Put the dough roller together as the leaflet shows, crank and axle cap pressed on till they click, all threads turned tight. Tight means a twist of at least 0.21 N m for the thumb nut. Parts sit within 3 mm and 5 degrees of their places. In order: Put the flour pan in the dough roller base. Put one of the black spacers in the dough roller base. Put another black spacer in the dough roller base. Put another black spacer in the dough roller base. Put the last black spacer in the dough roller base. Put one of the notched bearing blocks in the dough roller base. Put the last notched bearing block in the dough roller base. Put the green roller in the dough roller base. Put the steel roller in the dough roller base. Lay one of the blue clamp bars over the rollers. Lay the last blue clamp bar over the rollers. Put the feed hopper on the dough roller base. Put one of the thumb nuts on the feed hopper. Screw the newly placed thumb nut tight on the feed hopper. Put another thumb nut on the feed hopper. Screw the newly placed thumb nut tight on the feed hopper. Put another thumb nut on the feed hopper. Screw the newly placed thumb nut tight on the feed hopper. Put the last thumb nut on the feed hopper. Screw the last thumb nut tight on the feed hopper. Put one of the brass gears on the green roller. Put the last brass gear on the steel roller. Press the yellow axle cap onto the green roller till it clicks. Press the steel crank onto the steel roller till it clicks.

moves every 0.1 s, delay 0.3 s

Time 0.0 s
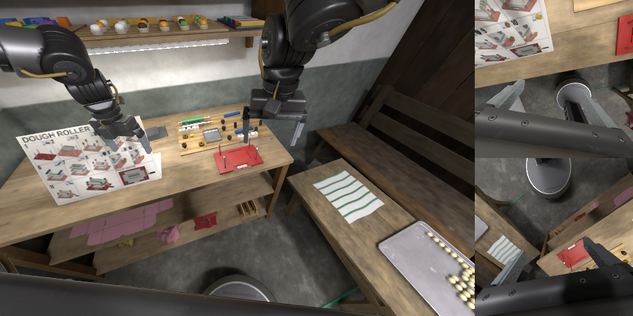C547 R522571330500600500400500508110e566475284 L411597348500600500600500492110e378509299 E505547

hold
R500498500 L500498500
R500494500e500494500 L500494500e500494500
R500488500e500488500 L500488500e500488500
R500482500e500481501 L501482500e500481500
R500477499e500478500 L501477499e500478500
R500472499e500475498 L500471499e501474499
R501472500e500475498 L500472500e500475499
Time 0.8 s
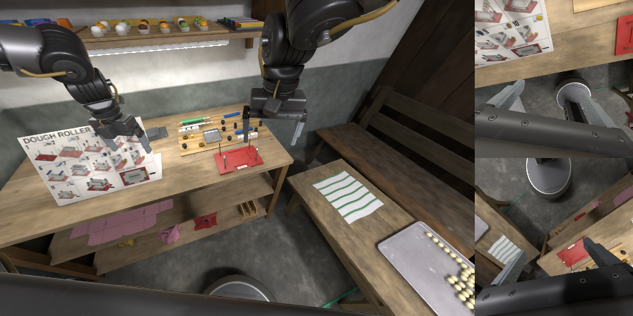C547 R522570330500600500400500508110e566475283 L411597348500600500600500492110e378509299 E505547

R501474500e500476499 L500474500e501475499
R500476500e500477499 L500477500e500477500
R500479500e500478500 L500478500e500478500
R500478500e500478500 L501478500e500478500
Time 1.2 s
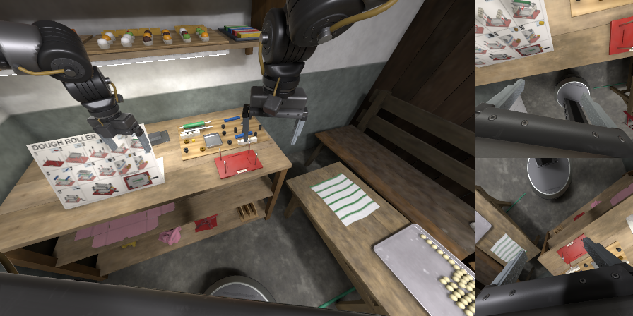C547 R522569330500600500400500508110e566475283 L411595348500600500600500492110e378508299 E505547

R500479499e500478501 L500479499e500478500
R500478499e500477500 L500478500e500478500
R500478499e500477500 L500477500e500478500
R500478500e500478500 L501477500e500478500
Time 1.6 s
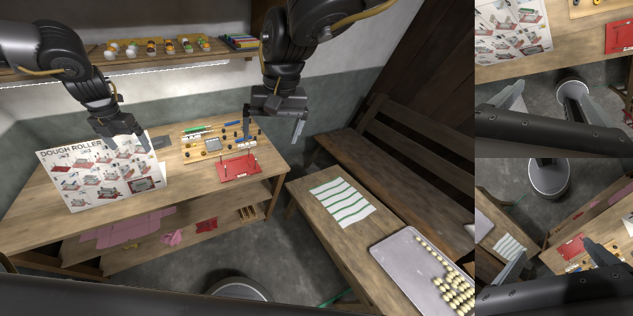C547 R523569330500600500400500508110e566475283 L411595348500600500600500492110e378508299 E505547

R500478500e500478500 L500478500e500478500
R501477500e500478500 L500478500e500477500
R501477500e500477500 L500477500e500477500
R500477500e500477500 L501477499e500477500
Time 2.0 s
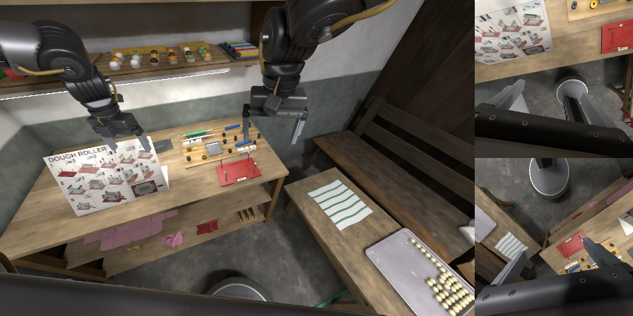C547 R522569330500600500400500508110e566475283 L411595348500600500600500492110e378508299 E505547

R500478500e500478501 L500478499e500478500
R500480500e500479501 L500480500e500479501
R500483500e500480503 L500483500e499481502
R500489500e500485503 L500489500e499487502
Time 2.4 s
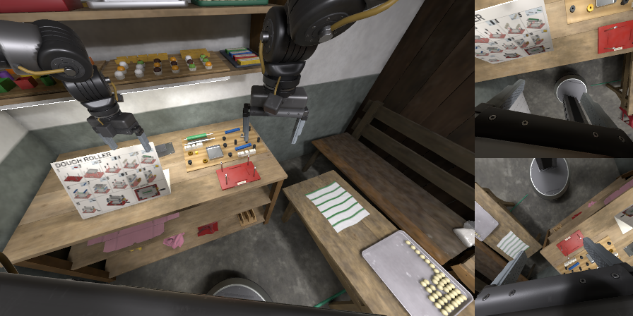C547 R523569330500600500400500508110e566475283 L411595348500600500600500492110e378508299 E505547

L500495500
hold
hold
hold
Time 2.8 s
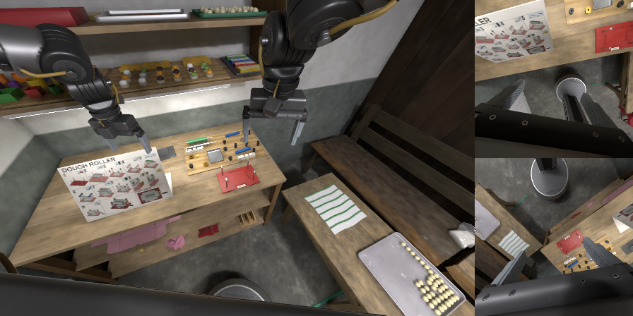C547 R522571330500600500400500508110e566475284 L411597348500600500600500492110e378509300 E505547

hold
hold
R500500499
R498503498499501501500
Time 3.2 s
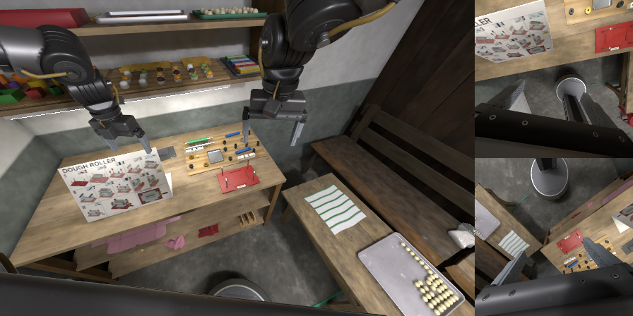C547 R522571330500600500400500508110e566475284 L411597348500600500600500492110e378509299 E505547

R495506497498501502500
R493509495496502503500
R490512493495502504500
R488515491494503504500e508514518
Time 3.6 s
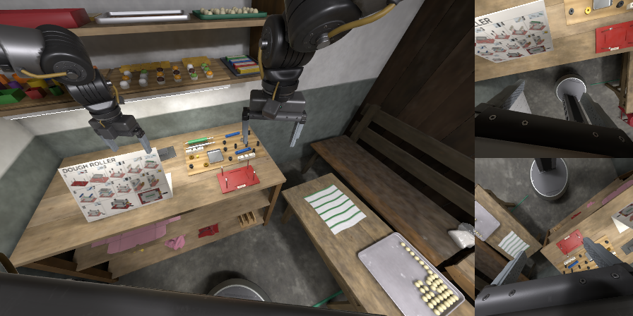C547 R522572330499600499400499509110e566475284 L411597348500600500600500492110e378509300 E505547

R485516489493503505500
R483518486491505506500
R481519484490505507500e513523525
R480520482488506508500e515528528
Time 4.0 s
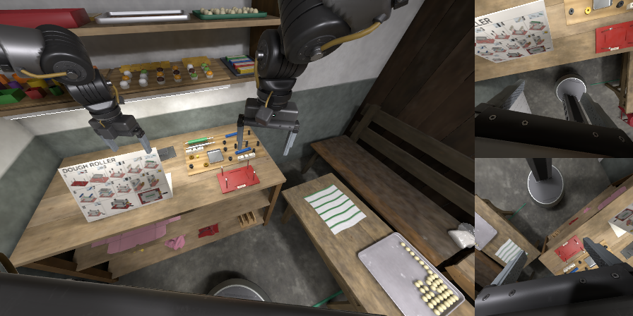C547 R518577327494600492401495512110e568479289 L411597348500600500600500492110e378509300 E505547

R478519481487507509500e517532529
R477518479486509509500e517536529
R477516477484510509500e518540529
R476515476483510509500e518544528
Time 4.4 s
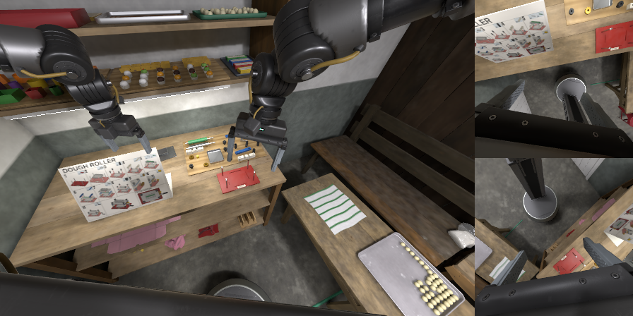C547 R510584321484596479403488521110e572488299 L411597348500600500600500492110e378509299 E505547

R476512476482511509500e519549527
R477509476481512509500e520553524
R478506477479513509500e521556521
R479504479477514508500e521562519
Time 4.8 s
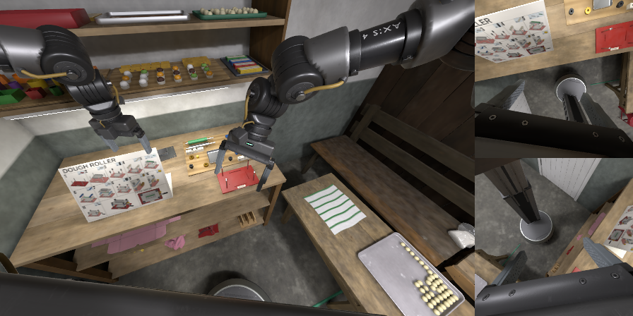C547 R500591311469587462408483537110e579503310 L411597348500600500600500492110e378509299 E505547

R482501481476515507500e522565515
R484499484475515507500e522567510
R487498487474516507500e523569503
R490497491473516506500e523569500
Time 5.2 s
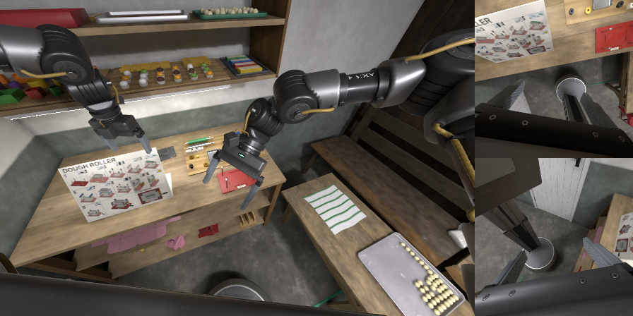C547 R492593303454572448417487555110e587525319 L411597348500600500600500492110e378509299 E505547

R494496495472517504500e522569494
R497496499471517504500e522571487
R501499502471516503500e521570481
R504502506470516502500e520568476
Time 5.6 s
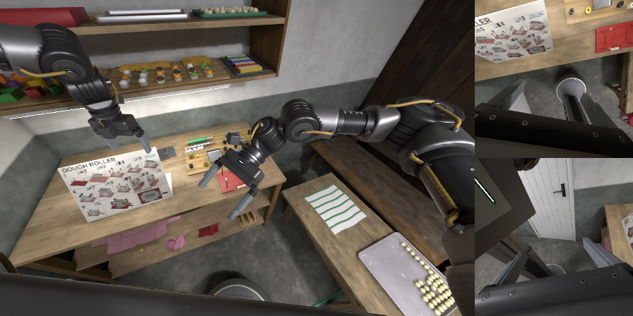C547 R487591298434543438434506575110e595551321 L411596348500600500600500492110e378509299 E505547

R508504508469516501500e520564471
R511507510469516501500e520562465
R515510511469515501500e519557461
R518514511470514500500e518552457
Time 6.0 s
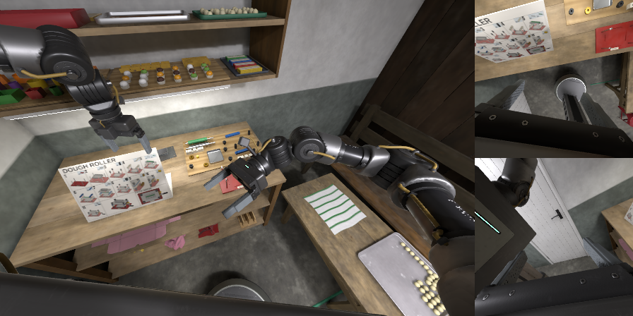C547 R487592299421520442449533580110e603579314 L411597348500600500600500492110e378509299 E505547

R521518511469514499500e518548454
R522520510470513499500e517542452
R524523509471513499500e516537451
R525524507472512499500e515532450
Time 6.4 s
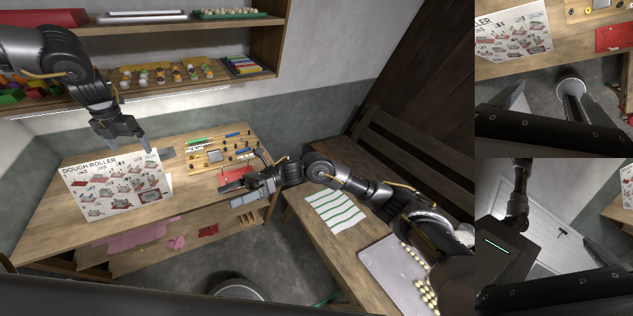C547 R493596304409496458467568565110e611601300 L411597348500600500600500492110e378509299 E505547

R527527505472511498500e514527450
R527528504473510498500e513522451
R527528501475509498500e512517453
R526527499476509498500e512513455
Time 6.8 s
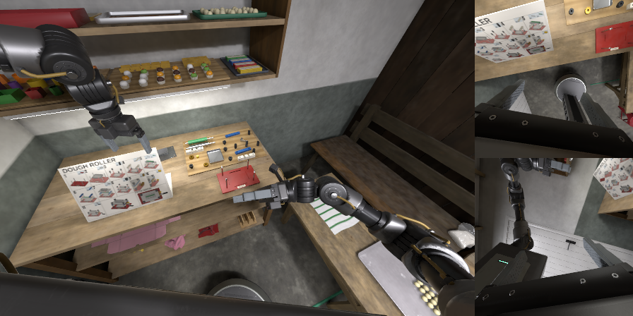C547 R503605308403485479478590537110e618616280 L411597348500600500600500492110e378509299 E505547

R526526497477508498500e511510457
R525525496479508498500e510507460
R524524495481507498500e509504463
R521522494483506498500e508501467
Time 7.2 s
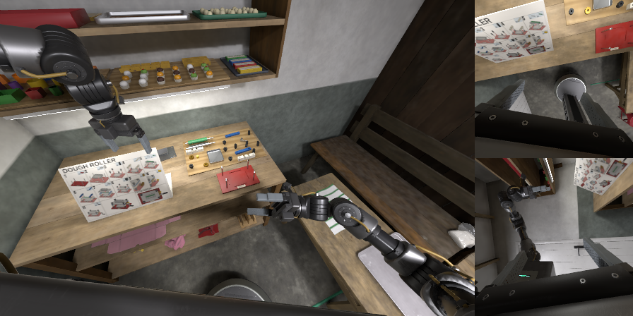C547 R514617308401484497484598506110e623624261 L411597348500600500600500492110e378509299 E505547

R520520493484505499500e507500470
R518518493486505499500e507499474
R515515494488505499500e506499477
R513513494490504499500e505498481
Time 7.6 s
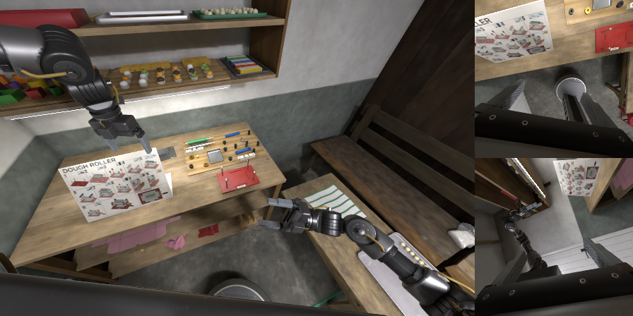C547 R523626306401488510486597482110e627626247 L411597348500600500600500492110e378509300 E505547

R511511495492503499500e504498485
R509508496494502499500e503498489
R505505497495501499500e501499493
R503503498
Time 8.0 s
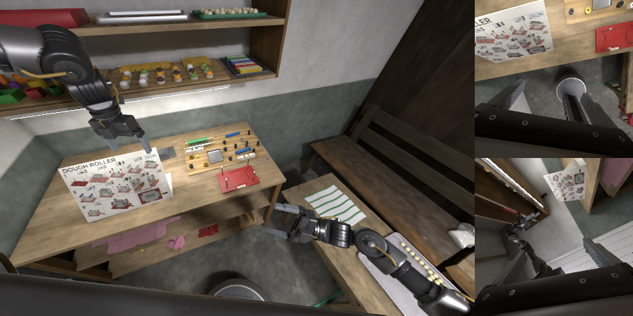C547 R529632304402491517486593467110e630625237 L411597348500600500600500492110e378509299 E505547

hold
hold
hold
hold
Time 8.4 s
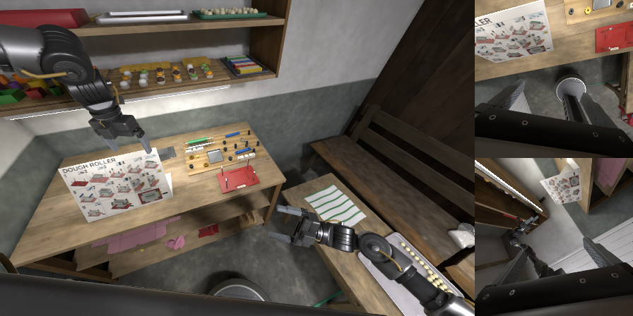C547 R531634303402493519486591462110e630625234 L411597348500600500600500492110e378509299 E505547

L499501499500501499500
L498504499501502498500
L496507498501503496500
L494510497502504494500
L492512497503506493500
L492515496504507492500
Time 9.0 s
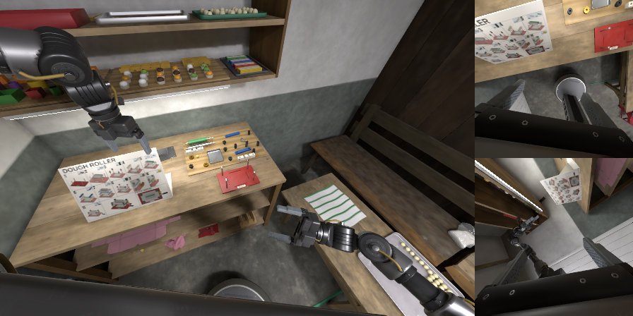C547 R531634303402493519486591462110e630624234 L411598348502600500599498490110e377510299 E505547

L492517494504508490500
L492519493505508489500
L492521492507509488500
L493522491510509487500
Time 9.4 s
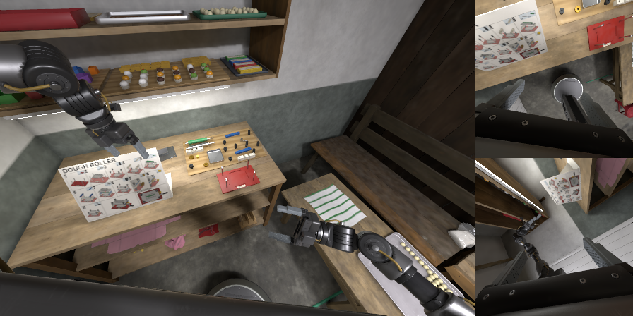C547 R532634303402493519486592462110e631624234 L408603347512599504598489482110e370515294 E505547

L495523490512510486500
L497524489513509486500
L499524489515509486500
L501523488517507487500
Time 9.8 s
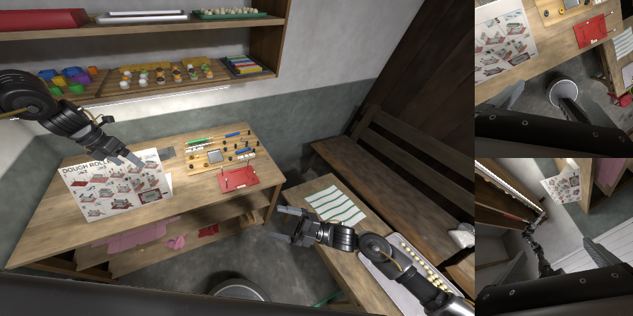C547 R531634302402493519486592462110e630624233 L405612343530595512591475468110e358526284 E505547

L502521488519506487500
L504519489520504488500
L505517489522503489500
L507515489523501490500e497554445
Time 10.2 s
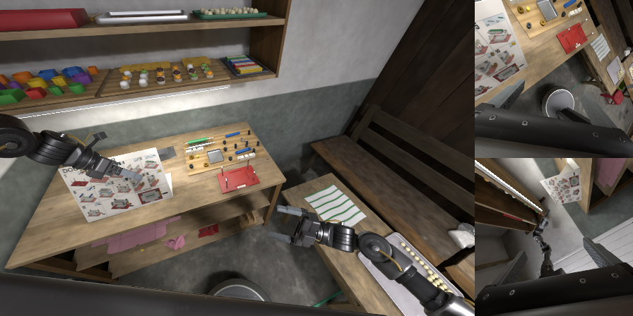C547 R532634303402493519486592462110e631624234 L405621339548584526582468452110e347544268 E505547

L507512490524498492500e504559445
L507509491524496493500
L506507491523494495500
L505506491522492496500
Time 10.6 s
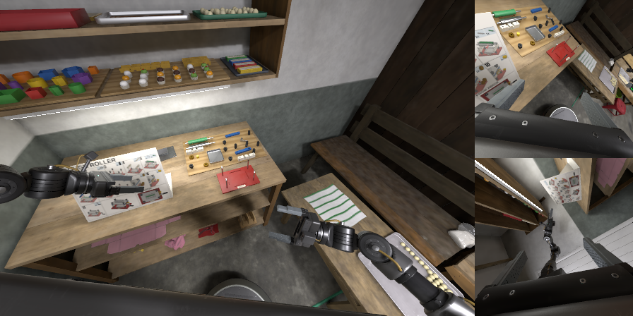C547 R532634303402493519486592462110e631624234 L407627335559567544576472441110e344563248 E505547

L504503492521490497500
L503502492520488499500
L501501492518487500500
L500500492516486501500
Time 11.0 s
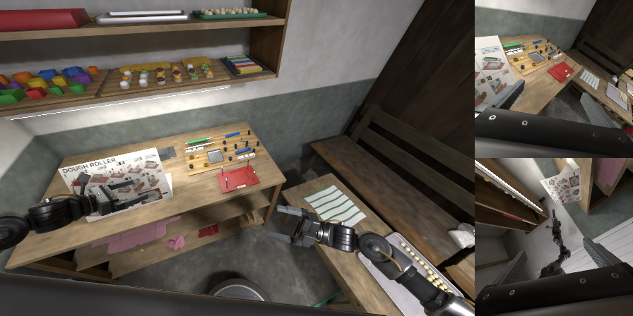C547 R532634303402493519486592462110e631624234 L409630332558542569579488440110e349585227 E505547

L498500492514486501500
L497500492511486502500
L497500492509486502500
L496500492508487502500
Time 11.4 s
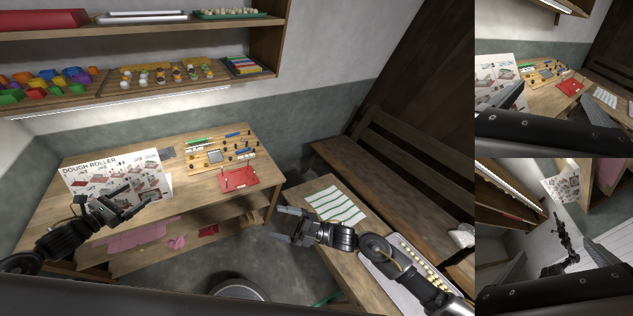C547 R532634303402493519486592462110e631624234 L410631329546525585588500452110e362602210 E505547

L496500492507488502500
L496500493505489502500
L497500494503490502500
L497501495502492501500
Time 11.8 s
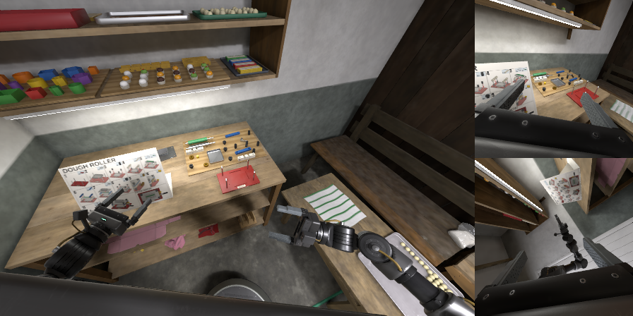C547 R531634303402493519486592462110e631624234 L408631325527513596596509472110e377613198 E505547

L498501495502494501500
L498500497502496500500
L499500498501497500500e505502497
hold
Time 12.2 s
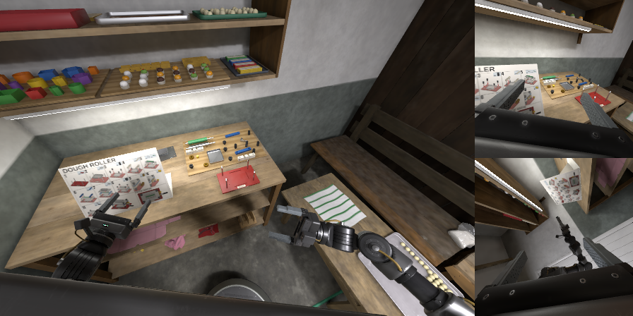C547 R531634303402493519486592462110e630624234 L407631323514509599598512485110e388619192 E505547

hold
hold
R503498502498503502460 L507497501501501500460
R507496503497506505460 L516493503503502500460
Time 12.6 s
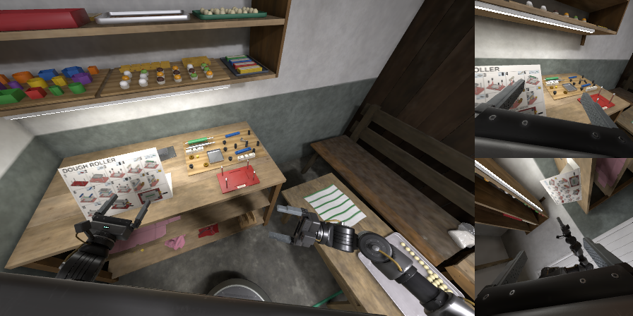C547 R531634303402493519486592462110e631624234 L406631322511508599599512489110e391620191 E505547

R513493505494510509460 L529488504507502500460
R519490507493514512460 L540484506509503499460
R524487509490518515466 L551480507512504499463
R528485511489521517500 L557477508513505499500
R530485512488522519500 L554478508513504499500
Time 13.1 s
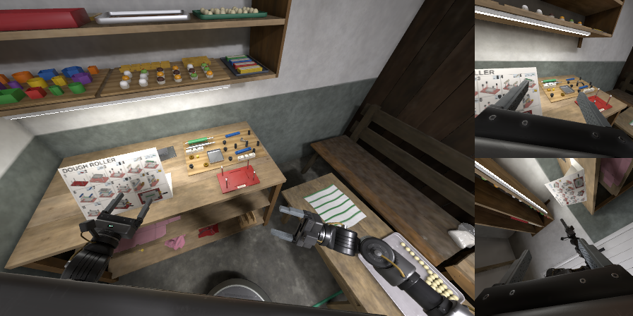C547 R534632304404488527478589460084e630625229 L412629323512504599598513487087e395623192 E505547

R531485511489522519500 L547480507511504499500
R531486511489523519500 L535486505508503499500
R531487511488523519500 L523490503506502500500
R532487511488523519500 L511495501503501500500
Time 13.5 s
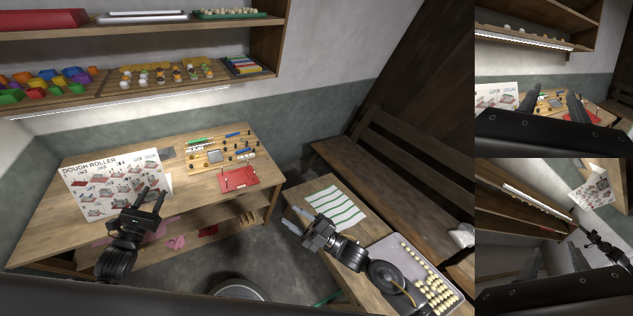C547 R544627308419475553449574457050e624627212 L433620326518487598598514484050e410633196 E505547

R532488510488523518500
R533488510488523519500
R532489509488522519500
R530490508489520517500
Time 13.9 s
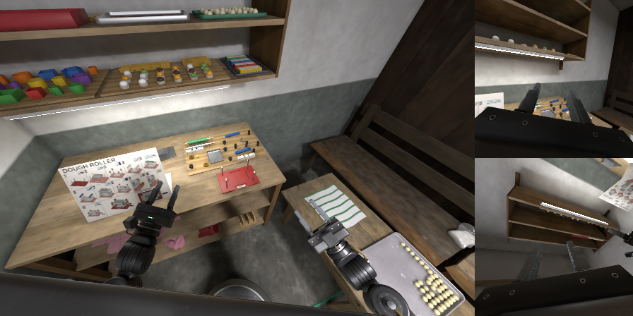C547 R555622312443468575424555465050e611630196 L443616328520479596597515483050e418637200 E505547

R525492507491518514500
R519494505493514511500
R512497503496509507500
R506498501498504504500
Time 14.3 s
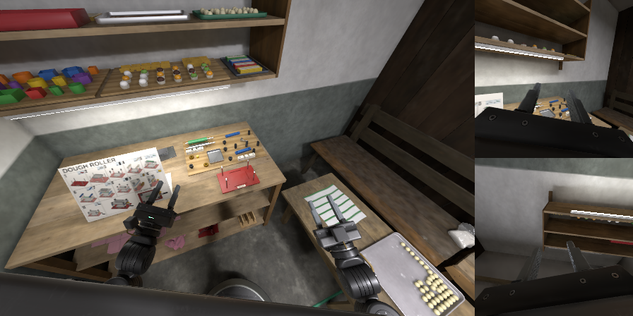C547 R570617316479473594404526487050e596634188 L444616328520479596597515483050e418637200 E505547

hold
R501500500 L501500500
hold
hold
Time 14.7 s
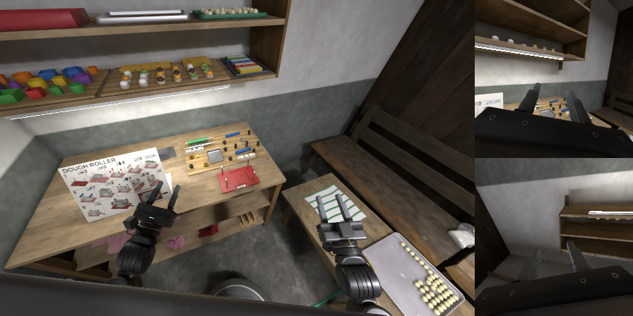C547 R575616317495478598401515499050e588636187 L444616328520479596597515483050e418637200 E505547

B503500501
B511500504
B524500508
B536500513
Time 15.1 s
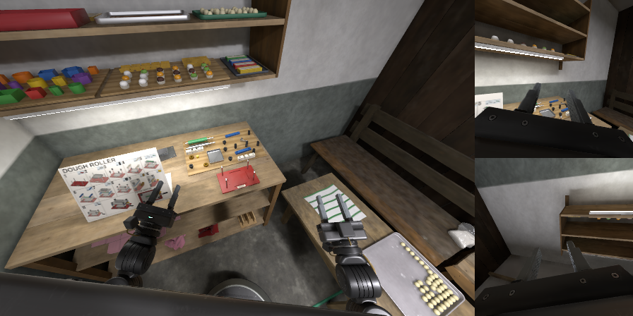C547 R576616317496478598401514499050e587636187 L444616328520479596597515483050e418637200 E505547

B547501517
B556501520
B563501521
B565501522
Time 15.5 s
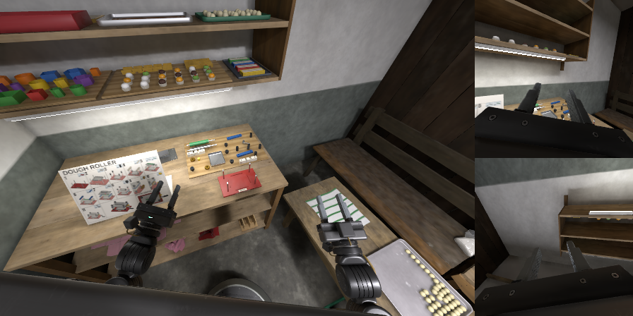C546 R576615318496478597401514499050e588636189 L444615328520478595597515483050e418637201 E505547

L499500500 B566502524
B564501522
B559501519
R499499499 B552501518
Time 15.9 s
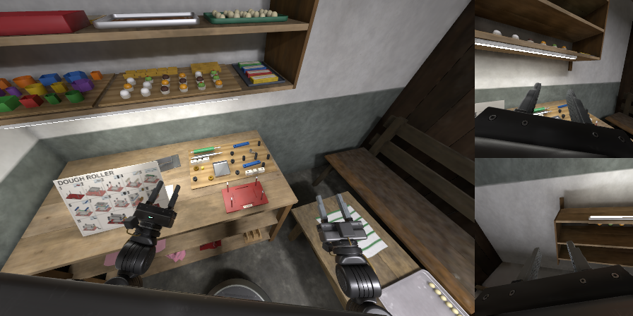C547 R575616317496478598401514499050e587636187 L444616328520479596597515483050e418637200 E505547

R500499498 B543501516
B532501510
L500499497 B520500506
hold
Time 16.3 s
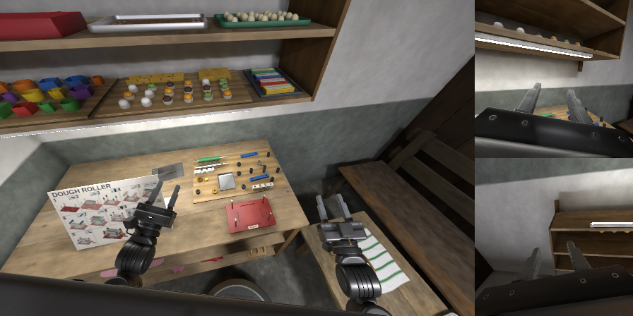C547 R575616317496479598401514499050e587636186 L444616328520479596597515483050e417637198 E505547

hold
hold
hold
hold
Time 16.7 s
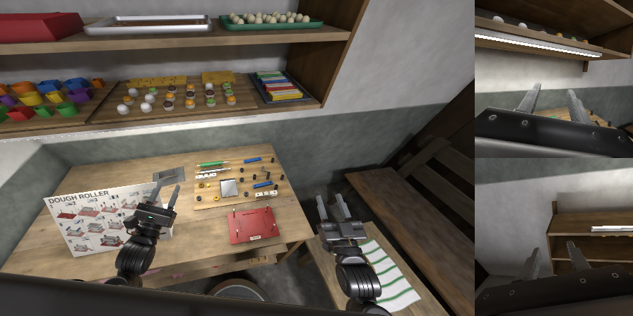C547 R576616317496479598401514499050e587636186 L444616328520479596597515483050e417637198 E505547

hold
hold
hold
hold
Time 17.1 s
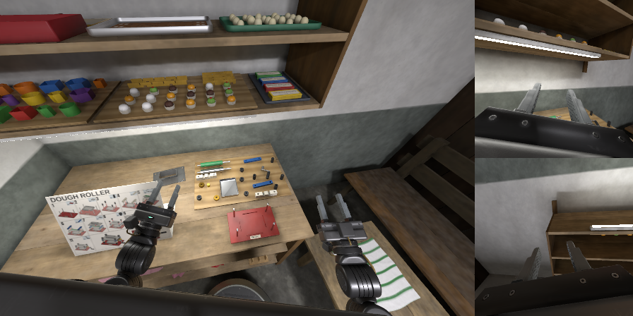C547 R576616317496478598401514499050e588636187 L444616328520479596597515483050e418637200 E505547

B500500504
B500500513
B500500525
L499500500 B500500537
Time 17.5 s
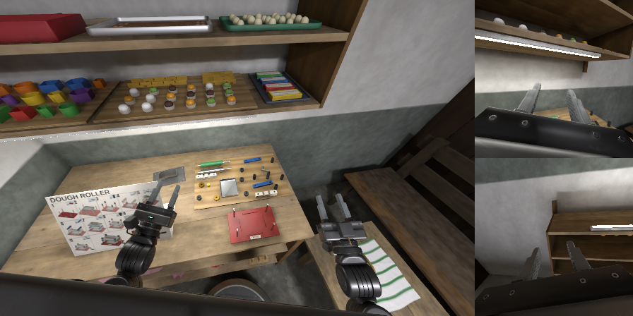C547 R576616317496478598401514499050e588636187 L444616328520479596597515483050e418637200 E505547

R499500500 B500500548
L499500499 B500500557
R499500501 B500500565
L499500500 B500500572
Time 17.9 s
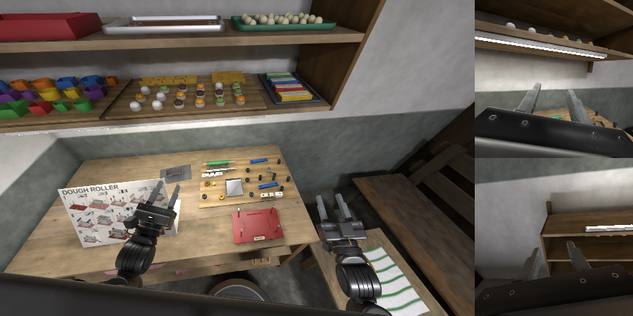C547 R576616317496478598401514499050e588636188 L444616328520479596597515483050e418637198 E505547

B500500576
R499499500 B500500579
B500500580
B500500578
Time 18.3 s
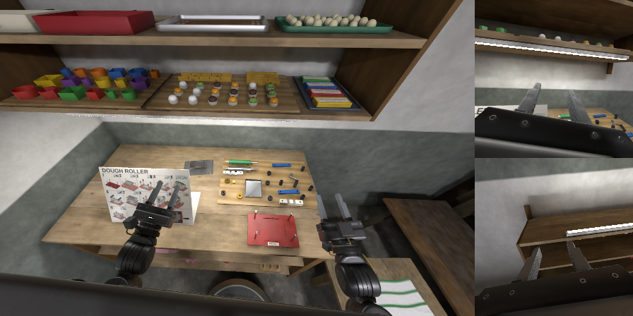C547 R575616318496478598401514499050e587636187 L443616328520479596597515483050e417637199 E505547

B500500575
B500500570
B500500563
B500500555
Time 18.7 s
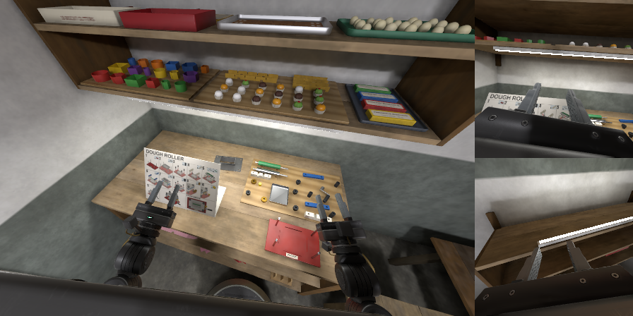C547 R575616318496478598401514499050e588636190 L443616328520479596597515483050e418637197 E505547

B500500545
R501500499 L501500500 B500500535
B500500523
B500500511
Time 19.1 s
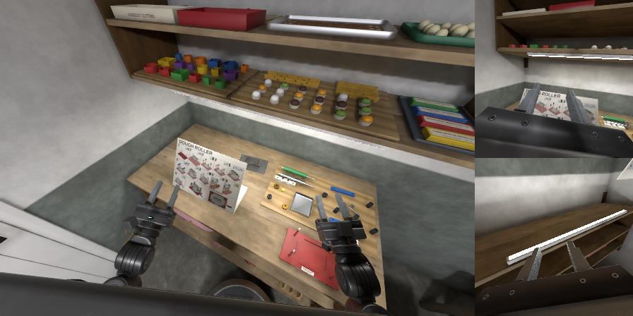C547 R575616318496478598401514499050e587636187 L443616328520479596597515483050e417637200 E505547

R501500499 L501500500
hold
R501500500
hold
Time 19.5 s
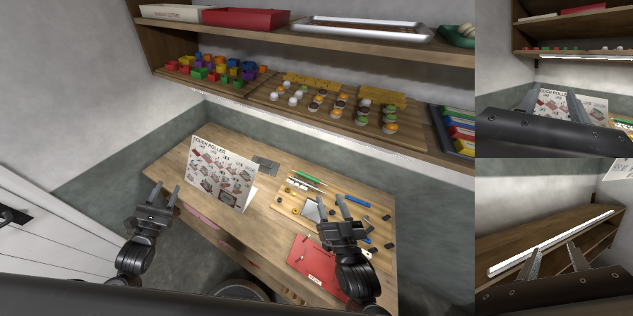C547 R575616317496478598401514499050e587636187 L443616328520479596597515483050e417637199 E505547

hold
hold
E495500
E476501
E445501
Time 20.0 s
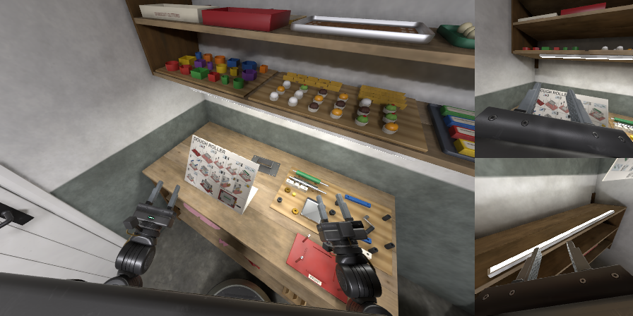C547 R576616317496478598401514499050e588636187 L444616328520479596597515483050e417637200 E505547

E411502
E381502
E364503
E361503
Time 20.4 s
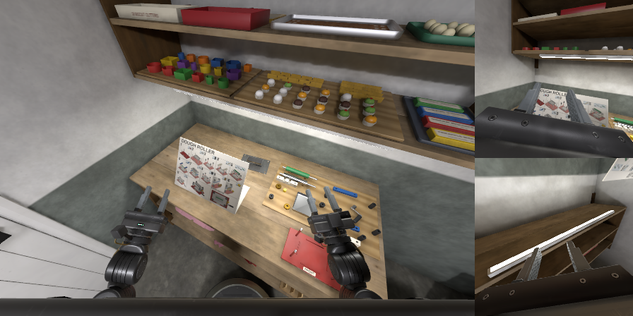C547 R564616326483478596402514486050e592636198 L432616320508479597599515495050e422637189 E498547

E372503
E396502
E432501
hold
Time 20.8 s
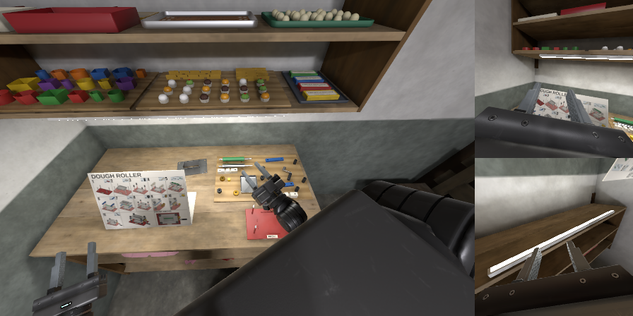C547 R504615344435478573424514436050e596635251 L395616269455479587586515548050e456636153 E466548

hold
hold
hold
hold
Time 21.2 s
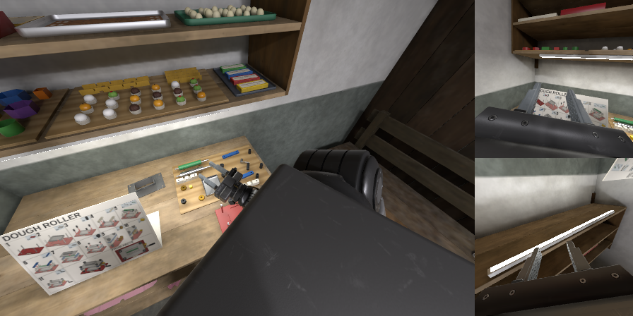C548 R471615340416478550446514417050e586635278 L389616236432479570568515571050e481636143 E449548

hold
R498503502503498497477
R496508503506496492500
R492515507510492486500
R489521510514489481500
R487526512518487476500
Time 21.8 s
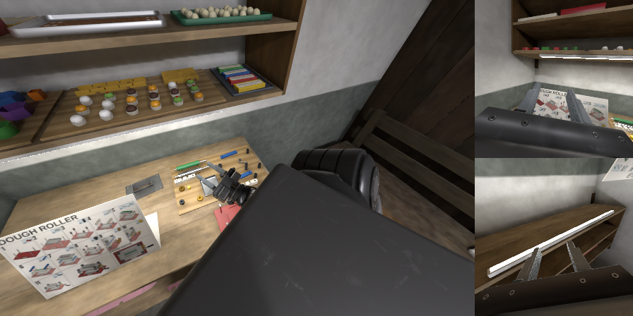C548 R470616340415479549448516416049e586635280 L389616235431479569568515572050e482636143 E448548

R486531513520485473500
R486533513521484471500
R487534514521484471500
R487534514521484471500
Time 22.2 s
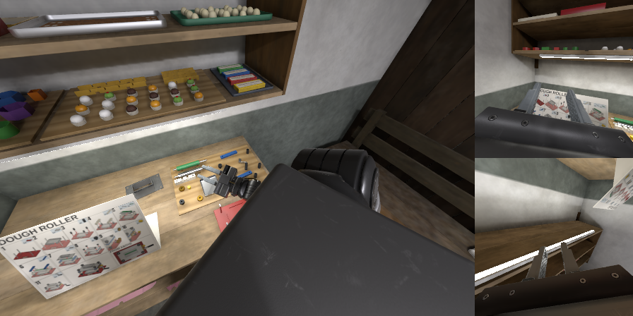C548 R466623343406493534466542416027e590632298 L389616235431479569568515572050e482636143 E448548

R488534515521484471500
R489535516521484471500
R491536516521485471500
R491537517521485471500
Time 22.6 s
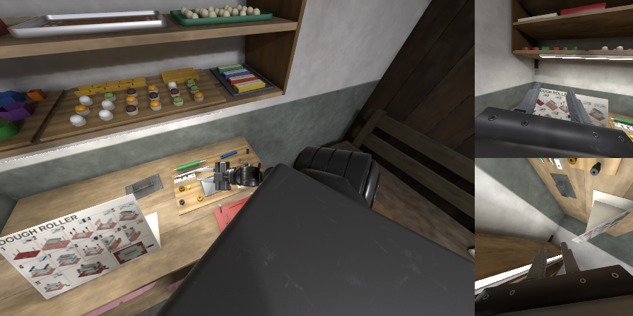C548 R460637349404523515506571430027e589623325 L389616235431479569568515572050e482636143 E448548

R492537517521484471500
R492536518521484471500
R492536519521484470500
R492536519521484470500
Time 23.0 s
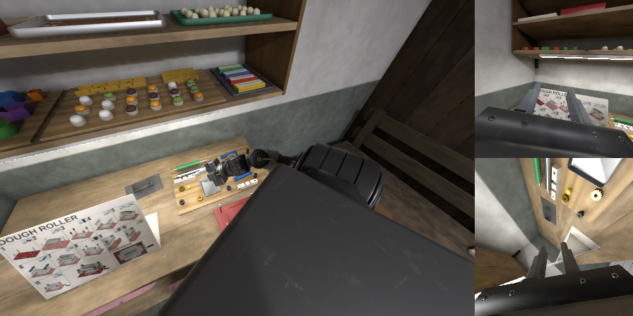C548 R456651355417555508547577458027e577616345 L389616235431479569568515572050e482636143 E448548

R492535520522484471500
R493536519521484471500
R493535519521485471500
R493532518520486473500
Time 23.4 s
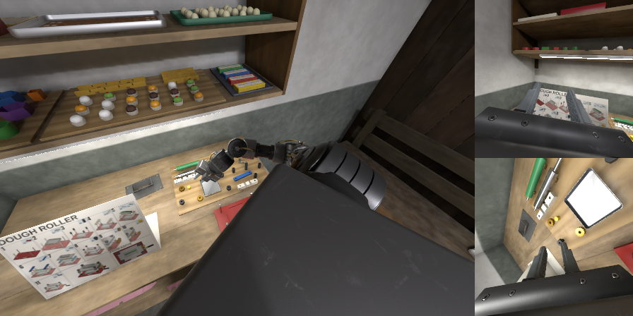C548 R453666363442581513581559493027e556614356 L389616235431479569568515572050e482636143 E448548

R493528516518488477500
R495521512513491483500
R497514508509494488500
R499507503504497494500
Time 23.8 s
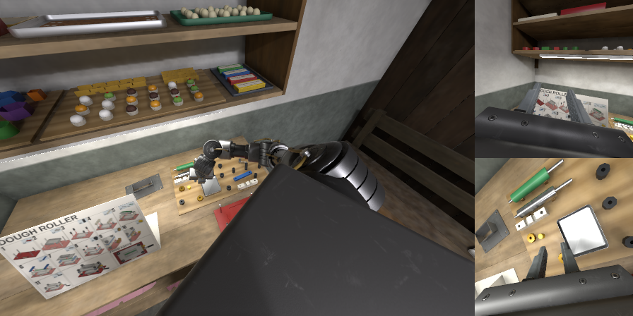C548 R450679371472591529595522524027e533614358 L389616235431479569568515572050e482636143 E448548

R500503500
R501501500500500500500
hold
hold
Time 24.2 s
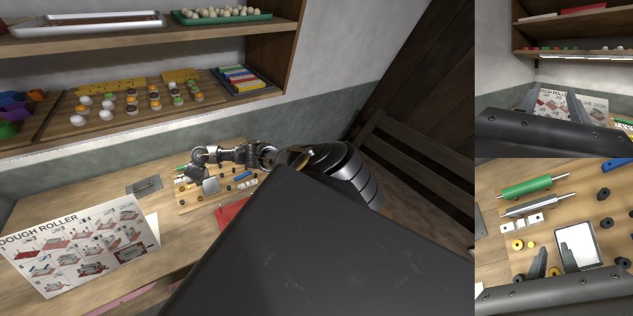C548 R448685375485591539594501535027e522614356 L389616235431479569568515572050e482636143 E448548

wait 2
R500506501
R500513503500499500500
R500522505500497500500
R500526507500496500500
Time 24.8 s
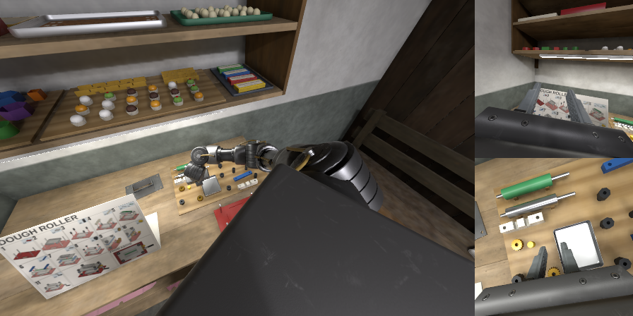C548 R448686375485591539594500535027e522614356 L389616235431479569568515572050e482636143 E448548

R500527507500497500500
R499525506500498500500
R499519503
R499512502
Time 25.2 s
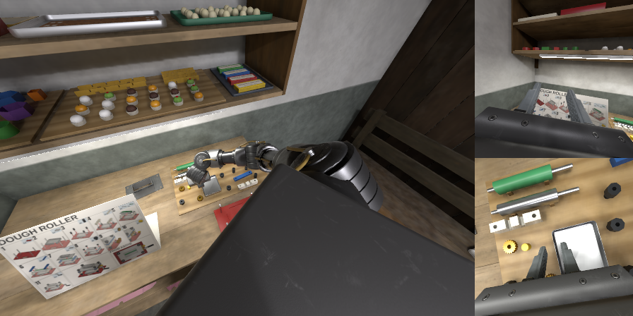C548 R448693376484591539592500538027e523614356 L389616235431479569568515572050e482636143 E448548

R500506501
hold
hold
R500500499500500500473
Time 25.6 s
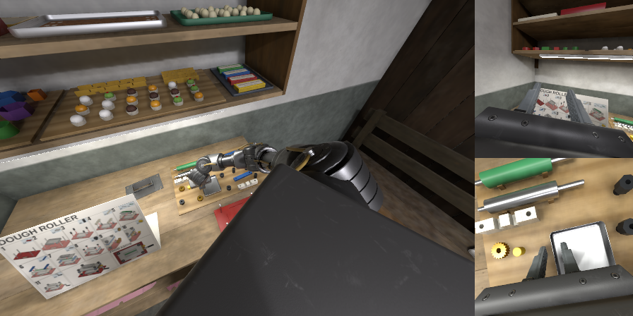C548 R448702379484591539592500540027e522615355 L389616235431479569568515572050e482636143 E448548

hold
hold
hold
hold
hold
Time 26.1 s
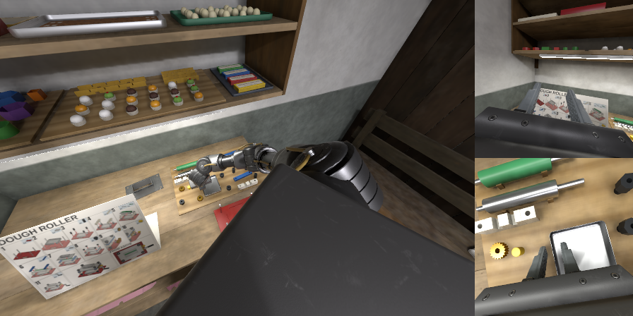C548 R448702378484591539592500540021e521616355 L389616235431479569568515572050e482636143 E448548

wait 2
R500495500
R501490499500499500500
R505481494500495500500
R511475488500491500500
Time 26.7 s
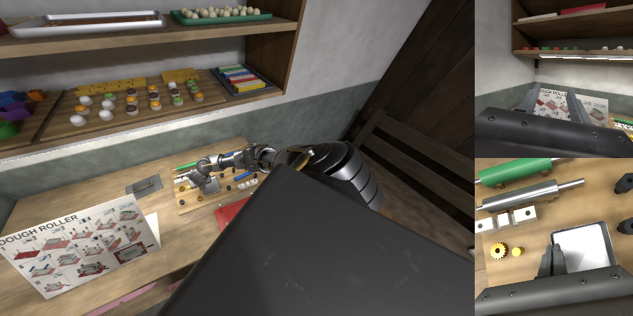C548 R448702378484591539592500540002e521616355 L389616235431479569568515572050e482636143 E448548

R520469479500484500500
R527467470500477500500
R533468462500471500500
R538471457500468499500
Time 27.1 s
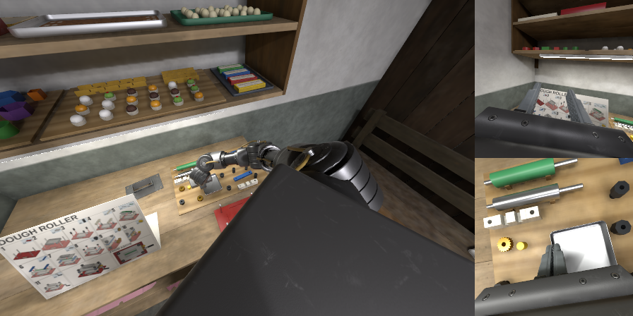C548 R450696376481591537589500545002e526614357 L389616235431479569568515572050e482636143 E448548

R540473455500466499500
R541474453499465499500
R541475452499465500500
R542479452499465500500
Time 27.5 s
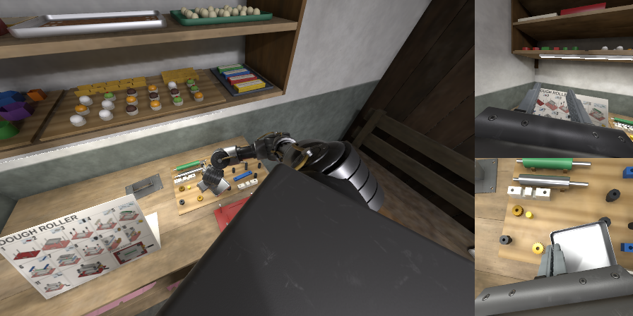C548 R462683362469590529568500574002e544607363 L389616235431479569568515572050e482636143 E448548

R542487453500465500500
R541498454500466500500
R539514456499469500500
R535527461499472500500
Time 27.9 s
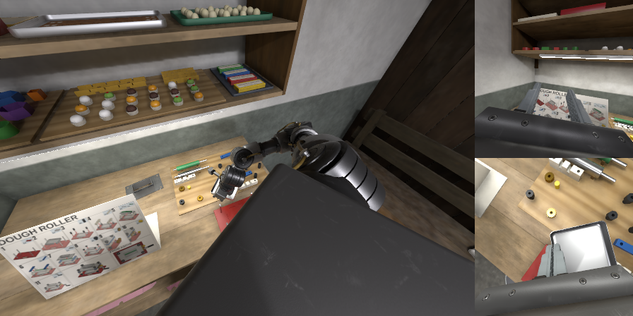C548 R478673344459591511526500596002e562597366 L389616235431479569568515572050e482636143 E448548

R530536467500476500500
R525537474500480500500
R518530481500486500500
R512520487500491500500
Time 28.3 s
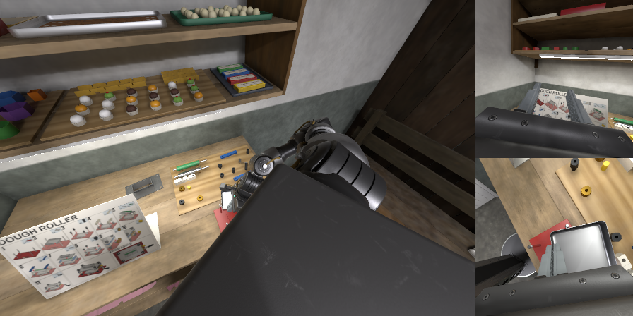C548 R493677327458591493484500599002e576594363 L389616235431479569568515572050e482636143 E448548

R506510494
R502503498
hold
hold
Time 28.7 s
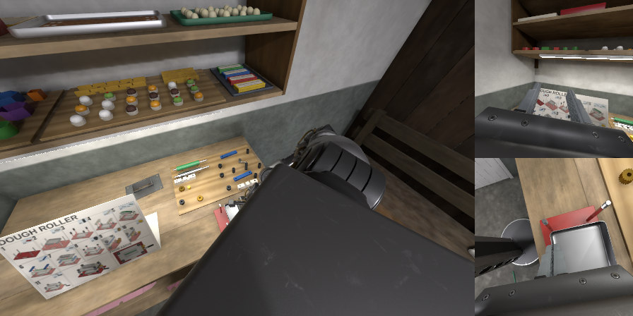C548 R501690318461591484463500593002e579598358 L389616235431479569568515572050e482636143 E448548

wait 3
R501503501501499500500
R502506502
R503511503
R503514504500499500500
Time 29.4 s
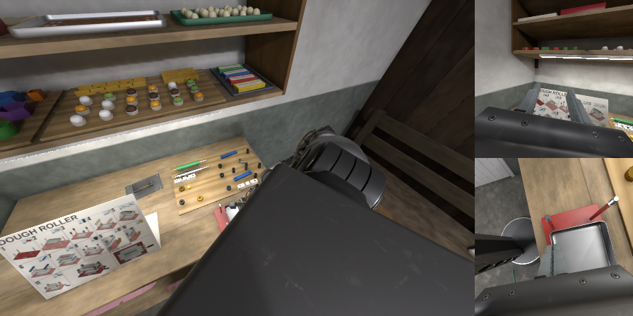C548 R502691318461591484462500592002e579598358 L389616235431479569568515572050e482636143 E448548

R502515504
R502512503501499500500
R501509502
R501506501
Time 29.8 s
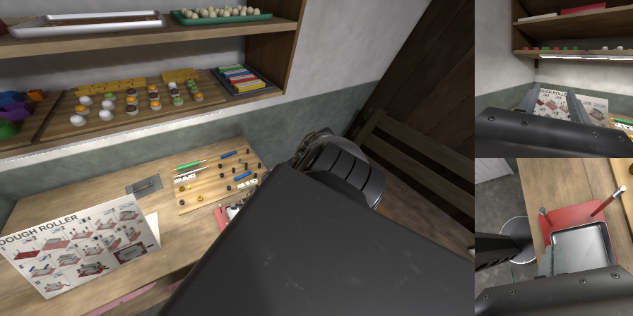C548 R503695319461591483460500592002e579600357 L389616235431479569568515572050e482636143 E448548

R500505500
R500504499
R500503500
R500502500
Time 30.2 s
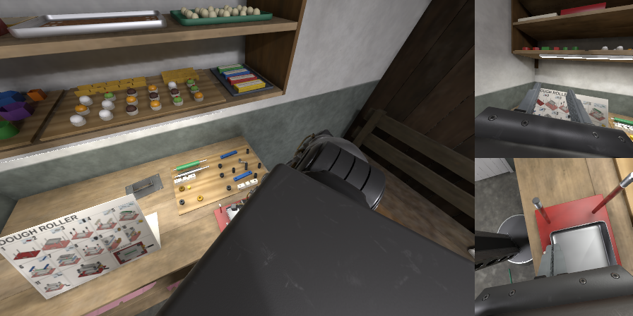C548 R503699320461591484460500592002e579602356 L389616235431479569568515572050e482636143 E448548

R500501500
hold
hold
R500500500500500500516
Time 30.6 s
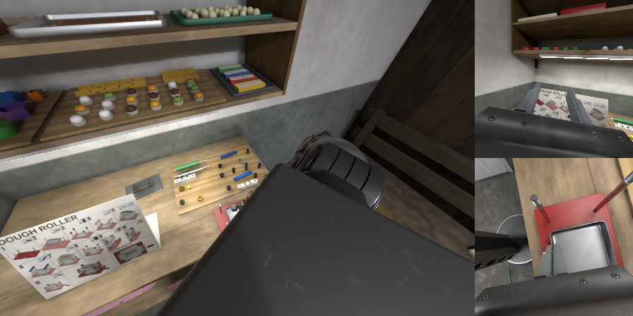C548 R503700320461591484460500592002e579603355 L389616235431479569568515572050e482636143 E448548

hold
hold
hold
hold
hold
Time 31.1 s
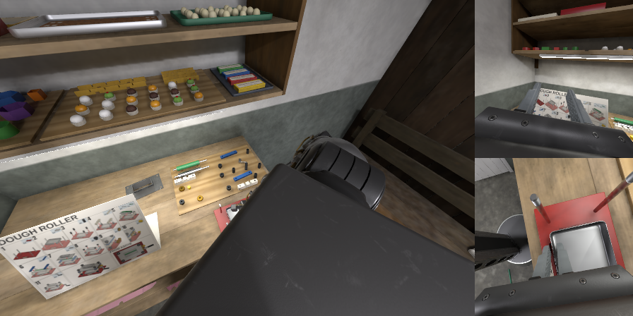C548 R503701320461591483460500592018e579603355 L389616235431479569568515572050e482636143 E448548

R500497500
R500492500
R501483502
R502474505500502500500
R505466514500506500500
R508463524500511499518
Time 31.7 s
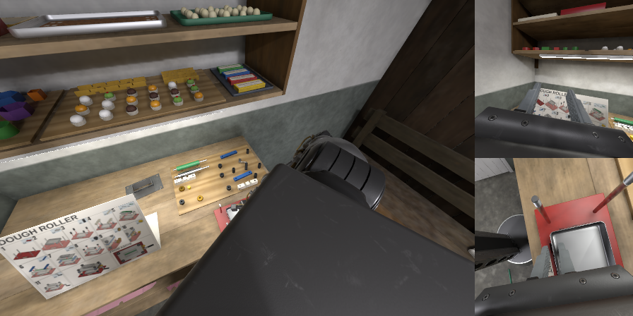C548 R503700320461591484460500592018e579602356 L389616235431479569568515572050e482636143 E448548

R513463538499517499500
R517465547499522499500
R520470555499525499500
R521475558500526498500
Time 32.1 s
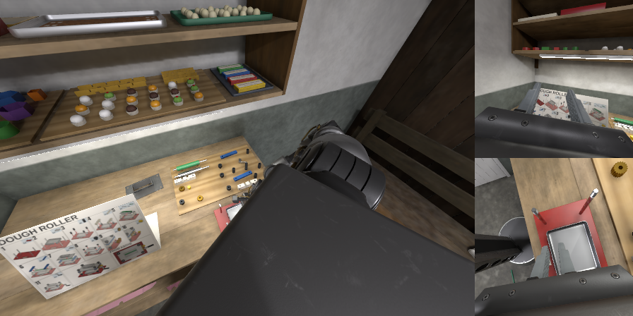C548 R505687325461591487467500594018e583592360 L389616235431479569568515572050e482636143 E448548

R523484561500527498500
R523493562499528499500
R524502564499528499500
R525509564500528498500
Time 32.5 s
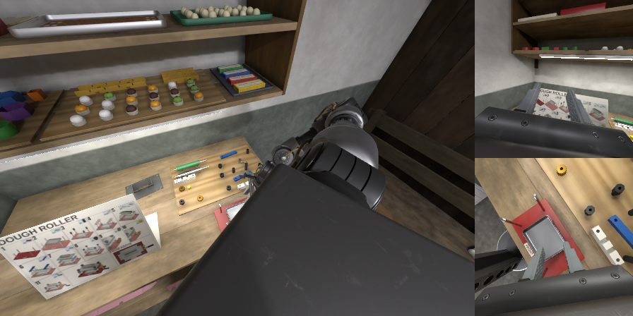C548 R512675346460592499499501600036e589573363 L389616235431479569568515572050e482636143 E448548

R526513564500529498500
R525515563500529498500
R525516563500529498500
R525516562500528498500
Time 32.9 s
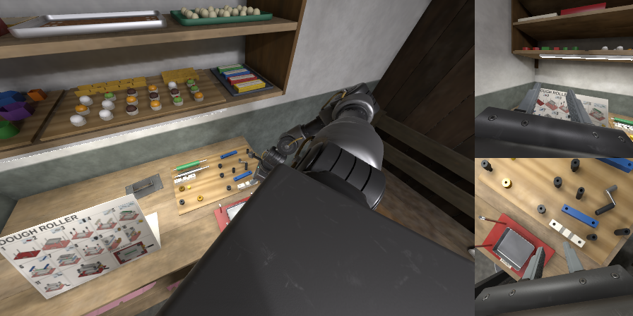C548 R522674371464593512537502593036e591564363 L389616235431479569568515572050e482636143 E448548

R524515557500526498500
R521513550500523498500
R515510537500518498500
R510506526501512499500
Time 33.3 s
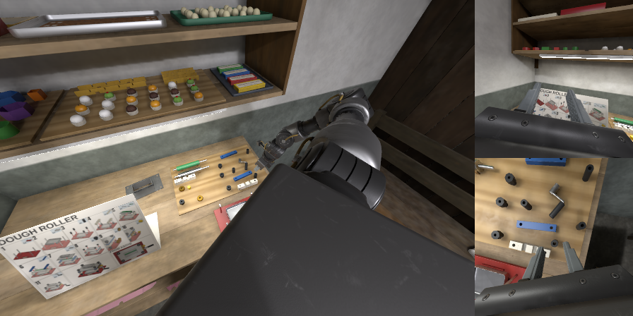C548 R532681396474593524570501571036e589569364 L389616235431479569568515572050e482636143 E448548

R505503512500506499500
hold
hold
hold
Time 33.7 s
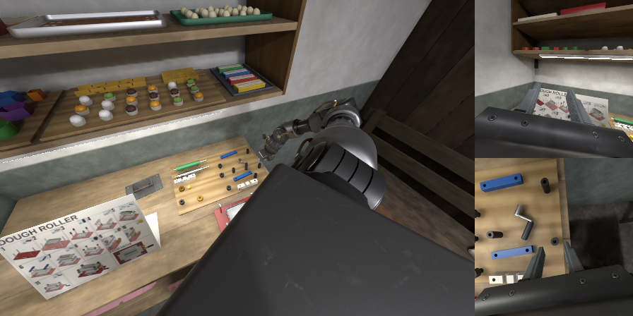C548 R538685412482594529586500551036e586575364 L389616235431479569568515572050e482636143 E448548

hold
hold
hold
R498505499
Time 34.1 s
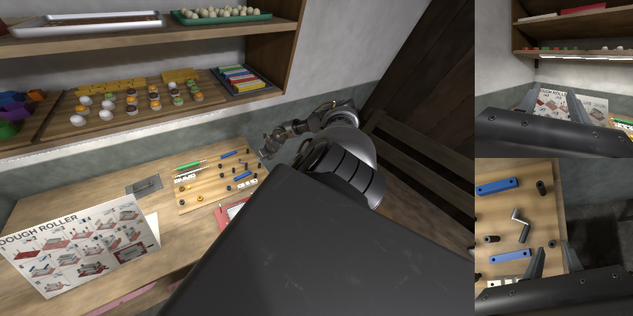C548 R539685413483594529587500549036e586576364 L389616235431479569568515572050e482636143 E448548

R496510499
R494516500
R495519502501500500500
R496522502
R498520502
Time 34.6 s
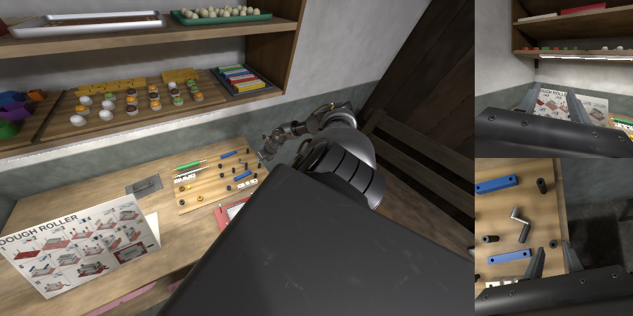C548 R538688413483594529587500549036e585578364 L389616235431479569568515572050e482636143 E448548

R499516502
R499510501
R499505501
hold
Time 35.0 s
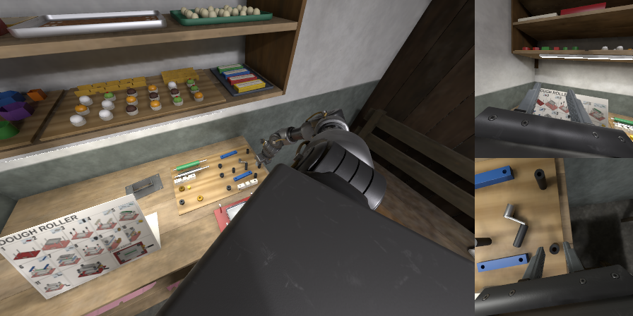C548 R537696414483594530587500550036e581585363 L389616235431479569568515572050e482636143 E448548

hold
R500500500500500500464
hold
hold
R500499500
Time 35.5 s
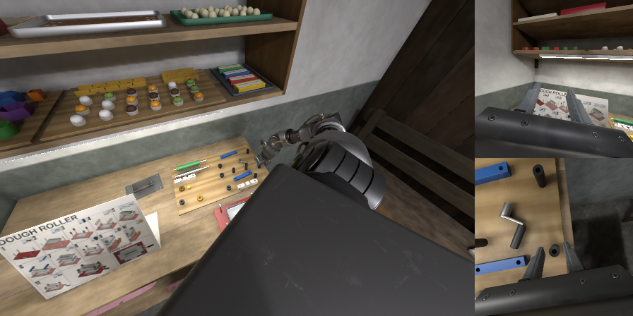C548 R536698414483594530587500550036e580588363 L389616235431479569568515572050e482636143 E448548

hold
hold
hold
hold
R500496500
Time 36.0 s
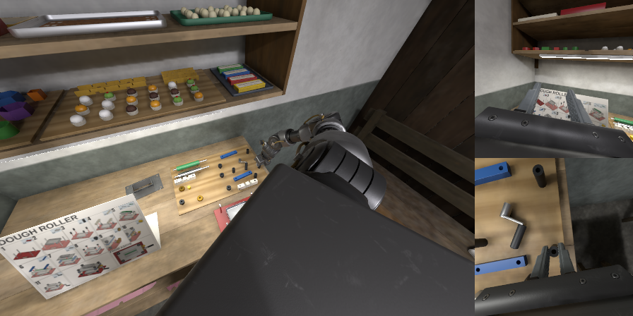C548 R536698414483594530587500550017e580588363 L389616235431479569568515572050e482636143 E448548

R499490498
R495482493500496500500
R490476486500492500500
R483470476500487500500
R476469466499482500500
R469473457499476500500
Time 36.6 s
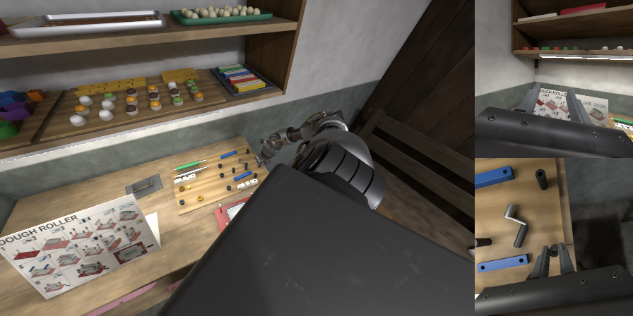C548 R536694413483594530586500551017e582585363 L389616235431479569568515572050e482636143 E448548

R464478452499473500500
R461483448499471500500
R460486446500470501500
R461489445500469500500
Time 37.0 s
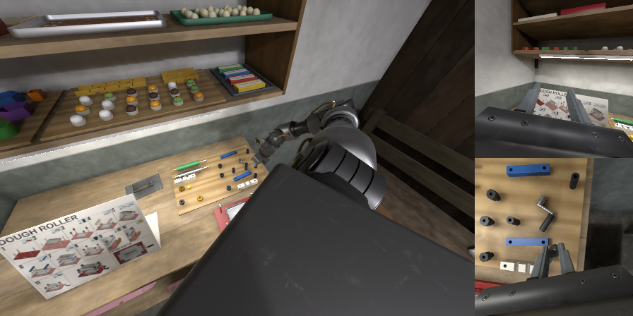C548 R527683401477594525572499569018e586575365 L389616235431479569568515572050e482636143 E448548

R462489444499470500500e488510504
R461489445499470500500e482513506
R461490445499470500500e478518506
R461491445499469500500
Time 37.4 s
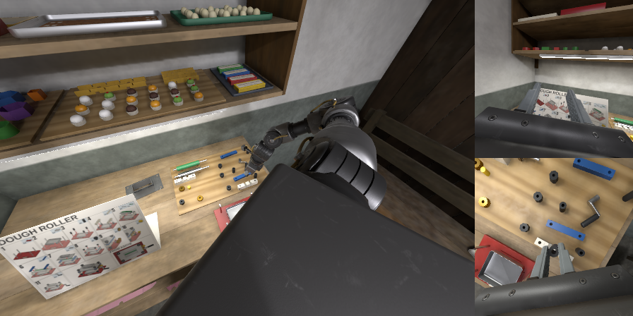C548 R512677380469594514539499592017e585575365 L389616235431479569568515572050e482636143 E448548

R463492445500470500500
R466494450500472500500
R470496456500476500500
R477497467499482500500
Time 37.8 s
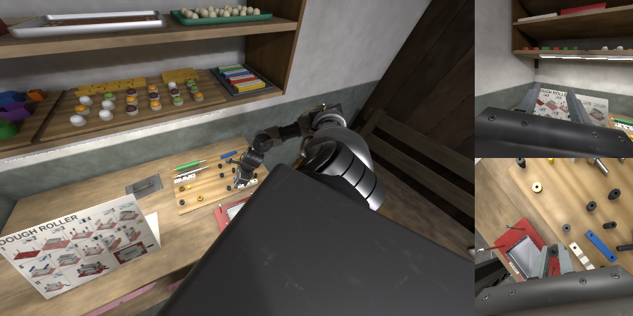C548 R497673358466594499498500600017e577582367 L389616235431479569568515572050e482636143 E448548

R485498478499488500500
R493499489
R498500495500498500500
hold
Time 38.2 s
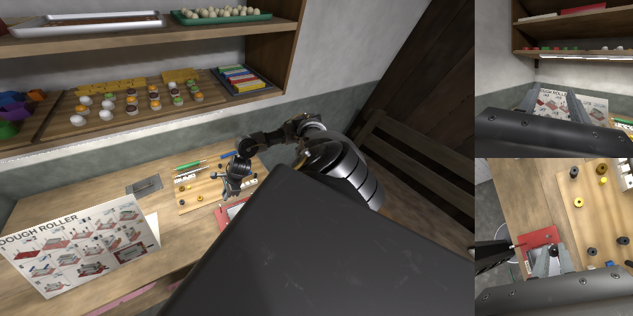C548 R485671340468594489465499594017e564591368 L389616235431479569568515572050e482636143 E448548

hold
hold
hold
hold
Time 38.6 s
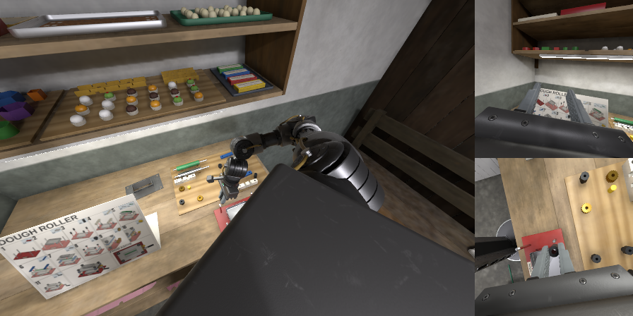C548 R483671337469594487460500592017e561593368 L389616235431479569568515572050e482636143 E448548

hold
R497500499
R494501497
R491503496
R491504496500500499500
R494505498
R497505499
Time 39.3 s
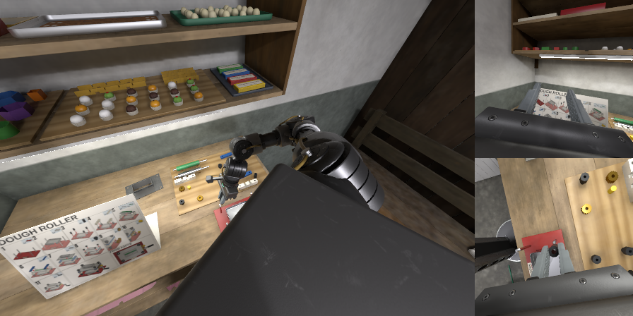C548 R482671337468594486460500592017e560594368 L389616235431479569568515572050e482636143 E448548

R500505500
R501505500
R501504500
R500503500
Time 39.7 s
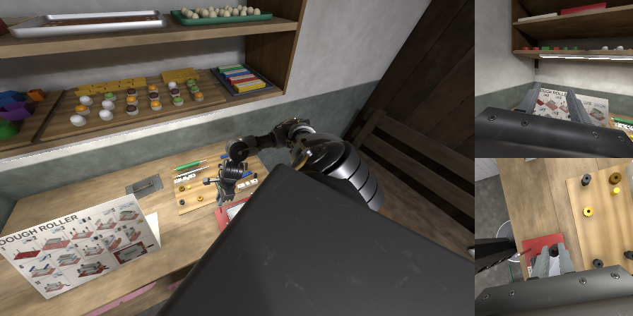C548 R480673336469594486460500592017e557596368 L389616235431479569568515572050e482636143 E448548

hold
hold
hold
R500506500
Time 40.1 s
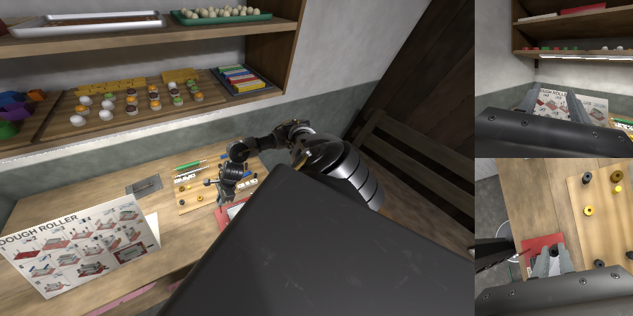C548 R480674336469594486460500592017e557597367 L389616235431479569568515572050e482636143 E448548

R500513500
R500522500
R500527500
R500531500
R501531500
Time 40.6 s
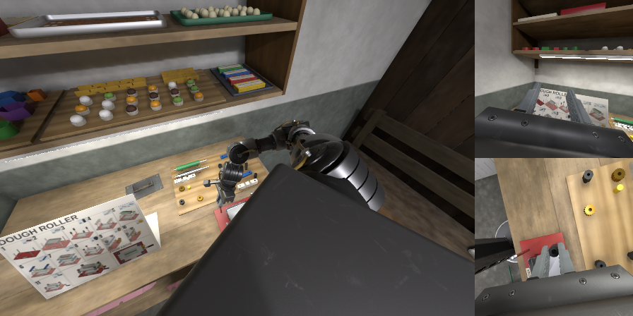C548 R480677336469594486460500592017e557598367 L389616235431479569568515572050e482636143 E448548

R500529500
R500525500
R500517500
R500510500
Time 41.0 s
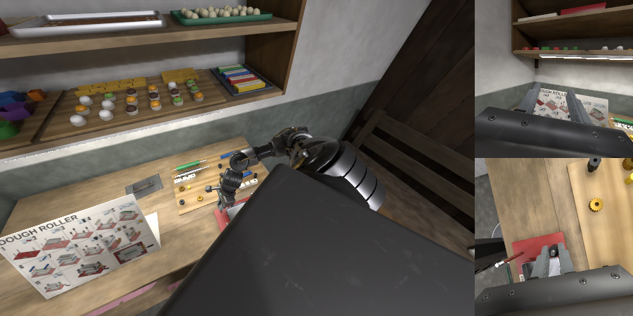C548 R480688336469594486460500592017e558603364 L389616235431479569568515572050e482636143 E448548

hold
hold
hold
R500500500500500500510
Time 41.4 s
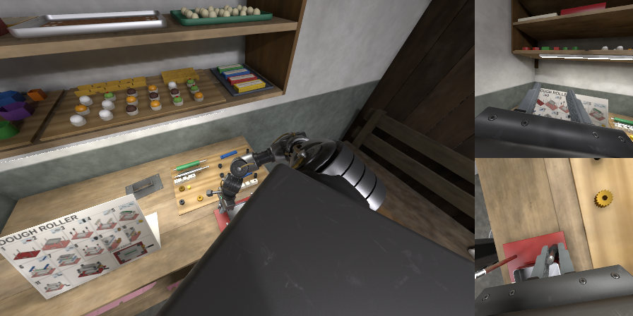C548 R480696336469594486460500592017e557607361 L389616235431479569568515572050e482636143 E448548

R500500500500500500507
hold
hold
hold
hold
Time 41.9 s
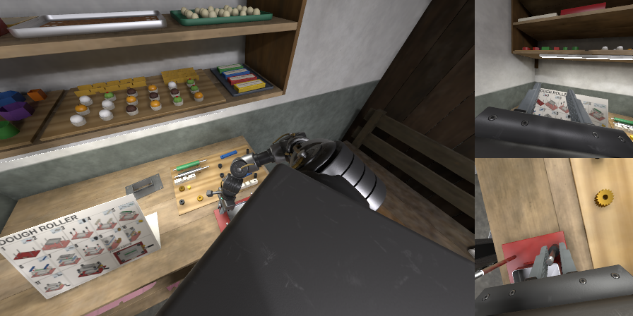C548 R480696336469594487460500592021e557607361 L389616235431479569568515572050e482636143 E448548

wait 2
R500496499
R500492499
R500482500
R500472501
R501462502500501501500
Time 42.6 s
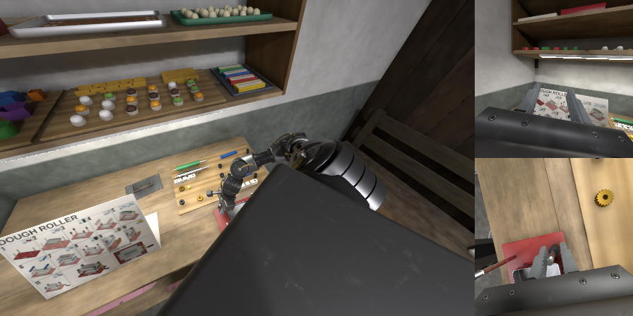C548 R480696336469594486460500592024e557607361 L389616235431479569568515572050e482636143 E448548

R503459504501504502500
R507463510501511504500
R512471518502519507512
R518483526502528510500
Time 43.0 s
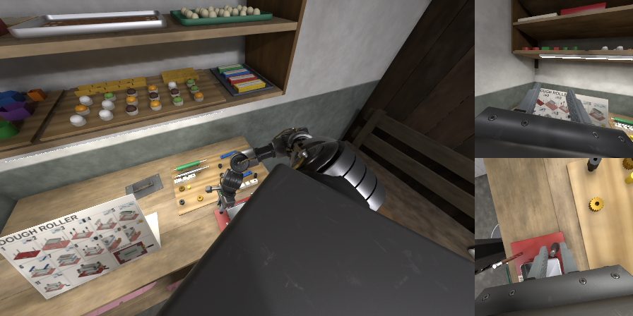C548 R480688336469594487460500592024e558602364 L389616235431479569568515572050e482636143 E448548

R522492533503534512500
R526498537503539512500
R527501539503541511500
R528503539502543510500
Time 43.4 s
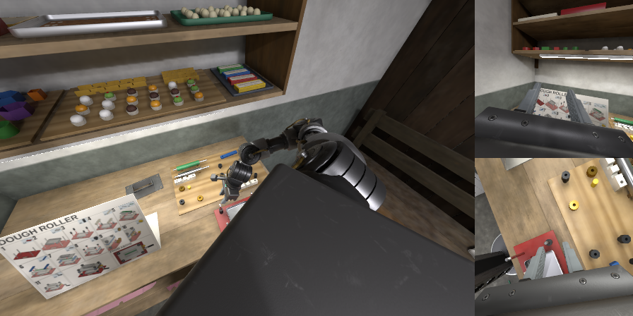C548 R484674343459591498484495599036e570593365 L389616235431479569568515572050e482636143 E448548

R529504538502544509500
R530505537502544508500
R531507536502544506500
R531509535502543505500
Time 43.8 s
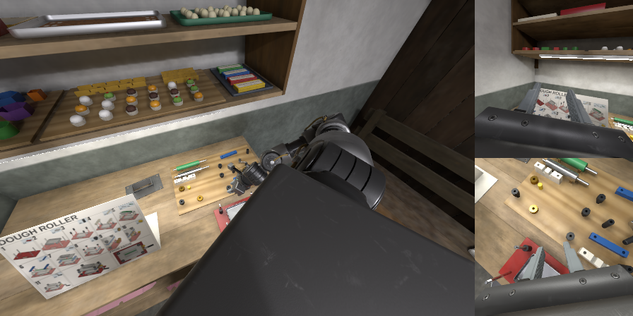C548 R494674357452584526538494592036e584587361 L389615235431479569568515572050e482636143 E448548

R530509533502543504500e496515495
R529510531502541503500
R526510528501539502500
R524510524501536501500
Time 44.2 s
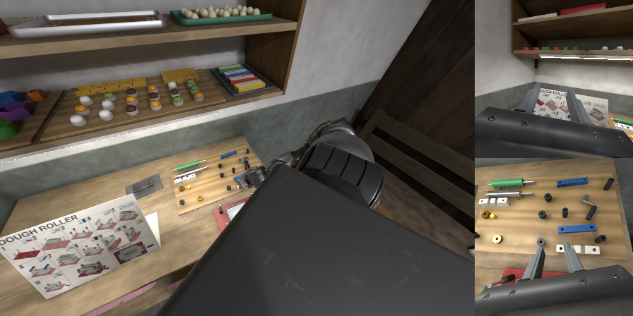C548 R504675370465580549579498561036e587590357 L389616235431479569568515572050e482636143 E448548

R524509522501534500500
R525510520501532499500
R527511519501532498500
R525511517501531498500
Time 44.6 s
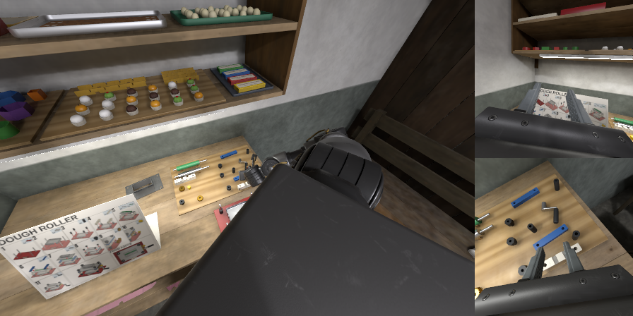C548 R516679383496578562600501505036e586599353 L389616235431479569568515572050e482636143 E448548

R518510512501525498500
R512507508501517499500
R506503504500508499500
hold
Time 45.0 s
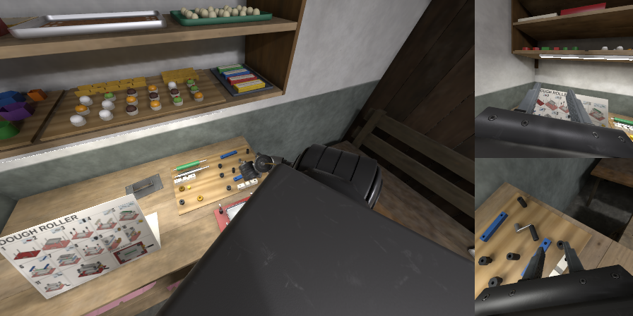C548 R526683391523577559593501463036e582620336 L389615235431479569568515572050e482636143 E448548

hold
hold
hold
hold
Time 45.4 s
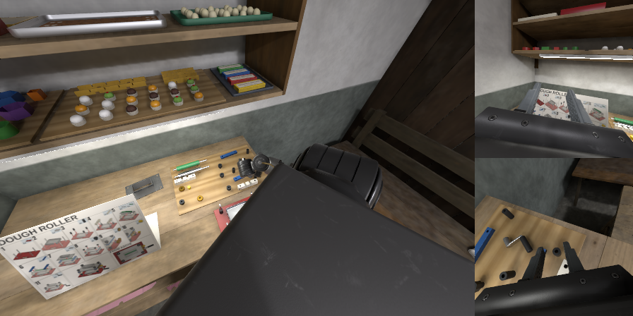C548 R529685393532577555586500449036e578625333 L389616235431479569568515572050e482636143 E448548

hold
hold
R499505499
R498510498
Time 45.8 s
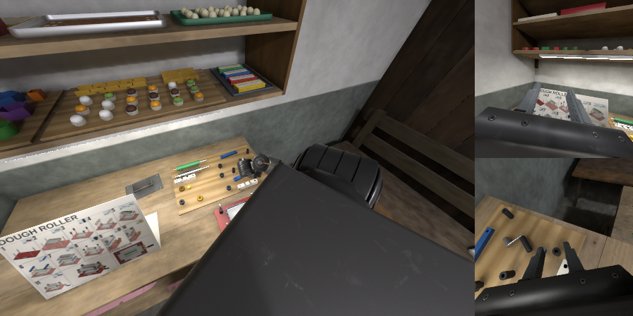C548 R529685393533577555586500450036e578625333 L389616235431479569568515572050e482636143 E448548

R499515500
R500518502
R502520503
R503519504
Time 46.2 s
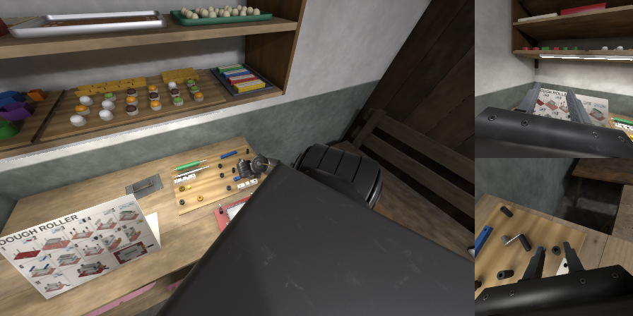C548 R529687393533577555586500449036e578624335 L389616235431479569568515572050e482636143 E448548

R503515504
R502509504
hold
hold
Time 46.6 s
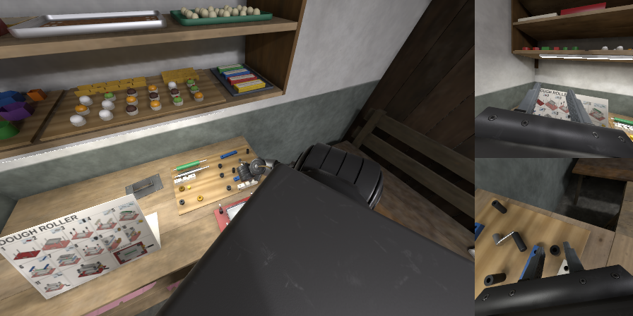C548 R529695394533577555586500449036e576621339 L389616235431479569568515572050e482636143 E448548

R500500500
R500501499501500500463
hold
hold
hold
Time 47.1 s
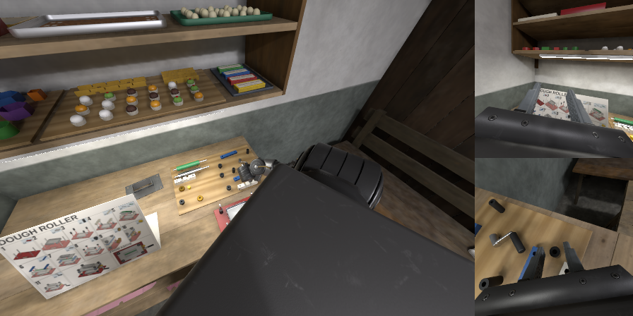C548 R530697395533577555586500450036e576620341 L389616235431479569568515572050e482636143 E448548

hold
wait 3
R500495500499500500500
R500490499499499500500
R499483496497495501500
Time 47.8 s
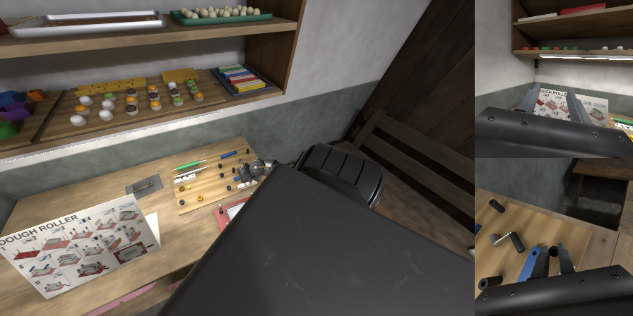C548 R530697395533576556586500449018e576620342 L389616235431479569568515572050e482636143 E448548

R498478491494489501500
R497475486491482502500
R497475481489475502500
R497478477488468503500e513514463
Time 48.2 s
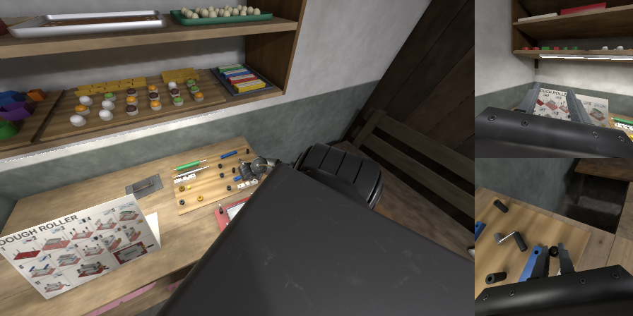C548 R530692394529578555589499454018e578621339 L389616235431479569568515572050e482636143 E448548

R498483475488464503500e517502477
R497487473490462503500e529485490
R497490472492461504500e537476494
R496490471495460506500e540473489
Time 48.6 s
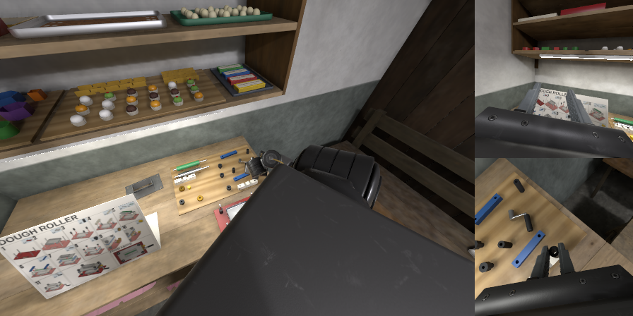C548 R528683386507587549599498489018e584626325 L389616235431479569568515572050e482636143 E448548

R496489470497459507500e537475484
R495487470501459507500e532478479
R495487470503458508500e527481478
R496487470506458509500
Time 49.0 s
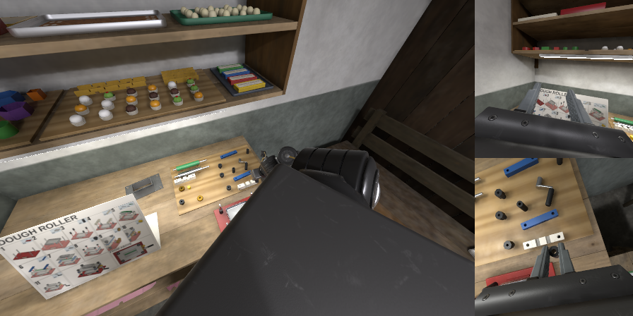C548 R527678375479590537591505541018e597618321 L389615235431479569568515572050e482636143 E448548

R497487470508459510500
R497488471509463509500
R498490474509468508500
R498493481508476507500
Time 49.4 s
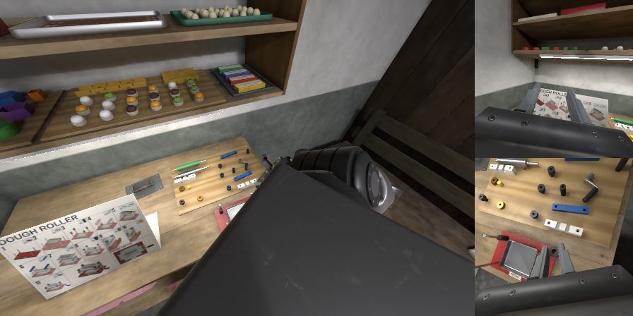C548 R526674363453585522554508584018e608611313 L389616235431479569568515572050e482636143 E448548

R499496487506483505500
hold
R500499498501497501500
hold
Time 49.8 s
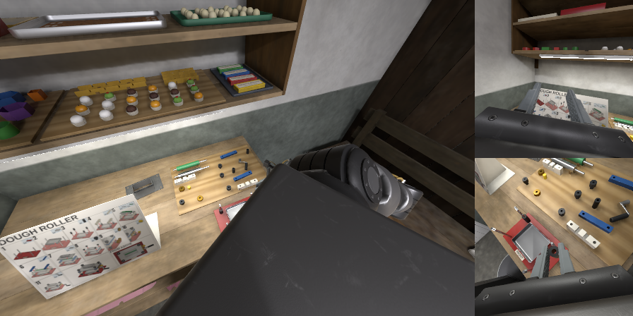C548 R525670354439578510519502598018e614606308 L389616235431479569568515572050e482636143 E448548

R500500500
hold
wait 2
R497500500
R493501501
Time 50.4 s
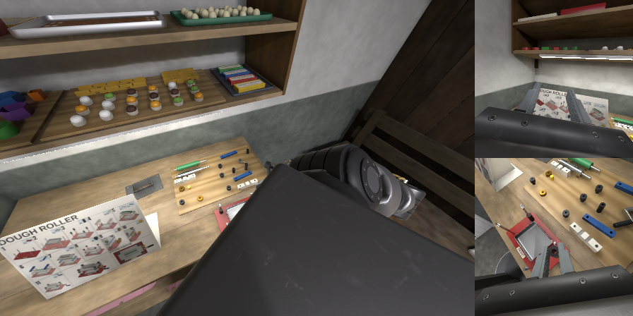C548 R525670353436576507511500599018e615605307 L389616235431479569568515572050e482636143 E448548

R487502501
R484503502
R485504502
R489504501
R494504500
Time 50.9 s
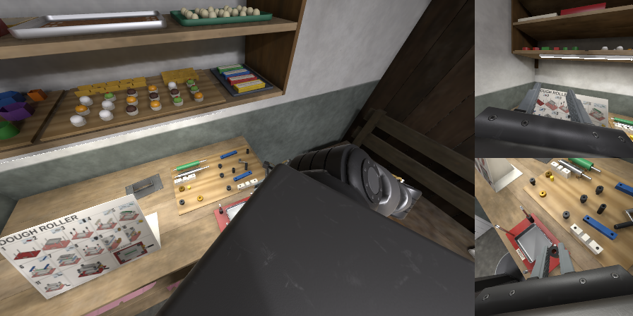C548 R523670353436576508511500599018e613606309 L389616235431479569568515572050e482636143 E448548

R499505499
R500505500
R500505500
R500504501
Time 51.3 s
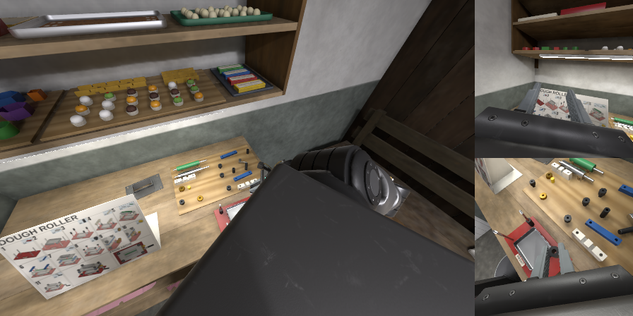C548 R518672353436577507511500599018e610609311 L389616235431479569568515572050e482636143 E448548

R500503500
hold
hold
hold
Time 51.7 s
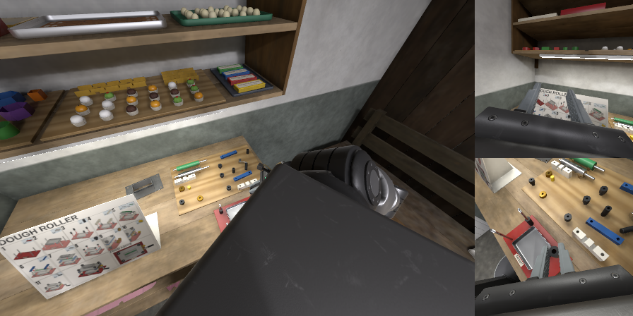C548 R518674354436576508511500599018e610610310 L389616235431479569568515572050e482636143 E448548

R500506500
R500513500e495509495
R500522500e492513493
R500528500e490515493
R500531500e489514494
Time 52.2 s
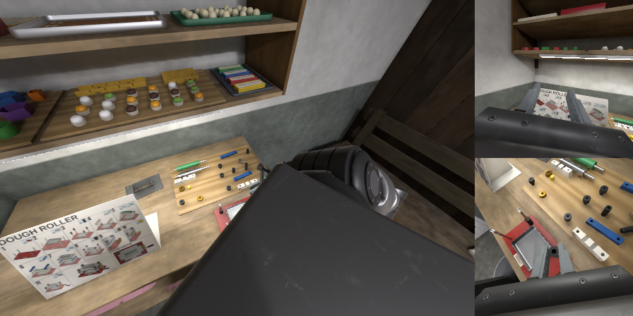C548 R518675354436576508511500599018e609611310 L389616235431479569568515572050e482636143 E448548

R501531499e489514494
R500528500e489512495
R500525500e490511496
R500517500
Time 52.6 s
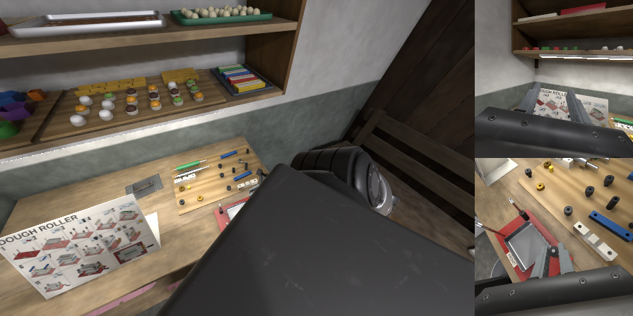C548 R518685354436576507511500599018e606616307 L389615235431479569568515572050e482636143 E448548

R501510499
R500504500
hold
hold
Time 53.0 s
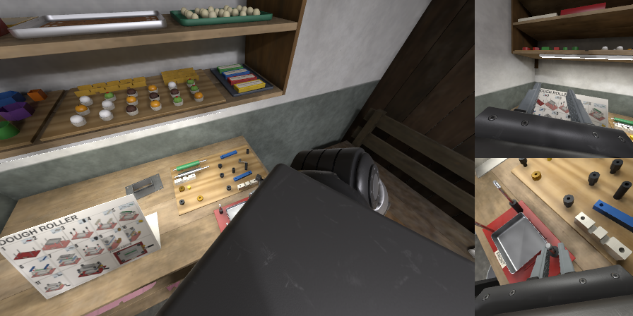C548 R518695354436576507511500599018e602620306 L389616235431479569568515572050e482636143 E448548

hold
R500501500500500500510
R500501500500500500507
hold
hold
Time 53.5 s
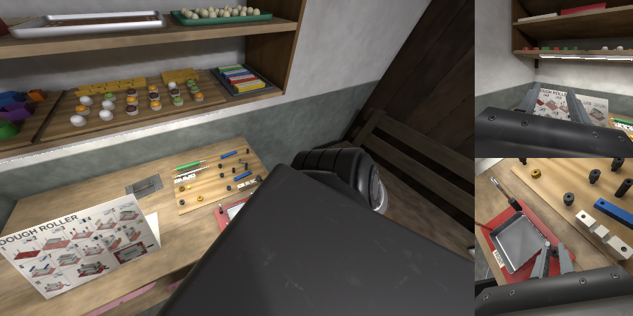C548 R518696354436576507511500599018e602621306 L389616235431479569568515572050e482636143 E448548

hold
hold
hold
hold
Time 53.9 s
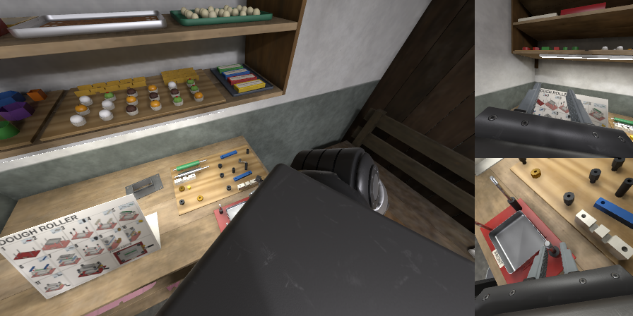C548 R518696354436576507511500599025e602621306 L389616235431479569568515572050e482636143 E448548

R500496500
R500492500
R500482500
R500473500
R500463503500501500500
R500459508500504500500e512485508
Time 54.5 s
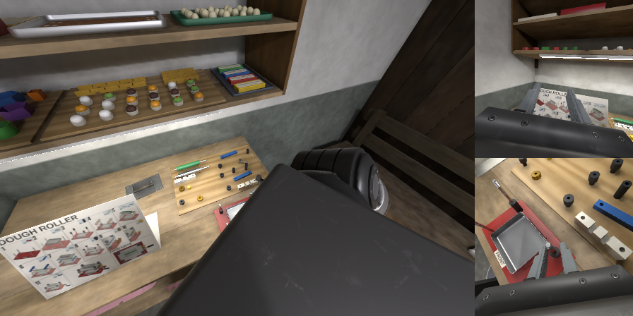C548 R518694354436576508511500599025e602620306 L389616235431479569568515572050e482636143 E448548

R500462520499509500500e507489509
R499471533499515500512
R499482551500522500500
R500492563500527500500
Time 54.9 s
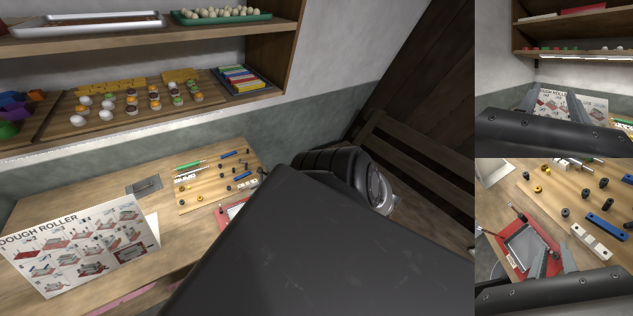C548 R518679356436577510515499599025e607614308 L389615235431479569568515572050e482636143 E448548

R501499570500531500500
R501503572501532500500
R501506570501532500500e466523518
R502507570500532500500e461523520
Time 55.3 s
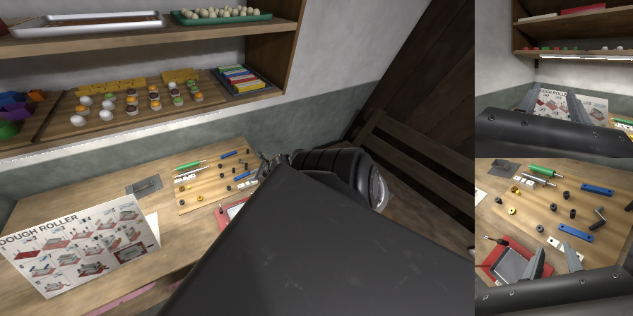C548 R518673376442577528544500590037e604615313 L389616235431479569568515572050e482636143 E448548

R503510569500533499500e456521522
R503512569500532499500e453518524
R503515568500532499500
R503515566500531499500
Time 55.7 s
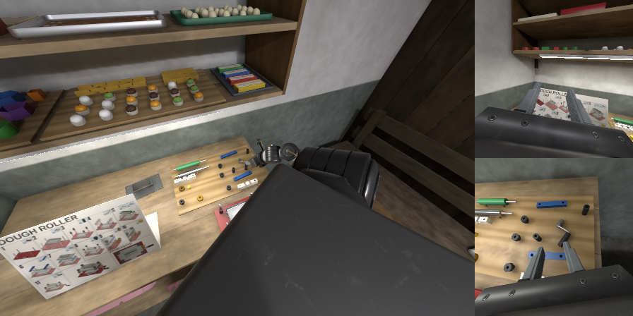C548 R519675405459576550578501563037e592623321 L389615235431479569568515572050e482636143 E448548

R504515559501529499500
R504514551501526499500
R503511538501520499500
R502507526501513499500
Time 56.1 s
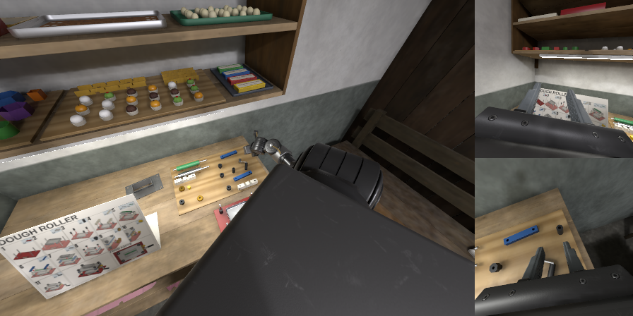C548 R520681431484577562597501524037e573628333 L389616235431479569568515572050e482636143 E448548

R501504513
R501501504500502500500
hold
hold
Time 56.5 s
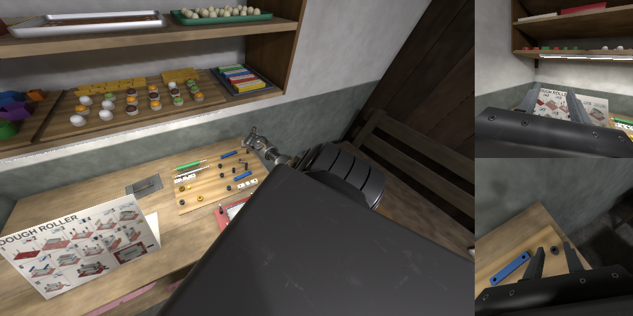C548 R521685445500577564600500500037e558626343 L389616235431479569568515572050e482636143 E448548

hold
hold
hold
R500500500
R500501500
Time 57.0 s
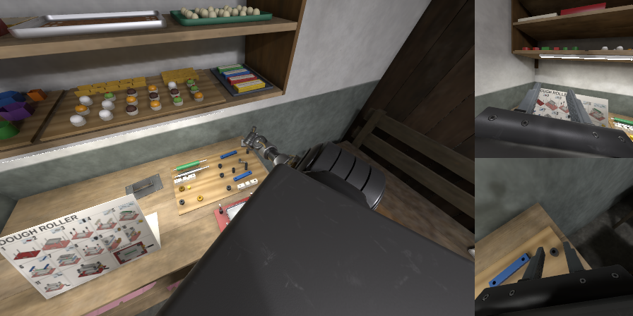C548 R521685446500577564600500499037e557625344 L389616235431479569568515572050e482636143 E448548

R498504499
R496509498
R496515499e490504499
R497519502
R498520504
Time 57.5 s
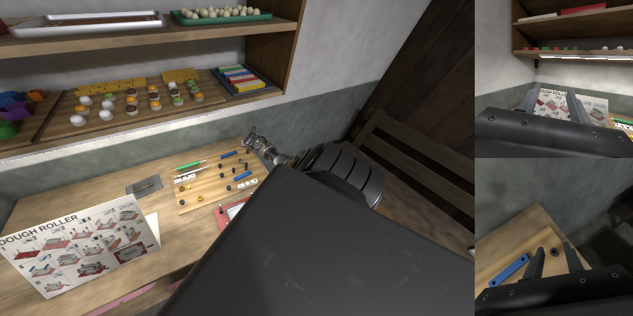C548 R520686446500577564600500500037e556626344 L389616235431479569568515572050e482636143 E448548

R499518505
R500514504
R500510503
R500505502
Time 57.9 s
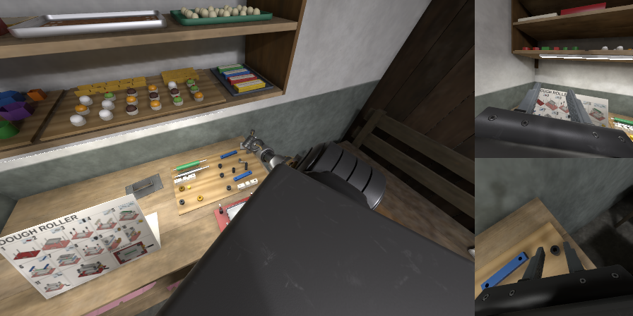C548 R519692446500577564600500500037e552626345 L389615235431479569568515572050e482636143 E448548

hold
hold
R500500500500500500463
hold
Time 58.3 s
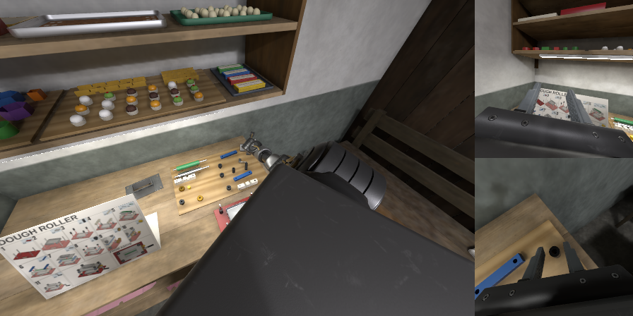C548 R519697448500577564600500500037e548625347 L389615235431479569568515572050e482636143 E448548

hold
hold
hold
hold
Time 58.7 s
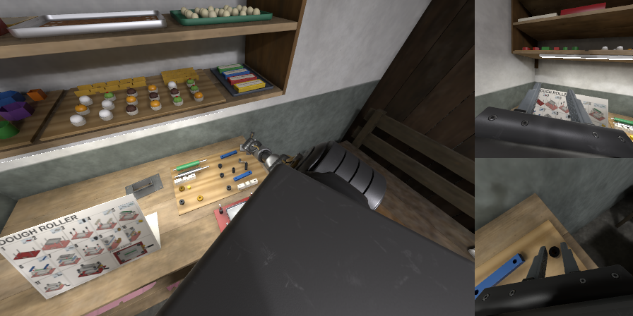C548 R519697448500577564600500500020e548625347 L389615235431479569568515572050e482636143 E448548

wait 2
R500496499
R500491498501500499500
R499485492501497499500
R496482484502493499500
R494479471504487498500
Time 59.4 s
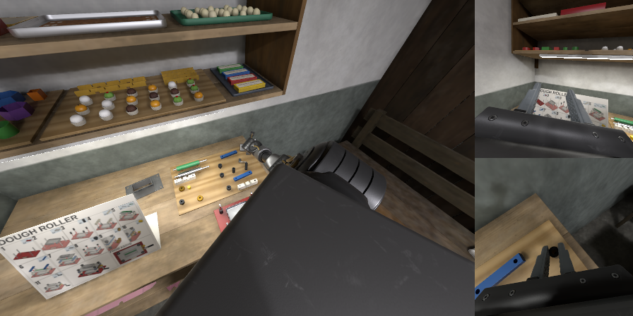C548 R519696447500577564600500500017e548625346 L389615235431479569568515572050e482636143 E448548

R491479459505482497500e546508470
R489480449505478497500e550504467
R487481443506475497500e551498468
R486483439505473496500e551492473
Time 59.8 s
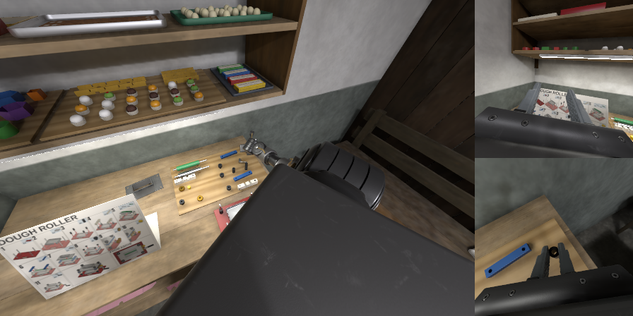C548 R517689439495574567599497511017e559627341 L389615235431479569568515572050e482636143 E448548

R486485438504472496500e547487478
R486487438503472496500e543483482
R486488437502472496500e539479486
R485489436501471496500e535477491
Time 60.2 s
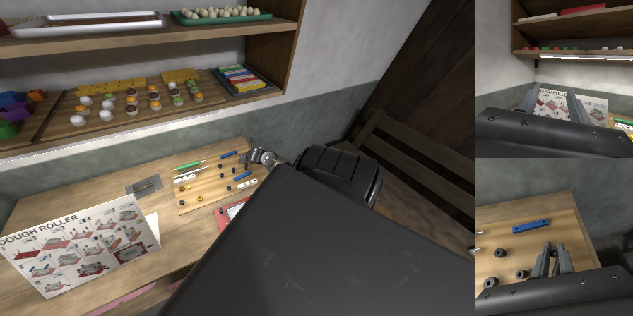C548 R512681417476570567590490543017e579627329 L389616235431479569568515572050e482636143 E448548

R485489435500470497500
R486490434499470497500
R487492433499470497500
R487493433498470497500
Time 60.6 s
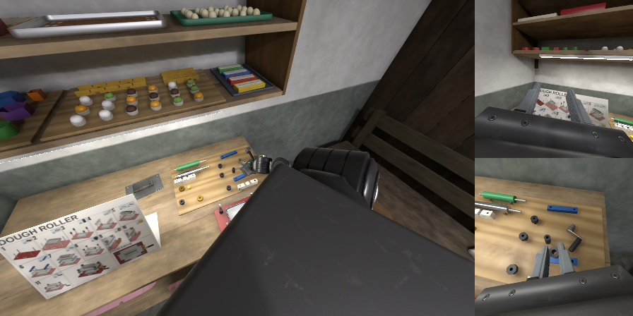C548 R507676392456570556566484573017e594620323 L389616235431479569568515572050e482636143 E448548

R488493433496470497500
R488494433495470497500
R489495432494470497500
R489496432493470498500e495490519
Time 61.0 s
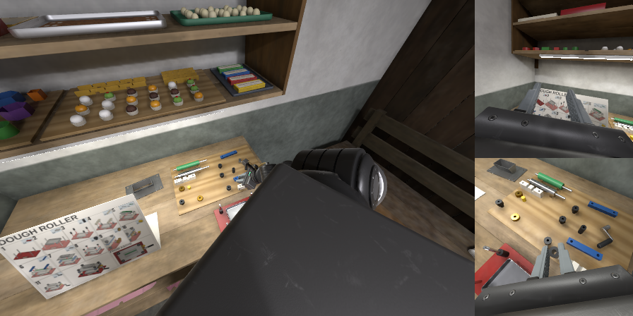C548 R502673365441573534532483593017e604610324 L389616235431479569568515572050e482636143 E448548

R490496432492470498500e490496519
R492497438492473499500e486501518
R494498446493476499500
R495499460494482499500
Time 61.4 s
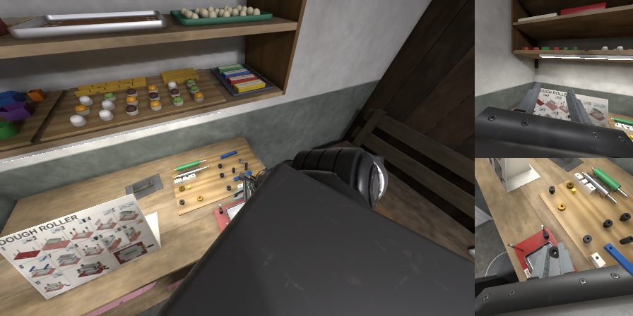C548 R499671342436577507497489599017e605603331 L389616235431479569568515572050e482636143 E448548

R496499473496488499500
R498500487497494499500
R499500495499497500500
hold
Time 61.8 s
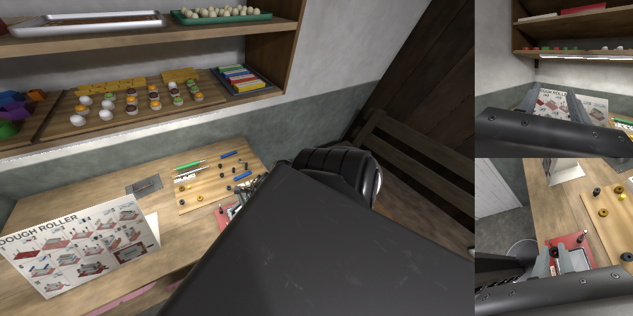C548 R496670319440577478464498593017e600604336 L389615235431479569568515572050e482636143 E448548

hold
hold
hold
R500500500
hold
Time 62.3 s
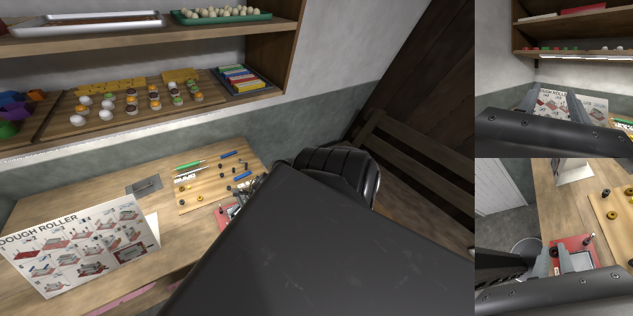C548 R495670317441577475460500592017e598605338 L389615235431479569568515572050e482636143 E448548

hold
R497500499
R493500497
R488501495
R485502493
R485503494
R489504495
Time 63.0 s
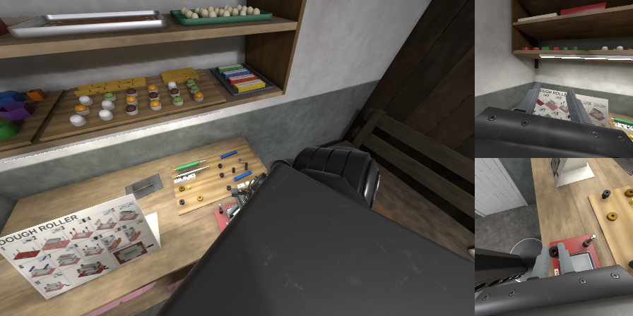C548 R494670316441577475460500592017e597607338 L389615235431479569568515572050e482636143 E448548

R494504498
R499505499
R500505500
R500505500
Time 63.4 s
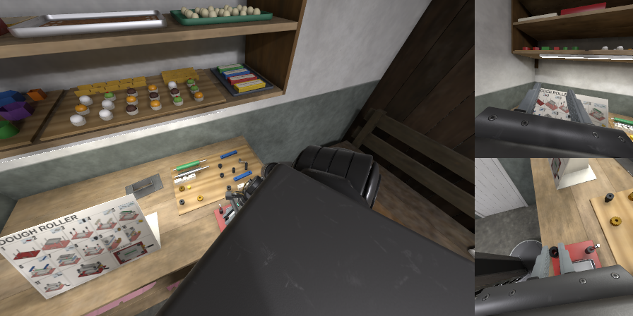C548 R489671314441577475460500592017e592612337 L389615235431479569568515572050e482636143 E448548

R500504500499501500500
R500503500
hold
hold
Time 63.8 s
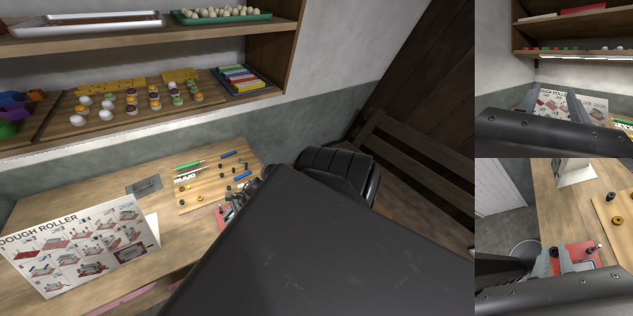C548 R488673314441577475460500592017e591614336 L389615235431479569568515572050e482636143 E448548

hold
R500506500
R500513500
R501522499
R501529499
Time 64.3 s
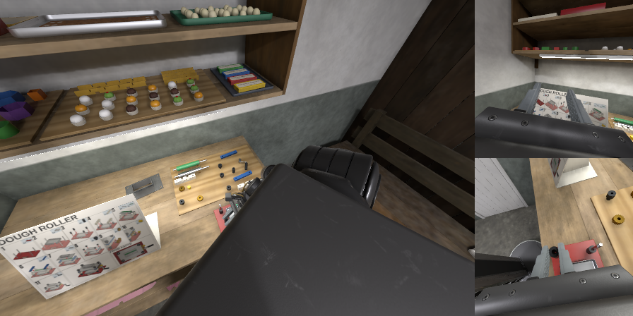C548 R488674314441577474461500592017e592614335 L389615235431479569568515572050e482636143 E448548

R499535500
R500531500
R500528500
R500525500
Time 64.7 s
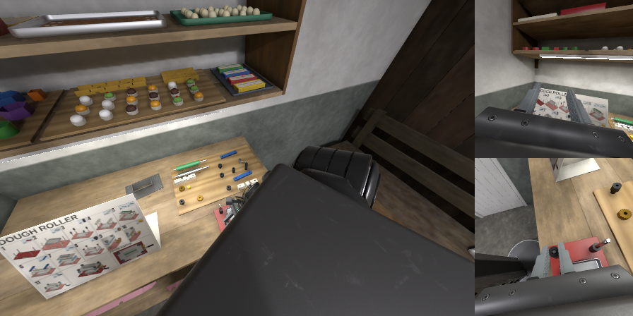C548 R489681314441576474461500592017e591617331 L389615235431479569568515572050e482636143 E448548

R500517500
R500510500
R500504500
hold
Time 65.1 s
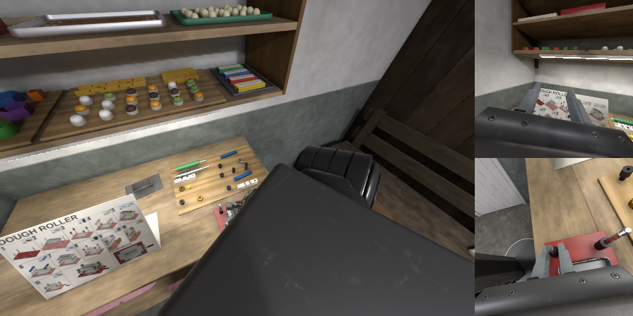C548 R488694314441576474461501592017e589622326 L389615235431479569568515572050e482636143 E448548

hold
R500500500500500500510
R500500500500500500507
hold
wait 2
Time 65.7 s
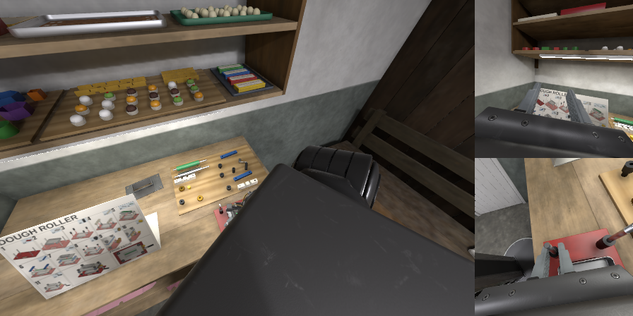C548 R489696314441577474461500592017e589623325 L389615235431479569568515572050e482636143 E448548

hold
R500497500
R500492500
R500484500
R500475500e505491507
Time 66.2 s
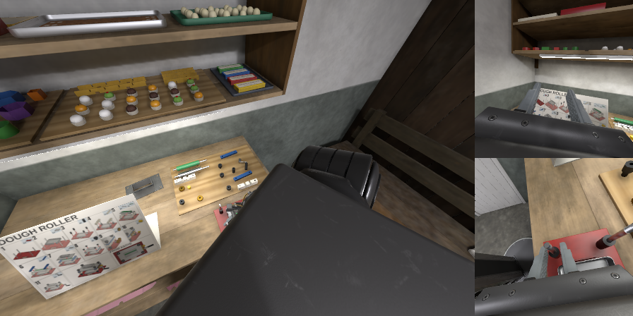C548 R489695314441577474461500592024e589623325 L389615235431479569568515572050e482636143 E448548

R500466502e507487511
R500460506500502500500e508484515
R501462516500508500500e509481517
R501470528500514500512
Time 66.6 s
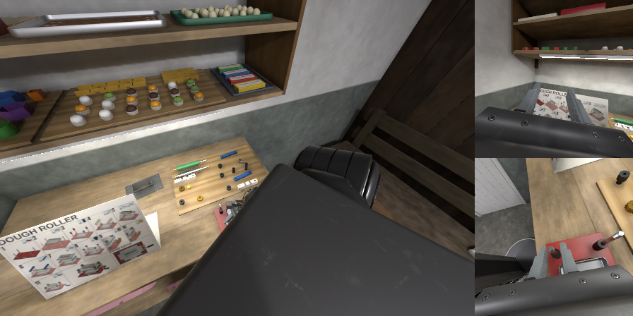C548 R489688314441577474461500592024e590621327 L389616235431479569568515572050e482636143 E448548

R502480544500521500500
R503490556500526500500
R504498564500530500500
R505502568500533500500
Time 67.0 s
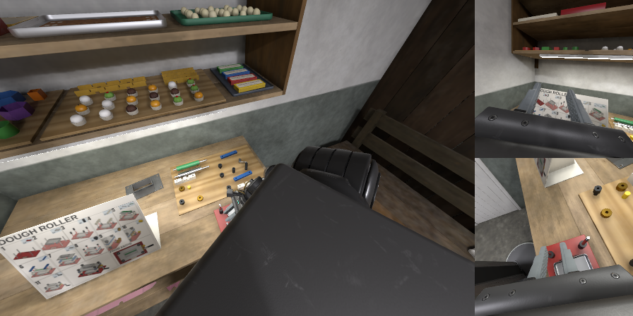C548 R489675320439577481470500595024e594614333 L389616235431479569568515572050e482636143 E448548

R506505568501533500500
R506507570501533500500
R507510569501533500500e488519490
R507512568501533500500
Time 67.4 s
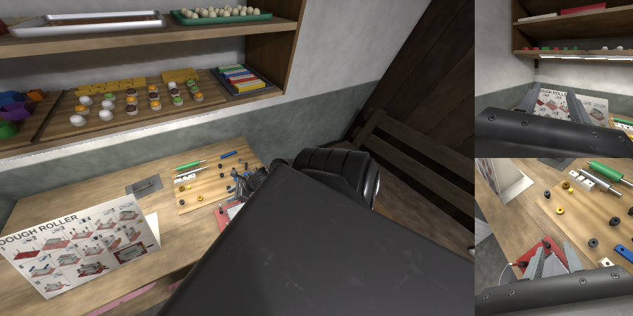C548 R490673347437577509514501599036e597610333 L389615235431479569568515572050e482636143 E448548

R508515566501533500500
R508516566501532500500
R508516560500530500500
R507515551500526499500
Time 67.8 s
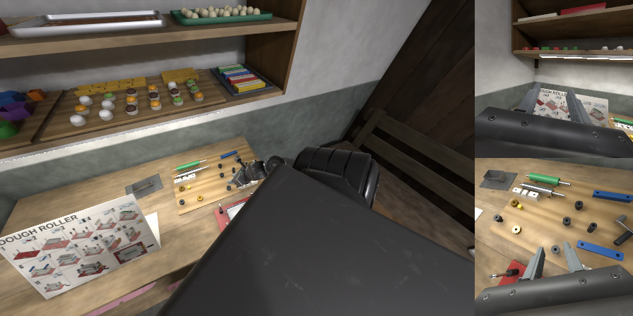C548 R493677374446577536556500583036e593616330 L389615235431479569568515572050e482636143 E448548

R505512536500519499500e475515499
R503509524501512499500e482511499
R502504512501506500500
hold
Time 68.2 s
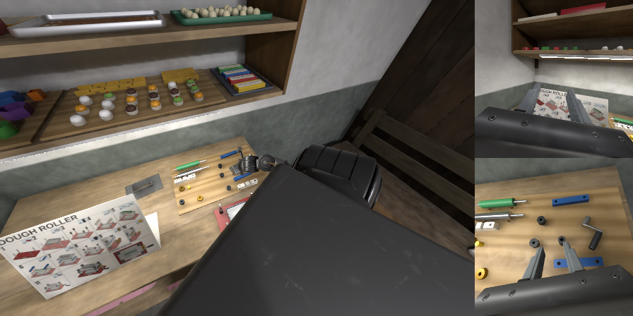C548 R496683395462577552581501559036e582624330 L389615235431479569568515572050e482636143 E448548

R500500500500501500500
hold
hold
hold
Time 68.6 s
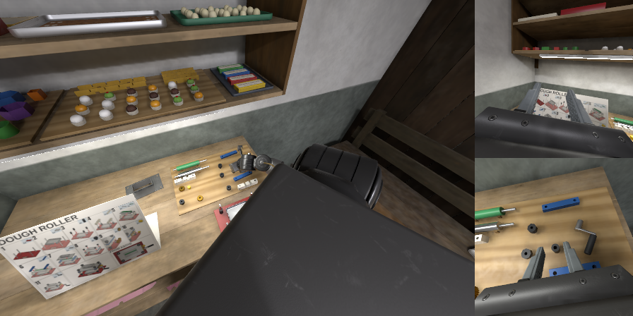C548 R497685402468576556587500550036e578627330 L389615235431479569568515572050e482636143 E448548

hold
R499504501
R498509503
R497516505
R496519506
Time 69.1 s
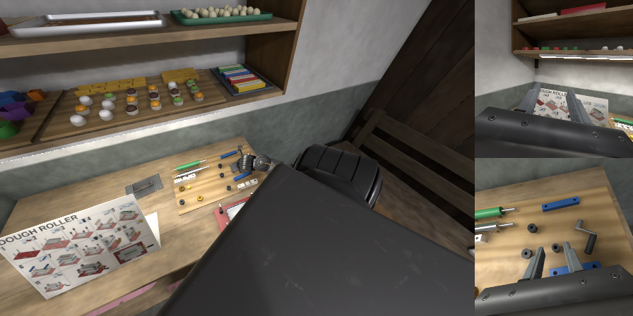C548 R497685401468577556587500549036e578627330 L389615235431479569568515572050e482636143 E448548

R496520506
R497518505
R498514504
R498509502
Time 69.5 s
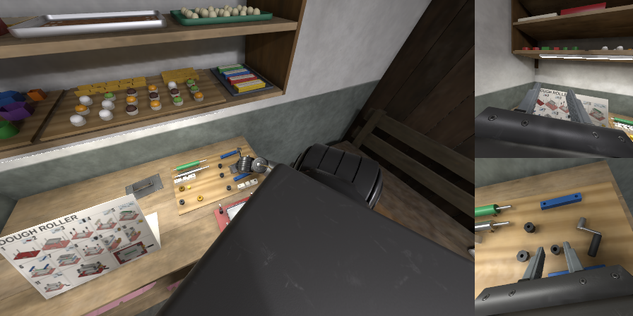C548 R495691403468577556587500549036e575628330 L389615235431479569568515572050e482636143 E448548

R499504501
hold
hold
R500500500500500500463
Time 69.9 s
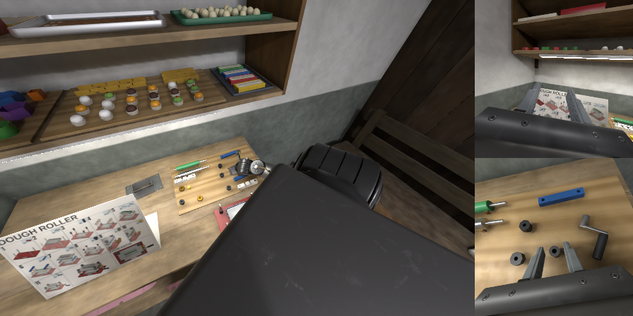C548 R495697405468577556587500549036e571630331 L389615235431479569568515572050e482636143 E448548

hold
hold
hold
hold
hold
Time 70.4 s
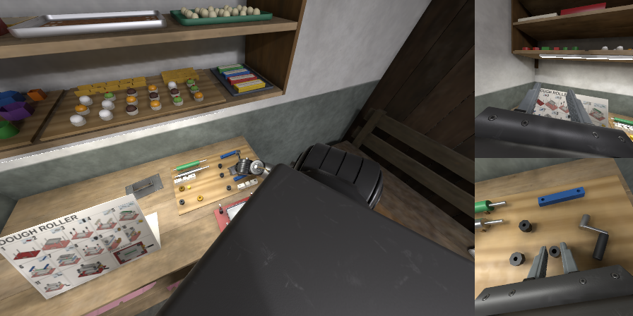C548 R495697405468577556587500549025e571630331 L389615235431479569568515572050e482636143 E448548

R500496500
R501491498
R504484493500497500500e512496498
R508479486500495500500
R513475476500491500500
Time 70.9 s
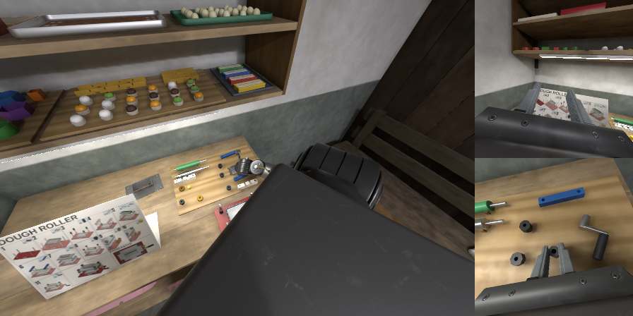C548 R494696405468577556587500549018e571630331 L389615235431479569568515572050e482636143 E448548

R518473466500488500500
R522472458500484500500
R525472453500482500500e550465492
R526472450499481500500e550460491
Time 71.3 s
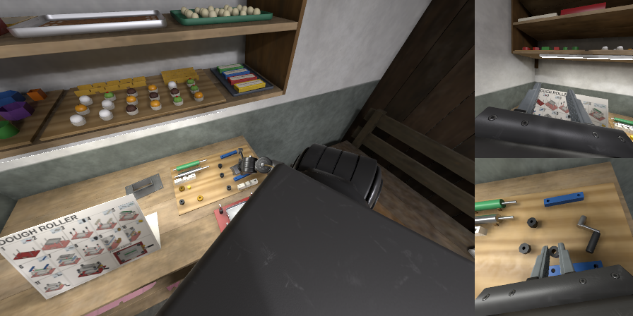C548 R498687398464576553583500556018e579626330 L389615235431479569568515572050e482636143 E448548

R526472449499481500500
R526474449500481500500
R527476448500481500500
R528482447500481500500
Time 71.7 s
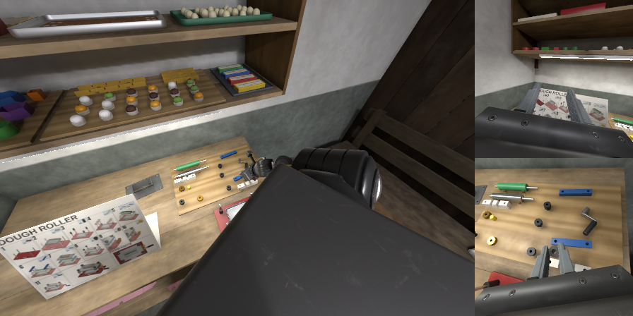C548 R507677382454577545569499572018e599613327 L389615235431479569568515572050e482636143 E448548

R529487446499480500500e531466471
R530496445500480500500e525482455
R530502445500480501500e520495442
R528506450500482501500e513503440
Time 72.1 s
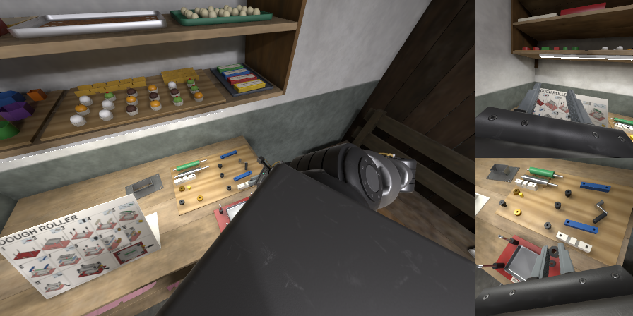C548 R519667359443577530546499589018e615596321 L389616235431479569568515572050e482636143 E448548

R524506456499484500500e507504449
R518506468499488500500e502505462
R512505478499492500500e500506473
R506503490500496500500e499505486
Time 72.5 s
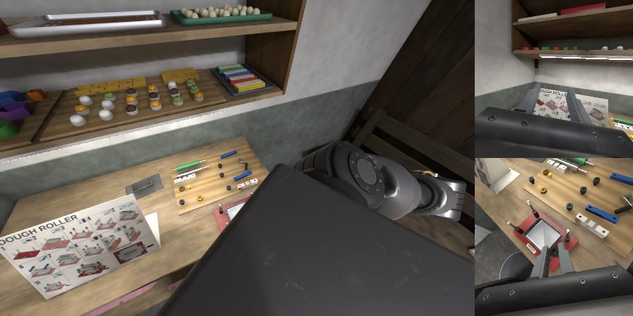C548 R530668339437576514521499598018e623592301 L389615235431479569568515572050e482636143 E448548

hold
hold
hold
hold
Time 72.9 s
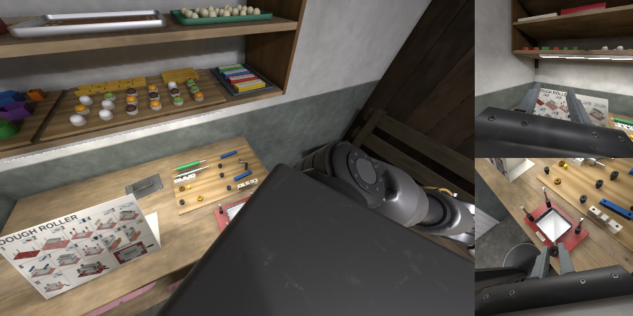C548 R535669331436577508512500599018e624593289 L389615235431479569568515572050e482636143 E448548

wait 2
R497500500e497505499
R493501500e494511498
R487502501e490519497
R484503502e489520501
R485504502
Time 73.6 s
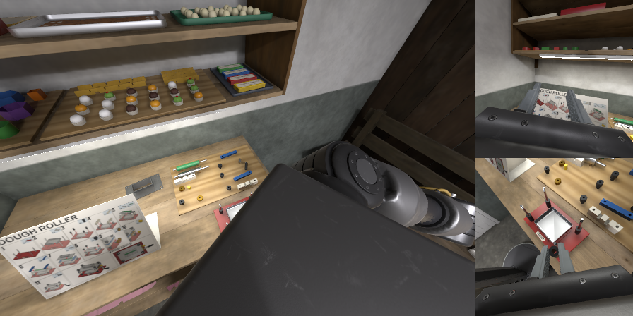C548 R534669331436577508511500599018e624594289 L389615235431479569568515572050e482636143 E448548

R489504501
R494505501
R498505500
R500505500
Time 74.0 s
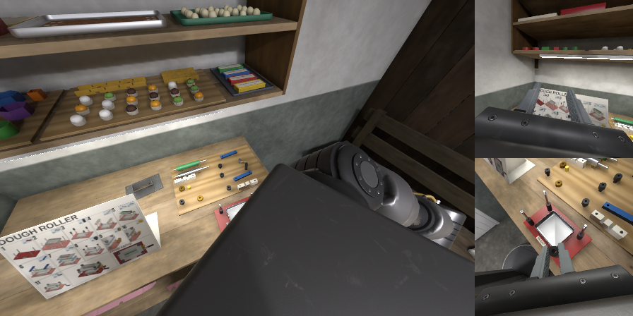C548 R529671332436577508512500599018e620601288 L389615235431479569568515572050e482636143 E448548

R500504500
R500504500
R500503500
R500502500
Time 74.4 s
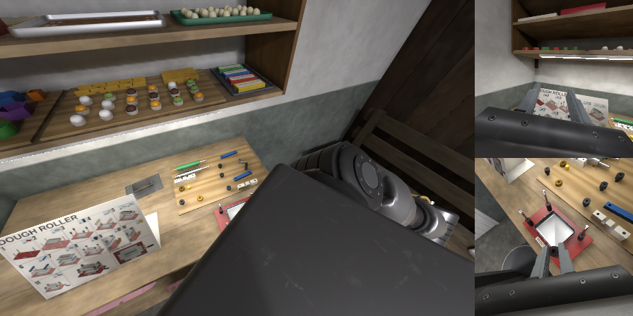C548 R528673332436577508512500599018e619603289 L389615235431479569568515572050e482636143 E448548

hold
hold
hold
R500506499
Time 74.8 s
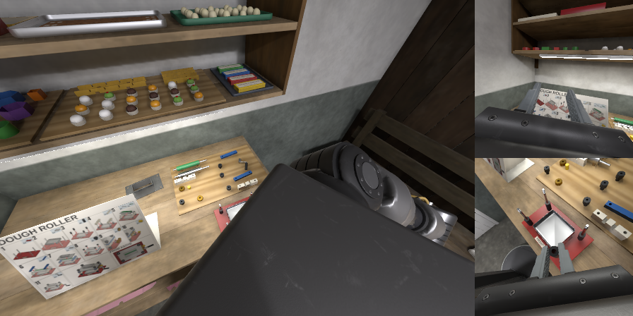C548 R528674332436577508512500599018e618604289 L389615235431479569568515572050e482636143 E448548

R500513499
R500522500
R501529500
R500531500
R500531500
R500529499
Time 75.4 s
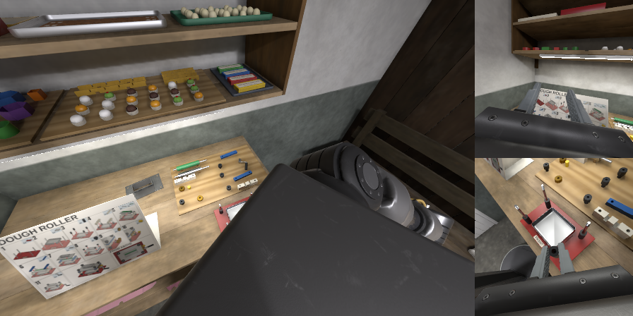C548 R528677332436577508512499599018e617607287 L389615235431479569568515572050e482636143 E448548

R500524500
R500517500
R500511500
hold
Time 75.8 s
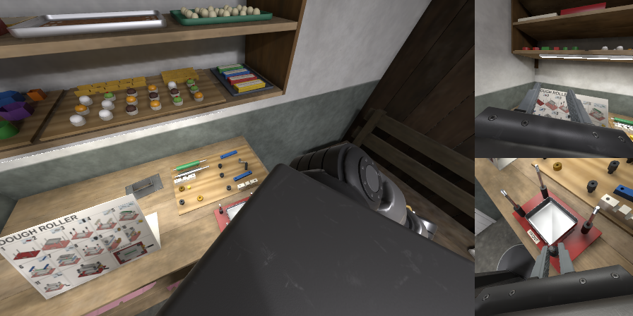C548 R528691332436576507511500599018e612613286 L389615235431479569568515572050e482636143 E448548

hold
hold
R500500500500500500510
R500500500500500500507
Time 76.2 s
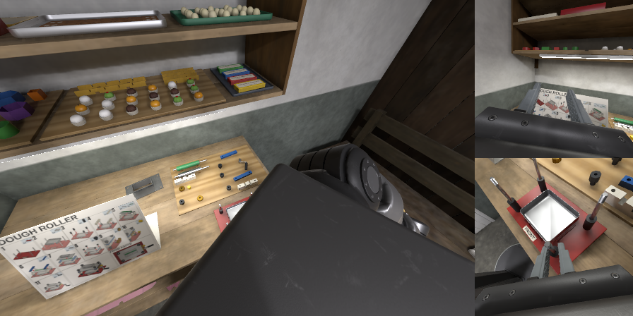C548 R528696332436576507511500599018e610615286 L389615235431479569568515572050e482636143 E448548

hold
hold
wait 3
R500500500
hold
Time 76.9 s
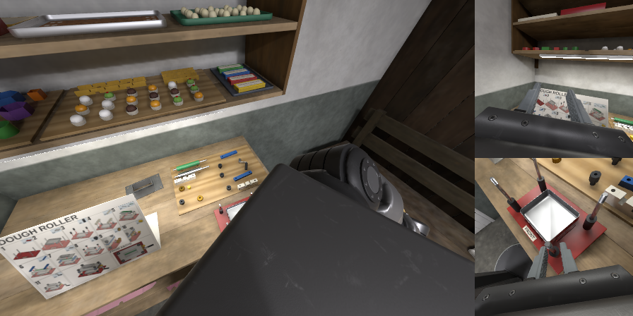C548 R528696332436576508512500599025e610615286 L389615235431479569568515572050e482636143 E448548

hold
R500497500
R500491500
R500481500e506493500
R500472500e509488501
R499463501499502500500e512484502
R499458504499505500500
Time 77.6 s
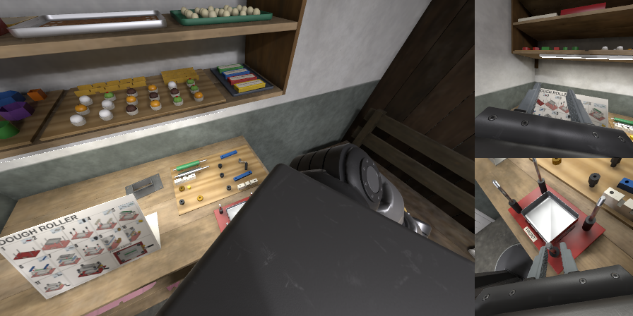C548 R528693332436577508512500599025e611614286 L389615235431479569568515572050e482636143 E448548

R498463510498513500500
R497471517497521500515
R495483524496531500500
R496491529495537499500
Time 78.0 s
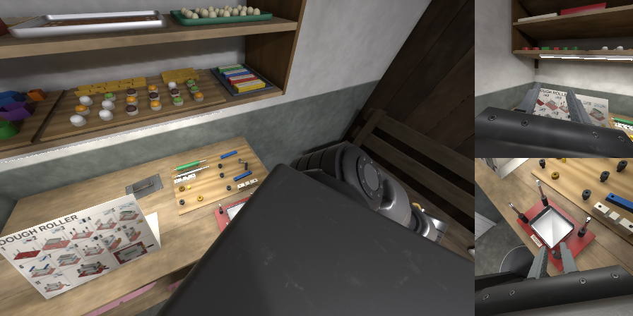C548 R528679333437577510516501599025e615608286 L389616235431479569568515572050e482636143 E448548

R496497532495541499500
R497498533495543499500
R497500531495544499500
R498500530494543499500
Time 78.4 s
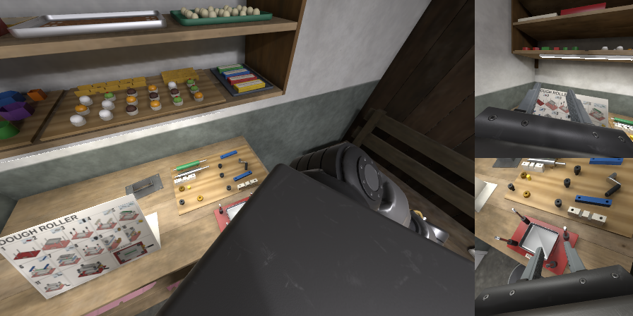C548 R526673343446579531556506583040e614611282 L389616235431479569568515572050e482636143 E448548

R498503530494543499500e457538512
R498506530495542499500e456535516
R497509524495536499500e478516532
R499509518496528498500e497499548
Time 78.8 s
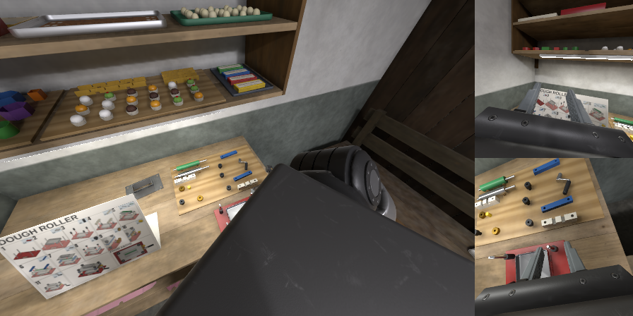C548 R525672355472582549593510536040e602623282 L389616235431479569568515572050e482636143 E448548

R501509515497524498500
R501511516497526499500
R500515520496533499500
R498518522494539499500
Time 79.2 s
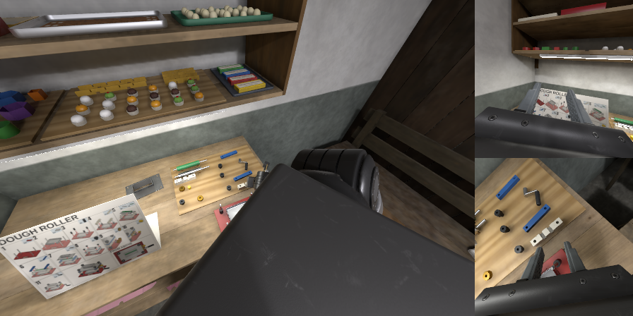C548 R525675363494585552599510494040e593631294 L389616235431479569568515572050e482636143 E448548

R496519524494542499500
R496519523494542499500
R497518521495538499500
R497515517496532499500
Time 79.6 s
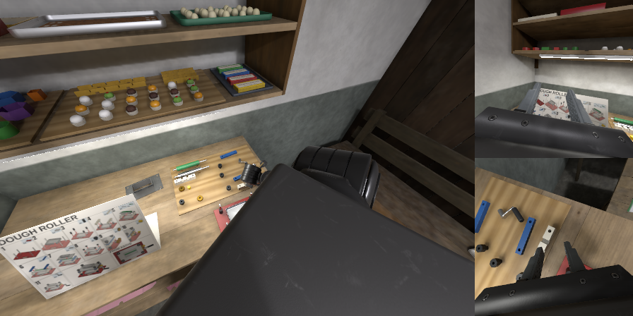C548 R524682372520589542584507446040e581636305 L389616235431479569568515572050e482636143 E448548

R498511512497524499500
R498507507498515500500
R499503503499507500500
hold
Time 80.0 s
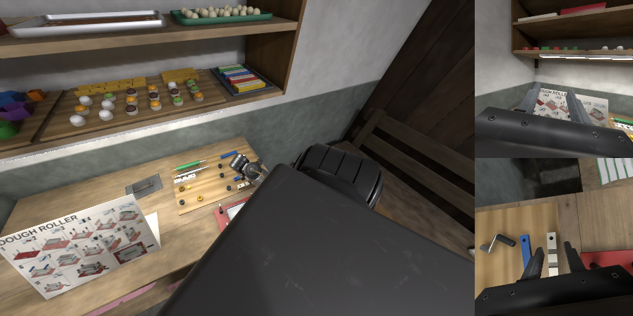C548 R523689379537590521548501412040e562640315 L389616235431479569568515572050e482636143 E448548

hold
hold
hold
hold
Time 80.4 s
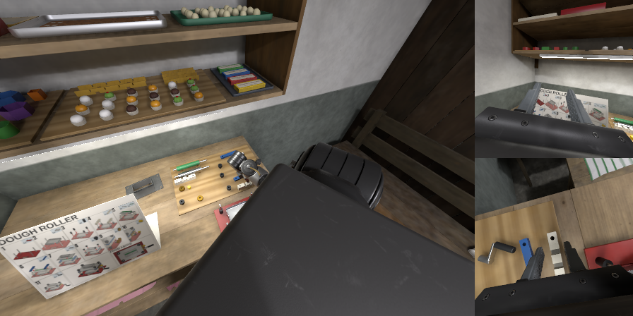C548 R523690381539591516539499408040e557641318 L389616235431479569568515572050e482636143 E448548

hold
R501504500
R501510501
R502517502
R503520503
R504521503
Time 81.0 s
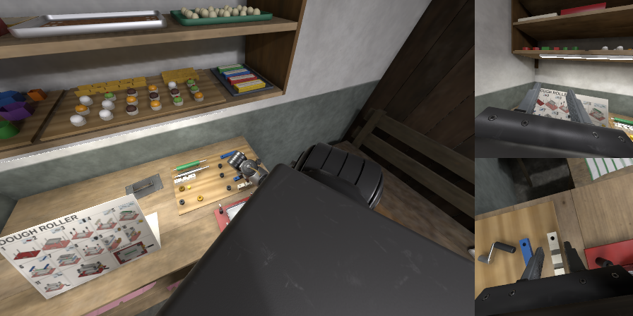C548 R523690381539591516539500408040e557641318 L389616235431479569568515572050e482636143 E448548

R503519502
R502514501
R502509501
R501504501
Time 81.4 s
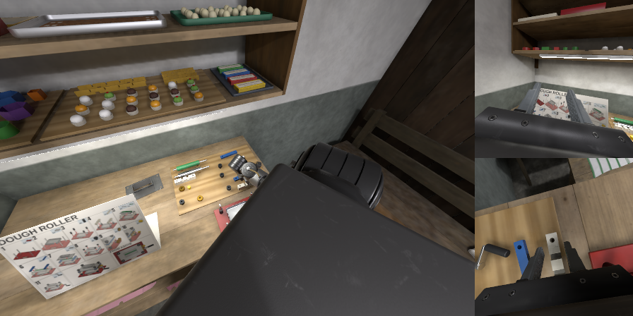C548 R524698382539590516539499408040e557640318 L389616235431479569568515572050e482636143 E448548

hold
hold
R500500499500500500460
hold
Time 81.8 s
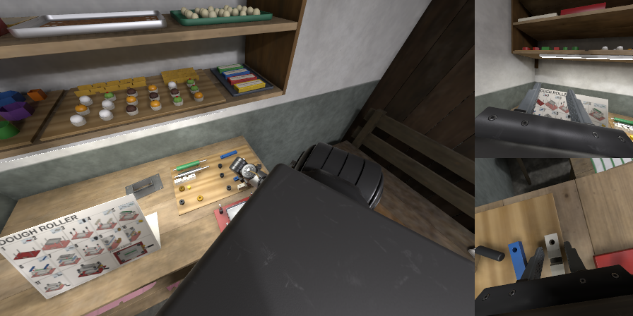C548 R525702383539591516539500408040e556640318 L389616235431479569568515572050e482636143 E448548

hold
hold
hold
hold
hold
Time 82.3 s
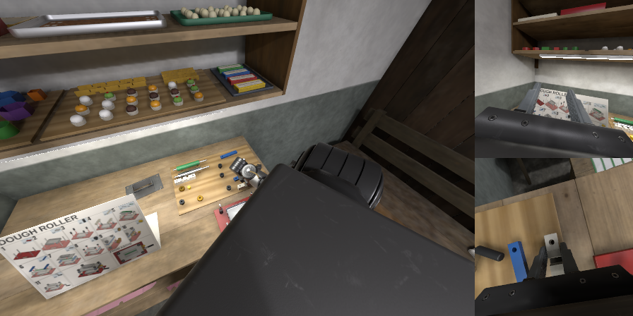C548 R525702382539591516539500408021e557640318 L389616235431479569568515572050e482636143 E448548

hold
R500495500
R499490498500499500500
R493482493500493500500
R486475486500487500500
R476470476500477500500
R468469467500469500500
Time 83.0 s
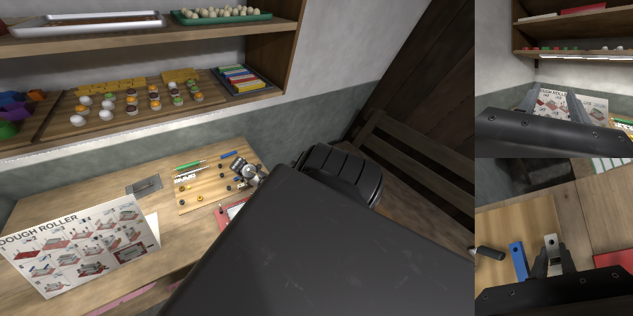C548 R525701382539591516540500408021e557640318 L389616235431479569568515572050e482636143 E448548

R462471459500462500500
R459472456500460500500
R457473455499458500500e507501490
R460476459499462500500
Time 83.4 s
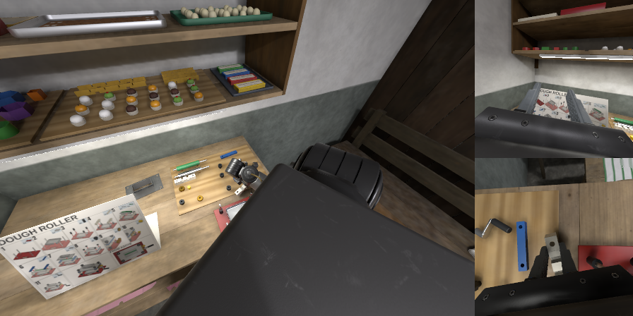C548 R516690373533590527564500423022e561641314 L389616235431479569568515572050e482636143 E448548

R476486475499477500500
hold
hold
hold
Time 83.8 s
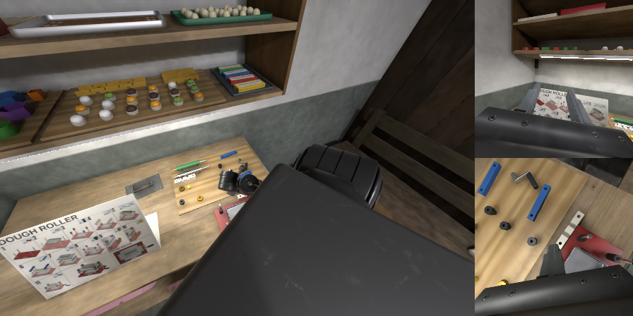C548 R502680358516590540593500462000e565641310 L389616235431479569568515572050e482636143 E448548

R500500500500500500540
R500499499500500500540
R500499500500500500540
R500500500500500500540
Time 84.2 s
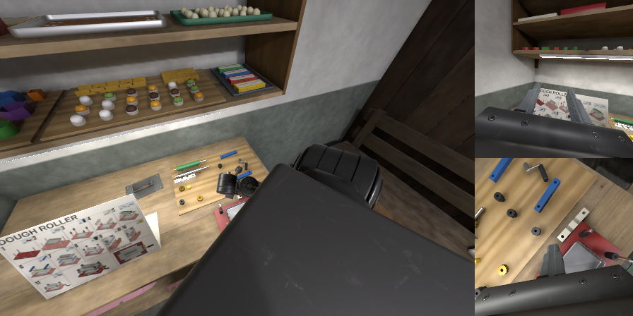C548 R498678354511591541597500474000e565641309 L389616235431479569568515572050e482636143 E448548

R500500500500500500530
R500500500
hold
hold
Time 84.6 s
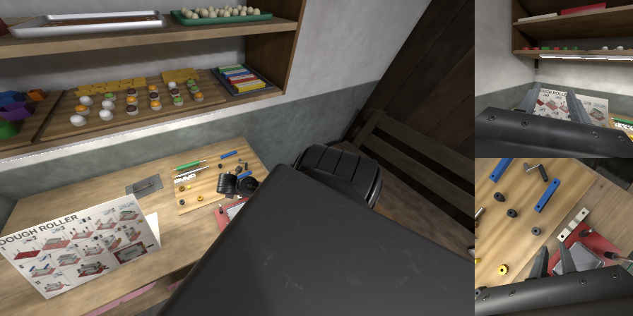C548 R498677354511591541597500474029e565641309 L389616235431479569568515572050e482636143 E448548

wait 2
R500501505501495499495
R499502510502488498500
R500503518503478497500
R500505523504469496500
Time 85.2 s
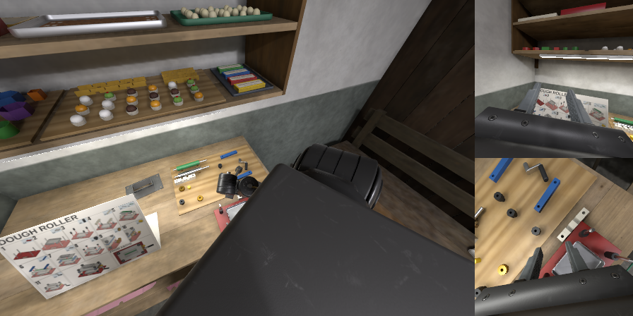C548 R498678354511591541597500475044e565641309 L389616235431479569568515572050e482636143 E448548

R502506526504461495500
R503507526503456494500
R505507522502455493500
R508507517502456493500e475518459
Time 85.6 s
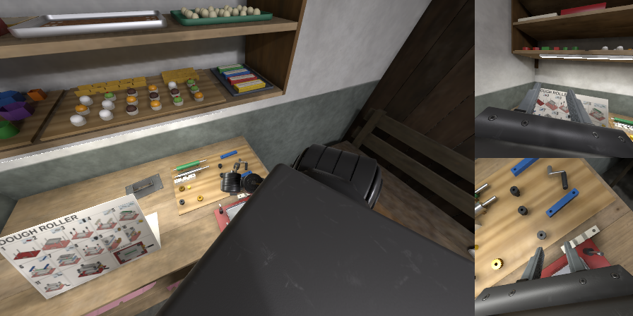C548 R498679362501588547600495508039e569639312 L389616235431479569568515572050e482636143 E448548

R512507510501459494500e477511483
R515507507499462494500e502496518
R519508504498464494500e532478543
R526511502496462494500e556459558
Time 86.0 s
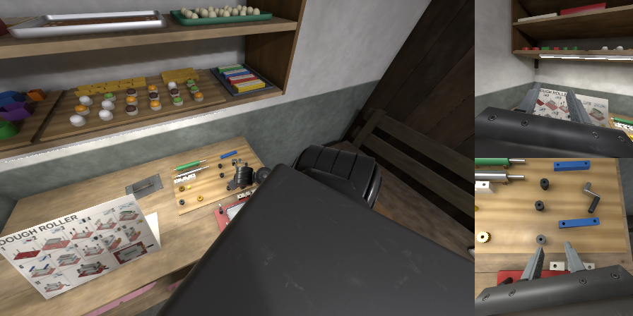C548 R500682370481588544577486563039e567642301 L389615235431479569568515572050e482636143 E448548

R533513498494458494500e561448560
R538513496492458494500e552444554
R541513494491459496500e539446547
R540512494490464497500e528450541
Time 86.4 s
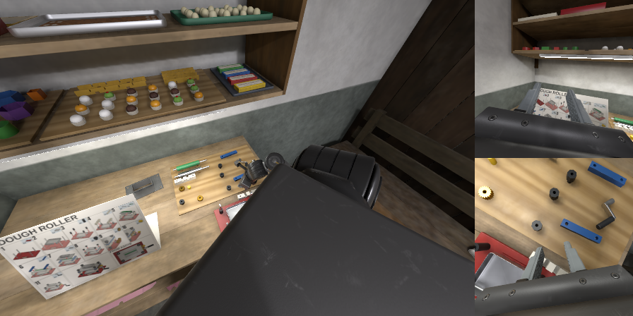C548 R508685371469591528534483593039e577636313 L389615235431479569568515572050e482636143 E448548

R537511495491470498500e516460533
R529508496493478499500e508470525
R520505497495486500500e505478518
Re502487511
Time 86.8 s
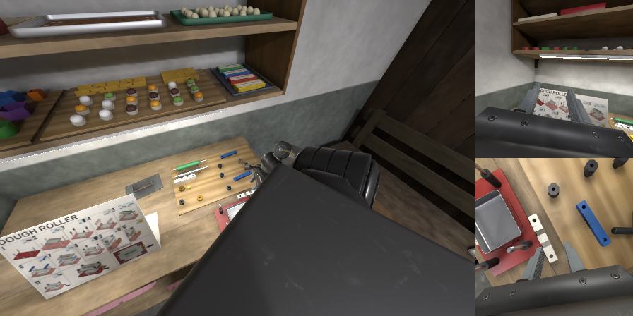C548 R524690369467594499481494598039e593615332 L389615235431479569568515572050e482636143 E448548

R503500499499498500500
hold
hold
hold
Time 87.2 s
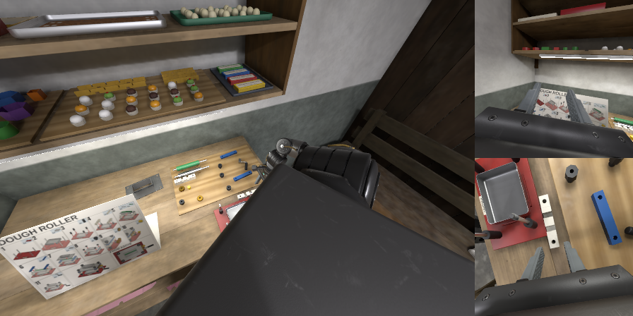C548 R530692368468594488464500593039e596606339 L389616235431479569568515572050e482636143 E448548

hold
R500500500
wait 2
R500505500
R499510500
R498517499
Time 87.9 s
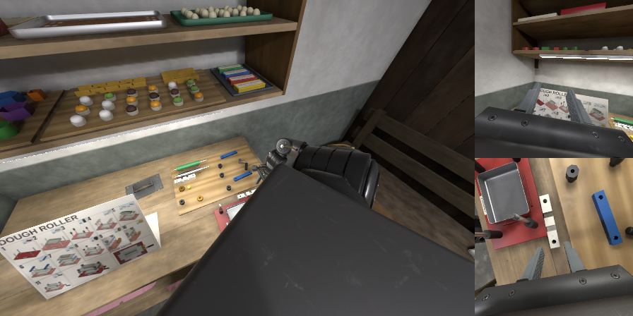C548 R530692368468594488464500593039e596606340 L389616235431479569568515572050e482636143 E448548

R497520500
R497521499
R497519499e493505503
R498514499e496499506
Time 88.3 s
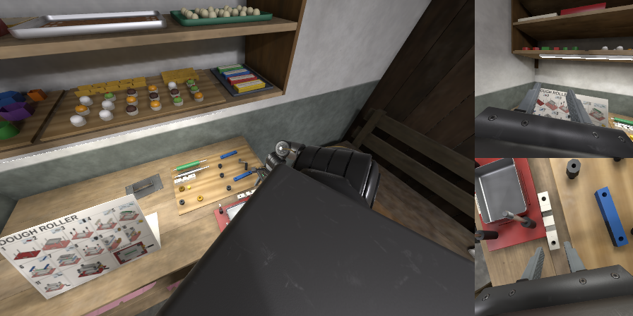C548 R530697368468594488464500593039e594608339 L389616235431479569568515572050e482636143 E448548

R499509500e497497506
R499504500
R500502499
hold
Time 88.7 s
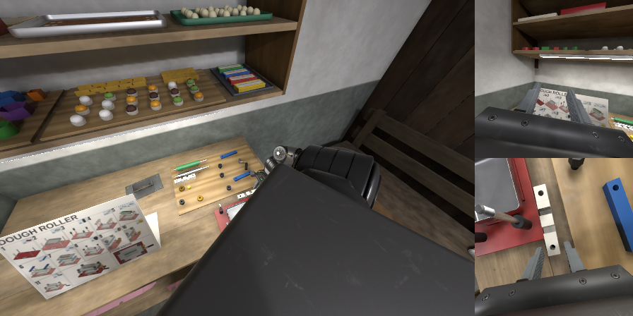C548 R529704368468594488464500593039e591610340 L389616235431479569568515572050e482636143 E448548

R500500500500500500460
hold
hold
hold
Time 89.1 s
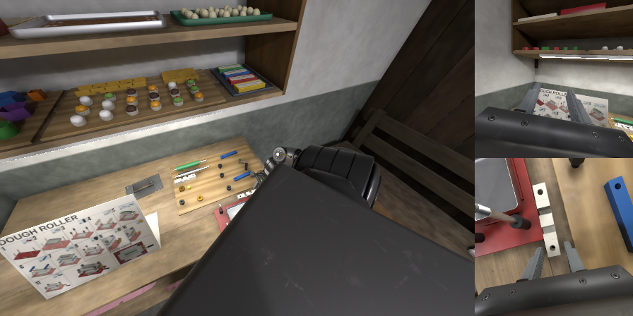C548 R529705368468594488464500593039e591610341 L389616235431479569568515572050e482636143 E448548

hold
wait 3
R499495500
R498490500500501500500
R491481500501504502500
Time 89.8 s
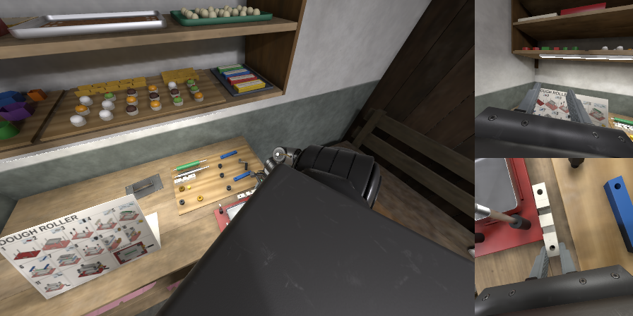C548 R529705368468594488464500593021e591610341 L389616235431479569568515572050e482636143 E448548

R482474500502508504500
R468466501503514507500
R457462502504520510500
R448461502505524512500e502516481
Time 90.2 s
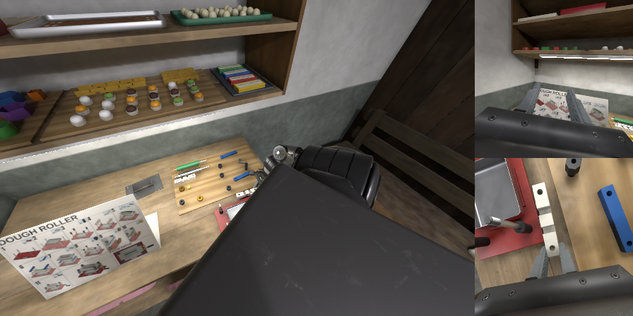C548 R526700368466594490467499595021e592608341 L389616235431479569568515572050e482636143 E448548

R443461502506526514500e495525478
R442462501506527514500e488531476
R443463499506528514500e480535474
R448467491504529512500e474539470
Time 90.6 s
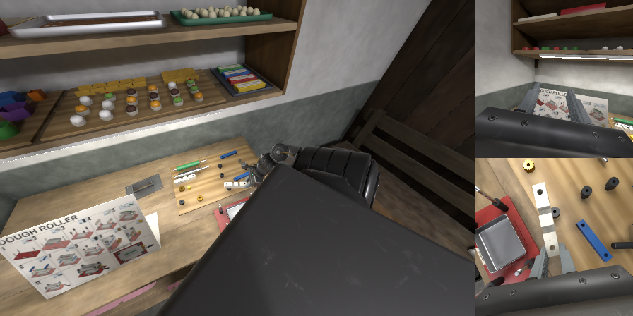C548 R509685369454588507496490599021e595610336 L389616235431479569568515572050e482636143 E448548

R457473480502530509500e469542465
R471482465498529504500e468539463
R482491455494526501500
R492497464494518499500
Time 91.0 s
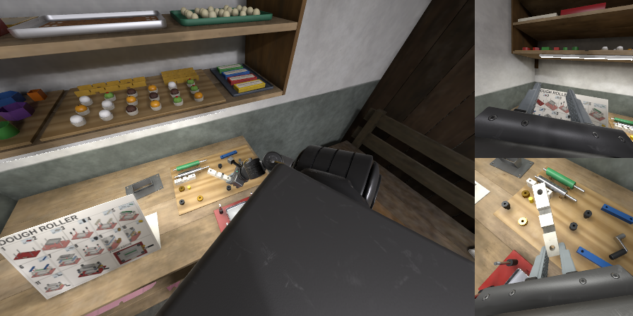C548 R488672367447579532536487592021e588623327 L389616235431479569568515572050e482636143 E448548

R498500480497509499500
R501502492498503499500
R502503493498502499500e493505494
R501501493498502499500e488508494
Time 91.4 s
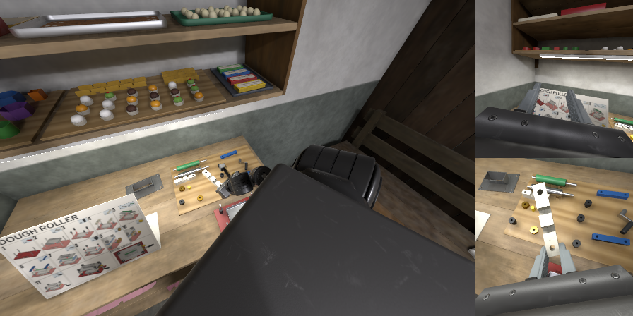C548 R481667353458580543563492577021e576635315 L389616235431479569568515572050e482636144 E448548

R500502491498503499500e485509492
R499500493e483510491
R492494499501502501500e465522463
R491491503502503502500e441530428
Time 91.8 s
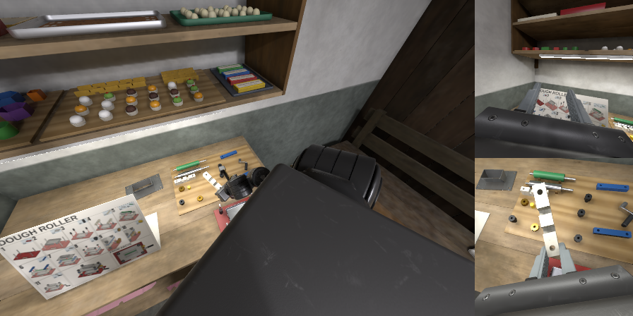C548 R482668349460581542566494575021e573637312 L389616235431479569568515572050e482636143 E448548

R500499496499504500500e423526403
R510508484497503497500e429512409
R509508481497503496500e457501443
R505504487498503497500e484499475
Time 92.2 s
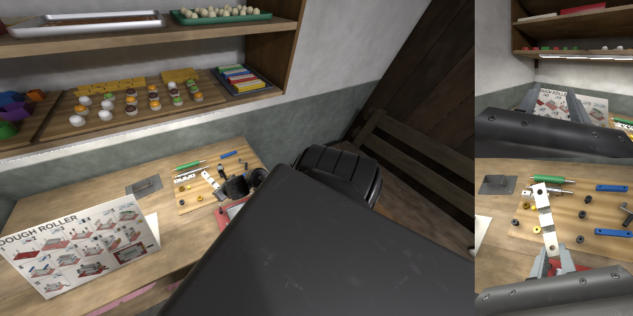C548 R479666349460580544568495573021e559645298 L389615235431479569568515572050e482636142 E448548

R503502494498503498500e498498491
R502502495498502499500
R501501493498502500500
R500500491499503500500e506500498
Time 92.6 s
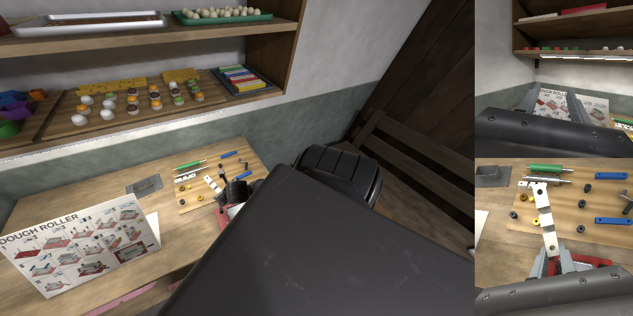C548 R482669344464583542571495570021e541648275 L389616235431479569568515572050e482636144 E448548

R501501484498505499500e514500500
R505505466494512497500e525498497
R508510448489518496500e521495484
R508512440488520496500e518494481
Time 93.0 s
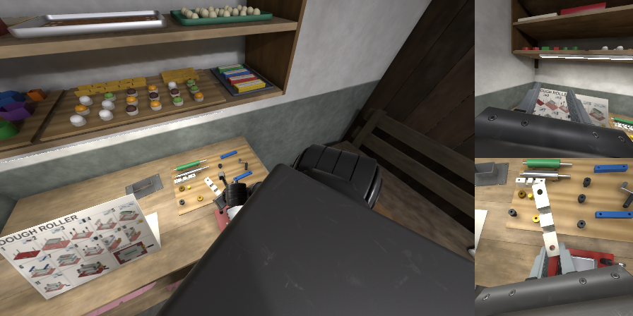C548 R483669341466585541573496568021e541647271 L389616235431479569568515572050e482636143 E448548

R506511446490517496500e509495480
R504508460492512497500e502496483
R502506475494508498500
R501503489497504499500
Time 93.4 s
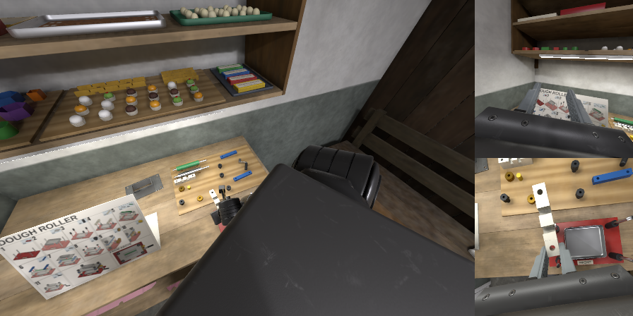C548 R485673321480591536587499549021e549646267 L389615235431479569568515572050e482636143 E448548

hold
hold
hold
hold
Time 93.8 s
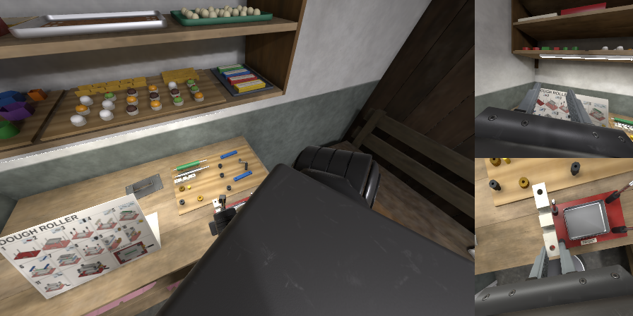C548 R487675312486594532592500540021e550645262 L389616235431479569568515572050e482636143 E448548

hold
R500500500
hold
hold
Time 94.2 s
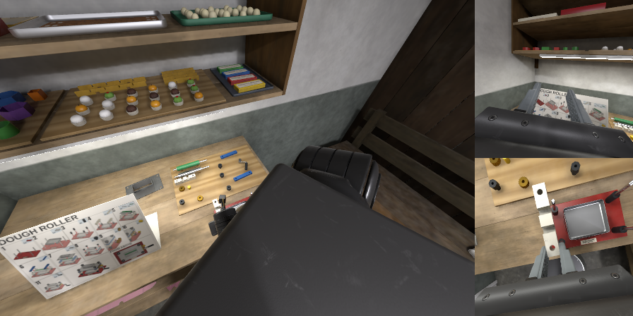C548 R487675312486594532592500540021e550645262 L389616235431479569568515572050e482636143 E448548

R504501501
R507502502
R510503503500501500500
R511504503
R508506502
R504506501
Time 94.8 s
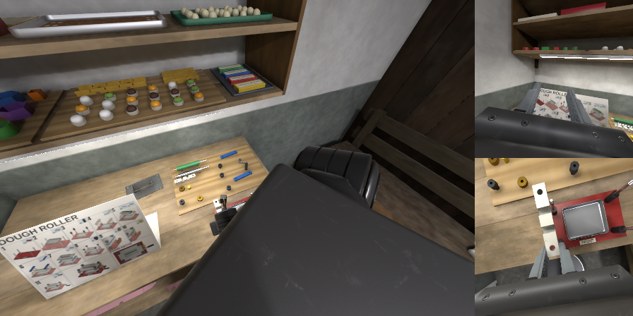C548 R487675312486594532592500540021e552644262 L389616235431479569568515572050e482636143 E448548

R501506500
R500505500
R499504500
R500503500499500500500e505501506
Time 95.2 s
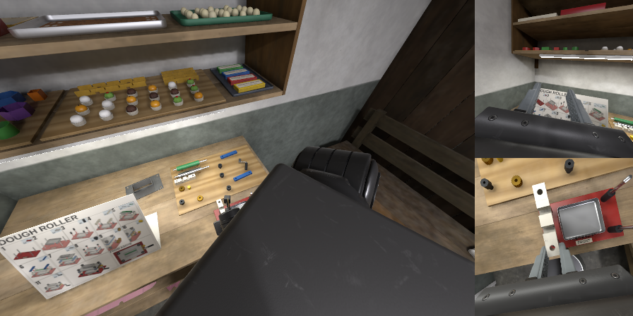C548 R491678313487594532592500539021e555644264 L389616235431479569568515572050e482636143 E448548

hold
hold
R500500500
hold
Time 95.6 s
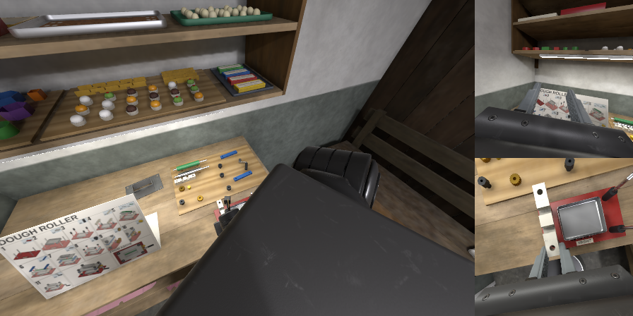C548 R491679313487594531592500539021e557645267 L389616235431479569568515572050e482636143 E448548

hold
R499504500
R499510500e510501523
R499518500e517501542
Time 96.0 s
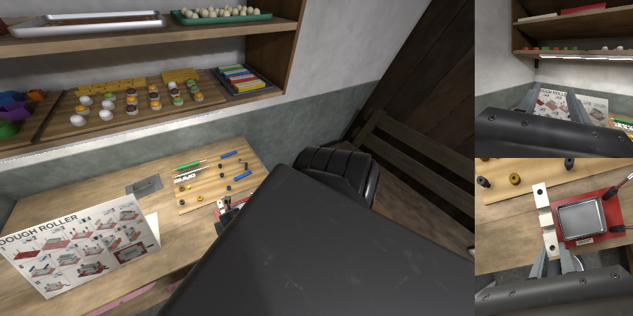C548 R491680313487594531592500539021e558644267 L389615235431479569568515572050e482636143 E448548

R500523500e519500556
R500531500e516498563
R500527501e510496558
R501515500e505495541
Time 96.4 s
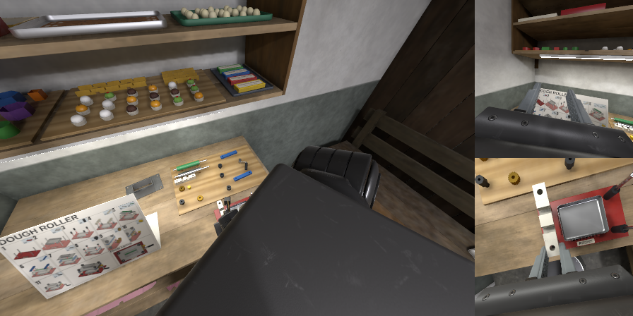C548 R490682314486594533592500539021e561645275 L389616235431478569568515572050e482636144 E448548

R501508500e503496529
Re501498513
hold
hold
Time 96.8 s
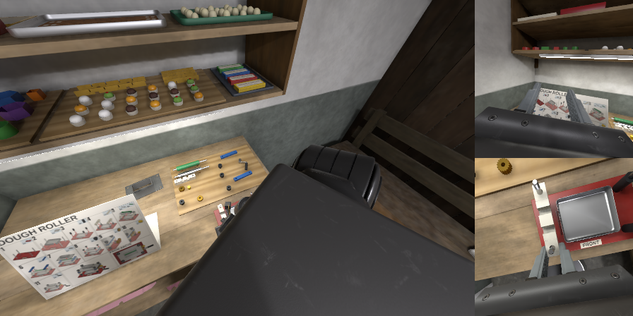C548 R491692313487594531592500539021e565643297 L389616235431479569568515572050e482636143 E448548

hold
hold
R500501500500500500510
hold
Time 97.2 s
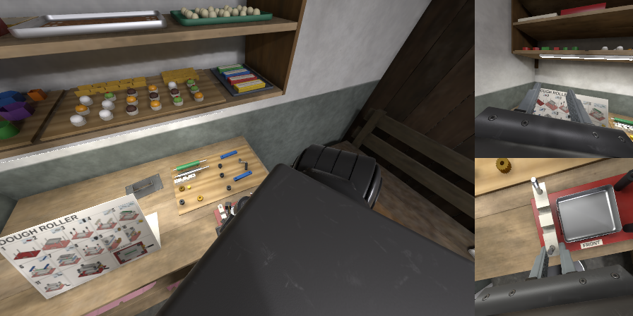C548 R491692313486594531592500540021e566643300 L389616235431479569568515572050e482636143 E448548

hold
R500500500
hold
hold
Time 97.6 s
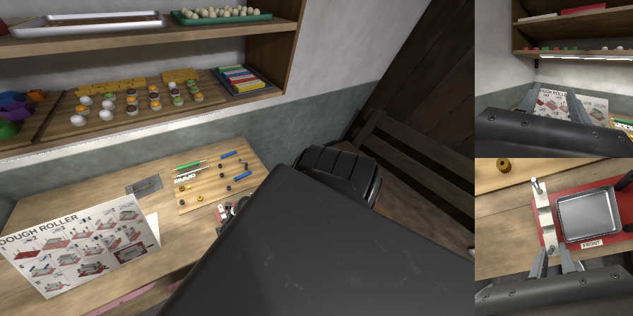C548 R491692313486594531592500540029e566643301 L389616235431479569568515572050e482636143 E448548

hold
hold
hold
R500498500
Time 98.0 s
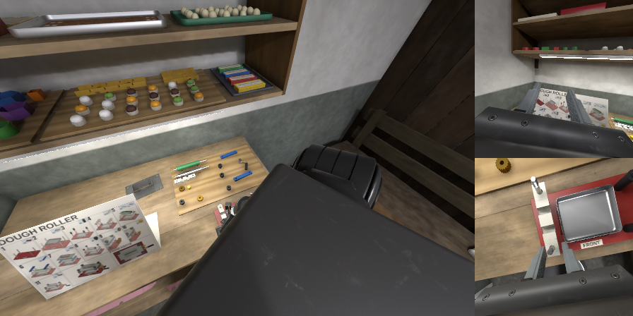C548 R491692313486594531592500540031e566643301 L389616235431479569568515572050e482636143 E448548

R499494500
R499487499
R499479500
R498471501500501501500
R494466504501501503500
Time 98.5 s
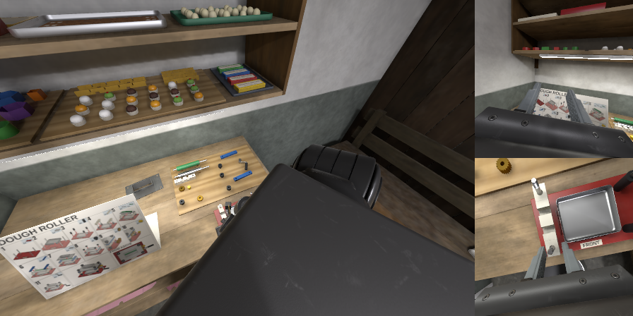C548 R491692313486594531592500540031e566643298 L389616235431479569568515572050e482636143 E448548

R487464509501503506500
R479465515500504509509
R473472518500505512500
R472479519500505513500
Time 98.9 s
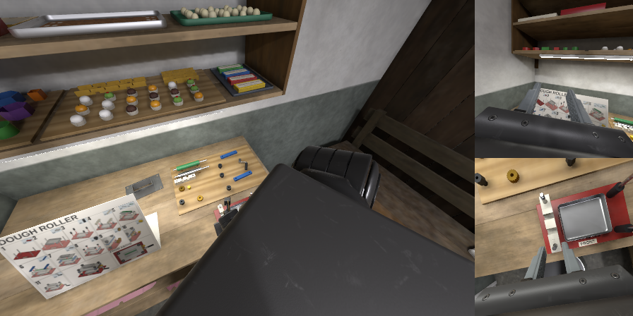C548 R490681314485594531592502539031e564644280 L389616235431479569568515572050e482636143 E448548

R476486517500505512500
R483492513500504509500
R491496506
hold
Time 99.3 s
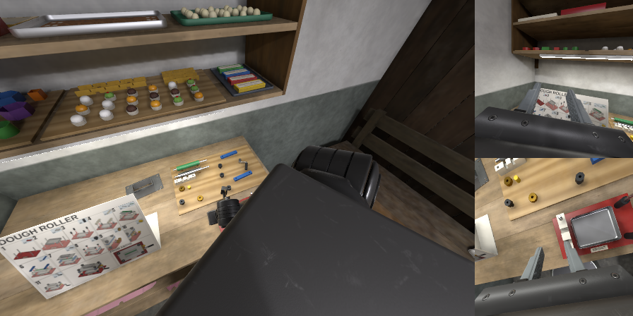C548 R481670320474591531593515533040e556646273 L389616235431479569568515572050e482636143 E448548

hold
R500500500
hold
B500500505
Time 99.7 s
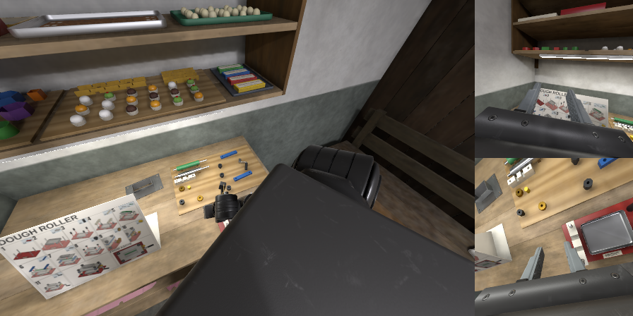C548 R476668323468589532593522530040e554646274 L389616235431479569568515572050e482636143 E448548

B500500518
B500500536
R499500499 L500500498 B500500552
B500500560
B500500563
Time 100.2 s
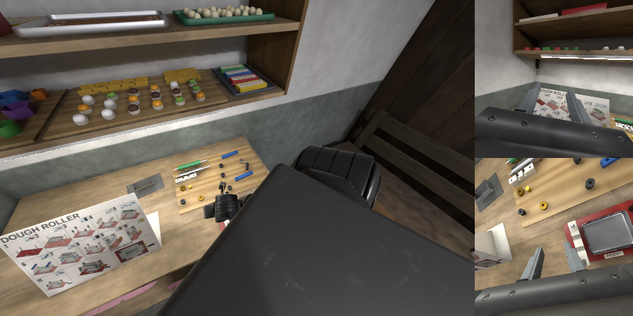C548 R476668323468589532593522530040e553646275 L389616235431479569568515572050e483636143 E448548

B500500558
B500500546
B500500529
L500500501 B500500512
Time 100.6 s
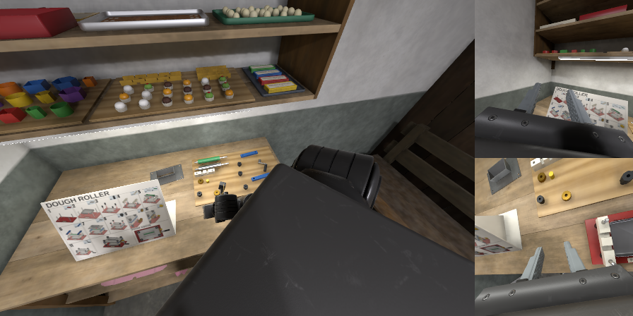C548 R476668323468589532593522530040e554646275 L389616235431479569568515572050e482636143 E448548

R501500501 L500500502
hold
hold
hold
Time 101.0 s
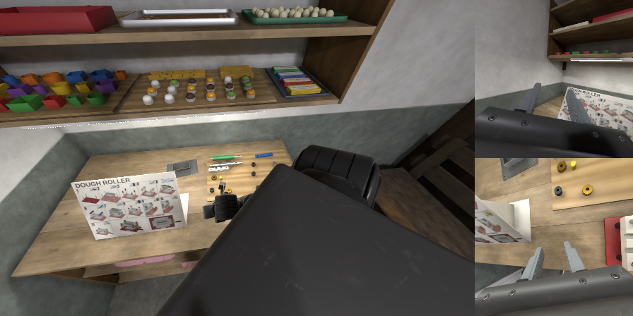C548 R476668323468589532593522530040e554646275 L389616235431479569568515572050e482636143 E448548

hold
R501500507500504500490
R501501517499509499500
R502503531498517498500
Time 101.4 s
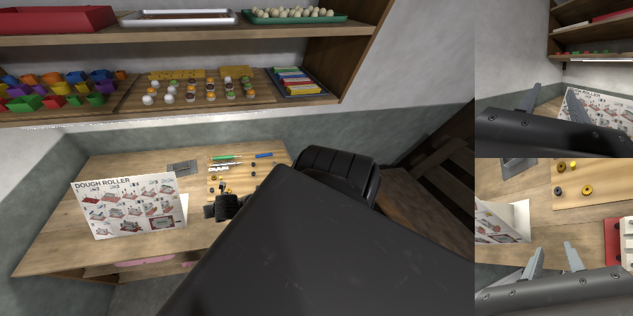C548 R476668323468589532593522530040e554646274 L389616235431479569568515572050e482636143 E448548

R503504542497524497500
R505506553496530497500
R506508559496534497500
R506510562496536496500
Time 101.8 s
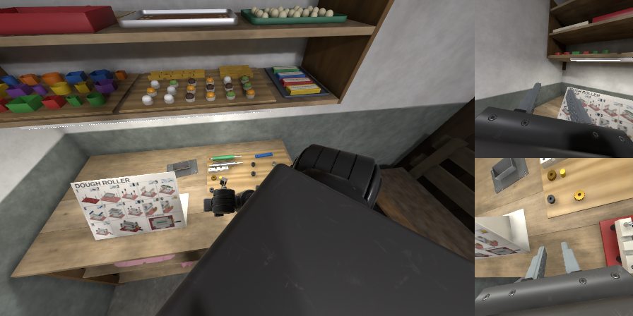C548 R476669329473590535596522519030e550647277 L389616235431479569568515572050e482636143 E448548

R506511563496536496500
R505512561496535496500
R505514560496536496500
R505516558497535496500
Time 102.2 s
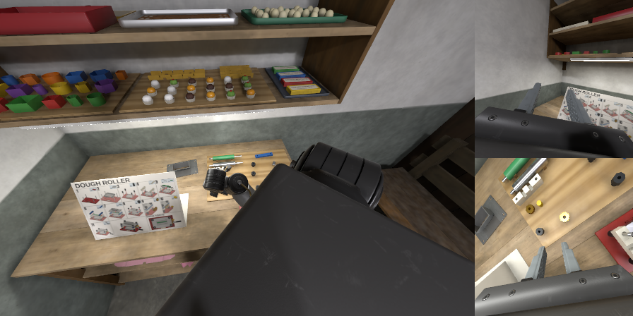C548 R478672355496593537593516468030e539648293 L389616235431479569568515572050e482636143 E448548

R505518557497535496500
R505520556497534497500
R503521555496533497500
R502520550496530497500
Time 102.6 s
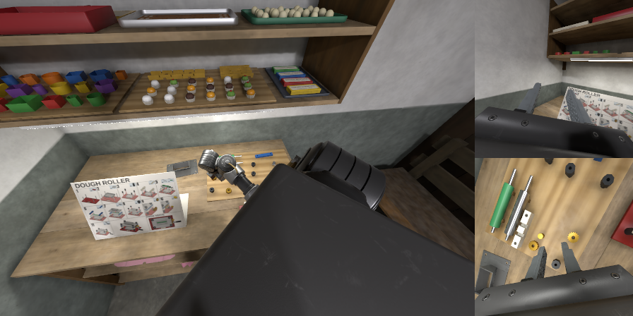C548 R480678376515594529572510431030e530643315 L389616235431479569568515572050e482636143 E448548

R502517543497526498500
R502513531499519499500
R501509520500512499500
R500505510500506500500
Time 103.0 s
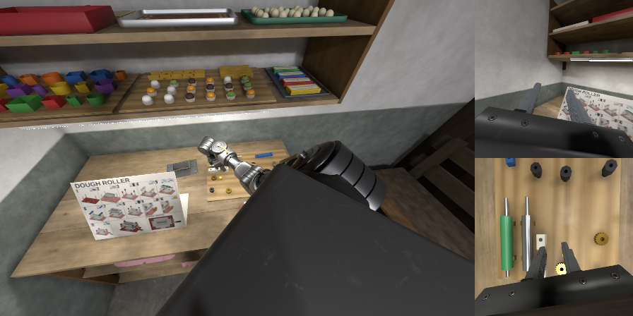C548 R482687399531594511529501404030e520631337 L389616235431479569568515572050e482636143 E448548

hold
hold
hold
hold
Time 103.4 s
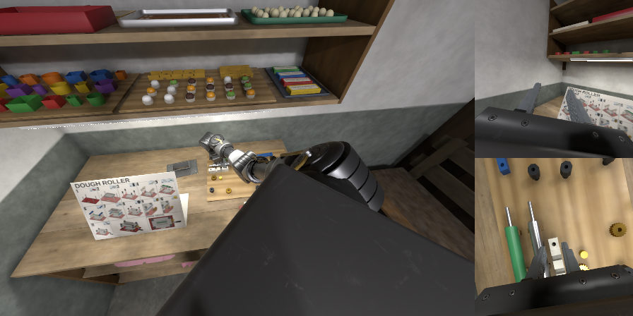C548 R482690407534594504514500401030e512621347 L389616235431479569568515572050e482636143 E448548

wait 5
R499500499
hold
hold
hold
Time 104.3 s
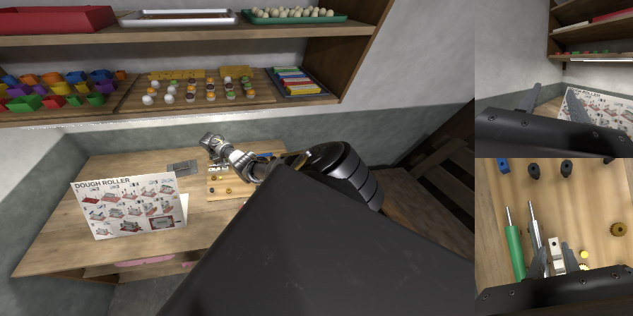C548 R482690407533594505514500401030e512621347 L389616235431479569568515572050e482636143 E448548

R494499499500500502510
R486498498499500506500
R473499497498500511500
R465500496498500515500
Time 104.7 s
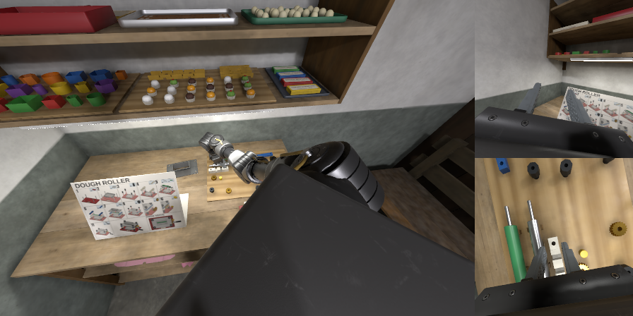C548 R482690407533594505514500401030e512621347 L389616235431479569568515572050e482636143 E448548

R460501495498500517500
R460501494498500517500
R468502496498500514500
R478502497499500510500
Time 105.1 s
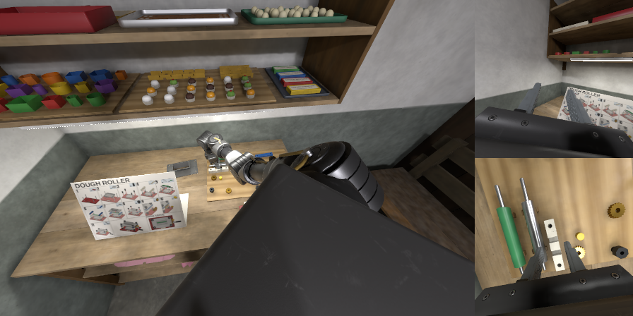C548 R471690405518598503514500401040e509621345 L389616235431479569568515572050e482636143 E448548

R489501499
R496501499500500502500
hold
hold
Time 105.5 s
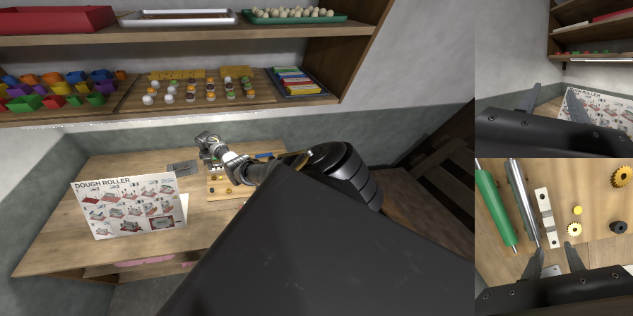C548 R459691404501600500514500401040e504620344 L389616235431479569568515572050e482636143 E448548

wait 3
R500504500
R500509500
R500516500
R500521500500499500500
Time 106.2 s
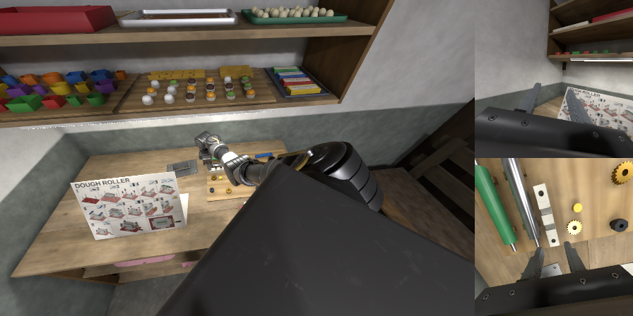C548 R459691404500600500514500401040e504620343 L389616235431479569568515572050e482636143 E448548

R500522500
R500519500
R500514501
R501509500
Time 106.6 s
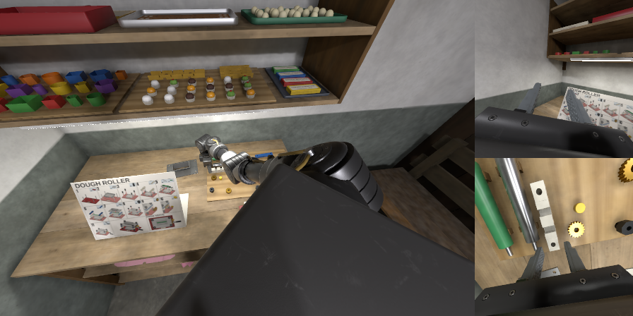C548 R459695404500600500514500401040e503618345 L389616235431479569568515572050e482636143 E448548

R500504500
hold
R500500500
R500500500500500500460
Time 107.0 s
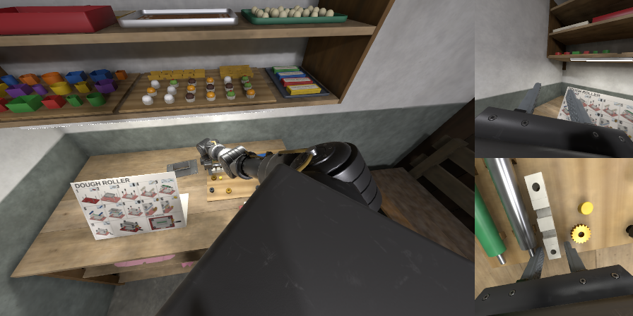C548 R459703404500600500515500401040e500614348 L389616235431479569568515572050e482636143 E448548

hold
hold
hold
hold
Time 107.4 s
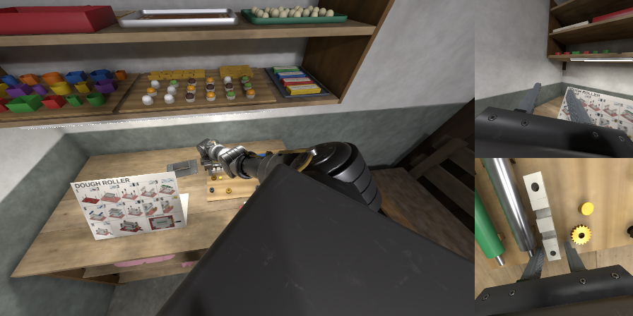C548 R459703403500600500515500401038e500614348 L389616235431479569568515572050e482636143 E448548

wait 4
Re499492507
Re498487511
Re497484512
R500498500e497487510
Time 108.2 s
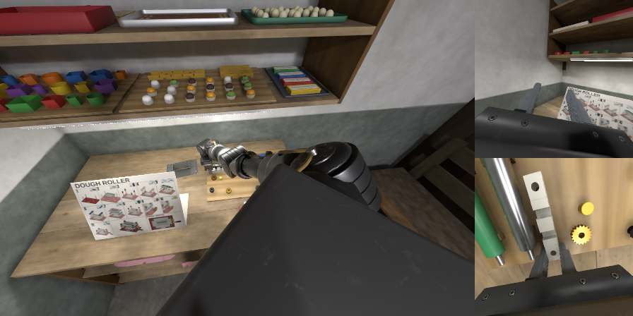C548 R459703403500600500515500401021e500614348 L389616235431479569568515572050e482636143 E448548

R500494500
R501487500500499500500
R504480498502495500500
R509474495505488500500e534524495
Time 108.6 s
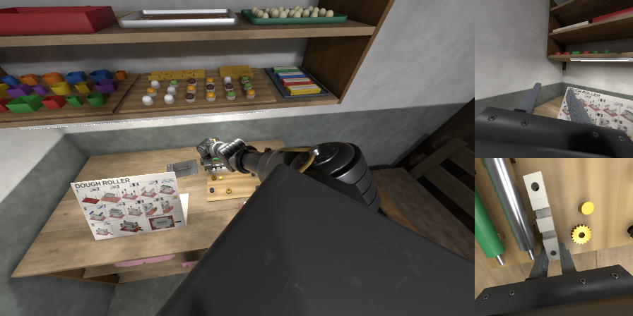C548 R459704404500600500515500401021e499609352 L389616235431479569568515572050e482636143 E448548

R516472491510480500500e542529491
R521474488514472500500
R526478486517465500500
R528480484519461500500
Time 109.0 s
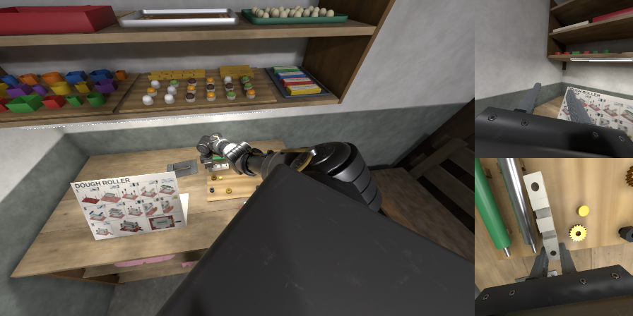C548 R460696403500600504522504403021e508614351 L389616235431479569568515572050e482636143 E448548

R529482482519460500500
R530483478518460500500
R533484473516463500500
R537485466512467499500e577489493
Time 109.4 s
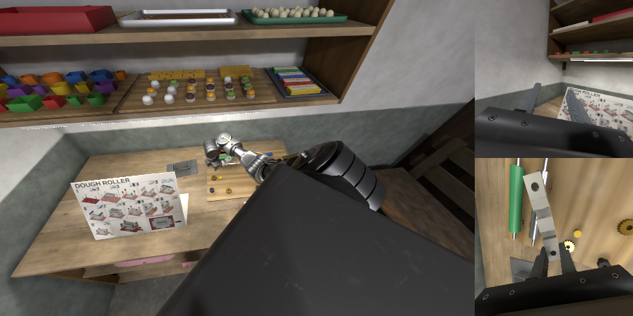C548 R469687398493596525561524424021e529626346 L389616235431479569568515572050e482636143 E448548

R542488460506473497500
R546490457500480495500
R548492454495485493500e544471506
R549495453493489492500e540456521
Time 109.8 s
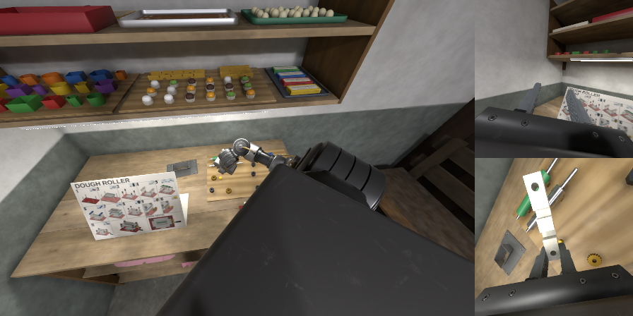C548 R482680387477589539588536470021e560625343 L389616235431479569568515572050e482636143 E448548

R551497454492491491500e536445528
R552498453491492491500e533450521
R552496452491492492500e530460508
R551497451491492492500
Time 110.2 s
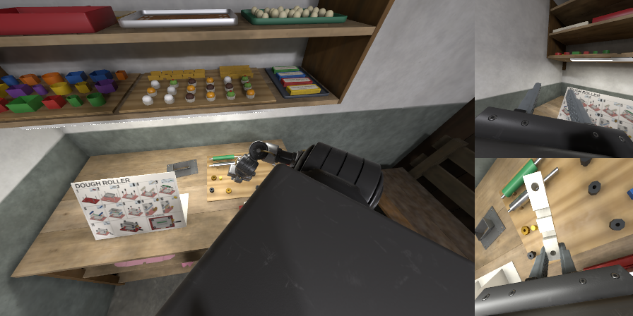C548 R501677370477592531595528490021e579614345 L389616235431478569568515572050e482636143 E448548

R551497451492492492500
R551498452492492492500
R551499452492492492500
R550499454492493493500
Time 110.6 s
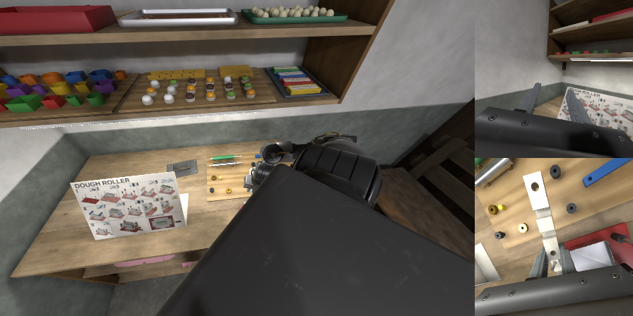C548 R521676351485597518599516498021e592597350 L389616235431479569568515572050e482636143 E448548

R546499457493493493500
R538499464495494494500e517483490
R527499474496496496500
R517500484497498497500
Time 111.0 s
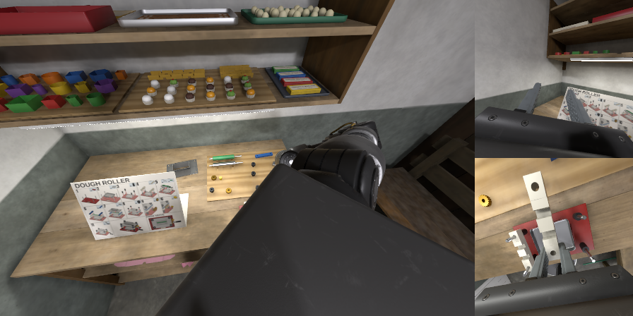C548 R541675332494600506600506507021e602585348 L389615235431479569568515572050e482636143 E448548

R508500493
hold
hold
hold
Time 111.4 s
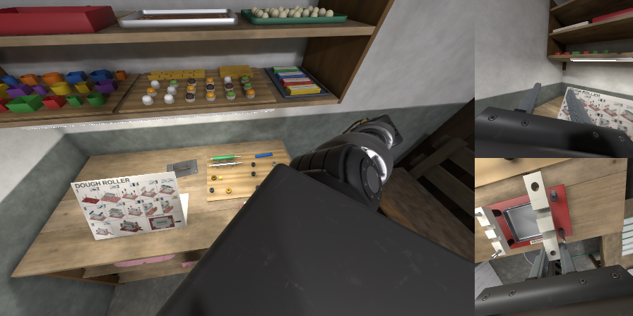C548 R553675321500600500599500513021e607579346 L389616235431478569568515572050e482636143 E448548

hold
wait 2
R503501500
R507502501500499500500
R511504501
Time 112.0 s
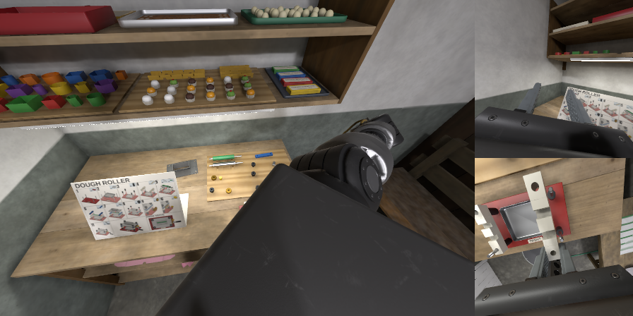C548 R554675321501600500599499513021e607579345 L389616235431479569568515572050e482636143 E448548

R511505502
R508505501
R504505501
R501505500
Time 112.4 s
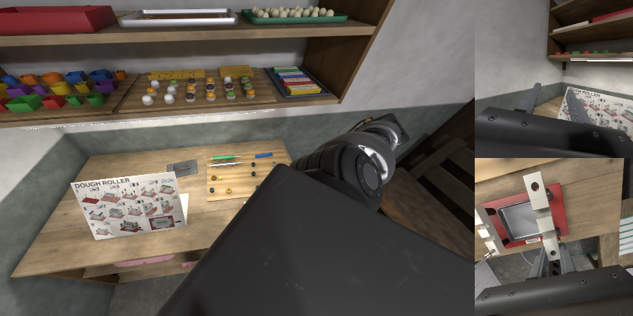C548 R556676321501600500599499514021e609577343 L389616235431479569568515572050e482636143 E448548

R500505500
R500504500
R500503500
R500502500
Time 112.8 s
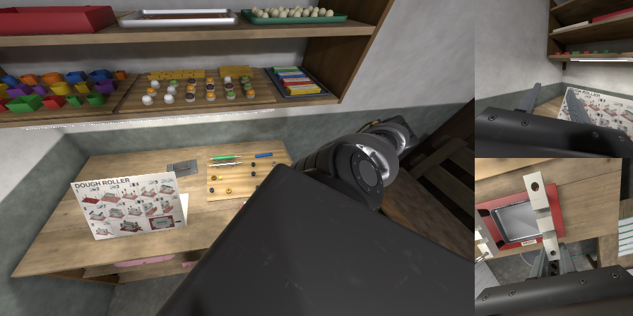C548 R559679321501600500599499514021e612577340 L389616235431479569568515572050e482636143 E448548

hold
hold
hold
R499504500
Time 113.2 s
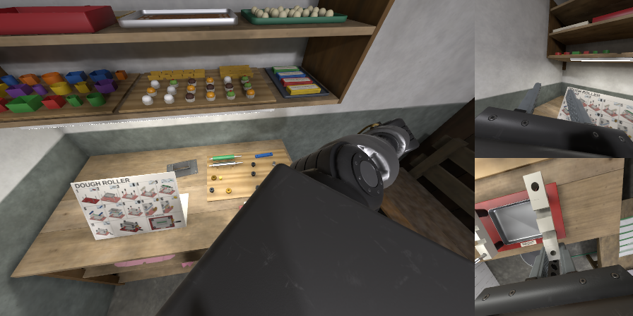C548 R559680321501600500599499514021e612578339 L389616235431479569568515572050e482636143 E448548

R500510500
R500518500
R500523499500500501500
R499523499
R500520499
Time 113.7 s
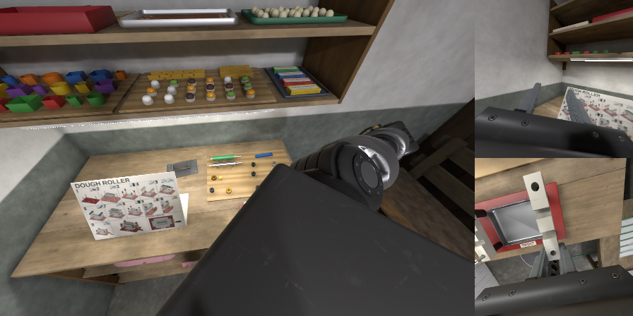C548 R559682322501600500599499514021e613580337 L389616235431479569568515572050e482636143 E448548

R500513500
R499508500
R500503500
hold
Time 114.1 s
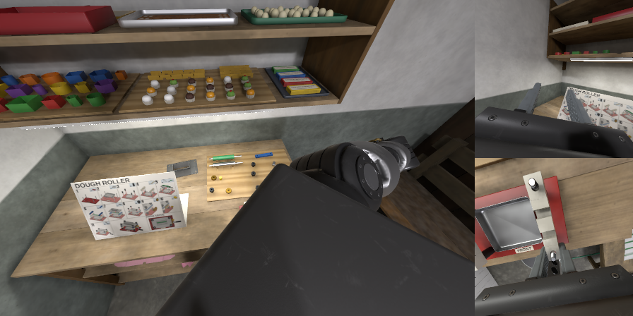C548 R558691321500600499599500514021e614588330 L389616235431479569568515572050e482636143 E448548

hold
hold
R500500500500500500510
hold
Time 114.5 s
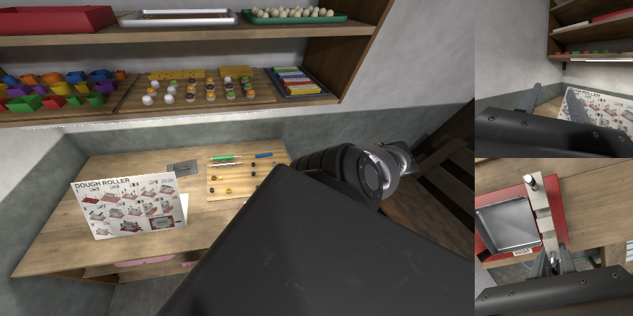C548 R559693321500600500599500514021e614590328 L389616235431479569568515572050e482636143 E448548

hold
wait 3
R499496500
R499491500
R500482500
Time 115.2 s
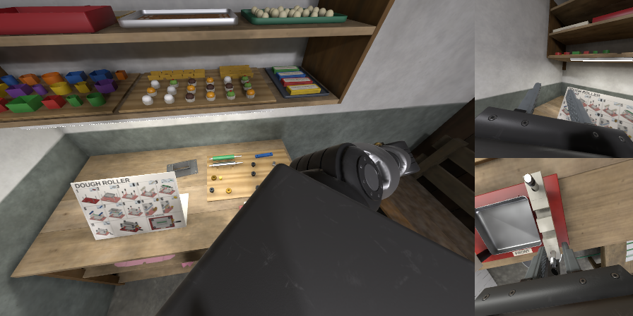C548 R559693321500600500599500514031e614590328 L389616235431479569568515572050e482636143 E448548

R500473502
R495467508502502501500
R489466517505504502509
R481472530508507504500
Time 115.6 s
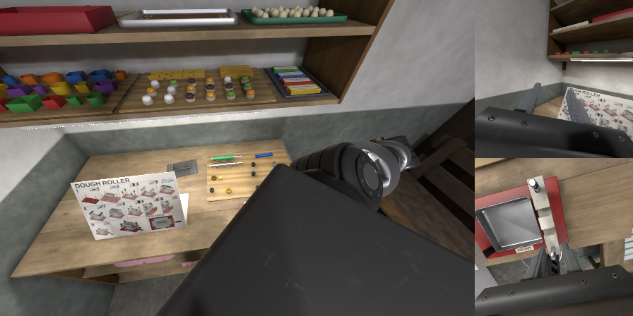C548 R558688321500600500599500514031e614587331 L389616235431479569568515572050e482636143 E448548

R474479543511510507500
R468487554513513509500
R467492560515514509500
R466495563515515509500
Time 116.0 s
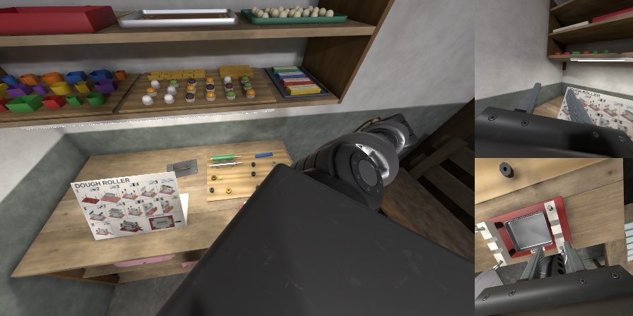C548 R553676330496600508600504507040e611576341 L389616235431479569568515572050e482636143 E448548

R466497563515516510500
R466497563514517511500
R468497564513518511500
R468497564512519512500
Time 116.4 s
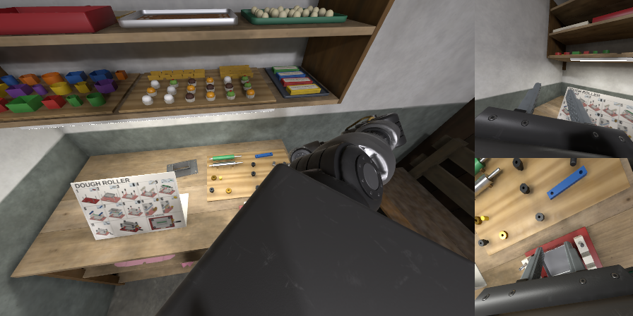C548 R540673353487595528598516489040e608577345 L389616235431479569568515572050e482636143 E448548

R468497563511520512500
R467497562510521513500
R467497560508521513500
R468498555506520513500
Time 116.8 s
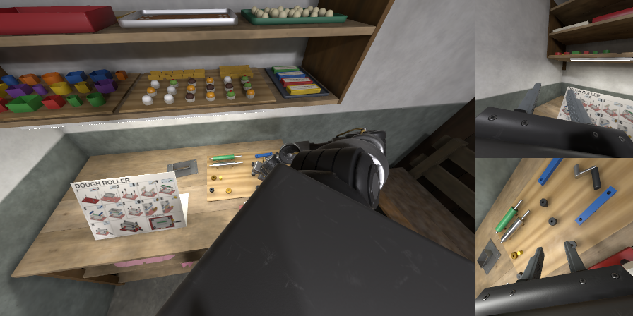C548 R527672379483586548589535470040e604589343 L389616235431479569568515572050e482636143 E448548

R471499547505519512500
R477500534503514510500
R484500522502509507500
R492500511501505504500
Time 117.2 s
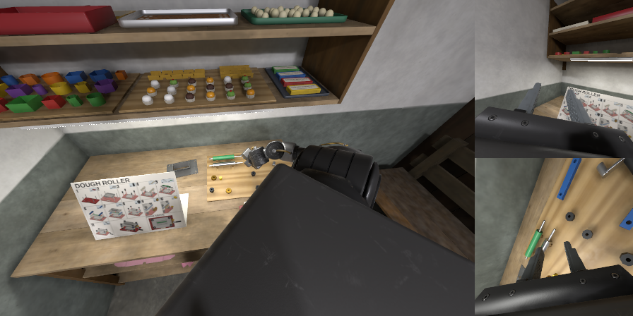C548 R516671399484579559573550453040e593606342 L389616235431479569568515572050e482636143 E448548

R497500503
hold
hold
hold
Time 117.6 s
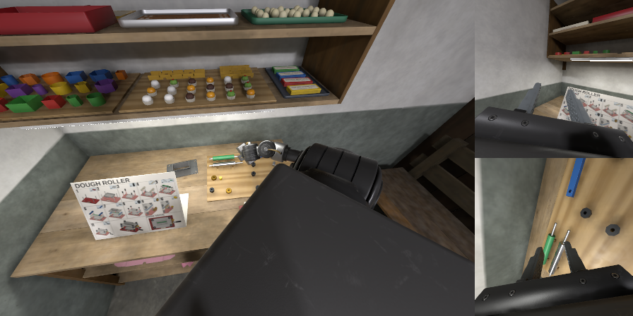C548 R509671410485575564559559444040e585613343 L389616235431479569568515572050e482636143 E448548

R500502500e500504498 L500502500
R500508500e500511498 L500509500e500509500
R500517500e500518499 L500517500e500517500
R500525500e500522500 L500524500e500522500
R500528500e500523500 L500527500e501523500
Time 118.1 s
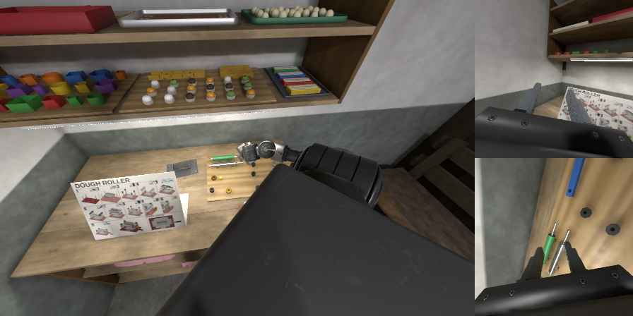C548 R509671410485575564559559445040e584613343 L389616235431479569568515572050e482636143 E448548

R500526500e500523500 L500527500e501523500
R500522500e500523500 L500523500e500523500
R500516500e501522500 L500516500e499523500
hold
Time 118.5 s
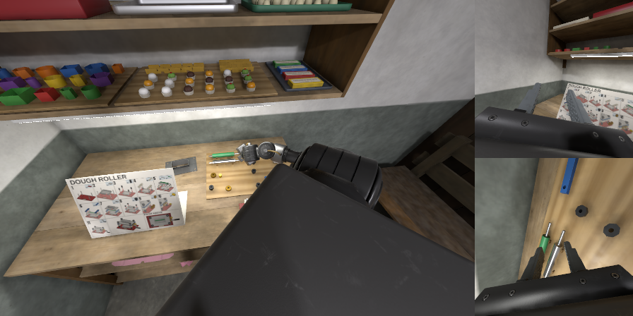C548 R509672410485575564559559445040e584614342 L389617235431479569568515572050e482636143 E448548

hold
R500499500
hold
hold
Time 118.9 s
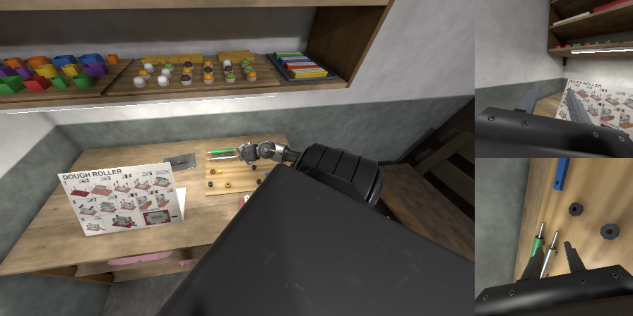C548 R509671410485575564559559445040e584613342 L389615235431479569568515572050e482636143 E448548

R499500500500500500503
R494499503498503500500
R488499509494506501500
R477498517490511503500
R468499523485516504500
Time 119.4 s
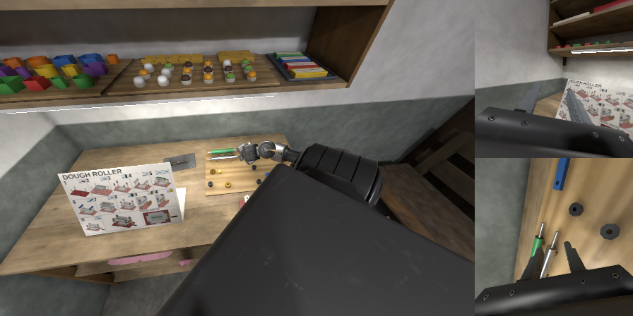C548 R509671410485575564559559445040e584613342 L389616235431479569568515572050e482636143 E448548

R458501528481521505500
R452504529479522506500
R452506527480521506500
R458507524482519505500
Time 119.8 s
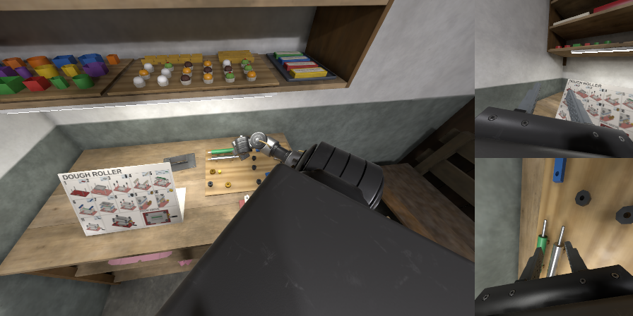C548 R501670416491582556548553430043e566622344 L389615235431479569568515572050e482636143 E448548

R471506517487514503500
R482504512491510502500
R492503506496505501500
hold
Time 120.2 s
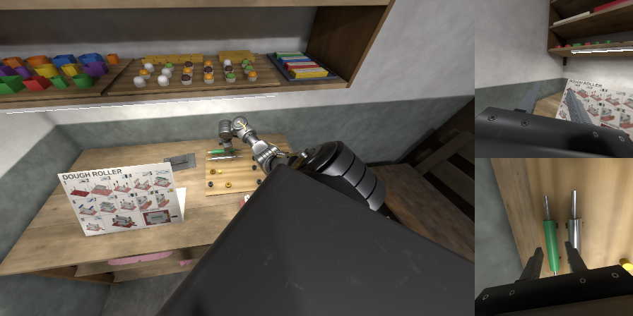C548 R485672425496593536524536410043e532618355 L389616235431479569568515572050e482636143 E448548

hold
hold
hold
hold
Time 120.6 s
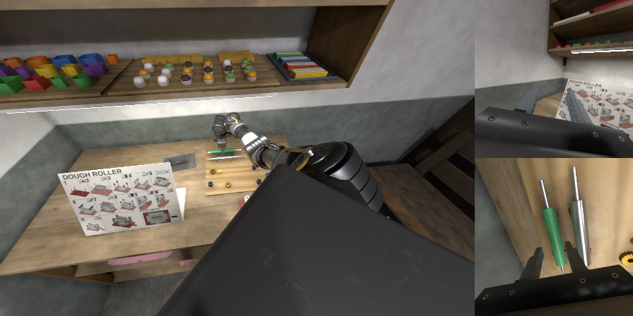C548 R478674430497597526513526404043e523611359 L389616235431479569568515572050e482636143 E448548

hold
R500504501
R500509503
R500516504
R500520505500501501500
R500521504
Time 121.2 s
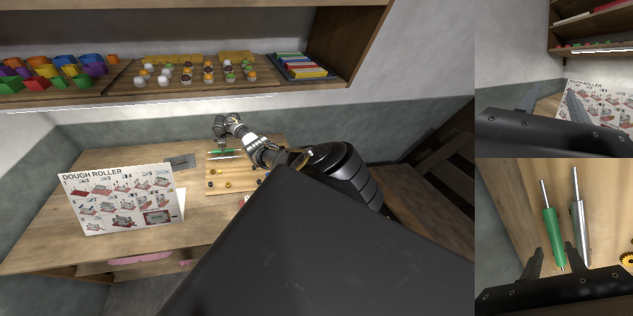C548 R478674430497597526513526404043e523611359 L389616235431479569568515572050e482636143 E448548

R500519503
R500514502
R500509501
hold
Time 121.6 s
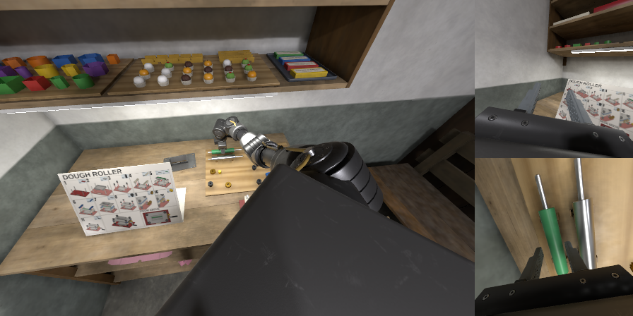C548 R478682432497597526512526404043e522610360 L389616235431479569568515572050e482636143 E448548

R500502499
hold
R500500500500500500460
R500500500500500500460
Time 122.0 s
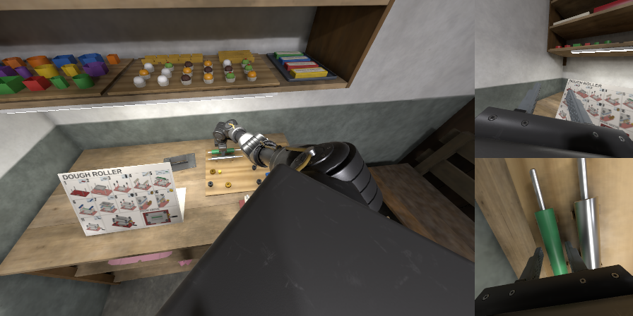C548 R478686432497597526512526404043e520609360 L389616235431479569568515572050e482636143 E448548

R500500500500500500460
R500500500500500500470
hold
hold
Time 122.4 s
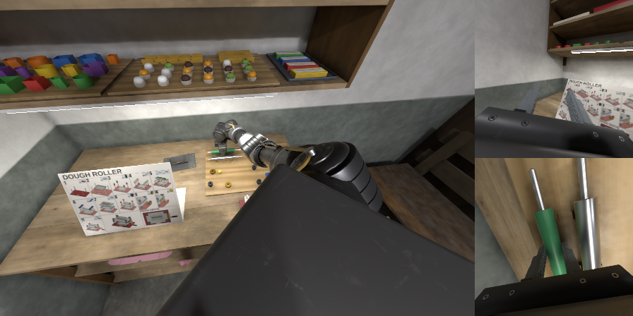C548 R478686432497597526512526404029e520609360 L389616235431479569568515572050e482636143 E448548

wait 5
R500496500
R500492500
R500488500
R500486500 L500500499
R500486500
R500488500
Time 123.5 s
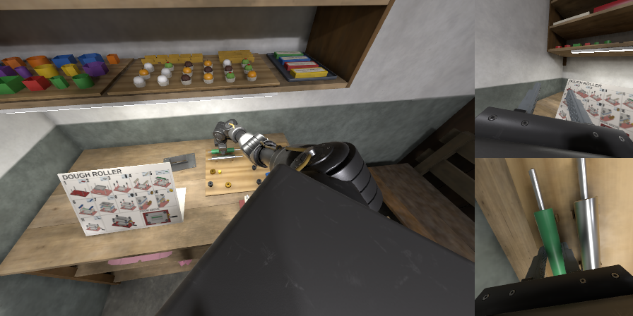C548 R478685432497597526512526404029e521609360 L389616235431479569568515572050e482636143 E448548

hold
hold
R500499500
hold
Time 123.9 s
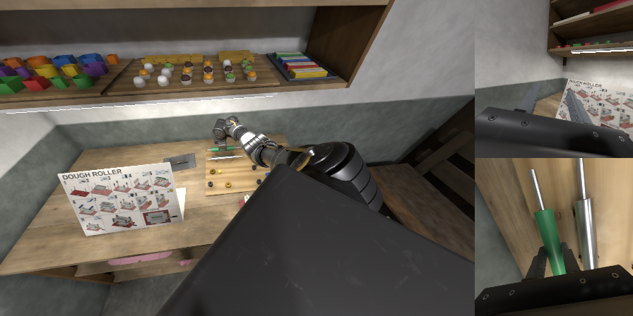C548 R478680432497597526512526404029e522610360 L389616235431479569568515572050e482636143 E448548

hold
R500496500 L500498499
R500490500e499493499 L500491499e500492500
R500481500e499484499 L500482500e500483500
R500474499e500477499 L500474500e500476500
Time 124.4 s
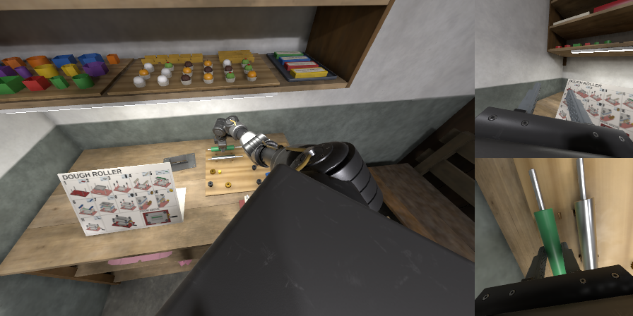C548 R478680432497597526512526404029e522609360 L389616235431479569568515572050e482636143 E448548

R500471499e501476500 L500473499e499476500
R500473499e500477500 L500474499e500477500
R500478500e499477500 L500479499e501477500
R500486500e499481500 L500487500e501481500
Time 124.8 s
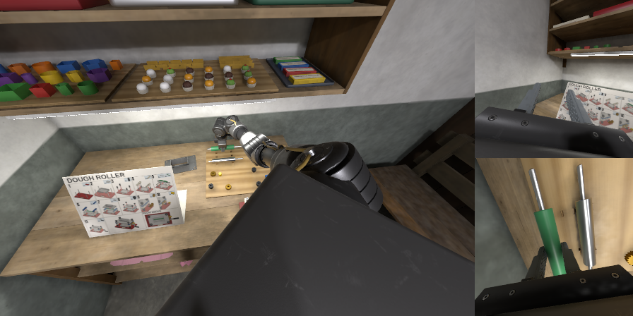C548 R478679432497597526512526404029e522611360 L389615235431479569568515572050e482638143 E448548

hold
hold
R500499499
hold
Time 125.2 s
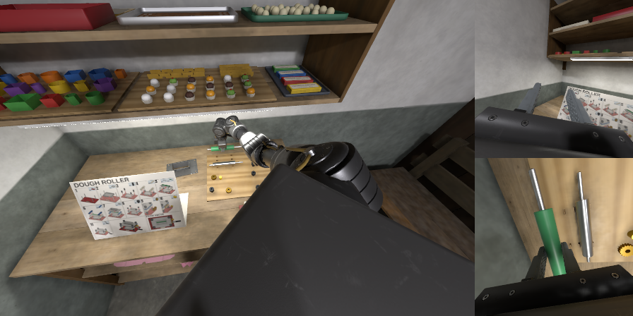C548 R478680432497597526512526404029e522610360 L389616235431479569568515572050e482637143 E448548

L500499499
R500498499
R499496494503498502500
R498494486506496504500
R498490474511493507500
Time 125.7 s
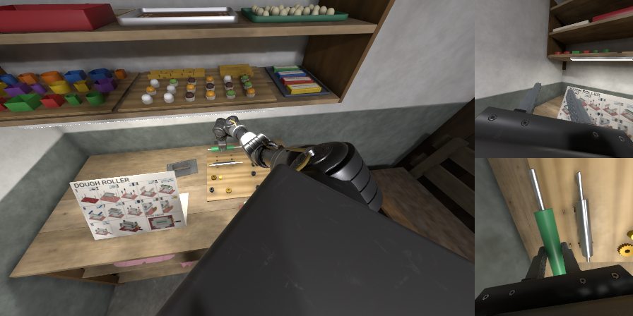C548 R478680432497597526512526404029e522610360 L389616235431479569568515572050e482636143 E448548

R497486464514491510500e549537468
R496483455518488513500e563536462
R495482450520487515500e572527460
R494482444521485516500e579517460
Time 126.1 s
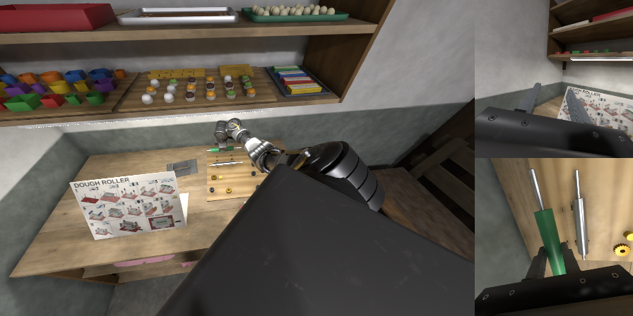C548 R477679428492595531514532406029e530618354 L389616235431479569568515572050e482636143 E448548

R495483441522485517500e578506461
R501485441521487515500e569501460
R509487442518490513500e556502455
R521492445514495508500
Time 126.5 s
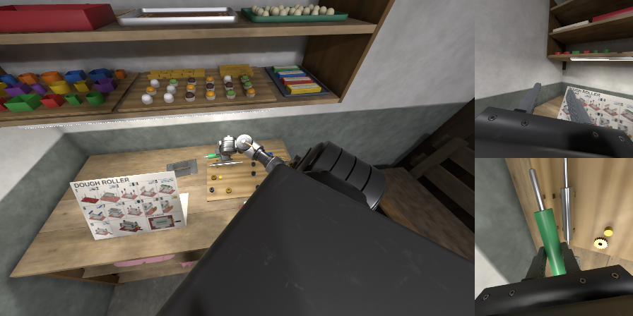C548 R475671408467579552520560423029e556629339 L389616235431479569568515572050e482636143 E448548

R531497448509501503500
R541501452504507498500
R547504455500511495500
R551506457498512493500
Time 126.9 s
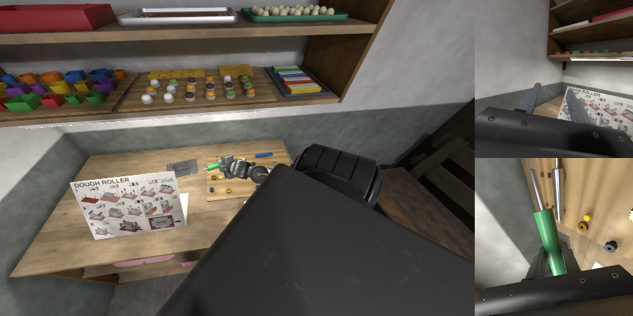C548 R478666385447558562518579442029e580630322 L389616235431479569568515572050e482636143 E448548

R552506458498512493500
R553506458498512493500
R554506458498513493500
R553508459498512493500
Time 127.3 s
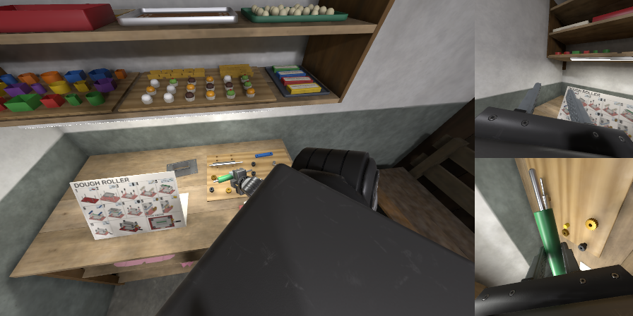C548 R496667367457559569516579441029e589633298 L389616235431479569568515572050e482636143 E448548

R552511459498512493500
R547515463498511493500
R540517468498509494500
R529516477498507496500
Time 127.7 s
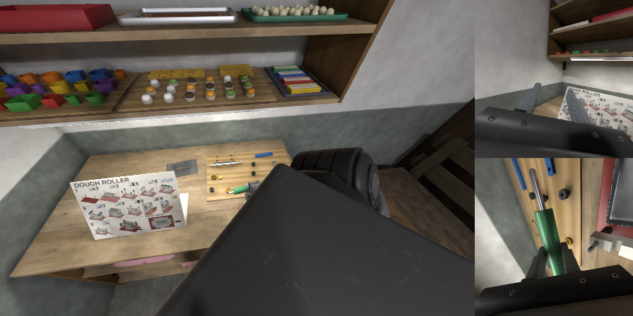C548 R517669351474564572513576436029e592630270 L389616235431479569568515572050e482636143 E448548

R519513484499504498500
R510507492500502499500
R504503497500501499500
hold
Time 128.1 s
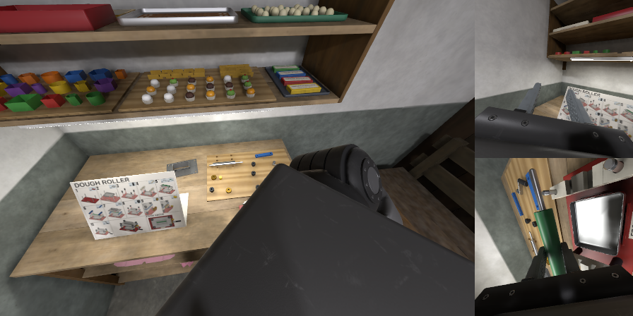C548 R533675338488568572510573433029e594623254 L389616235431479569568515572050e482636143 E448548

hold
hold
hold
hold
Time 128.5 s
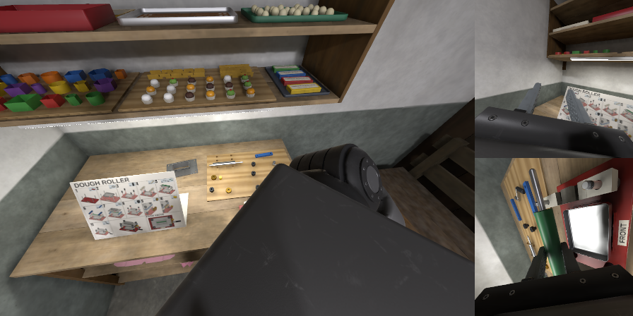C548 R535678336490568572510573432029e594622251 L389616235431479569568515572050e482636143 E448548

hold
R500503500
R500507500
R500511501
R500514501
R500512500
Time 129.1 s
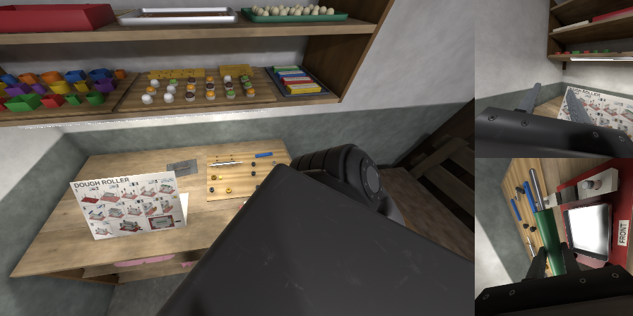C548 R535678336490568572510573432029e594622252 L389616235431479569568515572050e482636143 E448548

R500509500
R500505500
R500504499
hold
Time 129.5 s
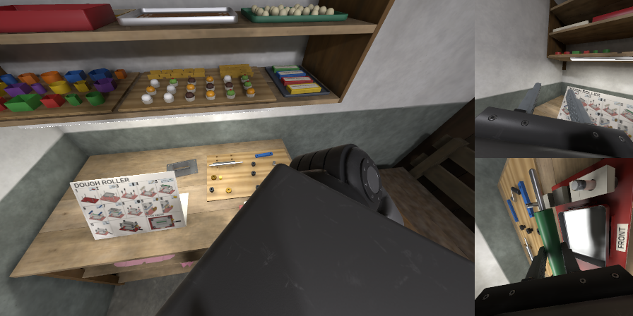C548 R535683337490568573510573432029e594623253 L389616235431479569568515572050e482636143 E448548

hold
R500499500
hold
hold
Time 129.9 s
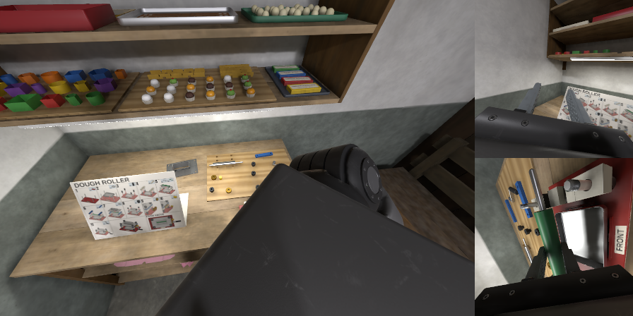C548 R535685336490568572510573432029e594623254 L389616235431479569568515572050e482636143 E448548

hold
R500501500
R500503500
R500506500
R500508499
R500507499
R500505499
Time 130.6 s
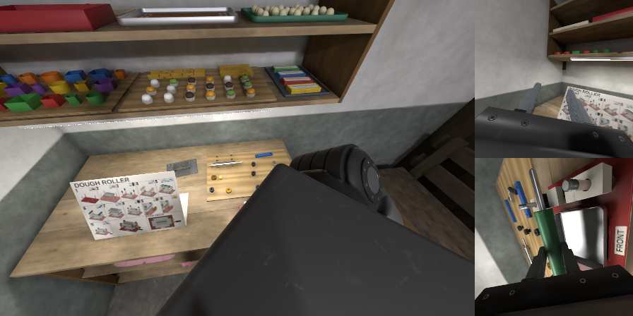C548 R535686337490568572510573432029e594623254 L389616235431479569568515572050e482636143 E448548

hold
hold
hold
R500500500500501500510
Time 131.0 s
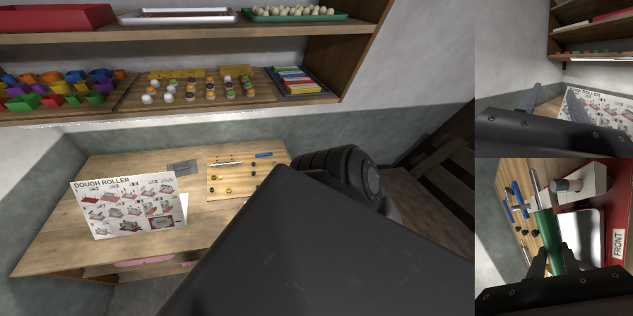C548 R535689336490568572510573432029e594624255 L389616235431479569568515572050e482636143 E448548

R500500500500501500507
R500500500500500500500
hold
hold
hold
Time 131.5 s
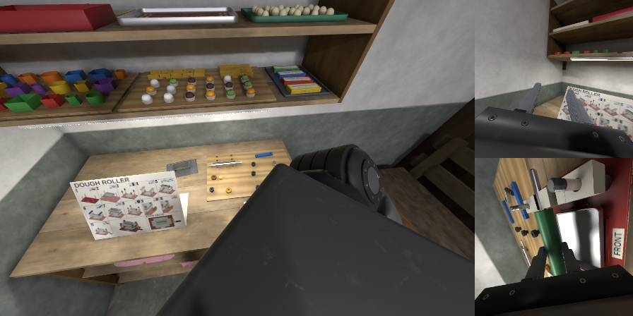C548 R535689337491568572509573432037e594624255 L389616235431479569568515572050e482636143 E448548

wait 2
R500498498
R500495495
R501488490
R500482487e503492488
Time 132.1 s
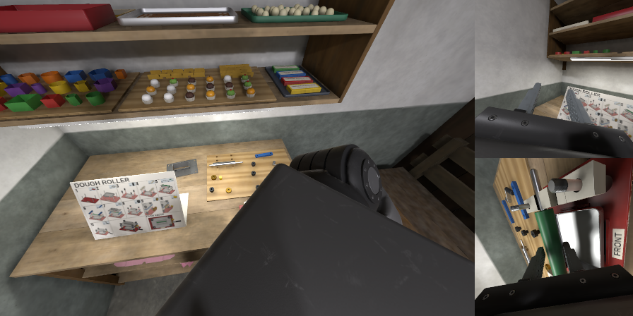C548 R535689337490568572509573432036e594624255 L389616235431479569568515572050e482636143 E448548

R495475492499498500500
R489471502498497499506
R482472520497496498500
R475478535497496497500 L500500501
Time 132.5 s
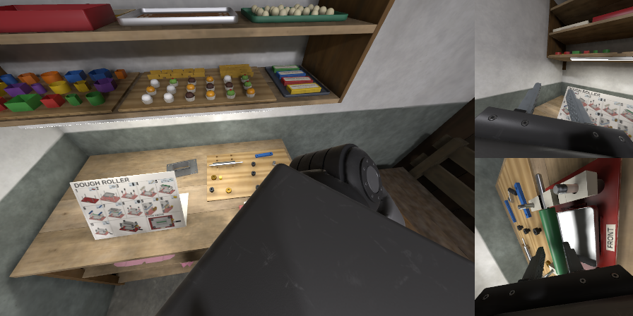C548 R535683333490568572509573432036e594622252 L389616235431479569568515572050e482636143 E448548

R469488547496496497500
R466497551495497496500
R466505553494498496500
R466509553493499496500e440533553
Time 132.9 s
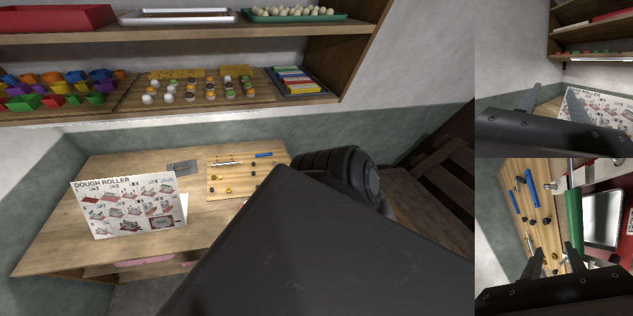C548 R527674342488572569515570430042e589627254 L389615235431479569568515572050e482636143 E448548

R467511553492500496500e439526559
R467511554492501497500
R467512553491503497500
R467512553490504497500
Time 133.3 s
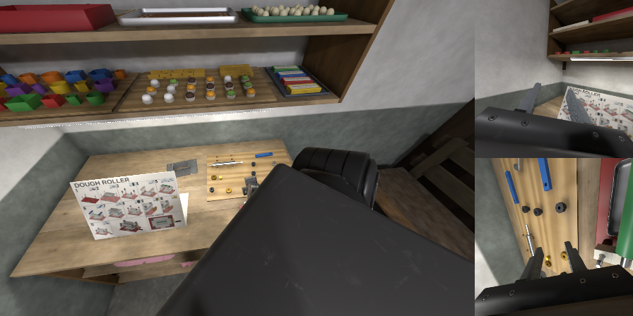C548 R514676362491578562521562425042e567643272 L389616235431479569568515572050e482636143 E448548

R467512553489504498500
R467512552488504499500
R467512551487503500500
R467511550487503501500e436477544
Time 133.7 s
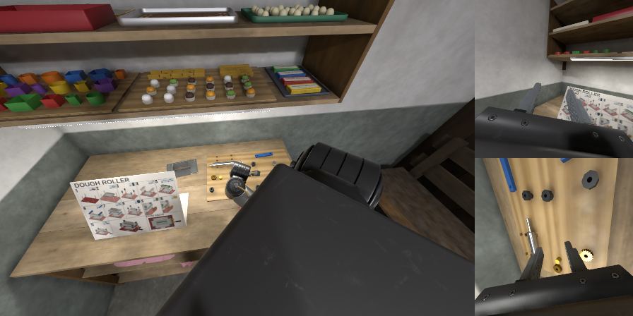C548 R500681383496585552520552417042e544647297 L389616235431479569568515572050e482636143 E448548

R469511546488503502500e440471543
R472510540489503502500
R480508529492502502500
R487505520495501501500
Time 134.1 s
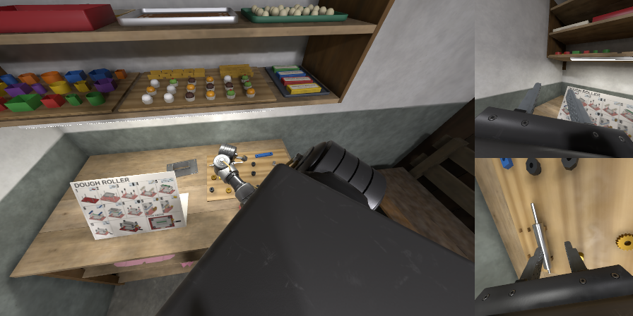C548 R487686404498593536516536408042e520641316 L389616235431479569568515572050e482636143 E448548

R494503509498500501500
hold
hold
R500500500500500500500
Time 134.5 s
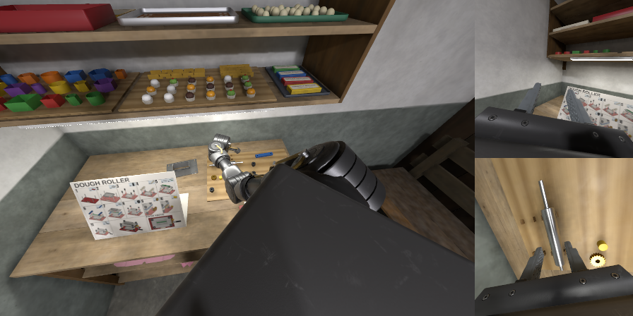C548 R480689415497597526513526404042e505630330 L389616235431479569568515572050e482636143 E448548

hold
hold
hold
hold
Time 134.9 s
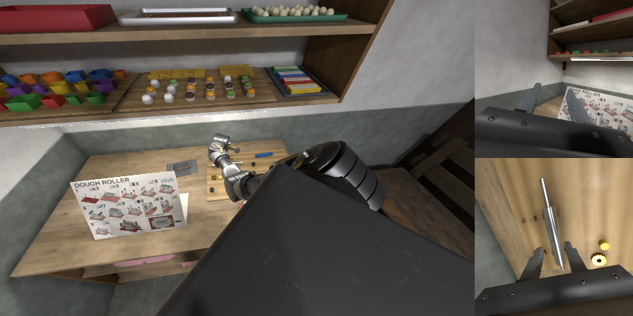C548 R479689415496597526514526404042e504629331 L389616235431479569568515572050e482636143 E448548

R501504501
R501509502
R500516503500501500500
R500520504
R500522503
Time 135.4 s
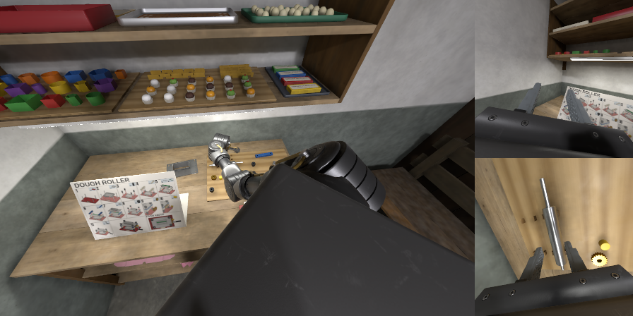C548 R479689415497597526513526404042e504629331 L389616235431479569568515572050e482636143 E448548

R500519502
R499514502
R500509502
hold
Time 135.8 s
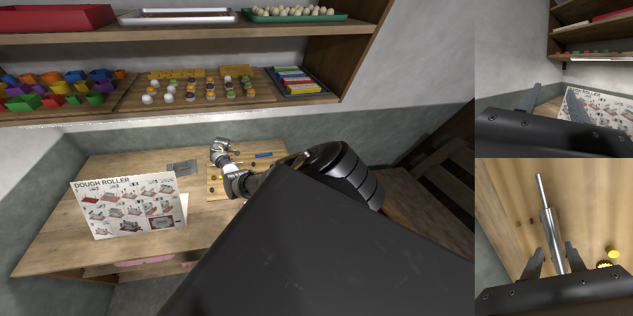C548 R480697416497597525513525404042e503628333 L389616235431479569568515572050e482636143 E448548

hold
hold
R500500499500500500460
R500500499500500500460
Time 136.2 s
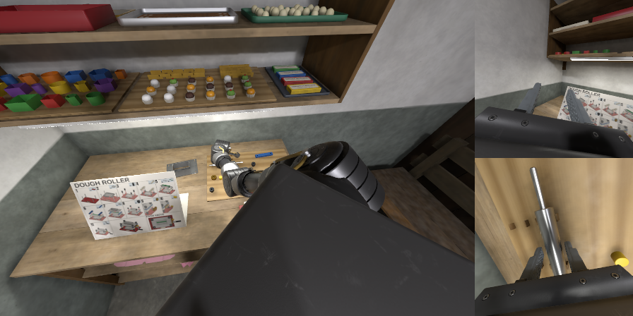C548 R479701417497597525513526404042e502627334 L389616235431479569568515572050e482636143 E448548

R500500500500500500460
hold
R500500500500500500471
hold
hold
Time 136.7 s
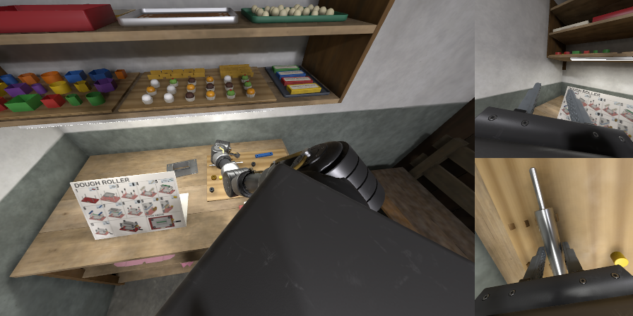C548 R480701417497597526513526404033e502627334 L389616235431479569568515572050e482636143 E448548

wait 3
R500495500
R502490498
R506483492502500500500
R511478483504500500500e510520473
R519475469506500501500e520529460
R526475459507500501500
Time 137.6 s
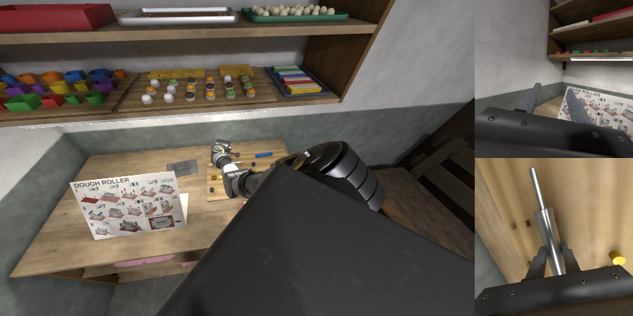C548 R480699416497597525513526404029e503627332 L389616235431479569568515572050e482636142 E448548

R531478450509500501500
R533480447510500501500
R534481446509500501500
R535481446509500501500e561514458
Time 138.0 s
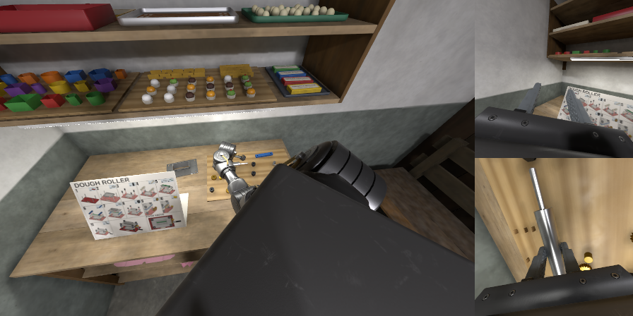C548 R488690404496594534512534407029e511638319 L389616235431479569568515572050e482636143 E448548

R535481447509500501500e562508463
R534481446510500501500e559502463
R534481445510500501500e542500447
R535482445509500501500e523496419
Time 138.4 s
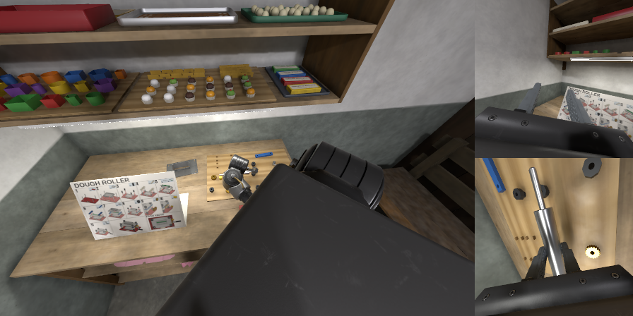C548 R502682382494589546511546412029e534647300 L389616235431479569568515572050e482636143 E448548

R536482445509500501500e533486410
R536483446511500500500
R536489446511500501500
R534497448510500502500
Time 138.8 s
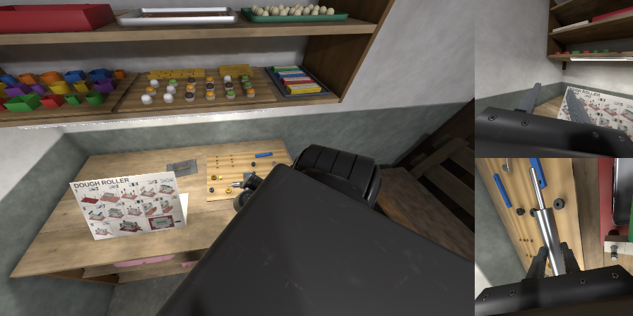C548 R513676363492583555511556418029e551647278 L389616235431479569568515572050e482636143 E448548

R531507452508500502500
R526514458507499501500e556455482
R518516468505499500500e539469494
R512512479504500500500
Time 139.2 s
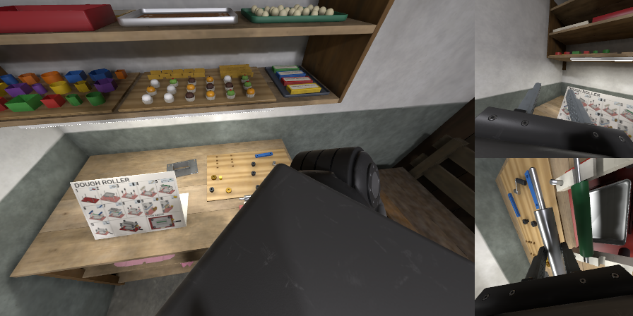C548 R529672340491573568509568427029e578633253 L389615235431478569568515572050e481636143 E448548

R506507491
R503502497501500500500
hold
hold
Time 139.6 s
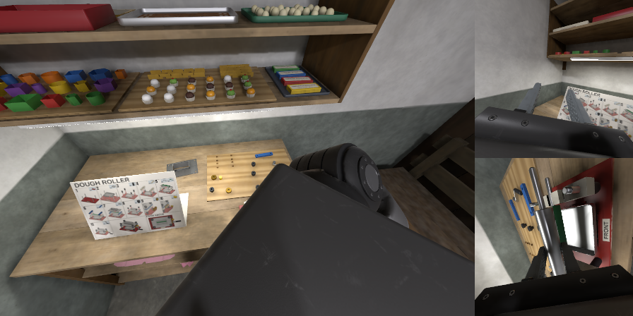C548 R536677329490568572509573432029e595619248 L389616235431479569568515572050e482636143 E448548

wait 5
R501499500
hold
hold
R500499500
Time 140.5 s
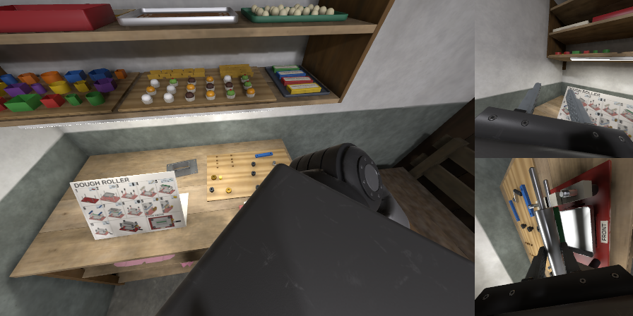C548 R536678329490568572509573432029e596618247 L389615235431479569568515572050e482636143 E448548

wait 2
R500502499
R499506499
R499511499
R499513499
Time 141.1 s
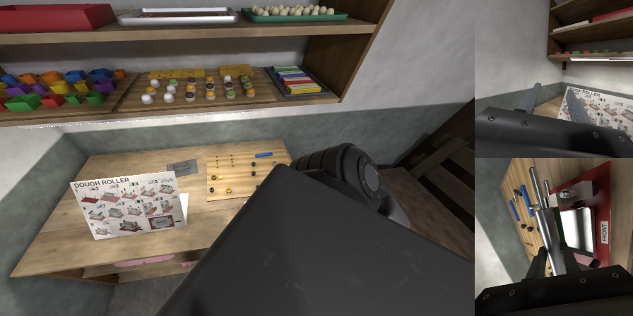C548 R536678329490568572509573432029e596618247 L389615235431479569568515572050e482636143 E448548

R499512499
R500508499
R500505499
R500503499
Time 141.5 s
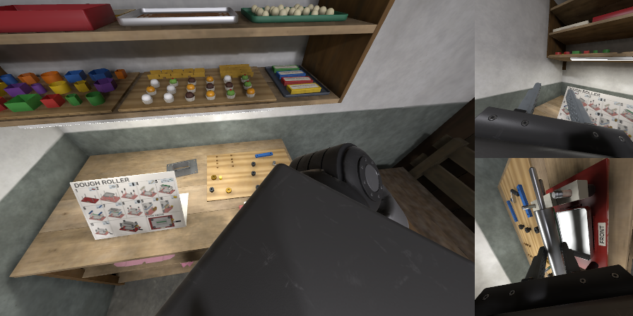C548 R536682329490568573509573433029e596619249 L389615235431479569568515572050e482636143 E448548

hold
hold
hold
R500501500
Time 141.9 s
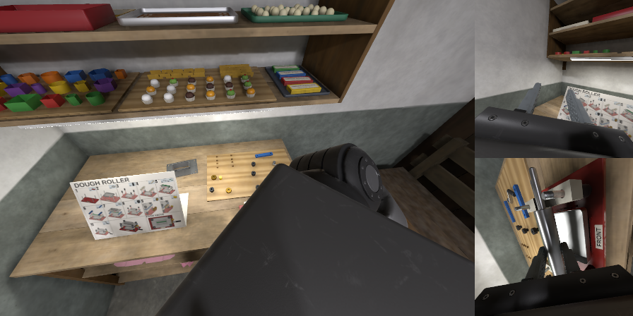C548 R536685329490568572509573432029e595620249 L389615235431479569568515572050e482636143 E448548

R500503500
R500506500
R500507499
R500507499
R500504499
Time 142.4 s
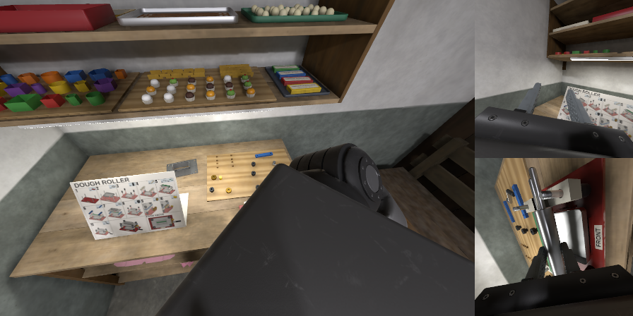C548 R536685329490568572509573432029e595620250 L389615235431479569568515572050e482636143 E448548

R500502500
hold
hold
R500500500500500500510
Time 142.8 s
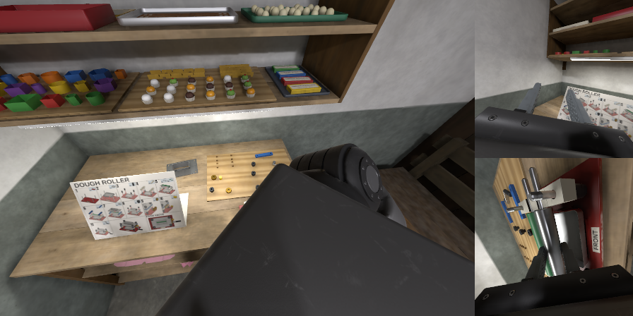C548 R536689329490568572509573432029e595621250 L389615235431479569568515572050e482636143 E448548

R500500500500500500505
hold
hold
hold
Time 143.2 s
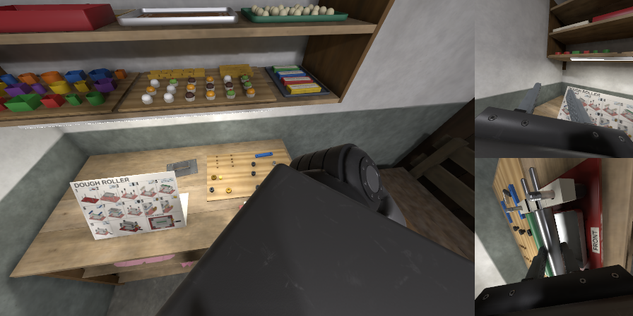C548 R536689329490568572509573432030e595621251 L389615235431479569568515572050e482636143 E448548

hold
R501498497
R501494494
R502487490
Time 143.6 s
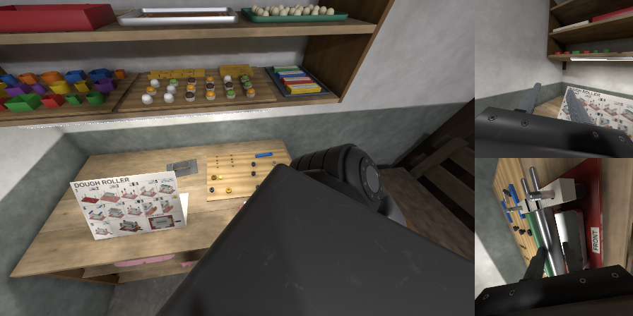C548 R536689329490568572509573432034e595621251 L389616235431479569568515572050e482636143 E448548

R504481488499500499500
R508474493496500498500
R511471505494501496496
R516472524490501493500
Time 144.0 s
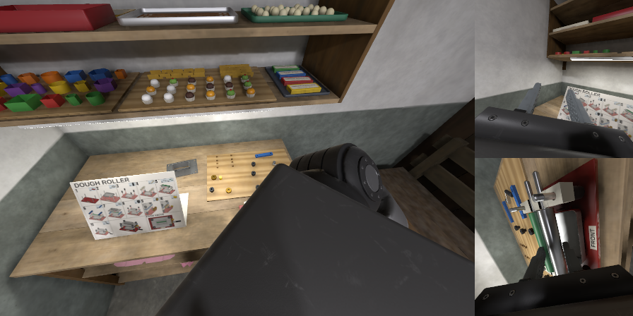C548 R536687327490568572509573432034e595619248 L389616235431479569568515572050e482636143 E448548

R518477538488501492500
R516484538489501493500
R512491529491501495500
R509495522493501495500
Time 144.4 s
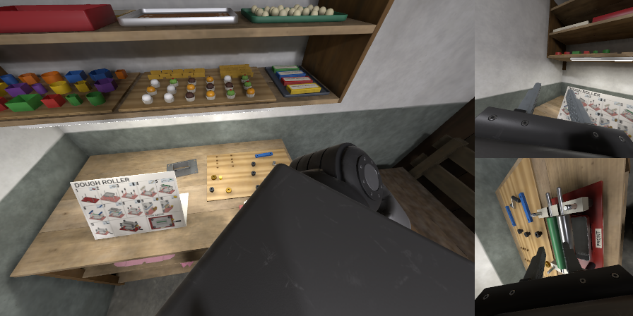C548 R542675331496576565513565425030e596617247 L389616235431478569568515572050e482636144 E448548

R509496520494501495500
R507496521495501496500e431535491
R506498515496501497500e426529483
R504501506e454513483
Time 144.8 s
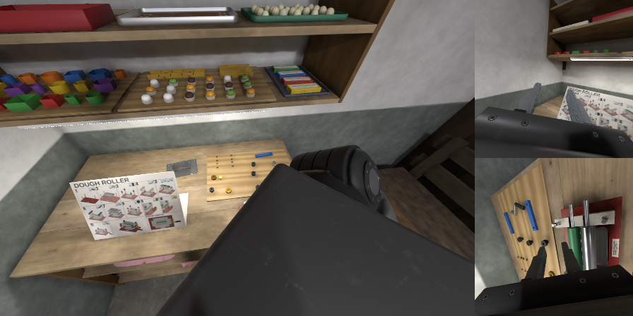C548 R546671342502583555517554418030e590627256 L389615235431479569568515572050e481636143 E448548

Re488500487
Re510493491
R502500500500500500500e514492492
Re518489490
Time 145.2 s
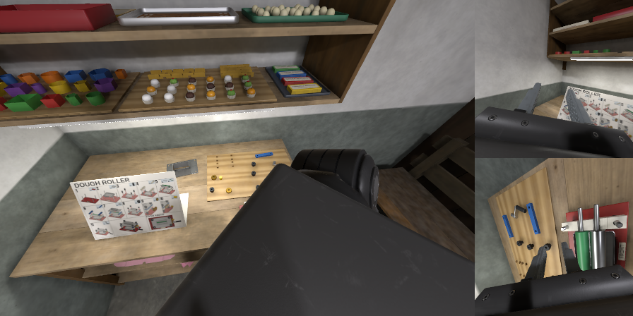C548 R548670346505586551518549415030e567637251 L389616235431479569568515572050e482636143 E448548

R501501504498500499500
R507504523493500496500e498512529
R516508544488501492500e496523562
R524515556484502490500
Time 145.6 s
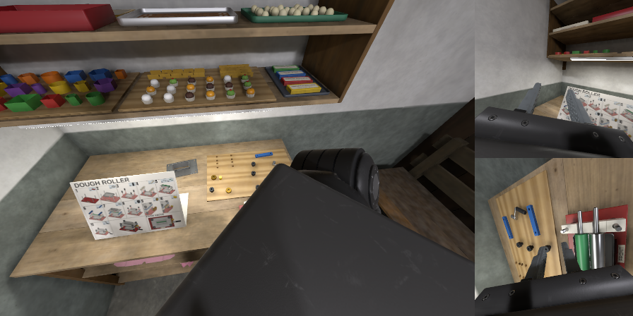C548 R549671347506586551519549415030e570635248 L389616235431479569568515572050e482636143 E448548

R524522557483502490500
R523526554484501490500
R522526551485501490500
R520525547486501491500
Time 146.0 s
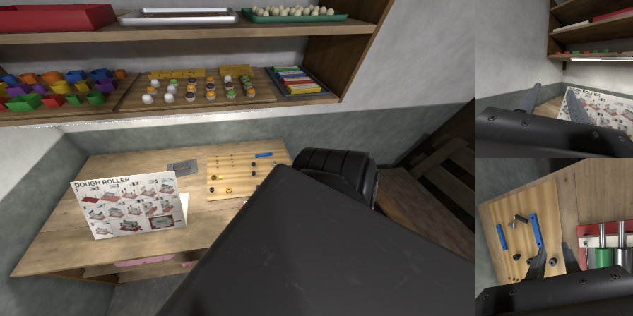C548 R556675363516592535521532408030e569641268 L389615235431479569568515572050e482636143 E448548

R518521541488501492500
R513516531491500494500
R509511521494500496500
R504505509497500498500
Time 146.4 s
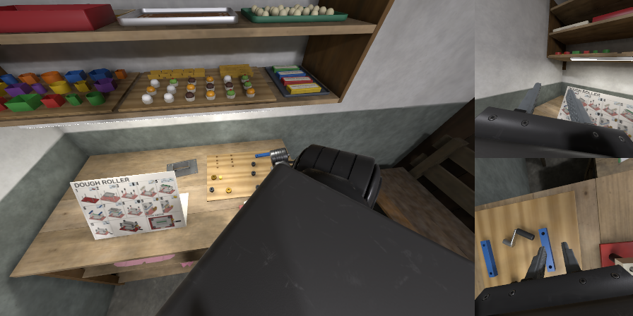C548 R564686383528595516523509403030e568643298 L389615235431479569568515572050e482636143 E448548

hold
hold
hold
hold
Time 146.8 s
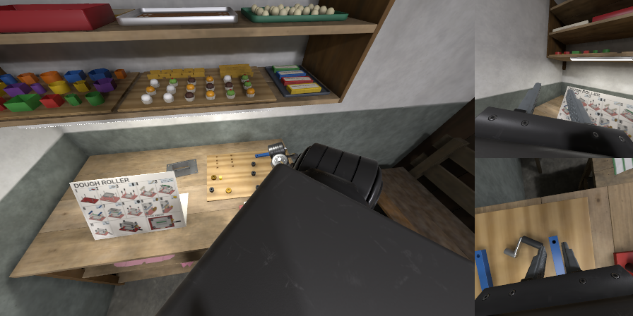C548 R567689390533594508523500403030e566640310 L389615235431479569568515572050e482636143 E448548

hold
hold
R500500500
hold
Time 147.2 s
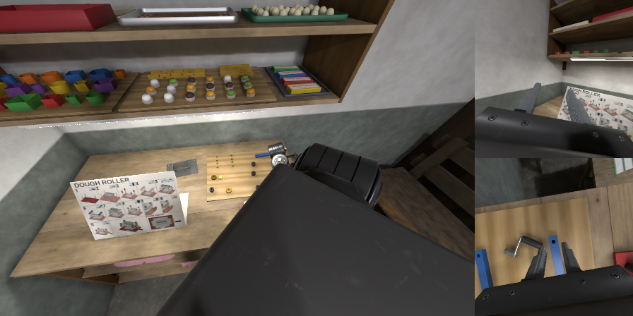C548 R567689390533594508523501403030e566640310 L389615235431479569568515572050e482636143 E448548

hold
hold
R501504501
R502509501
R504516501500501500500
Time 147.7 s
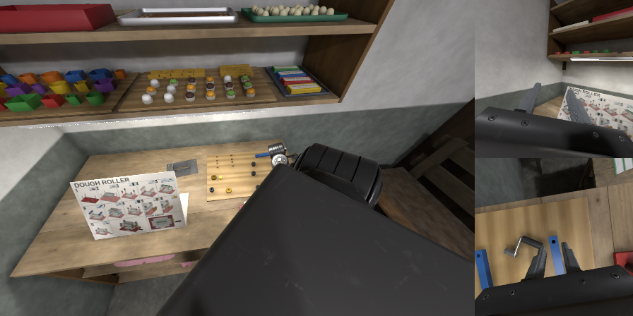C548 R567689391533594508523501403030e566640311 L389615235431479569568515572050e482636143 E448548

R505521502
R504522502
R503520502
R502514501
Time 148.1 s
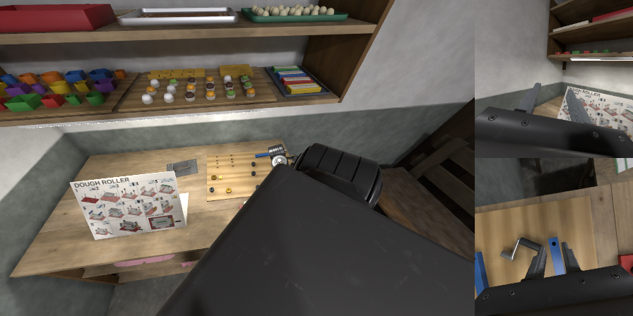C548 R568694391533594508522500402030e566641311 L389615235431479569568515572050e482636143 E448548

R502509500
R501504500
hold
R500500500
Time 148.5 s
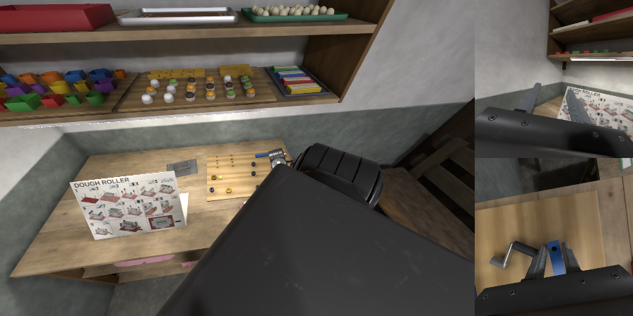C548 R569701392533594508522500402030e564641311 L389615235431479569568515572050e482636143 E448548

R500500500500500500470
hold
hold
hold
hold
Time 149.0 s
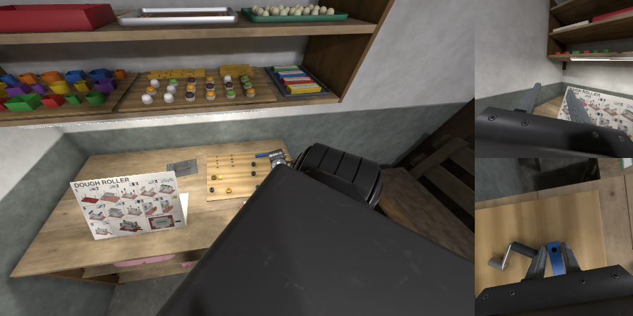C548 R570702392533594508522501402030e564641311 L389615235431479569568515572050e482636143 E448548

hold
R500495499
R498490498500499500500
R493482494500495500500
R486476488500490500500
R476471480500483500500
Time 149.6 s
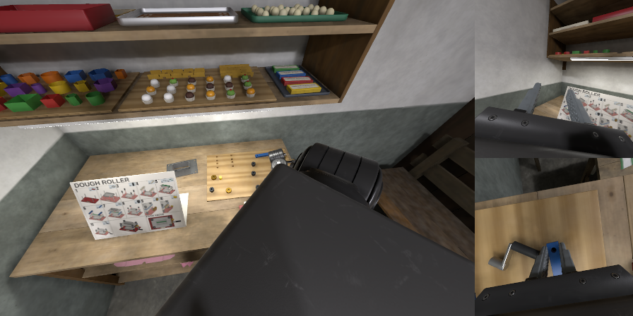C548 R570701392533594508522501402020e564641311 L389615235431479569568515572050e482636143 E448548

R468469473500477500500
R459470466500471500500
R455472463500468500500e509501467
R452475460499467500500e508500469
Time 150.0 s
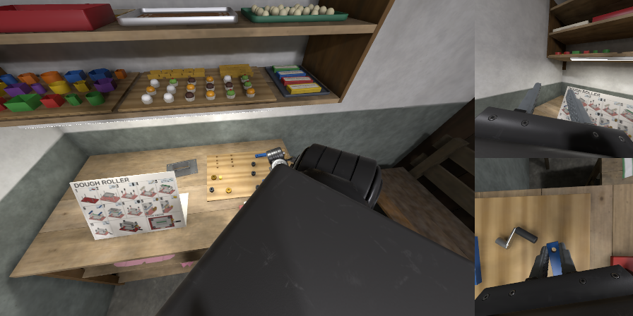C548 R564693387532594513534501406020e567642305 L389615235431479569568515572050e482636143 E448548

R451477460499466500500e505500471
R450479459499465500500e501501472
R449481459500465500500e500500475
R448485458500465500500e500500478
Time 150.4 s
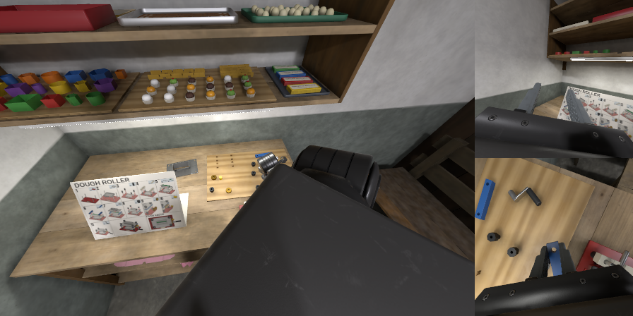C548 R545680371523594526573501432020e571642292 L389616235431479569568515572050e482636143 E448548

R449490458500465500500e500499482
R452497460499467501500e500499487
R457502465499471501500e501499492
R467505473499478501500e501500496
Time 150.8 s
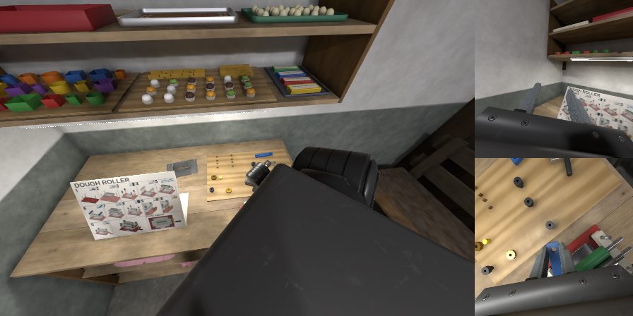C548 R525673355510594534596500473020e573642283 L389616235431479569568515572050e482636143 E448548

R478506482500485500500e500500498
R488505491500492500500e499500498
R495502496e499500498
Re499500498
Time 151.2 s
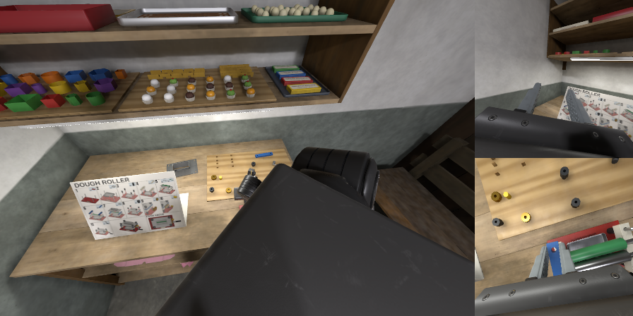C548 R512673343498594535600500506020e574641281 L389616235431479569568515572050e482636143 E448548

hold
hold
hold
hold
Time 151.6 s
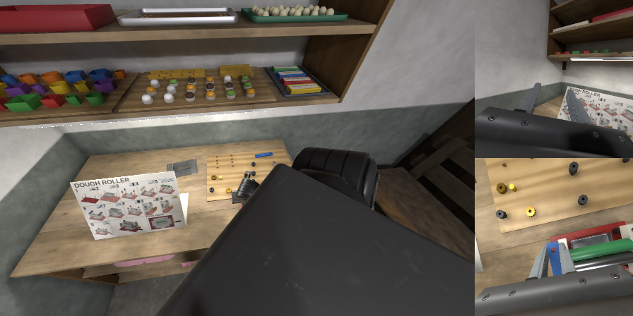C548 R509674340495594535599500513020e573641280 L389616235431479569568515572050e482636143 E448548

R504501500
R508502501
R511504501499500500500
R512505500
R508506500
R504506500
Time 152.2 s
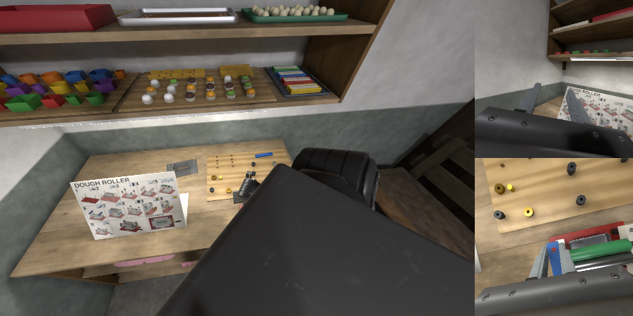C548 R511675341495594535599500513020e574641279 L389616235431479569568515572050e482636143 E448548

R501506500
R500505500
R499504500
R500503500
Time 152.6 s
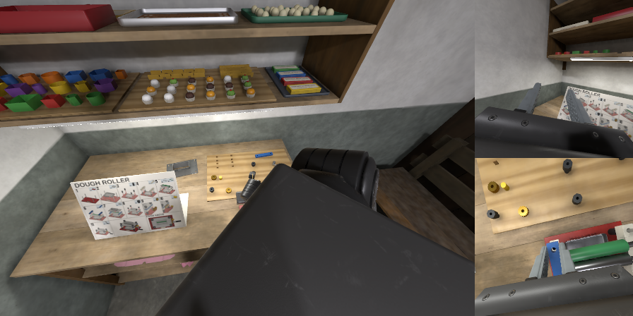C548 R513677341496594534599500513020e576640276 L389616235431479569568515572050e482636143 E448548

R500502500
hold
hold
hold
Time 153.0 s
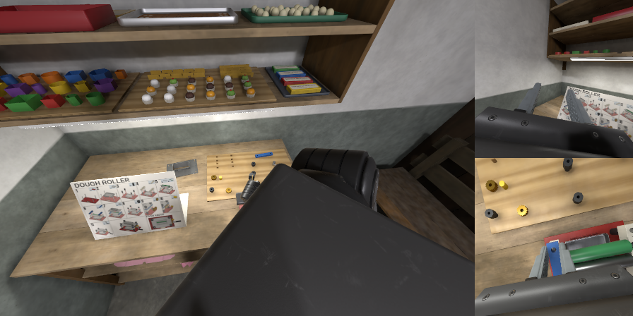C548 R513679341496594534599500513020e577639277 L389616235431479569568515572050e482636143 E448548

R500504500
R500508500
R500513500
R500514499
R500511500
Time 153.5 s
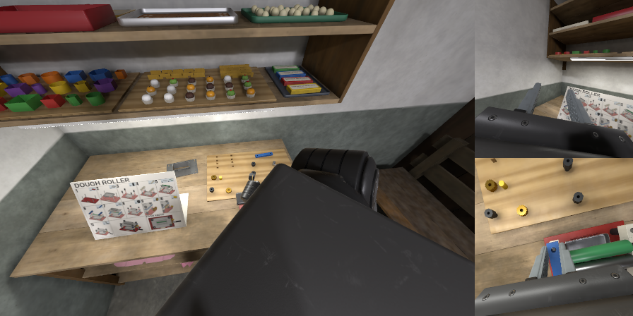C548 R513680341496594534599500513020e578639278 L389616235431479569568515572050e482636143 E448548

R500507499
hold
R500501499
hold
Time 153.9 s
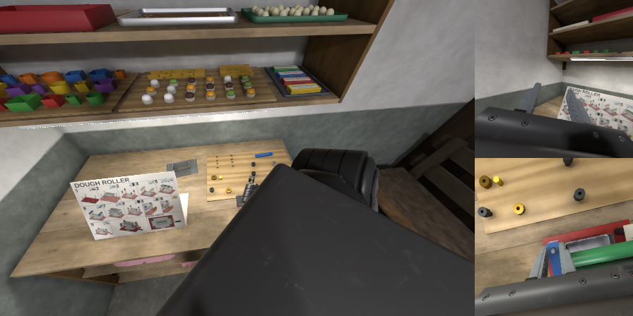C548 R513684341496594534599500513020e581638282 L389616235431479569568515572050e482636143 E448548

hold
R500500501500500500510
hold
hold
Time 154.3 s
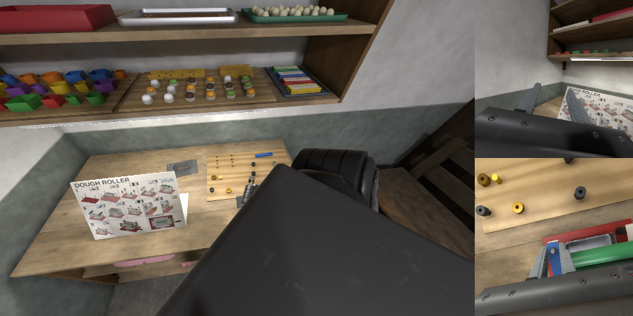C548 R513685341496594534599500513020e582637283 L389616235431479569568515572050e482636143 E448548

hold
R500500500
hold
hold
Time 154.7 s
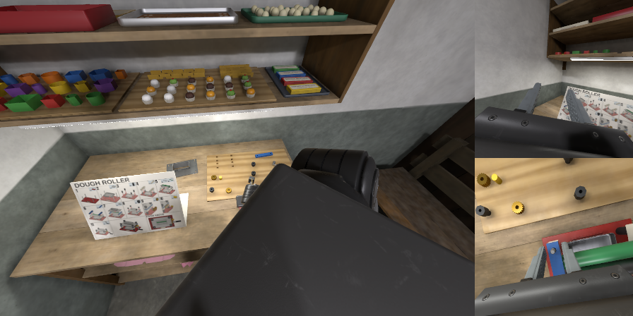C548 R513685341496594534599500513030e582638283 L389616235431479569568515572050e482636143 E448548

R500497500
R500493500
R500485502501501500500
R502477505501502500500
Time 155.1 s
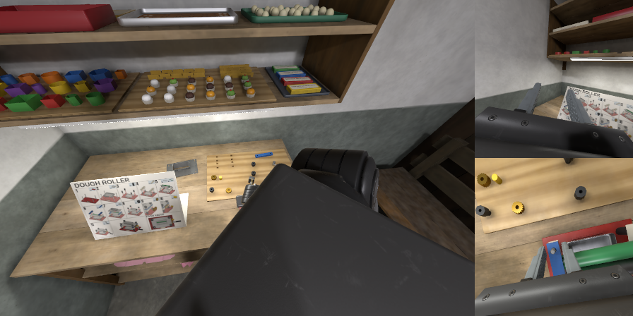C548 R513685341496594534599500513030e582638283 L389616235431479569568515572050e482636143 E448548

R506472514501506499500
R510471524502510499509
R516473539503516498500
R521478549504520497500
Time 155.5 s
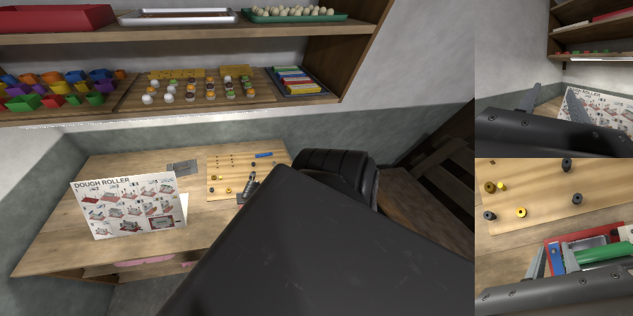C548 R514679342496594534599500511030e578639278 L389616235431479569568515572050e482636143 E448548

R525483557504523496500
R526485560505524496500
R526487560505525496500
R526487558505525496500
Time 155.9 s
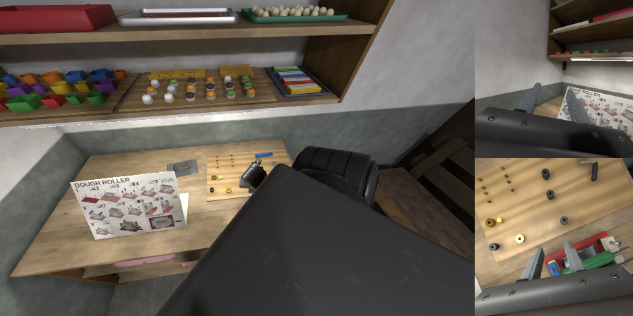C548 R520669358507592538599497489039e570643284 L389616235431479569568515572050e482636143 E448548

R526488559505525496500
R526490558505525497500
R526491559505525497500
R526492558505525497500
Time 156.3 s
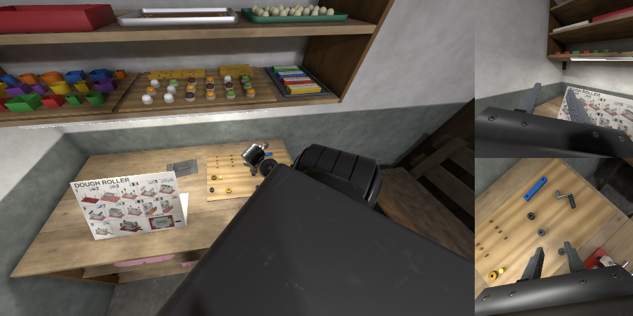C548 R531664382525589538589494456039e567641305 L389616235431479569568515572050e482636143 E448548

R525493558505525496500
R525495558505525496500
R525497558505525496500
R524498557506525497500
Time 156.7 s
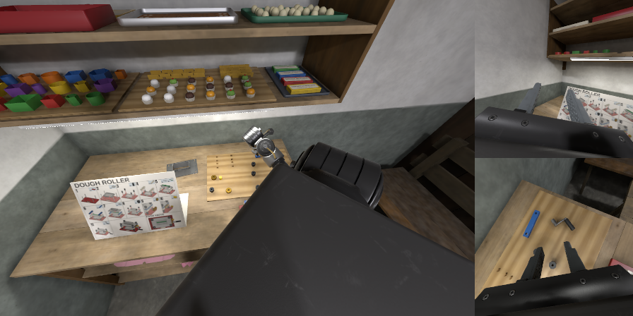C548 R541660405541585532568494427039e566635326 L389616235431479569568515572050e482636143 E448548

R522500551505522497500
R519500545504519497500
R514500533503514498500
R508499522503509499500
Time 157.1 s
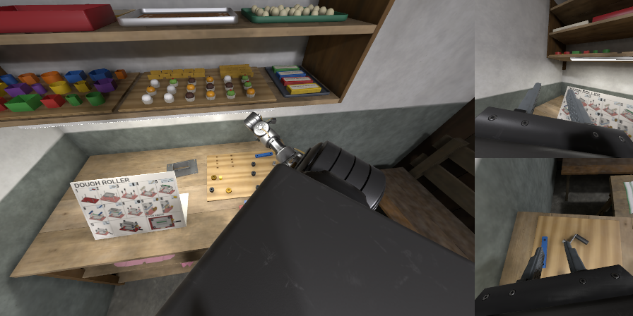C548 R551659428555581521539497408039e560622347 L389616235431479569568515572050e482636143 E448548

R503500511
R501501503501501500500
R500501500
hold
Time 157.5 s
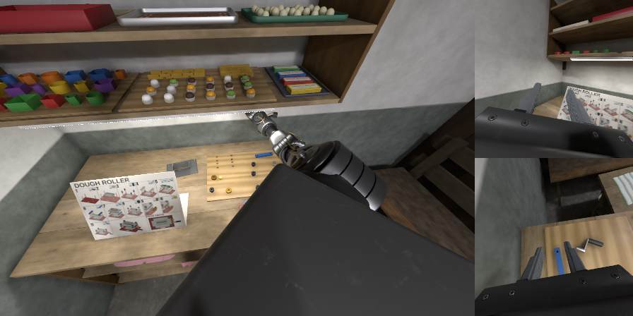C548 R556659440560579513521500402039e552610360 L389616235431479569568515572050e482636143 E448548

hold
R499500500
hold
R498500500
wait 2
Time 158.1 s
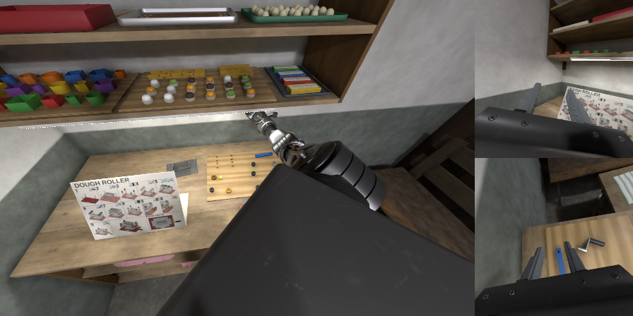C548 R556660440560579513521500402039e551609361 L389616235431479569568515572050e482636143 E448548

hold
R500500499
R500503499e500505499 L500504500e500505500
R500510499e500512499 L500511500e500511500
R500518500e500519500 L500518500e500518500
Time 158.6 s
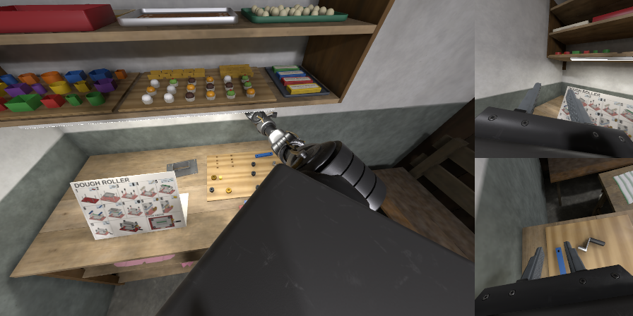C548 R556660441560579513521500402039e550609361 L389616235431479569568515572050e482636143 E448548

R500525500e499522500 L500524500e501522500
R500529501e498523500 L500529500e501523500
R500526500e499523500 L500527500e501523500
R500522500e500523500 L500523500e500523500
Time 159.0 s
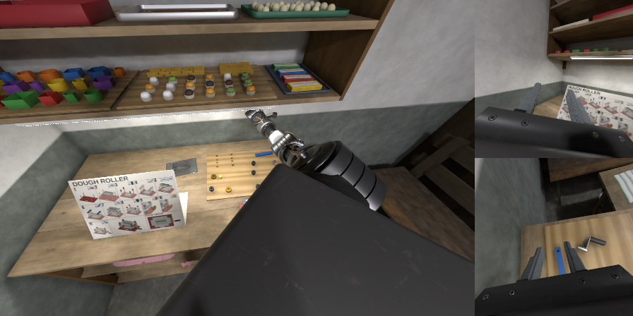C548 R556660440560579513521500402039e550610361 L389616235431479569568515572050e482636143 E448548

R500522500e501523500 L500522499e500523500
R500524500e500523500 L500523499e500523500
R500522500e500523500 L500522500e500523500
R500522500e500523500 L500522500e499523500
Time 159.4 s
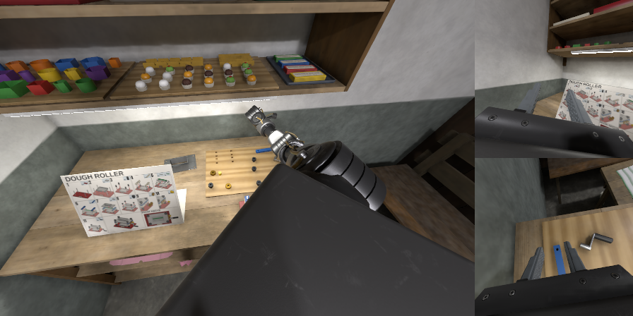C548 R556661440560579513521500402039e550610361 L389617235431479569568515572050e482636143 E448548

R500522500e501523500 L500522500e499523500
R500521499e501523500 L500521500e499523500
R500515500e502522500 L500516500e499523500
R500508500
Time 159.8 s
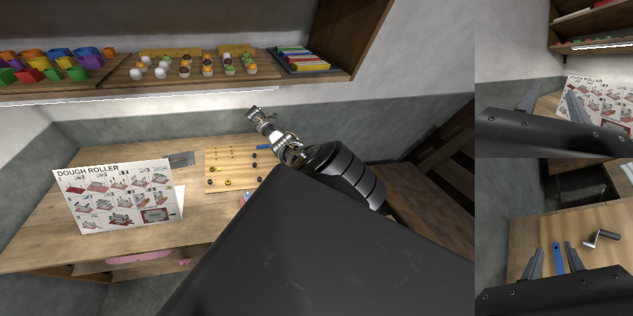C548 R556661440560579513521500402039e550610361 L389617235431479569568515572050e482636143 E448548

hold
hold
hold
hold
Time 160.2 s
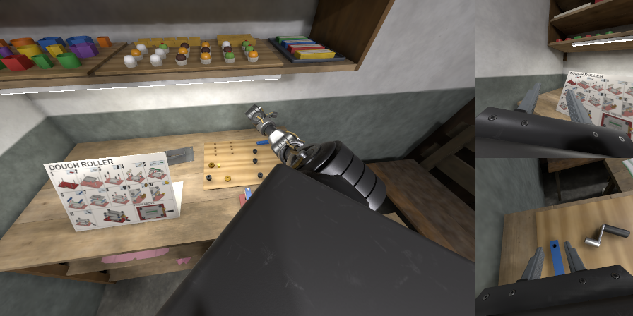C548 R556660440560579513521500402039e550610361 L389616235431479569568515572050e482637143 E448548

hold
R498501500
R497500500500499500500
R497500500
R497500500
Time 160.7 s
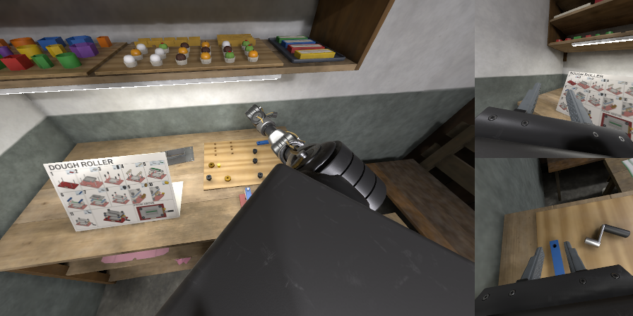C548 R556659440560579513521500402039e550609361 L389615235431479569568515572050e482636143 E448548

hold
hold
hold
hold
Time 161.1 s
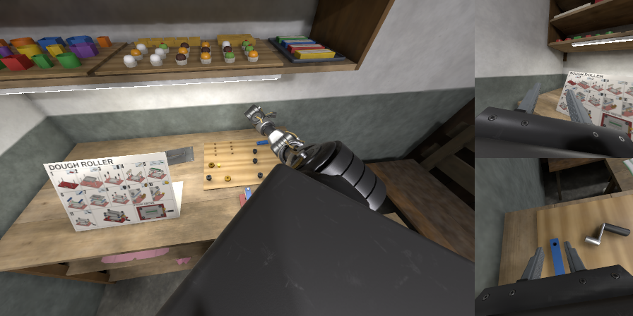C548 R554660441560579514522500402039e550609361 L389615235431479569568515572050e482636143 E448548

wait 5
R501500499
hold
hold
hold
R502504501
R504509501
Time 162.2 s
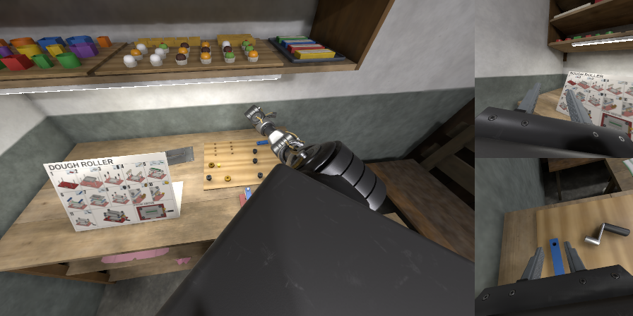C548 R555660440560579514522500402039e550610361 L389616235431479569568515572050e482636143 E448548

R507515501
R509519502
R509521502
R507519501
R505514501500500499500
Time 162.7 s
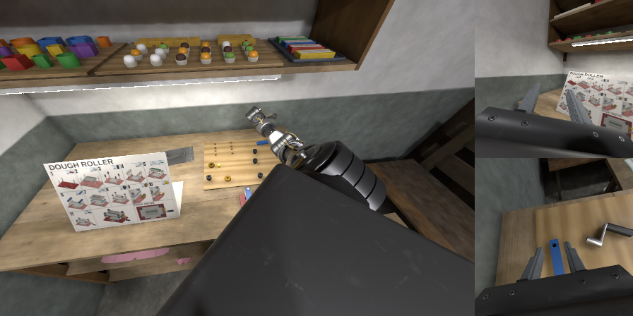C548 R556662441560579513522500402039e550610361 L389616235431479569568515572050e482636143 E448548

R503508501
R501504501500500500500
hold
R500500500
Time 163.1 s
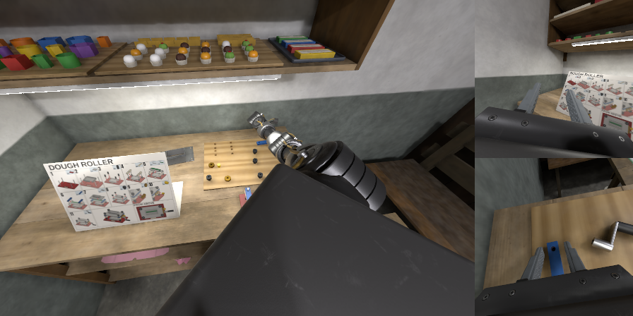C548 R559670441560579513522500402039e547609361 L389616235431479569568515572050e482636143 E448548

R500499499500500500460
hold
hold
hold
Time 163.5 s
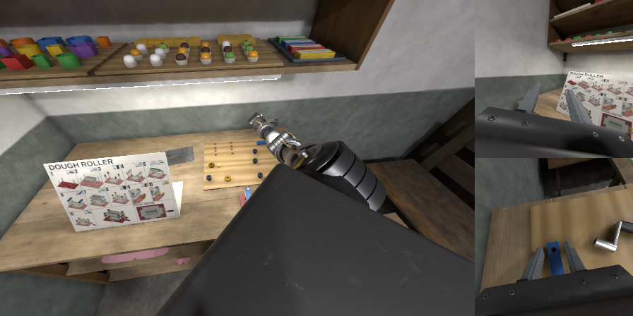C548 R560671442560579513521500402039e547609362 L389616235431479569568515572050e482636143 E448548

hold
hold
hold
hold
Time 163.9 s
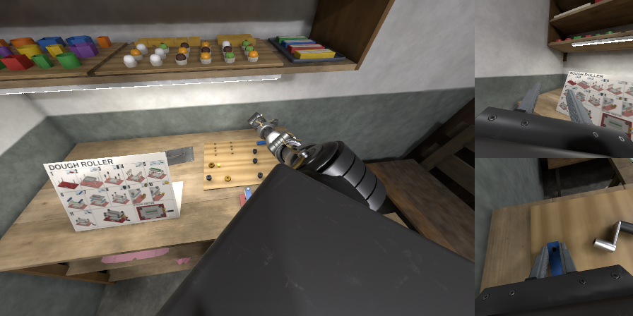C548 R560671441560579513521500402021e547609362 L389616235431479569568515572050e482636143 E448548

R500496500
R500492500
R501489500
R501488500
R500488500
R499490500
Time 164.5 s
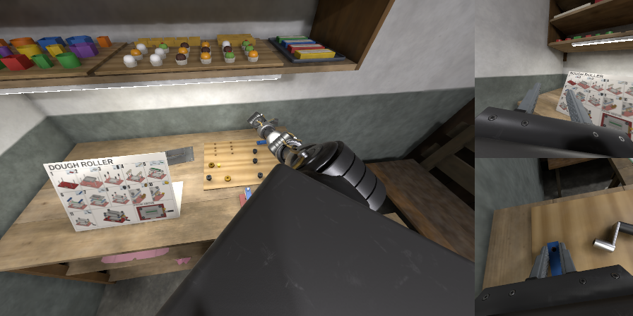C548 R559670442560579513522500402020e548609361 L389616235431479569568515572050e482636143 E448548

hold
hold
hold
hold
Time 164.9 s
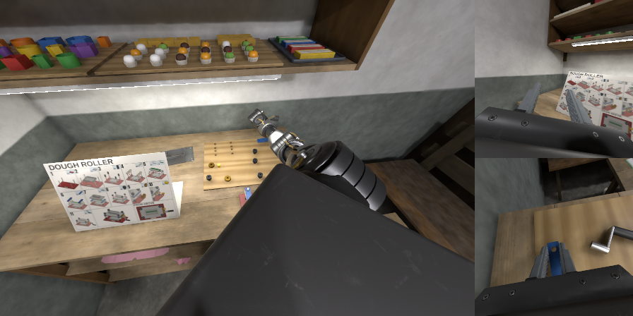C548 R560666442560579513522500402020e550609361 L389616235431479569568515572050e482636143 E448548

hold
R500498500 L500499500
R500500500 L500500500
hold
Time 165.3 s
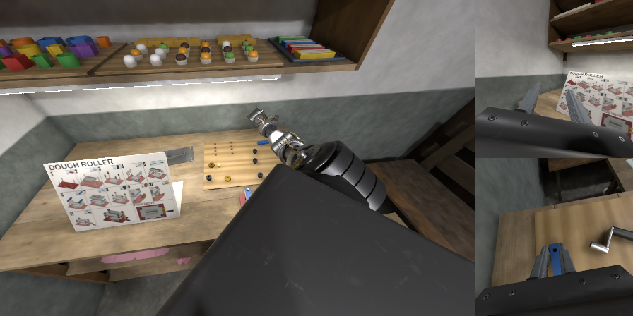C548 R560665442560579513521500402012e550609361 L389616235431479569568515572050e482636143 E448548

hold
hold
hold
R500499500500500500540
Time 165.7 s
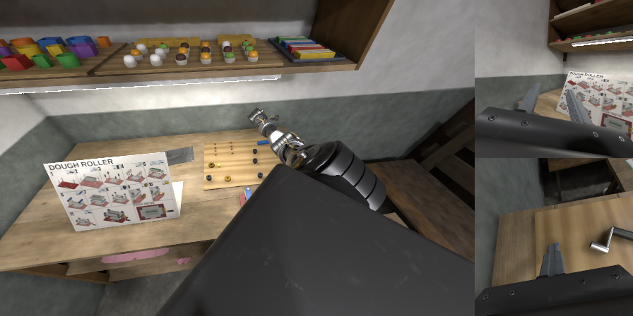C548 R560665442560579513521500402000e550609361 L389616235431479569568515572050e482636143 E448548

R500499500500500500540
R500500500500500500540
R500500500500500500540
R500500499500500500527
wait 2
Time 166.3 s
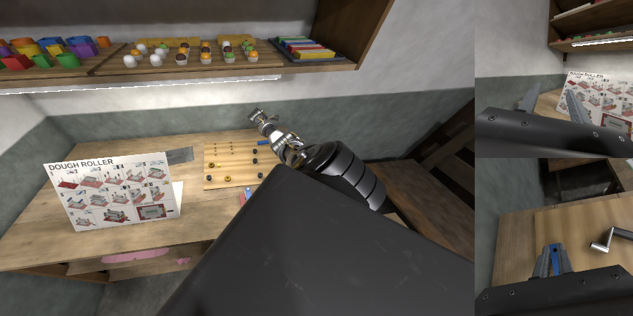C548 R560665442560579513521500402022e550609361 L389616235431479569568515572050e482636143 E448548

R500500500
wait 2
R499498500499500503500
R499496500499500506500
R498494500498500510500
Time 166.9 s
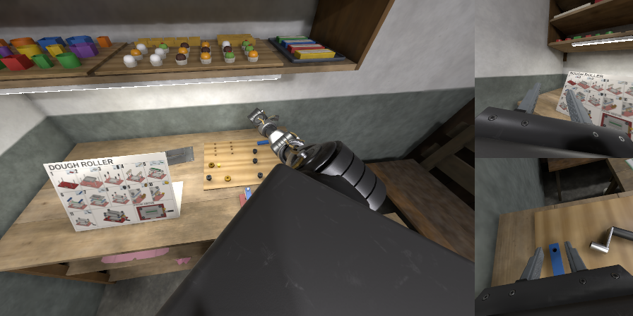C548 R560665442560579513521500402041e550609361 L389616235431479569568515572050e482636143 E448548

R497492500497500513500
R497490500497500515500
R497490500497499515500
R498493500498499512500
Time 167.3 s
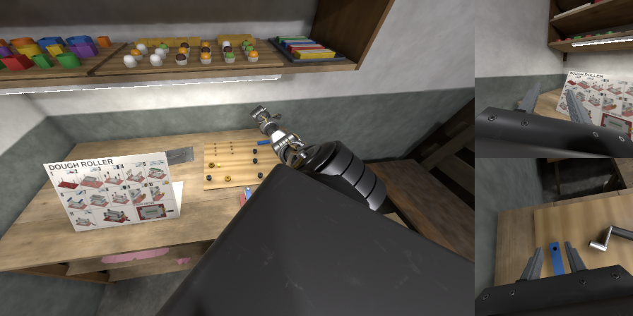C548 R559664442554583512522500402041e551609361 L389616235431479569568515572050e482636143 E448548

R498495500498500509500
R499497499
hold
R500500500500500500500
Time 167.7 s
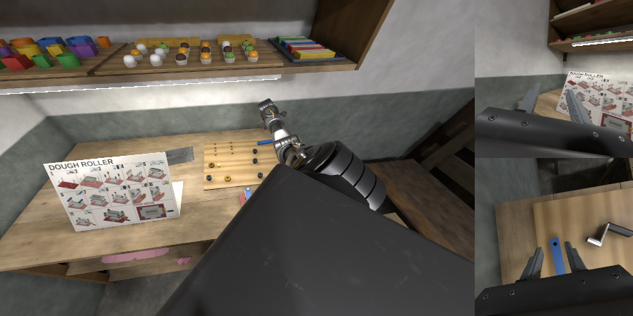C548 R558660442536593509522500403041e551610360 L389616235431479569568515572050e482636143 E448548

hold
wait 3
R501504500
R502509500
R503516500
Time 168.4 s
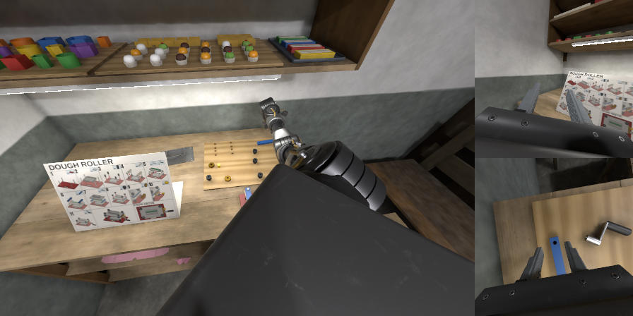C548 R558660442533594508522500402041e550610361 L389616235431479569568515572050e482636143 E448548

R503520500
R503521500
R503519501
R503514501
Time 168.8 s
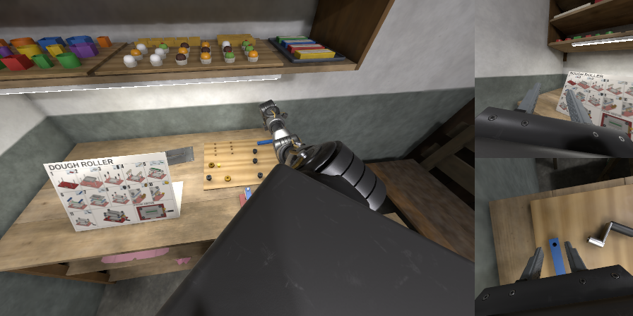C548 R559664442533594507522500402041e550610361 L389616235431479569568515572050e482636143 E448548

R502509500
R500504500
hold
hold
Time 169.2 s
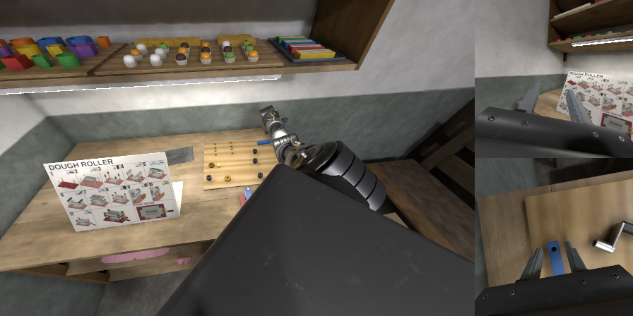C548 R560671442533594507522500402041e549609361 L389616235431479569568515572050e482636143 E448548

R500500500500500500460
R500500500500500500460
R500500500500500500460
R500499500500500500471
hold
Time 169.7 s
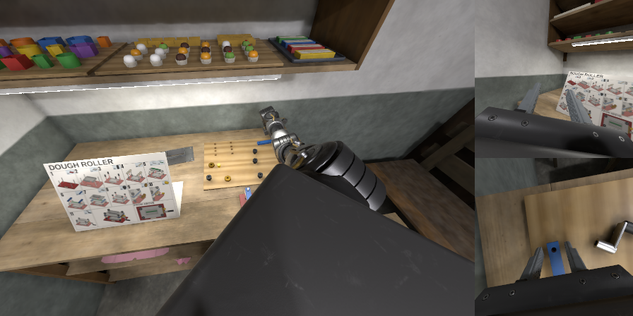C548 R560672442533594508522500402041e549609361 L389616235431479569568515572050e482636143 E448548

hold
R500500500
hold
hold
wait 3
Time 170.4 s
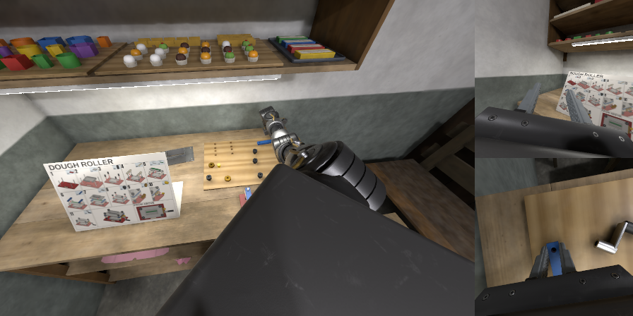C548 R560672442533594507522500402020e549609362 L389616235431479569568515572050e482636143 E448548

R500496500
R500492500
R500488499
R500487499
R500489499
R500491500
hold
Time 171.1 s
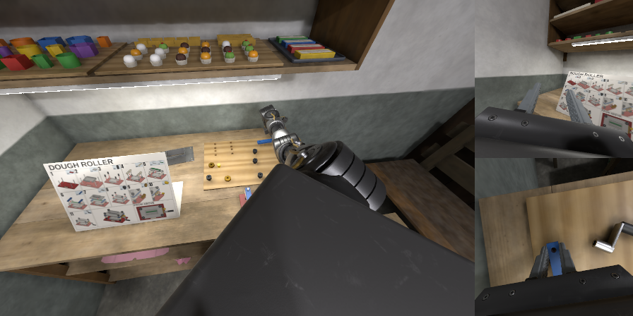C548 R560669442533594508522500402020e550609361 L389616235431479569568515572050e482636143 E448548

hold
hold
R500499500
hold
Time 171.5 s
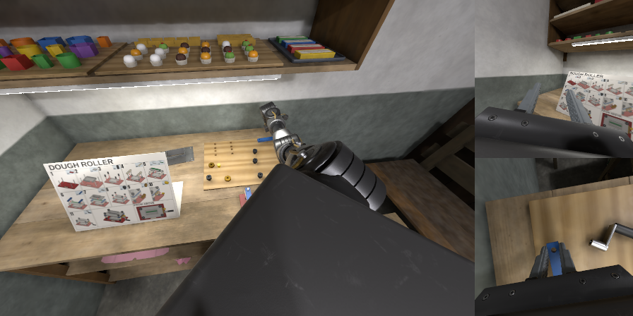C548 R560666442533594508522500402020e551609361 L389616235431479569568515572050e482636143 E448548

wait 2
R500496500e499497499 L500496500e500496500
R500489500e499490499 L500489500e500489500
R500481500e500482500 L500481499e500481500
R500475499e501478500 L500475499e499478500
R500471499e501477500 L500472499e499477500
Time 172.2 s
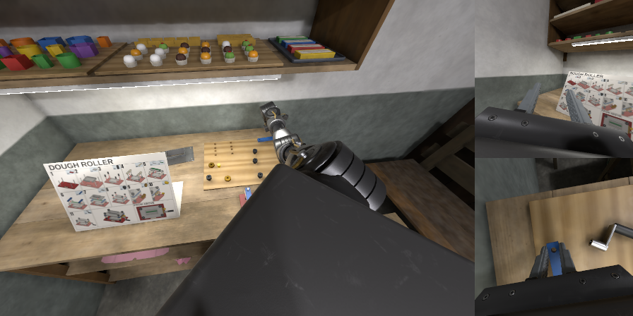C548 R560666442533594507522500402020e550609361 L389615235431479569568515572050e482636143 E448548

R500473499e501477500 L500474500e499477500
R500475500e500477500 L500476500e500477500
R500478500e500477500 L500478500e500477500
R499477500e500477500 L500476500e500477500
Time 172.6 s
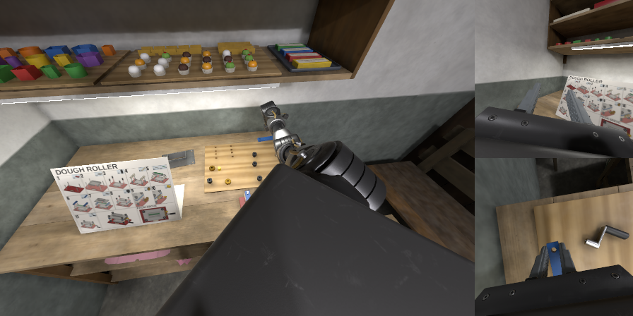C548 R560664442533594508522500402020e551609361 L389614235431479569568515572050e482636143 E448548

R500478500e500477500 L500478500e500477500
R500477500e500477500 L500478500e500477500
R500477500e500478500 L500478499e500477500
R500479500e500478500 L500479499e500478500
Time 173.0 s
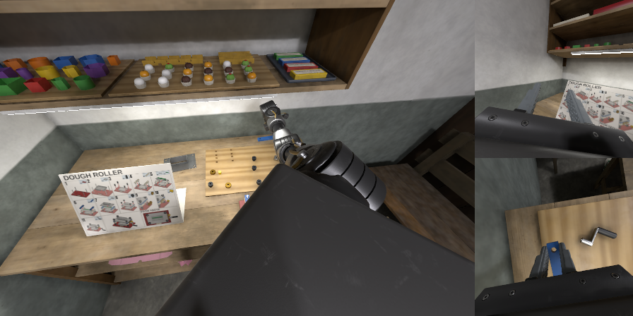C548 R560664442533594507522500402020e551609361 L389614235431479569568515572050e481636143 E448548

R500484499e499479500 L500484500e501478500
R500491499e499485500 L500492500e501485501
hold
hold
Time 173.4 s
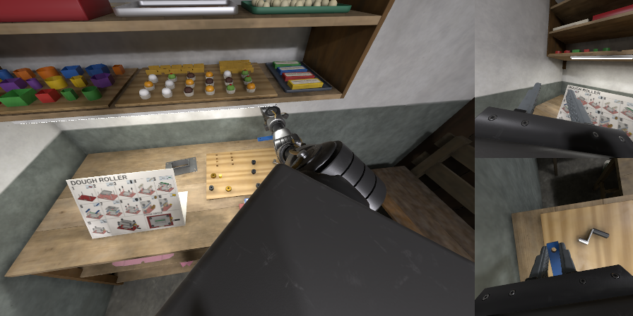C548 R560664442533594508522500402020e551609361 L389614235431479569568515572050e482636143 E448548

hold
hold
R504499499504500500500
R510499496508500500500
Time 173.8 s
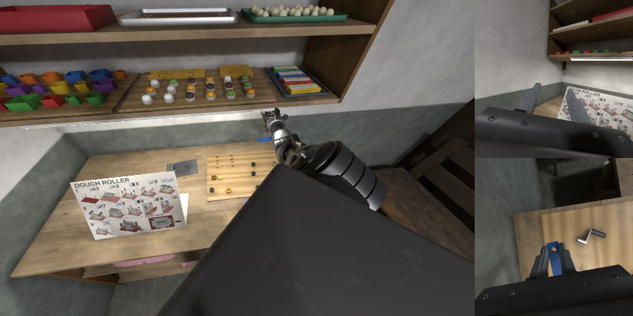C548 R560666442533594507522500402020e550609361 L389616235431479569568515572050e482636143 E448548

R519500492515500500500
R527500489521500499500
R534500485526500499500
R537498482529499499500
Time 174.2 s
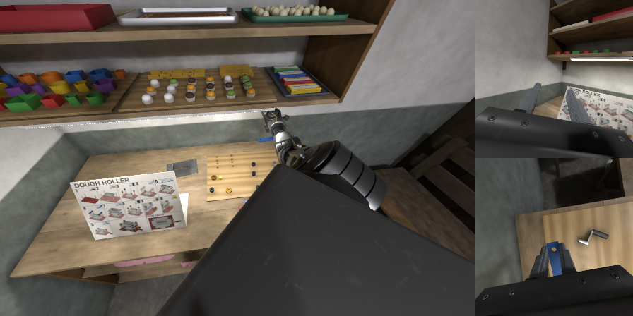C548 R561666442534594510522503402020e553613357 L389616235431479569568515572050e482636143 E448548

R535497477530498499500
R529496472528496498500
R518497464520490497500e536514431
R506498456511484495500e527511433
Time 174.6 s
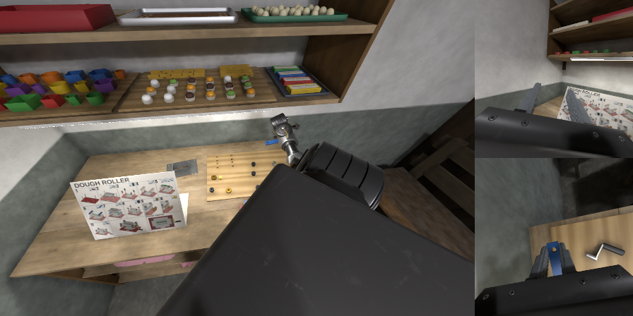C548 R574666436534584541523535409020e567627337 L389616235431479569568515572050e482636143 E448548

R492501449501477492500
R482502443494472490500
R476502440488469489500
R473503438486468488500
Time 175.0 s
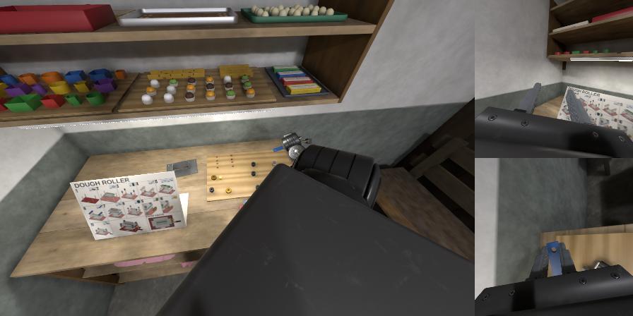C548 R581665425531569565531557424020e581634310 L389616235431479569568515572050e482636143 E448548

R472504438486469488500
R471505438486470489500
R472506438485470489500e537474501
R474508438485470488500e556455514
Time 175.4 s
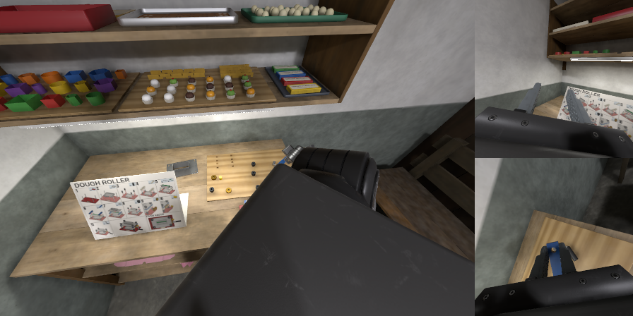C548 R573665400513573567569542441020e586635291 L389616235431479569568515572050e482636143 E448548

R475512437484470488500e563441525
R475515437485471489500e554440532
R477516442486474490500e533456534
R479516450488477492500e517471535
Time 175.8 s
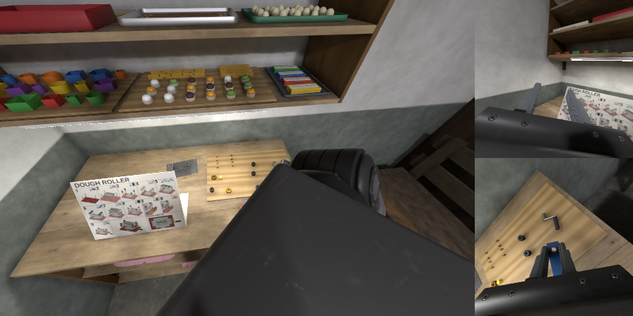C548 R562666375501583556593520469020e599626288 L389616235431479569568515572050e482636143 E448548

R485513462491482494500e509478531
R490511474493488496500e504486525 L499500500
R496506487496494498500e500493514
Re499497506
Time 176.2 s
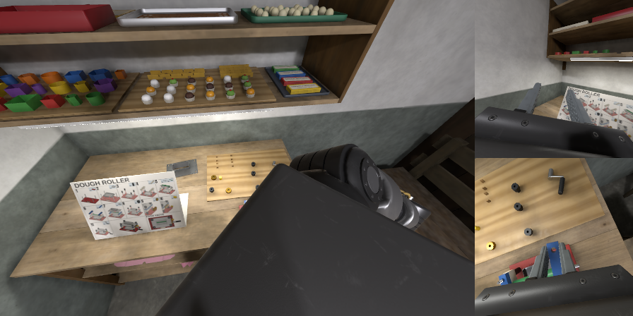C548 R553671353496591540600504502020e614608299 L389616235431479569568515572050e482636143 E448548

hold
hold
hold
hold
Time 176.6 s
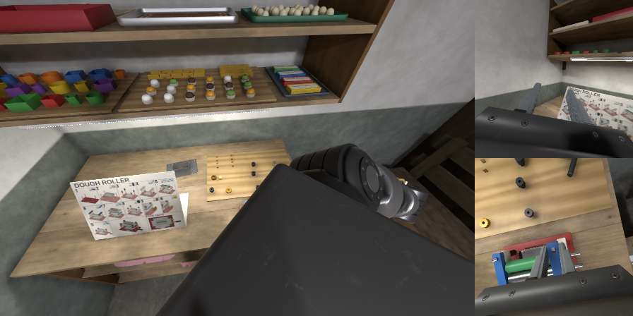C548 R551674346495594534599500513020e615605305 L389615235431479569568515572050e482636143 E448548

hold
R503501500
R507502501
R510504501
R511505502
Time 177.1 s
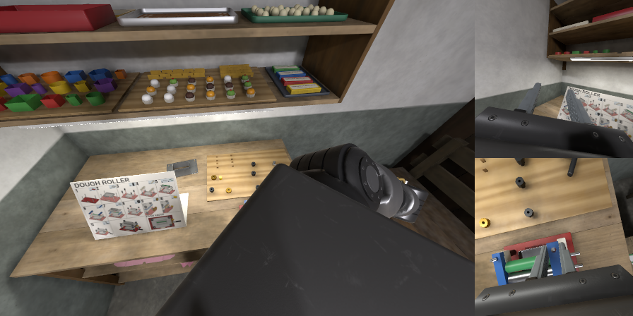C548 R551674346495594534599500513020e615605305 L389616235431479569568515572050e482636143 E448548

R507506501
R503506501
R500505500500500499500
R500504500
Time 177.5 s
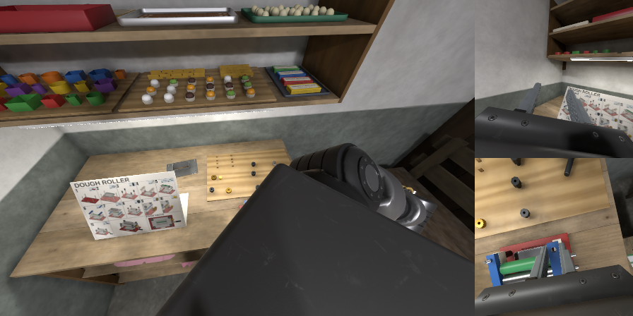C548 R554676346495594534599500513020e616606297 L389616235431479569568515572050e482636143 E448548

R500504500
R500504500
hold
hold
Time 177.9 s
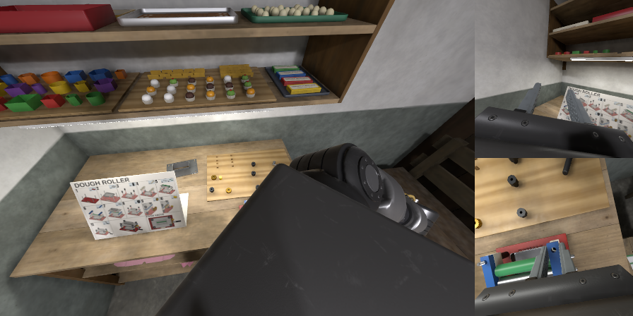C548 R555678347496594534599500513020e615608293 L389616235431479569568515572050e482636143 E448548

hold
R500504500
R500509499
R500513499
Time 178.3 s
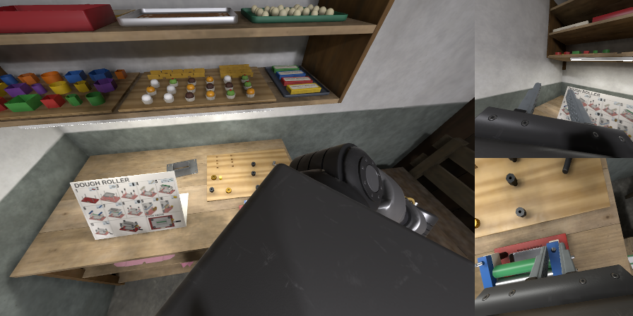C548 R555679347496594534599500513020e614609292 L389615235431479569568515572050e482636143 E448548

R500513500e487516475
R500512500e488515475
R500508500
hold
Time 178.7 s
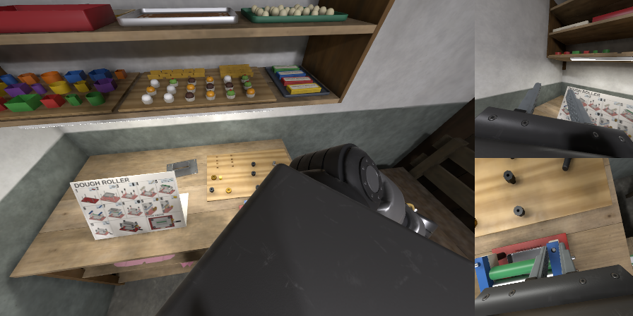C548 R555682346496594533599500513021e613612289 L389616235431479569568515572050e482636143 E448548

hold
hold
R500501500500500500510
hold
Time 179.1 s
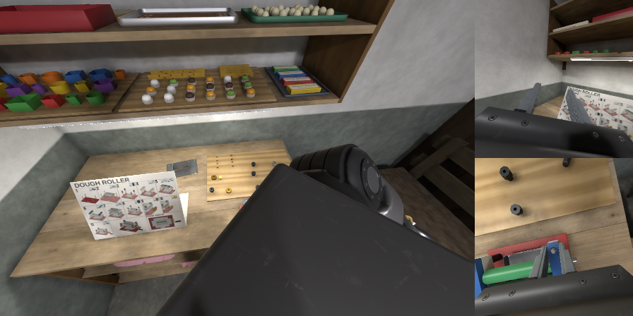C548 R555685347496594534599500513020e609616282 L389616235431479569568515572050e482636143 E448548

hold
hold
hold
hold
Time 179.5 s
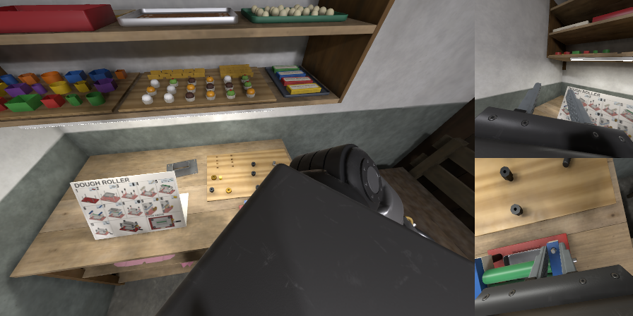C548 R555685347496594534599500513029e609616281 L389616235431479569568515572050e482636143 E448548

R499497500
R499493500
R499486500
R497480501500500501500
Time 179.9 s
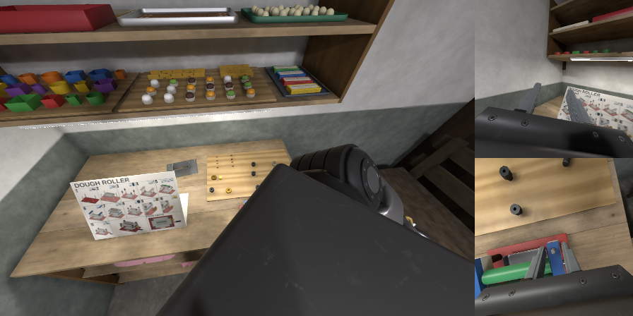C548 R555685347496594534599500513030e609616281 L389616235431479569568515572050e482636143 E448548

R489475503500502504500
R478474505501504508509
R464478508501506512500
R454484510502508515500
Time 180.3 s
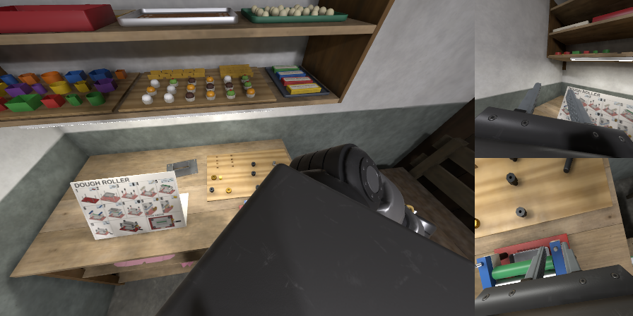C548 R554679347495594535599501513030e612612288 L389616235431479569568515572050e482636143 E448548

R452490511502508516500
R455495510502508515500
R465499508502506512500
R476500506502504509500
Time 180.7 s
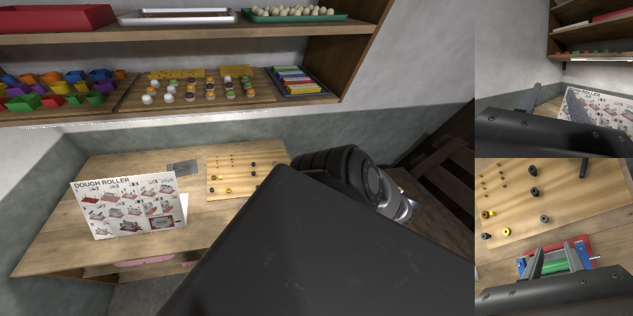C548 R540671350483591538598517504039e612610301 L389616235431479569568515572050e482636143 E448548

R489500503
hold
hold
R500500500
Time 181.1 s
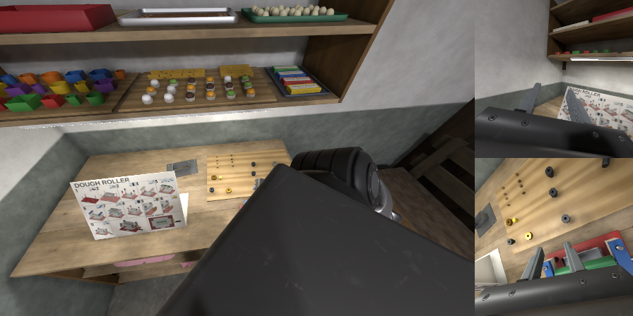C548 R527671353472587541595532497039e604620297 L389616235431479569568515572050e482636143 E448548

hold
B500500505
B500500518
R499500500 B500500536
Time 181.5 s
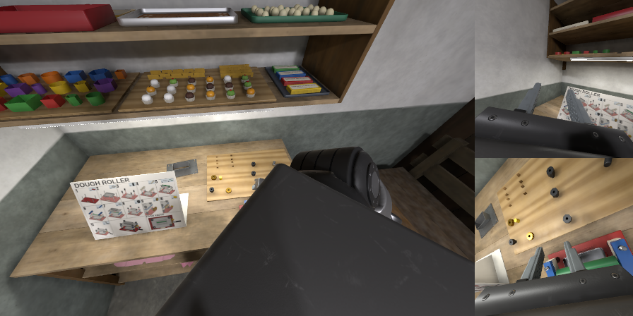C548 R527671353472586542595532497039e603621296 L389616235431479569568515572050e482636143 E448548

L500500499 B500500552
R498500500 B500500561
B500500561
L499500499 B500500554
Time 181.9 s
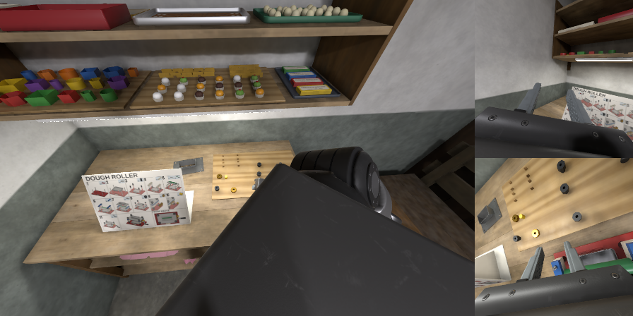C548 R526671353472586542595532497039e605621294 L389615235431479569568515572050e480636144 E448548

B500500542
R501500500 L500500500 B500500524
L501500501
R502500500 L501500502
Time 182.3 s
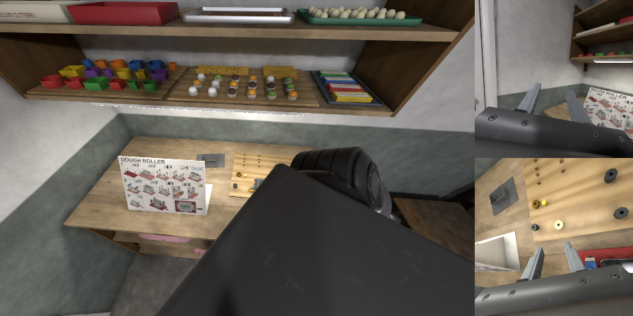C548 R526671353472586542595532497039e604622295 L389616235431479569568515572050e481636143 E448548

hold
hold
hold
hold
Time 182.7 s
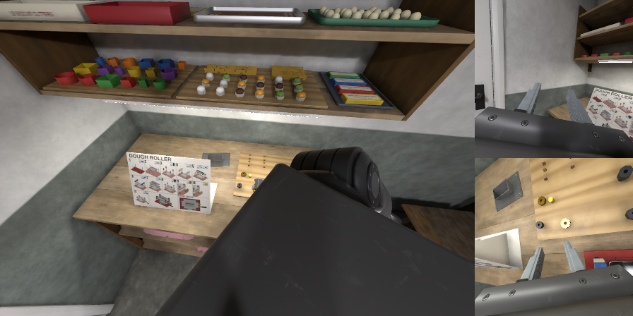C548 R526671353472586542595532497039e603621296 L389616235431479569568515572050e482636143 E448548

R496500506500501500487
R490501513
R481502525499502500500
R474502534498503499500
R468503544498504498500
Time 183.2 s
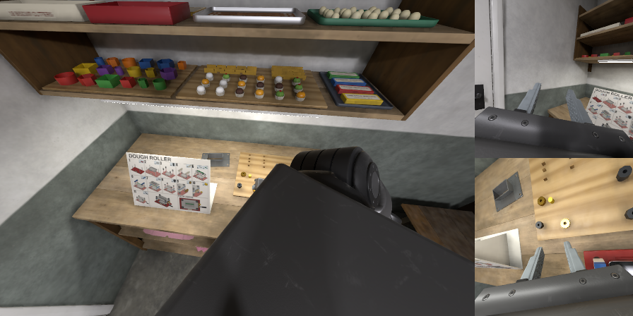C548 R526671354472586542595532497039e603621297 L389616235431479569568515572050e482636143 E448548

R465505549497504497500e462491578
R463508550497503497500e458486572
R464508551498502495500e453489560
R465511550498501494500e446500542
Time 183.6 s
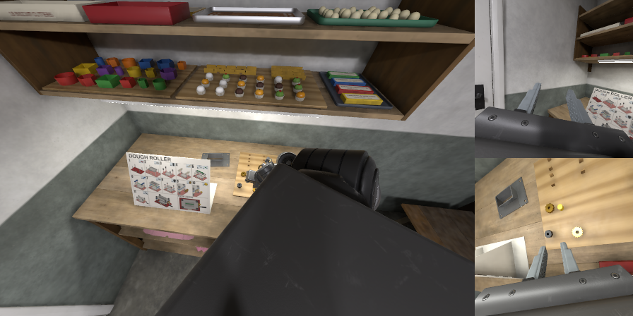C548 R517672366474587541595531493026e595621319 L389616235431479569568515572050e482636143 E448548

R464512549498500494500
R463515548498500493500
R464516548499500492500
R464518548499500491500
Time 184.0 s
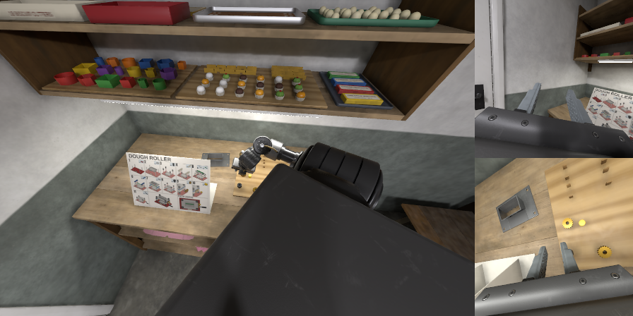C548 R502675386481590540596525489026e576618343 L389616235431479569568515572050e482636143 E448548

R465519547499499490500
R468518543500499490500
R472517536501500492500
R479513527501500494500
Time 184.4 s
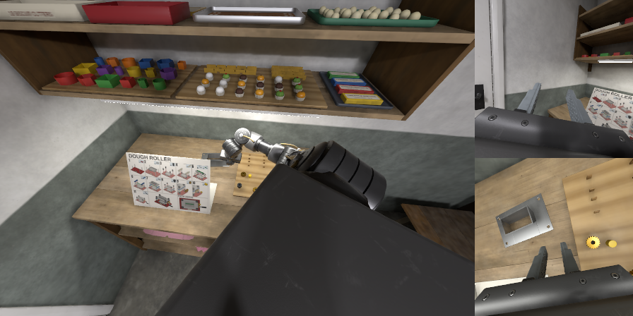C548 R488682406492592537598514488026e552618353 L389616235431479569568515572050e482636143 E448548

R486509518501500496500
R493504509
hold
hold
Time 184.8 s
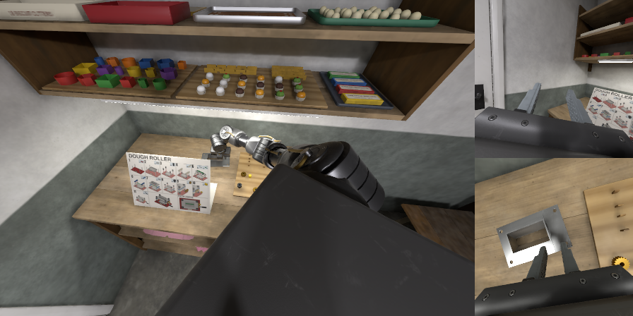C548 R477688421503593537599502488026e530612359 L389616235431479569568515572050e482636143 E448548

hold
hold
hold
hold
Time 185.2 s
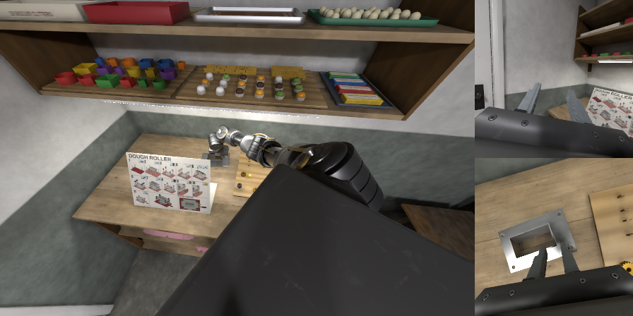C548 R475689424504593537599500488026e525611360 L389616235431479569568515572050e482636143 E448548

R500503503500498499500
R501506507500495499500
R501509511500493500500
R502513513500492500500
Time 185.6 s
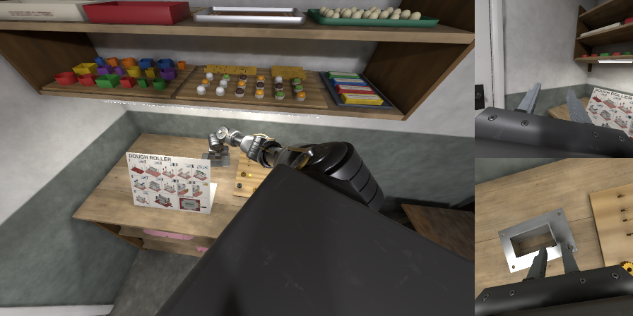C548 R475690424504593537599501488026e526611360 L389616235431479569568515572050e482636143 E448548

R502515512500493500500
R501517509500496500500
R500517506500498500500
R500516504
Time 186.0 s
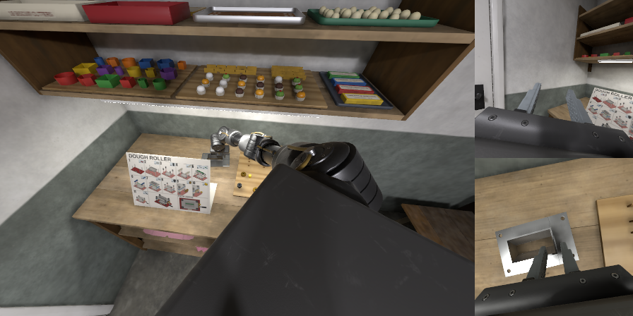C548 R476694428501593537600500498026e523609361 L389616235431479569568515572050e482636143 E448548

R499512502
R500508501
R500504501
hold
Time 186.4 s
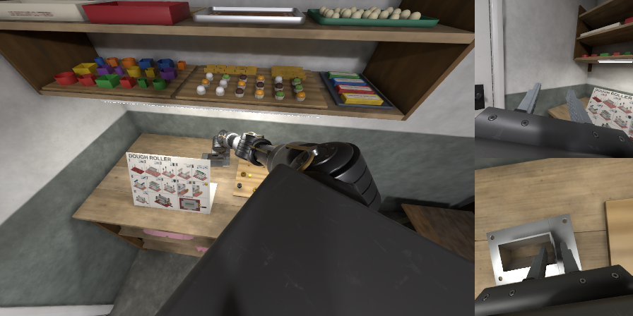C548 R476700430500593537600499501026e514607360 L389616235431479569568515572050e482636143 E448548

hold
R500499500500500500473
hold
hold
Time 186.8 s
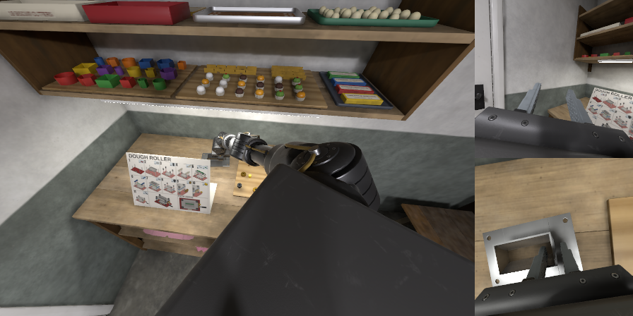C548 R476702431500593537600500500026e509606359 L389616235431479569568515572050e482636143 E448548

hold
hold
hold
R500496500
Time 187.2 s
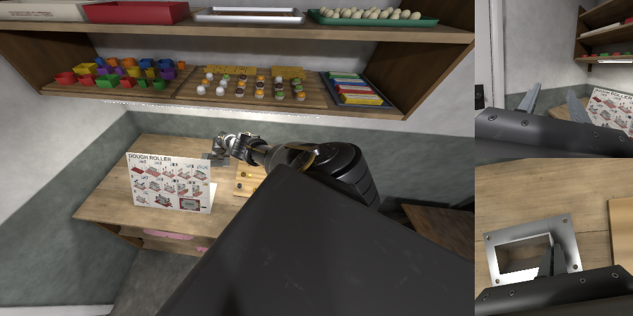C548 R476702431500593537600500500002e509606359 L389616235431479569568515572050e482636143 E448548

R500491500501500501500
R501483499502499504500
R501477496503498509500
R503469494505498515500
R503465491508498520500
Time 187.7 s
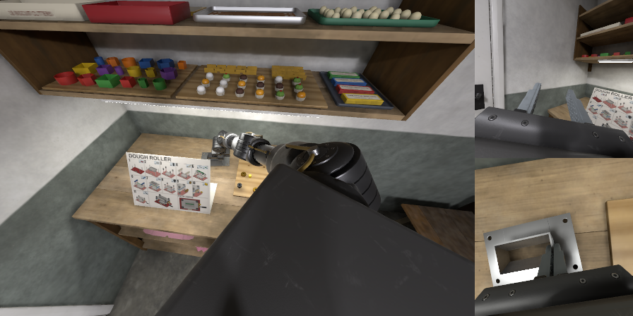C548 R476700430500593538600500500002e513607359 L389616235431479569568515572050e482636143 E448548

R504463489510499524500
R504462487511501527500
R505460487513505529500e568505480
R506460487514509529500
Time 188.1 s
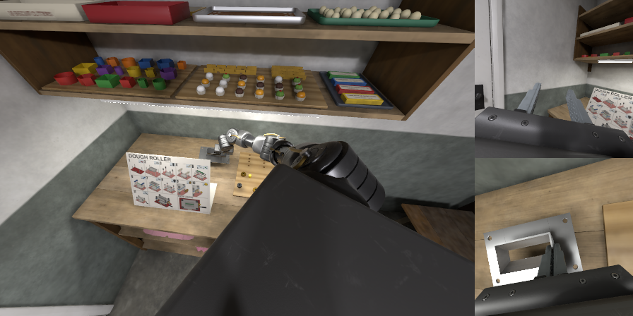C548 R477688428480587545598520504002e538611360 L389616235431479569568515572050e482636143 E448548

R508460487514514527500
R509460488514518526500
R511462489514522523500
R513465490514524521500
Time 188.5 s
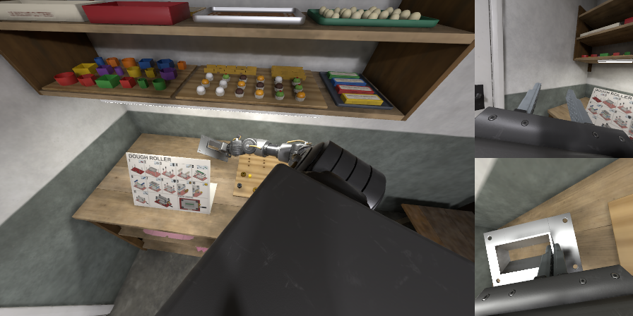C548 R479674423456566561584554502002e565613354 L389616235431479569568515572050e482636143 E448548

R513469491512524517500
R513475491510523513500
R510481493508518509500
R507488495506513506500
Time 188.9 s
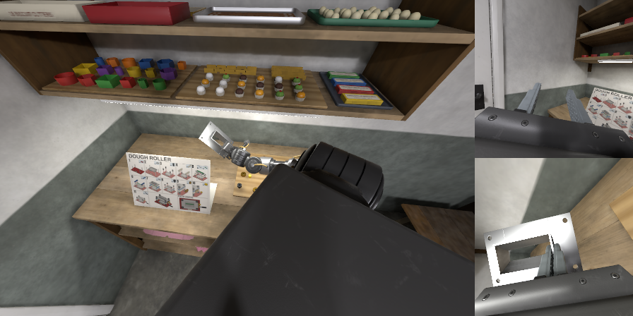C548 R484659418461540583563577492002e573620343 L389616235431479569568515572050e482636143 E448548

R505493498503508503500
hold
hold
hold
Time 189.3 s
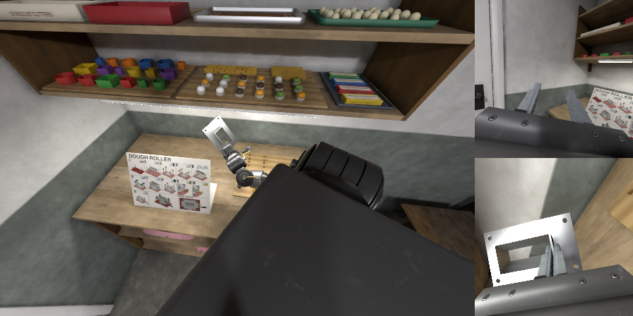C548 R487653416477529593552585487002e566630334 L389616235431479569568515572050e482636143 E448548

hold
B500500498
R500499500501500501500 B500500491
R500499500 B500500479
R501499500 B500500466
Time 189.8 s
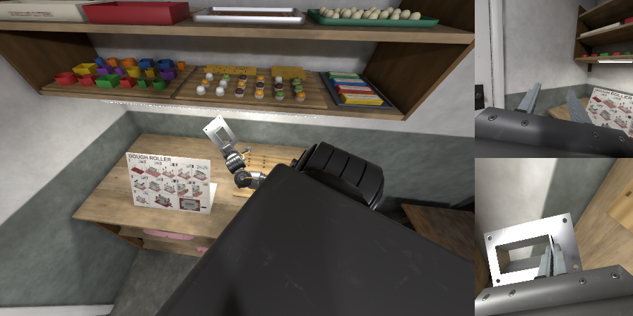C548 R488653416478529593551585486002e564631333 L389616235431479569568515572050e482636143 E448548

R502499500501500500500 L501499501 B500500456
B500500446
R502499499 B500500437
L500500500 B500500430
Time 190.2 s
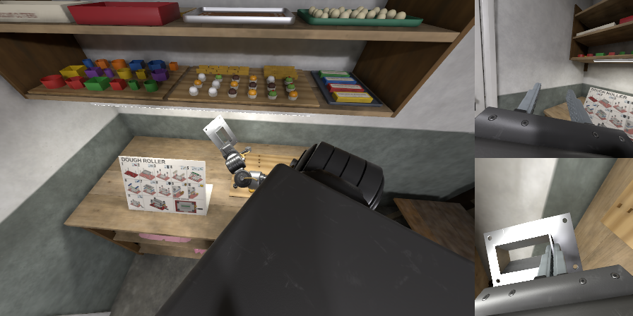C548 R488653416478528593551585486002e564631333 L389616235431479569568515572050e482636143 E448548

B500500425
R501499500 B500500422
B500500420
L500500500 B500500420
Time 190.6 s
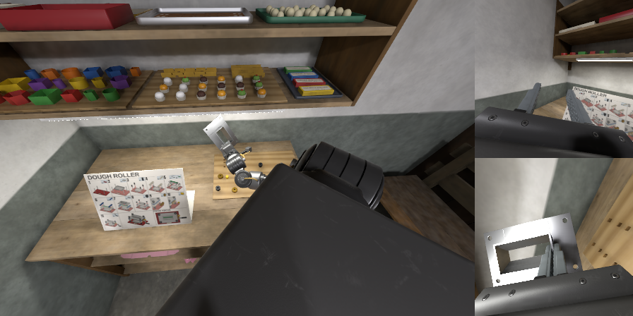C548 R488653416479528594551585486002e564631333 L389616236431479569568515572050e482636143 E448548

B500500423
B500500427
B500500432
R499498499 B500500439
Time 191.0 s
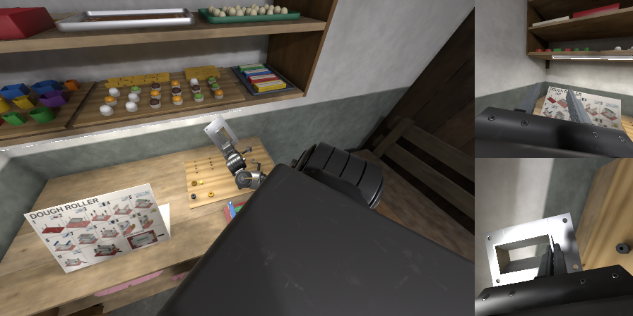C548 R489653416478528594551585486002e564631333 L389616236431479569568515572050e482637143 E448548

B500500450
L500500498 B500500460
R499499499 B500500471
R498499499 B500500482
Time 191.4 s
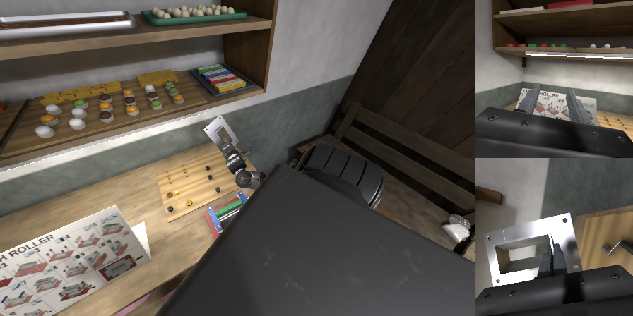C548 R488653416478528594551585486002e564631333 L389616236431479569568515572050e482637143 E448548

hold
R498498499 L500500498
hold
hold
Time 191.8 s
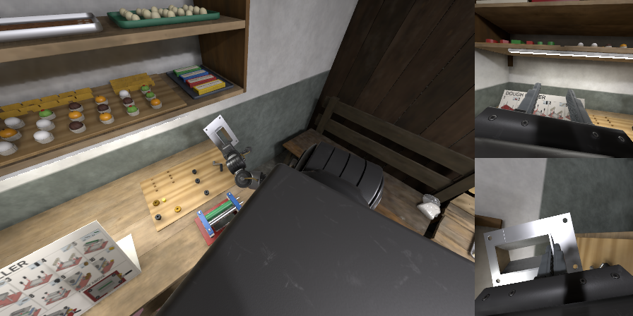C548 R488653416478528594551585486002e564631333 L389616236431479569568515572050e482636143 E448548

hold
hold
hold
Re502491512
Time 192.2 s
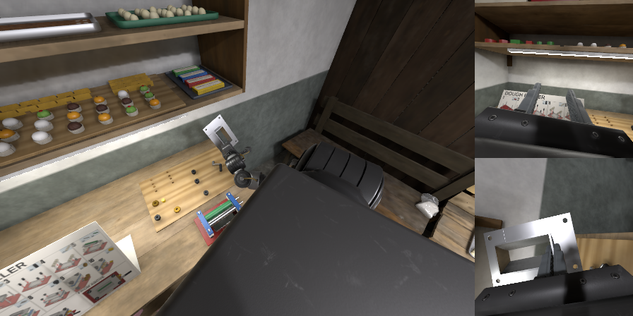C548 R488653416479528594551585486002e564631333 L389616235431479569568515572050e482636143 E448548

Re503484522
Re503480527
Re501481525
Re499481524
Re498481523
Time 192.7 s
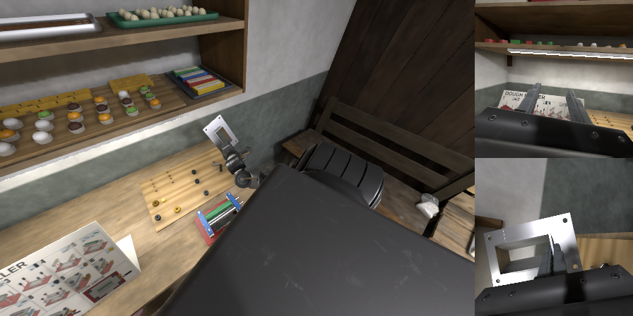C548 R488653416479528594551585487002e564628337 L389616235431479569568515572050e482636143 E448548

Re496482521
R500499496500499499500e499483517
R500499488499496496500
R501500476497491491500
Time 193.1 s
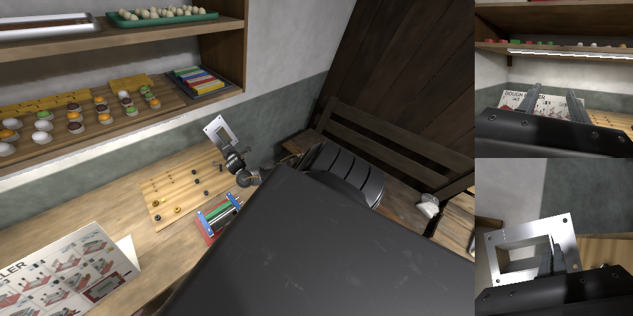C548 R488653416478528594551585486002e564621347 L389616235431479569568515572050e482636143 E448548

R502501461495485485500
R502503447493480480500
R502506436491476476500
R503509432491474474500
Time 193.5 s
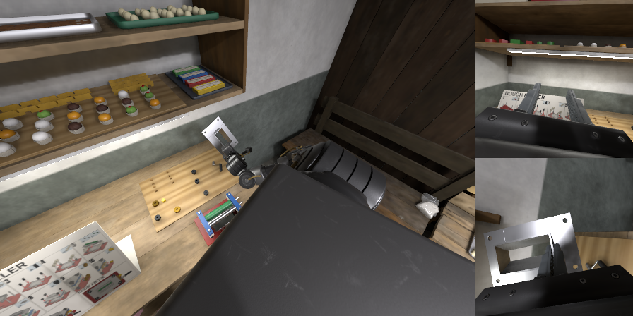C548 R488653411475531592557581488002e566615351 L389616235431479569568515572050e482636143 E448548

R504511430491473474500
R504513429490474474500
R505514428490474474500e502492506
R505514435491476476500e496492510
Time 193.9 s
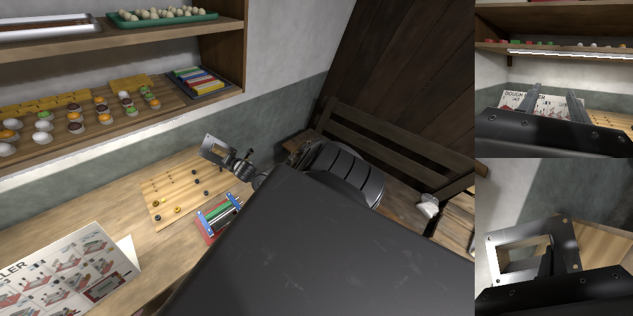C548 R489656388462551577581558501002e576608353 L389616235431479569568515572050e482636143 E448548

R504512449493481482500e494492510
R503510459495486486500e486497512
R504509464495487488500e478502510
R504510463495487487500e477511505
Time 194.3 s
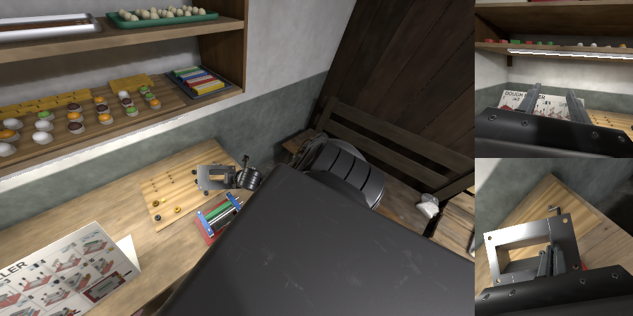C548 R491661361461574555592528527002e577604355 L389616235431479569568515572050e482636143 E448548

R504515457494484484500
R504517456494484484500
R504515463495487487500
R502509477497492492500
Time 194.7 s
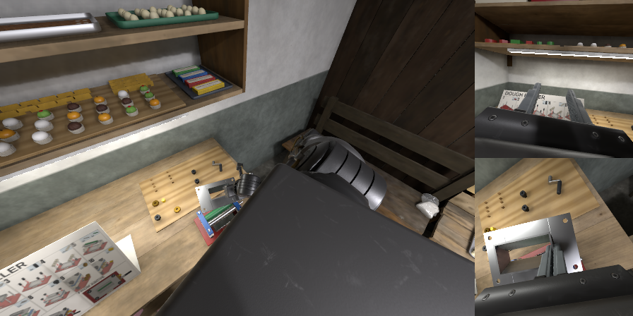C548 R493665348466584543590515541002e571604358 L389616235431479569568515572050e482636143 E448548

R501504489
hold
hold
hold
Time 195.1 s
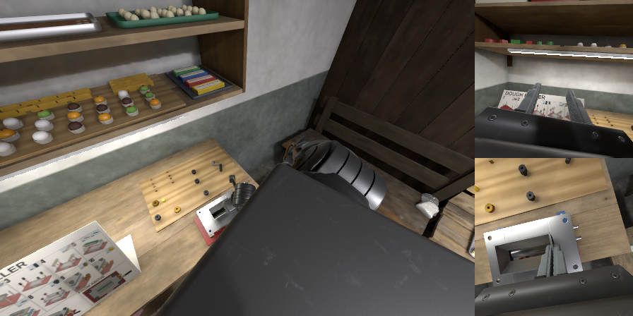C548 R495671333477592532582501557002e565611356 L389616235431479569568515572050e482636143 E448548

hold
hold
R500499500499500501500
hold
hold
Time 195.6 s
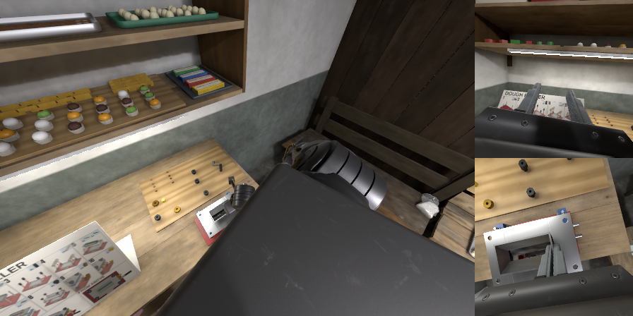C548 R495672332478593531581500559002e565611356 L389616235431479569568515572050e482636143 E448548

hold
R497500503
R494501507
R492503510
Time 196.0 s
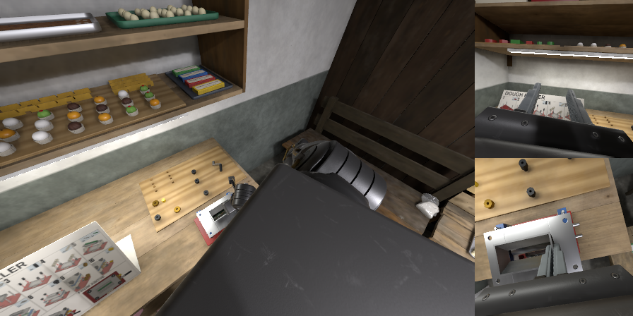C548 R495672332478593530581501559002e565612355 L389616235431479569568515572050e482636143 E448548

R492504512500499500500e498520481
R494505510e502520480
R498506505e504515482
R499506502e504511487
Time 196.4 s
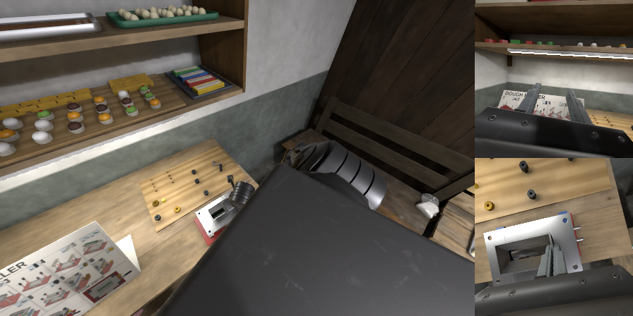C548 R493673334478593530581501559002e563615353 L389616235431479569568515572050e482636143 E448548

R500505501e504509488
R500504500e504509488
R500502500e504507489
R499501499
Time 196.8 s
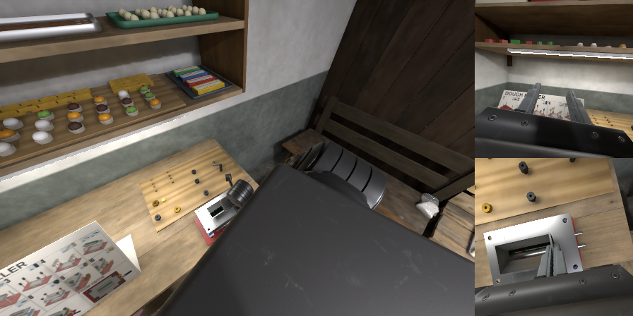C548 R492675337478593530580500559002e564622346 L389616235431479569568515572050e482636143 E448548

R500500499
hold
hold
hold
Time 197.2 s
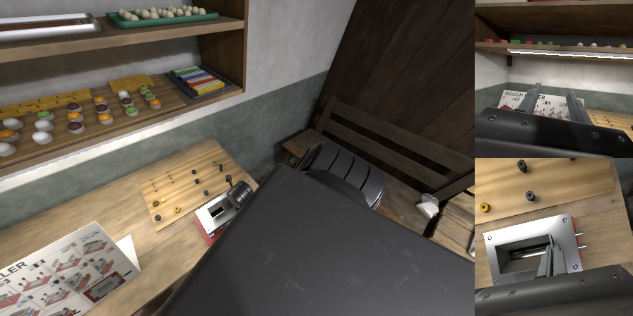C548 R492677337478593530580500559002e565625342 L389616235431479569568515572050e482636143 E448548

hold
hold
R500498499
hold
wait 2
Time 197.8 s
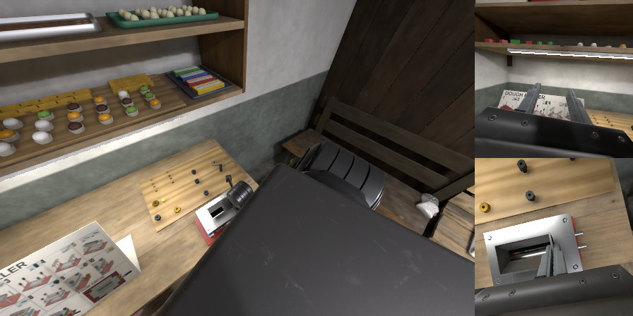C548 R492677337478593530580500559002e565625341 L389616235431479569568515572050e482636143 E448548

R500500499
R500501499e504505493
R500503499e506509486
R498504498500500501500e508513478
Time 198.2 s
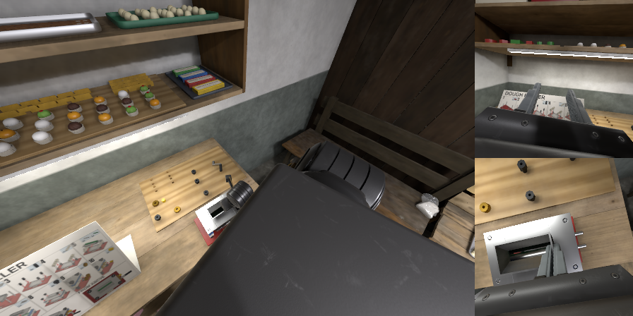C548 R492677337478593530580500559002e565625342 L389616235431479569568515572050e482636143 E448548

R494503496500499502500e515522456
R498503498500500501500e524525437
R501502498e521519446
R502502498e511509471
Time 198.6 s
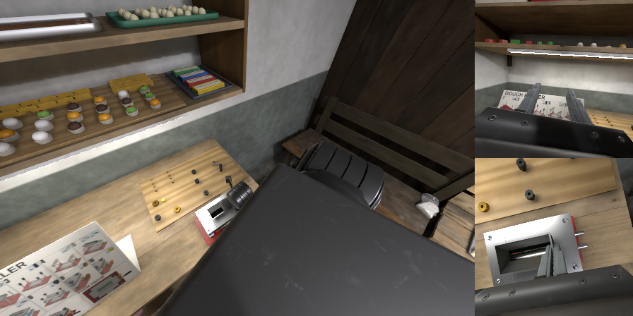C548 R491678337478593530581500559002e567627337 L389616235431479569568515572050e482636143 E448548

Re503503492
hold
hold
R500499499500500500516
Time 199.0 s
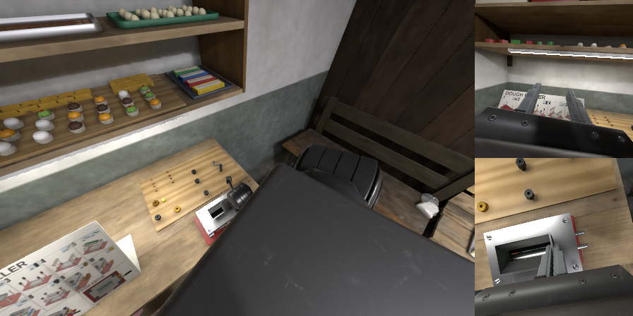C548 R492679337477593530581500559002e574634320 L389616235431479569568515572050e482636143 E448548

hold
hold
hold
hold
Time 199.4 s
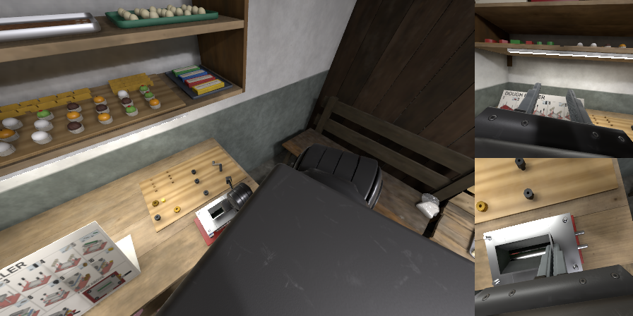C548 R492679337478593530581500559009e574634320 L389616235431479569568515572050e482636143 E448548

hold
R500500500
hold
hold
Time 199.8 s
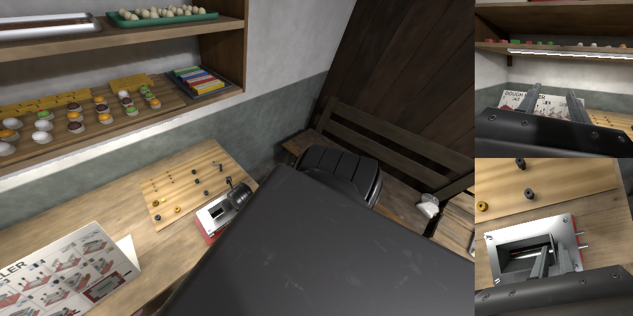C548 R492679336478593530581500559018e574634320 L389616235431479569568515572050e482636143 E448548

hold
hold
R500497500
R499493501
R497486503501500500500
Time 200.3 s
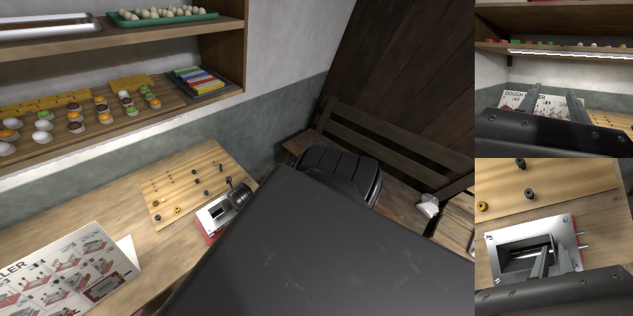C548 R492679337478593530581500559018e574634320 L389616235431479569568515572050e482636143 E448548

R494480507502501501500
R487477516505502502500
R479478524508504503525
R469486534511505503500
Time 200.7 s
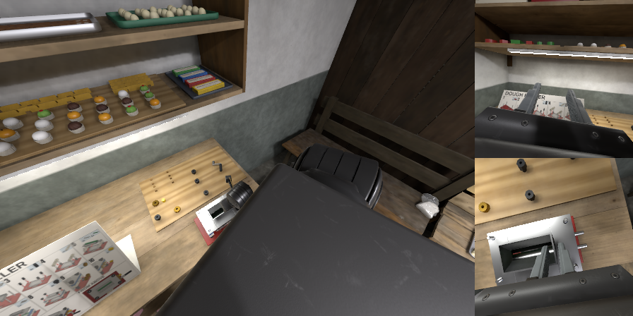C548 R491677337478593530581500559018e574631325 L389616235431479569568515572050e482636143 E448548

R462495541513506504500
R457504545512506504500
R457509546511506504500
R458513544508505503500
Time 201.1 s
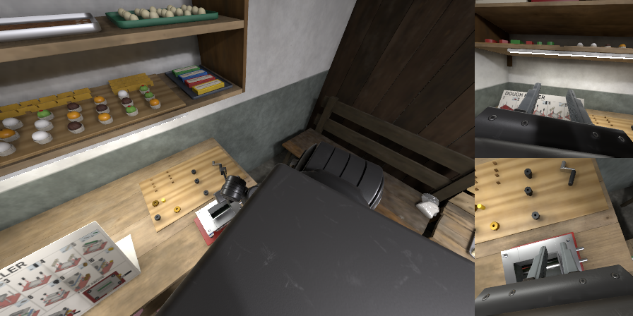C548 R484669346476588541583497555032e569624340 L389616235431479569568515572050e482636143 E448548

R458514545507505503500
R458516544504504503500
R457517544503503503500e457523473
R458519543500502502500
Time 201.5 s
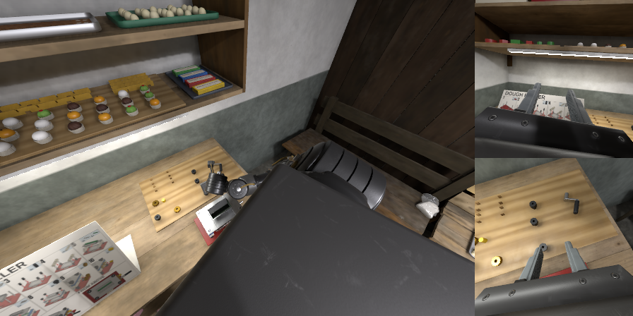C548 R467672364477579556588493547043e555625345 L389616235431479569568515572050e482636143 E448548

R459520542499502503500
R463521538497501503500
R469519531497500503500
R477515522497500502500
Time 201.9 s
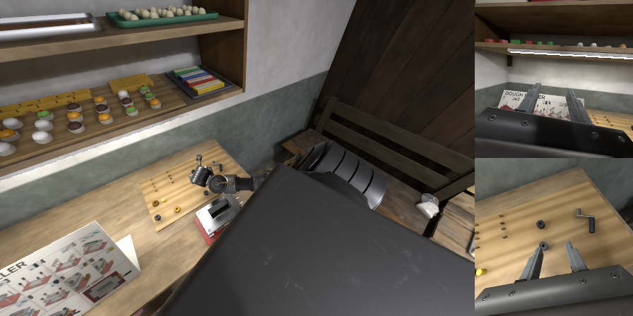C548 R450679382477577560590494542043e538634335 L389616235431479569568515572050e482636143 E448548

R485510514497500502500
R492505507
hold
hold
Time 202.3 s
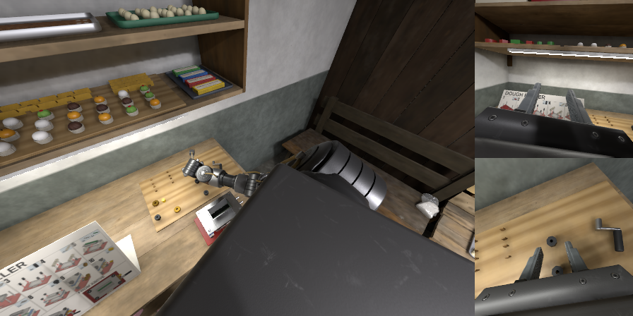C548 R437686395476578557591498541043e521634332 L389616235431479569568515572050e482636143 E448548

hold
hold
hold
hold
hold
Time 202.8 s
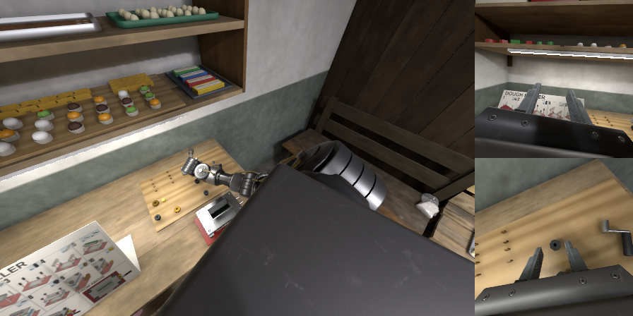C548 R435687396475579556591500542043e518633332 L389616235431479569568515572050e482636143 E448548

hold
R501500501
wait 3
R499504502
R498509504
R496515507
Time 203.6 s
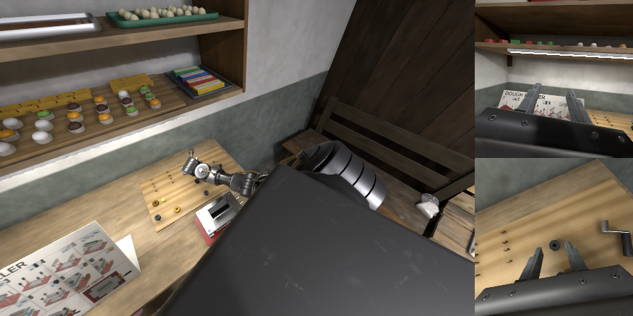C548 R435687397475579556591500542043e518633332 L389616235431479569568515572050e482636143 E448548

R496519509
R496521509
R497519507
R498514504
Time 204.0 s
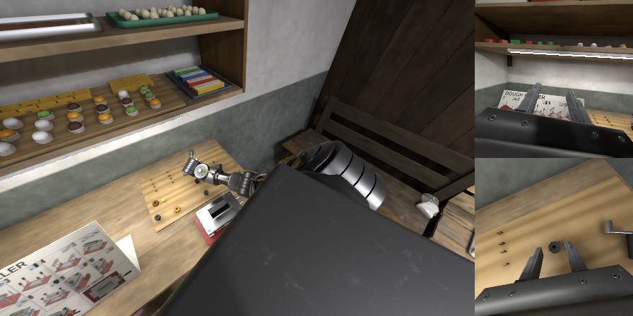C548 R434692399475579556591500542043e516633332 L389616235431479569568515572050e482636143 E448548

R499509503e492499497
Re495500496
hold
hold
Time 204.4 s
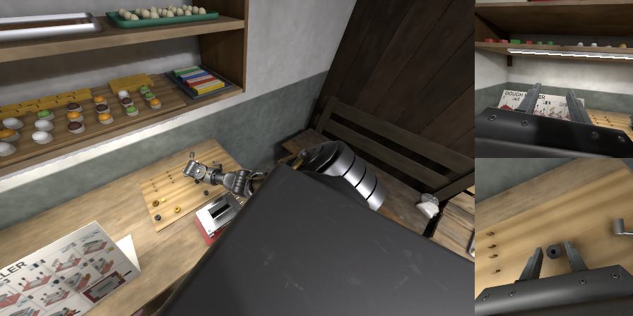C548 R433698401475579556591500542043e511631333 L389616235431479569568515572050e482636143 E448548

R500500500500500500477
R500500500
hold
hold
hold
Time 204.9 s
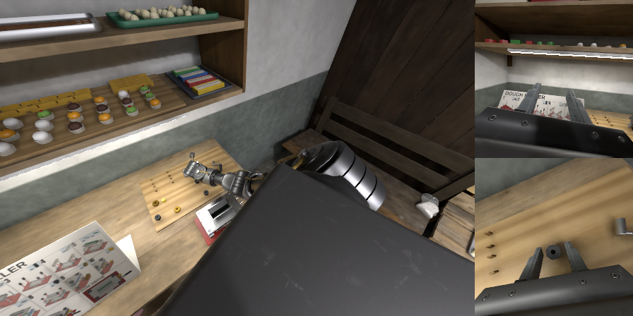C548 R433699402474579556591500542043e509631332 L389616235431479569568515572050e482636143 E448548

hold
R500500500500500500494
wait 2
R500496500
R501490498
R504483492502497501500
R507477483503493502500
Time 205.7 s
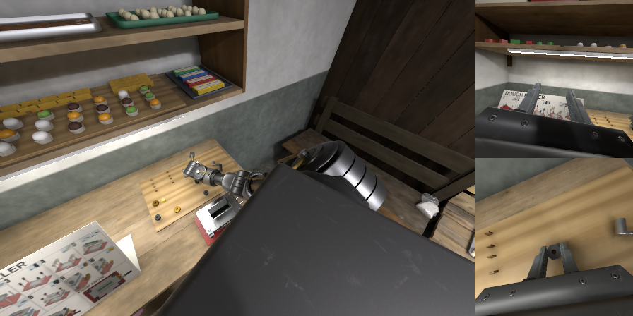C548 R433699402474579556591500542025e509631332 L389616235431479569568515572050e482636143 E448548

R512472471504488503500
R516470460505484504500
R519471450506480504500
R521473444506477503500e563507489
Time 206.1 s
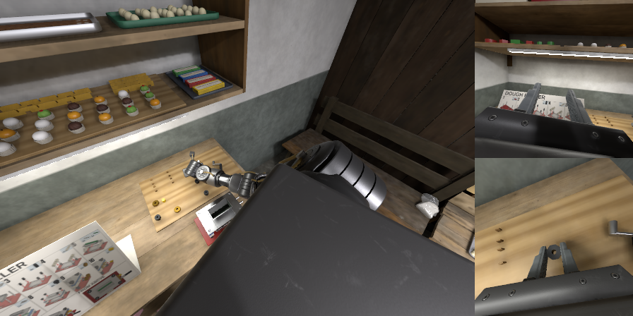C548 R434694398471578556589500545025e517633331 L389616235431479569568515572050e482636143 E448548

R522476441504475502500e560503489
R523478439503474501500e556498492
R523480438501472499500e551492499
R524482437500472497500
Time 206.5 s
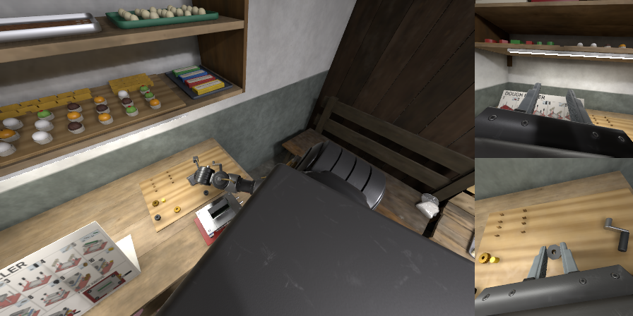C548 R441682380454572553575500566025e541638329 L389616235431479569568515572050e482636143 E448548

R525484436499471496500
R525487437497471495500
R524491442496473494500
R523496449496477493500
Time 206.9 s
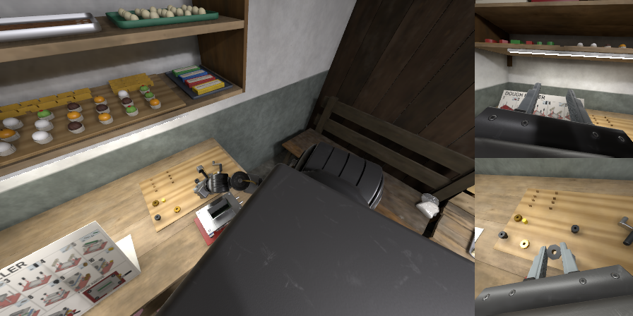C548 R452672353438571532543496590025e561635327 L389616235431479569568515572050e482636143 E448548

R517500462497483494500
R512502474497488495500
R506502486
R502501495499497499500
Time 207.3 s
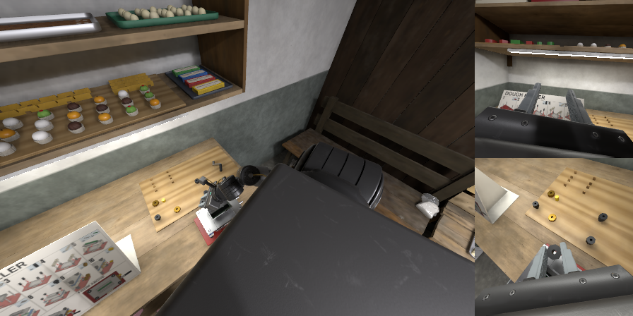C548 R460669334436576511514498599025e569628335 L389616235431479569568515572050e482636143 E448548

hold
hold
hold
hold
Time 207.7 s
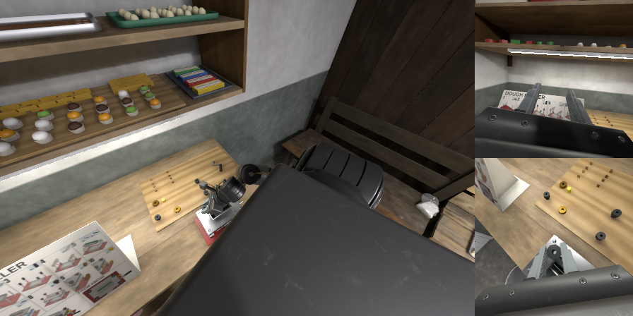C548 R464670327439579502502500600025e569625339 L389616235431479569568515572050e482636143 E448548

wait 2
R497501500
R492503500
R487505500
R483506500
R483507500
R486507500
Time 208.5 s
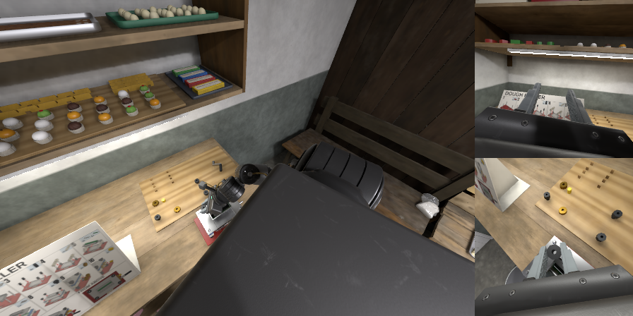C548 R462670327439579502502500600025e568626339 L389616235431479569568515572050e482636143 E448548

R492507499
R497505500
R499505500
R500505500
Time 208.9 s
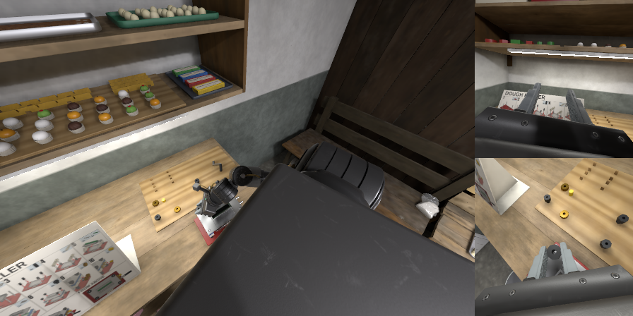C548 R456673327439579501502500600025e562629337 L389616235431479569568515572050e482636143 E448548

R500504499
R500503500
R500502500
hold
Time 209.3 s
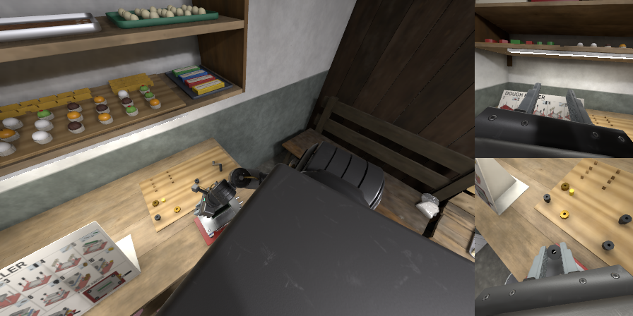C548 R455675327439579502502500600025e561630336 L389616235431479569568515572050e482636143 E448548

hold
hold
R500501500
R500502500
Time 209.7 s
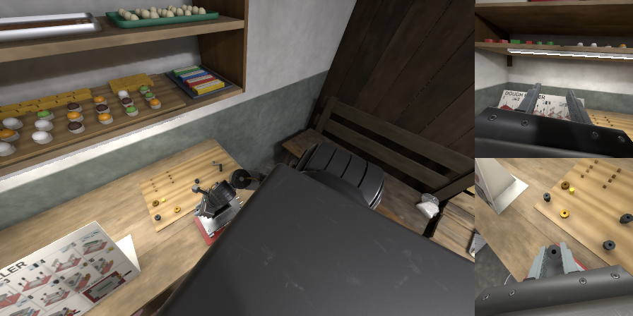C548 R455676327439579502502500600025e562631335 L389616235431479569568515572050e482636143 E448548

R500503500
R500503500
hold
hold
R500501500500500500510
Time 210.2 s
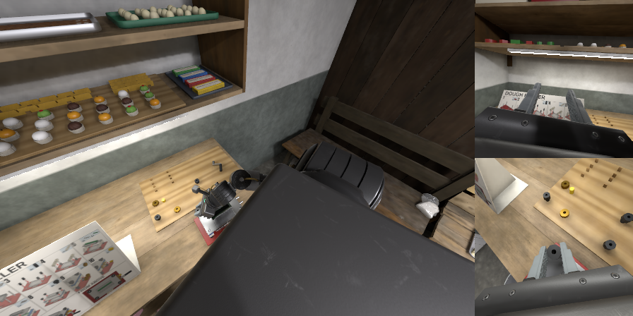C548 R455677327439579502502500600025e562631334 L389616235431479569568515572050e482636143 E448548

hold
hold
hold
hold
hold
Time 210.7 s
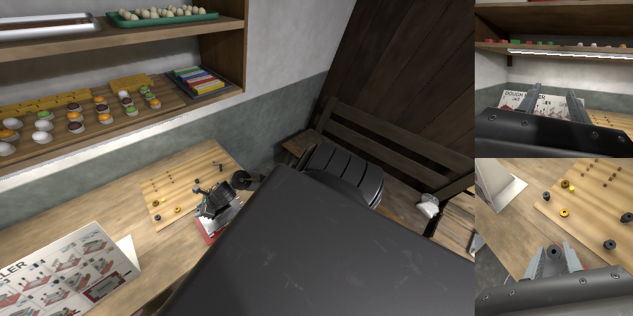C548 R455677327439579502502500600035e562631334 L389616235431479569568515572050e482636143 E448548

R500497500
R500493500
R500485499500499499500
R500480499501496497500
R499478498503491493500
R499481498504485488500e450475544
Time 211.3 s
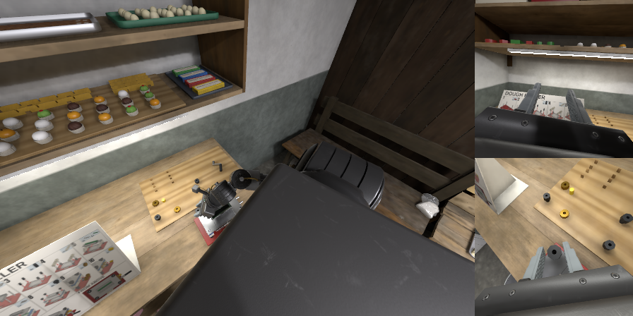C548 R455676327438579502502500600035e562631335 L389616235431479569568515572050e482636143 E448548

R500488499506479482500e434463551
R502495501508475478500e426453550
R503502501509474476500e424444545
R504505501509473475500e423438536
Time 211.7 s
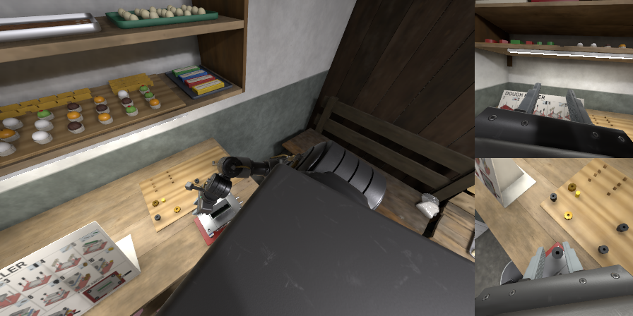C548 R455668326445583498491496600035e551625346 L389616235431479569568515572050e482636143 E448548

R505508503509474476500e429444521
R504510503508476478500e435455507
R503510502506481483500e450468500
R502508502504487488500e464478497
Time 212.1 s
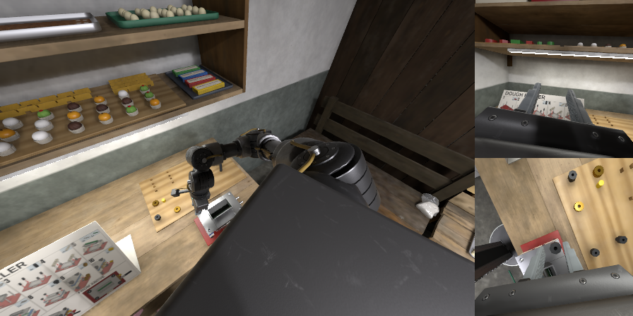C548 R456669326477597495452493587035e523605363 L389616235431479569568515572050e482636143 E448548

R501504502502493493500e480488497
Re491495498
R501500500
hold
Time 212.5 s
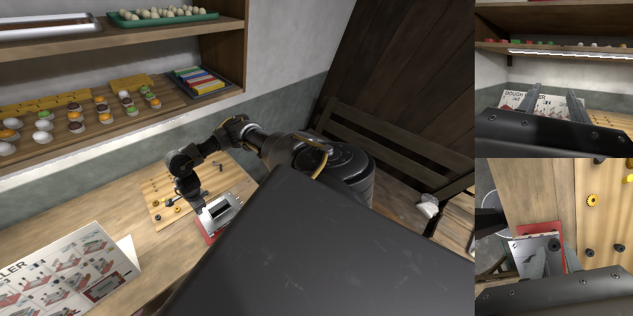C548 R457672327498600499433499574035e503591365 L389616235431479569568515572050e482636143 E448548

hold
R499500500
hold
hold
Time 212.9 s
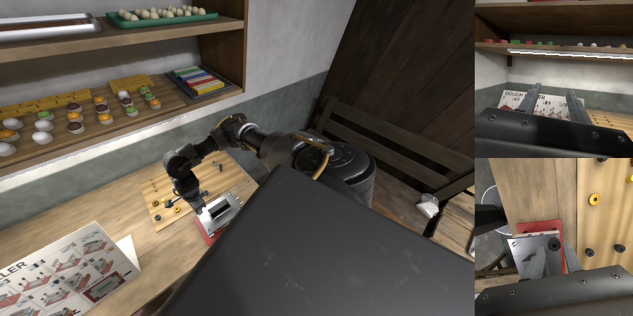C548 R457673327500600500431500572035e500590364 L389616235431479569568515572050e482636143 E448548

hold
R500503500
R500507500e498498500
R500512500e496496500
R500515501500499500500e495495500
R500514500e496497499
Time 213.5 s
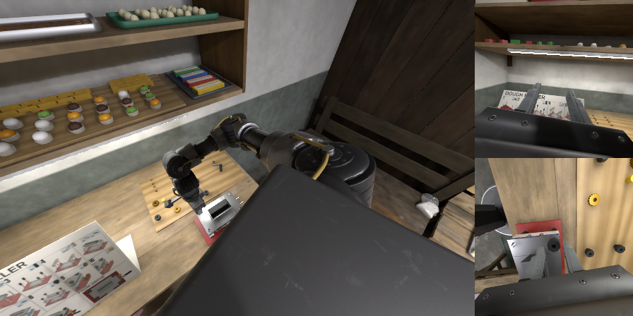C548 R457673327500600500431500573035e500590364 L389616235431479569568515572050e482636143 E448548

R500510500e496497499
R500505500
hold
hold
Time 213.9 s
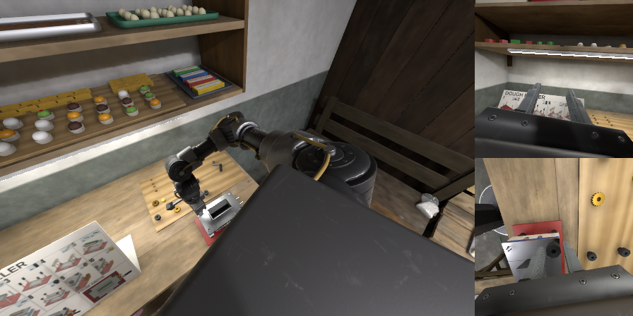C548 R457678327501600500431500572035e499589364 L389616235431479569568515572050e482636143 E448548

hold
R500500500500500500485
hold
hold
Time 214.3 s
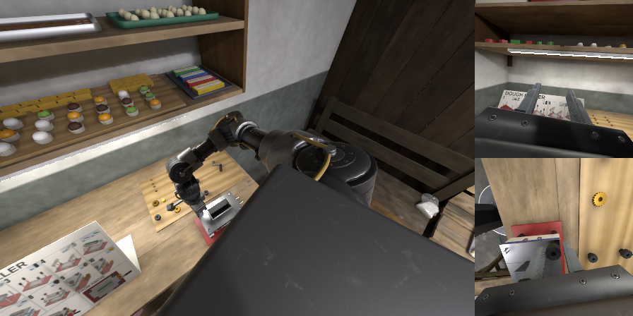C548 R457680327500600500431500572035e498588364 L389616235431479569568515572050e482636143 E448548

hold
hold
R500500500501500500494e497497500
R500501500501512500500e495493501
R500501500500535500500e495492501
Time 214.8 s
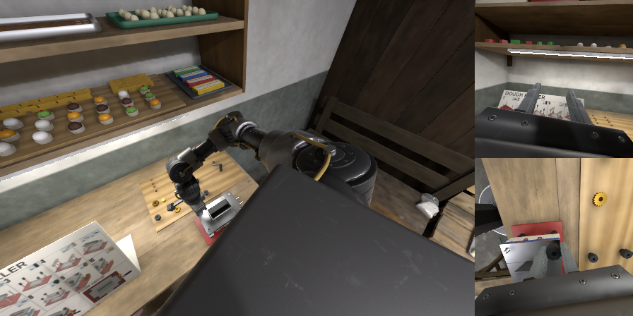C548 R457680327501600500431501572025e498588364 L389616235431479569568515572050e482636143 E448548

R500501500501553500500e497494501
R500501500501559500500
R500501500501560500500e499499500
R500500500501561500500e498499500
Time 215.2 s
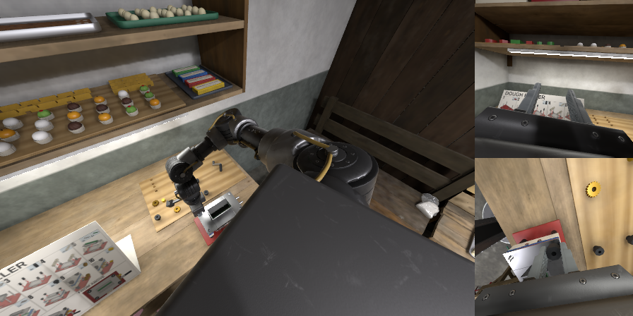C548 R457680327501600500446500584025e497586365 L389616235431479569568515572050e482636143 E448548

R500500500501561500500
R500500500501561500500e499499500
R500500501501561500500
R500500501501561500500e499501499
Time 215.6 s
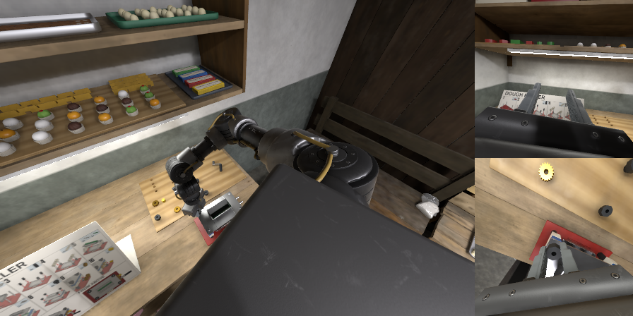C548 R457680327500600500525500597025e497586364 L389616235431479569568515572050e482636143 E448548

R500500501501561500500e497498499
R500500501501561500500
R500500501501560500500e498499499
R500500501501560500500e496498499
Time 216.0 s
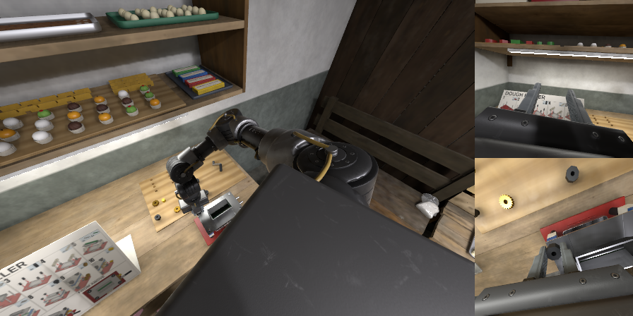C548 R457680327500600500588500547025e498586365 L389616235431479569568515572050e482636143 E448548

R500500501501561499500
R500500501501561499500e499501499
R500500501501561500500e498499499
R500500500500561500500
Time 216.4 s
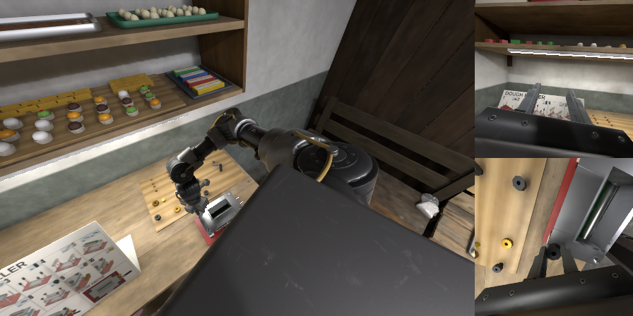C548 R457680327500600500590500456025e497586365 L389616235431479569568515572050e482636143 E448548

R500500500500561500500e498498500
R500500500500560500500e497497500
R500500500500561500500
R500500500500561500500
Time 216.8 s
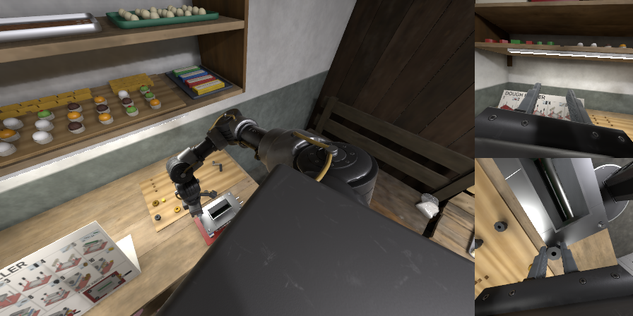C548 R457680327500600500528500404025e498586365 L389616235431479569568515572050e482636143 E448548

R500500500500548500500
R500500500500526500500
hold
hold
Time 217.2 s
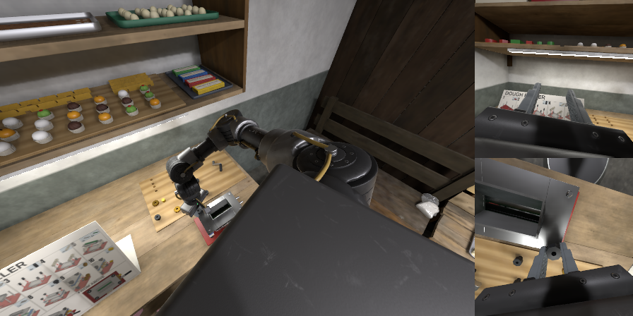C548 R457680327500600500448500414025e498587364 L389616235431479569568515572050e482636143 E448548

hold
R500500500500500500510
hold
hold
hold
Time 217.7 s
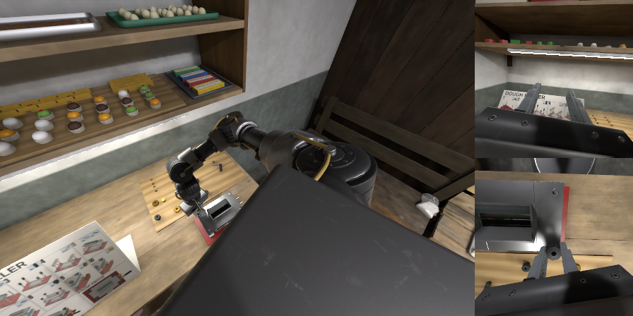C548 R457680327500600500437500422025e499589364 L389616235431479569568515572050e482636143 E448548

R501500500
hold
R501500500500488500500
R500500500500468500500e495492500
R499499500500451500500
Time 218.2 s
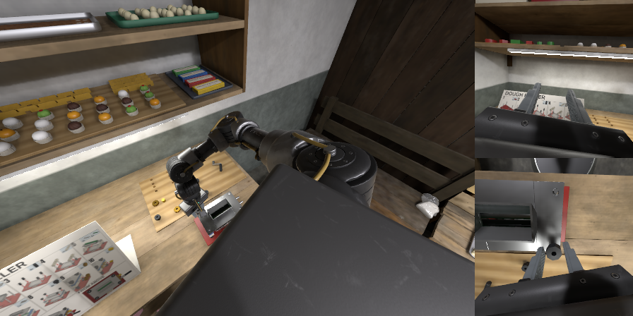C548 R457680327500600500437500422035e499589364 L389616235431479569568515572050e482636143 E448548

R499499500500444500500
R501500500500443499500
R500500500500443500500e493490501
R500500500500443500500
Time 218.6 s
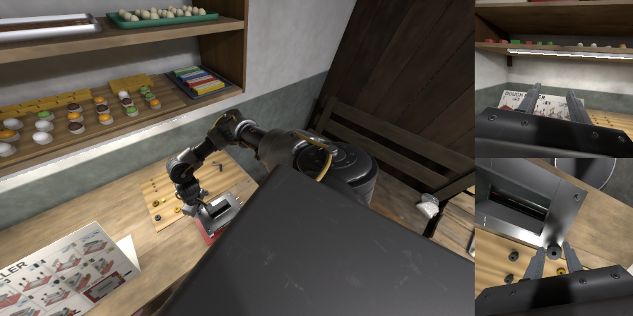C548 R457680327500600500479500402035e497587364 L389616235431479569568515572050e482636143 E448548

R500500500500443500500
R500499500500443500500
R500500500500443500500e493488500
R500500500500443500500
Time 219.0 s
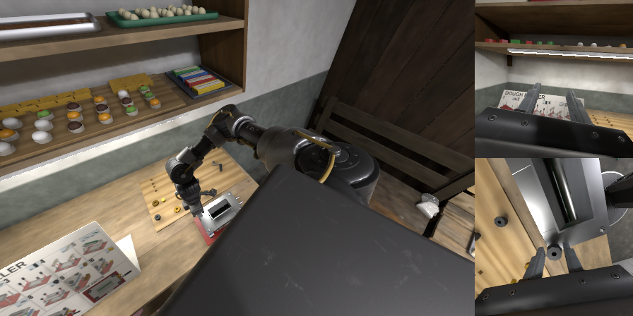C548 R457680327500600500555500416035e495583365 L389616235431479569568515572050e482636143 E448548

R500500500500443499500
R500499500500443499500
R500500500500443500500e493489499
R500500500499443500500
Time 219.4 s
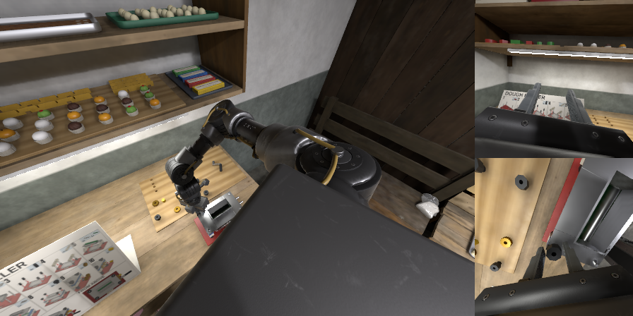C548 R457680327500600500598500479035e493579365 L389616235431479569568515572050e482636143 E448548

R501500500500443500500
R500499500500444500500
R500499500500443500500
R500500500500442499500e496495499
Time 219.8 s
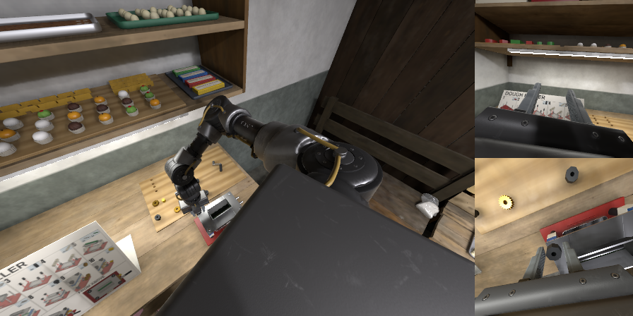C548 R457680327500600500589500547035e490575364 L389616235431479569568515572050e482636143 E448548

R500500500500443500500
R500500500499443500500e499497500
R500500500499443500500e502501501
R500500500500442500500
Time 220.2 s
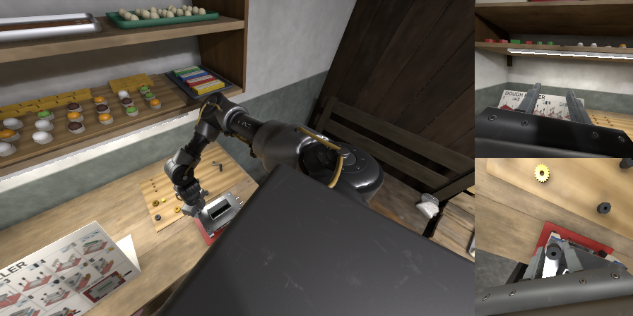C548 R457680327500600501521499598035e487572363 L389616235431479569568515572050e482636143 E448548

R501500500500443500500e501502500
R500500500500443500500
R500500500500443499500e500500500
R500500500500443500500e500500500
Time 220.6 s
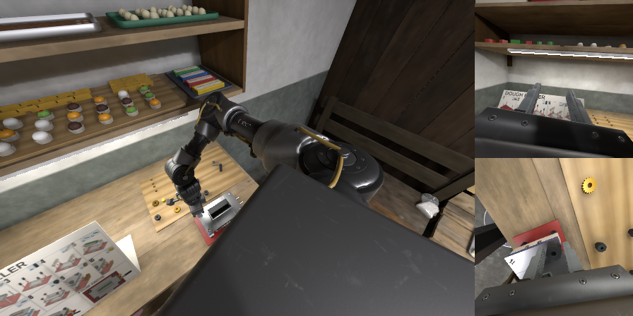C548 R457680327500600500454500589035e487571363 L389616235431479569568515572050e482636143 E448548

R500500500500443500500
R500500500500455500500
R500499500500475499500
hold
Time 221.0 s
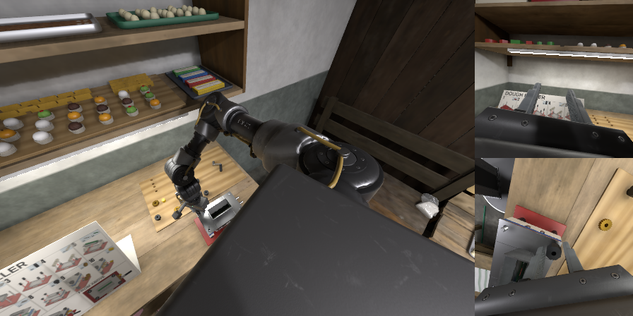C548 R457680327500600500402500521035e487571363 L389616235431479569568515572050e482636143 E448548

hold
hold
R500500500500500500485
hold
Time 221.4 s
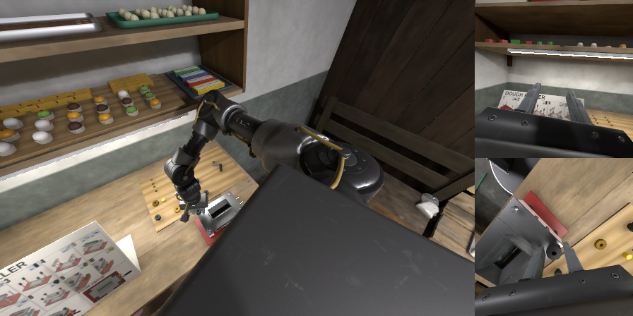C548 R457680327501600501401501489035e486570363 L389616235431479569568515572050e482636143 E448548

hold
hold
R500500500500504500500
R500500500500523500494
R500500500500545501500
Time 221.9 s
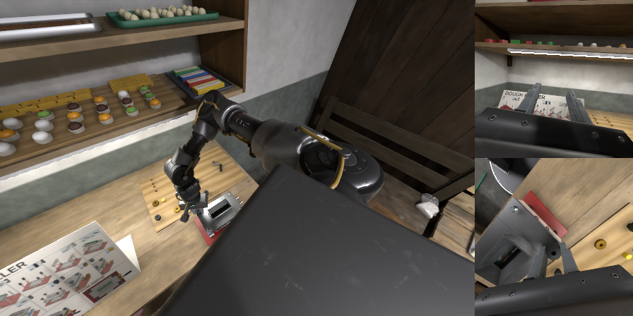C548 R457680327501600501401501489025e486570363 L389616235431479569568515572050e482636143 E448548

R500500500500558501500
R500500500500560501500
R500500500500560501500
R500500500501561501500
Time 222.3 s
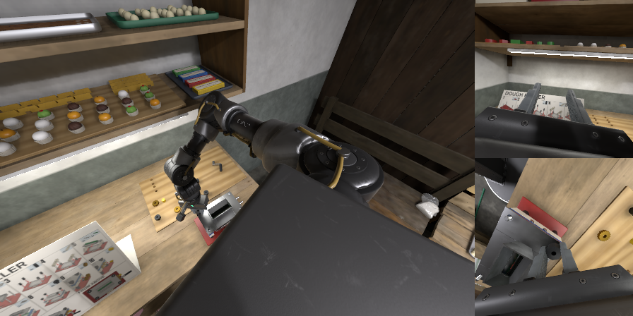C548 R457680327501600500402501519025e487571363 L389616235431479569568515572050e482636143 E448548

R500500500501561500500
R500500500501561500500e506509501
R500500500501561500500
R500500500501561500500
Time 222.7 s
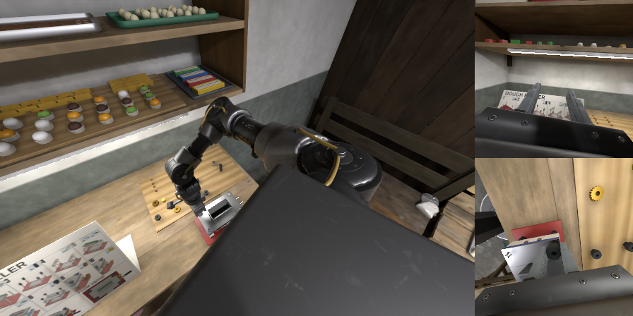C548 R457680327501600500439501579025e491577364 L389616235431479569568515572050e482636143 E448548

R500500501501561500500
R500500501501561500500
R500500501501561500500e504508499
R500500501501560500500
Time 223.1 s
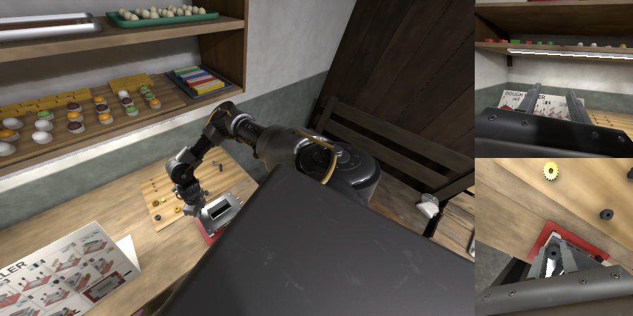C548 R457680327501600499518500598025e494581365 L389616235431479569568515572050e482636143 E448548

R500500501501560500500
R500500501501561500500e502506498
R500500501501561499500e497499499
R500500501501560499500
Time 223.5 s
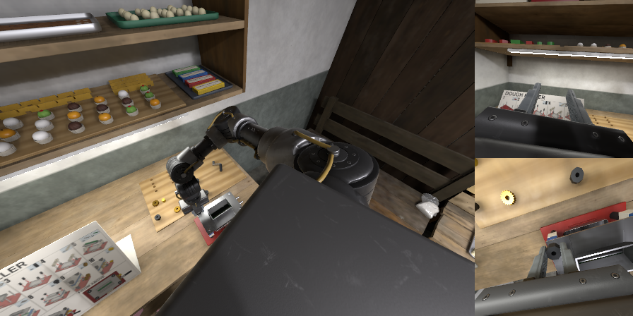C548 R457680327500600499590500544025e497585365 L389616235431479569568515572050e482636143 E448548

R501499501501560499500e496498499
R501499501501561499500e497497500
R501499501501561499500
R501499501500561499500e498499499
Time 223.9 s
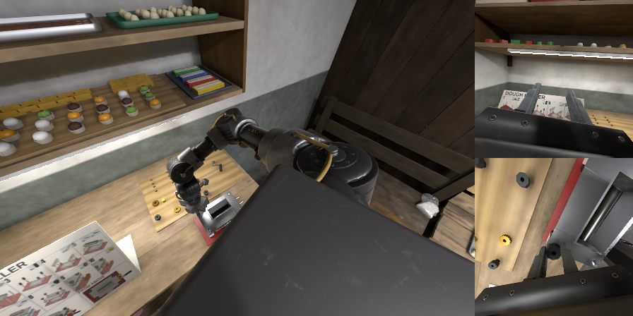C548 R457680327500600500593500463025e498586365 L389616235431479569568515572050e482636143 E448548

R501499501500561500500e498497500
R501499501500561500500
R501499501500560500500
R501499500500557500500e504507499
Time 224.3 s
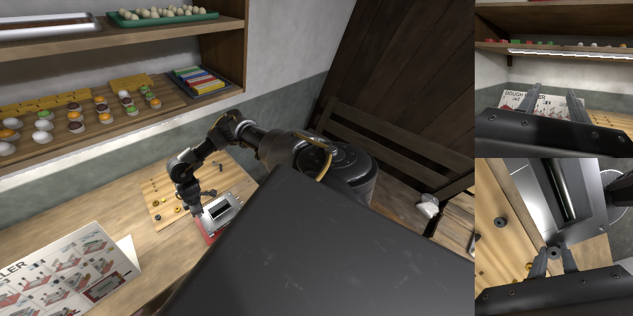C548 R457680327500600500535500406025e498587364 L389616235431479569568515572050e482636143 E448548

R501499500500538500500
hold
R501499500500503500500
hold
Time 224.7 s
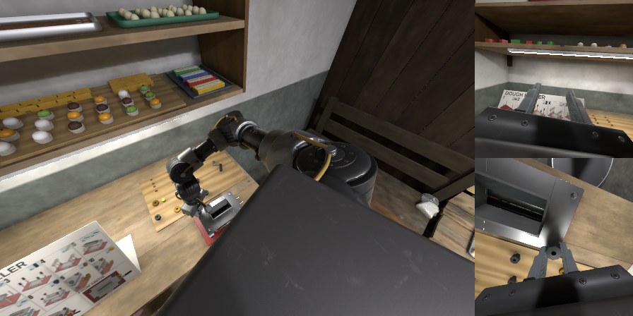C548 R457680327500600500455500410025e499588364 L389616235431479569568515572050e482636143 E448548

hold
R501499500500499500510
hold
hold
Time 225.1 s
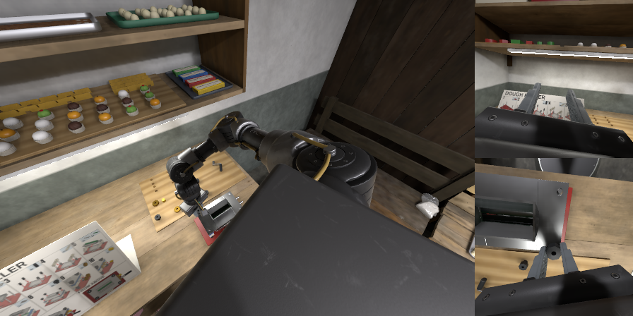C548 R457680327500600500443500418025e499589364 L389616235431479569568515572050e482636143 E448548

hold
R500500499500488500500
R500500500500467500500
R500500500500451500500
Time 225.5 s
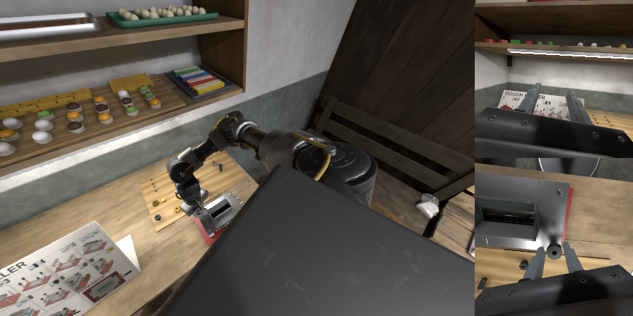C548 R457680327500600500443500418035e499588364 L389616235431479569568515572050e482636143 E448548

R500500500500444500500e493490500
R500500499500443500500
R500500500500442499500
R500500500500443499500
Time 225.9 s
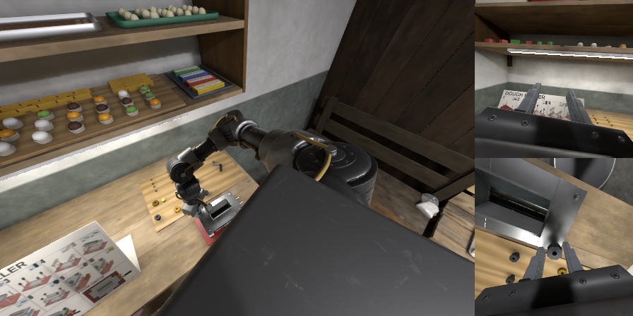C548 R457680327500600500477500403035e498587365 L389616235431479569568515572050e482636143 E448548

R500499500500443500500e493489500
R500499500500443500500
R500500500500442500500
R500500500500443500500
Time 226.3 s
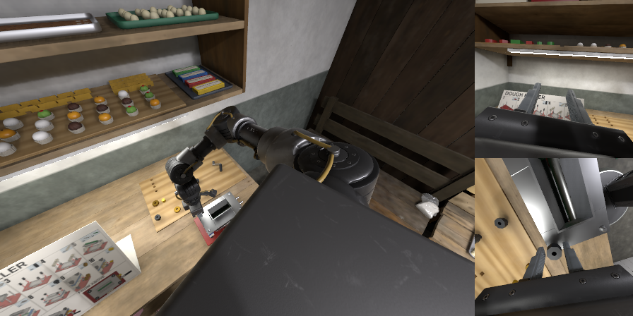C548 R457680327501600500553500415035e496584365 L389616235431479569568515572050e482636143 E448548

R500500500499443500500e493489500
R500500500500443499500
R500500500500443500500
R500499500500443500500
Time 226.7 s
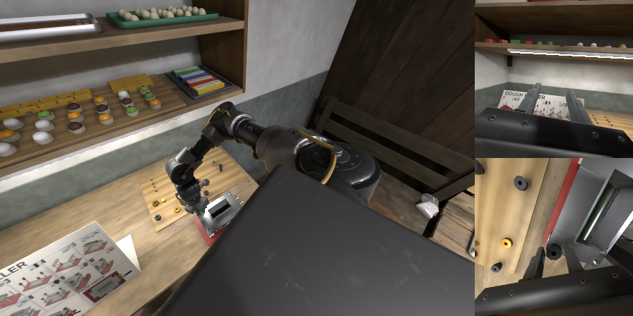C548 R457680327500600501595500468035e493580365 L389616235431479569568515572050e482636143 E448548

R501499500500443500500e492488498
R500500500500443500500
R500500500500443500500
R500500500500443499500
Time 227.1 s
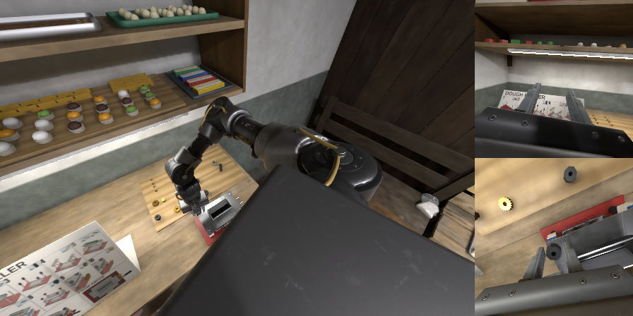C548 R457680327500600500590500544035e490575364 L389616235431479569568515572050e482636143 E448548

R499499500500443499500e497497499
R500500500499443499500
R501500500499443500500e504502502
R500500500499443500500
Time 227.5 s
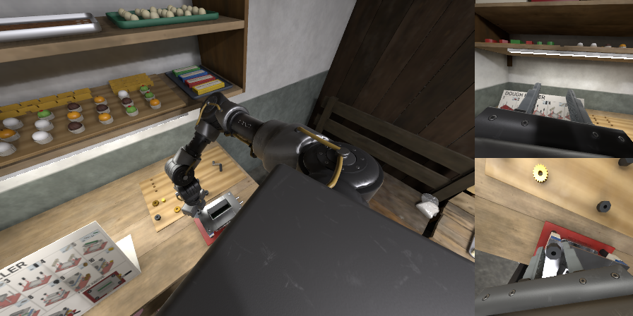C548 R457680327500600501523499597035e487571363 L389616235431479569568515572050e482636143 E448548

R500500500500443500500e500500500
R500500500500442500500e500500500
R500500500500443500500
R500500500500443500500e502502501
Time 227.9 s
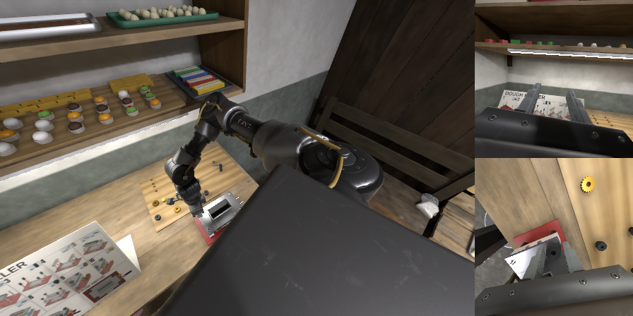C548 R457680327500600500448500585035e487571363 L389616235431479569568515572050e482636143 E448548

R500500500500443500500
R501500500500455499500
R500499500500476500500
R500499500500492500500
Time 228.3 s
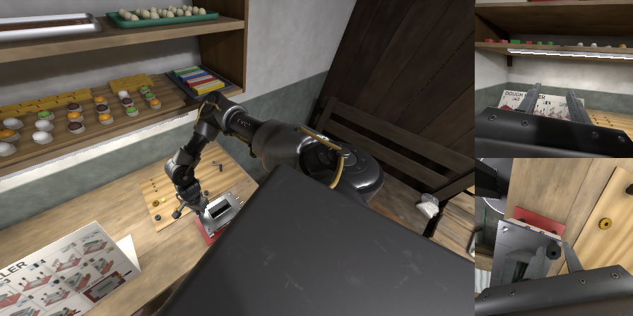C548 R457680327500600501403500523035e487571363 L389616235431479569568515572050e482636143 E448548

hold
R500500500
R500500500500501500485
hold
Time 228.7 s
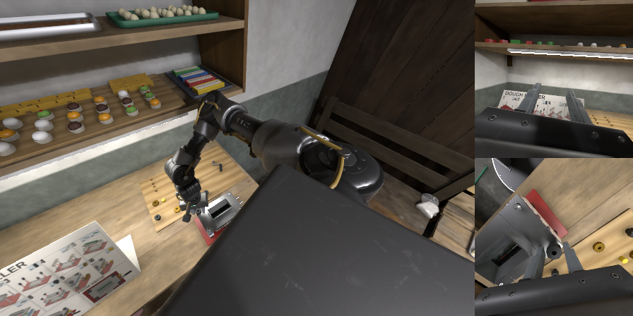C548 R457680327500600501402500482035e486570363 L389616235431479569568515572050e482636143 E448548

hold
hold
R500500500500503500500
R500500500500523500494
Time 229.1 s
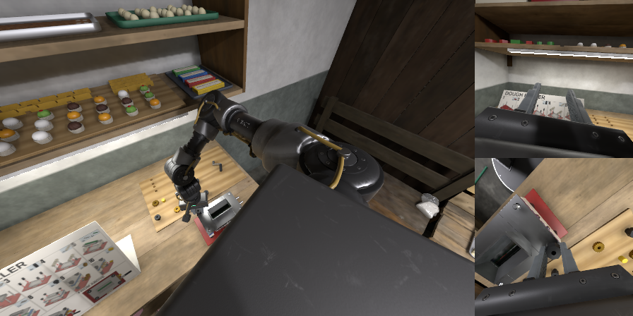C548 R457680327500600501402500482025e486570363 L389616235431479569568515572050e482636143 E448548

R500500500500545500500
R500500500500558500500
R500500500500560500500
R500500500500561500500
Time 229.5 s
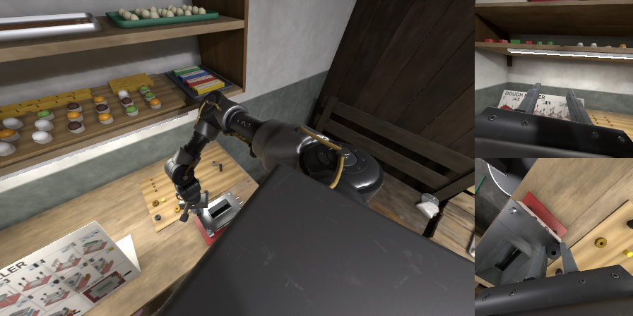C548 R457680327500600501400500493025e487571363 L389616235431479569568515572050e482636143 E448548

R500500500500560500500
R500500500500561500500
R500500500500561500500
R500500500501561501500e505508500
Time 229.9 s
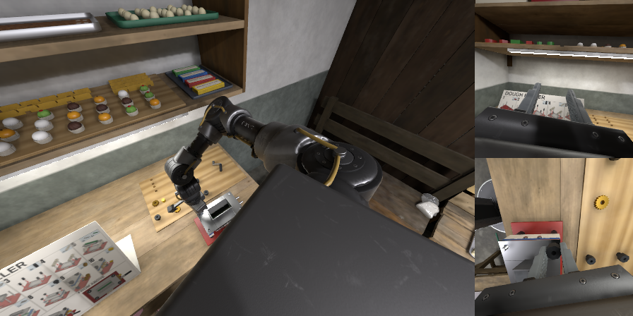C548 R457680327501600500433500574025e490576364 L389616235431479569568515572050e482636143 E448548

R500500500501561500500
R500500501501560500500
R500500501501561500500
R500500501501560500500
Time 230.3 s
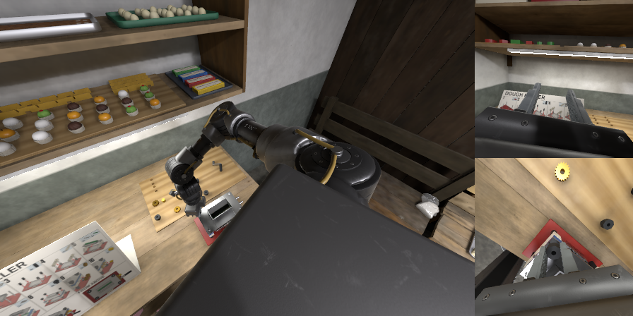C548 R457680327501600500510500599025e493580365 L389616235431479569568515572050e482636143 E448548

R500500501501560500500
R500500501501561500500e503508498
R500500501501561500500e499499500
R500500501501561500500
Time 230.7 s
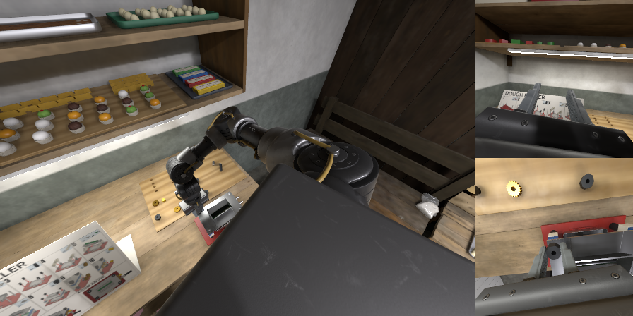C548 R457680327500600499580500559025e496584365 L389616235431479569568515572050e482636143 E448548

R500500501501561500500e500502499
R500500501501561500500e497498499
R501499501501560499500
R501499501501560499500e498500499
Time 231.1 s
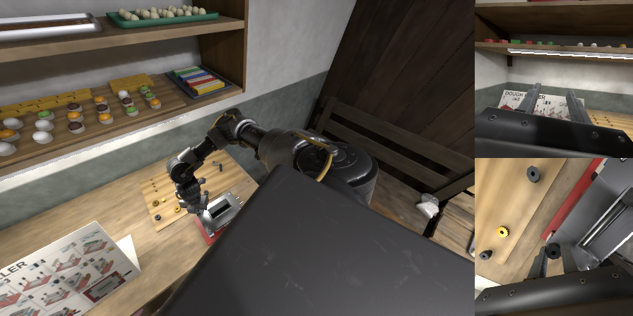C548 R457680327500600499600500491025e498586365 L389616235431479569568515572050e482636143 E448548

R501499501501561499500e497497500
R501499501501561499500
R501499501501561499500e499500500
R501499501501561500500e498497500
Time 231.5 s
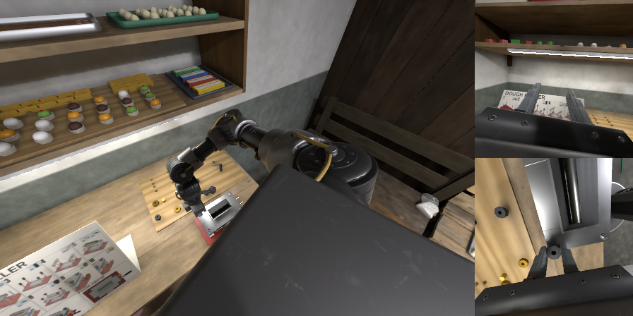C548 R457680327500600500560500420025e498587364 L389616235431479569568515572050e482636143 E448548

R501499501501557500500
R501499500500537500500
R501499500500516500500
hold
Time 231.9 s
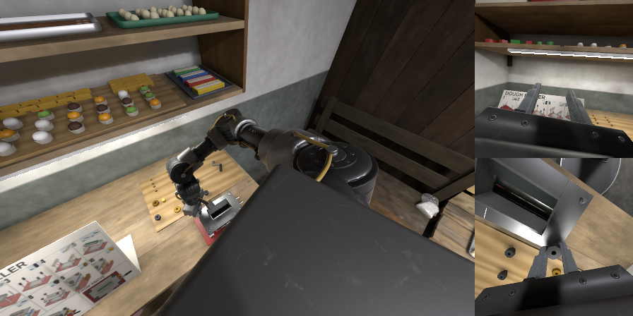C548 R457680327500600500471500404025e498586364 L389616235431479569568515572050e482636143 E448548

hold
R501499500500499500510
hold
hold
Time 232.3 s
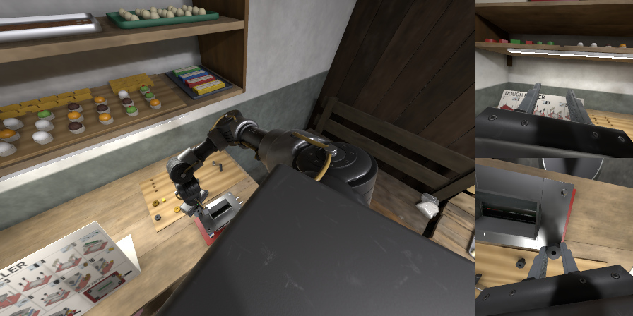C548 R457680327500600500449500414025e498587364 L389616235431479569568515572050e482636143 E448548

hold
R500500500500496500500
R500500500500478499500e494494500
R500500499500458499500
R500500499500446500500
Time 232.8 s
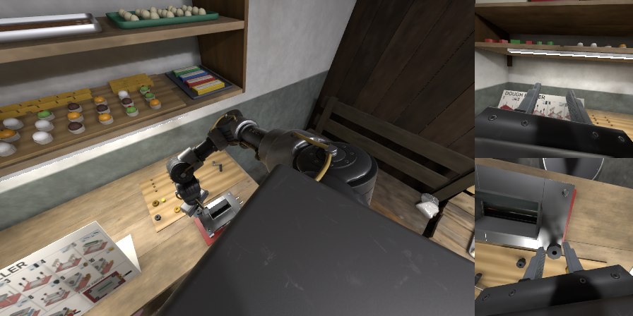C548 R457680327500600500449500414035e498587364 L389616235431479569568515572050e482636143 E448548

R500500500500444500500e494489501
R500500500500443500500
R500499500500442500500
R500500499499442500500
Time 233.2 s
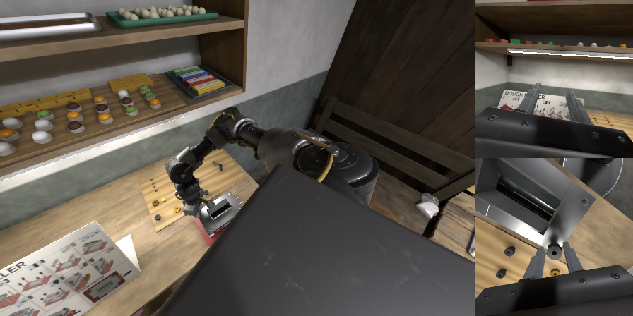C548 R457680327500600500494500400035e496584365 L389616235431479569568515572050e482636143 E448548

R500500500500443500500e493488500
R500500500500444500500
R500499500500443499500
R500499500500443499500
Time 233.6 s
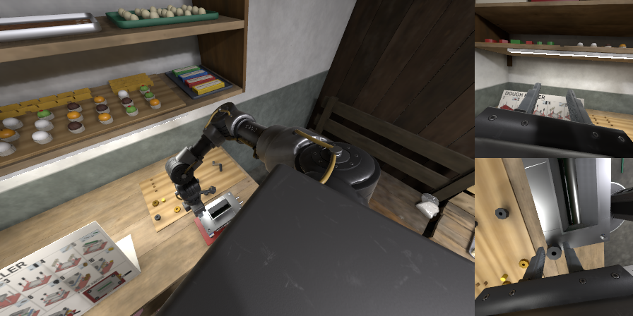C548 R457680327500600500567500426035e494581365 L389616235431479569568515572050e482636143 E448548

R500500500500443500500e492490498
R500500500500443500500
R500500500499443500500
R500499500499443500500e492488498
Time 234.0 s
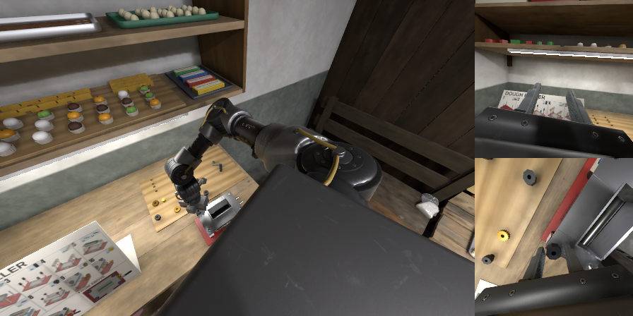C548 R457680327501600500600499494035e491577364 L389616235431479569568515572050e482636143 E448548

R500500500500443500500
R500500500500443500500e497496499
R500500500500443500500
R501500500500443500500e503503501
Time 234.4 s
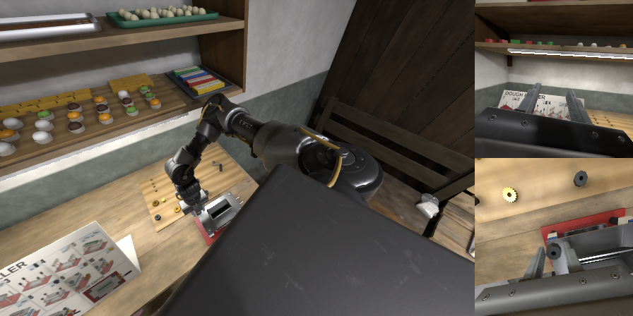C548 R457680327500600500575500567035e488572364 L389616235431479569568515572050e482636143 E448548

R500500500500443500500
R501500500500443499500e502503501
R499499500500442500500
R500500500499443500500e500499500
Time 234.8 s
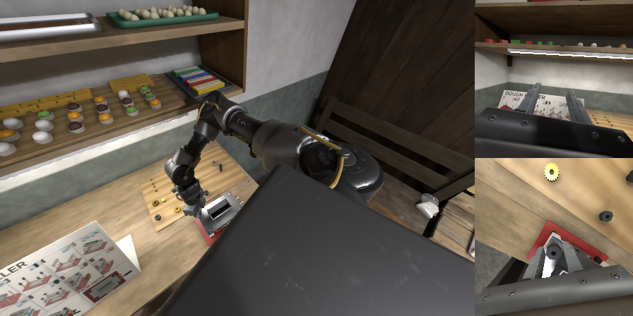C548 R457680327500600501506499600035e487571363 L389616235431479569568515572050e482636143 E448548

R500500500499447500500e502503500
R500500500500465499500
R500500500500485500500
hold
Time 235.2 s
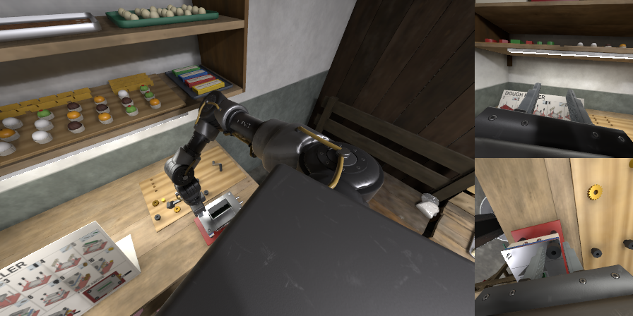C548 R457680327500600501441500581035e487570363 L389616235431479569568515572050e482636143 E448548

R501500500
hold
R500500500500500500485
R500500500
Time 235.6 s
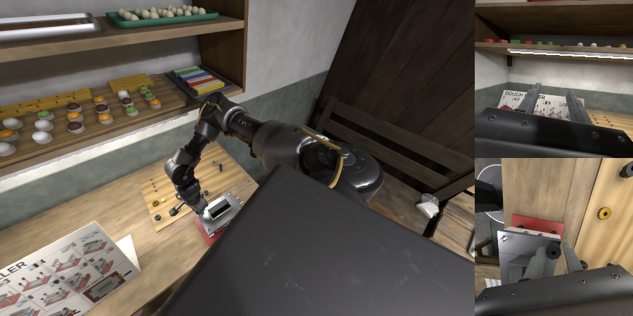C548 R457680327500600500414500550035e487571363 L389616235431479569568515572050e482636143 E448548

hold
hold
hold
R500500500500500500494
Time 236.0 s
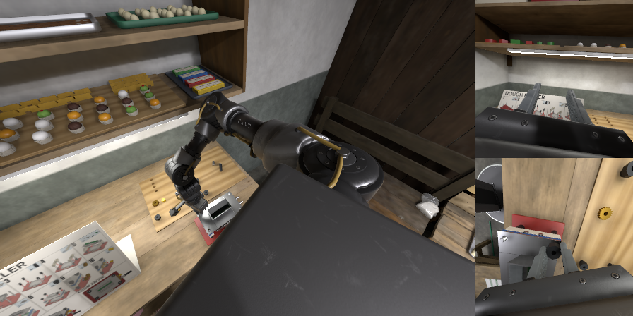C548 R457680327500600500414500550025e487571363 L389616235431479569568515572050e482636143 E448548

R500500500500512500500
R500500500500533500500
R500500500500550500500
R500500500500557500500
R500500500501558500500
R500500500501558500500
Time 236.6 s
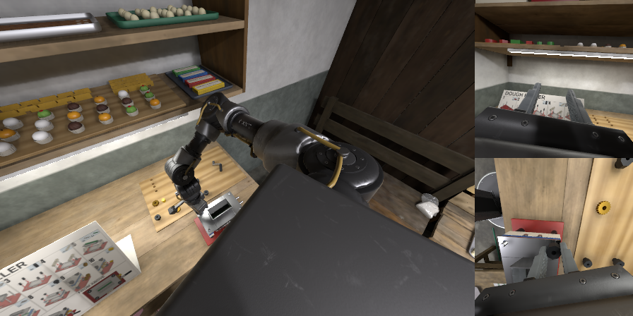C548 R457680327500600500425500566025e488573364 L389616235431479569568515572050e482636143 E448548

R500500500501557500500
R500500500501558500500
R500500501501558500500
R500500501501558500500e505508500
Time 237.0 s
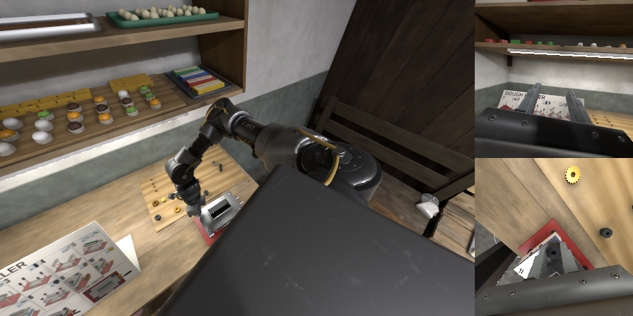C548 R457680327500600500484500599025e492578364 L389616235431479569568515572050e482636143 E448548

R500499501501558500500
R500499501501558500500
R500499501501558500500
R500499501501558500500
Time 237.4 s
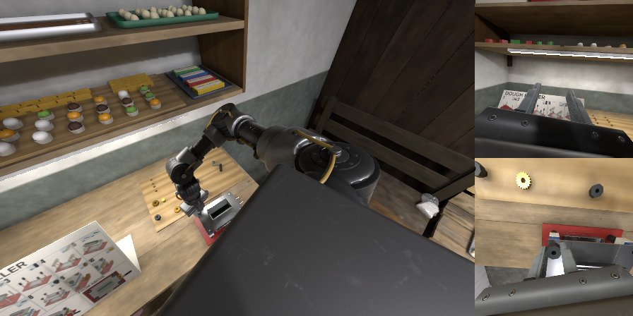C548 R457680327500600500566500575025e495582365 L389616235431479569568515572050e482636143 E448548

R500499501501558500500e502505499
R500499501501558500500e497497500
R500499501501558500500
R501499501501558500500e500501499
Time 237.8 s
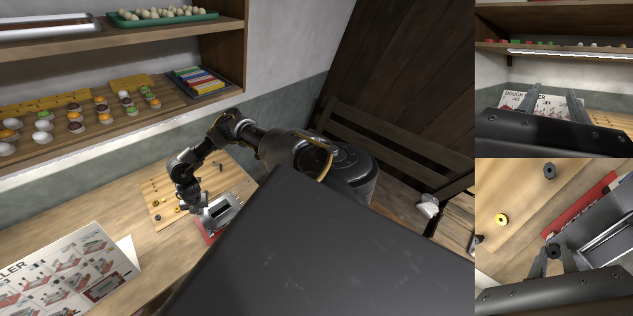C548 R457680327500600500600500505025e497586364 L389616235431479569568515572050e482636143 E448548

R501499501501558500500e498497500
R501499501501557499500
R501499501501547499500
R501499501500526500500e501501500
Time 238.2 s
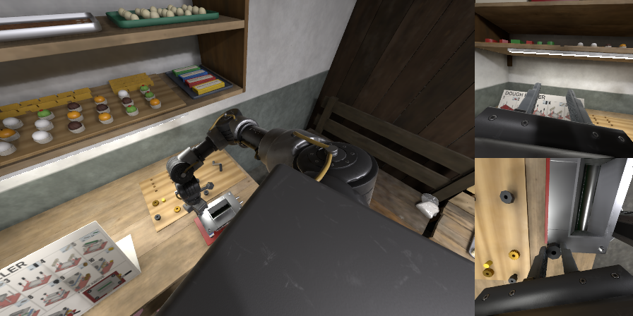C548 R457680327500600500573500432025e498587365 L389616235431479569568515572050e482636143 E448548

R501499501500509500500
hold
hold
R501499501500501500510
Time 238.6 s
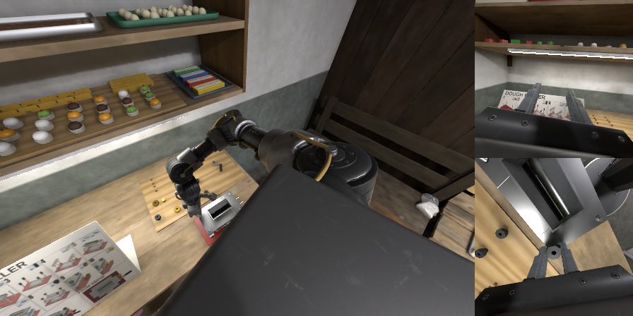C548 R457680327500600500524500403025e498587364 L389616235431479569568515572050e482636143 E448548

hold
hold
R500500499
hold
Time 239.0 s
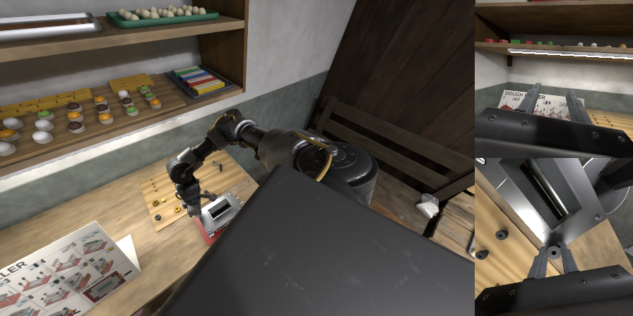C548 R457680327500600500522500402032e498587365 L389616235431479569568515572050e482636143 E448548

hold
hold
hold
R501497500
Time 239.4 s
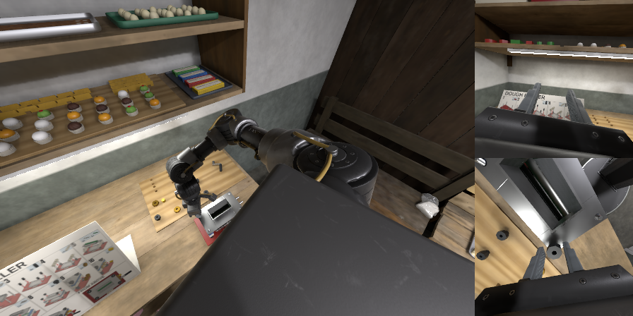C548 R457680327500600500521500402035e497586364 L389616235431479569568515572050e482636143 E448548

R500492501e496489502
R499485502500501502500e498481506
R497479503500502505500e504480509
R496478507498505510500e521484515
R493479511497508515509e537491519
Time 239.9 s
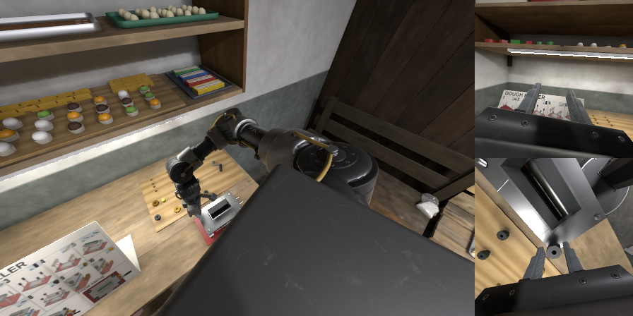C548 R457679327500600500521500402035e497585365 L389616235431479569568515572050e482636143 E448548

R490486517496512522500e555501520
R488493520495515526500
R487497525495520528500
R487498527494523528500
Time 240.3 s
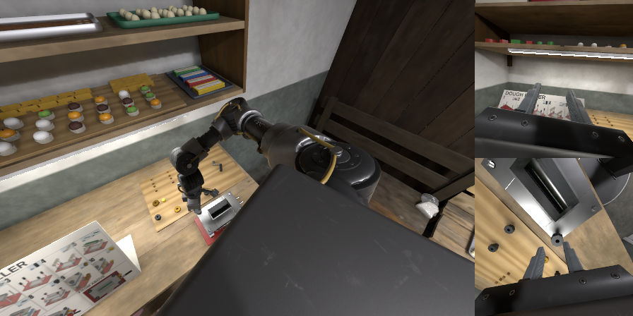C548 R455670330488599499515501401035e504579370 L389616235431479569568515572050e482636143 E448548

R488500529494527526500
R488501532493531524500
R489502534492535521500e533522490
R490503536490538518500
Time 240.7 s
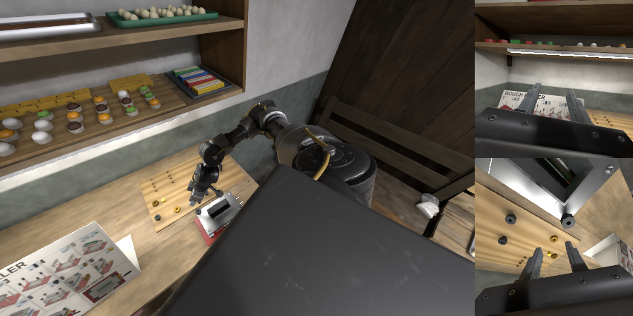C548 R450668338454589500490494401044e529584374 L389616235431479569568515572050e482636143 E448548

R492506536488541514500
R493509534486542510500
R494513533485542505500
R495516531483541500500e476515493
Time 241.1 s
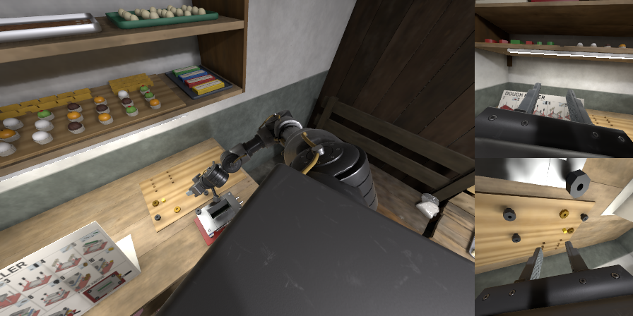C548 R446669349435575514456479413044e544593371 L389616235431479569568515572050e482636143 E448548

R496518529482539496500e468514492
R496518527480536493500e466523485
R498518524479534491500e463531477
R500519522477532489500e458532472
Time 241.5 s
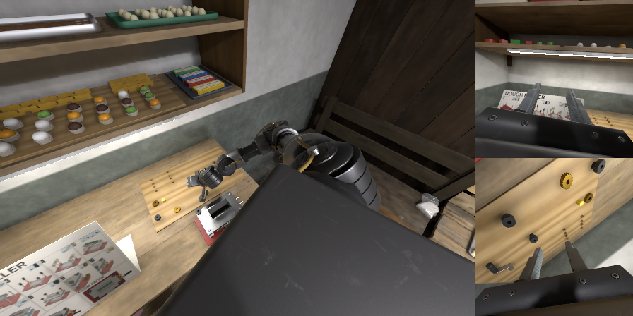C548 R443674364445575537418458462044e539600368 L389616235431479569568515572050e482636143 E448548

R501518519477529487500e449526470
R501517516476526487500e443513474
R500516511477523487500e441498481
R499512509479519489500e444484489
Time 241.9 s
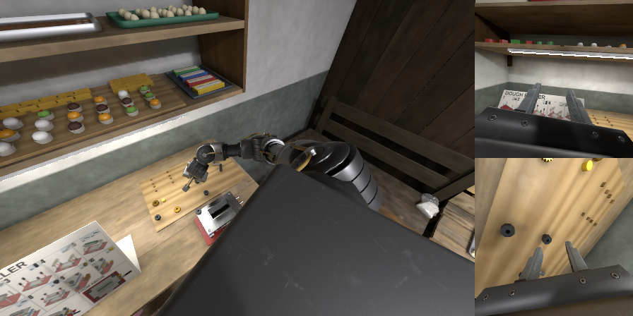C548 R442680375471589534408464516044e526610360 L389616235431479569568515572050e482636143 E448548

R499509505484513491500e455481494
R499505503489508494500e469483497
R500503500494504497500
hold
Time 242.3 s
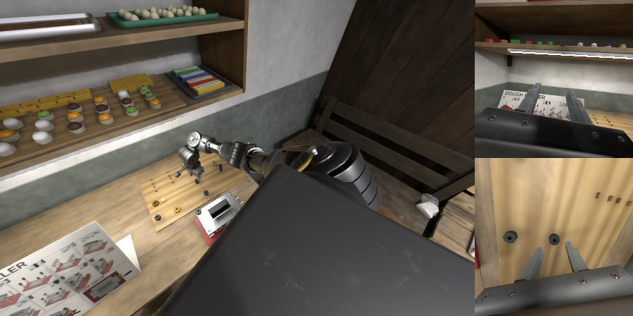C548 R442686380492599513414487549044e504611352 L389616235431479569568515572050e482636143 E448548

hold
hold
hold
hold
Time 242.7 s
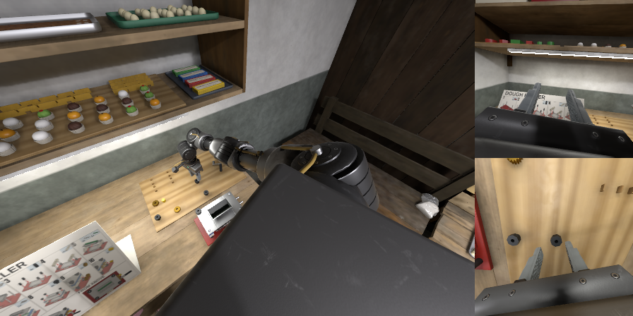C548 R442688382500600500419501559044e496606352 L389616235431479569568515572050e482636143 E448548

hold
R500504501
R499509502
R498516503500499500500
R498521503
R500522503
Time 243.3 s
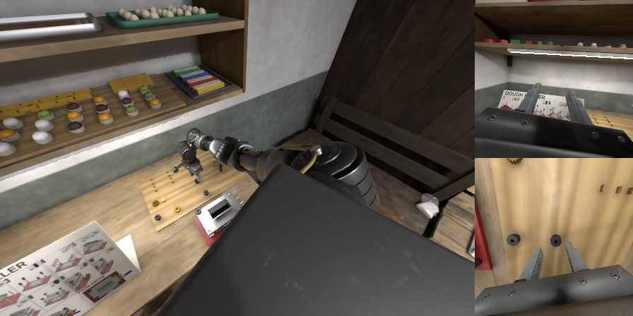C548 R442688382500600500419500559044e496606352 L389616235431479569568515572050e482636143 E448548

R500519502
R500514501
R500510500
hold
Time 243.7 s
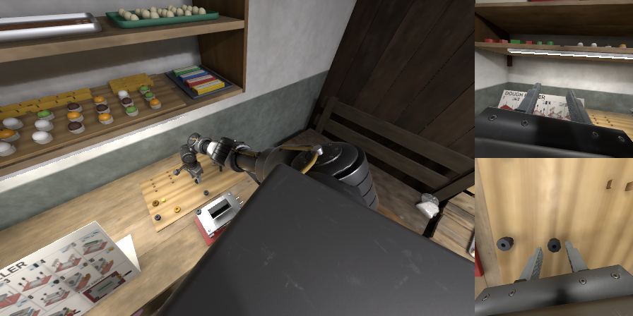C548 R442696383500600499419501558044e492606350 L389616235431479569568515572050e482636143 E448548

hold
hold
R500500500501500500476
hold
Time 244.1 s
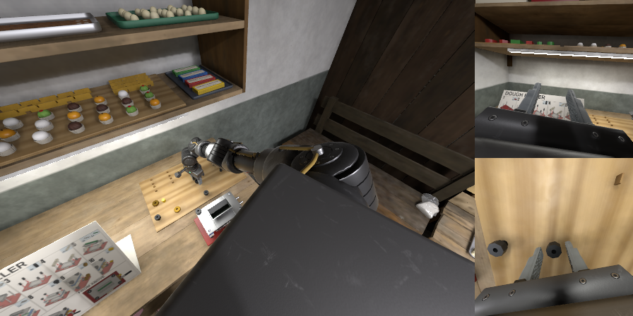C548 R442701383500600500419500558044e490605348 L389616235431479569568515572050e482636143 E448548

hold
hold
hold
hold
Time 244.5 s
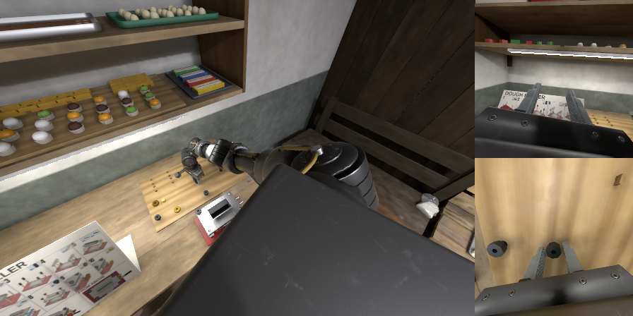C548 R441701383500600501419500558027e490606348 L389616235431479569568515572050e482636143 E448548

R500500500500500500494
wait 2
R500496500
R500491500500498500500
R502486500502492501500
R504484499504485501500
R507484497506476501500
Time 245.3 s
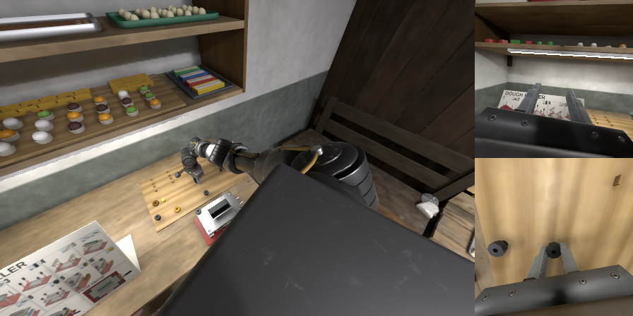C548 R441700383500600501419500558025e491606348 L389616235431479569568515572050e482636143 E448548

R509485496509467501500
R511487495511459500500
R512489495513454499500
R512490495513453498500
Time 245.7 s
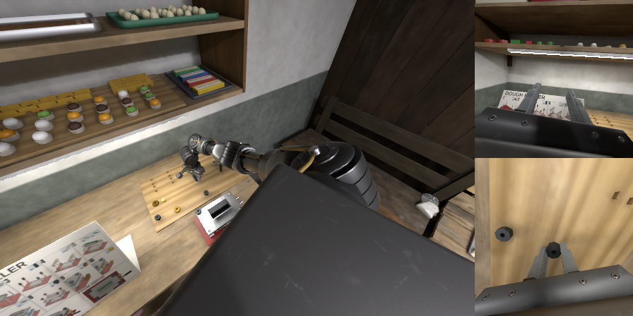C548 R443693382498600507407495536025e499610351 L389616235431479569568515572050e482636143 E448548

R512491494513452496500e536498514
R512491494513453494500e531493515
R512491494514453493500e529490515
R512491493514453492500
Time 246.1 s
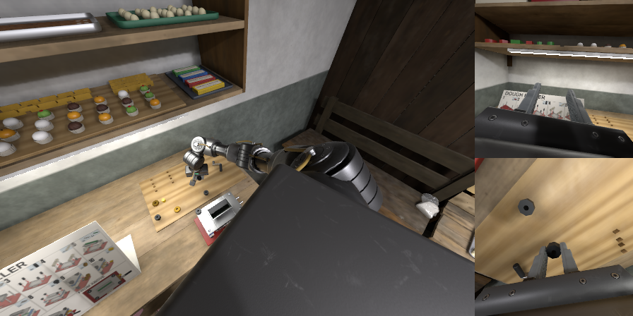C548 R448689380490597522404496474025e514614354 L389616235431479569568515572050e482636143 E448548

R512491493514452490500
R512491493515452489500
R512491493515453488500
R512491493515453487500
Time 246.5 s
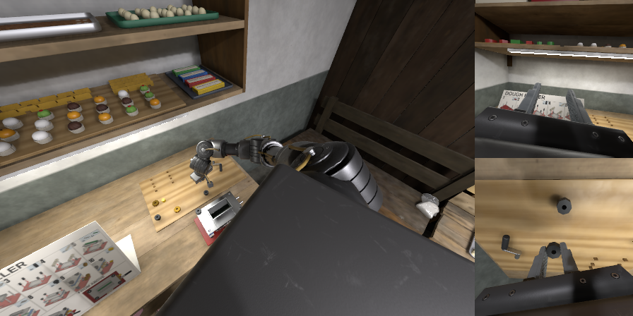C548 R452686378483594530434512426025e526611360 L389616235431479569568515572050e482636143 E448548

R512492493515453486500
R513492492515452485500e514480512
R513493492515452484500e512479512
R513493492514453483500
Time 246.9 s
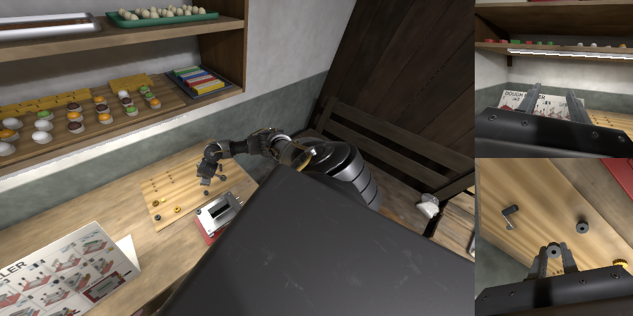C548 R457682375475590537503538408025e535605365 L389616235431479569568515572050e482636143 E448548

R513493492514453482500
R513493491514453482500
R513494491513453482500
R514494491513453482500
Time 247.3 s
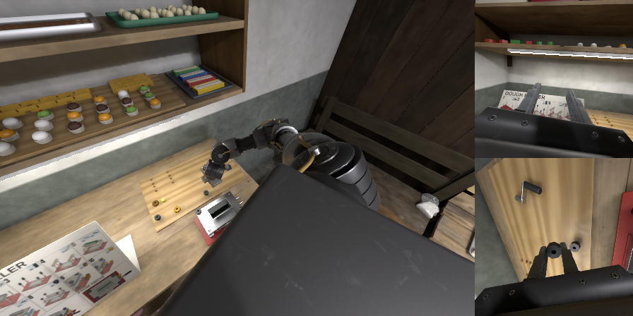C548 R462679372471588537559547434025e540597369 L389616235431479569568515572050e482636143 E448548

R514494491512453482500
R514495491512453482500
R514495491511452482500e502484505
R514495491510452482500
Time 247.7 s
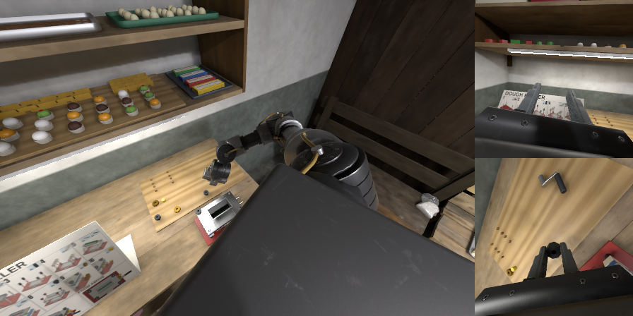C548 R468676368469589534595532502025e543591372 L389616235431479569568515572050e482636143 E448548

R515495490509453482500
R516496489508453482500
R516496490507452482500
R515496490505452483500
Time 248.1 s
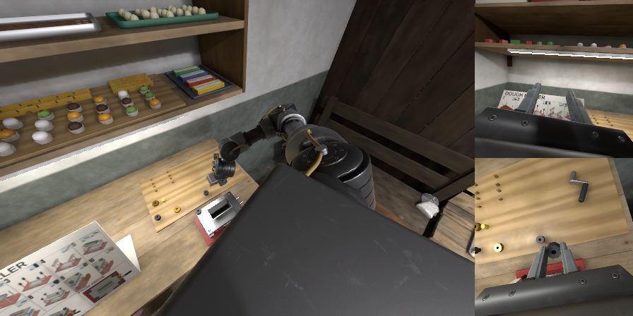C548 R474675365471592528576504564025e545586374 L389616235431479569568515572050e482636143 E448548

R515496490503452483500
R516496489502452484500e495487504
R516496490501452485500
R516497489499453486500
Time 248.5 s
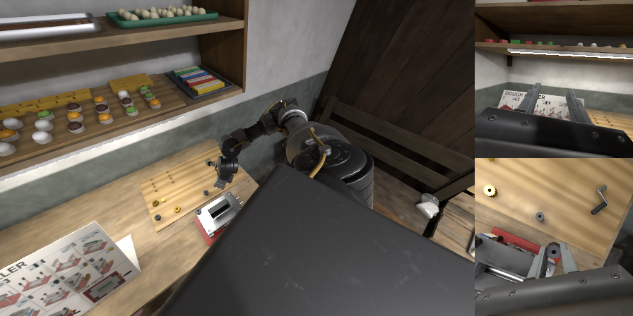C548 R480673361478596520520485597025e545581376 L389616235431479569568515572050e482636143 E448548

R516498489498453486500
R515498490497457488500
R513498492496462490500
R510499494496472493500
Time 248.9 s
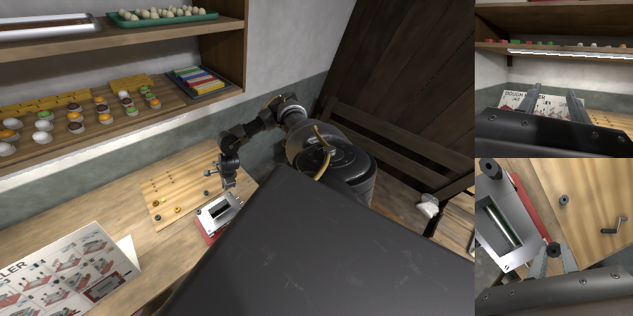C548 R487672356488599509454487588025e544577377 L389616235431479569568515572050e482636143 E448548

R507500496497481495500
R504500498498490497500
hold
hold
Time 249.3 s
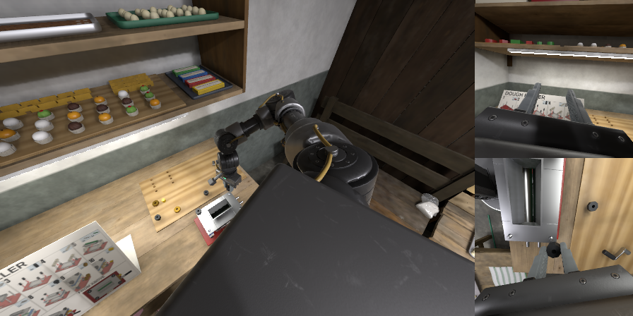C548 R491671353498600501418498557025e541576378 L389616235431479569568515572050e482636143 E448548

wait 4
R499502499
R499506498
R499509497
R499511497
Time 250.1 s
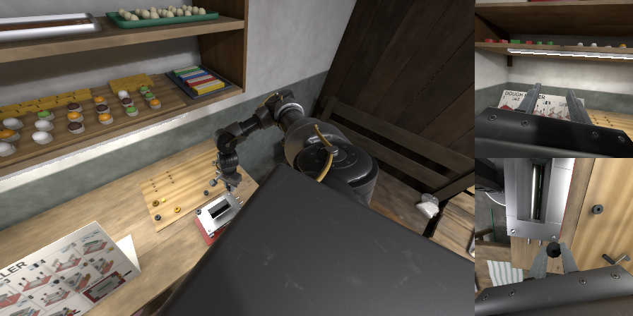C548 R492671353500600500415500552025e541575378 L389616235431479569568515572050e482636143 E448548

R499509498
R499507499
R500505500
R500505500
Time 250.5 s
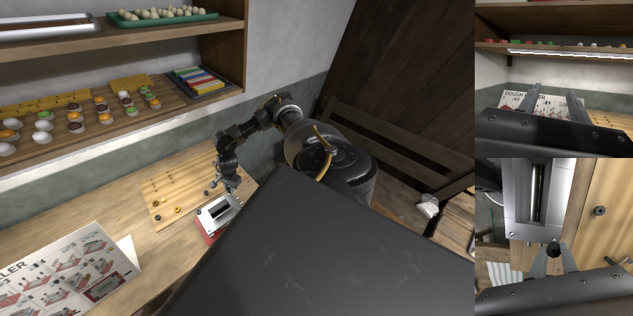C548 R492674352500600500415500552025e540577377 L389616235431479569568515572050e482636143 E448548

R501504500
R501503500
hold
hold
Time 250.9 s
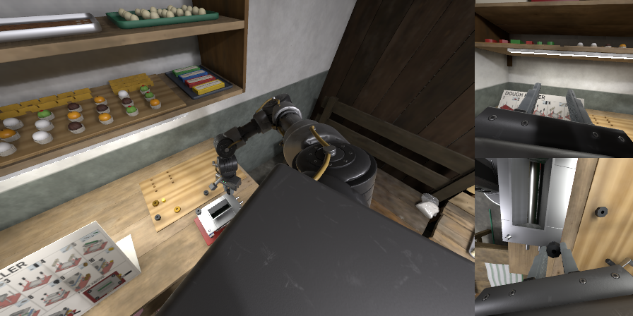C548 R491677352500600500415500552025e539579377 L389616235431479569568515572050e482636143 E448548

hold
hold
R501501500
R501502500
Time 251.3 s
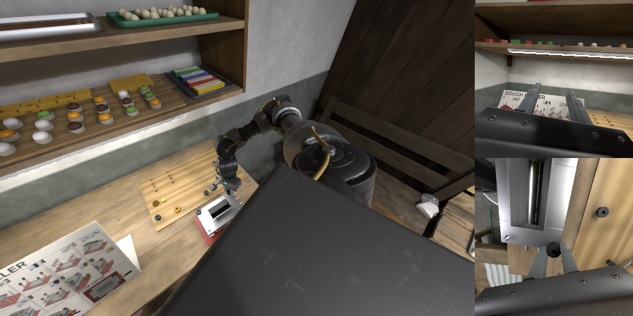C548 R491678352500600500415500552025e539579377 L389616235431479569568515572050e482636143 E448548

R501503500
R501505500
hold
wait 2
R501503500
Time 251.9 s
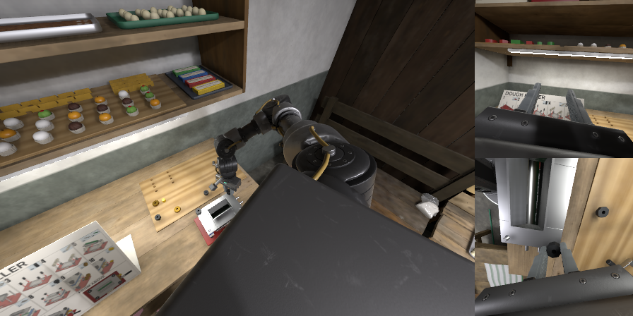C548 R491678352500600500415500552025e539580377 L389616235431479569568515572050e482636143 E448548

R501501500
R501500500
R501498500
hold
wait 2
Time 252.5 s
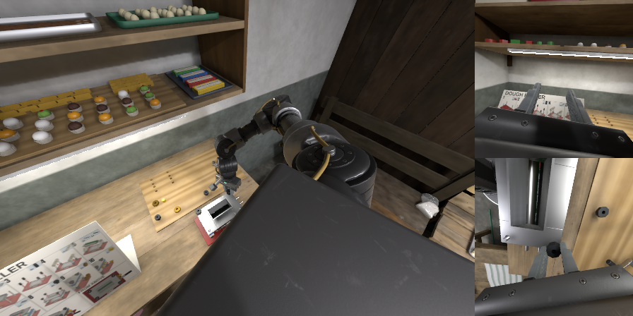C548 R491678352500600500415500552025e539579377 L389616235431479569568515572050e482636143 E448548

hold
hold
hold
R501499500
hold
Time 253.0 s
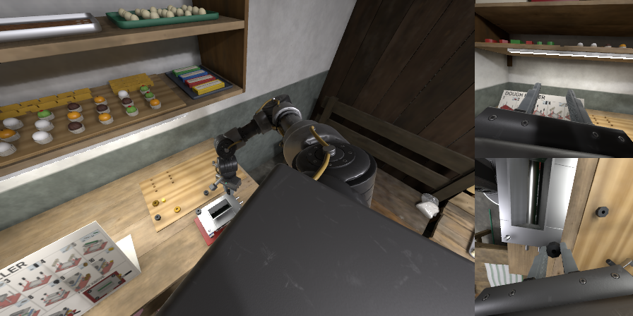C548 R491677352500600500415500552025e539579377 L389616235431479569568515572050e482636143 E448548

hold
hold
R501501500
R501503500
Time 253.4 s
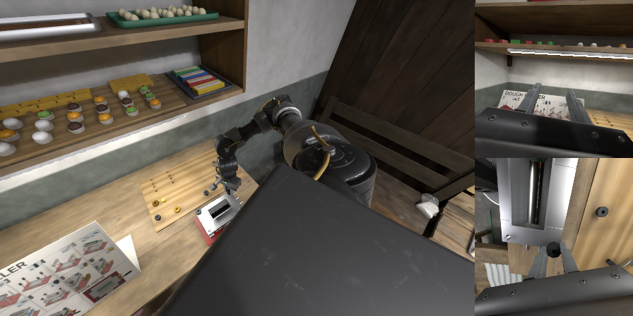C548 R491677352500600500415500552025e540579377 L389616235431479569568515572050e482636143 E448548

R501505500
R501505500
hold
hold
hold
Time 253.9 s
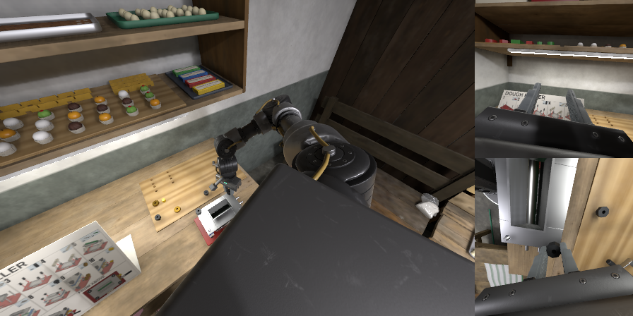C548 R491678352500600500415500552025e539580377 L389616235431479569568515572050e482636143 E448548

R502502500
R502501500
R502500500e499497501
R501498500
hold
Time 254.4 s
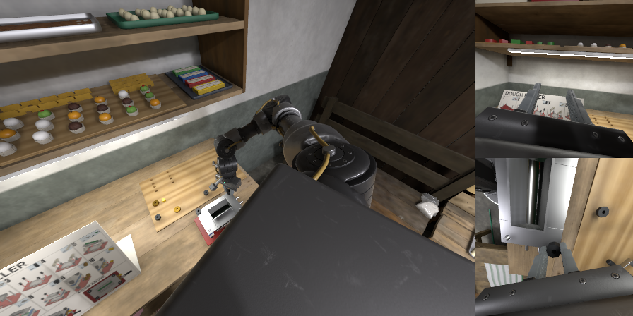C548 R491678352500600500415500552025e539580377 L389616235431479569568515572050e482636143 E448548

hold
hold
hold
hold
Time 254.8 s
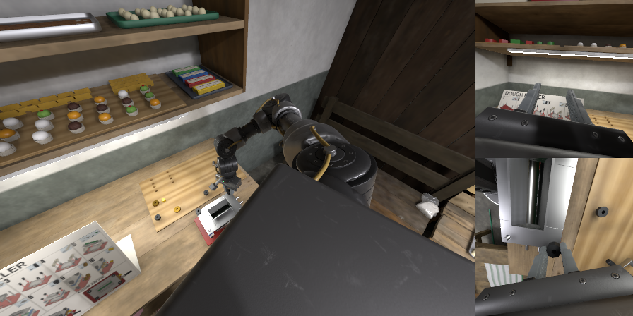C548 R491677352500600500415500552025e539578377 L389616235431479569568515572050e482636143 E448548

R502500500
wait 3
R502501500
R502503500
R502504500
R502504500
R502504500
hold
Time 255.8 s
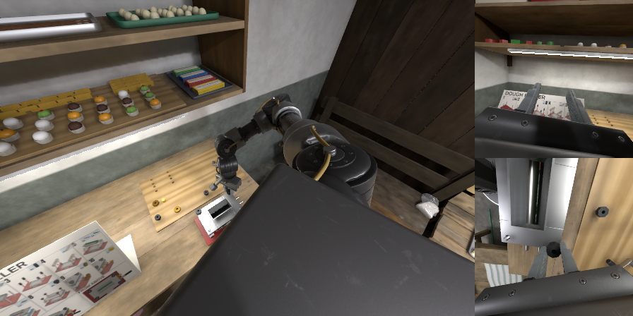C548 R492678352500600500415500552025e539579377 L389616235431479569568515572050e482636143 E448548

hold
R502503500
R502501500
R502500500
R502498500
hold
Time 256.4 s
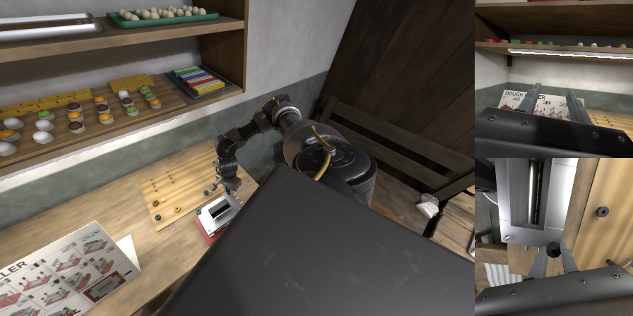C548 R491678352500600500415500552025e539579377 L389616235431479569568515572050e482636143 E448548

hold
hold
hold
hold
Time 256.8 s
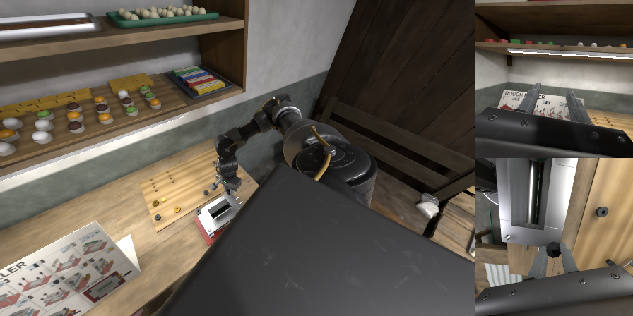C548 R492677352500600500415500552025e539578377 L389616235431479569568515572050e482636143 E448548

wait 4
R502502500
R502503500
R502504500
R502504500
hold
hold
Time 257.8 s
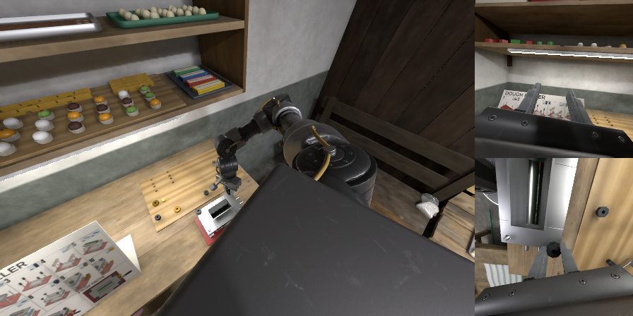C548 R492678352500600500415500552025e539579377 L389616235431479569568515572050e482636143 E448548

hold
R501502500
R500500500500500500511
hold
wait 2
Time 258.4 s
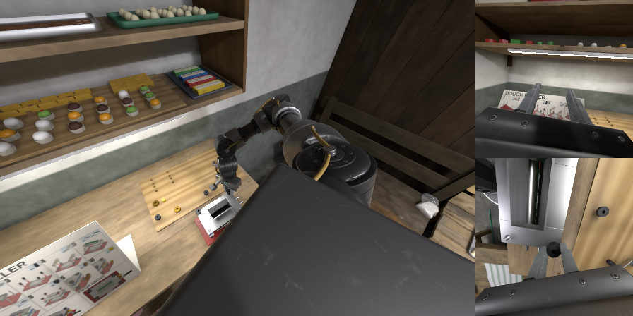C548 R491678352500600500415500552025e539579377 L389616235431479569568515572050e482636143 E448548

hold
hold
hold
hold
R500499500
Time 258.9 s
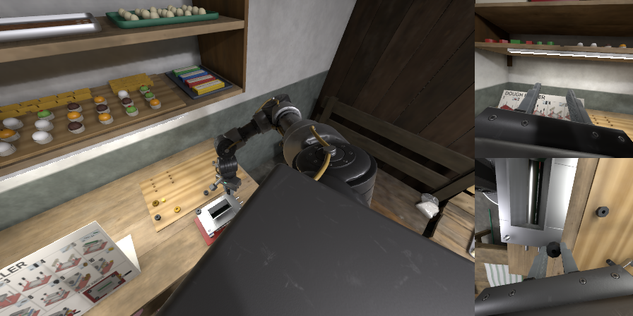C548 R491678352500600500415500552029e539579377 L389616235431479569568515572050e482636143 E448548

hold
hold
hold
R500500500500500500484
hold
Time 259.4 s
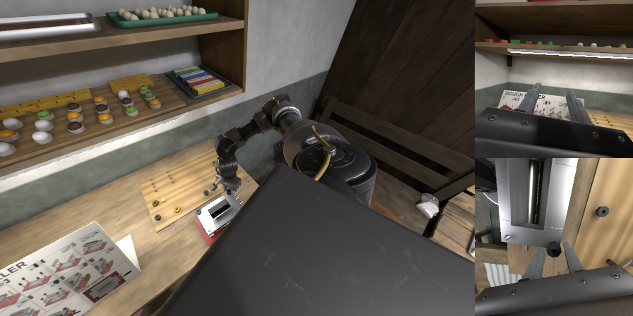C548 R491678352500600500415500552036e539579377 L389616235431479569568515572050e482636143 E448548

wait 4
R500500500500500500494
hold
R500501500500504500500
R500501499500523500500
R500501499500544500500
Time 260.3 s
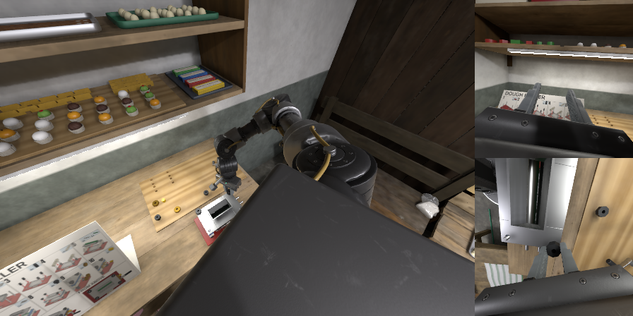C548 R491677352500600500415500552025e539579377 L389616235431479569568515572050e482636143 E448548

R500501500500557500500
R500501500500561500500
R500501500500561500500e501503499
R500501500500562500500
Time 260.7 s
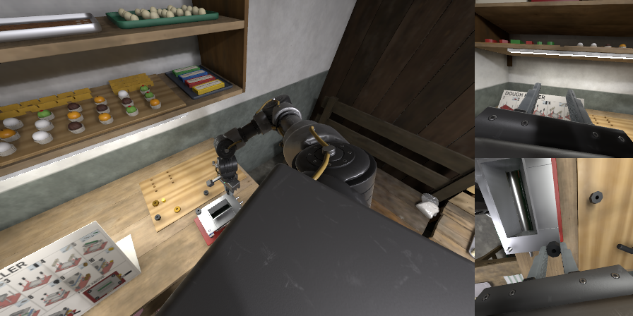C548 R491678352500600500441500580025e539580377 L389616235431479569568515572050e482636143 E448548

R500501500500562500500
R500501500500561500500
R500501500500561500500
R500501500500561500500
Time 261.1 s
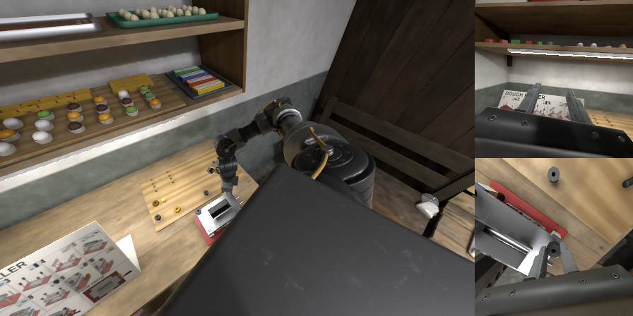C548 R491678352500600500520500598025e540581376 L389616235431479569568515572050e482636143 E448548

R500501500500562500500e501502499
R500501500501562500500
R501501500500561500500
R501501500500561500500
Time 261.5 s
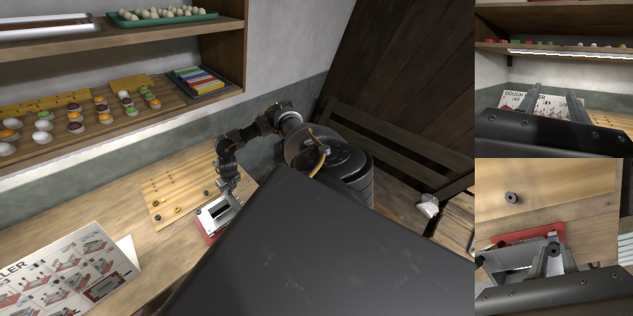C548 R491678352500600500586500552025e541583375 L389616235431479569568515572050e482636143 E448548

R501501500500562500500
R501501500500561500500
R501501500500561500500e501503499
R501501500500561500500
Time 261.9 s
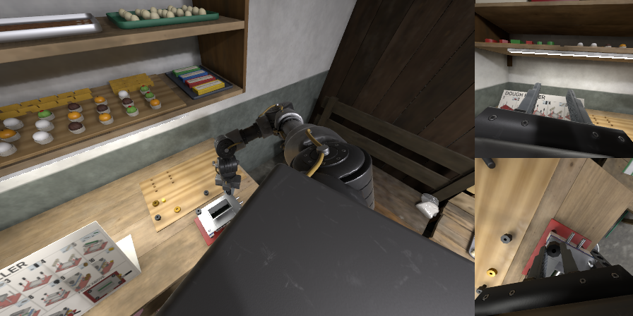C548 R491678352500600500598500481025e542585375 L389616235431479569568515572050e482636143 E448548

R501500500500561500500
R501500500500561500500
R501500500500561500500e498497501
R501500500500561500500
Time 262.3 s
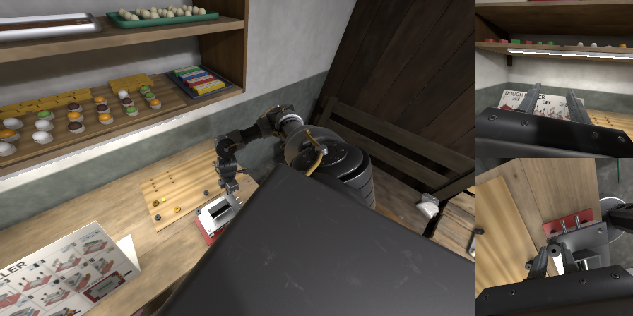C548 R491678352500600500552500414025e543586374 L389616235431479569568515572050e482636143 E448548

R501500500500561500500
R501500500500557500500e501502499
R501500500500537500500
R501500500500516500500
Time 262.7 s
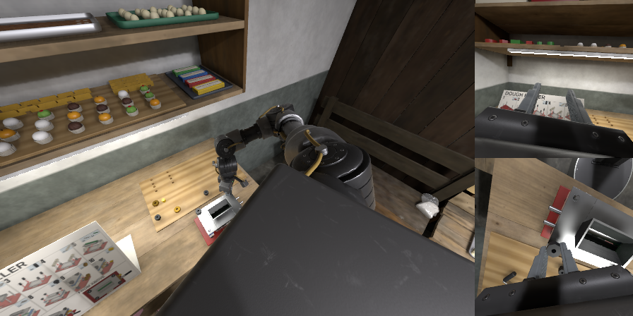C548 R491678352500600500461500408025e543586374 L389616235431479569568515572050e482636143 E448548

hold
hold
R501500500500500500510
R501500500500496500500
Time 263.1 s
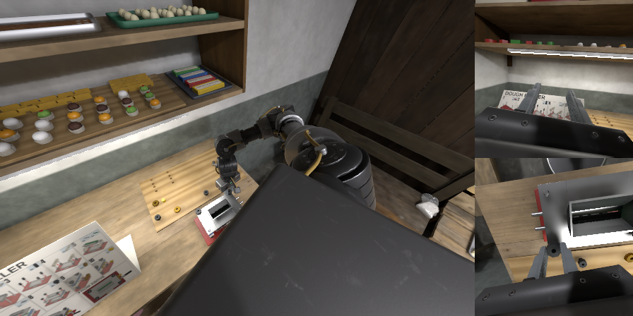C548 R491678352500600500426500433025e543587374 L389616235431479569568515572050e482636143 E448548

R501502500500478500500
R500503500500458500500
R499502500500446500500
R499500500500443500500e496495502
R499500500500443500500
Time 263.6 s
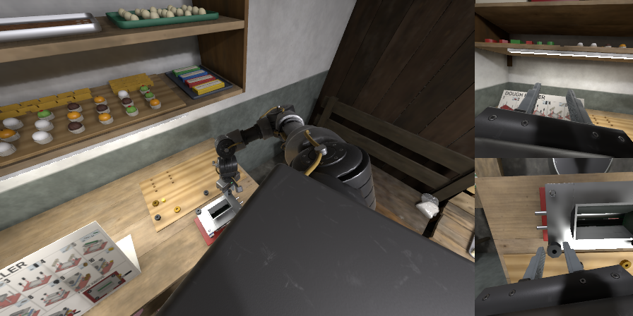C548 R491678352500600500439500421035e543587374 L389616235431479569568515572050e482636143 E448548

R500500500500443500500
R500500500500443500500
R500499500500443500500
R500499500500443500500e497494502
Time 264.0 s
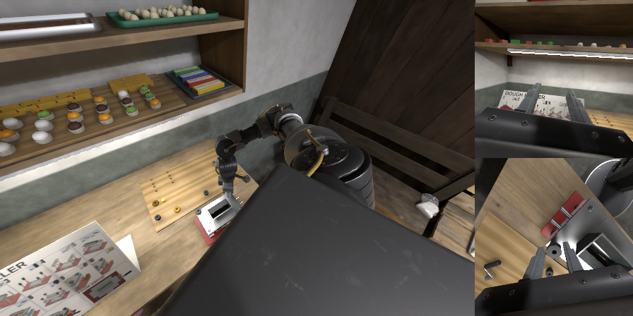C548 R491679352500600500512500401035e542585375 L389616235431479569568515572050e482636143 E448548

R500500500500443500500
R500500500500443500500
R500500500500442500500
R500500500500442500500
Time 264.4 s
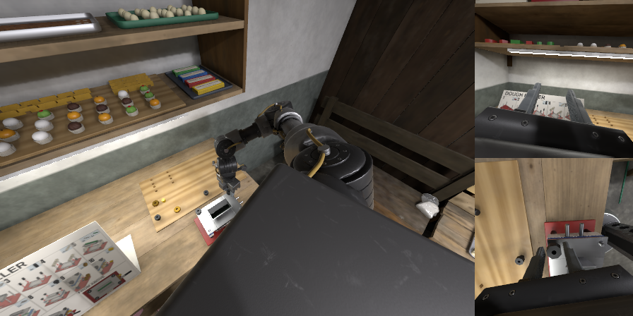C548 R491679352500600500579500438035e541584375 L389616235431479569568515572050e482636143 E448548

R500500500500443500500e496494502
R500500500500444500500
R500499500500443500500
R500500500500443500500
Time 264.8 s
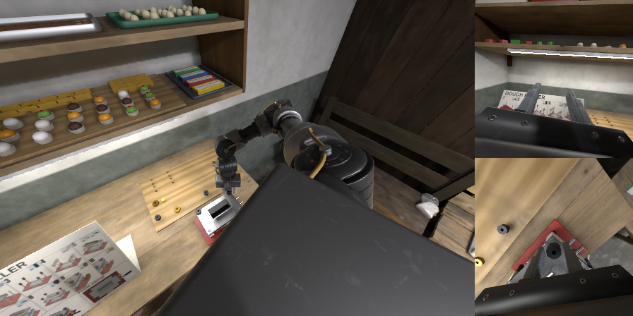C548 R491679352500600500599500513035e540583376 L389616235431479569568515572050e482636143 E448548

R500500500500443500500
R500500500500444500500
R500500500500447500500e496494502
R500500500500465500500
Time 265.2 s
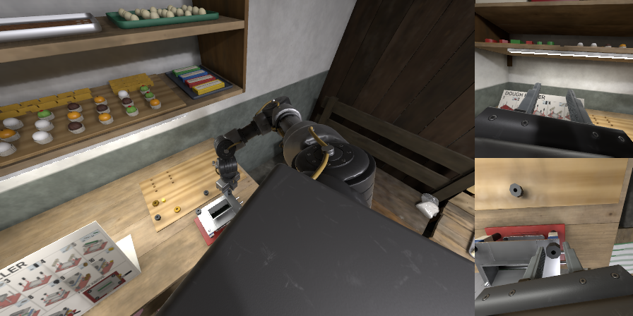C548 R491679352500600500569500573035e539581376 L389616235431479569568515572050e482636143 E448548

R499499500500485500500
hold
hold
hold
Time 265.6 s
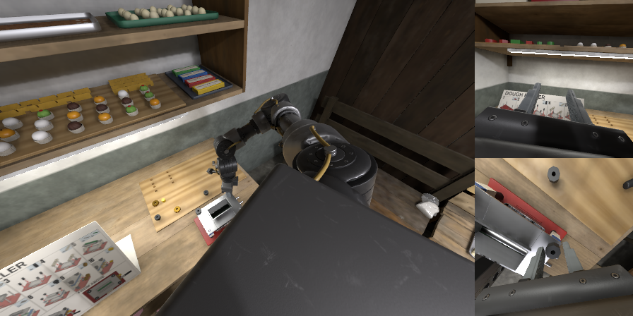C548 R491678352500600500506500600035e538579377 L389616235431479569568515572050e482636143 E448548

R500500500500500500485
hold
hold
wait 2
R501500501500500500494
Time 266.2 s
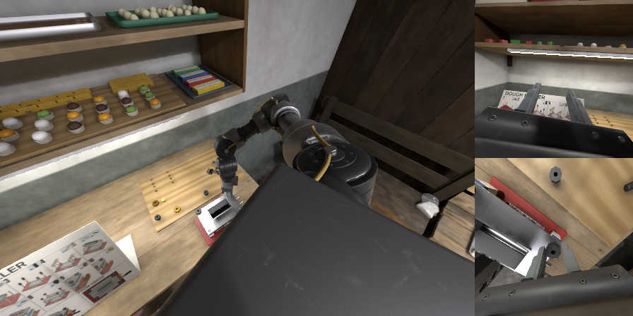C548 R491678352500600500505500600025e538579377 L389616235431479569568515572050e482636143 E448548

R500500501500513500500
R500500501500535500500
R500500501500552500500
R500500501500559500500
R500500501500560500500
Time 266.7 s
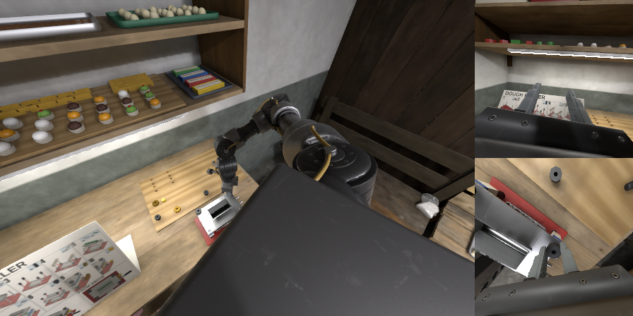C548 R491678352500600500506500600025e538579377 L389616235431479569568515572050e482636143 E448548

R500500500501561500500e502503499
R500500500501561500500
R500500500500561500500
R500500500500561500500
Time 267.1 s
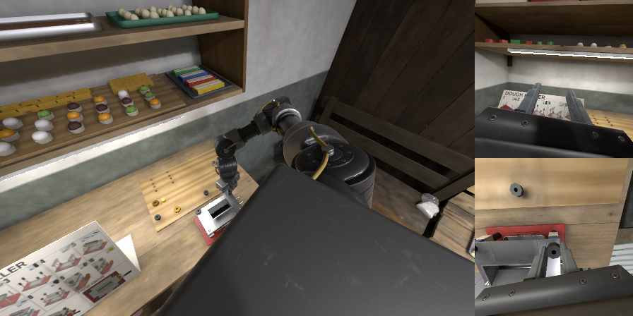C548 R491678352500600500576500565025e539581376 L389616235431479569568515572050e482636143 E448548

R500500500501560500500e502504499
R500500500501561500500
R500500500501561500500
R500500500500560500500
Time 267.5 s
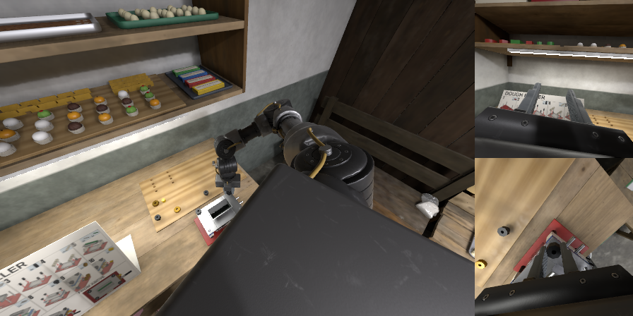C548 R491679352500600500599500488025e541583375 L389616235431479569568515572050e482636143 E448548

R500500500500560500500e501502499
R500500501501561500500
R500500501501561500500
R500500501501560500500
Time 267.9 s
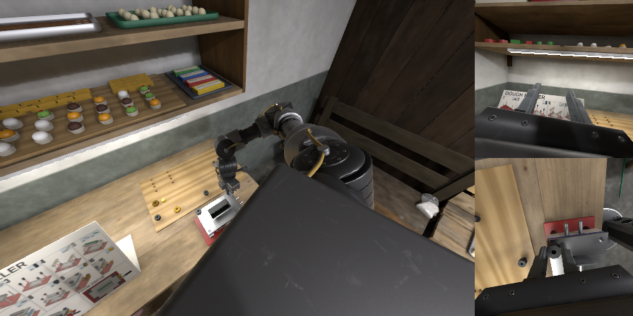C548 R491679352500600500558500419025e542585375 L389616235431479569568515572050e482636143 E448548

R500500501501560500500
R500500501501560500500e501503499
R500500501501561500500
R500499501501548500500
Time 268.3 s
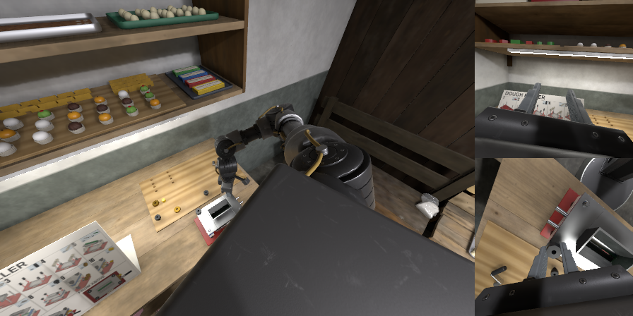C548 R491679352500600500489500401025e542586374 L389616235431479569568515572050e482636143 E448548

R500499501501526500500
hold
R500499501501501500500
hold
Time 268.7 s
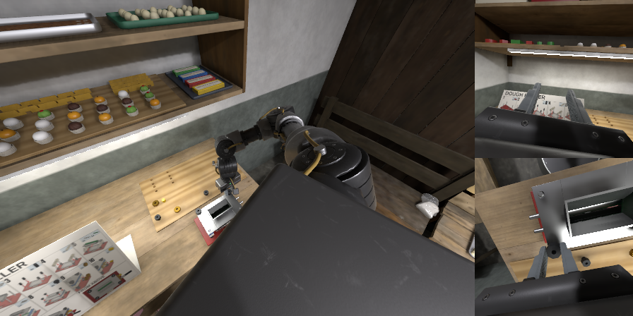C548 R491679352500600500416500445025e543588374 L389616235431479569568515572050e482636143 E448548

R500499501501500500510
hold
hold
hold
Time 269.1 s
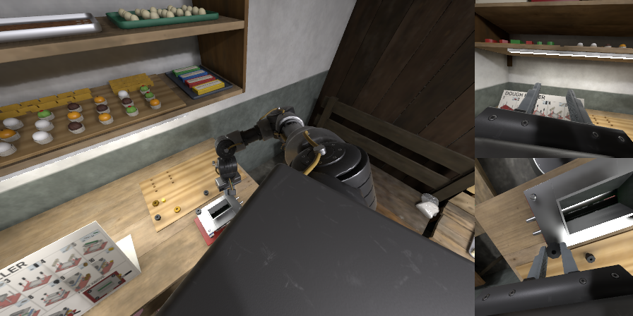C548 R491679352500600500412500452025e543588374 L389616235431479569568515572050e482636143 E448548

R500500499500496500500
R500500499500478500500
R500500500500458500500
R500500500500446499500e497494503
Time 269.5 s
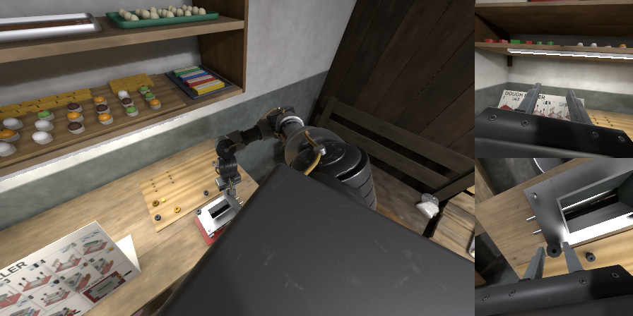C548 R491679352500600501413500452035e543588374 L389616235431479569568515572050e482636143 E448548

R500500500500443499500
R500500500500442500500
R500500500500443500500
R500500500500443500500
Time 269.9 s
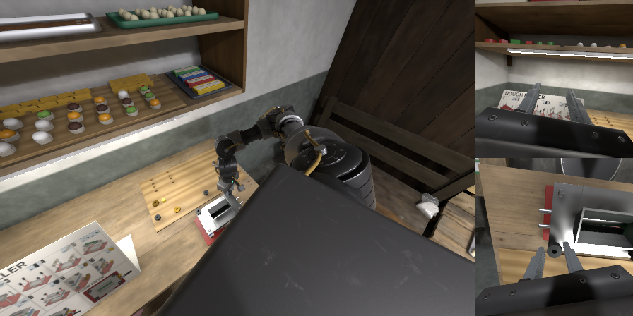C548 R491679352500600500452500412035e543587374 L389616235431479569568515572050e482636143 E448548

R500500500500443500500e496495502
R500500500500443500500
R500500500500443500500
R500500500500443499500
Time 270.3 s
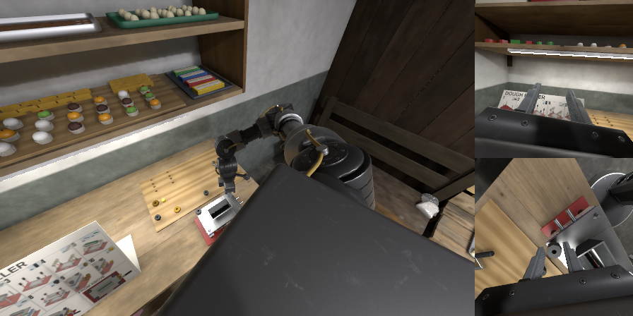C548 R491679352500600500520500402035e542585375 L389616235431479569568515572050e482636143 E448548

R500500500500443500500
R500499500500443500500e497494502
R501500500500443500500
R500500500500442500500
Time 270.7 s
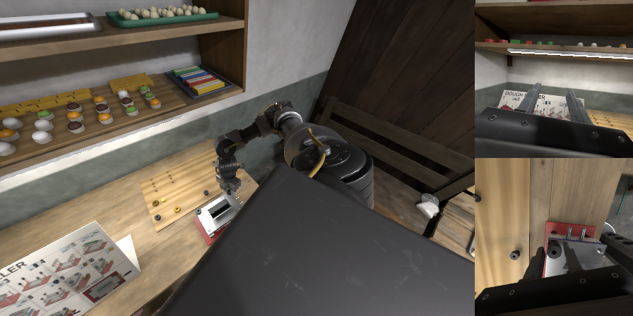C548 R491678352500600500583500444035e541584375 L389616235431479569568515572050e482636143 E448548

R500500500500443500500
R500500500500443500500
R500500500500443500500e496493502
R500500500500443500500
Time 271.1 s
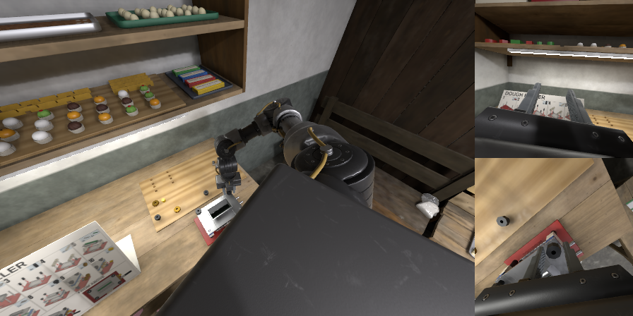C548 R491678352500600500596500529035e540582376 L389616235431479569568515572050e482636143 E448548

R500499500500442500500
R500499499500443500500
R500499500500443500500
R500500500500443500500
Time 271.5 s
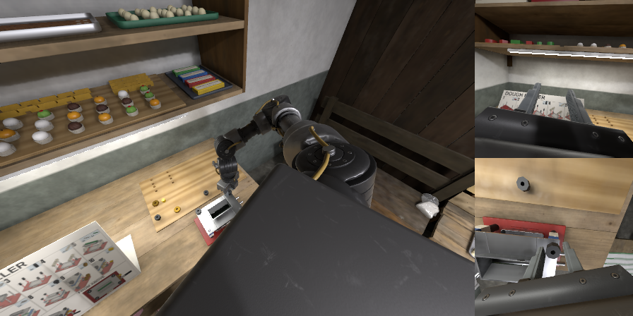C548 R491679352500600500548500588035e539580376 L389616235431479569568515572050e482636143 E448548

R500500500500442500500
R500500499500442500500e496493502
R499500499500443500500
R499500500500443500500
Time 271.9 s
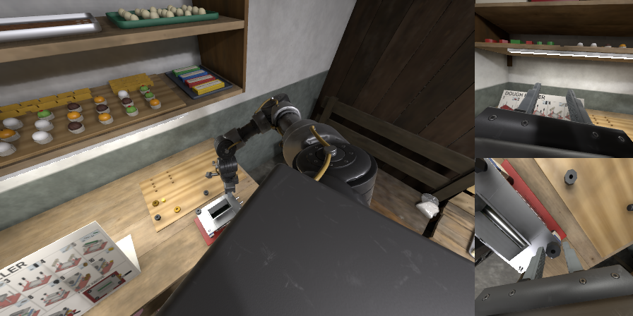C548 R491679352500600500471500596035e538579377 L389616235431479569568515572050e482636143 E448548

R500500500500446500500
R501500500500465499500
R501500500500485499500
R500500500500497500500
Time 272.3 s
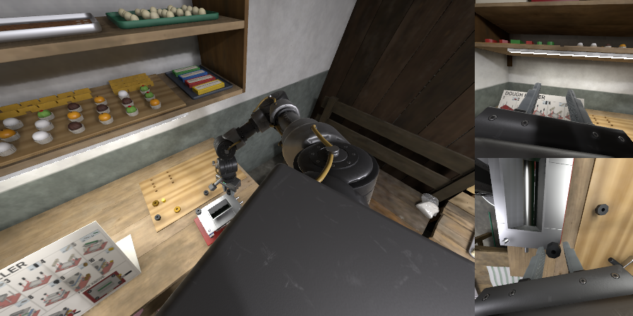C548 R491679352500600500412500548035e537577377 L389616235431479569568515572050e482636143 E448548

hold
hold
R500500500500500500485
hold
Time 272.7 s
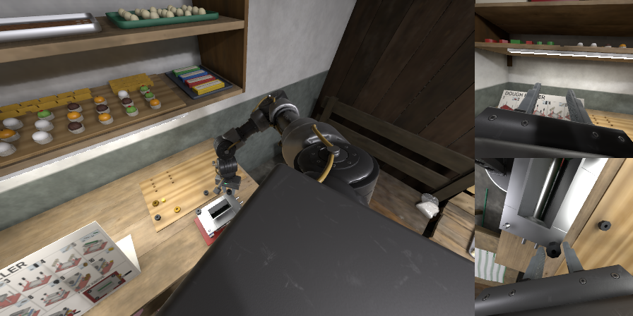C548 R491679352500600500404500527035e536576377 L389616235431479569568515572050e482636143 E448548

hold
hold
R500500500500513500500
R500500500500535500494
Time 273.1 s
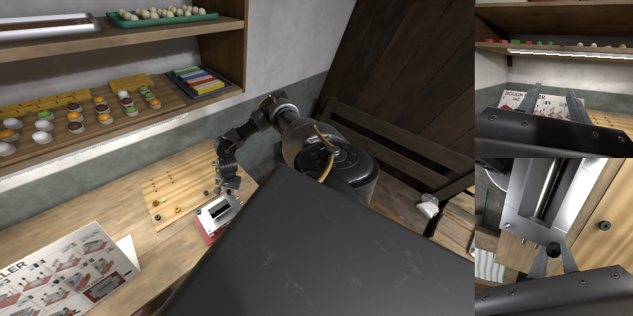C548 R491679352500600500404500527025e536576377 L389616235431479569568515572050e482636143 E448548

R500500500500553500500
R500500500500560500500e502504499
R500500500500560500500
R499500500500561500500
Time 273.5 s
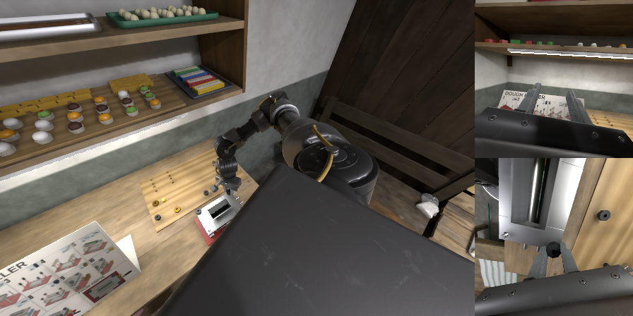C548 R491679352500600500416500554025e537577377 L389616235431479569568515572050e482636143 E448548

R499499500500561500500
R499499500500561500500e502501500
R499499501500561500500
R499499501501561500500
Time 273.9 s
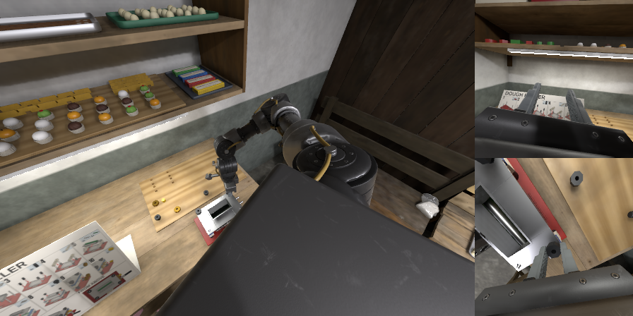C548 R491679352500600500483500599025e538579377 L389616235431479569568515572050e482636143 E448548

R499499501501561500500
R499499501501561500500
R500499501501561500500
R500499502501561500500e502503499
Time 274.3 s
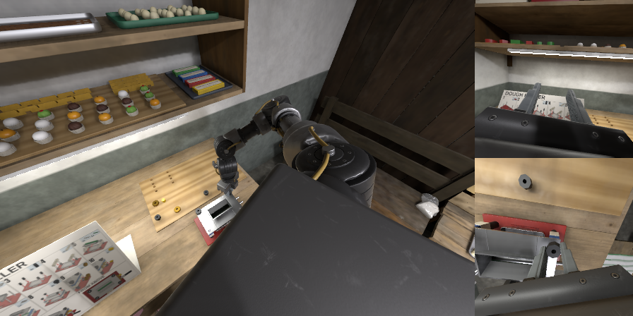C548 R491679352500600500553500585025e539580376 L389616235431479569568515572050e482636143 E448548

R500499502501561500500
R500499502501561500500
R500499502501561500500
R500499502501560500500e501502499
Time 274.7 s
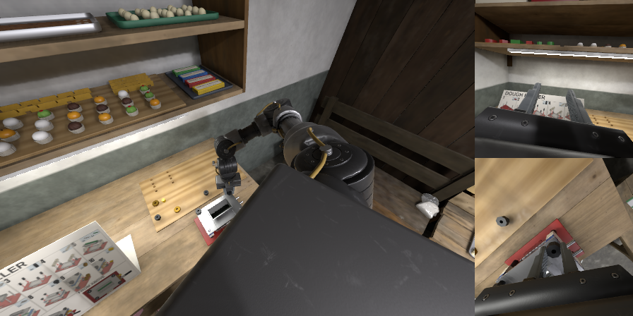C548 R491679352500600499600500507025e540582376 L389616235431479569568515572050e482636143 E448548

R501499502501561500500
R501499501501561500500
R501499501501561500500
R501499501500561500500
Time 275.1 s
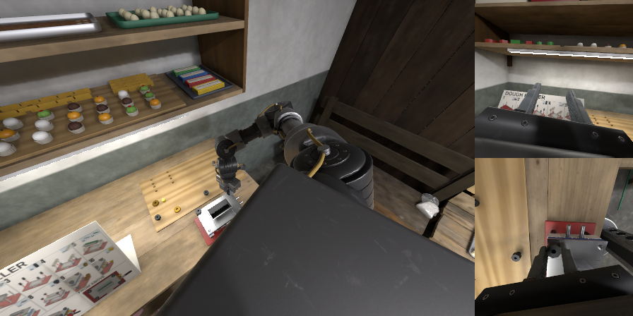C548 R491679352500600500573500431025e541584375 L389616235431479569568515572050e482636143 E448548

R501499501500561500500e500500500
R501499501500561500500
R501499501500561500500
R501499500500561500500
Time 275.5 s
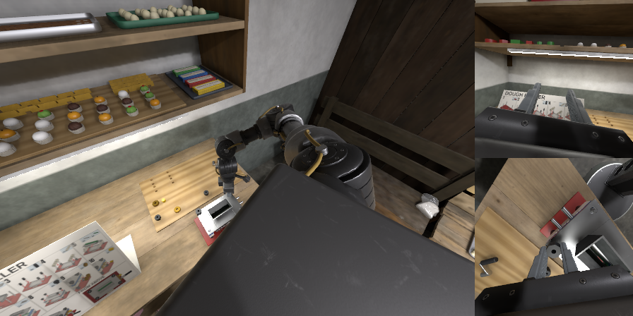C548 R491679352500600500497500400025e543586374 L389616235431479569568515572050e482636143 E448548

R501499500500548500500
R501499500500526500500
R501499500500508500500
hold
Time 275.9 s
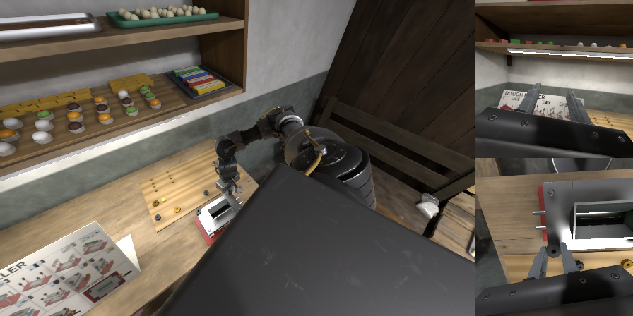C548 R491679352500600500425500434025e543587374 L389616235431479569568515572050e482636143 E448548

hold
R501499500500499500510
hold
hold
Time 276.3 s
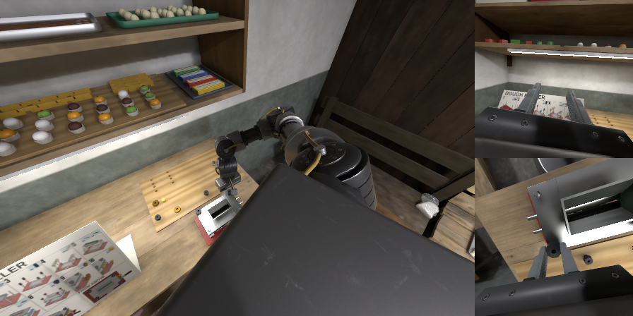C548 R491679352500600500416500445025e543588374 L389616235431479569568515572050e482636143 E448548

R500499499500500500500
R499499500500497500500
R499500500500478500500
R500500500500458500500
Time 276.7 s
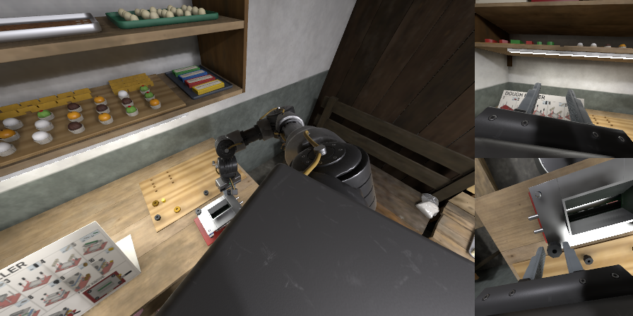C548 R491679352500600500417500445035e543587374 L389616235431479569568515572050e482636143 E448548

R500500499500446500500
R500500500500443499500e496494503
R500500500500442499500
R500500500500443500500
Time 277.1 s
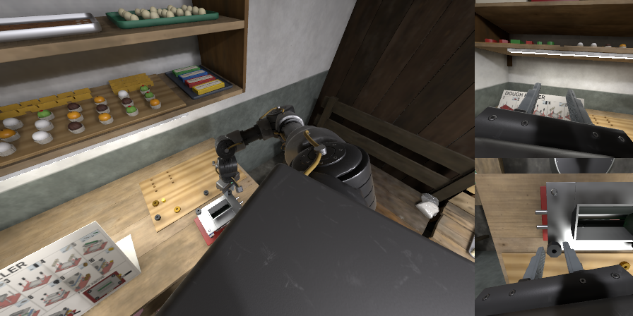C548 R491679352500600500435500424035e543587374 L389616235431479569568515572050e482636143 E448548

R500500499500443500500
R501500500500443500500
R500499500500442500500e496494502
R500500500500443500500
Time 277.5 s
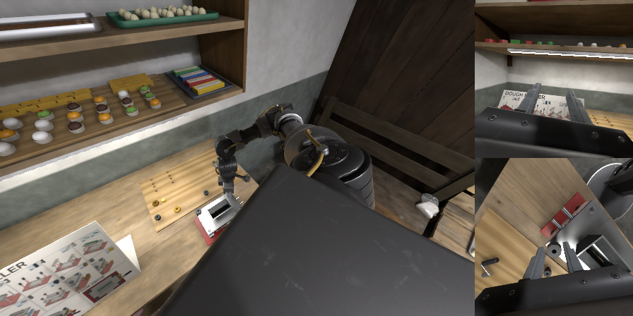C548 R491679352500600500507500400035e542585375 L389616235431479569568515572050e482636143 E448548

R500500500500443500500
R500500500500443500500
R500499500500443500500
R500500500500443500500
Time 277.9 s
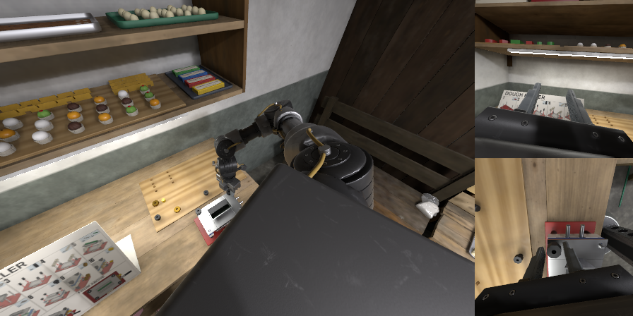C548 R491679352500600500582500443035e541583375 L389616235431479569568515572050e482636143 E448548

R500500500500443500500e495493502
R500500500500443500500
R499499500500443500500
R500500500500443500500
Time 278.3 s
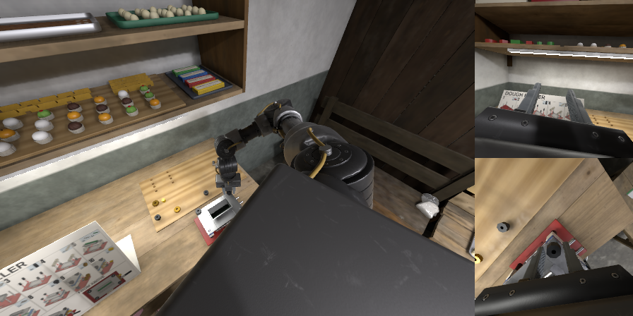C548 R491679352500600500599500517035e541583376 L389616235431479569568515572050e482636143 E448548

R500500500500442500500
R501500500500442500500
R500500500500443500500
R499500500500443500500e496494502
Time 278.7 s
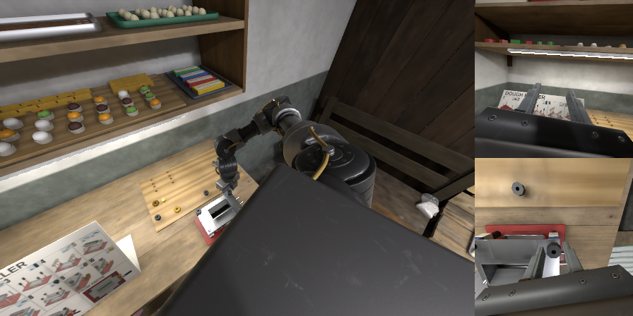C548 R491679352500600500558500581035e539580376 L389616235431479569568515572050e482636143 E448548

R500500500500443500500
R500499500500443500500
R500499499500443500500
R500500499500443500500
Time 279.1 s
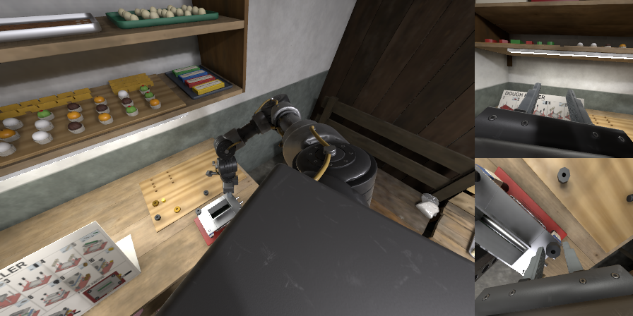C548 R491679352500600500483500598035e538579377 L389616235431479569568515572050e482636143 E448548

R500500500500443500500e495494501
R500500500500447500500
R500500500500464500500
hold
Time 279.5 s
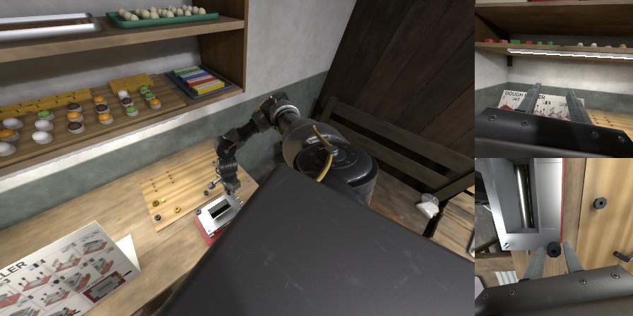C548 R491679352500600500418500558035e537577377 L389616235431479569568515572050e482636143 E448548

hold
hold
R500499500500500500485
hold
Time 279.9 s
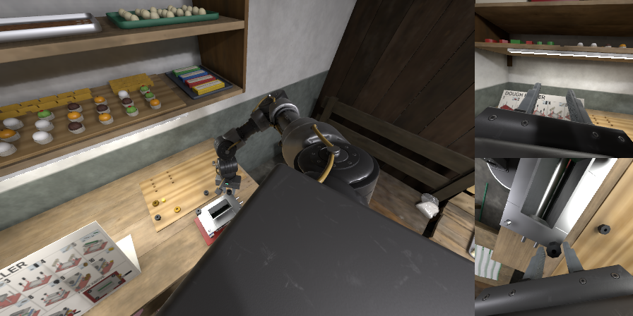C548 R491679352500600500402500520035e536576377 L389616235431479569568515572050e482636143 E448548

hold
R500500500
R500500500500504500500
R500500500500523500494
R500500500500543500500
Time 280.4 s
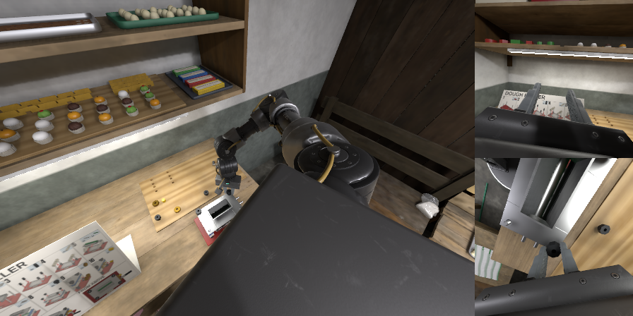C548 R491679352500600500402500520025e536576377 L389616235431479569568515572050e482636143 E448548

R500500500500556500500
R500500500500558500500
R500500500500558500500e501503499
R500500500500558500500
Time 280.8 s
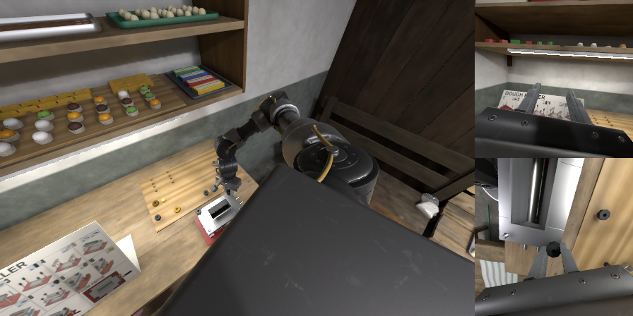C548 R491679352500600500416500555025e537577377 L389616235431479569568515572050e482636143 E448548

R500500500500559500500
R499500500500559500500
R499500501500559500500
R499500501500559500500e502502500
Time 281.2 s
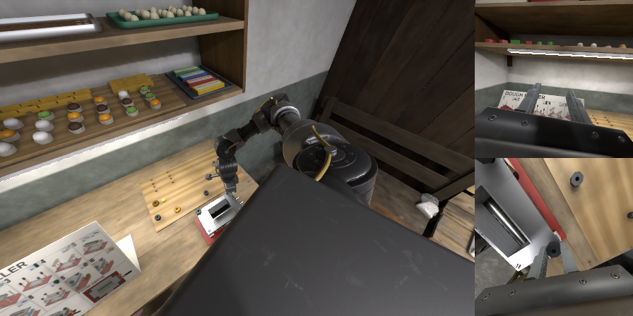C548 R491679352500600500482500598025e538578377 L389616235431479569568515572050e482636143 E448548

R500500501500558500500
R500500501500558500500
R500500501501559500500
R500500501501558500500
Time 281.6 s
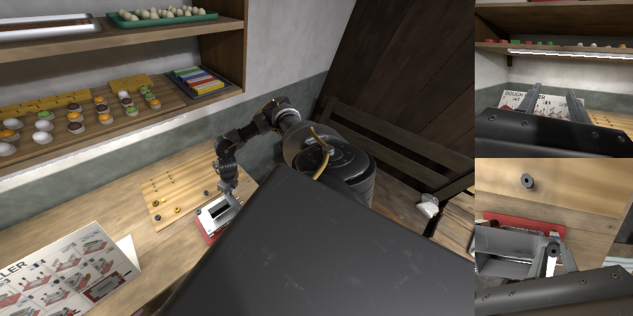C548 R491679352500600500558500581025e539580376 L389616235431479569568515572050e482636143 E448548

R500500501501559500500
R500500501501559500500e502503499
R500499501501558500500
R500499501501558500500
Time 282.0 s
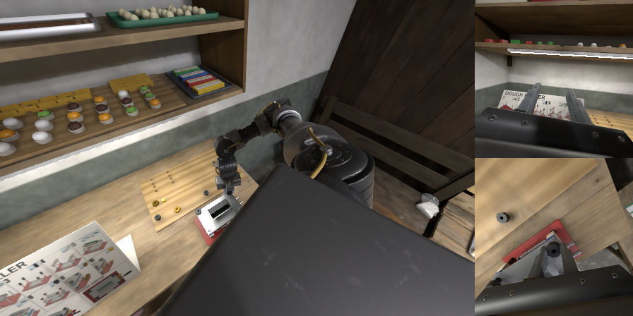C548 R491679352500600500599500514025e540582376 L389616235431479569568515572050e482636143 E448548

R500499501501559500500
R501499501501559500500e500502499
R501499501501559500500
R501499501501559500500
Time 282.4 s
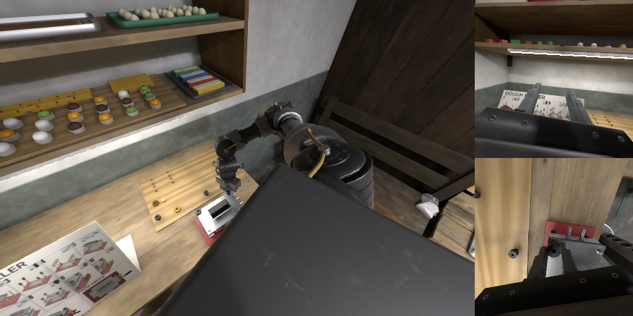C548 R491679352500600500585500447025e541584375 L389616235431479569568515572050e482636143 E448548

R501499501501558500500
R501499501501555500500
R501499501500536500500
R501499501500516500500
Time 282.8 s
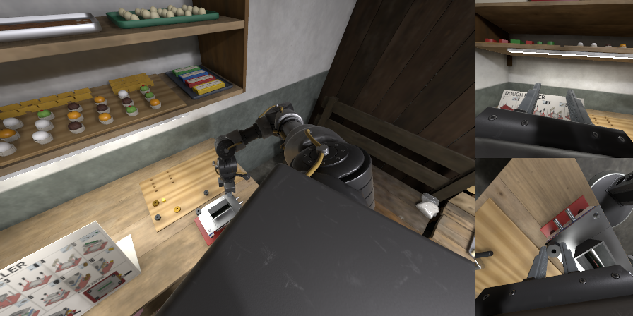C548 R491679352500600500510500401025e542585375 L389616235431479569568515572050e482636143 E448548

hold
hold
hold
R501499500500513500500
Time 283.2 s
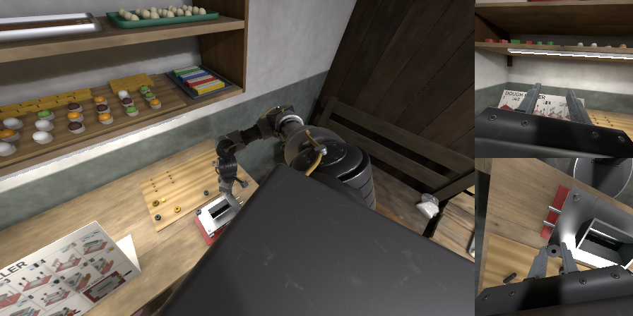C548 R491679352500600500469500405025e543587374 L389616235431479569568515572050e482636143 E448548

R501499500500525500500e498497501
R501499500500532500500
R501499500500532500500
R501499500500522500500
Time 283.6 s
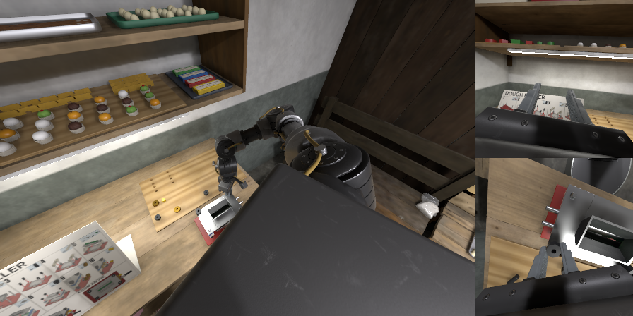C548 R491679352500600500459500409025e543587374 L389616235431479569568515572050e482636143 E448548

hold
R500499501
hold
hold
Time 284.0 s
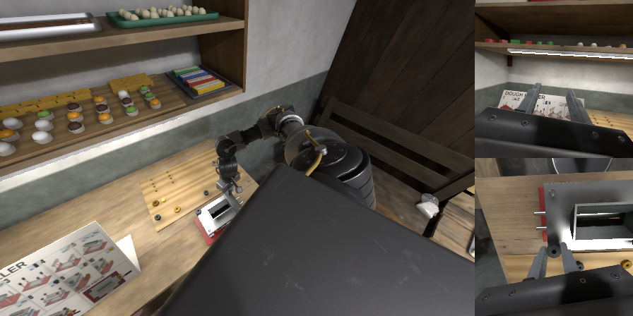C548 R491679352500600500431500427026e543587374 L389616235431479569568515572050e482636143 E448548

R500499501501501500510
R500499501501501500509
hold
hold
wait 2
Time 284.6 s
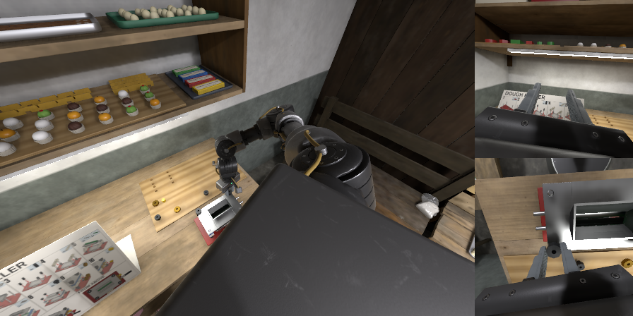C548 R491679352500600500431500428030e543587374 L389616235431479569568515572050e482636143 E448548

hold
hold
R499500499
hold
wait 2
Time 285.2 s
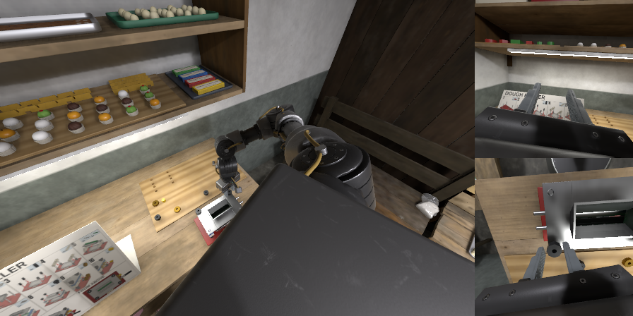C548 R491678352500600501430500428035e543587374 L389616235431479569568515572050e482636143 E448548

R500496501
R500492501
R498485500499497500500e499489504
R494480499499492501500e496483506
R487478497500482504500e495482506
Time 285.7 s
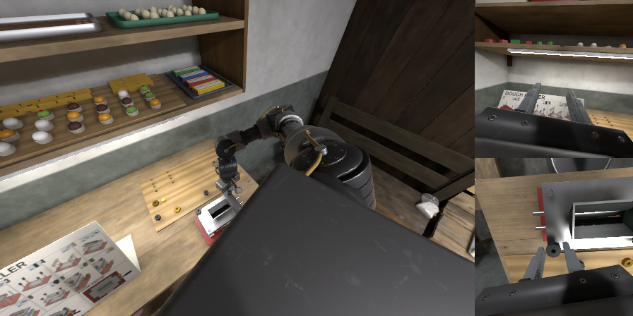C548 R491678352500600501430500428035e543586374 L389616235431479569568515572050e482636143 E448548

R480481494501473506509
R473488491501462509500
R467494490502455510500
R464499490504451512500
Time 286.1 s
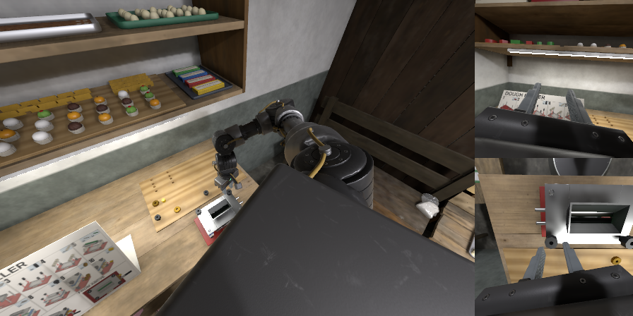C548 R488671352497600500439498421035e541581376 L389616235431479569568515572050e482636143 E448548

R463502490507451512500
R462504489509451513500
R462505489510451513500e489508497
R461506490513451513500e489507498
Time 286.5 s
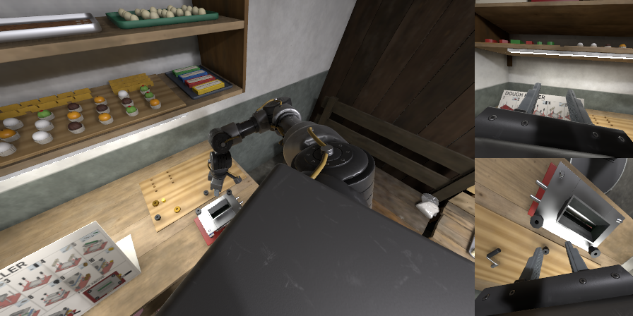C548 R478668349487599498484496401044e539581376 L389616235431479569568515572050e482636143 E448548

R461507489515452513500e486510496
R461508489517453513500e485511495
R461509489519453513500e484511495
R460509489521454513500e481510494
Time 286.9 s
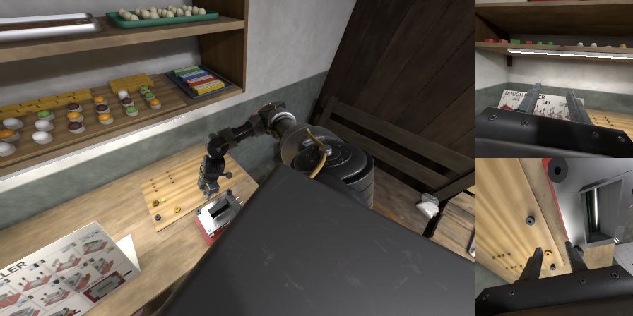C548 R461670344470595495556514419044e534584375 L389616235431479569568515572050e482636143 E448548

R460509488523455513500e479510493
R459509488526455512500
R459510489528456511500
R458511489529458509500
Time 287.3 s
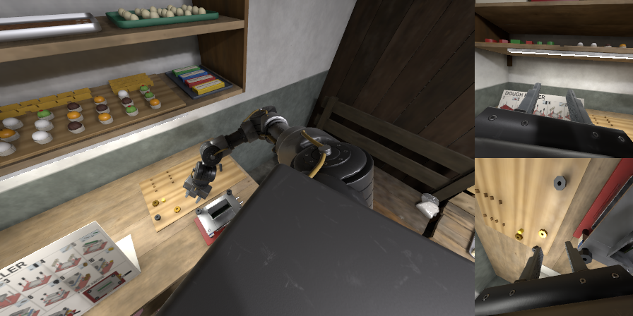C548 R446673339457590495588541474044e527588373 L389616235431479569568515572050e482636143 E448548

R457514488531458508500
R456516488532458507500e456504483
R457517488534459505500e452501480
R459516490532463503500e453499478
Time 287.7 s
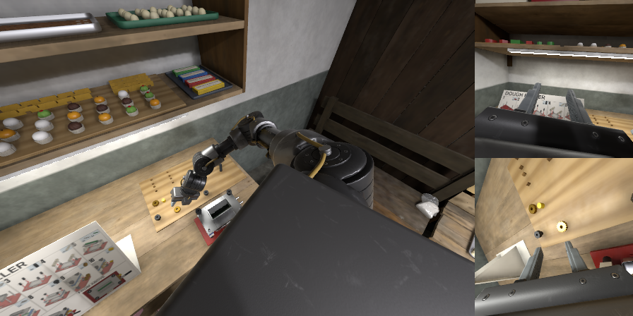C548 R429677335446584497575550543044e515592369 L389616235431479569568515572050e482636143 E448548

R464515490529468502500e457500477
R473512493523475501500
R482508495516483500500
R491503498508492500500
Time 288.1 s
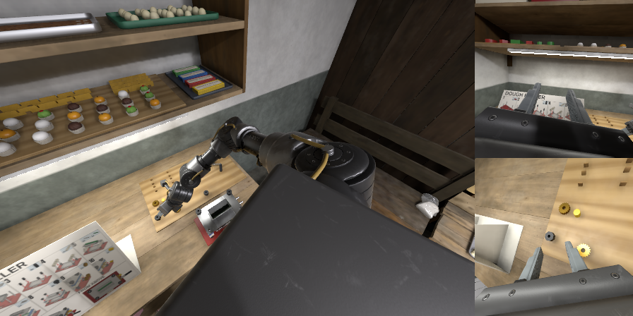C548 R412684330440580502534523591044e498593361 L389616235431479569568515572050e482636143 E448548

hold
hold
hold
hold
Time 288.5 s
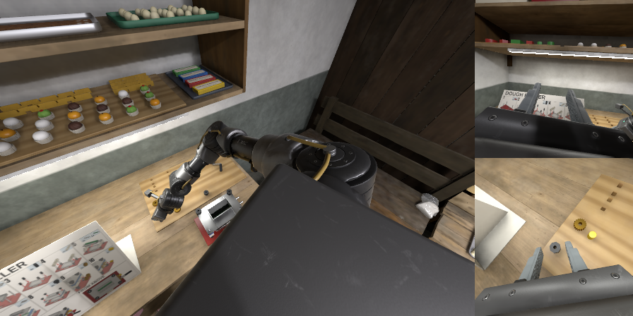C548 R404687328439579505508500600044e487593355 L389616235431479569568515572050e482636143 E448548

hold
hold
R499505500
R498510500
R496516500
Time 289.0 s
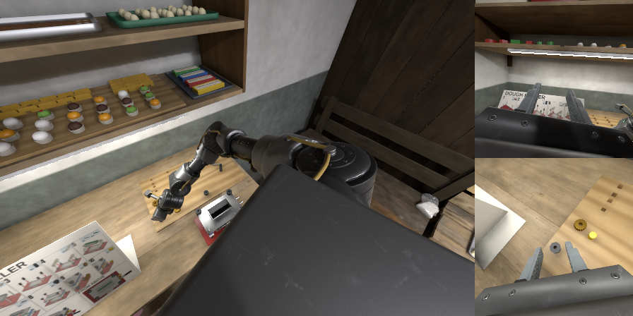C548 R404687328439579505508500600044e487593355 L389616235431479569568515572050e482636143 E448548

R494519500
R493521500
R494518500500501500500
R495513500
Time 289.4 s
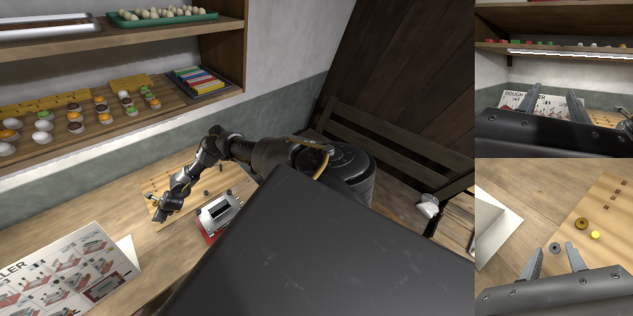C548 R402692328439579505508500600044e486595353 L389616235431479569568515572050e482636143 E448548

R498509501
hold
R500502500
hold
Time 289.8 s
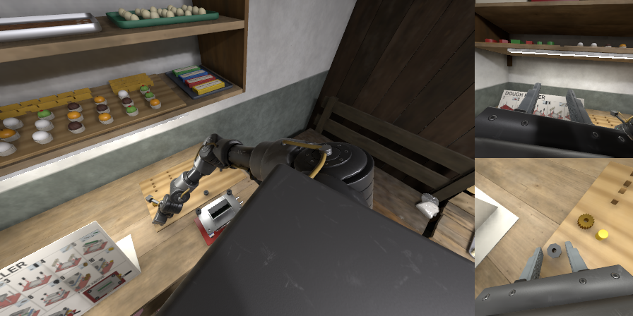C548 R400699328439579506509500600044e485600348 L389616235431479569568515572050e482636143 E448548

R500500500500500500477
hold
hold
R500500500
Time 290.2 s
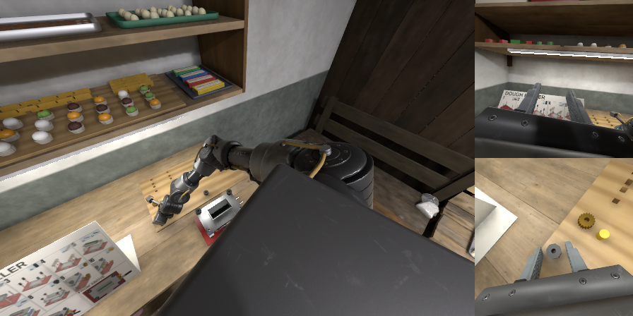C548 R400699328439579506509500600044e484601347 L389616235431479569568515572050e482636143 E448548

hold
hold
R500500500500500500494
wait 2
R501495500
R503490499500499500500
R509483498500498499500
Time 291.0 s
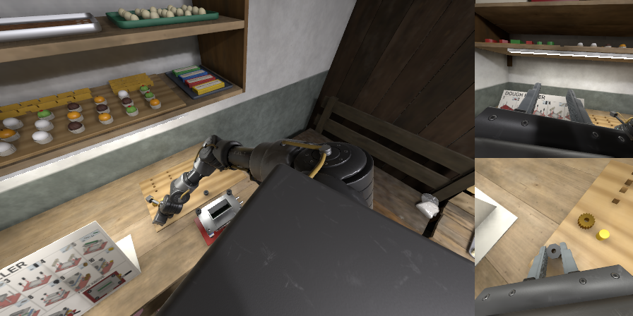C548 R400699328439579506509500600025e484601347 L389616235431479569568515572050e482636143 E448548

R519477495499496498500
R533472493498493497500
R545471489498490496500
R554471487498488496500e529471532
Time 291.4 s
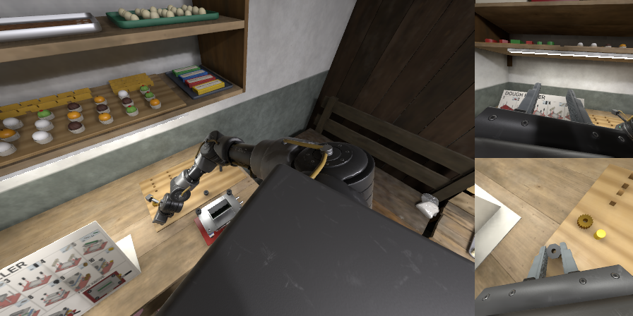C548 R403695327439579505508500600025e485599350 L389616235431479569568515572050e482636143 E448548

R559472486497487496500e533471531
R561472486497486497500
R561473485498486498500
R561473485498486500500e553487522
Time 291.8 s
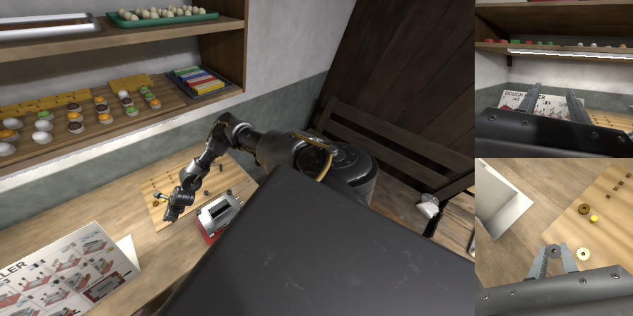C548 R421683323443582495494502600025e495589362 L389616235431479569568515572050e482636143 E448548

R561475485499486501500e559493518
R563479485499486503500e563496514
R562486485500486504500e563499509
R558495486500487504500e566508502
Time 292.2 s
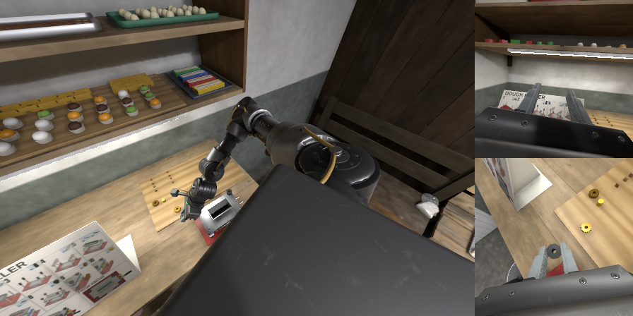C548 R445672318447583483476505597025e512580373 L389616235431479569568515572050e482636143 E448548

R551502488501488504500e562512496
R538506491501491504500e545509495
R525507494501494503500e526505496
R512505498e512502498
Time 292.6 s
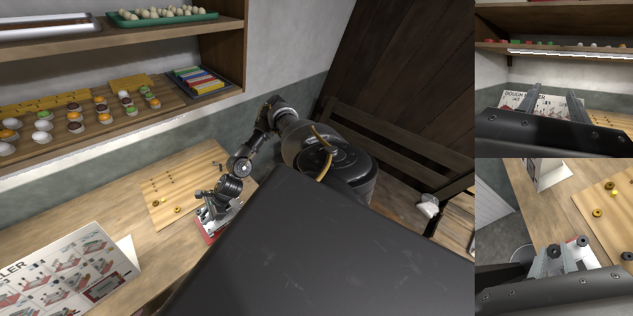C548 R465667313447581474461503592025e536580376 L389616235431479569568515572050e482636143 E448548

R504503499e505501499
Re501500500
hold
hold
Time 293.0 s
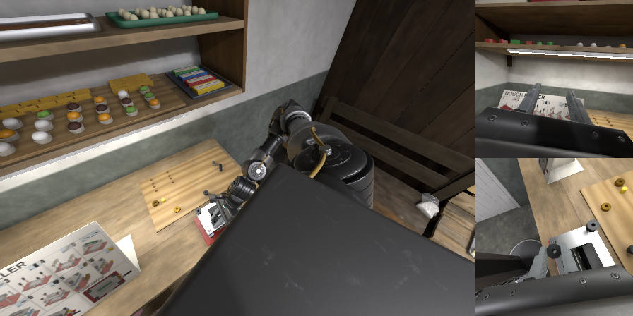C548 R477669310446579471452500588025e549583375 L389616235431479569568515572050e482636143 E448548

hold
hold
hold
R497501498
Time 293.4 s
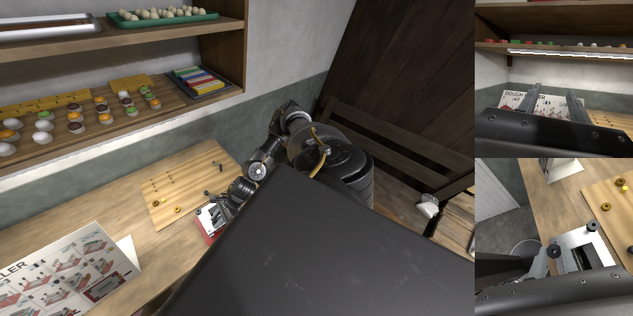C548 R477670310446579471452500588025e550583375 L389616235431479569568515572050e482636143 E448548

R494503497
R489505494
R486506493
R485506492
R488507494
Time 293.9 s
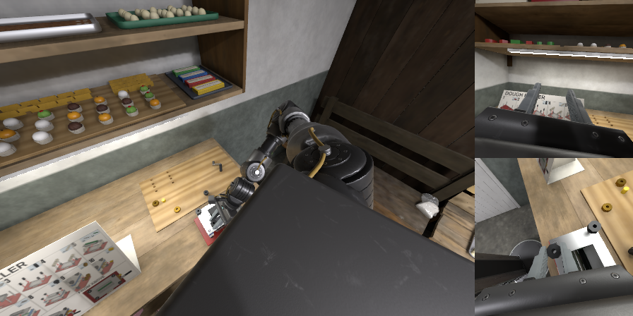C548 R476671310446579471452500588025e548584375 L389616235431479569568515572050e482636143 E448548

R493507497
R497506499
R500505500
R501505500
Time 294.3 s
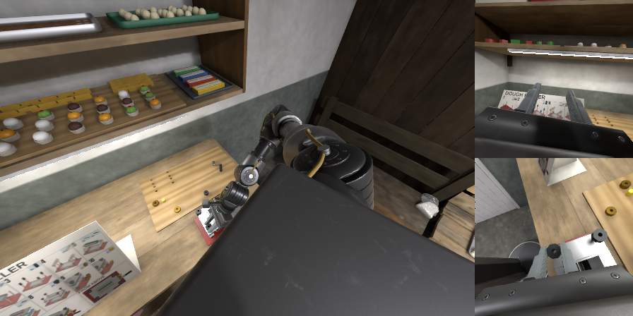C548 R470673307446579471452500588025e542587374 L389616235431479569568515572050e482636143 E448548

R500504500
R500503500
hold
hold
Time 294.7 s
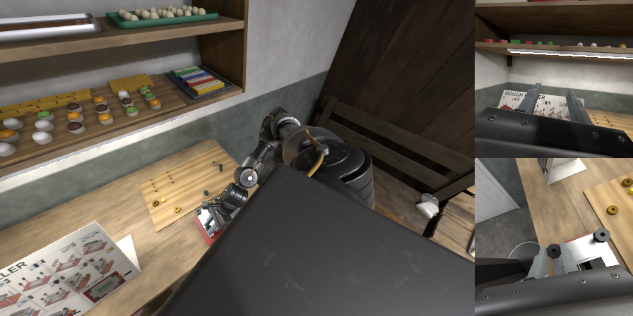C548 R470676307446579471452500588025e541589373 L389616235431479569568515572050e482636143 E448548

R500500500
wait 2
R500501500
R500502500
R500503500
R500503500
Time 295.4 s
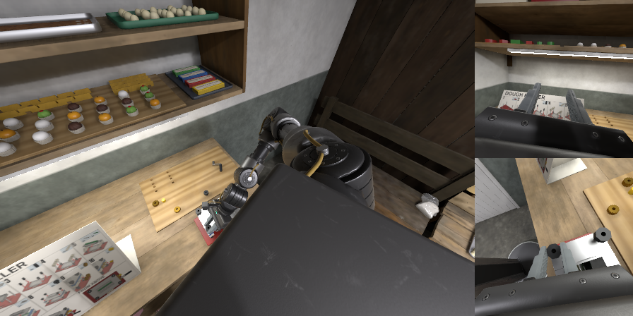C548 R470676307446579471452500588025e541590373 L389616235431479569568515572050e482636143 E448548

hold
R500501500
hold
hold
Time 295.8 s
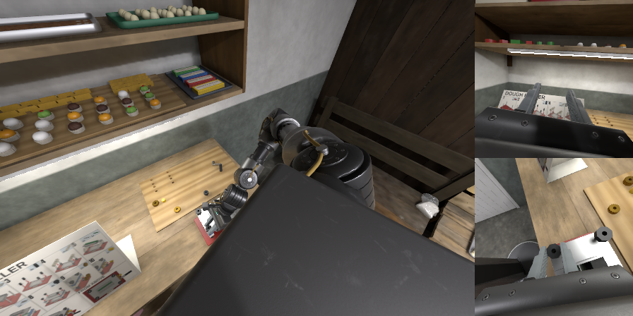C548 R470677307446579471452500588025e541590373 L389616235431479569568515572050e482636143 E448548

R500501500500500500510
hold
hold
hold
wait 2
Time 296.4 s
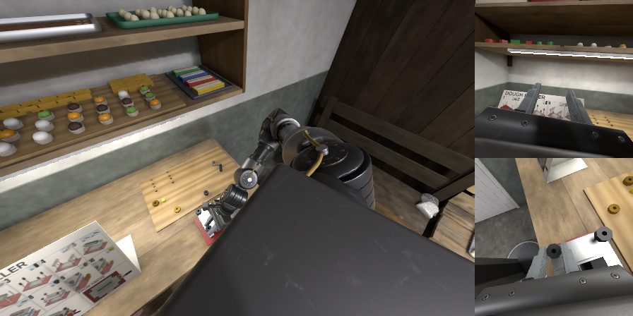C548 R470678307446579471452500588034e541590373 L389616235431479569568515572050e482636143 E448548

R500497499
R500493500500499500500
R500486500501498499500
R500481500502496499500
R500479499505490499500
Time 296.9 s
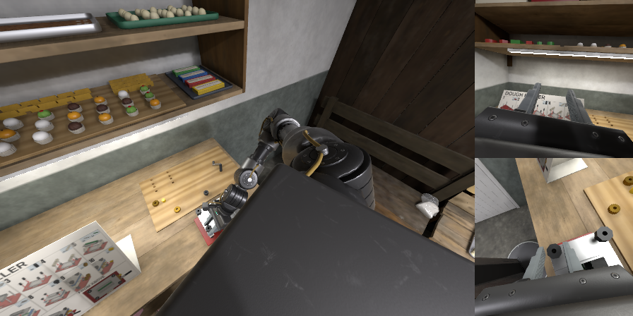C548 R470677307446579471452500588035e541590373 L389616235431479569568515572050e482636143 E448548

R500480499508482498500e477475508
R501485498512473496500e463471508
R501491498515467495500e452471505
R501497499517463494500
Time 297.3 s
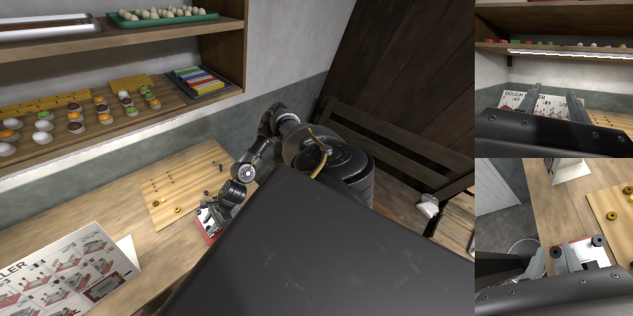C548 R470670306450581469444497583035e539585375 L389616235431479569568515572050e482636143 E448548

R501499500518462494500e445481495
R502501501519461494500
R502503501519461494500
R501505502519461494500
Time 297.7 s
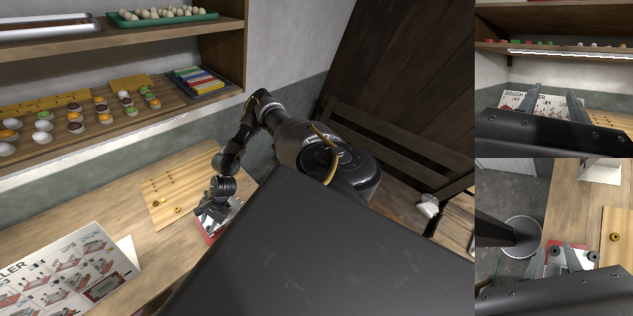C548 R471666306466588468417488554035e523575377 L389616235431479569568515572050e482636143 E448548

R500508502518461494500
R500511502517464494500
R500512502515469495500
R500510502511477496500e469507478
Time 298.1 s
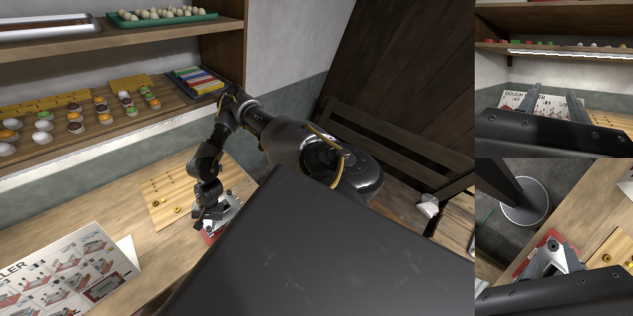C548 R471668307490598482401488494035e500569371 L389616235431479569568515572050e482636143 E448548

R500507501507485498500e485512486
R501504501504493499500e494509494
R501502501e498505497
hold
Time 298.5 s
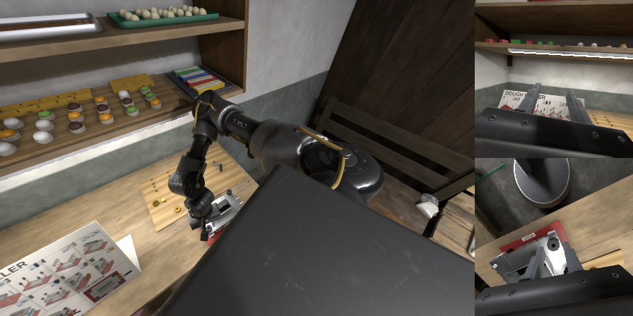C548 R471672308500600498410499456035e483569361 L389616235431479569568515572050e482636143 E448548

hold
hold
hold
hold
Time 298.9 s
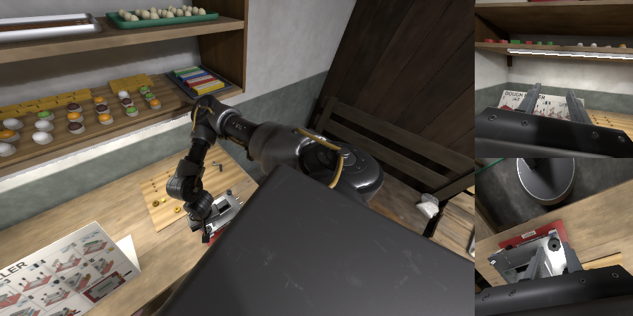C548 R471673308500600500412500452035e481572359 L389616235431479569568515572050e482636143 E448548

R500503500
R500507500
R500512500
R499515500
R499514500
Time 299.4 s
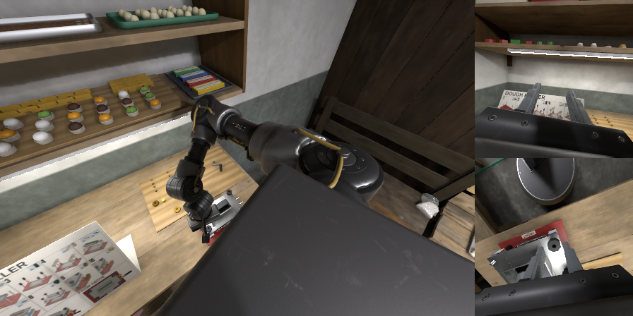C548 R471673307500600500412500452035e481572359 L389616235431479569568515572050e482636143 E448548

R500510499
R500505500
hold
hold
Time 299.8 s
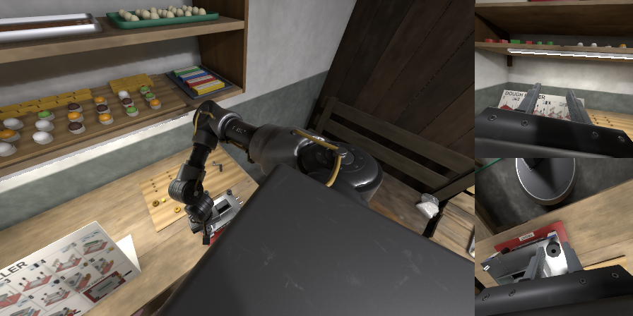C548 R471678307500600500412500452035e482576358 L389616235431479569568515572050e482636143 E448548

hold
R500500500500500500485
hold
hold
hold
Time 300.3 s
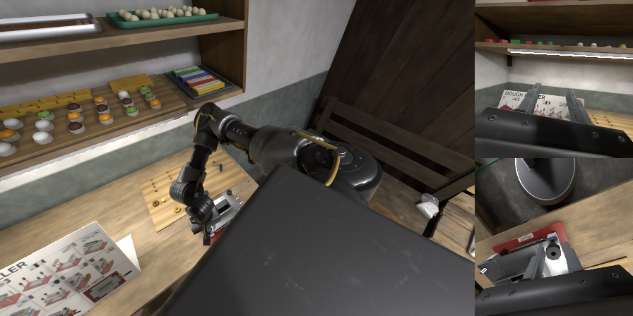C548 R471680307500600500412500452035e482577358 L389616235431479569568515572050e482636143 E448548

hold
R500501500500500500494
R500501500500512500500
R500501500500534500500
R500501499500552500500
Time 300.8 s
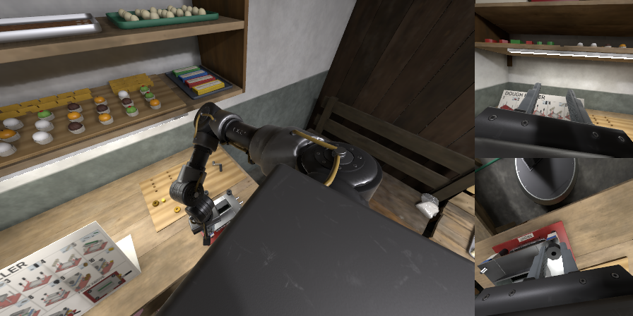C548 R471680307500600500412500452025e482577358 L389616235431479569568515572050e482636143 E448548

R500501499500560500500
R500501499500561501500e504506501
R499501499500562501500
R499501499500562500500
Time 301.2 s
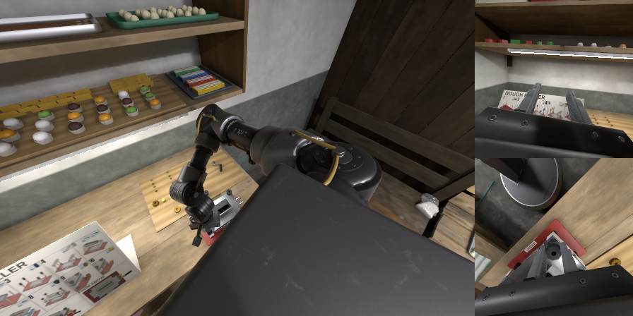C548 R471680307500600500400500499025e484579359 L389616235431479569568515572050e482636143 E448548

R499501500500561500500
R499501500500561501500
R499501500500562501500
R499500500500562500500e504506500
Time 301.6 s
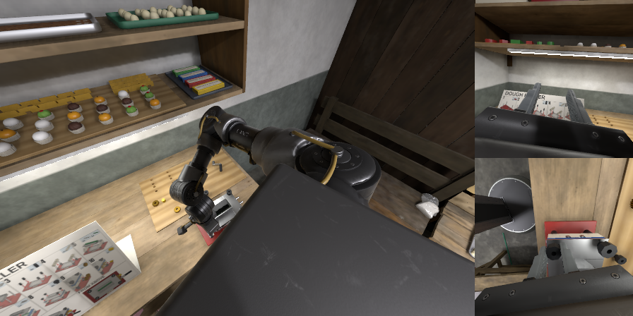C548 R471680307500600500425500566025e486581359 L389616235431479569568515572050e482636143 E448548

R499500500500561500500
R499500500501561500500
R499500500501562500500
R499500500500561500500e504505500
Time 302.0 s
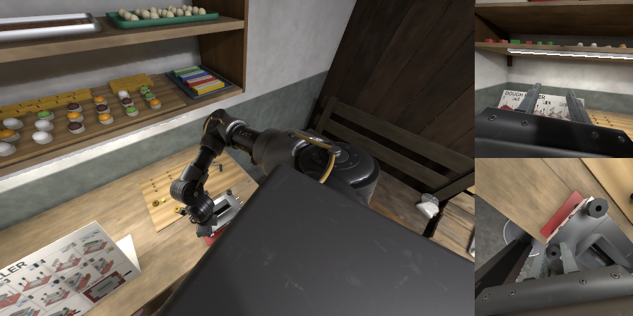C548 R471680307500600500509500600025e488584360 L389616235431479569568515572050e482636143 E448548

R499500500501561500500
R499500500501560500500
R499500500500561500500e497496500
R499500500500561500500
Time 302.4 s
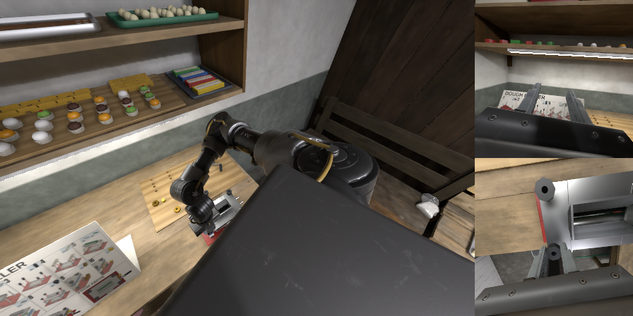C548 R471680307500600500580500560025e490587360 L389616235431479569568515572050e482636143 E448548

R500500500500561500500e499498500
R500500500500561500500
R500500500500561500500e499500499
R500500500500561500500e496496499
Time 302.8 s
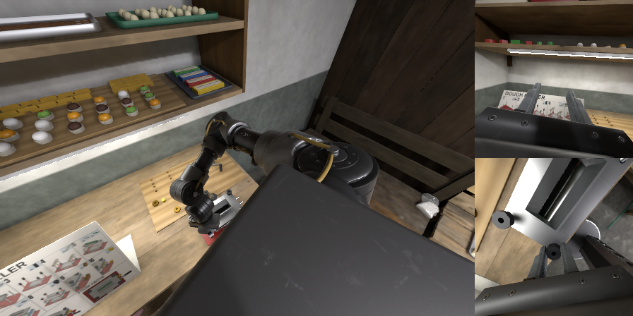C548 R471680307500600500598500481025e490587360 L389616235431479569568515572050e482636143 E448548

R500500500500561500500
R500500500500561500500
R500500500500561500500e504505500
R500500500500548500500
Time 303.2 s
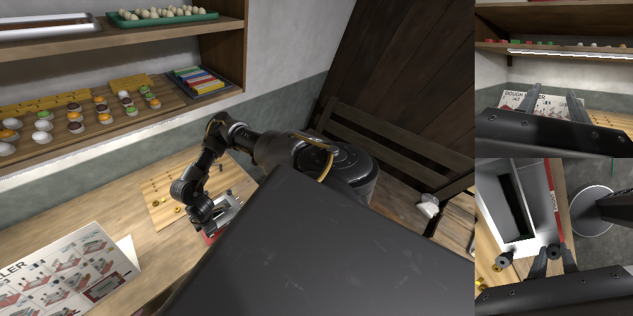C548 R471680307500600500552500414025e490587360 L389616235431479569568515572050e482636143 E448548

R500500500500526500500
R500500500500508500500
hold
hold
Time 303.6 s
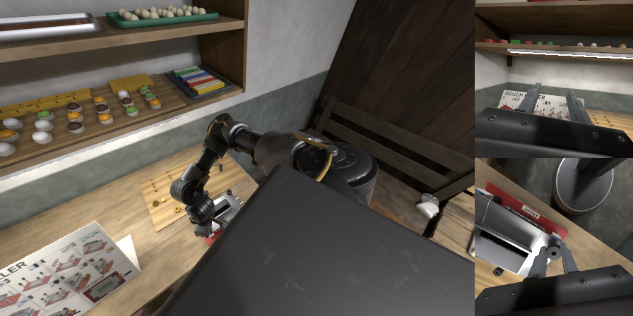C548 R471680307500600500482500402025e491588360 L389616235431479569568515572050e482636143 E448548

R500500500500500500510
hold
hold
hold
R500500500500496500500
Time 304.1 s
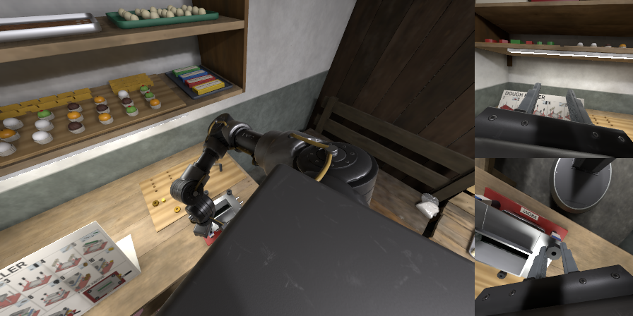C548 R471680307500600500479500402025e492589360 L389616235431479569568515572050e482636143 E448548

R500500500500478500500
R500500500500458500500
R500500500500446500500e494492500
R500499500500443500500
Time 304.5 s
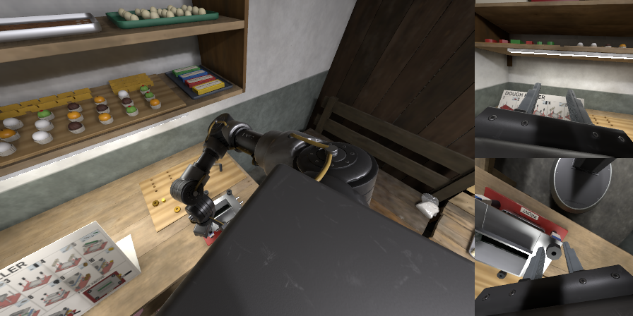C548 R471680307500600500481500402035e492589360 L389616235431479569568515572050e482636143 E448548

R500499500500443500500
R501500500500443500500
R500500501500443500500
R500500501500443500500e494493499
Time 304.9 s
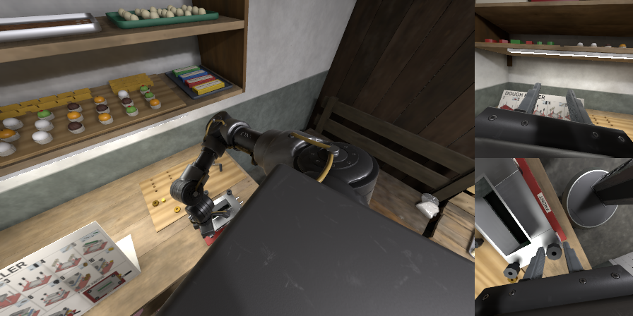C548 R471680307500600500544500410035e490586360 L389616235431479569568515572050e482636143 E448548

R500500500500443500500
R500500499500443500500
R499499500500443500500
R500500500500442500500e494493498
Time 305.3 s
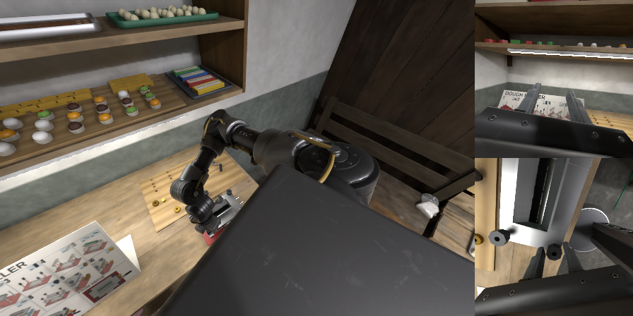C548 R471680308500600500591500459035e488584360 L389616235431479569568515572050e482636143 E448548

R500500500500443500500
R500500500500443500500
R500500500500444500500e494492499
R500500500500443500500
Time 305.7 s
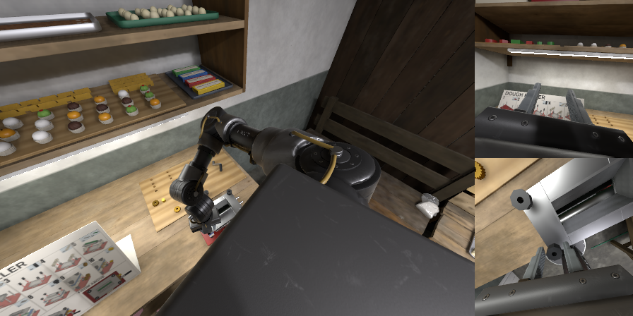C548 R471679308500600500594500535035e486582360 L389616235431479569568515572050e482636143 E448548

R500500500500443500500
R500499500500443500500
R500499500500443500500
R500500500500443500500e502502501
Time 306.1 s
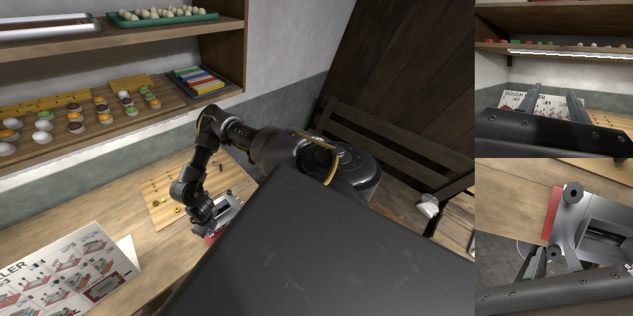C548 R471680307500600500532500595035e484579359 L389616235431479569568515572050e482636143 E448548

R501500500500443500500
R501500500500443499500
R500500500500443500500e500499500
R500500500500443500500e504504501
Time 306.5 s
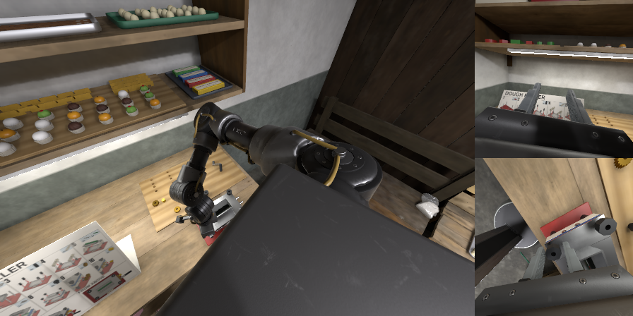C548 R471680308500600501455499590035e483578358 L389616235431479569568515572050e482636143 E448548

R500500500500443500500
R500500500500443500500
R500500500500443499500
R500500500500447499500
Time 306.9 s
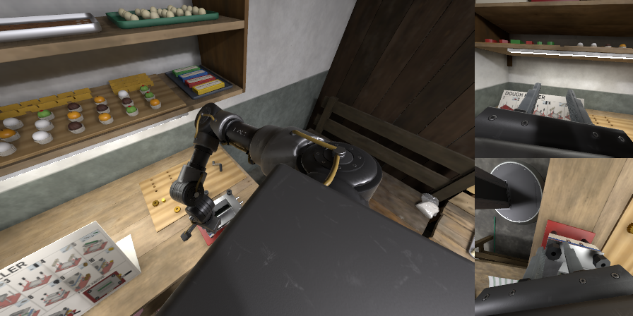C548 R471680308500600500405500532035e483578359 L389616235431479569568515572050e482636143 E448548

R500500500500465500500
R500500500500485500500
hold
hold
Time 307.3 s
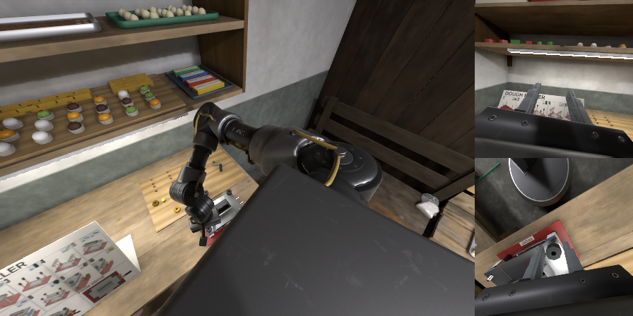C548 R471680307500600500406500465035e482577358 L389616235431479569568515572050e482636143 E448548

hold
R500499500500501500485
hold
R500500500
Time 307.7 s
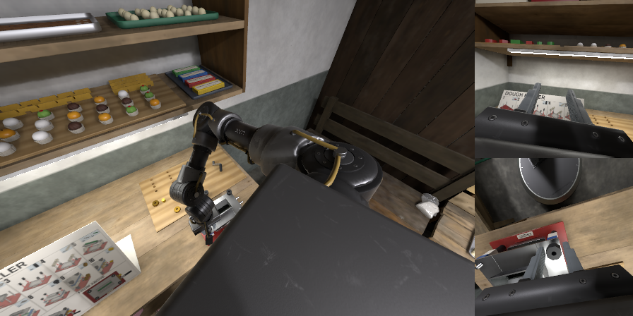C548 R471680308500600500416500445035e482577358 L389616235431479569568515572050e482636143 E448548

hold
R500500500500512500500
R500500500500534500494e502502501
R500500500500553501500
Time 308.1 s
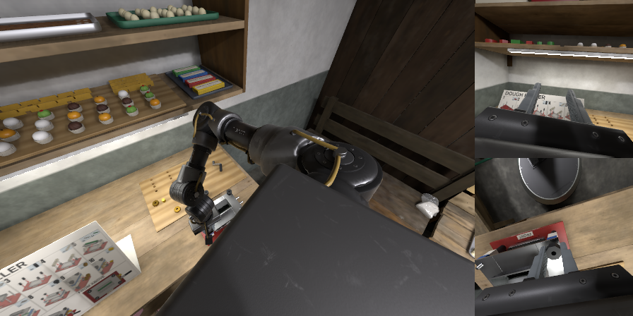C548 R471680308500600500416500446025e482576358 L389616235431479569568515572050e482636143 E448548

R500500500500559501500
R500500500500560501500
R500500500500561501500e505506501
R500500500500561501500
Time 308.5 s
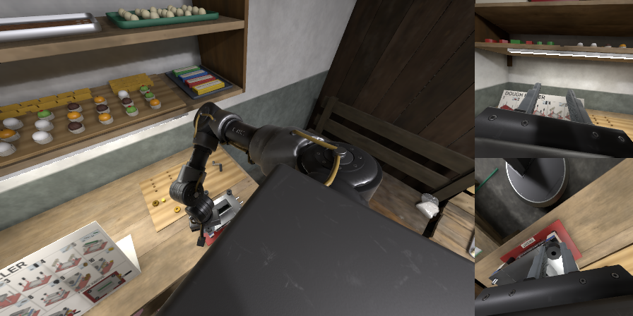C548 R471680308500600500402500483025e483578358 L389616235431479569568515572050e482636143 E448548

R499500500500561501500
R499500500500561501500
R499500500500561501500
R499500500501561501500
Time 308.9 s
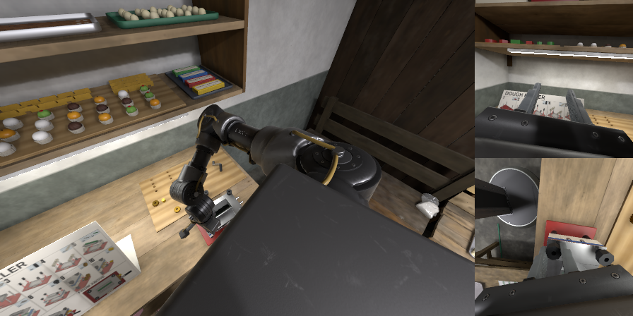C548 R471680308500600500420500561025e485580359 L389616235431479569568515572050e482636143 E448548

R499500500501560500500e503506500
R499500501501561500500
R499500501501561500500
R499500501501561500500e503504501
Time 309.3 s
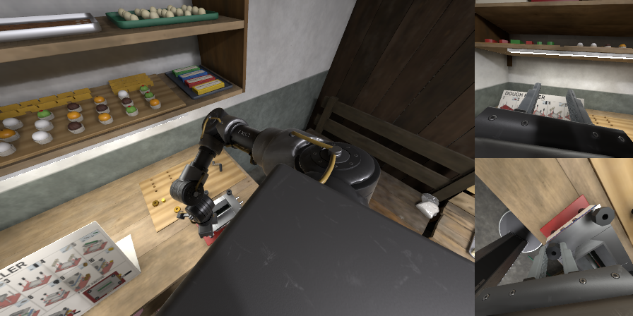C548 R471680307500600500492500600025e488584360 L389616235431479569568515572050e482636143 E448548

R499500501501561500500
R499500501501560500500
R499499501501561500500
R499499501501560500500e499500500
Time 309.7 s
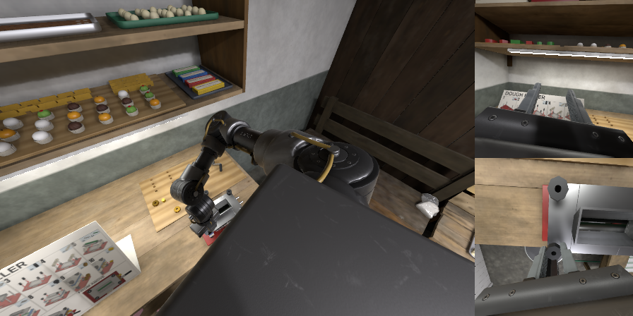C548 R471680307500600500568500573025e490586360 L389616235431479569568515572050e482636143 E448548

R500499501501561500500e494493500
R500499501500561500500
R500499501500561500500e500500500
R500499501500560500500
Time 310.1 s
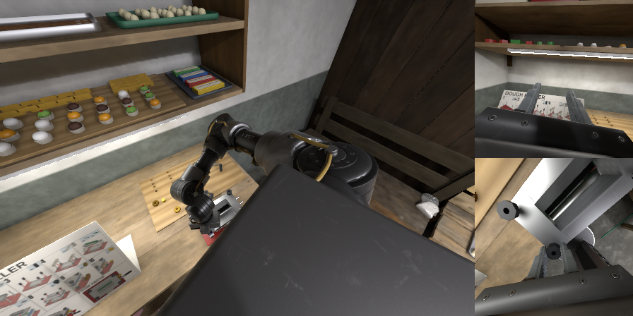C548 R471680307500600500600500499025e491588360 L389616235431479569568515572050e482636143 E448548

R500499501500561500500e497496500
R500499501500560500500e496494500
R500499501500560500500
R500499501500548500500
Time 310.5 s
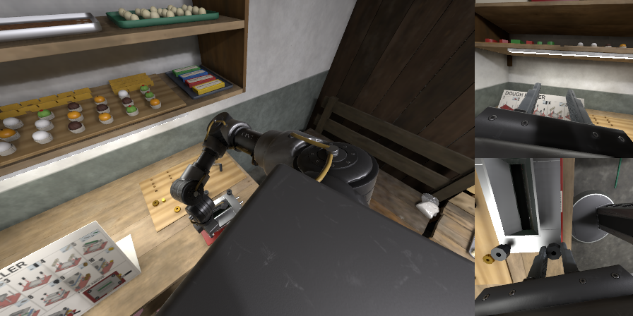C548 R471680307500600500573500432025e491588360 L389616235431479569568515572050e482636143 E448548

R500499501500526500500
hold
R500499501500501500500
hold
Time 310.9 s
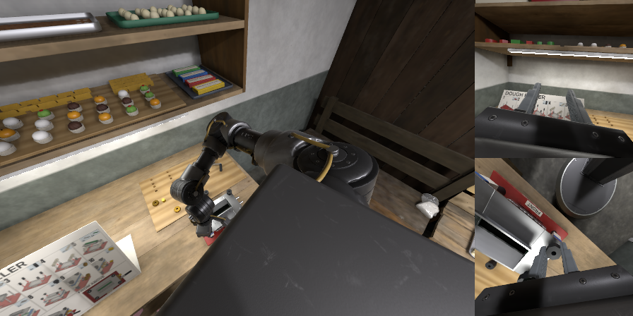C548 R471680307500600500494500400025e491588360 L389616235431479569568515572050e482636143 E448548

R500499500500500500510
hold
hold
hold
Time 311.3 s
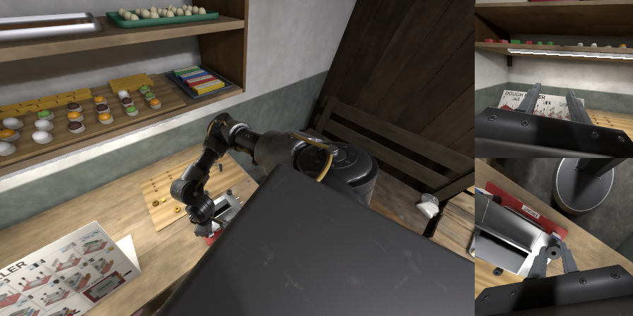C548 R471680308500600500486500401025e491588360 L389616235431479569568515572050e482636143 E448548

R501500500500496500500
R501500500500478500500
R500500500500458500500e495493499
R500500500500446500500
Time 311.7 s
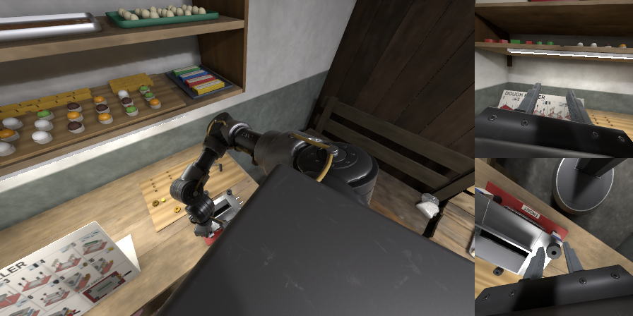C548 R471680307500600500486500401035e491588360 L389616235431479569568515572050e482636143 E448548

R500500500500443500500
R501500500500443500500
R500500500500443500500e494493499
R500500500501443500500
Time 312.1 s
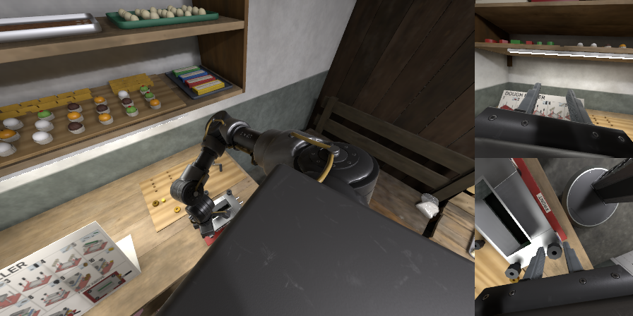C548 R471680308500600500542500409035e490586360 L389616235431479569568515572050e482636143 E448548

R500500500501443500500
R500499500500443500500
R500499500500443499500e494492499
R500500500500443500500
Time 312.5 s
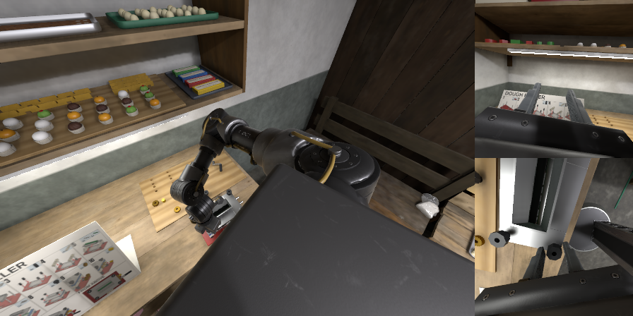C548 R471680307500600500594500466035e488584360 L389616235431479569568515572050e482636143 E448548

R500500500500443500500
R500500500500443500500e494492499
R500499500500443500500
R500500500500442500500
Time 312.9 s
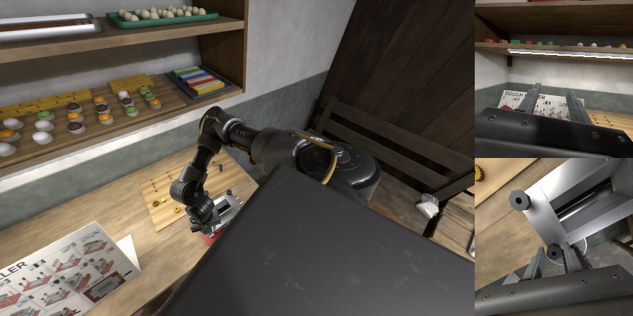C548 R471680308500600500591500542035e486581359 L389616235431479569568515572050e482636143 E448548

R500500500500442500500
R500500500500443500500
R500500500500444500500e501501500
R500500500500443500500
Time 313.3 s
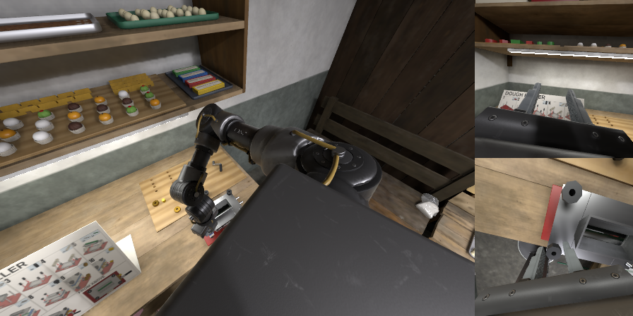C548 R471680308500600500534500594035e484579359 L389616235431479569568515572050e482636143 E448548

R501500500500443500500
R500499500500443500500
R500500500500443499500e502503501
R500500500500443499500
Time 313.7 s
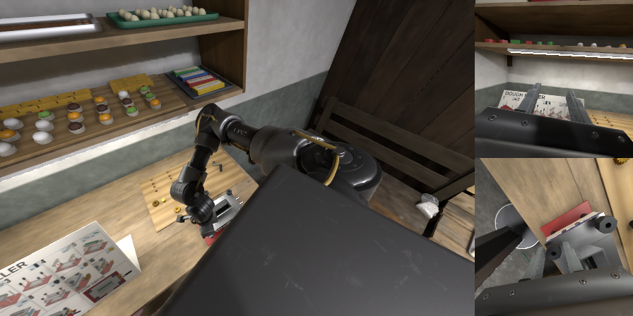C548 R471680308500600500458500591035e483578359 L389616235431479569568515572050e482636143 E448548

R501500500500446500500
R500499500500464501500
R500500500500485500500
hold
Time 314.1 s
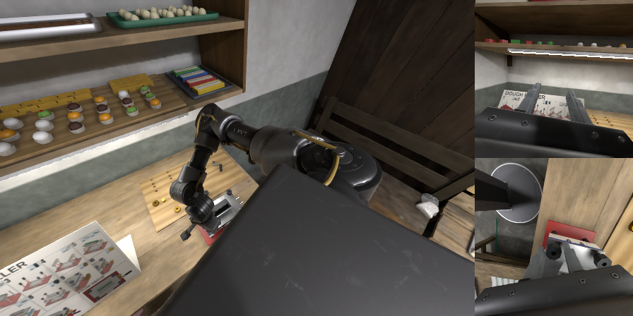C548 R471680308500600500406500535035e483578359 L389616235431479569568515572050e482636143 E448548

hold
hold
R500500500500500500485
hold
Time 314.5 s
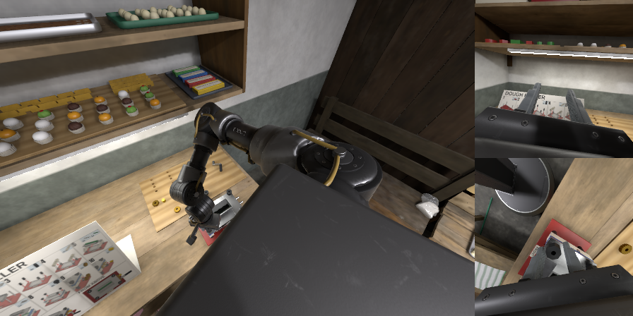C548 R471680308500600500401500513035e483578359 L389616235431479569568515572050e482636143 E448548

hold
hold
hold
hold
R500500500500512500494
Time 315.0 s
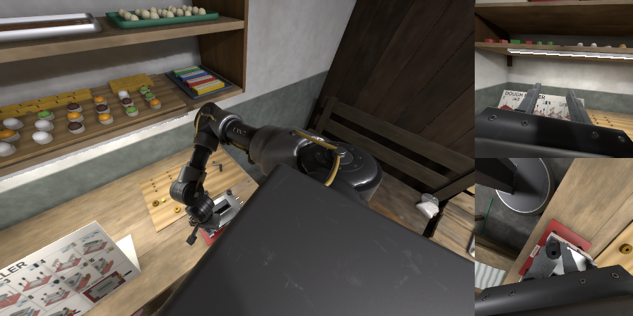C548 R471680308500600500401500513025e483578359 L389616235431479569568515572050e482636143 E448548

R500500500500534500500
R500500500500552501500
R499500500500559501500
R499500500500559501500
R499500500500560501500e504505501
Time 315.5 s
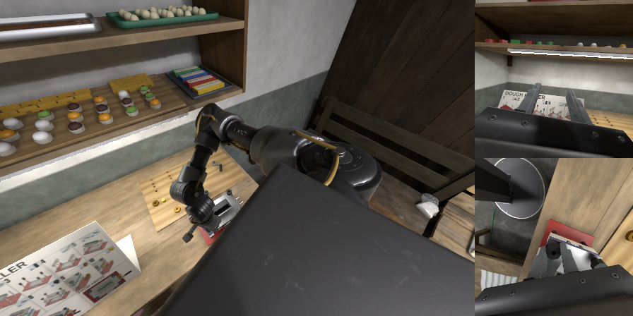C548 R471680308500600500405500532025e483578359 L389616235431479569568515572050e482636143 E448548

R499500500500559501500
R499500500500560501500
R499500500501560500500
R499500501501560500500
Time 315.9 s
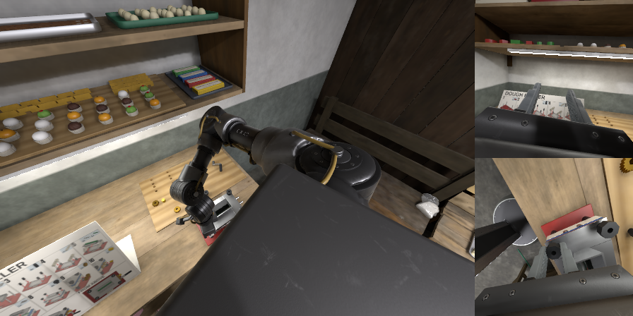C548 R471680307500600500467500595025e486581360 L389616235431479569568515572050e482636143 E448548

R499500501501560500500e503505500
R499500501501560500500
R499500501501560500500
R499500501501559500500
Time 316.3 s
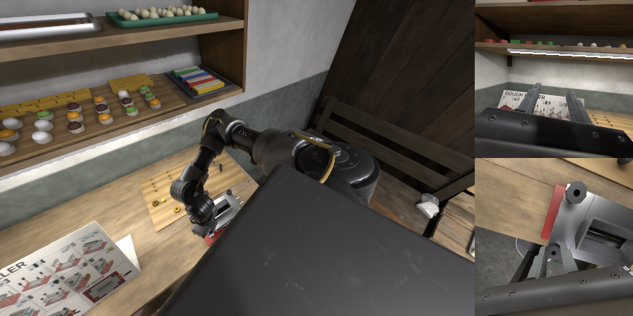C548 R471680307500600500547500588025e488584360 L389616235431479569568515572050e482636143 E448548

R499499501501559500500e502504500
R500499501501560500500
R500499501501560500500e499499500
R500499501501560500500e495494500
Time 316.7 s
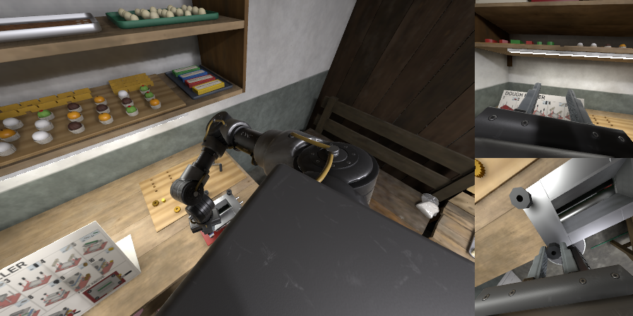C548 R471680307500600500593500536025e490587360 L389616235431479569568515572050e482636143 E448548

R500499501500560500500
R500499501500560500500e500501499
R500499501500559500500
R500499501500559500500e499499500
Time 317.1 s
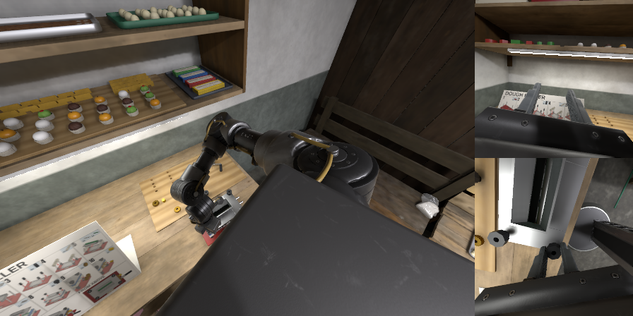C548 R471680307500600500585500447025e491587360 L389616235431479569568515572050e482636143 E448548

R500499501500560500500e496494500
R500499501500560500500
R500499501500547500500
R500499501500526500500
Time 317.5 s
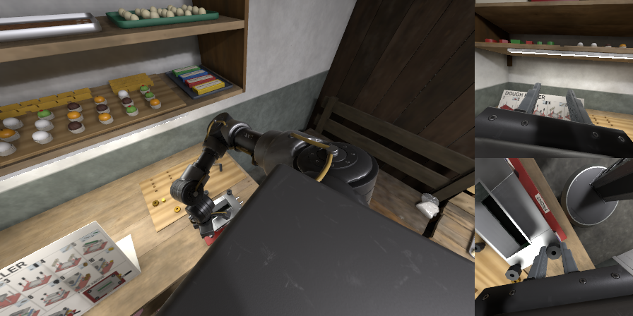C548 R471680307500600500519500402025e491588360 L389616235431479569568515572050e482636143 E448548

hold
hold
hold
R500499500500500500510
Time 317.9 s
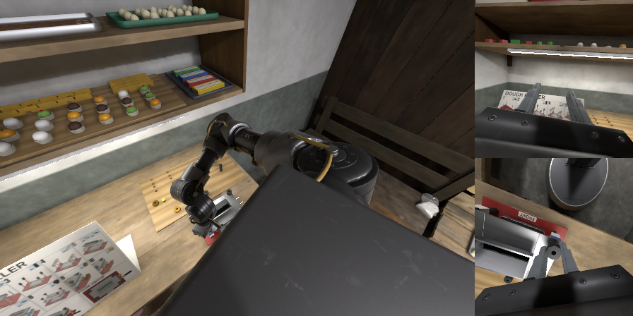C548 R471680308500600500467500406025e491588360 L389616235431479569568515572050e482636143 E448548

hold
hold
hold
R501500500500488500500
R501500500500467500500e496494500
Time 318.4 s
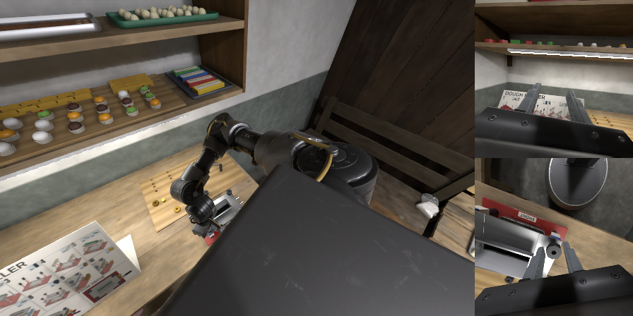C548 R471680308500600500466500406035e491588360 L389616235431479569568515572050e482636143 E448548

R500500500500450500500
R500500500500443500500
R500500500500443500500
R500500500500443500500e493492498
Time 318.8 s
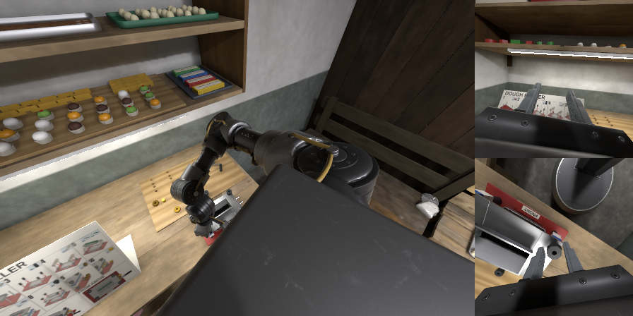C548 R471680308500600500494500400035e491587360 L389616235431479569568515572050e482636143 E448548

R500500500501443500500
R500500500501443500500
R500499500500442500500
R500499500500443499500
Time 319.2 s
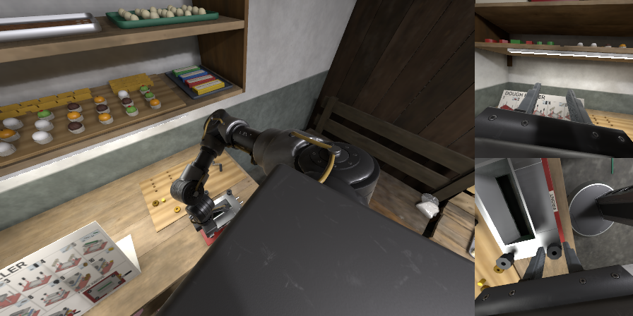C548 R471680308500600500566500425035e489585360 L389616235431479569568515572050e482636143 E448548

R500500500500442499500e493492499
R500500500500443500500
R500500500500443500500
R500500500500444500500e494493498
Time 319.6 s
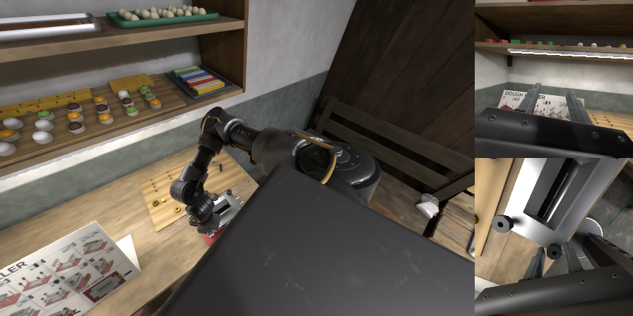C548 R471680308500600500600500494035e487582360 L389616235431479569568515572050e482636143 E448548

R501500500500443500500
R500500500500443500500
R500499500500443500500
R500500500500443500500e501501500
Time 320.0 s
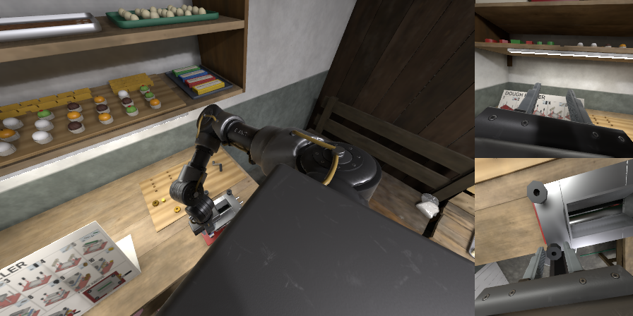C548 R471680308500600500581500558035e484579359 L389616235431479569568515572050e482636143 E448548

R500500500500443500500
R501500500500443500500
R500499500500454500500
R500500500500475499500
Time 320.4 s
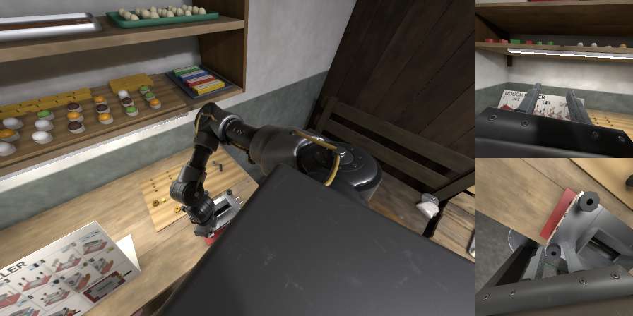C548 R471680308500600500516500599035e483578359 L389616235431479569568515572050e482636143 E448548

hold
R500500500
hold
hold
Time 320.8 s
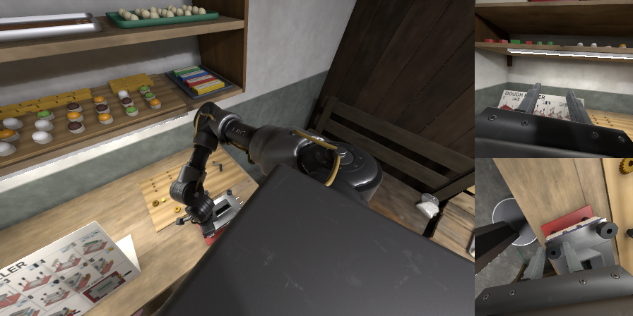C548 R471680308500600500457500590035e482577358 L389616235431479569568515572050e482636143 E448548

hold
R500500500500500500485
hold
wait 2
R500500501500512501500
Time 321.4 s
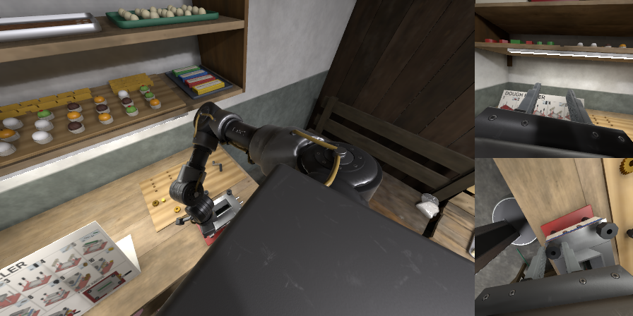C548 R471680307500600500456500590026e482577358 L389616235431479569568515572050e482636143 E448548

R500500501500534501494
R500500501500552500500
R500500501500558500500
R500500501500559500500e504504501
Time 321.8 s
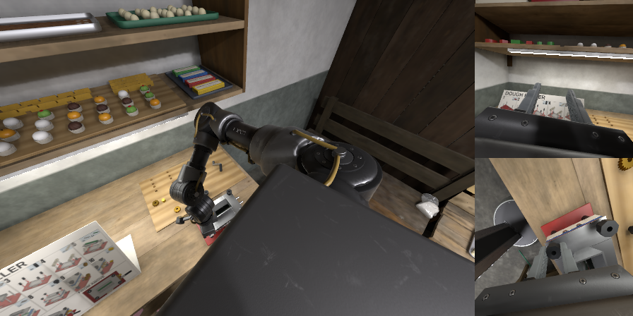C548 R471680308500600500466500594025e483577359 L389616235431479569568515572050e482636143 E448548

R500500501500559500500
R500500501500559500500
R500500501501559500500
R500500501501559500500
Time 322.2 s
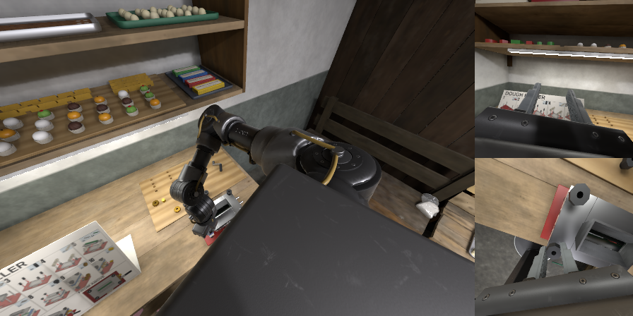C548 R471680308500600500542500591025e485580360 L389616235431479569568515572050e482636143 E448548

R500500501501559500500
R500500501501559500500e502504500
R500500501500559500500
R500499501500559500500
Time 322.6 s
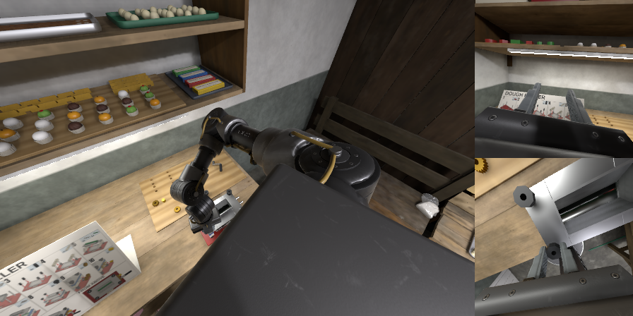C548 R471680307500600500595500531025e488583360 L389616235431479569568515572050e482636143 E448548

R500499501500559500500
R500499501500558500500e503505499
R500499501500558500500
R500499501500559500500
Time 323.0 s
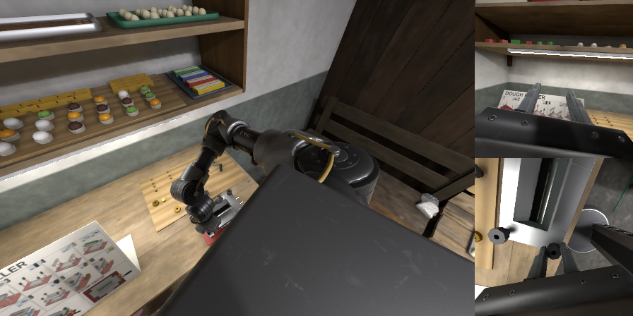C548 R471680308500600500592500462025e490586361 L389616235431479569568515572050e482636143 E448548

R500499501500560500500
R500499501500548500500e501502499
R500499501500526500500
hold
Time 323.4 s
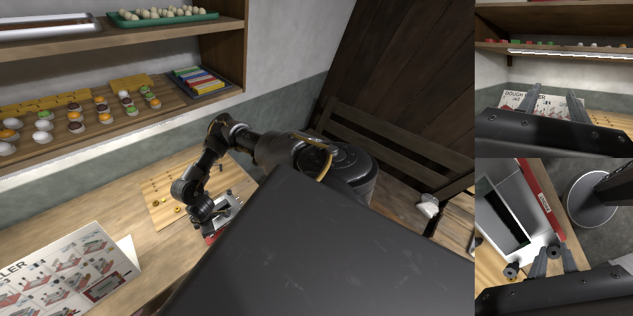C548 R471680308500600500527500404025e492588360 L389616235431479569568515572050e482636143 E448548

hold
hold
R500499501500501500510
hold
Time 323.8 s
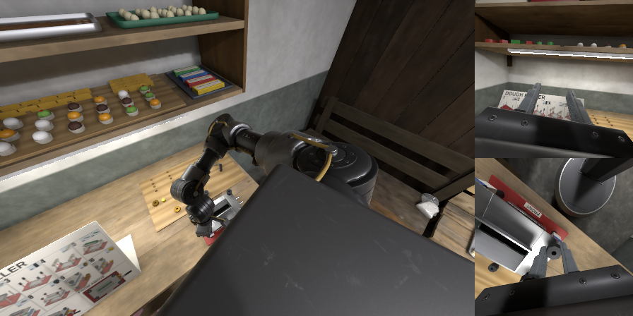C548 R471680308500600500496500400025e492589361 L389616235431479569568515572050e482636143 E448548

hold
R500500499
hold
hold
hold
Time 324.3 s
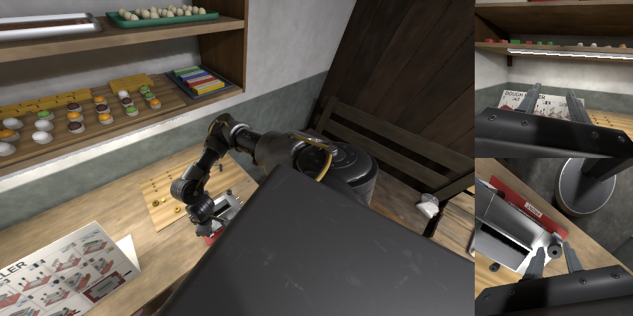C548 R471680308500600500495500400035e492589360 L389616235431479569568515572050e482636143 E448548

R500497500
R500492501e493488500
R499485504500498500500e491477504
R497479509500495500500e494472507
R494476521500489500500
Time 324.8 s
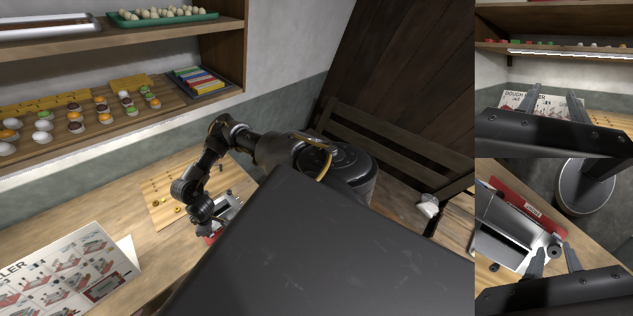C548 R471679308500600500495500400035e492589360 L389616235431479569568515572050e482636143 E448548

R492478534500483500509
R489485549500476500500
R487494558500471500500
R486505561500470499500
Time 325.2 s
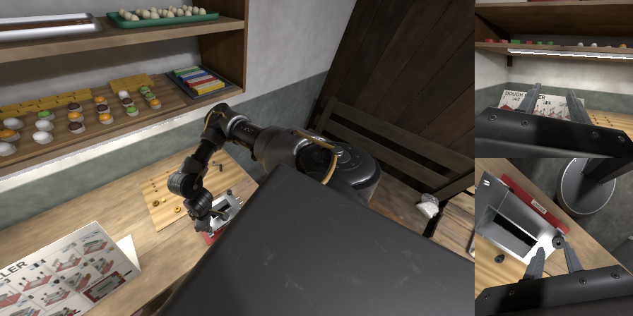C548 R470672312500600500502500400035e491579364 L389616235431479569568515572050e482636143 E448548

R485515560500470500500
R486525557500471500500e513501505
R487532554500472500500e504507500
R489535548501475500500e496511496
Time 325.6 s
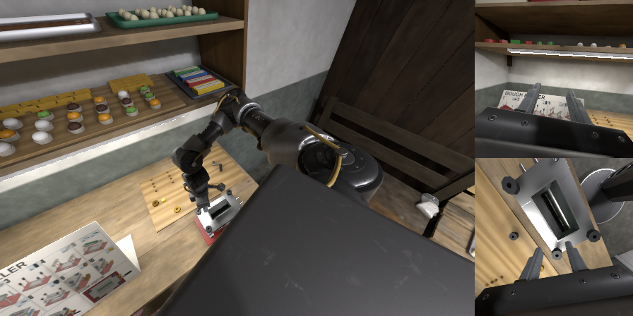C548 R466669329500600500532500405044e502571371 L389616235431479569568515572050e482636143 E448548

R490533541501478501500e492514494
R492525530501484501500
R495517520500489501500
R498509510
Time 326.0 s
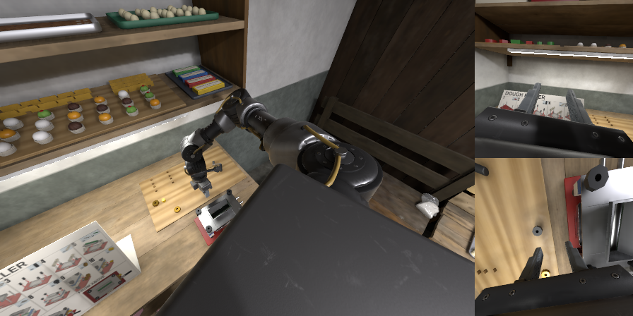C548 R460681354501600499569499427044e504573372 L389616235431479569568515572050e482636143 E448548

hold
R500500500501500500500
R500500499
hold
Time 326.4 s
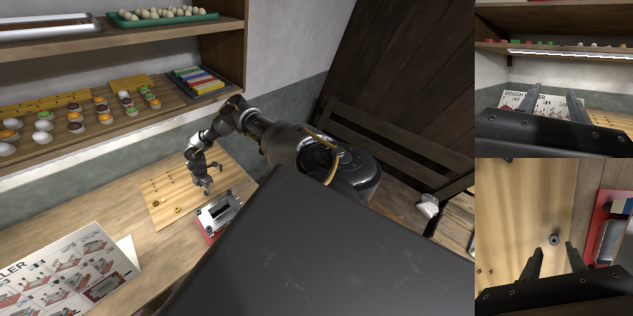C548 R457688363500600499580500440044e502577370 L389616235431479569568515572050e482636143 E448548

hold
hold
R500504499
R500510499
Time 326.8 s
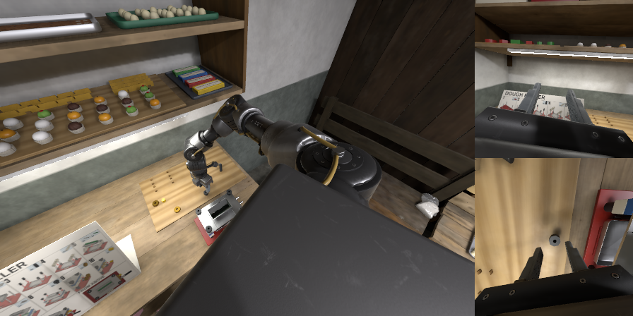C548 R457688363500600500580500440044e502577370 L389616235431479569568515572050e482636143 E448548

R501517498
R501521498
R500521499
R500520500
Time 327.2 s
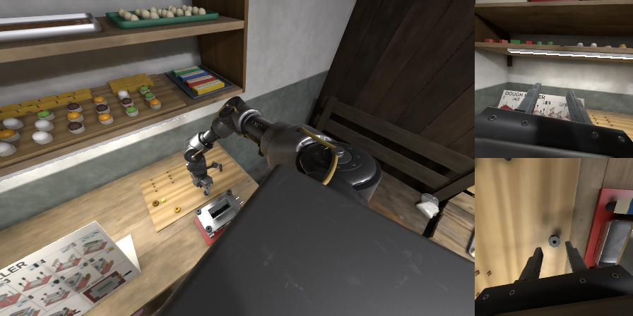C548 R457691363500600500580500440044e501578369 L389616235431479569568515572050e482636143 E448548

R500515500
R501510500
hold
hold
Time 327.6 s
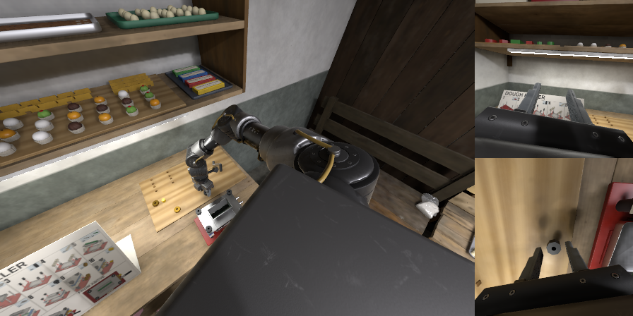C548 R457699363500600500580500440044e500584367 L389616235431479569568515572050e482636143 E448548

R500500500
R500500500500500500476
hold
hold
hold
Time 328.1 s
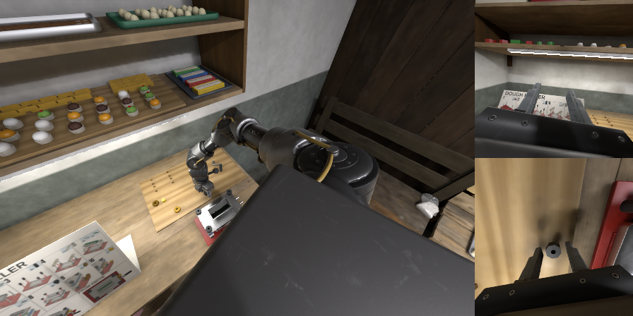C548 R457701363500600500580500440044e500586366 L389616235431479569568515572050e482636143 E448548

hold
hold
R500500500500500500494
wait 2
R500496500500499500500
R501490499500498500500
R504483498500492500500
R508478495500484499500
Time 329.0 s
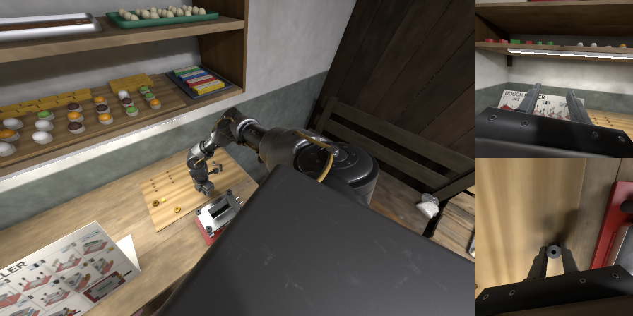C548 R457701363500600500580500440025e500586366 L389616235431479569568515572050e482636143 E448548

R513474493499472498500
R517472490499462498500e509477511
R521472488499454498500e516479512
R524472486499449498500e517481511
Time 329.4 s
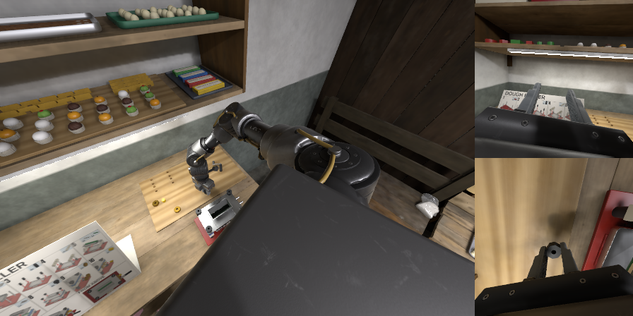C548 R459695362500600500586500449025e502581368 L389616235431479569568515572050e482636143 E448548

R524473486499448498500
R524473486498447498500e514481508
R524473486498447498500e516485507
R524474486498447498500e516483507
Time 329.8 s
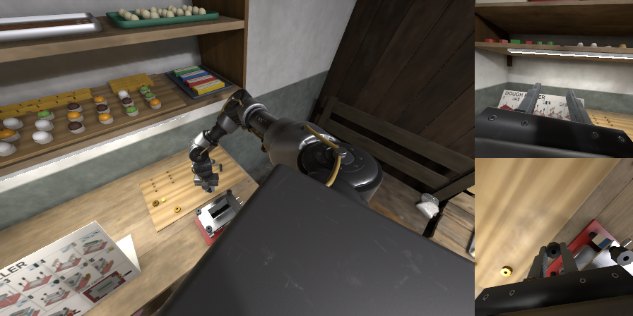C548 R467684357503600500600497506025e507573373 L389616235431479569568515572050e482636143 E448548

R524475485497447498500e515484506
R524477486497447498500e517490505
R523482486497447499500e517491505
R523487486497447500500
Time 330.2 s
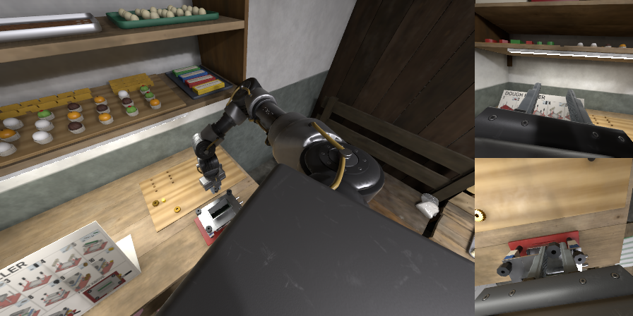C548 R476673352504600501570496571025e514565376 L389616235431479569568515572050e482636143 E448548

R523492486497448500500
R523496486497447500500e518506502
R523500486497447500500e520511502
R524504486498447500500e516511501
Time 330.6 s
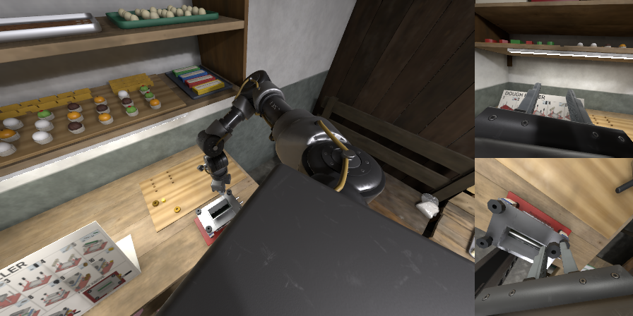C548 R486666346505600501505499600025e520561378 L389616235431479569568515572050e482636143 E448548

R523507486498447501500e515509501
R522510485498448501500e514510501
R521511486498452502500e517511500
R519511488498458502500e520514499
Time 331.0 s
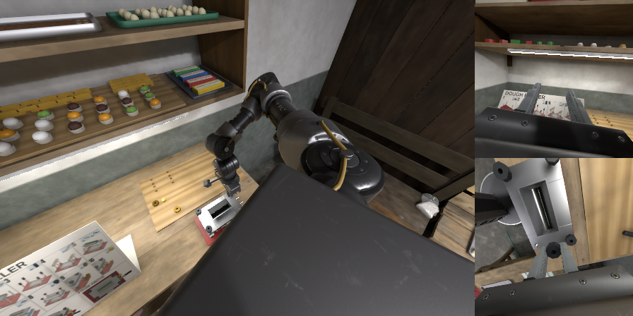C548 R495665341504600501437502577025e527563379 L389616235431479569568515572050e482636143 E448548

R514509492499468501500e520518498
R509507495499479501500e516513498
R505504498500489501500e509506499
R501501499e502500500
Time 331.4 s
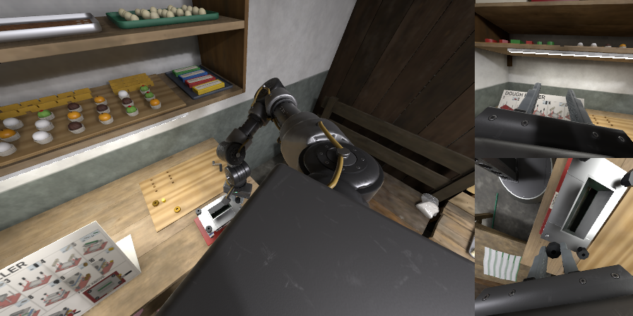C548 R503669336501600500404501529025e533568379 L389616235431479569568515572050e482636143 E448548

Re499501499
hold
hold
hold
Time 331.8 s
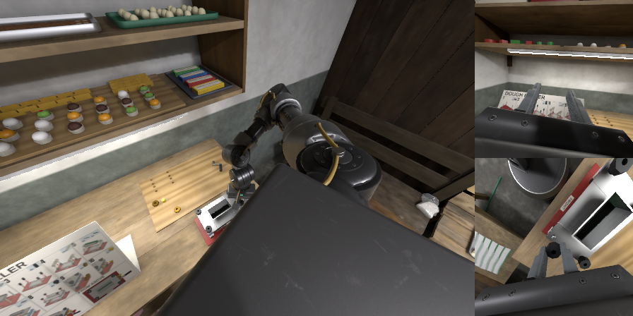C548 R506671334500600500400500502025e537572378 L389616235431479569568515572050e482636143 E448548

hold
R500502498
R500506497
R499509496
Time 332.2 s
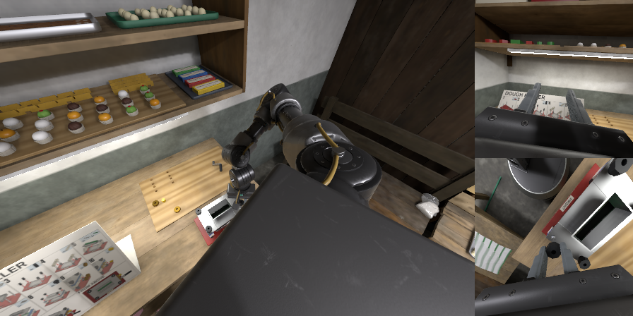C548 R506671334500600500400500502025e537572378 L389616235431479569568515572050e482636143 E448548

R499511496
R499509498
R500507499
R500505500
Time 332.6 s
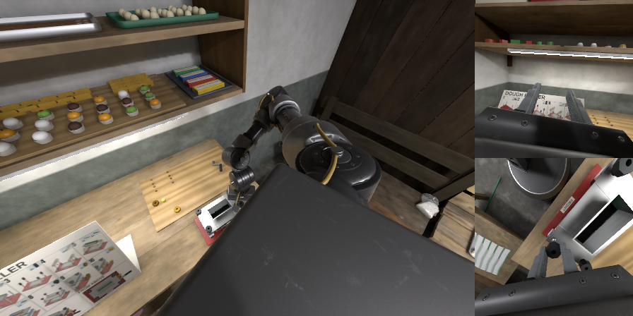C548 R506674333500600500400500502025e536573378 L389616235431479569568515572050e482636143 E448548

R500504500
R500504500
hold
R500503500
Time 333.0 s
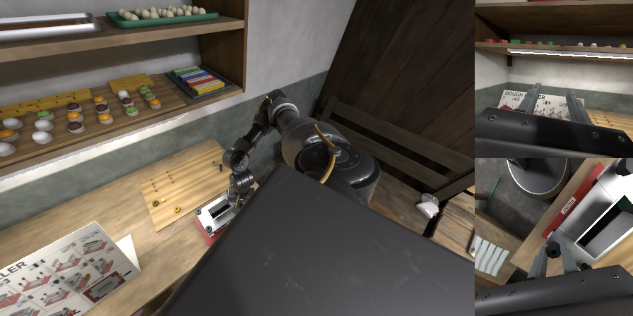C548 R505676333500600500400500502025e536576377 L389616235431479569568515572050e482636143 E448548

hold
hold
hold
R501501499
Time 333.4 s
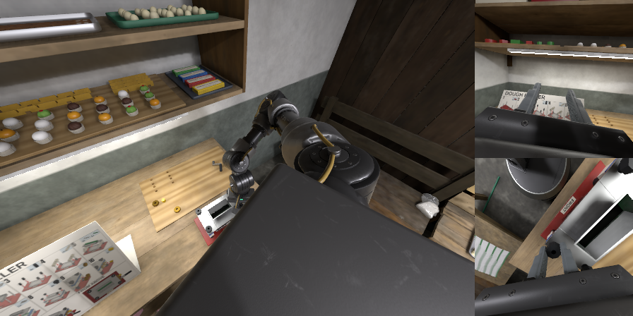C548 R505678333500600500400500502025e536576377 L389616235431479569568515572050e482636143 E448548

R500502500
R500503500
R500503500
hold
R500501499
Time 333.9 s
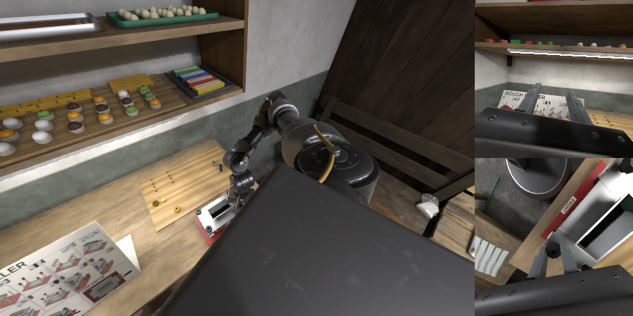C548 R505678333500600500400500502025e536577377 L389616235431479569568515572050e482636143 E448548

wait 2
R500501499500523500500
R500501499500546500500
R500501499500559500500e500502499
R500501499500560500500
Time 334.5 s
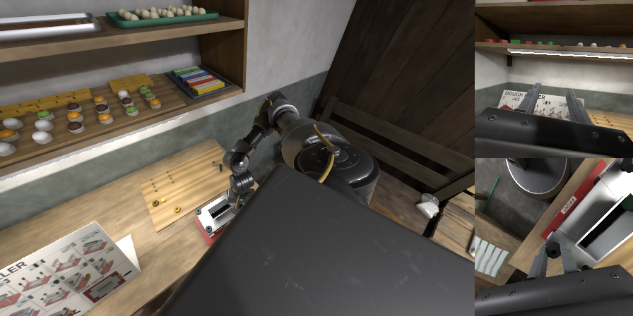C548 R505679333500600500400500502025e536577377 L389616235431479569568515572050e482636143 E448548

R500501499500561500500
R500501499500562500500
R499501500500562500500e499501500
R499501500500562500500
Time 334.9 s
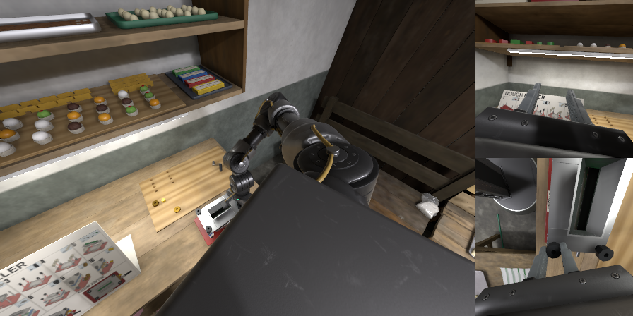C548 R505679333500600500425500566025e536578377 L389616235431479569568515572050e482636143 E448548

R499501500500561500500
R499501500500562500500
R499501500500561500500e499501499
R499501501500561500500
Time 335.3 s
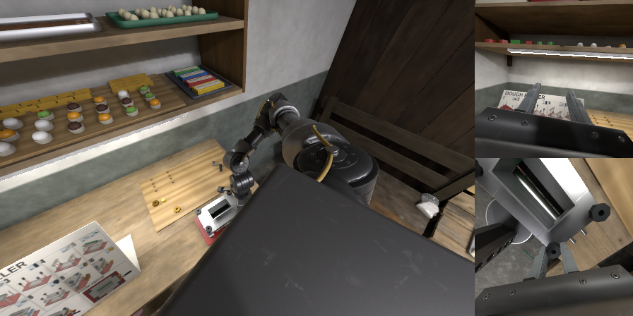C548 R506679333500600500498500600025e537578377 L389616235431479569568515572050e482636143 E448548

R499501501500561500500
R500501501501561500500
R500501501501561500500e501501501
R500501501500561500500
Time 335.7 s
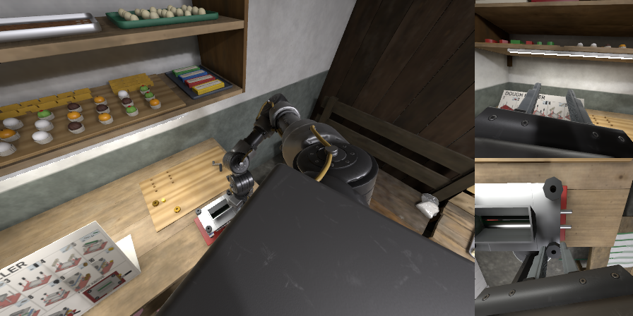C548 R506679332500600500573500568025e538579377 L389616235431479569568515572050e482636143 E448548

R500500502500561500500
R500500502501561500500
R501500501501561500500e500501500
R501500501500561500500
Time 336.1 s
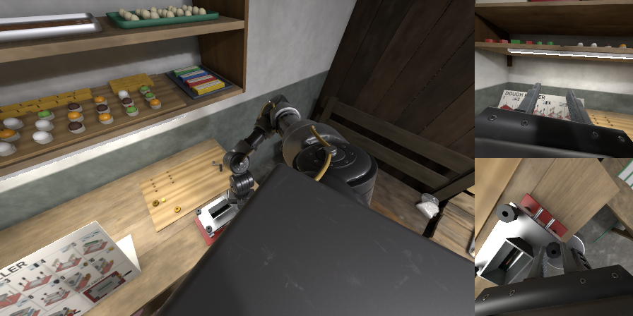C548 R506679332500600500600500502025e539580377 L389616235431479569568515572050e482636143 E448548

R501500501500561500500
R501500501501561500500e500501500
R501500501500560500500
R501500501500560500500
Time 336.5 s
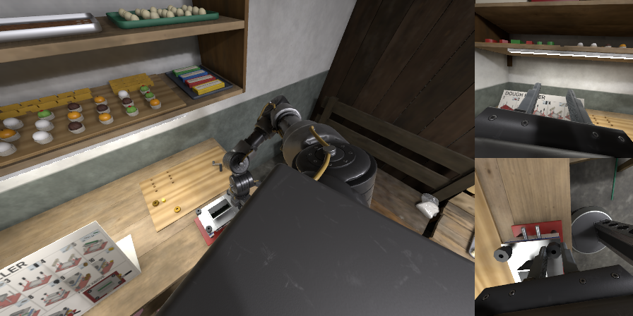C548 R505679332500600500561500421025e539581376 L389616235431479569568515572050e482636143 E448548

R501500500500561500500
R502500500500557500500e501501499
R501500500500538500500
hold
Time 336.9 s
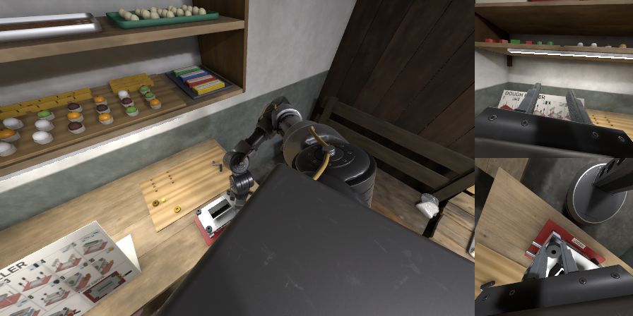C548 R505679333500600500482500402025e540581376 L389616235431479569568515572050e482636143 E448548

hold
hold
R501500500500500500510
R501500500500497500500
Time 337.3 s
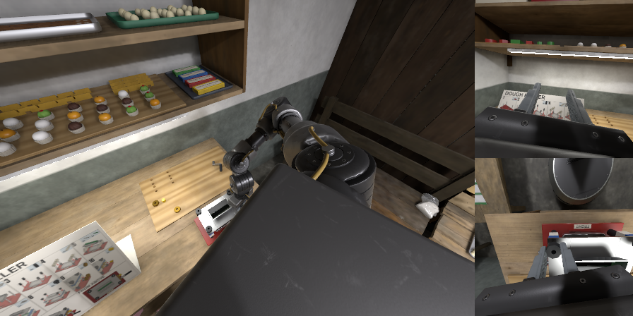C548 R505679333500600500433500425025e541581376 L389616235431479569568515572050e482636143 E448548

R501500501500478500500
R501500501500458500500
R500500500500445500500e496498500
R499500499501443500500
R499500500501443500500
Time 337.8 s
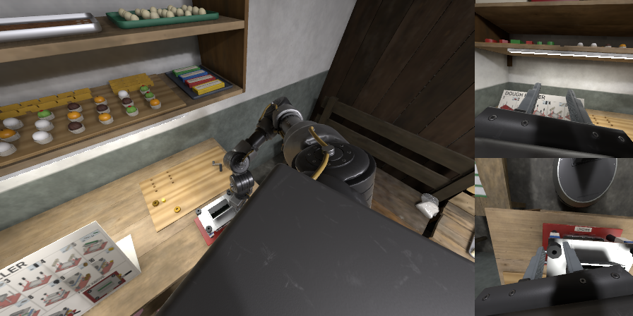C548 R506679333500600500441500419035e541581376 L389616235431479569568515572050e482636143 E448548

R500500500500443499500
R500500500500442499500e496498501
R500500500500442500500
R500500500500443500500
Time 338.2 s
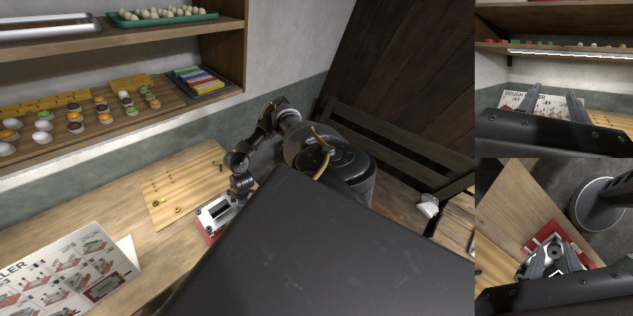C548 R505679333500600500513500401035e540581376 L389616235431479569568515572050e482636143 E448548

R500500500500443500500e498497501
R500499500500443500500
R500499500500442500500
R499500500500443500500
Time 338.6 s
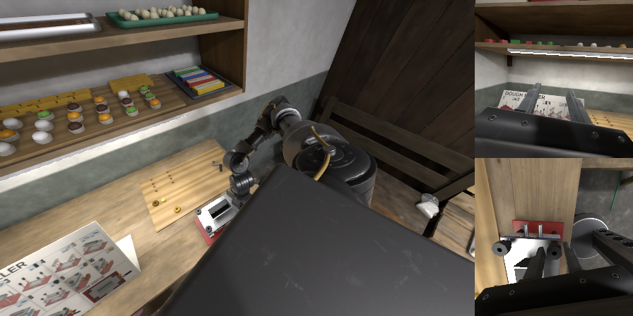C548 R505679333500600500585500447035e539581376 L389616235431479569568515572050e482636143 E448548

R500500500500443500500
R500500500500443500500e497497501
R500500500500443500500
R499500500500443500500
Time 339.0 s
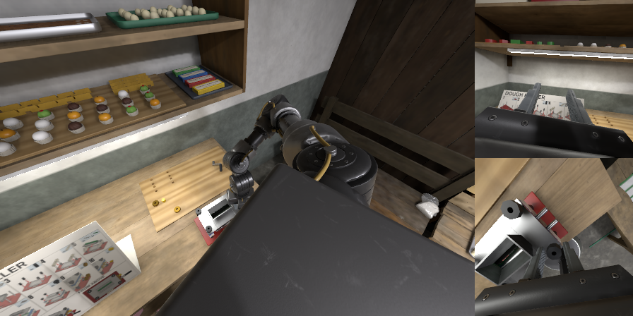C548 R505679333500600500597500523035e539580376 L389616235431479569568515572050e482636143 E448548

R500500500500443500500
R500500500500443500500
R501500500500447500500e498496501
R501500500500464500500
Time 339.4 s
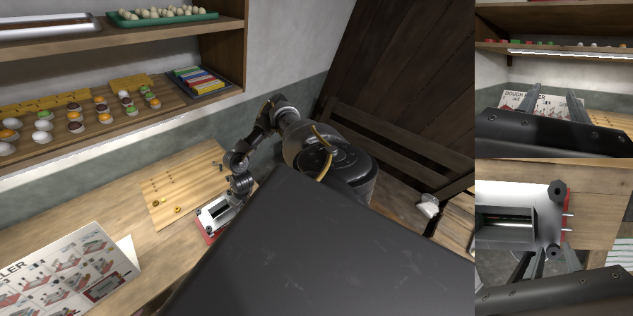C548 R505679333500600500553500585035e538579377 L389616235431479569568515572050e482636143 E448548

hold
hold
hold
R500500500500500500485
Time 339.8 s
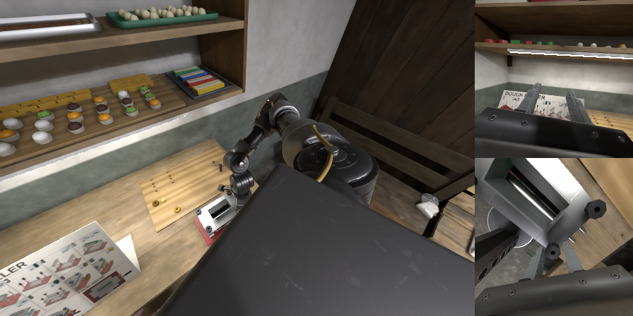C548 R505679333500600500495500600035e537578377 L389616235431479569568515572050e482636143 E448548

hold
hold
hold
R500499501500504500500
R500499501500524500494
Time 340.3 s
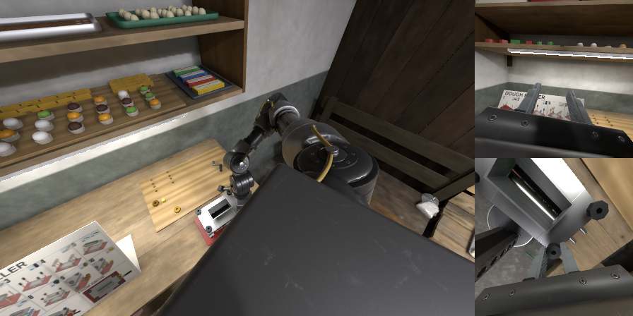C548 R505679333500600500494500600025e537578377 L389616235431479569568515572050e482636143 E448548

R500499501501545500500
R500499501501558500500
R500499501500561500500
R500499501500561500500e499500499
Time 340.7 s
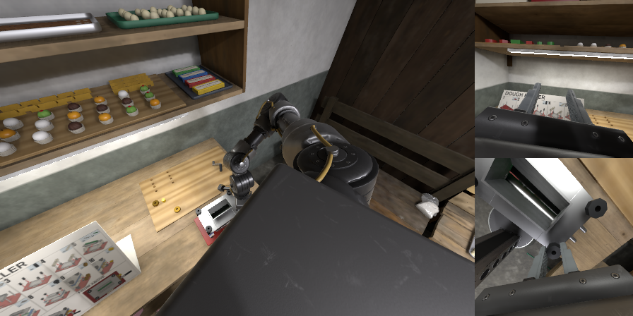C548 R505679333500600500505500600025e538579377 L389616235431479569568515572050e482636143 E448548

R500499501500561500500
R500499501500562500500
R500499502500561500500
R500499502500561500500e500500499
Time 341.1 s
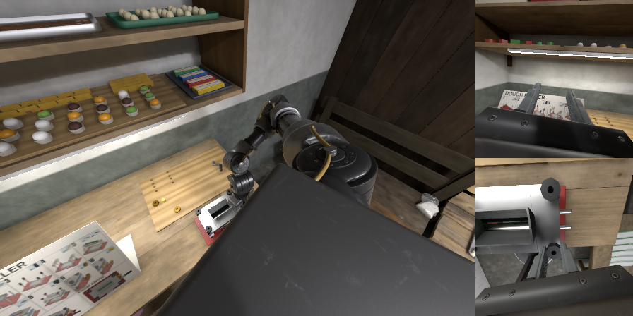C548 R505679333500600500575500566025e538580377 L389616235431479569568515572050e482636143 E448548

R500499502500562500500
R500499502500562500500
R500499502500561500500
R500499502500561500500e500499500
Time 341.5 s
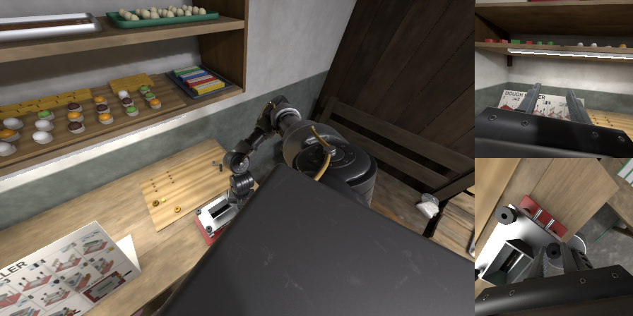C548 R505679333500600500599500489025e539580376 L389616235431479569568515572050e482636143 E448548

R500499501500561500500
R500499501500561500500
R500499501500561500500
R500499501500561500500e500499500
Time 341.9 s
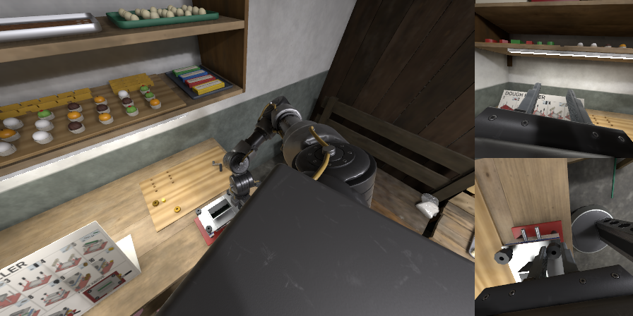C548 R505679333500600500558500418025e539581376 L389616235431479569568515572050e482636143 E448548

R500499501500558500500
R500499501500539500500
hold
hold
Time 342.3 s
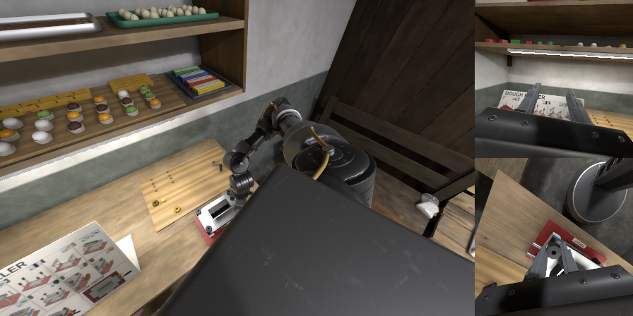C548 R505679333500600500479500402025e540581376 L389616235431479569568515572050e482636143 E448548

hold
R500499501500500500510
hold
hold
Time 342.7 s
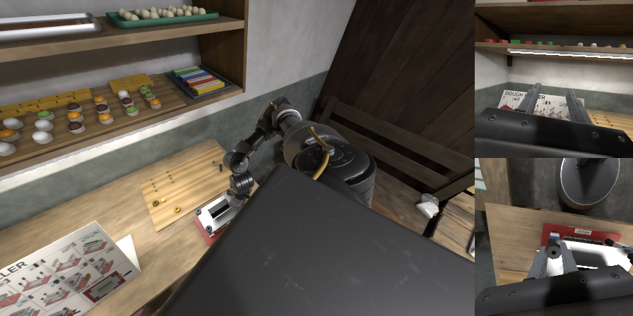C548 R505679333500600500447500415025e540582376 L389616235431479569568515572050e482636143 E448548

hold
R500500500500488500500
R500500500500467500500
R500500500500451500500
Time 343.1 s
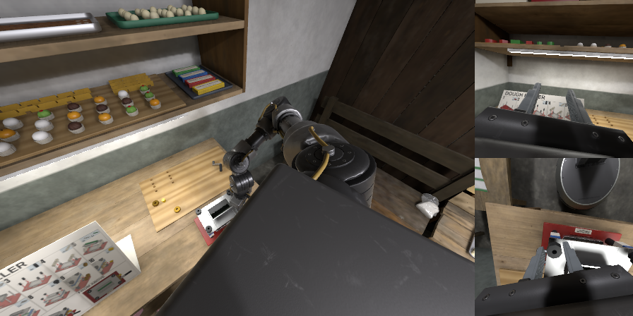C548 R505679333500600500447500415035e540581376 L389616235431479569568515572050e482636143 E448548

R500500500500445500500e497498500
R500500500500443500500
R500499500500442500500
R500499499500443500500
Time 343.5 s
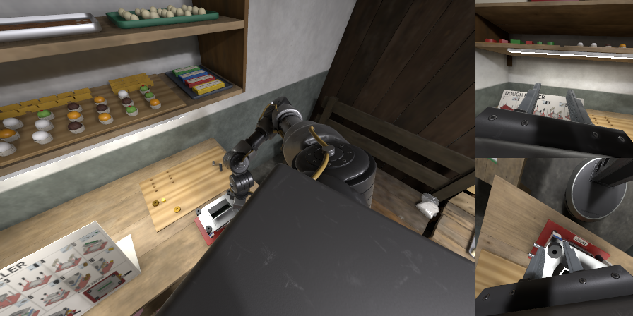C548 R505679333500600500491500400035e540581376 L389616235431479569568515572050e482636143 E448548

R500500499500443500500e496497501
R500500500500442500500
R500500501500443500500
R500500500500443500500
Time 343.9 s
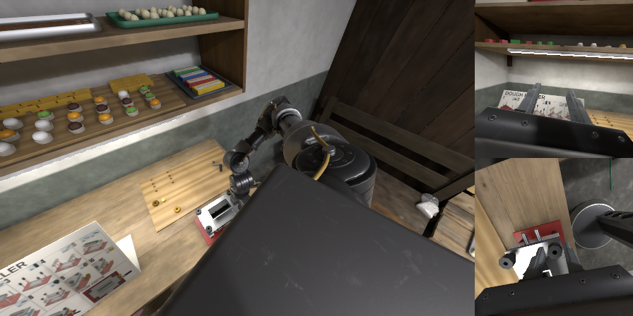C548 R505679333500600500564500423035e540581376 L389616235431479569568515572050e482636143 E448548

R500500500500443500500
R500500500500443500500e496498500
R500500500500443500500
R500500500500443500500
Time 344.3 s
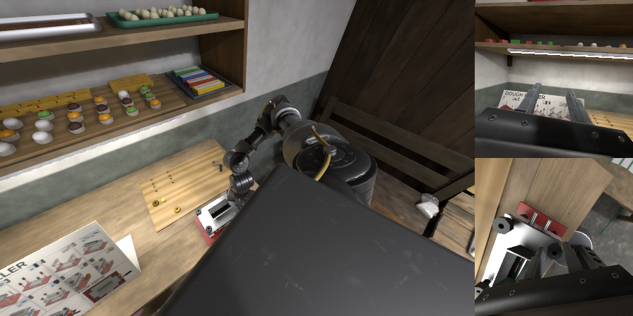C548 R505679333500600500600500491035e539580376 L389616235431479569568515572050e482636143 E448548

R500500500500443500500
R500500499500443500500e497498501
R500499500500443500500
R500499500500443500500
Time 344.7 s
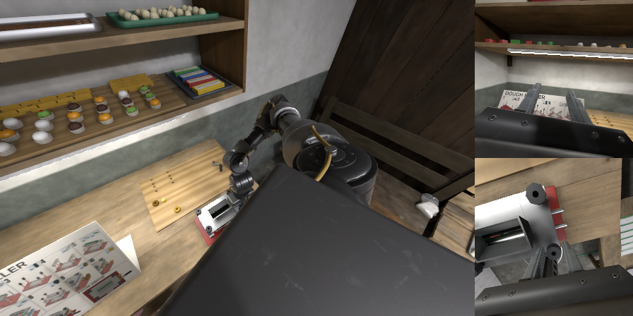C548 R505679333500600500576500565035e538579377 L389616235431479569568515572050e482636143 E448548

R500500500500443500500e499498501
R500500500500455500500
R500500500500476500500
hold
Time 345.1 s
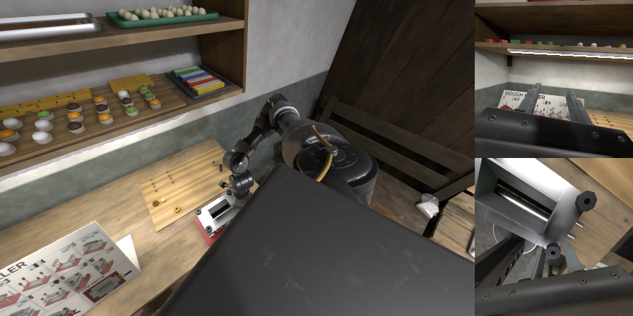C548 R505679333500600500508500600035e537579377 L389616235431479569568515572050e482636143 E448548

hold
hold
R500500500500500500485
hold
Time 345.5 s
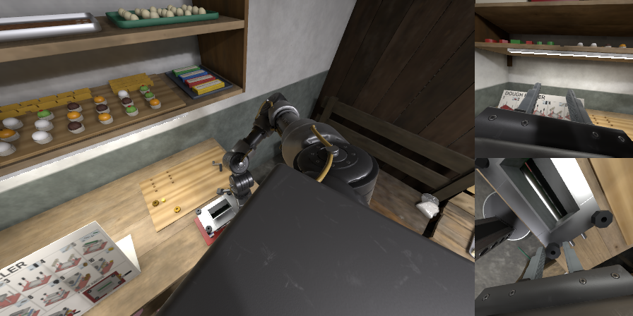C548 R505679333500600500477500597035e537578377 L389616235431479569568515572050e482636143 E448548

hold
hold
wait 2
R500500501500513500494
R500500501500535500500
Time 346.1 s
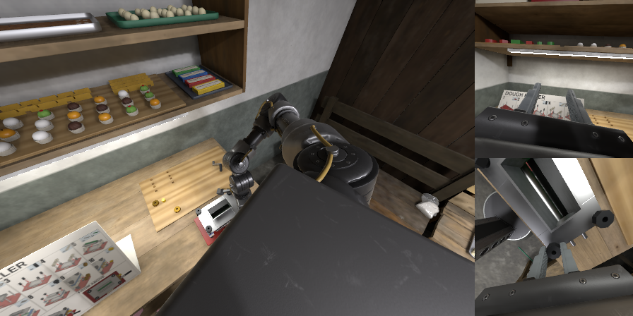C548 R505679333500600500477500597025e537578377 L389616235431479569568515572050e482636143 E448548

R500500501500553500500
R500500501501560500500e500501500
R500499501501561500500
R500499501501561500500
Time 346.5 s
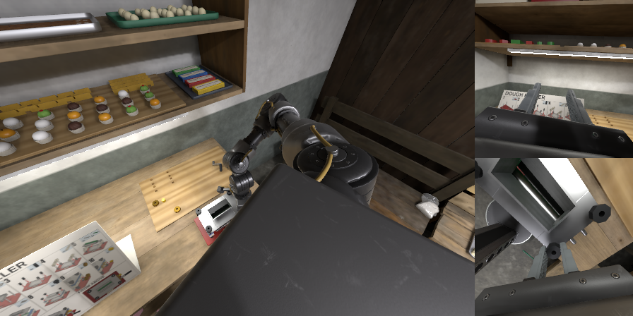C548 R505679333500600500497500600025e537579377 L389616235431479569568515572050e482636143 E448548

R500499501501561500500e501501500
R500499501501561500500
R500499501501560500500e499500500
R500499501501560500500
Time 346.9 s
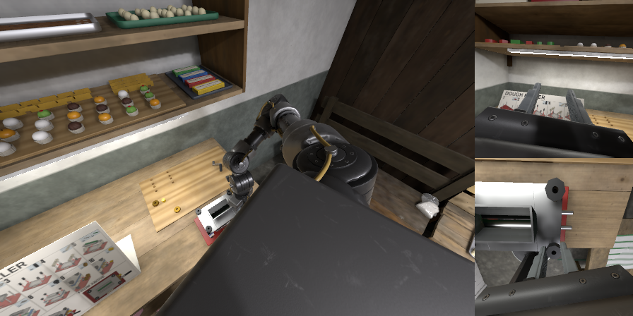C548 R505679333500600500571500570025e538580376 L389616235431479569568515572050e482636143 E448548

R500499501501560500500
R500499501501561500500e500500501
R500499501500561500500
R500499501500561500500
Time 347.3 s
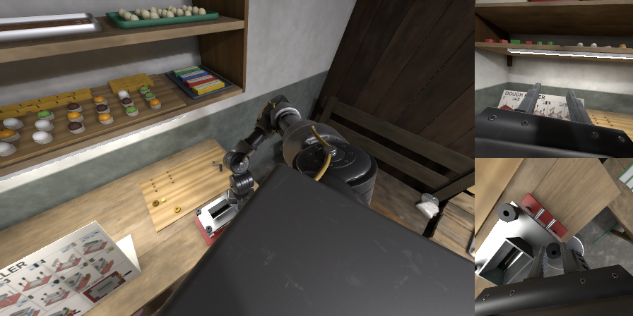C548 R505679333500600500600500494025e539580376 L389616235431479569568515572050e482636143 E448548

R500499501500560500500
R500499501500561500500e499499500
R500499501500561500500
R500499501500561500500
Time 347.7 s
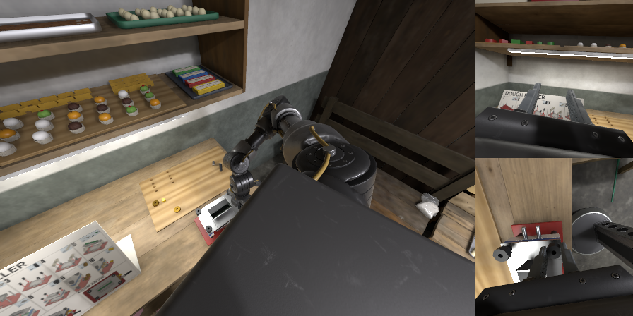C548 R506679333500600500563500422025e540581376 L389616235431479569568515572050e482636143 E448548

R500499501500561500500
R500499501500560500500
R500499501500548500500e499499500
R500499501500526500500
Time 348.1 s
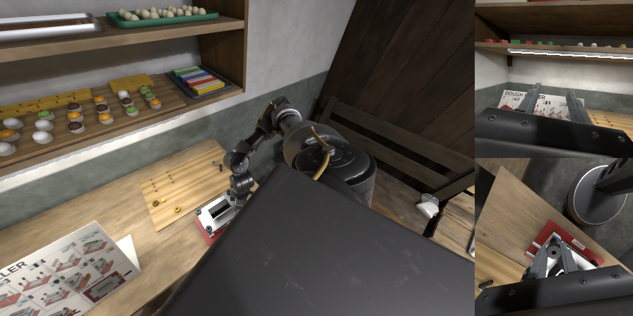C548 R506679333500600500484500401025e540581376 L389616235431479569568515572050e482636143 E448548

hold
hold
hold
R500499501500499500510
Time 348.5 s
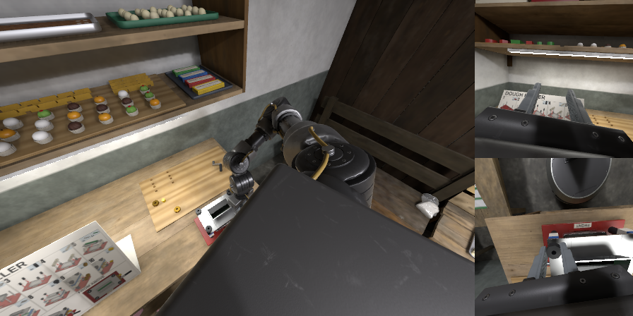C548 R505679333500600500429500430025e540582376 L389616235431479569568515572050e482636143 E448548

hold
hold
hold
R500500499500488500500
R500500499500467500500
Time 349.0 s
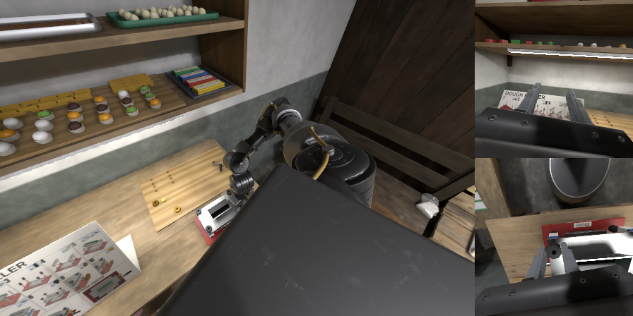C548 R505679333500600500428500431034e540581376 L389616235431479569568515572050e482636143 E448548

R500500500500451500500
R500499500500444500500
R500500500500443500500e497497501
R501500500500443500500
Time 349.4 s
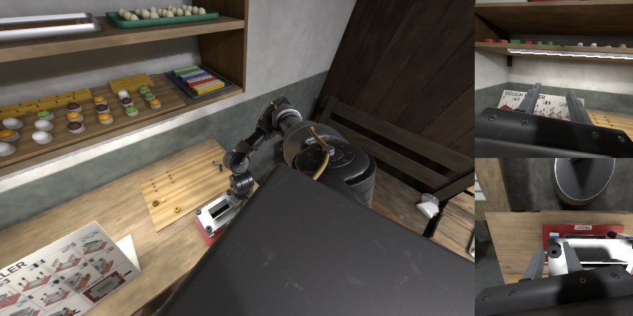C548 R505679333500600500443500418035e540581376 L389616235431479569568515572050e482636143 E448548

R500500500500443500500
R500499500500443499500
R500500500500443500500
R500500500500443500500e497497501
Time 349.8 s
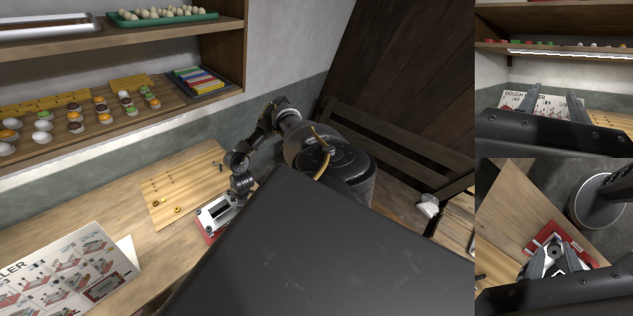C548 R505679333500600500516500401035e540581376 L389616235431479569568515572050e482636143 E448548

R500500500500443500500
R500499500501443500500
R500500500500443500500
R500500499500443500500e498498501
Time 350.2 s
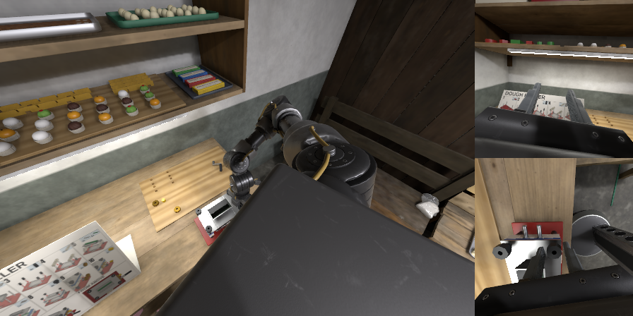C548 R506679333500600500581500441035e540580376 L389616235431479569568515572050e482636143 E448548

R500500500500443500500
R500500500500442500500
R500500500500454500500
R500500500500476500500
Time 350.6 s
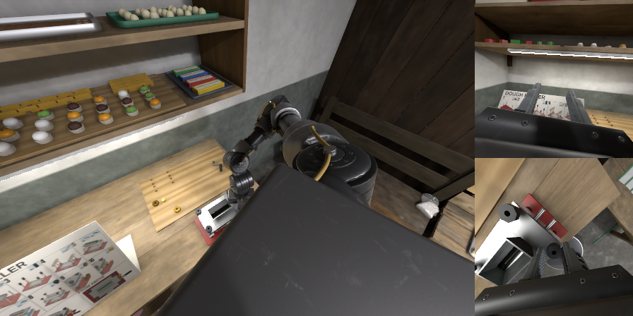C548 R505679333500600500600500506035e539580376 L389616235431479569568515572050e482636143 E448548

R500500500500493500500
hold
R500500500500500500500
hold
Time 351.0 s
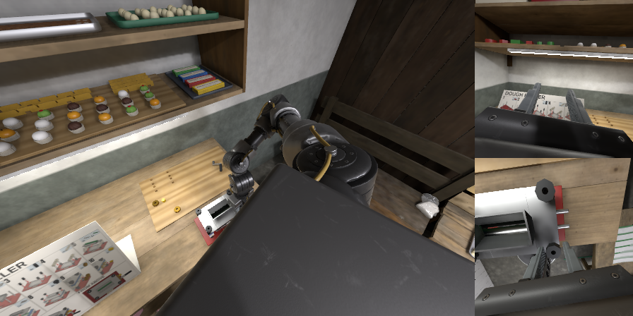C548 R506679333500600500572500569035e538580376 L389616235431479569568515572050e482636143 E448548

R500500500500500500485
hold
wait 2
R501499500500504500500
R501499500500523500494e498498500
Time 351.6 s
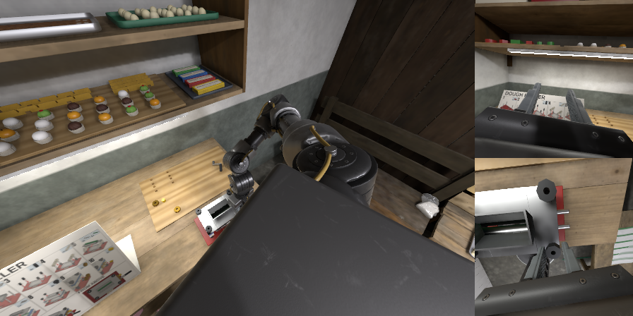C548 R505679333500600500572500570025e538580376 L389616235431479569568515572050e482636143 E448548

R501499500500545500500
R501499500500558500500
R501499500500561500500
R500499500500561500500e500500500
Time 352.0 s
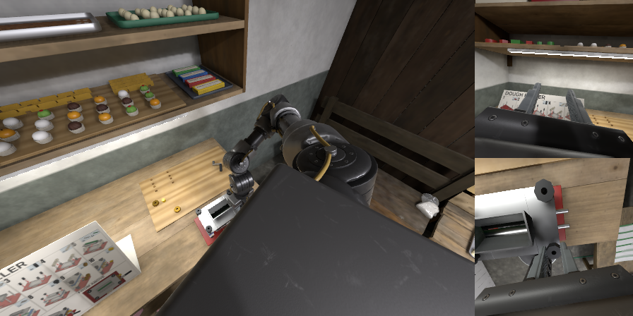C548 R505679333500600500579500561025e538580376 L389616235431479569568515572050e482636143 E448548

R500499500500561500500
R500499500500561500500
R500499500500561500500
R500499500500560500500e500500499
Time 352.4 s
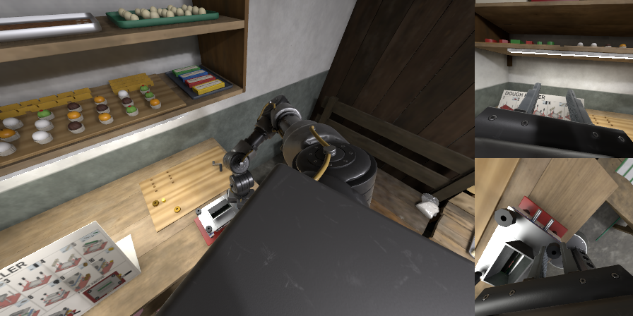C548 R506679333500600500600500496025e539580376 L389616235431479569568515572050e482636143 E448548

R500499500501560500500
R500499501501561500500
R500499501500561500500
R500499501500561500500e500500499
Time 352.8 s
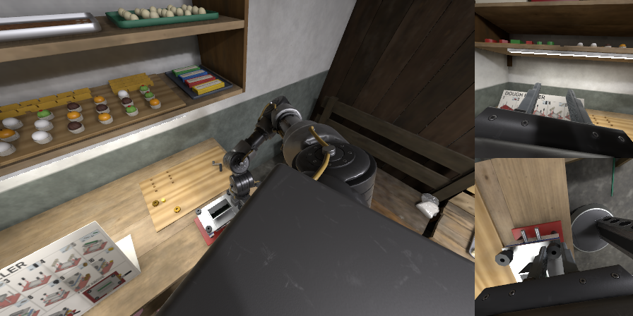C548 R506679333500600500555500417025e540581376 L389616235431479569568515572050e482636143 E448548

R500499501501557500500
R500499501501538500500
hold
hold
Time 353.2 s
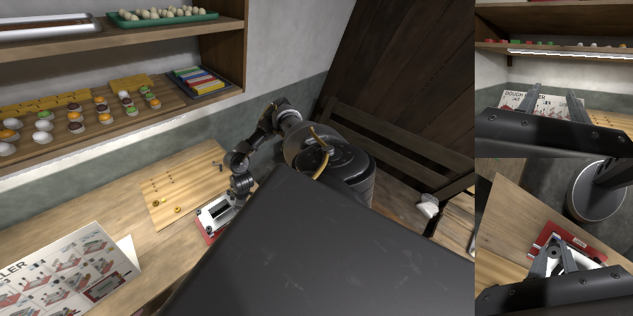C548 R506679333500600500486500401025e540582376 L389616235431479569568515572050e482636143 E448548

hold
R500499501500500500510
hold
hold
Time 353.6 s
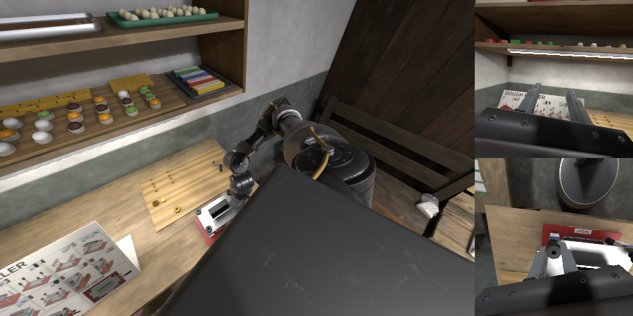C548 R506679333500600500445500416025e540582376 L389616235431479569568515572050e482636143 E448548

hold
R500500500500496500500
R500500500500478500500
R500500500500458500500
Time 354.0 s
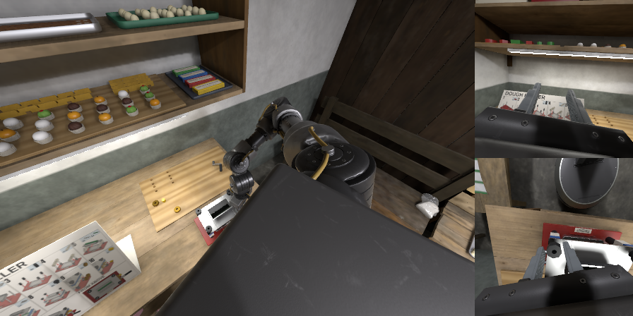C548 R505679333500600500445500417035e541582376 L389616235431479569568515572050e482636143 E448548

R500500500500446500500e497497501
R500500500500443500500
R500500500500443500500
R500500499500442500500
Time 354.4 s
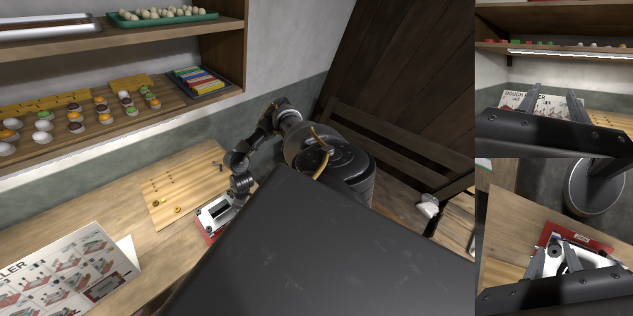C548 R505679333500600500479500402035e541582376 L389616235431479569568515572050e482636143 E448548

R500500500501442500500e496498501
R500499500501443500500
R500499500500443500500
R500500499500443499500
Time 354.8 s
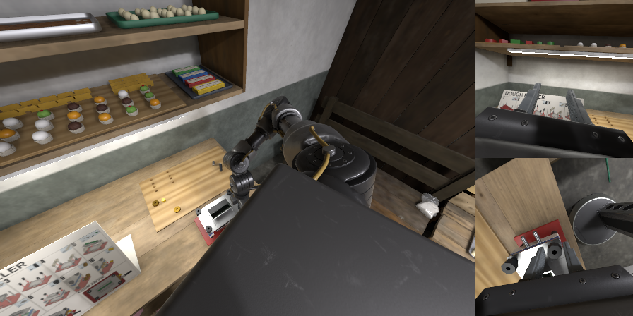C548 R505679333500600500555500416035e540581376 L389616235431479569568515572050e482636143 E448548

R500500500500443500500e498498500
R500500500500443500500
R501500500500442500500
R500500500500443500500
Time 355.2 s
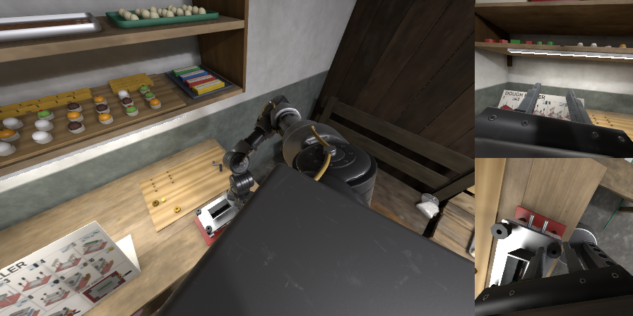C548 R505679333500600500598500479035e539580376 L389616235431479569568515572050e482636143 E448548

R500500500500444500500e497497501
R499500500500443500500
R499500500500442500500
R500499500500443500500
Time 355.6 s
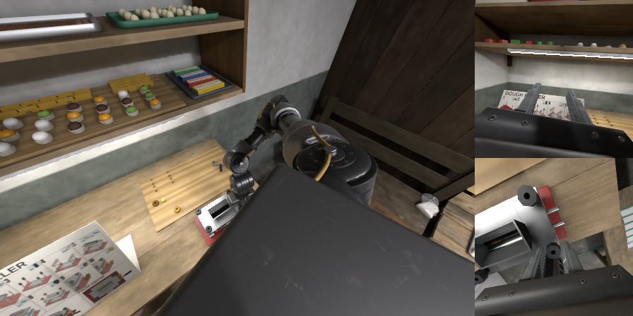C548 R506679333500600500584500554035e539580376 L389616235431479569568515572050e482636143 E448548

R501500500500443500500
R501500500500446500500e498496501
R500500500500464500500
hold
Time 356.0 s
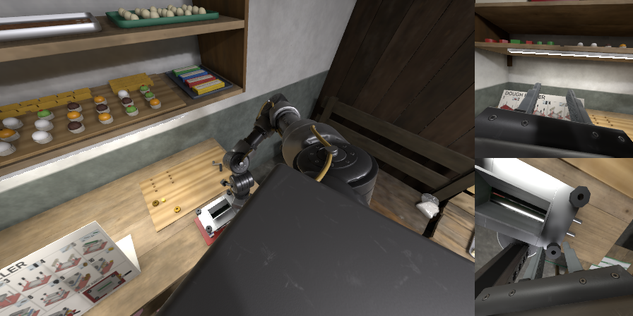C548 R505679333500600500521500598035e538579377 L389616235431479569568515572050e482636143 E448548

hold
hold
hold
R501500500500500500485
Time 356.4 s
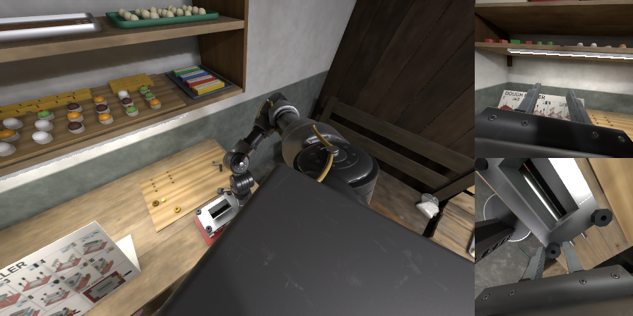C548 R505679333500600500479500598035e537578377 L389616235431479569568515572050e482636143 E448548

hold
hold
hold
R500500501500512500500
R500500501500533500494
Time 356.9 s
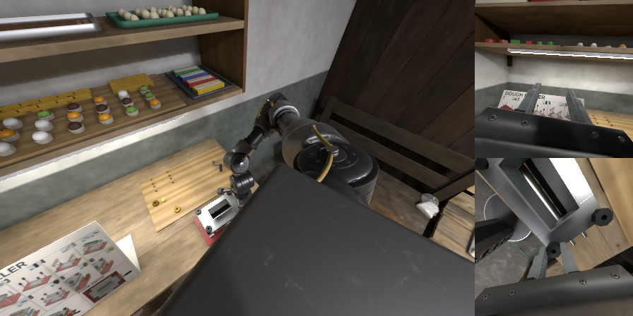C548 R506679333500600500480500598025e537578377 L389616235431479569568515572050e482636143 E448548

R500500501500550500500
R500500501500556500500
R500500501500557500500
R500500501500558500500e500500500
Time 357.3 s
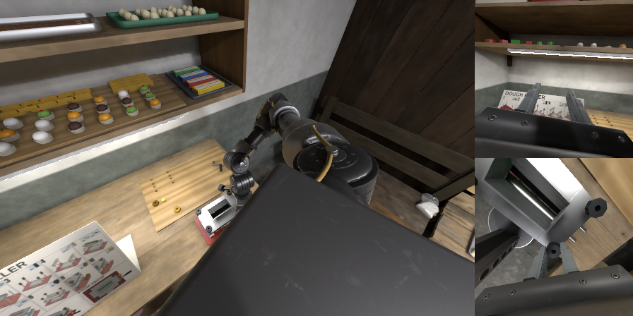C548 R506679333500600500507500600025e538579377 L389616235431479569568515572050e482636143 E448548

R500500501500557500500
R500500501500557500500
R500500501500558500500
R500500502500558500500e501500500
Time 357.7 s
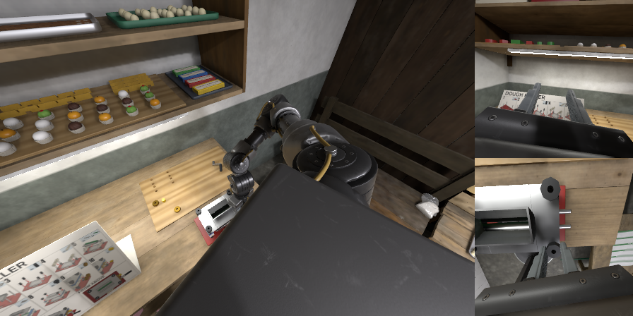C548 R506679333500600500575500566025e538580377 L389616235431479569568515572050e482636143 E448548

R500499502500558500500
R500499502500558500500
R500499502500558500500
R501499502500558500500e501498500
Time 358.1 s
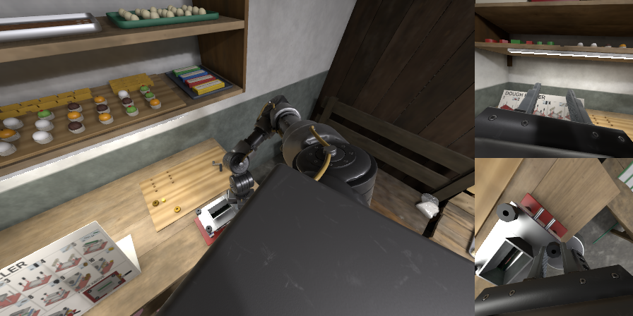C548 R506679333500600500600500504025e539580376 L389616235431479569568515572050e482636143 E448548

R501499502501558500500
R501499501501558500500
R501499501501547500500
R501499501501526500500
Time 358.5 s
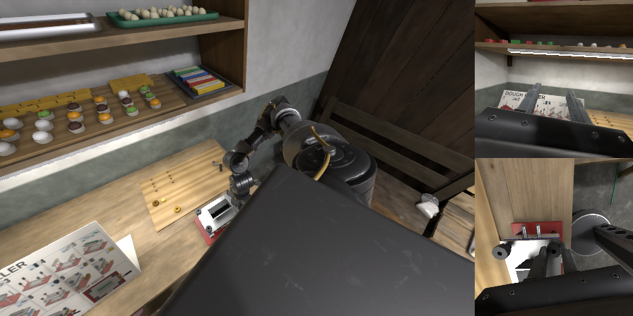C548 R505679333500600500574500432025e539581376 L389616235431479569568515572050e482636143 E448548

hold
hold
R501499501500502500500
hold
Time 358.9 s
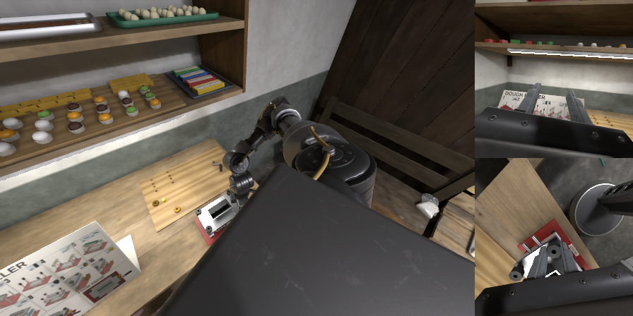C548 R505679333500600500522500403025e539581376 L389616235431479569568515572050e482636143 E448548

hold
R501499501500501500510
hold
hold
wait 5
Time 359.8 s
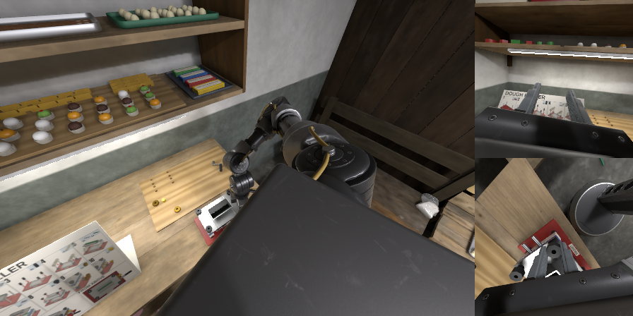C548 R506679333500600500521500402027e540581376 L389616235431479569568515572050e482636143 E448548

hold
hold
R500500500500500500485
hold
hold
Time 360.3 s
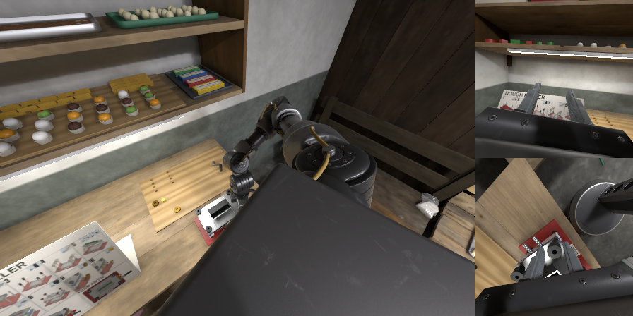C548 R506679333500600500521500402035e540581376 L389616235431479569568515572050e482636143 E448548

hold
hold
hold
R499500501500505500494
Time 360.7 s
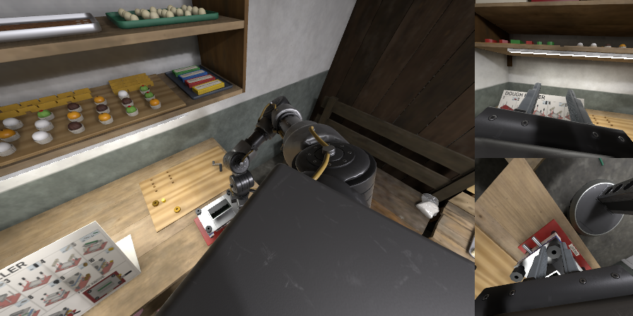C548 R506679333500600500521500402025e540581376 L389616235431479569568515572050e482636143 E448548

R499500501500513500500
R499500501500516500500
R499500501500512500500
hold
hold
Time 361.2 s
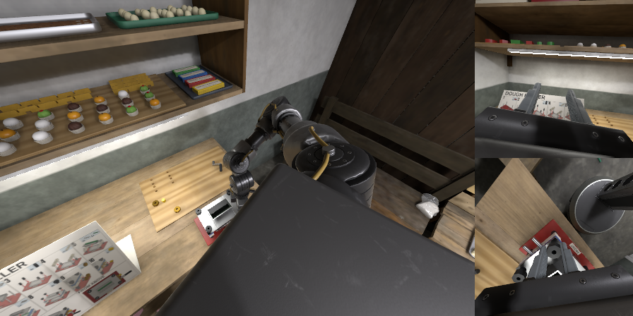C548 R506679333500600500512500401025e540581376 L389616235431479569568515572050e482636143 E448548

R499500501501502500510
hold
hold
hold
R500500500500501500500
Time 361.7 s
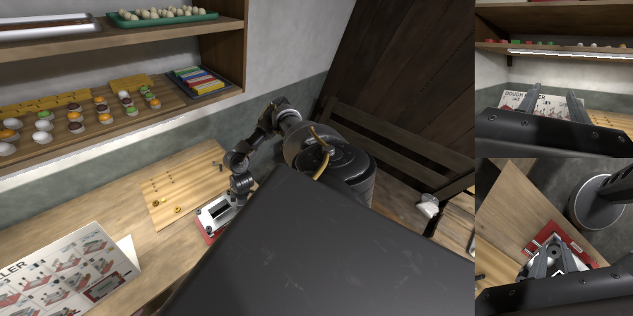C548 R506679333500600500507500400025e540581376 L389616235431479569568515572050e482636143 E448548

hold
hold
hold
R500497499
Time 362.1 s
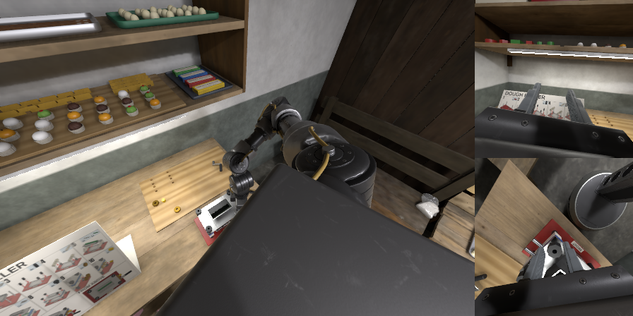C548 R505679333500600500505500400035e540581376 L389616235431479569568515572050e482636143 E448548

R500493499
R497485500500497501500
R493479501500494503500
R484477502501486505500e496485504
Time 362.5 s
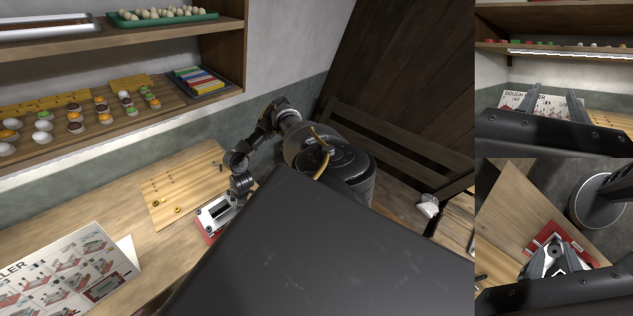C548 R505679333500600500505500400035e540581376 L389616235431479569568515572050e482636143 E448548

R475479503502478508514e497486504
R462484504504468512500e498491502
R454489506506462514500
R449492506508458515500
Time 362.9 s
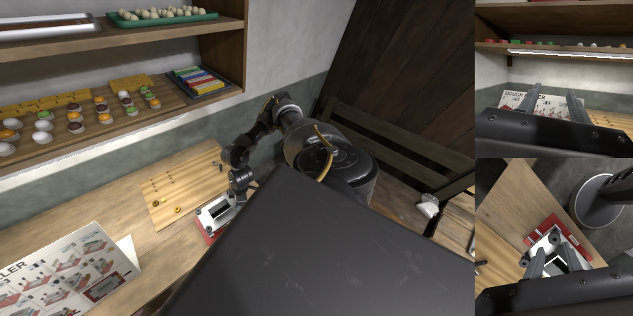C548 R501671333495600501518502402035e540577377 L389616235431479569568515572050e482636143 E448548

R448493506510457516500
R446496507513458517500
R445499507515459517500e500511497
R442504507518460516500e493515496
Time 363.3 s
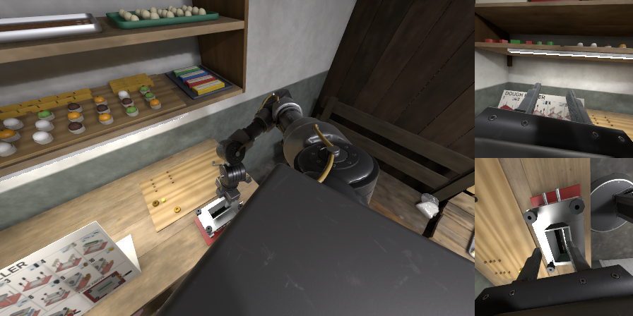C548 R483666335476597501563517424049e539575378 L389616235431479569568515572050e482636143 E448548

R440508507521461515500e488519495
R438514508524463514500e480523492
R437518509526464513500e474525490
R437521509528466511500e465523488
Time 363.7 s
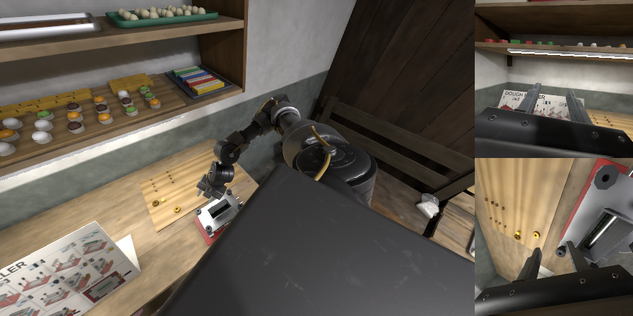C548 R461666338455589502586544475049e538579377 L389616235431479569568515572050e482636143 E448548

R438521509529469508500
R438522508530471504500
R437522509530473501500
R438522509529474496500
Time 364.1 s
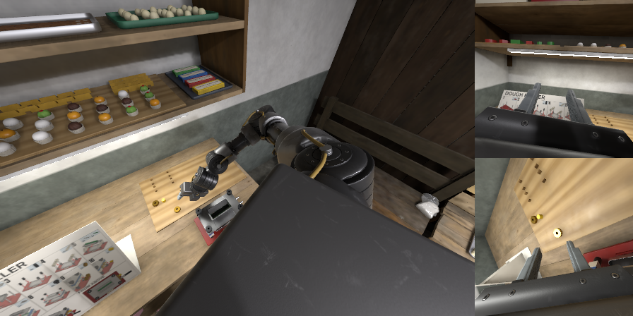C548 R436674341440579506576555534049e527588373 L389616235431479569568515572050e482636143 E448548

R440523509528475493500
R445521507525477490500e433498465
R453519506521480489500e439497462
R464514505515485490500
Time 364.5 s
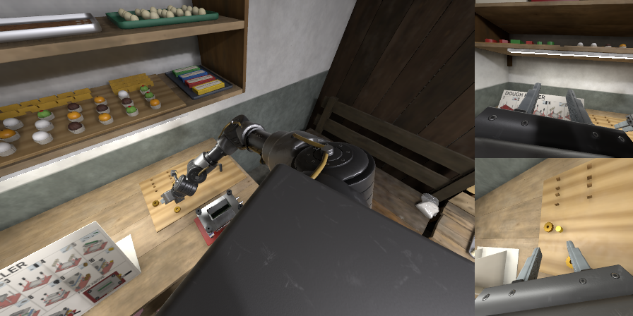C548 R412682345437576513554532578049e505593365 L389616235431479569568515572050e482636143 E448548

R477509503510490493500
R489504502505495496500
hold
hold
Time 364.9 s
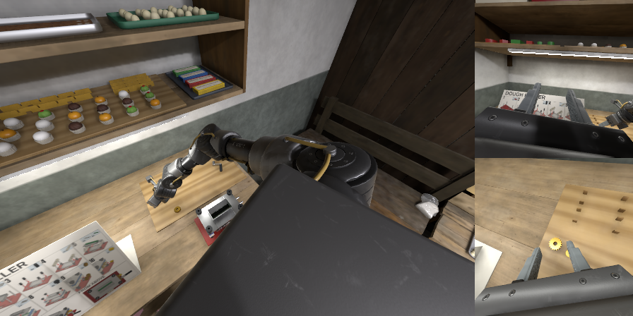C548 R394690347443580518534504594049e482593351 L389616235431479569568515572050e483636143 E448548

hold
hold
hold
hold
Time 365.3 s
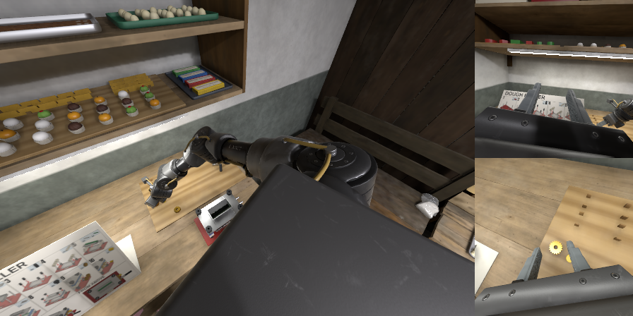C548 R392690347444581519532500595049e478593347 L389616235431479569568515572050e482636143 E448548

hold
hold
hold
R500501500
hold
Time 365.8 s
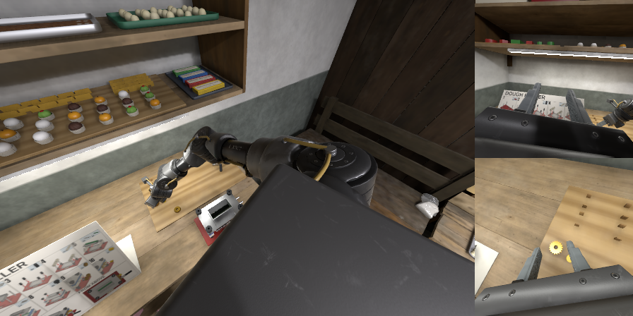C548 R392690348444581519532500595049e478593348 L389616235431479569568515572050e482636143 E448548

R501501500
hold
hold
hold
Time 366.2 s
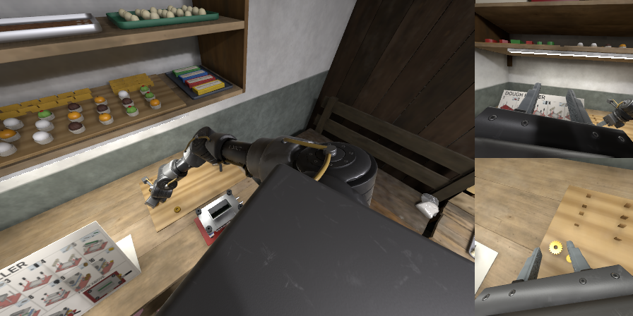C548 R392690348444581519532500595049e478593347 L389616235431479569568515572050e482636143 E448548

R498504501
R497509501
R495516501
R494519502500499500500
R493520502
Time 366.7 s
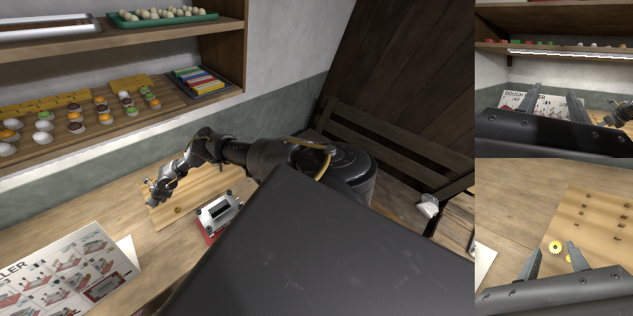C548 R392691348444581519532500595049e478593347 L389616235431479569568515572050e482636143 E448548

R494518502
R496513501
R498509501
hold
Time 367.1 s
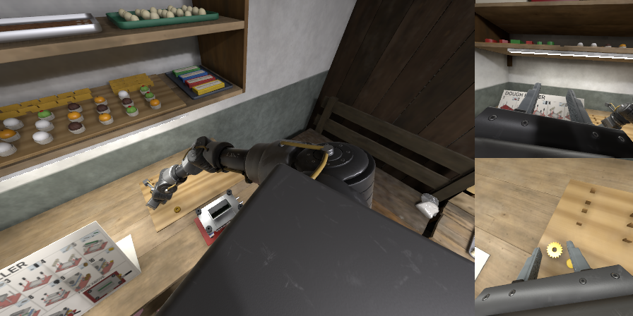C548 R390698349444581518531500595049e476599341 L389616235431479569568515572050e482636143 E448548

R500502500
hold
R500500500500500500460
R500500500500500500460
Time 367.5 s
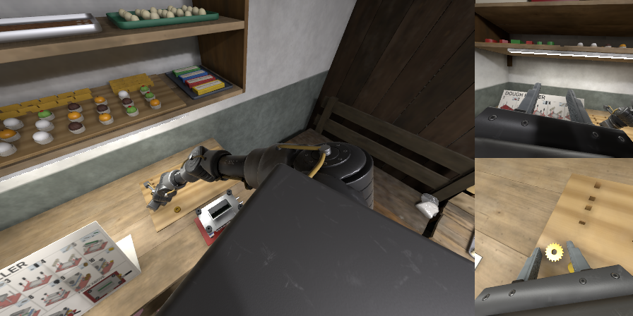C548 R389702349444581518531500595049e474603335 L389616235431479569568515572050e482636143 E448548

R500500500500500500460
R500499500500500500468
hold
hold
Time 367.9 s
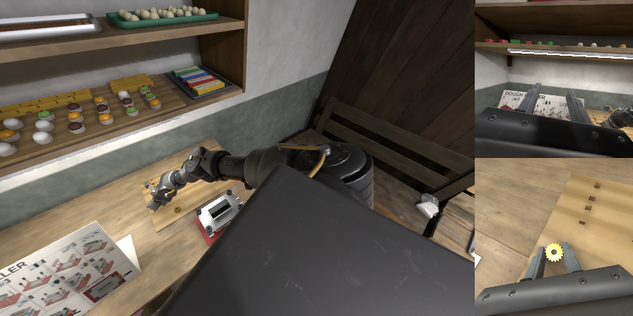C548 R389702349444581518531500595030e474603335 L389616235431479569568515572050e482636143 E448548

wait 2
R500496500
R502491500499501500500
R508483500494502499500
R516478498488503499500
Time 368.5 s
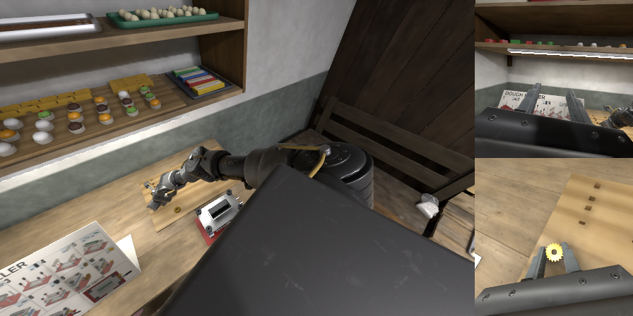C548 R389702349444581518531500595030e474603335 L389616235431479569568515572050e482636143 E448548

R527475498480505499500
R538476496473507498500
R548476496467510499500
R553477495463512500500
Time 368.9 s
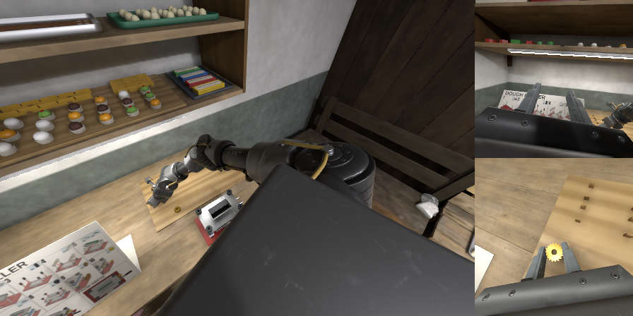C548 R393695348445583512534509594030e478598344 L389616235431479569568515572050e482636143 E448548

R557478496462514501500
R559477496462515501500
R561477497464517503500e577501523
R561476498466519504500
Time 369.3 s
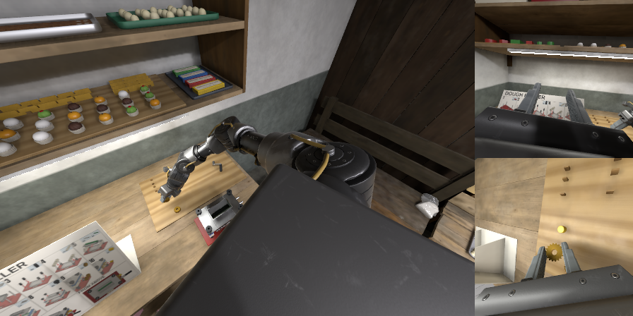C548 R409687347446583487545542579030e497592361 L389616235431479569568515572050e482636143 E448548

R562476499469520505500
R562475500471521506500
R562476502475521506500
R561477503479521507500
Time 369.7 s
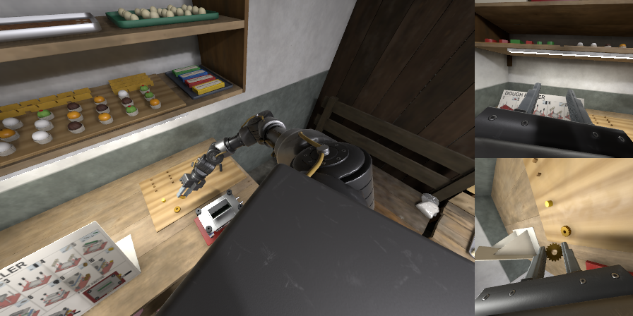C548 R432678346438569463557572539030e527592371 L389616235431479569568515572050e482636143 E448548

R561479503483520507500
R563483504486520507500
R563488504490519508500
R564493505493517508500
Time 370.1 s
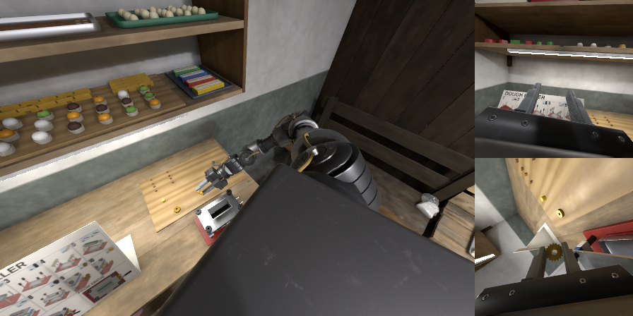C548 R456668347422550463556583495030e558590370 L389616235431479569568515572050e482636143 E448548

R563503505496515508500
R559513505498513507500
R554527503500510507500e510520485
R549536503502507506500
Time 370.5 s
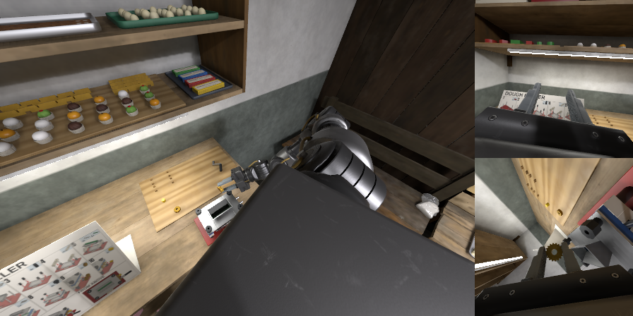C548 R484663349409537480542585468030e580584365 L389616235431479569568515572050e482636143 E448548

R540540501502505505500
R533540501502504503500
R522532500502502502500
R514522499502501502500
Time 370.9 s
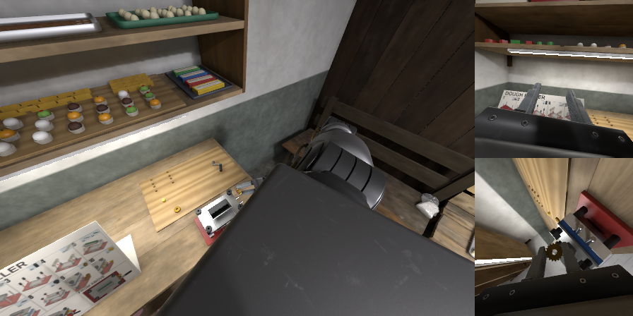C548 R504674351405529491530588464030e586590359 L389616235431479569568515572050e482636143 E448548

R507511499501501501500
hold
hold
R500501500
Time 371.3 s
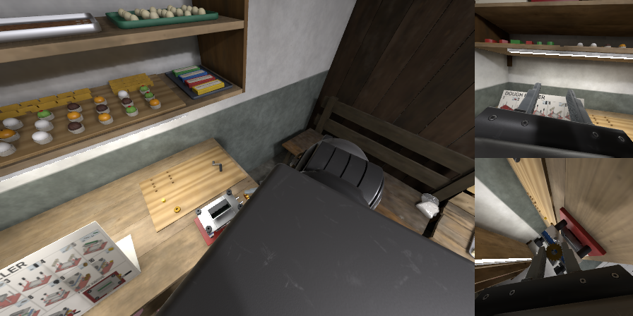C548 R512685351404526494526590465030e586603351 L389616235431479569568515572050e482636143 E448548

hold
hold
hold
hold
hold
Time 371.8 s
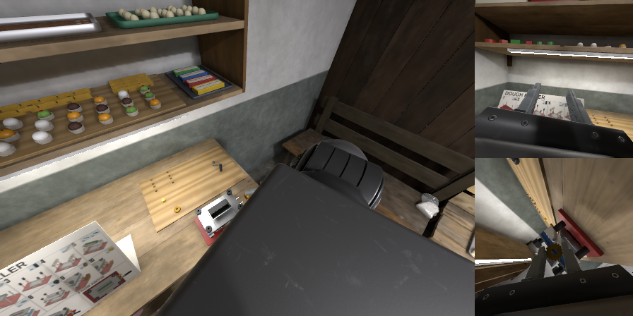C548 R513686351404526495526590465030e586604349 L389616235431479569568515572050e482636143 E448548

R500499499
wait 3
R497501502
R493503503
R488505506
R485506507
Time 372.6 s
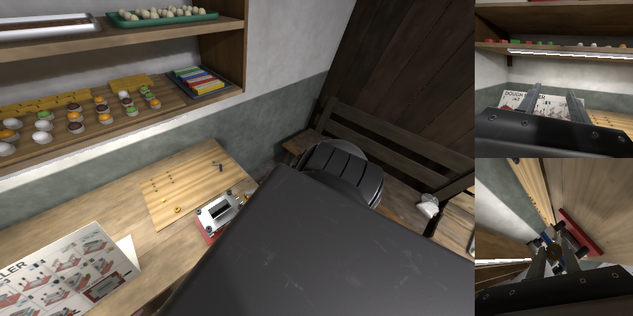C548 R513686351404526495526590465030e586604350 L389616235431479569568515572050e482636143 E448548

R484506506
R486505504
R491503501
R495501499
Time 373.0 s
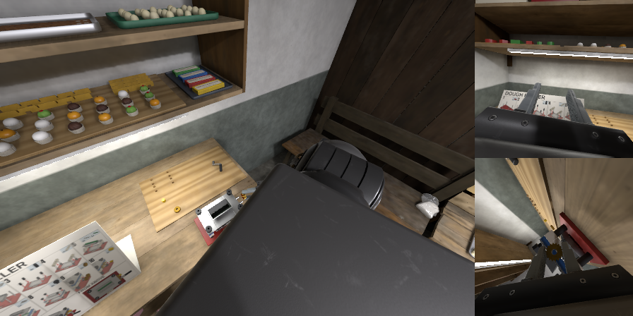C548 R508688353404526495526590465030e584606350 L389616235431479569568515572050e482636143 E448548

R497500497
R497501498
R498500498
R499499498
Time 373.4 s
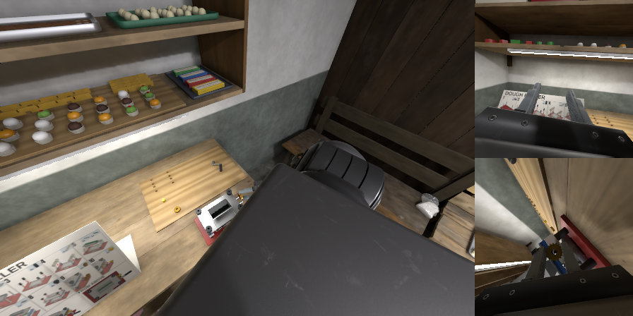C548 R505689354404526495526590465030e582608350 L389616235431479569568515572050e482636143 E448548

R499498498
R498498499
hold
R499500500
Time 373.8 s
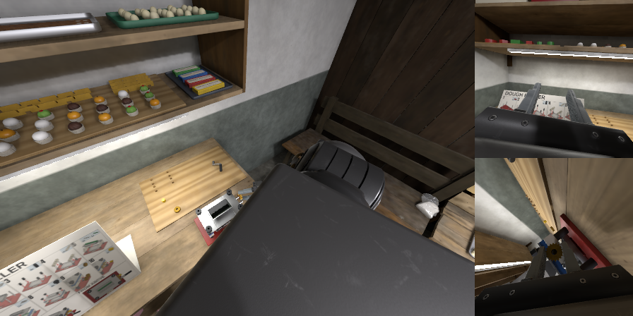C548 R504689353404526495526590465030e581608350 L389616235431479569568515572050e482636143 E448548

hold
R499501499
R498500498
R498499497
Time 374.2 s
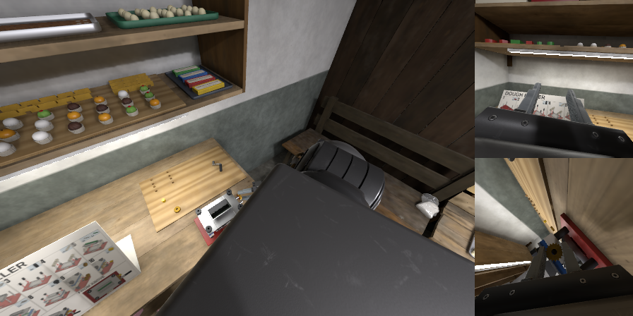C548 R503689353404526495526590465030e581608350 L389616235431479569568515572050e482636143 E448548

R498499498
hold
hold
hold
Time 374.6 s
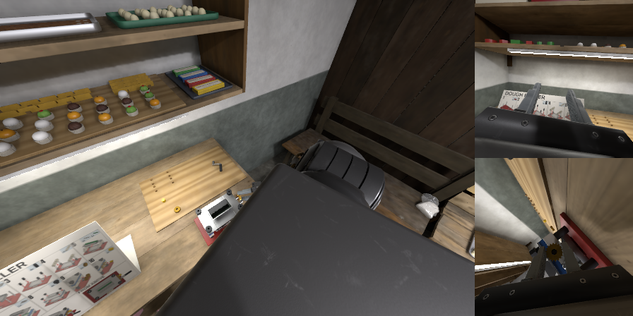C548 R503689352404526495526590465030e581608350 L389616235431479569568515572050e482636143 E448548

R497499498
R495499496
R492499494
R491499493
R492499494
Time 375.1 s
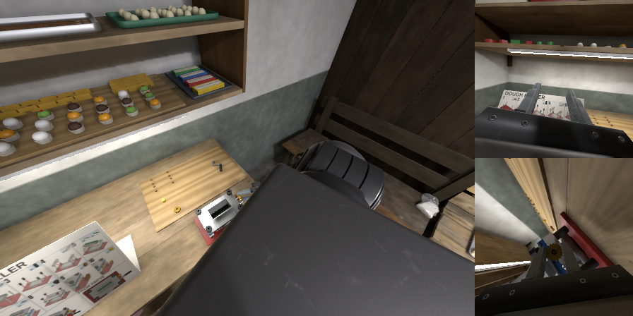C548 R502689352404526495526590465030e581608350 L389616235431479569568515572050e482636143 E448548

R495500496
hold
hold
R500499499
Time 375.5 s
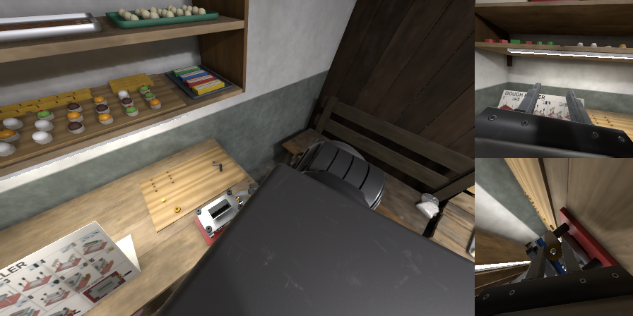C548 R499689350404526495526590465030e580608350 L389616235431479569568515572050e482636143 E448548

hold
hold
R500499499500500500510
R500499499500500500505
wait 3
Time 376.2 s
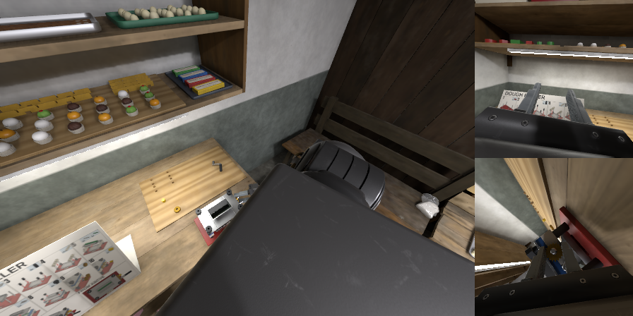C548 R499689349404526495526590464030e580608350 L389616235431479569568515572050e482636143 E448548

R499500499
hold
hold
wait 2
R502500501
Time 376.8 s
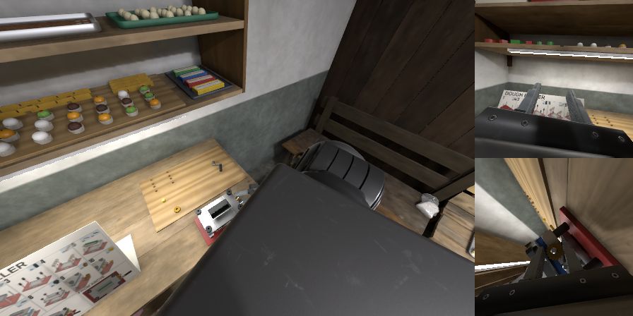C548 R499689349404526495526590464035e580608350 L389616235431479569568515572050e482636143 E448548

R505500503
R511498508
R516495513
R516486516501501500500
R510476516502502499514
R496465515504505498500
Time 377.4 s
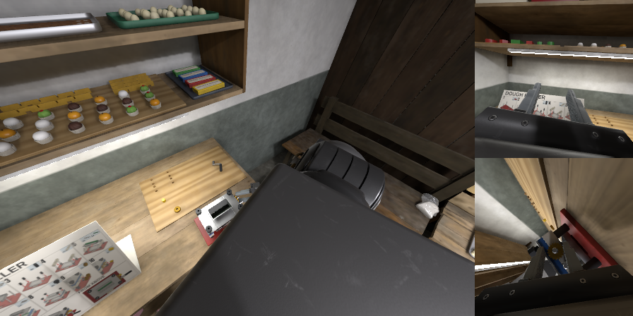C548 R502688351404526495526590465035e581608350 L389616235431479569568515572050e482636143 E448548

R481458513506507498500
R467458513508510496500e500467519
R458463514510512494500
R449474514512513490500
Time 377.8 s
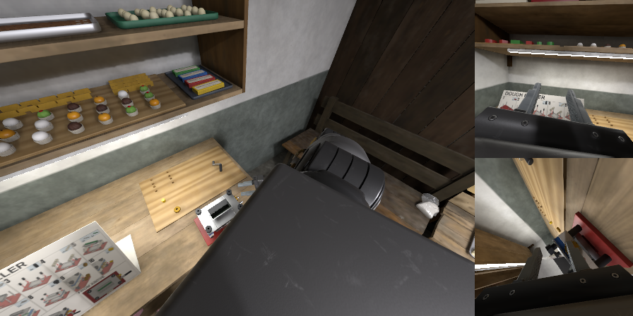C548 R503678357404528500526591467049e585599354 L389616235431479569568515572050e482636143 E448548

R444485513513513487500
R441494509513513484500
R440502505513512481500
R440507498513510478500
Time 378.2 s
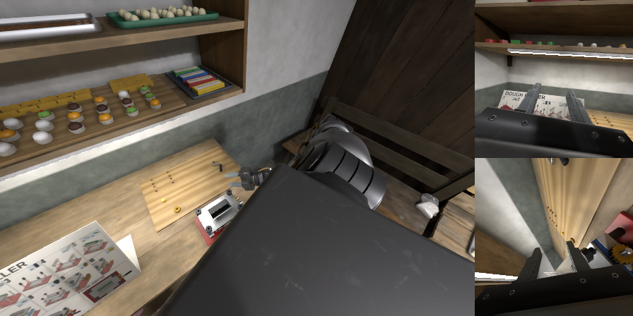C548 R486665363409536520531592476049e583589361 L389616235431479569568515572050e482636143 E448548

R441510493513507475500e437536502
R443512486512504472500
R446513480511502470500
R450515475510499468500e429536480
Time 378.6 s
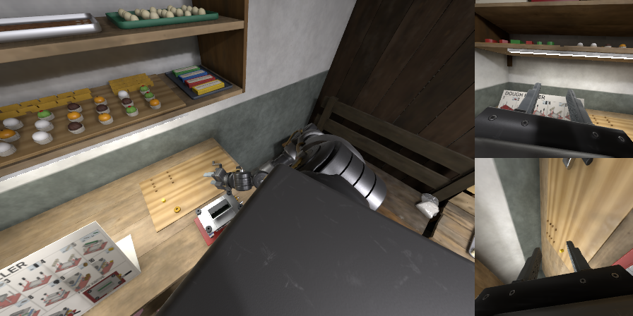C548 R462666364425552541551585486049e569600362 L389616235431479569568515572050e482636143 E448548

R454517472510496468500e434546461
R461523470509494467500
R466530466508491467500
R471534467507490468500
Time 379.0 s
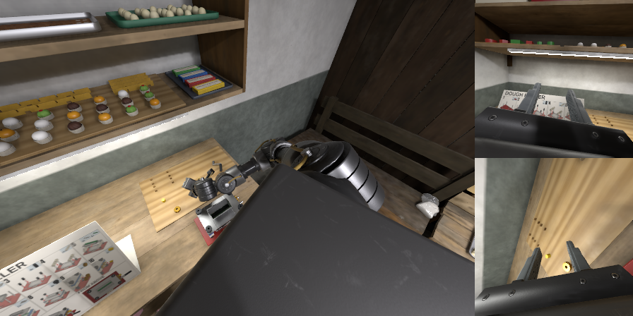C548 R443671357447569550578563496049e540613359 L389616235431479569568515572050e482636143 E448548

R475533470506490472500
R483526477505492479500
R489518484503494486500
R495509493501497493500
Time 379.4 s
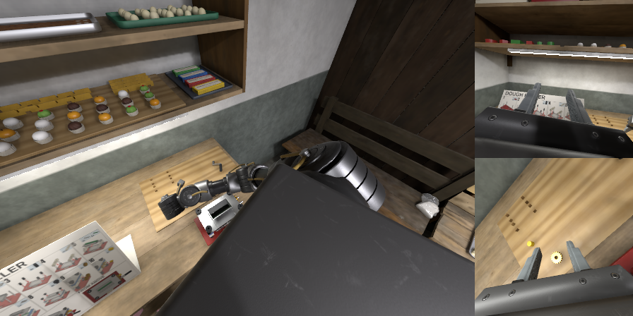C548 R427683344478580556597518513049e514628339 L389616235431479569568515572050e482636143 E448548

R499504497500499497500
R501500500
hold
hold
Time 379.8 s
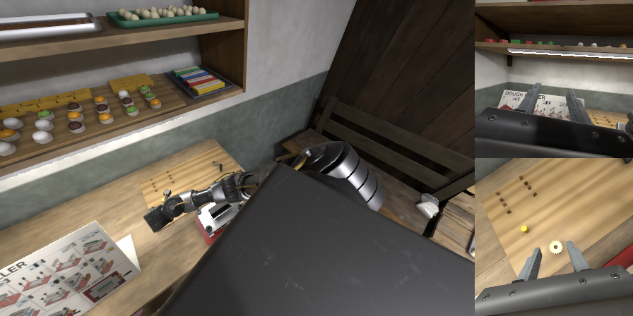C548 R423690338488581557598500521049e501629330 L389616235431479569568515572050e482636143 E448548

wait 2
R500504502
R499510504
R498516506
R498520506
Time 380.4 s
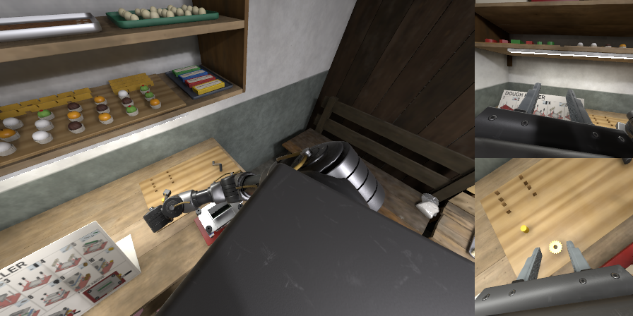C548 R423690338488581557598500521049e501629329 L389616235431479569568515572050e482636143 E448548

R498520507
R499519506
R499514504
R500510502
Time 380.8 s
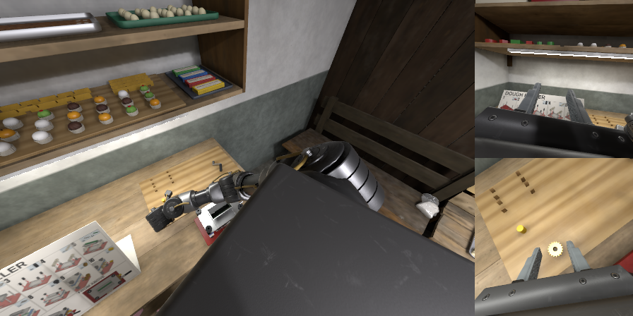C548 R422695340488581558598500520049e499628329 L389616235431479569568515572050e482636143 E448548

hold
hold
hold
R500500501500500500460
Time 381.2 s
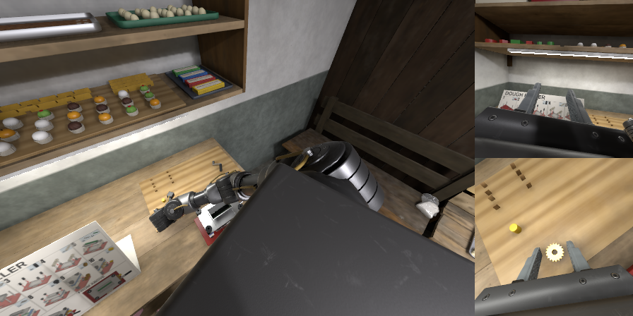C548 R422701342488581557598500520049e497627328 L389616235431479569568515572050e482636143 E448548

R500500501500500500460
R500500500500500500460
R500500500500500500469
hold
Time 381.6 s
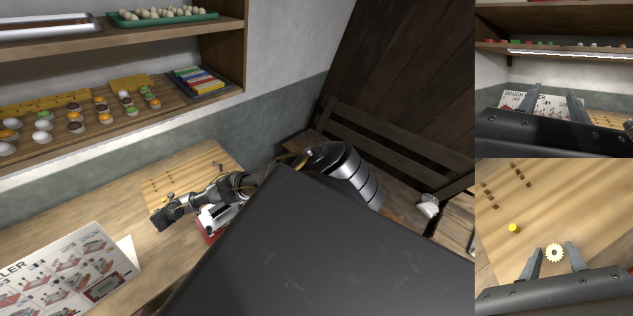C548 R422702342488581557598500520038e497627328 L389616235431479569568515572050e482636143 E448548

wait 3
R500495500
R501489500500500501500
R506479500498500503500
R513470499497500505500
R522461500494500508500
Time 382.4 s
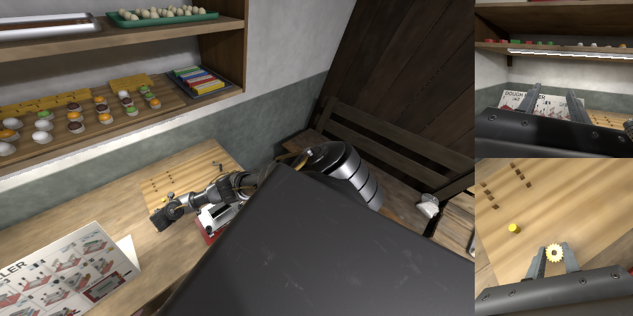C548 R422702342488581557598500520030e497627329 L389616235431479569568515572050e482636143 E448548

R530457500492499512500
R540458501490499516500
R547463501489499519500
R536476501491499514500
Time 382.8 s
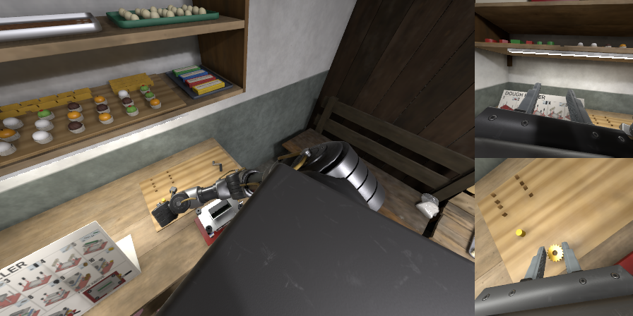C548 R426690341483583554598507521031e508629333 L389616235431479569568515572050e482636143 E448548

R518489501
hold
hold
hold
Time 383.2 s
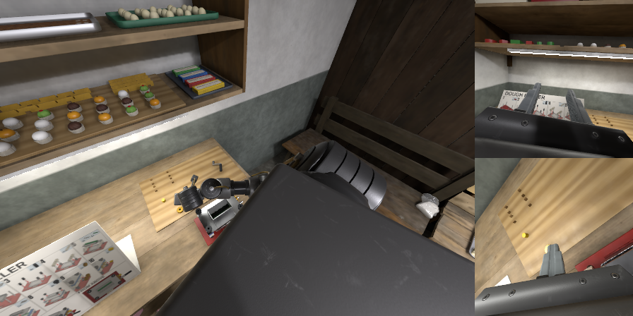C548 R442676342464583541593531519000e536636333 L389615235431478569568515572050e481636143 E448548

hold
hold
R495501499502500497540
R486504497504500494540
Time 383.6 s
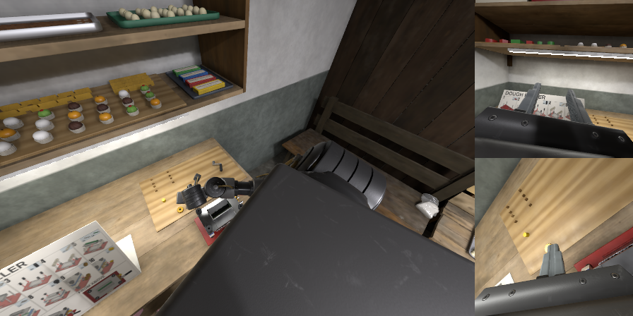C548 R443675342463583541593532519000e539636332 L389616235431479569568515572050e483636143 E448548

R475512495507500489540
R470519493509501486540
R469524493510501485533
R472526494510501486500
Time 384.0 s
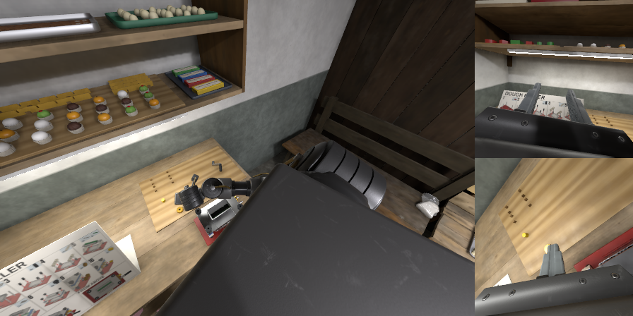C548 R440676342466584543594528520002e533635333 L389615235431479569568515572050e481636143 E448548

R480523496508500490500
R487516497504500494500
R495509499501500497500
hold
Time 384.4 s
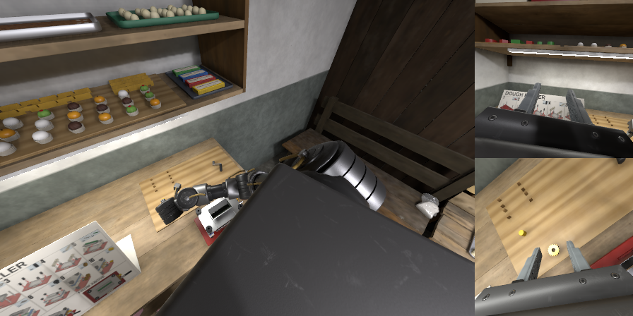C548 R429685339483582554597507521049e511631333 L389616235431479569568515572050e482636143 E448548

hold
hold
hold
hold
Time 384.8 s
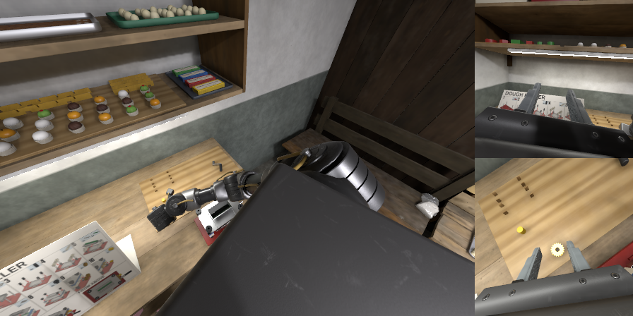C548 R425690339488581558598500521049e503629331 L389616235431479569568515572050e482636143 E448548

hold
hold
R501505500
R501510500
R501516501
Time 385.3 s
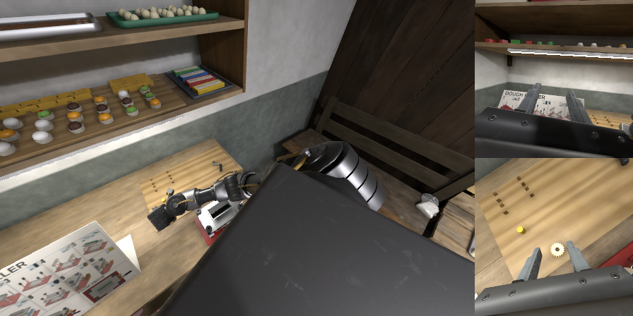C548 R425690339487581557598500521049e504629331 L389616235431479569568515572050e482636143 E448548

R501519502
R500520504
R499518505
R499514505
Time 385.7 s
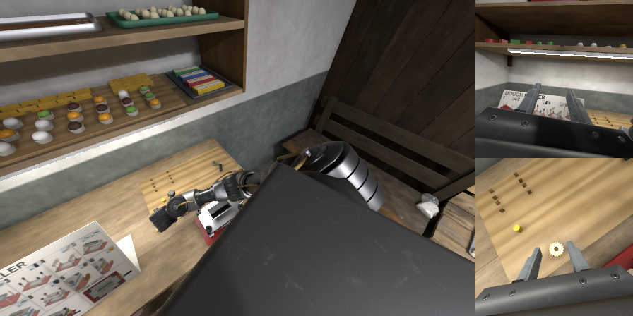C548 R426693339487581557598500521049e503629331 L389616235431479569568515572050e482636143 E448548

R500510503500500500500
R500506501
R500502500
hold
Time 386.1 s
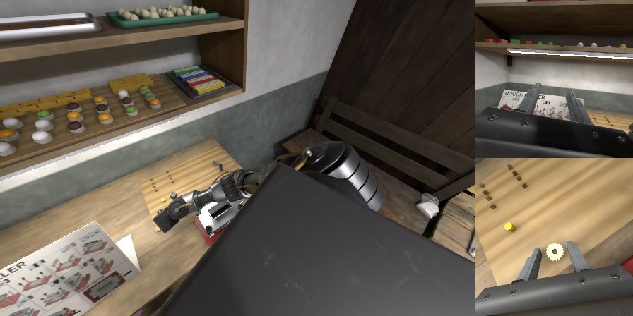C548 R426701341487581557598500521049e501628331 L389616235431479569568515572050e482636143 E448548

R500499500500500500460
R500500500500500500460
R500500500500500500460
R500500500500500500463
hold
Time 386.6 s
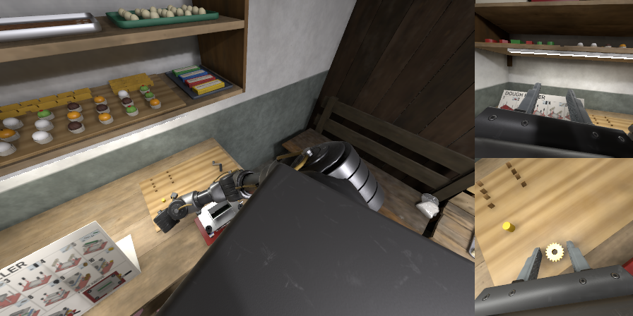C548 R426702341487581558598500521049e500628331 L389616235431479569568515572050e482636143 E448548

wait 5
R500495500
R501489500
R505479500499500502500
R510469500497500504500
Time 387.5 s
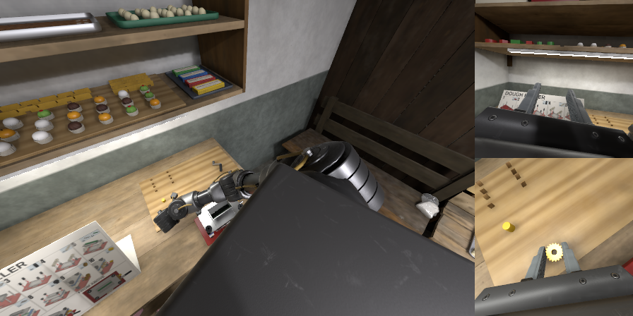C548 R425702341488581558598500521030e500628331 L389616235431479569568515572050e482636143 E448548

R518459500495500507500
R526455500493499511500
R536458501491499515500
R543463502489499518500
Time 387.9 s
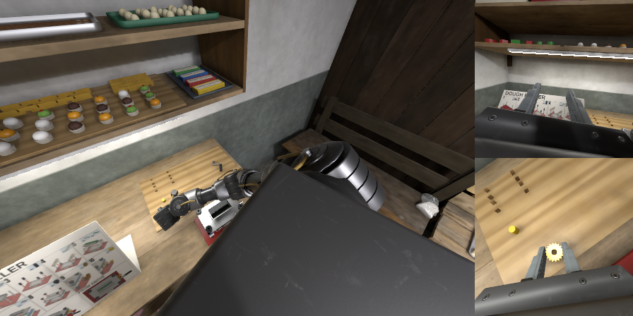C548 R428694341485582556598503521030e506629333 L389616235431479569568515572050e482636143 E448548

R550469501487499521500
R555474501486499523500e595510472
R559477502485499524500e596496476
R560478502484499525500e599477488
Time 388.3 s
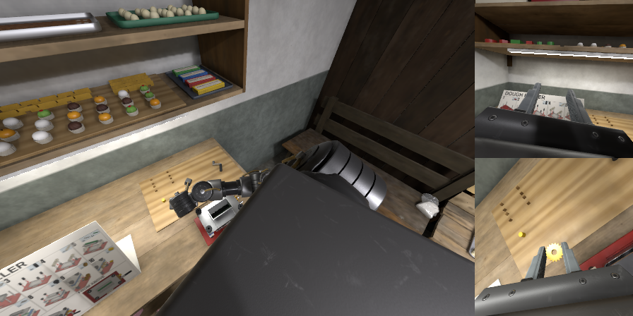C548 R440678341469584545595524521030e531634334 L389616235431479569568515572050e482636143 E448548

R560480502484498525500e601461492
R560484501483498525500
R560489501484498526500
R560496501484499526500
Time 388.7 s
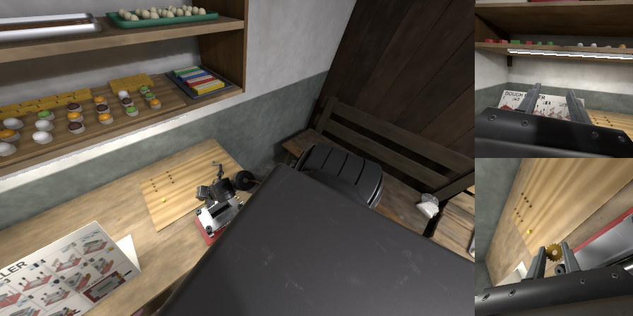C548 R462668342443577528582556514030e568634326 L389616235431478569568515572050e482636143 E448548

R559507502485499525500
R557516503486499524500
R553527503487499521500
R548536503488499519500
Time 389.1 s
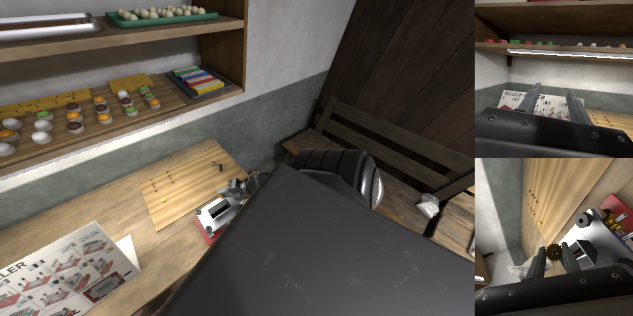C548 R483664342422561512561579502030e602614318 L389616235431479569568515572050e482636143 E448548

R540540502489499516500
R531539502492500513500
R523531501494500509500
R515521500496500505500
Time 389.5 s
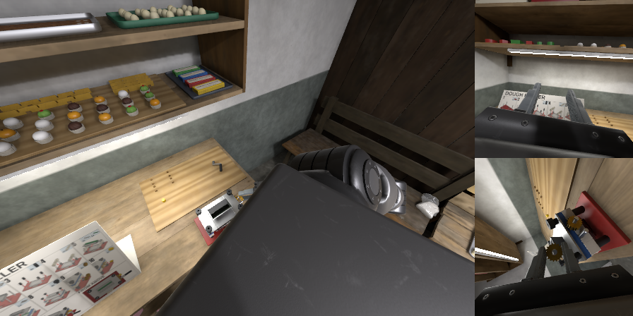C548 R507673343405532500532593484030e611609310 L389616235431479569568515572050e482636143 E448548

R507510500
hold
hold
hold
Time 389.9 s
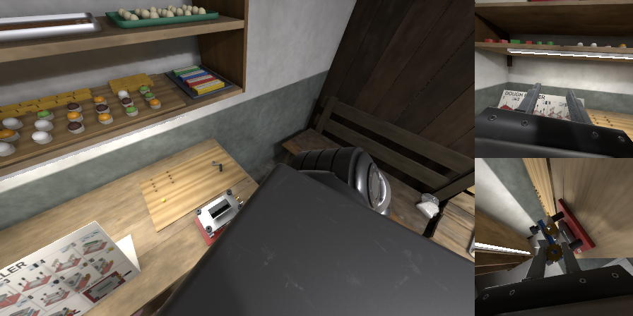C548 R517685343402519498519595476030e605615311 L389616235431479569568515572050e482636143 E448548

R500499500500500501500
hold
R500500500
hold
hold
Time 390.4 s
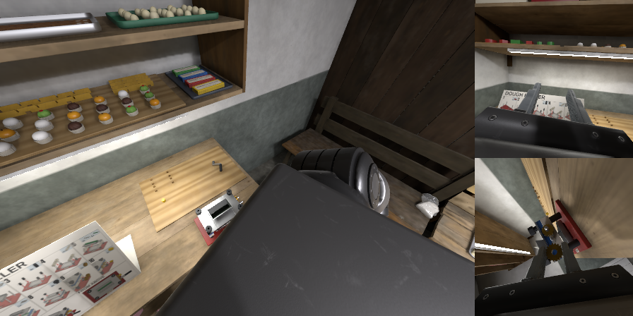C548 R518687343402518498518595475030e605616311 L389616235431479569568515572050e482636143 E448548

hold
R497501502
R493502504
R488503508
R485504509
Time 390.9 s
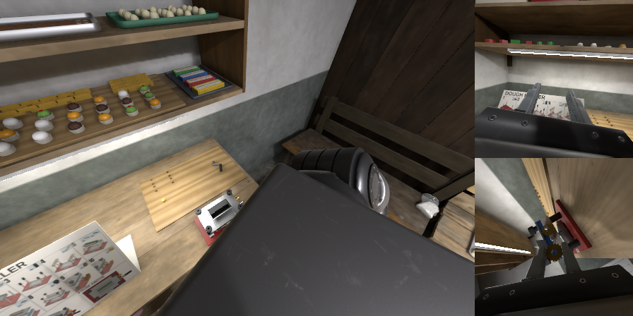C548 R518687344402518498518595475030e604616311 L389616235431479569568515572050e482636143 E448548

R485504509500500499500
R486504507
R490502503
R494501499
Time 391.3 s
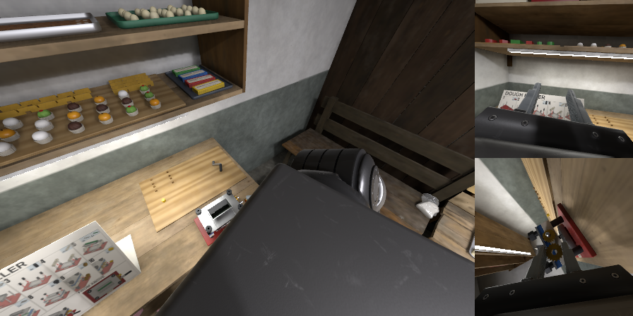C548 R513688346402518498518595475030e601618313 L389616235431479569568515572050e482636143 E448548

R497501497
R497501497
R498500498
R499499497
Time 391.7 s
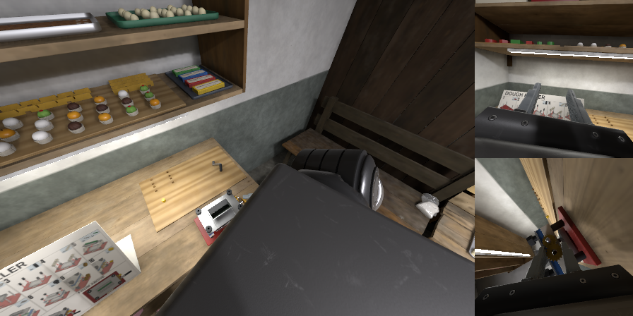C548 R509689347402519498519595475030e599620315 L389616235431479569568515572050e482636143 E448548

R499499498
R498499499
hold
R498500500
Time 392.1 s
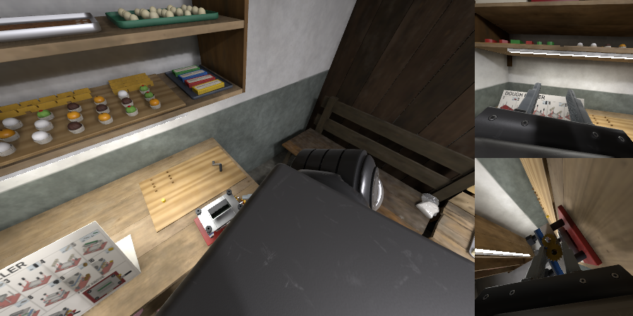C548 R509689347402519498518595475030e599620314 L389616235431479569568515572050e482636143 E448548

R499501500
R499501499
R499501498
R498500497
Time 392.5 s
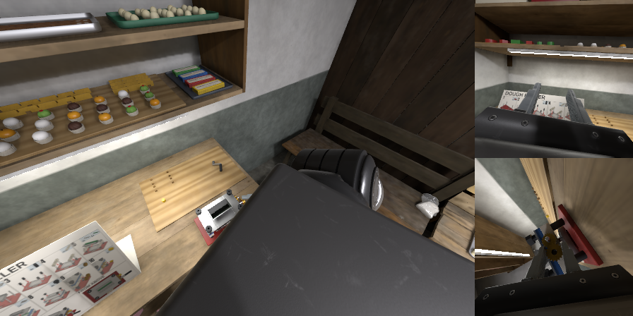C548 R508689347402519498519595475030e599620314 L389616235431479569568515572050e482636143 E448548

R498500498
hold
hold
hold
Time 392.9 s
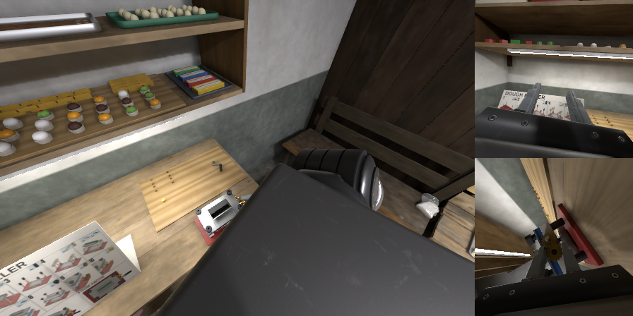C548 R507689346402518498518595475030e598621314 L389616235431479569568515572050e482636143 E448548

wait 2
R497500498
R494500496
R492500493
R491500493
R493500494
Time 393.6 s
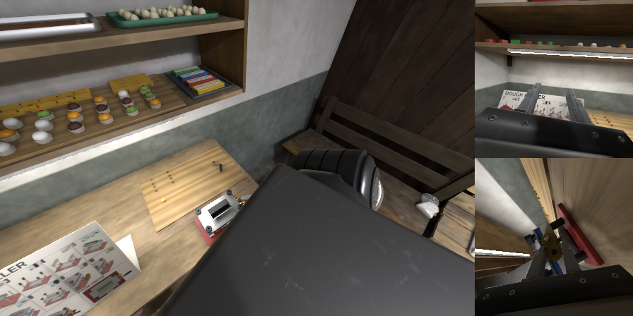C548 R507689346402519498519595475030e598621314 L389616235431479569568515572050e482636143 E448548

R495500496
hold
hold
hold
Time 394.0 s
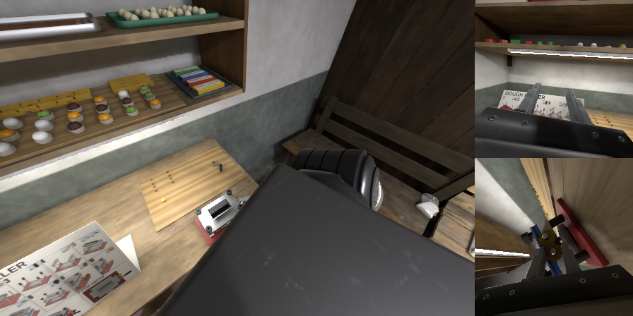C548 R504689343402518498518595475030e598622312 L389616235431479569568515572050e482636143 E448548

hold
R499500499500500500510
R499500499500500500506
hold
hold
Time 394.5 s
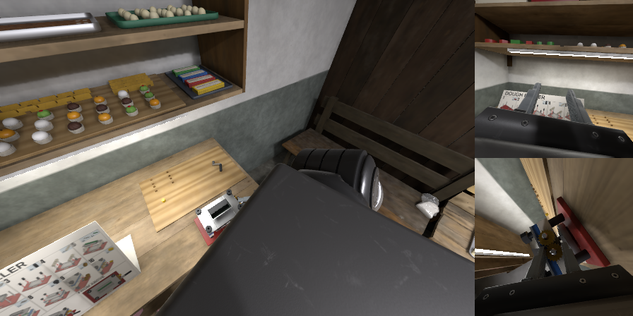C548 R503689343402518498518595475030e598622312 L389616235431479569568515572050e482636143 E448548

hold
hold
hold
hold
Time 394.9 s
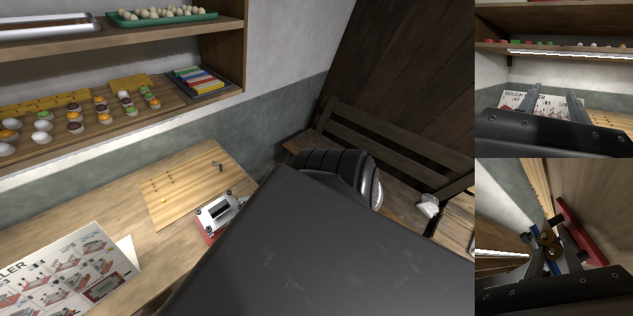C548 R503689343402519498519595475035e598622312 L389616235431479569568515572050e482636143 E448548

R502499502
R506499505
R512497509500499500500
R517494513
R515484514
R508473512501499499500
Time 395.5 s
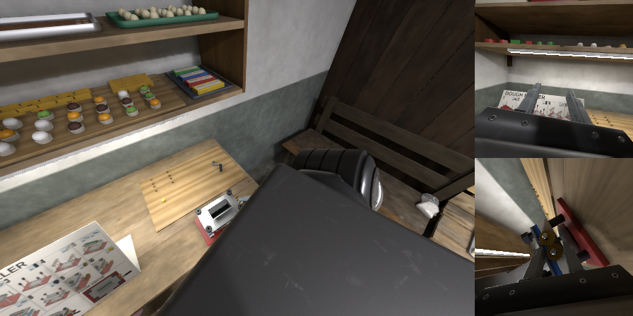C548 R504689344402518498518595475036e598622313 L389616235431479569568515572050e482636143 E448548

R491461507503497497500e516482503
R476455503505495496500
R461456500508493494500
R451463499510492493500
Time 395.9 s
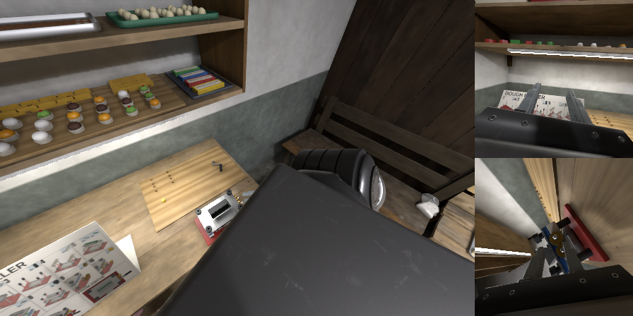C548 R509683349402519497519595476036e602617315 L389616235431479569568515572050e482636143 E448548

R443475499513490492500
R439486499516488491500
R437497499518486491500
R435506499520486491500
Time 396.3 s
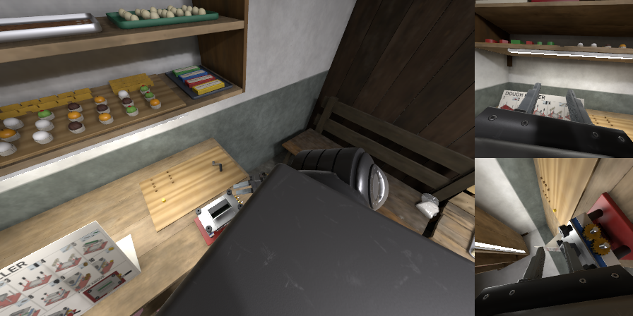C548 R496667350404527491528595487036e604612321 L389616235431478569568515572050e482636143 E448548

R435513499523485490500
R436518499525485490500
R437522501526486491500
R437525501528486491500
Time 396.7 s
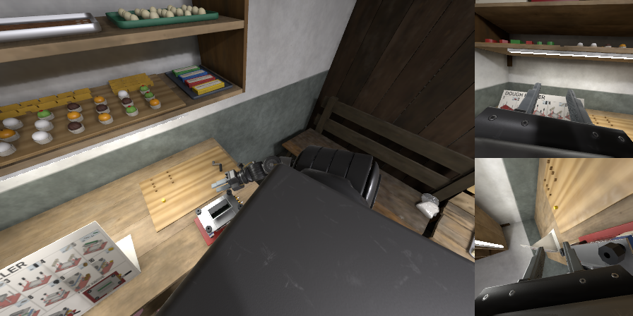C548 R474664349410540483538592511036e588616336 L389616235431479569568515572050e482636143 E448548

R438526502530487491500
R439526502532488491500
R439526503533489492500
R438525503535490492500
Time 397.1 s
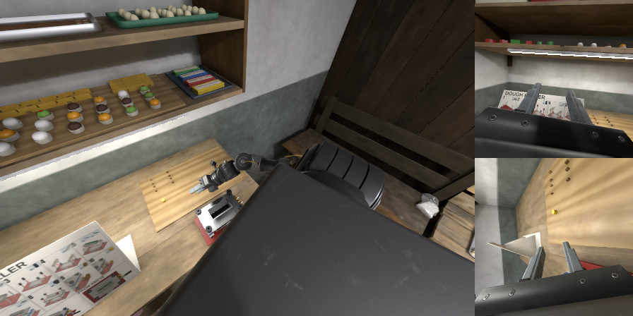C548 R449671349419556483543576549036e561624345 L389616235431479569568515572050e482636143 E448548

R442523504534492493500
R450520504531493494500
R463515504524495495500
R476509503516498497500
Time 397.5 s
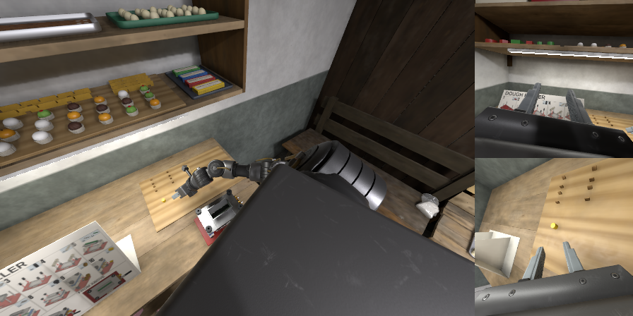C548 R421683350429570501537536585036e534628344 L389616235431479569568515572050e482636143 E448548

R488505501509500499500
hold
hold
hold
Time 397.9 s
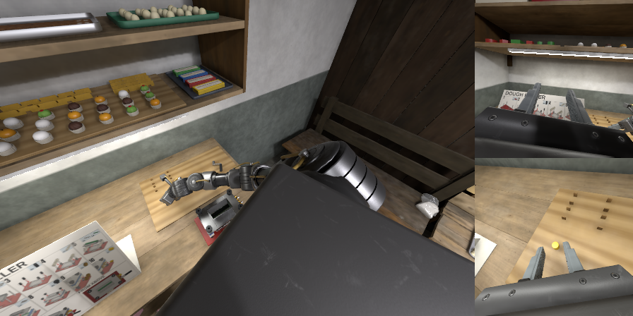C548 R405689351433571520531503595036e516628340 L389616235431479569568515572050e482636143 E448548

hold
R500500500
hold
hold
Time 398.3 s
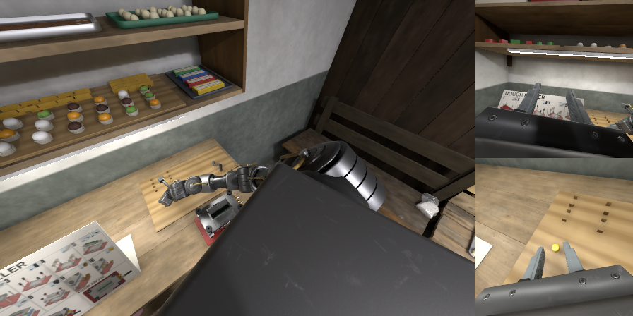C548 R404690351433571523531500595036e515628339 L389616235431479569568515572050e482636143 E448548

R498504501
R496509501
R493515501e490503491
R492519502e486503489
R492520502
R493518503
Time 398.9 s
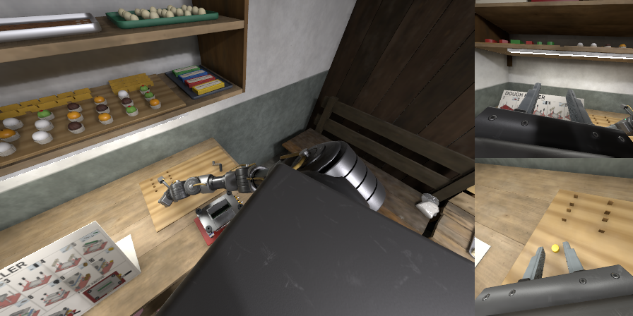C548 R403692352433571522531500595036e513628338 L389616235431479569568515572050e482636143 E448548

R495514502
R497509501
hold
R499501500
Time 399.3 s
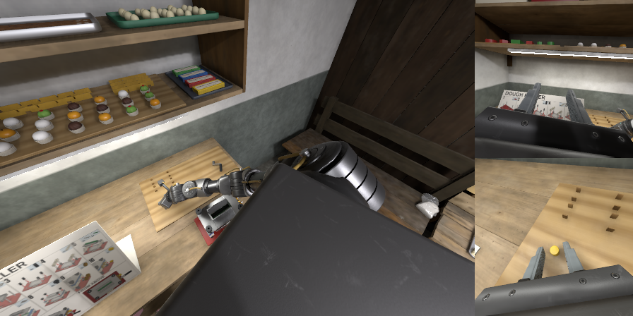C548 R399700353433571522531500595036e508629334 L389616235431479569568515572050e482636143 E448548

hold
R500500500499500500464
hold
R500500500500500500500
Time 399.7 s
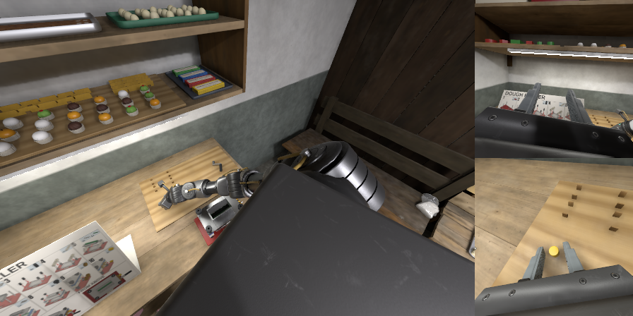C548 R399701353433571522532500595036e505629333 L389616235431479569568515572050e482636143 E448548

hold
hold
hold
hold
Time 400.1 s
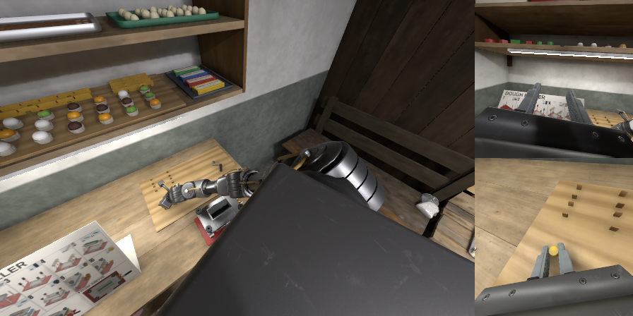C548 R399701353433571522531500595017e505629333 L389616235431479569568515572050e482636143 E448548

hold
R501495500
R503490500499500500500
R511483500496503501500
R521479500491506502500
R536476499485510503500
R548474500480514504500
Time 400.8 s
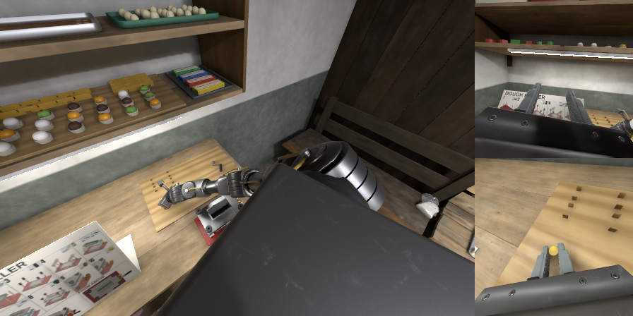C548 R399700353433571522531500595017e507629334 L389616235431479569568515572050e482636143 E448548

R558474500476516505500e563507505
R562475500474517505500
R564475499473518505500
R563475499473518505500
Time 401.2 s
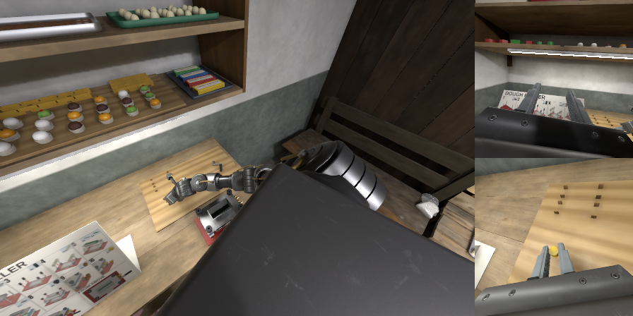C548 R412690352433572518543518588017e523631338 L389616235431479569568515572050e482636143 E448548

R563475499473519506500
R563476499473518506500
R564477499472518505500
R564478499472518505500
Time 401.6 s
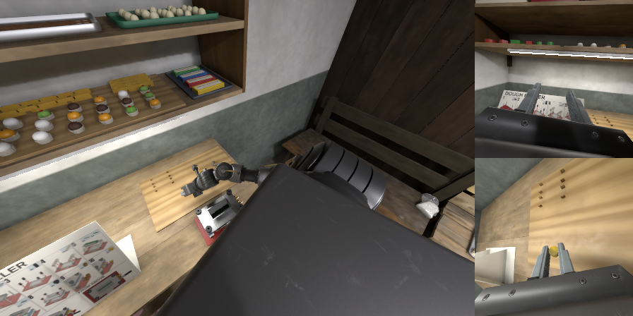C548 R436680352431572509560549563017e548631339 L389616235431479569568515572050e482636143 E448548

R564482499472519505500
R565485499472519506500
R565492499472519506500e561469479
R564500500472519506500e553473472
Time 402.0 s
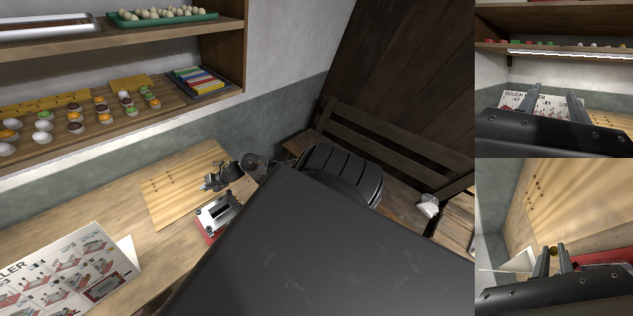C548 R461671352427569501567570525016e574622340 L389616235431479569568515572050e482636143 E448548

R560514500474518505500
R557525501476517505500
R549534501479515505500
R542535501482513504500
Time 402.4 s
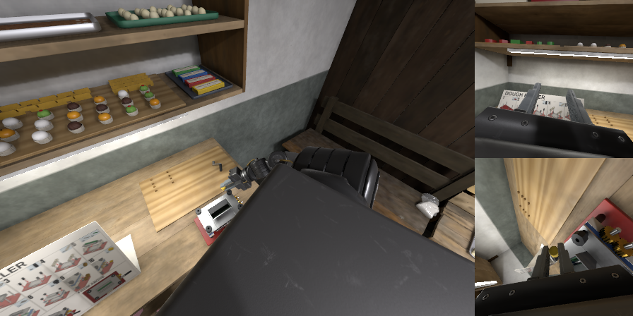C548 R487667352422562495562576479016e598610333 L389616235431479569568515572050e482636143 E448548

R531529501487509502500
R520519500492506501500
R510510499496503500500
R504504499498501500500
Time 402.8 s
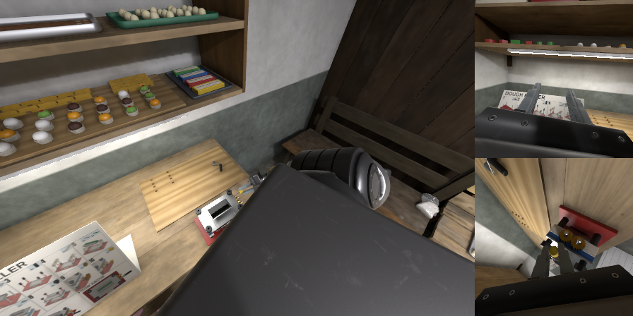C548 R507678353417555494549568446016e607608322 L389616235431479569568515572050e482636143 E448548

hold
hold
hold
hold
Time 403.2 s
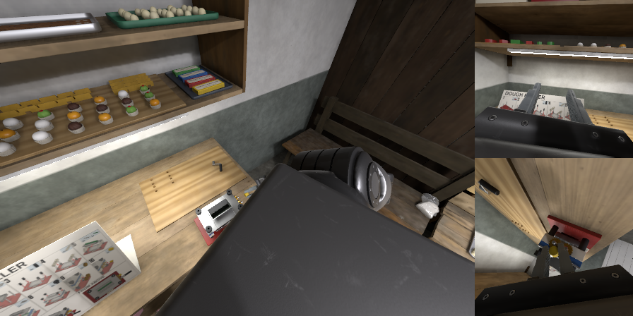C548 R513684352416554495545564438016e607609319 L389616235431479569568515572050e482636143 E448548

hold
R497502501
R493505502
R489510504
R487512505
R487511503
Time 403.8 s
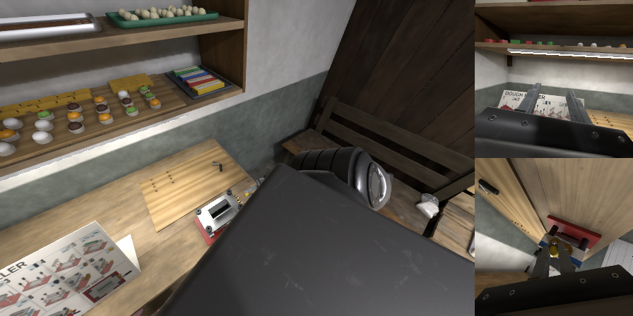C548 R512684353416554494545564438016e607609320 L389616235431479569568515572050e482636143 E448548

R488509502
R491506500
R495503499
R497501497
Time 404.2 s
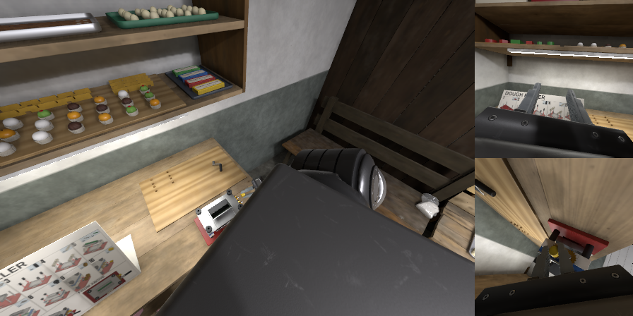C548 R508688354416554494545564438016e602613321 L389616235431479569568515572050e482636143 E448548

R497500497
R498500497
R499499498
R499499499
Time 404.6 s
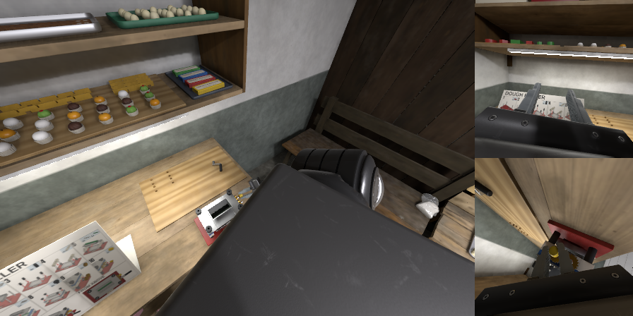C548 R505690354416554494545564438016e600615321 L389616235431479569568515572050e482636143 E448548

R499498500
R498499501
R498500501
R499501500
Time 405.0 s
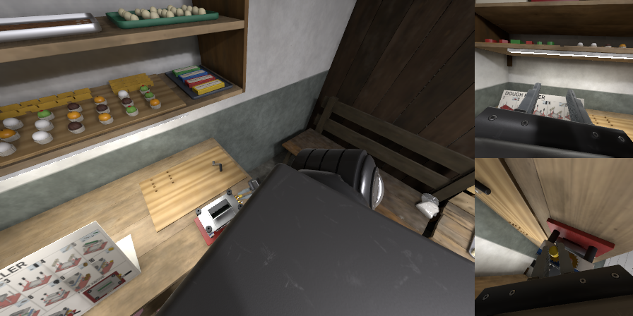C548 R504690353416554494545564438016e600616321 L389616235431479569568515572050e482636143 E448548

R499501499
R499500498
R498499498
hold
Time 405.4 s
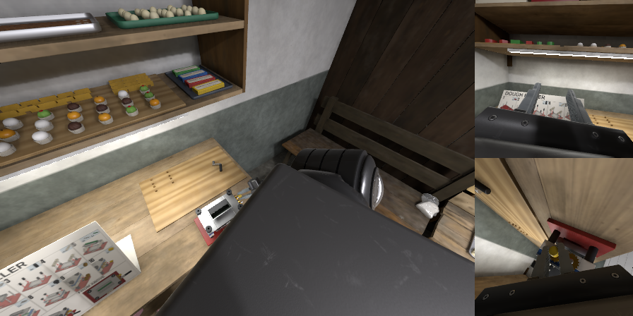C548 R504690353416554494546564438016e600616321 L389616235431479569568515572050e482636143 E448548

hold
R500500500
hold
hold
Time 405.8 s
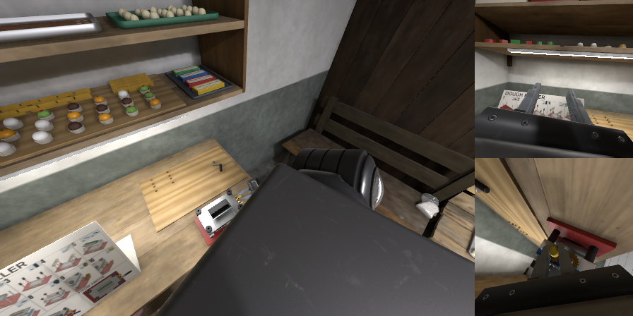C548 R503689353416554494545564438016e600616321 L389616235431479569568515572050e482636143 E448548

R499500499
R498500498
R496500497
R495500497
R495499496
R495499496
R493499495
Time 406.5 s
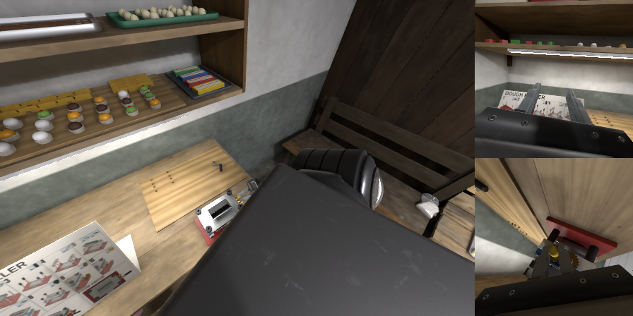C548 R502690352416554494545564438016e600616320 L389616235431479569568515572050e482636143 E448548

R492499494
R491500493
hold
R490500493
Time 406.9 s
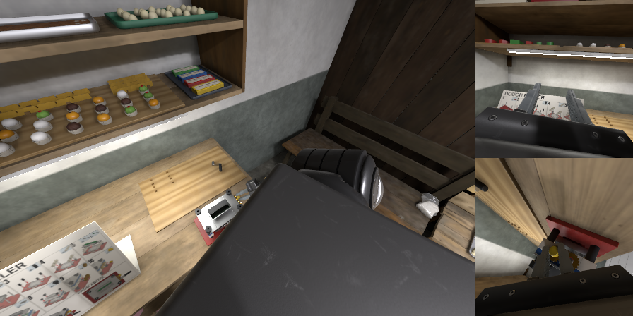C548 R501690351416555495546564438016e599617320 L389616235431479569568515572050e481636143 E448548

L497501498
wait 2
R492500494
R494500495
R497500497
R500500500
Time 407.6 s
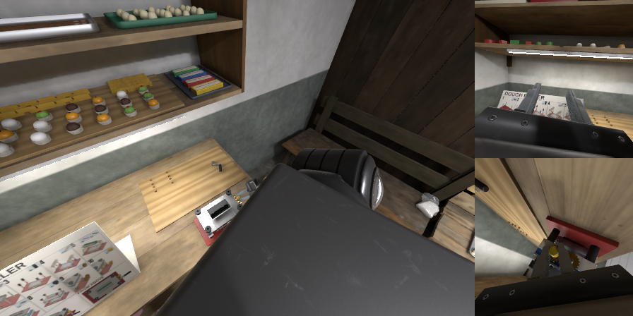C548 R501690351416555496545564438016e598617319 L389615235431479569568515572050e481636142 E448548

R501500501
R503500502
L500500501
R503500502
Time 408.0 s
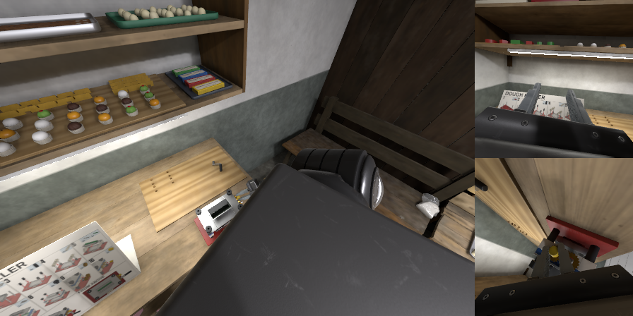C548 R502690351416554495545564438016e599617320 L389616235431479569568515572050e482636143 E448548

L501500501
hold
hold
R501500501
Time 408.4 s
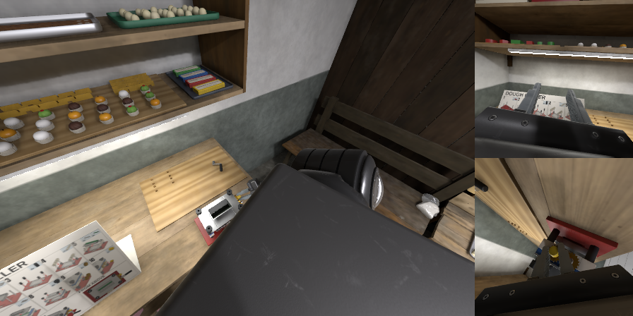C548 R503690352416554494545564438016e600616321 L389616235431479569568515572050e482636143 E448548

R499500500
R498500499 L500500500
R498500498
hold
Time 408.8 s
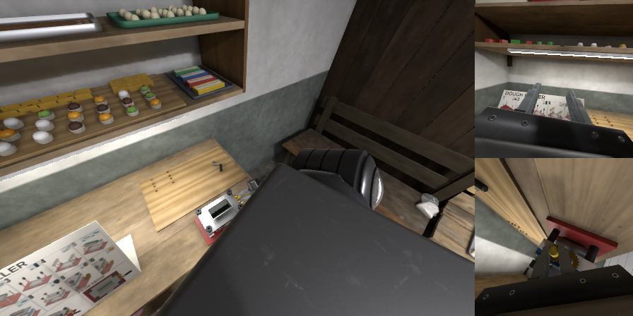C548 R503690352416554494545564438016e600616321 L389616235431479569568515572050e482636143 E448548

hold
hold
hold
R499500500500500500510
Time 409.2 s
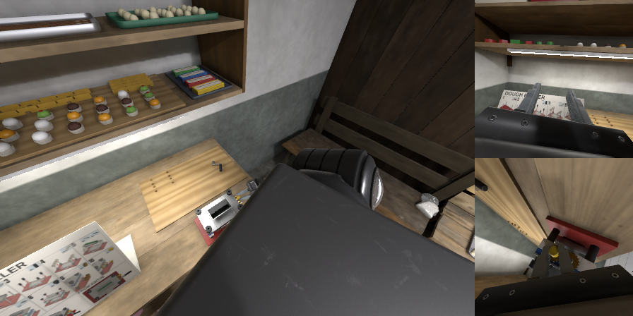C548 R502690351416554495545564438016e599617320 L389616235431479569568515572050e482636143 E448548

R499500500500500500507
hold
hold
hold
hold
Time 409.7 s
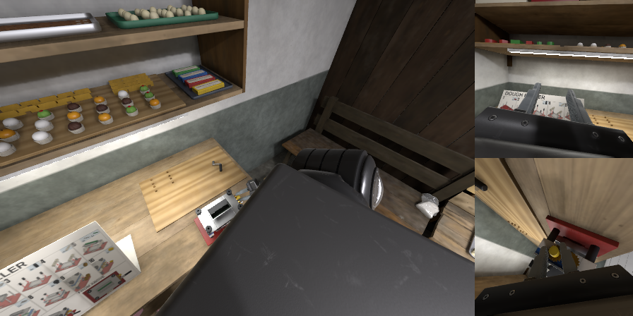C548 R502690351416554495545564438024e599617320 L389616235431479569568515572050e482636143 E448548

R503499501
R506499504
R512496508
R516492511
R517486512
R514481510500500500516
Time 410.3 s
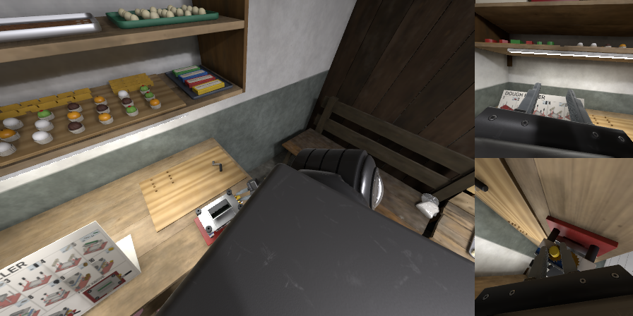C548 R503689352416554495545564438023e600616321 L389616235431479569568515572050e482636143 E448548

R510479507
R505482503
R501488501
hold
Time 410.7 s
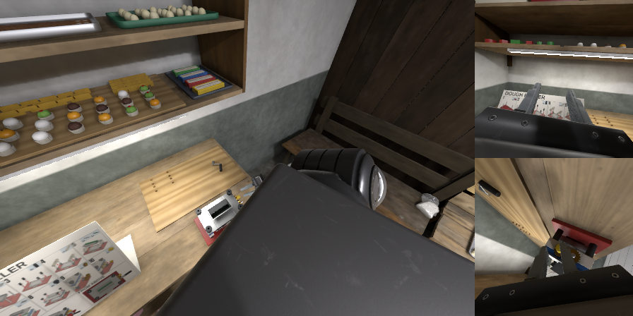C548 R509684356416554495545564438028e604611323 L389616235431479569568515572050e482636143 E448548

hold
hold
hold
hold
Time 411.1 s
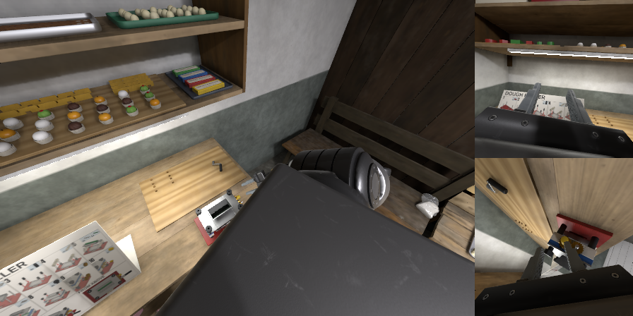C548 R510679357416554495546564438039e606607323 L389616235431479569568515572050e482636143 E448548

R500502500e500505497 L500502499
R500509500e500511497 L500508499e500509500
R500518500e500519498 L500517500e500517500
R500525499e499523500 L500524500e500522500
R500527500e499525500 L500528501e501523500
R500526500e499524500 L500527500e501522500
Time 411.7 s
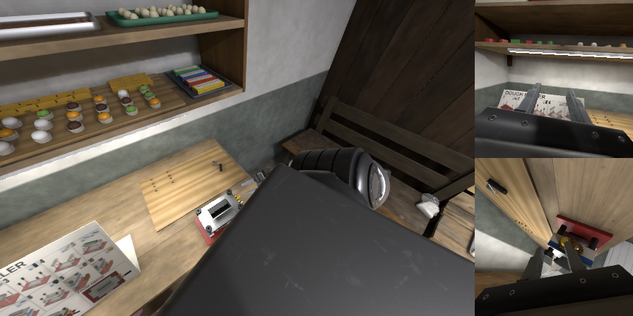C548 R510679357416554495545564438039e606608323 L389616235431479569568515572050e482636143 E448548

R500522500e500522500 L500522500e500522500
R500514499e503517500 L500514499e499521500
hold
L500501500
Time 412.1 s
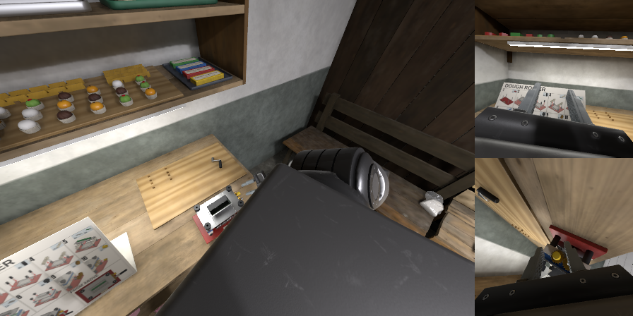C548 R510681357416554495545564438039e605610323 L389617235431479569568515572050e482637143 E448548

hold
hold
hold
R497498505501504499496
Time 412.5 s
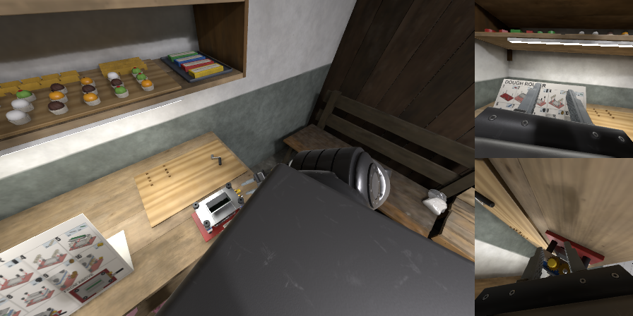C548 R510679357416554495545564438039e606607323 L389615235431479569568515572050e482636143 E448548

R493496510501509498500
R488492517501516497500
R483489524502523496500
R480486530501530496500
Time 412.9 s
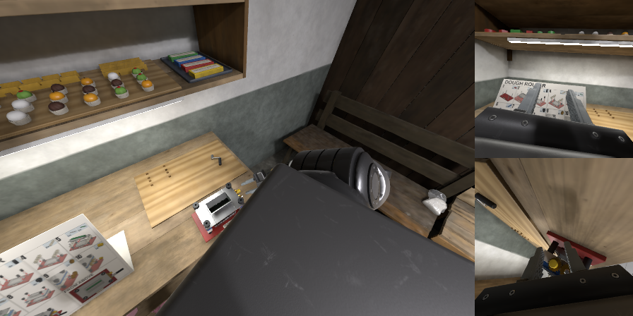C548 R510679358416555496545564438039e606608322 L389616235431479569568515572050e482636143 E448548

R478484534499534496500
R478484536497537498500
R477485536495537499500
R477488536493539500500
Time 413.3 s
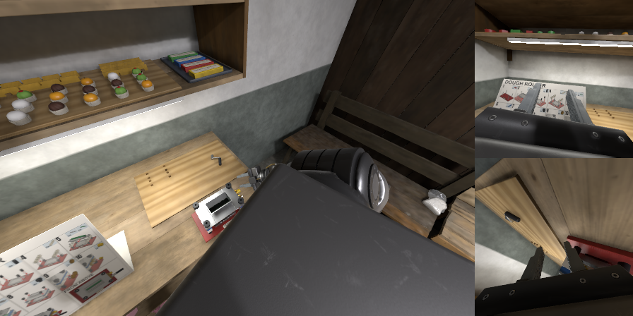C548 R504675367422558520529563428039e604614315 L389616235431479569568515572050e482636143 E448548

R476491537491539501500
R476498536488540503500
R475502535486540504500
R475506533483539505500
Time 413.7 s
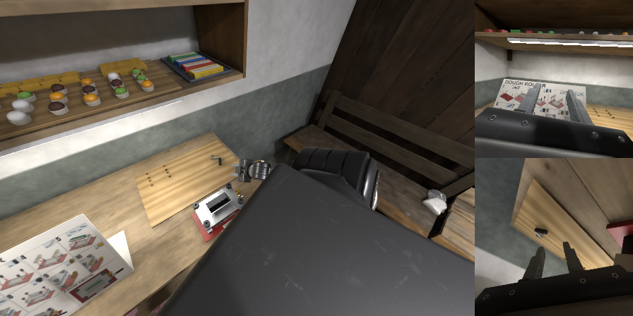C548 R494669383445563555484557419035e591628310 L389616235431479569568515572050e482636143 E448548

R474507533481539506500
R473507533479538507500
R472507533478537506500
R472507532476534506500
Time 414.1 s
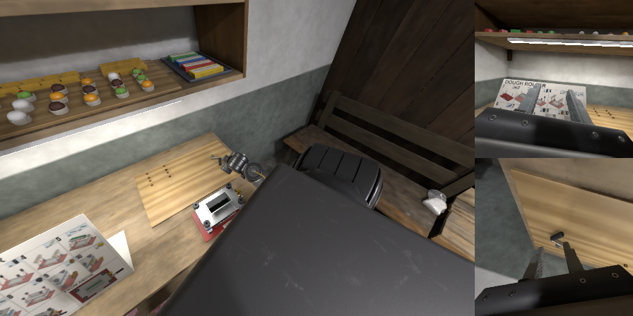C548 R486670395470572563445541427035e562641312 L389616235431479569568515572050e482636143 E448548

R472506531476532506500
R473506526476528505500
R475504522479524504500
R481502517483517503500
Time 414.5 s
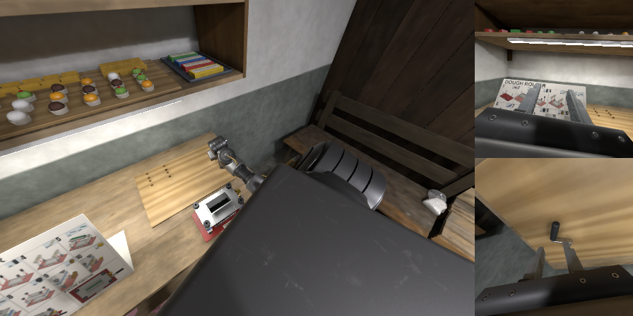C548 R473673409493589545409513460035e532639326 L389616235431479569568515572050e482636143 E448548

R488502511489511502500
R495501505494505501500
hold
R500499500
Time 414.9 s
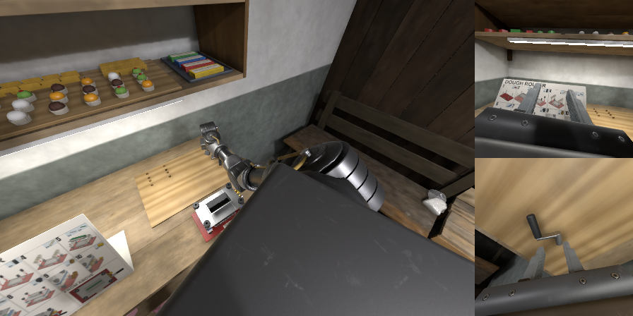C548 R464675418498598520401501487035e508625340 L389616235431479569568515572050e482636143 E448548

hold
hold
hold
hold
R498504501
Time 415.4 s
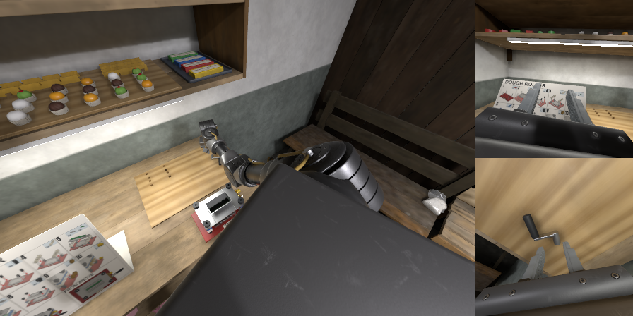C548 R463675418498599517401500489035e504621343 L389616235431479569568515572050e482636143 E448548

R496509502500499500500
R496515504
R496519504501499500500
R497521504
R499520502
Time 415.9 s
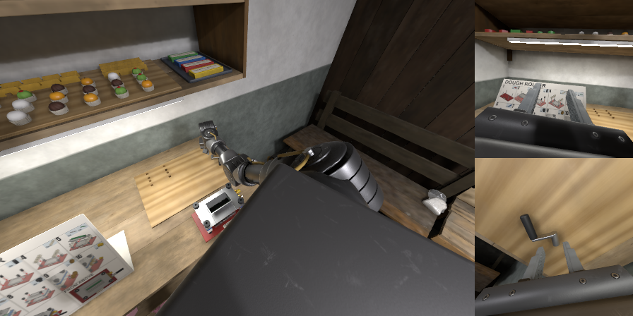C548 R463677419498599517401500489035e503620343 L389616235431479569568515572050e482636143 E448548

R500515502
R500510501
R500505500
hold
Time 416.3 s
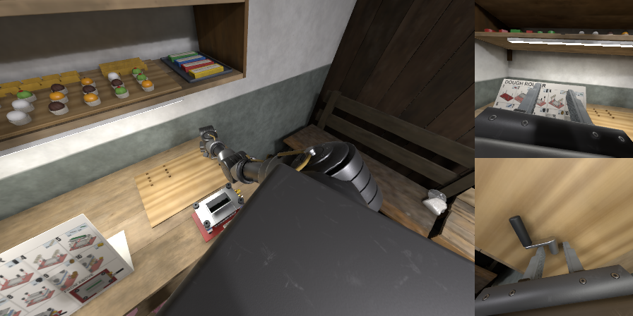C548 R462686420498598518401500488035e501618345 L389616235431479569568515572050e482636143 E448548

R500500500
R500500500500500500464
hold
hold
hold
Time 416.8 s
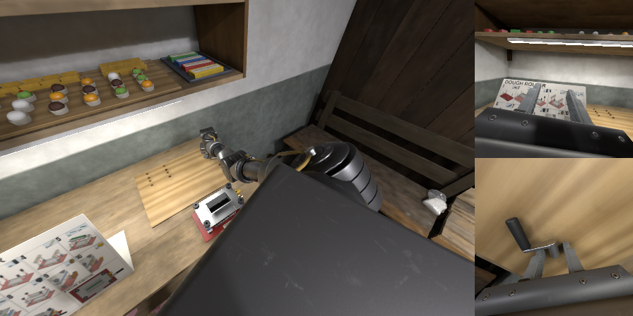C548 R461688420498598518401500488035e501617345 L389616235431479569568515572050e482636143 E448548

hold
hold
hold
hold
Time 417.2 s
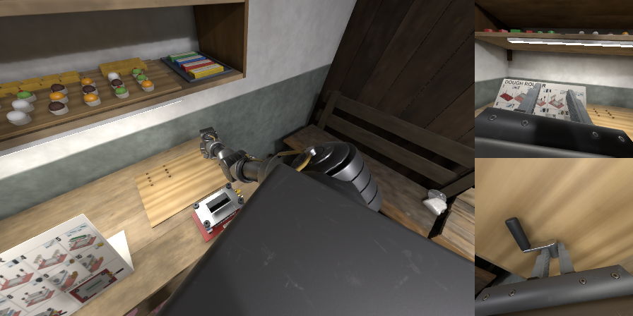C548 R462688420498598518401500488017e501617345 L389616235431479569568515572050e482636143 E448548

R501496500
R502491500500499500500
R508486500503495499500
R515483499507490498500
R527483495511482496500
R536484491515476494500
R545487485519470492500
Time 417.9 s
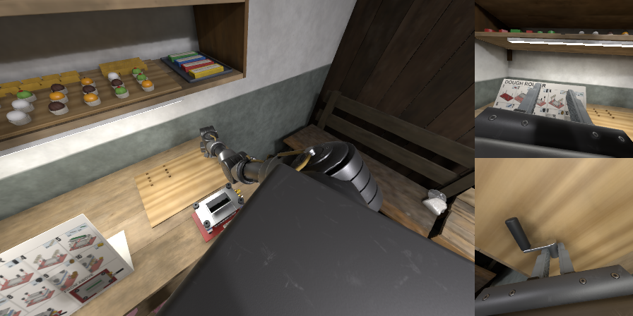C548 R463684420498598519401501486017e503619344 L389616235431479569568515572050e482636143 E448548

R548489481521466491500
R548491474521464490500
R546491469521464489500
R543491462521464489500
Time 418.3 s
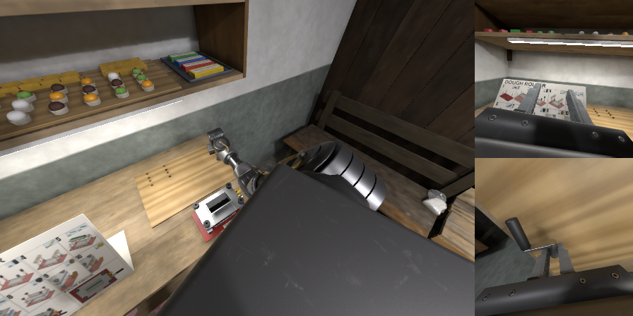C548 R473679418497594534408510463017e521633333 L389616235431479569568515572050e482636143 E448548

R540491457522464488500
R535491451521465489500
R530492448520465490500e586477460
R526495444519466491500
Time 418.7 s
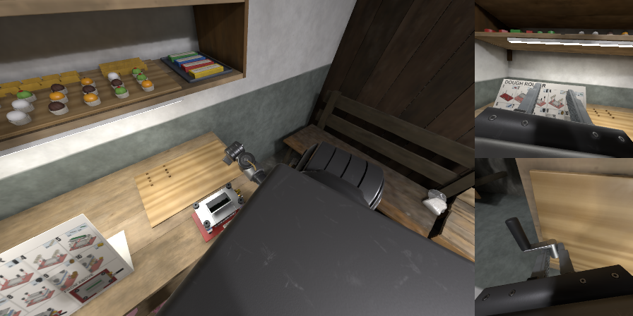C548 R494674406485580558442540429017e551643315 L389616235431479569568515572050e482636143 E448548

R522498442519468491500
R518501439519469492500
R515504439518470493500
R511506443516473495500
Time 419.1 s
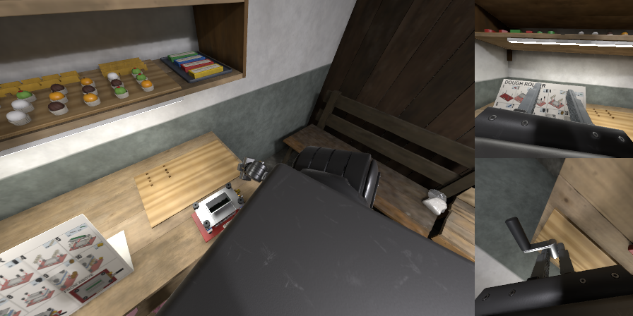C548 R506671386466566567485566427017e584635298 L389616235431478569568515572050e482636143 E448548

R509507450514478496500
R506506462511484498500
R503504474507489499500
R501501487
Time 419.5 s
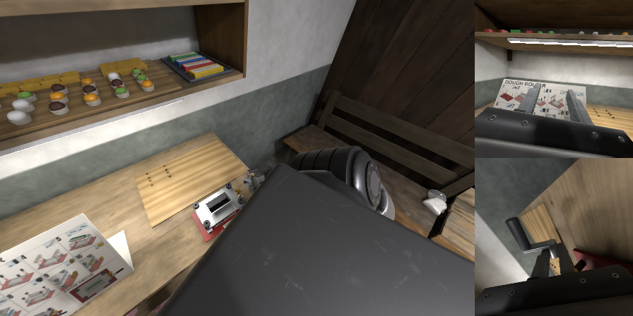C548 R512672362445555563519582446017e602623281 L389616235431478569568515572050e482636143 E448548

R500501496501498500500
R500500500
hold
hold
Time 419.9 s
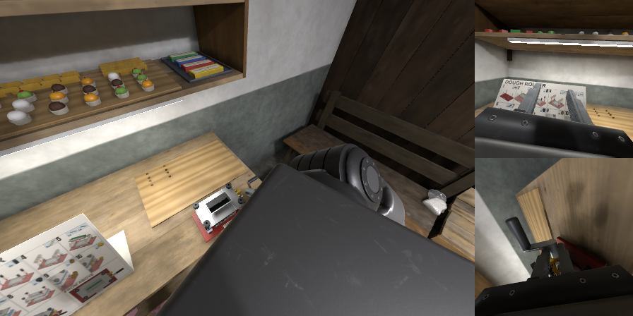C548 R514674351436549559529587459017e607618275 L389616235431479569568515572050e482636143 E448548

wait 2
R498500499
R496500497
R493499494
R491499493500499500500
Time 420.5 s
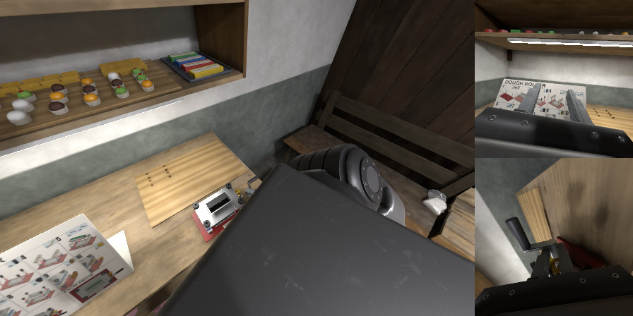C548 R514674351436549559529587460017e607618275 L389616235431479569568515572050e482636143 E448548

R492499494
R494499496
R496500497
R497500497
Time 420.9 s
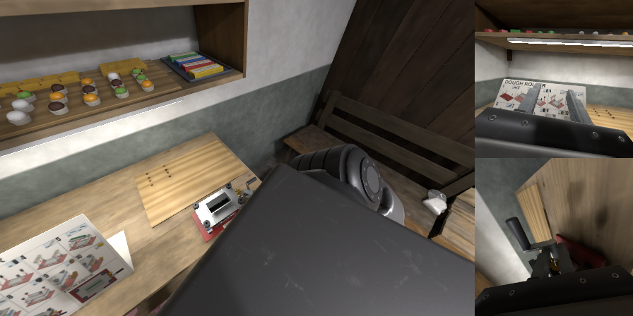C548 R512674349435549559529587460017e606619273 L389616235431479569568515572050e482636143 E448548

R498500497
hold
R498499498
R498498499
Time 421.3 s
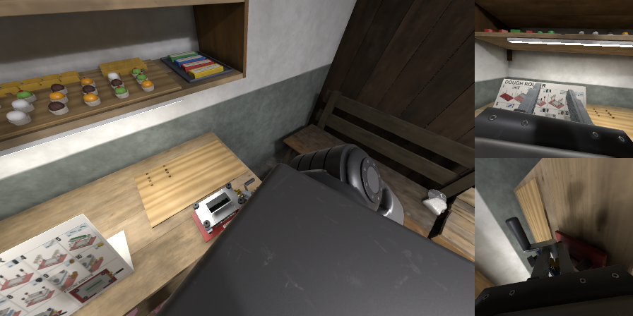C548 R510674347435549558530587460017e604620272 L389616235431479569568515572050e482636143 E448548

R497499499
hold
R499500499
R500501499
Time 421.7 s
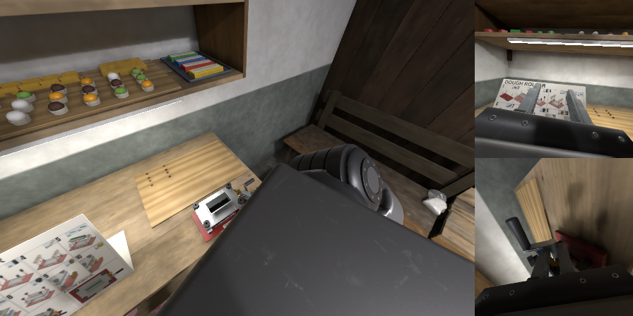C548 R510674347436549559529587460017e604620271 L389616235431479569568515572050e482636143 E448548

R499500498
hold
hold
hold
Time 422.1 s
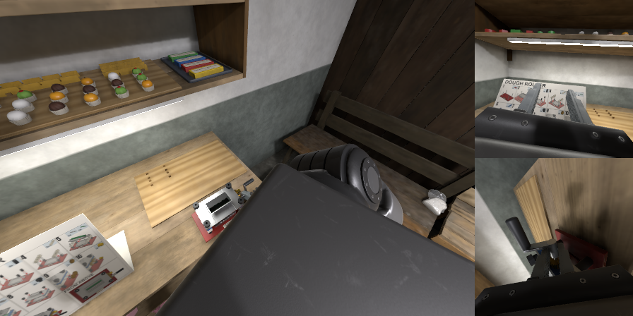C548 R509674347435549558529587460017e604620272 L389616235431479569568515572050e482636143 E448548

R499499498
R497499497
R496500496
R496500496
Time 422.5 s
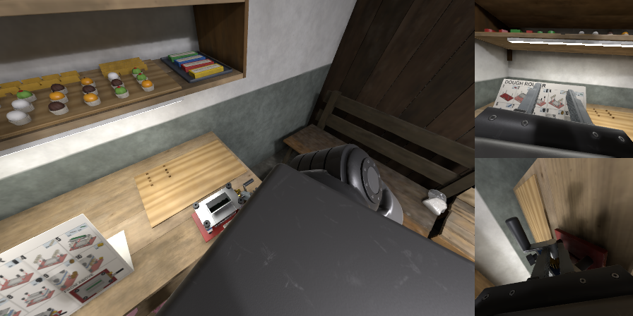C548 R509674346435549558529587460017e604621271 L389616235431479569568515572050e482636143 E448548

R496500496
R494499495
R493499494
R491499493
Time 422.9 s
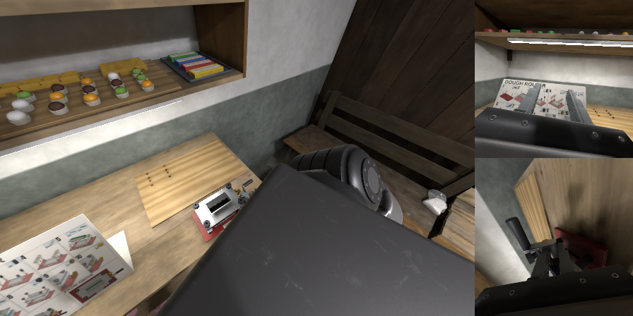C548 R508674346435549559529587460017e603621270 L389616235431479569568515572050e482636143 E448548

R491499492
R490499492
R490500492
hold
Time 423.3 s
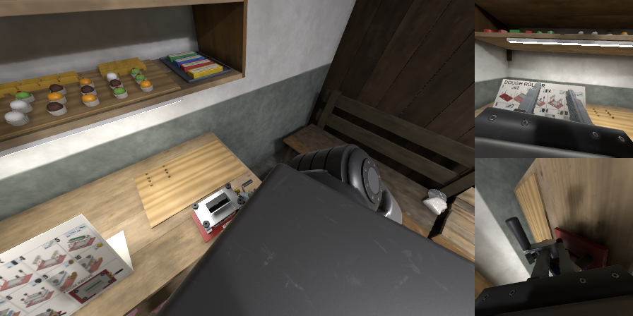C548 R507674345437549560529587460017e601622268 L389615235431479569568515572050e481636143 E448548

L497501497
hold
L497501498
R491499493
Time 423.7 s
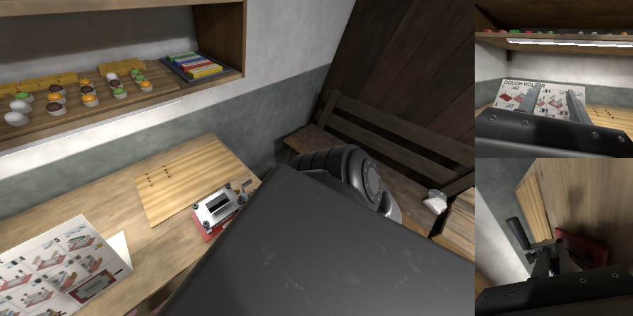C548 R506674345437549560529587460017e600623268 L389615235431479569568515572050e481636143 E448548

R493499494 L498501499
R496499496
R499499498
R501499500
R502499501
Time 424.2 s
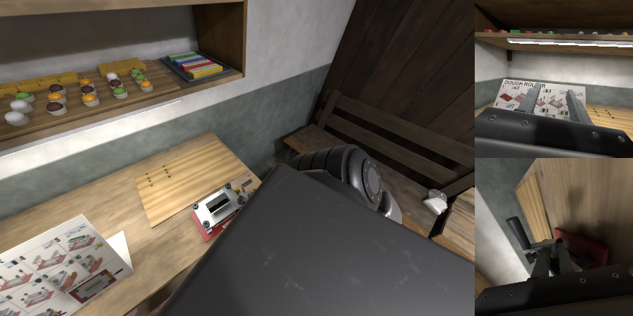C548 R506674345437549560529587460017e600622268 L389615235431479569568515572050e481636142 E448548

R503499502
L500500501
R502500501
hold
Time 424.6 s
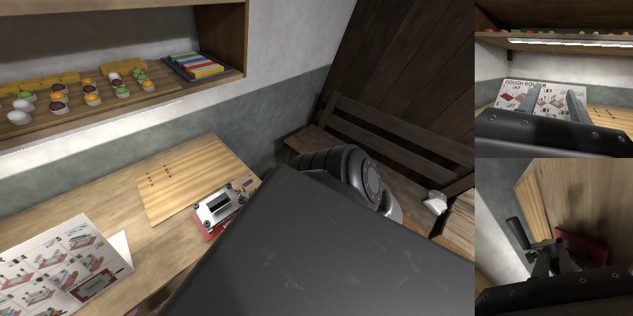C548 R508674346435549558530587460017e603621270 L389616235431479569568515572050e482636143 E448548

hold
R501500500
R500500499 L501499499
R499500498
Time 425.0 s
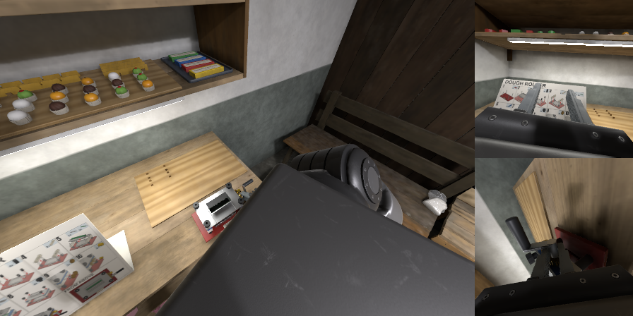C548 R508674346435549558530587460017e603621271 L389616235431479569568515572050e482636143 E448548

R498500497
hold
hold
hold
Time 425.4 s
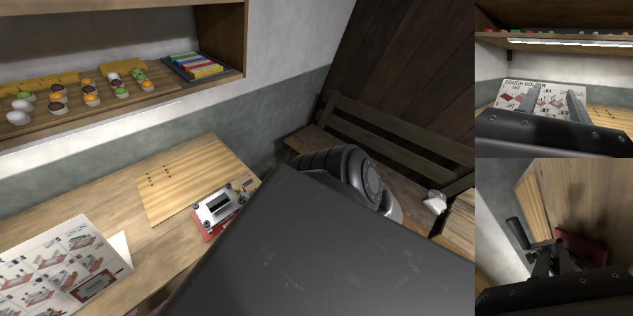C548 R507674346435549558529587460017e603621271 L389616235431479569568515572050e482636143 E448548

L500500500
hold
R499500498499500500510
R499500498499500500507
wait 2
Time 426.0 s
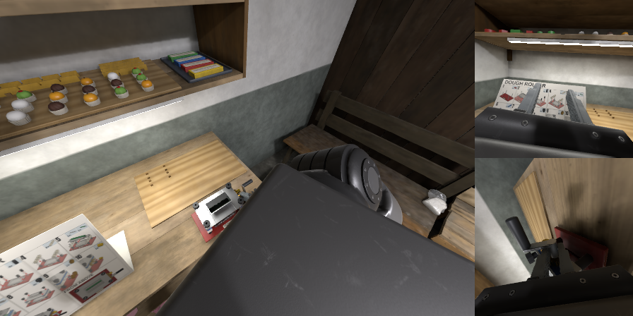C548 R507674345435549559529587460017e602621270 L389616235431479569568515572050e482636143 E448548

hold
hold
hold
hold
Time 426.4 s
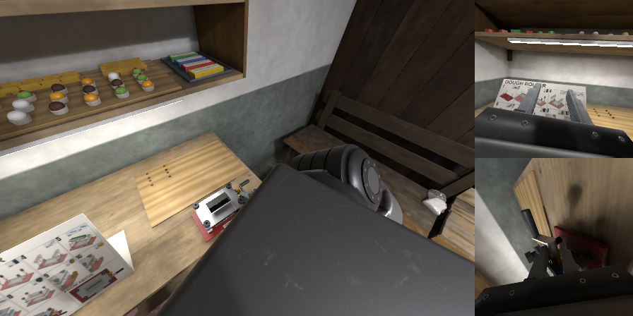C548 R507674345435549558529586459024e602621270 L389616235431479569568515572050e482636143 E448548

hold
hold
hold
hold
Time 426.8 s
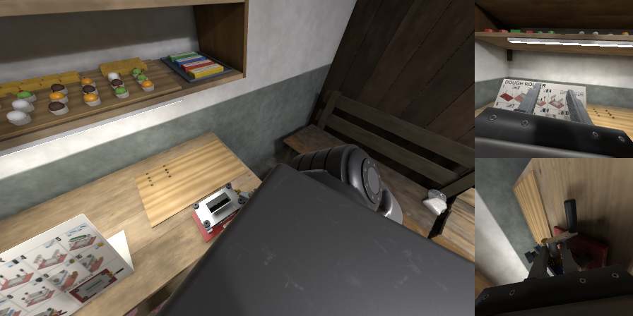C548 R507674345435549558529586459024e602621270 L389616235431479569568515572050e482636143 E448548

hold
hold
hold
R502498499
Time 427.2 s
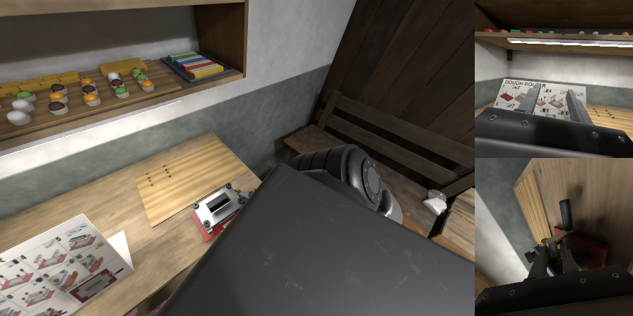C548 R507674345435549558529586459024e602621270 L389616235431479569568515572050e482636143 E448548

R505496497
R510490494501500500500
R515485493502500500500
R520477500504500500500
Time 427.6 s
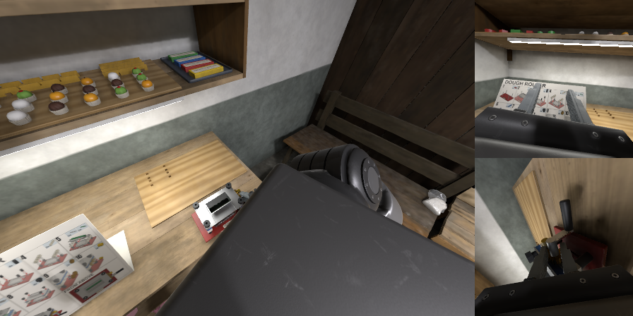C548 R507673345435549558529586459024e603621270 L389616235431479569568515572050e482636143 E448548

R524470511506501501536
R526464526508501502500
R527463538510502502500
R526462546512502502500
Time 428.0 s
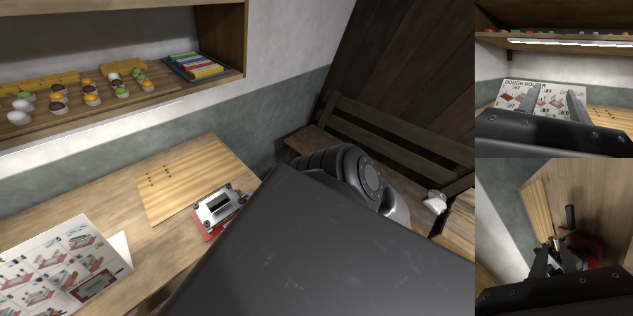C548 R514666344435547560529588462024e608616268 L389616235431479569568515572050e482636143 E448548

R527462549513502502500
R528462550513502502500
R529464550513502502500
R529466551514502502500
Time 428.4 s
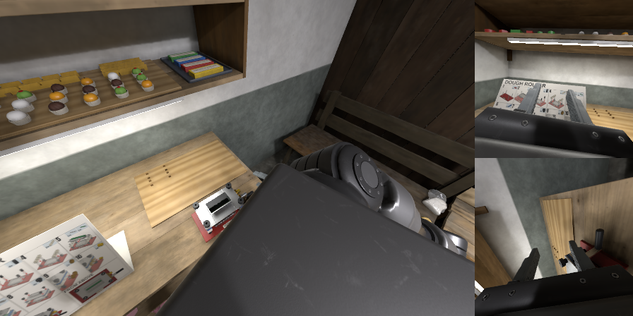C548 R524651359436537567526593474060e616607274 L389616235431479569568515572050e482636143 E448548

R529468551514503502500e499502512
R527472547513503502500e495508509
R525476541511502501500e496506511
R519482531509501501500e499502513
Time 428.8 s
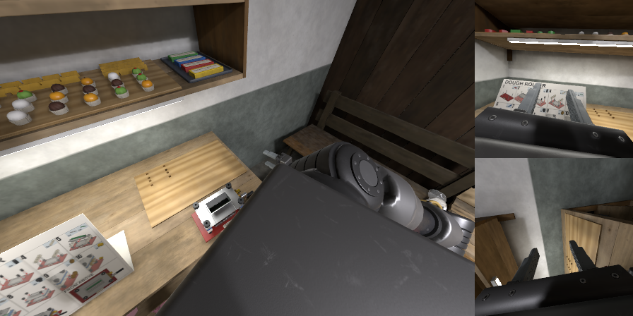C548 R536637379436522574523597491060e620601283 L389616235431479569568515572050e482636143 E448548

R513488522506501501500
R506495511
R502498504501501500500
hold
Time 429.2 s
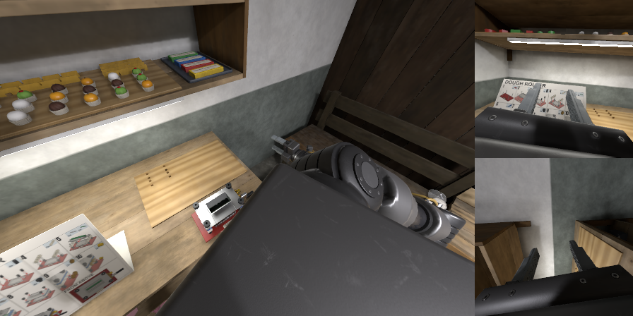C548 R545629394438510578521598505060e619602288 L389616235431479569568515572050e482636143 E448548

hold
hold
hold
hold
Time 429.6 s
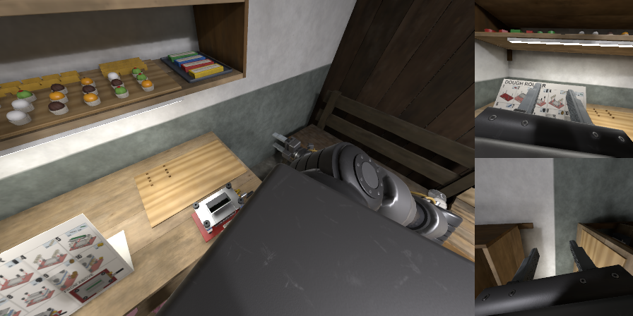C548 R546628396438508578521598506060e619603289 L389616235431479569568515572050e482636143 E448548

hold
hold
hold
hold
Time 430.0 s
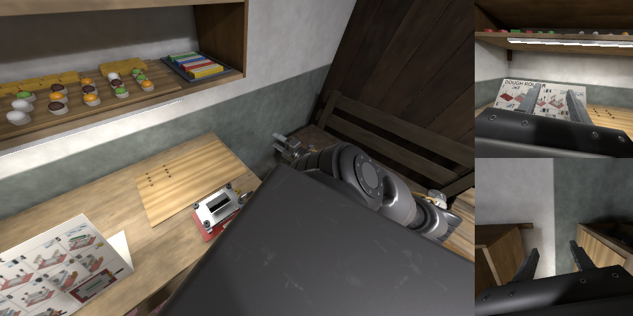C548 R545628396438508578521598506060e619603289 L389615235431479569568515572050e482636143 E448548

hold
hold
hold
hold
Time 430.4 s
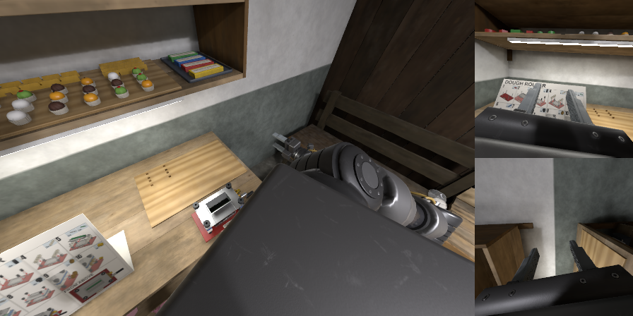C548 R545628396438508578521598506060e619603289 L389615235431479569568515572050e482636143 E448548

done
